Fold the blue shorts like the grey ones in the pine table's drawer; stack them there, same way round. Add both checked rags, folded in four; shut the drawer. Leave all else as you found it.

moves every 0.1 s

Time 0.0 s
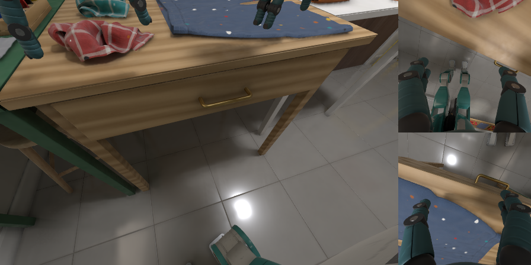C555 R544523345500600499422500437126t500425646i512574647m488574647e610444318 L464519309500600500578500562126t500575645i512426647m488426647e413452255 E462555

hold
E504490
E512465
E523433
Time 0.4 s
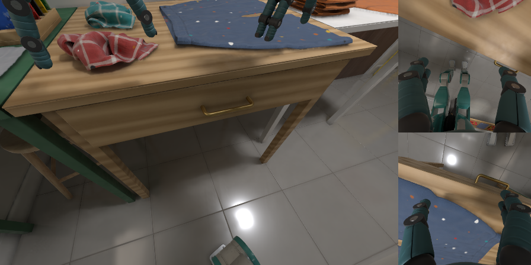C552 R546524343500600499421500439126t500425646i512574647m488574647e612445316 L465520309500600500579500561126t500575645i512426647m488426647e413452256 E463550

E532408
E535401
E530416
E519447
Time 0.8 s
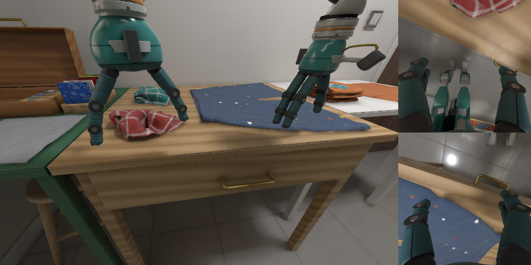C530 R561532332500600499413500450126t500425646i512574647m488574647e623453296 L477527310500600500587500549126t500575645i512426647m488426647e418460264 E471528

hold
hold
hold
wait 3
B499500499
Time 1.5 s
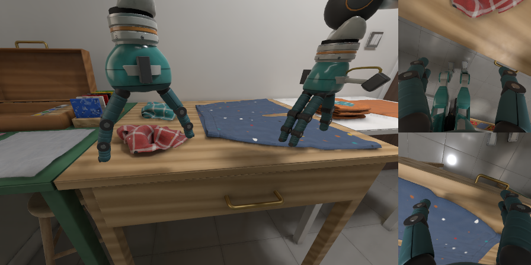C525 R562534329500600499412500452126t500425646i512574647m488574647e623455291 L477529308500600500588500547126t500575645i512426647m488426647e417462264 E472525

B493503494
B483507486
B471512476
B461517467
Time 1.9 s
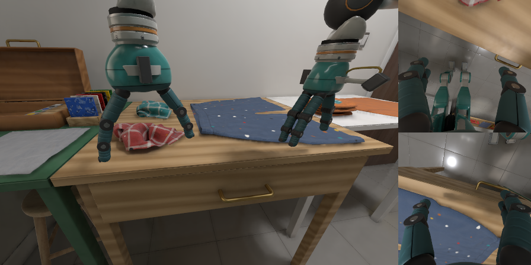C525 R565534328500600499412500453126t500425646i512574647m488574647e627455286 L479530309500600500589500546126t500575645i512426647m488426647e420462263 E472525

B452521459
B446524454
B443526451
B441527449
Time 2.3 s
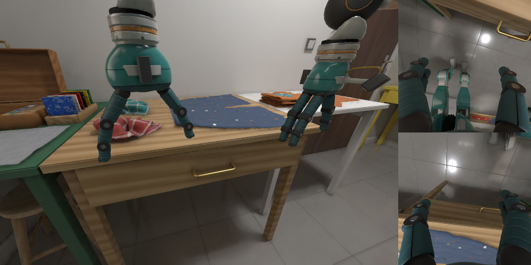C524 R568534324500600499410500457126t500425646i512574647m488574647e627455283 L482529308500600500591500542126t500575645i512426647m488426647e420462267 E472525

B442526450
B445524453
B451522458
B459518465
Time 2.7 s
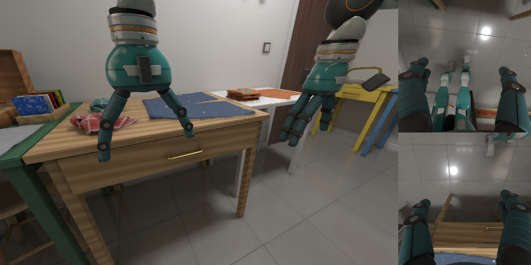C525 R565535329500600500412500453126t500425646i512574647m488574647e627456287 L480530309500600500589500546126t500575645i512426647m488426647e420463264 E472525

B469514472
B480509482
B491504492
hold
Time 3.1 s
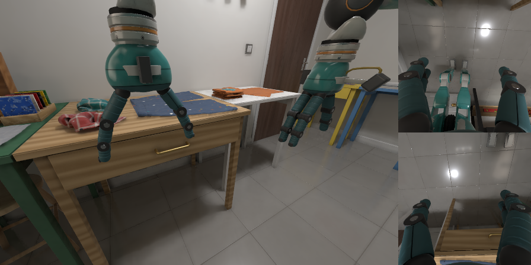C526 R561536329500600500412500453126t500425646i512574647m488574647e621457291 L475531309500600501589500546126t500575645i512426647m488426647e415464266 E472525

hold
hold
hold
hold
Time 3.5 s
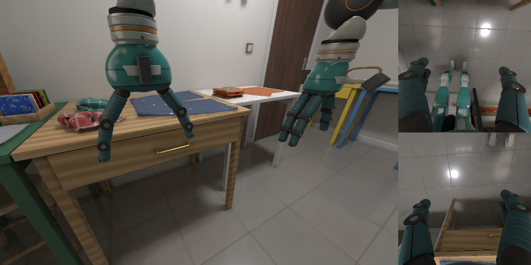C526 R561536329500600499412500453126t500425646i512574647m488574647e621457290 L475531309500600500589500546126t500575645i512426647m488426647e415464266 E472525

hold
hold
E505500
E525500
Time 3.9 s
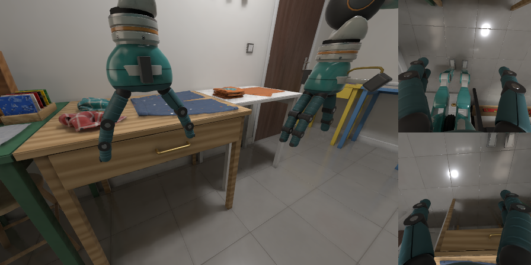C526 R561536329500600499411500454126t500425646i512574647m488574647e621457290 L476531309500600500589500546126t500575645i512426647m488426647e415464266 E473525

E551500
E568500
E564500
E542500
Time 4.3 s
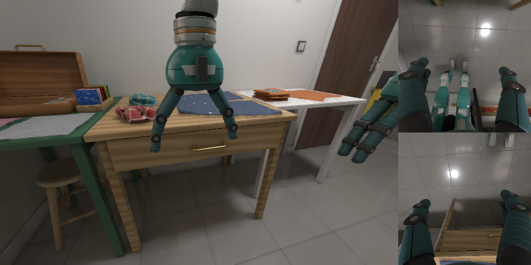C525 R587536309500600499403500476126t500425646i512574647m488574647e637457257 L500531310500600500597500524126t500575645i512426647m488426647e431464282 E487525

hold
hold
hold
hold
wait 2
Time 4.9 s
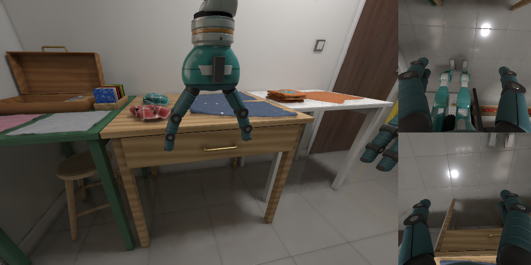C525 R591535304500600499402500482126t500425646i512574647m488574647e637456249 L504531311500600500599500517126t500575645i512426647m488426647e433463288 E490525

R495503504502497499500t500501500i500499500m500499500 L495500498500497500500
R490505508504494497500t500506503i500495502m500495502 L488499496500494500500
R483507513507491496500t500504500i500498500m500498500 L480499494500490500500
R479511515508489495500t500509503i500493502m500493502 L476498493500487500500
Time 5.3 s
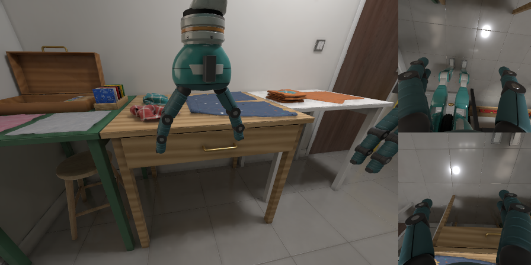C525 R588537307504600505403505475124t500429647i512571648m488571648e637462252 L499530309500600501597500525126t500575645i512426647m488426647e428463287 E490525

R478512517509488494500t500499498i500499499m500499499 L475498492500486500500
R477511518509488493500t500501498i500498499m500498499 L474498492500486500500
R477511518510488493500i500499499m500499499 L474499491499486500500
R477511517510487494500t500504499i500497499m500497499 L474499491499486500500
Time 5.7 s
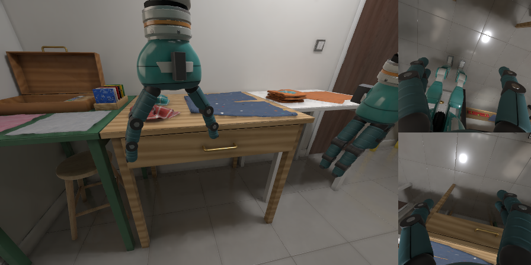C525 R578542315511597520410518460118t500432646i512567647m488567647e633479261 L488530306500600501589500545126t500575645i512426647m488426647e417462284 E490525

R478511516509487494500t500504500i500496500m500496500 L474498492500486500500
R479511516509488494500t500508500i500493499m500493499 L475498492500487500500
R479511517510488494500t500503500i500496500m500496500 L474498492499486500500
R479511517510488494500t500506500i500496500m500496500 L474499492499486500500
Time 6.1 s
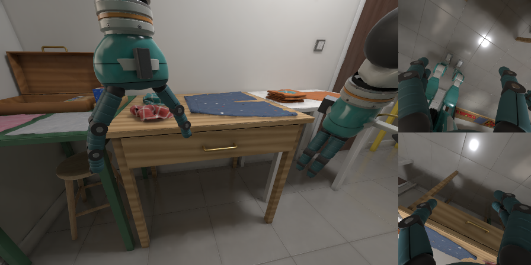C525 R569547322514592536422533447105t500439646i512561647m488561647e627490267 L477529302500600500578499563126t500575645i512426647m488426647e406461279 E490525

R479511517509488494500t500506500i500495500m500495500 L474499492500486501500
R479512516509488494500t500505500 L475498491500486501500
R479512516509487494500t500506500i500496500m500496500 L475498491499486500500
R479512517510487494500i500495500m500495500 L474498492499486500500
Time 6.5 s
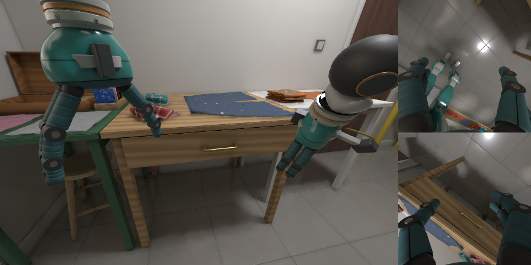C525 R561552330515585550436547439094t500444646i512556647m488556647e620498272 L466528298500600500563500578126t500575645i512426647m488426647e396460273 E490525

R479512517510488494500t500507500i500495500m500495500 L474498492500486500500
R479511516509488494500t500507500i500492500m500492500 L474498492500487500500e480493482
R480511517509487494500t500506500i500495500m500495500 L474499492500487500500
R480511517510488494500t500506500i500495500m500495500 L474498491500486500500
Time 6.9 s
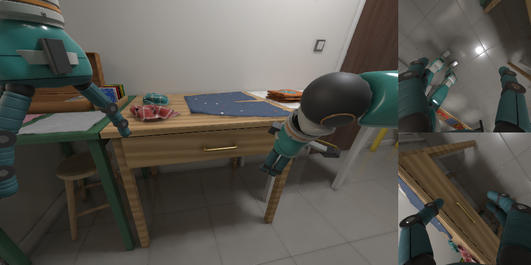C525 R552557338512576564453561436079t500452646i512549647m488549647e614505275 L454527295500600501546499589126t500575645i512426647m488426647e386457265 E490525

R480512516510488494500t500505500i500495500m500495500 L474498491499486500500
R480512516509487494500t500506500i500495500m500495500 L474498492499486500500
R480512517509487494500t500505500i500495500m500495500 L475499492500486500500
R480511517509488494500t500503500i500495500m500495500 L475499492500486501500
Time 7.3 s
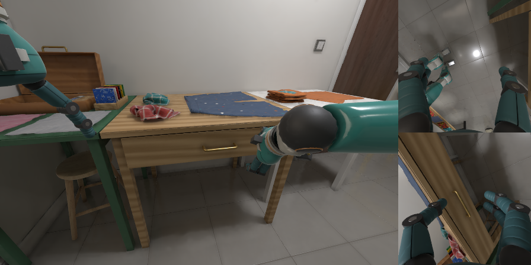C525 R543562346505565575471573438068t500459646i512544647m488544647e608509278 L443527291501600500526500597126t500575645i512426647m488426647e378456255 E490525

R479512516509488494500t500504500i500495500m500495500 L474498492500486501500
R479512516510487494500t500505500i500495500m500495500 L474498492500486500500
R480512517510487494500t500505500i500495500m500495500 L474498492500486500500
R480512517509488494500t500505500i500495500m500495500 L474499491499486500500
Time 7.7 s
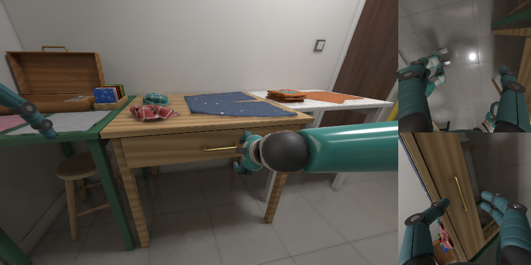C525 R534567354496554584489583446057t500464646i512538647m488538647e602513280 L432526288500600501504499600126t500575645i512426647m488426647e372454244 E490525

R480512517509488494500t500505500i500495500m500495500 L474499491499486500500
R481512516509488494500t500505500i500495500m500495500 L475498492500487500500
R485509513507490495500t500505500i500495500m500495500 L480498494500489500500
R489506509505493496500i500495500m500495500 L486499496500492500500
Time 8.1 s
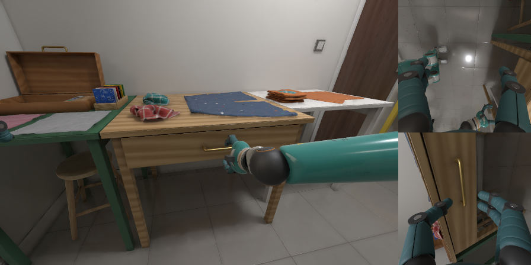C525 R526572361486544589505590456046t500469646i512532647m488532647e596517281 L421525284500600500485500599126t500575645i512426647m488426647e368452234 E490525

R495504505503496498500t500504499i500497499m500497499 L492500498
Rt500510497i500493498m500493498 L497500499e500496498
Rt500499500i500498500m500498500
Rt500497501
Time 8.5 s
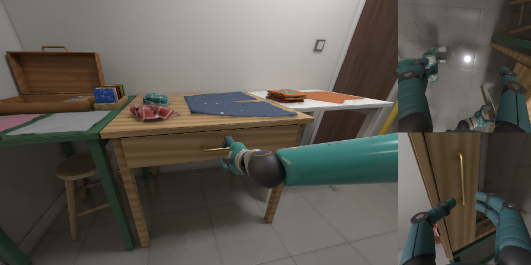C525 R524572362483542589508591459033t500476644i512527646m488527646e595517282 L419525284500600500482500598126t500575645i512426647m488426647e367450232 E490525

R500500500
R499501502
R499502505
R499502505
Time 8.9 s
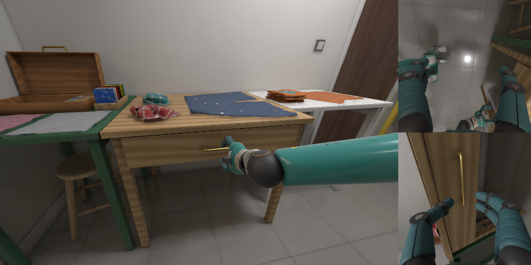C525 R524573363483542589508591459039t500471646i512528646m488528646e594517282 L419525284500600500482500598126t500575645i512426647m488426647e367451232 E490525

R500501505
R500502505
R499502506
R499502506
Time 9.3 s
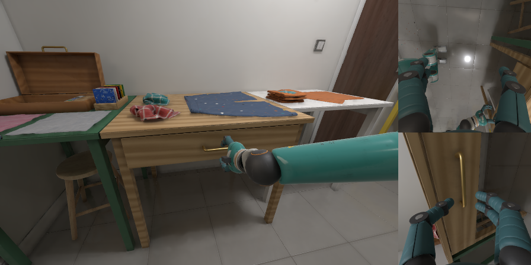C525 R524574365483542589508591459039t500471646i512528646m488528646e593517283 L419525284500600500482500598126t500575645i512426647m488426647e367451232 E490525

R499502505
R499502505
R500502505
R500502505499500500500
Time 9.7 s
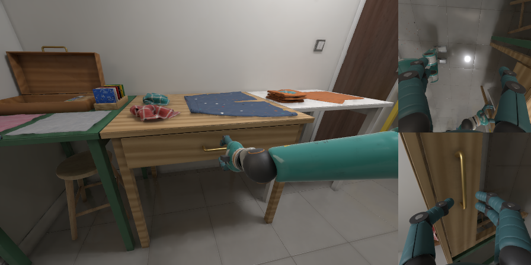C525 R524575368483542589508591459039t500471646i512528646m488528646e591518283 L419525284500600500482500598126t500575645i512426647m488426647e367451232 E490525

R500503505
R499503505
R499502505
R499502505
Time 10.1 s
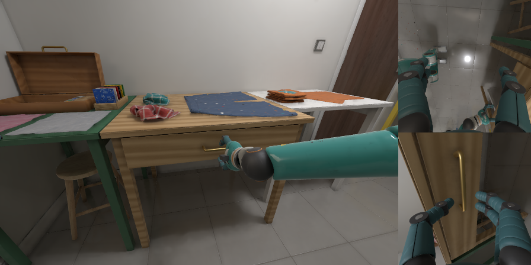C525 R524576370483543589508590458039t500471646i512528646m488528646e590518284 L419525284500600500482500598126t500575645i512426647m488426647e367451232 E490525

R499502505
R499502506
R500502506
R500502505
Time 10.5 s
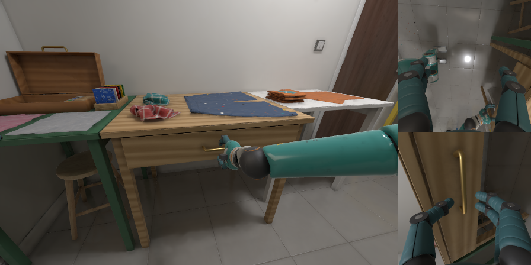C525 R523577372483543589508590458039t500471646i512528646m488528646e588518285 L419525284500600500482500598126t500575645i512426647m488426647e367451232 E490525

R500502505
R499502505
R499503505
R499502505
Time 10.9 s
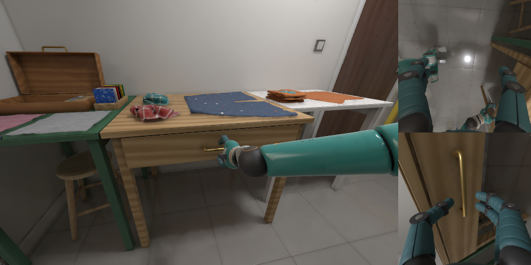C525 R523578375483543589507590458039t500471646i512528646m488528646e586518285 L419525284500600500482500598126t500575645i512426647m488426647e367451232 E490525

R499502505
R500502505
R500502505
R499502506
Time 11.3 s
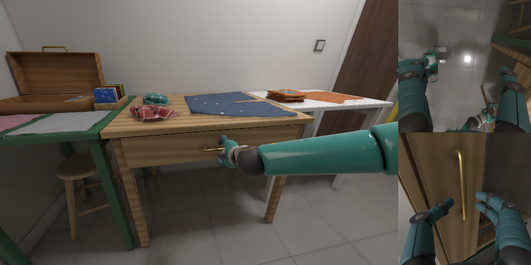C525 R523579377484543589507591458039t500471646i512528646m488528646e585518286 L419525284500600500482500598126t500575645i512426647m488426647e367451232 E490525

R498502505
R499502505
R500502505
R500502505
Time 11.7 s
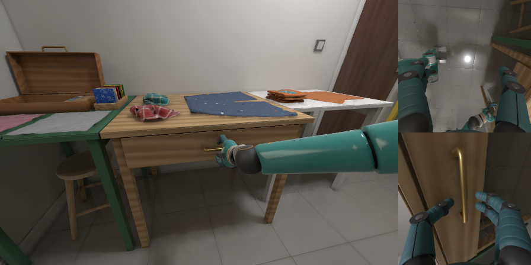C525 R522579379483542589507591458039t500471646i512528646m488528646e582519286 L419525284500600500482500598126t500575645i512426647m488426647e367451232 E490525

hold
hold
hold
R501501501
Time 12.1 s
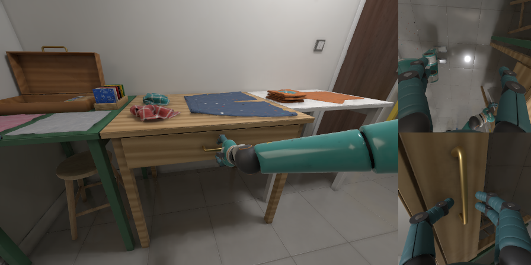C525 R522580380483542589507591458039t500471646i512528646m488528646e582519287 L419525284500600500482500598126t500575645i512426647m488426647e367451232 E490525

R501502504
R500502505
R500502505
R501502506
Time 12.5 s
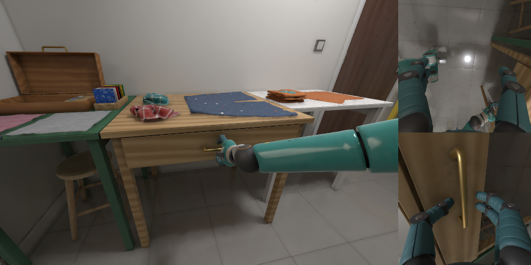C525 R523581382483543589507590458039t500471646i512528646m488528646e580519287 L419525284500600500482500598126t500575645i512426647m488426647e367451232 E490525

R501501506
R500501505
R500501503
hold
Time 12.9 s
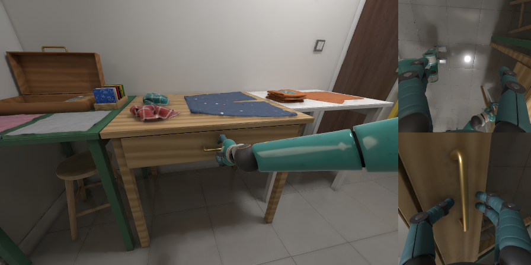C525 R523581384483542589507591459038t500472645i512528646m488528646e579519287 L419525284500600500482500598126t500575645i512426647m488426647e367451232 E490525

R500501502
Rt500498500
Rt500501500i500498500m500498500
Rt500504500i500495500m500495500
hold
Rt500504500i500495500m500495500
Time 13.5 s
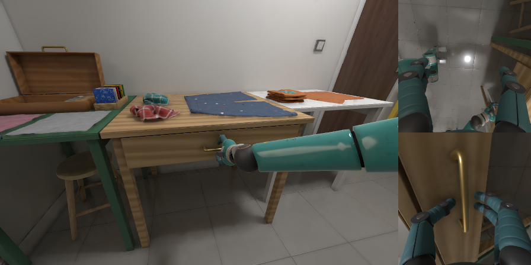C525 R523581384483542589507591458032t500476645i512524646m488524646e579519287 L419525284500600500482500598126t500575645i512426647m488426647e367451232 E490525

Rt500504500i500495500m500495500
Ri500495500m500495500
Rt500504500i500495500m500495500
Ri500495500m500495500
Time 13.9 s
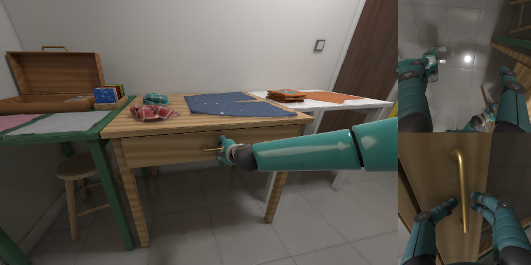C525 R523581384483542589507591458022t500480645i512519646m488519646e579519287 L419525284500600500482500598126t500575645i512426647m488426647e367451232 E490525

Rt500504500i500495500m500495500
Rt500503501i500495500m500495500
Rt500504501i500495500m500495500
Rt500504500i500495500m500495500
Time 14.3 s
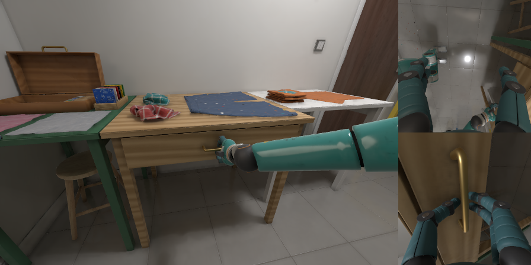C525 R523581384483542589507591458012t500484646i512513647m488513647e579519287 L419525284500600500482500598126t500575645i512426647m488426647e367451232 E490525

Rt500505500i500495500m500495500
Rt500505500i500495500m500495500
Rt500505500i500495500m500495500
Rt500505500i500495500m500495500
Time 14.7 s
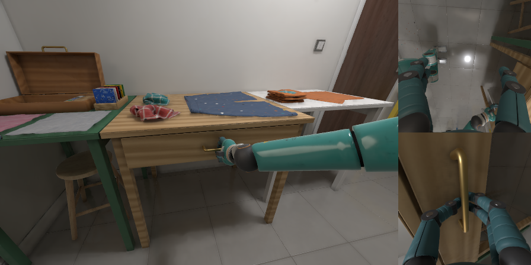C525 R523581384483542589507591458001t500490646i512508647m488508647e579519287 L419525284500600500482500598126t500575645i512426647m488426647e367451232 E490525

Rt500505500
Rt500505498i500496498m500496498
Rt500513493i500489495m500489495
Rt500518490i500485493m500485493
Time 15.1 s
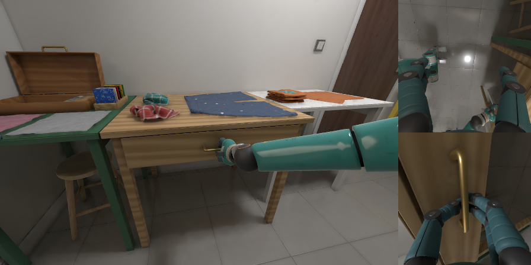C525 R523581384483542589507591458000t500495645i512503646m488503646e579519287 L419525284500600500482500598126t500575645i512426647m488426647e367451232 E490525

Rt500514493i500489495m500489495
Rt500522487i500484491m500484491
Rt500522486i500483491m500483491
hold
R500500497
R501500495
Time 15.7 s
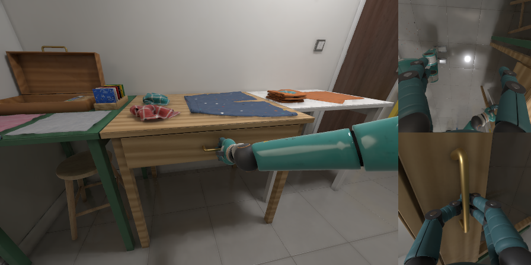C525 R523581384484542589507591458000t500497644i512500645m488500645e579519287 L419525284500600500482500598126t500575645i512426647m488426647e367451232 E490525

R501501492500500499500
R502500489
R502500485t500522486
R503500481i500483490m500483490
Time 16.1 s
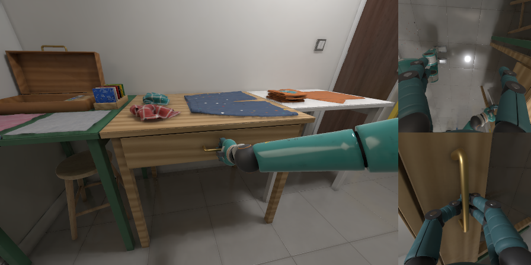C525 R523581383484542589508591458000t500496644i512501646m488500645e580519287 L419525283500600500482500598126t500575645i512426647m488426647e367450231 E490525

R504500476
R504500473
R505500471
R505500469
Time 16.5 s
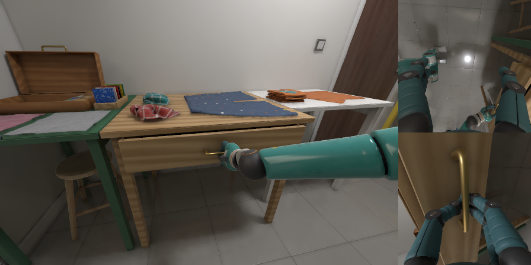C525 R525581375484542589508591458000t500496644i512501645m488500645e585520284 L419525283500600500482500598126t500575645i512426647m488426647e367450232 E490525

R506500468
R506500467
R506500467
R506500467
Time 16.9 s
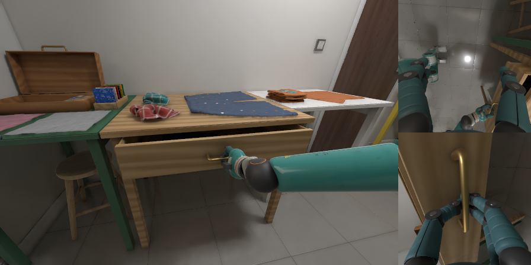C525 R526581366484542589508591458000t500496644i512500645m488500645e591521280 L419525283500600500482500598126t500575645i512426647m488426647e367450232 E490525

R506499466
R506499466
R506499466500500501500
R506499467
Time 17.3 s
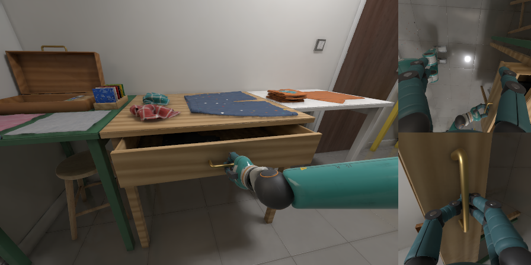C525 R528581356484542589508591459000t500496644i512501645m488500645e596522276 L419525283500600500482500598126t500575645i512426647m488426647e367450232 E490525

R506499467
R506499467
R506499466
R507499466
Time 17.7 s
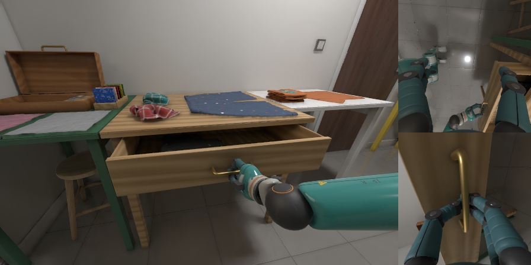C525 R530581346484542589508591459000t500496644i512501646m488501645e600523271 L419525283500600500482500598126t500575645i512426647m488426647e367450231 E490525

R507499466
R507499466
R507499466
R507498466
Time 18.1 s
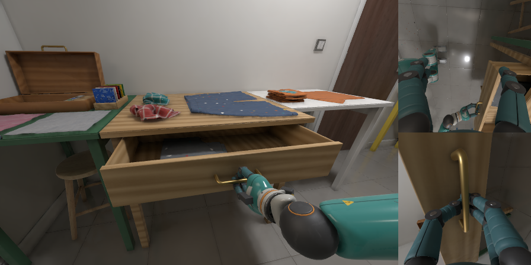C525 R532581336484542589508591459000t500496644i512501646m488501645e604524267 L419525283500600500482500598126t500575645i512426647m488426647e367450232 E490525

R507498466
R507498466
R507498466
R507498466
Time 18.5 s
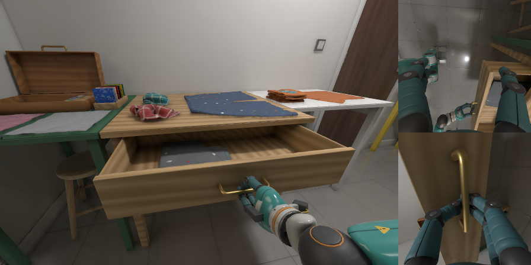C525 R533581327484542589508591459000t500496644i512501646m488501646e608524262 L419525283500600500482500598126t500575645i512426647m488426647e367450231 E490525

R507498466
R507498467
R506498470
R505498474
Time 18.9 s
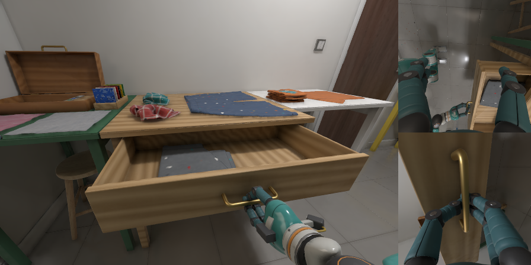C525 R535581318484542589508591459000t500496644i512501646m488501646e610525257 L419525283500600500482500598126t500575645i512426647m488426647e367450232 E490525

R504498481
R503498486
hold
hold
L507501503
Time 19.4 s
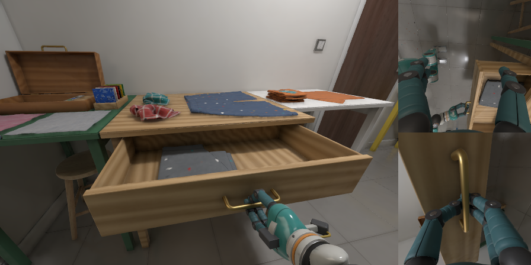C525 R535581317484542589508591459000t500496644i512501646m488501646e611525256 L419525283500600500482500598126t500575645i512426647m488426647e367450232 E490525

L515503510
L523504517
L528505521
L531506522
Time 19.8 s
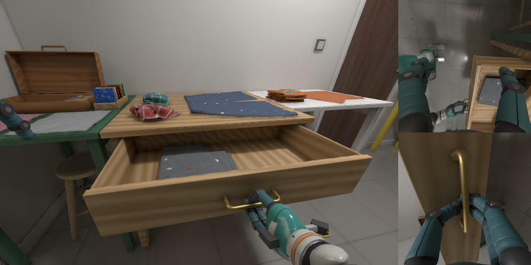C525 R535581317484542589508591459000t500496644i512501646m488501646e611525256 L428527291500600500482500598126t500575645i512426647m488426647e372454243 E490525

L532506523
L532506523e524507536
L532507523
L531507523
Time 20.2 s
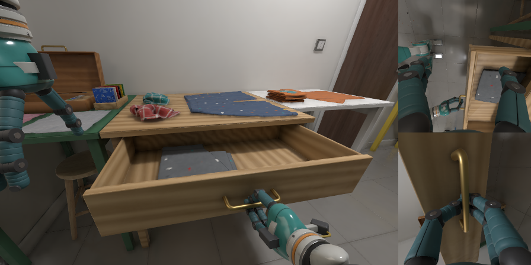C525 R535581317484542589508591459000t500496644i512501646m488501646e611525256 L442530301500600500482500598126t500575645i512426647m488426647e382458259 E490525

L531506523501499501500
L531506523
L532506523
L531506523
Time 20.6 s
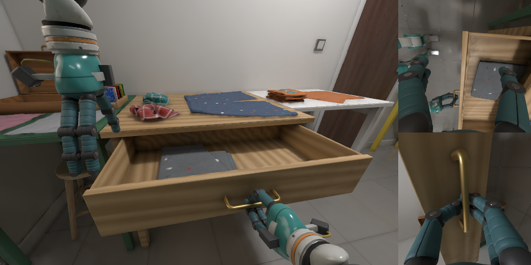C525 R535581317484542589508591459000t500496644i512501646m488501646e611525256 L456533312499600500481500598126t500575645i512426647m488426647e394462271 E490525

L531506523
L531506523
L530506522
L525505518
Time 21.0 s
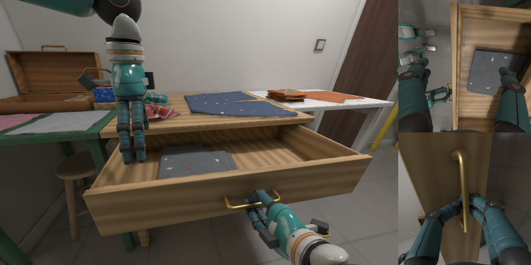C525 R535581317484542589508591459000t500496644i512501646m488501646e611525256 L469537323500600499481500598126t500575645i512426647m488426647e409466280 E490525

L518503512
L509501505
L503499501
hold
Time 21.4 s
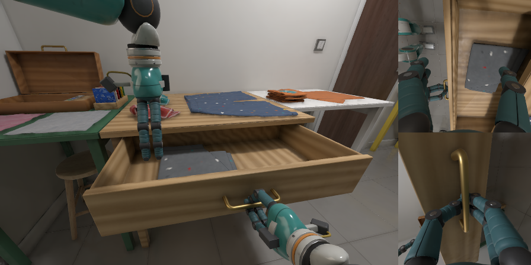C525 R535581317484542589508591459000t500496644i512501646m488501646e611525256 L474538327500600500481500598126t500575645i512426647m488426647e414467283 E490525

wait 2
L500499498
L500499497
L500498497
hold
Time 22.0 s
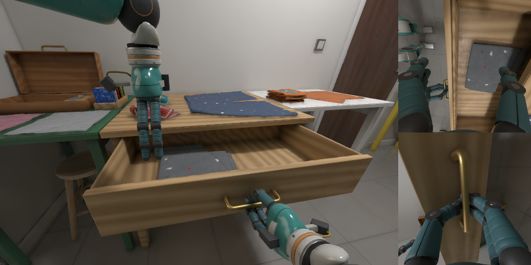C525 R535581317484542589508591459000t500496644i512501646m488501646e611525256 L474537326500600500481500598126t500575645i512426647m488426647e414467282 E490525

hold
hold
R502498494 L497498495t500497501i500502501m500502501
R501498499 L492497492t500492503i500506502m500506502e491494496
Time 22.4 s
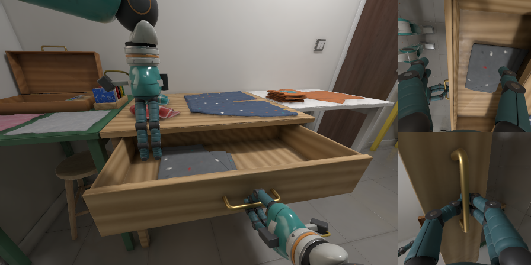C525 R535581317484542589508591458000t500497644i512501645m488501645e611525256 L473537325500600500481500598126t500574646i512427647m488427647e413467282 E490525

R499498507 L486496490t500497501i500502501m500502501
R498498516 L483495489t500491503i500507502m500507502
R497498522 L481496487t500501498i500500499m500500499
R496499524t500515492i500489494m500489494 L481495488t500500498i500505499m500505499
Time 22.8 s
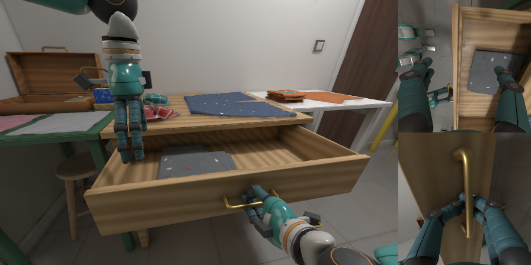C525 R534582321484544588509590457000t500499643i512499644m488500644e610525259 L465535320500600501481499598119t500568647i512432648m488432648e406465279 E490525

R494498533t500520488i500486493m500485492 L481496489t500501497i500500498m500500498
R494498537 L481497490t500498499i500505499m500505499
R494498536 L481497490t500496499i500503499m500503499
R494498535 L481496489t500494500i500504500m500504500
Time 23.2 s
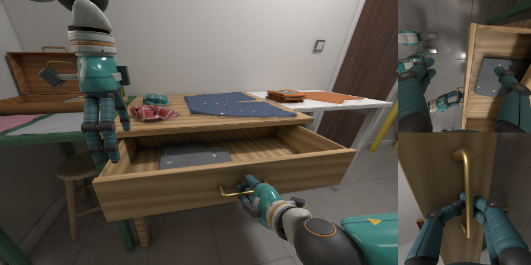C525 R533581331484543589508590457000t500499643i512500644m488500644e607525263 L457533315500600501481499598112t500566645i512437647m488437647e397463274 E490525

R494498534 L481496489t500496500i500504500m500504500
R494498535 L481496489t500493500i500505500m500505500
R494498535i500485492 L481497490
R494498535 L482496490t500494500i500504500m500504500
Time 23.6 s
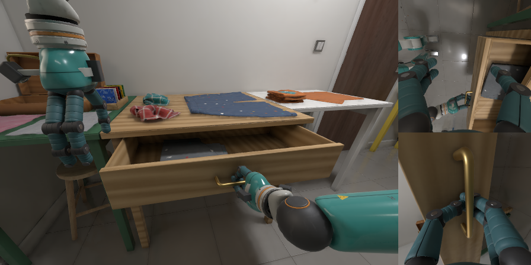C525 R531581341484543589508590457000t500499643i512500644m488500644e604524268 L449531310500600501481499598099t500558645i512442647m488442647e390461268 E490525

R494498535e488496518 L482496489t500494500i500505500m500505500
R494498534e487495518 L481496489i500505500m500505500
R493498535 L481497489t500494500i500505500m500505500
R493498534 L482496490t500496500i500505500m500505500
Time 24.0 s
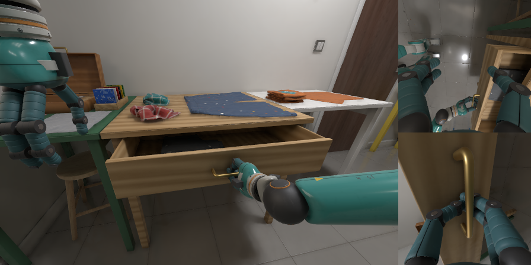C525 R529581351484543589508590458000t500499643i512500644m488500644e600523273 L441529305500600501481499598087t500552645i512447647m488447647e383458261 E490525

R494498534 L481497489499501500500t500494500i500505500m500505500
R494498534 L481496489t500493500i500505500m500505500
R494498534 L481496490t500494500i500505500m500505500
R493498534 L481496490t500494500i500505500m500505500
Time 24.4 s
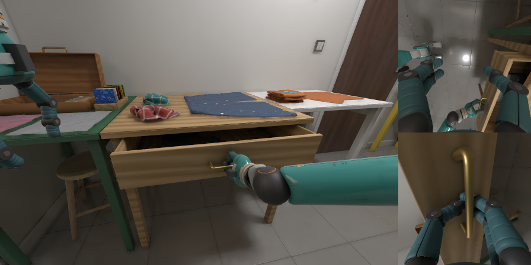C525 R527581360484543589508590458000t500499643i512500644m488500644e595522277 L433527300499600501482499598075t500545645i512453647m488453647e377456254 E490525

R493498534 L481496489t500495500i500505500m500505500
R494498533 L482496490t500495500i500505500m500505500
R494498529 L485497492t500498500i500505500m500505500
R495498524 L489498495t500498500i500505500m500505500
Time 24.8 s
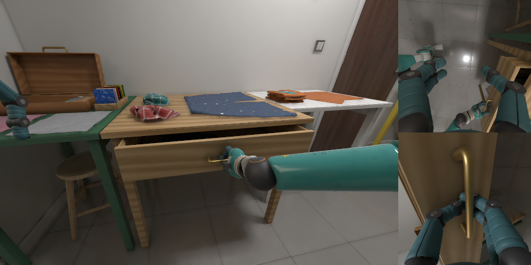C525 R526581369484543589508590458000t500499643i512500644m488500644e590522281 L426525295499600500482499598064t500540646i512459647m488459647e372454246 E490525

R496498518 L495500498t500495500
Lt500487498i500508499m500508499
Lt500497500i500503500m500503500
Lt500504500i500499500m500499500
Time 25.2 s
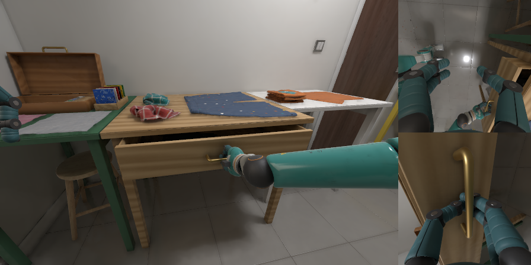C525 R526581370484543589508590458000t500499643i512500644m488500644e589521282 L425525294499600500482500598052t500533645i512464646m488464646e371454244 E490525

Li500498501m500498501
Li500498500m500498500
L499501502
L499502504e501496501
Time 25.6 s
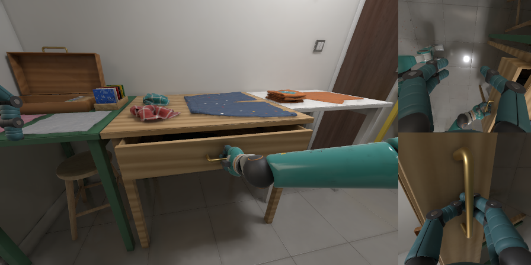C525 R526581370484543589508590458000t500499643i512500644m488500644e589521282 L425525295499600500482500598059t500539645i512462647m488462647e371454244 E490525

L499502505e501498502
hold
hold
hold
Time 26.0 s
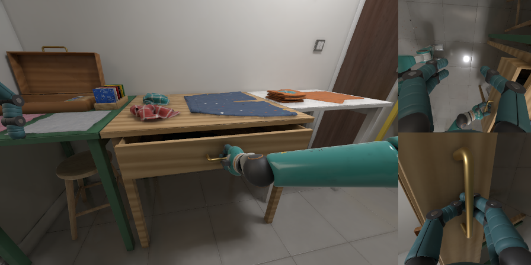C525 R526581370484543589508590458000t500499643i512500644m488500644e589521282 L425525295499600500482500598060t500539645i512462646m488462646e372453245 E490525

hold
R498498512
R497498514
R497498516
R496498516
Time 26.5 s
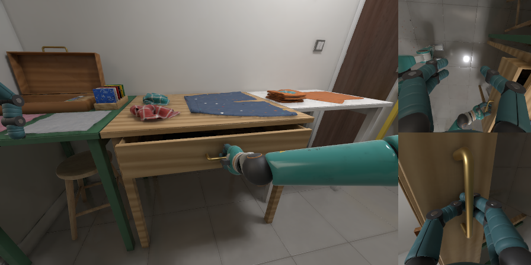C525 R525581372484543589508590458000t500499643i512500644m488500644e588521282 L425525295499600500482500598060t500539645i512462646m488462646e372453245 E490525

R496498516
R496498517
R496498517
R496498517
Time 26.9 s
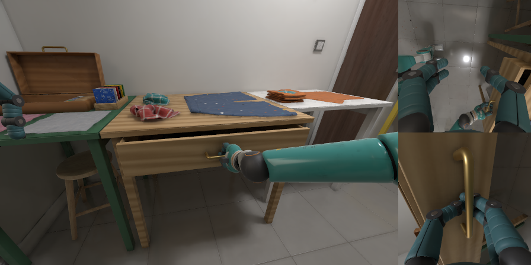C525 R525581374484543589508590458000t500499643i512500644m488500644e587521283 L425525295499600500482500598060t500539645i512462646m488462646e372453245 E490525

R497498516
R496498516
R496498516
R496498516
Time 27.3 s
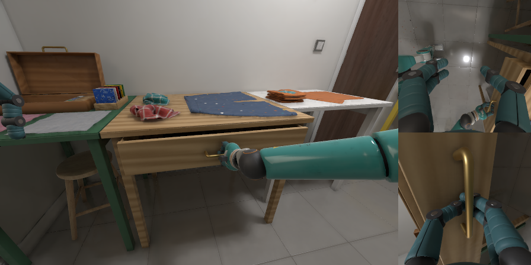C525 R524581377484543589507590458000t500499643i512499644m488500644e585521284 L425525295499600500482500598060t500539645i512462646m488462646e372453245 E490525

R496498516
R496498517
R496498517
R496498516
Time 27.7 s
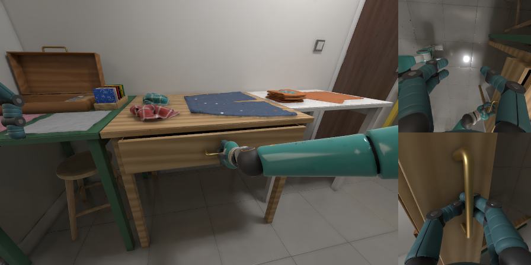C525 R524581379484543589507590458000t500499643i512500644m488500644e583520285 L425525295499600500482500598060t500539645i512462646m488462646e372453245 E490525

R496498515
R496498516
R496498516
R496498516
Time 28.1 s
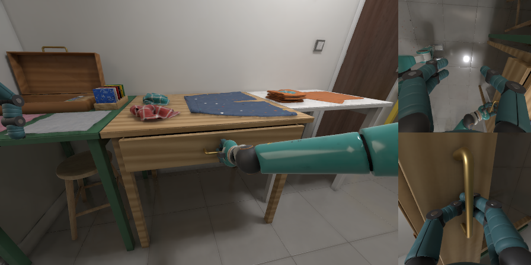C525 R524581381484543589507590458000t500499643i512499644m488500644e581520286 L425525295499600500482500598060t500539645i512462646m488462646e372453245 E490525

R496498516
R496498516
R496498516500499500500
R496498516
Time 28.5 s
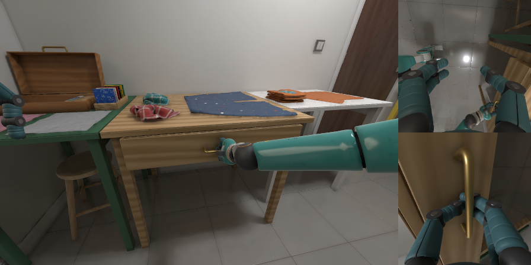C525 R523580384484543589508590457000t500499643i512500644m488500644e579520287 L425525295499600500482500598060t500539645i512462646m488462646e372453245 E490525

R496498515
R496498515
R496498516
R496498516
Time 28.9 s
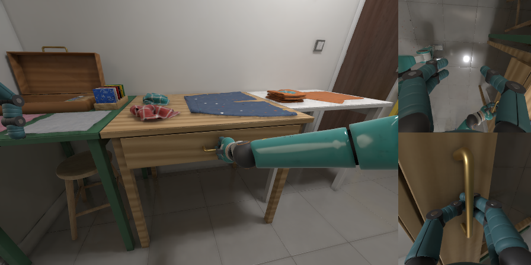C525 R523580387484543589507590457000t500499643i512500644m488500644e577519288 L425525295499600500482500598060t500539645i512462646m488462646e372453245 E490525

R496498515
R496498515
R496498516
R496498517
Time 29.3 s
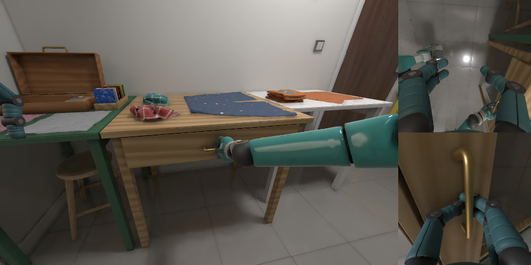C525 R522581388484543589507590457000t500499643i512499643m488499644e575519289 L425525295499600500482499598060t500539645i512462646m488462646e372453245 E490525

R500501501500500500500
R500501501
Rt500517490i500486493m500486493
Ri500487494m500487493
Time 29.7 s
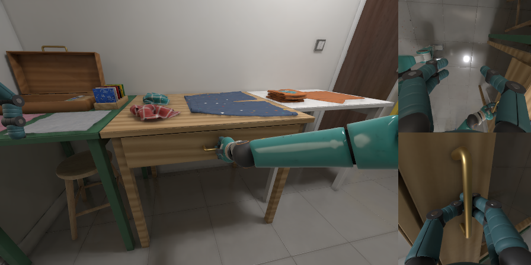C525 R523581387484544589507590457000t500499643i512500644m488500645e576519288 L425525295499600500482500598060t500539645i512462646m488462646e372453244 E490525

Rt500515491i500488494m500488494
Rt500512493i500490495m500490495
hold
R500501500
Rt500513492
Rt500513493i500490495
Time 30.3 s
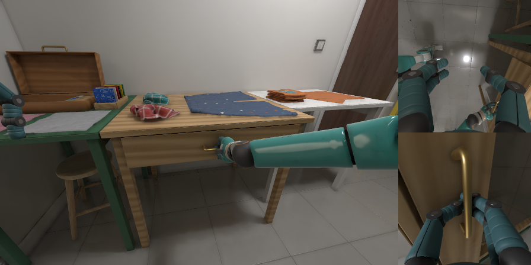C525 R523581387484543589507590457000t500499643i512500645m488500645e576519288 L425525295499600500482500598060t500539645i512462646m488462646e372453245 E490525

hold
Rt500512493m500490495
R500499501t500510494i500492496m500492496
Rt500502498i500500499m500500499
Rt500492501i500508501m500508501
Rt500489502i500510502m500510502
hold
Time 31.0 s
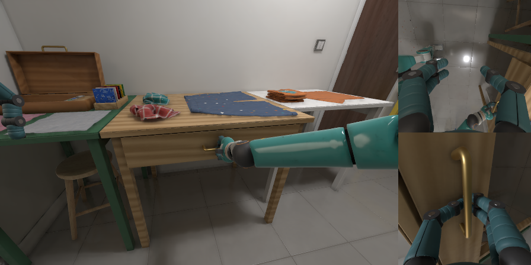C525 R523581387484544589507590457000t500496642i512506645m488506646e576519288 L425525295499600500482500598060t500539645i512462646m488462646e372453245 E490525

Rm500505501
Rt500487503i500505500m500505500
R501499501t500489504i500502500m500502500
R501498501t500482504i500506500m500506500
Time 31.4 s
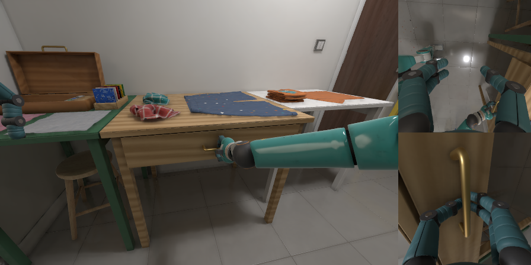C525 R523581386484544588508590457004t500491643i512512647m488512647e577519288 L425525295499600500482500598060t500539645i512462646m488462646e372453245 E490525

R501498501t500484505i500502500m500502500
R500498501t500477504i500507500m500507500
R500497502t500480504i500502500m500502500
R500497502t500474503i500508500m500508500
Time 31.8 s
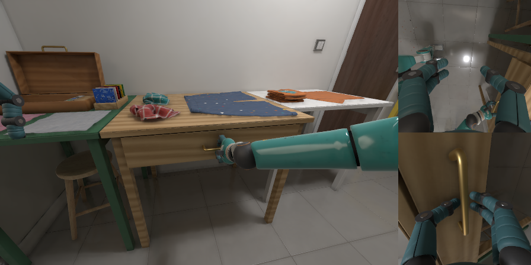C525 R523581385484544588508590457018t500482644i512518647m488518647e578519288 L425525295499600500482500598060t500539645i512462646m488462646e372453245 E490525

R500496502t500478504i500503500m500503500
R501495500t500473502i500509500m500509500
R501493498t500477503i500503500m500503500
R502491493t500475501i500507500m500507500
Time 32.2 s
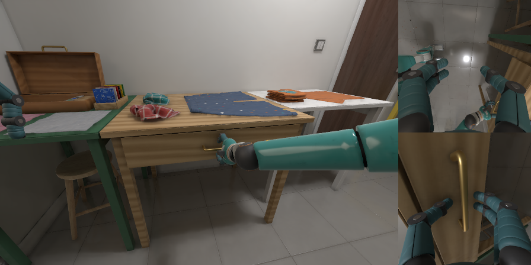C525 R523580383484544589508590457041t500466646i512524647m488524647e580519287 L425525295499600500482500598060t500539645i512462646m488462646e372453245 E490525

R503489487t500481501i500504500m500504500
R504490481i500504500m500505500
R505490476t500503500i500504500m500504500
R505486476499500500500t500506500i500497499m500497499
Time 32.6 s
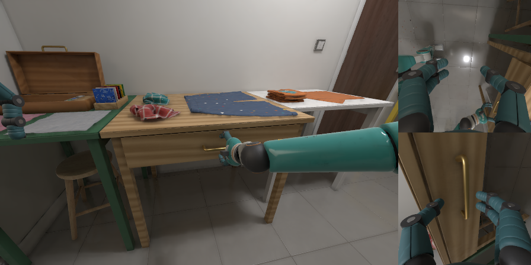C525 R525575374484544588508590457059t500454646i512529647m488530647e588518285 L425525295499600500482500598060t500539645i512462646m488462646e372453244 E490525

R507484476497500500500t500503500i500503500m500502500
R508481477493500499500t500509500
R510478477488500498500t500503500i500502500m500502500
R510475478485500497500t500509499i500495499m500495499
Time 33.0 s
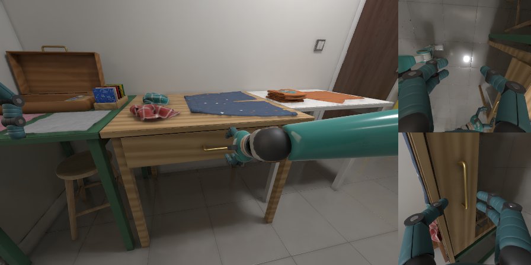C525 R529567364485555582510583446053t500460646i512530647m488530647e599510285 L425525295499600500482500598060t500539645i512462646m488462646e372453244 E490525

R511474478483500497500t500505500i500503500m500503500
R511474478482500496500t500504499i500501500m500501500
R511474478483500496500t500502500i500504500m500504500
R511473478483500497500t500500499i500504500m500504500
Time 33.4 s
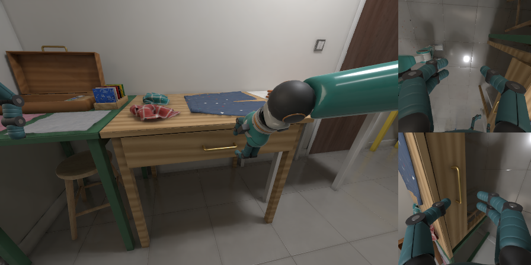C525 R533556353488575565514567427049t500465645i512531646m488531647e606495288 L425525295499600500482500598060t500539645i512462646m488462646e372453244 E490525

R512473478483500497500t500501500i500502500m500503500
R511474478483500496500t500499500i500503500m500503500
R511474478482500496500i500501500
R511473478482500497500t500497500i500503500m500503500
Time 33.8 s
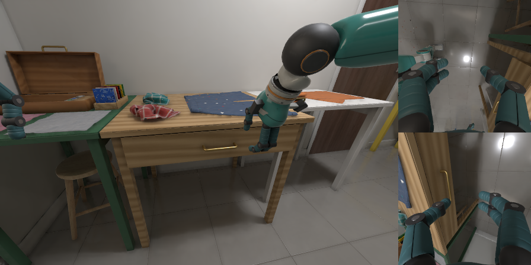C525 R538545342492589544517545412052t500465645i512534646m488534647e610482289 L425525295499600500482500598060t500539645i512462646m488462646e372453244 E490525

R511473478483501497500t500499500i500501500m500501500
R511473478483501497500t500498500i500502500m500502500
R511474479483500497500m500501500
R511474479483500497500t500498500i500502500m500502500
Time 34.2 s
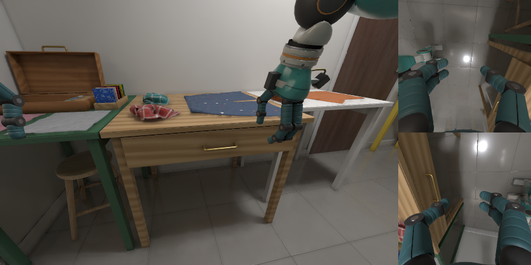C525 R543534331496598521518521404056t500463645i512536646m488536647e613472289 L425525295499600500482500598060t500539645i512462646m488462646e372453245 E490525

R511474479483500496500t500499500m500501500
R509478481485500497500t500498500i500502500m500502500
R506483486488500498500
R505490491493500498500
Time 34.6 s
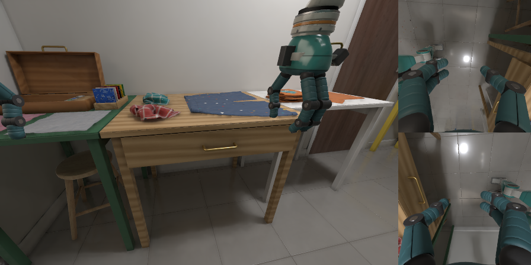C525 R547525324500600501519501402059t500461645i512537646m488537646e613467289 L425525295499600500482500598060t500539645i512462646m488462646e372453245 E490525

R502496496497500499500
hold
hold
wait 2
E501503
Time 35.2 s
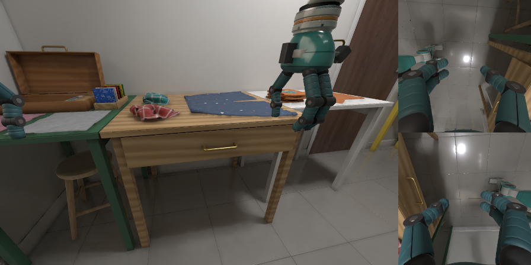C525 R547525323500600500519500402059t500461645i512538646m488538646e613466289 L425525295499600500482500598060t500539645i512462646m488462646e372453244 E490525

E507521
E516551
E525582
E531601
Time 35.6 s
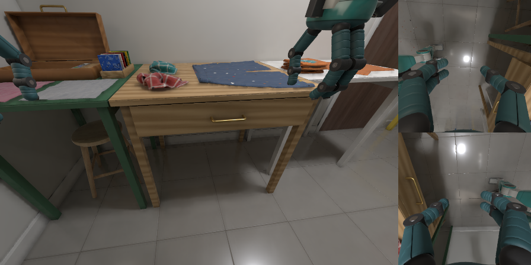C536 R552519321500600500512500401059t500461645i512538646m488538646e616461283 L429519301499600500489500599060t500539645i512462646m488462646e373448254 E494538

E531600
E525579
E515547
hold
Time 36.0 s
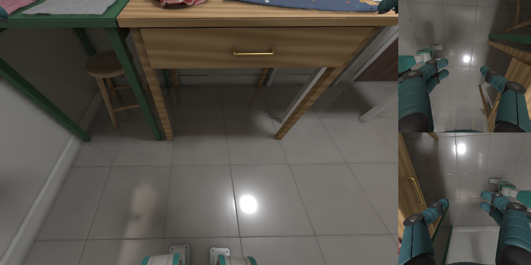C555 R563514319500600500501500400059t500461645i512538646m488538646e622456274 L438514313499600500499500600060t500539645i512462646m488462646e377443272 E500556

hold
hold
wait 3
E500495
E500474
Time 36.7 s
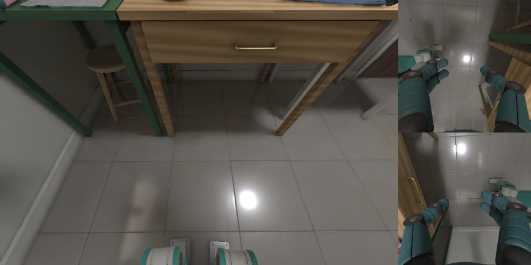C557 R563514319500600500501500400059t500461645i512538646m488538646e622455274 L439514314499600500500500600060t500539645i512462646m488462646e377442273 E500557

E500446
E500423
E500420
E500440
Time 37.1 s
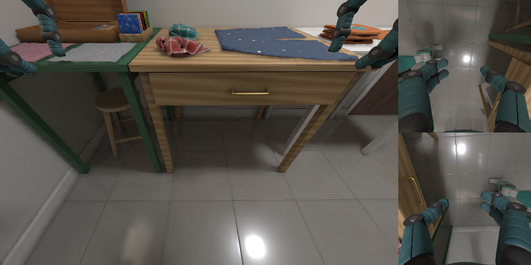C544 R566517314500600500501500400059t500461645i512538646m488538646e624458269 L441517308499600500500500600060t500539645i512462646m488462646e380445268 E500544

hold
hold
hold
hold
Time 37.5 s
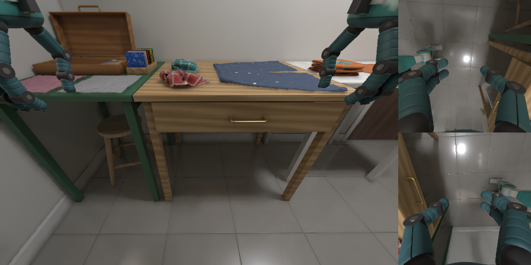C535 R563520314500600500501500400059t500461645i512538646m488538646e621461269 L438520309499600500500500600060t500539645i512462646m488462646e377448268 E500535

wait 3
B502499500
B506497500
R501501501 B512494500
B519490500
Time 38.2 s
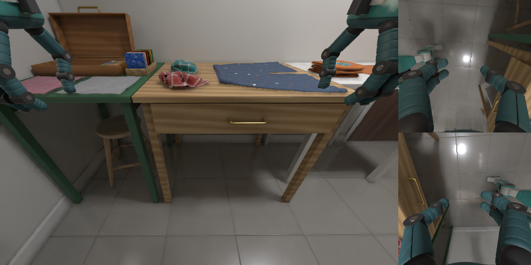C535 R563520315500600500501500400059t500461645i512538646m488538646e622461270 L438520310500600500500500600060t500539645i512462646m488462646e377448269 E500535

B524487500
B529484500
B534482500
B539479500
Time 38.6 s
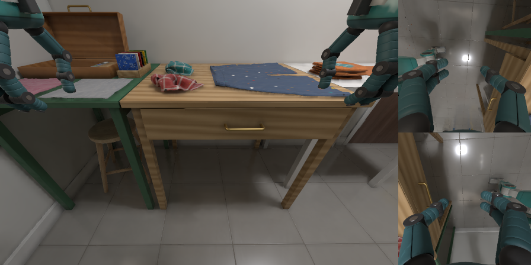C535 R564521315500600500500500400059t500461645i512538646m488538646e623463271 L439521309499600500500500600060t500539645i512462646m488462646e378449271 E500535

B544477500
B548475500
B552473501
B555471501
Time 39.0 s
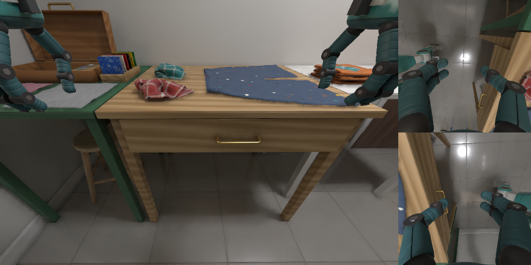C535 R567520314500600500499500400059t500461645i512538646m488538646e625462268 L442520310499600500501500600060t500539645i512462646m488462646e380448270 E500535

B558469500
B560468500
B562467500
B564466500
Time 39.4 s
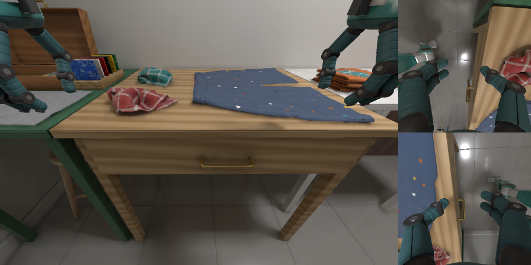C535 R568518317500600500500500400059t500461645i512538646m488538646e626460272 L442518312499600500500500600060t500539645i512462646m488462646e381447272 E500535

B565466500
B565466500
B564466500
B563467500
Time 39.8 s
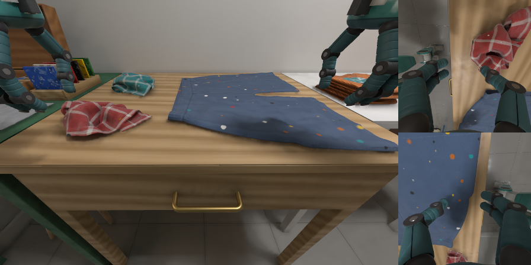C535 R566518318500600500501500400059t500461645i512538646m488538646e625460273 L441518312499600500500500600060t500539645i512462646m488462646e380447272 E500535

B562468500
B560468500
B558469500
B555470500
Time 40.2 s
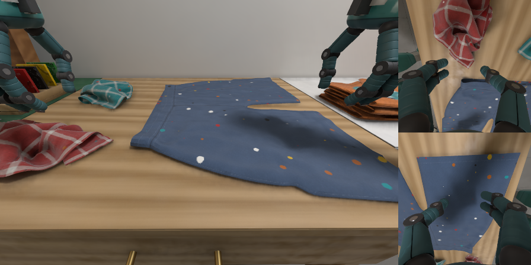C536 R565519315500600500503500400059t500461645i512538646m488538646e625460271 L441519307499600500498500600060t500539645i512462646m488462646e380447265 E500535

B552472500
B549474501
B545477501
B540479500
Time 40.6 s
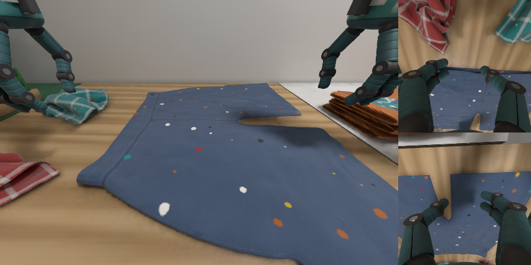C535 R567517316500600500501500400059t500461645i512538646m488538646e625458271 L442517311499600500500500600060t500539645i512462646m488462646e381445270 E500535

B535482500
B530484500
B524487500
B519490500
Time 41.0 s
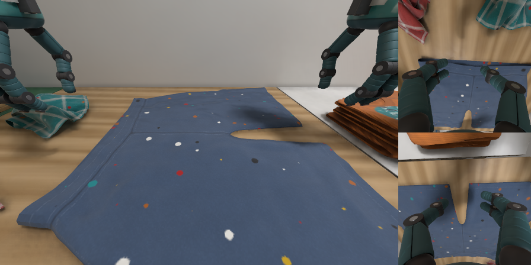C535 R565520313500600500500500400059t500461645i512538646m488538646e623461267 L440520308499600500501500600060t500539645i512462646m488462646e378448267 E500535

B513493500
B508496500
hold
hold
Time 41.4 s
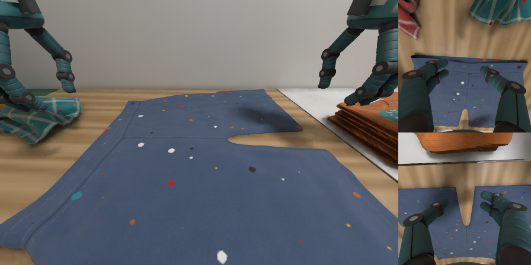C536 R564522315500600500501500400059t500461645i512538646m488538646e622463270 L439522309499600500500500600060t500539645i512462646m488462646e378450268 E500535

hold
hold
hold
R499502508501500500500 L502502506
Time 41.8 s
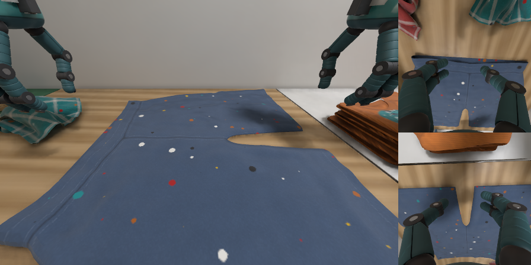C536 R564522315500600500501500400059t500461645i512538646m488538646e623463270 L439522309499600500500500600060t500539645i512462646m488462646e378450268 E500535

R498504517503500500500 L503504512i500501500m500501500
R496507527504500500500t500505500i500496500m500496500 L505508520
R495509533505500500500t500503500i500497500m500497500 L506510526
R495509536506500500500t500506500i500496500m500495500 L507510528
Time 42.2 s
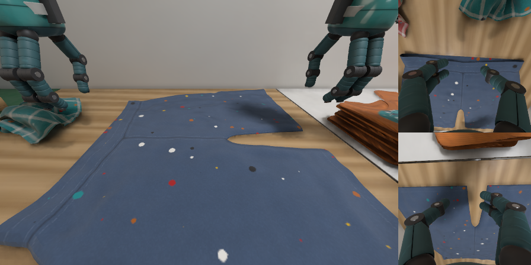C536 R563525325500600505501505400054t500464645i512535646m488536647e619467274 L441525317499600500499500600059t500539645i512462646m488462646e382453273 E500535

R495509536507500500500t500513498i500490499m500490499 L507510527t500499500
R495509536507500500500t500503500i500497500m500497500 L507510527t500496500i500503500m500503500
R495509537506500500500t500509498i500492499m500492499 L507510527t500499500i500501500m500501500
R495509537506500500500t500497501i500501501m500501501 L507510528
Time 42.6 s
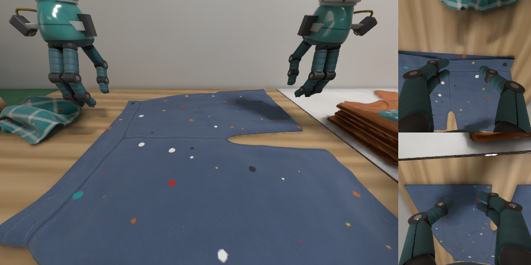C536 R560529342500599514501514401041t500471645i512529646m488529646e612471280 L444529329500600500499500600056t500537645i512464647m488464647e389457281 E500535

R495510536507500500500t500499501i500501501m500500501 L507510528
R495510536507500500500t500497501i500501500 L507510528
R495509537506500499500m500499500 L507510527t500499500i500501500m500501500
R495509536506500499500t500504499i500497499m500496499 L507510527e521506513
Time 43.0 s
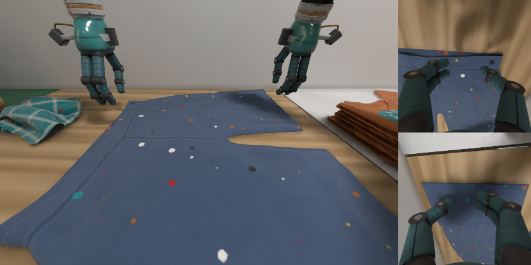C536 R558533358500597523501523403041t500470645i512529646m488529647e604474286 L447534341500600499499501600056t500537645i512464646m488464646e397462287 E500535

R495509536507500500500t500503500i500497500 L506510528
R495509536507500500500t500505499i500497500m500496499 L507509528
R495509536506500500500t500511497i500491498m500491498 L507510527
R495509536506500500500t500500501i500500501m500500501 L507509528
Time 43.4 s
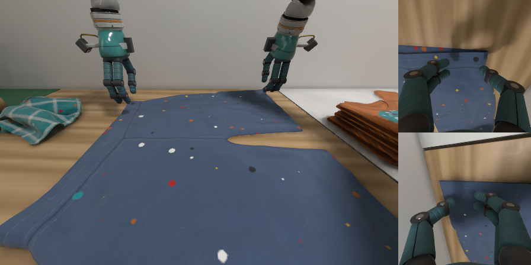C536 R556537374500595531501531405030t500477644i512525646m488524646e593478292 L450538352500600499499501600055t500537645i512464647m488464647e408466293 E500535

R495509535506500500500t500506499i500495499m500495499 L507509527
R496508528506500500500t500497502i500500501m500501501 L506507522
R497505520t500503500i500497500m500497500 L504505516
R499502511502500500500t500497501i500501501m500502501 L502503508
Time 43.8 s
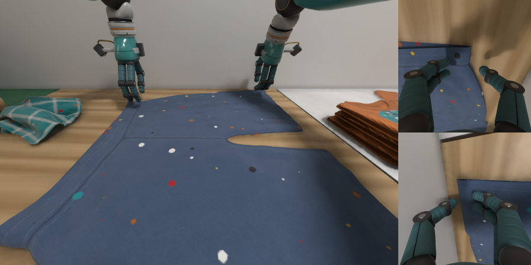C536 R555540386500593538501538407026t500478645i512522646m488522646e582480295 L453541362500600499499501600055t500537645i512464647m488464647e420469297 E500535

hold
L499500500501500500500
hold
L500500500
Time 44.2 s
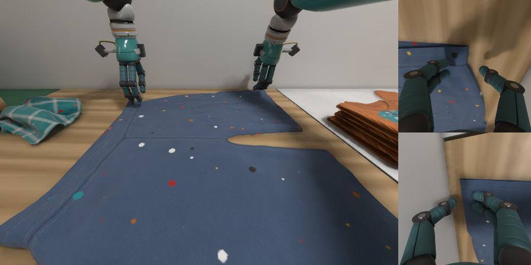C536 R554540388499592539500539408029t500476645i512523646m488523647e581480296 L453542363500600500499500600055t500537645i512464647m488464647e420470297 E500535

hold
hold
L500500499
L501499498
hold
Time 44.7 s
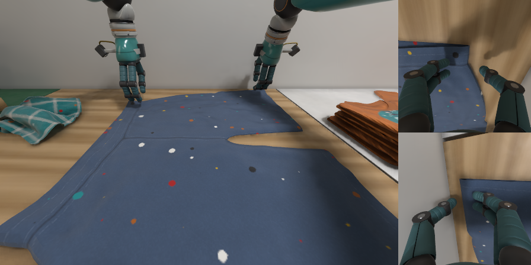C536 R554540388499592539500539408029t500476645i512523646m488523647e581480296 L453542362500600500500500600055t500537645i512464647m488464647e419470297 E500535

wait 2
R500501500 L499501500
R500502500 L499502499
R500503500500501500500 L498504499
R500504500 L498505499
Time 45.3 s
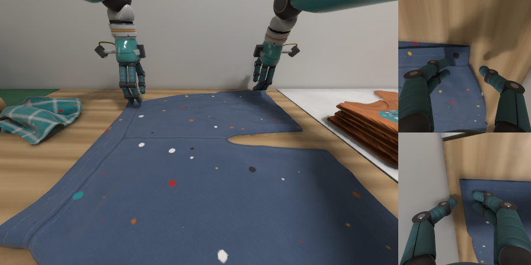C536 R554541388499592539500539408029t500476645i512523646m488523647e580480296 L453542362500600500500500600055t500537645i512464647m488464647e419470297 E500535

R500504500501501500500 L498505499
R500504500 L498505499
R501504500500501500500 L498505498
R500504500 L498505498
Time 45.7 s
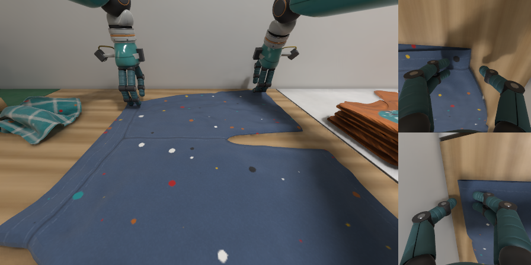C536 R555543388500592539499539408029t500476645i512523646m488523647e580481295 L452545361500600500500500600055t500537645i512464647m488464647e418471296 E500535

R500504501500501500500 L498505499
R500504501500501501500 L498505499
R500503500 L498505499
hold
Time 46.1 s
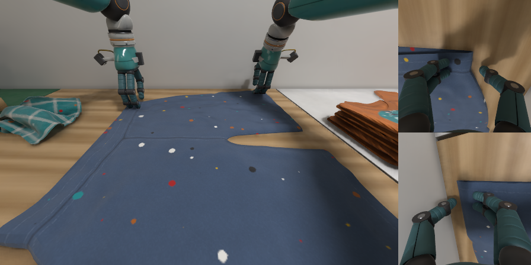C536 R555544388500592539497539408029t500476645i512523646m488523647e580482295 L451547361500600500499500600055t500537645i512464647m488464647e418472296 E500535

hold
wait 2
L500500500
R500501501 L500501500
R500502501 L500502500
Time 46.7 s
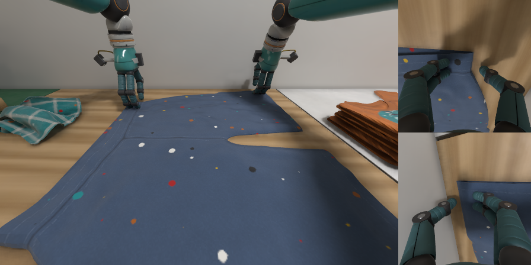C536 R555545388500592539497539408029t500476645i512523646m488523647e580482295 L451547361500600500499500600055t500537645i512464647m488464647e417472296 E500535

R499503501 L500503500
hold
R500502501 L500502500
R500502501 L500503500
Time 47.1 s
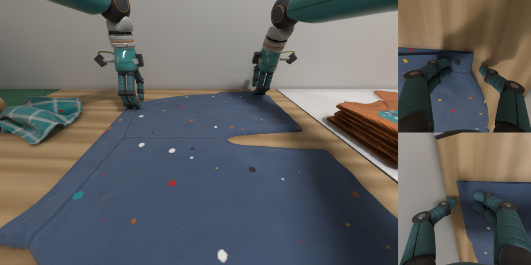C536 R555545388500592539497539408029t500476645i512523646m488523647e579482296 L451547361500600500499500600055t500537645i512465646m488465646e418472296 E500535

R500502501
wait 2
R500502501
L500502500
Li500500501m500500501
Ri500501501
hold
Ri500502501
Rm500502501
hold
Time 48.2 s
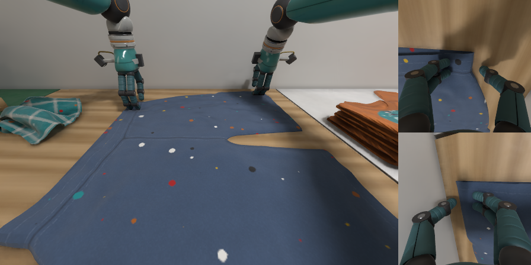C536 R554546388500592539497539408029t500476645i512522647m488523646e578482296 L451547361500600500499500600054t500537645i512465647m488465647e418472296 E500535

R501502498498501500500
R501503496497502500500 L499503501i500499500m500499500
R500503494496502500500 L499502501500500500500
R500504493496501500500
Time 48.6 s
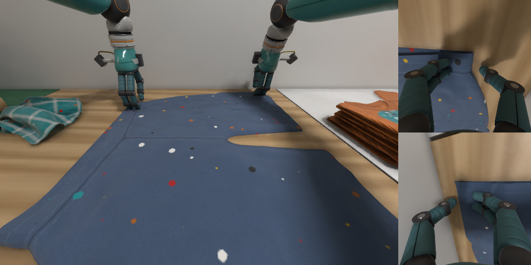C536 R555546386500594535495535406028t500476645i512521646m488522646e578482296 L451547361500600499499501600055t500537645i512465647m488465647e418472296 E500535

R500505493495501500500i500504501m500503501 L500503501499500501500
R501505492495501500500m500504501
R500505492495501500500i500505501
R501505492495501500500 L499502500500500500500
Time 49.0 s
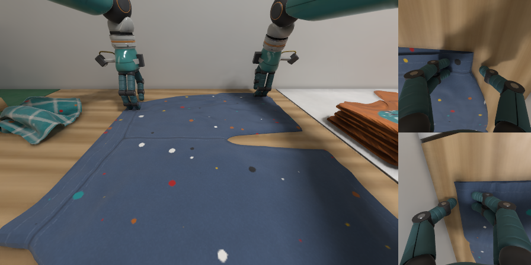C536 R555546384500596529494529405027t500476645i512521646m488520646e577482296 L451548361500600498499502600055t500537645i512464647m488464647e419473297 E500535

R500505492495501500500i500506501m500506501
R501505492495501500500t500497500i500509501m500509501 L499502500499500500500
R501505492495501500500i500510501m500510502
R501505493496501500500t500496500i500512502m500512502 L500503501
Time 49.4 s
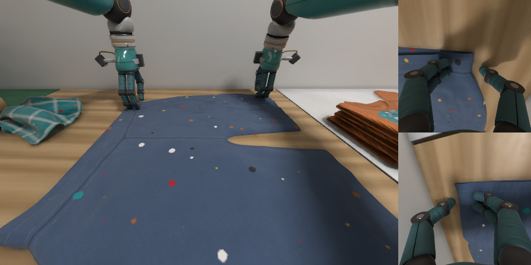C536 R555546381500597523493523403032t500474645i512524646m488523646e576481297 L451548361500600497499503600055t500537645i512465647m488465647e420473297 E500535

R500505493496501500500i500511502m500512502 L500503501500500500500
R501505493495501500500t500496500i500513502m500514502 L500502500499500500500
R501506493495501500500i500512502m500513502 Lm500501500
R501506494495501500500t500496500i500514501m500514501 L500503501
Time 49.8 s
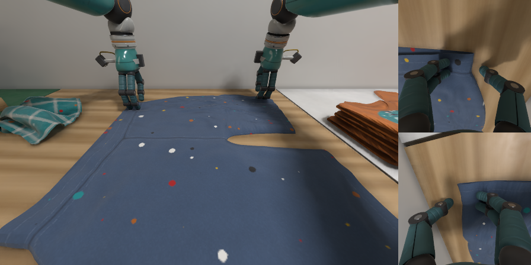C536 R555546378500599517491517402042t500470645i512529646m488529646e575481297 L451548361500600496499504600055t500536645i512465647m488465647e421473297 E500535

R501506493495501500500m500513501
R501505493495501500500t500496500i500513501m500514501 L500503500499500500500
R501505494496501499500
R501505494496501499500 L500502500
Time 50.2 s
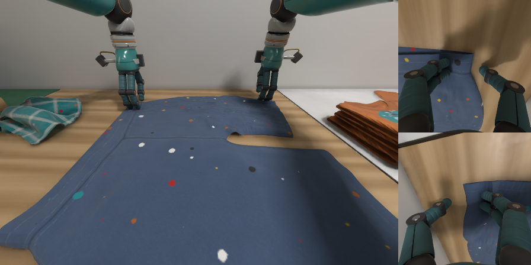C536 R555546376500599511490511401055t500466645i512539647m488538647e572480298 L451548361500600495499505600055t500536645i512465647m488465647e422473297 E500535

R501505493496501500500i500505501m500506501 L500502500499500500500t500500501i500501500
R501505492496501500500i500503500m500504501
R501505492496501500500i500501500m500502501 L500503500
R501504492495501500500i500499500m500500501 L500503500499500500500
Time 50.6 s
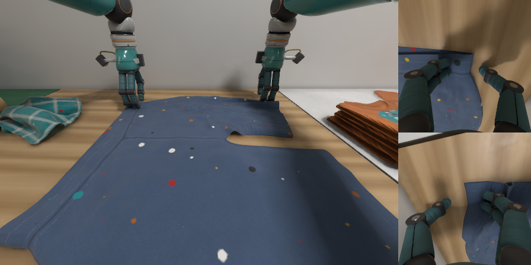C536 R555547372500600504488504401057t500466645i512540647m488539647e572480298 L451548361500600495499505600054t500536646i512465647m488465647e422473297 E500535

R501504492495501499500i500497500m500499500 L500503500498500500500
R501504492496501499500i500496500m500499500
R501503492496501500500i500496500m500499500 Lt500501500
R501503492496501500500i500496500m500499500 L500503499498501500500t500502500
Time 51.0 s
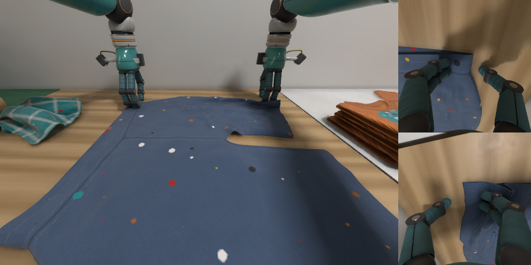C536 R556547369500600498487498401053t500466645i512536647m488536647e571480298 L451547361500600494499506600053t500535646i512465647m488465647e423474297 E500535

R500503492496501500500i500496500
R500503493496501500500m500499500 L500503499498500500500
R500503495i500498500
hold
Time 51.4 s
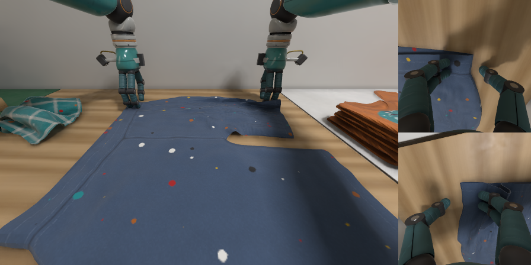C536 R555547366500600494486494401052t500464645i512533647m488534647e571480298 L451547361500600492499508600054t500536645i512465647m488465647e424474298 E500535

Rt500502500m500499500
R501503499t500503500 Lt500502501
Rt500504500i500499500m500498500 Lt500501500
R500503498t500505499i500496499m500496499 Lt500495500i500504500m500504500
R500504497498500500500t500512498i500490498m500491498 L500504498t500489498i500508499m500508499
R500504497t500519495i500484496m500485497 L500504496t500481496i500515497m500514497
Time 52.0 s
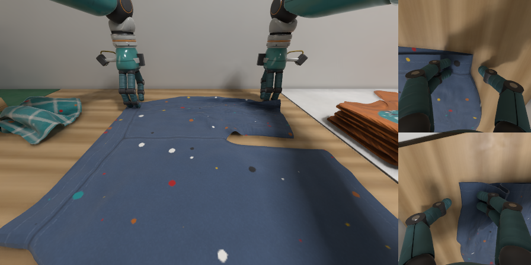C536 R555548366500600494486494401044t500468644i512529646m488529646e572481298 L451548361500600492499508600047t500533645i512468647m488468646e424474298 E500535

R500503497t500521494i500484496m500484496 L500503496t500479494i500517496m500516496
R500502497t500516496i500487497m500487497 L500502497t500485496i500513497m500513497
R500502497499500500500t500492504i500506503m500505503 L500501497499500500500t500509504i500495503m500496503
R500502497t500487506i500511504m500511504 L500502497
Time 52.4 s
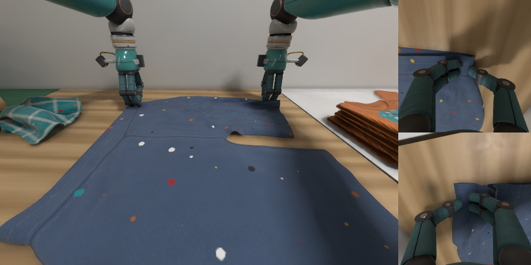C536 R555548365500600492486492401011t500486641i512515643m488516643e572481297 L451548360500600491499509600017t500516642i512482644m488481644e423474297 E500535

R500502498i500510503m500510504 L500502497499500500500t500511504i500493503m500493503
R500504498499500499500t500490504i500506502m500506502 L500505497t500507502i500496501
R500505498t500493503i500502501m500503501 L500505498t500503501i500501500m500500501
R500505498499500500500t500501501i500496500m500498500 L500505498t500497500i500504499m500504499
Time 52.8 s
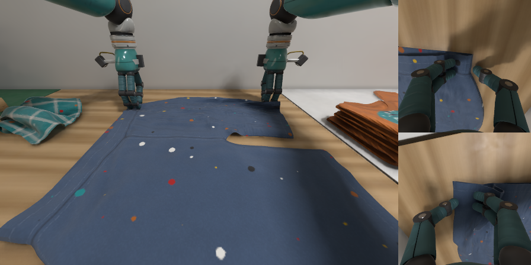C536 R555548364501600492486492401026t500480644i512524647m488522646e573481297 L451548359500600491499509600032t500524645i512475647m488475647e422474297 E500535

R500505498t500509498i500490497m500492498 L500505497498500500500t500491498i500509498m500508498
R500505497498500500500t500518494i500484495m500485496 L500504496t500483495i500514496m500513496
R500504497t500521491i500482494m500482494 Lt500482493i500514495m500514495
R500501497t500516493i500485495m500485495 L499502497t500480491i500517494m500517494
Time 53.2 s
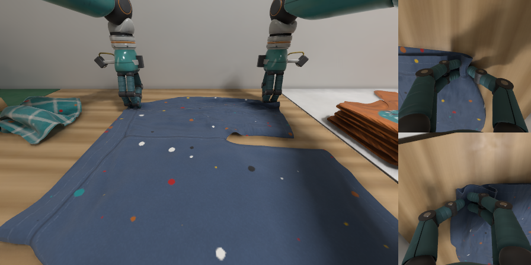C536 R555548363500600491486491401000t500495639i512510642m488510643e574482297 L451548358500599490499510599007t500511641i512487643m488486644e421474297 E500535

R500501498499500500500t500507498i500492498m500491498 Lt500485494m500514496
R500501498t500500502i500497501m500497501 L500501498t500491497i500510497m500510497
R499502498t500498503i500499501m500501502 L500502497499500500500t500491497i500510497m500510497
R500503497t500497503i500500501m500502502 L499503497t500491497
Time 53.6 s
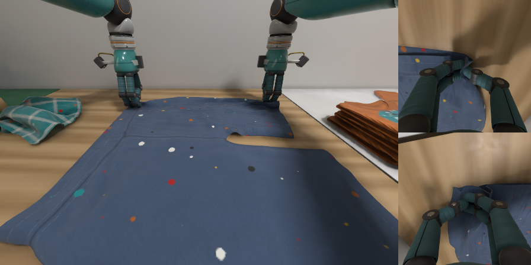C536 R555548362500599490486490401000t500498639i512506643m488504642e575482297 L451548357500599490499510599000t500505639i512492643m488491643e420474297 E500535

R500503497499500500500t500497503i500501501 L499503497t500490495i500510496m500511496
R500504497t500496503i500501502m500503502 L499503497t500488494i500512495m500512495
R500504497t500498502i500500501m500502502 L500504497t500487494
R500504497499500500500t500503499i500496499m500498500 L500504497i500513495m500513495
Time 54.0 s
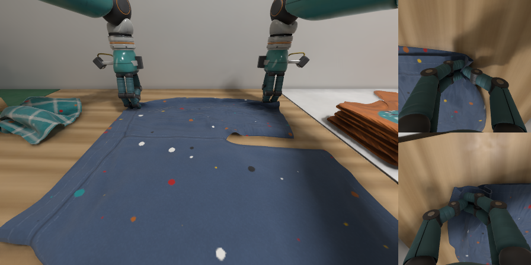C536 R555548361500599490486490401000t500497641i512506644m488504643e576482296 L451548356500599489499511599000t500505640i512492643m488492643e419474296 E500535

R500504497t500507498i500494498m500495499 L499503497499500500500t500486493
R500504497t500514492i500488494m500490495 L499503497i500514494
Rt500515492i500487494m500489495 L499504497t500485492m500514494
R500503498499500500500t500515492m500489495
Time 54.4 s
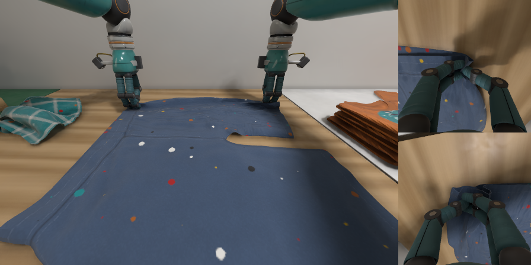C536 R555548360500599489486489402000t500500640i512503643m488502642e576482296 L451548355500599489499511599000t500505641i512493644m488493644e418473296 E500535

L500504498499500501500i500514494
Ri500488495m500489495 L500503499
R500504500t500514491i500488494
Rm500488494 L500504499
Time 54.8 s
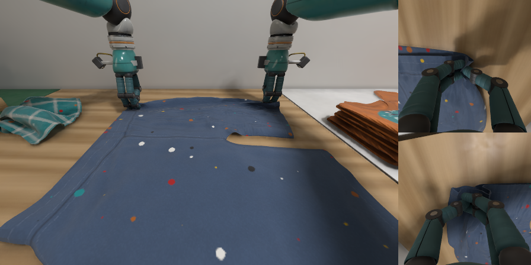C536 R555548360500599488486488402000t500501641i512502643m488502643e576482296 L451548355500599488499512599000t500505641i512493644m488493644e419473296 E500535

Lt500484492m500514493
Li500514493
hold
Li500515493m500515493
hold
R500503499t500514492i500488494m500488495
R500502499t500508495i500492496m500492497 Lt500484491
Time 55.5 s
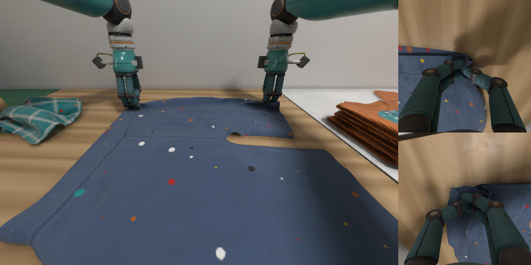C536 R554548360500599488486489402000t500501641i512502643m488502643e576482296 L451548355500599488499512599000t500505641i512493645m488493644e419473296 E500535

R500500500t500496502i500502501m500503502
R500499500t500487504i500509503m500509503
R500497500t500487504i500510503m500511503
R501496499t500487504i500511503m500514503
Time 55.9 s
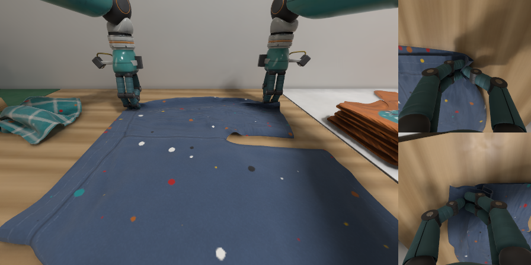C536 R555547360500599488486488402002t500490644i512510646m488509646e577482296 L451548355500599488499512599000t500505641i512493645m488493644e419473296 E500535

R500497499501500500500t500491502i500506501
Rt500492501i500506500
R500499500501499500500t500495500m500503500
R500499499t500495500i500506500m500505500
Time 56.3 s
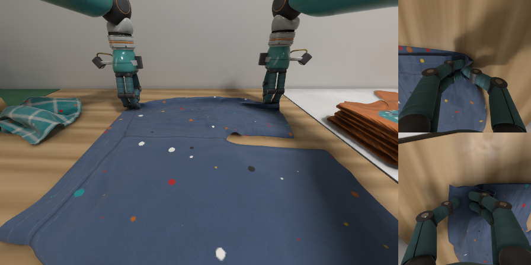C536 R555546359500599490487490401018t500481645i512516646m488517647e579482296 L451548355500599488499512599000t500505641i512493645m488493644e419473296 E500535

R500500499501499500500m500505500
R500500499501499500500t500496500i500505500m500505500
R500500499501499500500t500496500i500505500m500504500
R500500499501500500500t500496500i500505500m500504500
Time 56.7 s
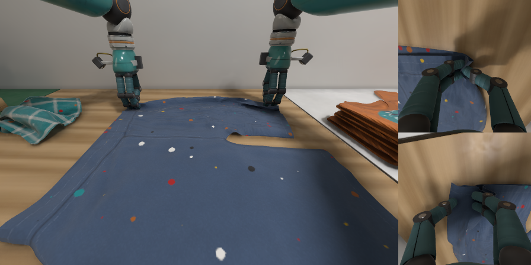C536 R555546359500600491488491401028t500477645i512522646m488522647e581482295 L451548355500599488499512599000t500505641i512493645m488493644e419473296 E500535

R500500499501500500500t500496500i500504500m500504500
R500500499501499500500t500496500i500505500m500505500
R499500499501499500500t500496500
R499500499501499500500t500495500i500505500m500505500
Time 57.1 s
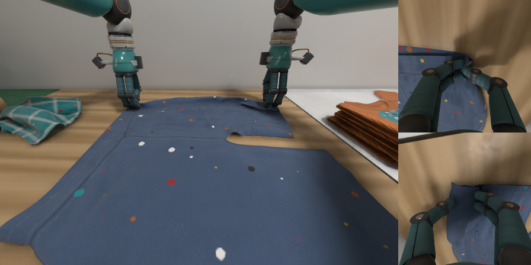C536 R554546358501600493489493401037t500472645i512527646m488526647e583482294 L451548355500599488499512599000t500505641i512493645m488493644e419473296 E500535

R500500499501499500500m500505500
Rt500497500i500504500m500505500
R500500500501500500500m500505500
Rm500504500
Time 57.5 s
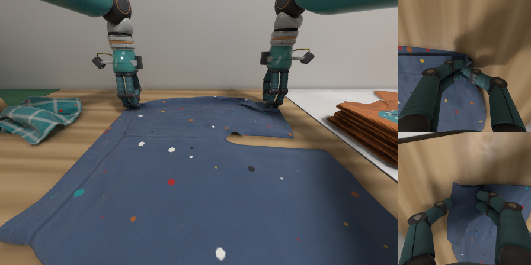C536 R555545358501600494490495401045t500468645i512531646m488531646e584483294 L451548355500599488499512599000t500505641i512493645m488493644e419473296 E500535

hold
hold
R499501500500501500500
R498501499500502500500t500505499i500497500m500497500
R496502499501503500500t500503500
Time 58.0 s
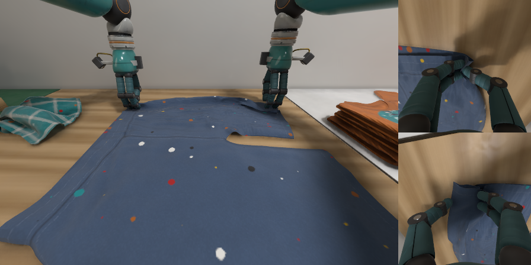C536 R554546358501600495488495401045t500469645i512531646m488532646e585483294 L451548355500599488499512599000t500505641i512493645m488493644e419473296 E500535

R496502499501505500500t500505499i500496499m500496499
R495502500501505500500t500513497i500490498m500490498
R495502500502505500500t500500501i500499500m500499500
R496502499502504500500t500505499i500496500m500496500
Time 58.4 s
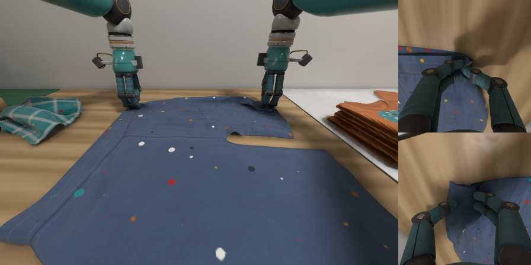C536 R552546358500600497481497402029t500478644i512524645m488524645e585484294 L451548355500599488499512599000t500505641i512493645m488493644e419473296 E500535

R498502499501503500500t500496501i500501501m500501501
Rt500497501m500500502
hold
hold
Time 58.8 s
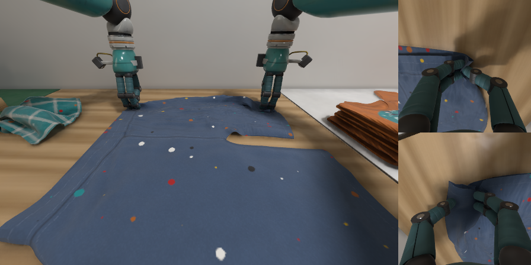C536 R552547357500600498479498402033t500474645i512524646m488524647e585484293 L451548355500599488499512599000t500505641i512493645m488493644e419473296 E500535

hold
Rm500501500
R500502500m500502500
R500503500
R500503500
R500504501
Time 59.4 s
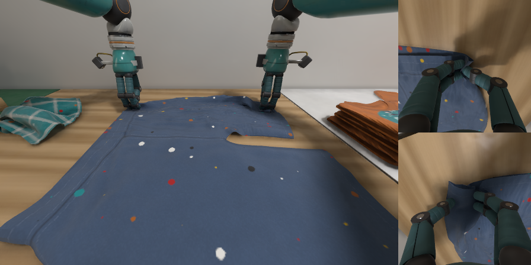C536 R552547357500600497479498402033t500474646i512524646m488524646e585484293 L451548355500599488499512599000t500505641i512493645m488493644e419473296 E500535

hold
Ri500501501m500502501
Rm500502501
R500504500
Rm500503501
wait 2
Rt500503499i500498499m500499500
R500504501t500508497i500494498m500495499
R500504502499501500500t500516495i500488497m500489498
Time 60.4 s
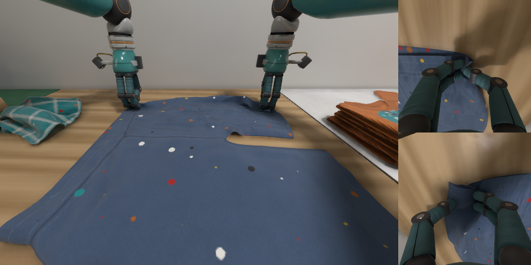C536 R552547357500600497479497402029t500477645i512523646m488524645e585484293 L451548355500599488499512599000t500505641i512493645m488493644e419473296 E500535

Rt500522491i500483494m500483495
R501503503t500521491i500483494m500482494
Rt500513495i500488496m500487496
R501502502t500505499i500493499m500492499
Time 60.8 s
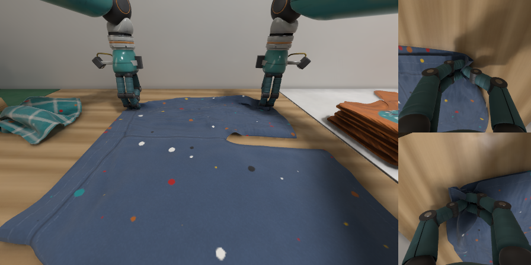C536 R552548358500600496478496403000t500496638i512508641m488509642e584484294 L451548355500599488499512599000t500505641i512493645m488493644e419473296 E500535

R501503502t500501501i500496500m500496500
R501504502499500500500t500502501
R501504502t500501501i500497500m500497500
R501504503t500505499i500494499m500494499
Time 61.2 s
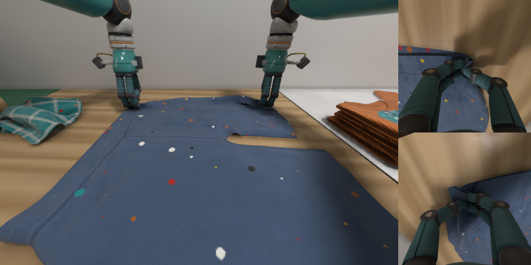C536 R552548359499600496478495403000t500495640i512508643m488510643e583484294 L451548355500599488499512599000t500505641i512493645m488493644e419473296 E500535

hold
R501505502499500499500t500509496i500490496m500489496
R501505502i500490496
R501504502t500512494i500487495m500487495
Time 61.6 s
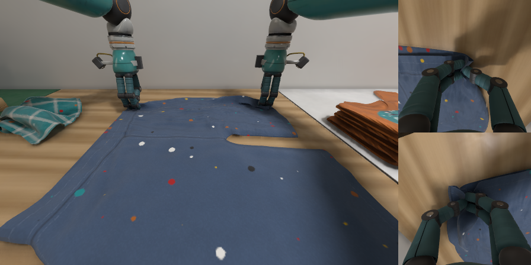C536 R552548360500600495478495403000t500496640i512507644m488508643e581484295 L451548355500599488499512599000t500505641i512493645m488493644e419473296 E500535

R502504503t500513493i500486494
Rt500513493m500486495
R501505502499500500500t500514493i500486494
R501504502m500486494
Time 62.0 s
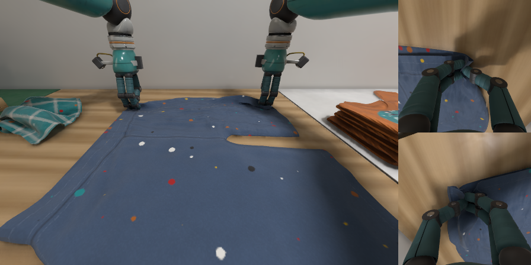C536 R552548360500600494478494403000t500497640i512506644m488508644e580483295 L451548355500599488499512599000t500505641i512493645m488493644e419473296 E500535

hold
Rt500514492i500485493m500485494
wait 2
Rt500515492m500485493
Ri500485493
Rt500515491
Rm500484493
Rt500515491
hold
R501502501 L500503499500500500500
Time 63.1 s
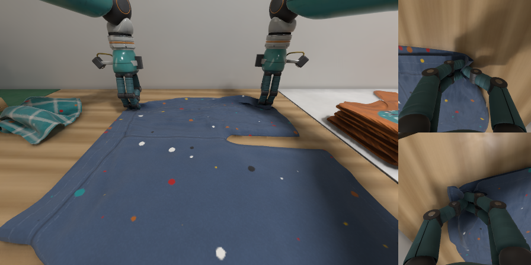C536 R552547360499600494478494403000t500497641i512506645m488507644e579483295 L451548355500599488499512599000t500505641i512493645m488493644e419473296 E500535

R501498501501499499500 L500500499501500500500
R502491501502498499500 L500496499502500500500
R502483500503498500500i500485493 L500491498502501500500
R501478500503498500500t500515491 L500488498503500499500
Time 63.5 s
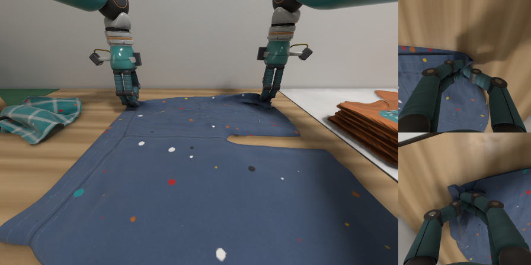C536 R553543360500600496480496402000t500498641i512500643m488507645e582482295 L451546354499600491500509600000t500505641i512493645m488493645e416471295 E500535

R501477499503498500500m500484492 L500487497503500499500
R501478499504497500500 L500488496503500500500
R501478499504497500500 L500488496504500500500
R501478498504498500500 L500488496505500500500
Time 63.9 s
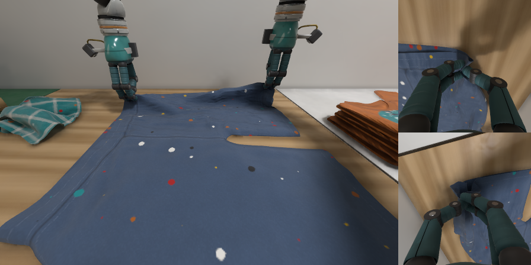C536 R553532360501600503485503401000t500499641i512500643m488507645e588478294 L451540352500600497499503600000t500505641i512493645m488492645e410468294 E500535

R500478497505498500500 L500487495506500500500
R500479496505497500500 L500487494505500500500
R501479496505497500500 L500487495505500500500
R501479497504498500500 L500487495505500500500
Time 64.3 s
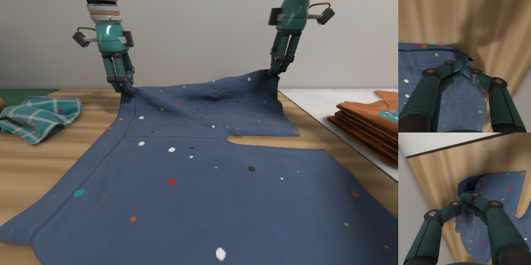C536 R553522359501599511489511401000t500499641i512500643m488507645e594474292 L451534350500600506500494600000t500505641i512493645m488492645e404463291 E500535

R500478497504498500500 L500487494505500500500
R500478497505497500500 L500488494505500499500
R500478496505497500500 L500488494505500499500
R501481497504498500500 L500489495505500500500
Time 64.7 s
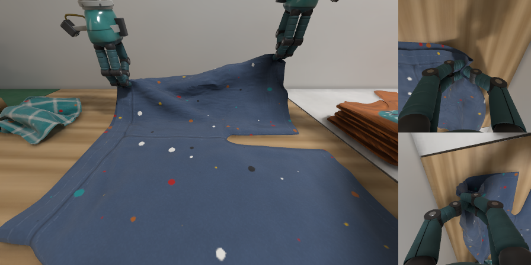C536 R553513357500598518492518402000t500499641i512500643m488507645e598471290 L451528348500599514499486599000t500504641i512493645m488492645e399460288 E500535

R500486498503498500500 L500491496504500500500
R501491499502499500500 L500495498
hold
Rm500483492 L500500500500500500500
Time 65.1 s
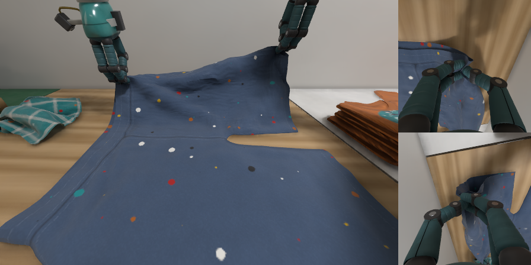C536 R554509357500598521493521402000t500499641i512500643m488507645e599469289 L451526347500599517499483599000t500504641i512493645m488492645e397458287 E500535

hold
hold
Ri500489494
hold
L499501500
Rt500515491
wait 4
B499500500
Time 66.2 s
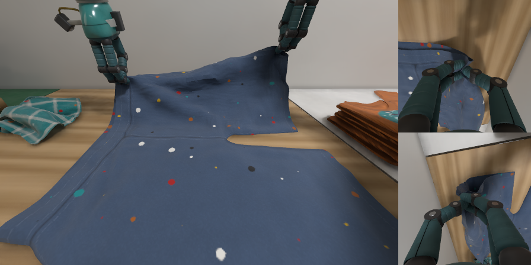C536 R554510357500598521493521402000t500499641i512500643m488507645e599469289 L451526347500599517499483599000t500504641i512493645m488492645e397458286 E500535

B498500500
B497500500
B496500500
B495500500
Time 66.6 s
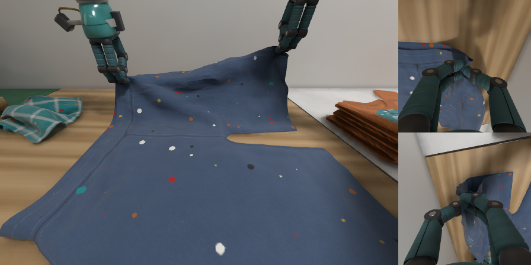C536 R554510357500598521493521402000t500499641i512500643m488507645e599469289 L451526347500599517499483599000t500504641i512493645m488492645e397458286 E500535

B495500500
B494500500
B493500500
B492500500
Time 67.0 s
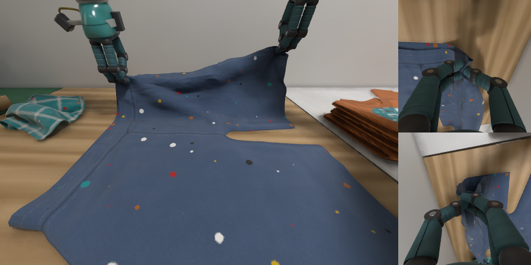C535 R554508355501598521492520402000t500499641i512500643m488507645e599467287 L451525347501599517501483599000t500504641i512493645m488492645e396457287 E500535

B491500500
B490500500
B490500500
B489500500
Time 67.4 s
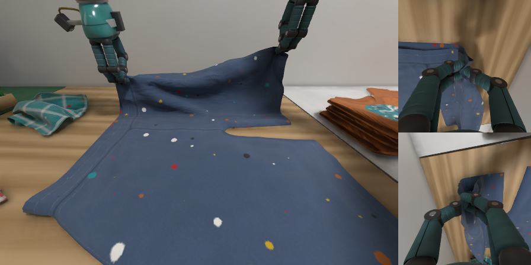C535 R553508355501598521493521402000t500499641i512500643m488507645e598468288 L450525347500599517500483599000t500504641i512493645m488492645e395457287 E500535

B488500500
B488500500
B487500500
B486500500
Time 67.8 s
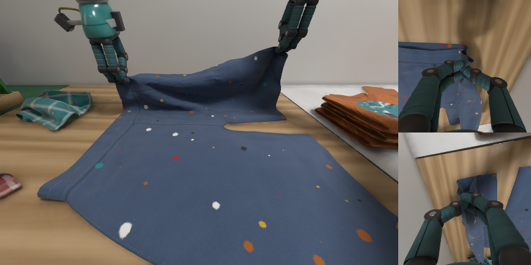C536 R555509354500598521494520402000t500499641i512500643m488507645e601468288 L452526345500599517499483599000t500504641i512493645m488492645e398458284 E500535

B486500500
B486500500
B485500500
B484500500
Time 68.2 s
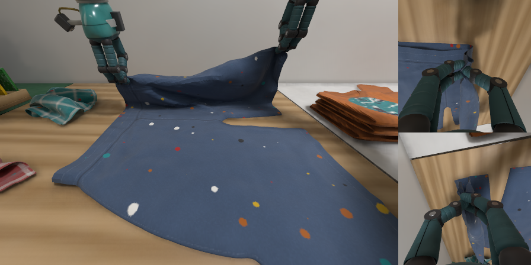C535 R551508358500598520494520402000t500499641i512500643m488507645e597467292 L448524349500599517499483599000t500504641i512493645m488493645e394456288 E500535

B484500500
B484500500
B483500500
B483500500
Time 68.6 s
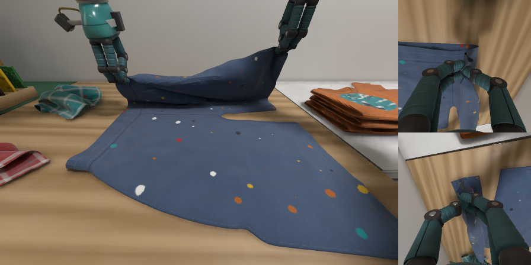C535 R554507355500598521493520402000t500499641i512500643m488507645e600466288 L451524346500599517499483599000t500504641i512493645m488493645e397456286 E500535

B483500500
B483500500
B483500500
B483500500
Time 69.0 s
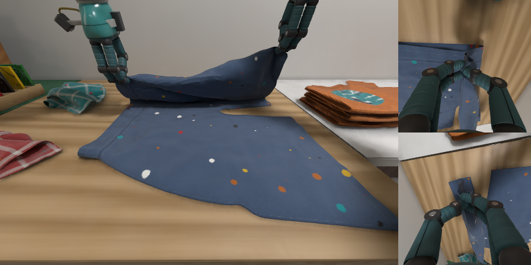C535 R553508356500598521493521402000t500499641i512500643m488507645e599467289 L450524347500599517500483599000t500504641i512493645m488493645e396456287 E500535

B483500500
B482500500
B482500500
B483500500
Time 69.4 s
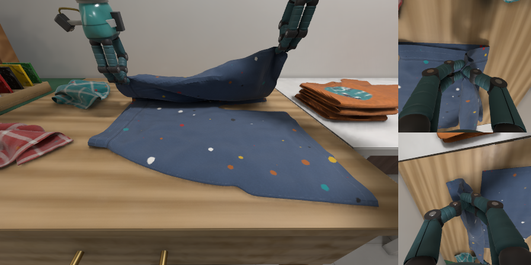C535 R554508356500598521493521402000t500499641i512500643m488507645e599468289 L450525348500599517500483599000t500504641i512493645m488493645e396457288 E500535

B484500501
B483500501
B483500500
B484500499
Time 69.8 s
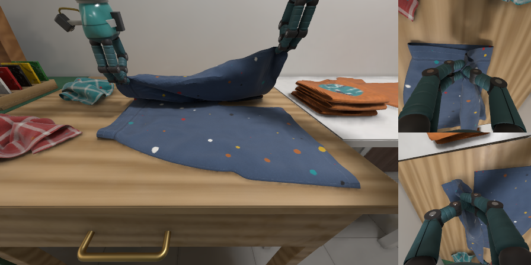C535 R553505354500598521493521402000t500499641i512500643m488507645e599464287 L450521345500599517500483599000t500504641i512493645m488493645e396453285 E500535

B484500500
B485500500
B485500500
B486500500
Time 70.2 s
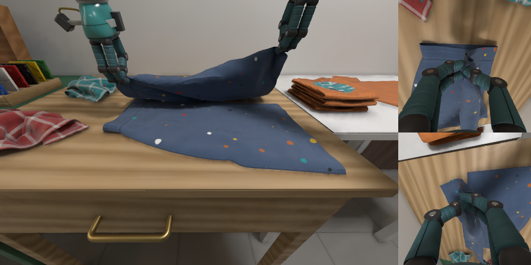C535 R557512359501598521493521402000t500499641i512500643m488507645e602471292 L454529351500599517500483599000t500504641i512493645m488493645e400460291 E500535

B486500500
B487500500
B487500500
B488500500
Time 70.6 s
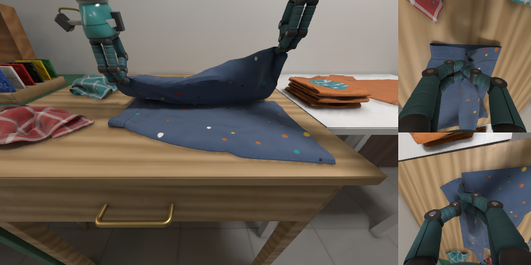C535 R556507357500598521494521402000t500499641i512500643m488507645e602467290 L453524347500599517499483599000t500504641i512493645m488493645e399456286 E500535

B489500500
B489500500
B490500500
B491500500
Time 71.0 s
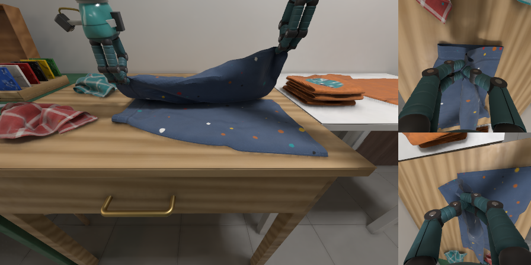C535 R553509356500598521493521402000t500499641i512500643m488507645e599468289 L450526347500599517500483599000t500504641i512493645m488493645e396458287 E500535

B492500500
B493500500
B493500500
B494500500
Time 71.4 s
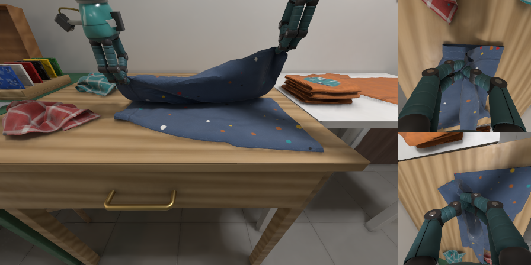C535 R555508356500598521493521402000t500499641i512500643m488507645e600467288 L452525347500599517500483599000t500504641i512493645m488493645e398456286 E500535

B495500500
B496500500
B497500500
B498500500
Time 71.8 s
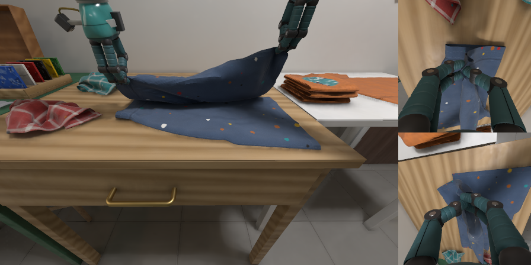C535 R554508358500598521493521402000t500499641i512500643m488507645e599467290 L451525349500599517500483599000t500504641i512493645m488493645e396456289 E500535

hold
hold
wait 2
R500502496501500500500 L500501499501500500500
R501504491502500500500 L500502497503500500500
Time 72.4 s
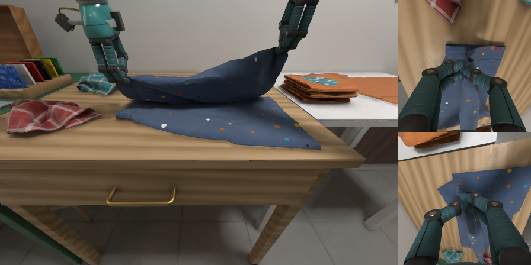C535 R553508357501598521493521403000t500499641i512500643m488507645e599468289 L451525349500598517500483598000t500504641i512493645m488493645e396456288 E500535

R502506485504500500500 L500503496504500500500
R502507481505500501500 L500504495505500500500
R502508480505500501500 L499504494506500500500
R502508480505500500500 L499504494506500500500
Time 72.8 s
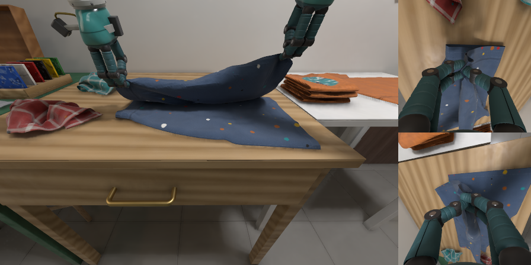C535 R554511350500596528492528404000t500499641i512500643m488507645e607470284 L450526347500597525500475597000t500504641i512493645m488493645e393457286 E500535

R501508480505499500500 L499505494505500500500
R502509480505499501500 L499505494505500500500
R502509480505500501500 L500505494506500500500
R502508480505500500500 L500504495506500500500
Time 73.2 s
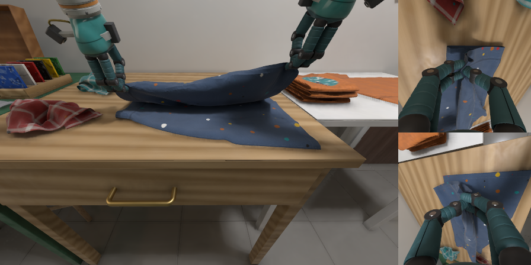C535 R555515341500594535493535407000t500499641i512500643m488507645e614472278 L450528345500594533500467594000t500504641i512493645m488493645e390458284 E500535

R502508480505500500500 L499504495506500500500
R502509480505500501500 L499505495506500500500
R501511481505500501500 L500506494506500500500
R501511482504500500500 L500506495506500500500
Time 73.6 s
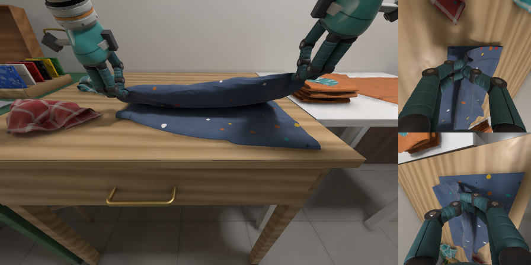C535 R556519333500590543493543410000t500499641i512500643m488507645e620474272 L450530343500591542500458591000t500504641i512493645m488493645e387459282 E500535

R501512482504500500500 L499507495506500500500
R501513483504500500500 L499507495506500500500
R501515484504500500500 L500507495506500500500
R500515484504500500500 L500508496507500500500
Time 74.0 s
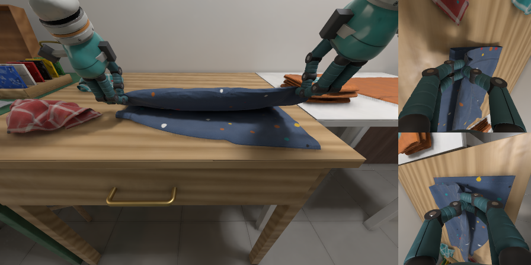C535 R556525326500587548493548413000t500499641i512500643m488507645e623476267 L450533341500587550500450587000t500504641i512493645m488492645e385461280 E500535

R500515484503500500500 L500508496507500500500
R501515484503500500500 L499508496507500500500
R501515484504500500500 L499507496506500501500e498505498
R500515484504500501500 L500508496506500501500e499506499
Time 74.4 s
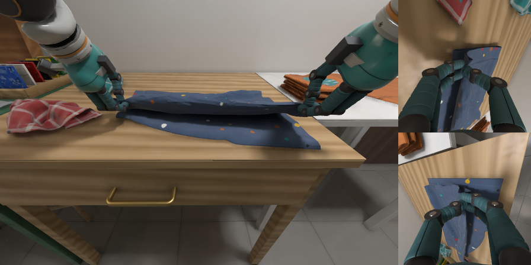C535 R556531319501585553493553416000t500499641i512500643m488507645e625480262 L450537340500581558500442581000t500504641i512493645m488492645e384465279 E500535

R500515484504500501500 L500508496507500500500e498508498
R501515485504500500500 L500509496507500500500
R501511488503500500500 L499506497505500500500
R500508491502500500500 L500504497504500500500
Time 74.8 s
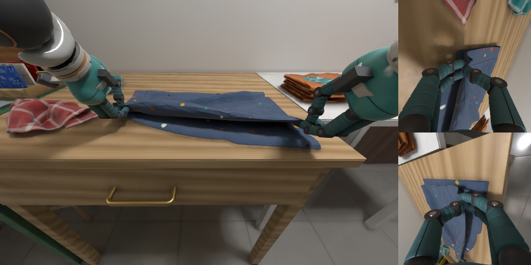C535 R556537313500582558493558419000t500499641i512500643m488507645e627483258 L450539338500576566500434576000t500504641i512493645m488492645e383468278 E500535

R500505494
hold
hold
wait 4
R500501499499500500500 L500501500
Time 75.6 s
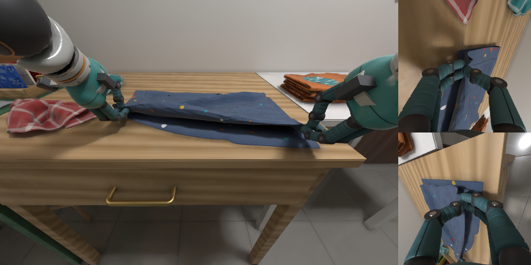C535 R556538312500581558493558419000t500499641i512500643m488507645e627484257 L450540338500574567500433574000t500504641i512493645m488492645e383469278 E500535

R501502498498500500500
R501503496497500500500 L500502499
R501503494496500500500 L500502499
R500504493495500499500 L500503499
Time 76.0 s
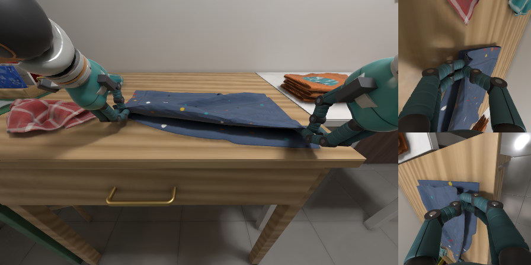C535 R557539311500583556492556417000t500499641i512500643m488507645e627484257 L450540338500574567500433574000t500504641i512493645m488492645e383470278 E500535

R500504493495500499500 L500503499
R500505493495500500500 L500503499
R501504494496500500500 L500502499
R501503495497500500500
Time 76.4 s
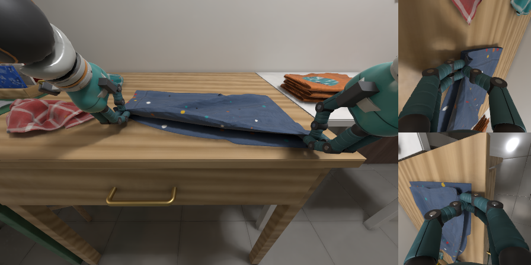C535 R557541307501587549493549413000t500499641i512500643m488507645e627484258 L450542337500574567500433574000t500504641i512493645m488492645e383471278 E500535

R500502496497500500500 L500501500
hold
R500501499
hold
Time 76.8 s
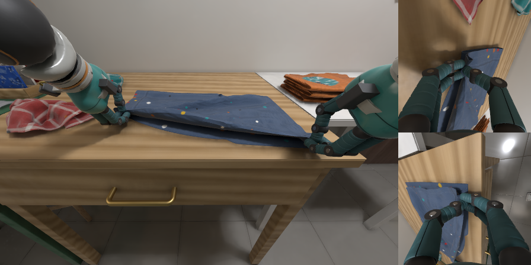C535 R556542306501588547493547412000t500499641i512500643m488507645e627484258 L450542337500574567500433574000t500504641i512493645m488492645e383471278 E500535

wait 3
L500499500t500485492m500515493
R501499499t500509495i500494497m500488495 L500499499t500486493i500514494m500514494
R501499499499499500500t500497501i500504501m500498499 L500499499t500491496i500510496m500510496
R500499499t500488504i500512503m500506501 L499499499t500502501i500500499m500500499
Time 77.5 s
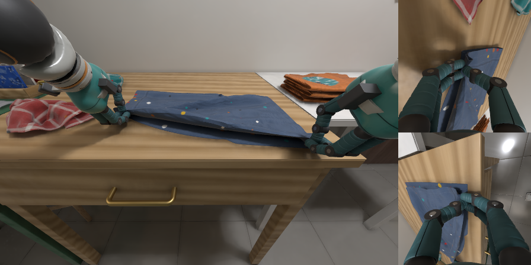C535 R557542306500588547493547412000t500499641i512501643m488507645e627484258 L450542337500574567500433574000t500504642i512493645m488492645e383471278 E500535

R500498499499500500500t500485505i500513503m500509502 L499499499499500500500t500510503i500494501m500494501
Rt500486504i500510502m500507501 L500498499t500512504i500492502m500493502
R500498499499500500500t500491501i500508501m500507500 L501498499t500514503i500490501m500491501
R500498499t500496500m500504500 L500498498t500507502i500494501m500494501
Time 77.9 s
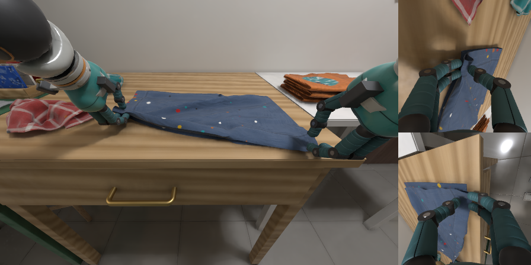C535 R557542306500589545493545411012t500484646i512513646m488514647e627483258 L450541337500575567500433575010t500514645i512487646m488487646e383470278 E500535

R500497498498500500500t500496500i500506500m500504500 L500496496499500499500t500505500i500495500m500495500
R500495496496500500500t500496500i500505500m500504500 L500494494498500499500t500503500i500496500m500496500
R501493495493500500500t500497500 L501492492495501500500i500497500
R501491495490500500500t500497500i500503500m500504500 L500490491492500500500t500503500i500497500m500497500
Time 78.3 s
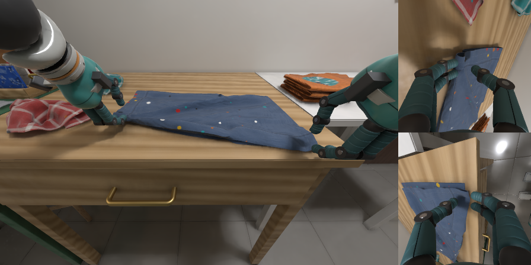C535 R557539304500592540493540408024t500479645i512520646m488520646e627481259 L450539334501577564500436577024t500521646i512480647m488480647e382468277 E500535

R501490495489500500500i500502500 L500488491490500500500
R501488496489500500500t500497500i500503500m500504500 L500486491490500500500t500503500i500497500m500497500
R502487502490500500500i500503500 L500486494489500500500
R502486509491500500500t500496500i500504500m500504500 L500486498489500500500t500503500i500496500m500497500e502482502
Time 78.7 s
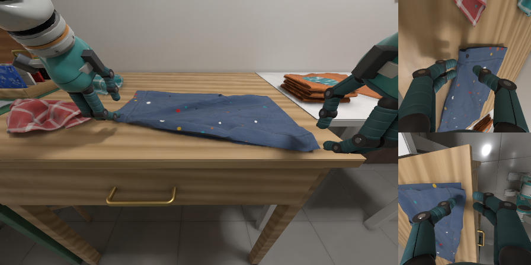C535 R557534302500597525493525403030t500476645i512523646m488524646e627476262 L450533330501586551500449586030t500524646i512477647m488477647e382461277 E500535

R503486517492500500500i500504500 L500485503488500500500t500503500m500496500
R503485524494500499500t500496500i500504500m500504500 L500485507487500500500t500503500i500497500
R503484529496500499500t500496500i500504500m500504500 L500485510487500500500t500504500i500496500m500496500
R504484531497500500500t500496500i500504500m500504500 L500485511487500500500
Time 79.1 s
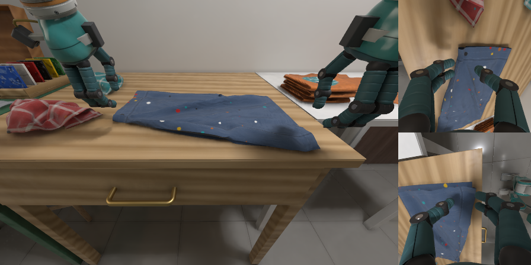C535 R558528312500599515493515401039t500471646i512527646m488528647e623473267 L450527332501594535501465594038t500528646i512473647m488473647e384455279 E500535

R504484532496500500500t500496500i500504500m500504500 L500485512487500500500t500505500i500495500m500495500
R504485532496500499500t500496500i500504500m500504500 L501485512487500500500t500503500i500497500m500497500
R503488526497500499500 L500488510490500500500t500504500i500496500m500496500
R502492518498500500500i500502500 L500492506493500500500
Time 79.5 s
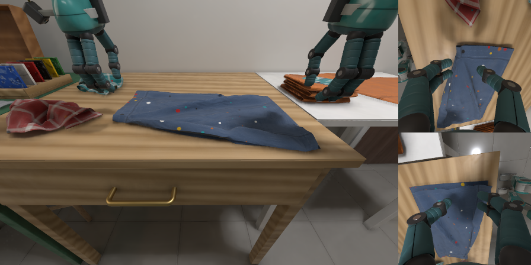C535 R560521324500600509493509401048t500467646i512532646m488532647e618472274 L450521337501599517501483599046t500532646i512469647m488469647e389453283 E500535

R502495509 L500495503496500500500
R500498503
L500500500
hold
L499501501t500499500i500501500m500501500
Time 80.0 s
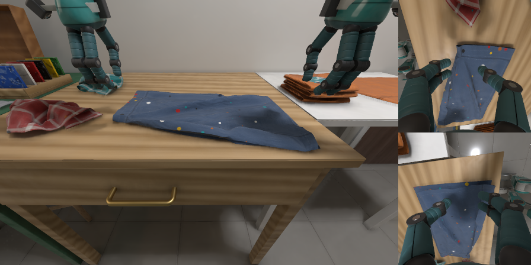C535 R560520327500600509493509401049t500466645i512533646m488533647e617471275 L450520337501599513501487599049t500534646i512467647m488467647e391453284 E500535

L500505505499499500500
L502511510497499500500
L503518517495500501500t500495499i500504499m500504499
L503523522495500501500t500496500i500504500m500504500
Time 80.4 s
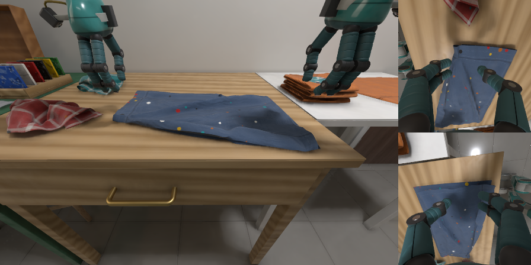C535 R560520327500600509493509401049t500466645i512533646m488533647e617471275 L451524341500600509500491600046t500532646i512469647m488469647e395455287 E500535

L503525522494500500500t500492498i500506499m500506499
L503523520495499500500t500499500i500502500m500502500
L502520516496500501500
L502519512
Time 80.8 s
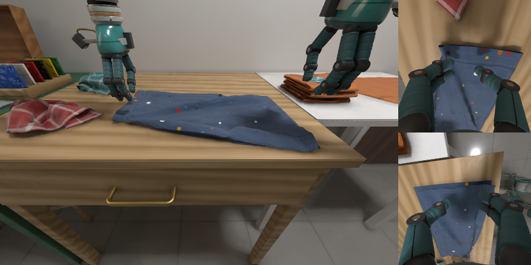C535 R560520327500600509493509401049t500466645i512533646m488533647e617471275 L452534350500600501500499600038t500528645i512473646m488473646e404462293 E500535

L502517508500500500500
L502515505
L501511502
L500508500
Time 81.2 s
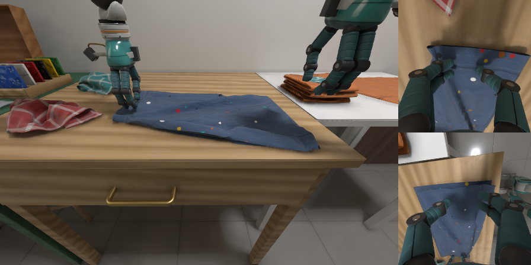C535 R560520327500600509493509401049t500466645i512533646m488533647e617471275 L453540352500600500500500600039t500529645i512472646m488473646e407466295 E500535

L500504500
hold
hold
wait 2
L500499501
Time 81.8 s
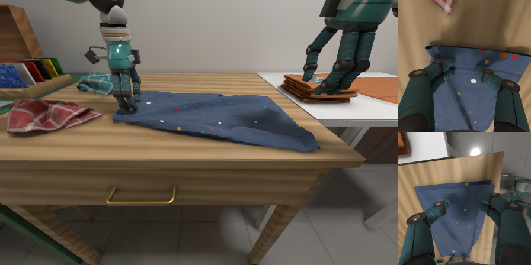C535 R560520327500600509493509401049t500466645i512533646m488533647e617471275 L453542352500600501500499600039t500529645i512472646m488473646e407467295 E500535

hold
hold
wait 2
L500502500
L500503500
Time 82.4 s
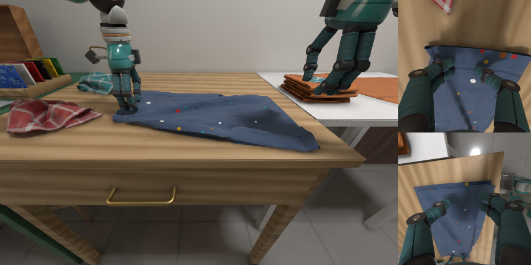C535 R560520327500600509493509401049t500466645i512533646m488533647e617471275 L453542352500600501500499600039t500529645i512472646m488473646e408467295 E500535

L500503500
L500503500
L500503500
L500503500
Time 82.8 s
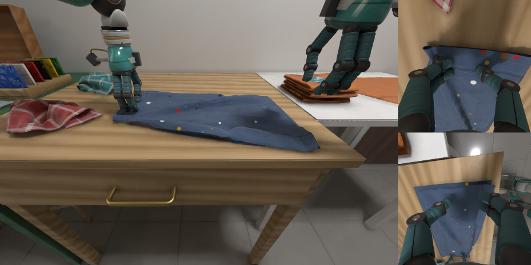C535 R560520327500600509493509401049t500466645i512533646m488533647e617471275 L453543352500600501500499600039t500529645i512472646m488473646e408468295 E500535

L500503500
L500503499
L500503499
L500503500
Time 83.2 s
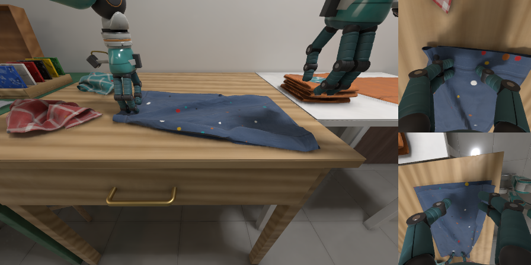C535 R560520327500600509493509401049t500466645i512533646m488533647e617471275 L453544352500600501500499600039t500529645i512473646m488473646e408468295 E500535

L500503500
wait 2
L500502499i500499501m500499501
L501503496499499500500
L501503493
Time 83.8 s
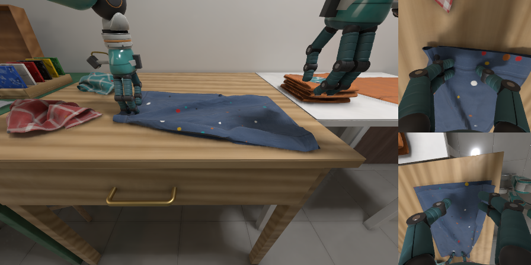C535 R560520327500600509493509401049t500466645i512533646m488533647e617471275 L453545352500600500499500600039t500529645i512473646m488473647e408468295 E500535

L501503489500499500500i500498501
L501503487500499500500m500498500
L502503486499498500500i500497501
L502503487m500497500
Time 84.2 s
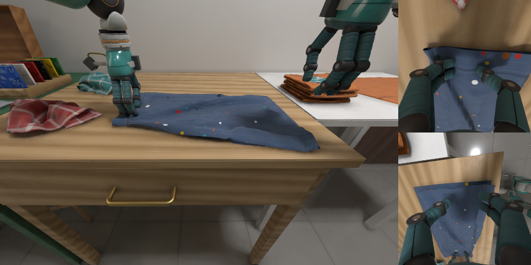C535 R560520327500600509493509401049t500466645i512533646m488533647e617471275 L454545347500600500497500600039t500530645i512474646m488473646e405468294 E500535

L502503487499499500500i500496501
L501503487499498500500m500497501
L502503486
L502503486t500499501i500495501
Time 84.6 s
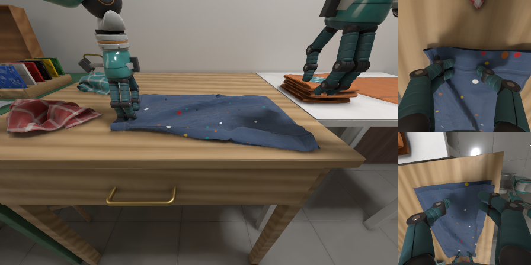C535 R560520327500600509493509401049t500466645i512533646m488533647e617471275 L455545342500600500495500600040t500530645i512473646m488472647e402467292 E500535

L501503486499499500500
L501503488499498499500
L501504490t500499500
R500500500 L501504493
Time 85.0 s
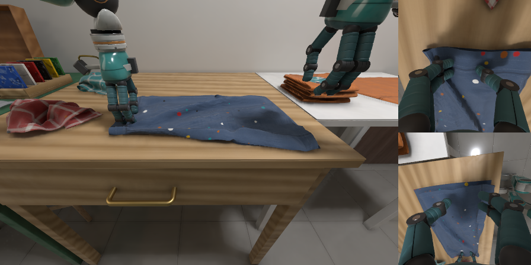C535 R560520327500600509493509401049t500466645i512533646m488533647e617471275 L455545338500600500493500600040t500529646i512472647m488472647e400467291 E500535

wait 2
Lt500499499i500495501
hold
L500503496
L500503494499499500500m500498500
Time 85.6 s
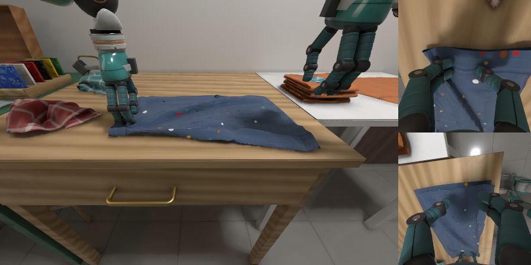C535 R560520327500600509493509401049t500466645i512533646m488533647e617471275 L455545337500600500493500600039t500528645i512472647m488472647e400467291 E500535

L501503492i500496501
L501503489500499500500
L502503486500499501500
L502503486499498501500
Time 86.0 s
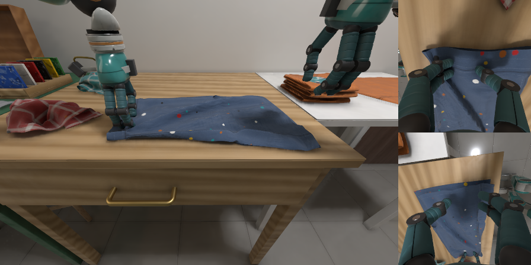C535 R560520327500600509493509401049t500466645i512533646m488533647e617471275 L456545333500600500491500600040t500528645i512472647m488472647e398466290 E500535

L502503487
L501503486500499500500t500500501
L502503486500498500500t500501501
L502503486
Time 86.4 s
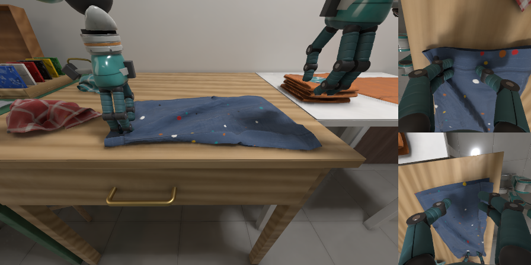C535 R560520327500600509493509401049t500466645i512533646m488533647e617471275 L457545328500600500488500599040t500529646i512472647m488472647e397466289 E500535

L502503486499499500500i500497501
L502503486499499500500
L502503487499498500500
L501503490m500499500
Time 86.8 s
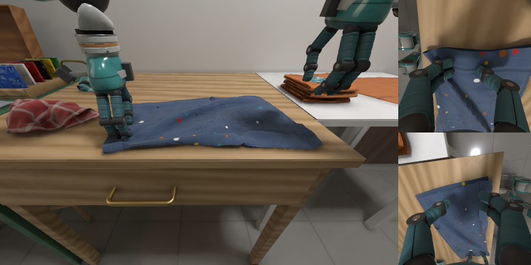C535 R560520327500600509493509401049t500466645i512533646m488533647e617471275 L458545324499600500487500599040t500529646i512472647m488472647e395466288 E500535

L500503493
L500503496t500500499
Li500496501
hold
L500503498t500499500
L500499498m500499501
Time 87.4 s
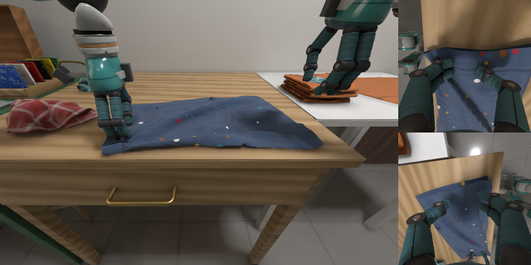C535 R560520327500600509493509401049t500466645i512533646m488533647e617471275 L458545322499600500486500599040t500530645i512472647m488472646e395466288 E500535

L500493498
L498484499i500496501
L495474501500501499500i500499500m500501500
L492470502500503499500t500502500i500500499m500499499
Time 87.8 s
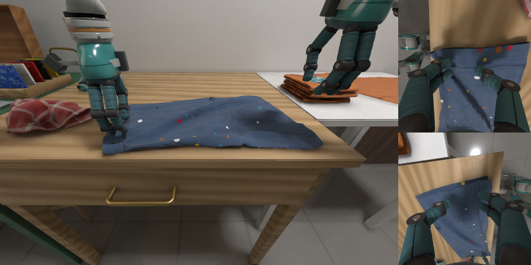C535 R560520327500600509493509401049t500466645i512533646m488533647e617471275 L456538322500600499487501599042t500529645i512469648m488471647e393462287 E500535

L490470502500505500500
L486471501500506500500t500504500i500499499m500497499
L485472502500507500500m500497500
L486476502500506500500t500503500i500498500m500497500
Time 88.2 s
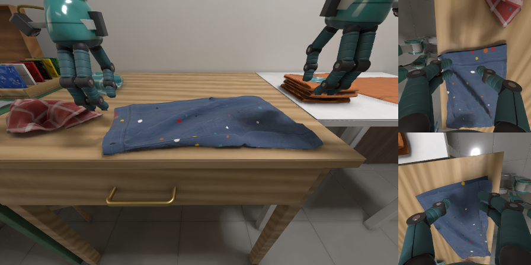C535 R560520327500600509493509401049t500466645i512533646m488533647e617471275 L451525322500600500496500600046t500532645i512469646m488469646e388456283 E500535

L489482502500505500500
L493488501
Li500499500
hold
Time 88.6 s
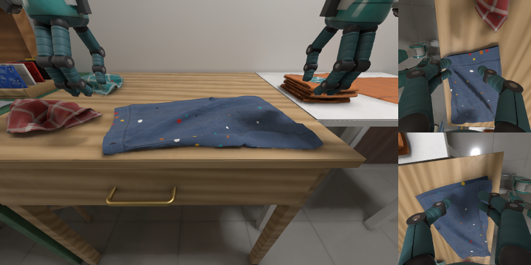C535 R560520327500600509493509401049t500466645i512533646m488533647e617471275 L448520323500600500500500600049t500534645i512468646m488467646e386453281 E500535

hold
hold
hold
L500501500
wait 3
B499501500
B496504500
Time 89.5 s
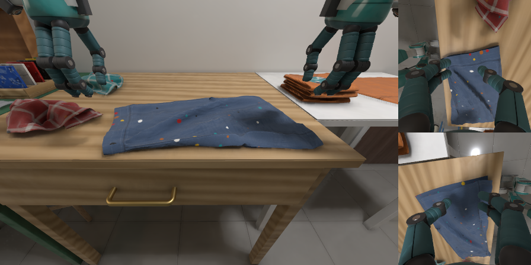C535 R560520327500600509493509401049t500466645i512533646m488533647e617471275 L448520323500600500500500600049t500534645i512467646m488467646e386453281 E500535

B491508500
B486512500
B482516500
B477520500
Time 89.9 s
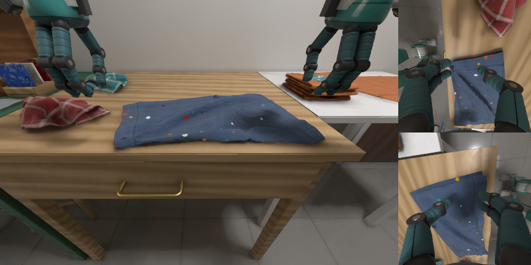C534 R560519323500600509493509401049t500466645i512533646m488533647e616470271 L447519320500600500500500600049t500534645i512467646m488467646e386452278 E500535

B473523500
B470526500
B467529500
B464532500
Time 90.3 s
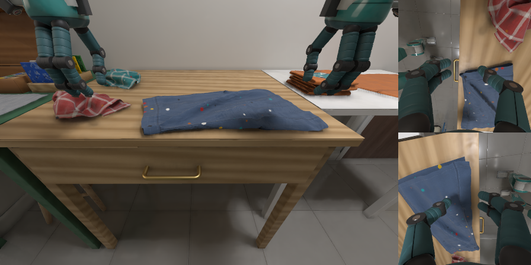C536 R558522322500600509493509401049t500466645i512533646m488533647e615473270 L446521318500600500500500600049t500534645i512467646m488467646e384455276 E500535

L499500500 B462534500
B460535500
B458536500
B457538500
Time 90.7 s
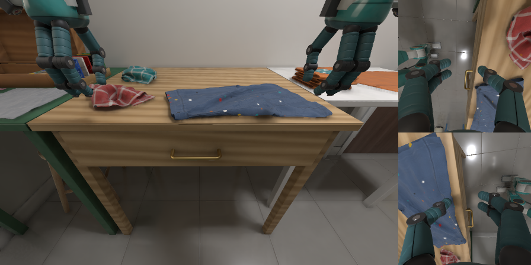C535 R557519323500600509494509401049t500466645i512533646m488533647e614471272 L445519319500600500499500600049t500534645i512467646m488467646e384452276 E500535

B456538500
B456538500
B457538500
B458537500
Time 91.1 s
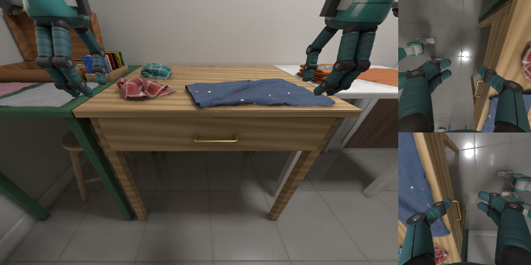C535 R559521324500600509492509401049t500466645i512533646m488533647e615472272 L446521321500600500501500600049t500534645i512467646m488467646e385454279 E500535

B460535501
B462534501
B465531500
B467529500
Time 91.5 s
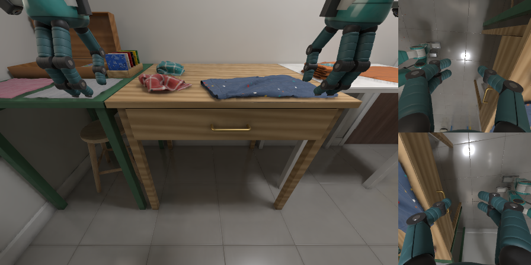C535 R561520323500600509494509401049t500466645i512533646m488533647e619471273 L449520319500600500499500600049t500534645i512467646m488467646e388453276 E500535

B470526500
B474522500
B479519500
B483516500
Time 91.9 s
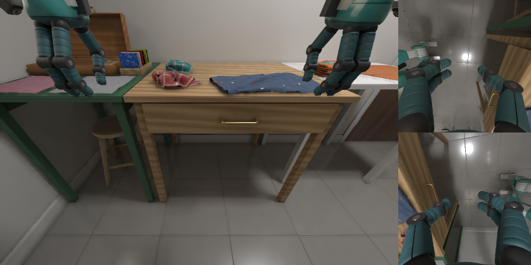C535 R562522323500600509492509401049t500466645i512533646m488533647e618474271 L449522320500600500501500600049t500534645i512467646m488467646e388456279 E500535

B487512500
B491507500
hold
hold
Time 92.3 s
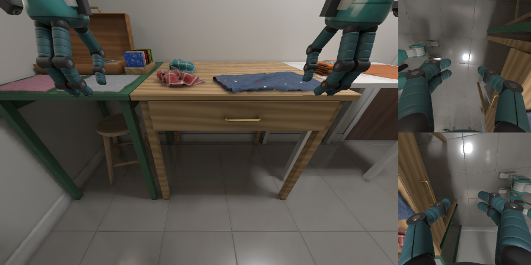C535 R560519326500600509494509401049t500466645i512533646m488533647e618470275 L448519321500600500499500600049t500534645i512467646m488467646e387452279 E500535

hold
hold
hold
hold
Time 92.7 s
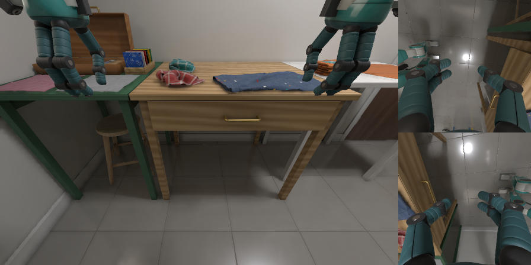C535 R560519326500600509494509401049t500466645i512533646m488533647e618470274 L448519321500600500499500600049t500534645i512467646m488467646e387452279 E500535

hold
hold
R498505504504500500500
R496512508508499500500t500501500i500499500m500499500
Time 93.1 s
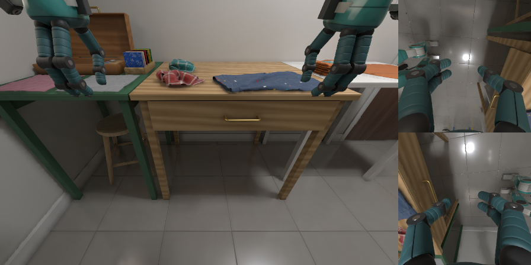C535 R560520327500599513494513401049t500466645i512533646m488533647e618470274 L448519321500600500499500600049t500534645i512467646m488467646e387452279 E500535

R493520513512499500500
R491524518516499500500
R491526519517499499500
R491527519517499499500t500501500
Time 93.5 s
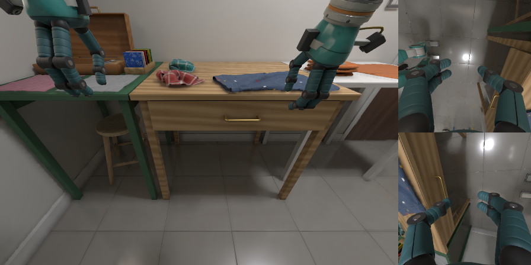C535 R556531335501594535496535406048t500467646i512532646m488532647e617477273 L448519321500600500499500600049t500534645i512467646m488467646e387452279 E500535

R491527519518499500500t500504499i500497499m500497499
R490527519518499500500t500501500i500500501m500499500
R490527519518499500500t500504500i500497500m500497500
R490527519518499500500t500500501i500499500m500499500
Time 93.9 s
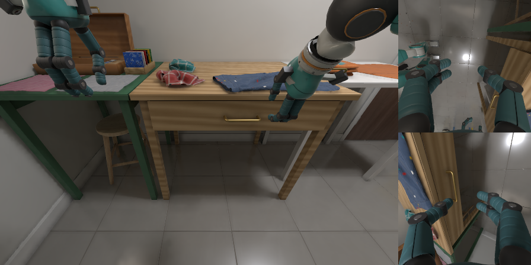C535 R552543344500582558497558418043t500470645i512530647m488530646e615487272 L448519321500600500499500600049t500534645i512467646m488467646e387452279 E500535

R491527519518499499500t500503500i500497500m500498500
R492527519518499499500t500501500i500499500m500500501
R491527519518499500500t500499500
R491528520518499500500t500499500i500499500m500499500
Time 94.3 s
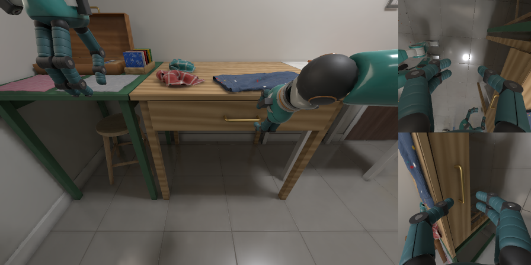C535 R549553352500566575498575434041t500471646i512529647m488530647e610500269 L448519321500600500499500600049t500534645i512467646m488467646e387452279 E500535

R491527520518499499500
R491527519517499499500
R493522515514499499500
R495516511510500500500
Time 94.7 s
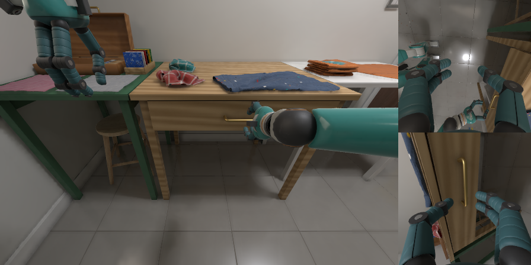C535 R546563361500547588500588453041t500470646i512528647m488529647e601513266 L448519321500600500499500600049t500534645i512467646m488467646e387452279 E500535

R498508506506500500500
R500503502502500500500
hold
R500500500
hold
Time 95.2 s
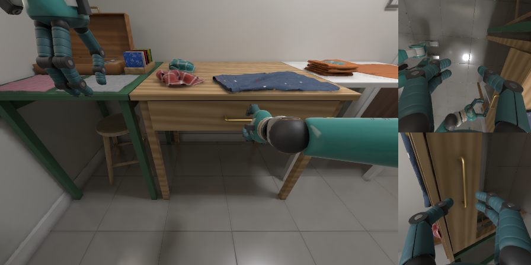C535 R545565362500542591500591458041t500470646i512528647m488529647e599515265 L448519321500600500499500600049t500534645i512467646m488467646e387452279 E500535

R500501504
R500504508
R500506513
R500508517
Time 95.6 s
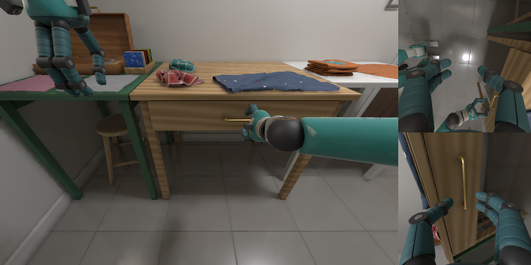C535 R545567366500542591500591458041t500470646i512528647m488529647e597516267 L448519321500600500499500600049t500534645i512467646m488467646e387452279 E500535

R501509519
R500509518
R500508518
R500508518
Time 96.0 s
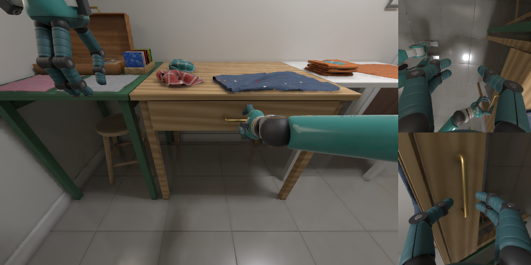C535 R545571374500542591500591458041t500470646i512528647m488529647e591516270 L448519321500600500499500600049t500534645i512467646m488467646e387452279 E500535

R500508518
R500508518
R500507514499500499500
R500505510
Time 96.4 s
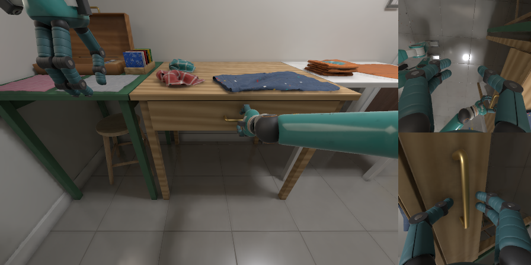C535 R546574381500542591500591458041t500470646i512528647m488529647e584516274 L448519321500600500499500600049t500534645i512467646m488467646e387452279 E500535

R500503505
hold
hold
hold
Rt500504500i500495500m500495500
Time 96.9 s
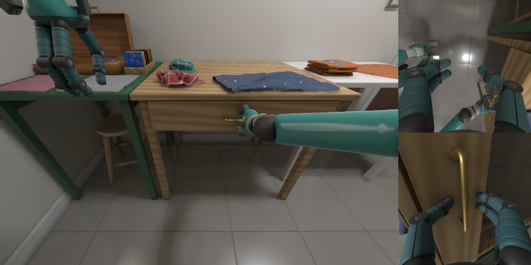C535 R545575382500542591500591458039t500472645i512528647m488528647e582516275 L448519321500600500499500600049t500534645i512467646m488467646e387452279 E500535

hold
Rt500504500i500495500m500495500
Rt500504500i500495500m500495500
Rt500504500i500495500m500495500
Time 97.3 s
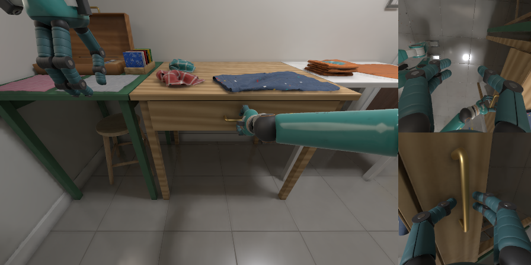C535 R545575382500543590500590457027t500477645i512521647m488522647e582516275 L448519321500600500499500600049t500534645i512467646m488467646e387452279 E500535

Rt500504500i500495500m500495500
Rt500504500i500495500m500495500
Rt500504500i500495500m500495500
Rt500504501i500495500m500495500
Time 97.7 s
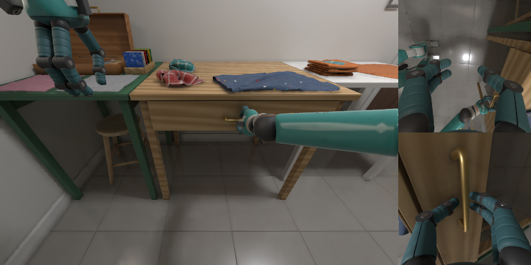C535 R545575382500543590500590457018t500481645i512516647m488517647e582516275 L448519321500600500499500600049t500534645i512467646m488467646e387452279 E500535

Rt500504501i500495500m500495500
Rt500504500i500495500m500495500
Rt500505500i500495500m500495500
Rt500505500i500495500m500495500
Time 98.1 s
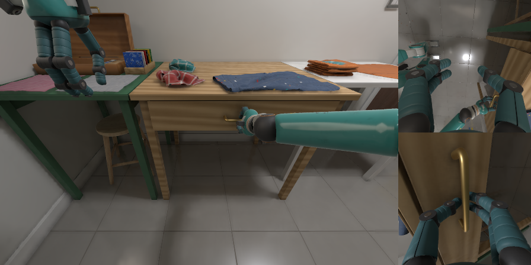C535 R545575382500543590500590457006t500487646i512510647m488511647e582516275 L448519321500600500499500600049t500534645i512467646m488467646e387452279 E500535

Rt500505500i500495500m500495500
Rt500505500i500495500m500495500
Rt500505500i500496500m500496500
Rt500506497i500495498m500495498
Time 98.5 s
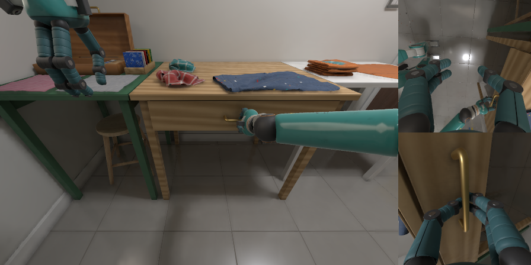C535 R545575382500543590500590457000t500493646i512505647m488505647e582516275 L448519321500600500499500600049t500534645i512467646m488467646e387452279 E500535

Rt500515493i500488495m500488495
Rt500522487i500482491m500482491
Rt500523486i500481490m500481490
hold
hold
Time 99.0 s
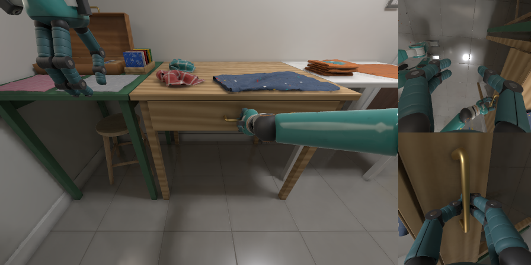C535 R546575383500543590500590457000t500497644i512501645m488501645e582516275 L448519321500600500499500600049t500534645i512467646m488467646e387452279 E500535

hold
R500500497
R500500494
R500501491
R500501488501499500500
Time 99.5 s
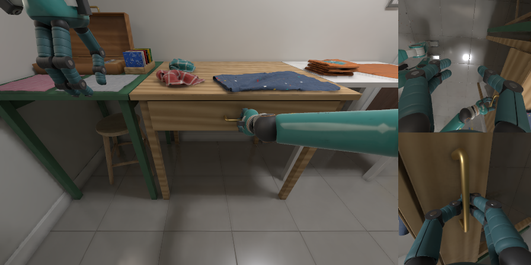C535 R546574382500542591500591458000t500496644i512501646m488501645e582516274 L448519321500600500499500600049t500534645i512467646m488467646e387452278 E500535

R500501484
R500501480500500501500t500522486
R500501476
R500501472
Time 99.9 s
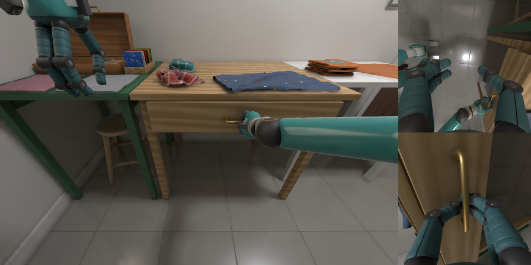C535 R546574378500541591500591459000t500496644i512501646m488501645e586517272 L448519321500600500499500600049t500534645i512467646m488467646e387452278 E500535

R500501469
R500501467
R501500466
R501500465
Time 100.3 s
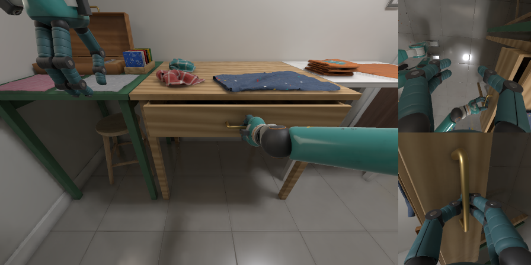C535 R546575368500542591500591458000t500496644i512501646m488501646e592519266 L448519321500600500499500600049t500534645i512467646m488467646e387452278 E500535

R501500465
R501500465
R501500465
R501500464
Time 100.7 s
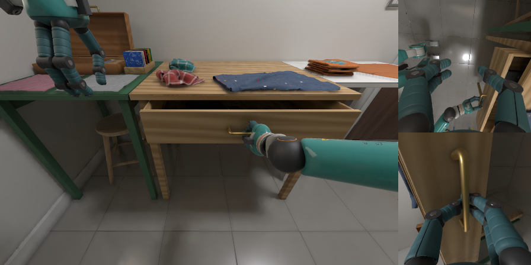C535 R545575357500542591500591458000t500496644i512501646m488501646e597520261 L448519321500600500499500600049t500534645i512467646m488467646e387452278 E500535

R501500464
R501500464
R501500464
R501500464
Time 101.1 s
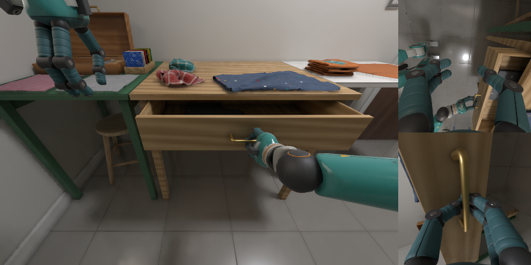C535 R545575347500542591500591458000t500496644i512501646m488501646e601522255 L448519321500600500499500600049t500534645i512467646m488467646e387452278 E500535

R502500464
R502500464
R502500464500500501500
R502500464
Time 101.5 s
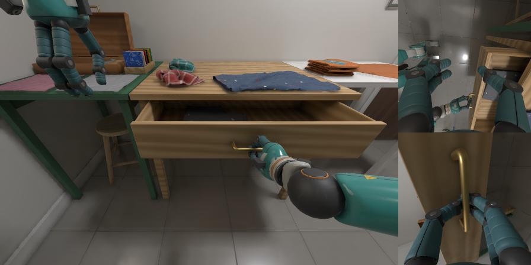C535 R545575336499541591500591459000t500496644i512501646m488501646e605523249 L448519321500600500499500600049t500534645i512467646m488467646e387452278 E500535

R502500464
R502500464
R502500464
R502500464
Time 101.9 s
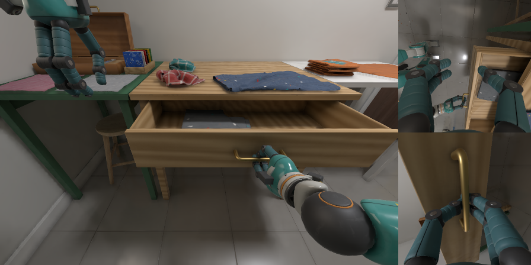C535 R545575326499541591500591459000t500496644i512501646m488502646e607524242 L448519321500600500499500600049t500534645i512467646m488467646e387452278 E500535

R502500463
R502500464
R502499468
R502499474
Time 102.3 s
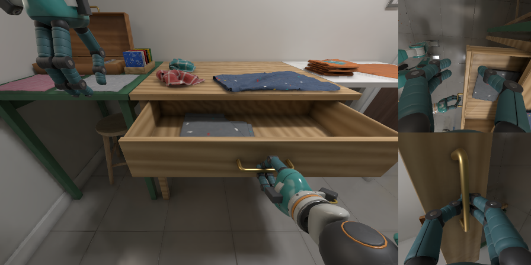C535 R545575317499541591500591459000t500496644i512501646m488502646e609525236 L448519321500600500499500600049t500534645i512467646m488467646e387452278 E500535

R502500481
hold
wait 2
R502499487
R502499484
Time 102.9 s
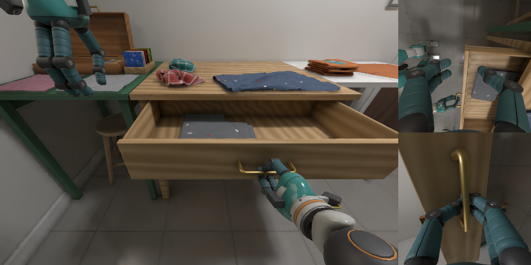C535 R545575315499541591500591459000t500496644i512501646m488502646e610525235 L448519321500600500499500600049t500534645i512467646m488467646e387452278 E500535

R502499483
R502499482
R502499482
R502499482
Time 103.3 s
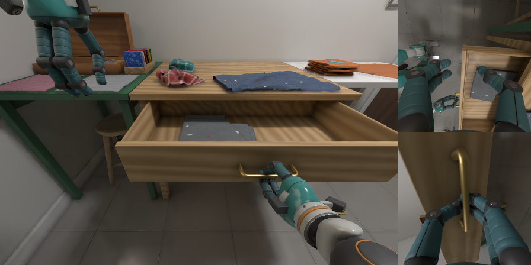C535 R545575312499541591500591459000t500496644i512501646m488502646e610525233 L448519321500600500499500600049t500534645i512467646m488467646e387452278 E500535

R502499483
R502499483
R502499483
R502499482
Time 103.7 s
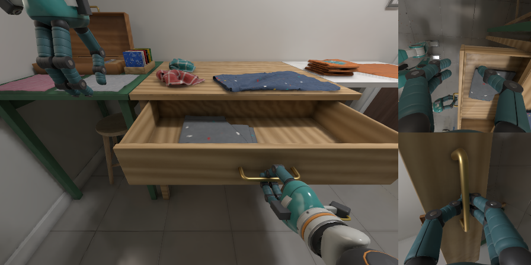C535 R545575310499541591500591459000t500496644i512501646m488502646e611525232 L448519321500600500499500600049t500534645i512467646m488467646e387452278 E500535

R502499482
R502499482
R502499482
R502499482
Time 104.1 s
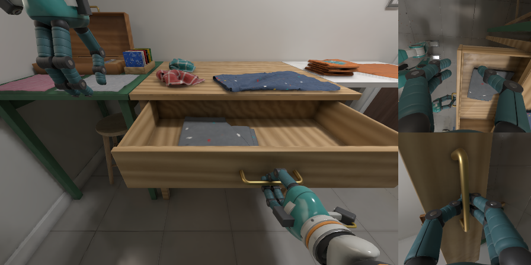C535 R545575307499541591500591459000t500496644i512501646m488502646e611525230 L448519321500600500499500600049t500534645i512467646m488467646e387452278 E500535

R502499483
R502499483
R502499482
R502499482
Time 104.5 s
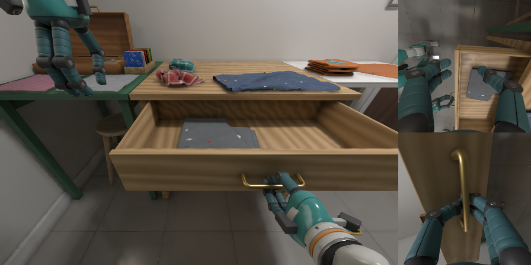C535 R545575305499541591500591459000t500496644i512501646m488502646e611525229 L448519321500600500499500600049t500534645i512467646m488467646e387452278 E500535

R502499482
R502499483
R502499483
R502499483
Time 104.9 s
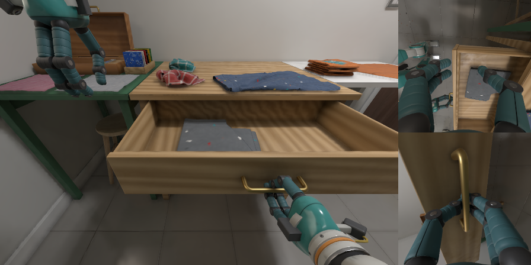C535 R545575303499541591500591459000t500496644i512501646m488502646e612525227 L448519321500600500499500600049t500534645i512467646m488467646e387452278 E500535

R502499482
R502499482
R502499482
R502499482
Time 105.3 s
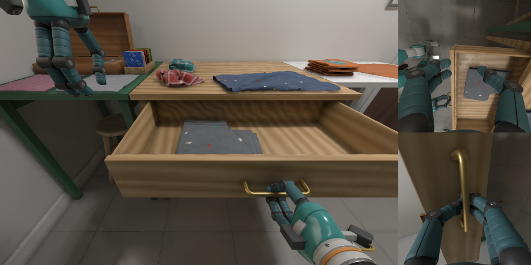C535 R545575300499541591500591459000t500496644i512501646m488502646e612525225 L448519321500600500499500600049t500534645i512467646m488467646e387452278 E500535

R502498482
R502498482
R502499482
R502499482
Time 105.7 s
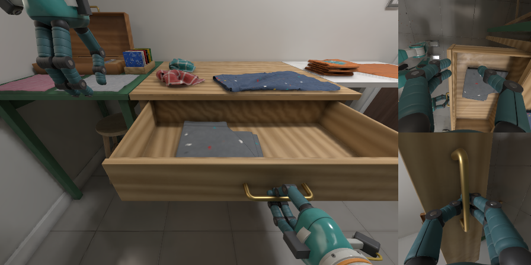C535 R545575297499541591500591459000t500496644i512501646m488502646e612525224 L448519321500600500499500600049t500534645i512467646m488467646e387452278 E500535

R502498482499501500500
R502498483
R502498483
R502498483
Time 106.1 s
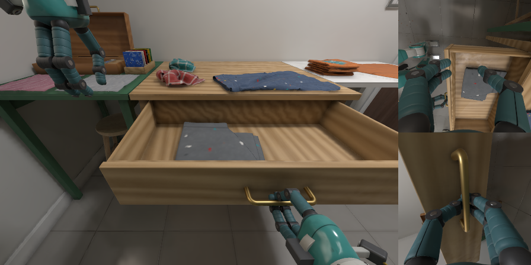C535 R545575295500541591500591459000t500497644i512501646m488502646e612526222 L448519321500600500499500600049t500534645i512467646m488467646e387452278 E500535

R502498482
R502498482e505496494
R502498482
R502498483
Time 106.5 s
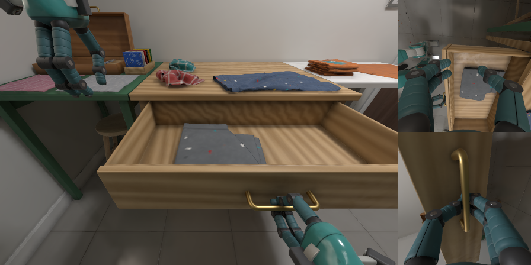C535 R545575292500541591500591459000t500497644i512501646m488502646e613525221 L448519321500600500499500600049t500534645i512467646m488467646e387452278 E500535

hold
hold
hold
R500499499500500500500
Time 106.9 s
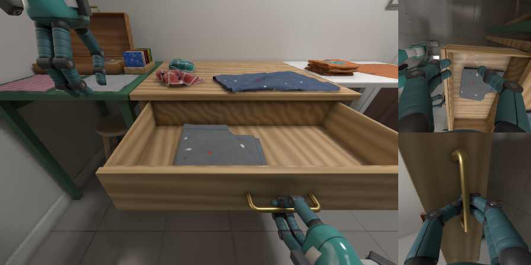C535 R545575292500541591500591459000t500497644i512501646m488502646e613525221 L448519321500600500499500600049t500534645i512467646m488467646e387452278 E500535

hold
Ri500483490
hold
hold
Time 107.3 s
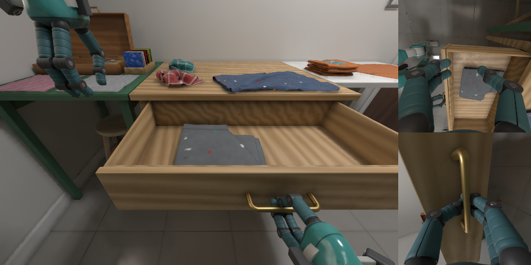C535 R545575293500541591500591459000t500498643i512501645m488501645e612526221 L448519321500600500499500600049t500534645i512467646m488467646e387452278 E500535

R500500499
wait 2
Rt500519487i500484491m500484491
Rm500485491
R500500500i500485491
Rt500518487
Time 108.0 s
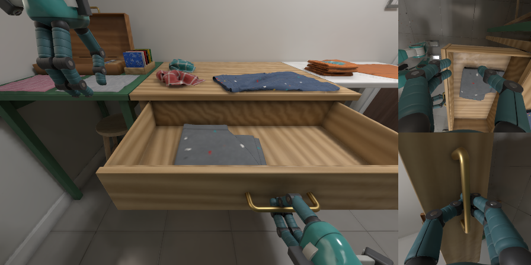C535 R545575293500541591500591459000t500499643i512501645m488501645e612526222 L448519321500600500499500600049t500534645i512467646m488467646e387452279 E500535

Rm500486491
Rt500517487i500486491
R500499497t500508493i500495496m500495496
R502499491t500496500i500505501m500504501
R503498487t500488502i500512503m500512503
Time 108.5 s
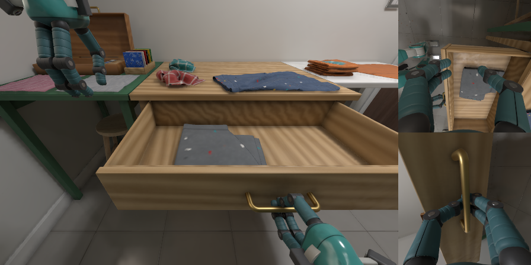C535 R546575292500541591500591459000t500494643i512504645m488504645e613526221 L448519321500600500499500600049t500534645i512467646m488467646e387452278 E500535

R502498489499500500500t500490502
Rt500495501i500506501m500506501
R500500499t500498501i500504500m500503500
R500501502t500494501i500507500m500506500
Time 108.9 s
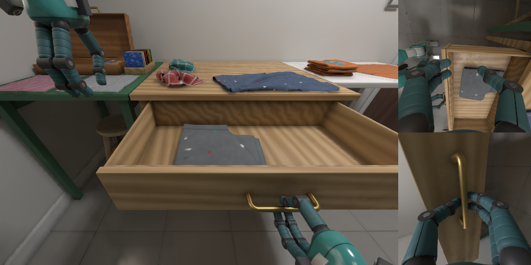C535 R546575290500542591500591458010t500485645i512513647m488513647e613525220 L448519321500600500499500600049t500534645i512467646m488467646e387452279 E500535

Rt500494501i500506500
R500500502t500494501i500506500m500506500
R500500503t500496500i500504500m500505500
R500500503t500495500i500505500m500506500
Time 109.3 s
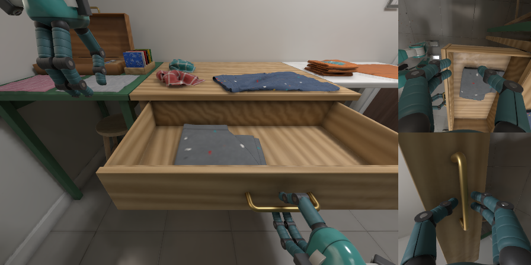C535 R546575291500542591500591458024t500479646i512520647m488520647e613525220 L448519321500600500499500600049t500534645i512467646m488467646e387452279 E500535

Rt500495500i500505500m500505500
hold
Rt500499500i500501499m500501499
R500499499t500498500i500503499m500503499
R501497496t500498500
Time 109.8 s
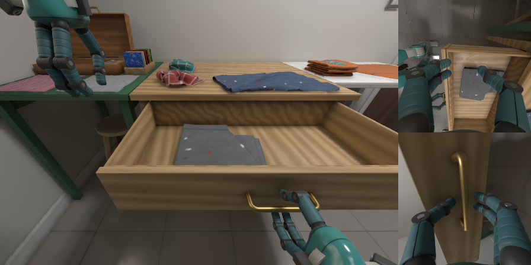C535 R546575291500542591500591458032t500475646i512524647m488524647e613525220 L448519321500600500499500600049t500534645i512467646m488467646e387452279 E500535

R503495491t500497500i500503500m500503500
R505493486i500502500
R507491482t500498500i500502500m500502500
R510490483498500500500
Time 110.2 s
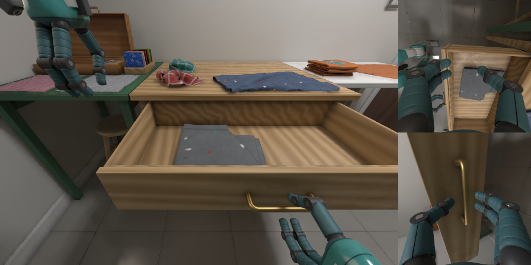C535 R548572285500542591500591458038t500472646i512527646m488527646e616523217 L448519321500600500499500600049t500534645i512467646m488467646e387452279 E500535

R513491487494500500500 L500500501500502500500
R517493493489500501500 L499500502500503500500
R520494497485501501500 L499500502500504500500
R522494499484501500500 L499500502500504500500
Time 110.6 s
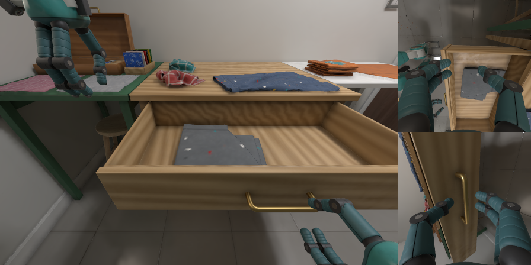C535 R554569281499553585499585447040t500471646i512528646m488528646e624514217 L448519322500600500502500600049t500534645i512467646m488467646e387452279 E500535

R523495501483500500500 L499500502500504500500
R523495502483500500500 L500500502500505500500
R523495502483501501500 L500500502500505500500
R523496502483501501500 L499500501500504500500
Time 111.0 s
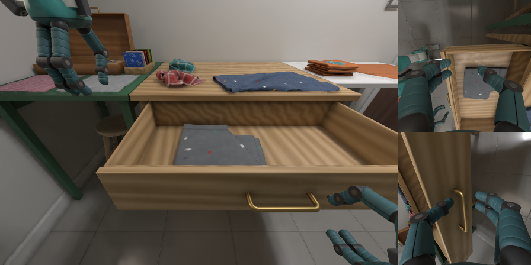C535 R565567281500574567498567426040t500471646i512528646m488528646e633499224 L447519323500600500510500599049t500534645i512467646m488467646e387452279 E500535

R523495502483500500500 L499500501501504500500
R520492502483500500500 L499500502501505500500
R517489503483501501500t500499500i500501500m500501500 L499500503500505500500
R513485504483504501500 L499500504500507500500
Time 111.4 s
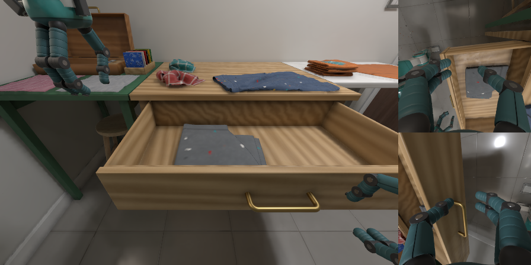C535 R573563282499588547497547412040t500471646i512528646m488528646e637482232 L447519324500600500517500599049t500534645i512467646m488467646e387452279 E500535

R510481505484507502500t500498500i500502500m500502500 L498500505500509500500
R506477505485508502500i500501500m500501500 L498500506500509500500
R502475507485507502500i500502500m500502500 L498500506500509500500
R497475509484507502500t500499500i500501500m500501500 L498500506500509500500
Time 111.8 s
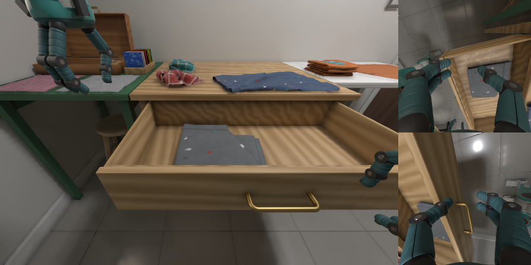C535 R576554284501597526486526404043t500469646i512530646m488530646e638470239 L446519326500600500530500595049t500534645i512467646m488467646e388453280 E500535

R491476511486509502500t500499500i500501500m500501500 L498500506500510500500
R482478513491512502500i500501500m500501500 L498500506500511500500
R475480515495515502500t500499500 L498500507500511500500
R470480518497517502500t500499500i500501500m500501500 L498500508500511500500
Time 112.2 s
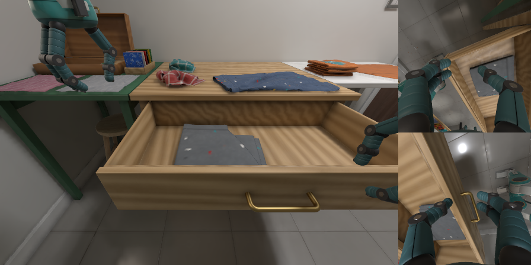C535 R569544289500599512469511406045t500468646i512531646m488531646e634472249 L445519329500600500545500589049t500534645i512467646m488467646e388454280 E500535

R466481520497517502500t500498500i500502500m500502500e478518538 L498500508500512500500
R465482521497517502500 L497500507500512500500
R465482521498517501500 L497500507501511500500
R464482520498516501500 L497501508501511500500
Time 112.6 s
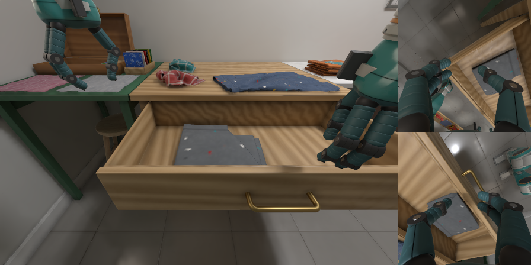C535 R554536298500600508446507416048t500467646i512532646m488532646e623480266 L444519332500600500560500580049t500534645i512467646m488467646e389454281 E500535

R463483520498516501500 L497500508500512500500
R462485521498516501500 L497500508500512499500
R460487520499515500500 L496500508501512499500
R458489520500514499500e458493534 L495500508502513498500
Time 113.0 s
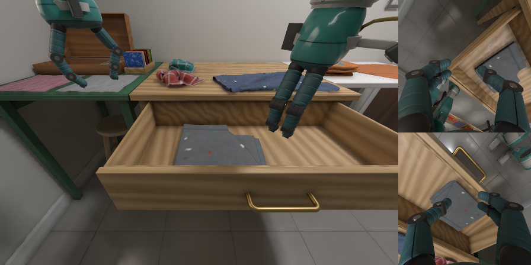C535 R538529307501600505427504431049t500467646i512532646m488532646e606483281 L443519335501600501573499568049t500534645i512467646m488467646e390455282 E500535

R457491520500514498500e456487532 L495500509502513497500
R456492519500514498500e455482529 L495500509502513497500
R456493519501513498500e453483524 L495500509502513497500
R456493519501513497500e450488520 L495501509502514497500
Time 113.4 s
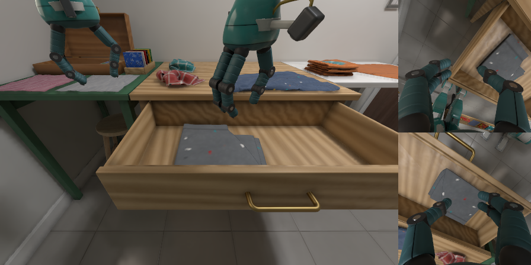C535 R518525315505600504415507448049t500467646i512532646m488532646e586476294 L441519339505600503585494552049t500534645i512467646m488467646e389456281 E500535

R456493519501513497500e450484516 L495499510502514497500
R455494519501514498500e449482513 L495500509501513498500
R458493519501513498500e451486508 L496499509502512498500
R467496514501510498500e460493504 L497501506501510498500
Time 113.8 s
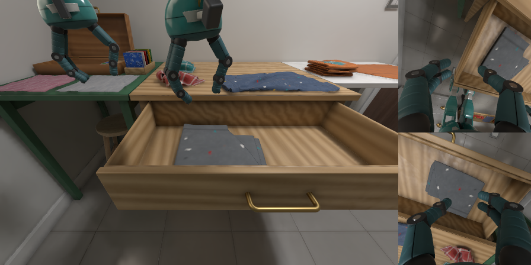C535 R499522323510599503407511466049t500467646i512532646m488532646e563470299 L439519343510599503594490534049t500534645i512467646m488467646e389457281 E500535

R478496510501507499500 L497500504501507498500
R490498505
hold
hold
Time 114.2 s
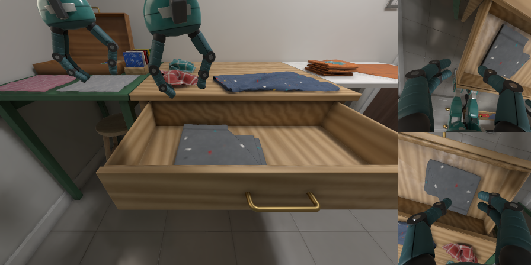C535 R494521326512599503405512472049t500467646i512532646m488532646e556468300 L438519344512599504595488528049t500534645i512467646m488467646e389457281 E500535

hold
L500500501
B503498500
R500500500 B511493500
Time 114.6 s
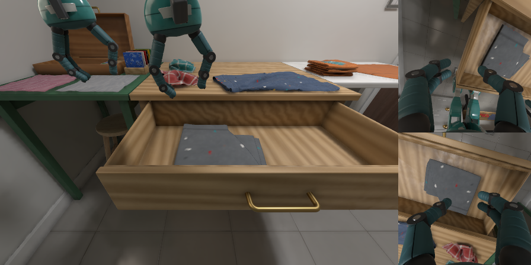C535 R494521326512599503405512472049t500467646i512532646m488532646e557468300 L438519345512599504595488528049t500534645i512467646m488467646e389457281 E500535

B522487500
B532482500
B540477500
B547472500
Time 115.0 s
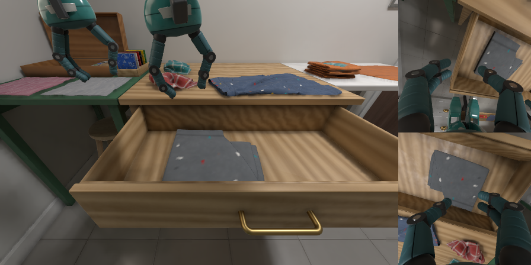C535 R493521328512599503404512473049t500467646i512532646m488532646e555468302 L437519347512599504595488527049t500534645i512467646m488467646e388457284 E500535

B552469501
B555467501
B557467501
B556468500
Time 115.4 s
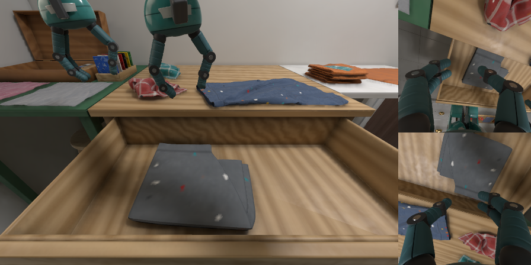C536 R491527323511599503405512472049t500467646i512532646m488532646e555474300 L435524341512599504595488528049t500534645i512467646m488467646e387463281 E500535

B553469500
B548472500
B542475500
B533480500
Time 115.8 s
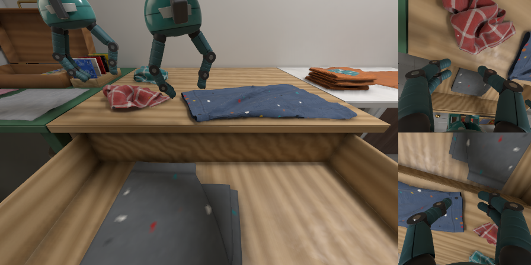C535 R495524329511599503405512471049t500467646i512532646m488532646e557471303 L439521347512599503595488529049t500534645i512467646m488467646e390459283 E500535

B524486501
B514492501
hold
hold
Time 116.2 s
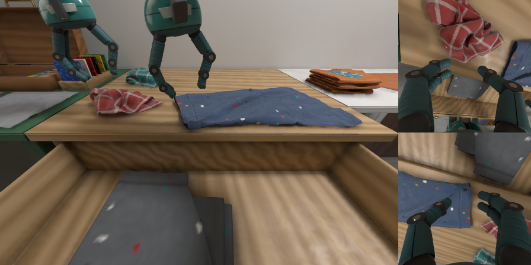C535 R495524326511599502404512473049t500467646i512532646m488532646e557471299 L440522345512599503596488527049t500534645i512467646m488467646e390460282 E500535

R498504501 L502500501 B500500500
R498511506500501500500 L506502506
R498519511500502500500 L510504511
R496522512501502500500 L511505513
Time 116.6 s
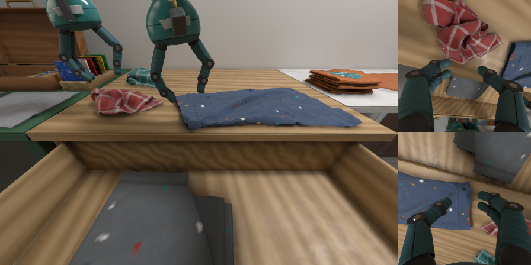C535 R495529329512599502404512475049t500467646i512532646m488532646e556473299 L442522348512599503596488527049t500534645i512467646m488467646e392461285 E500535

R495522510501502500500 L511504511
R496521509 L510504510
R497519507500501500500 L509503510
R498518506 L508503509
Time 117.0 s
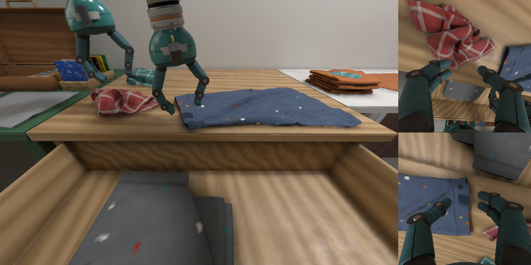C535 R493538333512599502403512477049t500467646i512532646m488532646e552478298 L447524353512599503596488527049t500534645i512467646m488467646e398463289 E500535

R499516503 L507503507
R500513502501500500500 L506502505
R500510501 L505502504
R500508500 L502501503
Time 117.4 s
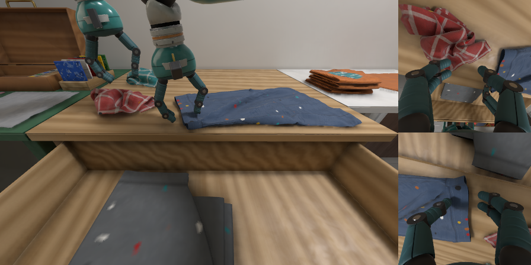C535 R493544334512599503403512477049t500467646i512532646m488532646e550481297 L449525355512599503596488527049t500534645i512467646m488467646e402463291 E500535

L501501502
R500501500
hold
hold
hold
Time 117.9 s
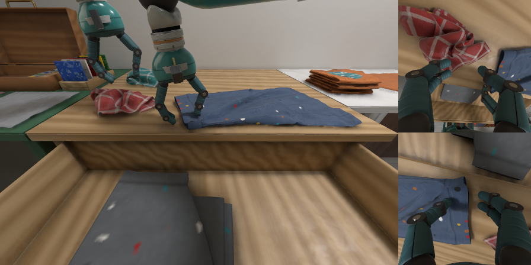C535 R493545334512599503403512477049t500467646i512532646m488532646e550481297 L450525356512599503596488527049t500534645i512467646m488467646e402464291 E500535

R500502500
R500503500
R500503500
R500503500
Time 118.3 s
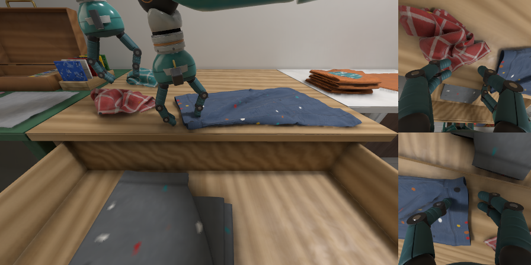C535 R493546334512599503403512478049t500467646i512532646m488532646e550482297 L450525356512599503596488527049t500534645i512467646m488467646e402464291 E500535

R501504500
R501503500
R501503500
hold
R501503500
R501504500
Ri500501501
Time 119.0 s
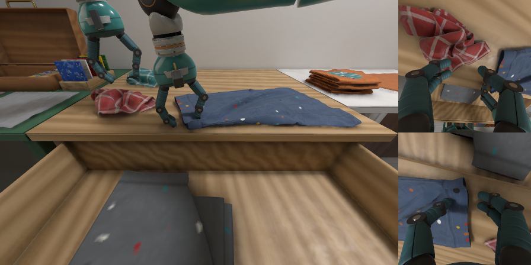C535 R493547334511599503403512477048t500467646i512532646m488532646e551482297 L450525356512599503596488527049t500534645i512467646m488467646e402464291 E500535

R501503500
Ri500502501m500501501
Rm500502501
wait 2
Rt500503499i500499500m500499500
R502504501499500500500t500506499i500496500m500496500
R504504501t500512497i500491499m500491498
R505504501t500520495i500485497m500484497
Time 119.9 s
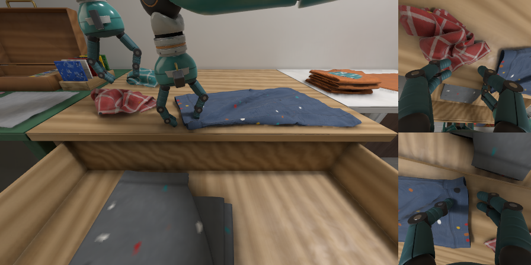C535 R493547334510599502403511477040t500472644i512529646m488529646e551483297 L450525356512599503596488527049t500534645i512467646m488467646e402464291 E500535

R504503501t500518495i500485497m500484497
R503502500500500500500t500494503i500503502m500503502
R502502500t500489505i500506503m500506503
R502502501500500499500t500486505i500507503m500507503
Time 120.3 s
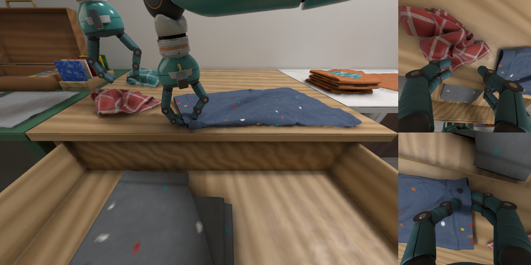C535 R494547334510599502403511477025t500479644i512521645m488521645e552483297 L450525355512599503596488527049t500534645i512467646m488467646e402463291 E500535

R503504501t500493503i500503502m500503502
R503504501500500499500i500503502
R504505501501500498500t500503499i500500501m500499500
R504504501t500511497i500495499m500494499
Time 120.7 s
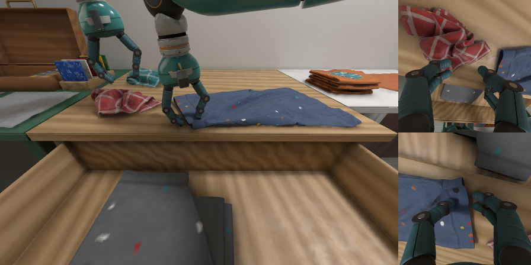C535 R495547335511599503403512477031t500474646i512522646m488522647e552483297 L450525356512599503596488527049t500534645i512467646m488467646e402464291 E500535

R505504501500501497500t500517494i500489497m500489497
R505504501500501497500t500523490i500483494m500483494
R503502501501500498500t500522490i500482494m500482493
R502501501501500498500i500486495
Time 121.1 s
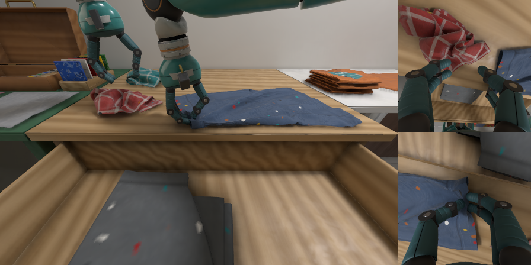C535 R496548335515599503404515477000t500495639i512510643m488509643e552483297 L450525356512599503596488527049t500534645i512467646m488467646e402464291 E500535

R503502501501500497500t500511496i500488496m500488496
R503503501501500497500i500489496
R503502501501500497500t500512495i500488496m500487496
R503503500501500496500i500487495m500487495
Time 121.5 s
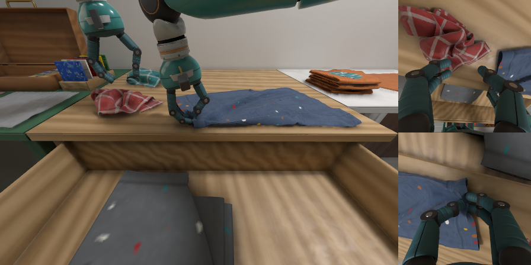C535 R497548335519598505405519478000t500495640i512509644m488509644e551482297 L450525356512599503596488527049t500534645i512467646m488467646e402464291 E500535

R503503500501500495500t500513493i500486494m500486494
R503503501501500495500t500514493i500485494m500485494
R503503501501500496500
R504503501
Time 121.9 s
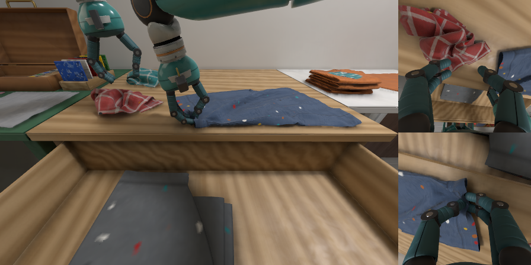C535 R498548335525597506406526478000t500495641i512509644m488508644e548482297 L450525356512599503596488527049t500534645i512467646m488467646e402464291 E500535

Rt500515492m500485493
Ri500485493
hold
L500500500
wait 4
L505501502
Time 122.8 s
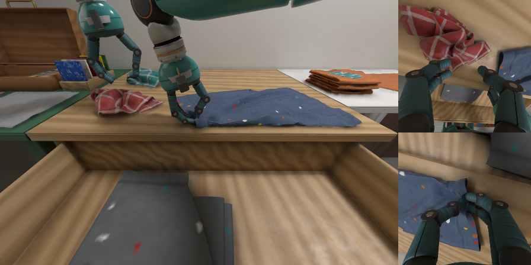C535 R499548335526596507406526478000t500495641i512508644m488508644e548482297 L450525355512599503596488527049t500534645i512467646m488467646e402464291 E500535

R502501500501501501500 L511503503t500499500i500501500
R502500500502501502500 L518505505t500500501
R501498500502500503500 L522506506500499500500
R501496499502500503500 L525506507m500501500
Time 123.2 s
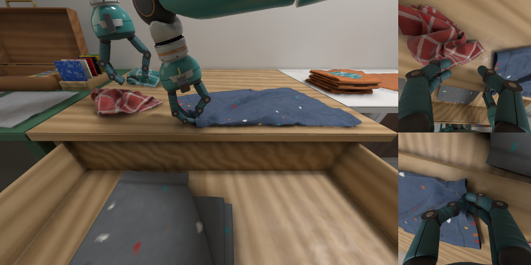C535 R499547335523597509405525479000t500495641i512508644m488508644e551482297 L457527357512599503595488527049t500534646i512468646m488467646e407465294 E500535

R500495499503500503500 L524506507500499501500
R499495500503500503500t500515492m500485493 L524507506500499501500t500500499
R499495500503500503500 L524507506501499500500t500498499
R499496499504500503500 L524508505t500499499
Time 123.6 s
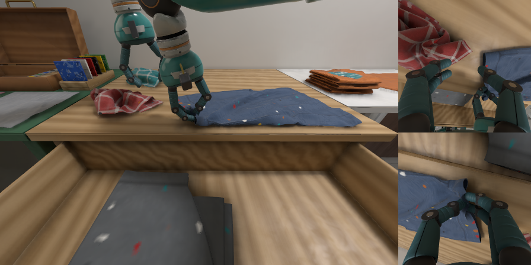C535 R499545335520597512405522480000t500495641i512508644m488508645e554481297 L466530359511599503595488528049t500533646i512468646m488468646e417467297 E500535

R500496498506500504500t500516492i500485493m500484493 L524509504500499500500
R500496498508499505500 L524510504
R499496498509499505500t500516491 L523511503
R499497497509500504500i500484492m500483492 L523511502
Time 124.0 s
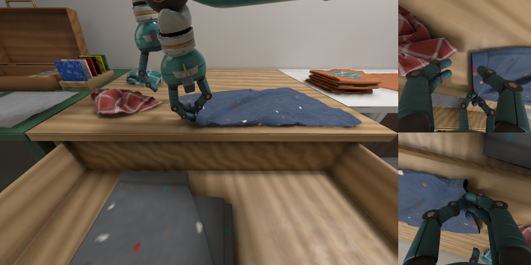C535 R498543335513596524403518481000t500496642i512508645m488508645e560481297 L477534361511599503595488529048t500533645i512468646m488468646e427469299 E500535

R499497497509500504500 L522511502
R499497498507499504500 L518508502
R500498499505499503500 L513506502
L507503501
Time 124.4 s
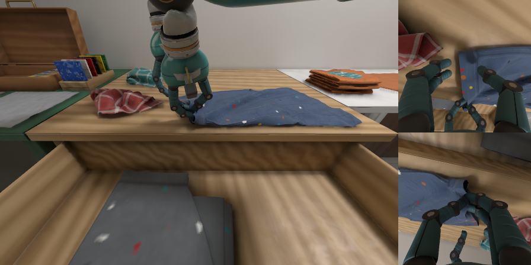C535 R498542334508593535403515483000t500496642i512508645m488508645e565482297 L485538362511599503595488530048t500533645i512468646m488468646e435471300 E500535

hold
hold
L499503500
R499500500501500500500 L498505500
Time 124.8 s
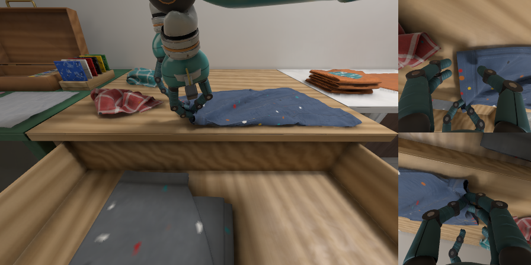C535 R498542334508593535403515483000t500496642i512508645m488508645e565482297 L486538362511599504595488530048t500533645i512468646m488468646e435472300 E500535

L497508499500501501500
L497510499
L497511499500500501500
L497510499500500502500
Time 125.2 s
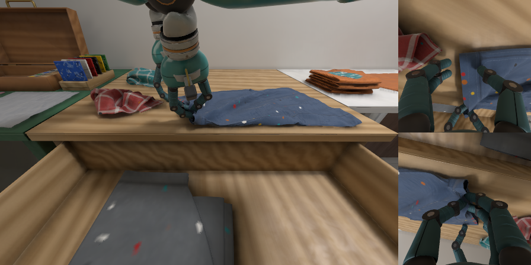C535 R498542334508593536403515483000t500496642i512508645m488508645e565482297 L485542362510599503595489529048t500533645i512468646m488468646e435474300 E500535

L497508500
L498506500
hold
hold
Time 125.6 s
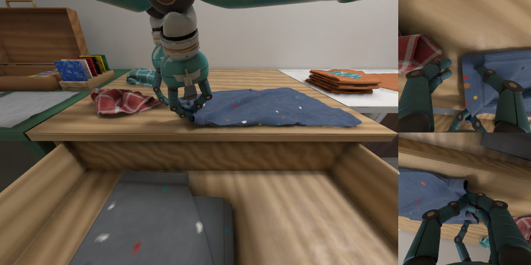C535 R498542334508593536403515483000t500496642i512508645m488508645e565482297 L484545362509600503595491529048t500533645i512468646m488468646e435475300 E500535

L500500500
L500500500499500500500
hold
hold
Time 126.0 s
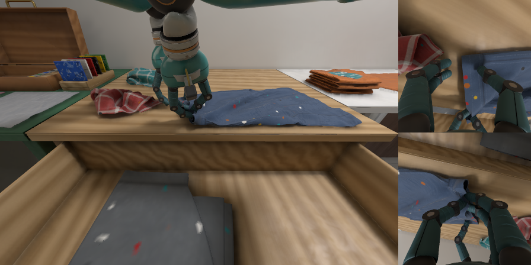C535 R498542334508593536403515483000t500496642i512508645m488508645e565482297 L483545362509600503595491529048t500533645i512468646m488468646e436475300 E500535

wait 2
L500501500
L500503500
L500504500
L500504500
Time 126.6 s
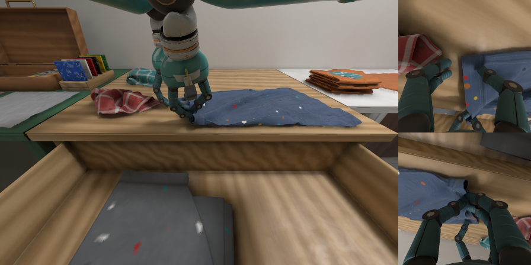C535 R498542334508593536403515483000t500496642i512508645m488508645e565482297 L484546362509600503595491529048t500533645i512468646m488468646e436475300 E500535

L501504500
L501504500
L500504500
L500504500t500500501
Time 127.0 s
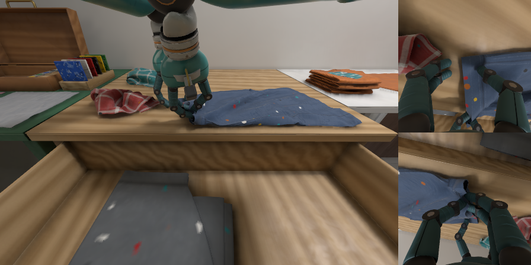C535 R498542334508593536403515483000t500496642i512508645m488508645e565482297 L484547362509600503595491529047t500532645i512468646m488468646e437476300 E500535

hold
L500504500m500501501
hold
hold
Lt500501500i500500501
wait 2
L501505500t500498500i500501500m500502500
L502505500500500501500t500492498i500505499m500505499
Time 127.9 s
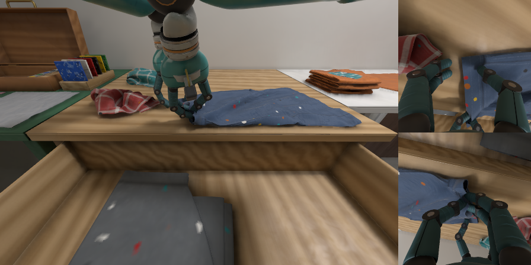C535 R498542334508593536403515483000t500496642i512508645m488508645e565482297 L484547362508600502595491529047t500533646i512469647m488468647e437476300 E500535

L503505501500499501500t500486497i500510498m500510498
L503505501t500478493i500517496m500517496
L502504501500500501500t500481494i500515496m500515496
L501503500t500487496i500511498m500512498
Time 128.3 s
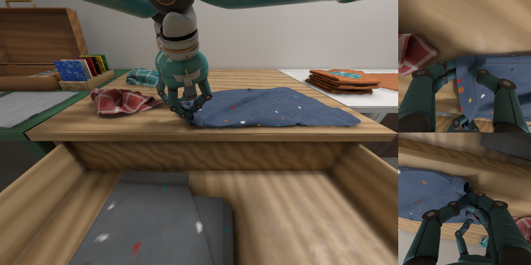C535 R498542334508593536403515483000t500496642i512508645m488508645e565482297 L485548362507600502595493530014t500514640i512483643m488483643e440476300 E500535

L501503500t500497501i500504501m500504501
L500503501t500505504i500498503m500498503
L501504501500500500500i500497502m500496502
L502505501t500508504i500495502m500495502
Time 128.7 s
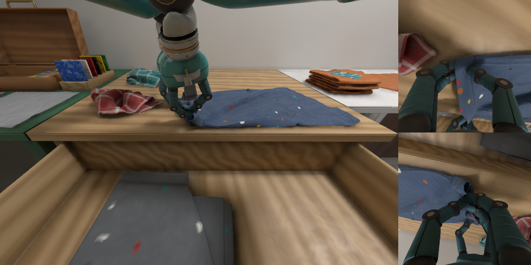C535 R498542334508593536403515483000t500496642i512508645m488508645e565482297 L486548362507600503595493530010t500512641i512484645m488485644e441477300 E500535

L502506501500500499500
L502506501t500508503m500496502
L502506501500500499500t500504502i500500501m500498501
Lt500497500i500504499m500503500
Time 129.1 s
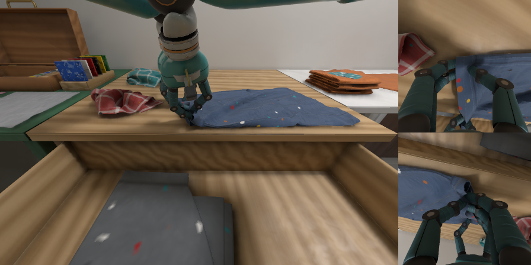C535 R498542334508593536403515483000t500496642i512508645m488508645e565482297 L487548363508600503595492530016t500515643i512482646m488483645e442477300 E500535

L502505501500500499500t500489497i500511497m500509498
L503505500t500482492i500517494m500515495
L502504500501500499500t500481491i500516494m500515494
L501504500501500498500i500513495m500514495
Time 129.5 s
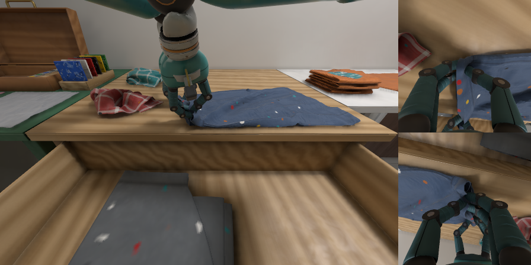C535 R498542334508593536403515483000t500496642i512508645m488508645e565482297 L488548363509599504595490530001t500507641i512490644m488489643e441477300 E500535

L501505500t500485493i500513495
L502505500500500498500
L502505500500500497500t500485492i500514494m500513495
L502505500501500497500t500484492m500514495
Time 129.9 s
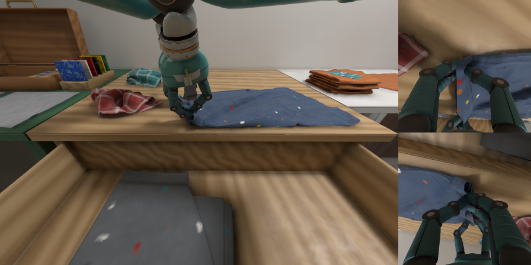C535 R498542334508593536403515483000t500496642i512508645m488508645e565482297 L488548363513599504595486530000t500507641i512490644m488490644e440477300 E500535

L502506500501500497500
L503506500501500497500
L503505500i500515494
hold
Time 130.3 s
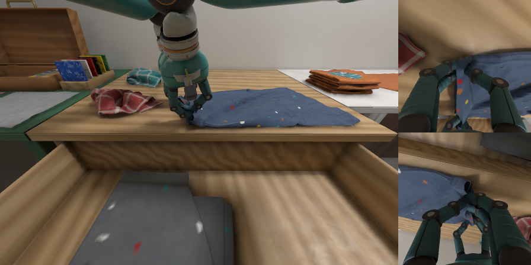C535 R498542334508593536403515483000t500496642i512508645m488508645e565482297 L489548364517598506594482530000t500507642i512490644m488490644e438478300 E500535

L501505500
Lm500515494
Lt500483491
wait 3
R501500500 L500502499
R501501499 L500499499499501500500
R500502498 L501495498
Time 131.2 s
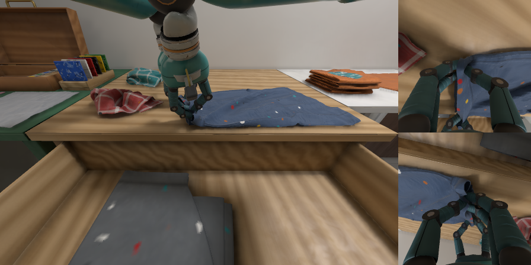C535 R498542334508593536403515483000t500496642i512508645m488508645e565482297 L489547363517598505594483529000t500507642i512490645m488490644e437477299 E500535

R500502497 L501492496i500516493
R500501494 L500491494
R501501492 L500493492m500515493
R501501489 L500496489t500482490
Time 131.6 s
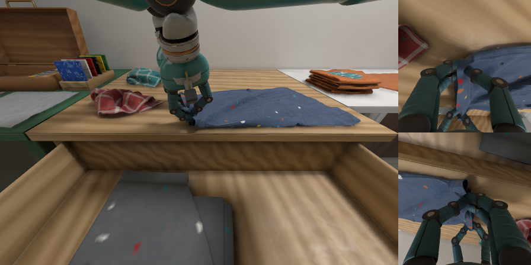C535 R498543331508593536403515483000t500496642i512508645m488508645e566483297 L489543360516598505594483529000t500507642i512491645m488490644e434475300 E500535

R501501487 L500498487
R501501486 L500499485499500499500
R501501485 L501500485
R501501485 L501500485m500516493
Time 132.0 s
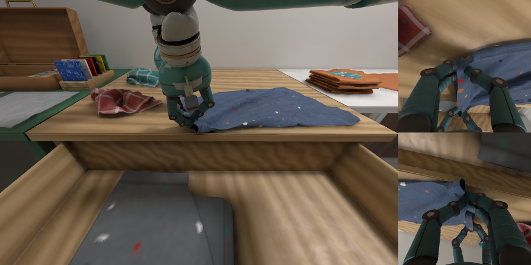C535 R498543325508593536403515483000t500496642i512508645m488508645e567484296 L490543354517598505594482529000t500506642i512491645m488490644e428475299 E500535

R500501485 L501500485
R500501485e501499500 L500500485
R500501484499500500500 L500500485
R501500485 L500500485i500516493
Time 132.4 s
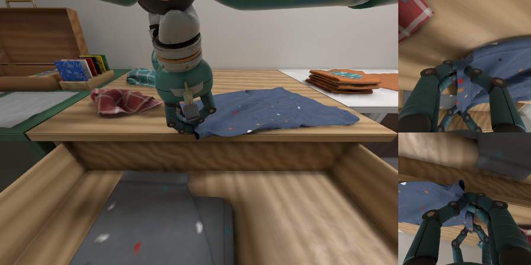C535 R499543318508593536403515483000t500496642i512508645m488508645e567484296 L490543348517598505594482529000t500507642i512491645m488490645e423474298 E500535

R501500485 L500501485
R501500488 L500500488
R500500491 L501500491
hold
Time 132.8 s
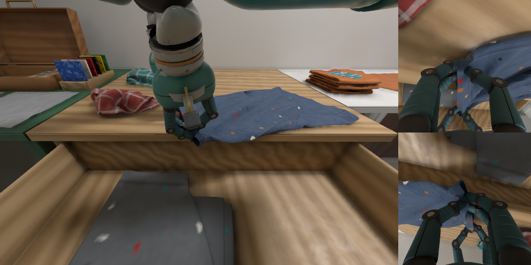C535 R499543314508593536403515483000t500496642i512508645m488508645e568485296 L490543343517598505594482529000t500507642i512491645m488490645e419474297 E500535

L500500499
hold
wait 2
R500500500500501500500t500515492i500485493m500484493
R499501500500502499500t500514493i500486494m500485494
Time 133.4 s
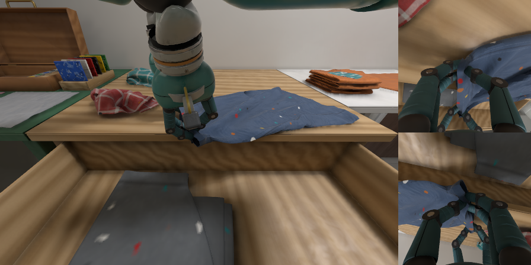C535 R499543314509593536403515483000t500495642i512508645m488508645e567485296 L490543343517598505594482529000t500507642i512491645m488490645e419474297 E500535

R499501500500502498500t500509496i500490496m500490496
R499500500500503498500t500498501i500500499m500500499
R499500500500503498500t500490503i500506501m500506501
R498500500500503498500t500489503i500507501m500507501
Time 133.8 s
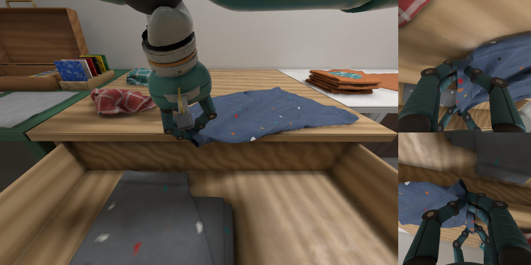C535 R498544314513593535403518487000t500492643i512510645m488509646e565485296 L490543343517598505594482529000t500507642i512491645m488490645e419474297 E500535

R498500499500503497500t500487503i500509502m500510501
R499500500499503497500t500494501i500505501m500505500
R499500500499503497500t500494500i500506500m500506500
R499500500499503497500
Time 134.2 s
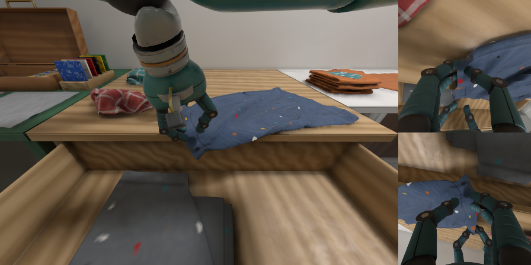C535 R498543314518592534403522491019t500481646i512518647m488517646e561485296 L490543343517598505594482529000t500507642i512491645m488490645e419474297 E500535

R498501500499502497500t500495500i500505500m500506500e491495501
R498501499499501497500i500504500m500504500
R498501499499501496500t500495500i500505500m500505500e490490502
R499501499499501496500i500504500
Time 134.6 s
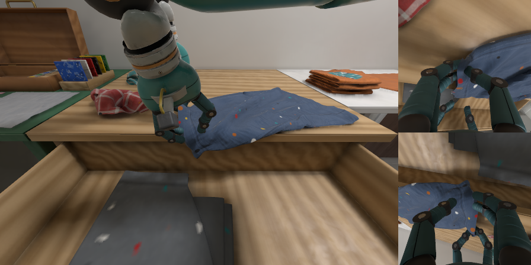C535 R497544313524592531404527493030t500476646i512523647m488523647e557483297 L490543343517598505594482529000t500507642i512491645m488490645e419474297 E500535

R499500500499501496500t500495500i500506500m500505500e490490502
R499501499498501496500i500504500
R498500499498501496500t500495500i500505500m500506500e490493501
R498501499498501497500m500504500
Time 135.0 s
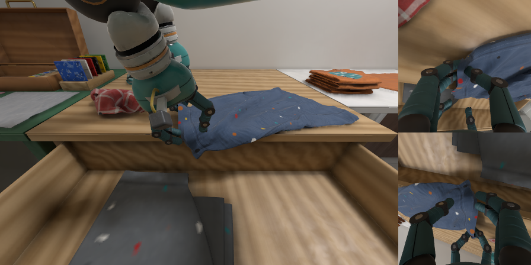C535 R497544313530591529406533494040t500471646i512528647m488528647e552479297 L490543343517598505594482529000t500507642i512491645m488490645e419474297 E500535

R498500500499501497500t500494500i500505500m500506500
R499501499499500496500t500496500m500503500e490493500
R500502499499501496500t500495500i500506500m500505500e490490501
R499502500498501496500i500504500
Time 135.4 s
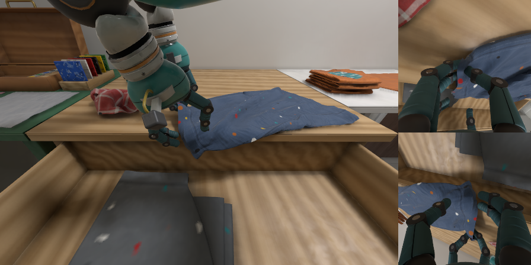C535 R496544313535590527407537494051t500465645i512533647m488533647e548477298 L490543343517598505594482529000t500507642i512491645m488490645e419474297 E500535

R500504500498501497500t500494500i500506500m500506500
R501504500499501497500t500496500i500504500m500504500
R502507500499500497500t500494500i500506500m500506500
R501508500499500497500t500497500i500504500m500504500
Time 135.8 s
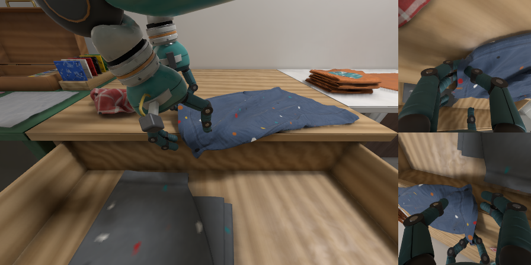C535 R497546312539589524409542494062t500460646i512539647m488539647e546477297 L490542343517598505594482529000t500507642i512491645m488490645e419474297 E500535

R502508501499501497500t500494500i500506500m500506500
R502508501499501497500t500496500i500504500m500504500
R501507500500500498500t500496500i500504500m500504500
R501505499500500499500m500503500
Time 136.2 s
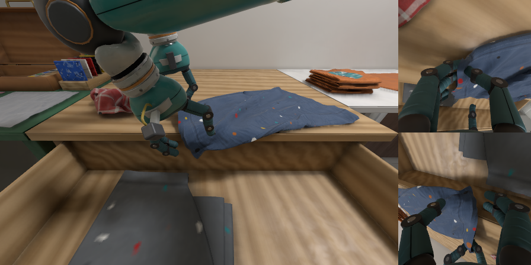C535 R497549313543587523411545494072t500454646i512544647m488544647e543479296 L490543343517598505594482529000t500507642i512491645m488490645e419474297 E500535

R501502500500500499500
Rt500499500
hold
hold
hold
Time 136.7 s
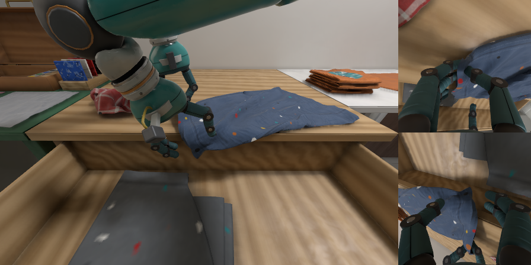C535 R498550313544587523411546494075t500453646i512545647m488546647e543480296 L490543343517598505594482529000t500507642i512491645m488490645e419474297 E500535

R499496500500500502500t500503500i500498500m500498500
R499491499499499504500t500507500i500495500m500495500e507491503 L500500501
R498485499498499506500t500502500i500498500m500498500 L499499503
R498481499498499508500t500510499i500491499m500491499 L499499504
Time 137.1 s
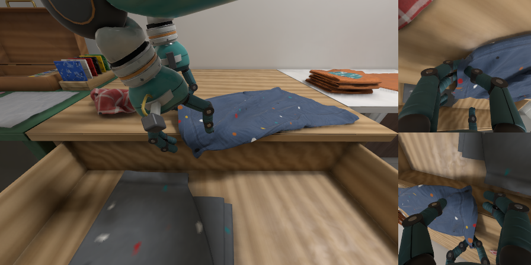C535 R497545312537590522408540493068t500457646i512542647m488543647e546477297 L489542344517598505594482529000t500507642i512491645m488490645e419474297 E500535

R498481500498498509500t500502500i500497500m500497500 L499499505
R498482501498498508500t500506500i500495500m500495500 L499499506
R497485503499499507500t500514498i500489499m500489499 L498499508499500500500
R497487506499499507500t500503500i500497500m500498500 L497500510498500500500
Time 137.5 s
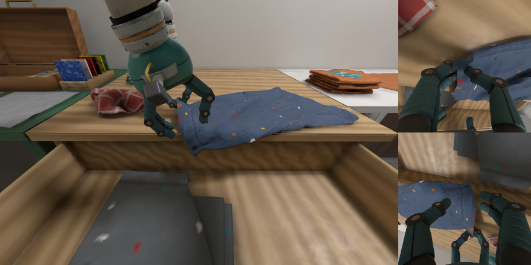C535 R495538313526594521405528490047t500469645i512533646m488534646e553473299 L489542347517598504594483529000t500507642i512491645m488490645e421474298 E500535

R498489508498499507500t500510498i500491499m500491499 L497500511498500500500
R499490509498498507500t500498501i500499501m500498501 L497500513498500499500
R499492510499498507500t500502500i500498500m500498500 L496500514498500499500
R500493511499499507500t500499501i500499500m500498500 L496500513498500500500
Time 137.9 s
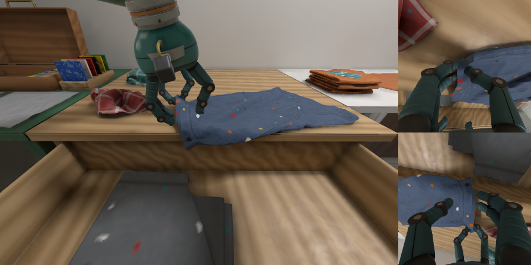C535 R495534317515597520402517487043t500470645i512530646m488531646e558472299 L487542352518598500594483529000t500507642i512491645m488490645e425475298 E500535

R500495511497497507500t500503500i500497500 L497500513498500500500
R502498511496494507500t500502500m500497500 L498501513498500499500
R503501511495492507500t500505500i500496500m500497500 L498502513498500499500
R503503511495491506500t500511497i500491498m500491498 L498502512498500500500
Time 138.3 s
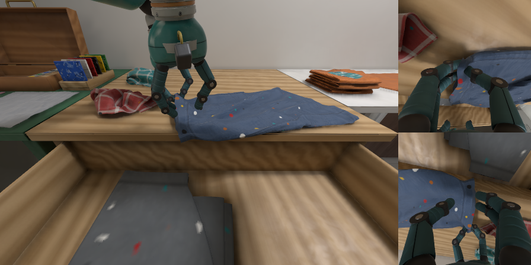C535 R495533322503599514403506478036t500474645i512527646m488527646e565472299 L486543357519598497594483530000t500507642i512491645m488490645e431475299 E500535

R502503509495492505500t500501500i500499500m500499500 L498501510499499500500
R502502506496494504500t500497501m500500501 L498501507
R501501503i500503501 L499501503499500500500
hold
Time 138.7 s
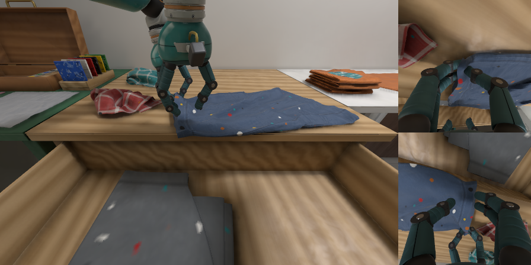C535 R496534324497599510404500471035t500474645i512526646m488526647e568474298 L486543360519598495594484531000t500507642i512491645m488490645e436476300 E500535

hold
hold
R501503504499500500500
R502506509497500500500t500499500
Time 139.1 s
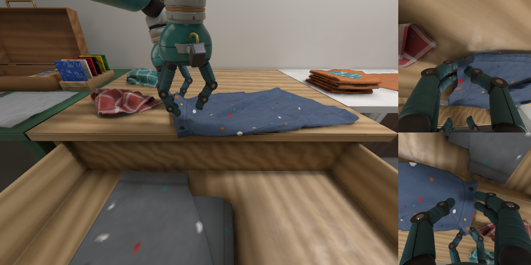C535 R496535325497600509404500471036t500473645i512526646m488526647e568474298 L486543360519598495594484531000t500507642i512491645m488490645e436476300 E500535

R502510514494501500500
R503512516493501499500
R503513514495501499500m500501500
R503512512497501500500
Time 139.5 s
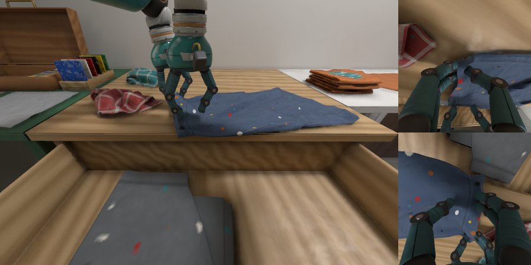C535 R497540331498600500404498472036t500472645i512526646m488526647e565476298 L486543360519598495594484531000t500507642i512491645m488490645e436476300 E500535

R502512508498500500500
R501511505
R501509503
R501506502
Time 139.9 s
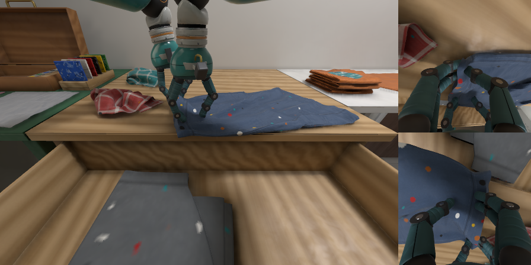C535 R498544333497600499404497472037t500472645i512526646m488527647e563479298 L486543360519598495594484531000t500507642i512491645m488490645e436476300 E500535

R500504501
hold
hold
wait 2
R500502500
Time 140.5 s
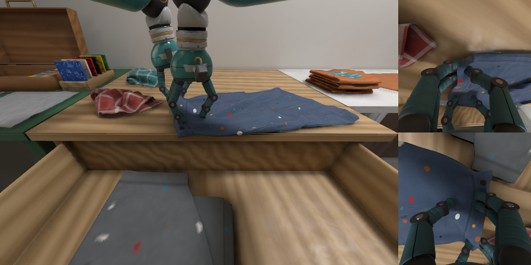C535 R498545333497600499404497472037t500472645i512526646m488527647e563479298 L486543360519598495594484531000t500507642i512491645m488490645e436476300 E500535

R500504500
R500505499
R500505500
R500505500
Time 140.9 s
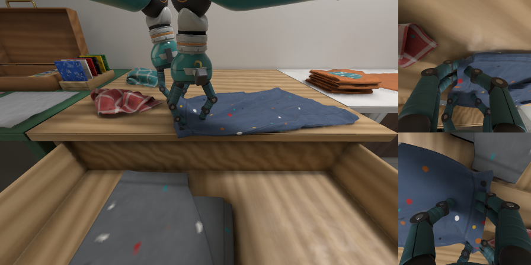C535 R498546333497600499404497472036t500472645i512526646m488527646e563480298 L486543360519598495594484531000t500507642i512491645m488490645e436476300 E500535

Ri500501501
hold
Ri500502501
hold
hold
Ri500503501
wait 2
Rt500503500i500499500m500498500
R500505500t500508498i500495499m500494499
Rt500516495i500489497m500488497
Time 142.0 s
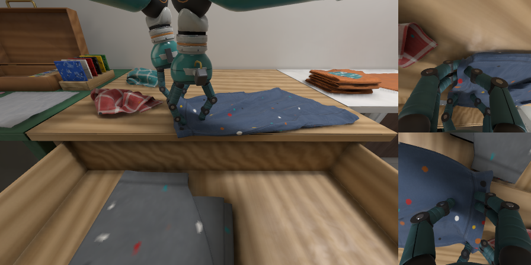C535 R497547334497600499404497472033t500475645i512525646m488525646e563481298 L486543360519598495594484531000t500507642i512491645m488490645e436476300 E500535

R500504499500501500500t500522491i500483495m500482495
Rt500520492i500483495m500483495
R500503500500500500500t500511496i500489497m500489497
R499503500t500504500i500495500m500495499
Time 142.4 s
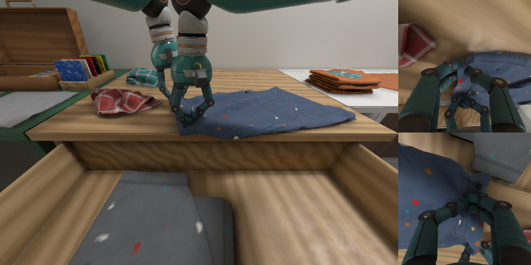C535 R497547333497600499404496473000t500494638i512509642m488509642e563481297 L486543360519598495594484531000t500507642i512491645m488490645e436476300 E500535

R499504500t500498503i500499502m500500502
R499504500t500498503i500500502m500501502
R499504500499500501500t500494504i500504503m500504503
R499505500t500488506i500510505m500509505
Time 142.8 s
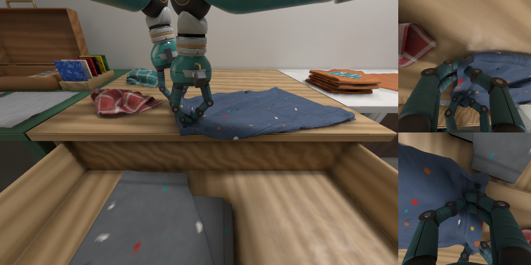C535 R497547333496600499404496472000t500492641i512509643m488509643e563481297 L486543360519598495594484531000t500507642i512491645m488490645e436476300 E500535

R499505499t500487506i500511505m500511505
Rt500495503i500506503m500505503
R499506499t500502500i500501501m500501501
Rt500508497i500496499m500496499
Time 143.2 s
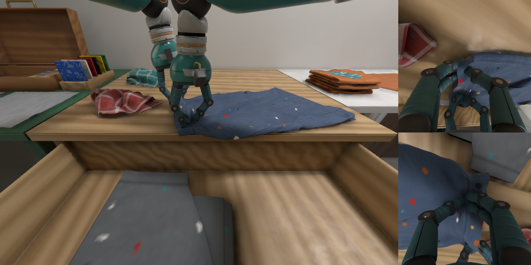C535 R497547333495600499404495473007t500486644i512511645m488511645e563481297 L486543360519598495594484531000t500507642i512491645m488490645e436476300 E500535

R499505499t500512495i500493498m500493498
R500504499499500501500t500517492i500489496m500489496
R500504499t500517491i500488495m500488495
Rt500517491i500487494m500487494
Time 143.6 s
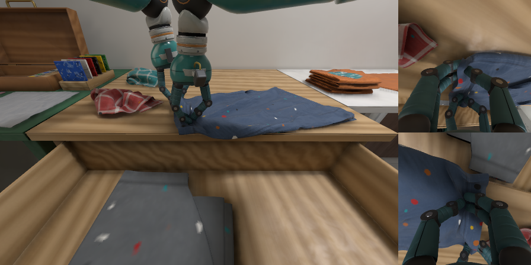C535 R497547333494600498404494473000t500493642i512506643m488507644e563481297 L486543360519598495594484531000t500507642i512491645m488490645e436476300 E500535

R498504499t500517491
R498505499i500488495m500487494
hold
R499504499500500501500i500487494
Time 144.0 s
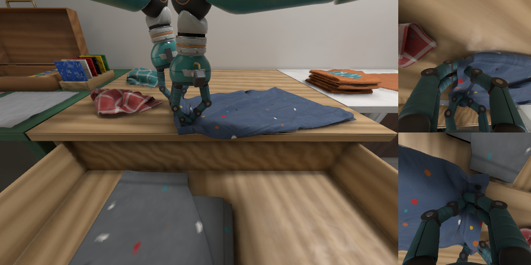C535 R496547333494600498404494473000t500494642i512506643m488507644e563481297 L486543360519598495594484531000t500507642i512491645m488490645e436476300 E500535

Rm500486494
R499505499
hold
Rt500518490
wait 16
R499502499501500499500
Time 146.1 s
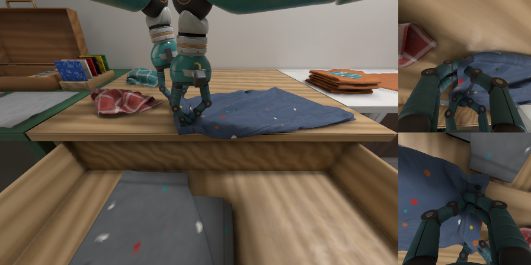C535 R496547333494600499404493473000t500493642i512506643m488506644e563482297 L486543360519598495594484531000t500507642i512491645m488491645e436476300 E500535

R498499498503500498500
R498495498506500497500
R498490499508500497500
R498488499509500497500
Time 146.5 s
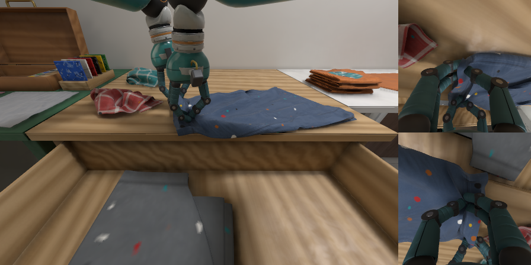C535 R496545333498600507404500473000t500494642i512506643m488506644e564479298 L486543360519598495594484531000t500507642i512491645m488491645e436476300 E500535

R498488499509500497500i500487494
R499490499507500497500
R499493500505500498500
R499497500
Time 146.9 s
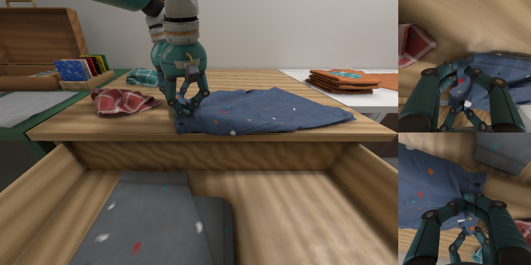C535 R495540333502598517404507473000t500494642i512506644m488506644e564476298 L486543360519598495594483531000t500507642i512491645m488491645e436476300 E500535

hold
hold
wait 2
R499497499 L499497499
R499494498501499500500 L497493498501499500500
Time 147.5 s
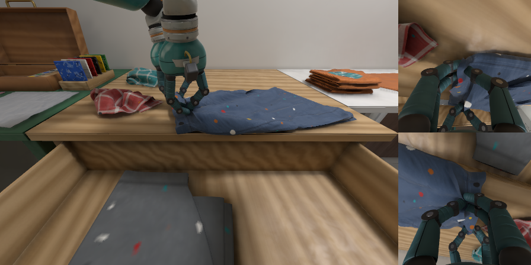C535 R495540333502598518404507473000t500494642i512506644m488506644e563476298 L486543360519598495594484531000t500507642i512491645m488491645e435476300 E500535

R497489497501498500500 L495488498501498501500
R496487497501498500500 L494485497500498501500
R496486496501498501500 L494484496500498501500
R497486496500497501500 L494484496501498502500
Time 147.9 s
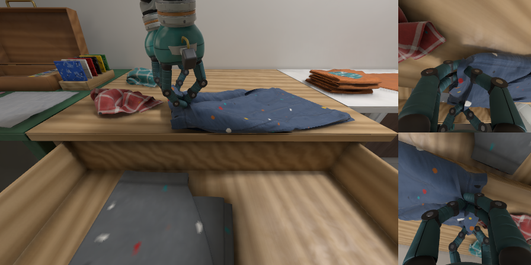C535 R494534331501598520405507470000t500494642i512506644m488506644e564473299 L483536358517598497593485534000t500507642i512491645m488490645e430472299 E500535

R497486497500497500500 L494483496501498502500
R496485497501497500500 L494483496500498501500
R495485496501498500500 L494484496500497501500
R496486496500498500500 L494484496501497502500
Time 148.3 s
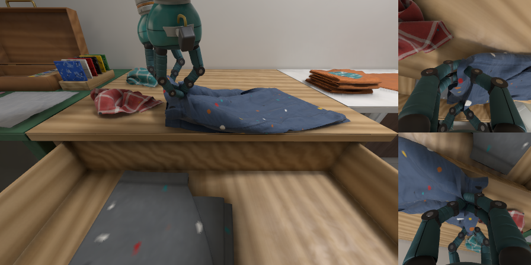C535 R492527330500598520406507466000t500494642i512506644m488506644e564470299 L480529357515599499592487537000t500507642i512491645m488490645e425468299 E500535

R496486496500498500500 L495483496501498502500
R496486497501497500500 L494484496500498501500i500516492
R496486496501497500500 L494484496500498501500
R497486496501498500500e500489500 L494484497501498502500
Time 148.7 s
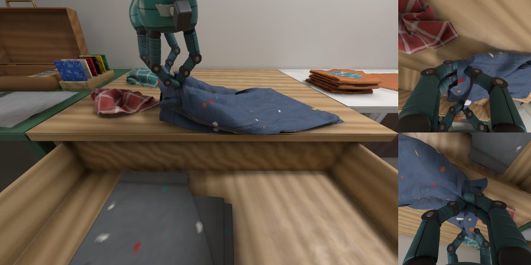C535 R490521328499598521408507462000t500494642i512506644m488506644e563467299 L478522355513599500591488539000t500507642i512491645m488490645e421464298 E500535

R497488497 L496486497501498501500
R498491498500499501500 L497491498
L498496499
R500499500500499500500 L499498500500500501500
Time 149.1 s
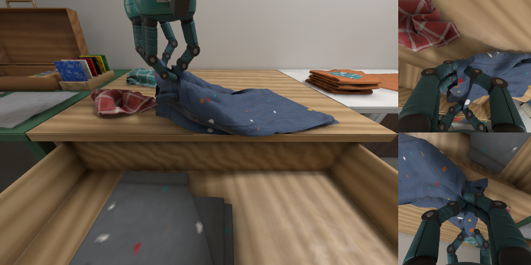C535 R490518327498598522408506461000t500494642i512506644m488506644e563465299 L477518354512599501591489541000t500507642i512491645m488490645e420461298 E500535

hold
hold
hold
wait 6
R498504501502501500500 L501501500
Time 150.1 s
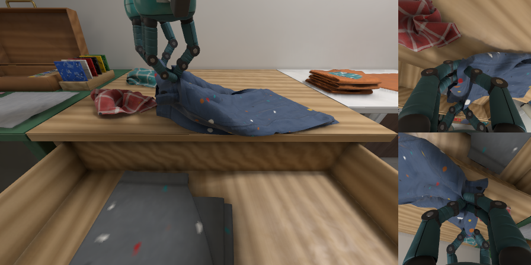C535 R490519328498598522408507461000t500494642i512506644m488506644e563465299 L477519354511599501591489541000t500506642i512491645m488490645e420461298 E500535

R497508501504503500500 L501503500
R495513502506504500500 L500504500
R493516502508505500500 L500505500
R493516501508505500500 L501505500
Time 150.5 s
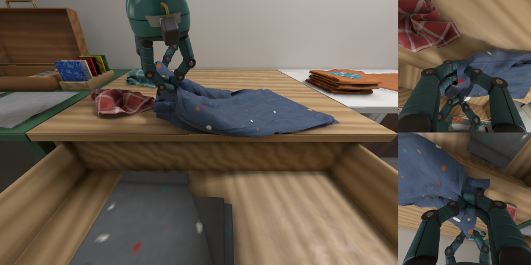C535 R487525329500595531406511468000t500494642i512506644m488506644e560467299 L477520354511599501591489541000t500506642i512491645m488490645e420462298 E500535

R495513501508505500500t500516492i500488495m500487495 L501504500
R496509501506503499500t500511495i500492497m500491497 L500502500
R496506500504502499500t500509496i500494498m500493497 L500502500
R497502499503501499500t500505497i500497498m500496498
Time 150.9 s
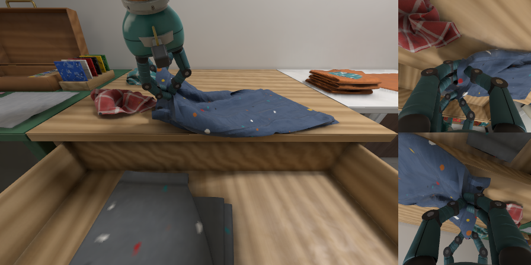C535 R486528329503592539405515473000t500494643i512506644m488507645e557469299 L477522354511599501591489541000t500506642i512491645m488490645e420463298 E500535

R498500498503501499500t500497501i500504501m500503501
R499499498503501499500t500489503i500511502m500510502
R499499498503500499500i500509502m500509502
R499499499503500499500t500488502i500511501m500511501
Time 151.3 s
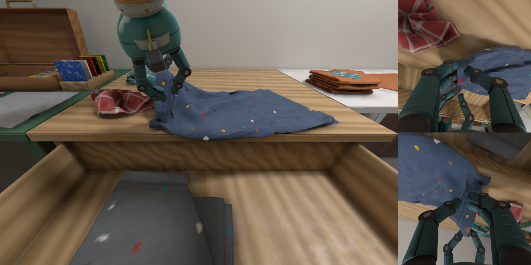C535 R485528329505590543405517475013t500484645i512515646m488514646e556469299 L477522354511599501591489541000t500506642i512491645m488490645e420463298 E500535

R498499499502501499500t500495501i500504501m500505501
R497500498502501500500t500493500i500507500m500508500
R496500498503501499500t500496500i500504500m500504500
R495501499504501498500t500493500i500507500m500507500
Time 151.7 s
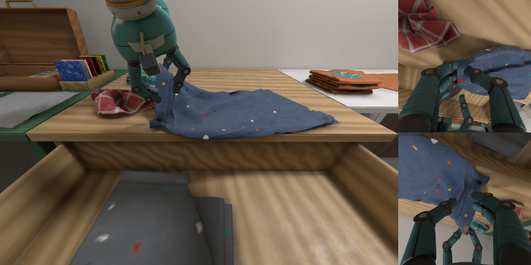C535 R484528328506589546405519476026t500478646i512521646m488521647e554469299 L477522354511599501591489541000t500506642i512491645m488490645e420463298 E500535

R494501500504502498500t500497500i500504500m500503500
R494502500504502498500t500493500i500507500m500507500
R493502500504502498500t500497500i500503500m500503500
R493502500504502498500t500493500i500507500m500507500
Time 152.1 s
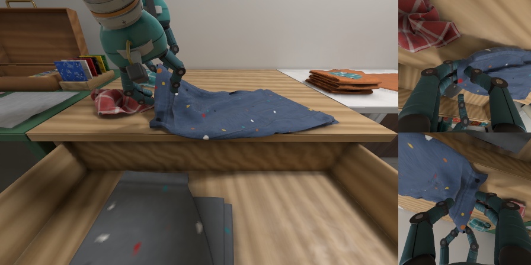C535 R481529328511585551405524481039t500471646i512527647m488527647e548469298 L477522354511599501591489541000t500506642i512491645m488490645e420463298 E500535

R492502499504501498500t500497500i500503500m500503500
R492503500503501498500t500493500i500507500m500507500
R492503500503502498500t500497500i500503500m500503500
R493502500504502498500t500493500i500508500m500507500
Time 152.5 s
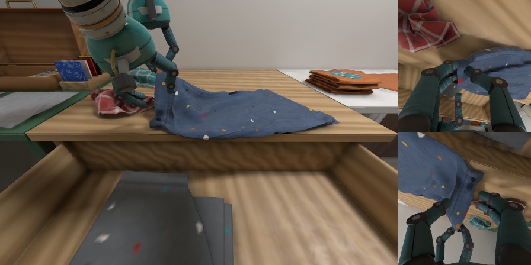C535 R478530328515582555405528485050t500465646i512533647m488533647e542470297 L477522354511599501591489541000t500506642i512491645m488490645e420463298 E500535

R493503500504502497500t500497500i500504500m500504500
R493505500504502497500t500493500i500507500m500508500
R493506501504502498500t500497500i500503500m500504500
R495509503505502498500t500493500i500507500m500507500
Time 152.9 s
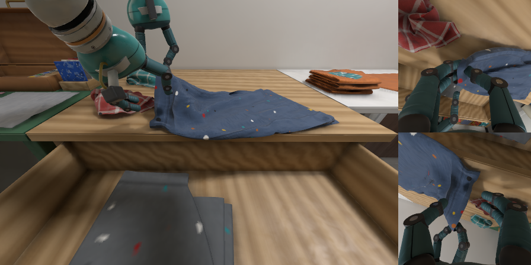C535 R475532329520578559406533489063t500460646i512539647m488540647e536471296 L477522354511599501591489541000t500506642i512491645m488490645e420463298 E500535

R496511503505503497500t500496500i500504500m500503500
R496510503504502498500t500494500i500506500m500506500
R497507502503501499500m500504500e491501497
R499504501
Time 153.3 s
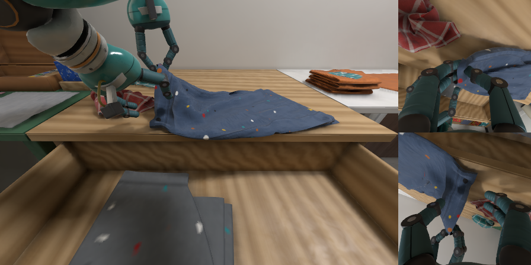C535 R474535330524574563407536494074t500454646i512545647m488545647e531473294 L477522354511599501591489541000t500506642i512491645m488490645e420463298 E500535

hold
hold
hold
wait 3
R499500501500503499500 L500499500499500499500
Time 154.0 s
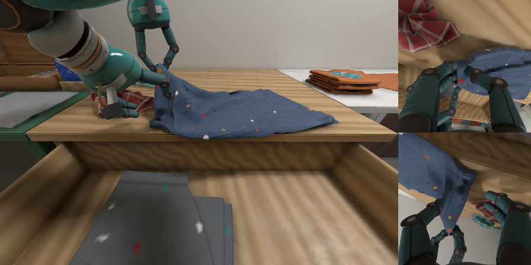C535 R474536330525574563407536494075t500453646i512546647m488546647e531473294 L477521354511599501591489541000t500506642i512491645m488490645e420463298 E500535

R499499503500505498500i500501500
R498499504499507497500 L500499500498500500500
R497499505499508497500 L500498500497500500500
R497498505499509497500 L500497500496500499500
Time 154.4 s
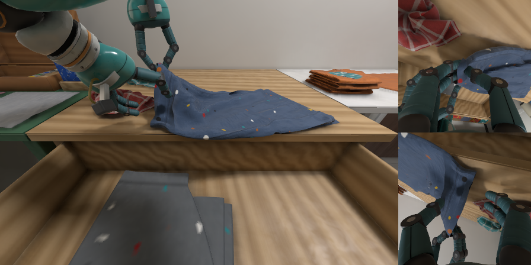C535 R473535332534573559408540504076t500453646i512546647m488546647e525474291 L477521354512599498591490541000t500506642i512491645m488490645e422463298 E500535

R497498505499510497500t500499500i500501500m500502500 L500498500496500499500
R497498506499510497500 L500498501497500500500
R497498506499510497500m500501500 L500498501497500500500
R497499506499509497500 L500497500496500499500
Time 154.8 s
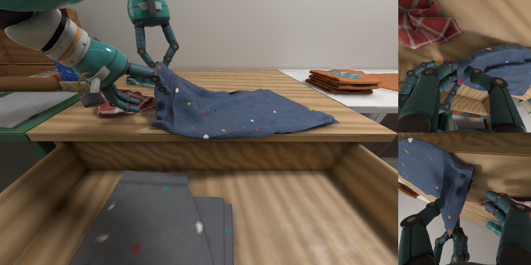C535 R472534334545573552411544515077t500452646i512547647m488547647e516475286 L477520354512599493591491541000t500506642i512491645m488490645e424463299 E500535

R497499505499509497500t500499500i500501500m500501500 L500498500496500499500
R497498505499509497500 L500498501497500499500
R497498505499508497500 L500498500498500500500
R499499503499506497500 L499498500498500500500
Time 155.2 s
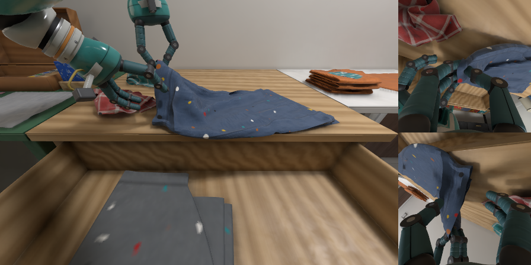C535 R471534336555572543417548526079t500452646i512547647m488548647e503476276 L477519354513598488591493542000t500506642i512491645m488490645e427463299 E500535

R501499502500504498500 L499499500498500500500
R501499502 L500499500
Lt500482490
hold
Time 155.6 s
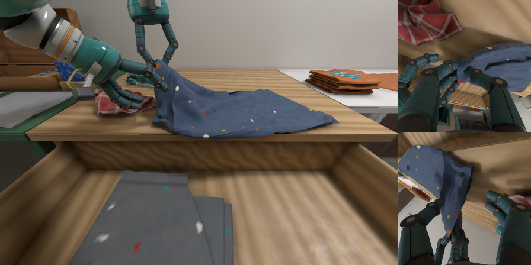C535 R471534336557571541418549528079t500452646i512547647m488548647e497478269 L477519354514598486591493542000t500506642i512491645m488490645e428463300 E500535

hold
hold
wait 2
R502500501500502501500
R505501502501503502500e507498510
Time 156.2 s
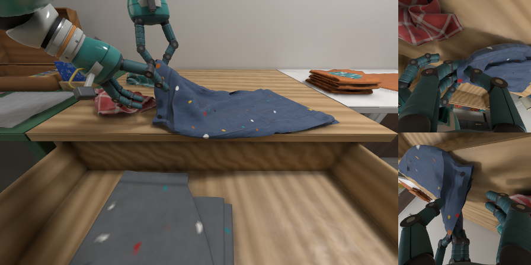C535 R472534337557571541418548530079t500452646i512547647m488548647e497478269 L477519354514598486591493542000t500506642i512491645m488490645e428463300 E500535

R508502503502505502500e513497516
R511503505502506503500e513498516
R510503505501506503500e512499513
R510501506501504502500e511498512
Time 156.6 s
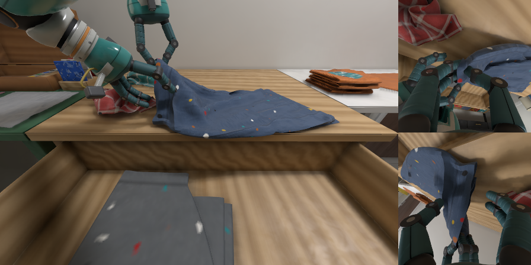C535 R476535339557572538419544538079t500452646i512547647m488548647e502476275 L477519354514598487591493542000t500506642i512491645m488490645e428462300 E500535

R510503506501502501500e512500511
R511501507
R511502505499501500500
R511502504
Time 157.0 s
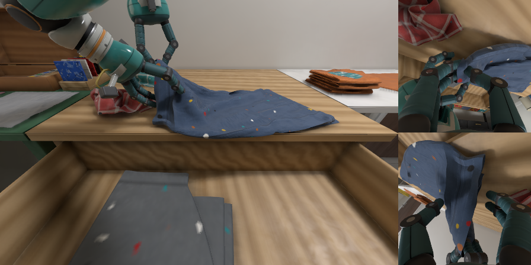C535 R481536341558573537419544539079t500452646i512547647m488548647e508476280 L477519354514598486591493542000t500506642i512491645m488490645e428463300 E500535

R511500503499502499500
R511500501499502499500
R512500500499503499500
R512500500498503499500
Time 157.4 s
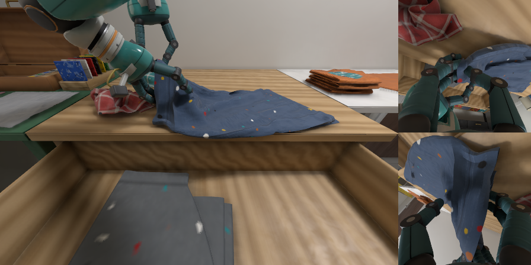C535 R486536341560572534421546542079t500452646i512547647m488548647e512476283 L477519354514598486591493542000t500506642i512491645m488490645e428463300 E500535

R512500500498503498500
R512501499499503498500
R510501499499502499500
R507500500
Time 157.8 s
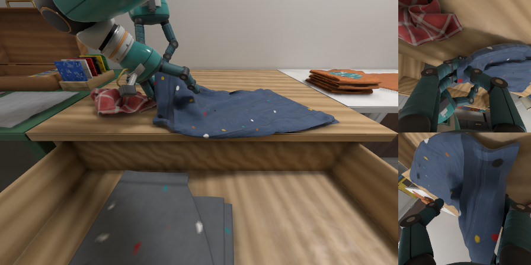C535 R491536341563572531424548543079t500452646i512547647m488548647e515476286 L477519354514598486591493542000t500506642i512491645m488490645e428463300 E500535

R503500500
R501500500500501500500
hold
hold
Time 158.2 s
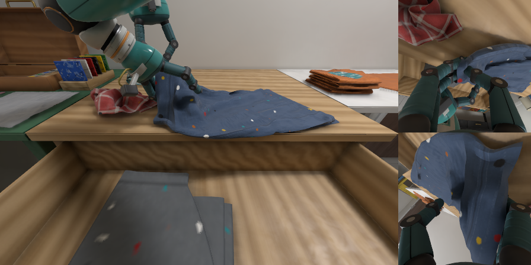C535 R491536341563572530424548544079t500452646i512548647m488548647e516476286 L477519354514598486591493542000t500506642i512491645m488490645e428463300 E500535

hold
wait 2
R500500496
R500500492500499500500
R501500491
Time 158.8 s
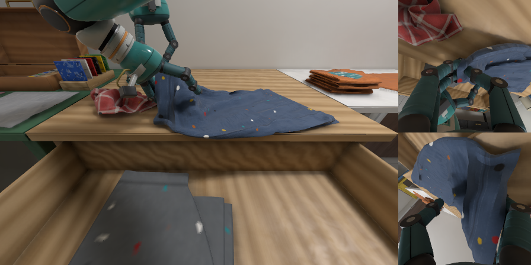C535 R491536339563572531424548543079t500452646i512548647m488548647e518476287 L477519354514598486591493542000t500506642i512491645m488490645e428463300 E500535

R501500491
R499501491t500504500i500497500m500497500
R498501491t500503500
R498501491t500505500i500496500m500497500
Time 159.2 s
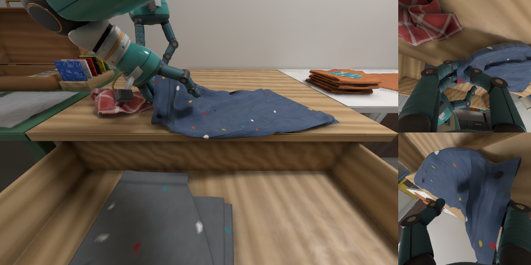C535 R491536335563572531424548543074t500454646i512545647m488546647e520476288 L477519354514598486591493542000t500506642i512491645m488490645e428463300 E500535

R498501491t500513499i500490500m500491500
R497501491t500502500i500496500m500496500e499496500
R498501492t500502500i500497500m500497500e498494500
R498500492i500499500m500498500e498494500
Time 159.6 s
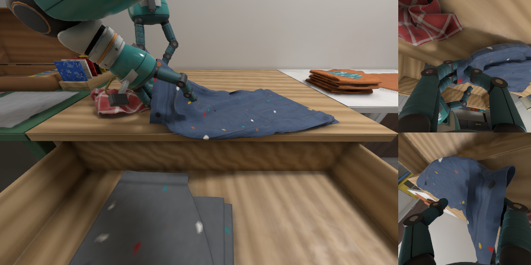C535 R490536332563572531424548543063t500460646i512540647m488541647e520475288 L477519354514598486591493542000t500506642i512491645m488490645e428463300 E500535

R498501492t500503500i500496500m500496500e499496500
R497502496t500504500i500497500m500497500
Rt500512498i500491499m500492499
R498501501t500502500i500498500m500498500
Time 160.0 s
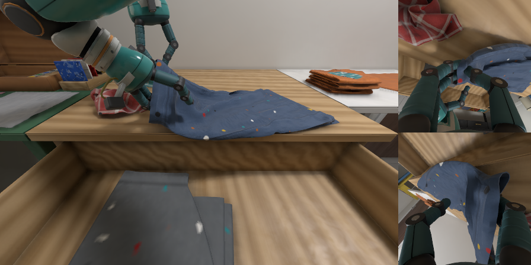C535 R489537330563572530424548543050t500467645i512534646m488535647e519474288 L477519354514598486591493542000t500506642i512491645m488490645e428463300 E500535

R497501501t500509498i500492499m500492499
R497501501t500500501i500497500m500497500
R498501501t500505500i500496500m500496500
R498501501t500513497i500490498m500490498
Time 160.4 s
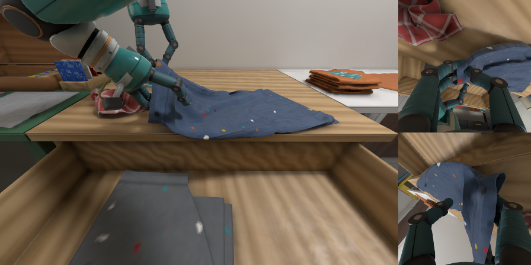C535 R488537330563572530424548543042t500471645i512530646m488531646e518475287 L477519354514598486591493542000t500506642i512491645m488490645e428463300 E500535

R498502501t500503500i500496500m500495500
R498502501t500502500m500498500
R498501501t500505500i500495500m500495500
R498501501t500499501i500500501m500500501
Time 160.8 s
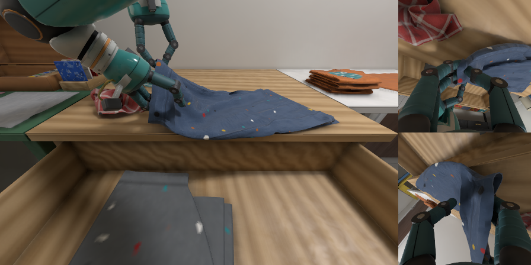C535 R487538331563572530424548543029t500478644i512524646m488524646e516475286 L477519354514598486591493542000t500506642i512491645m488490645e428463300 E500535

R497501502t500506499i500494499m500494499
R497502502t500499501i500498501m500498501
Rt500503500i500497500m500497500
R498501501t500511497i500492498m500492498
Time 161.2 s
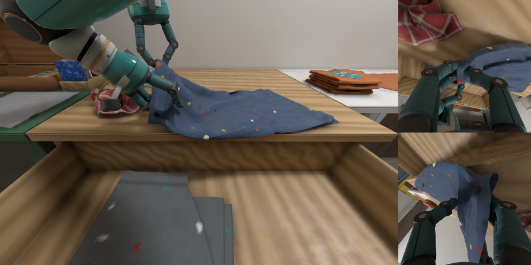C535 R486539332563572530424548543024t500480645i512522646m488521646e514476285 L477519354514598486591493542000t500506642i512491645m488490645e428463300 E500535

R498501501t500503501i500495500m500495500
R497502501t500501502
Rt500500502i500498501m500498501
R498501501i500496501m500496501
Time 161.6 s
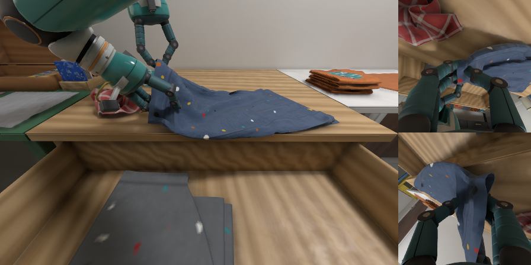C535 R485539332563572530424548543015t500484646i512517646m488516646e513477284 L477519354514598486591493542000t500506642i512491645m488490645e428463300 E500535

R498501501t500508497i500494499m500494499
R497502501t500518492i500487495m500487495
Rt500526486i500480491m500481491
R498501502
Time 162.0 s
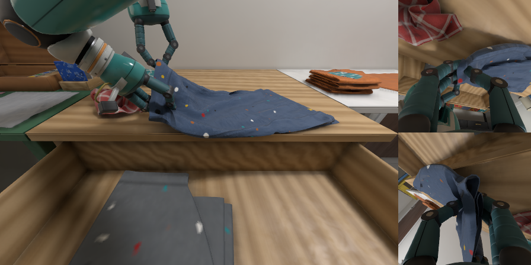C535 R484540333563572530424548543000t500493642i512510645m488510645e511477282 L477519354514598486591493542000t500506642i512491645m488490645e428463300 E500535

R497501502t500519489m500484493
hold
hold
hold
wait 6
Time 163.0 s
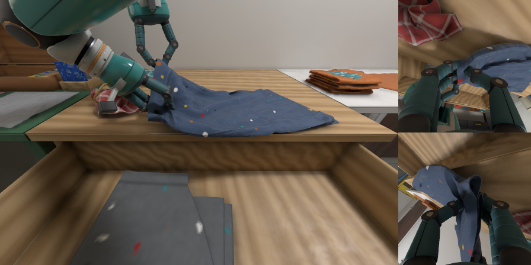C535 R483540333563572530424548543000t500493642i512510645m488510645e509478281 L477519354514598486591493542000t500506642i512491645m488490645e428463300 E500535

R501498499499497501500 L500499500
R502496498498494502500 L500498500500500499500
R503493497497492503500 L501497500
R503491495496489504500 L501497499501500499500
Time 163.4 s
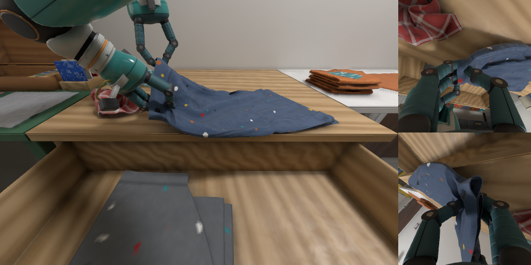C535 R484539332559574533420547537000t500493642i512510645m488510645e516475286 L477518354514598487591493542000t500506642i512491645m488490645e428462300 E500535

R504489495496488505500 L500496498
R504489495496488505500 L500496498501500499500
R504490495495488504500 L501496499501500499500
R504490495495488504500 L500496499501500499500
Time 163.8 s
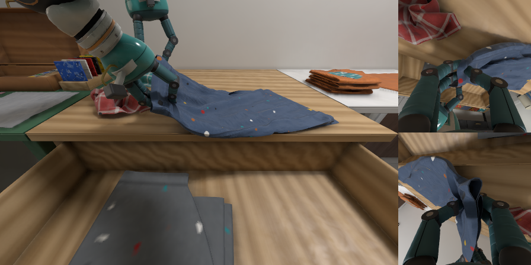C535 R485534330546580539411543517000t500494642i512510645m488510645e529470293 L477517354515598488590491542000t500506642i512491645m488490645e425462299 E500535

R504489495496488505500e525486510 L500496499501500499500
R504489495496488505500 L500496499501500499500
R504490496495488504500 L501497499501500499500
R504490496495488504500 L500497499501500499500m500516493
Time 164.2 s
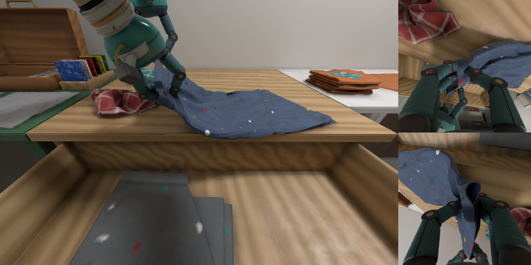C535 R487530328532585541407536498000t500494642i512510645m488510645e540465297 L478515353517598490590489541000t500506642i512491645m488490645e424461299 E500535

R504489496496488505500 L500496499501500499500
R504489496496488505500 L500496499501500499500
R505488496496487504500t500518490 L501494498501500499500
R506485497496487504500 L500492499501499499500
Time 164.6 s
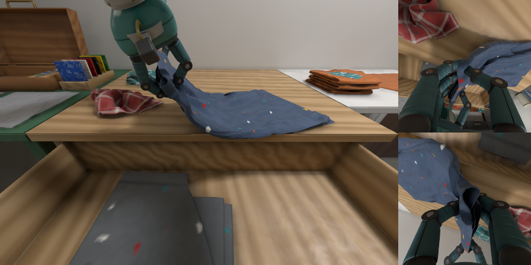C535 R488525327520589541406530481000t500494642i512510645m488510645e550461299 L478514353518598491590487541000t500507642i512491645m488491645e422460298 E500535

R507481499496488502500 L500488499501497498500
R509478501496489499500 L500485500501494496500
R509476502496489498500i500484493 L501481500501492496500
R510474503496489498500 L500479500500491496500t500481489
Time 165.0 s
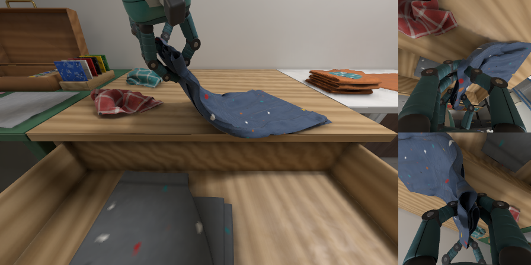C535 R492516326511592538412526461000t500494642i512510645m488510645e559456299 L478507353523597495586482548000t500507642i512491645m488491645e418458297 E500535

R511472503496489498500t500518490 L500478499500491496500
R511472503497489497500 L501479499500492496500
R511472503497489497500 L500478500500492496500
R511473503496489498500 L500479500500492496500
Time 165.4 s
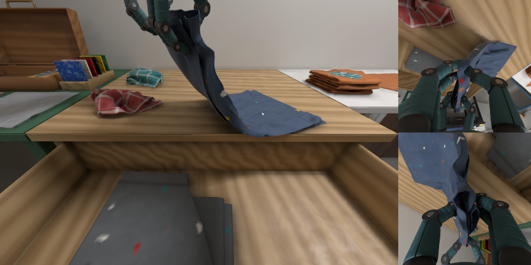C535 R496504328507594534421527445000t500494642i512510645m488510645e565450298 L478498352529596498578477558000t500506642i512491645m488491645e415455296 E500535

R509478503497491498500 L500483500500493496500
R507485502498494499500 L500488500500495497500
R503492501499497499500m500484492 L500494500
hold
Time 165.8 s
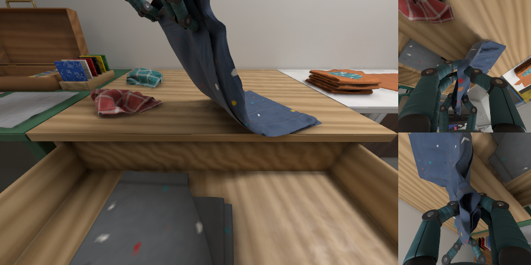C535 R499497328505595532427525436000t500494642i512510645m488510645e569446297 L479492352533594500573474564000t500506642i512491645m488491645e413453295 E500535

hold
hold
hold
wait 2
R502493501502497499500 L500494500502497499500
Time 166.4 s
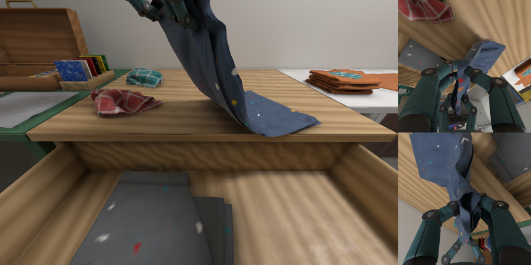C535 R499497328506595532427526436000t500495642i512510645m488510645e568446297 L479492352533594500573474564000t500506642i512491645m488491645e413453295 E500535

R504487503504494498500e504488497 L500487499504494498500
R506479506506491496500 L499479497507490496500
R507475507508488495500 L500475496508488495500
R508472508509487494500 L500473496508487494500m500516492
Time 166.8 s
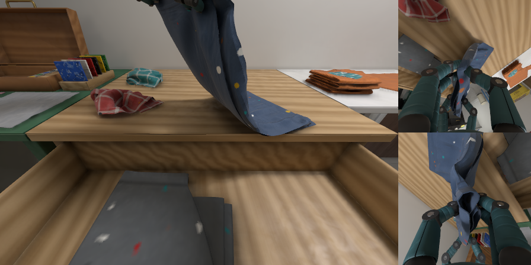C535 R502489331506591540438535430000t500495642i512510645m488510645e571440296 L479484352537592513562465570000t500506642i512491645m488491645e407450292 E500535

R508472508509487494500 L501473496508487494500
R508472508508487494500 L500473495509487494500
R508472509508487494500 L500472496509487494500
R508471509509487494500 L501472496508488494500
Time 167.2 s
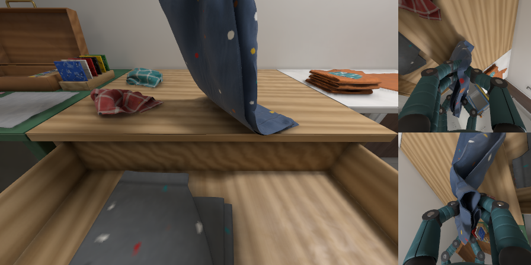C535 R505477335505585552456549425000t500495642i512510645m488510645e575434293 L479472350541585533544450575000t500506642i512491645m488491645e399445287 E500535

R508471508509487495500 L502472496509488494500e490484489
R507471507510488496500 L502472495510488496500e491484489
R507471506511489496500 L502472494511488497500
R506470506512489497500 L503471494512488497500
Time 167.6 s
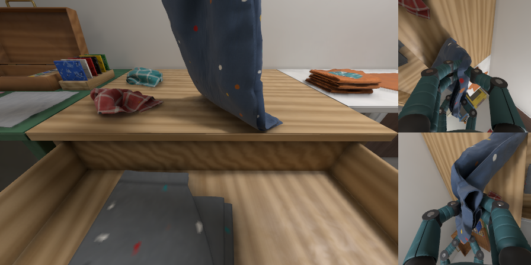C535 R509464339500576565473563427000t500495642i512510645m488509645e581430290 L480459349539576552526437573000t500506642i512491645m488491645e396439283 E500535

R506471506512488498500 L503471494512489497500
R506471506512489498500 L504471494511489498500
R506470507512489497500e518492489 L504471494511489498500
R506470506512489497500e518492488 L504472494512489498500
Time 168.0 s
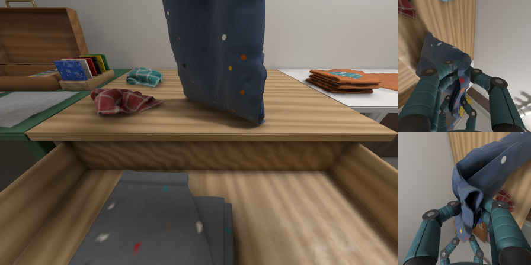C535 R511451342490564577488576436000t500495642i512510645m488509645e588427285 L481446347531564570512424564000t500506642i512491645m488491645e396433281 E500535

R506472506512489498500 L503472494512489498500
R505479505510491498500 L503478495509490498500
R503482504507493499500 L503482497507493499500
R501491502504496500500 L501492499
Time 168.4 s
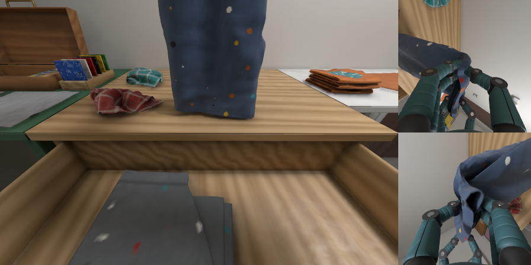C535 R513441344481552583498584446000t500495642i512510645m488509645e594425282 L482436345522552582501415553000t500506642i512491645m488491645e399428281 E500535

L499498500501499500500
L499500500
hold
hold
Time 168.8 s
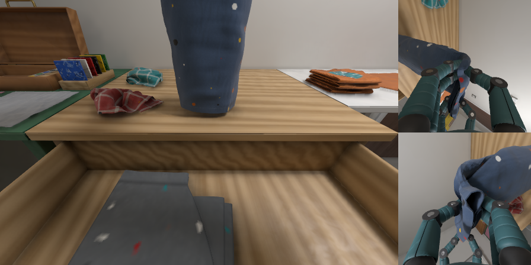C535 R513440344480551584499585448000t500495642i512510645m488509645e595426281 L482435345521552583501415553000t500506642i512491645m488491645e400428281 E500535

hold
L500500500
Lm500516493
hold
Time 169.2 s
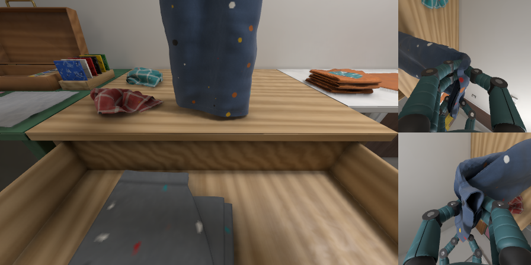C535 R513440344480551584499585448000t500495642i512510645m488509645e595426281 L482435345521552583501415553000t500506642i512491645m488491645e400428281 E500535

hold
hold
hold
hold
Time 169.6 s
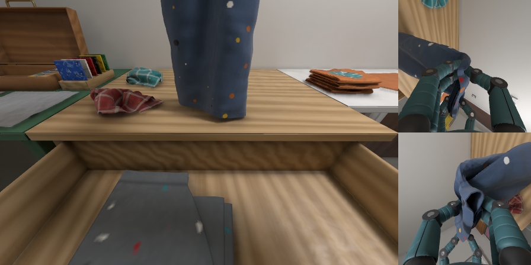C535 R513440344480551584499585448000t500495642i512510645m488509645e595426281 L482435345521552583501415553000t500506642i512491645m488491645e400428281 E500535

hold
hold
hold
hold
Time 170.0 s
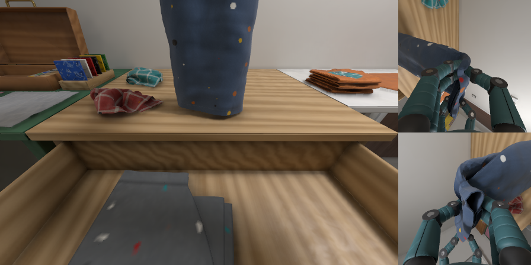C535 R513440344480551584499585448000t500495642i512510645m488509645e595426281 L482435345521552583501415553000t500506642i512491645m488491645e400428281 E500535

hold
hold
hold
hold
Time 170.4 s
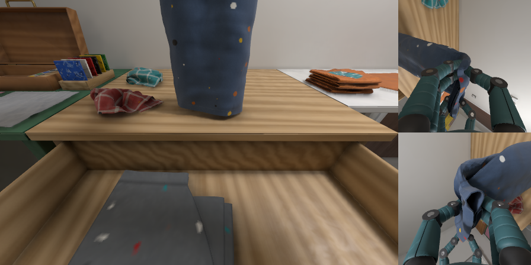C535 R513440344480551584499585448000t500495642i512510645m488509645e595426281 L482435345521552583501415553000t500506642i512491645m488491645e400428281 E500535

hold
hold
hold
hold
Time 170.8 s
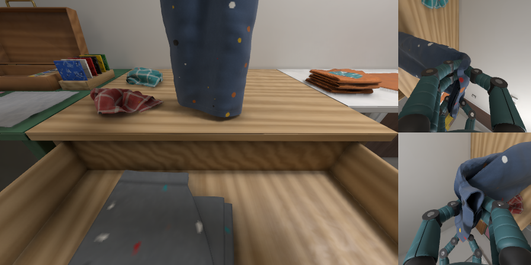C535 R513440344480551584499585448000t500495642i512510645m488509645e595426281 L482435345521552583501415553000t500506642i512491645m488491645e400428281 E500535

hold
hold
hold
hold
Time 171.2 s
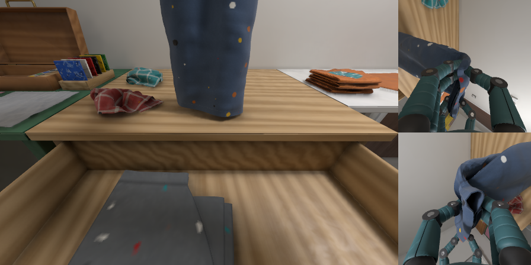C535 R513440344480551584499585448000t500495642i512510645m488509645e595426281 L482435345521552583501415553000t500506642i512491645m488491645e400428281 E500535

hold
hold
hold
hold
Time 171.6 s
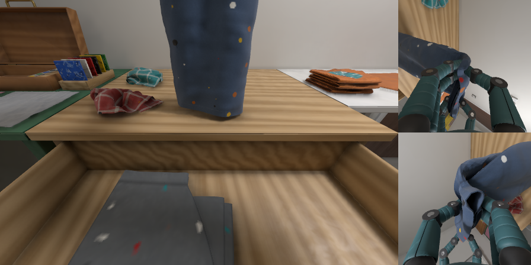C535 R513440344480551584499585448000t500495642i512510645m488509645e595426281 L482435345521552583501415553000t500506642i512491645m488491645e400428281 E500535

hold
hold
hold
hold
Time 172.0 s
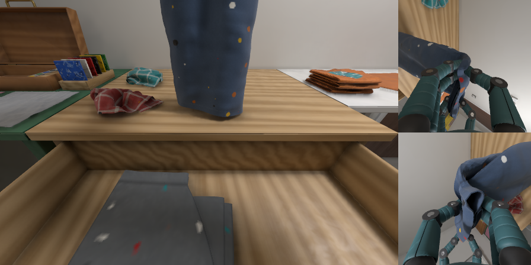C535 R513440344480551584499585448000t500495642i512510645m488509645e595426281 L482435345521552583501415553000t500506642i512492645m488491645e400428281 E500535

hold
hold
B499501500
B498501500
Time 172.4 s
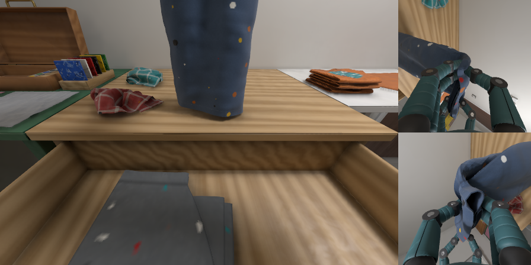C535 R513440344480551584499585448000t500495642i512510645m488509645e595426281 L482436345521552583501415553000t500506642i512492645m488491645e400428281 E500535

R500499499 B497502500
B496503500
B495504500
B494504500
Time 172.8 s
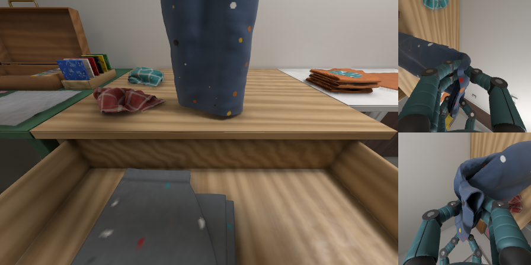C535 R507439345479551583499585448000t500495642i512510645m488509645e591425283 L477435345521552583501415553000t500506642i512492645m488491645e395428281 E500535

B493504500
B492505500
B492506500
B491507500
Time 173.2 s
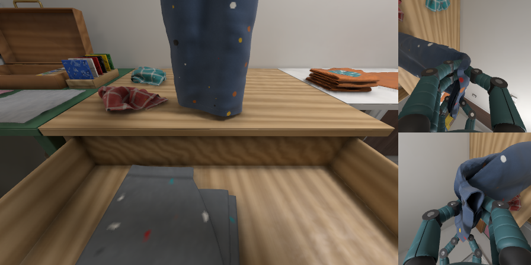C535 R512438340479551583499585448000t500495642i512510645m488509645e595424279 L481433341520552583500415553000t500506642i512492645m488491645e400426276 E500535

B490507500
B489507499
B489508499
B488508500
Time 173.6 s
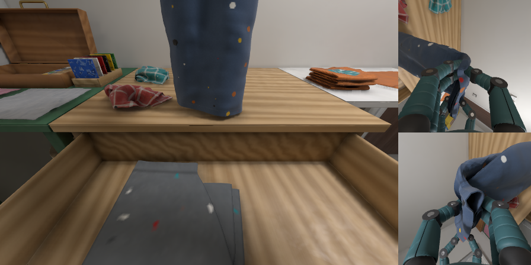C535 R510440345478551583500585448000t500495642i512510645m488509645e594425284 L480435345520552583500415553000t500506642i512492645m488491645e399428280 E500535

B488509500
B487509500
B487509500
B486509500
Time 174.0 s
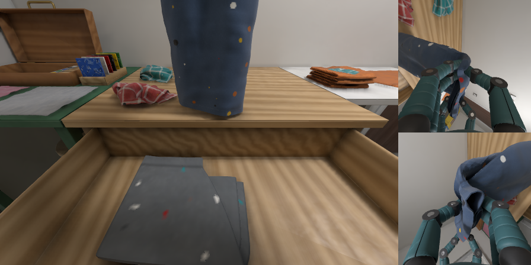C534 R511438345480551584499585448000t500495642i512510645m488509645e595424283 L480434345521552583501415553000t500506642i512492645m488491645e399426282 E500535

B486509500
B486510500
B486510500
B486510499
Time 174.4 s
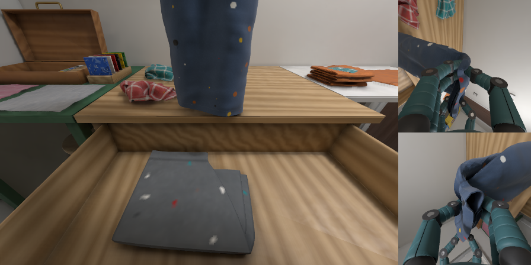C535 R507438342479551583499585448000t500495642i512510645m488509645e591423281 L476433342521552583501415553000t500506642i512492645m488491645e395426278 E500535

B486510499
B487509500
B487509500
B487509500
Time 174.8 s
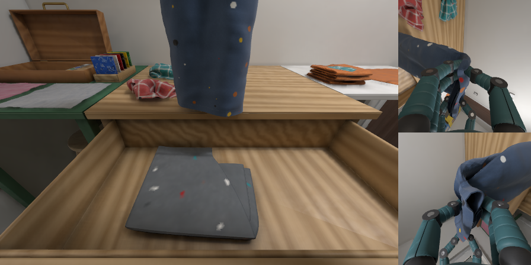C535 R513436346479551583499585448000t500495642i512510645m488509645e596422285 L482432347521552583501415553000t500506642i512492645m488491645e401425283 E500535

B487509500
B487509500
B487509500
B488508500
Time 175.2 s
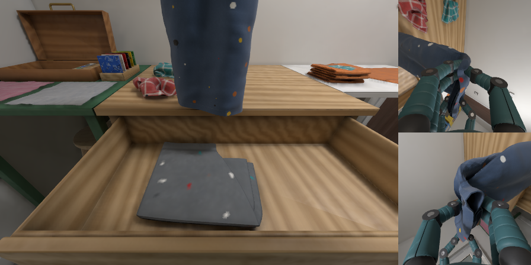C535 R512438344479551583500585448000t500495642i512510645m488509645e596424283 L481434344520552583500415553000t500506642i512492645m488491645e401427279 E500535

B489508500
B490507499
B490507499
B491506500
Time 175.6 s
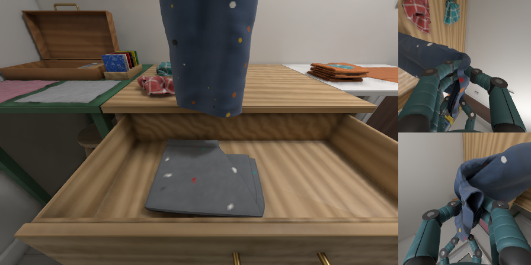C535 R511436344479551583499585448000t500495642i512510645m488509645e594421283 L480431344521552583501415553000t500506642i512492645m488491645e398424280 E500535

B492506500
B493505500
B493504500
B494504500
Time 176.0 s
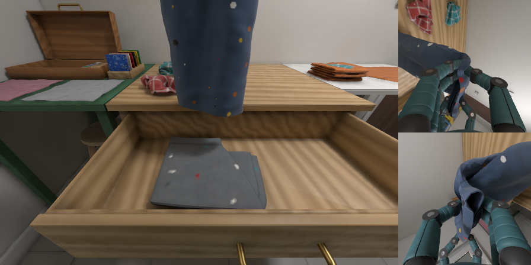C535 R512440344480551584499585448000t500495642i512510645m488509645e595425282 L481435344521552583501415553000t500506642i512492645m488491645e399428280 E500535

B495504500
B496503500
hold
B499501500
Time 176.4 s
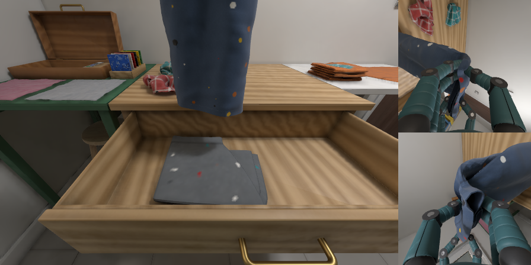C535 R512439343480551584499585448000t500495642i512510645m488509645e596424281 L482434344521552583501415553000t500506642i512492645m488491645e400427279 E500535

hold
hold
hold
hold
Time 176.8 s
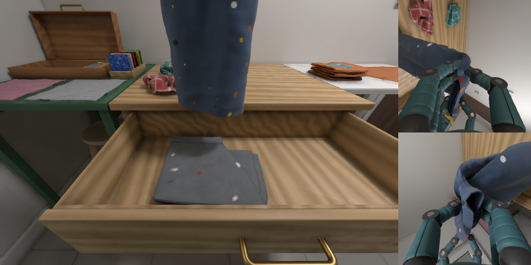C535 R512439343479551583499585448000t500495642i512510645m488509645e595424281 L482434344521552583501415553000t500506642i512492645m488491645e400427279 E500535

hold
hold
hold
hold
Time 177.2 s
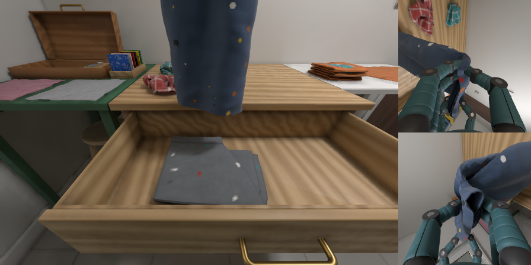C535 R512439343479551583499585448000t500495642i512510645m488509645e595424281 L481434344521552583501415553000t500506642i512492645m488491645e400427279 E500535

hold
hold
hold
hold
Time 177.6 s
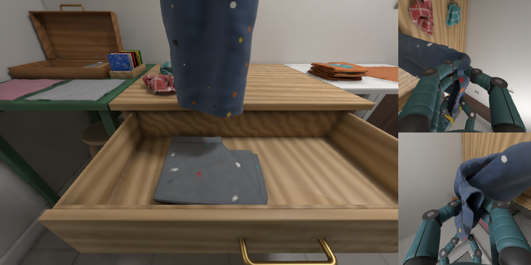C535 R512440344480551584499585448000t500495642i512510645m488509645e595426282 L481436344521552583501415553000t500506642i512492645m488491645e399428280 E500535

hold
hold
hold
hold
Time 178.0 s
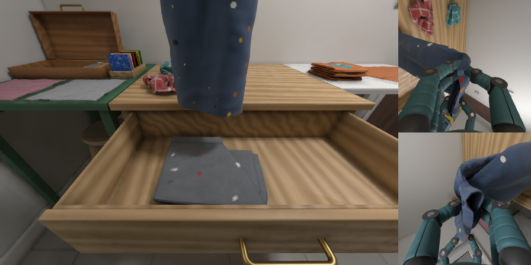C535 R512440344480551584499585448000t500495642i512510645m488509645e595426282 L481436344521552583501415553000t500506642i512492645m488491645e399428280 E500535

hold
hold
hold
hold
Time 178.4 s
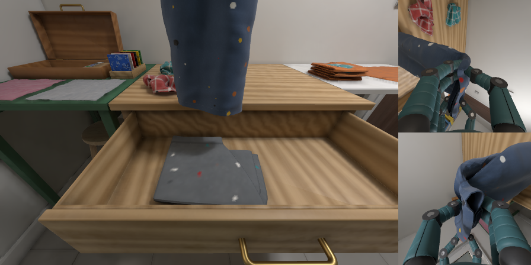C535 R512439343479551583499585448000t500495642i512510645m488509645e595424281 L482434344521552583501415553000t500506642i512492645m488491645e400427279 E500535

hold
hold
hold
hold
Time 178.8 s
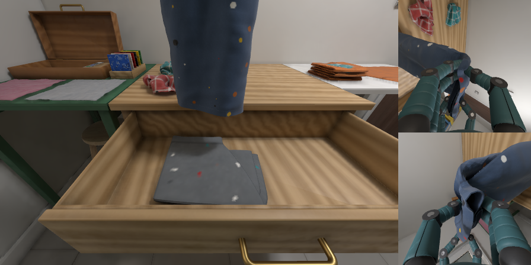C535 R512439343479551583499585448000t500495642i512510645m488509645e595424281 L482434344521552583501415553000t500506642i512492645m488491645e400427279 E500535

hold
hold
hold
hold
hold
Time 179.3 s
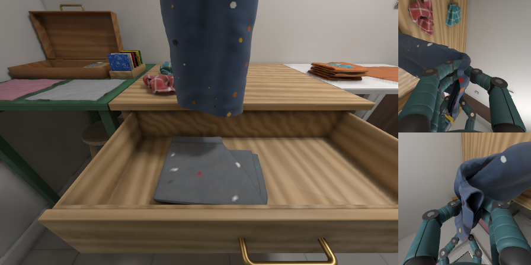C535 R512439343479551583499585448000t500495642i512510645m488509645e595424281 L482434344521552583501415553000t500506642i512492645m488491645e400427279 E500535

hold
hold
hold
hold
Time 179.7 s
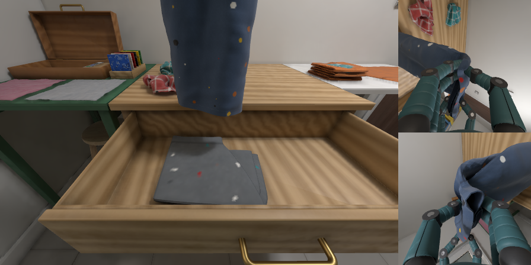C535 R512439343479551583499585448000t500495642i512510645m488509645e595424281 L482434344521552583501415553000t500506642i512492645m488491645e400427279 E500535

hold
hold
R500504500499500500500 L500504499499500500500
R500509499498500500500 L500508499498500500500
R500515499496500500500 L500514499496500500500
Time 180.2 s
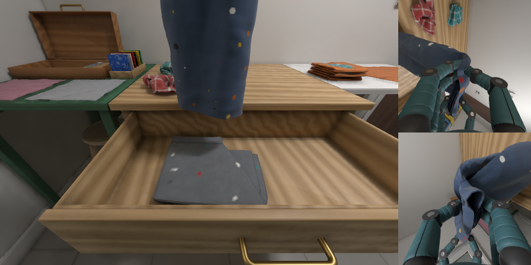C535 R512441343480553582499584446000t500495642i512510645m488509645e595425282 L482437343521553582501416554000t500506642i512492645m488491645e400427279 E500535

R499519499495499500500 L500517499495500500500
R499520500495499500500 L500519500495500499500
R500520500495500499500 L500519500495500499500
R500520501494500499500 L499519501494500500500
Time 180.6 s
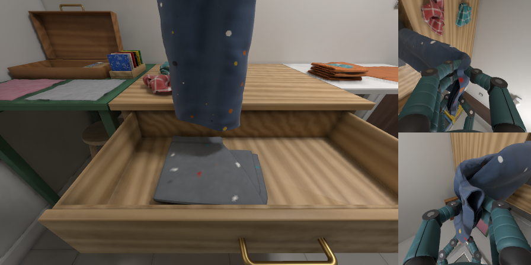C535 R512452344480560578500579439000t500495642i512510645m488509645e595430284 L481446344521560577500421561000t500506642i512492645m488491645e398432281 E500535

R499520502494500500500 L499518502494500500500
R499520503494500500500 L500519503494499500500
R500520504493500500500 L500519504493500500500
R500520504493500500500 L500518504493500500500
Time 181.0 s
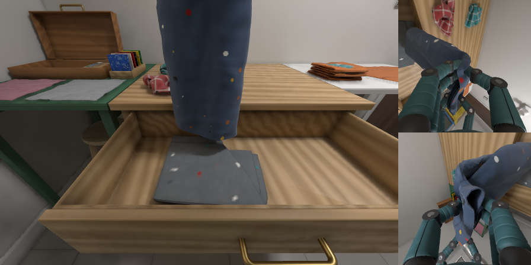C535 R511461345480567571500573431000t500495642i512510645m488509645e594433285 L481455345521567571500427569000t500506642i512492645m488491645e399435283 E500535

R499520504494500500500 L499518505494500500500
R499520505494500500500 L499518505494500500500
R500519505494500500500 L499518504494500500500e502502502
R500516504495500500500 L500515503495500500500e501501501
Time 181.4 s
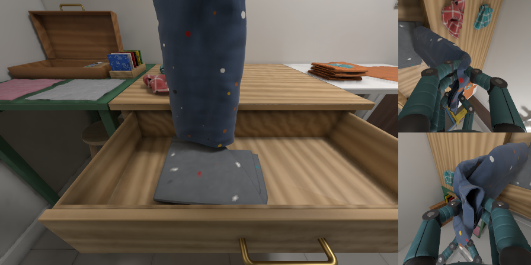C535 R512468347479573565500566425000t500495642i512510645m488509645e594435287 L481461347521573565500434575000t500506642i512491645m488491645e400436284 E500535

R500511502496500500500i500483492 L500509502497500500500e501504502
R500505500 L500505501498500500500e501504502
R500502500 Le501501501
R500499500 Li500516492
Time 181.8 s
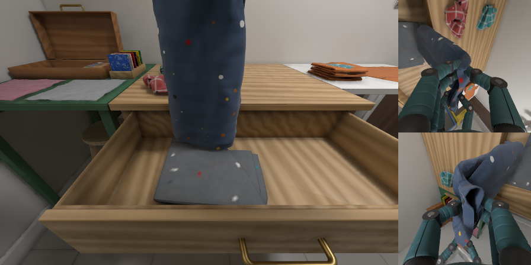C535 R512471347479575563500564423000t500495642i512510645m488509645e593437288 L481464347521575563500436577000t500506642i512491645m488491645e401437284 E500535

hold
hold
hold
L500499500
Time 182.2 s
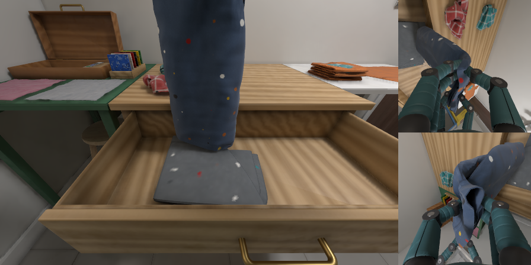C535 R512470347479575563500564424000t500495642i512510645m488510645e593437288 L481463347521575563500436577000t500506642i512491645m488491645e401437284 E500535

L500498500
hold
hold
hold
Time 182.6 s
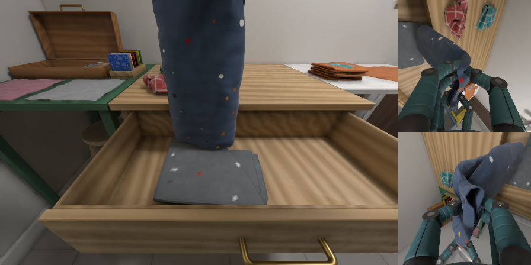C535 R512470347479575563500564424000t500495642i512510645m488509645e593437288 L481463347521575563500436577000t500506642i512491645m488491645e401437284 E500535

hold
hold
hold
hold
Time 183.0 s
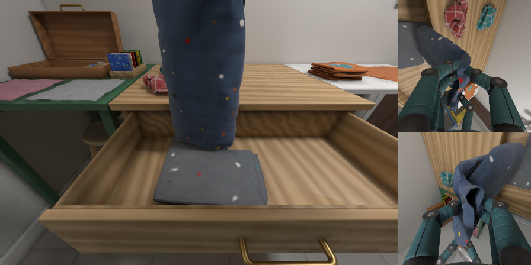C535 R512470347479575563500564424000t500495642i512510645m488509645e593437288 L481463347521575563500436577000t500506642i512491645m488491645e401437284 E500535

hold
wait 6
R500501495499500500500 L499501495499500500500
R500502491498500500500 L499503490498500500500
R500503486496500500500 L499505485496500500500
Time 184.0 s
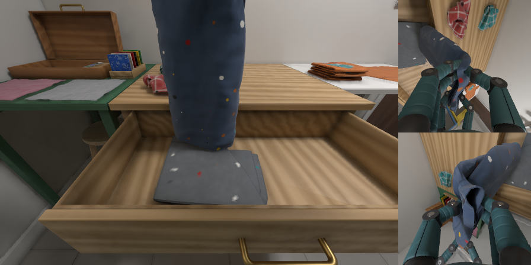C535 R511472346479576562499563423000t500495642i512510645m488509645e593438288 L480465346521576562501437577000t500506642i512491645m488491645e399438285 E500535

R499504481495500500500e503495497 L500506482495500499500
R499505480495500500500 L500507480495500499500
R499506480494500500500 L499507480494500500500
R499507480494499500500 L499508481494500500500
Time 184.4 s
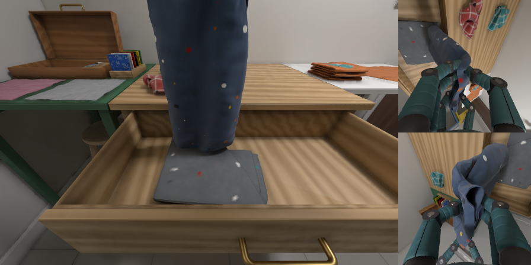C535 R511474336479581555500556417000t500495642i512510645m488510645e594435287 L481467336521581555500444583000t500506642i512491645m488491645e398437283 E500535

R500508481494499500500 L500510482495500500500
R500510482494500500500 L499511482495500500500
R499511483495500500500 L499512482494500500500
R499511484495500500500 L499513483494500500500
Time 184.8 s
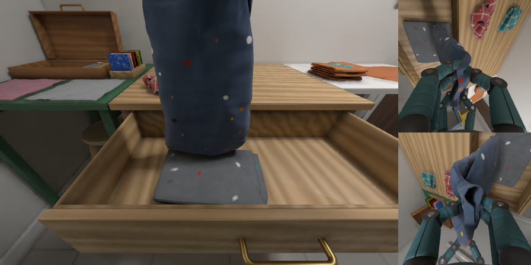C535 R510480328479585549500550413000t500495642i512510645m488510645e595438287 L480474328521585548500451587000t500506642i512491645m488491645e396439283 E500535

R500512483495500500500 L500513483494500500500
R500512483495500500500 L500513483495500500500
R500512483495500500500 L500513484495500500500e497500498
R499512484494500500500 L499514484495500500500
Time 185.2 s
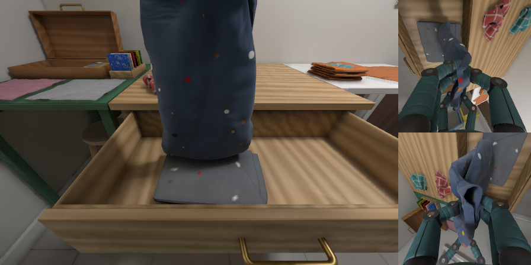C535 R510485321479588542500543410000t500495642i512510645m488510645e595439287 L479479321521588542500457590000t500506642i512491645m488491645e395440282 E500535

R500513484494500500500 L500514484494500500500
R500513485494500500500m500483492 L500514485494500500500
R500514485494500500500e501502500 L500515485494500500500t500482490
R500514485494500500500 L500515485494500500500
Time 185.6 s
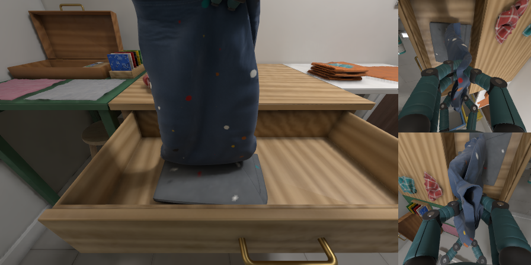C535 R510491314479592534500535406000t500495642i512510645m488510645e595441288 L479486314521592534500465594000t500505642i512491645m488491645e394442282 E500535

R500514485495500500500 L500515485494500500500m500517492
R500515485494500500500 L500516485494500500500i500517492
R500514485494500500500 L500515486495500500500
R500514485494500500500 L500516485495500500500
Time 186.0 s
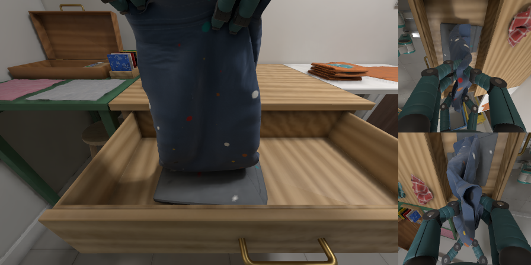C535 R510498308479594526499527404000t500495642i512510645m488510645e596444288 L479493308521594527500473596000t500505642i512491645m488491646e393444282 E500535

R500514485495500500500 L500516485494500500500
R500514486495500500500 L501515486494500500500
R500515486494499500500 L501516487494500500500
R501516487494499500500 L500516486495500500500
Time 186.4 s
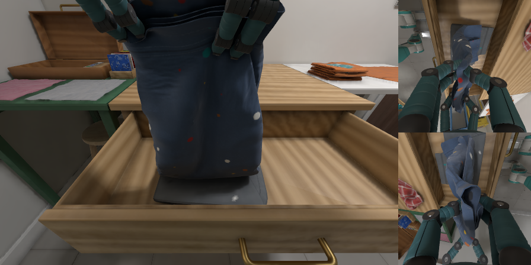C535 R510503301479596518500519402000t500495642i512510645m488510645e596446289 L480499301521596518500481598000t500505642i512491645m488491646e394446282 E500535

R501516487495500500500 L500516486495500500500
R501516486495500500500 L500516487495500500500
R500516486494500500500 L501517487494500500500
R500516487494500500500 L501517487494500500500
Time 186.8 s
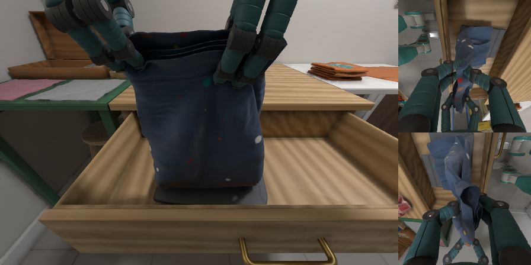C535 R511511295479597511500511401000t500495642i512510645m488510645e597450289 L480506295521597511500489599000t500505642i512491645m488491646e393450283 E500535

R501515487495500500500 L501516487495500500500
R501512489496500500500e501504500 L500513489496500500500
R500508492497500500500 L500509493497500500500
R500504496 L500505496
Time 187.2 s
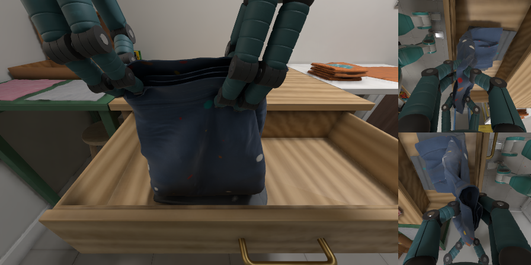C535 R510517291479598506500506400000t500495642i512510645m488510645e596454290 L480513292521598505500495600000t500505642i512491645m488491646e393455284 E500535

R500502499499500500500
Rt500518490
hold
hold
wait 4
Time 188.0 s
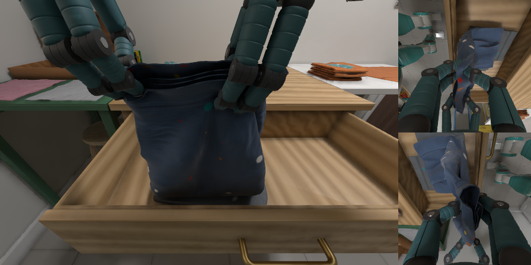C535 R511516291479598505500505400000t500495642i512510645m488510645e597453290 L480511291521598505500495600000t500505642i512491645m488491646e393454283 E500535

R500504502499500500500 L500504503499500500500
R500509505497500500500 L500509505497500500500
R501515508495500500500 L500515508496500500500
R501518510495500500500 L500518511495500500500e503509503
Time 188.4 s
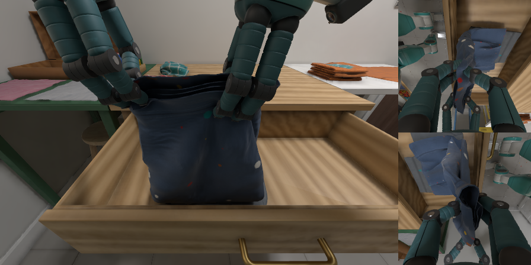C535 R511520293479598500500500400000t500495642i512510645m488510645e597456290 L481516293521598501500499600000t500505642i512491645m488490646e394456284 E500535

R500520511494500500500 L500520512494500500500e503510503
R500520512494500500500 L499519512494500500500
R500519511495500500500 L499519511494500500500
R500520510495500500500 L500521511495500500500
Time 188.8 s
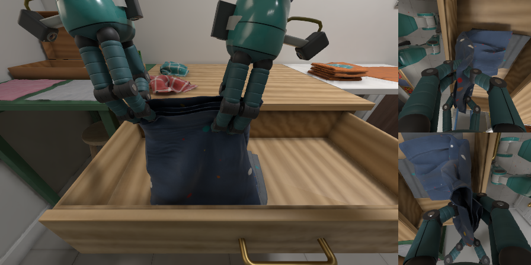C535 R511529298479597492500492400000t500496642i512510645m488510645e595462291 L480525298521597491500509600000t500505642i512491645m488490646e395461285 E500535

R500520511494500500500 L500521511495500500500
R500520511494500500500 L500520511495500500500
R500520510495500500500 L500520510495500500500
R500520510495500500500 L500520510495500500500
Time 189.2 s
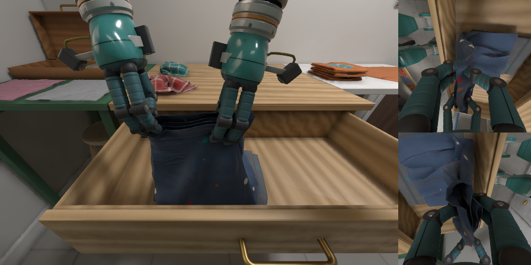C535 R511538302479596483500483402000t500496642i512510645m488510645e593468291 L481533303521596484501517599000t500505642i512491645m488490646e398467287 E500535

R500521510495500500500 L500520510495500500500
R501521510495500500500 L500520510495499500500
R500521508495500500500 L500521508495499500500
R500521507496500500500 L499522507495500500500
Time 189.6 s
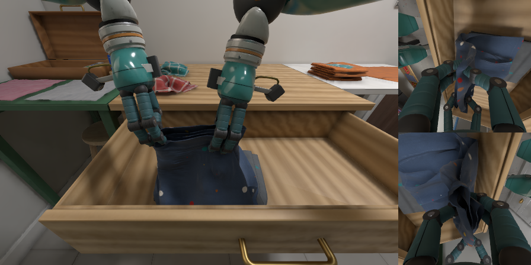C535 R510548307479595476500475403000t500496642i512510645m488510645e589476292 L480544307521595476500525597000t500505642i512491645m488490646e401475289 E500535

R500522506496500500500e491511502 L499522506496500500500
R500522505496500500500 L500522505496500500500
R500522504496500500500 L500522505496500500500
R500522503496500500500 L500521504496500500500
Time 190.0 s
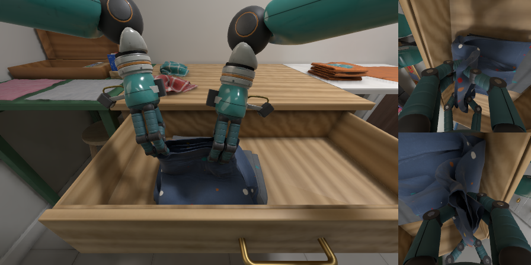C535 R511556308479593469500469405000t500496642i512510645m488510645e586481292 L480552308521593469500531595000t500505642i512491645m488491646e405479289 E500535

R500517503496500500500 L500518503497500500500
R500512502 L500512502498500500500
R501506502499501499500 L500506501
L500502500
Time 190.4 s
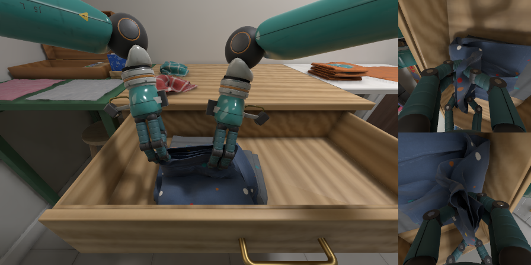C535 R511561309479592467500466406000t500496642i512510645m488510645e583485292 L481556309521592467501534594000t500504642i512491645m488490646e408483289 E500535

R500500500500500500500
hold
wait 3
R500498503501500500500 L500498504501500500500
R500495507503500500500 L500496508502500500500
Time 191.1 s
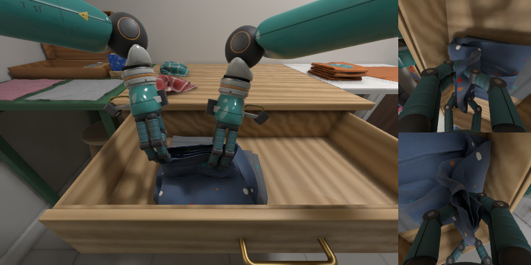C535 R511560310479592468500467406000t500496642i512510645m488510645e583484292 L480556310521592468500533594000t500505642i512491645m488491646e408483289 E500535

R499492511505500500500 L500493512504500500500
R499491514506500500500 L500491514506500500500
R499490515506500500500 L500489516507500500500
R500490515506500500500 L500490516507500500500
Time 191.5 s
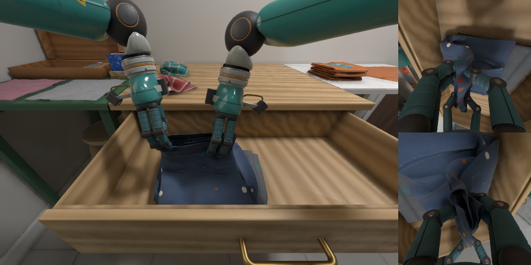C535 R511557316479595476500475403000t500496642i512510645m488510645e583481293 L481552317521595476500525597000t500505642i512491645m488491646e408480290 E500535

R500491516507500501500 L499492517506500500500
R499493516507500501500 L499494517506500500500e502491503
R499496516507500500500 L500497517507500500500
R499499516508500500500e498493502 L499500517509500500500
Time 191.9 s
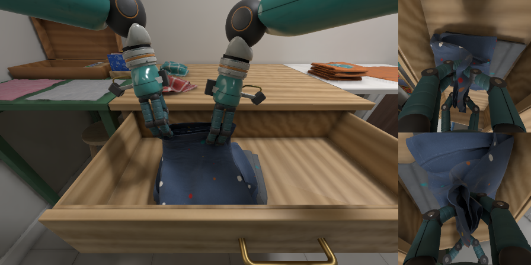C535 R510556323479597486500485401000t500496642i512510645m488510645e583481294 L480552325521597485501515599000t500505642i512491645m488491646e408478292 E500535

R499502516509500500500 L499503517509500501500
R500503516509500500500 L499504518509500500500t500482490
R500504515508500500500 L500506517509500500500
R499504516509500500500 L499506517509500500500
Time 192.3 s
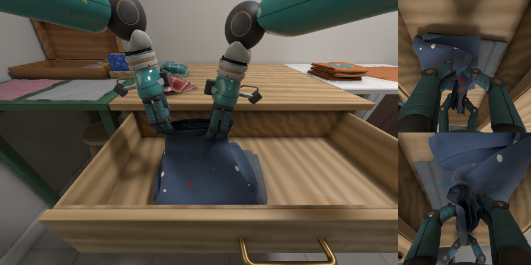C535 R510557331479598498500498400000t500495642i512510645m488510645e582479294 L480554333521598498501501600000t500505642i512491645m488491646e408478292 E500535

R499505516509499500500 L499506517509500500500m500518491
R499506515509500501500 L499507516509500500500
R499508514509500501500 L500509515509500500500i500518491
R499509513509500500500 L500511515508500500500
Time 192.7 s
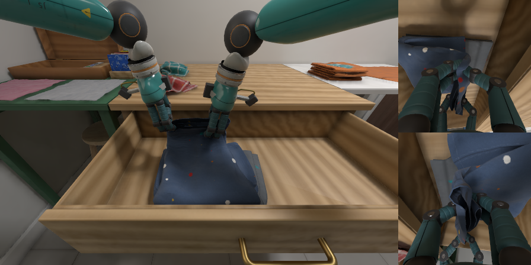C535 R510559337479597511500512401000t500495642i512510645m488510645e582479294 L480556339521597511501488599000t500505642i512491645m488491646e409478291 E500535

R499510512508500500500 L499512514508500500500
R499510512508500500500 L499513513509500500500
R500511511509500500500 L499513513509500500500t500482489
R500512511509500501500 L500513513509500500500
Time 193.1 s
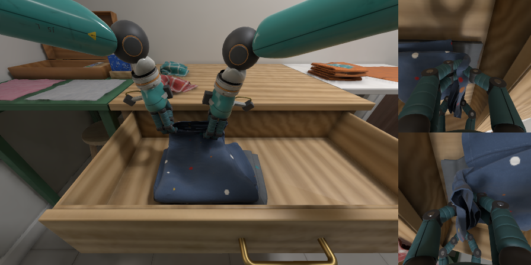C535 R510564342479595524500524403000t500495642i512510645m488510645e581482294 L480561346521595523501476597000t500505642i512491645m488491646e410482290 E500535

R499513510508500501500 L500514511508499500500
R499513510507500500500 L499516511507500500500
R500514509506500500500t500518489 L499516511507500500500
R500514508506500500500 L499516509506500500500
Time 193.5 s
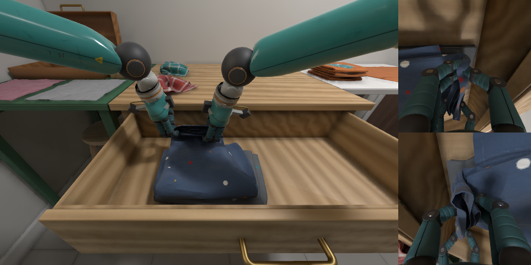C535 R510570347479592533500533406000t500495642i512510645m488510645e580486293 L480568350521592533500466594000t500505642i512491645m488491646e411486290 E500535

R500511506505500500500 L500513507504500500500
R500508505503500500500 L500509505503500500500
R500504502502500500500 L500505503
hold
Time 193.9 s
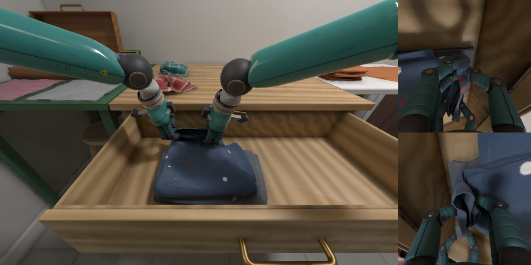C535 R510573349479591537500538407000t500495642i512510645m488510645e579489292 L480571352521591536500463593000t500505642i512491645m488491645e413489289 E500535

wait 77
Rt500515491i500485493m500485493
Rt500513494i500487495m500487495
Rt500512494i500488495m500488495
R501499500t500505497i500493497m500493497
R501498500t500493501i500502500m500502500
R501497500t500488503i500506501m500507501
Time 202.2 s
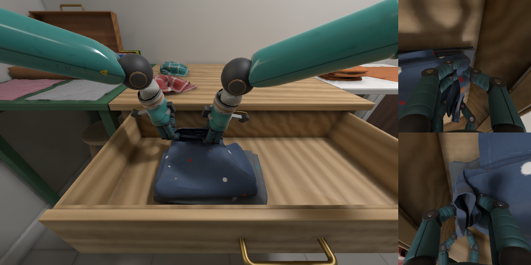C535 R510572349479591537500538407001t500493643i512511645m488510646e579489292 L480571352521591536500463593000t500505642i512491645m488491645e413489289 E500535

R500497500499500500500t500487503i500508502m500509501
R500498500t500488502i500509501m500509501
R500498500t500493500m500506500
R500498500t500495500i500506500m500505500
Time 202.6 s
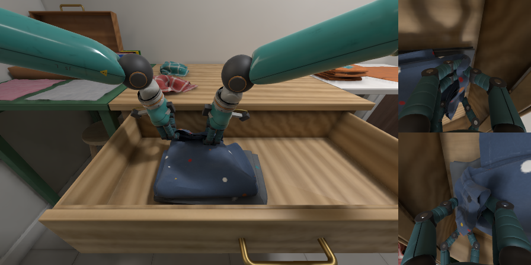C535 R510571349479591536500537407024t500478646i512520647m488520647e580488292 L480571353521591536500463593000t500505642i512491645m488491646e413489289 E500535

R501496500t500496500i500505500m500505500 L500500500
R501493500t500495500i500505500m500505500
R502490500499500500500t500495500i500505500m500505500e503490503
R502486499498500500500
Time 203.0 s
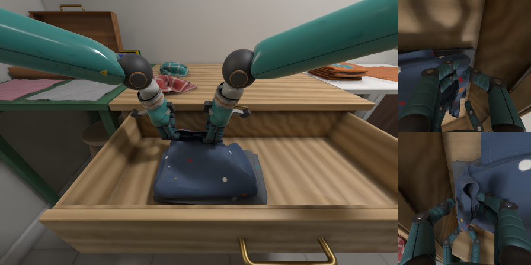C535 R510570349479591536500536407035t500473646i512526647m488525647e580487293 L479573353521591536500463593000t500505642i512491645m488491646e412491290 E500535

R502482499497500500500t500497500i500503500m500504500
R503480498497500500500i500502500
R505480497496500500500t500496500i500503500m500504500
R508484495496500500500t500497500i500503500
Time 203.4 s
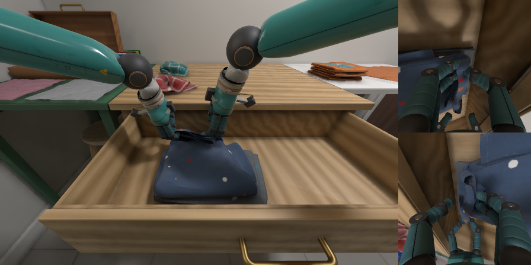C535 R512560347479593531500532405042t500470646i512529647m488529647e583480294 L480571353521591536500463593000t500505642i512491645m488491646e413489289 E500535

R511488494495499499500t500495500i500505500m500504500
R514493491493499499500
R515496490493499500500t500495500i500506500m500505500
R517500488493499500500
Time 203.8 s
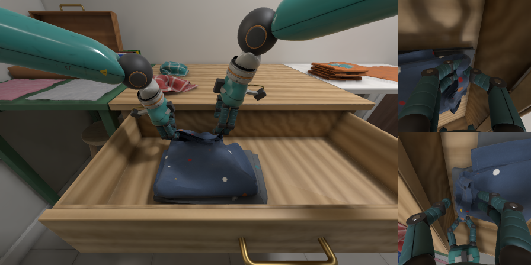C535 R517556344479595523501524403051t500465646i512534647m488533647e588476293 L480571353521591536500463593000t500505642i512491645m488491646e413489289 E500535

R519503488492498500500t500495500i500505500m500506500
R518506488492498499500t500496500i500504500
R516508489493498499500t500495500i500505500m500505500
R514511489493498498500
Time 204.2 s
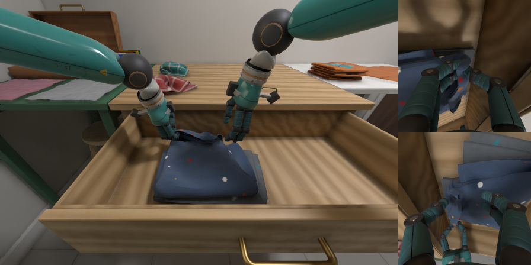C535 R524560339479597512504513401062t500460646i512539647m488539647e593478291 L479572353521591536500463593000t500505642i512491645m488491646e412490290 E500535

R513514490493498498500t500496500i500504500m500504500
R512517490493498498500
R511517492494498498500t500497500i500503500m500503500
R508514493495498498500
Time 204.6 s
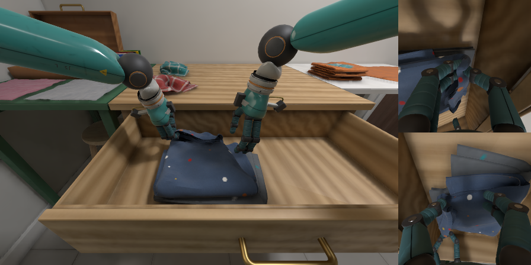C535 R529566334481598502507503400069t500456646i512543647m488543647e593481290 L479572353521591536500463593000t500505642i512491645m488491646e412490290 E500535

R505509496496499499500
R503504499
R501501500
hold
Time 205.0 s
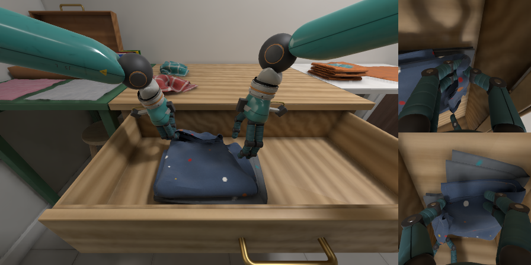C535 R531567332482598498508499400071t500455646i512544647m488544647e594481289 L480571353521591536500463593000t500505642i512491645m488491646e413489289 E500535

hold
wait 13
R500502500501499497500t500502500i500498500m500498500
R499503500501497495500t500507499i500495499m500495499
R498505501501496492500t500504500i500497500m500497500
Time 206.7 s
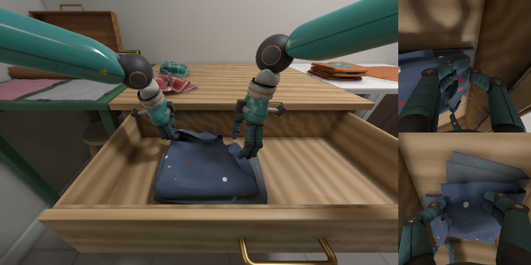C535 R531569333486599498510500401067t500457646i512542647m488542647e591482291 L479572353521591536500463593000t500505642i512491645m488491646e412490290 E500535

R499507502502496490500t500512498i500490499m500490499
R499508502503496489500t500503500i500497500m500498500
R499507501502496490500t500509499i500492499m500492499e481497507
R499507501502495490500t500498501i500500501m500500501
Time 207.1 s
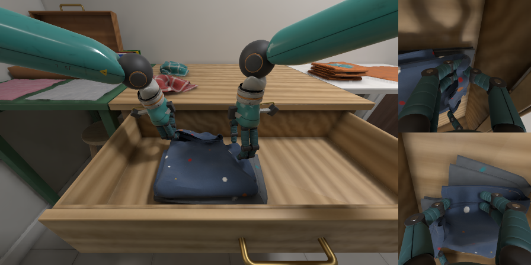C535 R531573334501600501516501401053t500465645i512536646m488536646e584482293 L479572353521591536500463593000t500505642i512491645m488491646e412490290 E500535

R499507501502495490500t500499500
R499506501502496491500t500497501i500501501m500501501
R500504501501498493500
hold
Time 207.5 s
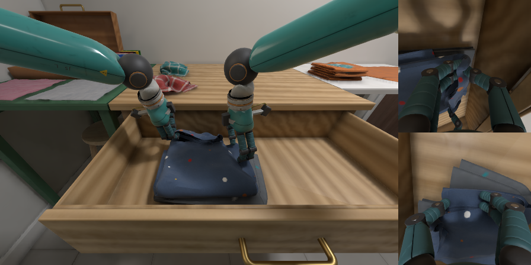C535 R531574333514599503522500403054t500464646i512535647m488535647e577481295 L480571352521591536500463593000t500505642i512491645m488491646e413489289 E500535

hold
hold
R499500500
hold
R500501500
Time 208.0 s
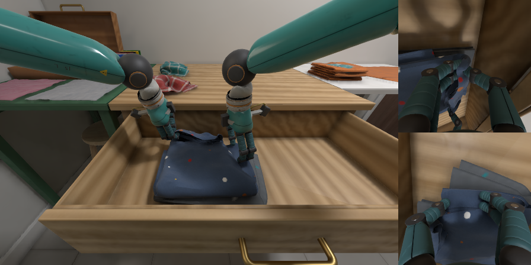C535 R531576334514599503522500402054t500464646i512535647m488535647e576483295 L479573353521591536500463593000t500505642i512491645m488491646e412490290 E500535

R500503500
R500504500
R500504500
R500504500
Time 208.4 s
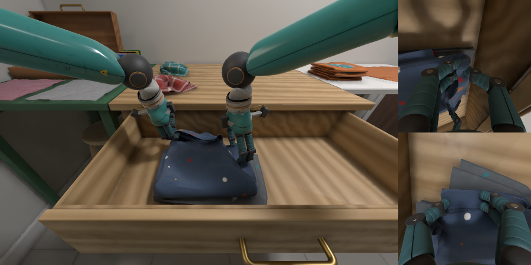C535 R531577334514599503522500402054t500464646i512535647m488535647e576484295 L479573353521591536500463593000t500505642i512491645m488491646e412490290 E500535

R500505500
R500505500
R500504500
R500504500
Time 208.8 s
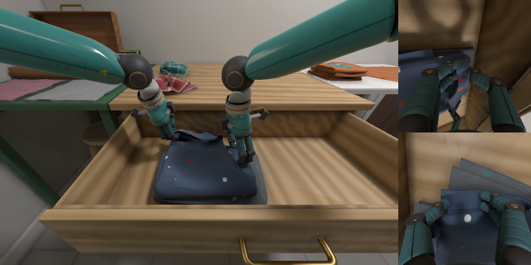C535 R531577334514599503522500402054t500464646i512535647m488535647e576483295 L480571353521591536500463593000t500505642i512491645m488491646e413489289 E500535

R500500500i500500499m500500499
hold
Rm500500499
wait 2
Rt500501499
hold
Rm500499501
R501501500
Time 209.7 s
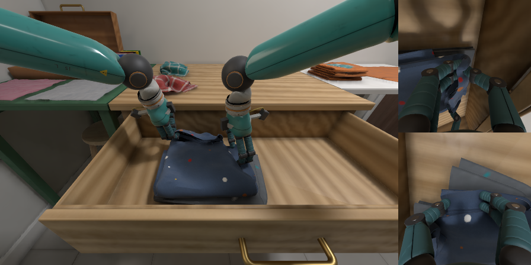C535 R531578334514599503522500402053t500465645i512535646m488535646e575485295 L479573353521591536500463593000t500505642i512491645m488491646e412490290 E500535

R503501500t500499501
R505502500
R506502500
R506501500
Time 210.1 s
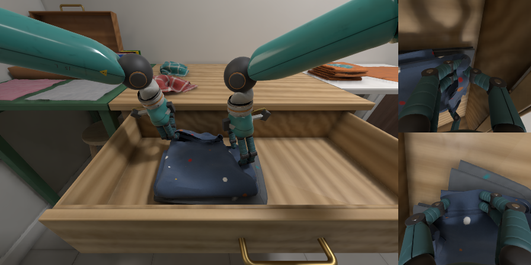C535 R533577333514599503522500402054t500464646i512535646m488534647e577483294 L480571353521591536500463593000t500505642i512491645m488491646e413489289 E500535

R506501501
R506501501m500501500
R506501500
R505501500t500501500
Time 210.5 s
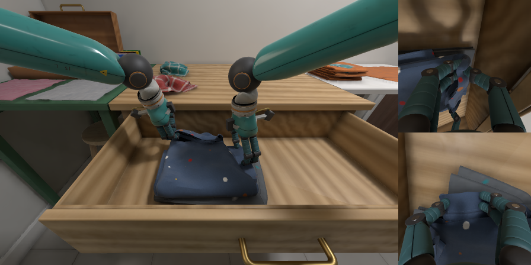C535 R535578334514599503522500402054t500464646i512535646m488534647e579483294 L480571352521591536500463593000t500505642i512491645m488491646e413489289 E500535

R505501500
R506501500
R506501500m500501500
R506501500t500500499
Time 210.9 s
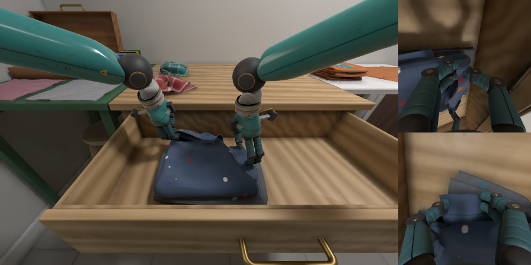C535 R538578334514599503522500402053t500464646i512535646m488535647e581483294 L480571352521591536500463593000t500505642i512491645m488491646e413489289 E500535

R506501500
R506501500
R506501500
R506501500
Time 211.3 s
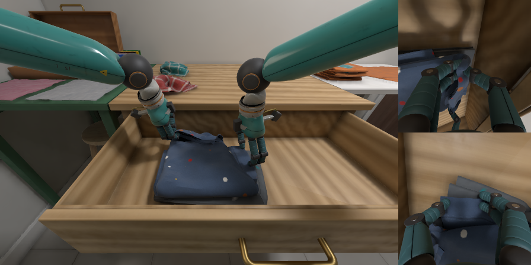C535 R540578334514599503522500402054t500464645i512535646m488535647e582483293 L480571352521591536500463593000t500505642i512491645m488491646e413489289 E500535

R505501500t500500501
R505501500
R505501500
R505501500
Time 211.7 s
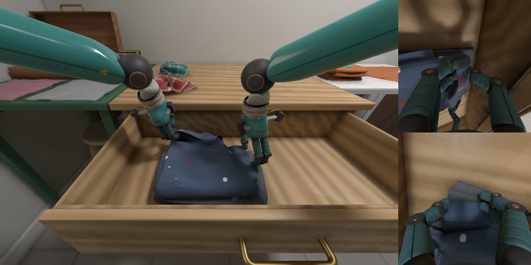C535 R542578334514599503522500402054t500464646i512535646m488535647e584483292 L480571352521591536500463593000t500505642i512491645m488491646e413489289 E500535

hold
R502500501
hold
R500500500
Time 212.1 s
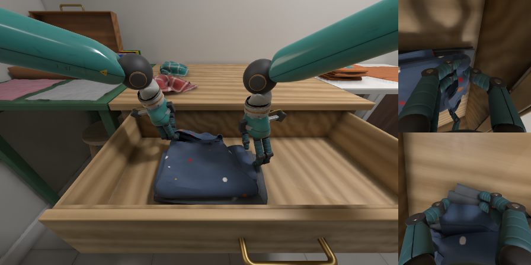C535 R543580334514599503522500402054t500464646i512535646m488535647e584484293 L479573353521591536500463593000t500505642i512491645m488491646e412490290 E500535

hold
hold
R499497500
R497493500
R494491501
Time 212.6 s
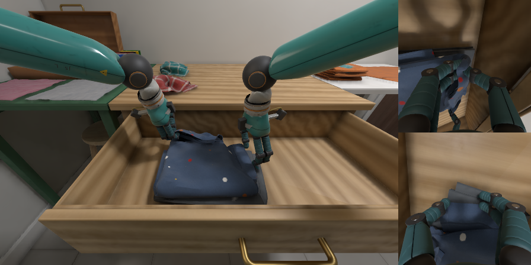C535 R542578334514599503522500402054t500464646i512535646m488535647e584484293 L479573353521591536500463593000t500505642i512491645m488491646e412490290 E500535

R492490501500500501500t500501500
R490491500499503504500t500506499i500497500m500496499
R489493501498506506500t500511498i500492500m500492499
R488497501497507507500t500519495i500486498m500485497
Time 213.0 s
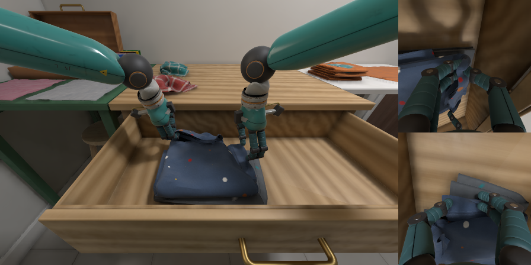C535 R538573334508600501517500401041t500472644i512530646m488530646e585481293 L480571353521591536500463593000t500505642i512491645m488491646e413489289 E500535

R486499501497507507500t500498501i500499501m500499501
R486501500498506506500t500493502i500503501
R487502500499504504500
R491504500499502502500
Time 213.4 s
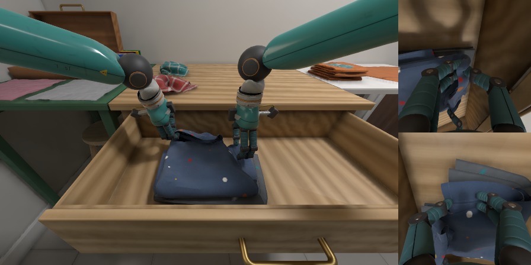C535 R532573334500600498509498400044t500469646i512530647m488530647e583483293 L480571352521591536500463593000t500505642i512491645m488491646e413489289 E500535

R493505500m500501500
hold
hold
hold
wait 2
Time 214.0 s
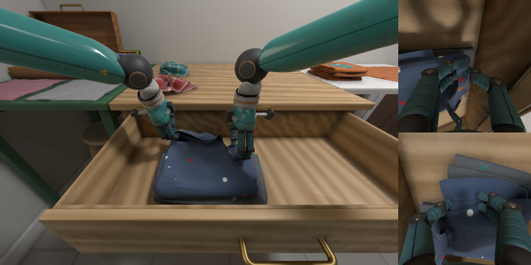C535 R530576335500600497509497400045t500468646i512531647m488531647e581486293 L479573353521591536500463593000t500505642i512491645m488491646e412490290 E500535

hold
R500501500
R500503500
R500504500
R500505500
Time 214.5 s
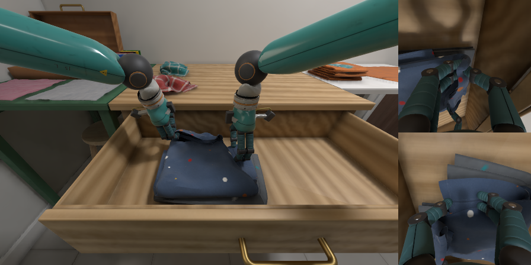C535 R531576334500600497509497400045t500468646i512531647m488531647e581485293 L480571352521591536500463593000t500505642i512491645m488491646e413489289 E500535

R500505500
R500505500
R500504501
R500504500
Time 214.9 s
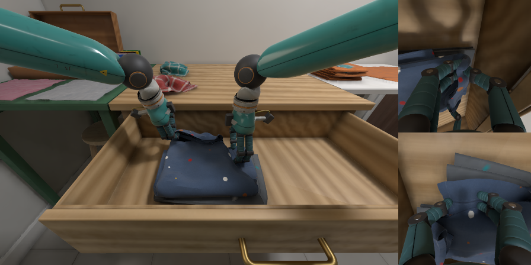C535 R531578334500600497509497400045t500469646i512531647m488531647e581486293 L480571353521591536500463593000t500505642i512491645m488491646e413489289 E500535

R500505500t500499500
R501505500
R501505500
R500500500
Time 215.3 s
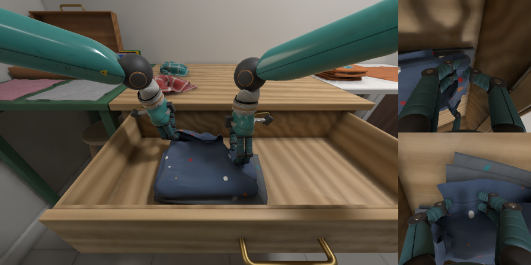C535 R531579334500600497509497400045t500468645i512531647m488531647e580487292 L480571352521591536500463593000t500505642i512491645m488491646e413489289 E500535

hold
Ri500501500
Rt500499500m500501500
hold
hold
Rt500499500
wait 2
Rt500501500i500498500m500499500
R501501500501501500500t500505499i500496499m500496499
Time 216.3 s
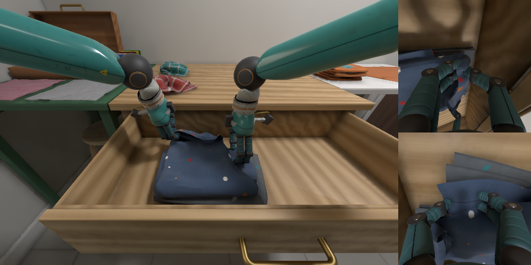C535 R531578334500600497509497400046t500468645i512531647m488531647e580487292 L480571353521591536500463593000t500505642i512491645m488491646e413489289 E500535

R501502500t500511497i500491498m500491498
Rt500520494i500485496m500485496
R500502500499500500500t500524492i500481495m500481495
Rt500517494
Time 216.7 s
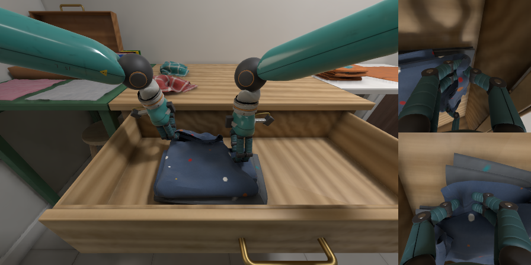C535 R530580335500600498508498400014t500487640i512517643m488518643e580489293 L479573353521591536500463593000t500505642i512491645m488491646e412490290 E500535

R500501501t500507499i500492499m500492499
R500502501t500498502i500499501m500499501
Rt500491505i500505503m500506503
R500501500499500500500t500485506i500510504m500510504
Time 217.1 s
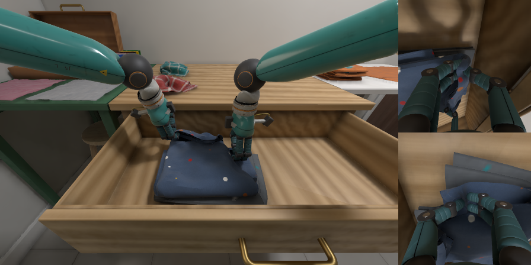C535 R531579334500600497508497400003t500492639i512512643m488512643e580487292 L480571353521591536500463593000t500505642i512491645m488491646e413489289 E500535

R500501500m500508504
Rt500490504i500507502m500507503
R500503499t500497502i500502501m500503502
Rt500502500i500497500m500499500
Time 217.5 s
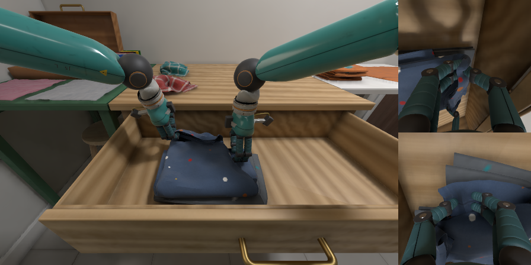C535 R531579334500600496508496400023t500479645i512520646m488519646e580488292 L480571353521591536500463593000t500505642i512491645m488491646e413489289 E500535

R500502500499500499500t500510497i500491498m500492498
R500502500t500518493i500485495m500486495
Rt500522490i500482493m500482493
R500503499i500486494
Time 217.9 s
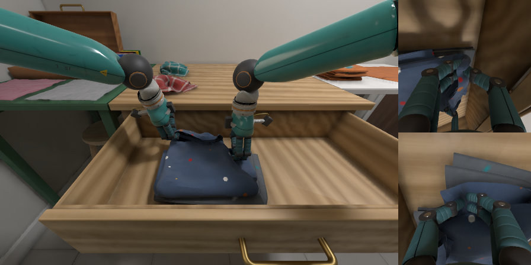C535 R531580334501600496508495400001t500492641i512510644m488510643e579488292 L480571352521591536500463593000t500505642i512491645m488491646e413489289 E500535

Rt500510496i500490497m500490497
R500501500499500500500t500509496m500491497
R500502501t500511495i500489496m500490496
Rt500514493i500487494m500487495
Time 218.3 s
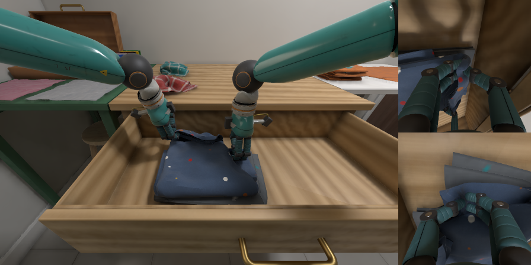C535 R531580334501600495508495400000t500493641i512509644m488508643e578488292 L480571353521591536500463593000t500505642i512491645m488491646e413489289 E500535

Rt500515493i500486494
R501502500t500515492m500486494
R501502500499500500500t500516492i500485494
hold
R500503500t500516491m500485494
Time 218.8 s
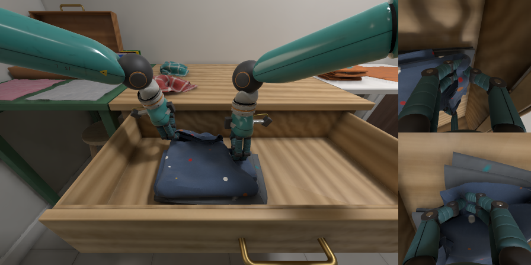C535 R531580334500600494508494401000t500494641i512508645m488508644e578489292 L480571353521591536500463593000t500505642i512491645m488491646e413489289 E500535

Rt500516491i500484493
hold
Rm500485493
Rt500517491
Ri500484492
hold
Ri500483492
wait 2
R501501500
R502499500
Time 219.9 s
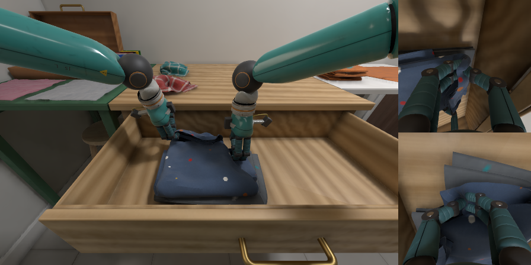C535 R531580334501600494508494401000t500494642i512508645m488507644e578489292 L480571353521591536500463593000t500505642i512491645m488491646e413489289 E500535

R503496500
R503494500
R504494501t500517490m500484493
R504494501
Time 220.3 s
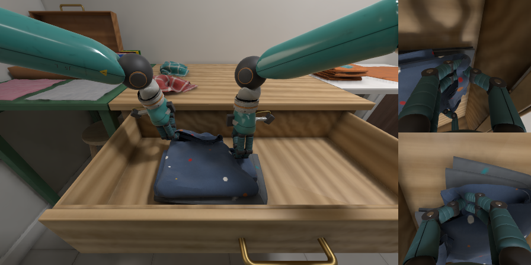C535 R532578334501600494508494401000t500494642i512507645m488507645e580487292 L480571353521591536500463593000t500505642i512491645m488491646e413489289 E500535

R505495501
R506497501
R507499500
R508500500
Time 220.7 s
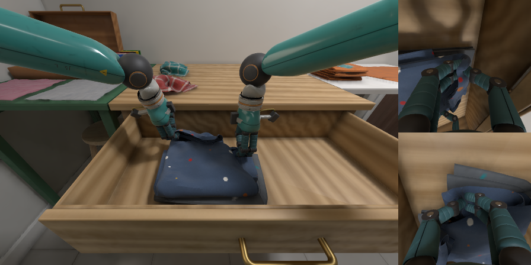C535 R535577334501600494508494401000t500494642i512507645m488506645e582486292 L480571353521591536500463593000t500505642i512491645m488491646e413489289 E500535

R508501500
R508501501
R508501501
R509501500
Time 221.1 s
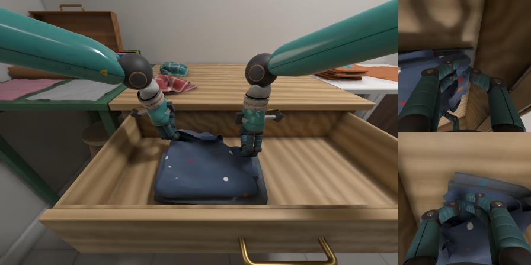C535 R538577335501600494508494401000t500494642i512507645m488506645e585486291 L480571353521591536500463593000t500505642i512491645m488491646e413489289 E500535

R509501500
R509501501
R508501501
R508501500
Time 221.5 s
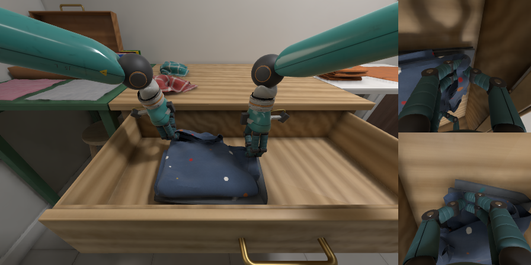C535 R542578335501600494508494401000t500494642i512507645m488506645e587486291 L480571353521591536500463593000t500505642i512491645m488491646e413489289 E500535

R507501500
R505501500
hold
R501500500
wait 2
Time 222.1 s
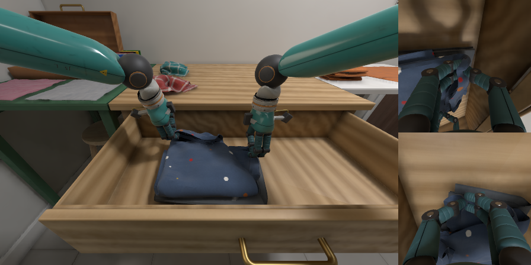C535 R544578335501600494508494401000t500494642i512507645m488506645e588486290 L480571352521591536500463593000t500505642i512491645m488491646e413489289 E500535

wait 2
R501501501
R502502501
R504503500
R505504501
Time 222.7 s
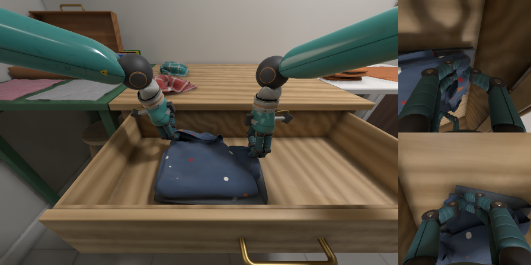C535 R545578335501600494508494401000t500494642i512507645m488506645e589486290 L480571352521591536500463593000t500505642i512491645m488491646e413489289 E500535

R506504501
R505504501
R505504501
R504504500
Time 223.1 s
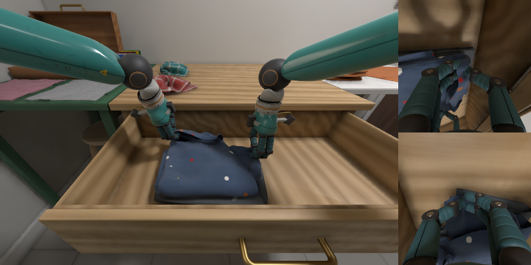C535 R547580335500600494508494401000t500494642i512507645m488506645e589487289 L480571353521591536500463593000t500505642i512491645m488491646e413489289 E500535

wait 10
Rt500514493i500487494m500488494 Lt500486492i500515493m500515493
Rt500511494i500489495m500490495 Lt500489494i500512495m500512495
R501500500t500510495i500490496m500491496 L500499500t500490495i500511495m500511495
Rt500504499i500496499m500497499 Lt500496499i500506498m500506498
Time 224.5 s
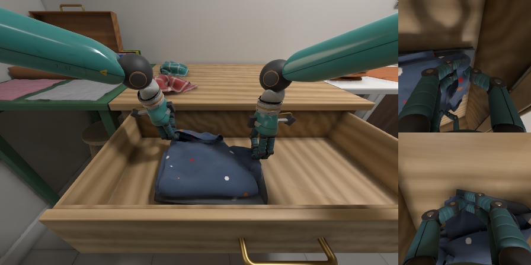C535 R547580335501600494508494401000t500494642i512507645m488506645e590487289 L480571352521591536500463593000t500505643i512491646m488491646e413489289 E500535

R500499501t500492502i500506501m500507501 L500498500t500507502i500497500m500497500
Rt500488503i500509501m500510502 L500498499t500511503i500494501m500494501
R500499500t500486503i500511501m500512501 Lt500514502i500491501m500491501
Rt500486502i500510501m500513501 L500499500
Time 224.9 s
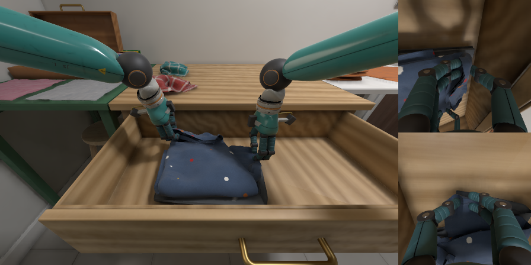C535 R548580335501600494508494401016t500483645i512517646m488516646e590487289 L480570352521591536500463593016t500517646i512484647m488484647e412488289 E500535

R500499500t500488501m500512500 L499498500t500507500i500494500m500494500
R500498500t500488501i500506500m500512501 L499497499i500496500m500496500
R500496500500501500500t500488500i500507500m500512500 L499495499t500504500i500495500m500495500
R500492499500503500500t500490500m500511500 L500491499
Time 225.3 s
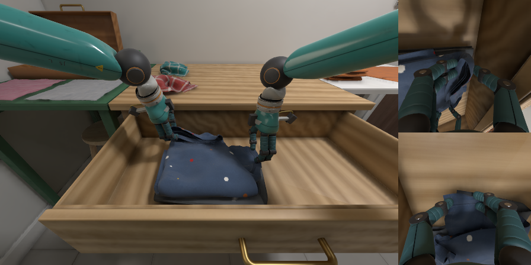C535 R548579335501600494507494400038t500470646i512523647m488527646e590486289 L479569352521591536500463593026t500522645i512479647m488479647e411488289 E500535

R499487498501506500500t500495500i500507500m500511500 L499486499
R499482498503510500500t500501500m500502500e509485500 L498482499499500500500
R498480498503513500500t500501500i500506500 L497478499498500500500t500501500i500499500m500499500
R497479497503513500500 L496477498498500500500
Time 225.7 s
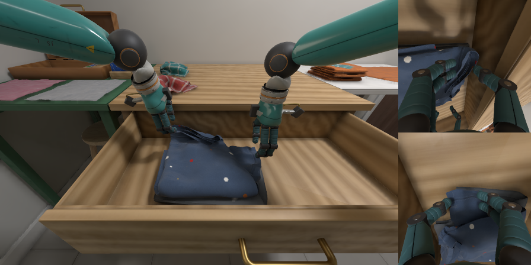C535 R547571334500600498491498400049t500466646i512531647m488534646e594481289 L478560351521591535500464593031t500525646i512477647m488477647e409483289 E500535

R495480496503514500500t500498500i500505500m500501500 L495480496497500500500t500502500i500499500m500498500
R494481496504515501500 L494481496497500501500t500501500i500499500
R492484495504516502500t500496500i500504500m500503500 L493484495497500501500t500502500i500498500
R491488494504516502500 L491488493496500501500t500501500
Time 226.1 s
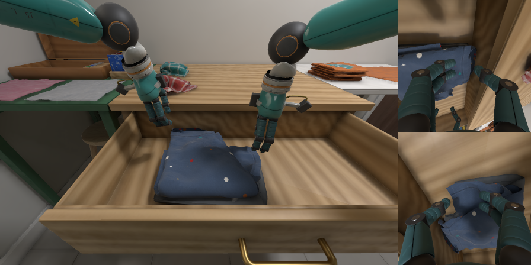C535 R543565333499600504469503405055t500464646i512535647m488535646e597478288 L475554350520593531501468595034t500526646i512475647m488475647e405480290 E500535

R491489495505516501500t500496500i500504500m500504500 L490490492496500501500t500501500i500498500m500499500
R491489495505516501500 L490489492496499501500t500501500
R490490494504516502500t500496500i500504500m500504500e502494501 L491490491496499500500t500502500m500498500
R490490494504516502500e501494501 L491490492496500501500i500499500
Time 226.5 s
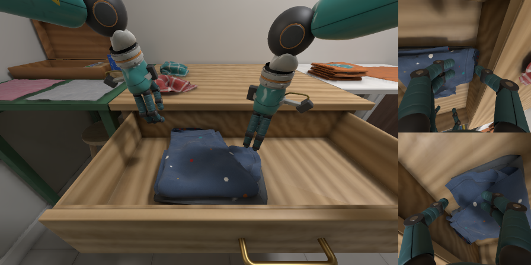C535 R539560331499599511447509416062t500460646i512539647m488539646e598476288 L470550346519595525500474597037t500528646i512474647m488474647e401476289 E500535

R490490494505516502500t500496500i500504500m500504500e500496501 L490491492496500501500i500498500m500498500
R489490495505516502500 L490489492496500501500t500501500
R489494494504517502500t500496500i500504500m500504500 L490491490496500501500t500501500m500498500
R488494495504516503500 L491490491497500501500t500501500
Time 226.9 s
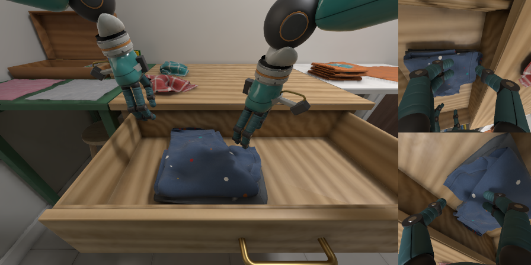C535 R535556329500598518428513432070t500456646i512543647m488543646e598475289 L466545342517596520501479598040t500529646i512472647m488472647e397473287 E500535

R488497495504516505500t500497500i500504500m500503500 L490492491497499502500t500502500i500499500
R488499494504516505500 L490492490497499502500
R488500494504516505500t500497500i500503500m500504500 L490492489497500502500t500502500i500498500m500499500
R487500495504515505500m500503500 L490492489497500502500
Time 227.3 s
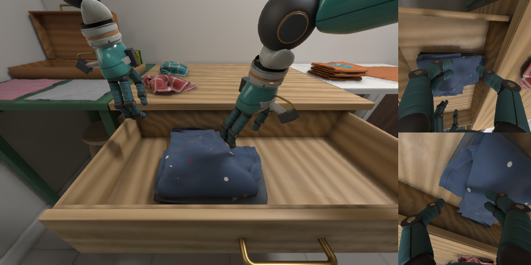C535 R529555326498597524413511452076t500453646i512546647m488546646e597477289 L462542337514598516501483599043t500531646i512471647m488471647e394470285 E500535

R487500495504515505500t500496500i500503500m500504500 L491492490i500498500m500498500e494490496
R487500495504516505500 L491492490498500501500t500501500
R487500495504516505500t500497500i500504500m500503500 L490492490497500502500t500502500i500498500m500498500
R487500495504516505500 L490492489497499502500
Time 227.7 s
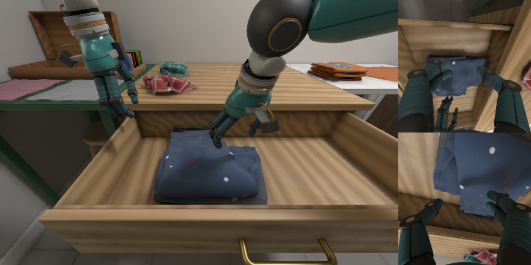C535 R524556325498595531404507474083t500449646i512549647m488549646e595482289 L457538333512598513501487599046t500532646i512469647m488469647e391466283 E500535

R487500495504516505500t500497500i500504500m500503500e491507503 L491491489497499502500t500502500i500498500m500498500
R487500494504515505500i500502500 L490492490497500502500
R489500495504514504500t500497500i500502500m500503500 L491493491497500502500
R491500496503511503500 L493494493
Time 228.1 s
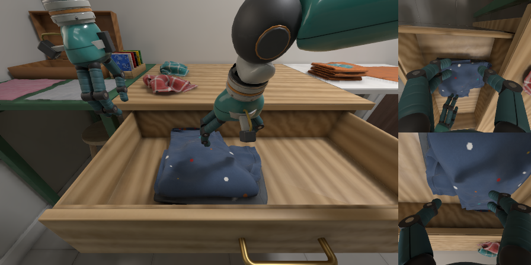C535 R519554322500593536400501496088t500446646i512552647m488552647e591484290 L454533328509599510500490600049t500534646i512468647m488468647e389462280 E500535

R494500498502507502500 L496496495499500501500
R497500499
hold
hold
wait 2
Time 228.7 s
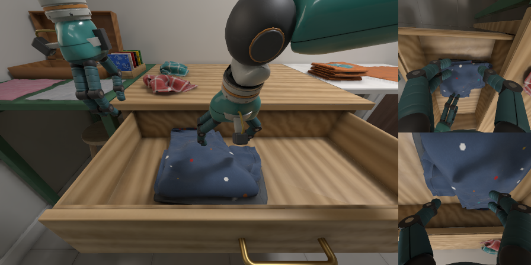C535 R518556322500593538400500500090t500446646i512552647m488553646e589487290 L452534328508599509500491600049t500534646i512468647m488468647e387462280 E500535

R502493503499500500500t500501500i500499500m500499500 L499495500502500497500t500502500i500498500m500498500
R505485506498501500500t500503500i500497500m500497500 L498488501504501495500t500504500i500496500m500496500
R508476509497501500500t500507500m500496500 L497482501507501493500
R510471511496500500500t500503500 L497478501509502491500t500503500i500497500m500497500
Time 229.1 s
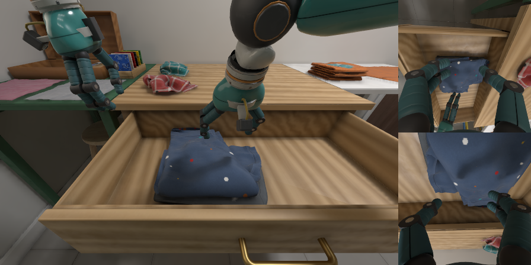C535 R520548324500594535400500501085t500449646i512550647m488551646e591481290 L453528327515598515500485599055t500537646i512465647m488465647e384459275 E500535

R512470516495500500500t500504500i500497500m500496500 L496477501510502490500t500503500i500497500m500497500
R513474519495500500500t500511499i500490500m500490500 L497480501509502490500t500503500i500497500m500496500
R514479524495500500500t500502500i500496500m500497500 L497483502508502491500m500497500
R515482527494500500500m500498500 L497485502507502492500t500503500i500497500m500497500
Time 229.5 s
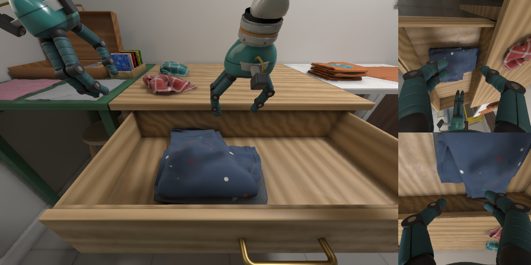C535 R525537331500596528400500500070t500457645i512544647m488544646e595473290 L452519328529592527500472596061t500540646i512462647m488461647e376456266 E500535

R516484530494500499500t500507500i500493500m500492500 L498487501507503493500t500502500
R516486532494500499500t500501500i500497500m500498500 L498488501506503493500t500502500i500497500m500498500
R515488532494500499500m500498500 L498489501506503493500
R515487532495500500500t500500499i500499500m500499500 L498489501506502493500t500502500i500498500m500498500
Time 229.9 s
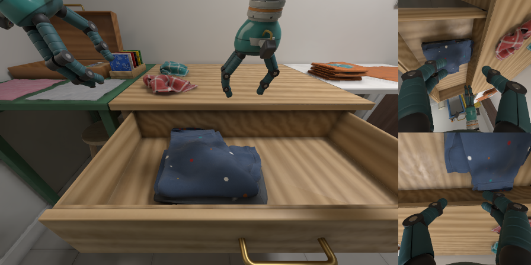C535 R531532343500598520400500500065t500458646i512541647m488540647e592471292 L450515329539586533501464593065t500542646i512459647m488460647e371456260 E500535

R516488531495501500500t500502500m500499500 L498489501506502493500
R516488530495501499500t500503500i500498500 L498489501506503494500t500502500i500498500m500498500
R513490525496500499500t500504500i500496500m500496500 L498491501505502495500
R509492518497500500500t500501500i500500499m500499500 L499493501504501496500
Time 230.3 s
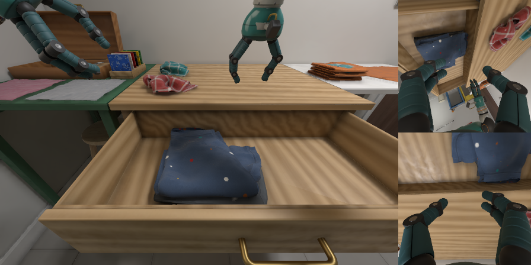C535 R538527357500599511400500501062t500460646i512539647m488539647e586468295 L450510330548578539501455589069t500543646i512457647m488458647e369454255 E500535

R505496510i500500499 L499497500
Ri500501500
L500500500
hold
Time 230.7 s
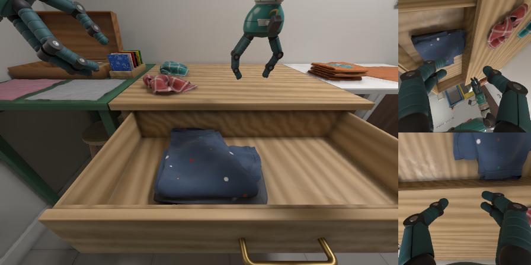C535 R539526360499599510400499501061t500460645i512539647m488539647e584468295 L450509330550577540500453588069t500544646i512457647m488457647e368454254 E500535

R500500500500500499500
B504503500
B511509500
B518516500
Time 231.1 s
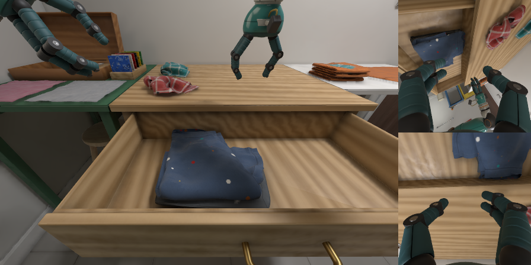C535 R539524361500599510400500501061t500460645i512539647m488539647e584466296 L449508330550577541500453588069t500544646i512457647m488457647e368452254 E500535

R498502502 B525523500
B531528501
B535531501
B538533500
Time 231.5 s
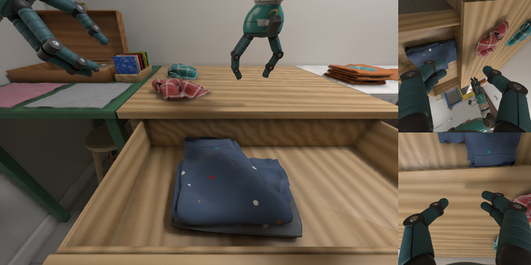C535 R537522363500599510400500501061t500460645i512539647m488539647e584465296 L448506333550577540500453588069t500544646i512457647m488457647e368451255 E500535

B539534500
B539534500
B537533501
B534530501
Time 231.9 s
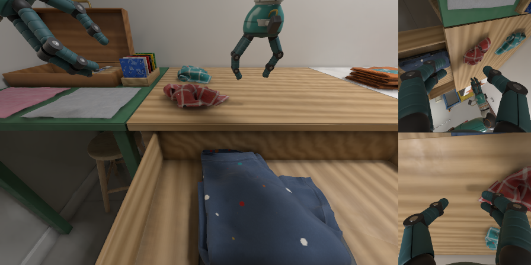C536 R534523364500600510400500501061t500460645i512539647m488539647e581465298 L445507334550577540500454589069t500544646i512457647m488457647e365451256 E500535

B530526500
B524521500
B517515500
B510509500
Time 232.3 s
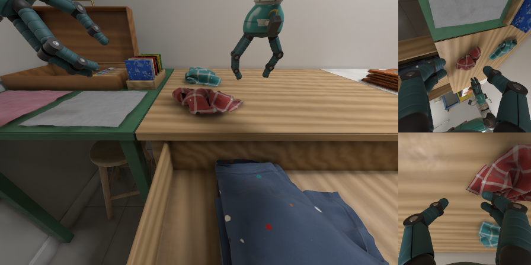C535 R543521359501600510400500502061t500460645i512539647m488539647e588463294 L453505330550577540501454589069t500544646i512457647m488457647e372449254 E500535

hold
hold
L501499499
hold
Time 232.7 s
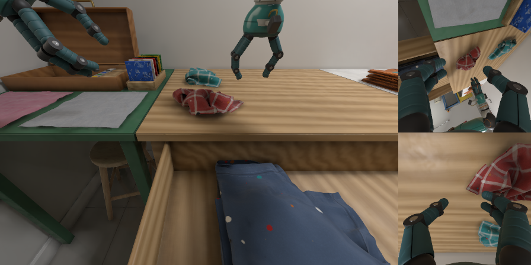C535 R543521359500599510400500502061t500460645i512539647m488539647e588463295 L454505330550577540501453588069t500544646i512457647m488457647e372449254 E500535

hold
hold
hold
R500501500500504500500i500499500
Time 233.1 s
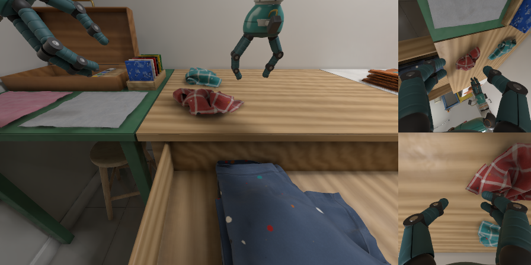C535 R543521359500599510400500502061t500460645i512539647m488539647e588463294 L454505330550577540501453588069t500544646i512457647m488457647e372449254 E500535

R499502500500508501500
R498503500500513501500t500504500i500497500m500497500
R498503500500516501500t500502500
R497503499499518501500t500506499i500495499m500495499
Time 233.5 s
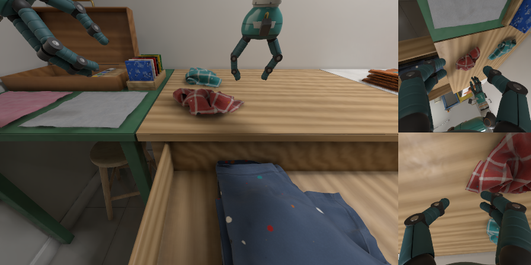C535 R543522359501600509403499523057t500462646i512537647m488537647e587464295 L454505330550577540501453588069t500544646i512457647m488457647e372449254 E500535

R497504499499519502500t500501500i500498500m500498500
R497504500500518502500t500504500i500497500m500497500
R498504500500518501500t500500501i500500501m500500501
R498503500500518501500t500504500i500497500m500497500
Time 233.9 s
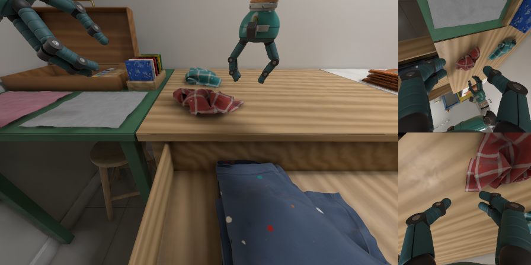C535 R542524359502600508413497549052t500465646i512534647m488534647e585466295 L454505330550577540501453588069t500544646i512457647m488457647e372449254 E500535

R498504500499518502500t500501500i500499500m500499500
R498504499499518502500
R497504499500518501500t500501500i500499500e497499501
R497503500500518501500t500504499i500497499m500497499
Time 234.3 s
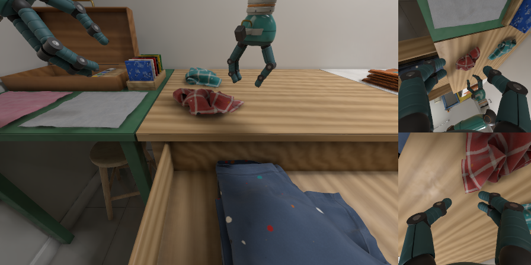C535 R540526359502600507429496571049t500467645i512533647m488533646e584466295 L454505330550577540501453588069t500544646i512457647m488457647e372449254 E500535

R498503500500518501500t500501500i500497500m500497500
R498504500499518502500t500504500i500497500m500497500
R498503500499518502500t500500501
R498503499500518501500t500504500i500497500m500497500
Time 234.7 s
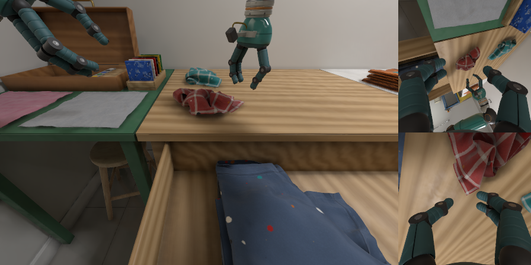C535 R540527358501600505451496587043t500470646i512530646m488530646e583467296 L454505330550577540501453589069t500544646i512457647m488457647e372449254 E500535

R498504499500518501500t500501500i500500501m500501500
R497504500500518502500t500504499i500498500m500498500
R497504500499518502500t500501500i500499500m500501500
R498504500499518501500t500503499i500497499m500497500
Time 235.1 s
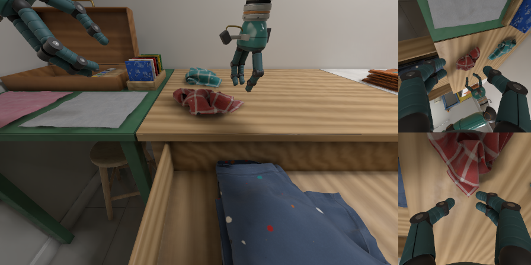C535 R539529358500600504477496597039t500473645i512528647m488529646e581469296 L454505330550577540501453589069t500544646i512457647m488457647e372449254 E500535

R498504500500518501500t500500501i500498500
R498505500500518501500t500502500i500498500m500498500
R498506500500518501500t500507498i500495499m500496499e497501501
R497507500500518500500t500502500i500499500m500499500e497501500
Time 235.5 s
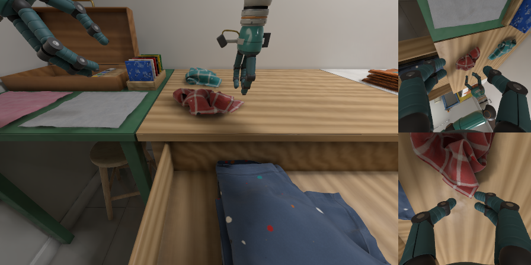C535 R538531358500600503504497600031t500477644i512525646m488526646e580470296 L454505330550577540501453588069t500544646i512457647m488457647e372449254 E500535

R497507500500519500500t500499500i500499500m500498500e496502500
R498508500500518500500t500497501m500499501
R498507501500518501500t500499501i500499501m500498501
R498508500500518501500t500503500i500498500m500499500
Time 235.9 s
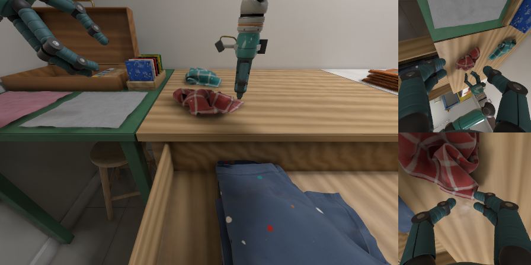C535 R537534358501600502532497595032t500475645i512525647m488524647e578472296 L454505330550577540501453588069t500544646i512457647m488457647e372449254 E500535

R498507500500517500500t500501500m500498500
R498506500500514500500i500499500m500499500
R498505500500511500500
hold
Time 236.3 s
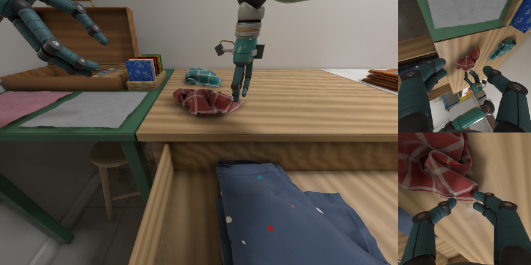C535 R536537358501600502549498587030t500476645i512523647m488523647e577474296 L454505330550577540501453589069t500544646i512457647m488457647e372449254 E500535

hold
hold
R500501500
R500503500
R500504500
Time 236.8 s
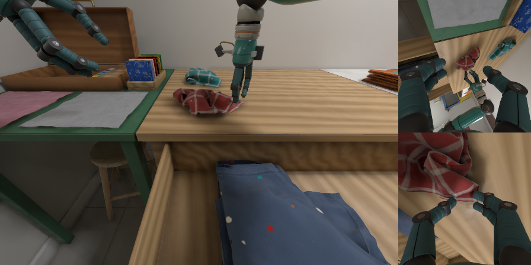C535 R536538358501600502549498587030t500476645i512523647m488523647e576474296 L454505330550577540501453588069t500544646i512457647m488457647e372449254 E500535

R500504500
R500504500
R500505500
R500505500
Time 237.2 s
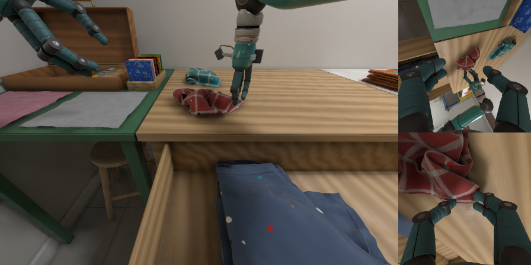C535 R536540358501600502549497587030t500476645i512523647m488523647e576475296 L454505330550577540501453588069t500544646i512457647m488457647e372449254 E500535

R500504500
R500504500
R500504500
R500505500
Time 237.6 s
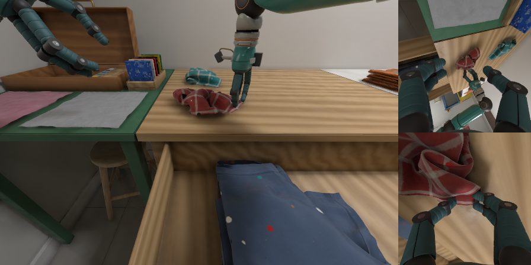C535 R536541358502600502549497587030t500476645i512523647m488523647e576476296 L454505330550577540501453588069t500544646i512457647m488457647e372449254 E500535

R500505500
R500505500
R500504500
R500506500
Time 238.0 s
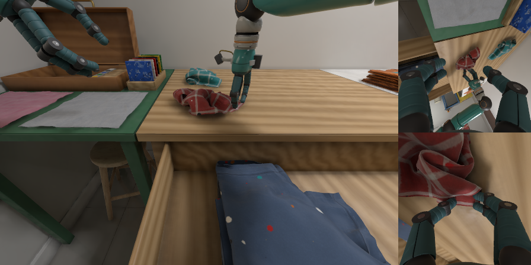C535 R536542359501600502549498587030t500476645i512523647m488523647e575477296 L454505330550577540501453588069t500544646i512457647m488457647e372449254 E500535

R500500500
Rt500499501
hold
Rt500499501
hold
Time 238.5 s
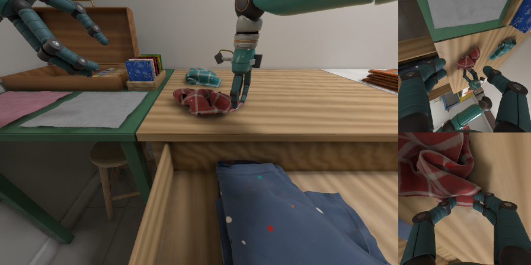C535 R536542358501600502549498587030t500476646i512523647m488523647e575477296 L454505330550577540501453588069t500544646i512457647m488457647e372449254 E500535

hold
R500502500501501500500t500502500i500498500m500498500
Rt500506498i500495499m500495499
R500503500t500503499i500498499m500498499
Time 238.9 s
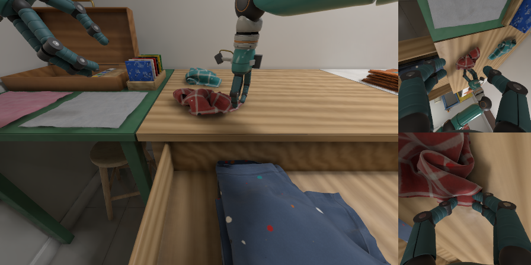C535 R536542358501600503550497587024t500480645i512521646m488521646e576477296 L454505330550577540501453588069t500544646i512457647m488457647e372449254 E500535

R501503501501500500500t500508497i500494498m500494498
R501503501t500500501i500499500m500499500
Rt500506499i500495499m500495499
R500502500t500497502i500502501m500502501
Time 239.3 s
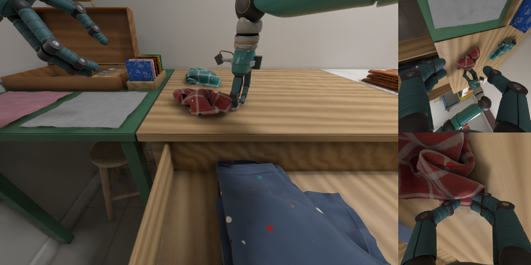C535 R536543359501600503550497587015t500484643i512517645m488517645e576477295 L454505330550577540501453588069t500544646i512457647m488457647e372449254 E500535

R500503500501500499500t500505499i500496499m500496499
Rt500513495i500489497m500489497
Rt500521490i500482493m500482493
R501502501t500518491i500484494m500484494
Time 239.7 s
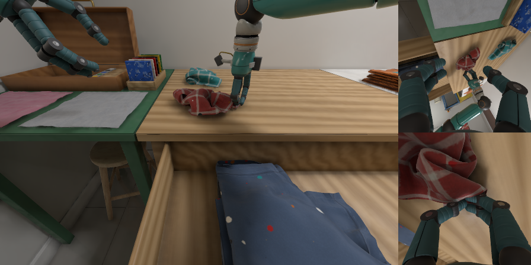C535 R536543359502600504550495587000t500496639i512508643m488508643e576477295 L454505330550577540501453589069t500544646i512457647m488457647e372449254 E500535

R500501500t500510496i500490497m500490497
R500502500501500499500t500504500i500495499m500495499
R500503500t500501501i500498501m500497500
R500504500t500501501i500499501
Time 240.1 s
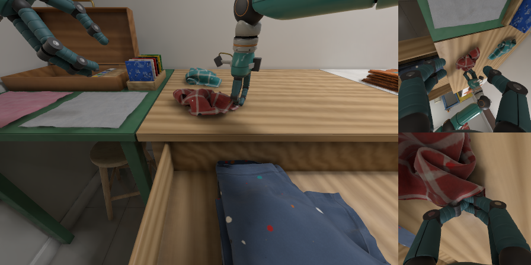C535 R536544359503600505550494587000t500499639i512503642m488505642e576478295 L454505330550577540501453588069t500544646i512457647m488457647e372449254 E500535

Rt500499502i500501501m500499501
R500505500500500500500
Rt500499501i500501501
R500505500501500500500t500503499i500498500m500496500
R500504500
Rt500510495i500493497m500491497
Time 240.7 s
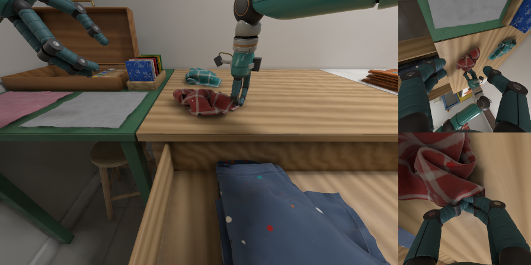C535 R536544359503600507550493586000t500499640i512503643m488504643e577478295 L454505330550577540501453588069t500544646i512457647m488457647e372449255 E500535

Rt500514493i500489495m500488495
Rm500487495
R500504499t500513492i500488494
Rt500513492m500487494
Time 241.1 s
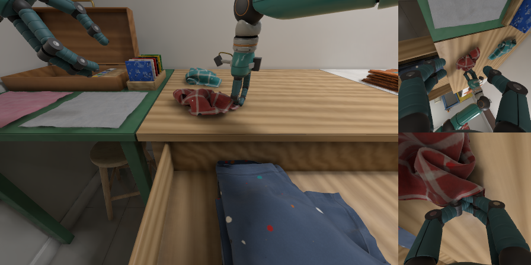C535 R536544359503600507550493586000t500500640i512502643m488503643e577478295 L454505330550577540501453588069t500544646i512457647m488457647e372449254 E500535

R500504500t500514492i500488494
Rm500487494
hold
Rm500487494
Ri500488494
Rt500514491
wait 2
R501501499
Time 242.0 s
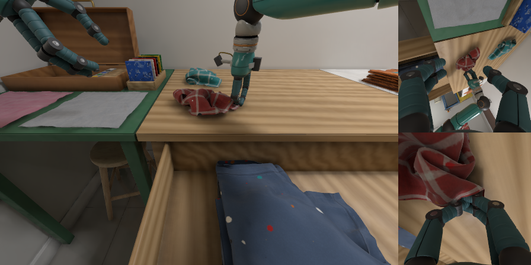C535 R536544359503600507550493586000t500501641i512501643m488503643e577478295 L454505330550577540501453588069t500544646i512457647m488457647e372449254 E500535

R501498499
R502494500m500486493
R503489500i500488494
R503487500
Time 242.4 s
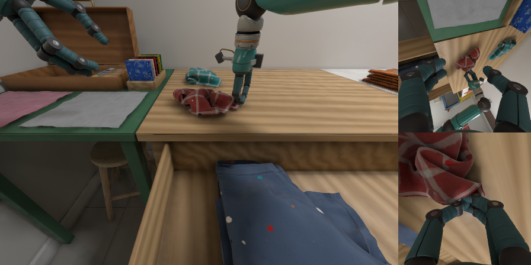C535 R537541359503600506550493586000t500501640i512500643m488503644e578476295 L454505330550577540501453588069t500544646i512457647m488457647e372449254 E500535

R503488500
R503491500
R502494500t500514491
hold
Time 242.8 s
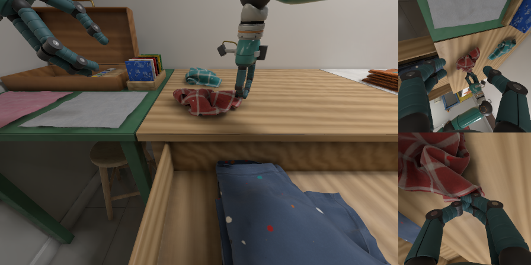C535 R538537359503600507550493586000t500501640i512500643m488503644e580475295 L454505330550577540501453588069t500544646i512457647m488457647e372449254 E500535

R500499500
hold
hold
R500497499
R500493499500498500500 L501500500
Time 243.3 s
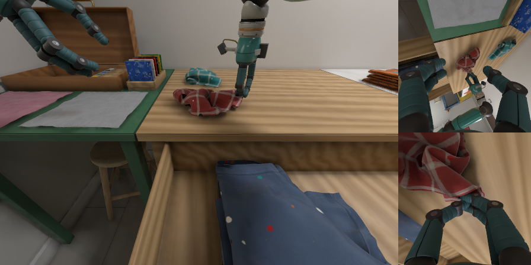C535 R538535358503600506549493587000t500501640i512500643m488503644e580474295 L454505330550577540501453588069t500544646i512457647m488457647e372449254 E500535

R500488499500497501500
R500485499500496502500 L501500500
R501483499500496502500 L501500500
R500483498500496502500
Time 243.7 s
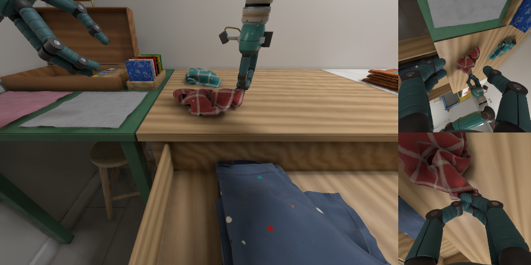C535 R538529358500600507544494589000t500501640i512500643m488503644e582472295 L454505330550577540501453588069t500544646i512457647m488457647e372449255 E500535

R500483498500496502500 L502501500
R500482498500495502500
R500479497502495502500 L502500500501501499500
R499477496503495502500 L502500500501501498500
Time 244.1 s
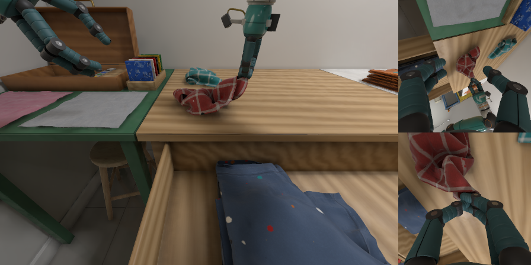C535 R538520357497600509538493592000t500501640i512500643m488503644e586468294 L455505330551576540501453588069t500544646i512457647m488457647e372450255 E500535

R499475496504495502500e512487498 L503500500502502497500
R498474496505495502500e512486497 L503500501503502497500
R498473495505495501500 L502500501503502496500
R498472495505495502500m500486493 L502501500502502496500
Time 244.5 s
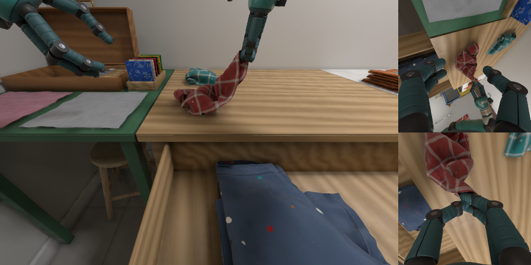C535 R537510355494599515532488594000t500501640i512500643m488503644e591463293 L456505330556572541501450587069t500544646i512457647m488457647e371450254 E500535

R499473495505495502500 L503501500502502496500
R499472496505494502500 L503500501503502497500
R499473496505494502500 L503500501503502497500
R499483497
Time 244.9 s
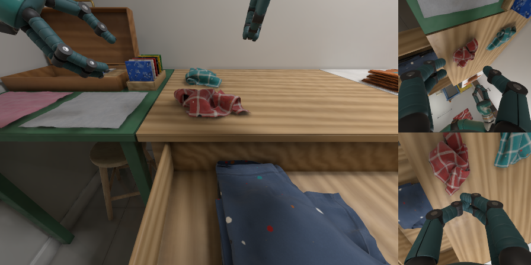C535 R536497353489597523524480595000t500501640i512500643m488503644e595459291 L458505330561567542501446584069t500544646i512457647m488457647e371451253 E500535

L501501500500501499500
L500501500
Rt500514492m500486493
Rt500509495i500493497m500490496 L500500500
R501503499t500505496i500496498m500493497
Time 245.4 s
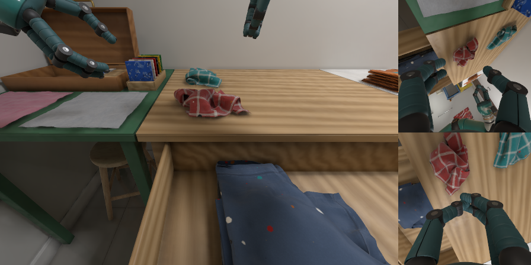C535 R536497353489597523524480595000t500502641i512500643m488503644e596458291 L458505330562567541501447585069t500544646i512457647m488457647e371452253 E500535

R502508498499500499500t500497500i500502501m500499500
R503514496498499498500t500486503i500512503m500509502
R503519495497499498500t500488504i500511504m500508503
R504522494496499497500t500483504i500516504m500512502
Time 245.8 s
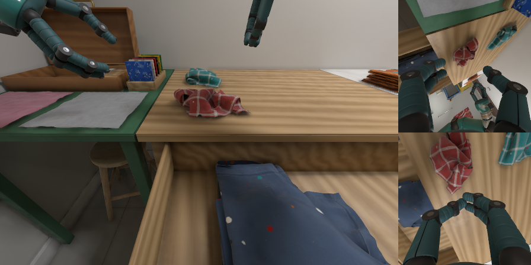C535 R537502351491598520522482596000t500492643i512507646m488509646e596461291 L458505330561567541501447585069t500544646i512457647m488457647e371452253 E500535

R504522494496499497500t500492502i500507502m500505501
R504522494496500497500t500491501i500508500m500508500
R504523494496500498500t500497501i500503500m500503500
R504522494497499498500t500494501i500507500m500507500
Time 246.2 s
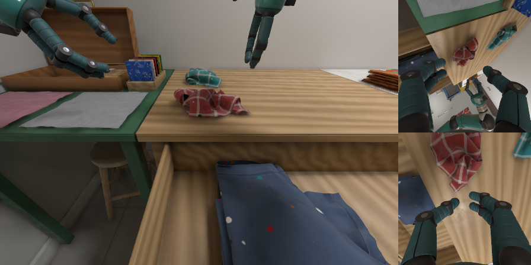C535 R539512349495599514521487597019t500481645i512517647m488517647e596465291 L458505330562567541501447585069t500544646i512457647m488457647e371452253 E500535

R504522494497499497500t500498500i500503500m500503500
R504521494497499497500t500494500i500507500m500507500
R504522494496499497500t500499500i500501500m500501500
R503522495496500497500t500494500i500506499m500506499
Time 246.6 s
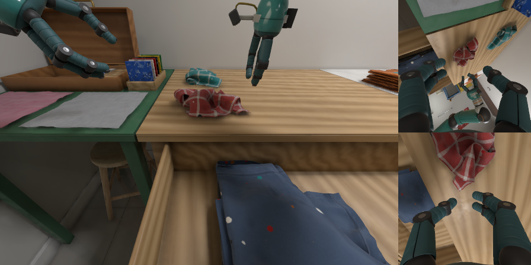C535 R541521346499600509519491598029t500476645i512523647m488522647e596469290 L458505330561567541501447585069t500544646i512457647m488457647e371452253 E500535

R502521495496500498500
R501520496
R500519497499499499500i500502500e499506499
R498518498e498505500
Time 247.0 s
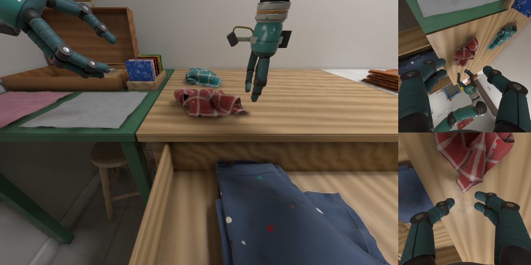C535 R542530344501600505519495598037t500472645i512527646m488526646e595473290 L458505330561567541501447585069t500544646i512457647m488457647e371452253 E500535

R497516499
R497515499
R498510500
R499506500
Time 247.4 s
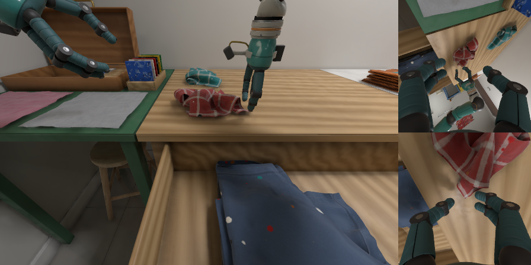C535 R540536344501600505518495598037t500472645i512527646m488527646e594476290 L458505330562567541501447585069t500544646i512457647m488457647e371452253 E500535

hold
hold
hold
R499501500
R497503500
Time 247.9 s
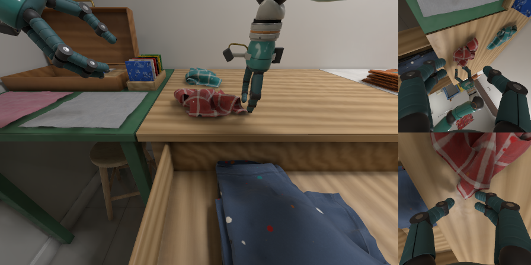C535 R540537344501600505518495598037t500472645i512527646m488527646e593476290 L458505330561567541501447585069t500544646i512457647m488457647e371452253 E500535

R496505500
R497505500
R497505500
R497505500
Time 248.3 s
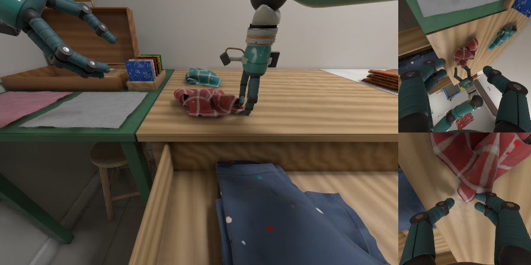C535 R539539344501600505518495598037t500472645i512527646m488527646e592477291 L458505330561567541501447585069t500544646i512457647m488457647e371452253 E500535

R497505500
R497505500
R497505499
R498505499
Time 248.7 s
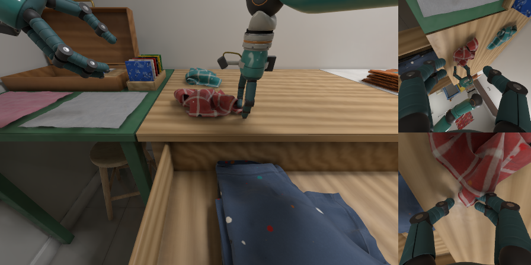C535 R537542344501600505518495598037t500472645i512527646m488527646e591478291 L458505330561567541501447585069t500544646i512457647m488457647e371452253 E500535

R499504500
R499504500
R499504500
R500500500
hold
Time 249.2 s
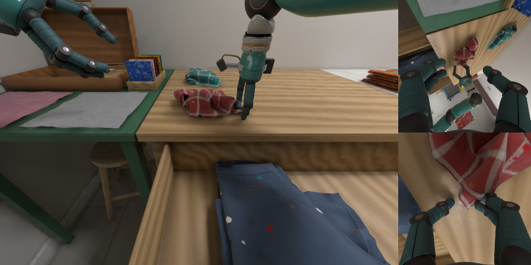C535 R537543344501600505518495598037t500473645i512527646m488527646e590479291 L458505330561567541501447585069t500544646i512457647m488457647e371452253 E500535

hold
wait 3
Rt500502500i500498500m500499500
R500501500t500503500m500498500
R500502501501501500500t500509498i500493499m500494499
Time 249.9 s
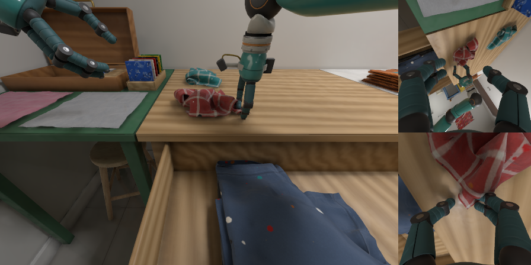C535 R537542344501600505519495598034t500474645i512525646m488525646e590479291 L458505330562567541501447585069t500544646i512457647m488457647e371452253 E500535

Rt500516495i500488497m500488497
R500502502501500500500t500518494i500485496m500486496
Ri500489497m500489497
R500501501501500500500t500492504i500504503m500504503
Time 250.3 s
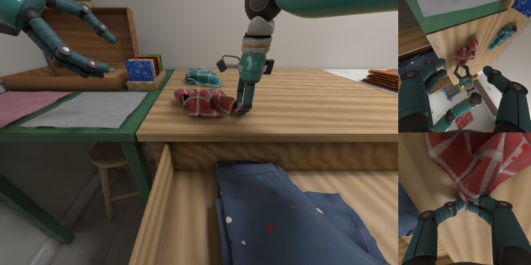C535 R537543344501600506519494598003t500492640i512511643m488512643e590479291 L458505330562567541501447585069t500544646i512457647m488457647e371452253 E500535

R500501501t500492505i500505503m500506503
R501502501501500500500t500496503i500503502m500503502
R501503501501500500500t500499501
Rt500497502i500501501m500500501
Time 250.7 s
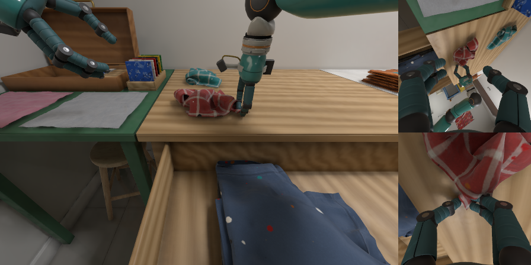C535 R537543345501600508519492598013t500485644i512516646m488516646e591479291 L458505330562567541501447585069t500544646i512457647m488457647e371452253 E500535

R501503502501500500500t500498501i500500501
Rt500503499i500496499m500497499
R501503502502500499500t500510497i500491497m500491497
Rt500514495i500489496m500489496
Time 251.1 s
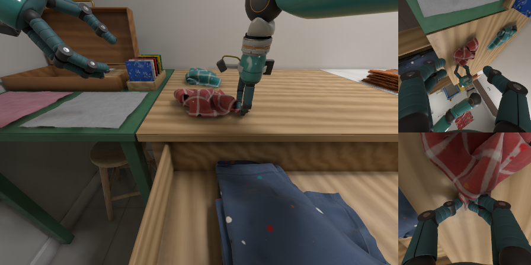C535 R537543346502600510519490598004t500491642i512511644m488512645e591480291 L458505330562567541501447585069t500544646i512457647m488457647e371452253 E500535

R500501501t500516493i500487495m500487495
R500500501502500500500t500516492i500486494m500486494
R500501501m500487495
R500502501502500500500i500486494
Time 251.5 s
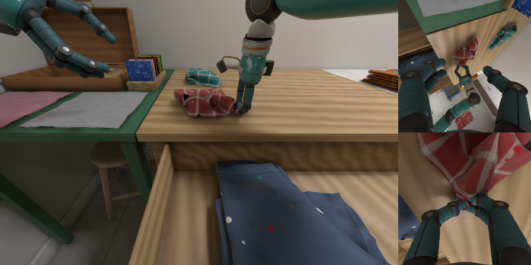C535 R537544346502599512519488597000t500495641i512508644m488507643e591480290 L458505330562567541501447585069t500544646i512457647m488457647e371452253 E500535

R500501501503500499500t500515492i500485494m500488495
R500501501503500499500
R500502501502500500500
R501502501501500500500t500516491i500484493
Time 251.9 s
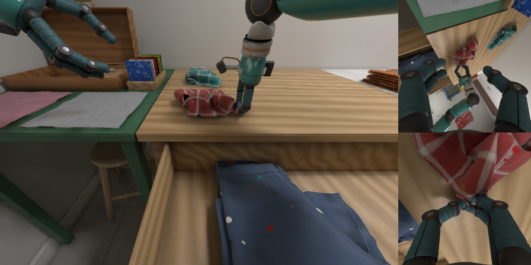C535 R537544346502599516519484597000t500495641i512508644m488506643e592480290 L458505330562567541501447585069t500544646i512457647m488457647e371452253 E500535

R501502501m500488494
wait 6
R500499500500500500500 Lt500506500i500495500m500494500
R500496500
R500490501500499501500 Lt500504500
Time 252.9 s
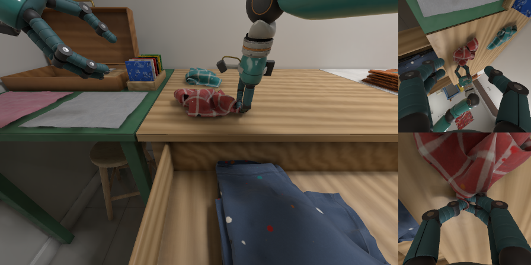C535 R538543346503599516519484597000t500496641i512508645m488506643e593480290 L458505330562567541501447585077t500548646i512454647m488454647e371452253 E500535

R500485501
R501484500500499501500
R501485500500499501500
R500485500500499501500
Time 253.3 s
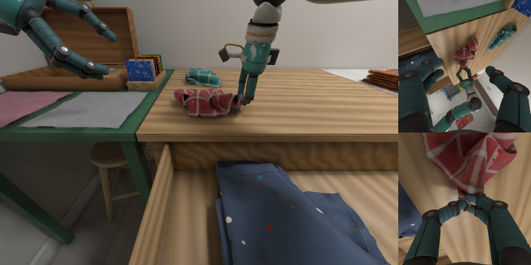C535 R538537347501599516518484597000t500496641i512508645m488506643e594477290 L458505330562567541501447585079t500549646i512453647m488452647e371452253 E500535

R500485500500499501500 L501500500
R501485500501499502500
R501484500
R500483500500499501500
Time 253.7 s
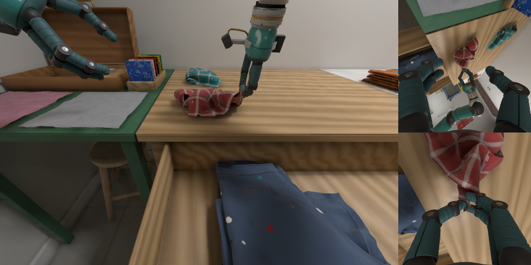C535 R538530346498598517516483597000t500496641i512508645m488506643e596474290 L458505330561567541501447585079t500549646i512453647m488452647e371452253 E500535

R500482501500499501500
R500481500501498501500 L501500500501501499500
R499479500502498502500
R499477500503498502500 L502501501501501498500
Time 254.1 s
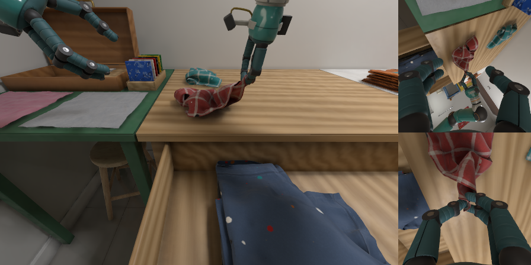C535 R538521347496598519514482597000t500496641i512508645m488506643e597471290 L459505330562566541502446584079t500549646i512453647m488452647e371452253 E500535

R499475500503499501500e506486499 L502501501502501497500
R499474499503499501500 L502500500502501497500
R499474499503498502500 L502500500501502498500
R499474500504498502500 L502500500501502498500
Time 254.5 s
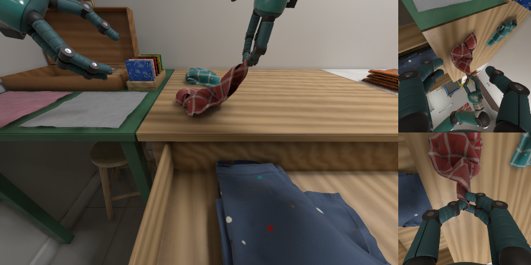C535 R537510346493597524512477597000t500496641i512508645m488506643e600465289 L460505330566563541501444583079t500549646i512452647m488452647e371453253 E500535

R499474500504498502500 L502500501502502498500
R498473500503498501500 L502500501502501498500
R499474500503498501500 L502501500501501498500
R499474500503498502500 L502501500501502497500
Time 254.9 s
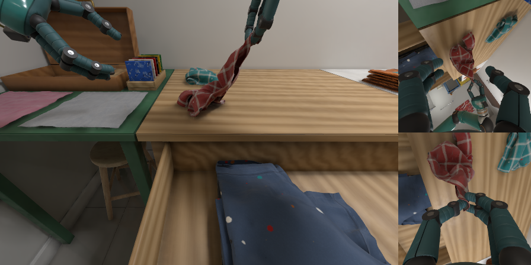C535 R536498346490595529510472596000t500496641i512508645m488506643e601460289 L460505331569560541501442582079t500549646i512452647m488452647e370454253 E500535

R499474500503499502500 L502500500502502497500
R499474500503499501500 L502500501502501498500
R499473499504498501500 L502500501502501498500
R499473499504498501500e503485497 L503501500501502498500
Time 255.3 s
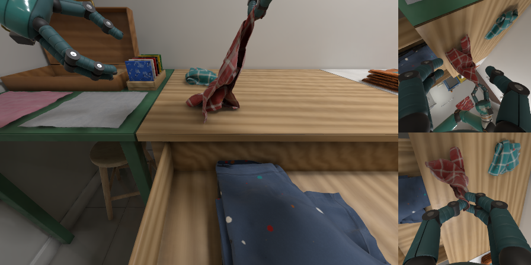C535 R536487346488593533508468594000t500496641i512508645m488506643e602456288 L462505331572556541501440580079t500549646i512452647m488452647e370456253 E500535

R499471500505498501500 L503501500501502497500
R498470500506498501500 L503500501501502497500
R499471499506498501500 L504501501501502497500
R499469499506498501500 L504500501501502498500
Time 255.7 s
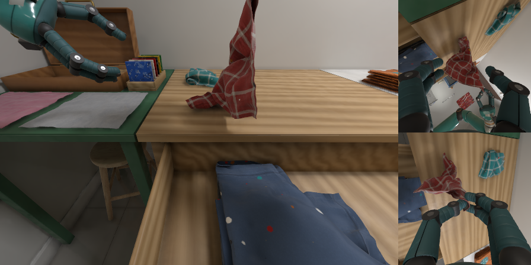C535 R535474346485590541506460591000t500496641i512508645m488506643e603450287 L463505331575552539501439579079t500549646i512452647m488452647e370459253 E500535

R499469499506498501500 L504500501501502498500
R498469499506498501500 L504500501501502497500
R499470500506498500500 L504501501501502497500
R499470500506498500500 L503501501501502498500
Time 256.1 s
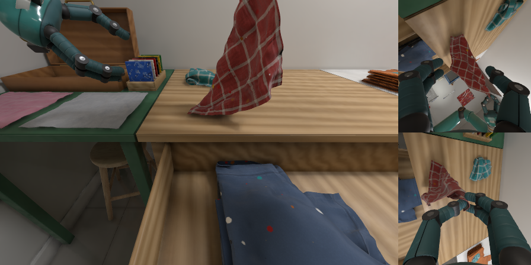C535 R535461346483586548504452588000t500496641i512508645m488505643e602445286 L465505331579549538501438578079t500549646i512452647m488452647e371463254 E500535

R499470499506498501500 L503500501502502498500
R499470499506498501500 L504501500501502497500
R499470500506498500500 L504501500501502497500
R499476500505499500500 L503500501
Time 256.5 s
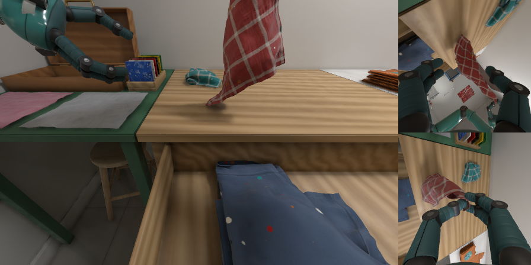C535 R534448346481581555501444583000t500496641i512508645m488505643e602440286 L466505331582545536501436577079t500549646i512452647m488452647e371466254 E500535

R499483500503499501500 L502500501501501499500
R500491500502500500500
R500497500501500500500
hold
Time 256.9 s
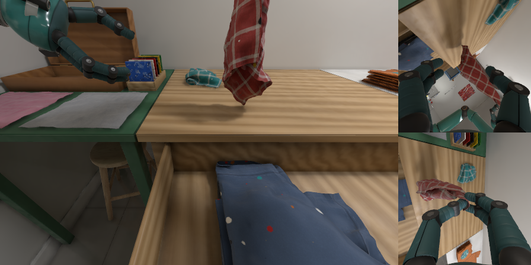C535 R534443346480579558501441581000t500496641i512508645m488505643e601438285 L467505332582544536501435576079t500549646i512452647m488452647e371468254 E500535

hold
hold
hold
hold
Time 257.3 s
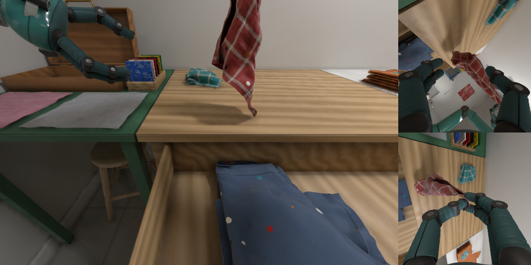C535 R534443346480579558501441581000t500496641i512508645m488505643e601438285 L467505332582544536501436576079t500549646i512452647m488452647e371467254 E500535

hold
hold
hold
hold
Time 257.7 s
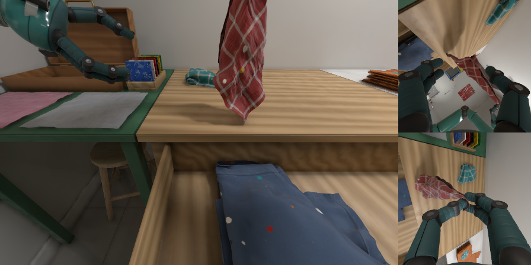C535 R534443346480579558501441581000t500496641i512508645m488505643e601438285 L467505332582544536501436576079t500549646i512452647m488452647e371467254 E500535

hold
hold
hold
hold
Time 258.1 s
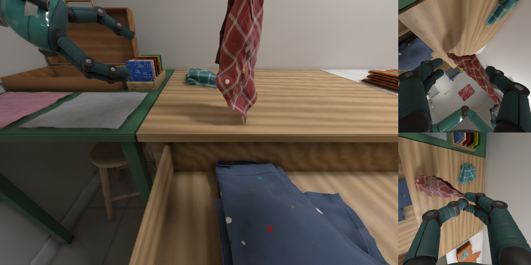C535 R534443346480579558501441581000t500496641i512508645m488505643e601438285 L467505332582544536501436576079t500549646i512452647m488452647e371467254 E500535

hold
hold
hold
hold
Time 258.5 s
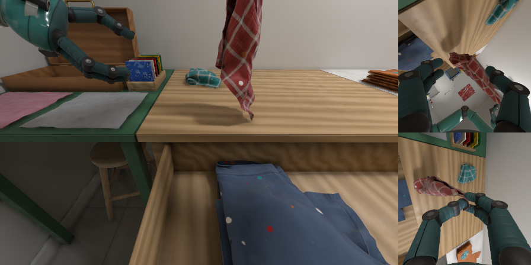C535 R534443346480579558501441581000t500496641i512508645m488505643e601438285 L467505332582544536501436576079t500549646i512452647m488452647e371467254 E500535

hold
hold
hold
hold
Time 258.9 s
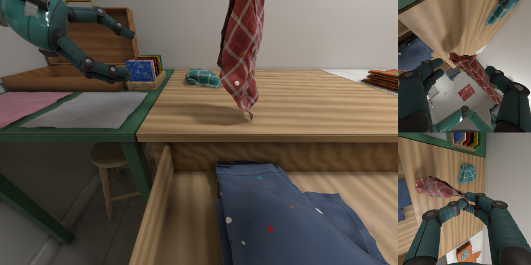C535 R534443346480579558501441581000t500496641i512508645m488505643e601438285 L467505332582544536501436576079t500549646i512452647m488452647e371467254 E500535

hold
hold
hold
hold
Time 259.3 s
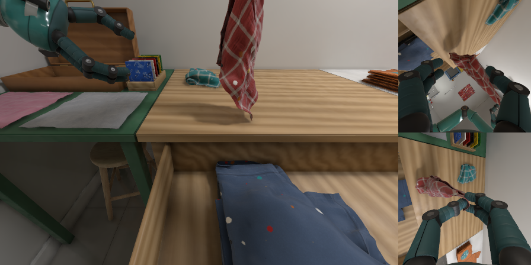C535 R534443346480579558501441581000t500496641i512508645m488505643e601438285 L467505332582544536501436576079t500549646i512452647m488452647e371467254 E500535

hold
hold
hold
hold
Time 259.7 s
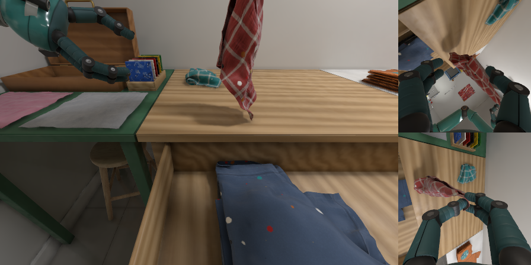C535 R534443346480579558501441581000t500496641i512508645m488505643e601438285 L467505332582544536501436576079t500549646i512452647m488452647e371467254 E500535

hold
hold
hold
hold
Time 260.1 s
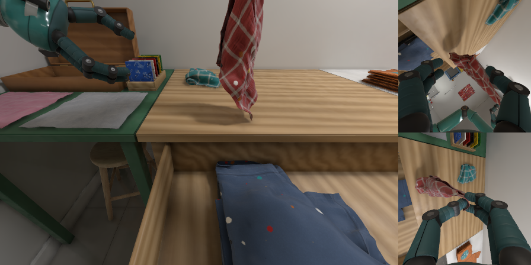C535 R534443346480579558501441581000t500496641i512508645m488505643e601438285 L467505332582544536501436576079t500549646i512452647m488452647e371467254 E500535

hold
hold
hold
hold
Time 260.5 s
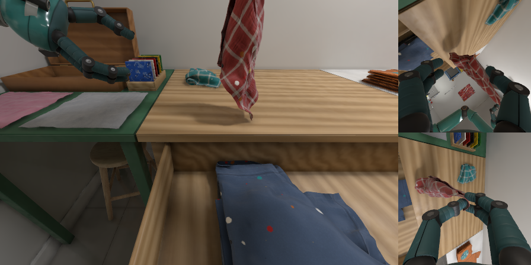C535 R534443346480579558501441581000t500496641i512508645m488505643e601438285 L467505332582544536501436576079t500549646i512452647m488452647e371467254 E500535

hold
hold
hold
hold
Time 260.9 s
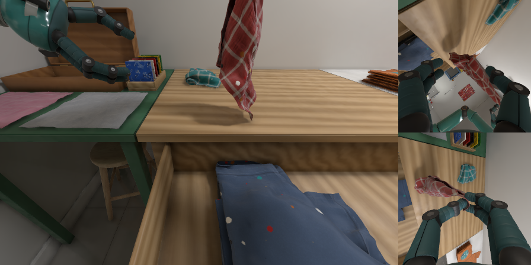C535 R534443346480579558501441581000t500496641i512508645m488505643e601438285 L467505332582544536501436576079t500549646i512452647m488452647e371467254 E500535

L503500500499498497500m500501500
L506501500497495494500t500499500m500499500
L510502499496493491500t500495500i500502500m500502500
L512501499496491489500t500498500m500503500
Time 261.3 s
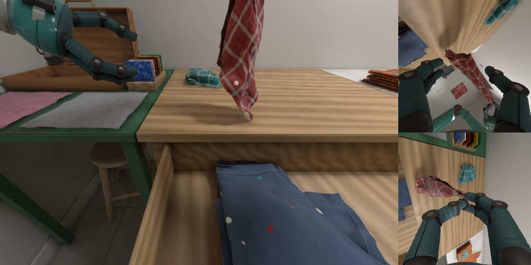C535 R534443346480579558501441581000t500496641i512508645m488505643e601438285 L470506332583537541489440579076t500546646i512453647m488452647e371469254 E500535

L513501499495491488500t500494500i500505500m500505500
L513502500495491488500t500499500i500502500m500502500
L514502500495490488500t500497500i500503500m500503500
L514501500495490488500t500494500i500506500m500506500
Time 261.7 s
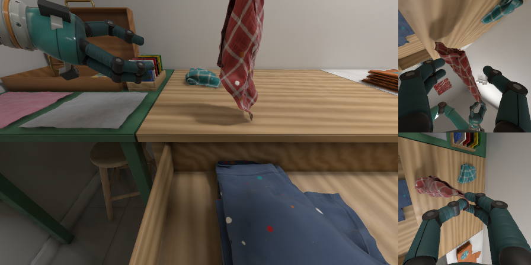C535 R534443346480579558501441581000t500496641i512508645m488505643e601438285 L476506332583526550467450580070t500543646i512456647m488456647e372472255 E500535

L514501499495490487500t500499500i500501500m500501500
L514502499495490487500
L514502500495490488500i500499500m500499500
L514501500496490488500t500501500i500501500m500501500
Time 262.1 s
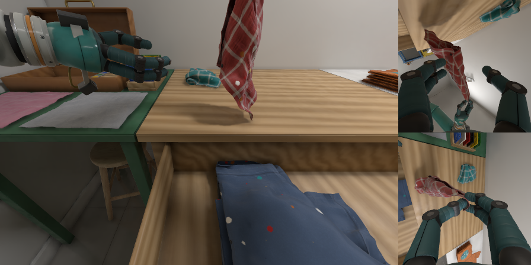C535 R534443346480579558501441581000t500496641i512508645m488505643e601438286 L482506332578515561447465577068t500542646i512458647m488457647e375476258 E500535

L514501500496490488500
L514502499495490488500t500498500i500502500m500503500
L514501499495490488500t500495500i500503500
L514502499495491488500t500497500m500503500
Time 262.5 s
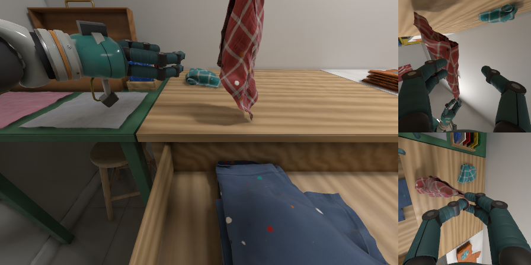C535 R534443346480579558501441581000t500496641i512508645m488505643e601438285 L488506332570506571431481570063t500540646i512460647m488460647e379485261 E500535

L514502499495491488500t500494499i500505499m500505499
L514502500495490489500t500499500i500502500m500502500
L516501502496492490500i500501500m500501500
L517501503497494492500t500499500
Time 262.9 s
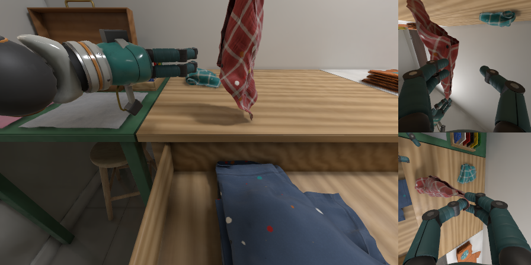C535 R534443346480579558501441581000t500496641i512508645m488505643e601438286 L494507332562501579421498562058t500538646i512463647m488462647e386495264 E500535

L517501505t500499500i500501500m500501500e517512512
Re502497498 L517501507e516506514
L517501508t500496500i500504500m500504500e516505513
L517501508500500500500t500498500e516505512
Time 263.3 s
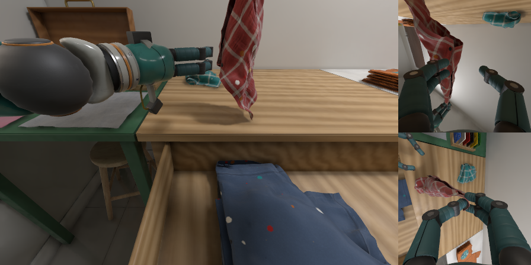C535 R534443346480579558501441581000t500496641i512508645m488505643e602437285 L502507335560500580420500560054t500535645i512465647m488464647e394499269 E500535

L518502508t500495499i500504499m500504499e517505512
L518502507t500492499i500506499m500506499
L514501506t500500501i500501500m500501500
L510501505t500503501
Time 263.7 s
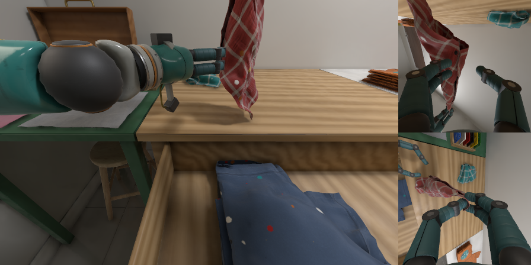C535 R534443346480579558501441581000t500496641i512508645m488505643e602437285 L508508338560500580420501560046t500531645i512468646m488468646e400502273 E500535

hold
hold
hold
hold
L501500502
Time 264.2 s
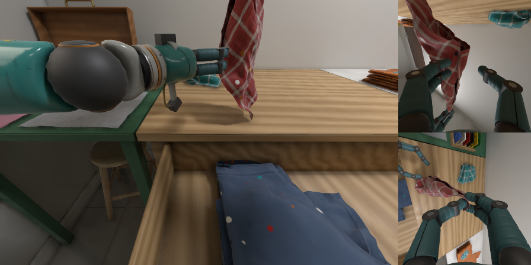C535 R534443346480579558501441581000t500496641i512508645m488505643e602437285 L509508339560500580420500560049t500534646i512468646m488467646e402502274 E500535

L502500504
L502501506
L502502507
L502502508
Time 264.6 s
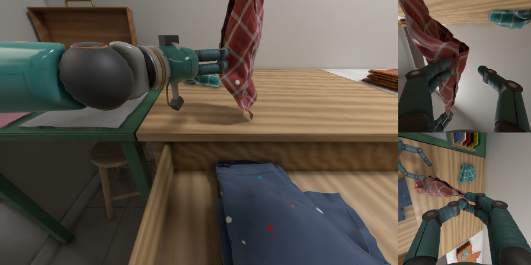C535 R534443346480579558501441581000t500496641i512508645m488505643e602437285 L510508341560500580420500560050t500534646i512468646m488467646e403502275 E500535

L502501508
L501501509
L500501509
L500501509
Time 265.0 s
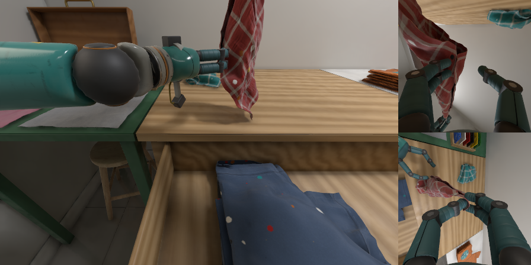C535 R534443346480579558501441581000t500496641i512508645m488505643e602437285 L510509345560500580420500560050t500534646i512468646m488467646e404502276 E500535

L499500508
L498500508
L497500508
L497500508
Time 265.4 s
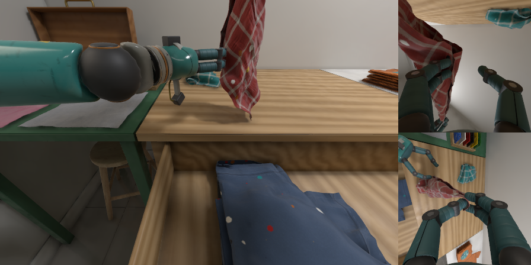C535 R534443346480579558501441581000t500496641i512508645m488505643e602437285 L510509349560500580420500560050t500534646i512468646m488467646e405502276 E500535

L496500508
L496500508
L495500507
L496500506
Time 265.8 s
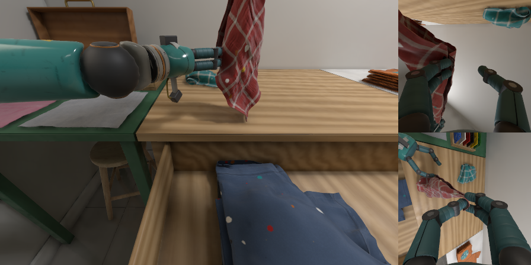C535 R534443346480579558501441581000t500496641i512508645m488505643e602437285 L508509352560500580420500560050t500534646i512468646m488467646e404501276 E500535

L497500504
Le500496502
hold
hold
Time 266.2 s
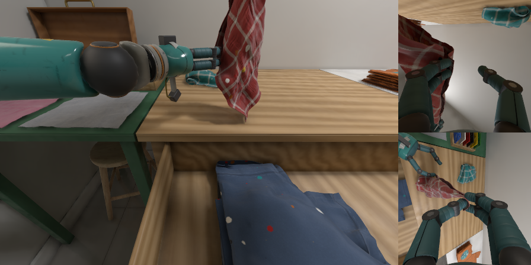C535 R534443346480579558501441581000t500496641i512508645m488505643e602437285 L507509353560500580420500560050t500534646i512468646m488467646e404500277 E500535

L500501500
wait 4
L501498500
L502495500
L503491500
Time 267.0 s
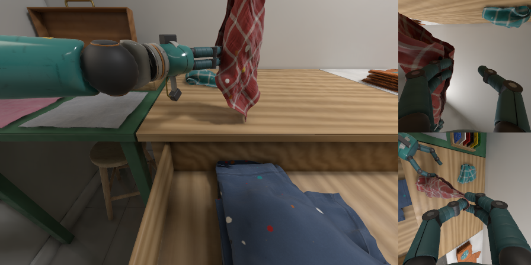C535 R534443346480579558501441581000t500496641i512508645m488505643e602437285 L508508353560500580420501560050t500534646i512468646m488467646e404499277 E500535

L503489500
L503488500
L503488500
L504488500
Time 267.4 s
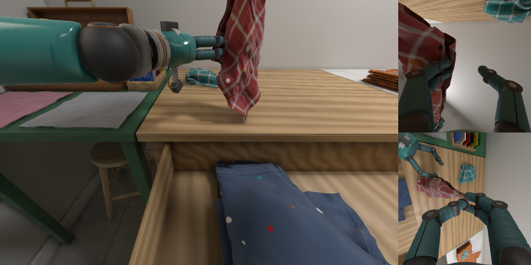C535 R534443346480579558501441581000t500496641i512508645m488505643e602437285 L509503353560500580420500560050t500534646i512468646m488467646e404496279 E500535

L504488499
L503489500
L502489500
L502493500
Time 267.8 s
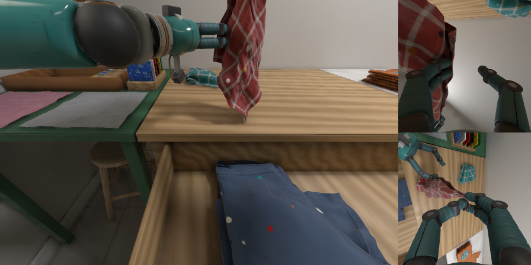C535 R534443346480579558501441581000t500496641i512508645m488505643e602437285 L511498353560500580420501560050t500534646i512468646m488467646e405493281 E500535

hold
L501503501
L500507501
L499510501
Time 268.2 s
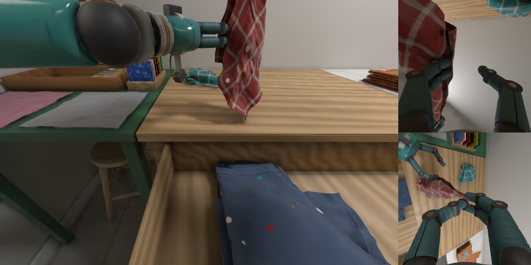C535 R534443346480579558501441581000t500496641i512508645m488505643e602437285 L511499353560500580420500560050t500534646i512468646m488467646e405494281 E500535

L499512501
L499513501
L499512501e501506497
L498512500e501506497
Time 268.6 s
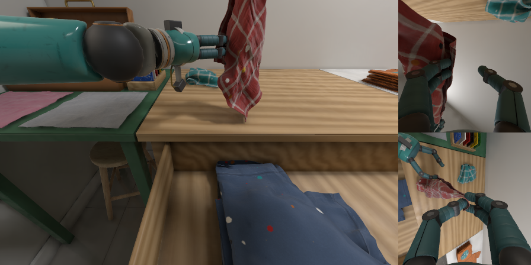C535 R534443346480579558501441581000t500496641i512508645m488505643e602437285 L511504353560500580420500560050t500534646i512468646m488467646e406497280 E500535

L498512500e501507496
L499510501
L500506501
L500504500
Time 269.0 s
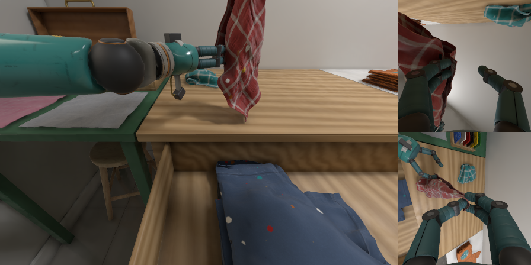C535 R534443346480579558501441581000t500496641i512508645m488505643e602437285 L510508354560500580420500560050t500534646i512468646m488467646e406500278 E500535

hold
L500500500
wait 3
L500497500501501500500
L501494500501502500500t500499500
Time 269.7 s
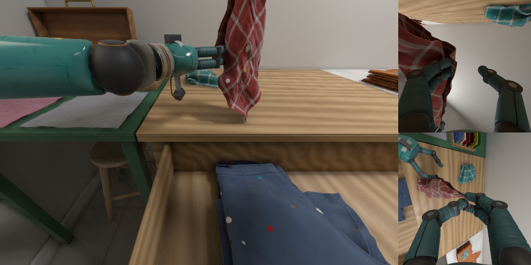C535 R534443346480579558501441581000t500496641i512508645m488505643e602437285 L510508354560500580420500560050t500534646i512468646m488467646e406500278 E500535

L502491501500504500500
L503489501500505500500
L504489501500506500500
L504488501500506500500t500499500
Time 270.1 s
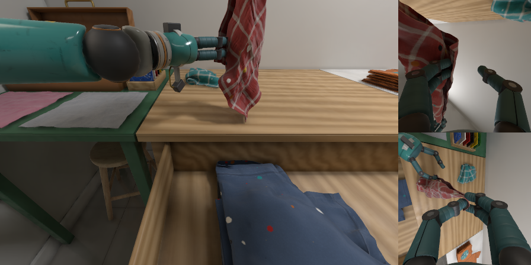C535 R534443346480579558501441581000t500496641i512508645m488505643e602437285 L512503354567500574426500567049t500533646i512468646m488467646e405497280 E500535

L504488501500506500500i500501500m500501500
L505489500500506500500
L504491501500506500500t500495499i500503500m500503500
L503495501500506500500t500499500i500500501m500500501
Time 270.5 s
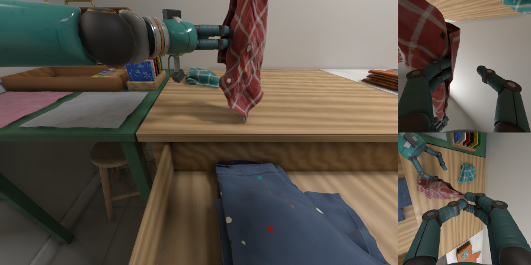C535 R534443346480579558501441581000t500496641i512508645m488505643e602437285 L514499354573500568432500573045t500531645i512469647m488469646e404493281 E500535

L503499502500506500500t500496499i500503500m500503500
L502502502500505500500t500500501i500501500m500501500
L502506502500504500500t500500501i500502500m500502500
L501511502500504500500t500499500i500501500m500501500
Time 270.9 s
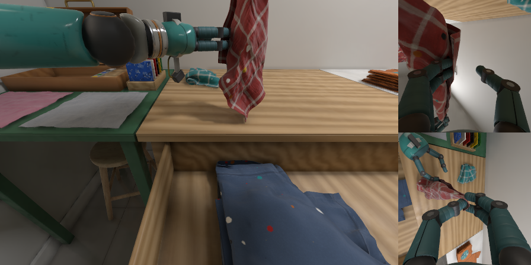C535 R534443346480579558501441581000t500496641i512508645m488505643e602437285 L515500355578500563437500578043t500530646i512470647m488470647e404494281 E500535

L500512501500504500500t500499500i500502500m500502500
L500512501500503500500i500501500m500501500
L500512502500502500500t500499500i500502500m500502500
L500513501500502500500t500499500i500501500m500501500
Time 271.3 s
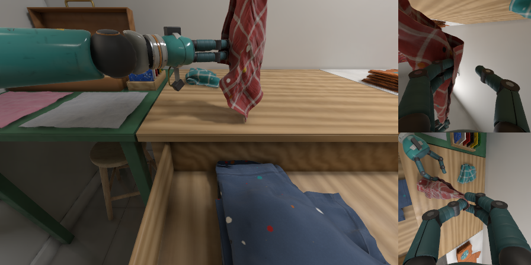C535 R534443346480579558501441581000t500496641i512508645m488505643e602437285 L515505355580500560440500580040t500529646i512472647m488471647e406500278 E500535

L500510501500502500500i500501500m500502500
L500507501i500501500m500501500
L500504501
hold
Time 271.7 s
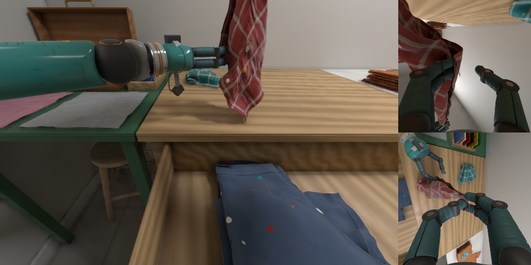C535 R534443346480579558501441581000t500496641i512508645m488505643e602437285 L515509356581500558442500581038t500528646i512473647m488473647e408504276 E500535

hold
hold
L501500498t500497499i500502499m500502499
L502499497t500490497i500507498m500507498
L502499497t500495500i500505500m500505500
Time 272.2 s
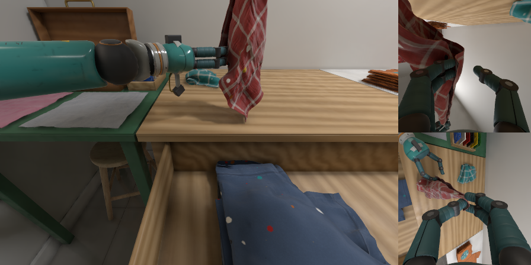C535 R534443346480579558501441581000t500496641i512508645m488505643e602437285 L515508355581500558442500581029t500523644i512477646m488477646e407504276 E500535

L502500497t500497501
L502501497t500498501i500503501m500503501
L502500497t500496500i500504500m500504500
L502500497t500495500i500505500m500505500
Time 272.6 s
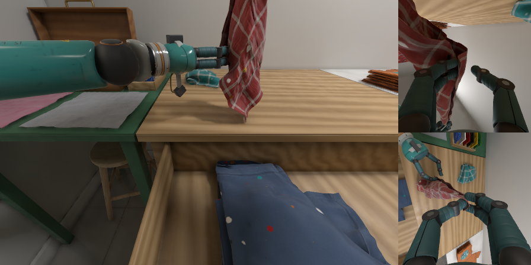C535 R534443346480579558501441581000t500496641i512508645m488505643e602437285 L516508353581500558442500581022t500520645i512481646m488480646e407504276 E500535

L502500497t500495500i500505500m500505500
L502500497t500496500i500504500m500504500
L502500498t500495500i500505500m500505500
L502500497t500495500i500505500m500505500
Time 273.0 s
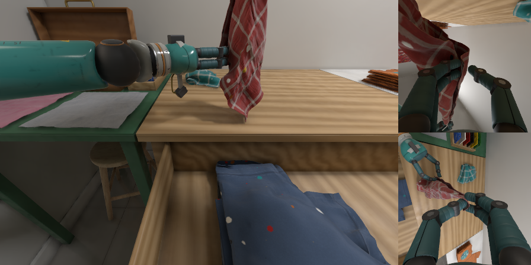C535 R534443346480579558501441581000t500496641i512508645m488505643e602437285 L517508352581500558442500581011t500514645i512486647m488486646e407504276 E500535

L502500497t500495500i500505500m500505500
Lt500495500i500505500m500505500
Lt500495500i500505500m500505500
Lt500495500i500505500m500505500
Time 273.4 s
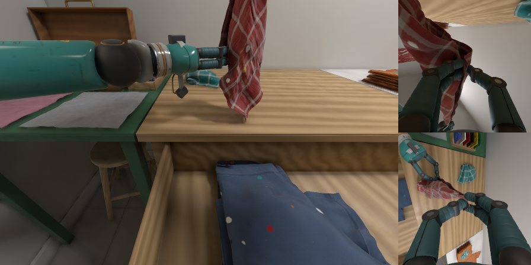C535 R534443346480579558501441581000t500496641i512508645m488505643e602437285 L517508352581500558442500581000t500508645i512492647m488491647e407504277 E500535

Lt500495500i500505500m500505500
Lt500495500i500505500m500505500
Lt500496499i500507499m500507499
Lt500499499i500508499m500508499
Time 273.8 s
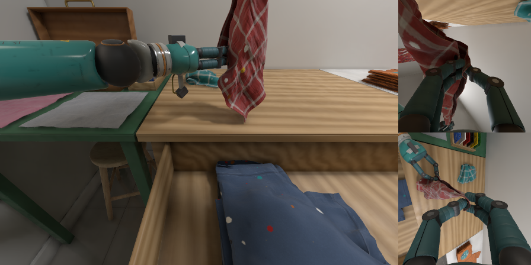C535 R534443346480579558501441581000t500496641i512508645m488505643e602437285 L517508352581500558442500581000t500507647i512493648m488494648e407504277 E500535

Lt500488494i500510495m500510495
Lt500477488i500517491m500516491
Lt500469482i500522487m500521487
hold
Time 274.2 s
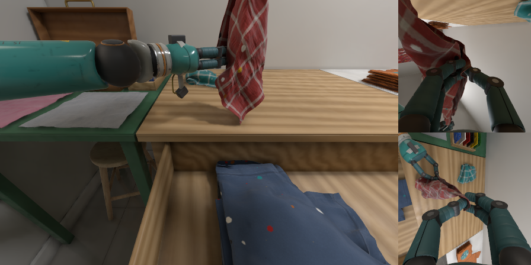C535 R534443346480579558501441581000t500496641i512508645m488505643e602437285 L517508352581500558442500581000t500505646i512494648m488497646e407504277 E500535

Lm500520489
Lt500473483
hold
hold
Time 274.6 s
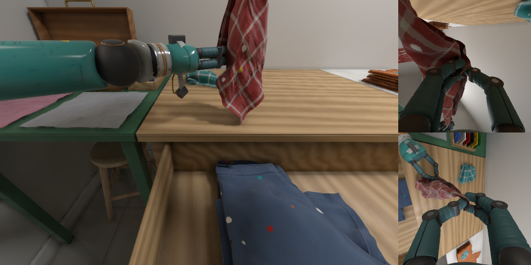C535 R534443346480579558501441581000t500496641i512508645m488505643e602437285 L517508352581500558442500581000t500505646i512493648m488497646e407504277 E500535

hold
hold
hold
hold
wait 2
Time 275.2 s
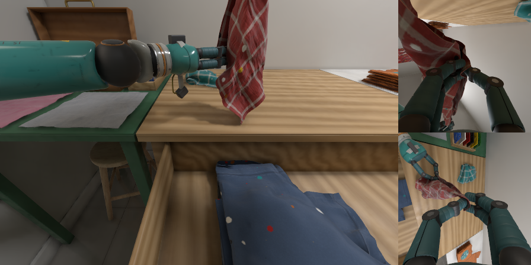C535 R534443346480579558501441581000t500496641i512508645m488505643e602437285 L517508352581500558442500581000t500505646i512493648m488497646e407504277 E500535

R501500499 L497498499501502502500
R502501498499500500500 L494497498503504504500
R503502498 L491495497505506506500
R504504498499500500500 L489493496506508508500
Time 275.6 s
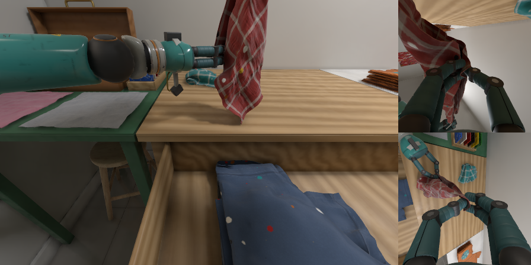C535 R535444345480580557501442582000t500496641i512508645m488505643e602437285 L515507351584502554446493584000t500505646i512493648m488497646e404501277 E500535

R504504497498500500500 L488492496506509509500
R505503497 L487492497506509509500
R505503497498500501500 L487493497506509509500
R505503497 L487493497506509509500
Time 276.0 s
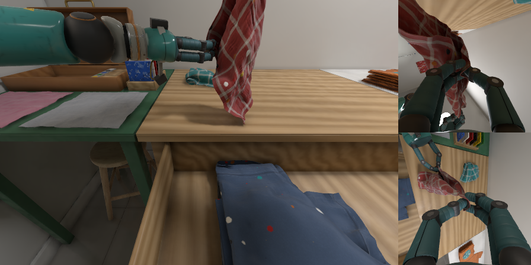C535 R537445344480581555501444583000t500496641i512508645m488505643e604438284 L510504349590509543460479589000t500505646i512494648m488497646e399492277 E500535

R504503497499500500500 L488494496506509508500
R504503497499499500500 L488493497507508508500
R504504497498499500500 L488493497506508509500
R504504497498500500500 L489492497506509509500
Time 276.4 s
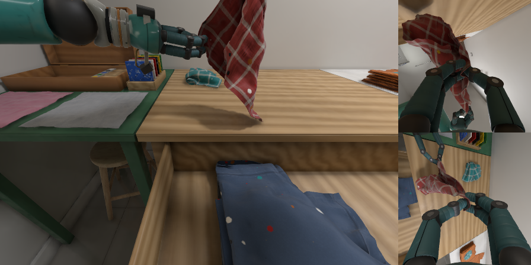C535 R538447343479582553501446584000t500496641i512508645m488505643e606439283 L505502347593517533475466590000t500505646i512494648m488497646e395486278 E500535

R505503497498500501500 L489492497506509509500
R505503497 L489492497506509508500
R504503497499500500500 L489491497506509508500
R504504497498500500500 L489491496506508509500
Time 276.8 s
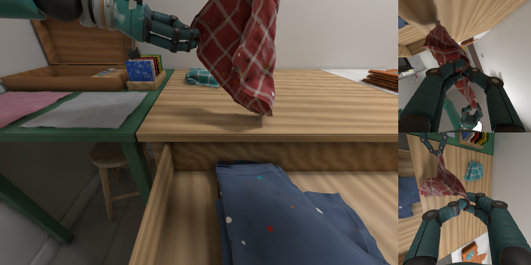C535 R540448341478583551501447585000t500496641i512508645m488505643e608440282 L500499345594527522492455589000t500505646i512494648m488497646e393481278 E500535

R505504497498500500500 L489488496505505510500
R506504497498500500500 L490488495502502510500e492475500
R506504496498500501500 L490486494500498511500e491469498
R506505496498500501500 L489484493499496512500
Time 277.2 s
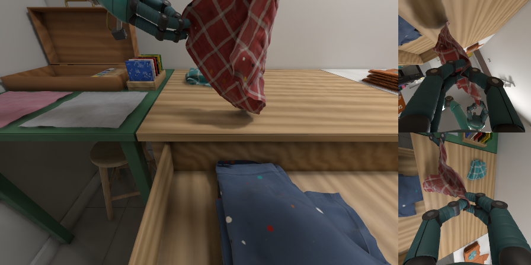C535 R543450340478584549501450587000t500496641i512508645m488505643e610441281 L495494343589540521502451587000t500505646i512494648m488497646e390469278 E500535

R506504495498500500500 L490481494498495512500
R506506495497500500500 L491483493497494512500
R506504496497500501500 L492481494498494512500
R507504496498499501500 L493480494498494513500
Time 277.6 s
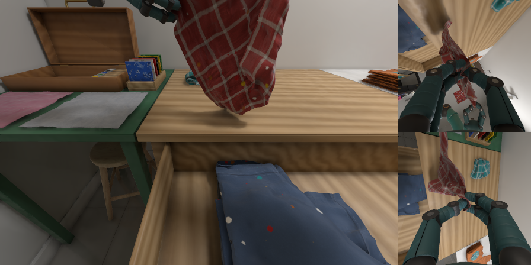C535 R545452338477586546502453588000t500496641i512508645m488505643e612442279 L491486341578556527503454589000t500505646i512494648m488497646e388453277 E500535

R507505496498499500500 L494480493498494513500
R506505496498500500500 L495480493498494512500
R506505496498500500500 L497480494498494512500
R506505496497500501500 L498479494498494512500
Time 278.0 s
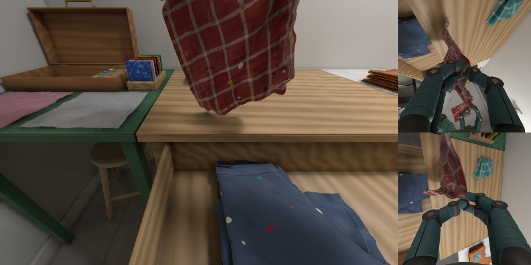C535 R548454336476587543501456590000t500496641i512508645m488505643e615443277 L488478338564570532503456590000t500505646i512494647m488497646e389440276 E500535

R506505496 L500478493498495512500
R507505496498500500500 L500478493498495513500
R507505495498499500500 L501478494498494513500
R506505495497499501500 L503478494498494512500
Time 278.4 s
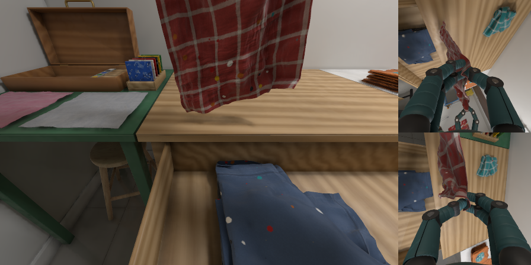C535 R550456334476588540501459591000t500496641i512508645m488505643e617444275 L487469335547581535503459591000t500505646i512494647m488497646e395430278 E500535

R506505496497500501500 L504477494498494512500
R506504497 L505479494498494512500
R505503497499500500500 L504483495498495510500
R504503497499500500500 L503488497499497507500e515484501
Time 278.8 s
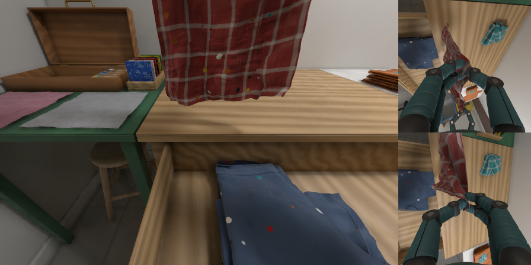C535 R553458332475589537501462592000t500496641i512508645m488505643e619445273 L488460333529588536502462592000t500505646i512494647m488498646e404422280 E500535

R501502499499500500500 L501493499e509490500
R500500500
L500500500500500500500
R500500500
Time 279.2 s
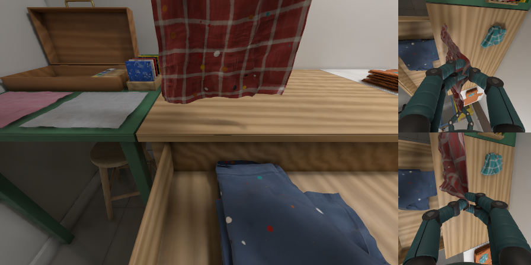C535 R553459332475590537501462593000t500496641i512508645m488505643e619445273 L489459332526589536502462593000t500505646i512494647m488498646e406419280 E500535

hold
hold
hold
hold
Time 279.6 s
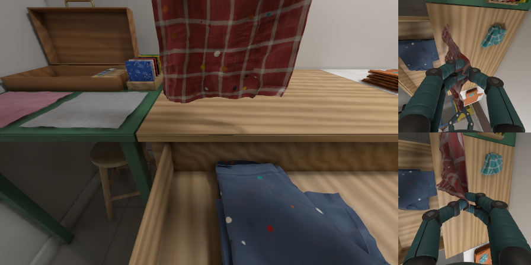C535 R553459332475590537501462593000t500496641i512508645m488505643e619445273 L489459332526589536502462593000t500505646i512494647m488498646e407419280 E500535

hold
hold
hold
hold
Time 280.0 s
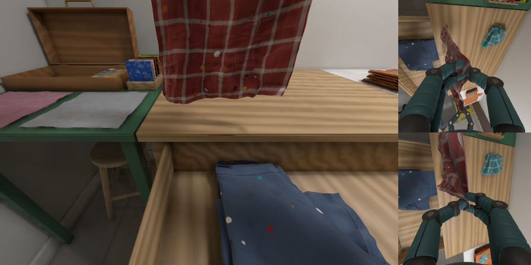C535 R553459332475590537501462593000t500496641i512508645m488505643e619445273 L489459332526589536502462592000t500505646i512494647m488498646e406419280 E500535

hold
hold
hold
hold
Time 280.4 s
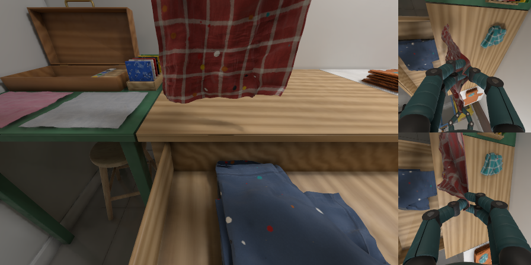C535 R553459332475590537501462593000t500496641i512508645m488505643e619445273 L489459332526589536502462593000t500505646i512494647m488498646e406419280 E500535

hold
hold
hold
hold
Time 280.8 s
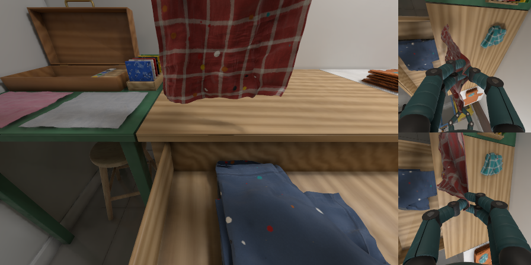C535 R553459332475590537501462593000t500496641i512508645m488505643e619445273 L489459332526589536502462593000t500505646i512494647m488498646e406419280 E500535

hold
hold
hold
R501504499499500500500 L499502498499500500500
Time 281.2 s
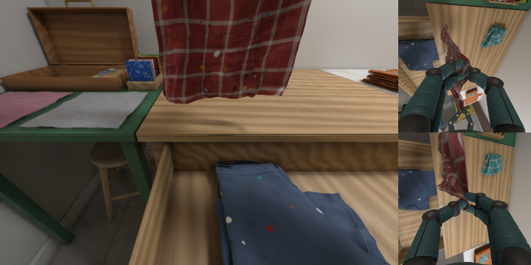C535 R553459332475590537501463593000t500496641i512508645m488505643e619445273 L489459332526589536502462593000t500505646i512494647m488498646e406419280 E500535

R501509497498500500500 L499505495498500500500
R502514496497500500500 L498508492497500500500
R502517496497500500500 L497510491496500500500
R502519498496500500500 L497512493496499500500
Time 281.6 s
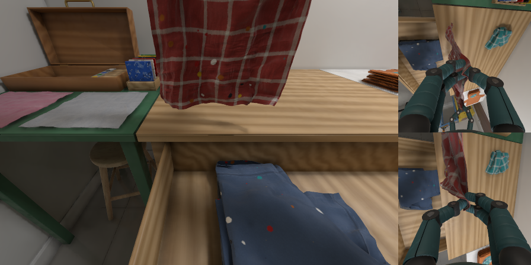C535 R554465330475591533501467594000t500496641i512508645m488505643e621447272 L488462329526591532501467594000t500505646i512494647m488498646e405420280 E500535

R502519501496500500500 L498513497496499500500
R501518505 L499513503
R501516509 L499513508
R501515512 L499513511
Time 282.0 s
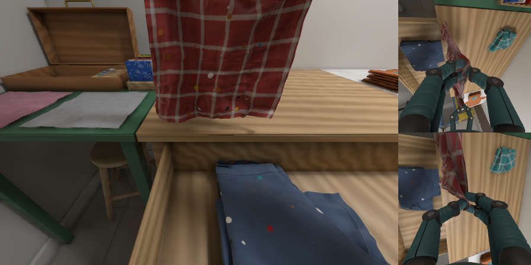C535 R555473333475592530501469595000t500496641i512508645m488505643e621451273 L487468331526592530501469595000t500505646i512494647m488498646e405423281 E500535

R500514514 L499514514
R500513514 L500513516
R501512515501500500500 L500512517
R500512516 L500511517501500500500
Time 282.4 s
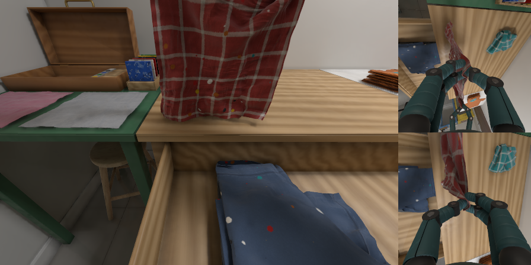C535 R555478339474592530501469595000t500496641i512508645m488505643e619454275 L487474338526592529501469595000t500505646i512494647m488498646e407426284 E500535

R500511516502500500500 L499511517502500500500
R500511516 L499512517
R500511516 L500511517501500500500
R500512516501500500500 L500511517501500500500
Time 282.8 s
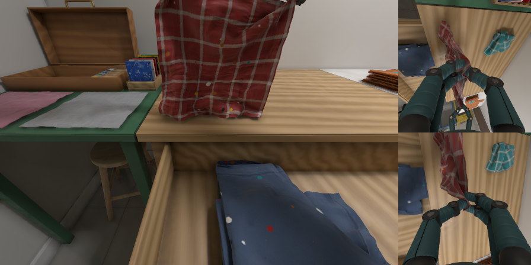C535 R555483346474591532501467595000t500496641i512508645m488505643e617457277 L487479345526591531501468595000t500505646i512494647m488498646e409429286 E500535

R501511516e496502504 L500511517502500500500
R500511515502500500500 L500511517502500500500
R500511515 L499512516e506503504
R500512515 L499512516501500500500e507504505
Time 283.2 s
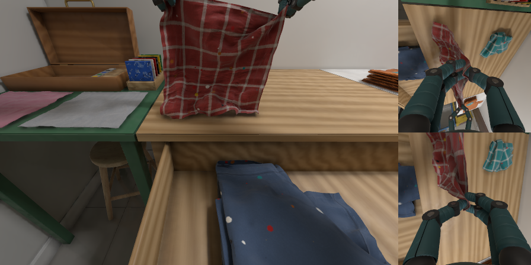C535 R555487352474591533501466594000t500496641i512508645m488505643e615458279 L487483352526591532501466594000t500505646i512494647m488498646e412432289 E500535

R500512515501500499500 L500512516502500500500
R500514515 L500514516
R500512515502500500500 L500511517
R500513515 L499512516501500500500
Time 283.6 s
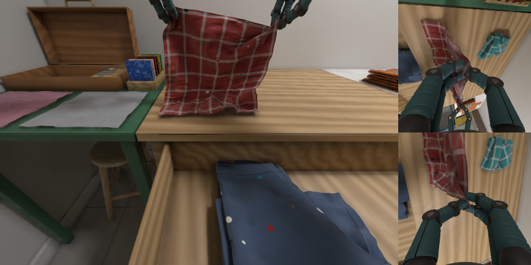C535 R555493360475590535501464593000t500496641i512508645m488505643e612461282 L487489360526590534501465594000t500505646i512494647m488498646e415436291 E500535

R501512515 L500512516502500500500
R500513515501500500500 L500513516
R500514515502500500500 L499514515501500500500
R500515514 L499514514502500500500
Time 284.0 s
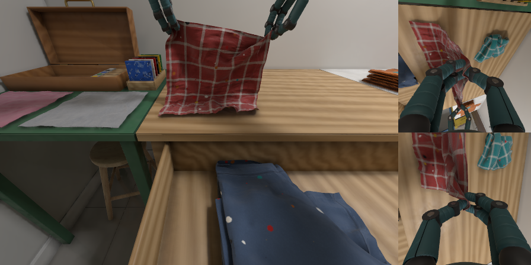C535 R555499366474590536501463593000t500496641i512508645m488505643e609464284 L487494367527590535501463593000t500505646i512494647m488498646e418440294 E500535

R500514513502500500500 L500514514
R500515512 L500516514
R501516512 L500515514502500500500
R500516512501500500500 L500516513
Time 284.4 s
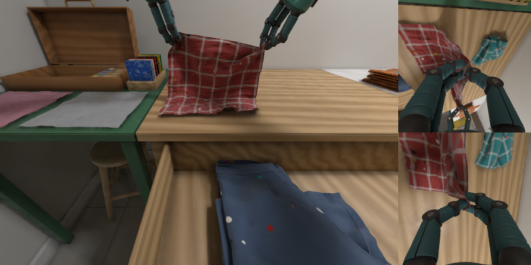C535 R555506372474589538501461592000t500496641i512508645m488505643e605467286 L488501373527589537501461592000t500505646i512494647m488498646e421444296 E500535

R500515512502500500500 L499515512
R500512510 L500512510501500500500
R500509507 L500509507
hold
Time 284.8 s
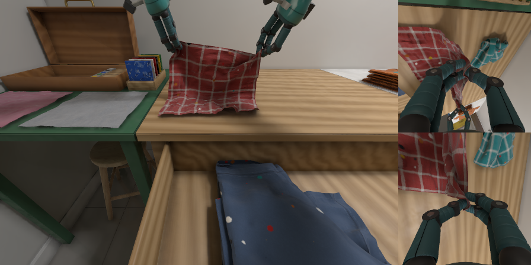C535 R555510376474588539501460592000t500496641i512508645m488505643e602470287 L488506376527589538501460592000t500505646i512494647m488498646e424448297 E500535

L500501501501500500500
R500500500501500499500
hold
R500500500500500500500
R500500499
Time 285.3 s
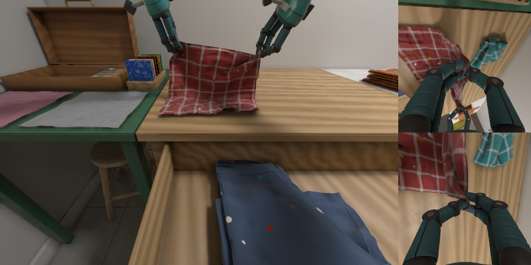C535 R555510376475588540501459591000t500496641i512508645m488505643e602470287 L488506377527588539501460591000t500505646i512494647m488498646e424448297 E500535

R500502497 L499502497
R499504494501500500500 L499504493501500500500
R498506490502500500500 L498508489
R498508487 L498510486502500500500
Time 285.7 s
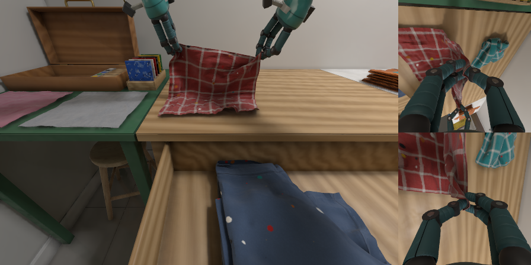C535 R555512374475588540501458591000t500496641i512508645m488505643e605471285 L488507375527588539501459591000t500505646i512494647m488498646e421448296 E500535

R498509486502500501500 L498511485
R498510486 L497510484502500500500
R498509486502500500500 L497510484502500500500
R497509486502500500500e511502491 L497511485502500500500
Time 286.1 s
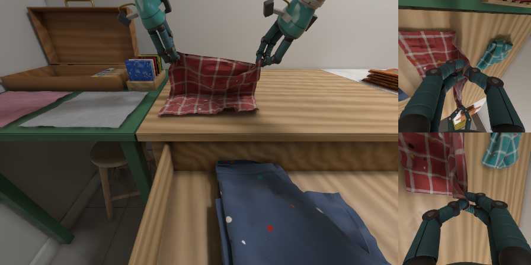C535 R553516367475587543501456590000t500496641i512508645m488505643e610474281 L486512367526586543501455590000t500505646i512494647m488498646e415448294 E500535

R497509486502500500500 L498511485502500500500
R497509487502500501500 L497510485502500500500
R497510487503500501500 L497511484502500500500
R496510486503500500500 L497511484502500500500e492498496
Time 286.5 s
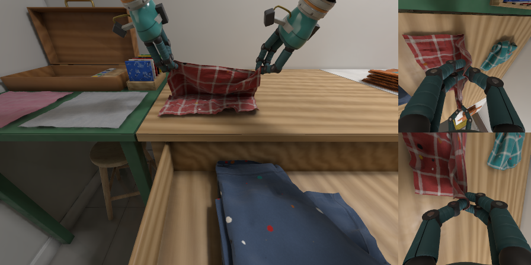C535 R552520362474585546502453588000t500496641i512508645m488505643e614476278 L485516362527585545501453588000t500505646i512494647m488498646e410449292 E500535

R497510486502500500500 L498511485502500500500e493499496
R497509487502500500500 L498510486503500500500
R497510488502500500500 L497513486
R497511488503500500500 L497513486502500500500
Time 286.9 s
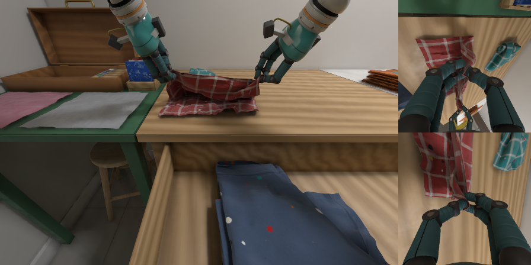C535 R551525356475583549502449586000t500496641i512508645m488505643e617478274 L484522355526583549501449586000t500505646i512494647m488498646e407450290 E500535

R497511489503500501500 L497513487503500500500
R497511489502500501500 L498513487503500500500
R497511489502499500500 L498514487502500501500
R498512489503499500500 L498514488502500501500
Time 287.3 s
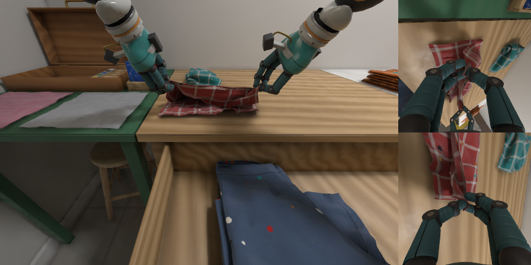C535 R549530351474581553501446584000t500496641i512508645m488505643e619482271 L483528349526581552501446584000t500505646i512494647m488498646e404454289 E500535

R498512490503500500500 L498514488502500500500
R498512491502500500500 L498514489503500500500
R497513491502500500500 L498515490e496510498
R498513491502500500500 L498516490502500500500e497509499
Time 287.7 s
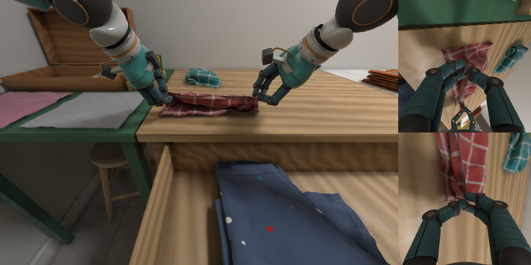C535 R549534348475579555501443582000t500496641i512508645m488505643e620485268 L482533345526579555501443582000t500505646i512494647m488498646e402459288 E500535

R499511493 L499512492
R500507496501500500500 L499509494501500500500
R499503498
L500502499
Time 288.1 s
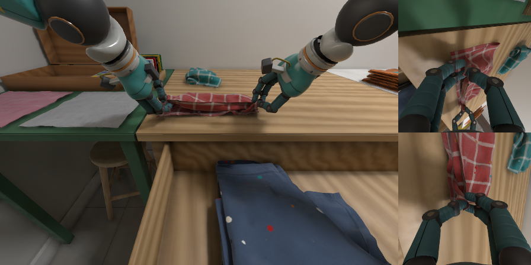C535 R548538345475578557501441581000t500496641i512508645m488505643e621487266 L481538342526578556501441581000t500505646i512494647m488498646e401461288 E500535

hold
hold
R500501498 L500501499
R500501496501501499500 L500501498501500501500
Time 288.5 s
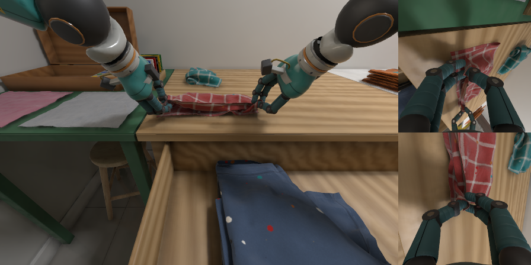C535 R548539344475578557501441581000t500496641i512508645m488505643e621487266 L481538342526578557501441581000t500505646i512494647m488498646e401461288 E500535

R500501494502501498500e501499498 L499501497501499501500
R499500492502501498500 L499501496502499501500
R500500491502502498500 L499502495502499502500
R500502491 L500503495501499502500
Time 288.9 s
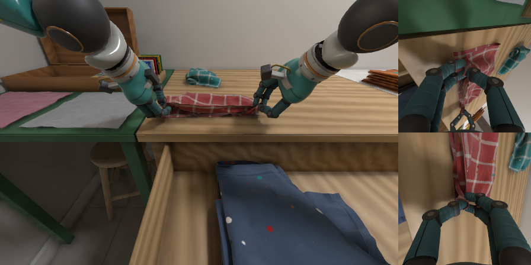C535 R548539341479577560501439579000t500496641i512508645m488505643e622488265 L481539340523577559501439579000t500505646i512494647m488498646e401463287 E500535

R500501493501501499500t500516491 L500501497501499502500
R500501495501501499500 L500501497501499501500
hold
Rm500488495
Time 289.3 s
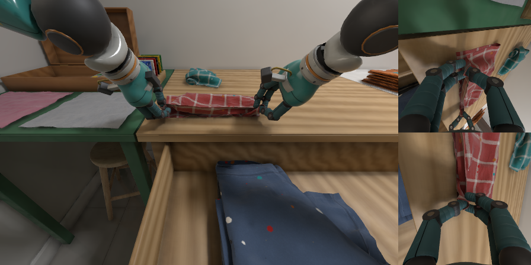C535 R548540339480577561502438579000t500496642i512508645m488505643e622489264 L481539339522577560501438579000t500505646i512494647m488498646e402464288 E500535

R500500500
Ri500483492
Rt500515492i500484493m500490495
Rt500512494i500487495m500492497 Lt500480488i500517491m500513492
Rt500511495i500488495m500493497 L500499500t500493495i500507496m500503497
R500499500500500499500t500506497i500492497m500497499 Lt500508499i500494499m500490500
R501498500t500496501i500500499m500504501 L499498500t500504500i500498500m500494501
R501498500t500488503i500508501m500511502 Lt500513501i500489500m500485501
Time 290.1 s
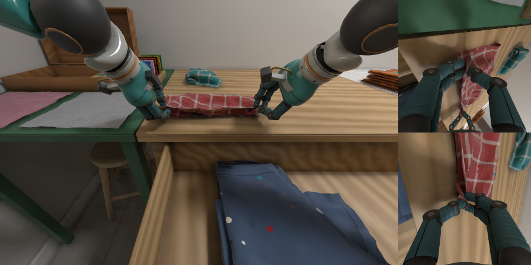C535 R548539339481577561501438579000t500494643i512508645m488506644e622489264 L481539339522577560501438579000t500509645i512491646m488492646e401464288 E500535

R501498499i500507501m500509502 L499498500t500506501i500495501m500493501
R501496498t500486502i500512501m500512501 L498497499t500510500i500490500m500490500
R503495498t500494501i500505501m500505501 L497495497t500503500i500496500m500497500
R505492496498499499500t500492500i500508500m500508500 L494492495498500501500t500508500i500492500m500493500
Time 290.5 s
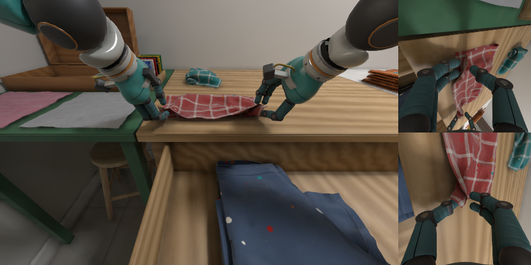C535 R549538339481577561501438579020t500480645i512518646m488518646e623488264 L480538338522577560501438579019t500519646i512483647m488482647e400463287 E500535

R507489495495499497500t500496500i500505500m500504500 L491489494496500500500t500503500i500496500m500497500
R507486495493500497500t500493500i500508500m500507500 L490487492495500500500t500507500i500493500m500493500
R505486495493499496500t500497500i500504500m500504500 L489486492495500500500t500503500i500497500m500497500
R502486497494494494500t500496500i500505500m500505500 L489485493496500499500t500505500i500495500m500495500
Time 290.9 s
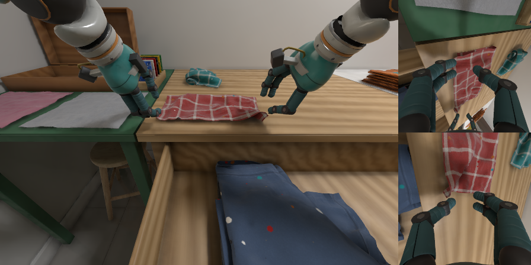C535 R551532336483583553497445584033t500474646i512525647m488524646e624482265 L476532335522581555502444583031t500525646i512476647m488476647e396457284 E500535

R499487499495489492500t500496500i500504500m500504500 L489486494497501498500
R495488502495486492500m500504500 L490487496497502497500t500503500i500497500m500497500e488485489
R492489504495486492500t500497500i500503500m500503500 L492488497497502497500t500502500i500498500m500497500
R491489504495486491500 L492489497498501497500m500498500
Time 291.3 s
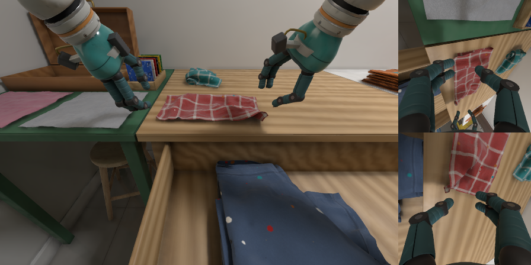C535 R550527336484588544476453585041t500470646i512528647m488529646e621476271 L471526333526582551502447585038t500528646i512473647m488473647e391451280 E500535

R491489505495486491500t500497500i500503500m500503500 L492488497498501497500t500502500i500498500m500498500
R491490505495486491500t500498500 L491488497497502497500
R491490505495487491500t500497500i500503500m500503500 L492488497497502497500i500498500m500499500
R490490504495487491500 L492489497497502497500t500501500m500499500
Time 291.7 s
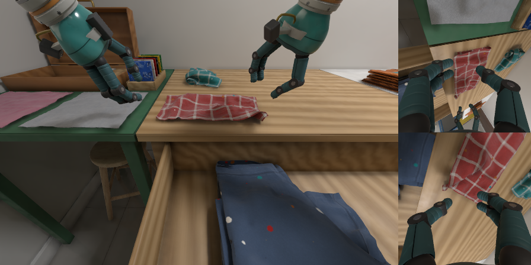C535 R546522338488593534453465581046t500468646i512531647m488531646e615472278 L468521332530583547501450587042t500530646i512471647m488471647e386447275 E500535

R489490505495486492500t500498500i500502500m500502500 L492489497498502497500t500501500m500499500
R488492506495485493500 L492489498498502497500m500499500
R487495507495485493500t500498500i500502500m500502500 L494490498498501497500t500501500i500499500m500499500
R485498508496485494500m500502500 L495491499498501497500m500499500
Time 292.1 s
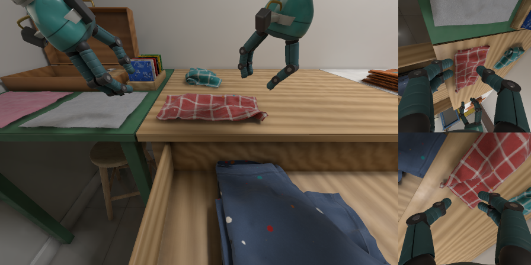C535 R541519340492597524433477570050t500466645i512533647m488533646e606469285 L465517331535583543501453588044t500531646i512470647m488470647e383444270 E500535

R483499509496485495500t500497500i500503500m500503500 L495492499499502497500t500501500i500498500m500498500
R482501510496485496500t500498500i500502500 L495492499499501497500t500501500
R482501510497484496500t500498500i500503500m500502500 L496492499499501497500t500502500e498493494
R483501510496484495500i500502500 L496492500499501497500t500501500
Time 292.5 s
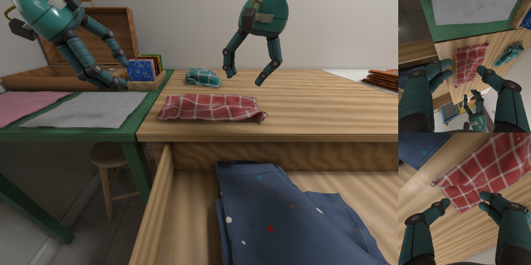C535 R533519344493598516417485553055t500463645i512535646m488535646e596468291 L463513330540582541501455589046t500532646i512469647m488469647e381442266 E500535

R483501510496485495500t500498500i500502500m500502500 L496493500499502497500t500501500i500499500m500499500
R482502510496484495500 L496494499499502497500t500501500
R481501510496484496500t500498500i500502500m500502500 L496492500499501497500i500499500m500499500
R482500510496484496500m500502500 L496492500499501498500
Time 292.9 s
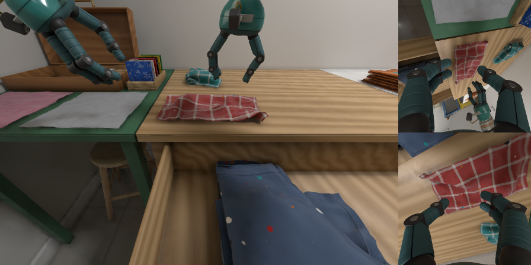C535 R525520349496600509406494533058t500462645i512537646m488537646e583467295 L461510330544581539501456590048t500533646i512468647m488468647e379440263 E500535

R483501509497485496500t500498500i500502500 L496493499499501498500
R485501508498488496500 L497494499499501498500
R490500505498491497500 L498496499499501498500
R495500503 L499498500
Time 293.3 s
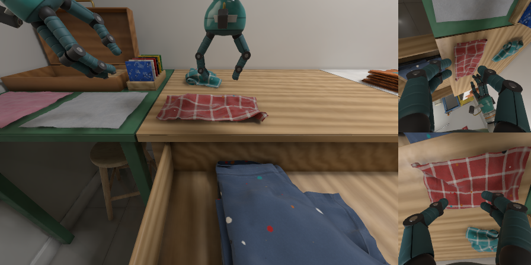C535 R519520352500600504401500515061t500460645i512539646m488538646e572465298 L460508329547580537501458591048t500533646i512468647m488468647e378440261 E500535

hold
L500500500
hold
hold
hold
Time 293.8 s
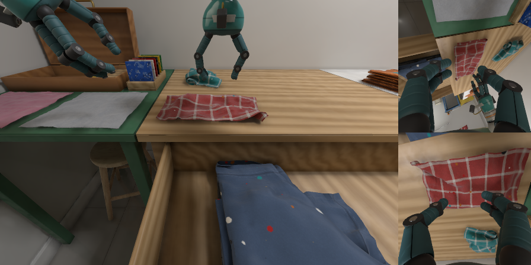C535 R519520352500600504401500514061t500460645i512539646m488538646e571465298 L460507329547580537501458591048t500533646i512468647m488468647e378440261 E500535

hold
L500501500
hold
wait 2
R499504500500499500500
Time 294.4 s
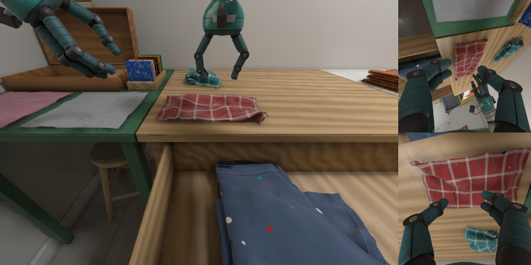C535 R519520352500600504401500514061t500460645i512539646m488538646e571465298 L460508329547580537501458591048t500533646i512468647m488468647e378440261 E500535

R498508500t500499500i500501500m500502500
R496512500499499500500
R495515501499499500500
R495517500499498501500t500499500i500501500
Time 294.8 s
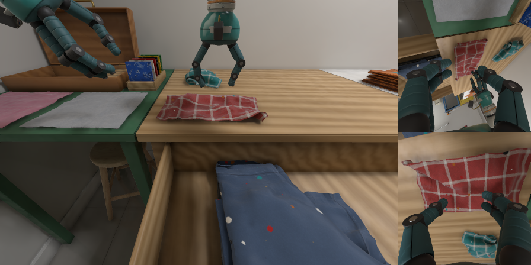C535 R517526353500600503401500512063t500459645i512539646m488540646e569468298 L460508329547580537501458591048t500533646i512468647m488468647e378440261 E500535

R495517500499498501500t500498500i500502500m500501500
R495517501
R495517501499499500500m500502500
R495517501499498501500
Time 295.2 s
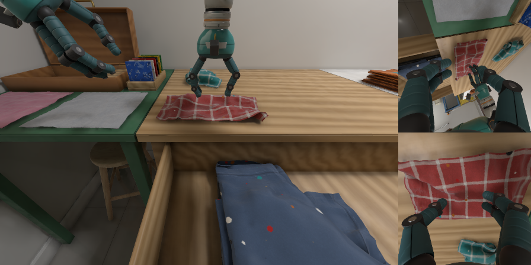C535 R515533353499600501400499510066t500458645i512541646m488541646e566472297 L460508329547580537501458591048t500533646i512468647m488468647e378440261 E500535

R495516500e494505500
R496513500499499500500
R497509501
hold
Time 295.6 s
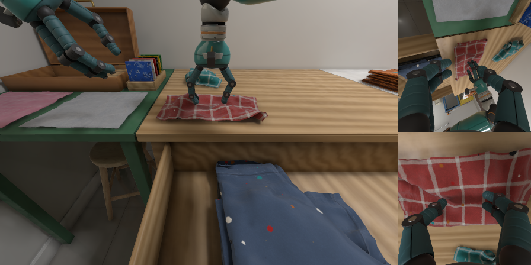C535 R513538353499600500400499508066t500458645i512541646m488542646e563474297 L460508329547580537501458591048t500533646i512468647m488468647e378440261 E500535

R500502500
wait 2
R500501500
R500503500
R500504500
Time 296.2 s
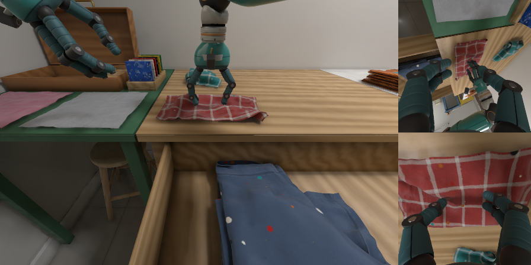C535 R514539353499600500400499508066t500458645i512541646m488542646e562474297 L460508329547580537501458591048t500533646i512468647m488468647e378440261 E500535

R500504500
R500504500501500501500
R500505500
R500505500
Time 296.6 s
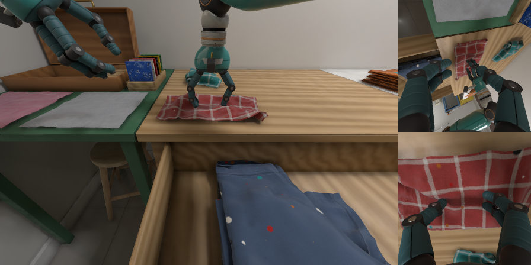C535 R514541353498600501400498508066t500458645i512541646m488542646e563475297 L460508329547580537501458591048t500533646i512468647m488468647e378440261 E500535

R500505500
R500504500
R500504500
R500505500
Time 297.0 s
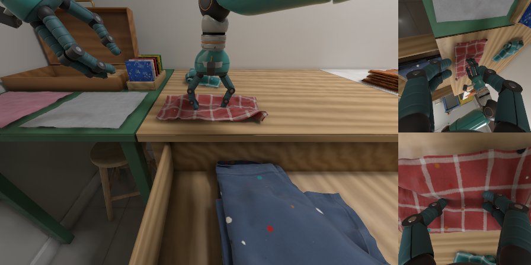C535 R513543353498600501400498508066t500458645i512541646m488542646e563476297 L460508329547580537501458591048t500533646i512468647m488468647e378440261 E500535

R500505500
R500506500
R500500500
Ri500501501
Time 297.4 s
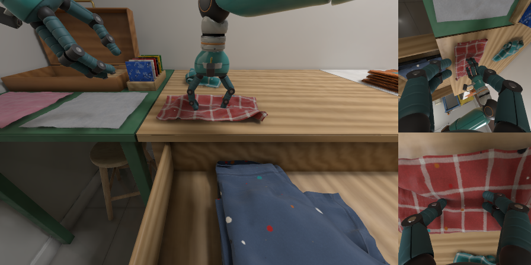C535 R513543353498600501400498509067t500457645i512541646m488542646e562476297 L460508329547580537501458591048t500533646i512468647m488468647e378440261 E500535

hold
hold
Ri500501500
hold
R500502500t500503500i500498500m500498500
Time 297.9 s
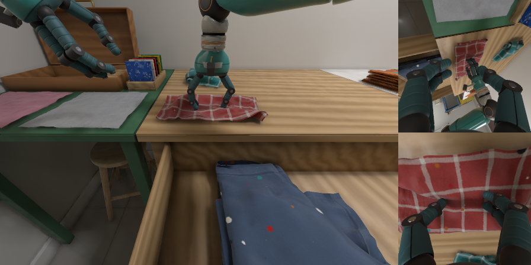C535 R513543353498600501400498508067t500457645i512541647m488542646e563476297 L460508329547580537501458591048t500533646i512468647m488468647e378440261 E500535

R500503500499500500500t500507500i500495500m500494500
Rt500515498i500489499m500488499
R500504500t500524495i500481497m500482497
Rt500525494i500479496m500481497
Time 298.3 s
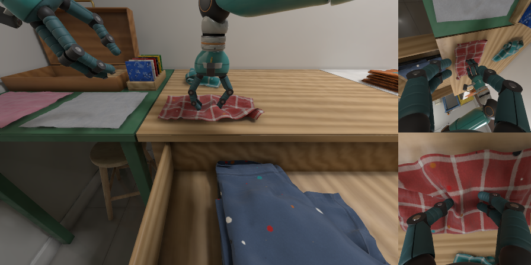C535 R513543353497600500400497508035t500475643i512529645m488528645e562477297 L460508329547580537501458591048t500533646i512468647m488468647e378440261 E500535

R500503500500499501500t500515497i500485498m500487498
R500502500t500504500i500494500m500495500
Rt500492503i500505502m500505502
Rt500484505i500511503m500511503
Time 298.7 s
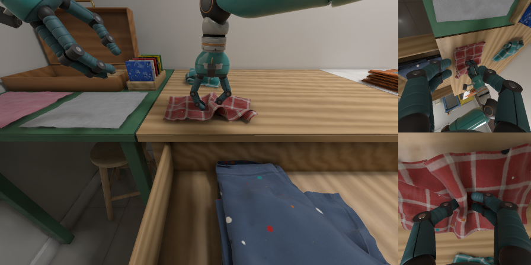C535 R513543353496600500400496508022t500481642i512521644m488521644e562477297 L460508329547580537501458591048t500533646i512468647m488468647e378440261 E500535

R501502500t500483504i500513503m500513503
Ri500509502m500509502
Rt500489502i500506501m500506501
Rt500493502i500502501m500501501
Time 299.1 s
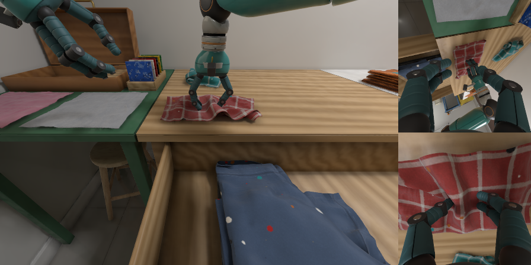C535 R513543353497600500400497508043t500470644i512530646m488531647e562477297 L460508329547580537501458591048t500533646i512468647m488468647e378440261 E500535

R501505500500501501500t500500501i500498500m500498500
Rt500510498i500491498m500491498
R501504500t500520495i500484496m500484496
Rt500526491i500480494m500480494
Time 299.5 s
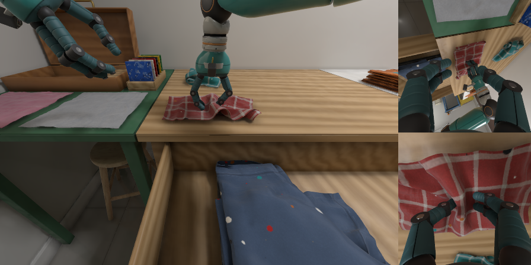C535 R514543353496600500400496508020t500483642i512520644m488520644e563477297 L460508329547580537501458591048t500533646i512468647m488468647e377440261 E500535

R499503500t500520492i500483495m500483495
Rt500511497i500489498m500489498
R500501500500499501500t500500502i500497501m500497501
R500503500t500498503i500499501m500499501
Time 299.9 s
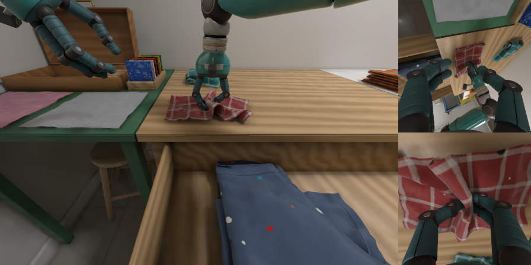C535 R513544353495600500400495508000t500493639i512510643m488511643e563477296 L460507329547580537501458591048t500533646i512468647m488468647e378440261 E500535

R500504500t500493504i500504502m500504502
Rt500489505i500508503m500507503
Rt500488505i500509504m500509504
R501505499t500491505i500506504m500506504
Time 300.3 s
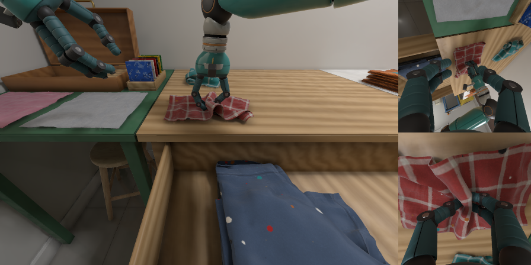C535 R513543353495600501400495507010t500487642i512515645m488515645e563477297 L460508329547580537501458591048t500533646i512468647m488468647e378440261 E500535

R501506499500501500500i500505503m500504502
Rt500501501i500499500m500498500
R502506499499500501500t500509497i500492498m500491497
Rt500516493i500486495m500485494
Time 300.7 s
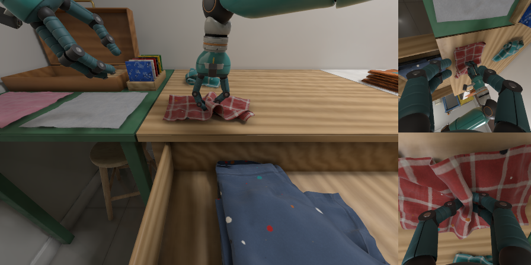C535 R513543353494600501401494508002t500492642i512511644m488511644e564477297 L460508329547580537501458591048t500533646i512468647m488468647e378440261 E500535

R501504500t500518491i500485494m500484493
R501503500t500516492i500486495m500486495
R501504500
Rt500516492m500485494
Ri500486494
R501505500t500517491m500485493
R501505500500500500500
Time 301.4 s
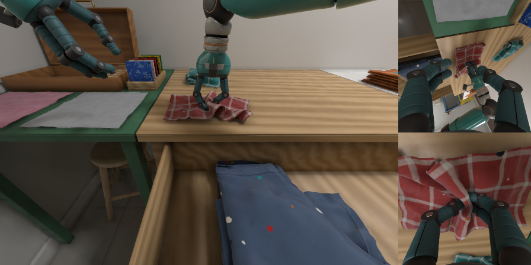C535 R513543353493600500401493508000t500493642i512509644m488509644e564478296 L460508329547580537501458591048t500533646i512468647m488468647e378440261 E500535

hold
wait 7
R501502500
R501499500500501499500
R500494500500501498500m500484493
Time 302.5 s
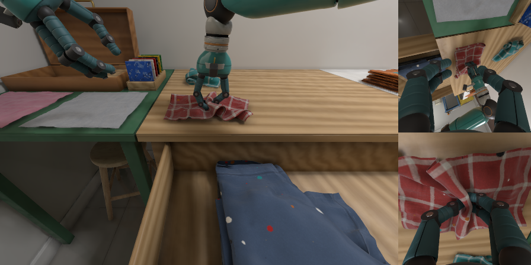C535 R513543353493600501401493508000t500494642i512509644m488509644e565477296 L460508329547580537501458591048t500533646i512468647m488468647e378440261 E500535

R500489499i500486494
R500486499500500498500
R500486500500500498500t500517491i500486494
R500487500500500498500
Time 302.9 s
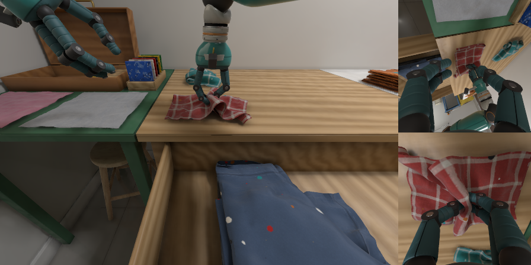C535 R514538353496600501400496508000t500494642i512508644m488509645e565474297 L460507329547580537501458591048t500533646i512468647m488468647e377440261 E500535

R500488500500501498500m500484493
R500486500501501497500i500485493
R500485499t500517490
R501484498500500499500
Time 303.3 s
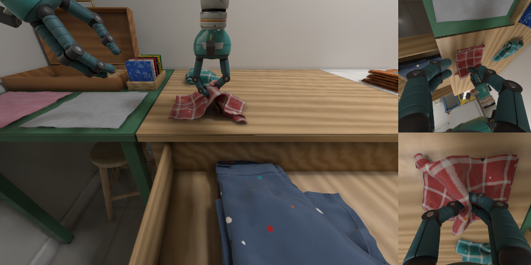C535 R513532353499600502400499509000t500494642i512508644m488509645e564471298 L460507329547580537501458591048t500533646i512468647m488468647e378440261 E500535

R501483498
R501481497500499499500
R501480496 L500500500
R501479496
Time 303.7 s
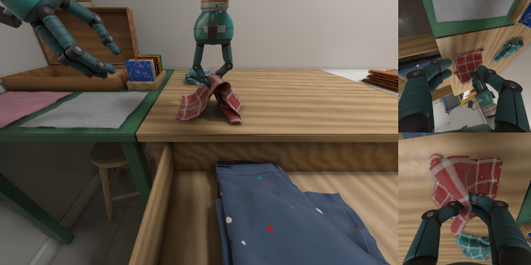C535 R514524351501600502400500508000t500494642i512508644m488508645e566467298 L460508329547580537501458591048t500533646i512468647m488468647e377440261 E500535

R502478496
R502478495499499500500
R501479495e505487500
R501479496500499500500e505486500
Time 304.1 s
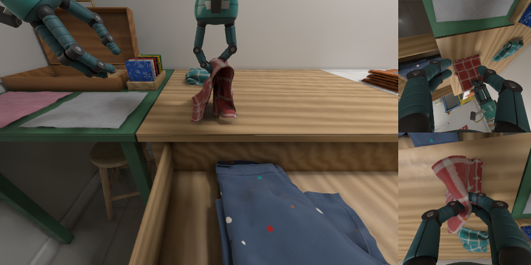C535 R515514349500600501400500507000t500494642i512508644m488508645e568463298 L460508329547580537501458591048t500533646i512468647m488468647e377440261 E500535

R501479496
R501479496
R502479496499499500500
R501483497
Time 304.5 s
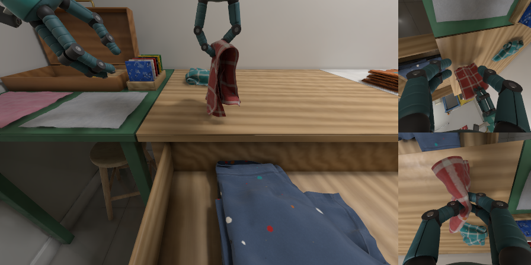C535 R515505347500600501400500506000t500494642i512508644m488508645e570458298 L460507329547580537501458591048t500533646i512468647m488468647e378440261 E500535

R501488497
R500494498
hold
hold
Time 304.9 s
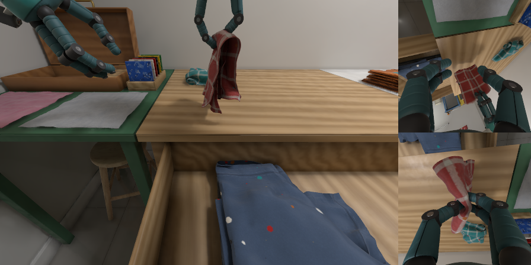C535 R515501347500600501400500505000t500494642i512508644m488508645e570456298 L460508329547580537501458591048t500533646i512468647m488468647e378440261 E500535

hold
hold
hold
hold
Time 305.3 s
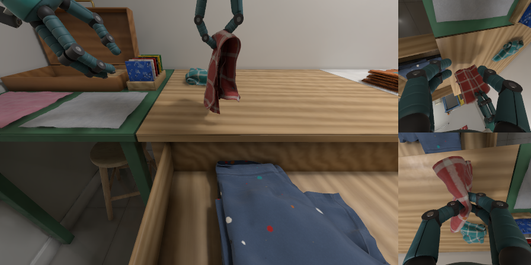C535 R515501347500600501400500505000t500494642i512508644m488508645e570456298 L460508329547580537501458591048t500533646i512468647m488468647e378440261 E500535

hold
hold
hold
hold
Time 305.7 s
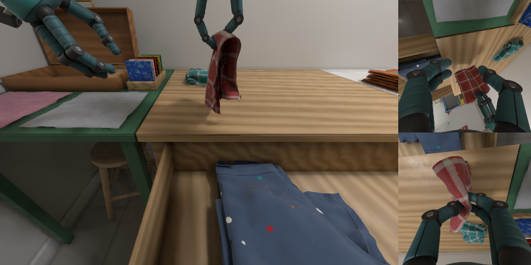C535 R515501347500600501400500505000t500494642i512508644m488508645e570456298 L460508329547580537501458591048t500533646i512468647m488468647e378440261 E500535

hold
hold
hold
hold
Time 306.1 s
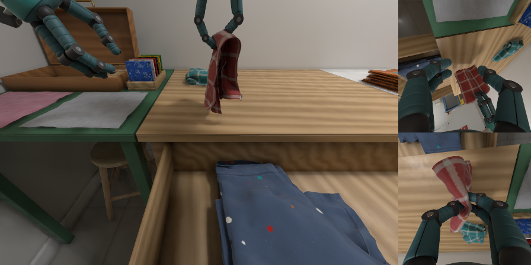C535 R515502347500600501400500505000t500494642i512508644m488508645e570456298 L460508329547580537501458591048t500533646i512468647m488468647e378440261 E500535

hold
hold
hold
hold
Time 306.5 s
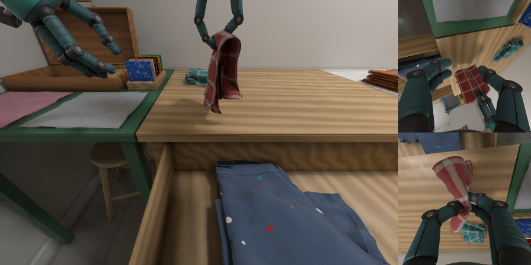C535 R515502347500600501400500505000t500494642i512508644m488508645e570456298 L460508329547580537501458591048t500533646i512468647m488468647e378440261 E500535

hold
hold
hold
hold
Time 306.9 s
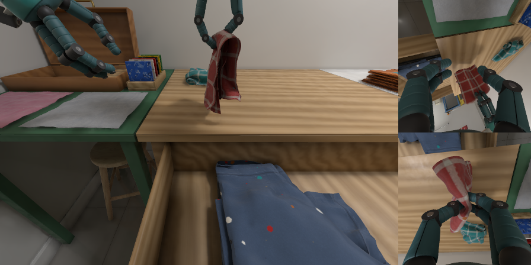C535 R515502347500600501400500505000t500494642i512508644m488508645e570456298 L460508329547580537501458591048t500533646i512468647m488468647e378440261 E500535

hold
hold
hold
hold
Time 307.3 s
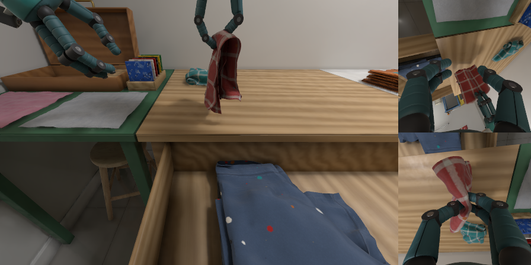C535 R515502347500600501400500505000t500494642i512508644m488508645e570456298 L460508329547580537501458591048t500533646i512468647m488468647e378440261 E500535

hold
hold
hold
hold
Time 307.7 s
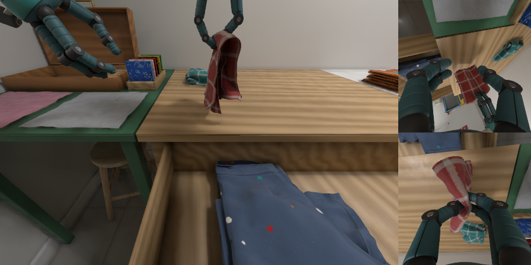C535 R515502347500600501400500505000t500494642i512508644m488508645e570456298 L460508329547580537501458591048t500533646i512468647m488468647e378440261 E500535

hold
hold
hold
R505500496
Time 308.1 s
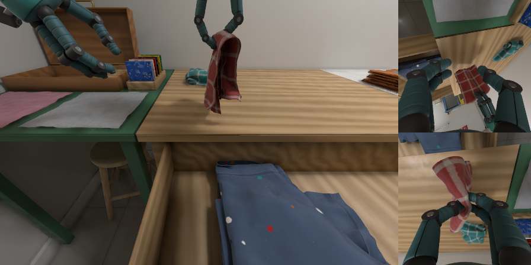C535 R515501346500600501400500505000t500494642i512508644m488508645e570456298 L460508329547580537501458591048t500533646i512468647m488468647e378440261 E500535

R510499490
R516499484501499500500
R519498481
R521498479500499501500
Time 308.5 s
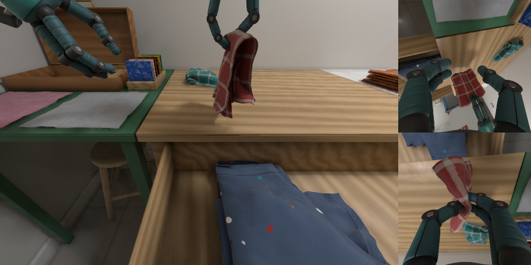C535 R523501339500600502400500504000t500494642i512508644m488508645e580457297 L460508329547580537501458591048t500533646i512468647m488468647e377440261 E500535

R521498478
R521499478499499500500
R521498479e527497490
R521498479500499500500
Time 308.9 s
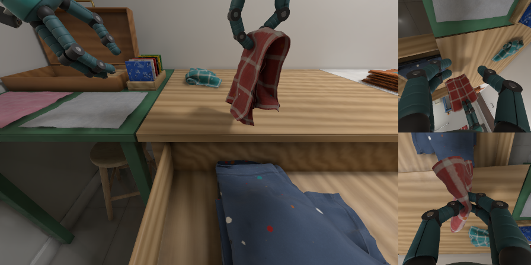C535 R531500331500600502400500503000t500494642i512508644m488508645e592458293 L460508329547580537501458591048t500533646i512468647m488468647e378440261 E500535

R521498478
R521500478500499500500
R520500479
R519502479
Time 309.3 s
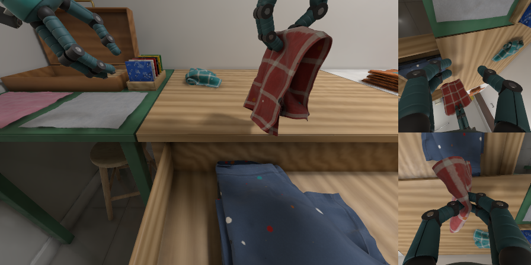C535 R541500320500600503400500502000t500494642i512508644m488508645e604457287 L460508329547580537501458591048t500533646i512468647m488468647e378440261 E500535

R518503478
R517504478
R517504479
R518504479
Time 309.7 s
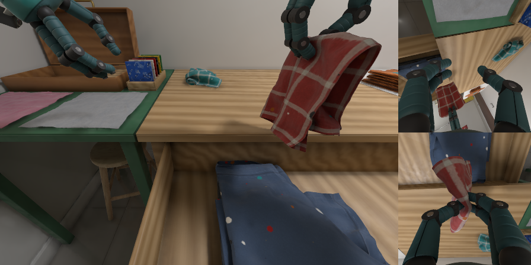C535 R547502312500600503400500502000t500494642i512508644m488508645e613458280 L460508329547580537501458591048t500533646i512468647m488468647e378440261 E500535

R518504478
R517505478500499501500
R517505479
R517505479500500500500
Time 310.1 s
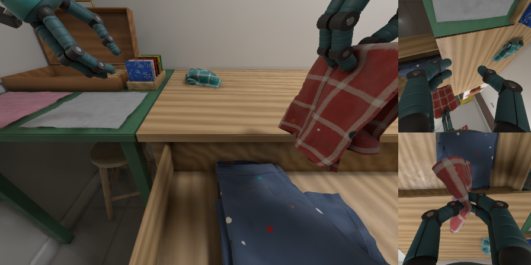C535 R556504301500600503400500501000t500494642i512508644m488508645e622457272 L460508329547580537501458591048t500533646i512468647m488468647e378440261 E500535

R517505479
R515507481
R513509483500500500500
R511512486
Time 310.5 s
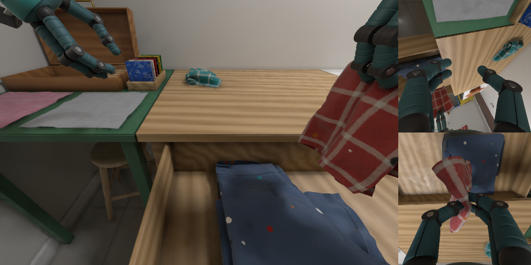C535 R561507293500600504400500501000t500494642i512508644m488508645e629456263 L460508329547580537501458591048t500533646i512468647m488468647e378440261 E500535

R509514488
R507515490501500500500
R506515491
R506516491
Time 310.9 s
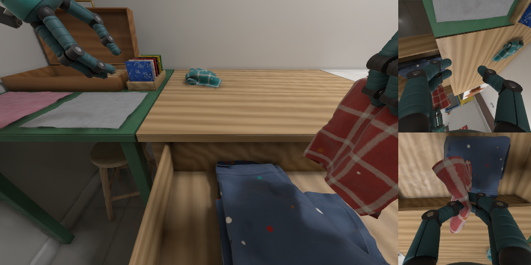C535 R565514288500600505400500501000t500494642i512508644m488508645e633456257 L460508329547580537501458591048t500533646i512468647m488468647e378440261 E500535

R507516491e507498489
R506516491
R505515492501500500500
R505513492
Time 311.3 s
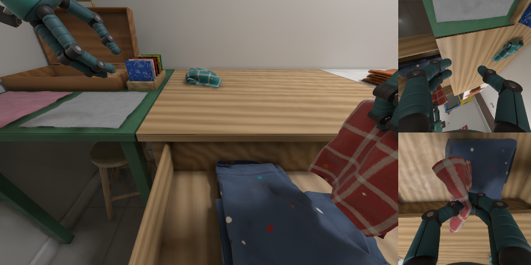C535 R567521285500600505400500501000t500494642i512508644m488508645e635456253 L460507329547580537501458591048t500533646i512468647m488468647e377440261 E500535

R504509494
R502504497
hold
hold
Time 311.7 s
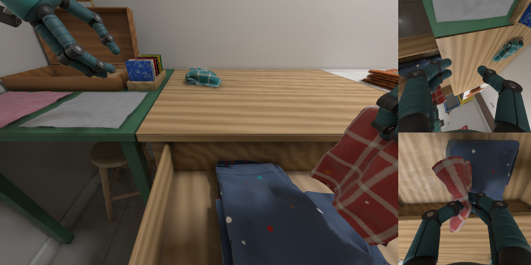C535 R568523283500600506400500501000t500494642i512508644m488508645e636456251 L460507329547580537501458591048t500533646i512468647m488468647e377440261 E500535

hold
hold
hold
hold
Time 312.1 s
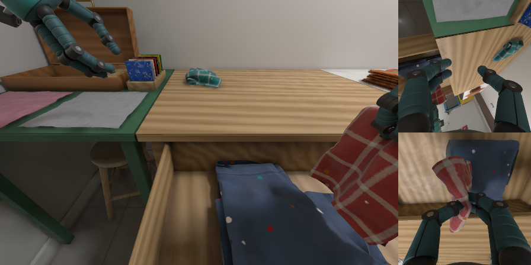C535 R568522283500600505400500501000t500494642i512508644m488508645e636456252 L460507329547580537501458591048t500533646i512468647m488468647e377440261 E500535

hold
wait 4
R500504500500500498500
R500507500500500495500
R500510500501500492500
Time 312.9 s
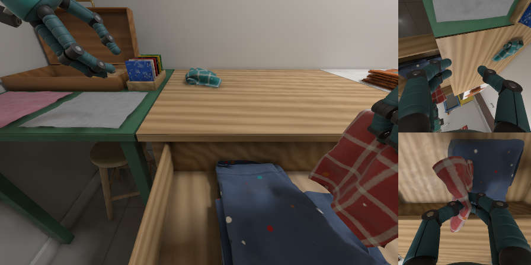C535 R568525283505600505400505501000t500494642i512508644m488508645e635458254 L460507329547580537501458591048t500533646i512468647m488468647e377440261 E500535

R499512499501501490500
R498513499501501489500
R496512500501501490500
R494511499501500492500
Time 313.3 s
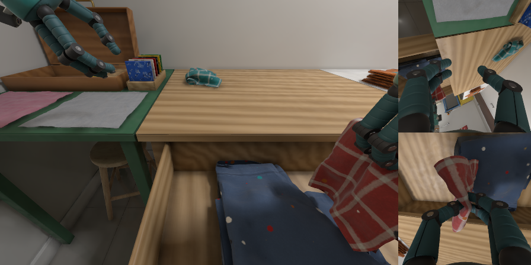C535 R567530283520598506402520503000t500494642i512508644m488508645e629466263 L460507329547580537501458591048t500533646i512468647m488468647e378440261 E500535

R492510499501500495500
R490509499500500496500
R488508499500501496500
R487508500500501496500e482507518
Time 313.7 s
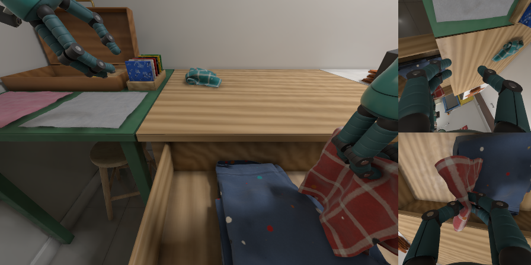C535 R563534283527596507404527503000t500494642i512508644m488508645e622473270 L460507329547580537501458591048t500533646i512468647m488468647e377440261 E500535

R487508500500500496500e482500519
R488508500500500497500e482497517
R488509499500500498500e483497516
R488508499500500498500e483499515
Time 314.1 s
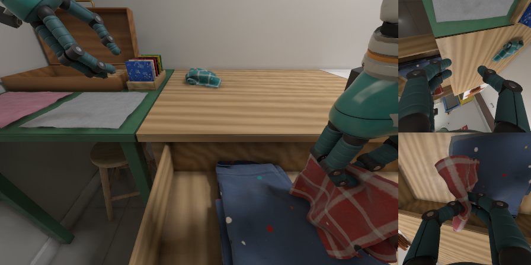C535 R559537283531595507405530503000t500494642i512508644m488508645e614473278 L460508329547580537501458591048t500533646i512468647m488468647e378440261 E500535

R488508500500500498500e482502513
R488508500500500498500e482500513
R488509500500500498500e481501512
R488509499500500497500e481501512
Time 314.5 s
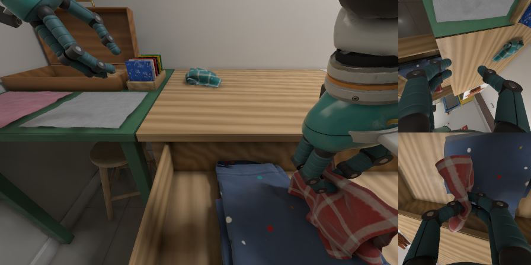C535 R553541283534594506406534504000t500494642i512508644m488508645e606473284 L460507329547580537501458591048t500533646i512468647m488468647e378440261 E500535

R488508500500500498500e480498512
R488509500500500498500e481500511
R489509500500500498500e480500510
R489508500500500498500e480496510
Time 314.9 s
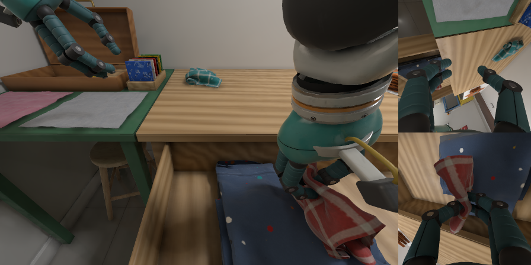C535 R548545283537593506407537504000t500494642i512508644m488508645e598473289 L460507329547580537501458591048t500533646i512468647m488468647e378440261 E500535

R489509500500500498500e480500508
R488509500500500498500
R488509500500500498500
R488509499500500498500
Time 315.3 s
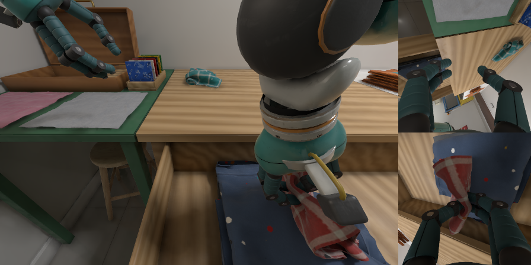C535 R543549283541591506409541504000t500494642i512508644m488508645e590475292 L460508329547580537501458591048t500533646i512468647m488468647e378440261 E500535

R489509499500500498500
R489509500500500498500e482505504
R489509500500500498500e480501505
R488508500500500498500e478497506
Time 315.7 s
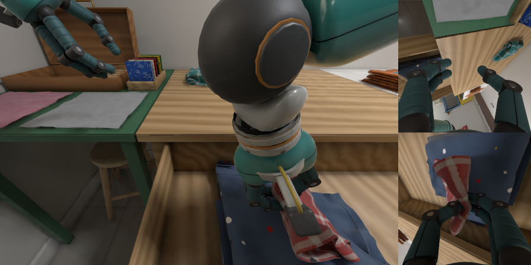C535 R538553283544590506410544504000t500494642i512508644m488508645e582477294 L460508329547580537501458591048t500533646i512468647m488468647e378440261 E500535

R488509500500501498500e479501504
R488509500500501498500
R489509500500500497500
R489509500
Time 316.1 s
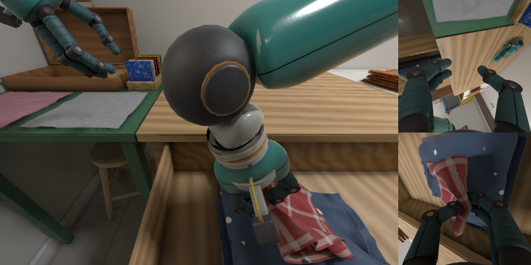C535 R533557283548588506412547504000t500494642i512508644m488508645e573479295 L460508329547580537501458591048t500533646i512468647m488468647e378440261 E500535

R488509500500500498500
R488509500500500498500
R489508500500500497500
R491507500
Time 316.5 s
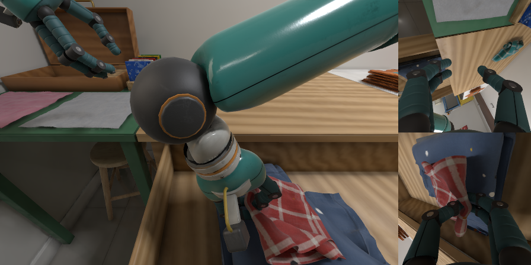C535 R528561283551586505414551504000t500494642i512508644m488508645e566483295 L460508329547580537501458591048t500533646i512468647m488468647e378440261 E500535

R494505500500500499500
R497502500
hold
hold
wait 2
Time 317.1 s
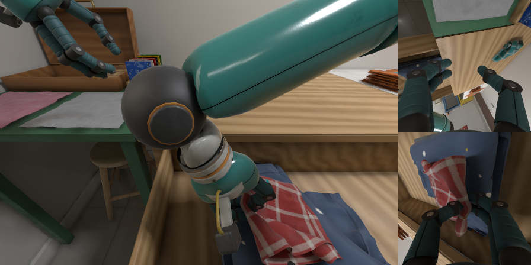C535 R527561283551586505414551504000t500494642i512508644m488508645e564484295 L460508329547580537501458591048t500533646i512468647m488468647e378440261 E500535

R499502500500500499500e494497501
R498503499500500498500t500516491i500486494m500485493e490496501
R497502499t500514493i500488495m500487494e491498501
R498501500501501499500t500512494i500489496m500488495
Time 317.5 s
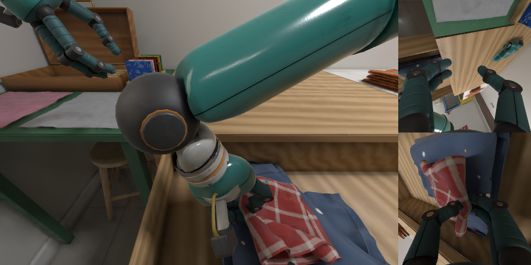C535 R526562283553585505415552504000t500494642i512508644m488508645e561483295 L460508329547580537501458591048t500533646i512468647m488468647e378440261 E500535

R499501500t500508497i500493498m500492497
R499500500500500500500t500497501i500502500m500501500
R499499500t500489502i500508501m500508501
Rt500487503i500509502m500509501
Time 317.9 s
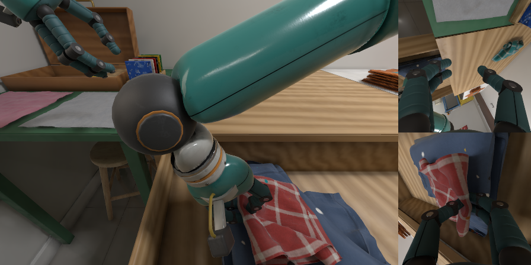C535 R526562283553585505415553505000t500492643i512509645m488509646e561483295 L460507329547580537501458591048t500533646i512468647m488468647e377440261 E500535

Rm500508501
Rt500496501m500504501
Ri500501500m500501500
Rt500497500i500504500m500503500
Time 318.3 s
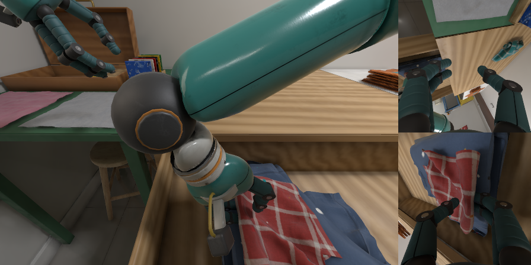C535 R526562283553585505415553505019t500481646i512517647m488518647e561483295 L460507329547580537501458591048t500533646i512468647m488468647e377440261 E500535

R499499500
R499498500t500497500i500504500m500503500
R498496500t500496500i500504500m500504500
R496494500500500501500
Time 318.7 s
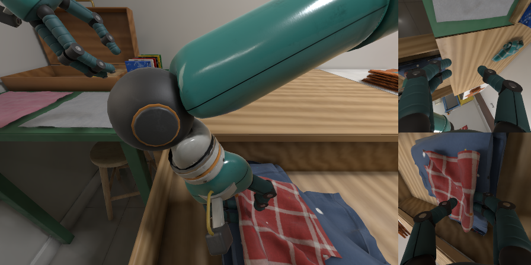C535 R525561283553585505415553505028t500477646i512522647m488522647e560482295 L460507329547580537501458591048t500533646i512468647m488468647e377440261 E500535

R494491500501500502500t500495500i500505500m500505500
R493488500501500503500i500503500
R492486501501500503500t500495500i500505500m500505500
R493484501501499504500e500484504
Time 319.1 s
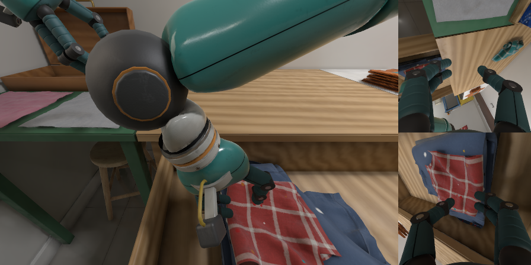C535 R522555283549587507413549506038t500472646i512527647m488527647e560479296 L460507329547580537501458591048t500533646i512468647m488468647e377440261 E500535

R496482502501499506500t500497500i500503500m500503500e507479504
R499479503501499509500t500497500i500503500m500503500
R502477504502499511500t500498500
R504476505502499512500m500502500
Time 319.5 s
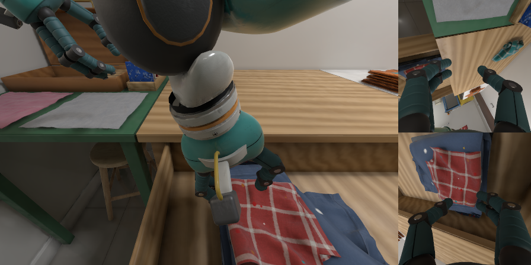C535 R517552285536593511407536505044t500469646i512530647m488530647e562477298 L455514329547580537501458591048t500533646i512468647m488468647e373446260 E500535

R506475506502499512500t500499500
R507475507502499512500t500499500i500501500m500501500
R509477507502503511500
R512477507503508510500
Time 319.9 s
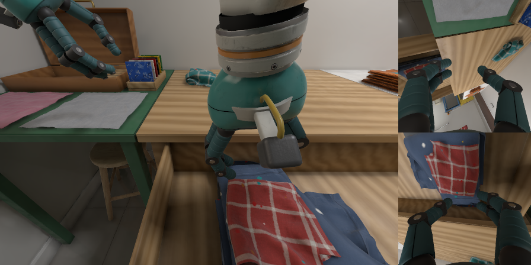C535 R520542288520597514402519508045t500468646i512531647m488531647e577470296 L455514329547580537501458591048t500533646i512468647m488468647e373446260 E500535

R514478508503512508500
R515479509502514508500t500499500i500501500m500501500
R516479509502514508500
R516480508503514507500
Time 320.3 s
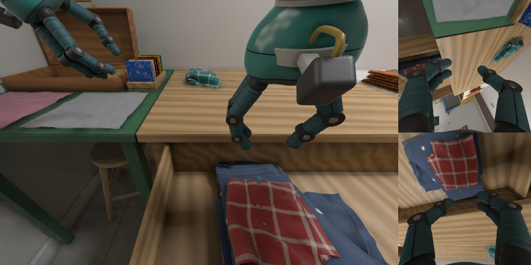C535 R526533291511598515404506528047t500467646i512531647m488531647e591464292 L455514329547580537501458591048t500533646i512468647m488468647e373446260 E500535

R513484507502511506500
R509488505502508505500
R505494503
R502498501500502500500
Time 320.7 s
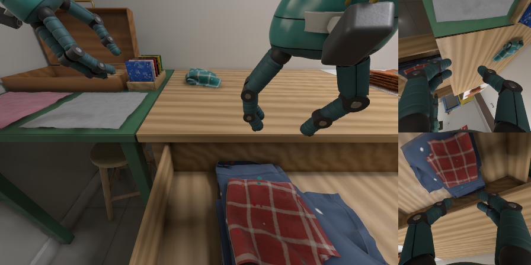C535 R530528293506598517407500538047t500467646i512532647m488531647e599461287 L455514329547580537501458591048t500533646i512468647m488468647e373446260 E500535

hold
hold
R500500505501503501500
R500499510502507503500
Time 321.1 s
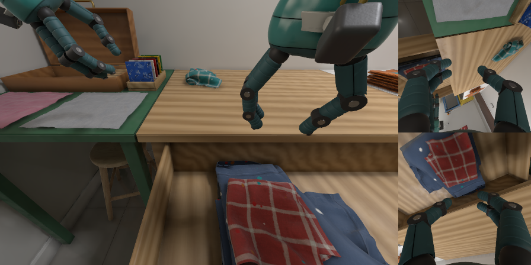C535 R530528295506598517409499541047t500467646i512532647m488531647e599461287 L455514329547580537501458591048t500533646i512468647m488468647e373446260 E500535

R500498516503512505500e506497497
R499498521504515507500
R499497523504517507500
R500497522504517507500
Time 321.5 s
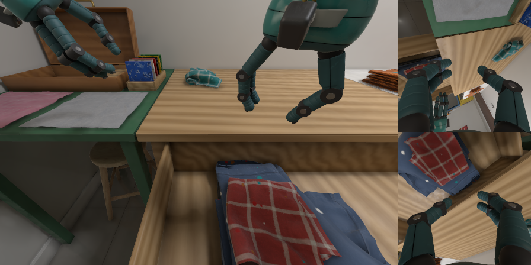C535 R534521303502598521422488561047t500467646i512532647m488531647e606455286 L460507329547580537501458591048t500533646i512468647m488468647e378440261 E500535

R500497522504517507500
R500498522505516507500
R499498523505517507500
R499497523504517507500
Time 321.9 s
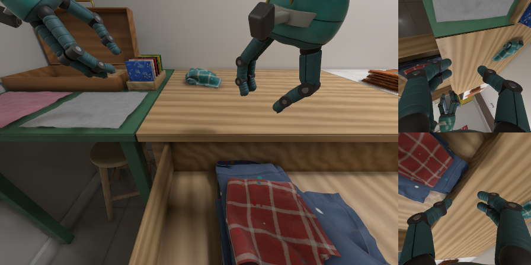C535 R534520313498596528442476578047t500467646i512532647m488532647e608456285 L460507329547580537501458591048t500533646i512468647m488468647e377440261 E500535

R499497522504517507500
R500498522505516507500
R500498522505516507500e500501500
R499497522504517507500
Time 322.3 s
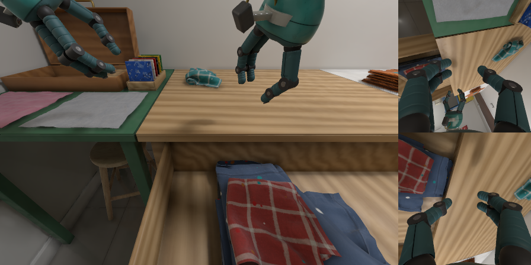C535 R534519323496594535465466587047t500467646i512532647m488532647e608458285 L460507329547580537501458591048t500533646i512468647m488468647e377440261 E500535

R499497522504517507500
R499498522504517507500
R499499522505516508500
R499500522505515509500
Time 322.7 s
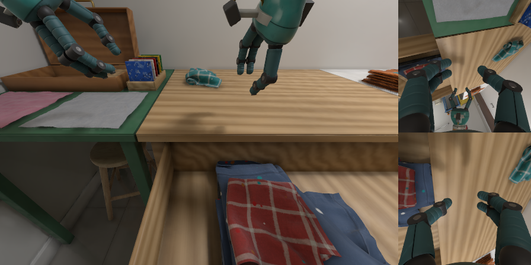C535 R534518333495591542492458590047t500467646i512532647m488532647e606460285 L460508329547580537501458591048t500533646i512468647m488468647e378440261 E500535

R499501522504514510500
R498502522505514511500
R498503522505514512500
R498504521505513512500e501509499
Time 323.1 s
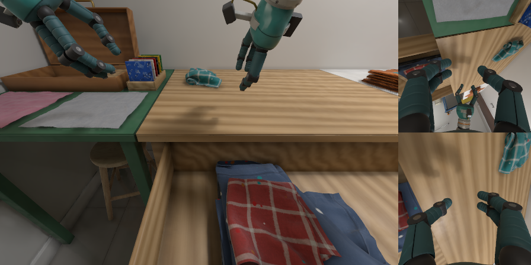C535 R533519343491586550519453586047t500467646i512532647m488532647e606464285 L460508329547580537501458591048t500533646i512468647m488468647e378440261 E500535

R498504521505513512500
R498503522505513512500
R498503522505513512500
R498504522505513512500
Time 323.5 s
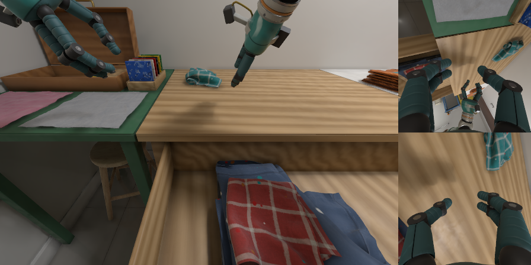C535 R532520353487580558544452576047t500467646i512532647m488532647e606469285 L460507329547580537501458591048t500533646i512468647m488468647e377440261 E500535

R498504521505513512500
R498503521505513512500
R497503522505513512500
R497504522505514512500e492513501
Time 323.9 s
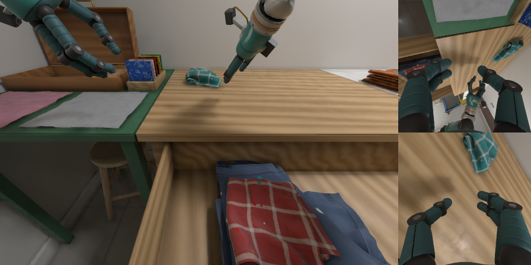C535 R531522363486573567566457562047t500467646i512532647m488532647e603476285 L460507329547580537501458591048t500533646i512468647m488468647e377440261 E500535

R497504522505513513500
R498504523506513512500
R497508525505513512500
R496509528505513513500
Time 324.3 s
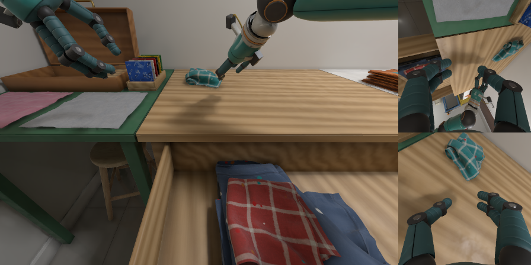C535 R530524374487565575584467544047t500467646i512532647m488532647e598483286 L460508329547580537501458591048t500533646i512468647m488468647e378440261 E500535

R495513532506511513500e480519502
R495516535507510513500e477519502
R495519537507509513500e472521502
R494520537506509513500e468520503
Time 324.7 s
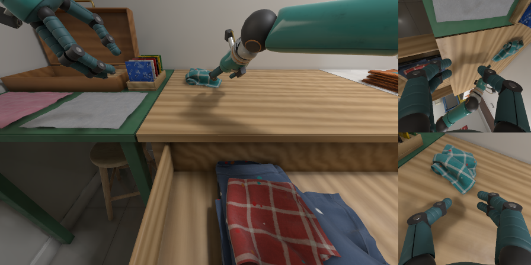C535 R529531389487555582594481527047t500467646i512532647m488532647e588492287 L460508329547580537501458591048t500533646i512468647m488468647e378440261 E500535

R495516531505508511500e470515503
R496511522504505508500e475510502
R498505511503503504500e486504500
Re495501500
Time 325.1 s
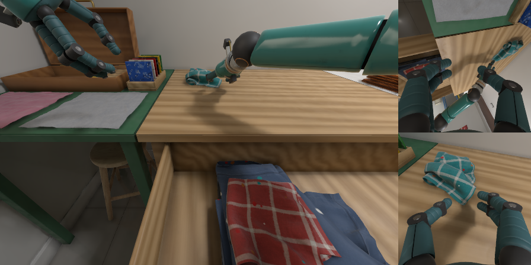C535 R527535397488550586598490519047t500467646i512532647m488532647e578496288 L460508329547580537501458591048t500533646i512468647m488468647e378440261 E500535

R500501500
hold
R500499501
R500500503
R500502505500501499500
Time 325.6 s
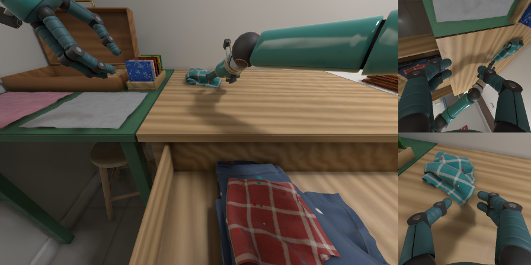C535 R527535398488550586598490519047t500467646i512532647m488532647e577496288 L460508329547580537501458591048t500533646i512468647m488468647e378440261 E500535

R500502505
R499502505
R500502505501501500500
R500502505501502499500
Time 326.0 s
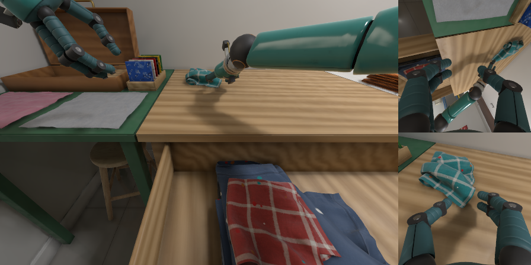C535 R528536400490549586598489518047t500467646i512532647m488532647e574496289 L460508329547580537501458591048t500533646i512468647m488468647e378440261 E500535

R500501506
R500501506
R500502505500501500500
R499502505500502500500
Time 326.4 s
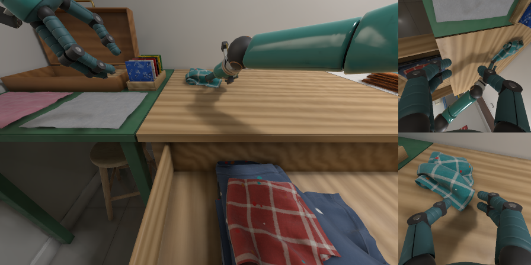C535 R528537402492549587598488516047t500467646i512532647m488532647e570495290 L460508329547580537501458591048t500533646i512468647m488468647e378440261 E500535

R500502505501502499500
R500502505
R500502505
R500501505500501500500
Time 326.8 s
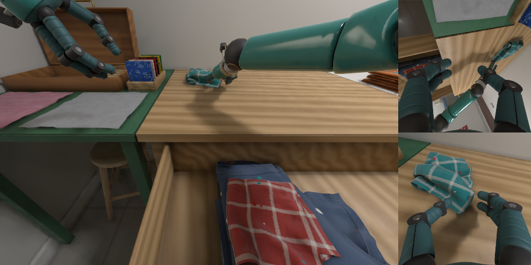C535 R528538405494548587598487514047t500467646i512532647m488532647e566495290 L460508329547580537501458591048t500533646i512468647m488468647e378440261 E500535

R500503505
R500504504
R500504504
R500504504
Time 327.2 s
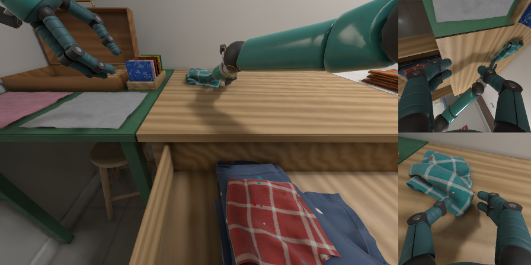C535 R528539407495548587598487513047t500467646i512532647m488532647e562494291 L460508329547580537501458591048t500533646i512468647m488468647e378440261 E500535

R500504503
R500504502
R500504501
R500504501
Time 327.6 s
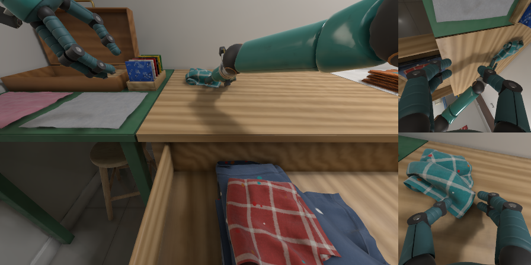C535 R528541408494548587598487513047t500467646i512532647m488532647e559493291 L460508329547580537501458591048t500533646i512468647m488468647e378440261 E500535

R500504500
R500503500
R500504500
R500504500
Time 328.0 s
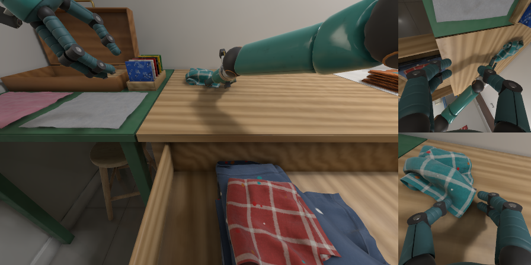C535 R528543408495548587598487513047t500467646i512532647m488532647e557494291 L460508329547580537501458591048t500533646i512468647m488468647e378440261 E500535

R499503500
R500503500
R501504500
R500500500
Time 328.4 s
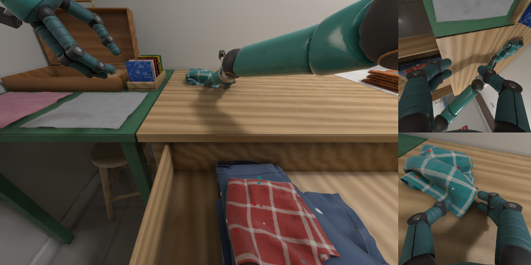C535 R527543408494548588598487513047t500468645i512532647m488532647e556494291 L460508329547580537501458591048t500533646i512468647m488468647e378440261 E500535

hold
Rt500499500
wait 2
Rt500499500
Ri500499500m500499500
R500501500500500499500t500502499i500497499m500498499
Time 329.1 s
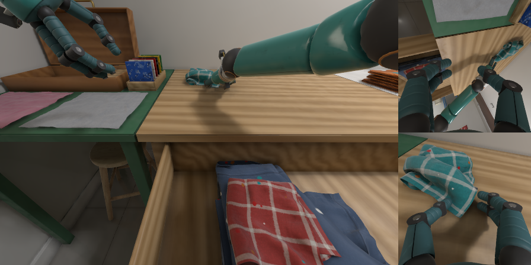C535 R528543408495548587598487513047t500467645i512532647m488532647e557494290 L460508329547580537501458591048t500533646i512468647m488468647e378440261 E500535

R500501500501501499500t500506499i500494499m500495499
R499501499501501499500t500512498i500490498m500491499
R499501499500500499500t500519495i500486496m500486497
R498501500t500517495i500486497m500485497
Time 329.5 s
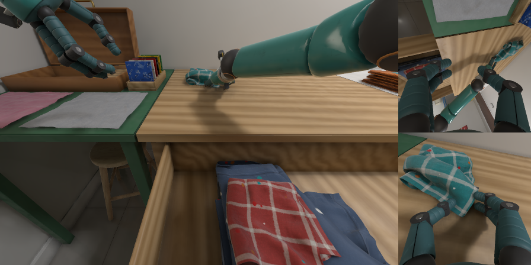C535 R527543408496548588598485512027t500479643i512522645m488525646e556494290 L460508329547580537501458591048t500533646i512468647m488468647e378440261 E500535

R498501500500500499500t500507498i500493499m500491498
R497501499500500498500t500498502i500499501m500497500
R497501499500499498500t500495504i500502502m500499501
R497501499t500495503i500503502m500500501
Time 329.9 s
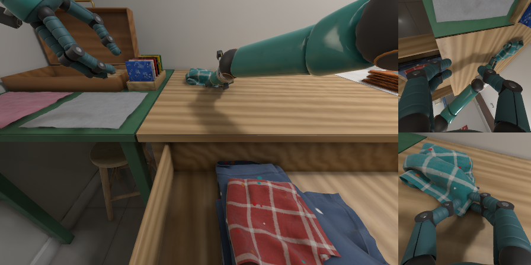C535 R527543408497548588598483513016t500484643i512516644m488519645e555494290 L460508329547580537501458591048t500533646i512468647m488468647e378440261 E500535

R498501500500499499500t500496502i500503501m500500501
R497501500500500498500t500496501i500504501m500501501
Rt500498501i500502501m500502501
R497501500500499499500t500501500i500500501m500499500
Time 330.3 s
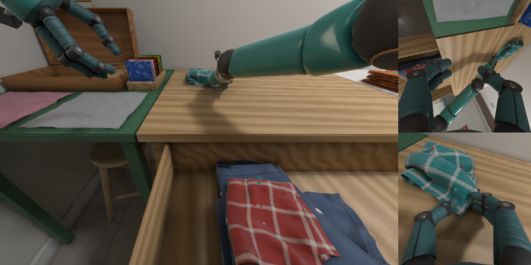C535 R526543408498548588597480513023t500480645i512519646m488521646e554494290 L460508329547580537501458591048t500533646i512468647m488468647e378440261 E500535

R498501500501499498500t500507499i500494499m500494499
R498501500501500498500t500513496i500489497m500489497
R499501500500500498500t500520491i500483494m500483494
R498500499t500518491i500484494m500482493
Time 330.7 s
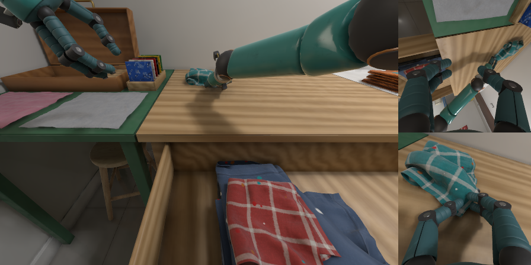C535 R526543408499547588596477514002t500493641i512509644m488514644e553493290 L460508329547580537501458591048t500533646i512468647m488468647e378440261 E500535

R497500499t500511495i500490496m500486495
Rt500506499i500493498m500491498
R498501500t500503500i500495499m500495499
R498501499500499500500t500506498i500493498m500493498
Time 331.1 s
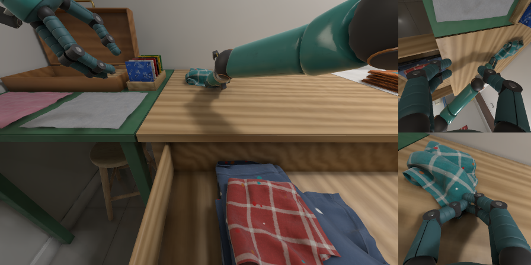C535 R525543407499547588596477514000t500499639i512505643m488506642e553493290 L460508329547580537501458591048t500533646i512468647m488468647e378440261 E500535

R497501499t500505499i500493498m500494499
Rt500507497i500491497m500491497
R497501500t500507497
R497501500t500512494i500487494m500487495
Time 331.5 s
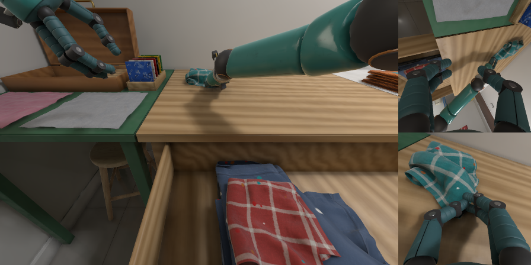C535 R524543407498547588596476514000t500500640i512504644m488506643e553494290 L460508329547580537501458591048t500533646i512468647m488468647e378440261 E500535

R497500500500499501500t500513493i500486493m500486494
hold
Rt500513492i500486493m500486493
Rt500491506i500504503m500504503
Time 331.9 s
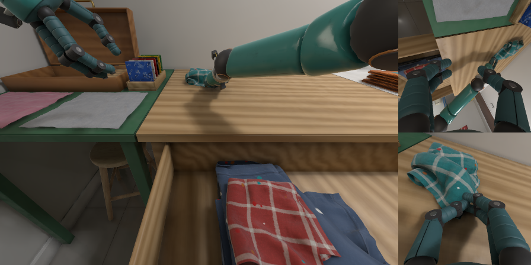C535 R524543407497547588596477515000t500501640i512503644m488504644e553494290 L460508329547580537501458591048t500533646i512468647m488468647e378440261 E500535

R500500500t500488506i500507503m500506503
R501499500
R503497500499499501500t500493502
R503494500499499502500
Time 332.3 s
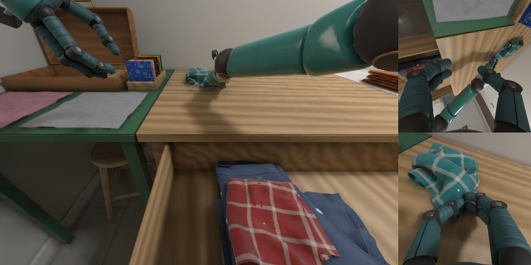C535 R524543407497547588596477515002t500490645i512509647m488509646e555494290 L460508329547580537501458591048t500533646i512468647m488468647e378440261 E500535

R502494499499499503500t500497500i500502500m500502500
R501495498499498503500
R501495499498498502500
R500495499498498502500
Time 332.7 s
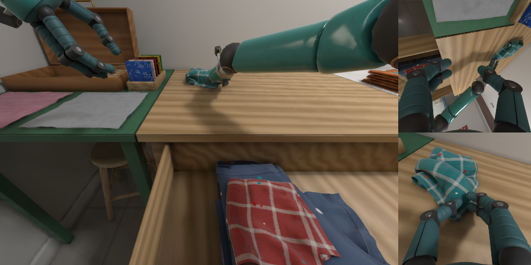C535 R525540407493549587597482518007t500487646i512511647m488511646e560494291 L460508329547580537501458591048t500533646i512468647m488468647e378440261 E500535

R497495500
R496498500500499502500
R495498500500499502500
R495499500499499502500t500501500
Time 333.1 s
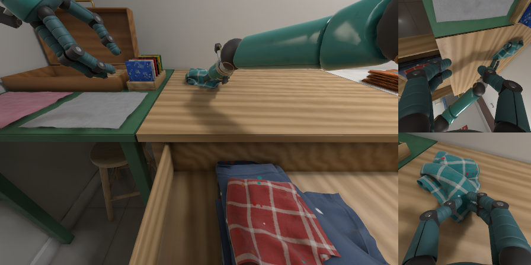C535 R523538406490549586597484520008t500487646i512512647m488512646e561493291 L460508329547580537501458591048t500533646i512468647m488468647e378440261 E500535

R494499501499498502500i500499500
R494500501
R494500500500499501500
R494499500500499502500
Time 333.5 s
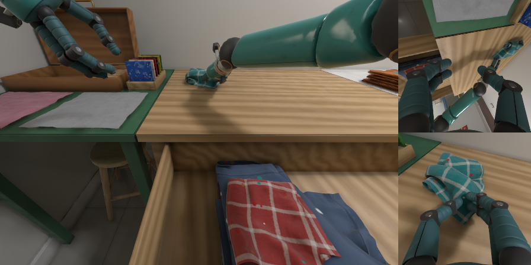C535 R520538407487550586597487522006t500488646i512511647m488512646e559493291 L460508329547580537501458591048t500533646i512468647m488468647e378440261 E500535

R495499501500499502500
R495501501500499501500
R495502501499499501500
R497504501
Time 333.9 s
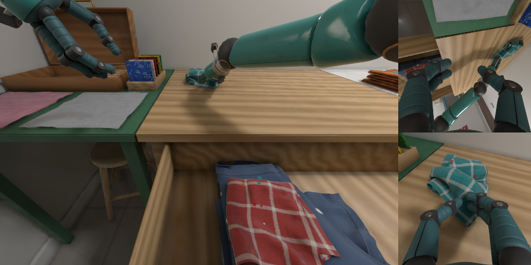C535 R518538407485550586596489524006t500488646i512511647m488512646e557492291 L460508329547580537501458591048t500533646i512468647m488468647e378440261 E500535

R498505501
R499506501
R500505501
R499504500
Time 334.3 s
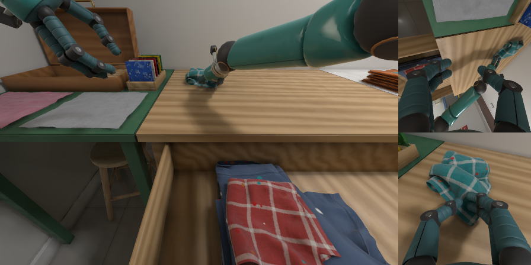C535 R518541408484550585596490524006t500488646i512511647m488512646e554491291 L460508329547580537501458591048t500533646i512468647m488468647e378440261 E500535

R499503500
R500503500
R500503500
R500504500
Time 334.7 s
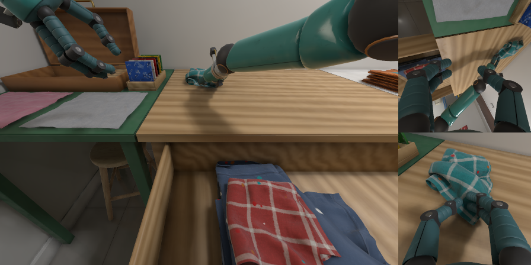C535 R517542408484550585597490524006t500488646i512511647m488512646e552491291 L460508329547580537501458591048t500533646i512468647m488468647e378440261 E500535

R500503500
R500503500
R501504500m500499500
R500500500
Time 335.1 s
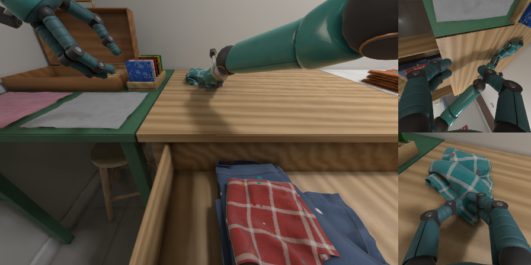C535 R517543408484550585596489524006t500488646i512511647m488512646e550491291 L460508329547580537501458591048t500533646i512468647m488468647e378440261 E500535

hold
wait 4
Rm500499501
R500501500
R500502500
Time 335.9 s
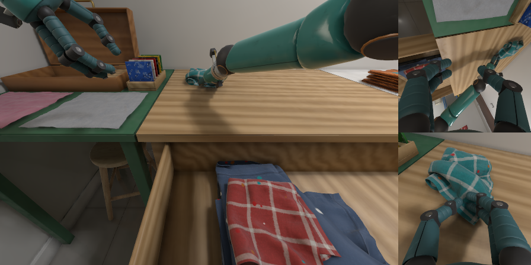C535 R517542408484550585597489524006t500488646i512511647m488511647e551491291 L460508329547580537501458591048t500533646i512468647m488468647e378440261 E500535

hold
hold
R501503497
R501502493m500500499
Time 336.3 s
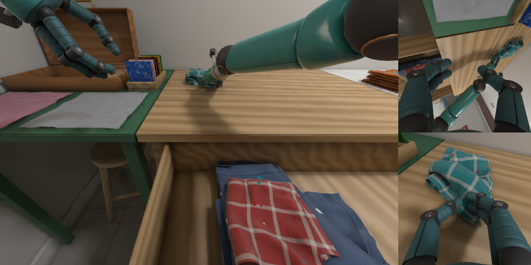C535 R517542407484550585596489524006t500488646i512511647m488511648e552492291 L460508329547580537501458591048t500533646i512468647m488468647e378440261 E500535

R503502488498500500500
R504502484497500500500
R504502480496501500500
R504501477496502500500
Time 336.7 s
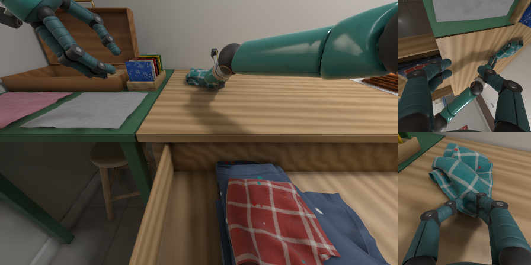C535 R518542401485553584597490524006t500488646i512511647m488511646e564497289 L460508329547580537501458591048t500533646i512468647m488468647e378440261 E500535

R504501475496502499500
R505501475495501499500
R505501475495501499500
R504501475495501500500
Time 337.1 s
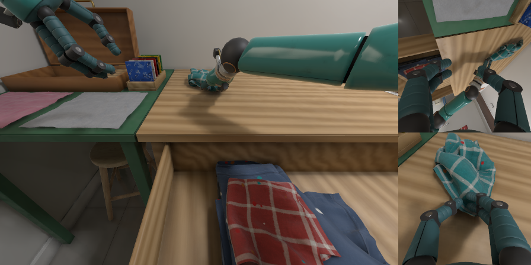C535 R520542392487557581597490523006t500488646i512511647m488511646e574501286 L460508329547580537501458591048t500533646i512468647m488468647e378440261 E500535

R504501475496502500500
R504500476496502499500
R504500476495501499500
R504500476495501500500
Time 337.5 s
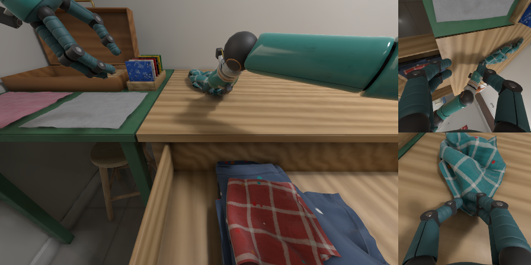C535 R521542381489562577597490522006t500488646i512511647m488511646e580504283 L460508329547580537501458591048t500533646i512468647m488468647e378440261 E500535

R504499476496502500500m500500501
R503499476496502499500
R504500476496501499500
R503501476496501500500
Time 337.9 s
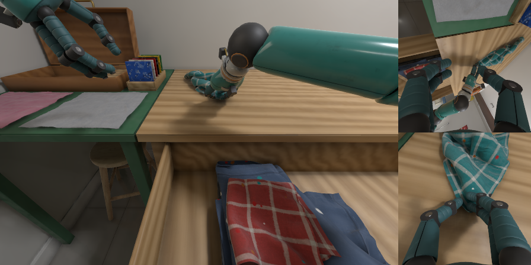C535 R523542369491568573597491521006t500488646i512511647m488511647e585507279 L460508329547580537501458591048t500533646i512468647m488468647e378440261 E500535

R504502476495501500500
R504503476495501499500m500500499
R504502476495501499500
R503500476495502500500
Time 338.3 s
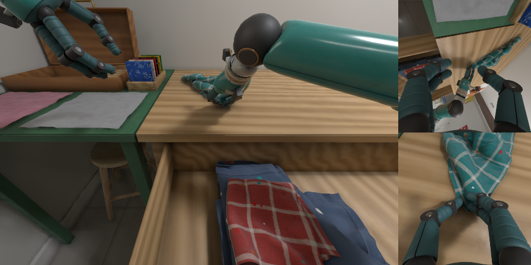C535 R524543359492572569598492520006t500488646i512511647m488511647e589509276 L460508329547580537501458591048t500533646i512468647m488468647e378440261 E500535

R504498477496502500500
R504497477496501499500
R503498477496501499500
R503500476495501500500
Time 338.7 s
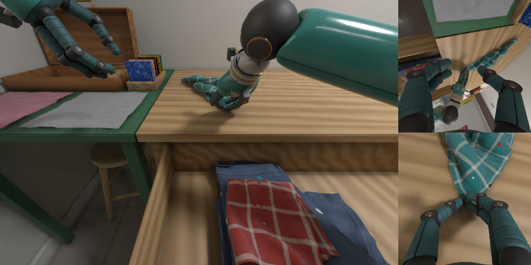C535 R525542347494577564598492518006t500488646i512511647m488511646e592511273 L460508329547580537501458591048t500533646i512468647m488468647e378440261 E500535

R503501476496501500500
R504501476496501499500
R504502476496502499500 L500500500
R503502479496502500500
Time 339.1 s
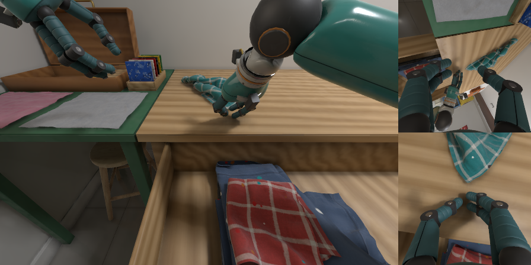C535 R527542337496580560598492517006t500488646i512511647m488511646e594513270 L460508329547580537501458591048t500533646i512468647m488468647e378440261 E500535

R502503482497501500500
R502502486497500500500
R501503491m500500501
Rm500501501
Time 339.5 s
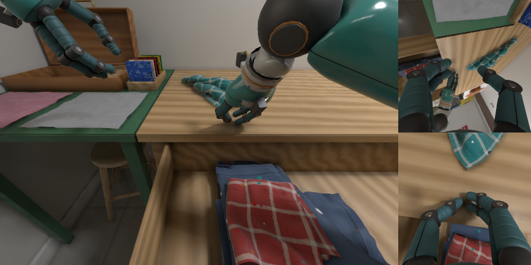C535 R528543331496582557598493517006t500488646i512511647m488511646e595515268 L460508329547580537501458591048t500533646i512468647m488468647e378440261 E500535

hold
hold
R500500501498497498500t500499500i500501500m500502501
R500496503496494496500t500497500i500503500m500504501
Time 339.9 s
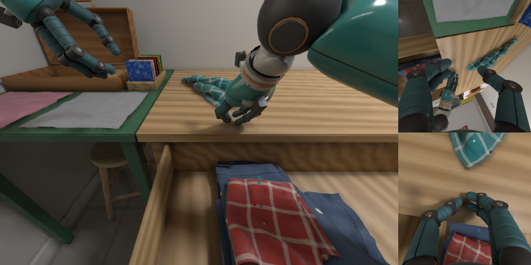C535 R527543330496584555598491520007t500487646i512511647m488512647e595514268 L460508329547580537501458591048t500533646i512468647m488468647e378440261 E500535

R501491505495490495500m500505501
R500487507494487494500t500497500i500504500m500504500
R500487508493485493500t500498500
R500489509493485492500t500497500i500504500m500502499e500478517
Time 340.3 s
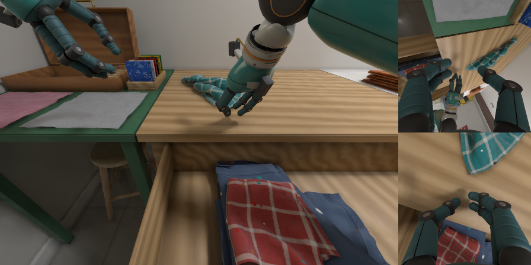C535 R527538333494588547592486536014t500484646i512515647m488516647e595508274 L460508329547580537501458591048t500533646i512468647m488468647e378440261 E500535

R500492509494484492500t500497500
R499495510494484493500t500496500i500504500m500503500
R500497510493485494500m500503500
R500497511494485494500t500497500i500504500m500504500
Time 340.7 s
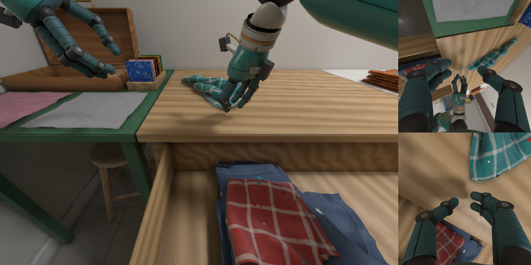C535 R528535337494593535577482561022t500480646i512519647m488519646e594500280 L460508329547580537501458591048t500533646i512468647m488468647e378440261 E500535

R500497511494484494500
R499497511494484494500t500496500i500503500m500504500
R499497511494484493500t500497500
R499498510494485493500t500496500i500503500m500504500
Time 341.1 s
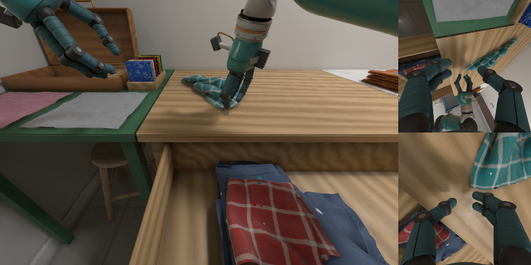C535 R527534342495597525559482579029t500476646i512522647m488523646e590494285 L460508329547580537501458591048t500533646i512468647m488468647e378440261 E500535

R500498510494485494500i500503500
R500498511494484494500t500497500i500504500m500503500
R500499511494484494500
R499501511494484494500t500498500m500502500
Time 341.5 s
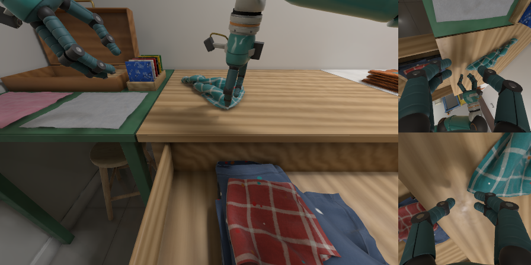C535 R527534346499599515537486592035t500473646i512526647m488526647e585488290 L460508329547580537501458591048t500533646i512468647m488468647e378440261 E500535

R500504511495484495500i500501500
R500505512495483497500t500498500i500502500m500502500
R500506512495483498500
R500507510495484498500i500501500
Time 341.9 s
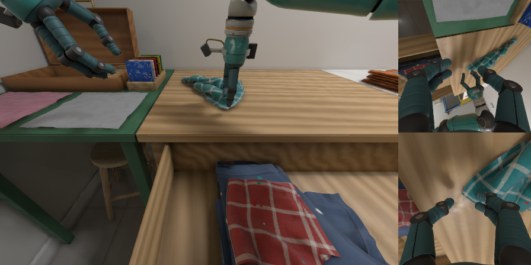C535 R527536351500600507513493599039t500471646i512528647m488528647e578485292 L460508329547580537501458591048t500533646i512468647m488468647e378440261 E500535

R500508508496487499500
R500509506497491499500
R499510503
R500510501
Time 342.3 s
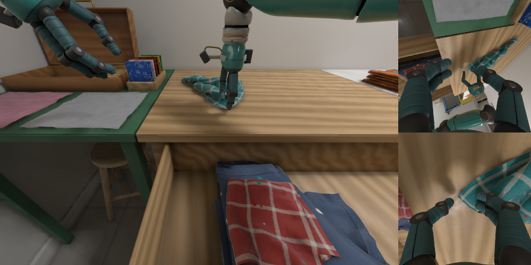C535 R527540353500600503502497600040t500471646i512528647m488528647e574484294 L460508329547580537501458591048t500533646i512468647m488468647e378440261 E500535

R500509500
R500506500
R500503500
hold
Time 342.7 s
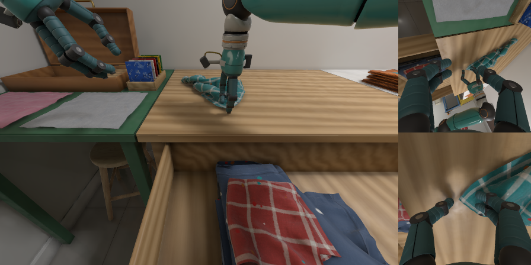C535 R527542353500600504502496600040t500471646i512528647m488528647e573485293 L460508329547580537501458591048t500533646i512468647m488468647e378440261 E500535

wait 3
R499500500501499500500
R499502500
R500503500
R500504500
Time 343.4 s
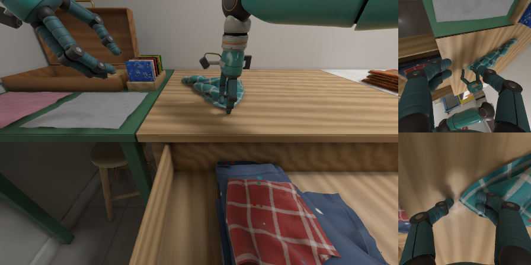C535 R527543353500600505501495600040t500471646i512528647m488528647e574486293 L460508329547580537501458591048t500533646i512468647m488468647e378440261 E500535

R500504500
R500500500
hold
hold
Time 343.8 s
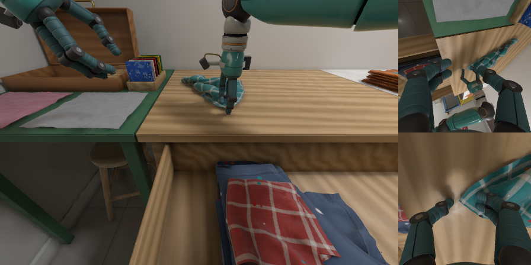C535 R527543353500600504501496600040t500471646i512528647m488528647e573486293 L460508329547580537501458591048t500533646i512468647m488468647e378440261 E500535

hold
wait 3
R500501500497501500500
R500502501494501500500
R500503501492500500500
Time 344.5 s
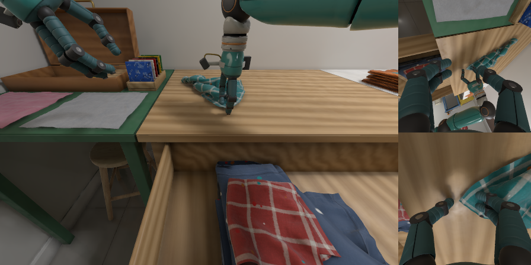C535 R527543353500600500502500600039t500471646i512528647m488528647e571485294 L460508329547580537501458591048t500533646i512468647m488468647e378440261 E500535

R500502501493500500500
R500503498495500500500
R500504496
R500504492
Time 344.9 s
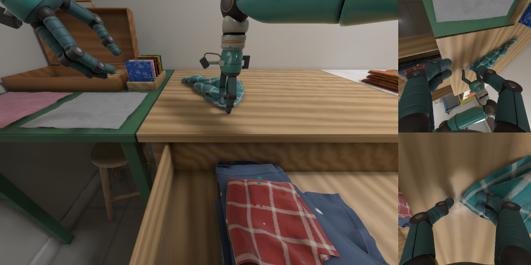C535 R521549353499600494501506600040t500471646i512528646m488528646e563489295 L455514329547580537501458591048t500533646i512468647m488468647e373446260 E500535

R501504489
R501503486
R502503484
R502503482
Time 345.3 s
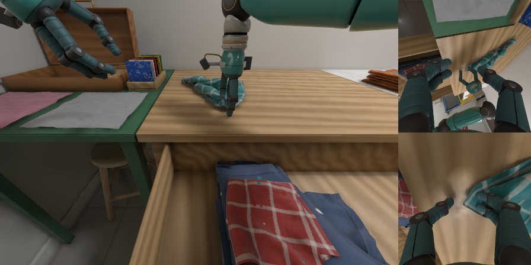C535 R527543348500600494501506600040t500471646i512528646m488528646e573486293 L460508329547580537501458591048t500533646i512468647m488468647e378440261 E500535

R501502481
R501502481m500499501
R501502482
R502502481
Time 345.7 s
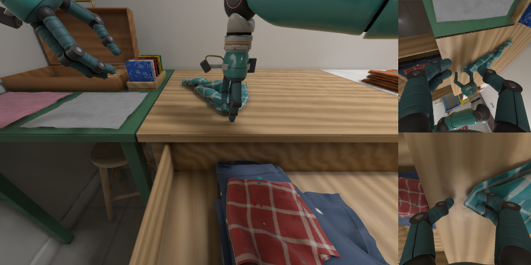C535 R527543340500600494501506600040t500471646i512528647m488528647e578489291 L460508329547580537501458591048t500533646i512468647m488468647e378440261 E500535

R501502481m500499500
R501502481
R501502482499500501500m500499500
R502502482
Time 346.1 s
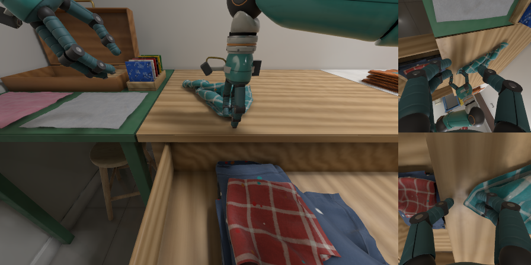C535 R527543333500600494501506600040t500471646i512528647m488528647e583492288 L460508329547580537501458591048t500533646i512468647m488468647e378440261 E500535

R502502481m500499500
R501502481
R501502482i500499500
R501503483502501500500
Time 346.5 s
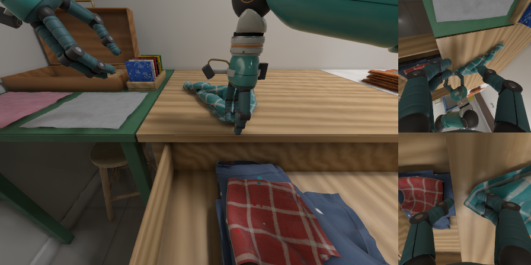C535 R528543325500600494501506600040t500471646i512528647m488528647e587495286 L460508329547580537501458591048t500533646i512468647m488468647e378440261 E500535

R501503484505501500500
R501504485507500500500
R501504485509500500500i500499500
R500505486512500501500
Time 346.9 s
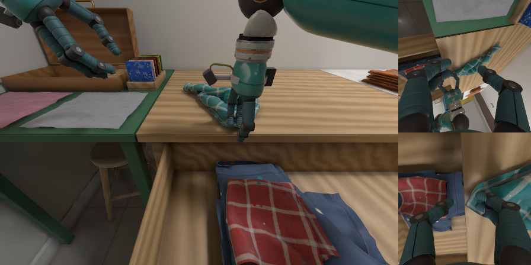C535 R528544319500600505502495600039t500471646i512528647m488528647e592497282 L460508329547580537501458591048t500533646i512468647m488468647e378440261 E500535

R500505488513500501500
R500505490512500500500i500499500
R500505493511500500500m500499499
R500504496508500500500
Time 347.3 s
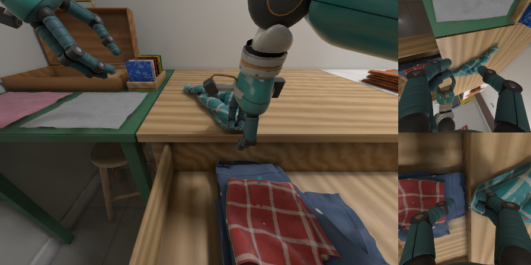C535 R528545316500597523502477597040t500471646i512528647m488528647e597500278 L460508329547580537501458591048t500533646i512468647m488468647e378440261 E500535

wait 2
Rm500500501
Rt500502500i500498500m500499501
R500501500499500500500t500504499i500497499m500499500
R500501500498500500500t500502500i500498500
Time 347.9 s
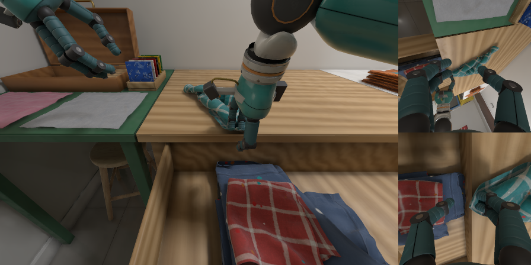C535 R528546316500597526502474596037t500473646i512527647m488527647e597501278 L460508329547580537501458591048t500533646i512468647m488468647e378440261 E500535

R500501501t500505499i500496499m500496499
Rt500501500i500499500m500499500
R500500501499499500500t500503499i500498500m500498500
R500500501498499500500t500510497i500492498m500492498
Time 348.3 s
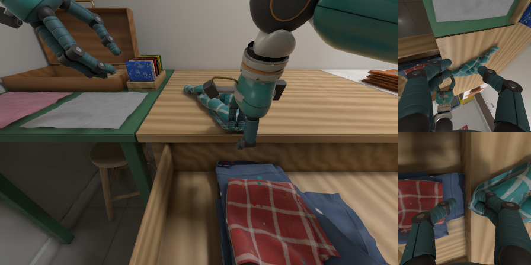C535 R528545316500597525501475597033t500476645i512526646m488526646e597500278 L460508329547580537501458591048t500533646i512468647m488468647e378440261 E500535

R500500502t500503500i500496500m500496500
Rt500502502i500496501m500497501
R500500501499500500500t500499502i500497501m500498501
Ri500500501m500500501
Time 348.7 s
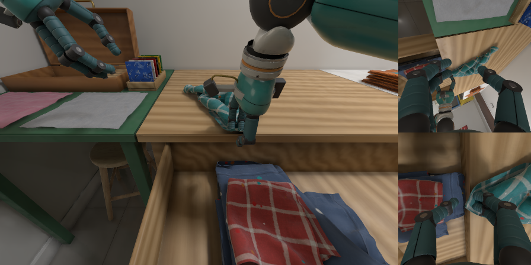C535 R528545317500597523501477597024t500480646i512522647m488521646e597500279 L460508329547580537501458591048t500533646i512468647m488468647e378440261 E500535

R500501502499500500500t500509496i500493498m500493498
R500500502498500500500t500504500i500495500m500496500
R500500502
Rt500500502i500497501m500497501
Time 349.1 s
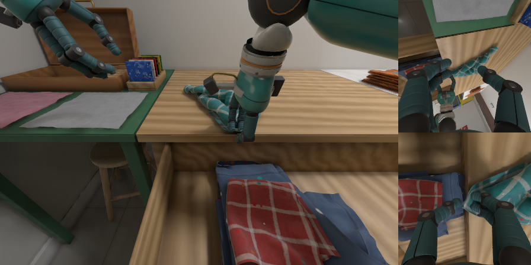C535 R528545318500598522501478598016t500485645i512517646m488517646e596500279 L460508329547580537501458591048t500533646i512468647m488468647e378440261 E500535

R500500501499500500500i500496501m500497501
Rt500504499i500497500m500498500
R500501502499500500500t500512495i500491497m500492497
R501501502499500500500t500503500i500494500m500495500
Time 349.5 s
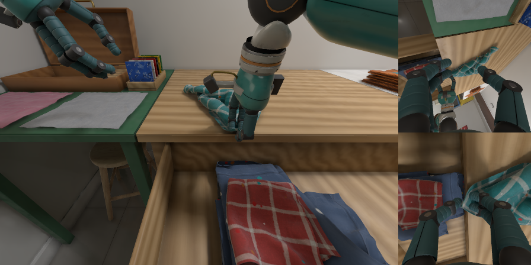C535 R528544318500598521501479598011t500487645i512515647m488515646e596499279 L460508329547580537501458591048t500533646i512468647m488468647e378440261 E500535

R501500501499500500500
R500500501499500500500t500499502i500497501m500498501
R500500501t500503501i500495500m500496500
R500500501499500500500i500495500m500496500
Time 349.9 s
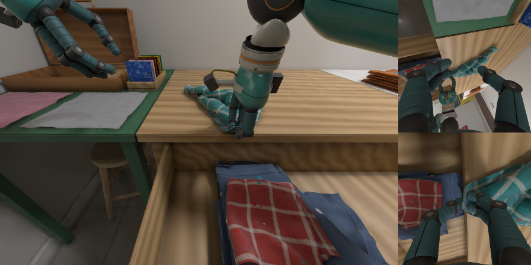C535 R528544319500598520501480598001t500491645i512509647m488509646e596499280 L460508329547580537501458591048t500533646i512468647m488468647e378440261 E500535

R501500501t500504500i500494500m500496500
Rt500505500i500494500m500495500
Rt500506499i500493499m500494499
Rt500502499i500498499m500493499
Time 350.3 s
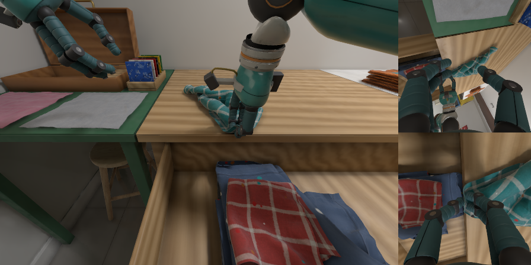C535 R528544319499598519501481598000t500492647i512507648m488508648e596499280 L460508329547580537501458591048t500533646i512468647m488468647e378440261 E500535

R500502500m500495499
Rt500513494i500489495m500490495
Rt500523488i500481491m500483491
Rt500530482i500476487m500477487
Rm500477488
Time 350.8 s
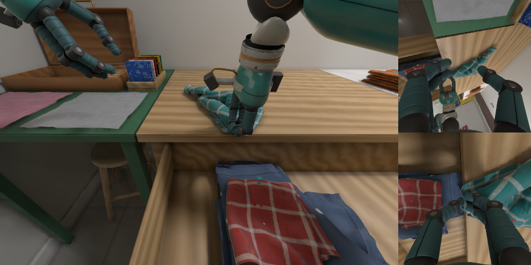C535 R528544319500598519501481598000t500495646i512505647m488506647e596499280 L460508329547580537501458591048t500533646i512468647m488468647e378440261 E500535

Rt500526483i500478488
hold
hold
R500495501t500526484
R501489502501500499500
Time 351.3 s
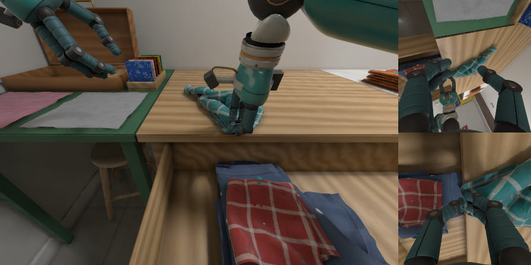C535 R528542319500598519501481598000t500495645i512504647m488505647e596498280 L460508329547580537501458591048t500533646i512468647m488468647e378440261 E500535

R501480504502501499500
R500473505503501500500
R500469507504500500500e502480509
R501467508504500500500e505471511
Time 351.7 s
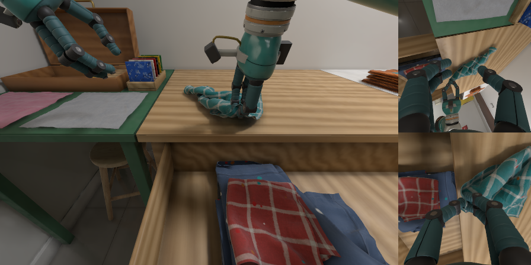C535 R528530322500597524501476597000t500495645i512504647m488505646e596493283 L460508329547580537501458591048t500533646i512468647m488468647e378440261 E500535

R502465510504500501500e506471510
R502463512505499502500
R502461514505499503500
R502459514505499503500e507469505
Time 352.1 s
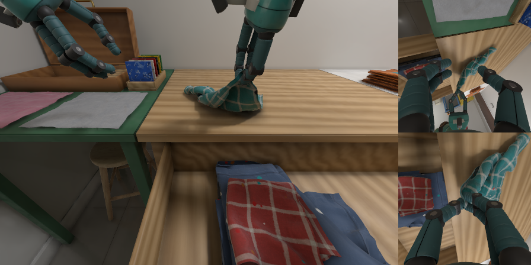C535 R529514327497595531501469595000t500495645i512504647m488505646e598482287 L460508329547580537501458591048t500533646i512468647m488468647e378440261 E500535

R503459514505499503500e508466505
R503459514506499503500e505473503
R503462514505499502500
R503458515506499502500
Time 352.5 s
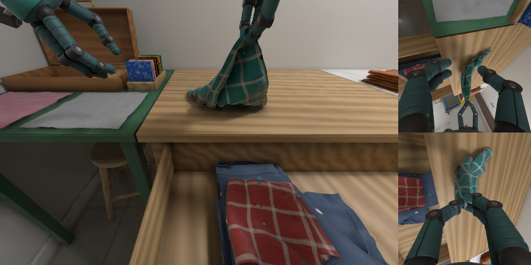C535 R525502333493592539500461592000t500495645i512503646m488505646e595476289 L455513329547580537501458591048t500533646i512468647m488468647e373446260 E500535

R502460513505499503500
R502460512505499503500
R503459511506499502500i500480489
R504458510506499502500
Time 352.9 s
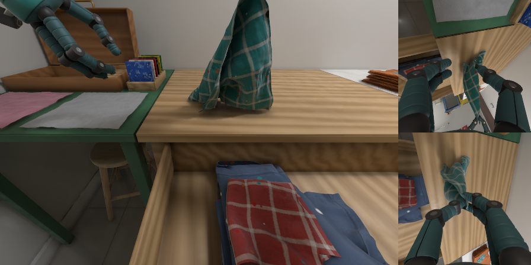C535 R526484338488588546500454589000t500495645i512503646m488505646e595468290 L455514329547580537501458591048t500533646i512468647m488468647e373446260 E500535

R504458510505499502500
R503458509505499503500
R503458508505499503500
R503459508505499502500
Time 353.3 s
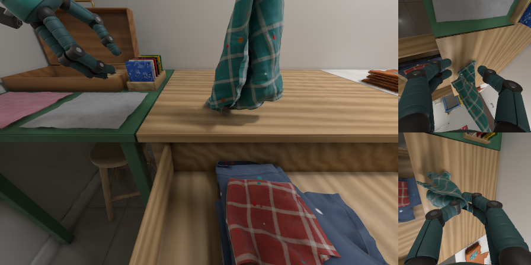C535 R528466342484584552501448585000t500495645i512503646m488505646e594459290 L455514329547580537501458591048t500533646i512468647m488468647e373446260 E500535

R503458509505498502500
R503459509505498502500e497478499
R502467507504499502500e498481498
R502476504503500501500
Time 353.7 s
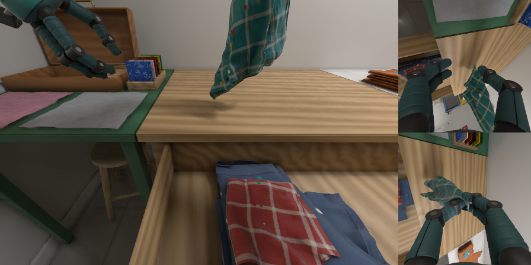C535 R534444346481580557501442582000t500495645i512503646m488505646e597445289 L460507329547580537501458591048t500533646i512468647m488468647e378440261 E500535

R501487502502500501500
hold
hold
hold
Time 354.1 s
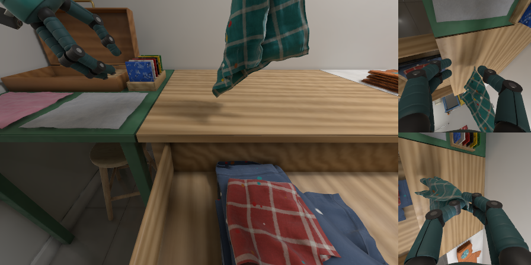C535 R529448346480579557501442581000t500495645i512503646m488505646e592449289 L455514329547580537501458591048t500533646i512468647m488468647e373446260 E500535

hold
hold
hold
hold
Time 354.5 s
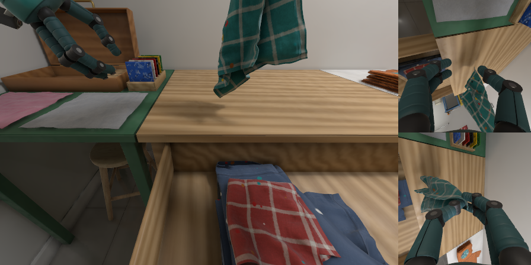C535 R529448346480579557501442581000t500495645i512503646m488505646e592449289 L455514329547580537501458591048t500533646i512468647m488468647e373446260 E500535

hold
hold
hold
hold
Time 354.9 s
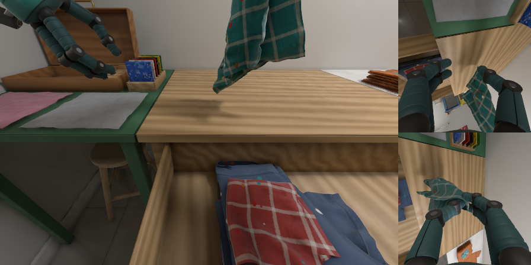C535 R529448346480579557501442581000t500495645i512503646m488505646e592449289 L455514329547580537501458591048t500533646i512468647m488468647e373446260 E500535

hold
hold
hold
hold
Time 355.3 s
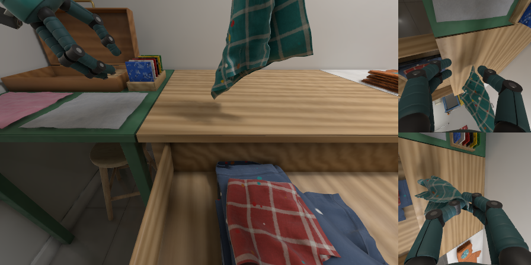C535 R529448346480579557501442581000t500495645i512503646m488505646e592449289 L455514329547580537501458591048t500533646i512468647m488468647e373446260 E500535

hold
hold
hold
hold
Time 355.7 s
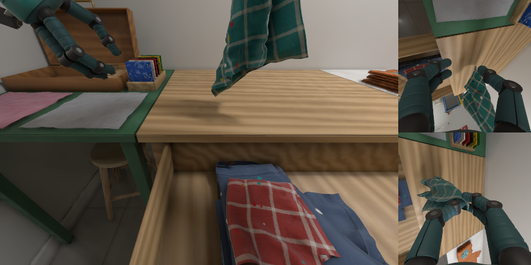C535 R529448346480579557501442581000t500495645i512503646m488505646e592449289 L455514329547580537501458591048t500533646i512468647m488468647e373446260 E500535

hold
hold
hold
hold
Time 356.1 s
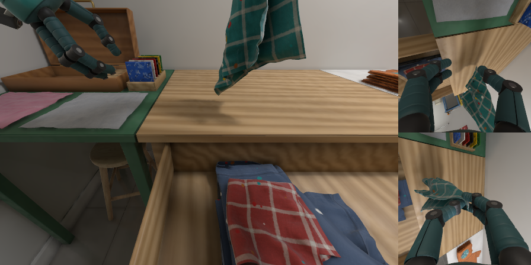C535 R529448346480579557501442581000t500495645i512503646m488505646e592449289 L455514329547580537501458591048t500533646i512468647m488468647e373446260 E500535

hold
hold
hold
hold
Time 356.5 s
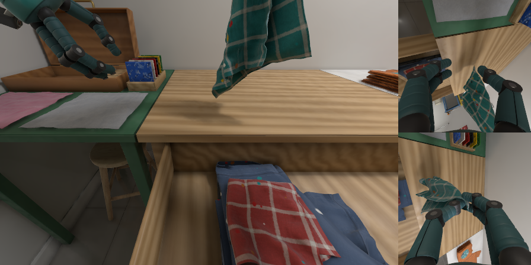C535 R529448346480579557501442581000t500495645i512503646m488505646e592449289 L455514329547580537501458591048t500533646i512468647m488468647e373446260 E500535

hold
hold
hold
hold
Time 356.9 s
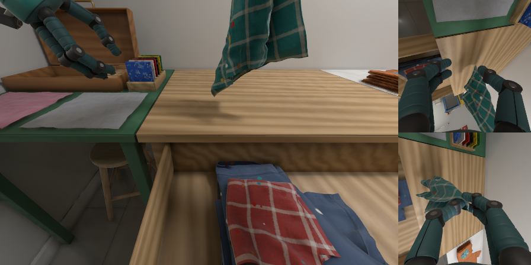C535 R529448346480579557501442581000t500495645i512503646m488505646e592449289 L455514329547580537501458591048t500533646i512468647m488468647e373446260 E500535

hold
hold
hold
hold
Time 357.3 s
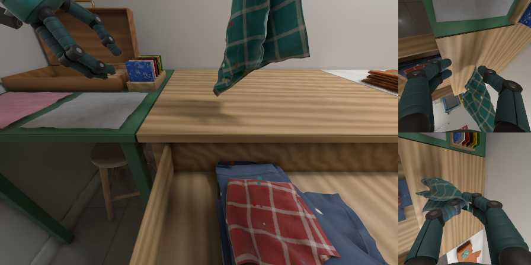C535 R529448346480579557501442581000t500495645i512503646m488505646e592449289 L455514329547580537501458591048t500533646i512468647m488468647e373446260 E500535

hold
hold
hold
hold
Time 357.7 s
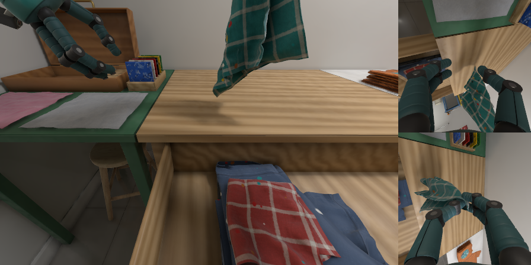C535 R529448346480579557501442581000t500495645i512503646m488505646e592449289 L455514329547580537501458591048t500533646i512468647m488468647e373446260 E500535

hold
hold
hold
hold
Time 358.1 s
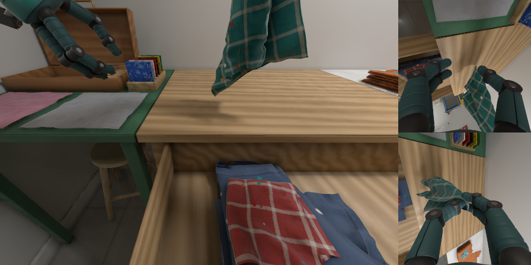C535 R529448346480579557501442581000t500495645i512503646m488505646e592449289 L455514329547580537501458591048t500533646i512468647m488468647e373446260 E500535

hold
hold
hold
hold
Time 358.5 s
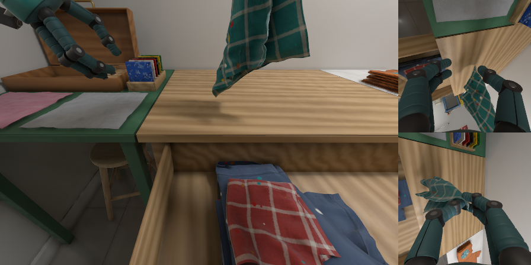C535 R529448346480579557501442581000t500495645i512503646m488505646e592449289 L455514329547580537501458591048t500533646i512468647m488468647e373446260 E500535

hold
hold
hold
hold
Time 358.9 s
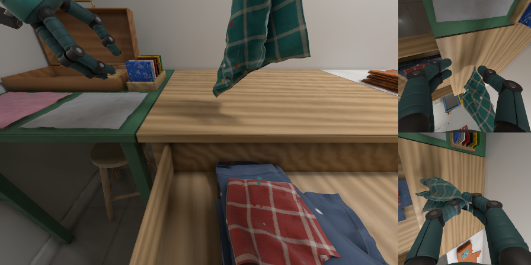C535 R529448346480579557501442581000t500495645i512503646m488505646e592449289 L455514329547580537501458591048t500533646i512468647m488468647e373446260 E500535

hold
hold
hold
hold
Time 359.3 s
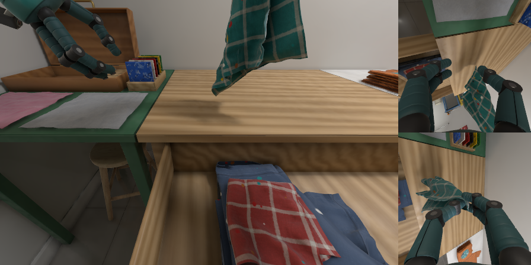C535 R529448346480579557501442581000t500495645i512503646m488505646e592449289 L455514329547580537501458591048t500533646i512468647m488468647e373446260 E500535

hold
hold
hold
hold
hold
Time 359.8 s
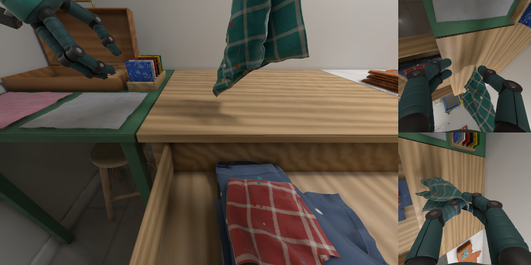C535 R529448346480579557501442581000t500495645i512503646m488505646e592449289 L455514329547580537501458591048t500533646i512468647m488468647e373446260 E500535

hold
hold
hold
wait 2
L503500498501502497500
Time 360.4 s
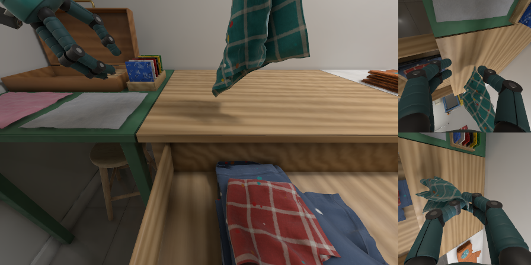C535 R529448346480579557501442581000t500495645i512503646m488505646e592449289 L455514329547580537501458591048t500533646i512468647m488468647e373446260 E500535

L507500497502504493500t500499500i500501500m500501500
L511499495503506489500
L514498494504507486500
L516499493504508484500t500499500i500501500m500501500
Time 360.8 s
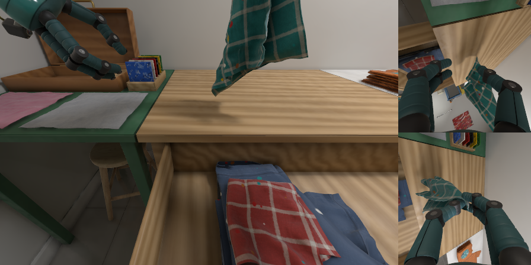C535 R529448346480579557501442581000t500495645i512503646m488505646e592449289 L460513327561571535502454589047t500533646i512468647m488468647e371449258 E500535

L516499493504508484500
L515500494504508485500t500495499i500504499m500504499
L516500494504508485500t500498500i500503500m500503500
L517500493503504485500t500495499i500504499m500504499
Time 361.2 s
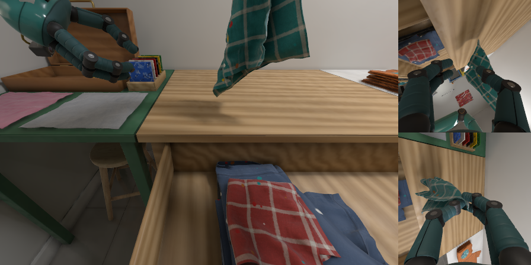C535 R529448346480579557501442581000t500495645i512503646m488505646e592449289 L467512323580552530501449586041t500530645i512471646m488471646e369459257 E500535

L518500493501499485500t500500501i500501500m500501500
L519500493498494486500t500501500
L519501493496490487500t500501500
L520501493495489487500
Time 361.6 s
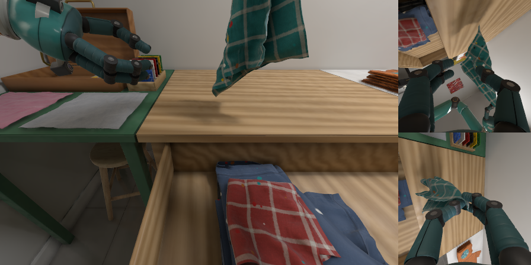C535 R529448346480579557501442581000t500495645i512503646m488505646e592449289 L475512321586535536484452586040t500530645i512472646m488472646e368468256 E500535

L520501493495488487500
L520501493495488487500
L519501493495489487500t500499500
L519501493495489487500
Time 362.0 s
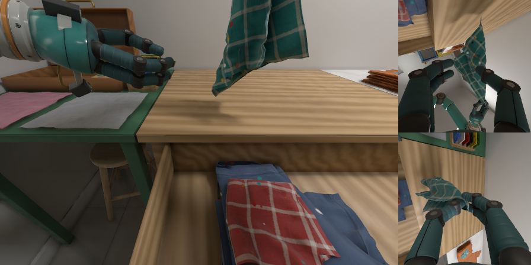C535 R529448346480579557501442581000t500495645i512503646m488505646e592449289 L484512318585522548461465585040t500529645i512472646m488472646e370478258 E500535

L520501492495488487500
L521501492496488487500e513539503
L520501493496489487500e516543502
L520501493495489487500t500496500i500503500m500503500
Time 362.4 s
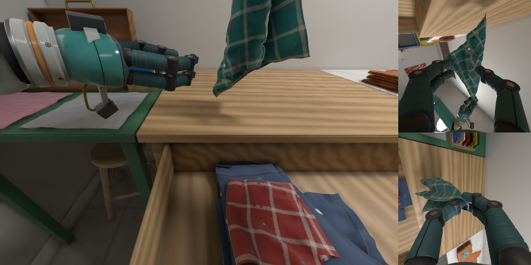C535 R529448346480579557501442581000t500495645i512503646m488505646e592449289 L492512315579509561441481578039t500528645i512472646m488472646e375494259 E500535

L521500494495488487500t500501500i500500501m500499500
L523500495496488488500t500501500i500501500m500501500
L525501495496487489500t500501500
L527501497498485494500
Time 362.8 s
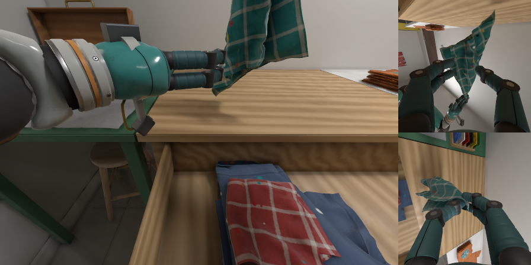C535 R534442346481579558501442581000t500495645i512503646m488505646e597443289 L506506314568501574426498568038t500528645i512473647m488473646e393507261 E500535

L529501498500483498500
L531502499500483500500e562536507
L532502500500482500500e567532504
L531501502500482501500t500496500i500503500m500502500e569526500
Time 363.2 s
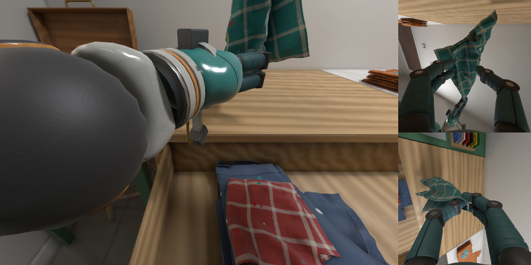C535 R534442346481579558502442581000t500495645i512503646m488505646e597443289 L519506314546500589411500546037t500528645i512474646m488473646e419523264 E500535

L530501504500482501500t500500501i500500501m500499500e566519497
L526500507500486500500t500500501i500499500m500500501e554510498
L521500509500490500500t500501500i500499500e541504500
L514501510500493500500e527500501
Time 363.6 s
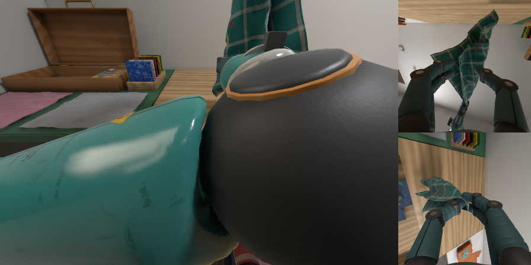C535 R529448346480579557501442581000t500495645i512503646m488505646e592449290 L524513317525500597403500525036t500527646i512474647m488473647e438534262 E500535

L508500509500496500500m500501500
L503500506500498500500
hold
L500500500
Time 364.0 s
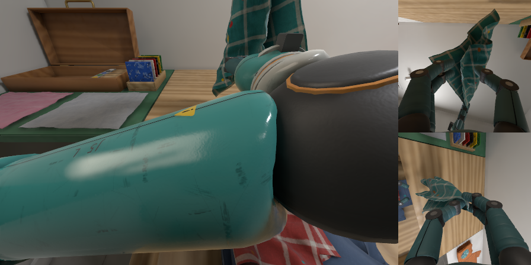C535 R529448346480579557501442581000t500495645i512503646m488505646e592449289 L526513319521500598402500521036t500527646i512474647m488474647e442534263 E500535

hold
L500500501i500501500
L502500505
L504500510500499500500t500499500m500502500
L504500512m500501500
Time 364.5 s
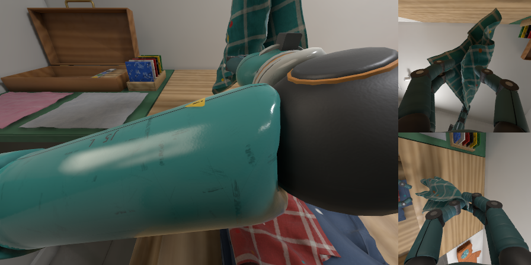C535 R529448346480579557501442581000t500495645i512503646m488505646e592449289 L528513322521500598402500521035t500527646i512474647m488475647e443533263 E500535

L504500512500499499500i500501500m500501500
L503500513500498499500t500496499i500504499m500504499
L502500513500498500500t500499500i500501500m500501500
L501500513500498501500t500496499i500503499m500504499
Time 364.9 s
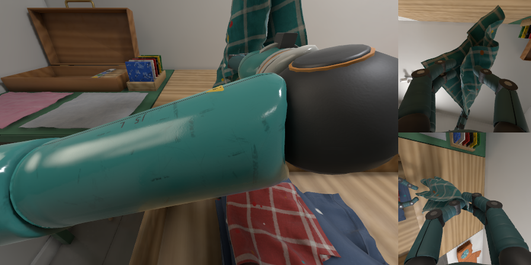C535 R529448346480579557501442581000t500495645i512503646m488505646e592449289 L529513328518500598402500518031t500524645i512476646m488477647e445532265 E500535

L500500512500498500500t500498500i500503500m500503500
L500500509t500495499i500504499m500504499
L500500505t500487496i500510497m500510497
L500500502t500498500i500501500m500502500
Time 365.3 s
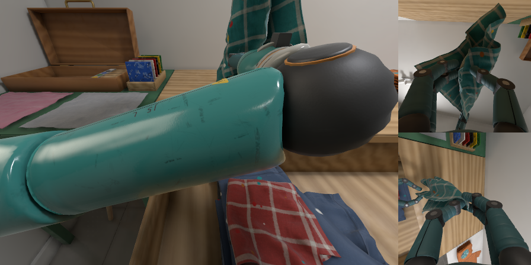C535 R529448346480579557501442581000t500495645i512503646m488505646e592449289 L529513331517500599401500517020t500518644i512481645m488482645e447531266 E500535

L500500501t500494498i500505499m500506499
Lt500506503i500496502m500495502
Lt500503501i500498501m500498501
Lt500497500i500502500m500502500
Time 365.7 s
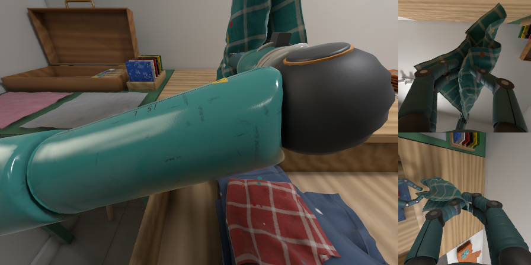C535 R529448346480579557501442581000t500495645i512503646m488505646e592449289 L529513331517500599401500517020t500519645i512481646m488482646e446531266 E500535

Lt500497501i500503501m500503501
Li500503501
Lt500498500i500502500m500502500
Lt500489496i500509497m500510497
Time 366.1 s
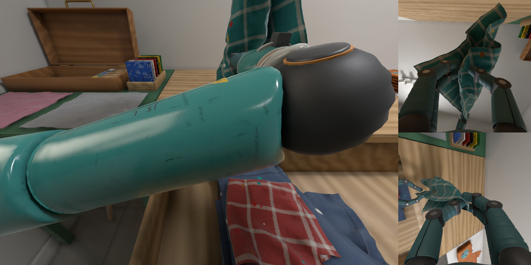C535 R529448346480579557501442581000t500495645i512503646m488505646e592449289 L529513331517500599401500517012t500514645i512485646m488486647e446531266 E500535

Lt500499500i500501500m500502500
Lt500494498i500505499m500506498
Lt500503502i500500501m500498501
Lt500497499i500502499m500503499
Lt500501502i500500501m500501501
Lt500498501i500503501m500503501
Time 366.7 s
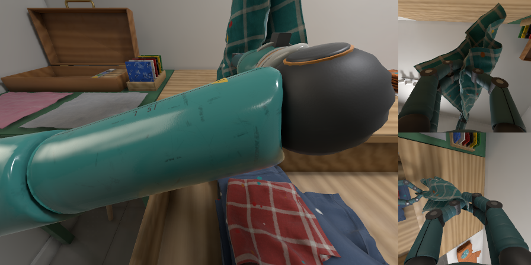C535 R529448346480579557501442581000t500495645i512503646m488505646e592449289 L529513331517500599401500517002t500510645i512489646m488491646e446531266 E500535

Li500502501
Lt500496500i500504500m500504500
Lt500496500i500505500m500505500
Lt500496500m500505500
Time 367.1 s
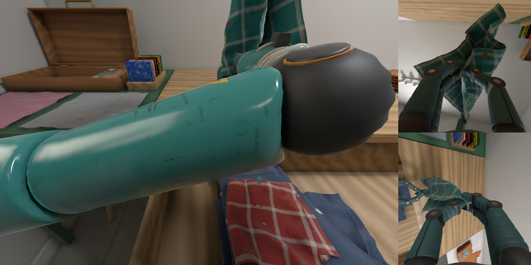C535 R529448346480579557501442581000t500495645i512503646m488505646e592449289 L529513331517500599401500517000t500508646i512493647m488493647e446531266 E500535

Lt500495500i500505500m500506500
Lt500499500i500506500m500506499
Lt500495498i500504499m500505498
Lt500484492i500512494m500514493
Lt500475486i500518490m500521489
Lt500471482i500521488m500525486
hold
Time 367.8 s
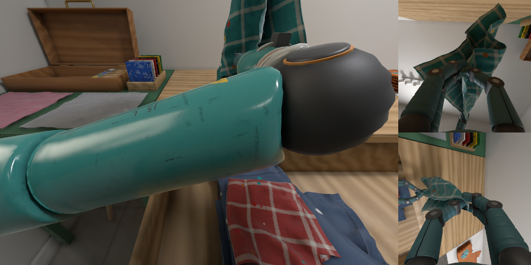C535 R529448346480579557501442581000t500495645i512503646m488505646e592449289 L529513331517500599401500517000t500507646i512498646m488495648e446531266 E500535

hold
hold
Lm500524487
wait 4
R501500499 L496498500500503500500
R502501499499500500500 L491496499500507500500
R502501498 L484493498500511500500e464496508
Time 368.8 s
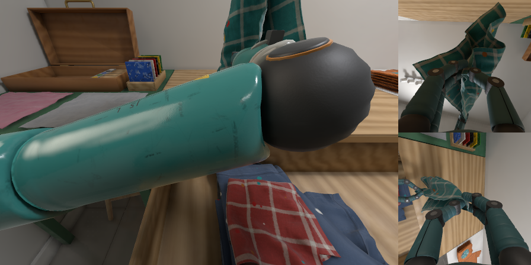C535 R529448346480579557501442581000t500495645i512503646m488505646e592449289 L528512331520500598402500520000t500507646i512498646m488495648e442531267 E500535

R502501498499499500500e505496497 L481491497500514500500e454492509
R503501497499499500500e507493495 L480490497500516500500
R504500497498500500500e506492495 L480490496500516500500
R504502497 L480491496500516500500
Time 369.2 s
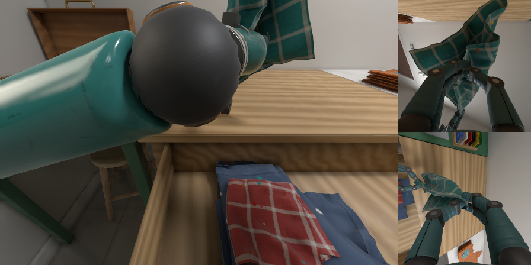C535 R536443344480581555501444583000t500495645i512503646m488505646e600441287 L524502329543500590410500543000t500507646i512499646m488495648e426520271 E500535

R503502498499500500500 L480491497500516500500
R503502498498500500500 L481490498500516500500
R504502497 L482489499500516500500
R505502497499500500500 L483489499501514503500
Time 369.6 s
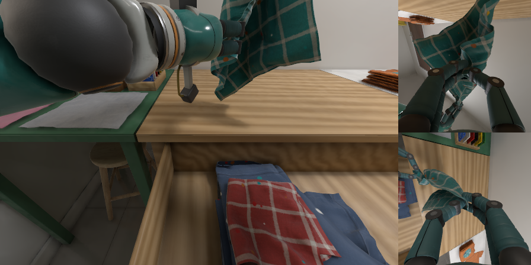C535 R537443343480582554501445584000t500495645i512503646m488505646e601441286 L517498328564500577423500564000t500507646i512499646m488495648e406509271 E500535

R505503497499500501500 L485490500503513506500
R504503498498499501500 L487490501504512509500
R504503498 L487490502505512510500
R505503497499500500500 L488488503505511510500
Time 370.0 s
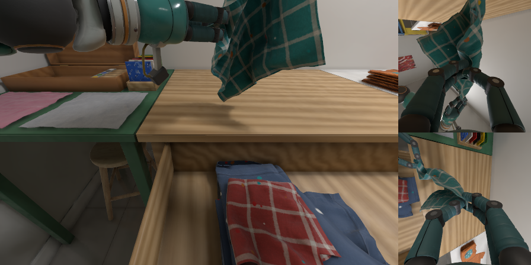C535 R539445342479583552501447585000t500495645i512503646m488505646e603442286 L511493327577504564437487576000t500507646i512499646m488495648e393493273 E500535

R505503497499500500500 L488489503504511510500
R505503497498500500500 L489489502504511511500
R505504497498500500500 L488489502505511511500
R505504498 L489488503505512510500
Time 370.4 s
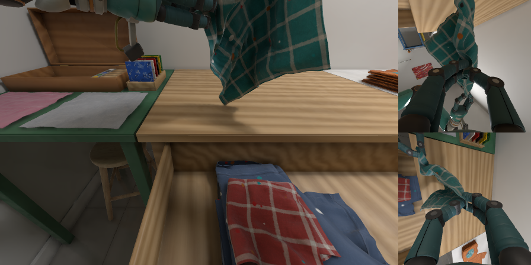C535 R541446341479584550501449586000t500495645i512503646m488505646e605443285 L506489328585513551453472584000t500507646i512499645m488495648e386473274 E500535

R505504498499500501500 L489489503504512510500
R505503497498500501500 L489488503504511510500
R505503497498500500500 L489488502505511510500
R505503497498500500500 L489488502505511511500
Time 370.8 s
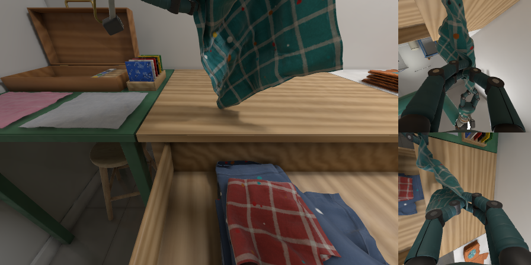C535 R543448340479585548501451587000t500495645i512503646m488505646e607444284 L502484328590523537473461588000t500507646i512500645m488495648e384454273 E500535

R505504497 L488488502505511511500
R505504497499500500500 L490488502505511510500
R505504497499500500500 L491489502504511510500
R505504497498500501500 L492488502502507512500
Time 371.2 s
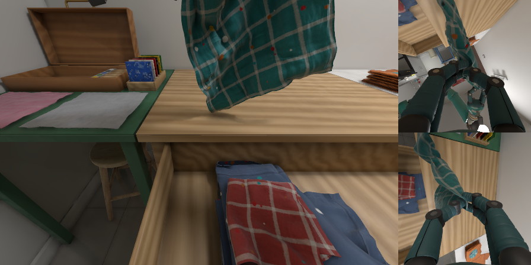C535 R545449338478586547501452588000t500495645i512503646m488505646e609445282 L497479329591534525495451587000t500506646i512500645m488495648e387438272 E500535

R505505497498500501500 L493487502500501513500
R505505497498500500500 L495485501499497514500
R504505496498500500500 L496485501498494514500
R504505496498499501500 L497485502498493514500
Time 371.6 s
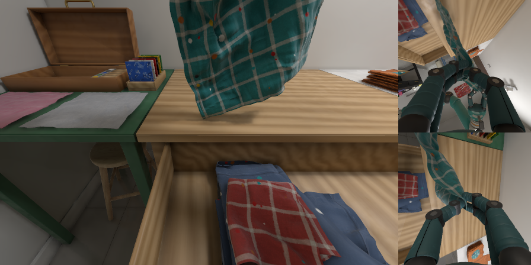C535 R547451337478587544501455589000t500495645i512503646m488505646e610447281 L494474330581552526502452588000t500506646i512499645m488495648e394418268 E500535

R505506496498499501500 L497486502498493514500e528454487
R505506496498500501500 L496485502498493515500e529458486
R504506496498500501500 L496485502497493515500e530462486
R504506497498500500500 L497485502497493514500e531466487
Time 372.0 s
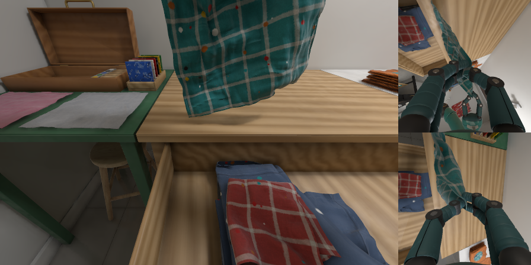C535 R549454335476588541501458591000t500495645i512503646m488505646e613448280 L492469331565569532503456590000t500506646i512499645m488495648e406400263 E500535

R504506497498500500500 L497487502497493514500e531472488
R504506496498500501500 L497486502498493515500e529477489
R505506496498500501500 L498487501497493515500e523484493
R505504496498500501500 L498486501497493514500e517490498
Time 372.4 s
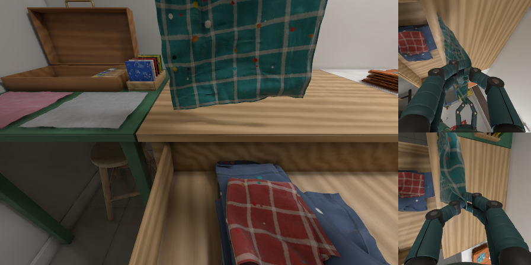C535 R551457333475589539501460592000t500495645i512503646m488505646e615450278 L490464331547581535503459591000t500506646i512499645m488495648e417390258 E500535

R504505497 L497487502498493513500e515494501
R503506497498500500500 L498490502498494511500e513496502
R503504498 L499493501498496508500e511497502
R502501499499500500500 L499496501499498505500e506499501
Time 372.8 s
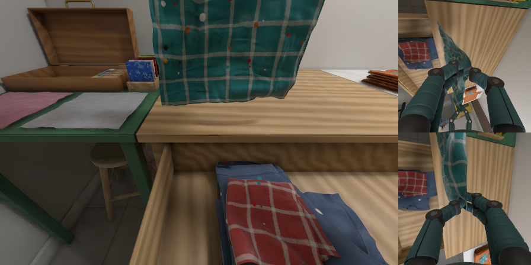C535 R547465332475590536500463593000t500495645i512503646m488505646e612456277 L484465332527589536500462593000t500506646i512499645m488495648e418394258 E500535

Le502500500
hold
hold
L500501499
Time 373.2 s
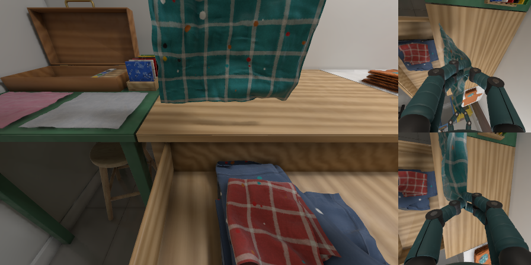C535 R553459332475590536501463593000t500495645i512503646m488505646e616451277 L488459332526590536501462593000t500506646i512499645m488495648e423388259 E500535

hold
hold
hold
hold
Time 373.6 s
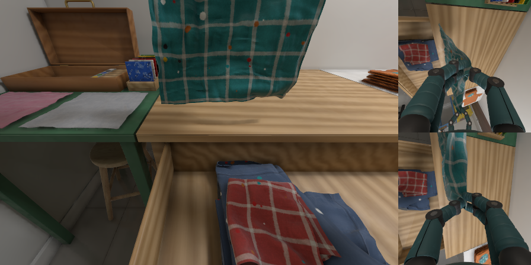C535 R553459332475590536501463593000t500495645i512503646m488505646e616451277 L488459332526590536501462593000t500506646i512499645m488495648e423388259 E500535

hold
hold
hold
hold
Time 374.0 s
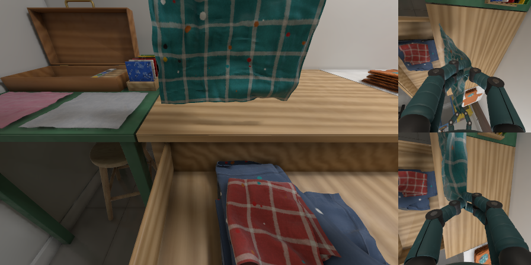C535 R553459332475590536501463593000t500495645i512503646m488505646e616451277 L488459332526590536501462593000t500506646i512499645m488495648e423388259 E500535

hold
R500504497 L500504497
R500508494501500500500 L499508494e494502500
R501512492 L499512493501500499500e490505501
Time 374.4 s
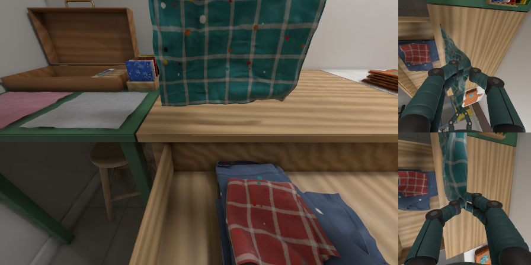C535 R553460330475590537501462593000t500495645i512503646m488505646e618452276 L488460331526590536501462593000t500506646i512499645m488495648e422388259 E500535

R502515492501500501500 L499515493e489506503
R501516496502500501500 L499516496501500500500e490508506
R501516501 L500515501e492509509
R500518507 L499517507501500500500e494512513
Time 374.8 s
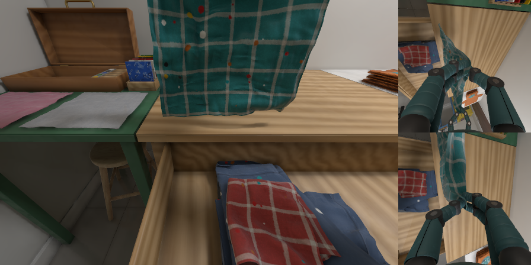C535 R553467329474589539501460592000t500495645i512503646m488505646e621455273 L488467330526589538501461592000t500506646i512499645m488495648e418392262 E500535

R500516512501499500500 L499516512e496513515
R500516516 L500516516501500500500e498515517
R500515518502500500500 L500515518502500500500e498516517
R500514519 L500515519e498516517
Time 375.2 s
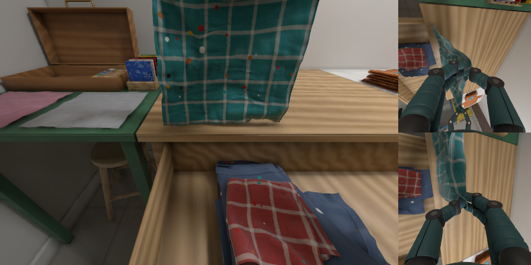C535 R553473334474588539501459591000t500495645i512503646m488505646e620459274 L488473335527588539501459591000t500506646i512499645m488495648e417398269 E500535

R500513520502500500500 L500514520502500500500e498517517
R500514521503500500500 L500514522503500500500e500517517
R500516522 L500515522
R500514522503500500500 L500513522502500500500
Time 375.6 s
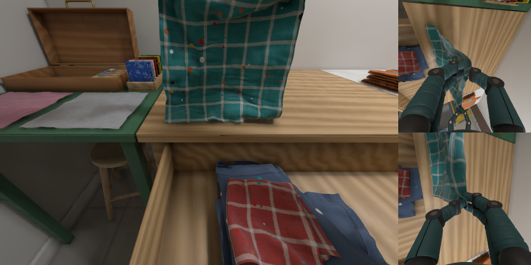C535 R548486345474587542500456590000t500495645i512503646m488505646e613469276 L483486345526587542500456590000t500506646i512499645m488495648e413411275 E500535

R500514521 L500514521503500500500
R500515520503500500500 L500515521503500500500
R500515520503500500500 L500515521503500500500
R500515521503500500500 L500515520503500500500
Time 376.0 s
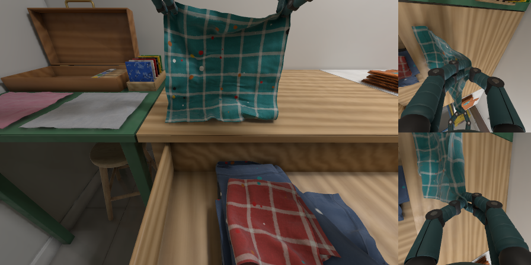C535 R548493354474585546500453588000t500495645i512503646m488505646e611473278 L483492354527585545500453588000t500506646i512499645m488495648e416416280 E500535

R499515521503500500500 L500515520503500500500
R499516519503500500500 L499516520503500500500
R500516519503501500500 L500516520503500500500
R500516518503500500500 L500516519503500500500
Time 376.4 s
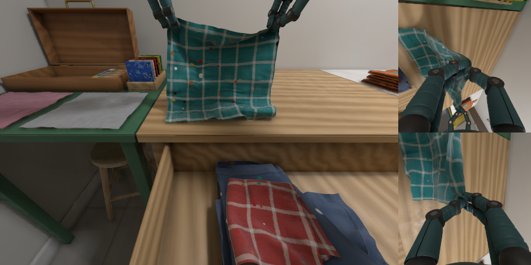C535 R548499363474583549500449586000t500495645i512503646m488505646e607476281 L483499363527583549500450586000t500506646i512499645m488495648e419422285 E500535

R500517517502500500500 L500517517503500500500
R500518517502500500500 L499518516
R500518516503500500500 L500518516502500500500
R500518515503500500500 L500518516503500500500
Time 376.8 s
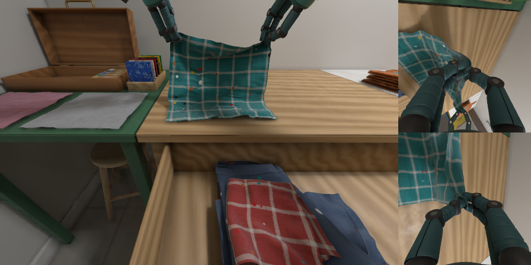C535 R548507371474582552500447584000t500495645i512503646m488505646e604480282 L483507371527582551500447585000t500506646i512499645m488495648e422428289 E500535

R500517514502500500500 L500517514503500500500
R500515511502500500500 L500514511
R500511508 L500511508501500500500
R500505504 L500505505501500500500
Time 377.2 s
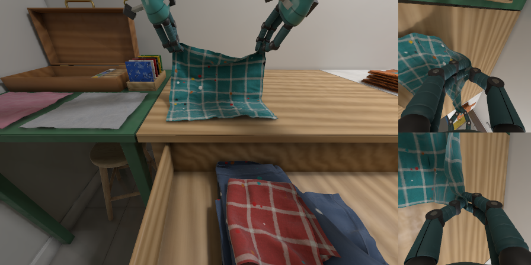C535 R548513376474580554500444583000t500495645i512503646m488505646e602484283 L483513376527580553500445583000t500506646i512499645m488495648e425434292 E500535

hold
R500500500501500500500
R500500500
hold
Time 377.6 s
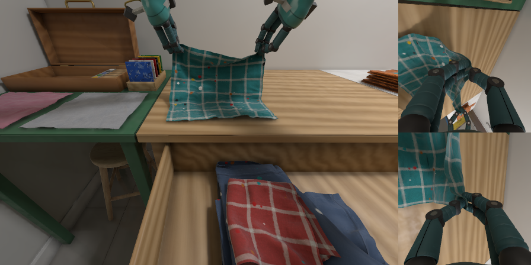C535 R548514376474580554500444583000t500495645i512503646m488505646e602484283 L483513376527580554500444583000t500506646i512499645m488495648e425434292 E500535

hold
hold
R500502497 L500502496
R501504493 L499505492
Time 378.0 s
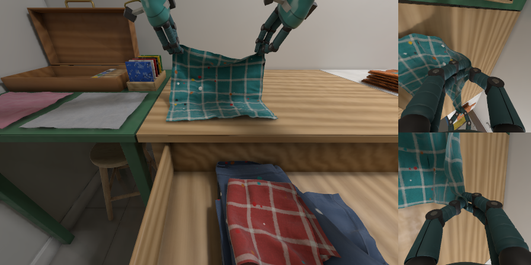C535 R548514375474580554500444583000t500495645i512503646m488505646e602484283 L483514375527580554500444583000t500506646i512499645m488495648e425434292 E500535

R502507489501501500500 L498508488501500500500
R503509486e513503490 L497510484e496494497
R502511484501500500500 L498511482501500501500e490499497
R501511484 L498511482e487505499
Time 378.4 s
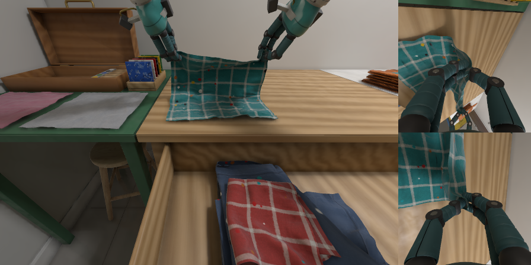C535 R554512369475579556501442582000t500495645i512502646m488505646e612480278 L487512369526579555501443582000t500506646i512499645m488495648e428426292 E500535

R500512484501500500500 L499512482e486507499
R501512484 L499513482e485509499
R500511484 L499512482501500500500
R500513483 L499513482
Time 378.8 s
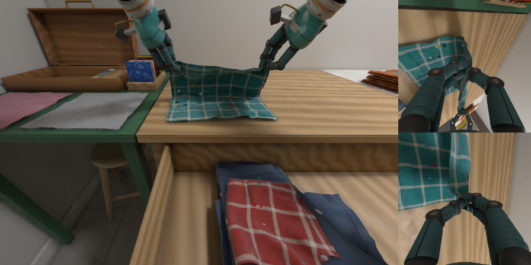C535 R549524362475579556501442581000t500495645i512502646m488505646e611489274 L481524361526579556500442581000t500506646i512499645m488495648e417435291 E500535

R500513483501500500500 L500514482
R500512485 L499513483
R500513486 L499513484501500500500
R500513486501500501500 L500514484
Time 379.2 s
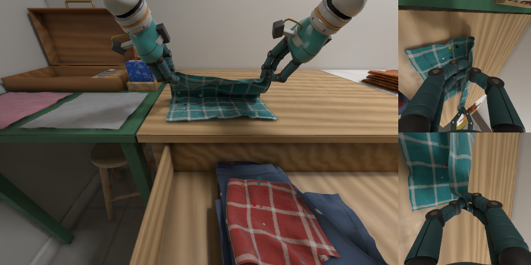C535 R549529355475578557501441581000t500495645i512502646m488505646e614492269 L481529354526578557500441581000t500506646i512499645m488495648e413440291 E500535

R500513486 L500514485502500500500e494511501
R500513486502500500500 L500513485
R500513487 L500514485501501500500
R499514487501500500500 L500514486501500500500
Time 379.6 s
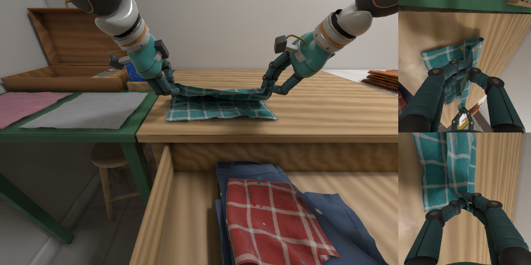C535 R549535350475577559501439579000t500495645i512502646m488505646e617495265 L481535347526577559501439579000t500506646i512499645m488495648e410445291 E500535

R500513488501500500500 L500514487501500500500
R500513489 L500513489
R500512489501500500500 L500512489501500500500
R500512490 L500512489e500509502
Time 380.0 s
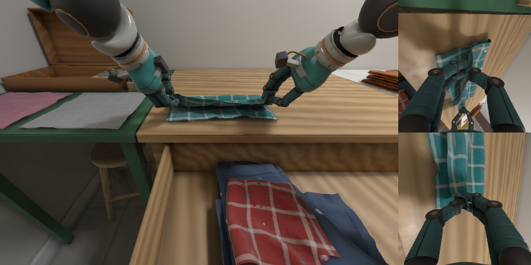C535 R549540345475576560501438578000t500495645i512502646m488505646e619498261 L481540342526576560500438578000t500506646i512499645m488495648e408451292 E500535

R500511490501500500500 L500512489
R500512490 L500511491
R500508493 L500509492501500500500
R500507495 L500507494
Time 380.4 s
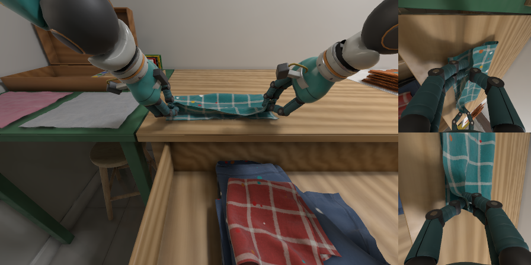C535 R554538341476575561501437578000t500495645i512502646m488505646e624494257 L486539339527575560501437578000t500506646i512499645m488495648e413448293 E500535

R500503497 L500504497
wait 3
Rt500523486i500483491m500483491 Lt500475485i500515491m500522488
Rt500511493i500493496m500492495 Lt500487492i500505496m500511493
Rt500498499i500505500m500503499 L500499499t500501498i500493500m500499498
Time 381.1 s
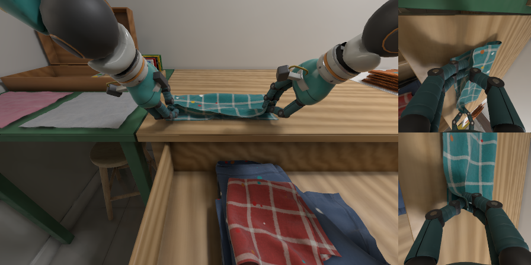C535 R554539340476576561501437578000t500494645i512503645m488505646e625495256 L486539338527575560501437578000t500506645i512499645m488494647e412450293 E500535

Rt500493500i500509501m500506500 Lt500506500i500490502m500494499
Rt500492500i500509501m500506500 L500500500t500507500i500489502m500494499
Ri500507501m500505501 Lt500506501i500492502
Rt500498501i500502501m500502501 Lt500502500i500497500m500498500
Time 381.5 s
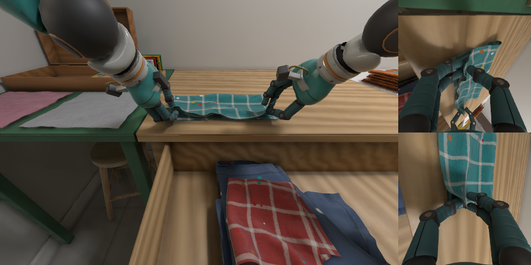C535 R554539340476575561501437578008t500487645i512512647m488511646e625495256 L486539338527575561501437578008t500513645i512488647m488489646e412450293 E500535

hold
Rt500498500i500502500m500503500 Lt500503500i500498499m500497500
R500500499 L500500499
R500500498t500494500i500506500m500506500 L500499498t500506500i500494500m500494500
R501499497i500505500e503496498 L499499498
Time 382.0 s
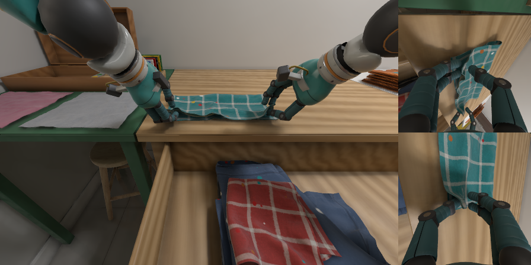C535 R554539340476575561501437578012t500485646i512514647m488514647e625495256 L486539338527575560501437578012t500515645i512486646m488486646e412449293 E500535

R502499497t500493500i500507500m500507500e504495497 L498499497t500506500i500493500m500493500
R502499496 L498499495i500495500
R502500493t500496500i500505500m500505500 L497499493t500505500i500495500m500495500
R503498491 L496498492t500503500
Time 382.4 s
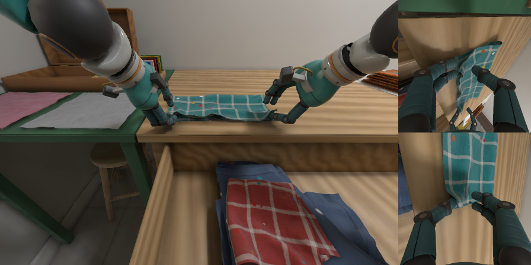C535 R550545338475575561501437578027t500477646i512521647m488521647e622499256 L480545335526575561500437578026t500522645i512479646m488479646e406455291 E500535

R504497490t500497500i500503500m500503500 L495497490t500503500i500497500m500497500
R505497488 L495497488
R505495488t500497500i500502500m500502500 L494495487t500502500i500498500m500498500e493494496
R505492489500499500500 L492492488499501500500
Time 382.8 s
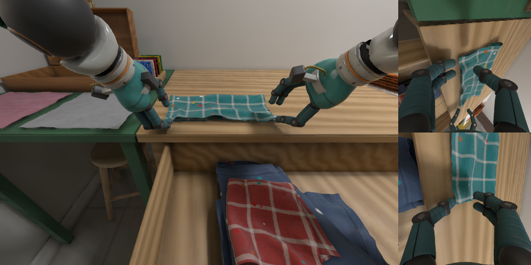C535 R552543333475575561501437578032t500474646i512524647m488524647e625497252 L478543330526575561500437578032t500525645i512476646m488476646e403454290 E500535

R503489490498499499500t500498500i500503500m500503500 L490488490497501499500t500502500i500498500m500498500
R502485492495498497500t500498500 L487484492495502497500i500499500
R502482495493498496500t500497500i500503500m500503500 L486481493494503496500i500498500m500498500
R501481495493498496500 L485479494494503497500t500501500i500499500
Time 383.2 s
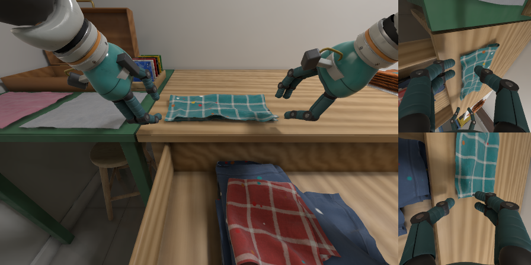C535 R558531329477580556497442582038t500472646i512527647m488527647e631485252 L478531327531578555501442581036t500527646i512474646m488474646e400441285 E500535

R499482496494496495500t500497500i500503500m500503500 L486479495494502497500t500502500i500498500e485473481
R497484499494494493500 L487480496494502496500i500499500m500499500e487476481
R495486502494492492500t500497500i500503500m500503500 L487481498495502496500i500499500m500498500e485482481
R491489503494490491500 L486483500495502497500t500501500i500499500
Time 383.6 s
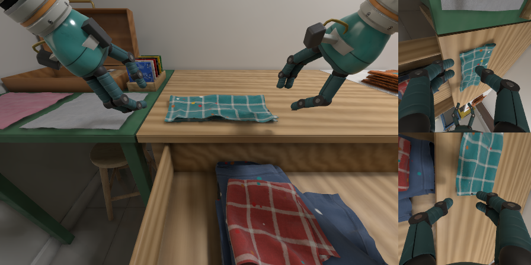C535 R552530328480586546484451586044t500469646i512530647m488530647e624486260 L467528324536580548501449586039t500529646i512473647m488473646e388438275 E500535

R489490504494489490500t500497500i500504500m500504500 L486483501495502497500t500502500i500498500m500498500e489486482
R489489504495488490500m500503500 L487482502496502496500e487489481
R489489504495488490500t500497500i500504500m500504500 L487484502496501496500i500498500m500498500e488494483
R489489505495488490500t500497500 L487483502496501497500t500501500m500499500e487497483
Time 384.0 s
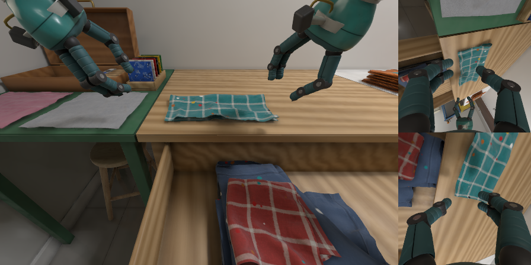C535 R553520330486592536464461585050t500466646i512533647m488533647e622476269 L466515325542581541501454589042t500530646i512471647m488471646e388427268 E500535

R490493504496491493500 L490487501496502498500
R495496502498496497500
hold
hold
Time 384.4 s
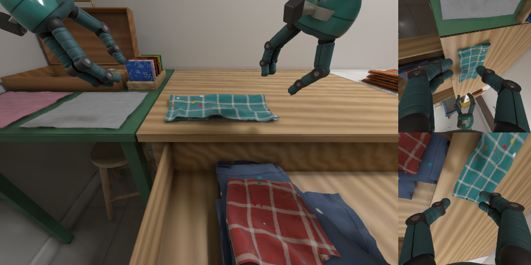C535 R550518330489594531454468583054t500464646i512535647m488535647e618475274 L464511325544582537502458591044t500531646i512470647m488470646e386426265 E500535

hold
R496501502499497498500
R492502505498492497500t500499500i500501500m500501500
R487503509498488496500
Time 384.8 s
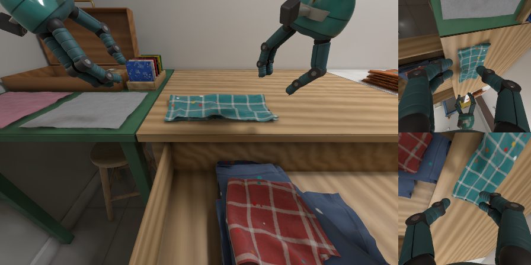C535 R548518331490595529449470581054t500464646i512535647m488535647e616475276 L464511325544582537502458591044t500531646i512470647m488470646e386426265 E500535

R484504511497485494500t500498500i500502500m500502500
R481504512496483493500
R481504512496483493500t500498500i500502500m500502500 L499500500500500499500
R482504511497484494500m500502500
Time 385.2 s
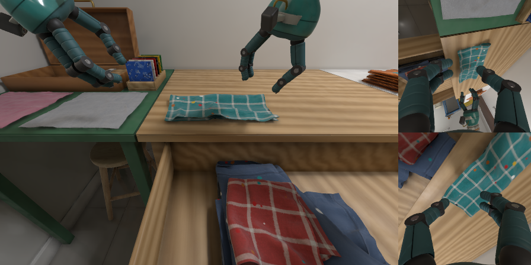C535 R541520336492597521429479567057t500462646i512537647m488537647e606475283 L464511325544582537502458591044t500531646i512470647m488470646e385426265 E500535

R482503511497484494500t500498500i500503500m500502500
R482504511497483494500m500502500
R482504512496483494500t500498500m500502500
R482505512496483493500
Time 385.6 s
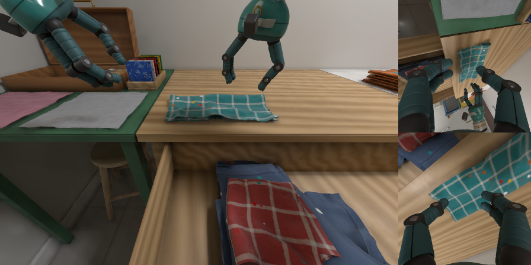C535 R533521341496599514413489548061t500460646i512539647m488539647e595474290 L464511325544582537502458591044t500531646i512470647m488470646e385427265 E500535

R481507512497483493500t500498500i500502500m500502500
R482511512497483496500
R483514513495483498500t500498500i500502500m500502500
R484517514495483499500
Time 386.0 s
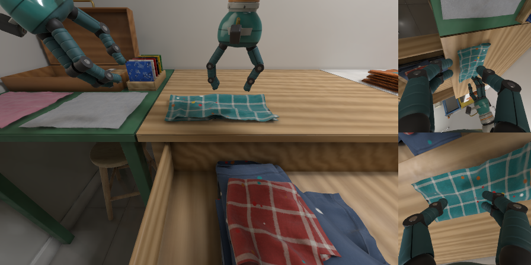C535 R526526347499600507403498524064t500459646i512540647m488540647e582473295 L464511325544581537502458591044t500531646i512470647m488470646e385427265 E500535

R484520513495483500500t500498500m500502500
R487520510496486500500i500501500
R490519508497489500500m500501500
R494518506499494500500
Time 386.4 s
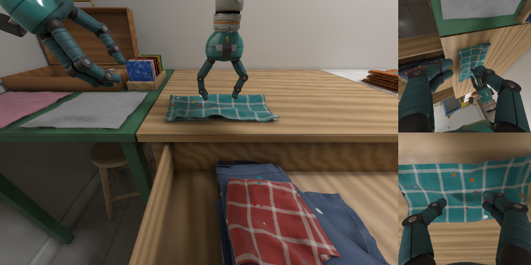C535 R520534351498600500400498503067t500457646i512541647m488542647e571476296 L464511325544581537502458591044t500531646i512470647m488470646e385426265 E500535

R497516503500498500500
R499513501
R500509500
hold
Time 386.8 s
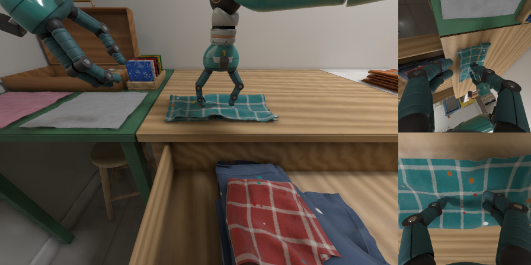C535 R519540352498600500400498502067t500457646i512541647m488542647e568478296 L464511325545581537502458591044t500531646i512470647m488470646e385427265 E500535

hold
R500500500
hold
R500501500
R500502500
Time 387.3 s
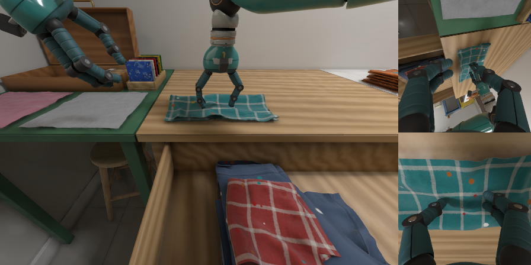C535 R519541352498600500400498502067t500457646i512541647m488542647e568478296 L464511325545581537502458591044t500531646i512470647m488470646e385427265 E500535

R500504500
R500505500
R500504500
R500503500
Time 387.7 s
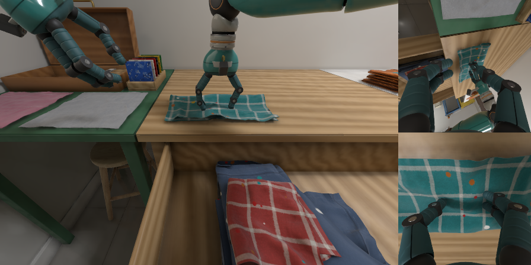C535 R519542352498600500400498502067t500457646i512541647m488542647e568479296 L464511325545581537502458591044t500531646i512470647m488470646e385427265 E500535

R500503500
R500504500
R500504500
R500500500i500501500
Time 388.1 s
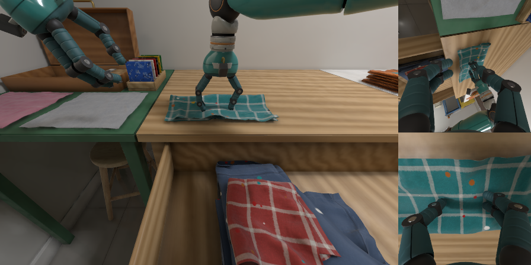C535 R519543352498600500400498502068t500457646i512541647m488542647e568480296 L464511325545581537502458591044t500531646i512470647m488470646e385427265 E500535

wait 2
Rt500501500
hold
Ri500501500
hold
R500502500
R500504500i500501500
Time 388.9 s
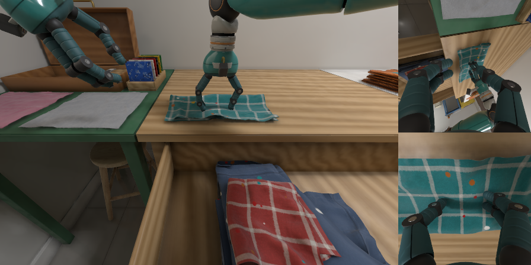C535 R519543352498600500400498502067t500457646i512542646m488542647e568480296 L464511325545581537502458591044t500531646i512470647m488470646e385427265 E500535

Ri500502500
R500504500499500500500t500502500i500499500m500498500
Rt500505500i500496500m500496500
Rt500511499i500491500m500492500
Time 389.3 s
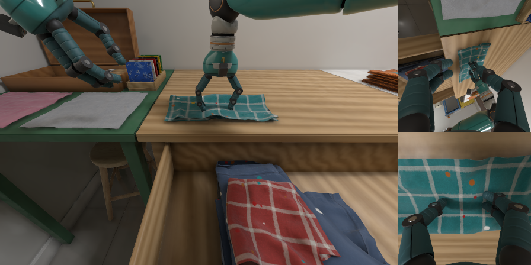C535 R519543352498600500400498502065t500458646i512540646m488540647e567480296 L464511325545581537502458591044t500531646i512470647m488470646e385427265 E500535

Rt500521496i500484498m500485498
Rt500528493i500478496m500478496
Rt500521495i500482497m500481497
R501503500500499500500t500509499i500489499m500489499
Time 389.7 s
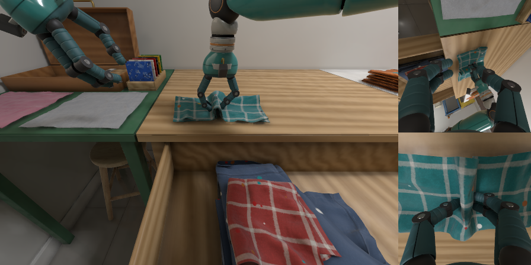C535 R519544352498600500400498501017t500485640i512520643m488520643e567480296 L464511325545581537502458591044t500531646i512470647m488470646e385427265 E500535

R501503500t500500502i500496501
Rt500496503i500500502m500499502
R501504500t500496503m500500502
Rt500496503i500502502m500501502
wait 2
Rt500494502i500505502m500504501
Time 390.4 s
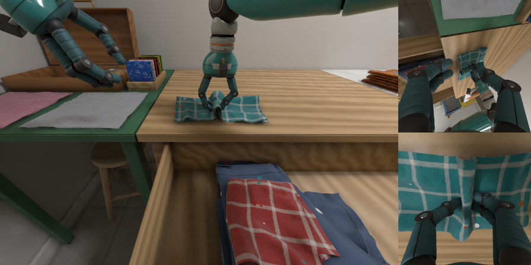C535 R519543352497600500400497500017t500483643i512517645m488518645e567480296 L464511325545581537502458591044t500531646i512470647m488470646e385427265 E500535

R502505500t500487502i500511502m500510502
R502504500t500482502i500516502m500515502
Rt500483502i500516502m500515502
Rt500485502i500515501m500514501
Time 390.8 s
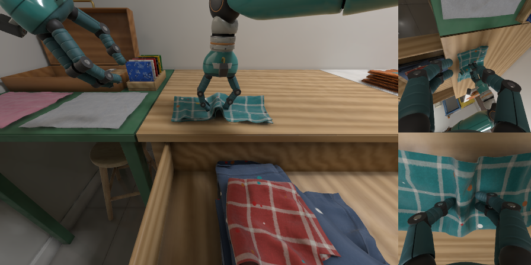C535 R519543352497600500400497501043t500469645i512529646m488529646e568480296 L464511325545581537502458591044t500531646i512470647m488470646e385427265 E500535

Rt500488501i500512501m500512500
R500505499i500510501m500510500
R501504499t500496501i500503501m500503501
Rt500506500i500496500m500494500
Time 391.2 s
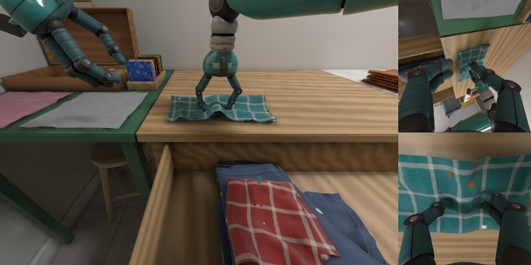C535 R519543352498600500400498501057t500462645i512536646m488538647e568480296 L464511325545581537502458591044t500531646i512470647m488470646e385427265 E500535

Rt500518497i500487498m500485498
Rt500527493i500479496m500478496
R500505500t500525492i500480495m500480495
Rt500515496i500486498m500486497
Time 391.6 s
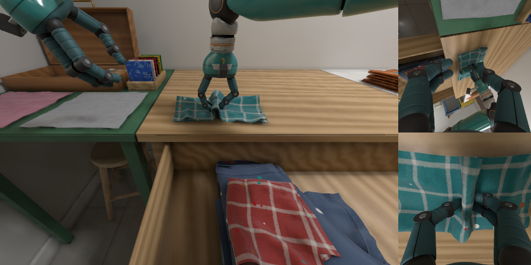C535 R519544352497600500400497501010t500489639i512516642m488517643e568480295 L464511325545581537502458591044t500531646i512470647m488470646e385427265 E500535

Rt500502501i500495500m500495500
R501502500t500496504i500500502m500500502
R501503500t500494505i500502503m500502503
R501504500t500495504i500503503m500503503
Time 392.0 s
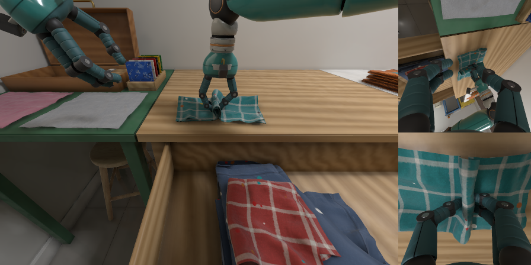C535 R519544352497600500400497501009t500488642i512514644m488514644e567480296 L464511325545581537502458591044t500531646i512470647m488470646e385427265 E500535

R501505500
hold
Rt500496502i500503502
R501505499t500494502i500505502m500505502
Rt500488502i500510502m500510502
R501505500t500484502i500514502m500514502
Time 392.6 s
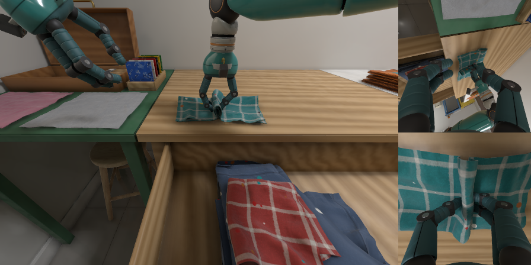C535 R519543352497600500400497501013t500485643i512515644m488516645e568480296 L464511325545581537502458591044t500531646i512470647m488470646e385427265 E500535

Rt500485502i500514502m500514502
R500505499t500486502i500513502m500513502
R500505499t500489502i500511502m500511501
Rt500491502i500510502m500509501
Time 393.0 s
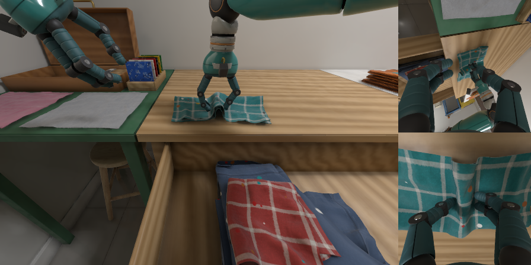C535 R519543352497600500400497501039t500471644i512527646m488528646e568480296 L464511325545581537502458591044t500531646i512470647m488470646e385427265 E500535

R501504500t500497502i500504502m500503501
Rt500505500i500497500m500495500
Rt500516496i500488497m500486497
Rt500525491i500480494m500479494
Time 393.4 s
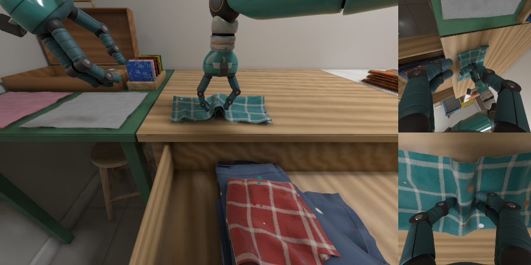C535 R519543352498600500400498501034t500474645i512526646m488526646e568480296 L464511325545581537502458591044t500531646i512470647m488470646e385427265 E500535

Ri500482495m500482495
Rt500510497i500489498m500489498
R500502500t500499503i500497502m500498502
Rt500496504i500501502m500501502
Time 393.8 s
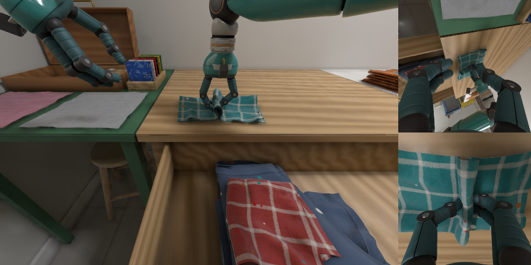C535 R519544352498600500400498501003t500491640i512511642m488511643e568480295 L464511325545581537502458591044t500531646i512470647m488470646e385426265 E500535

R500504500t500495504i500502503m500502503
R500505500m500503502
Rt500496502i500503502
Rt500495502i500505502m500505502
Rt500491503i500509503m500509503
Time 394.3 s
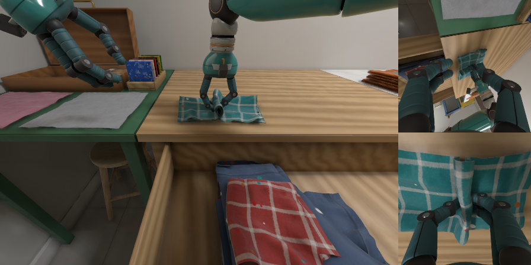C535 R519544352497600500400497501006t500488642i512511644m488511644e567480296 L464511325545581537502458591044t500531646i512470647m488470646e385427265 E500535

R501505499t500488503i500512503m500512503
R501505499i500512503m500512503
Rt500489503i500512503m500511503
R500505500t500490502i500511502m500510502
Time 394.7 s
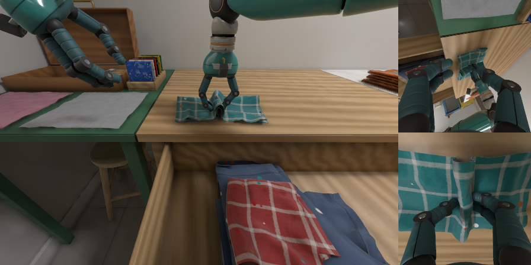C535 R519543352498600500400498501023t500479644i512519645m488519646e568480296 L464511325545581537502458591044t500531646i512470647m488470646e385427265 E500535

Rt500491502i500510502m500509502
R501505499t500496502i500505502m500505502
R501505499t500504500i500498500m500497500
Rt500514496i500489498m500489497
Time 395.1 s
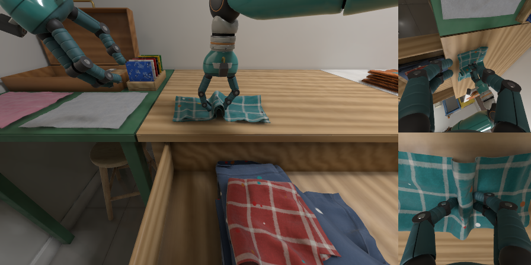C535 R519543352497600500400497501027t500478645i512522646m488522646e568480296 L464511325545581537502458591044t500531646i512470647m488470646e385427265 E500535

R500505499t500522491i500483494m500482494
R501504500i500484495m500484495
Rt500510497i500491498m500490498
R500502500t500501502i500497501m500497501
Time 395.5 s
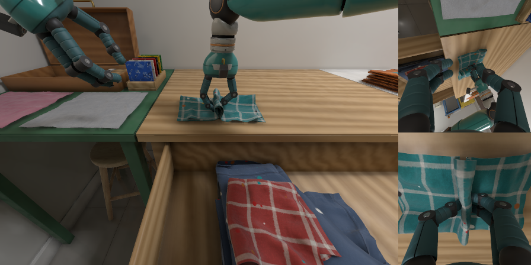C535 R519544352498600500400498501001t500492640i512510643m488510643e568480295 L464511325545581537502458591044t500531646i512470647m488470646e385426265 E500535

R500503500t500498503i500500502m500500502
Rt500497502m500501501
R501505500t500497502i500501502m500502502
Rt500497502i500502502
Rt500496502i500503502m500503502
R501505500t500494503i500505502m500506502
Rt500492503i500507502m500508502
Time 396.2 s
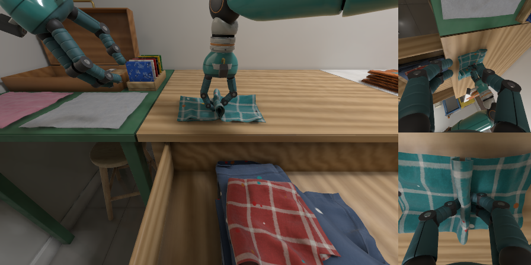C535 R519544352497600500400497501003t500490643i512510644m488509645e568480296 L464511325545581537502458591044t500531646i512470647m488470646e385427265 E500535

Rt500492503i500507502m500508502
R500505500t500491503i500508502m500508502
Ri500506502m500505502
R501504499i500506502m500505502
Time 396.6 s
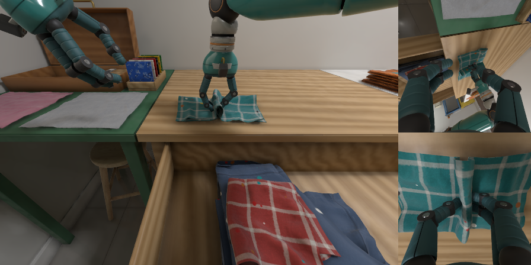C535 R519543352498600500400498501012t500486644i512515645m488515646e567480296 L464511325545581537502458591044t500531646i512470647m488470646e385427265 E500535

Rt500500501i500500501m500500501
Rt500506499i500495499m500495499
Rt500511496i500491497m500491497
Rt500517492i500486495m500486494
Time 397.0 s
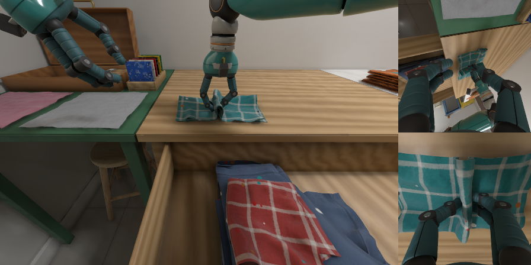C535 R519543352498600500400498501004t500490643i512512645m488512645e568480296 L464511325545581537502458591044t500531646i512470647m488470646e385427265 E500535

R500504500t500516492i500487495m500487495
hold
R500504500
hold
Rt500515492i500488495m500488495
Rt500517491i500486494m500486494
R501505500
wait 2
R501504500
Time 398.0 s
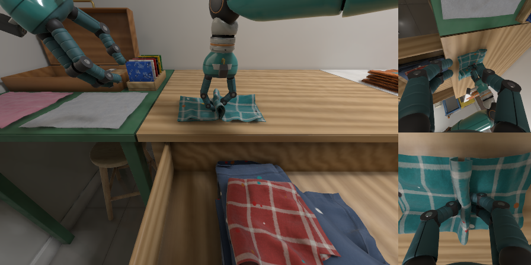C535 R519544352497600500400497501000t500492642i512510644m488509644e568480296 L464511325545581537502458591044t500531646i512470647m488470646e385427265 E500535

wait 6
R501501500
R501497500
R500490500500501500500t500518490
R499483500i500485494
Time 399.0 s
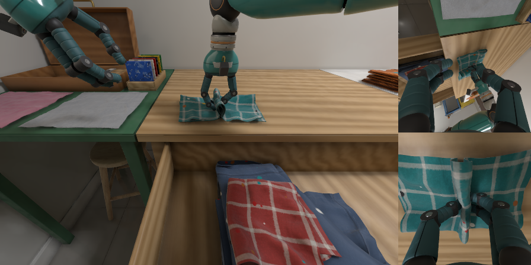C535 R519542352498600500400498501000t500493642i512510644m488510644e568479296 L464511325545581537502458591044t500531646i512470647m488470646e385426265 E500535

R500481500m500485494
R500482500
R501482500
R501479499500501499500m500485493
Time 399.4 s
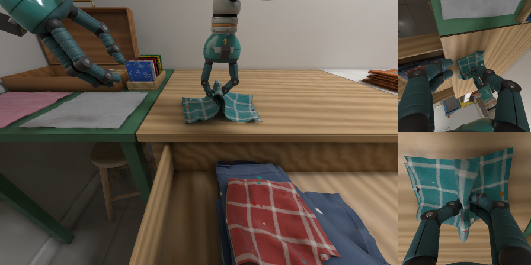C535 R519534352498600500400498501000t500493642i512509644m488509645e569476296 L464511325545581537502458591044t500531646i512470647m488470646e385426265 E500535

R501477498
R501475497
R502472497501500499500
R502471496
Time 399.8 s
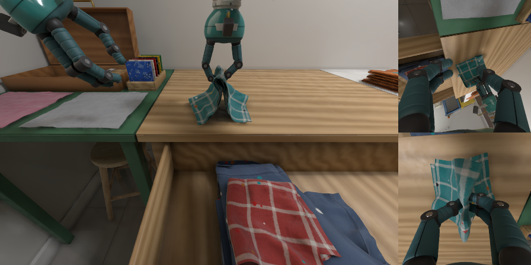C535 R520522351499600501400499502000t500493642i512509644m488509645e571471297 L464511325545581537502458591044t500531646i512470647m488470646e385426265 E500535

R502470495501500499500
R503470495
R506475491501500499500e512486500
R508479487e517489498
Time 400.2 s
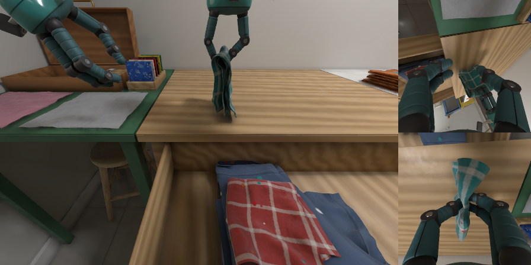C535 R521510348500600503400500502000t500493642i512509644m488509645e575465297 L464511325545581537502458591044t500531646i512470647m488470646e385427265 E500535

R512485482501500499500
R515488478
R518493475e530492492
R520495473501500499500e532489490
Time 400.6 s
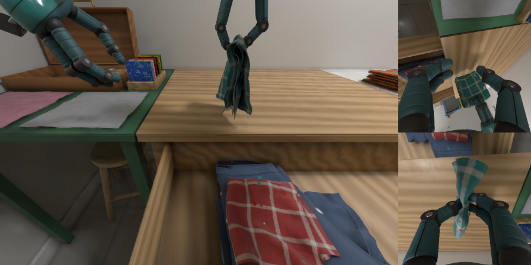C535 R527504339501600504400501502000t500493642i512509644m488509645e586462295 L464511325545581537502458591044t500531646i512470647m488470646e385426265 E500535

R520495471e531493489
R520496471500500499500e529496489
R520496472500500499500e528489488
R520497472500500499500e527487486
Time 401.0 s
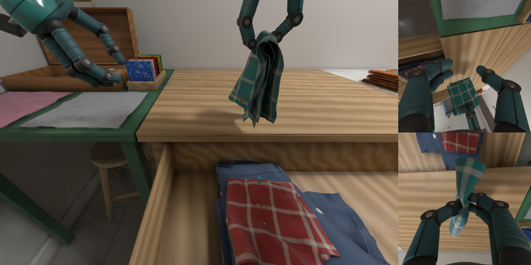C535 R536502326503600506400503502000t500493642i512509644m488509645e599458290 L464511325545581537502458591044t500531646i512470647m488470646e385427265 E500535

R520498472500500499500e525491486
R520501472
R520503473499500498500
R519502475
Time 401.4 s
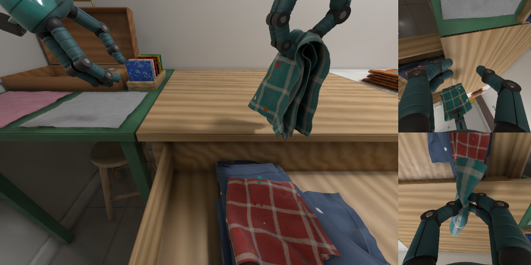C535 R544502315505600507400505502000t500493642i512509644m488509645e610456283 L464511325545581537502458591044t500531646i512470647m488470646e385426265 E500535

R519504474499500498500
R519504474500501498500
R519504474500501498500
R519505474499500498500
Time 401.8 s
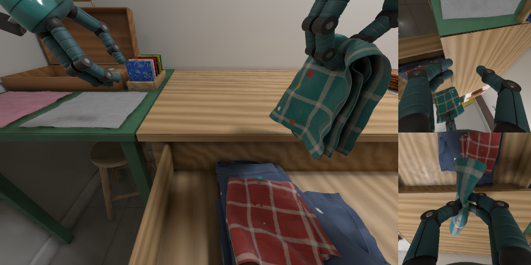C535 R553504302508599507400508503000t500493642i512509644m488509645e618455276 L464511325545581537502458591044t500531646i512470647m488470646e385426265 E500535

R518506476499500498500
R517508478499500498500
R514510480500500498500
R512513482500500498500
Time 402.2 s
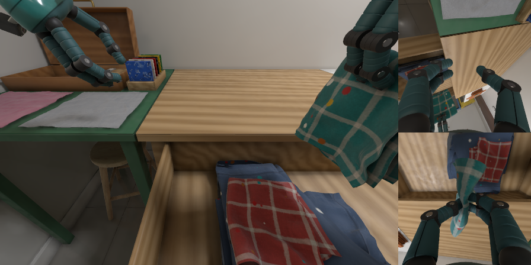C535 R560508292511599507401511503000t500493642i512509644m488509645e625454269 L464511325545581537502458591044t500531646i512470647m488470646e385426265 E500535

R509516484499500498500
R508519486499500498500
R507519487500500498500
R507518488m500485493
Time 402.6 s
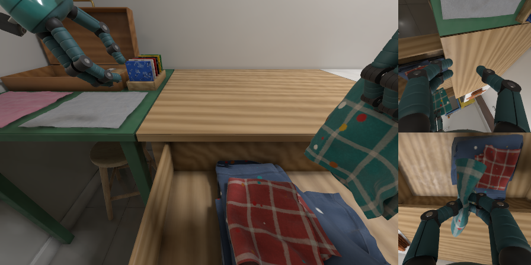C535 R564515286514599506401514503000t500493642i512509644m488509644e628457265 L464511325545581537502458591044t500531646i512470647m488470646e385426265 E500535

R506515490500500499500
R505510493500501499500e503513495
R502505496
hold
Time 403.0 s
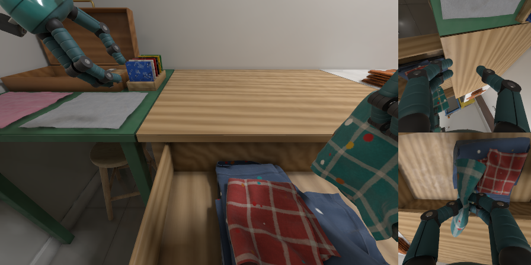C535 R566520283516599506401516504000t500493642i512509644m488509644e629461263 L464511325545581537502458591044t500531646i512470647m488470646e385426265 E500535

hold
R500500500
hold
hold
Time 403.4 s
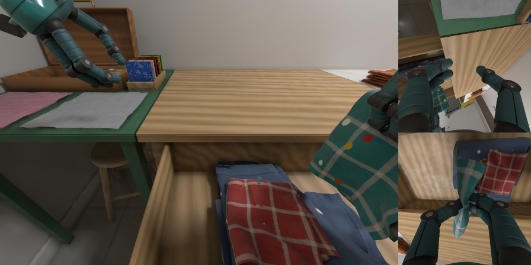C535 R566520283516599506401516504000t500493642i512509644m488509644e629461263 L464512325545581537502458591044t500531646i512470647m488470646e385427265 E500535

hold
hold
hold
R500505500500499499500
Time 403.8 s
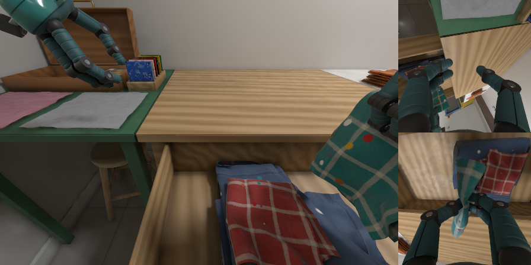C535 R566520283516599506401516504000t500493642i512509644m488509644e629461263 L464511325545581537502458591044t500531646i512470647m488470646e385427265 E500535

R499510500500499498500
R498516500500499497500
R497519499500500497500
R496520499501500497500
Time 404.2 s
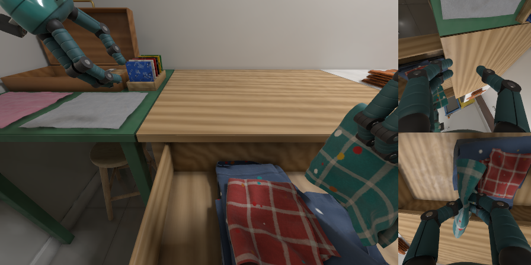C535 R565527283519598506402519502000t500493642i512509644m488509644e627466266 L464511325545581537502458591044t500531646i512470647m488470646e385427265 E500535

R494519499501500496500
R492517500500500496500
R489515500500500496500
R487513500500500496500e481511518
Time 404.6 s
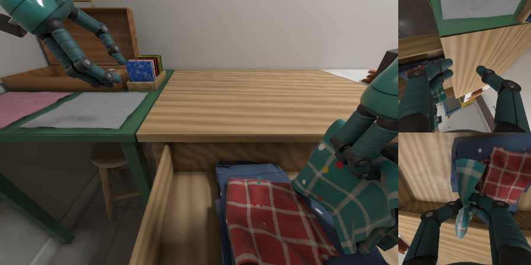C535 R562534283525597506403525503000t500493642i512509644m488509644e621474271 L464511325544581537502458591044t500531646i512470647m488470646e385427265 E500535

R485511500500500496500e478504521
R483509500500500496500e475500522
R482508499500500495500e472499522
R482509499500500495500e470498522
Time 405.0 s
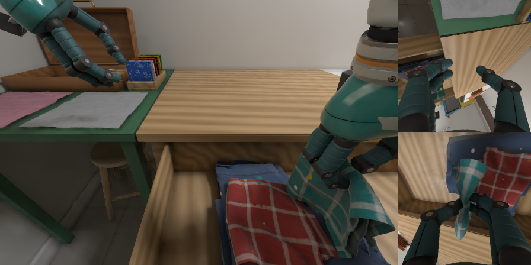C535 R555538283532595506405532503000t500493642i512509644m488509644e610475281 L464511325545581537502458591044t500531646i512470647m488470646e385426265 E500535

R482509500500500496500e470498520
R482510500500501496500e470497518
R482510500501501496500e470496517
R483511499500500496500e470496515
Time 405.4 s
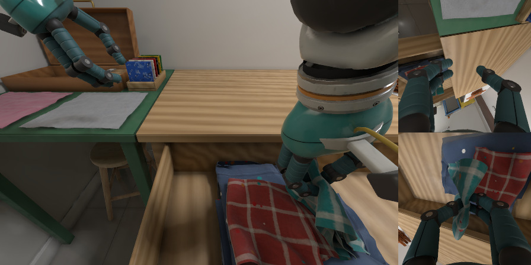C535 R548543283538592506408538504000t500493642i512509644m488509644e597474289 L464511325545581537502458591044t500531646i512470647m488470646e385426265 E500535

R483511499500500497500e470496513
R483511500500500497500e470495512
R484512500500500497500e470497510
R485512500500500496500e472502507
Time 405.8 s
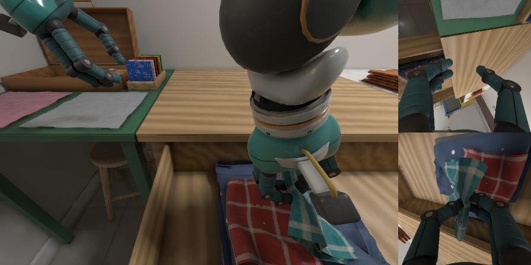C535 R541548283543590506410543504000t500493642i512509644m488509644e584472294 L464511325544582537502458591044t500531646i512470647m488470646e385427265 E500535

R485511500500500497500
R486511500500500497500
R487511500500500497500
R487511500500500498500
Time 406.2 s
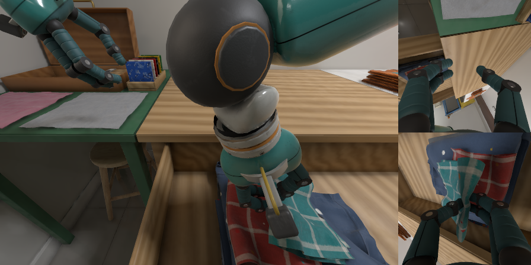C535 R535553283548588506412547504000t500493642i512509644m488509644e574476296 L464512325545581537502458591044t500531646i512470647m488470646e385427265 E500535

R488511499500500498500e480503502
R489511500500500498500e477496503
R489510500500500498500e479499502
R491508500500500498500
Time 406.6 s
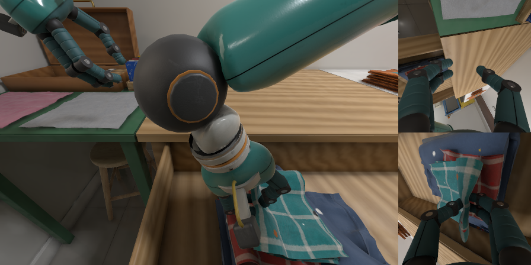C535 R530557283551586506414550504000t500493642i512509644m488509644e565477296 L464511325545581537502458591044t500531646i512470647m488470646e385427265 E500535

R493506500
hold
R499501500
hold
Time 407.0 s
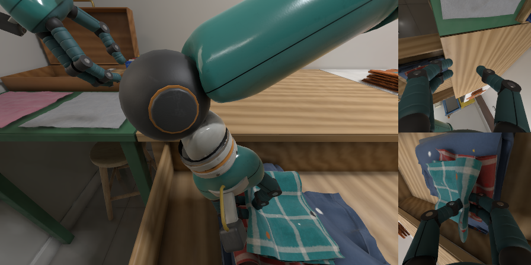C535 R528559283551586505414551504000t500493642i512509644m488509644e563478296 L464511325545581537502458591044t500531646i512470647m488470646e385426265 E500535

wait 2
Rt500516491i500487494m500486494
R499499500t500515493i500488495m500488495
Rt500509496i500492497m500492497
R499499500t500498500i500502500m500502500
R498499500500500499500t500488503i500510502m500510502
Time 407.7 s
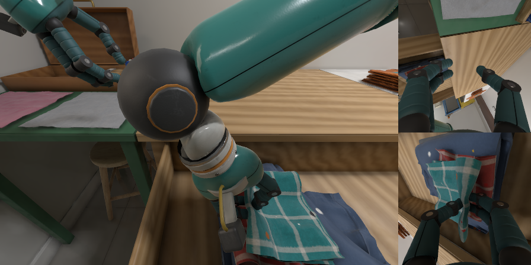C535 R527558283551586505414551504000t500492643i512510645m488509645e563478296 L464511325545581537502458591044t500531646i512470647m488470646e385426265 E500535

R497498500t500489503i500508502m500508502
R497498500t500484503i500513502m500513502
R496498500t500494501i500505501m500505501
R495498500t500490500i500510500m500510500
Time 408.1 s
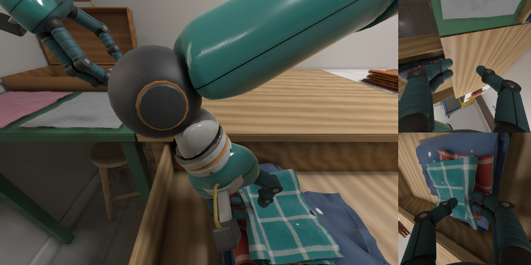C535 R526557283552585505415552504027t500477646i512521647m488521647e561478296 L464511325545581537502458591044t500531646i512470647m488470646e385426265 E500535

R494497500t500498500i500503500m500503500
R492495500501501501500t500493500i500507500m500508500
R489494500t500497500i500503500m500503500
R488492500t500494500i500506500m500506500
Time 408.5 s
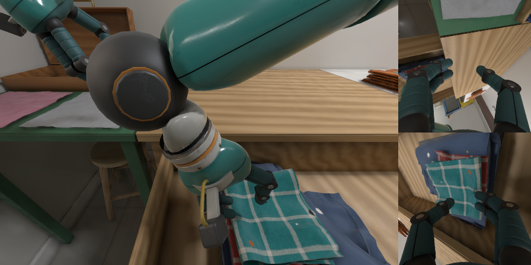C535 R523556283551586506414551505039t500471646i512527647m488528647e558477296 L464511325545581537502458591044t500531646i512470647m488470646e385426265 E500535

R489490500500500501500t500497500i500503500m500503500
R491486500500500504500t500497500i500504500m500504500
R494481500501500507500
R498476501502500509500
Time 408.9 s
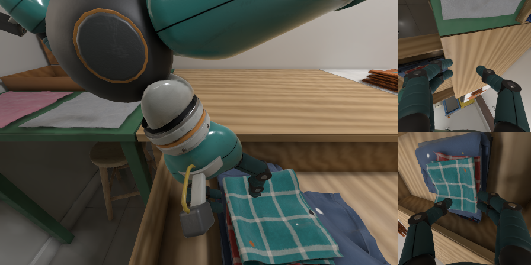C535 R518549283546588506411546505046t500468646i512531647m488531647e559474297 L464511325545581537502458591044t500531646i512470647m488470646e385426265 E500535

R501474501502499510500
R505474501502496510500
R510474501502494510500m500499500
R516475501503491511500
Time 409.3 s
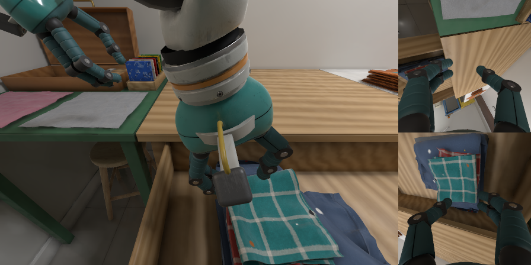C535 R520538284532594512405532502047t500467646i512532647m488532647e570466298 L464511325545581537502458591044t500531646i512470647m488470646e385426265 E500535

R520476501503489511500
R522477501503488511500
R523477501503488511500i500499500
R522478501503489510500e553487480
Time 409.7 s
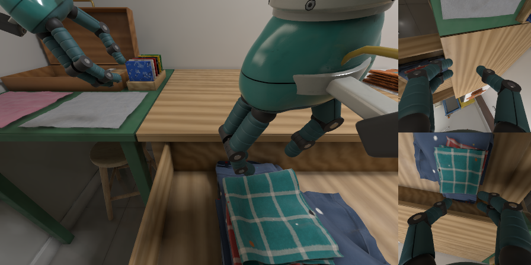C535 R529528284512597521402515486047t500467646i512532647m488531647e591457293 L464511325545581537502458591044t500531646i512470647m488470646e385426265 E500535

R516484501502492507500e540497482
R507493501e519502491
hold
hold
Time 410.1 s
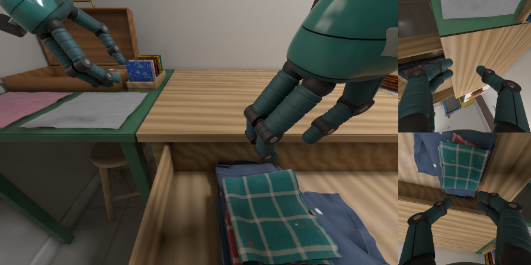C535 R533524284504597524403509479047t500467646i512531647m488531647e601457288 L464511325545581537502458591044t500531646i512470647m488470646e385427265 E500535

R500501500500500500500
R500500500
hold
B494498500
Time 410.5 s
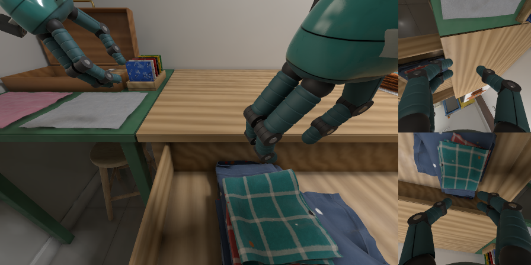C535 R533524284504597524403509479047t500467646i512531647m488531647e601457288 L464511325545581537502458591044t500531646i512470647m488470646e385427265 E500535

R500500500 B484494500
B473489500
B463485500
B454482499
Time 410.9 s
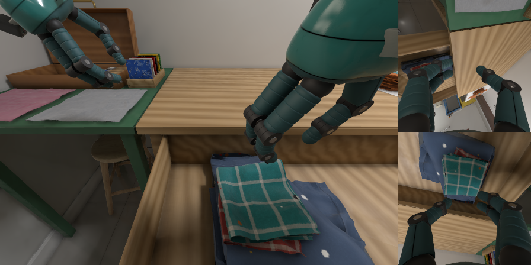C535 R530529283504597523403509479047t500467646i512531647m488531647e598461287 L460516323544581537501458591044t500531646i512470647m488470646e382431263 E500535

B446480499
B442478499
B440477500
B440476500
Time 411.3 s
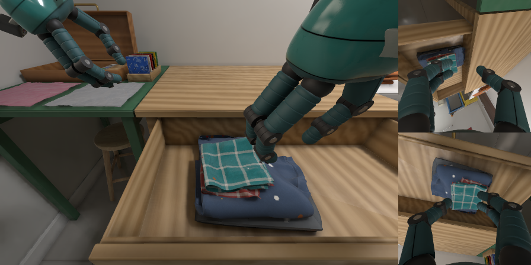C534 R528521282504597524403509478047t500467646i512531647m488531647e597454287 L458509322544581538500458591044t500531646i512470647m488470646e381424260 E500535

B442477500
B445479499
B451481499
B459484499
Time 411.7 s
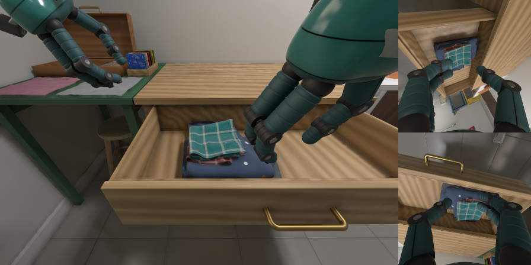C534 R531528284504597524403509479047t500467646i512531647m488531647e599461289 L461515324544581538501458591044t500531646i512470647m488470646e383430264 E500535

B468488500
B479492500
B490496500
hold
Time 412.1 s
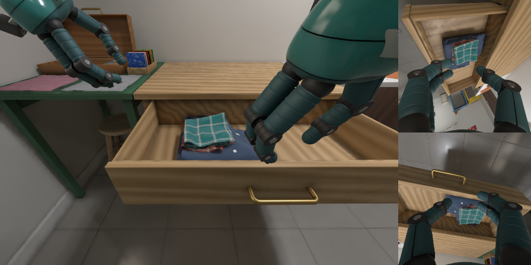C535 R529526287504597524403509478047t500467646i512531647m488531647e597459292 L459513327544581538501457590044t500531646i512470647m488470646e382428266 E500535

hold
hold
hold
hold
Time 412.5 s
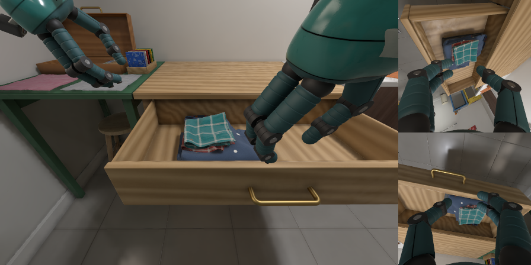C535 R529528285504597524403509478047t500467646i512531647m488531647e598460290 L459515325544581538501458591044t500531646i512470647m488470646e382430264 E500535

hold
hold
R499504500500497499500
R499509500499493499500t500501500i500499500m500499500
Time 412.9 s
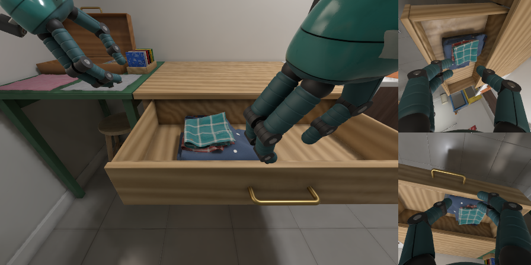C535 R529528285504597524403510477047t500467646i512531647m488531647e597461290 L459515325544581538501458591044t500531646i512470647m488470646e382430264 E500535

R499514500498488499500
R499518500498485498500t500502500
R498520500499484497500t500501500
R497519500499484498500
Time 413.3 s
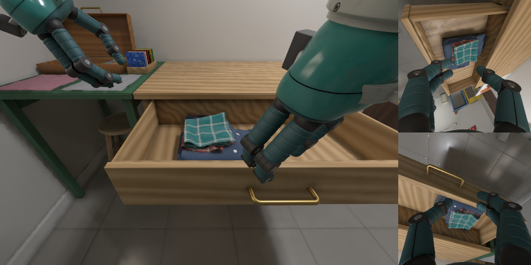C535 R528536285502598522410512457045t500469646i512531647m488531647e597465290 L459515325544581538501458591044t500531646i512470647m488470646e382430264 E500535

R498519500498484498500
R498519500498484498500t500501500i500499500m500499500
R498519500498483497500
R499520500499483497500
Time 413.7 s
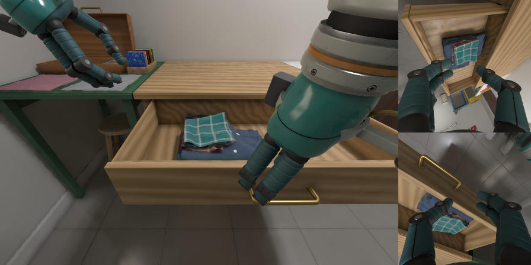C535 R527544285501598519424513436044t500469646i512530647m488530647e597469290 L459515325544581538501458591044t500531646i512470647m488470646e382430264 E500535

R500519499500484497500
R502518499501485497500
R505517498504486497500
R507517497506486496500
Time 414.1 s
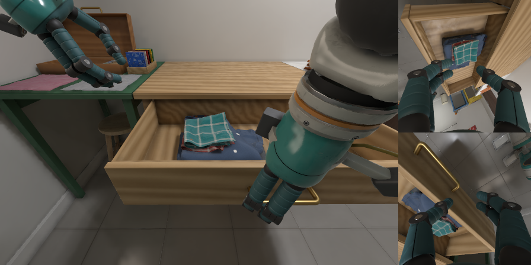C535 R528551285501598520439516422043t500470646i512530647m488530647e596472290 L459515325544581538501458591044t500531646i512470647m488470646e382430264 E500535

R508516496507486495500
R509516496508486496500
R509516496508486496500
R510516496508486496500
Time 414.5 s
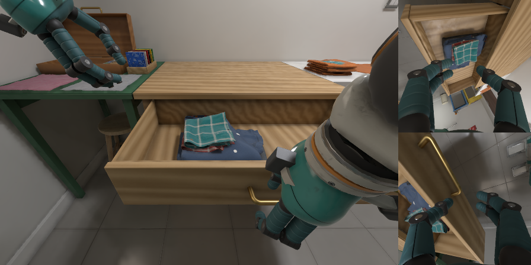C535 R532559284502595532461530413043t500470646i512530647m488530647e596477289 L459515325544581538501458591044t500531646i512470647m488470646e382430264 E500535

R510516496508486496500
R510515496508487495500
R511514497509489495500
R512513497511490496500
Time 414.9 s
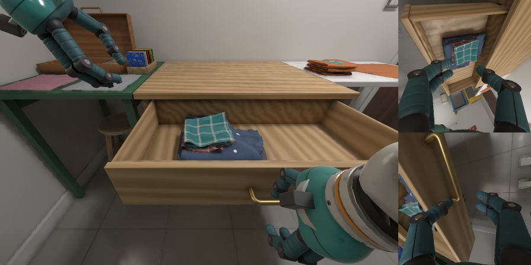C535 R537566282501590544481543412043t500470646i512530647m488530647e596483288 L459515325544581538501458591044t500531646i512470647m488470646e382430264 E500535

R513511498513492496500
R514510498515494496500e497519495
R514509499515494496500
R514508499515494496500
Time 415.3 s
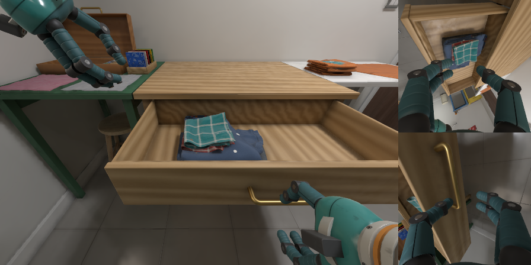C535 R539573284501579562493562422043t500470646i512530647m488530647e592493286 L456518328545581537502458591044t500531646i512470647m488470646e378433268 E500535

R512508500515496497500e503524488
R510508502516497498500e508527483
R509508503516498499500e509528479
R508507504516500500500e509525479
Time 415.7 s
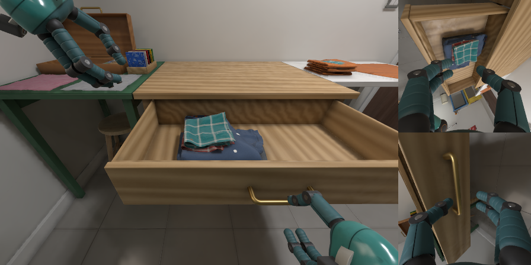C535 R548573283500563578500578437043t500470646i512530647m488530647e598501279 L459515325544581538501458591044t500531646i512470647m488470646e382430264 E500535

R506506504514500500500e506521482
R503504503510500500500e504514487
R501502502
hold
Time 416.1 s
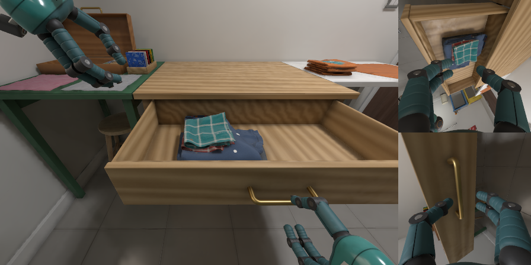C535 R549575285500550586500586450043t500470646i512530647m488530647e600508273 L459515325544581538501458591044t500531646i512470647m488470646e382430264 E500535

R500500500
R500500500500500500500
R500500501501500500500t500502500i500499500m500499500
R500501505502500500500t500501500i500498500e502503497
R500502509504500500500i500499500e503504495
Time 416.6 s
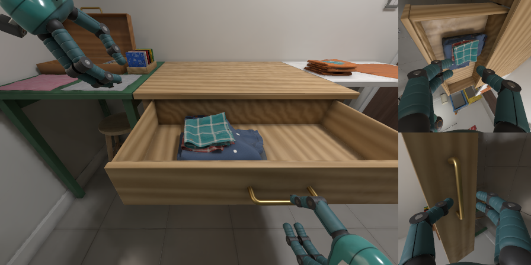C535 R549575285500549587500587451042t500470646i512529647m488529647e600508272 L459515325544581538501458591044t500531646i512470647m488470646e382430264 E500535

R500503511505500500500t500501500i500498500m500498500e503504494
R499502511505500501500t500503500i500497500m500496500e502504494
R499503511504500500500t500506499i500496499m500496499e503503495
R499503511502500500500t500504500i500496500m500496500e504502496
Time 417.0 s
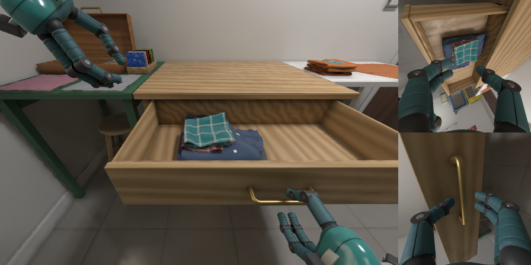C535 R549576291500543590500590457036t500473646i512526647m488526647e601510270 L459515325544581538501458591044t500531646i512470647m488470646e382430264 E500535

R499502512t500506498i500495499m500496499e504500497
R500502511t500512497i500491498m500490498e504499498
R500501507t500499500i500499500m500499500e503499498
hold
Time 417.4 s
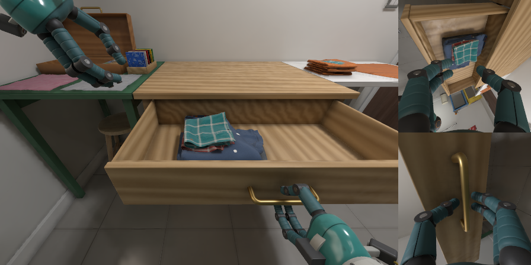C535 R549577295500542591500591458020t500482644i512520645m488519645e603509269 L459515325544581538501458591044t500531646i512470647m488470646e382430264 E500535

Rt500494502
Rt500502501i500498501m500498501
R500500500t500506498i500496499m500495499
R500500501t500503500i500497500m500497500
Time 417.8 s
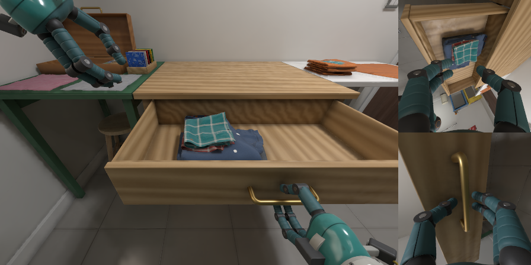C535 R549577295500542591500591458024t500479645i512520647m488520647e603509269 L459515325544581538501458591044t500531646i512470647m488470646e382430264 E500535

Rt500507498i500494498m500495498
Rt500513496i500490497m500490497
Rt500501500i500499500m500498500
Rt500506498i500495499m500494499
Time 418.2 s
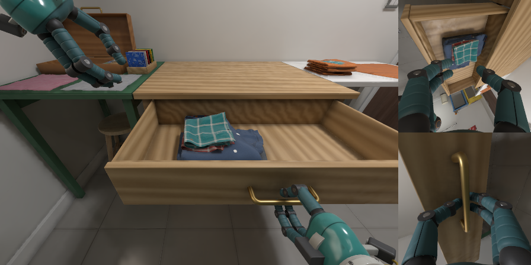C535 R549577295500542591500591458007t500489643i512513644m488513644e603509269 L459515325544581538501458591044t500531646i512470647m488470646e382430264 E500535

Rt500496502i500503501m500503501
Rt500506498i500495499m500496499
Rt500498503i500501502m500501502
Rt500500502i500499502m500499502
Rt500496502i500503501m500503501
Rt500507497i500494498m500494498
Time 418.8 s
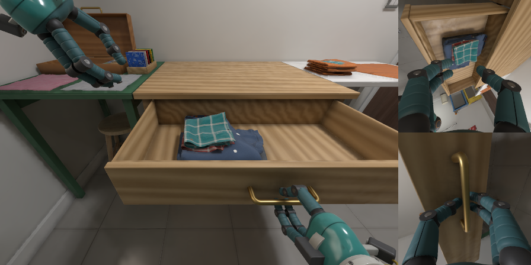C535 R549577295500542591500591458009t500487645i512513646m488513646e603509269 L459515325544581538501458591044t500531646i512470647m488470646e382430264 E500535

Rt500502500i500497500m500497500
Rt500503501i500497501m500497501
Rt500501502i500498501m500498501
Rt500503501i500496500m500496500
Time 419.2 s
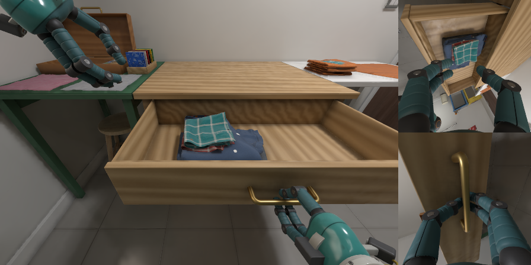C535 R549577295500542591500591458001t500491645i512509647m488509647e603509269 L459515325544581538501458591044t500531646i512470647m488470646e382430264 E500535

Rt500504500i500495500m500495500
Ri500495500m500495500
Rt500508496i500494497m500494497
Rt500516491i500488494m500488494
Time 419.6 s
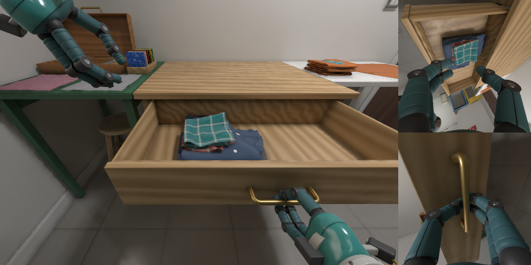C535 R549577295500542591500591458000t500495645i512505646m488505646e603509269 L459515325544581538501458591044t500531646i512470647m488470646e382430264 E500535

Rt500524485i500482490m500482490
Rt500522486
Rm500483491
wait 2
R500500499
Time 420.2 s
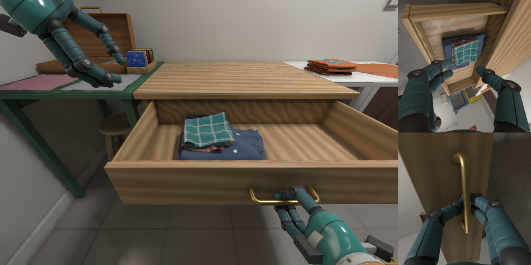C535 R549577296500542591500591458000t500498643i512503645m488503645e603509269 L459515325544581538501458591044t500531646i512470647m488470646e382430264 E500535

R500500502
R500500505
R500500508500500499500
R500500510
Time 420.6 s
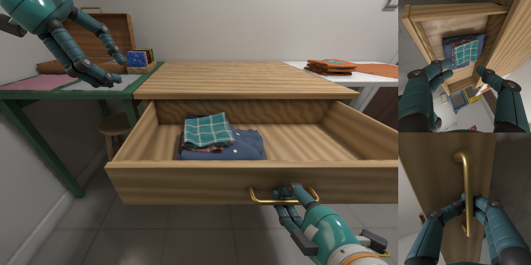C535 R549577299500542591500591458000t500499642i512502645m488502645e603508270 L459515325544581538501458591044t500531646i512470647m488470646e382430264 E500535

R500500512t500519488
R500499515
R500499522
R500499531
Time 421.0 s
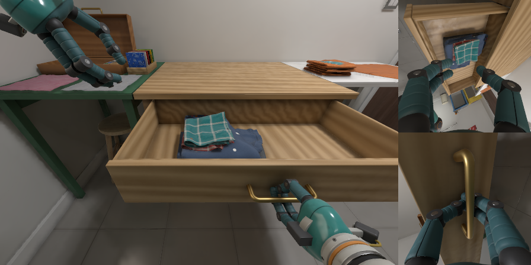C535 R549580304500544590501590456000t500500642i512502644m488502644e604510274 L460517327544581538500457591044t500531646i512470647m488470646e382432267 E500535

R500499537
R500499539e496487512
R500499541e495487513
R499499543502499500500e495488512
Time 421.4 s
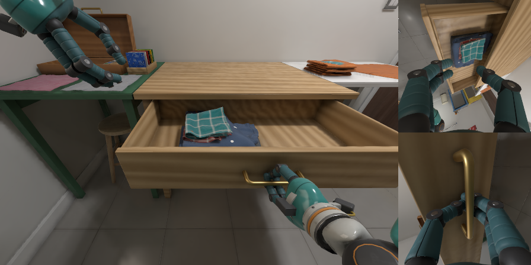C535 R549580315500543590500590457000t500500642i512502643m488502644e603506277 L460517327544581538500458591044t500531646i512470647m488470646e382432266 E500535

R499499545e495488511
R499499546
R499499546
R499499546
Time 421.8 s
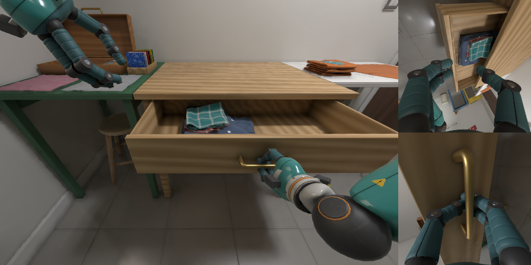C535 R549575327500543590500590457000t500500642i512501643m488502644e601498280 L459513327544581538501458591044t500531646i512470647m488470646e382428266 E500535

R499499545
R499499545
R499499546
R499499546501500499500e487493512
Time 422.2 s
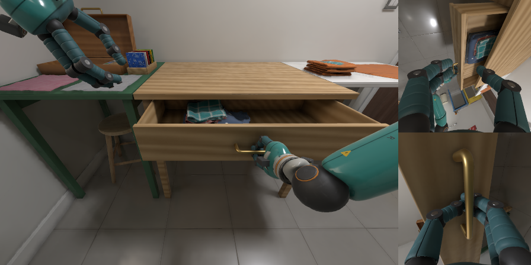C535 R549575343500543590500590457000t500500642i512501643m488501644e598496283 L459513327544581538501458591044t500531646i512470647m488470646e382428266 E500535

R499499545e486493512
R499499545e487495510
R499499545
R499499543
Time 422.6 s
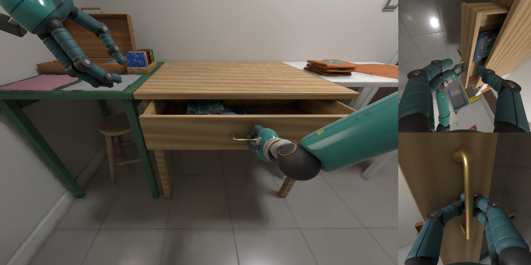C535 R549579356500543590500590457000t500500642i512501643m488501644e594498287 L460517327544581538500458591044t500531646i512470647m488470646e382432266 E500535

R499499540
R499499539
R498499537
R498499535
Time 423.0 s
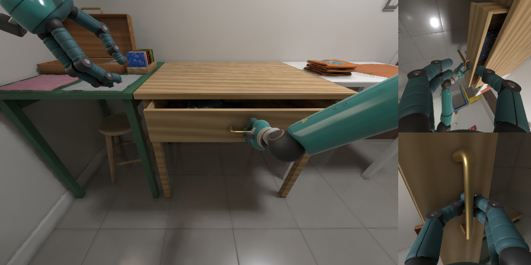C535 R549579369500543590500590457000t500500642i512501643m488501643e590499289 L460517327544581538501458591044t500531646i512470647m488470646e382432266 E500535

R498499533
R499499530
R498499528
R498499526
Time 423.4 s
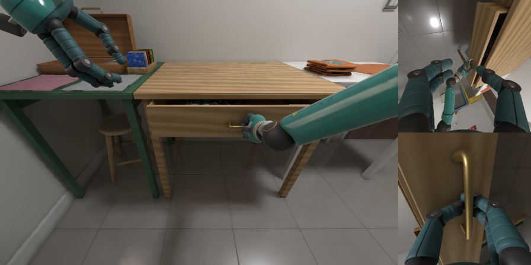C535 R549579376500543591500591457000t500500642i512501643m488501643e585500290 L460517327544581538500458591044t500531646i512470647m488470646e382432266 E500535

R498499523
R498499521
R498499520
R498499518
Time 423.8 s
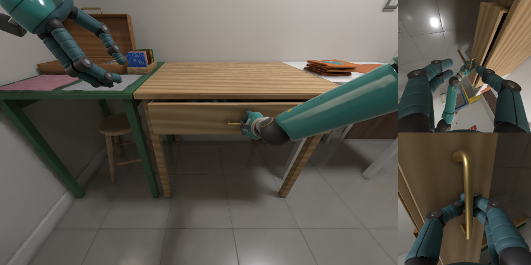C535 R549579381500542591500591458000t500500642i512501643m488501643e582501290 L460517327544581538501458591044t500531646i512470647m488470646e382432266 E500535

R498499514
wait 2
R498499511
R498499512
R498499513
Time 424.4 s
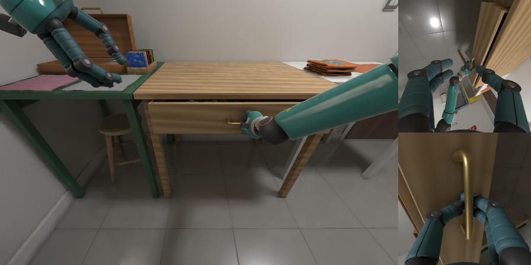C535 R549579382500542591500591458000t500500642i512501643m488501643e582501291 L460517327544581538501458591044t500531646i512470647m488470646e382432266 E500535

R498499514
R498499515
R498499516
R498499516
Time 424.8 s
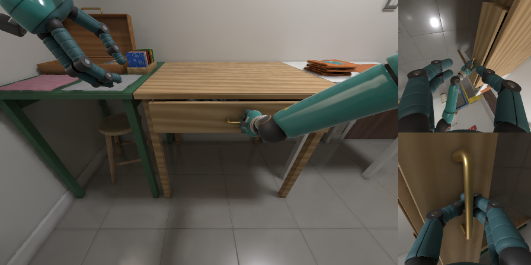C535 R549579384500542591500591458000t500500642i512501643m488501643e580501291 L460517327544581538500458591044t500531646i512470647m488470646e382432266 E500535

R498499516500499500500
R498499515
R498499515
R498499515
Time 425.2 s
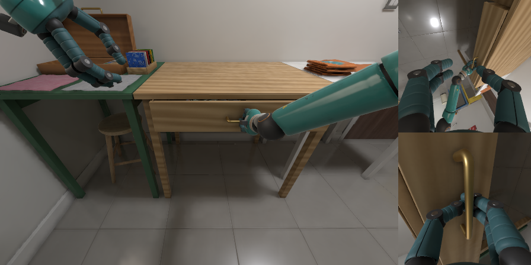C535 R549579387500543590500590457000t500500642i512501643m488501643e579502291 L460517327544581538500458591044t500531646i512470647m488470646e382432266 E500535

R498499514
R498499514
R498499513
R498499513
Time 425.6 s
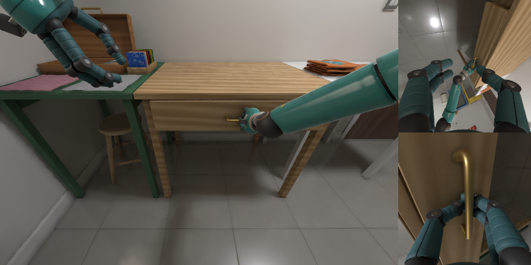C535 R549579388500543590500590457000t500500642i512501643m488501643e577502291 L460517327544581538501458591044t500531646i512470647m488470646e382432266 E500535

R498499513
R498499513
R498499512
R498499512
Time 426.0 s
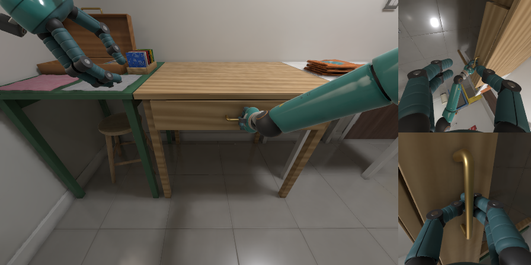C535 R549579390500543590500590457000t500500642i512501643m488501643e576503291 L460517327544581538501458591044t500531646i512470647m488470646e382432266 E500535

hold
R498499511
R498499511
R498499512
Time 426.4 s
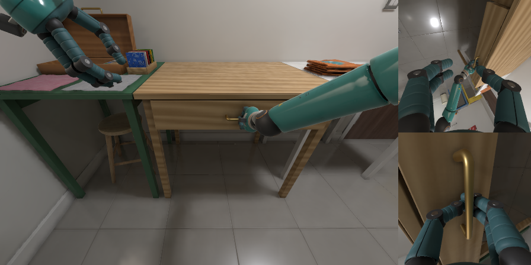C535 R549579391500543590500590457000t500500642i512501643m488501643e575503291 L460517327544581538501458591044t500531646i512470647m488470646e382432266 E500535

hold
R498499511
R498499511
R498499511
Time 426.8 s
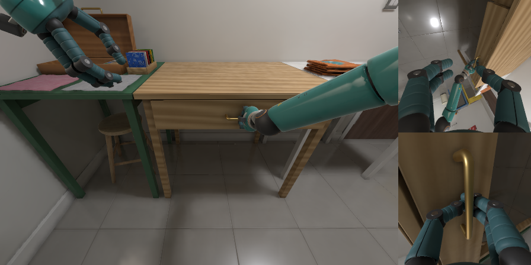C535 R549579392500543590500590457000t500500642i512501643m488501643e574504291 L460517327544581538500458591044t500531646i512470647m488470646e382432266 E500535

R498499511
R498499511
R498499512
hold
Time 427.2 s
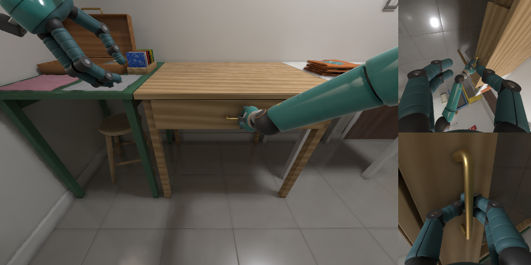C535 R549579392500543590500590457000t500500642i512501643m488501643e574504291 L460517327544581538501457591044t500531646i512470647m488470646e382432267 E500535

R498499513i500487494
hold
R500502502500500500500
hold
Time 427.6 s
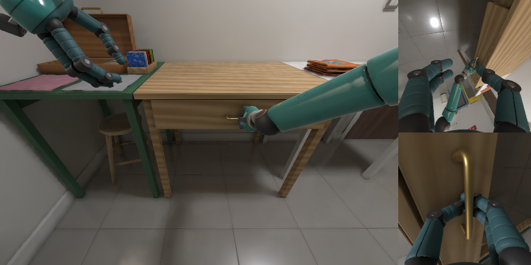C535 R549580392500543590500590457000t500501642i512502643m488501644e574504291 L460517328544581538500458591044t500531646i512470647m488470646e382432266 E500535

hold
R500499503
hold
Ri500486493
R500499502t500516490m500486493
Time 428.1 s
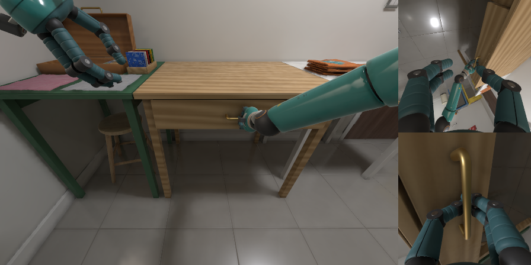C535 R549578389500543590500590457000t500501642i512502644m488501644e574502288 L459515325544581538501458591044t500531646i512470647m488470646e382430264 E500535

R500499500t500507495i500494497m500494497
R500499498t500493501i500505501m500505501
R500499496t500480503i500517503m500517503
R501498495t500486503i500511503m500511503
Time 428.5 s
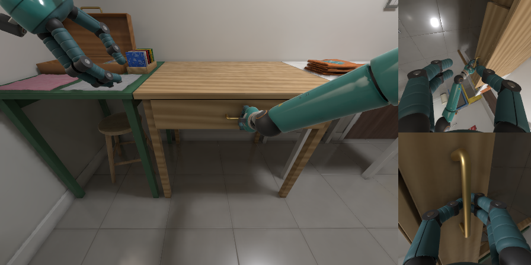C535 R549577388500543590500590457003t500491643i512510646m488510646e575501288 L459515325544581538501458591044t500531646i512470647m488470646e382430264 E500535

R501498495t500483502i500516502m500516501
R500497497t500490502i500506501m500506500
R500498497t500482501i500512500m500512500
R500498497t500488501i500505500m500505500
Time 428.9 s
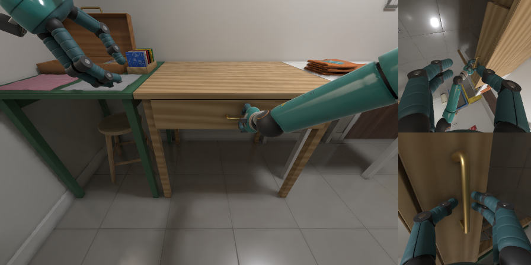C535 R549576386500543590500590457029t500476645i512522647m488522647e577499288 L459515325544581538501458591044t500531646i512470647m488470646e382430264 E500535

R500499494t500481501i500512500m500512500
R500498490t500488501i500505500m500505500
R501499485t500483500i500511500m500511500
R501499480t500496500i500506500m500506500
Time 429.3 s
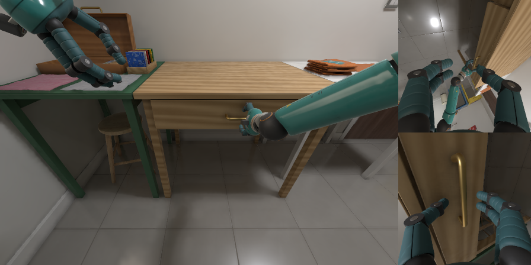C535 R549576381500543590500590457056t500459646i512532647m488532647e581498288 L459515325544581538501458591044t500531646i512470647m488470646e382430264 E500535

R500499474t500498500i500509500m500509500
R500498470t500499500i500508500m500508500
R500496467m500507500e519492496
R501495465500500501500t500497500i500506500m500506500e518491496
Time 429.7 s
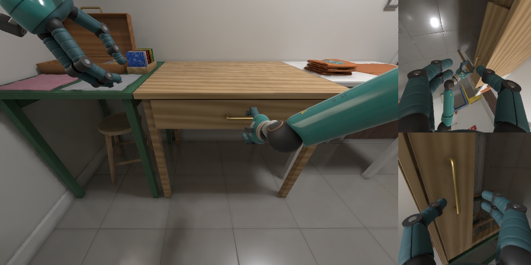C535 R549574367500543590500590457066t500457646i512540647m488540647e589495286 L459515325544581538501458591044t500531646i512470647m488470646e382430264 E500535

R502493463t500496500i500505500m500505500
R504492462t500495500i500506500m500506500
R504492462t500495500i500506500m500506500
R505491464t500495500i500505500m500505500
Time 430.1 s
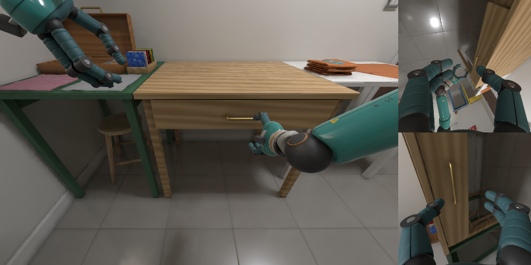C535 R551571350500544590500590456078t500452646i512547647m488547647e598492283 L459515325544581538501458591044t500531646i512470647m488470646e382430264 E500535

R504492469t500496500i500504500m500504500
R503493474t500496500i500504500m500504500
R503495480t500497500e507497496
R503497486i500502499e505497498
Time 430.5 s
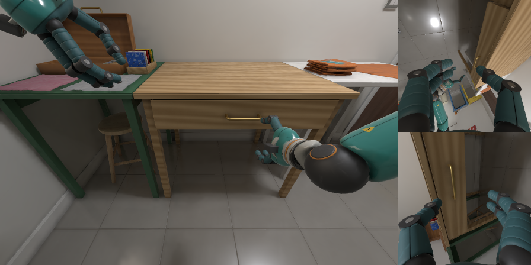C535 R552568340500543590500590457086t500448646i512551647m488551647e604491280 L459515325544581538501458591044t500531646i512470647m488470646e382430264 E500535

hold
R500500498
R500499500i500501500
hold
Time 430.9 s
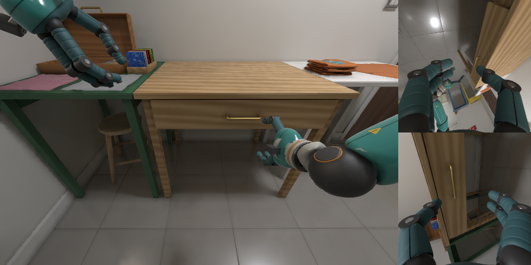C535 R552568339500543590500590457087t500447646i512552647m488551647e604491280 L459515325544581538501458591044t500531646i512470647m488470646e382430264 E500535

hold
hold
hold
hold
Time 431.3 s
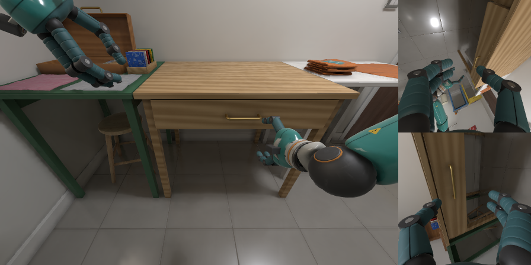C535 R552568339500543590500590457087t500447646i512552647m488551647e604491280 L459515325544581538501458591044t500531646i512470647m488470646e382430264 E500535

hold
hold
hold
hold
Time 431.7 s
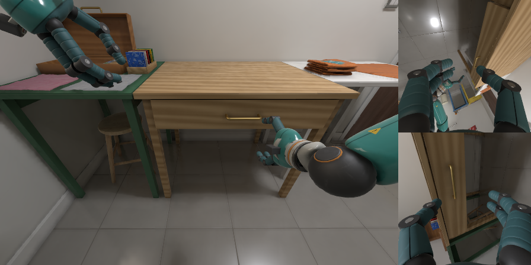C535 R552568339500543590500590457087t500447646i512552647m488551647e604491280 L459515325544581538501458591044t500531646i512470647m488470646e382430264 E500535

done
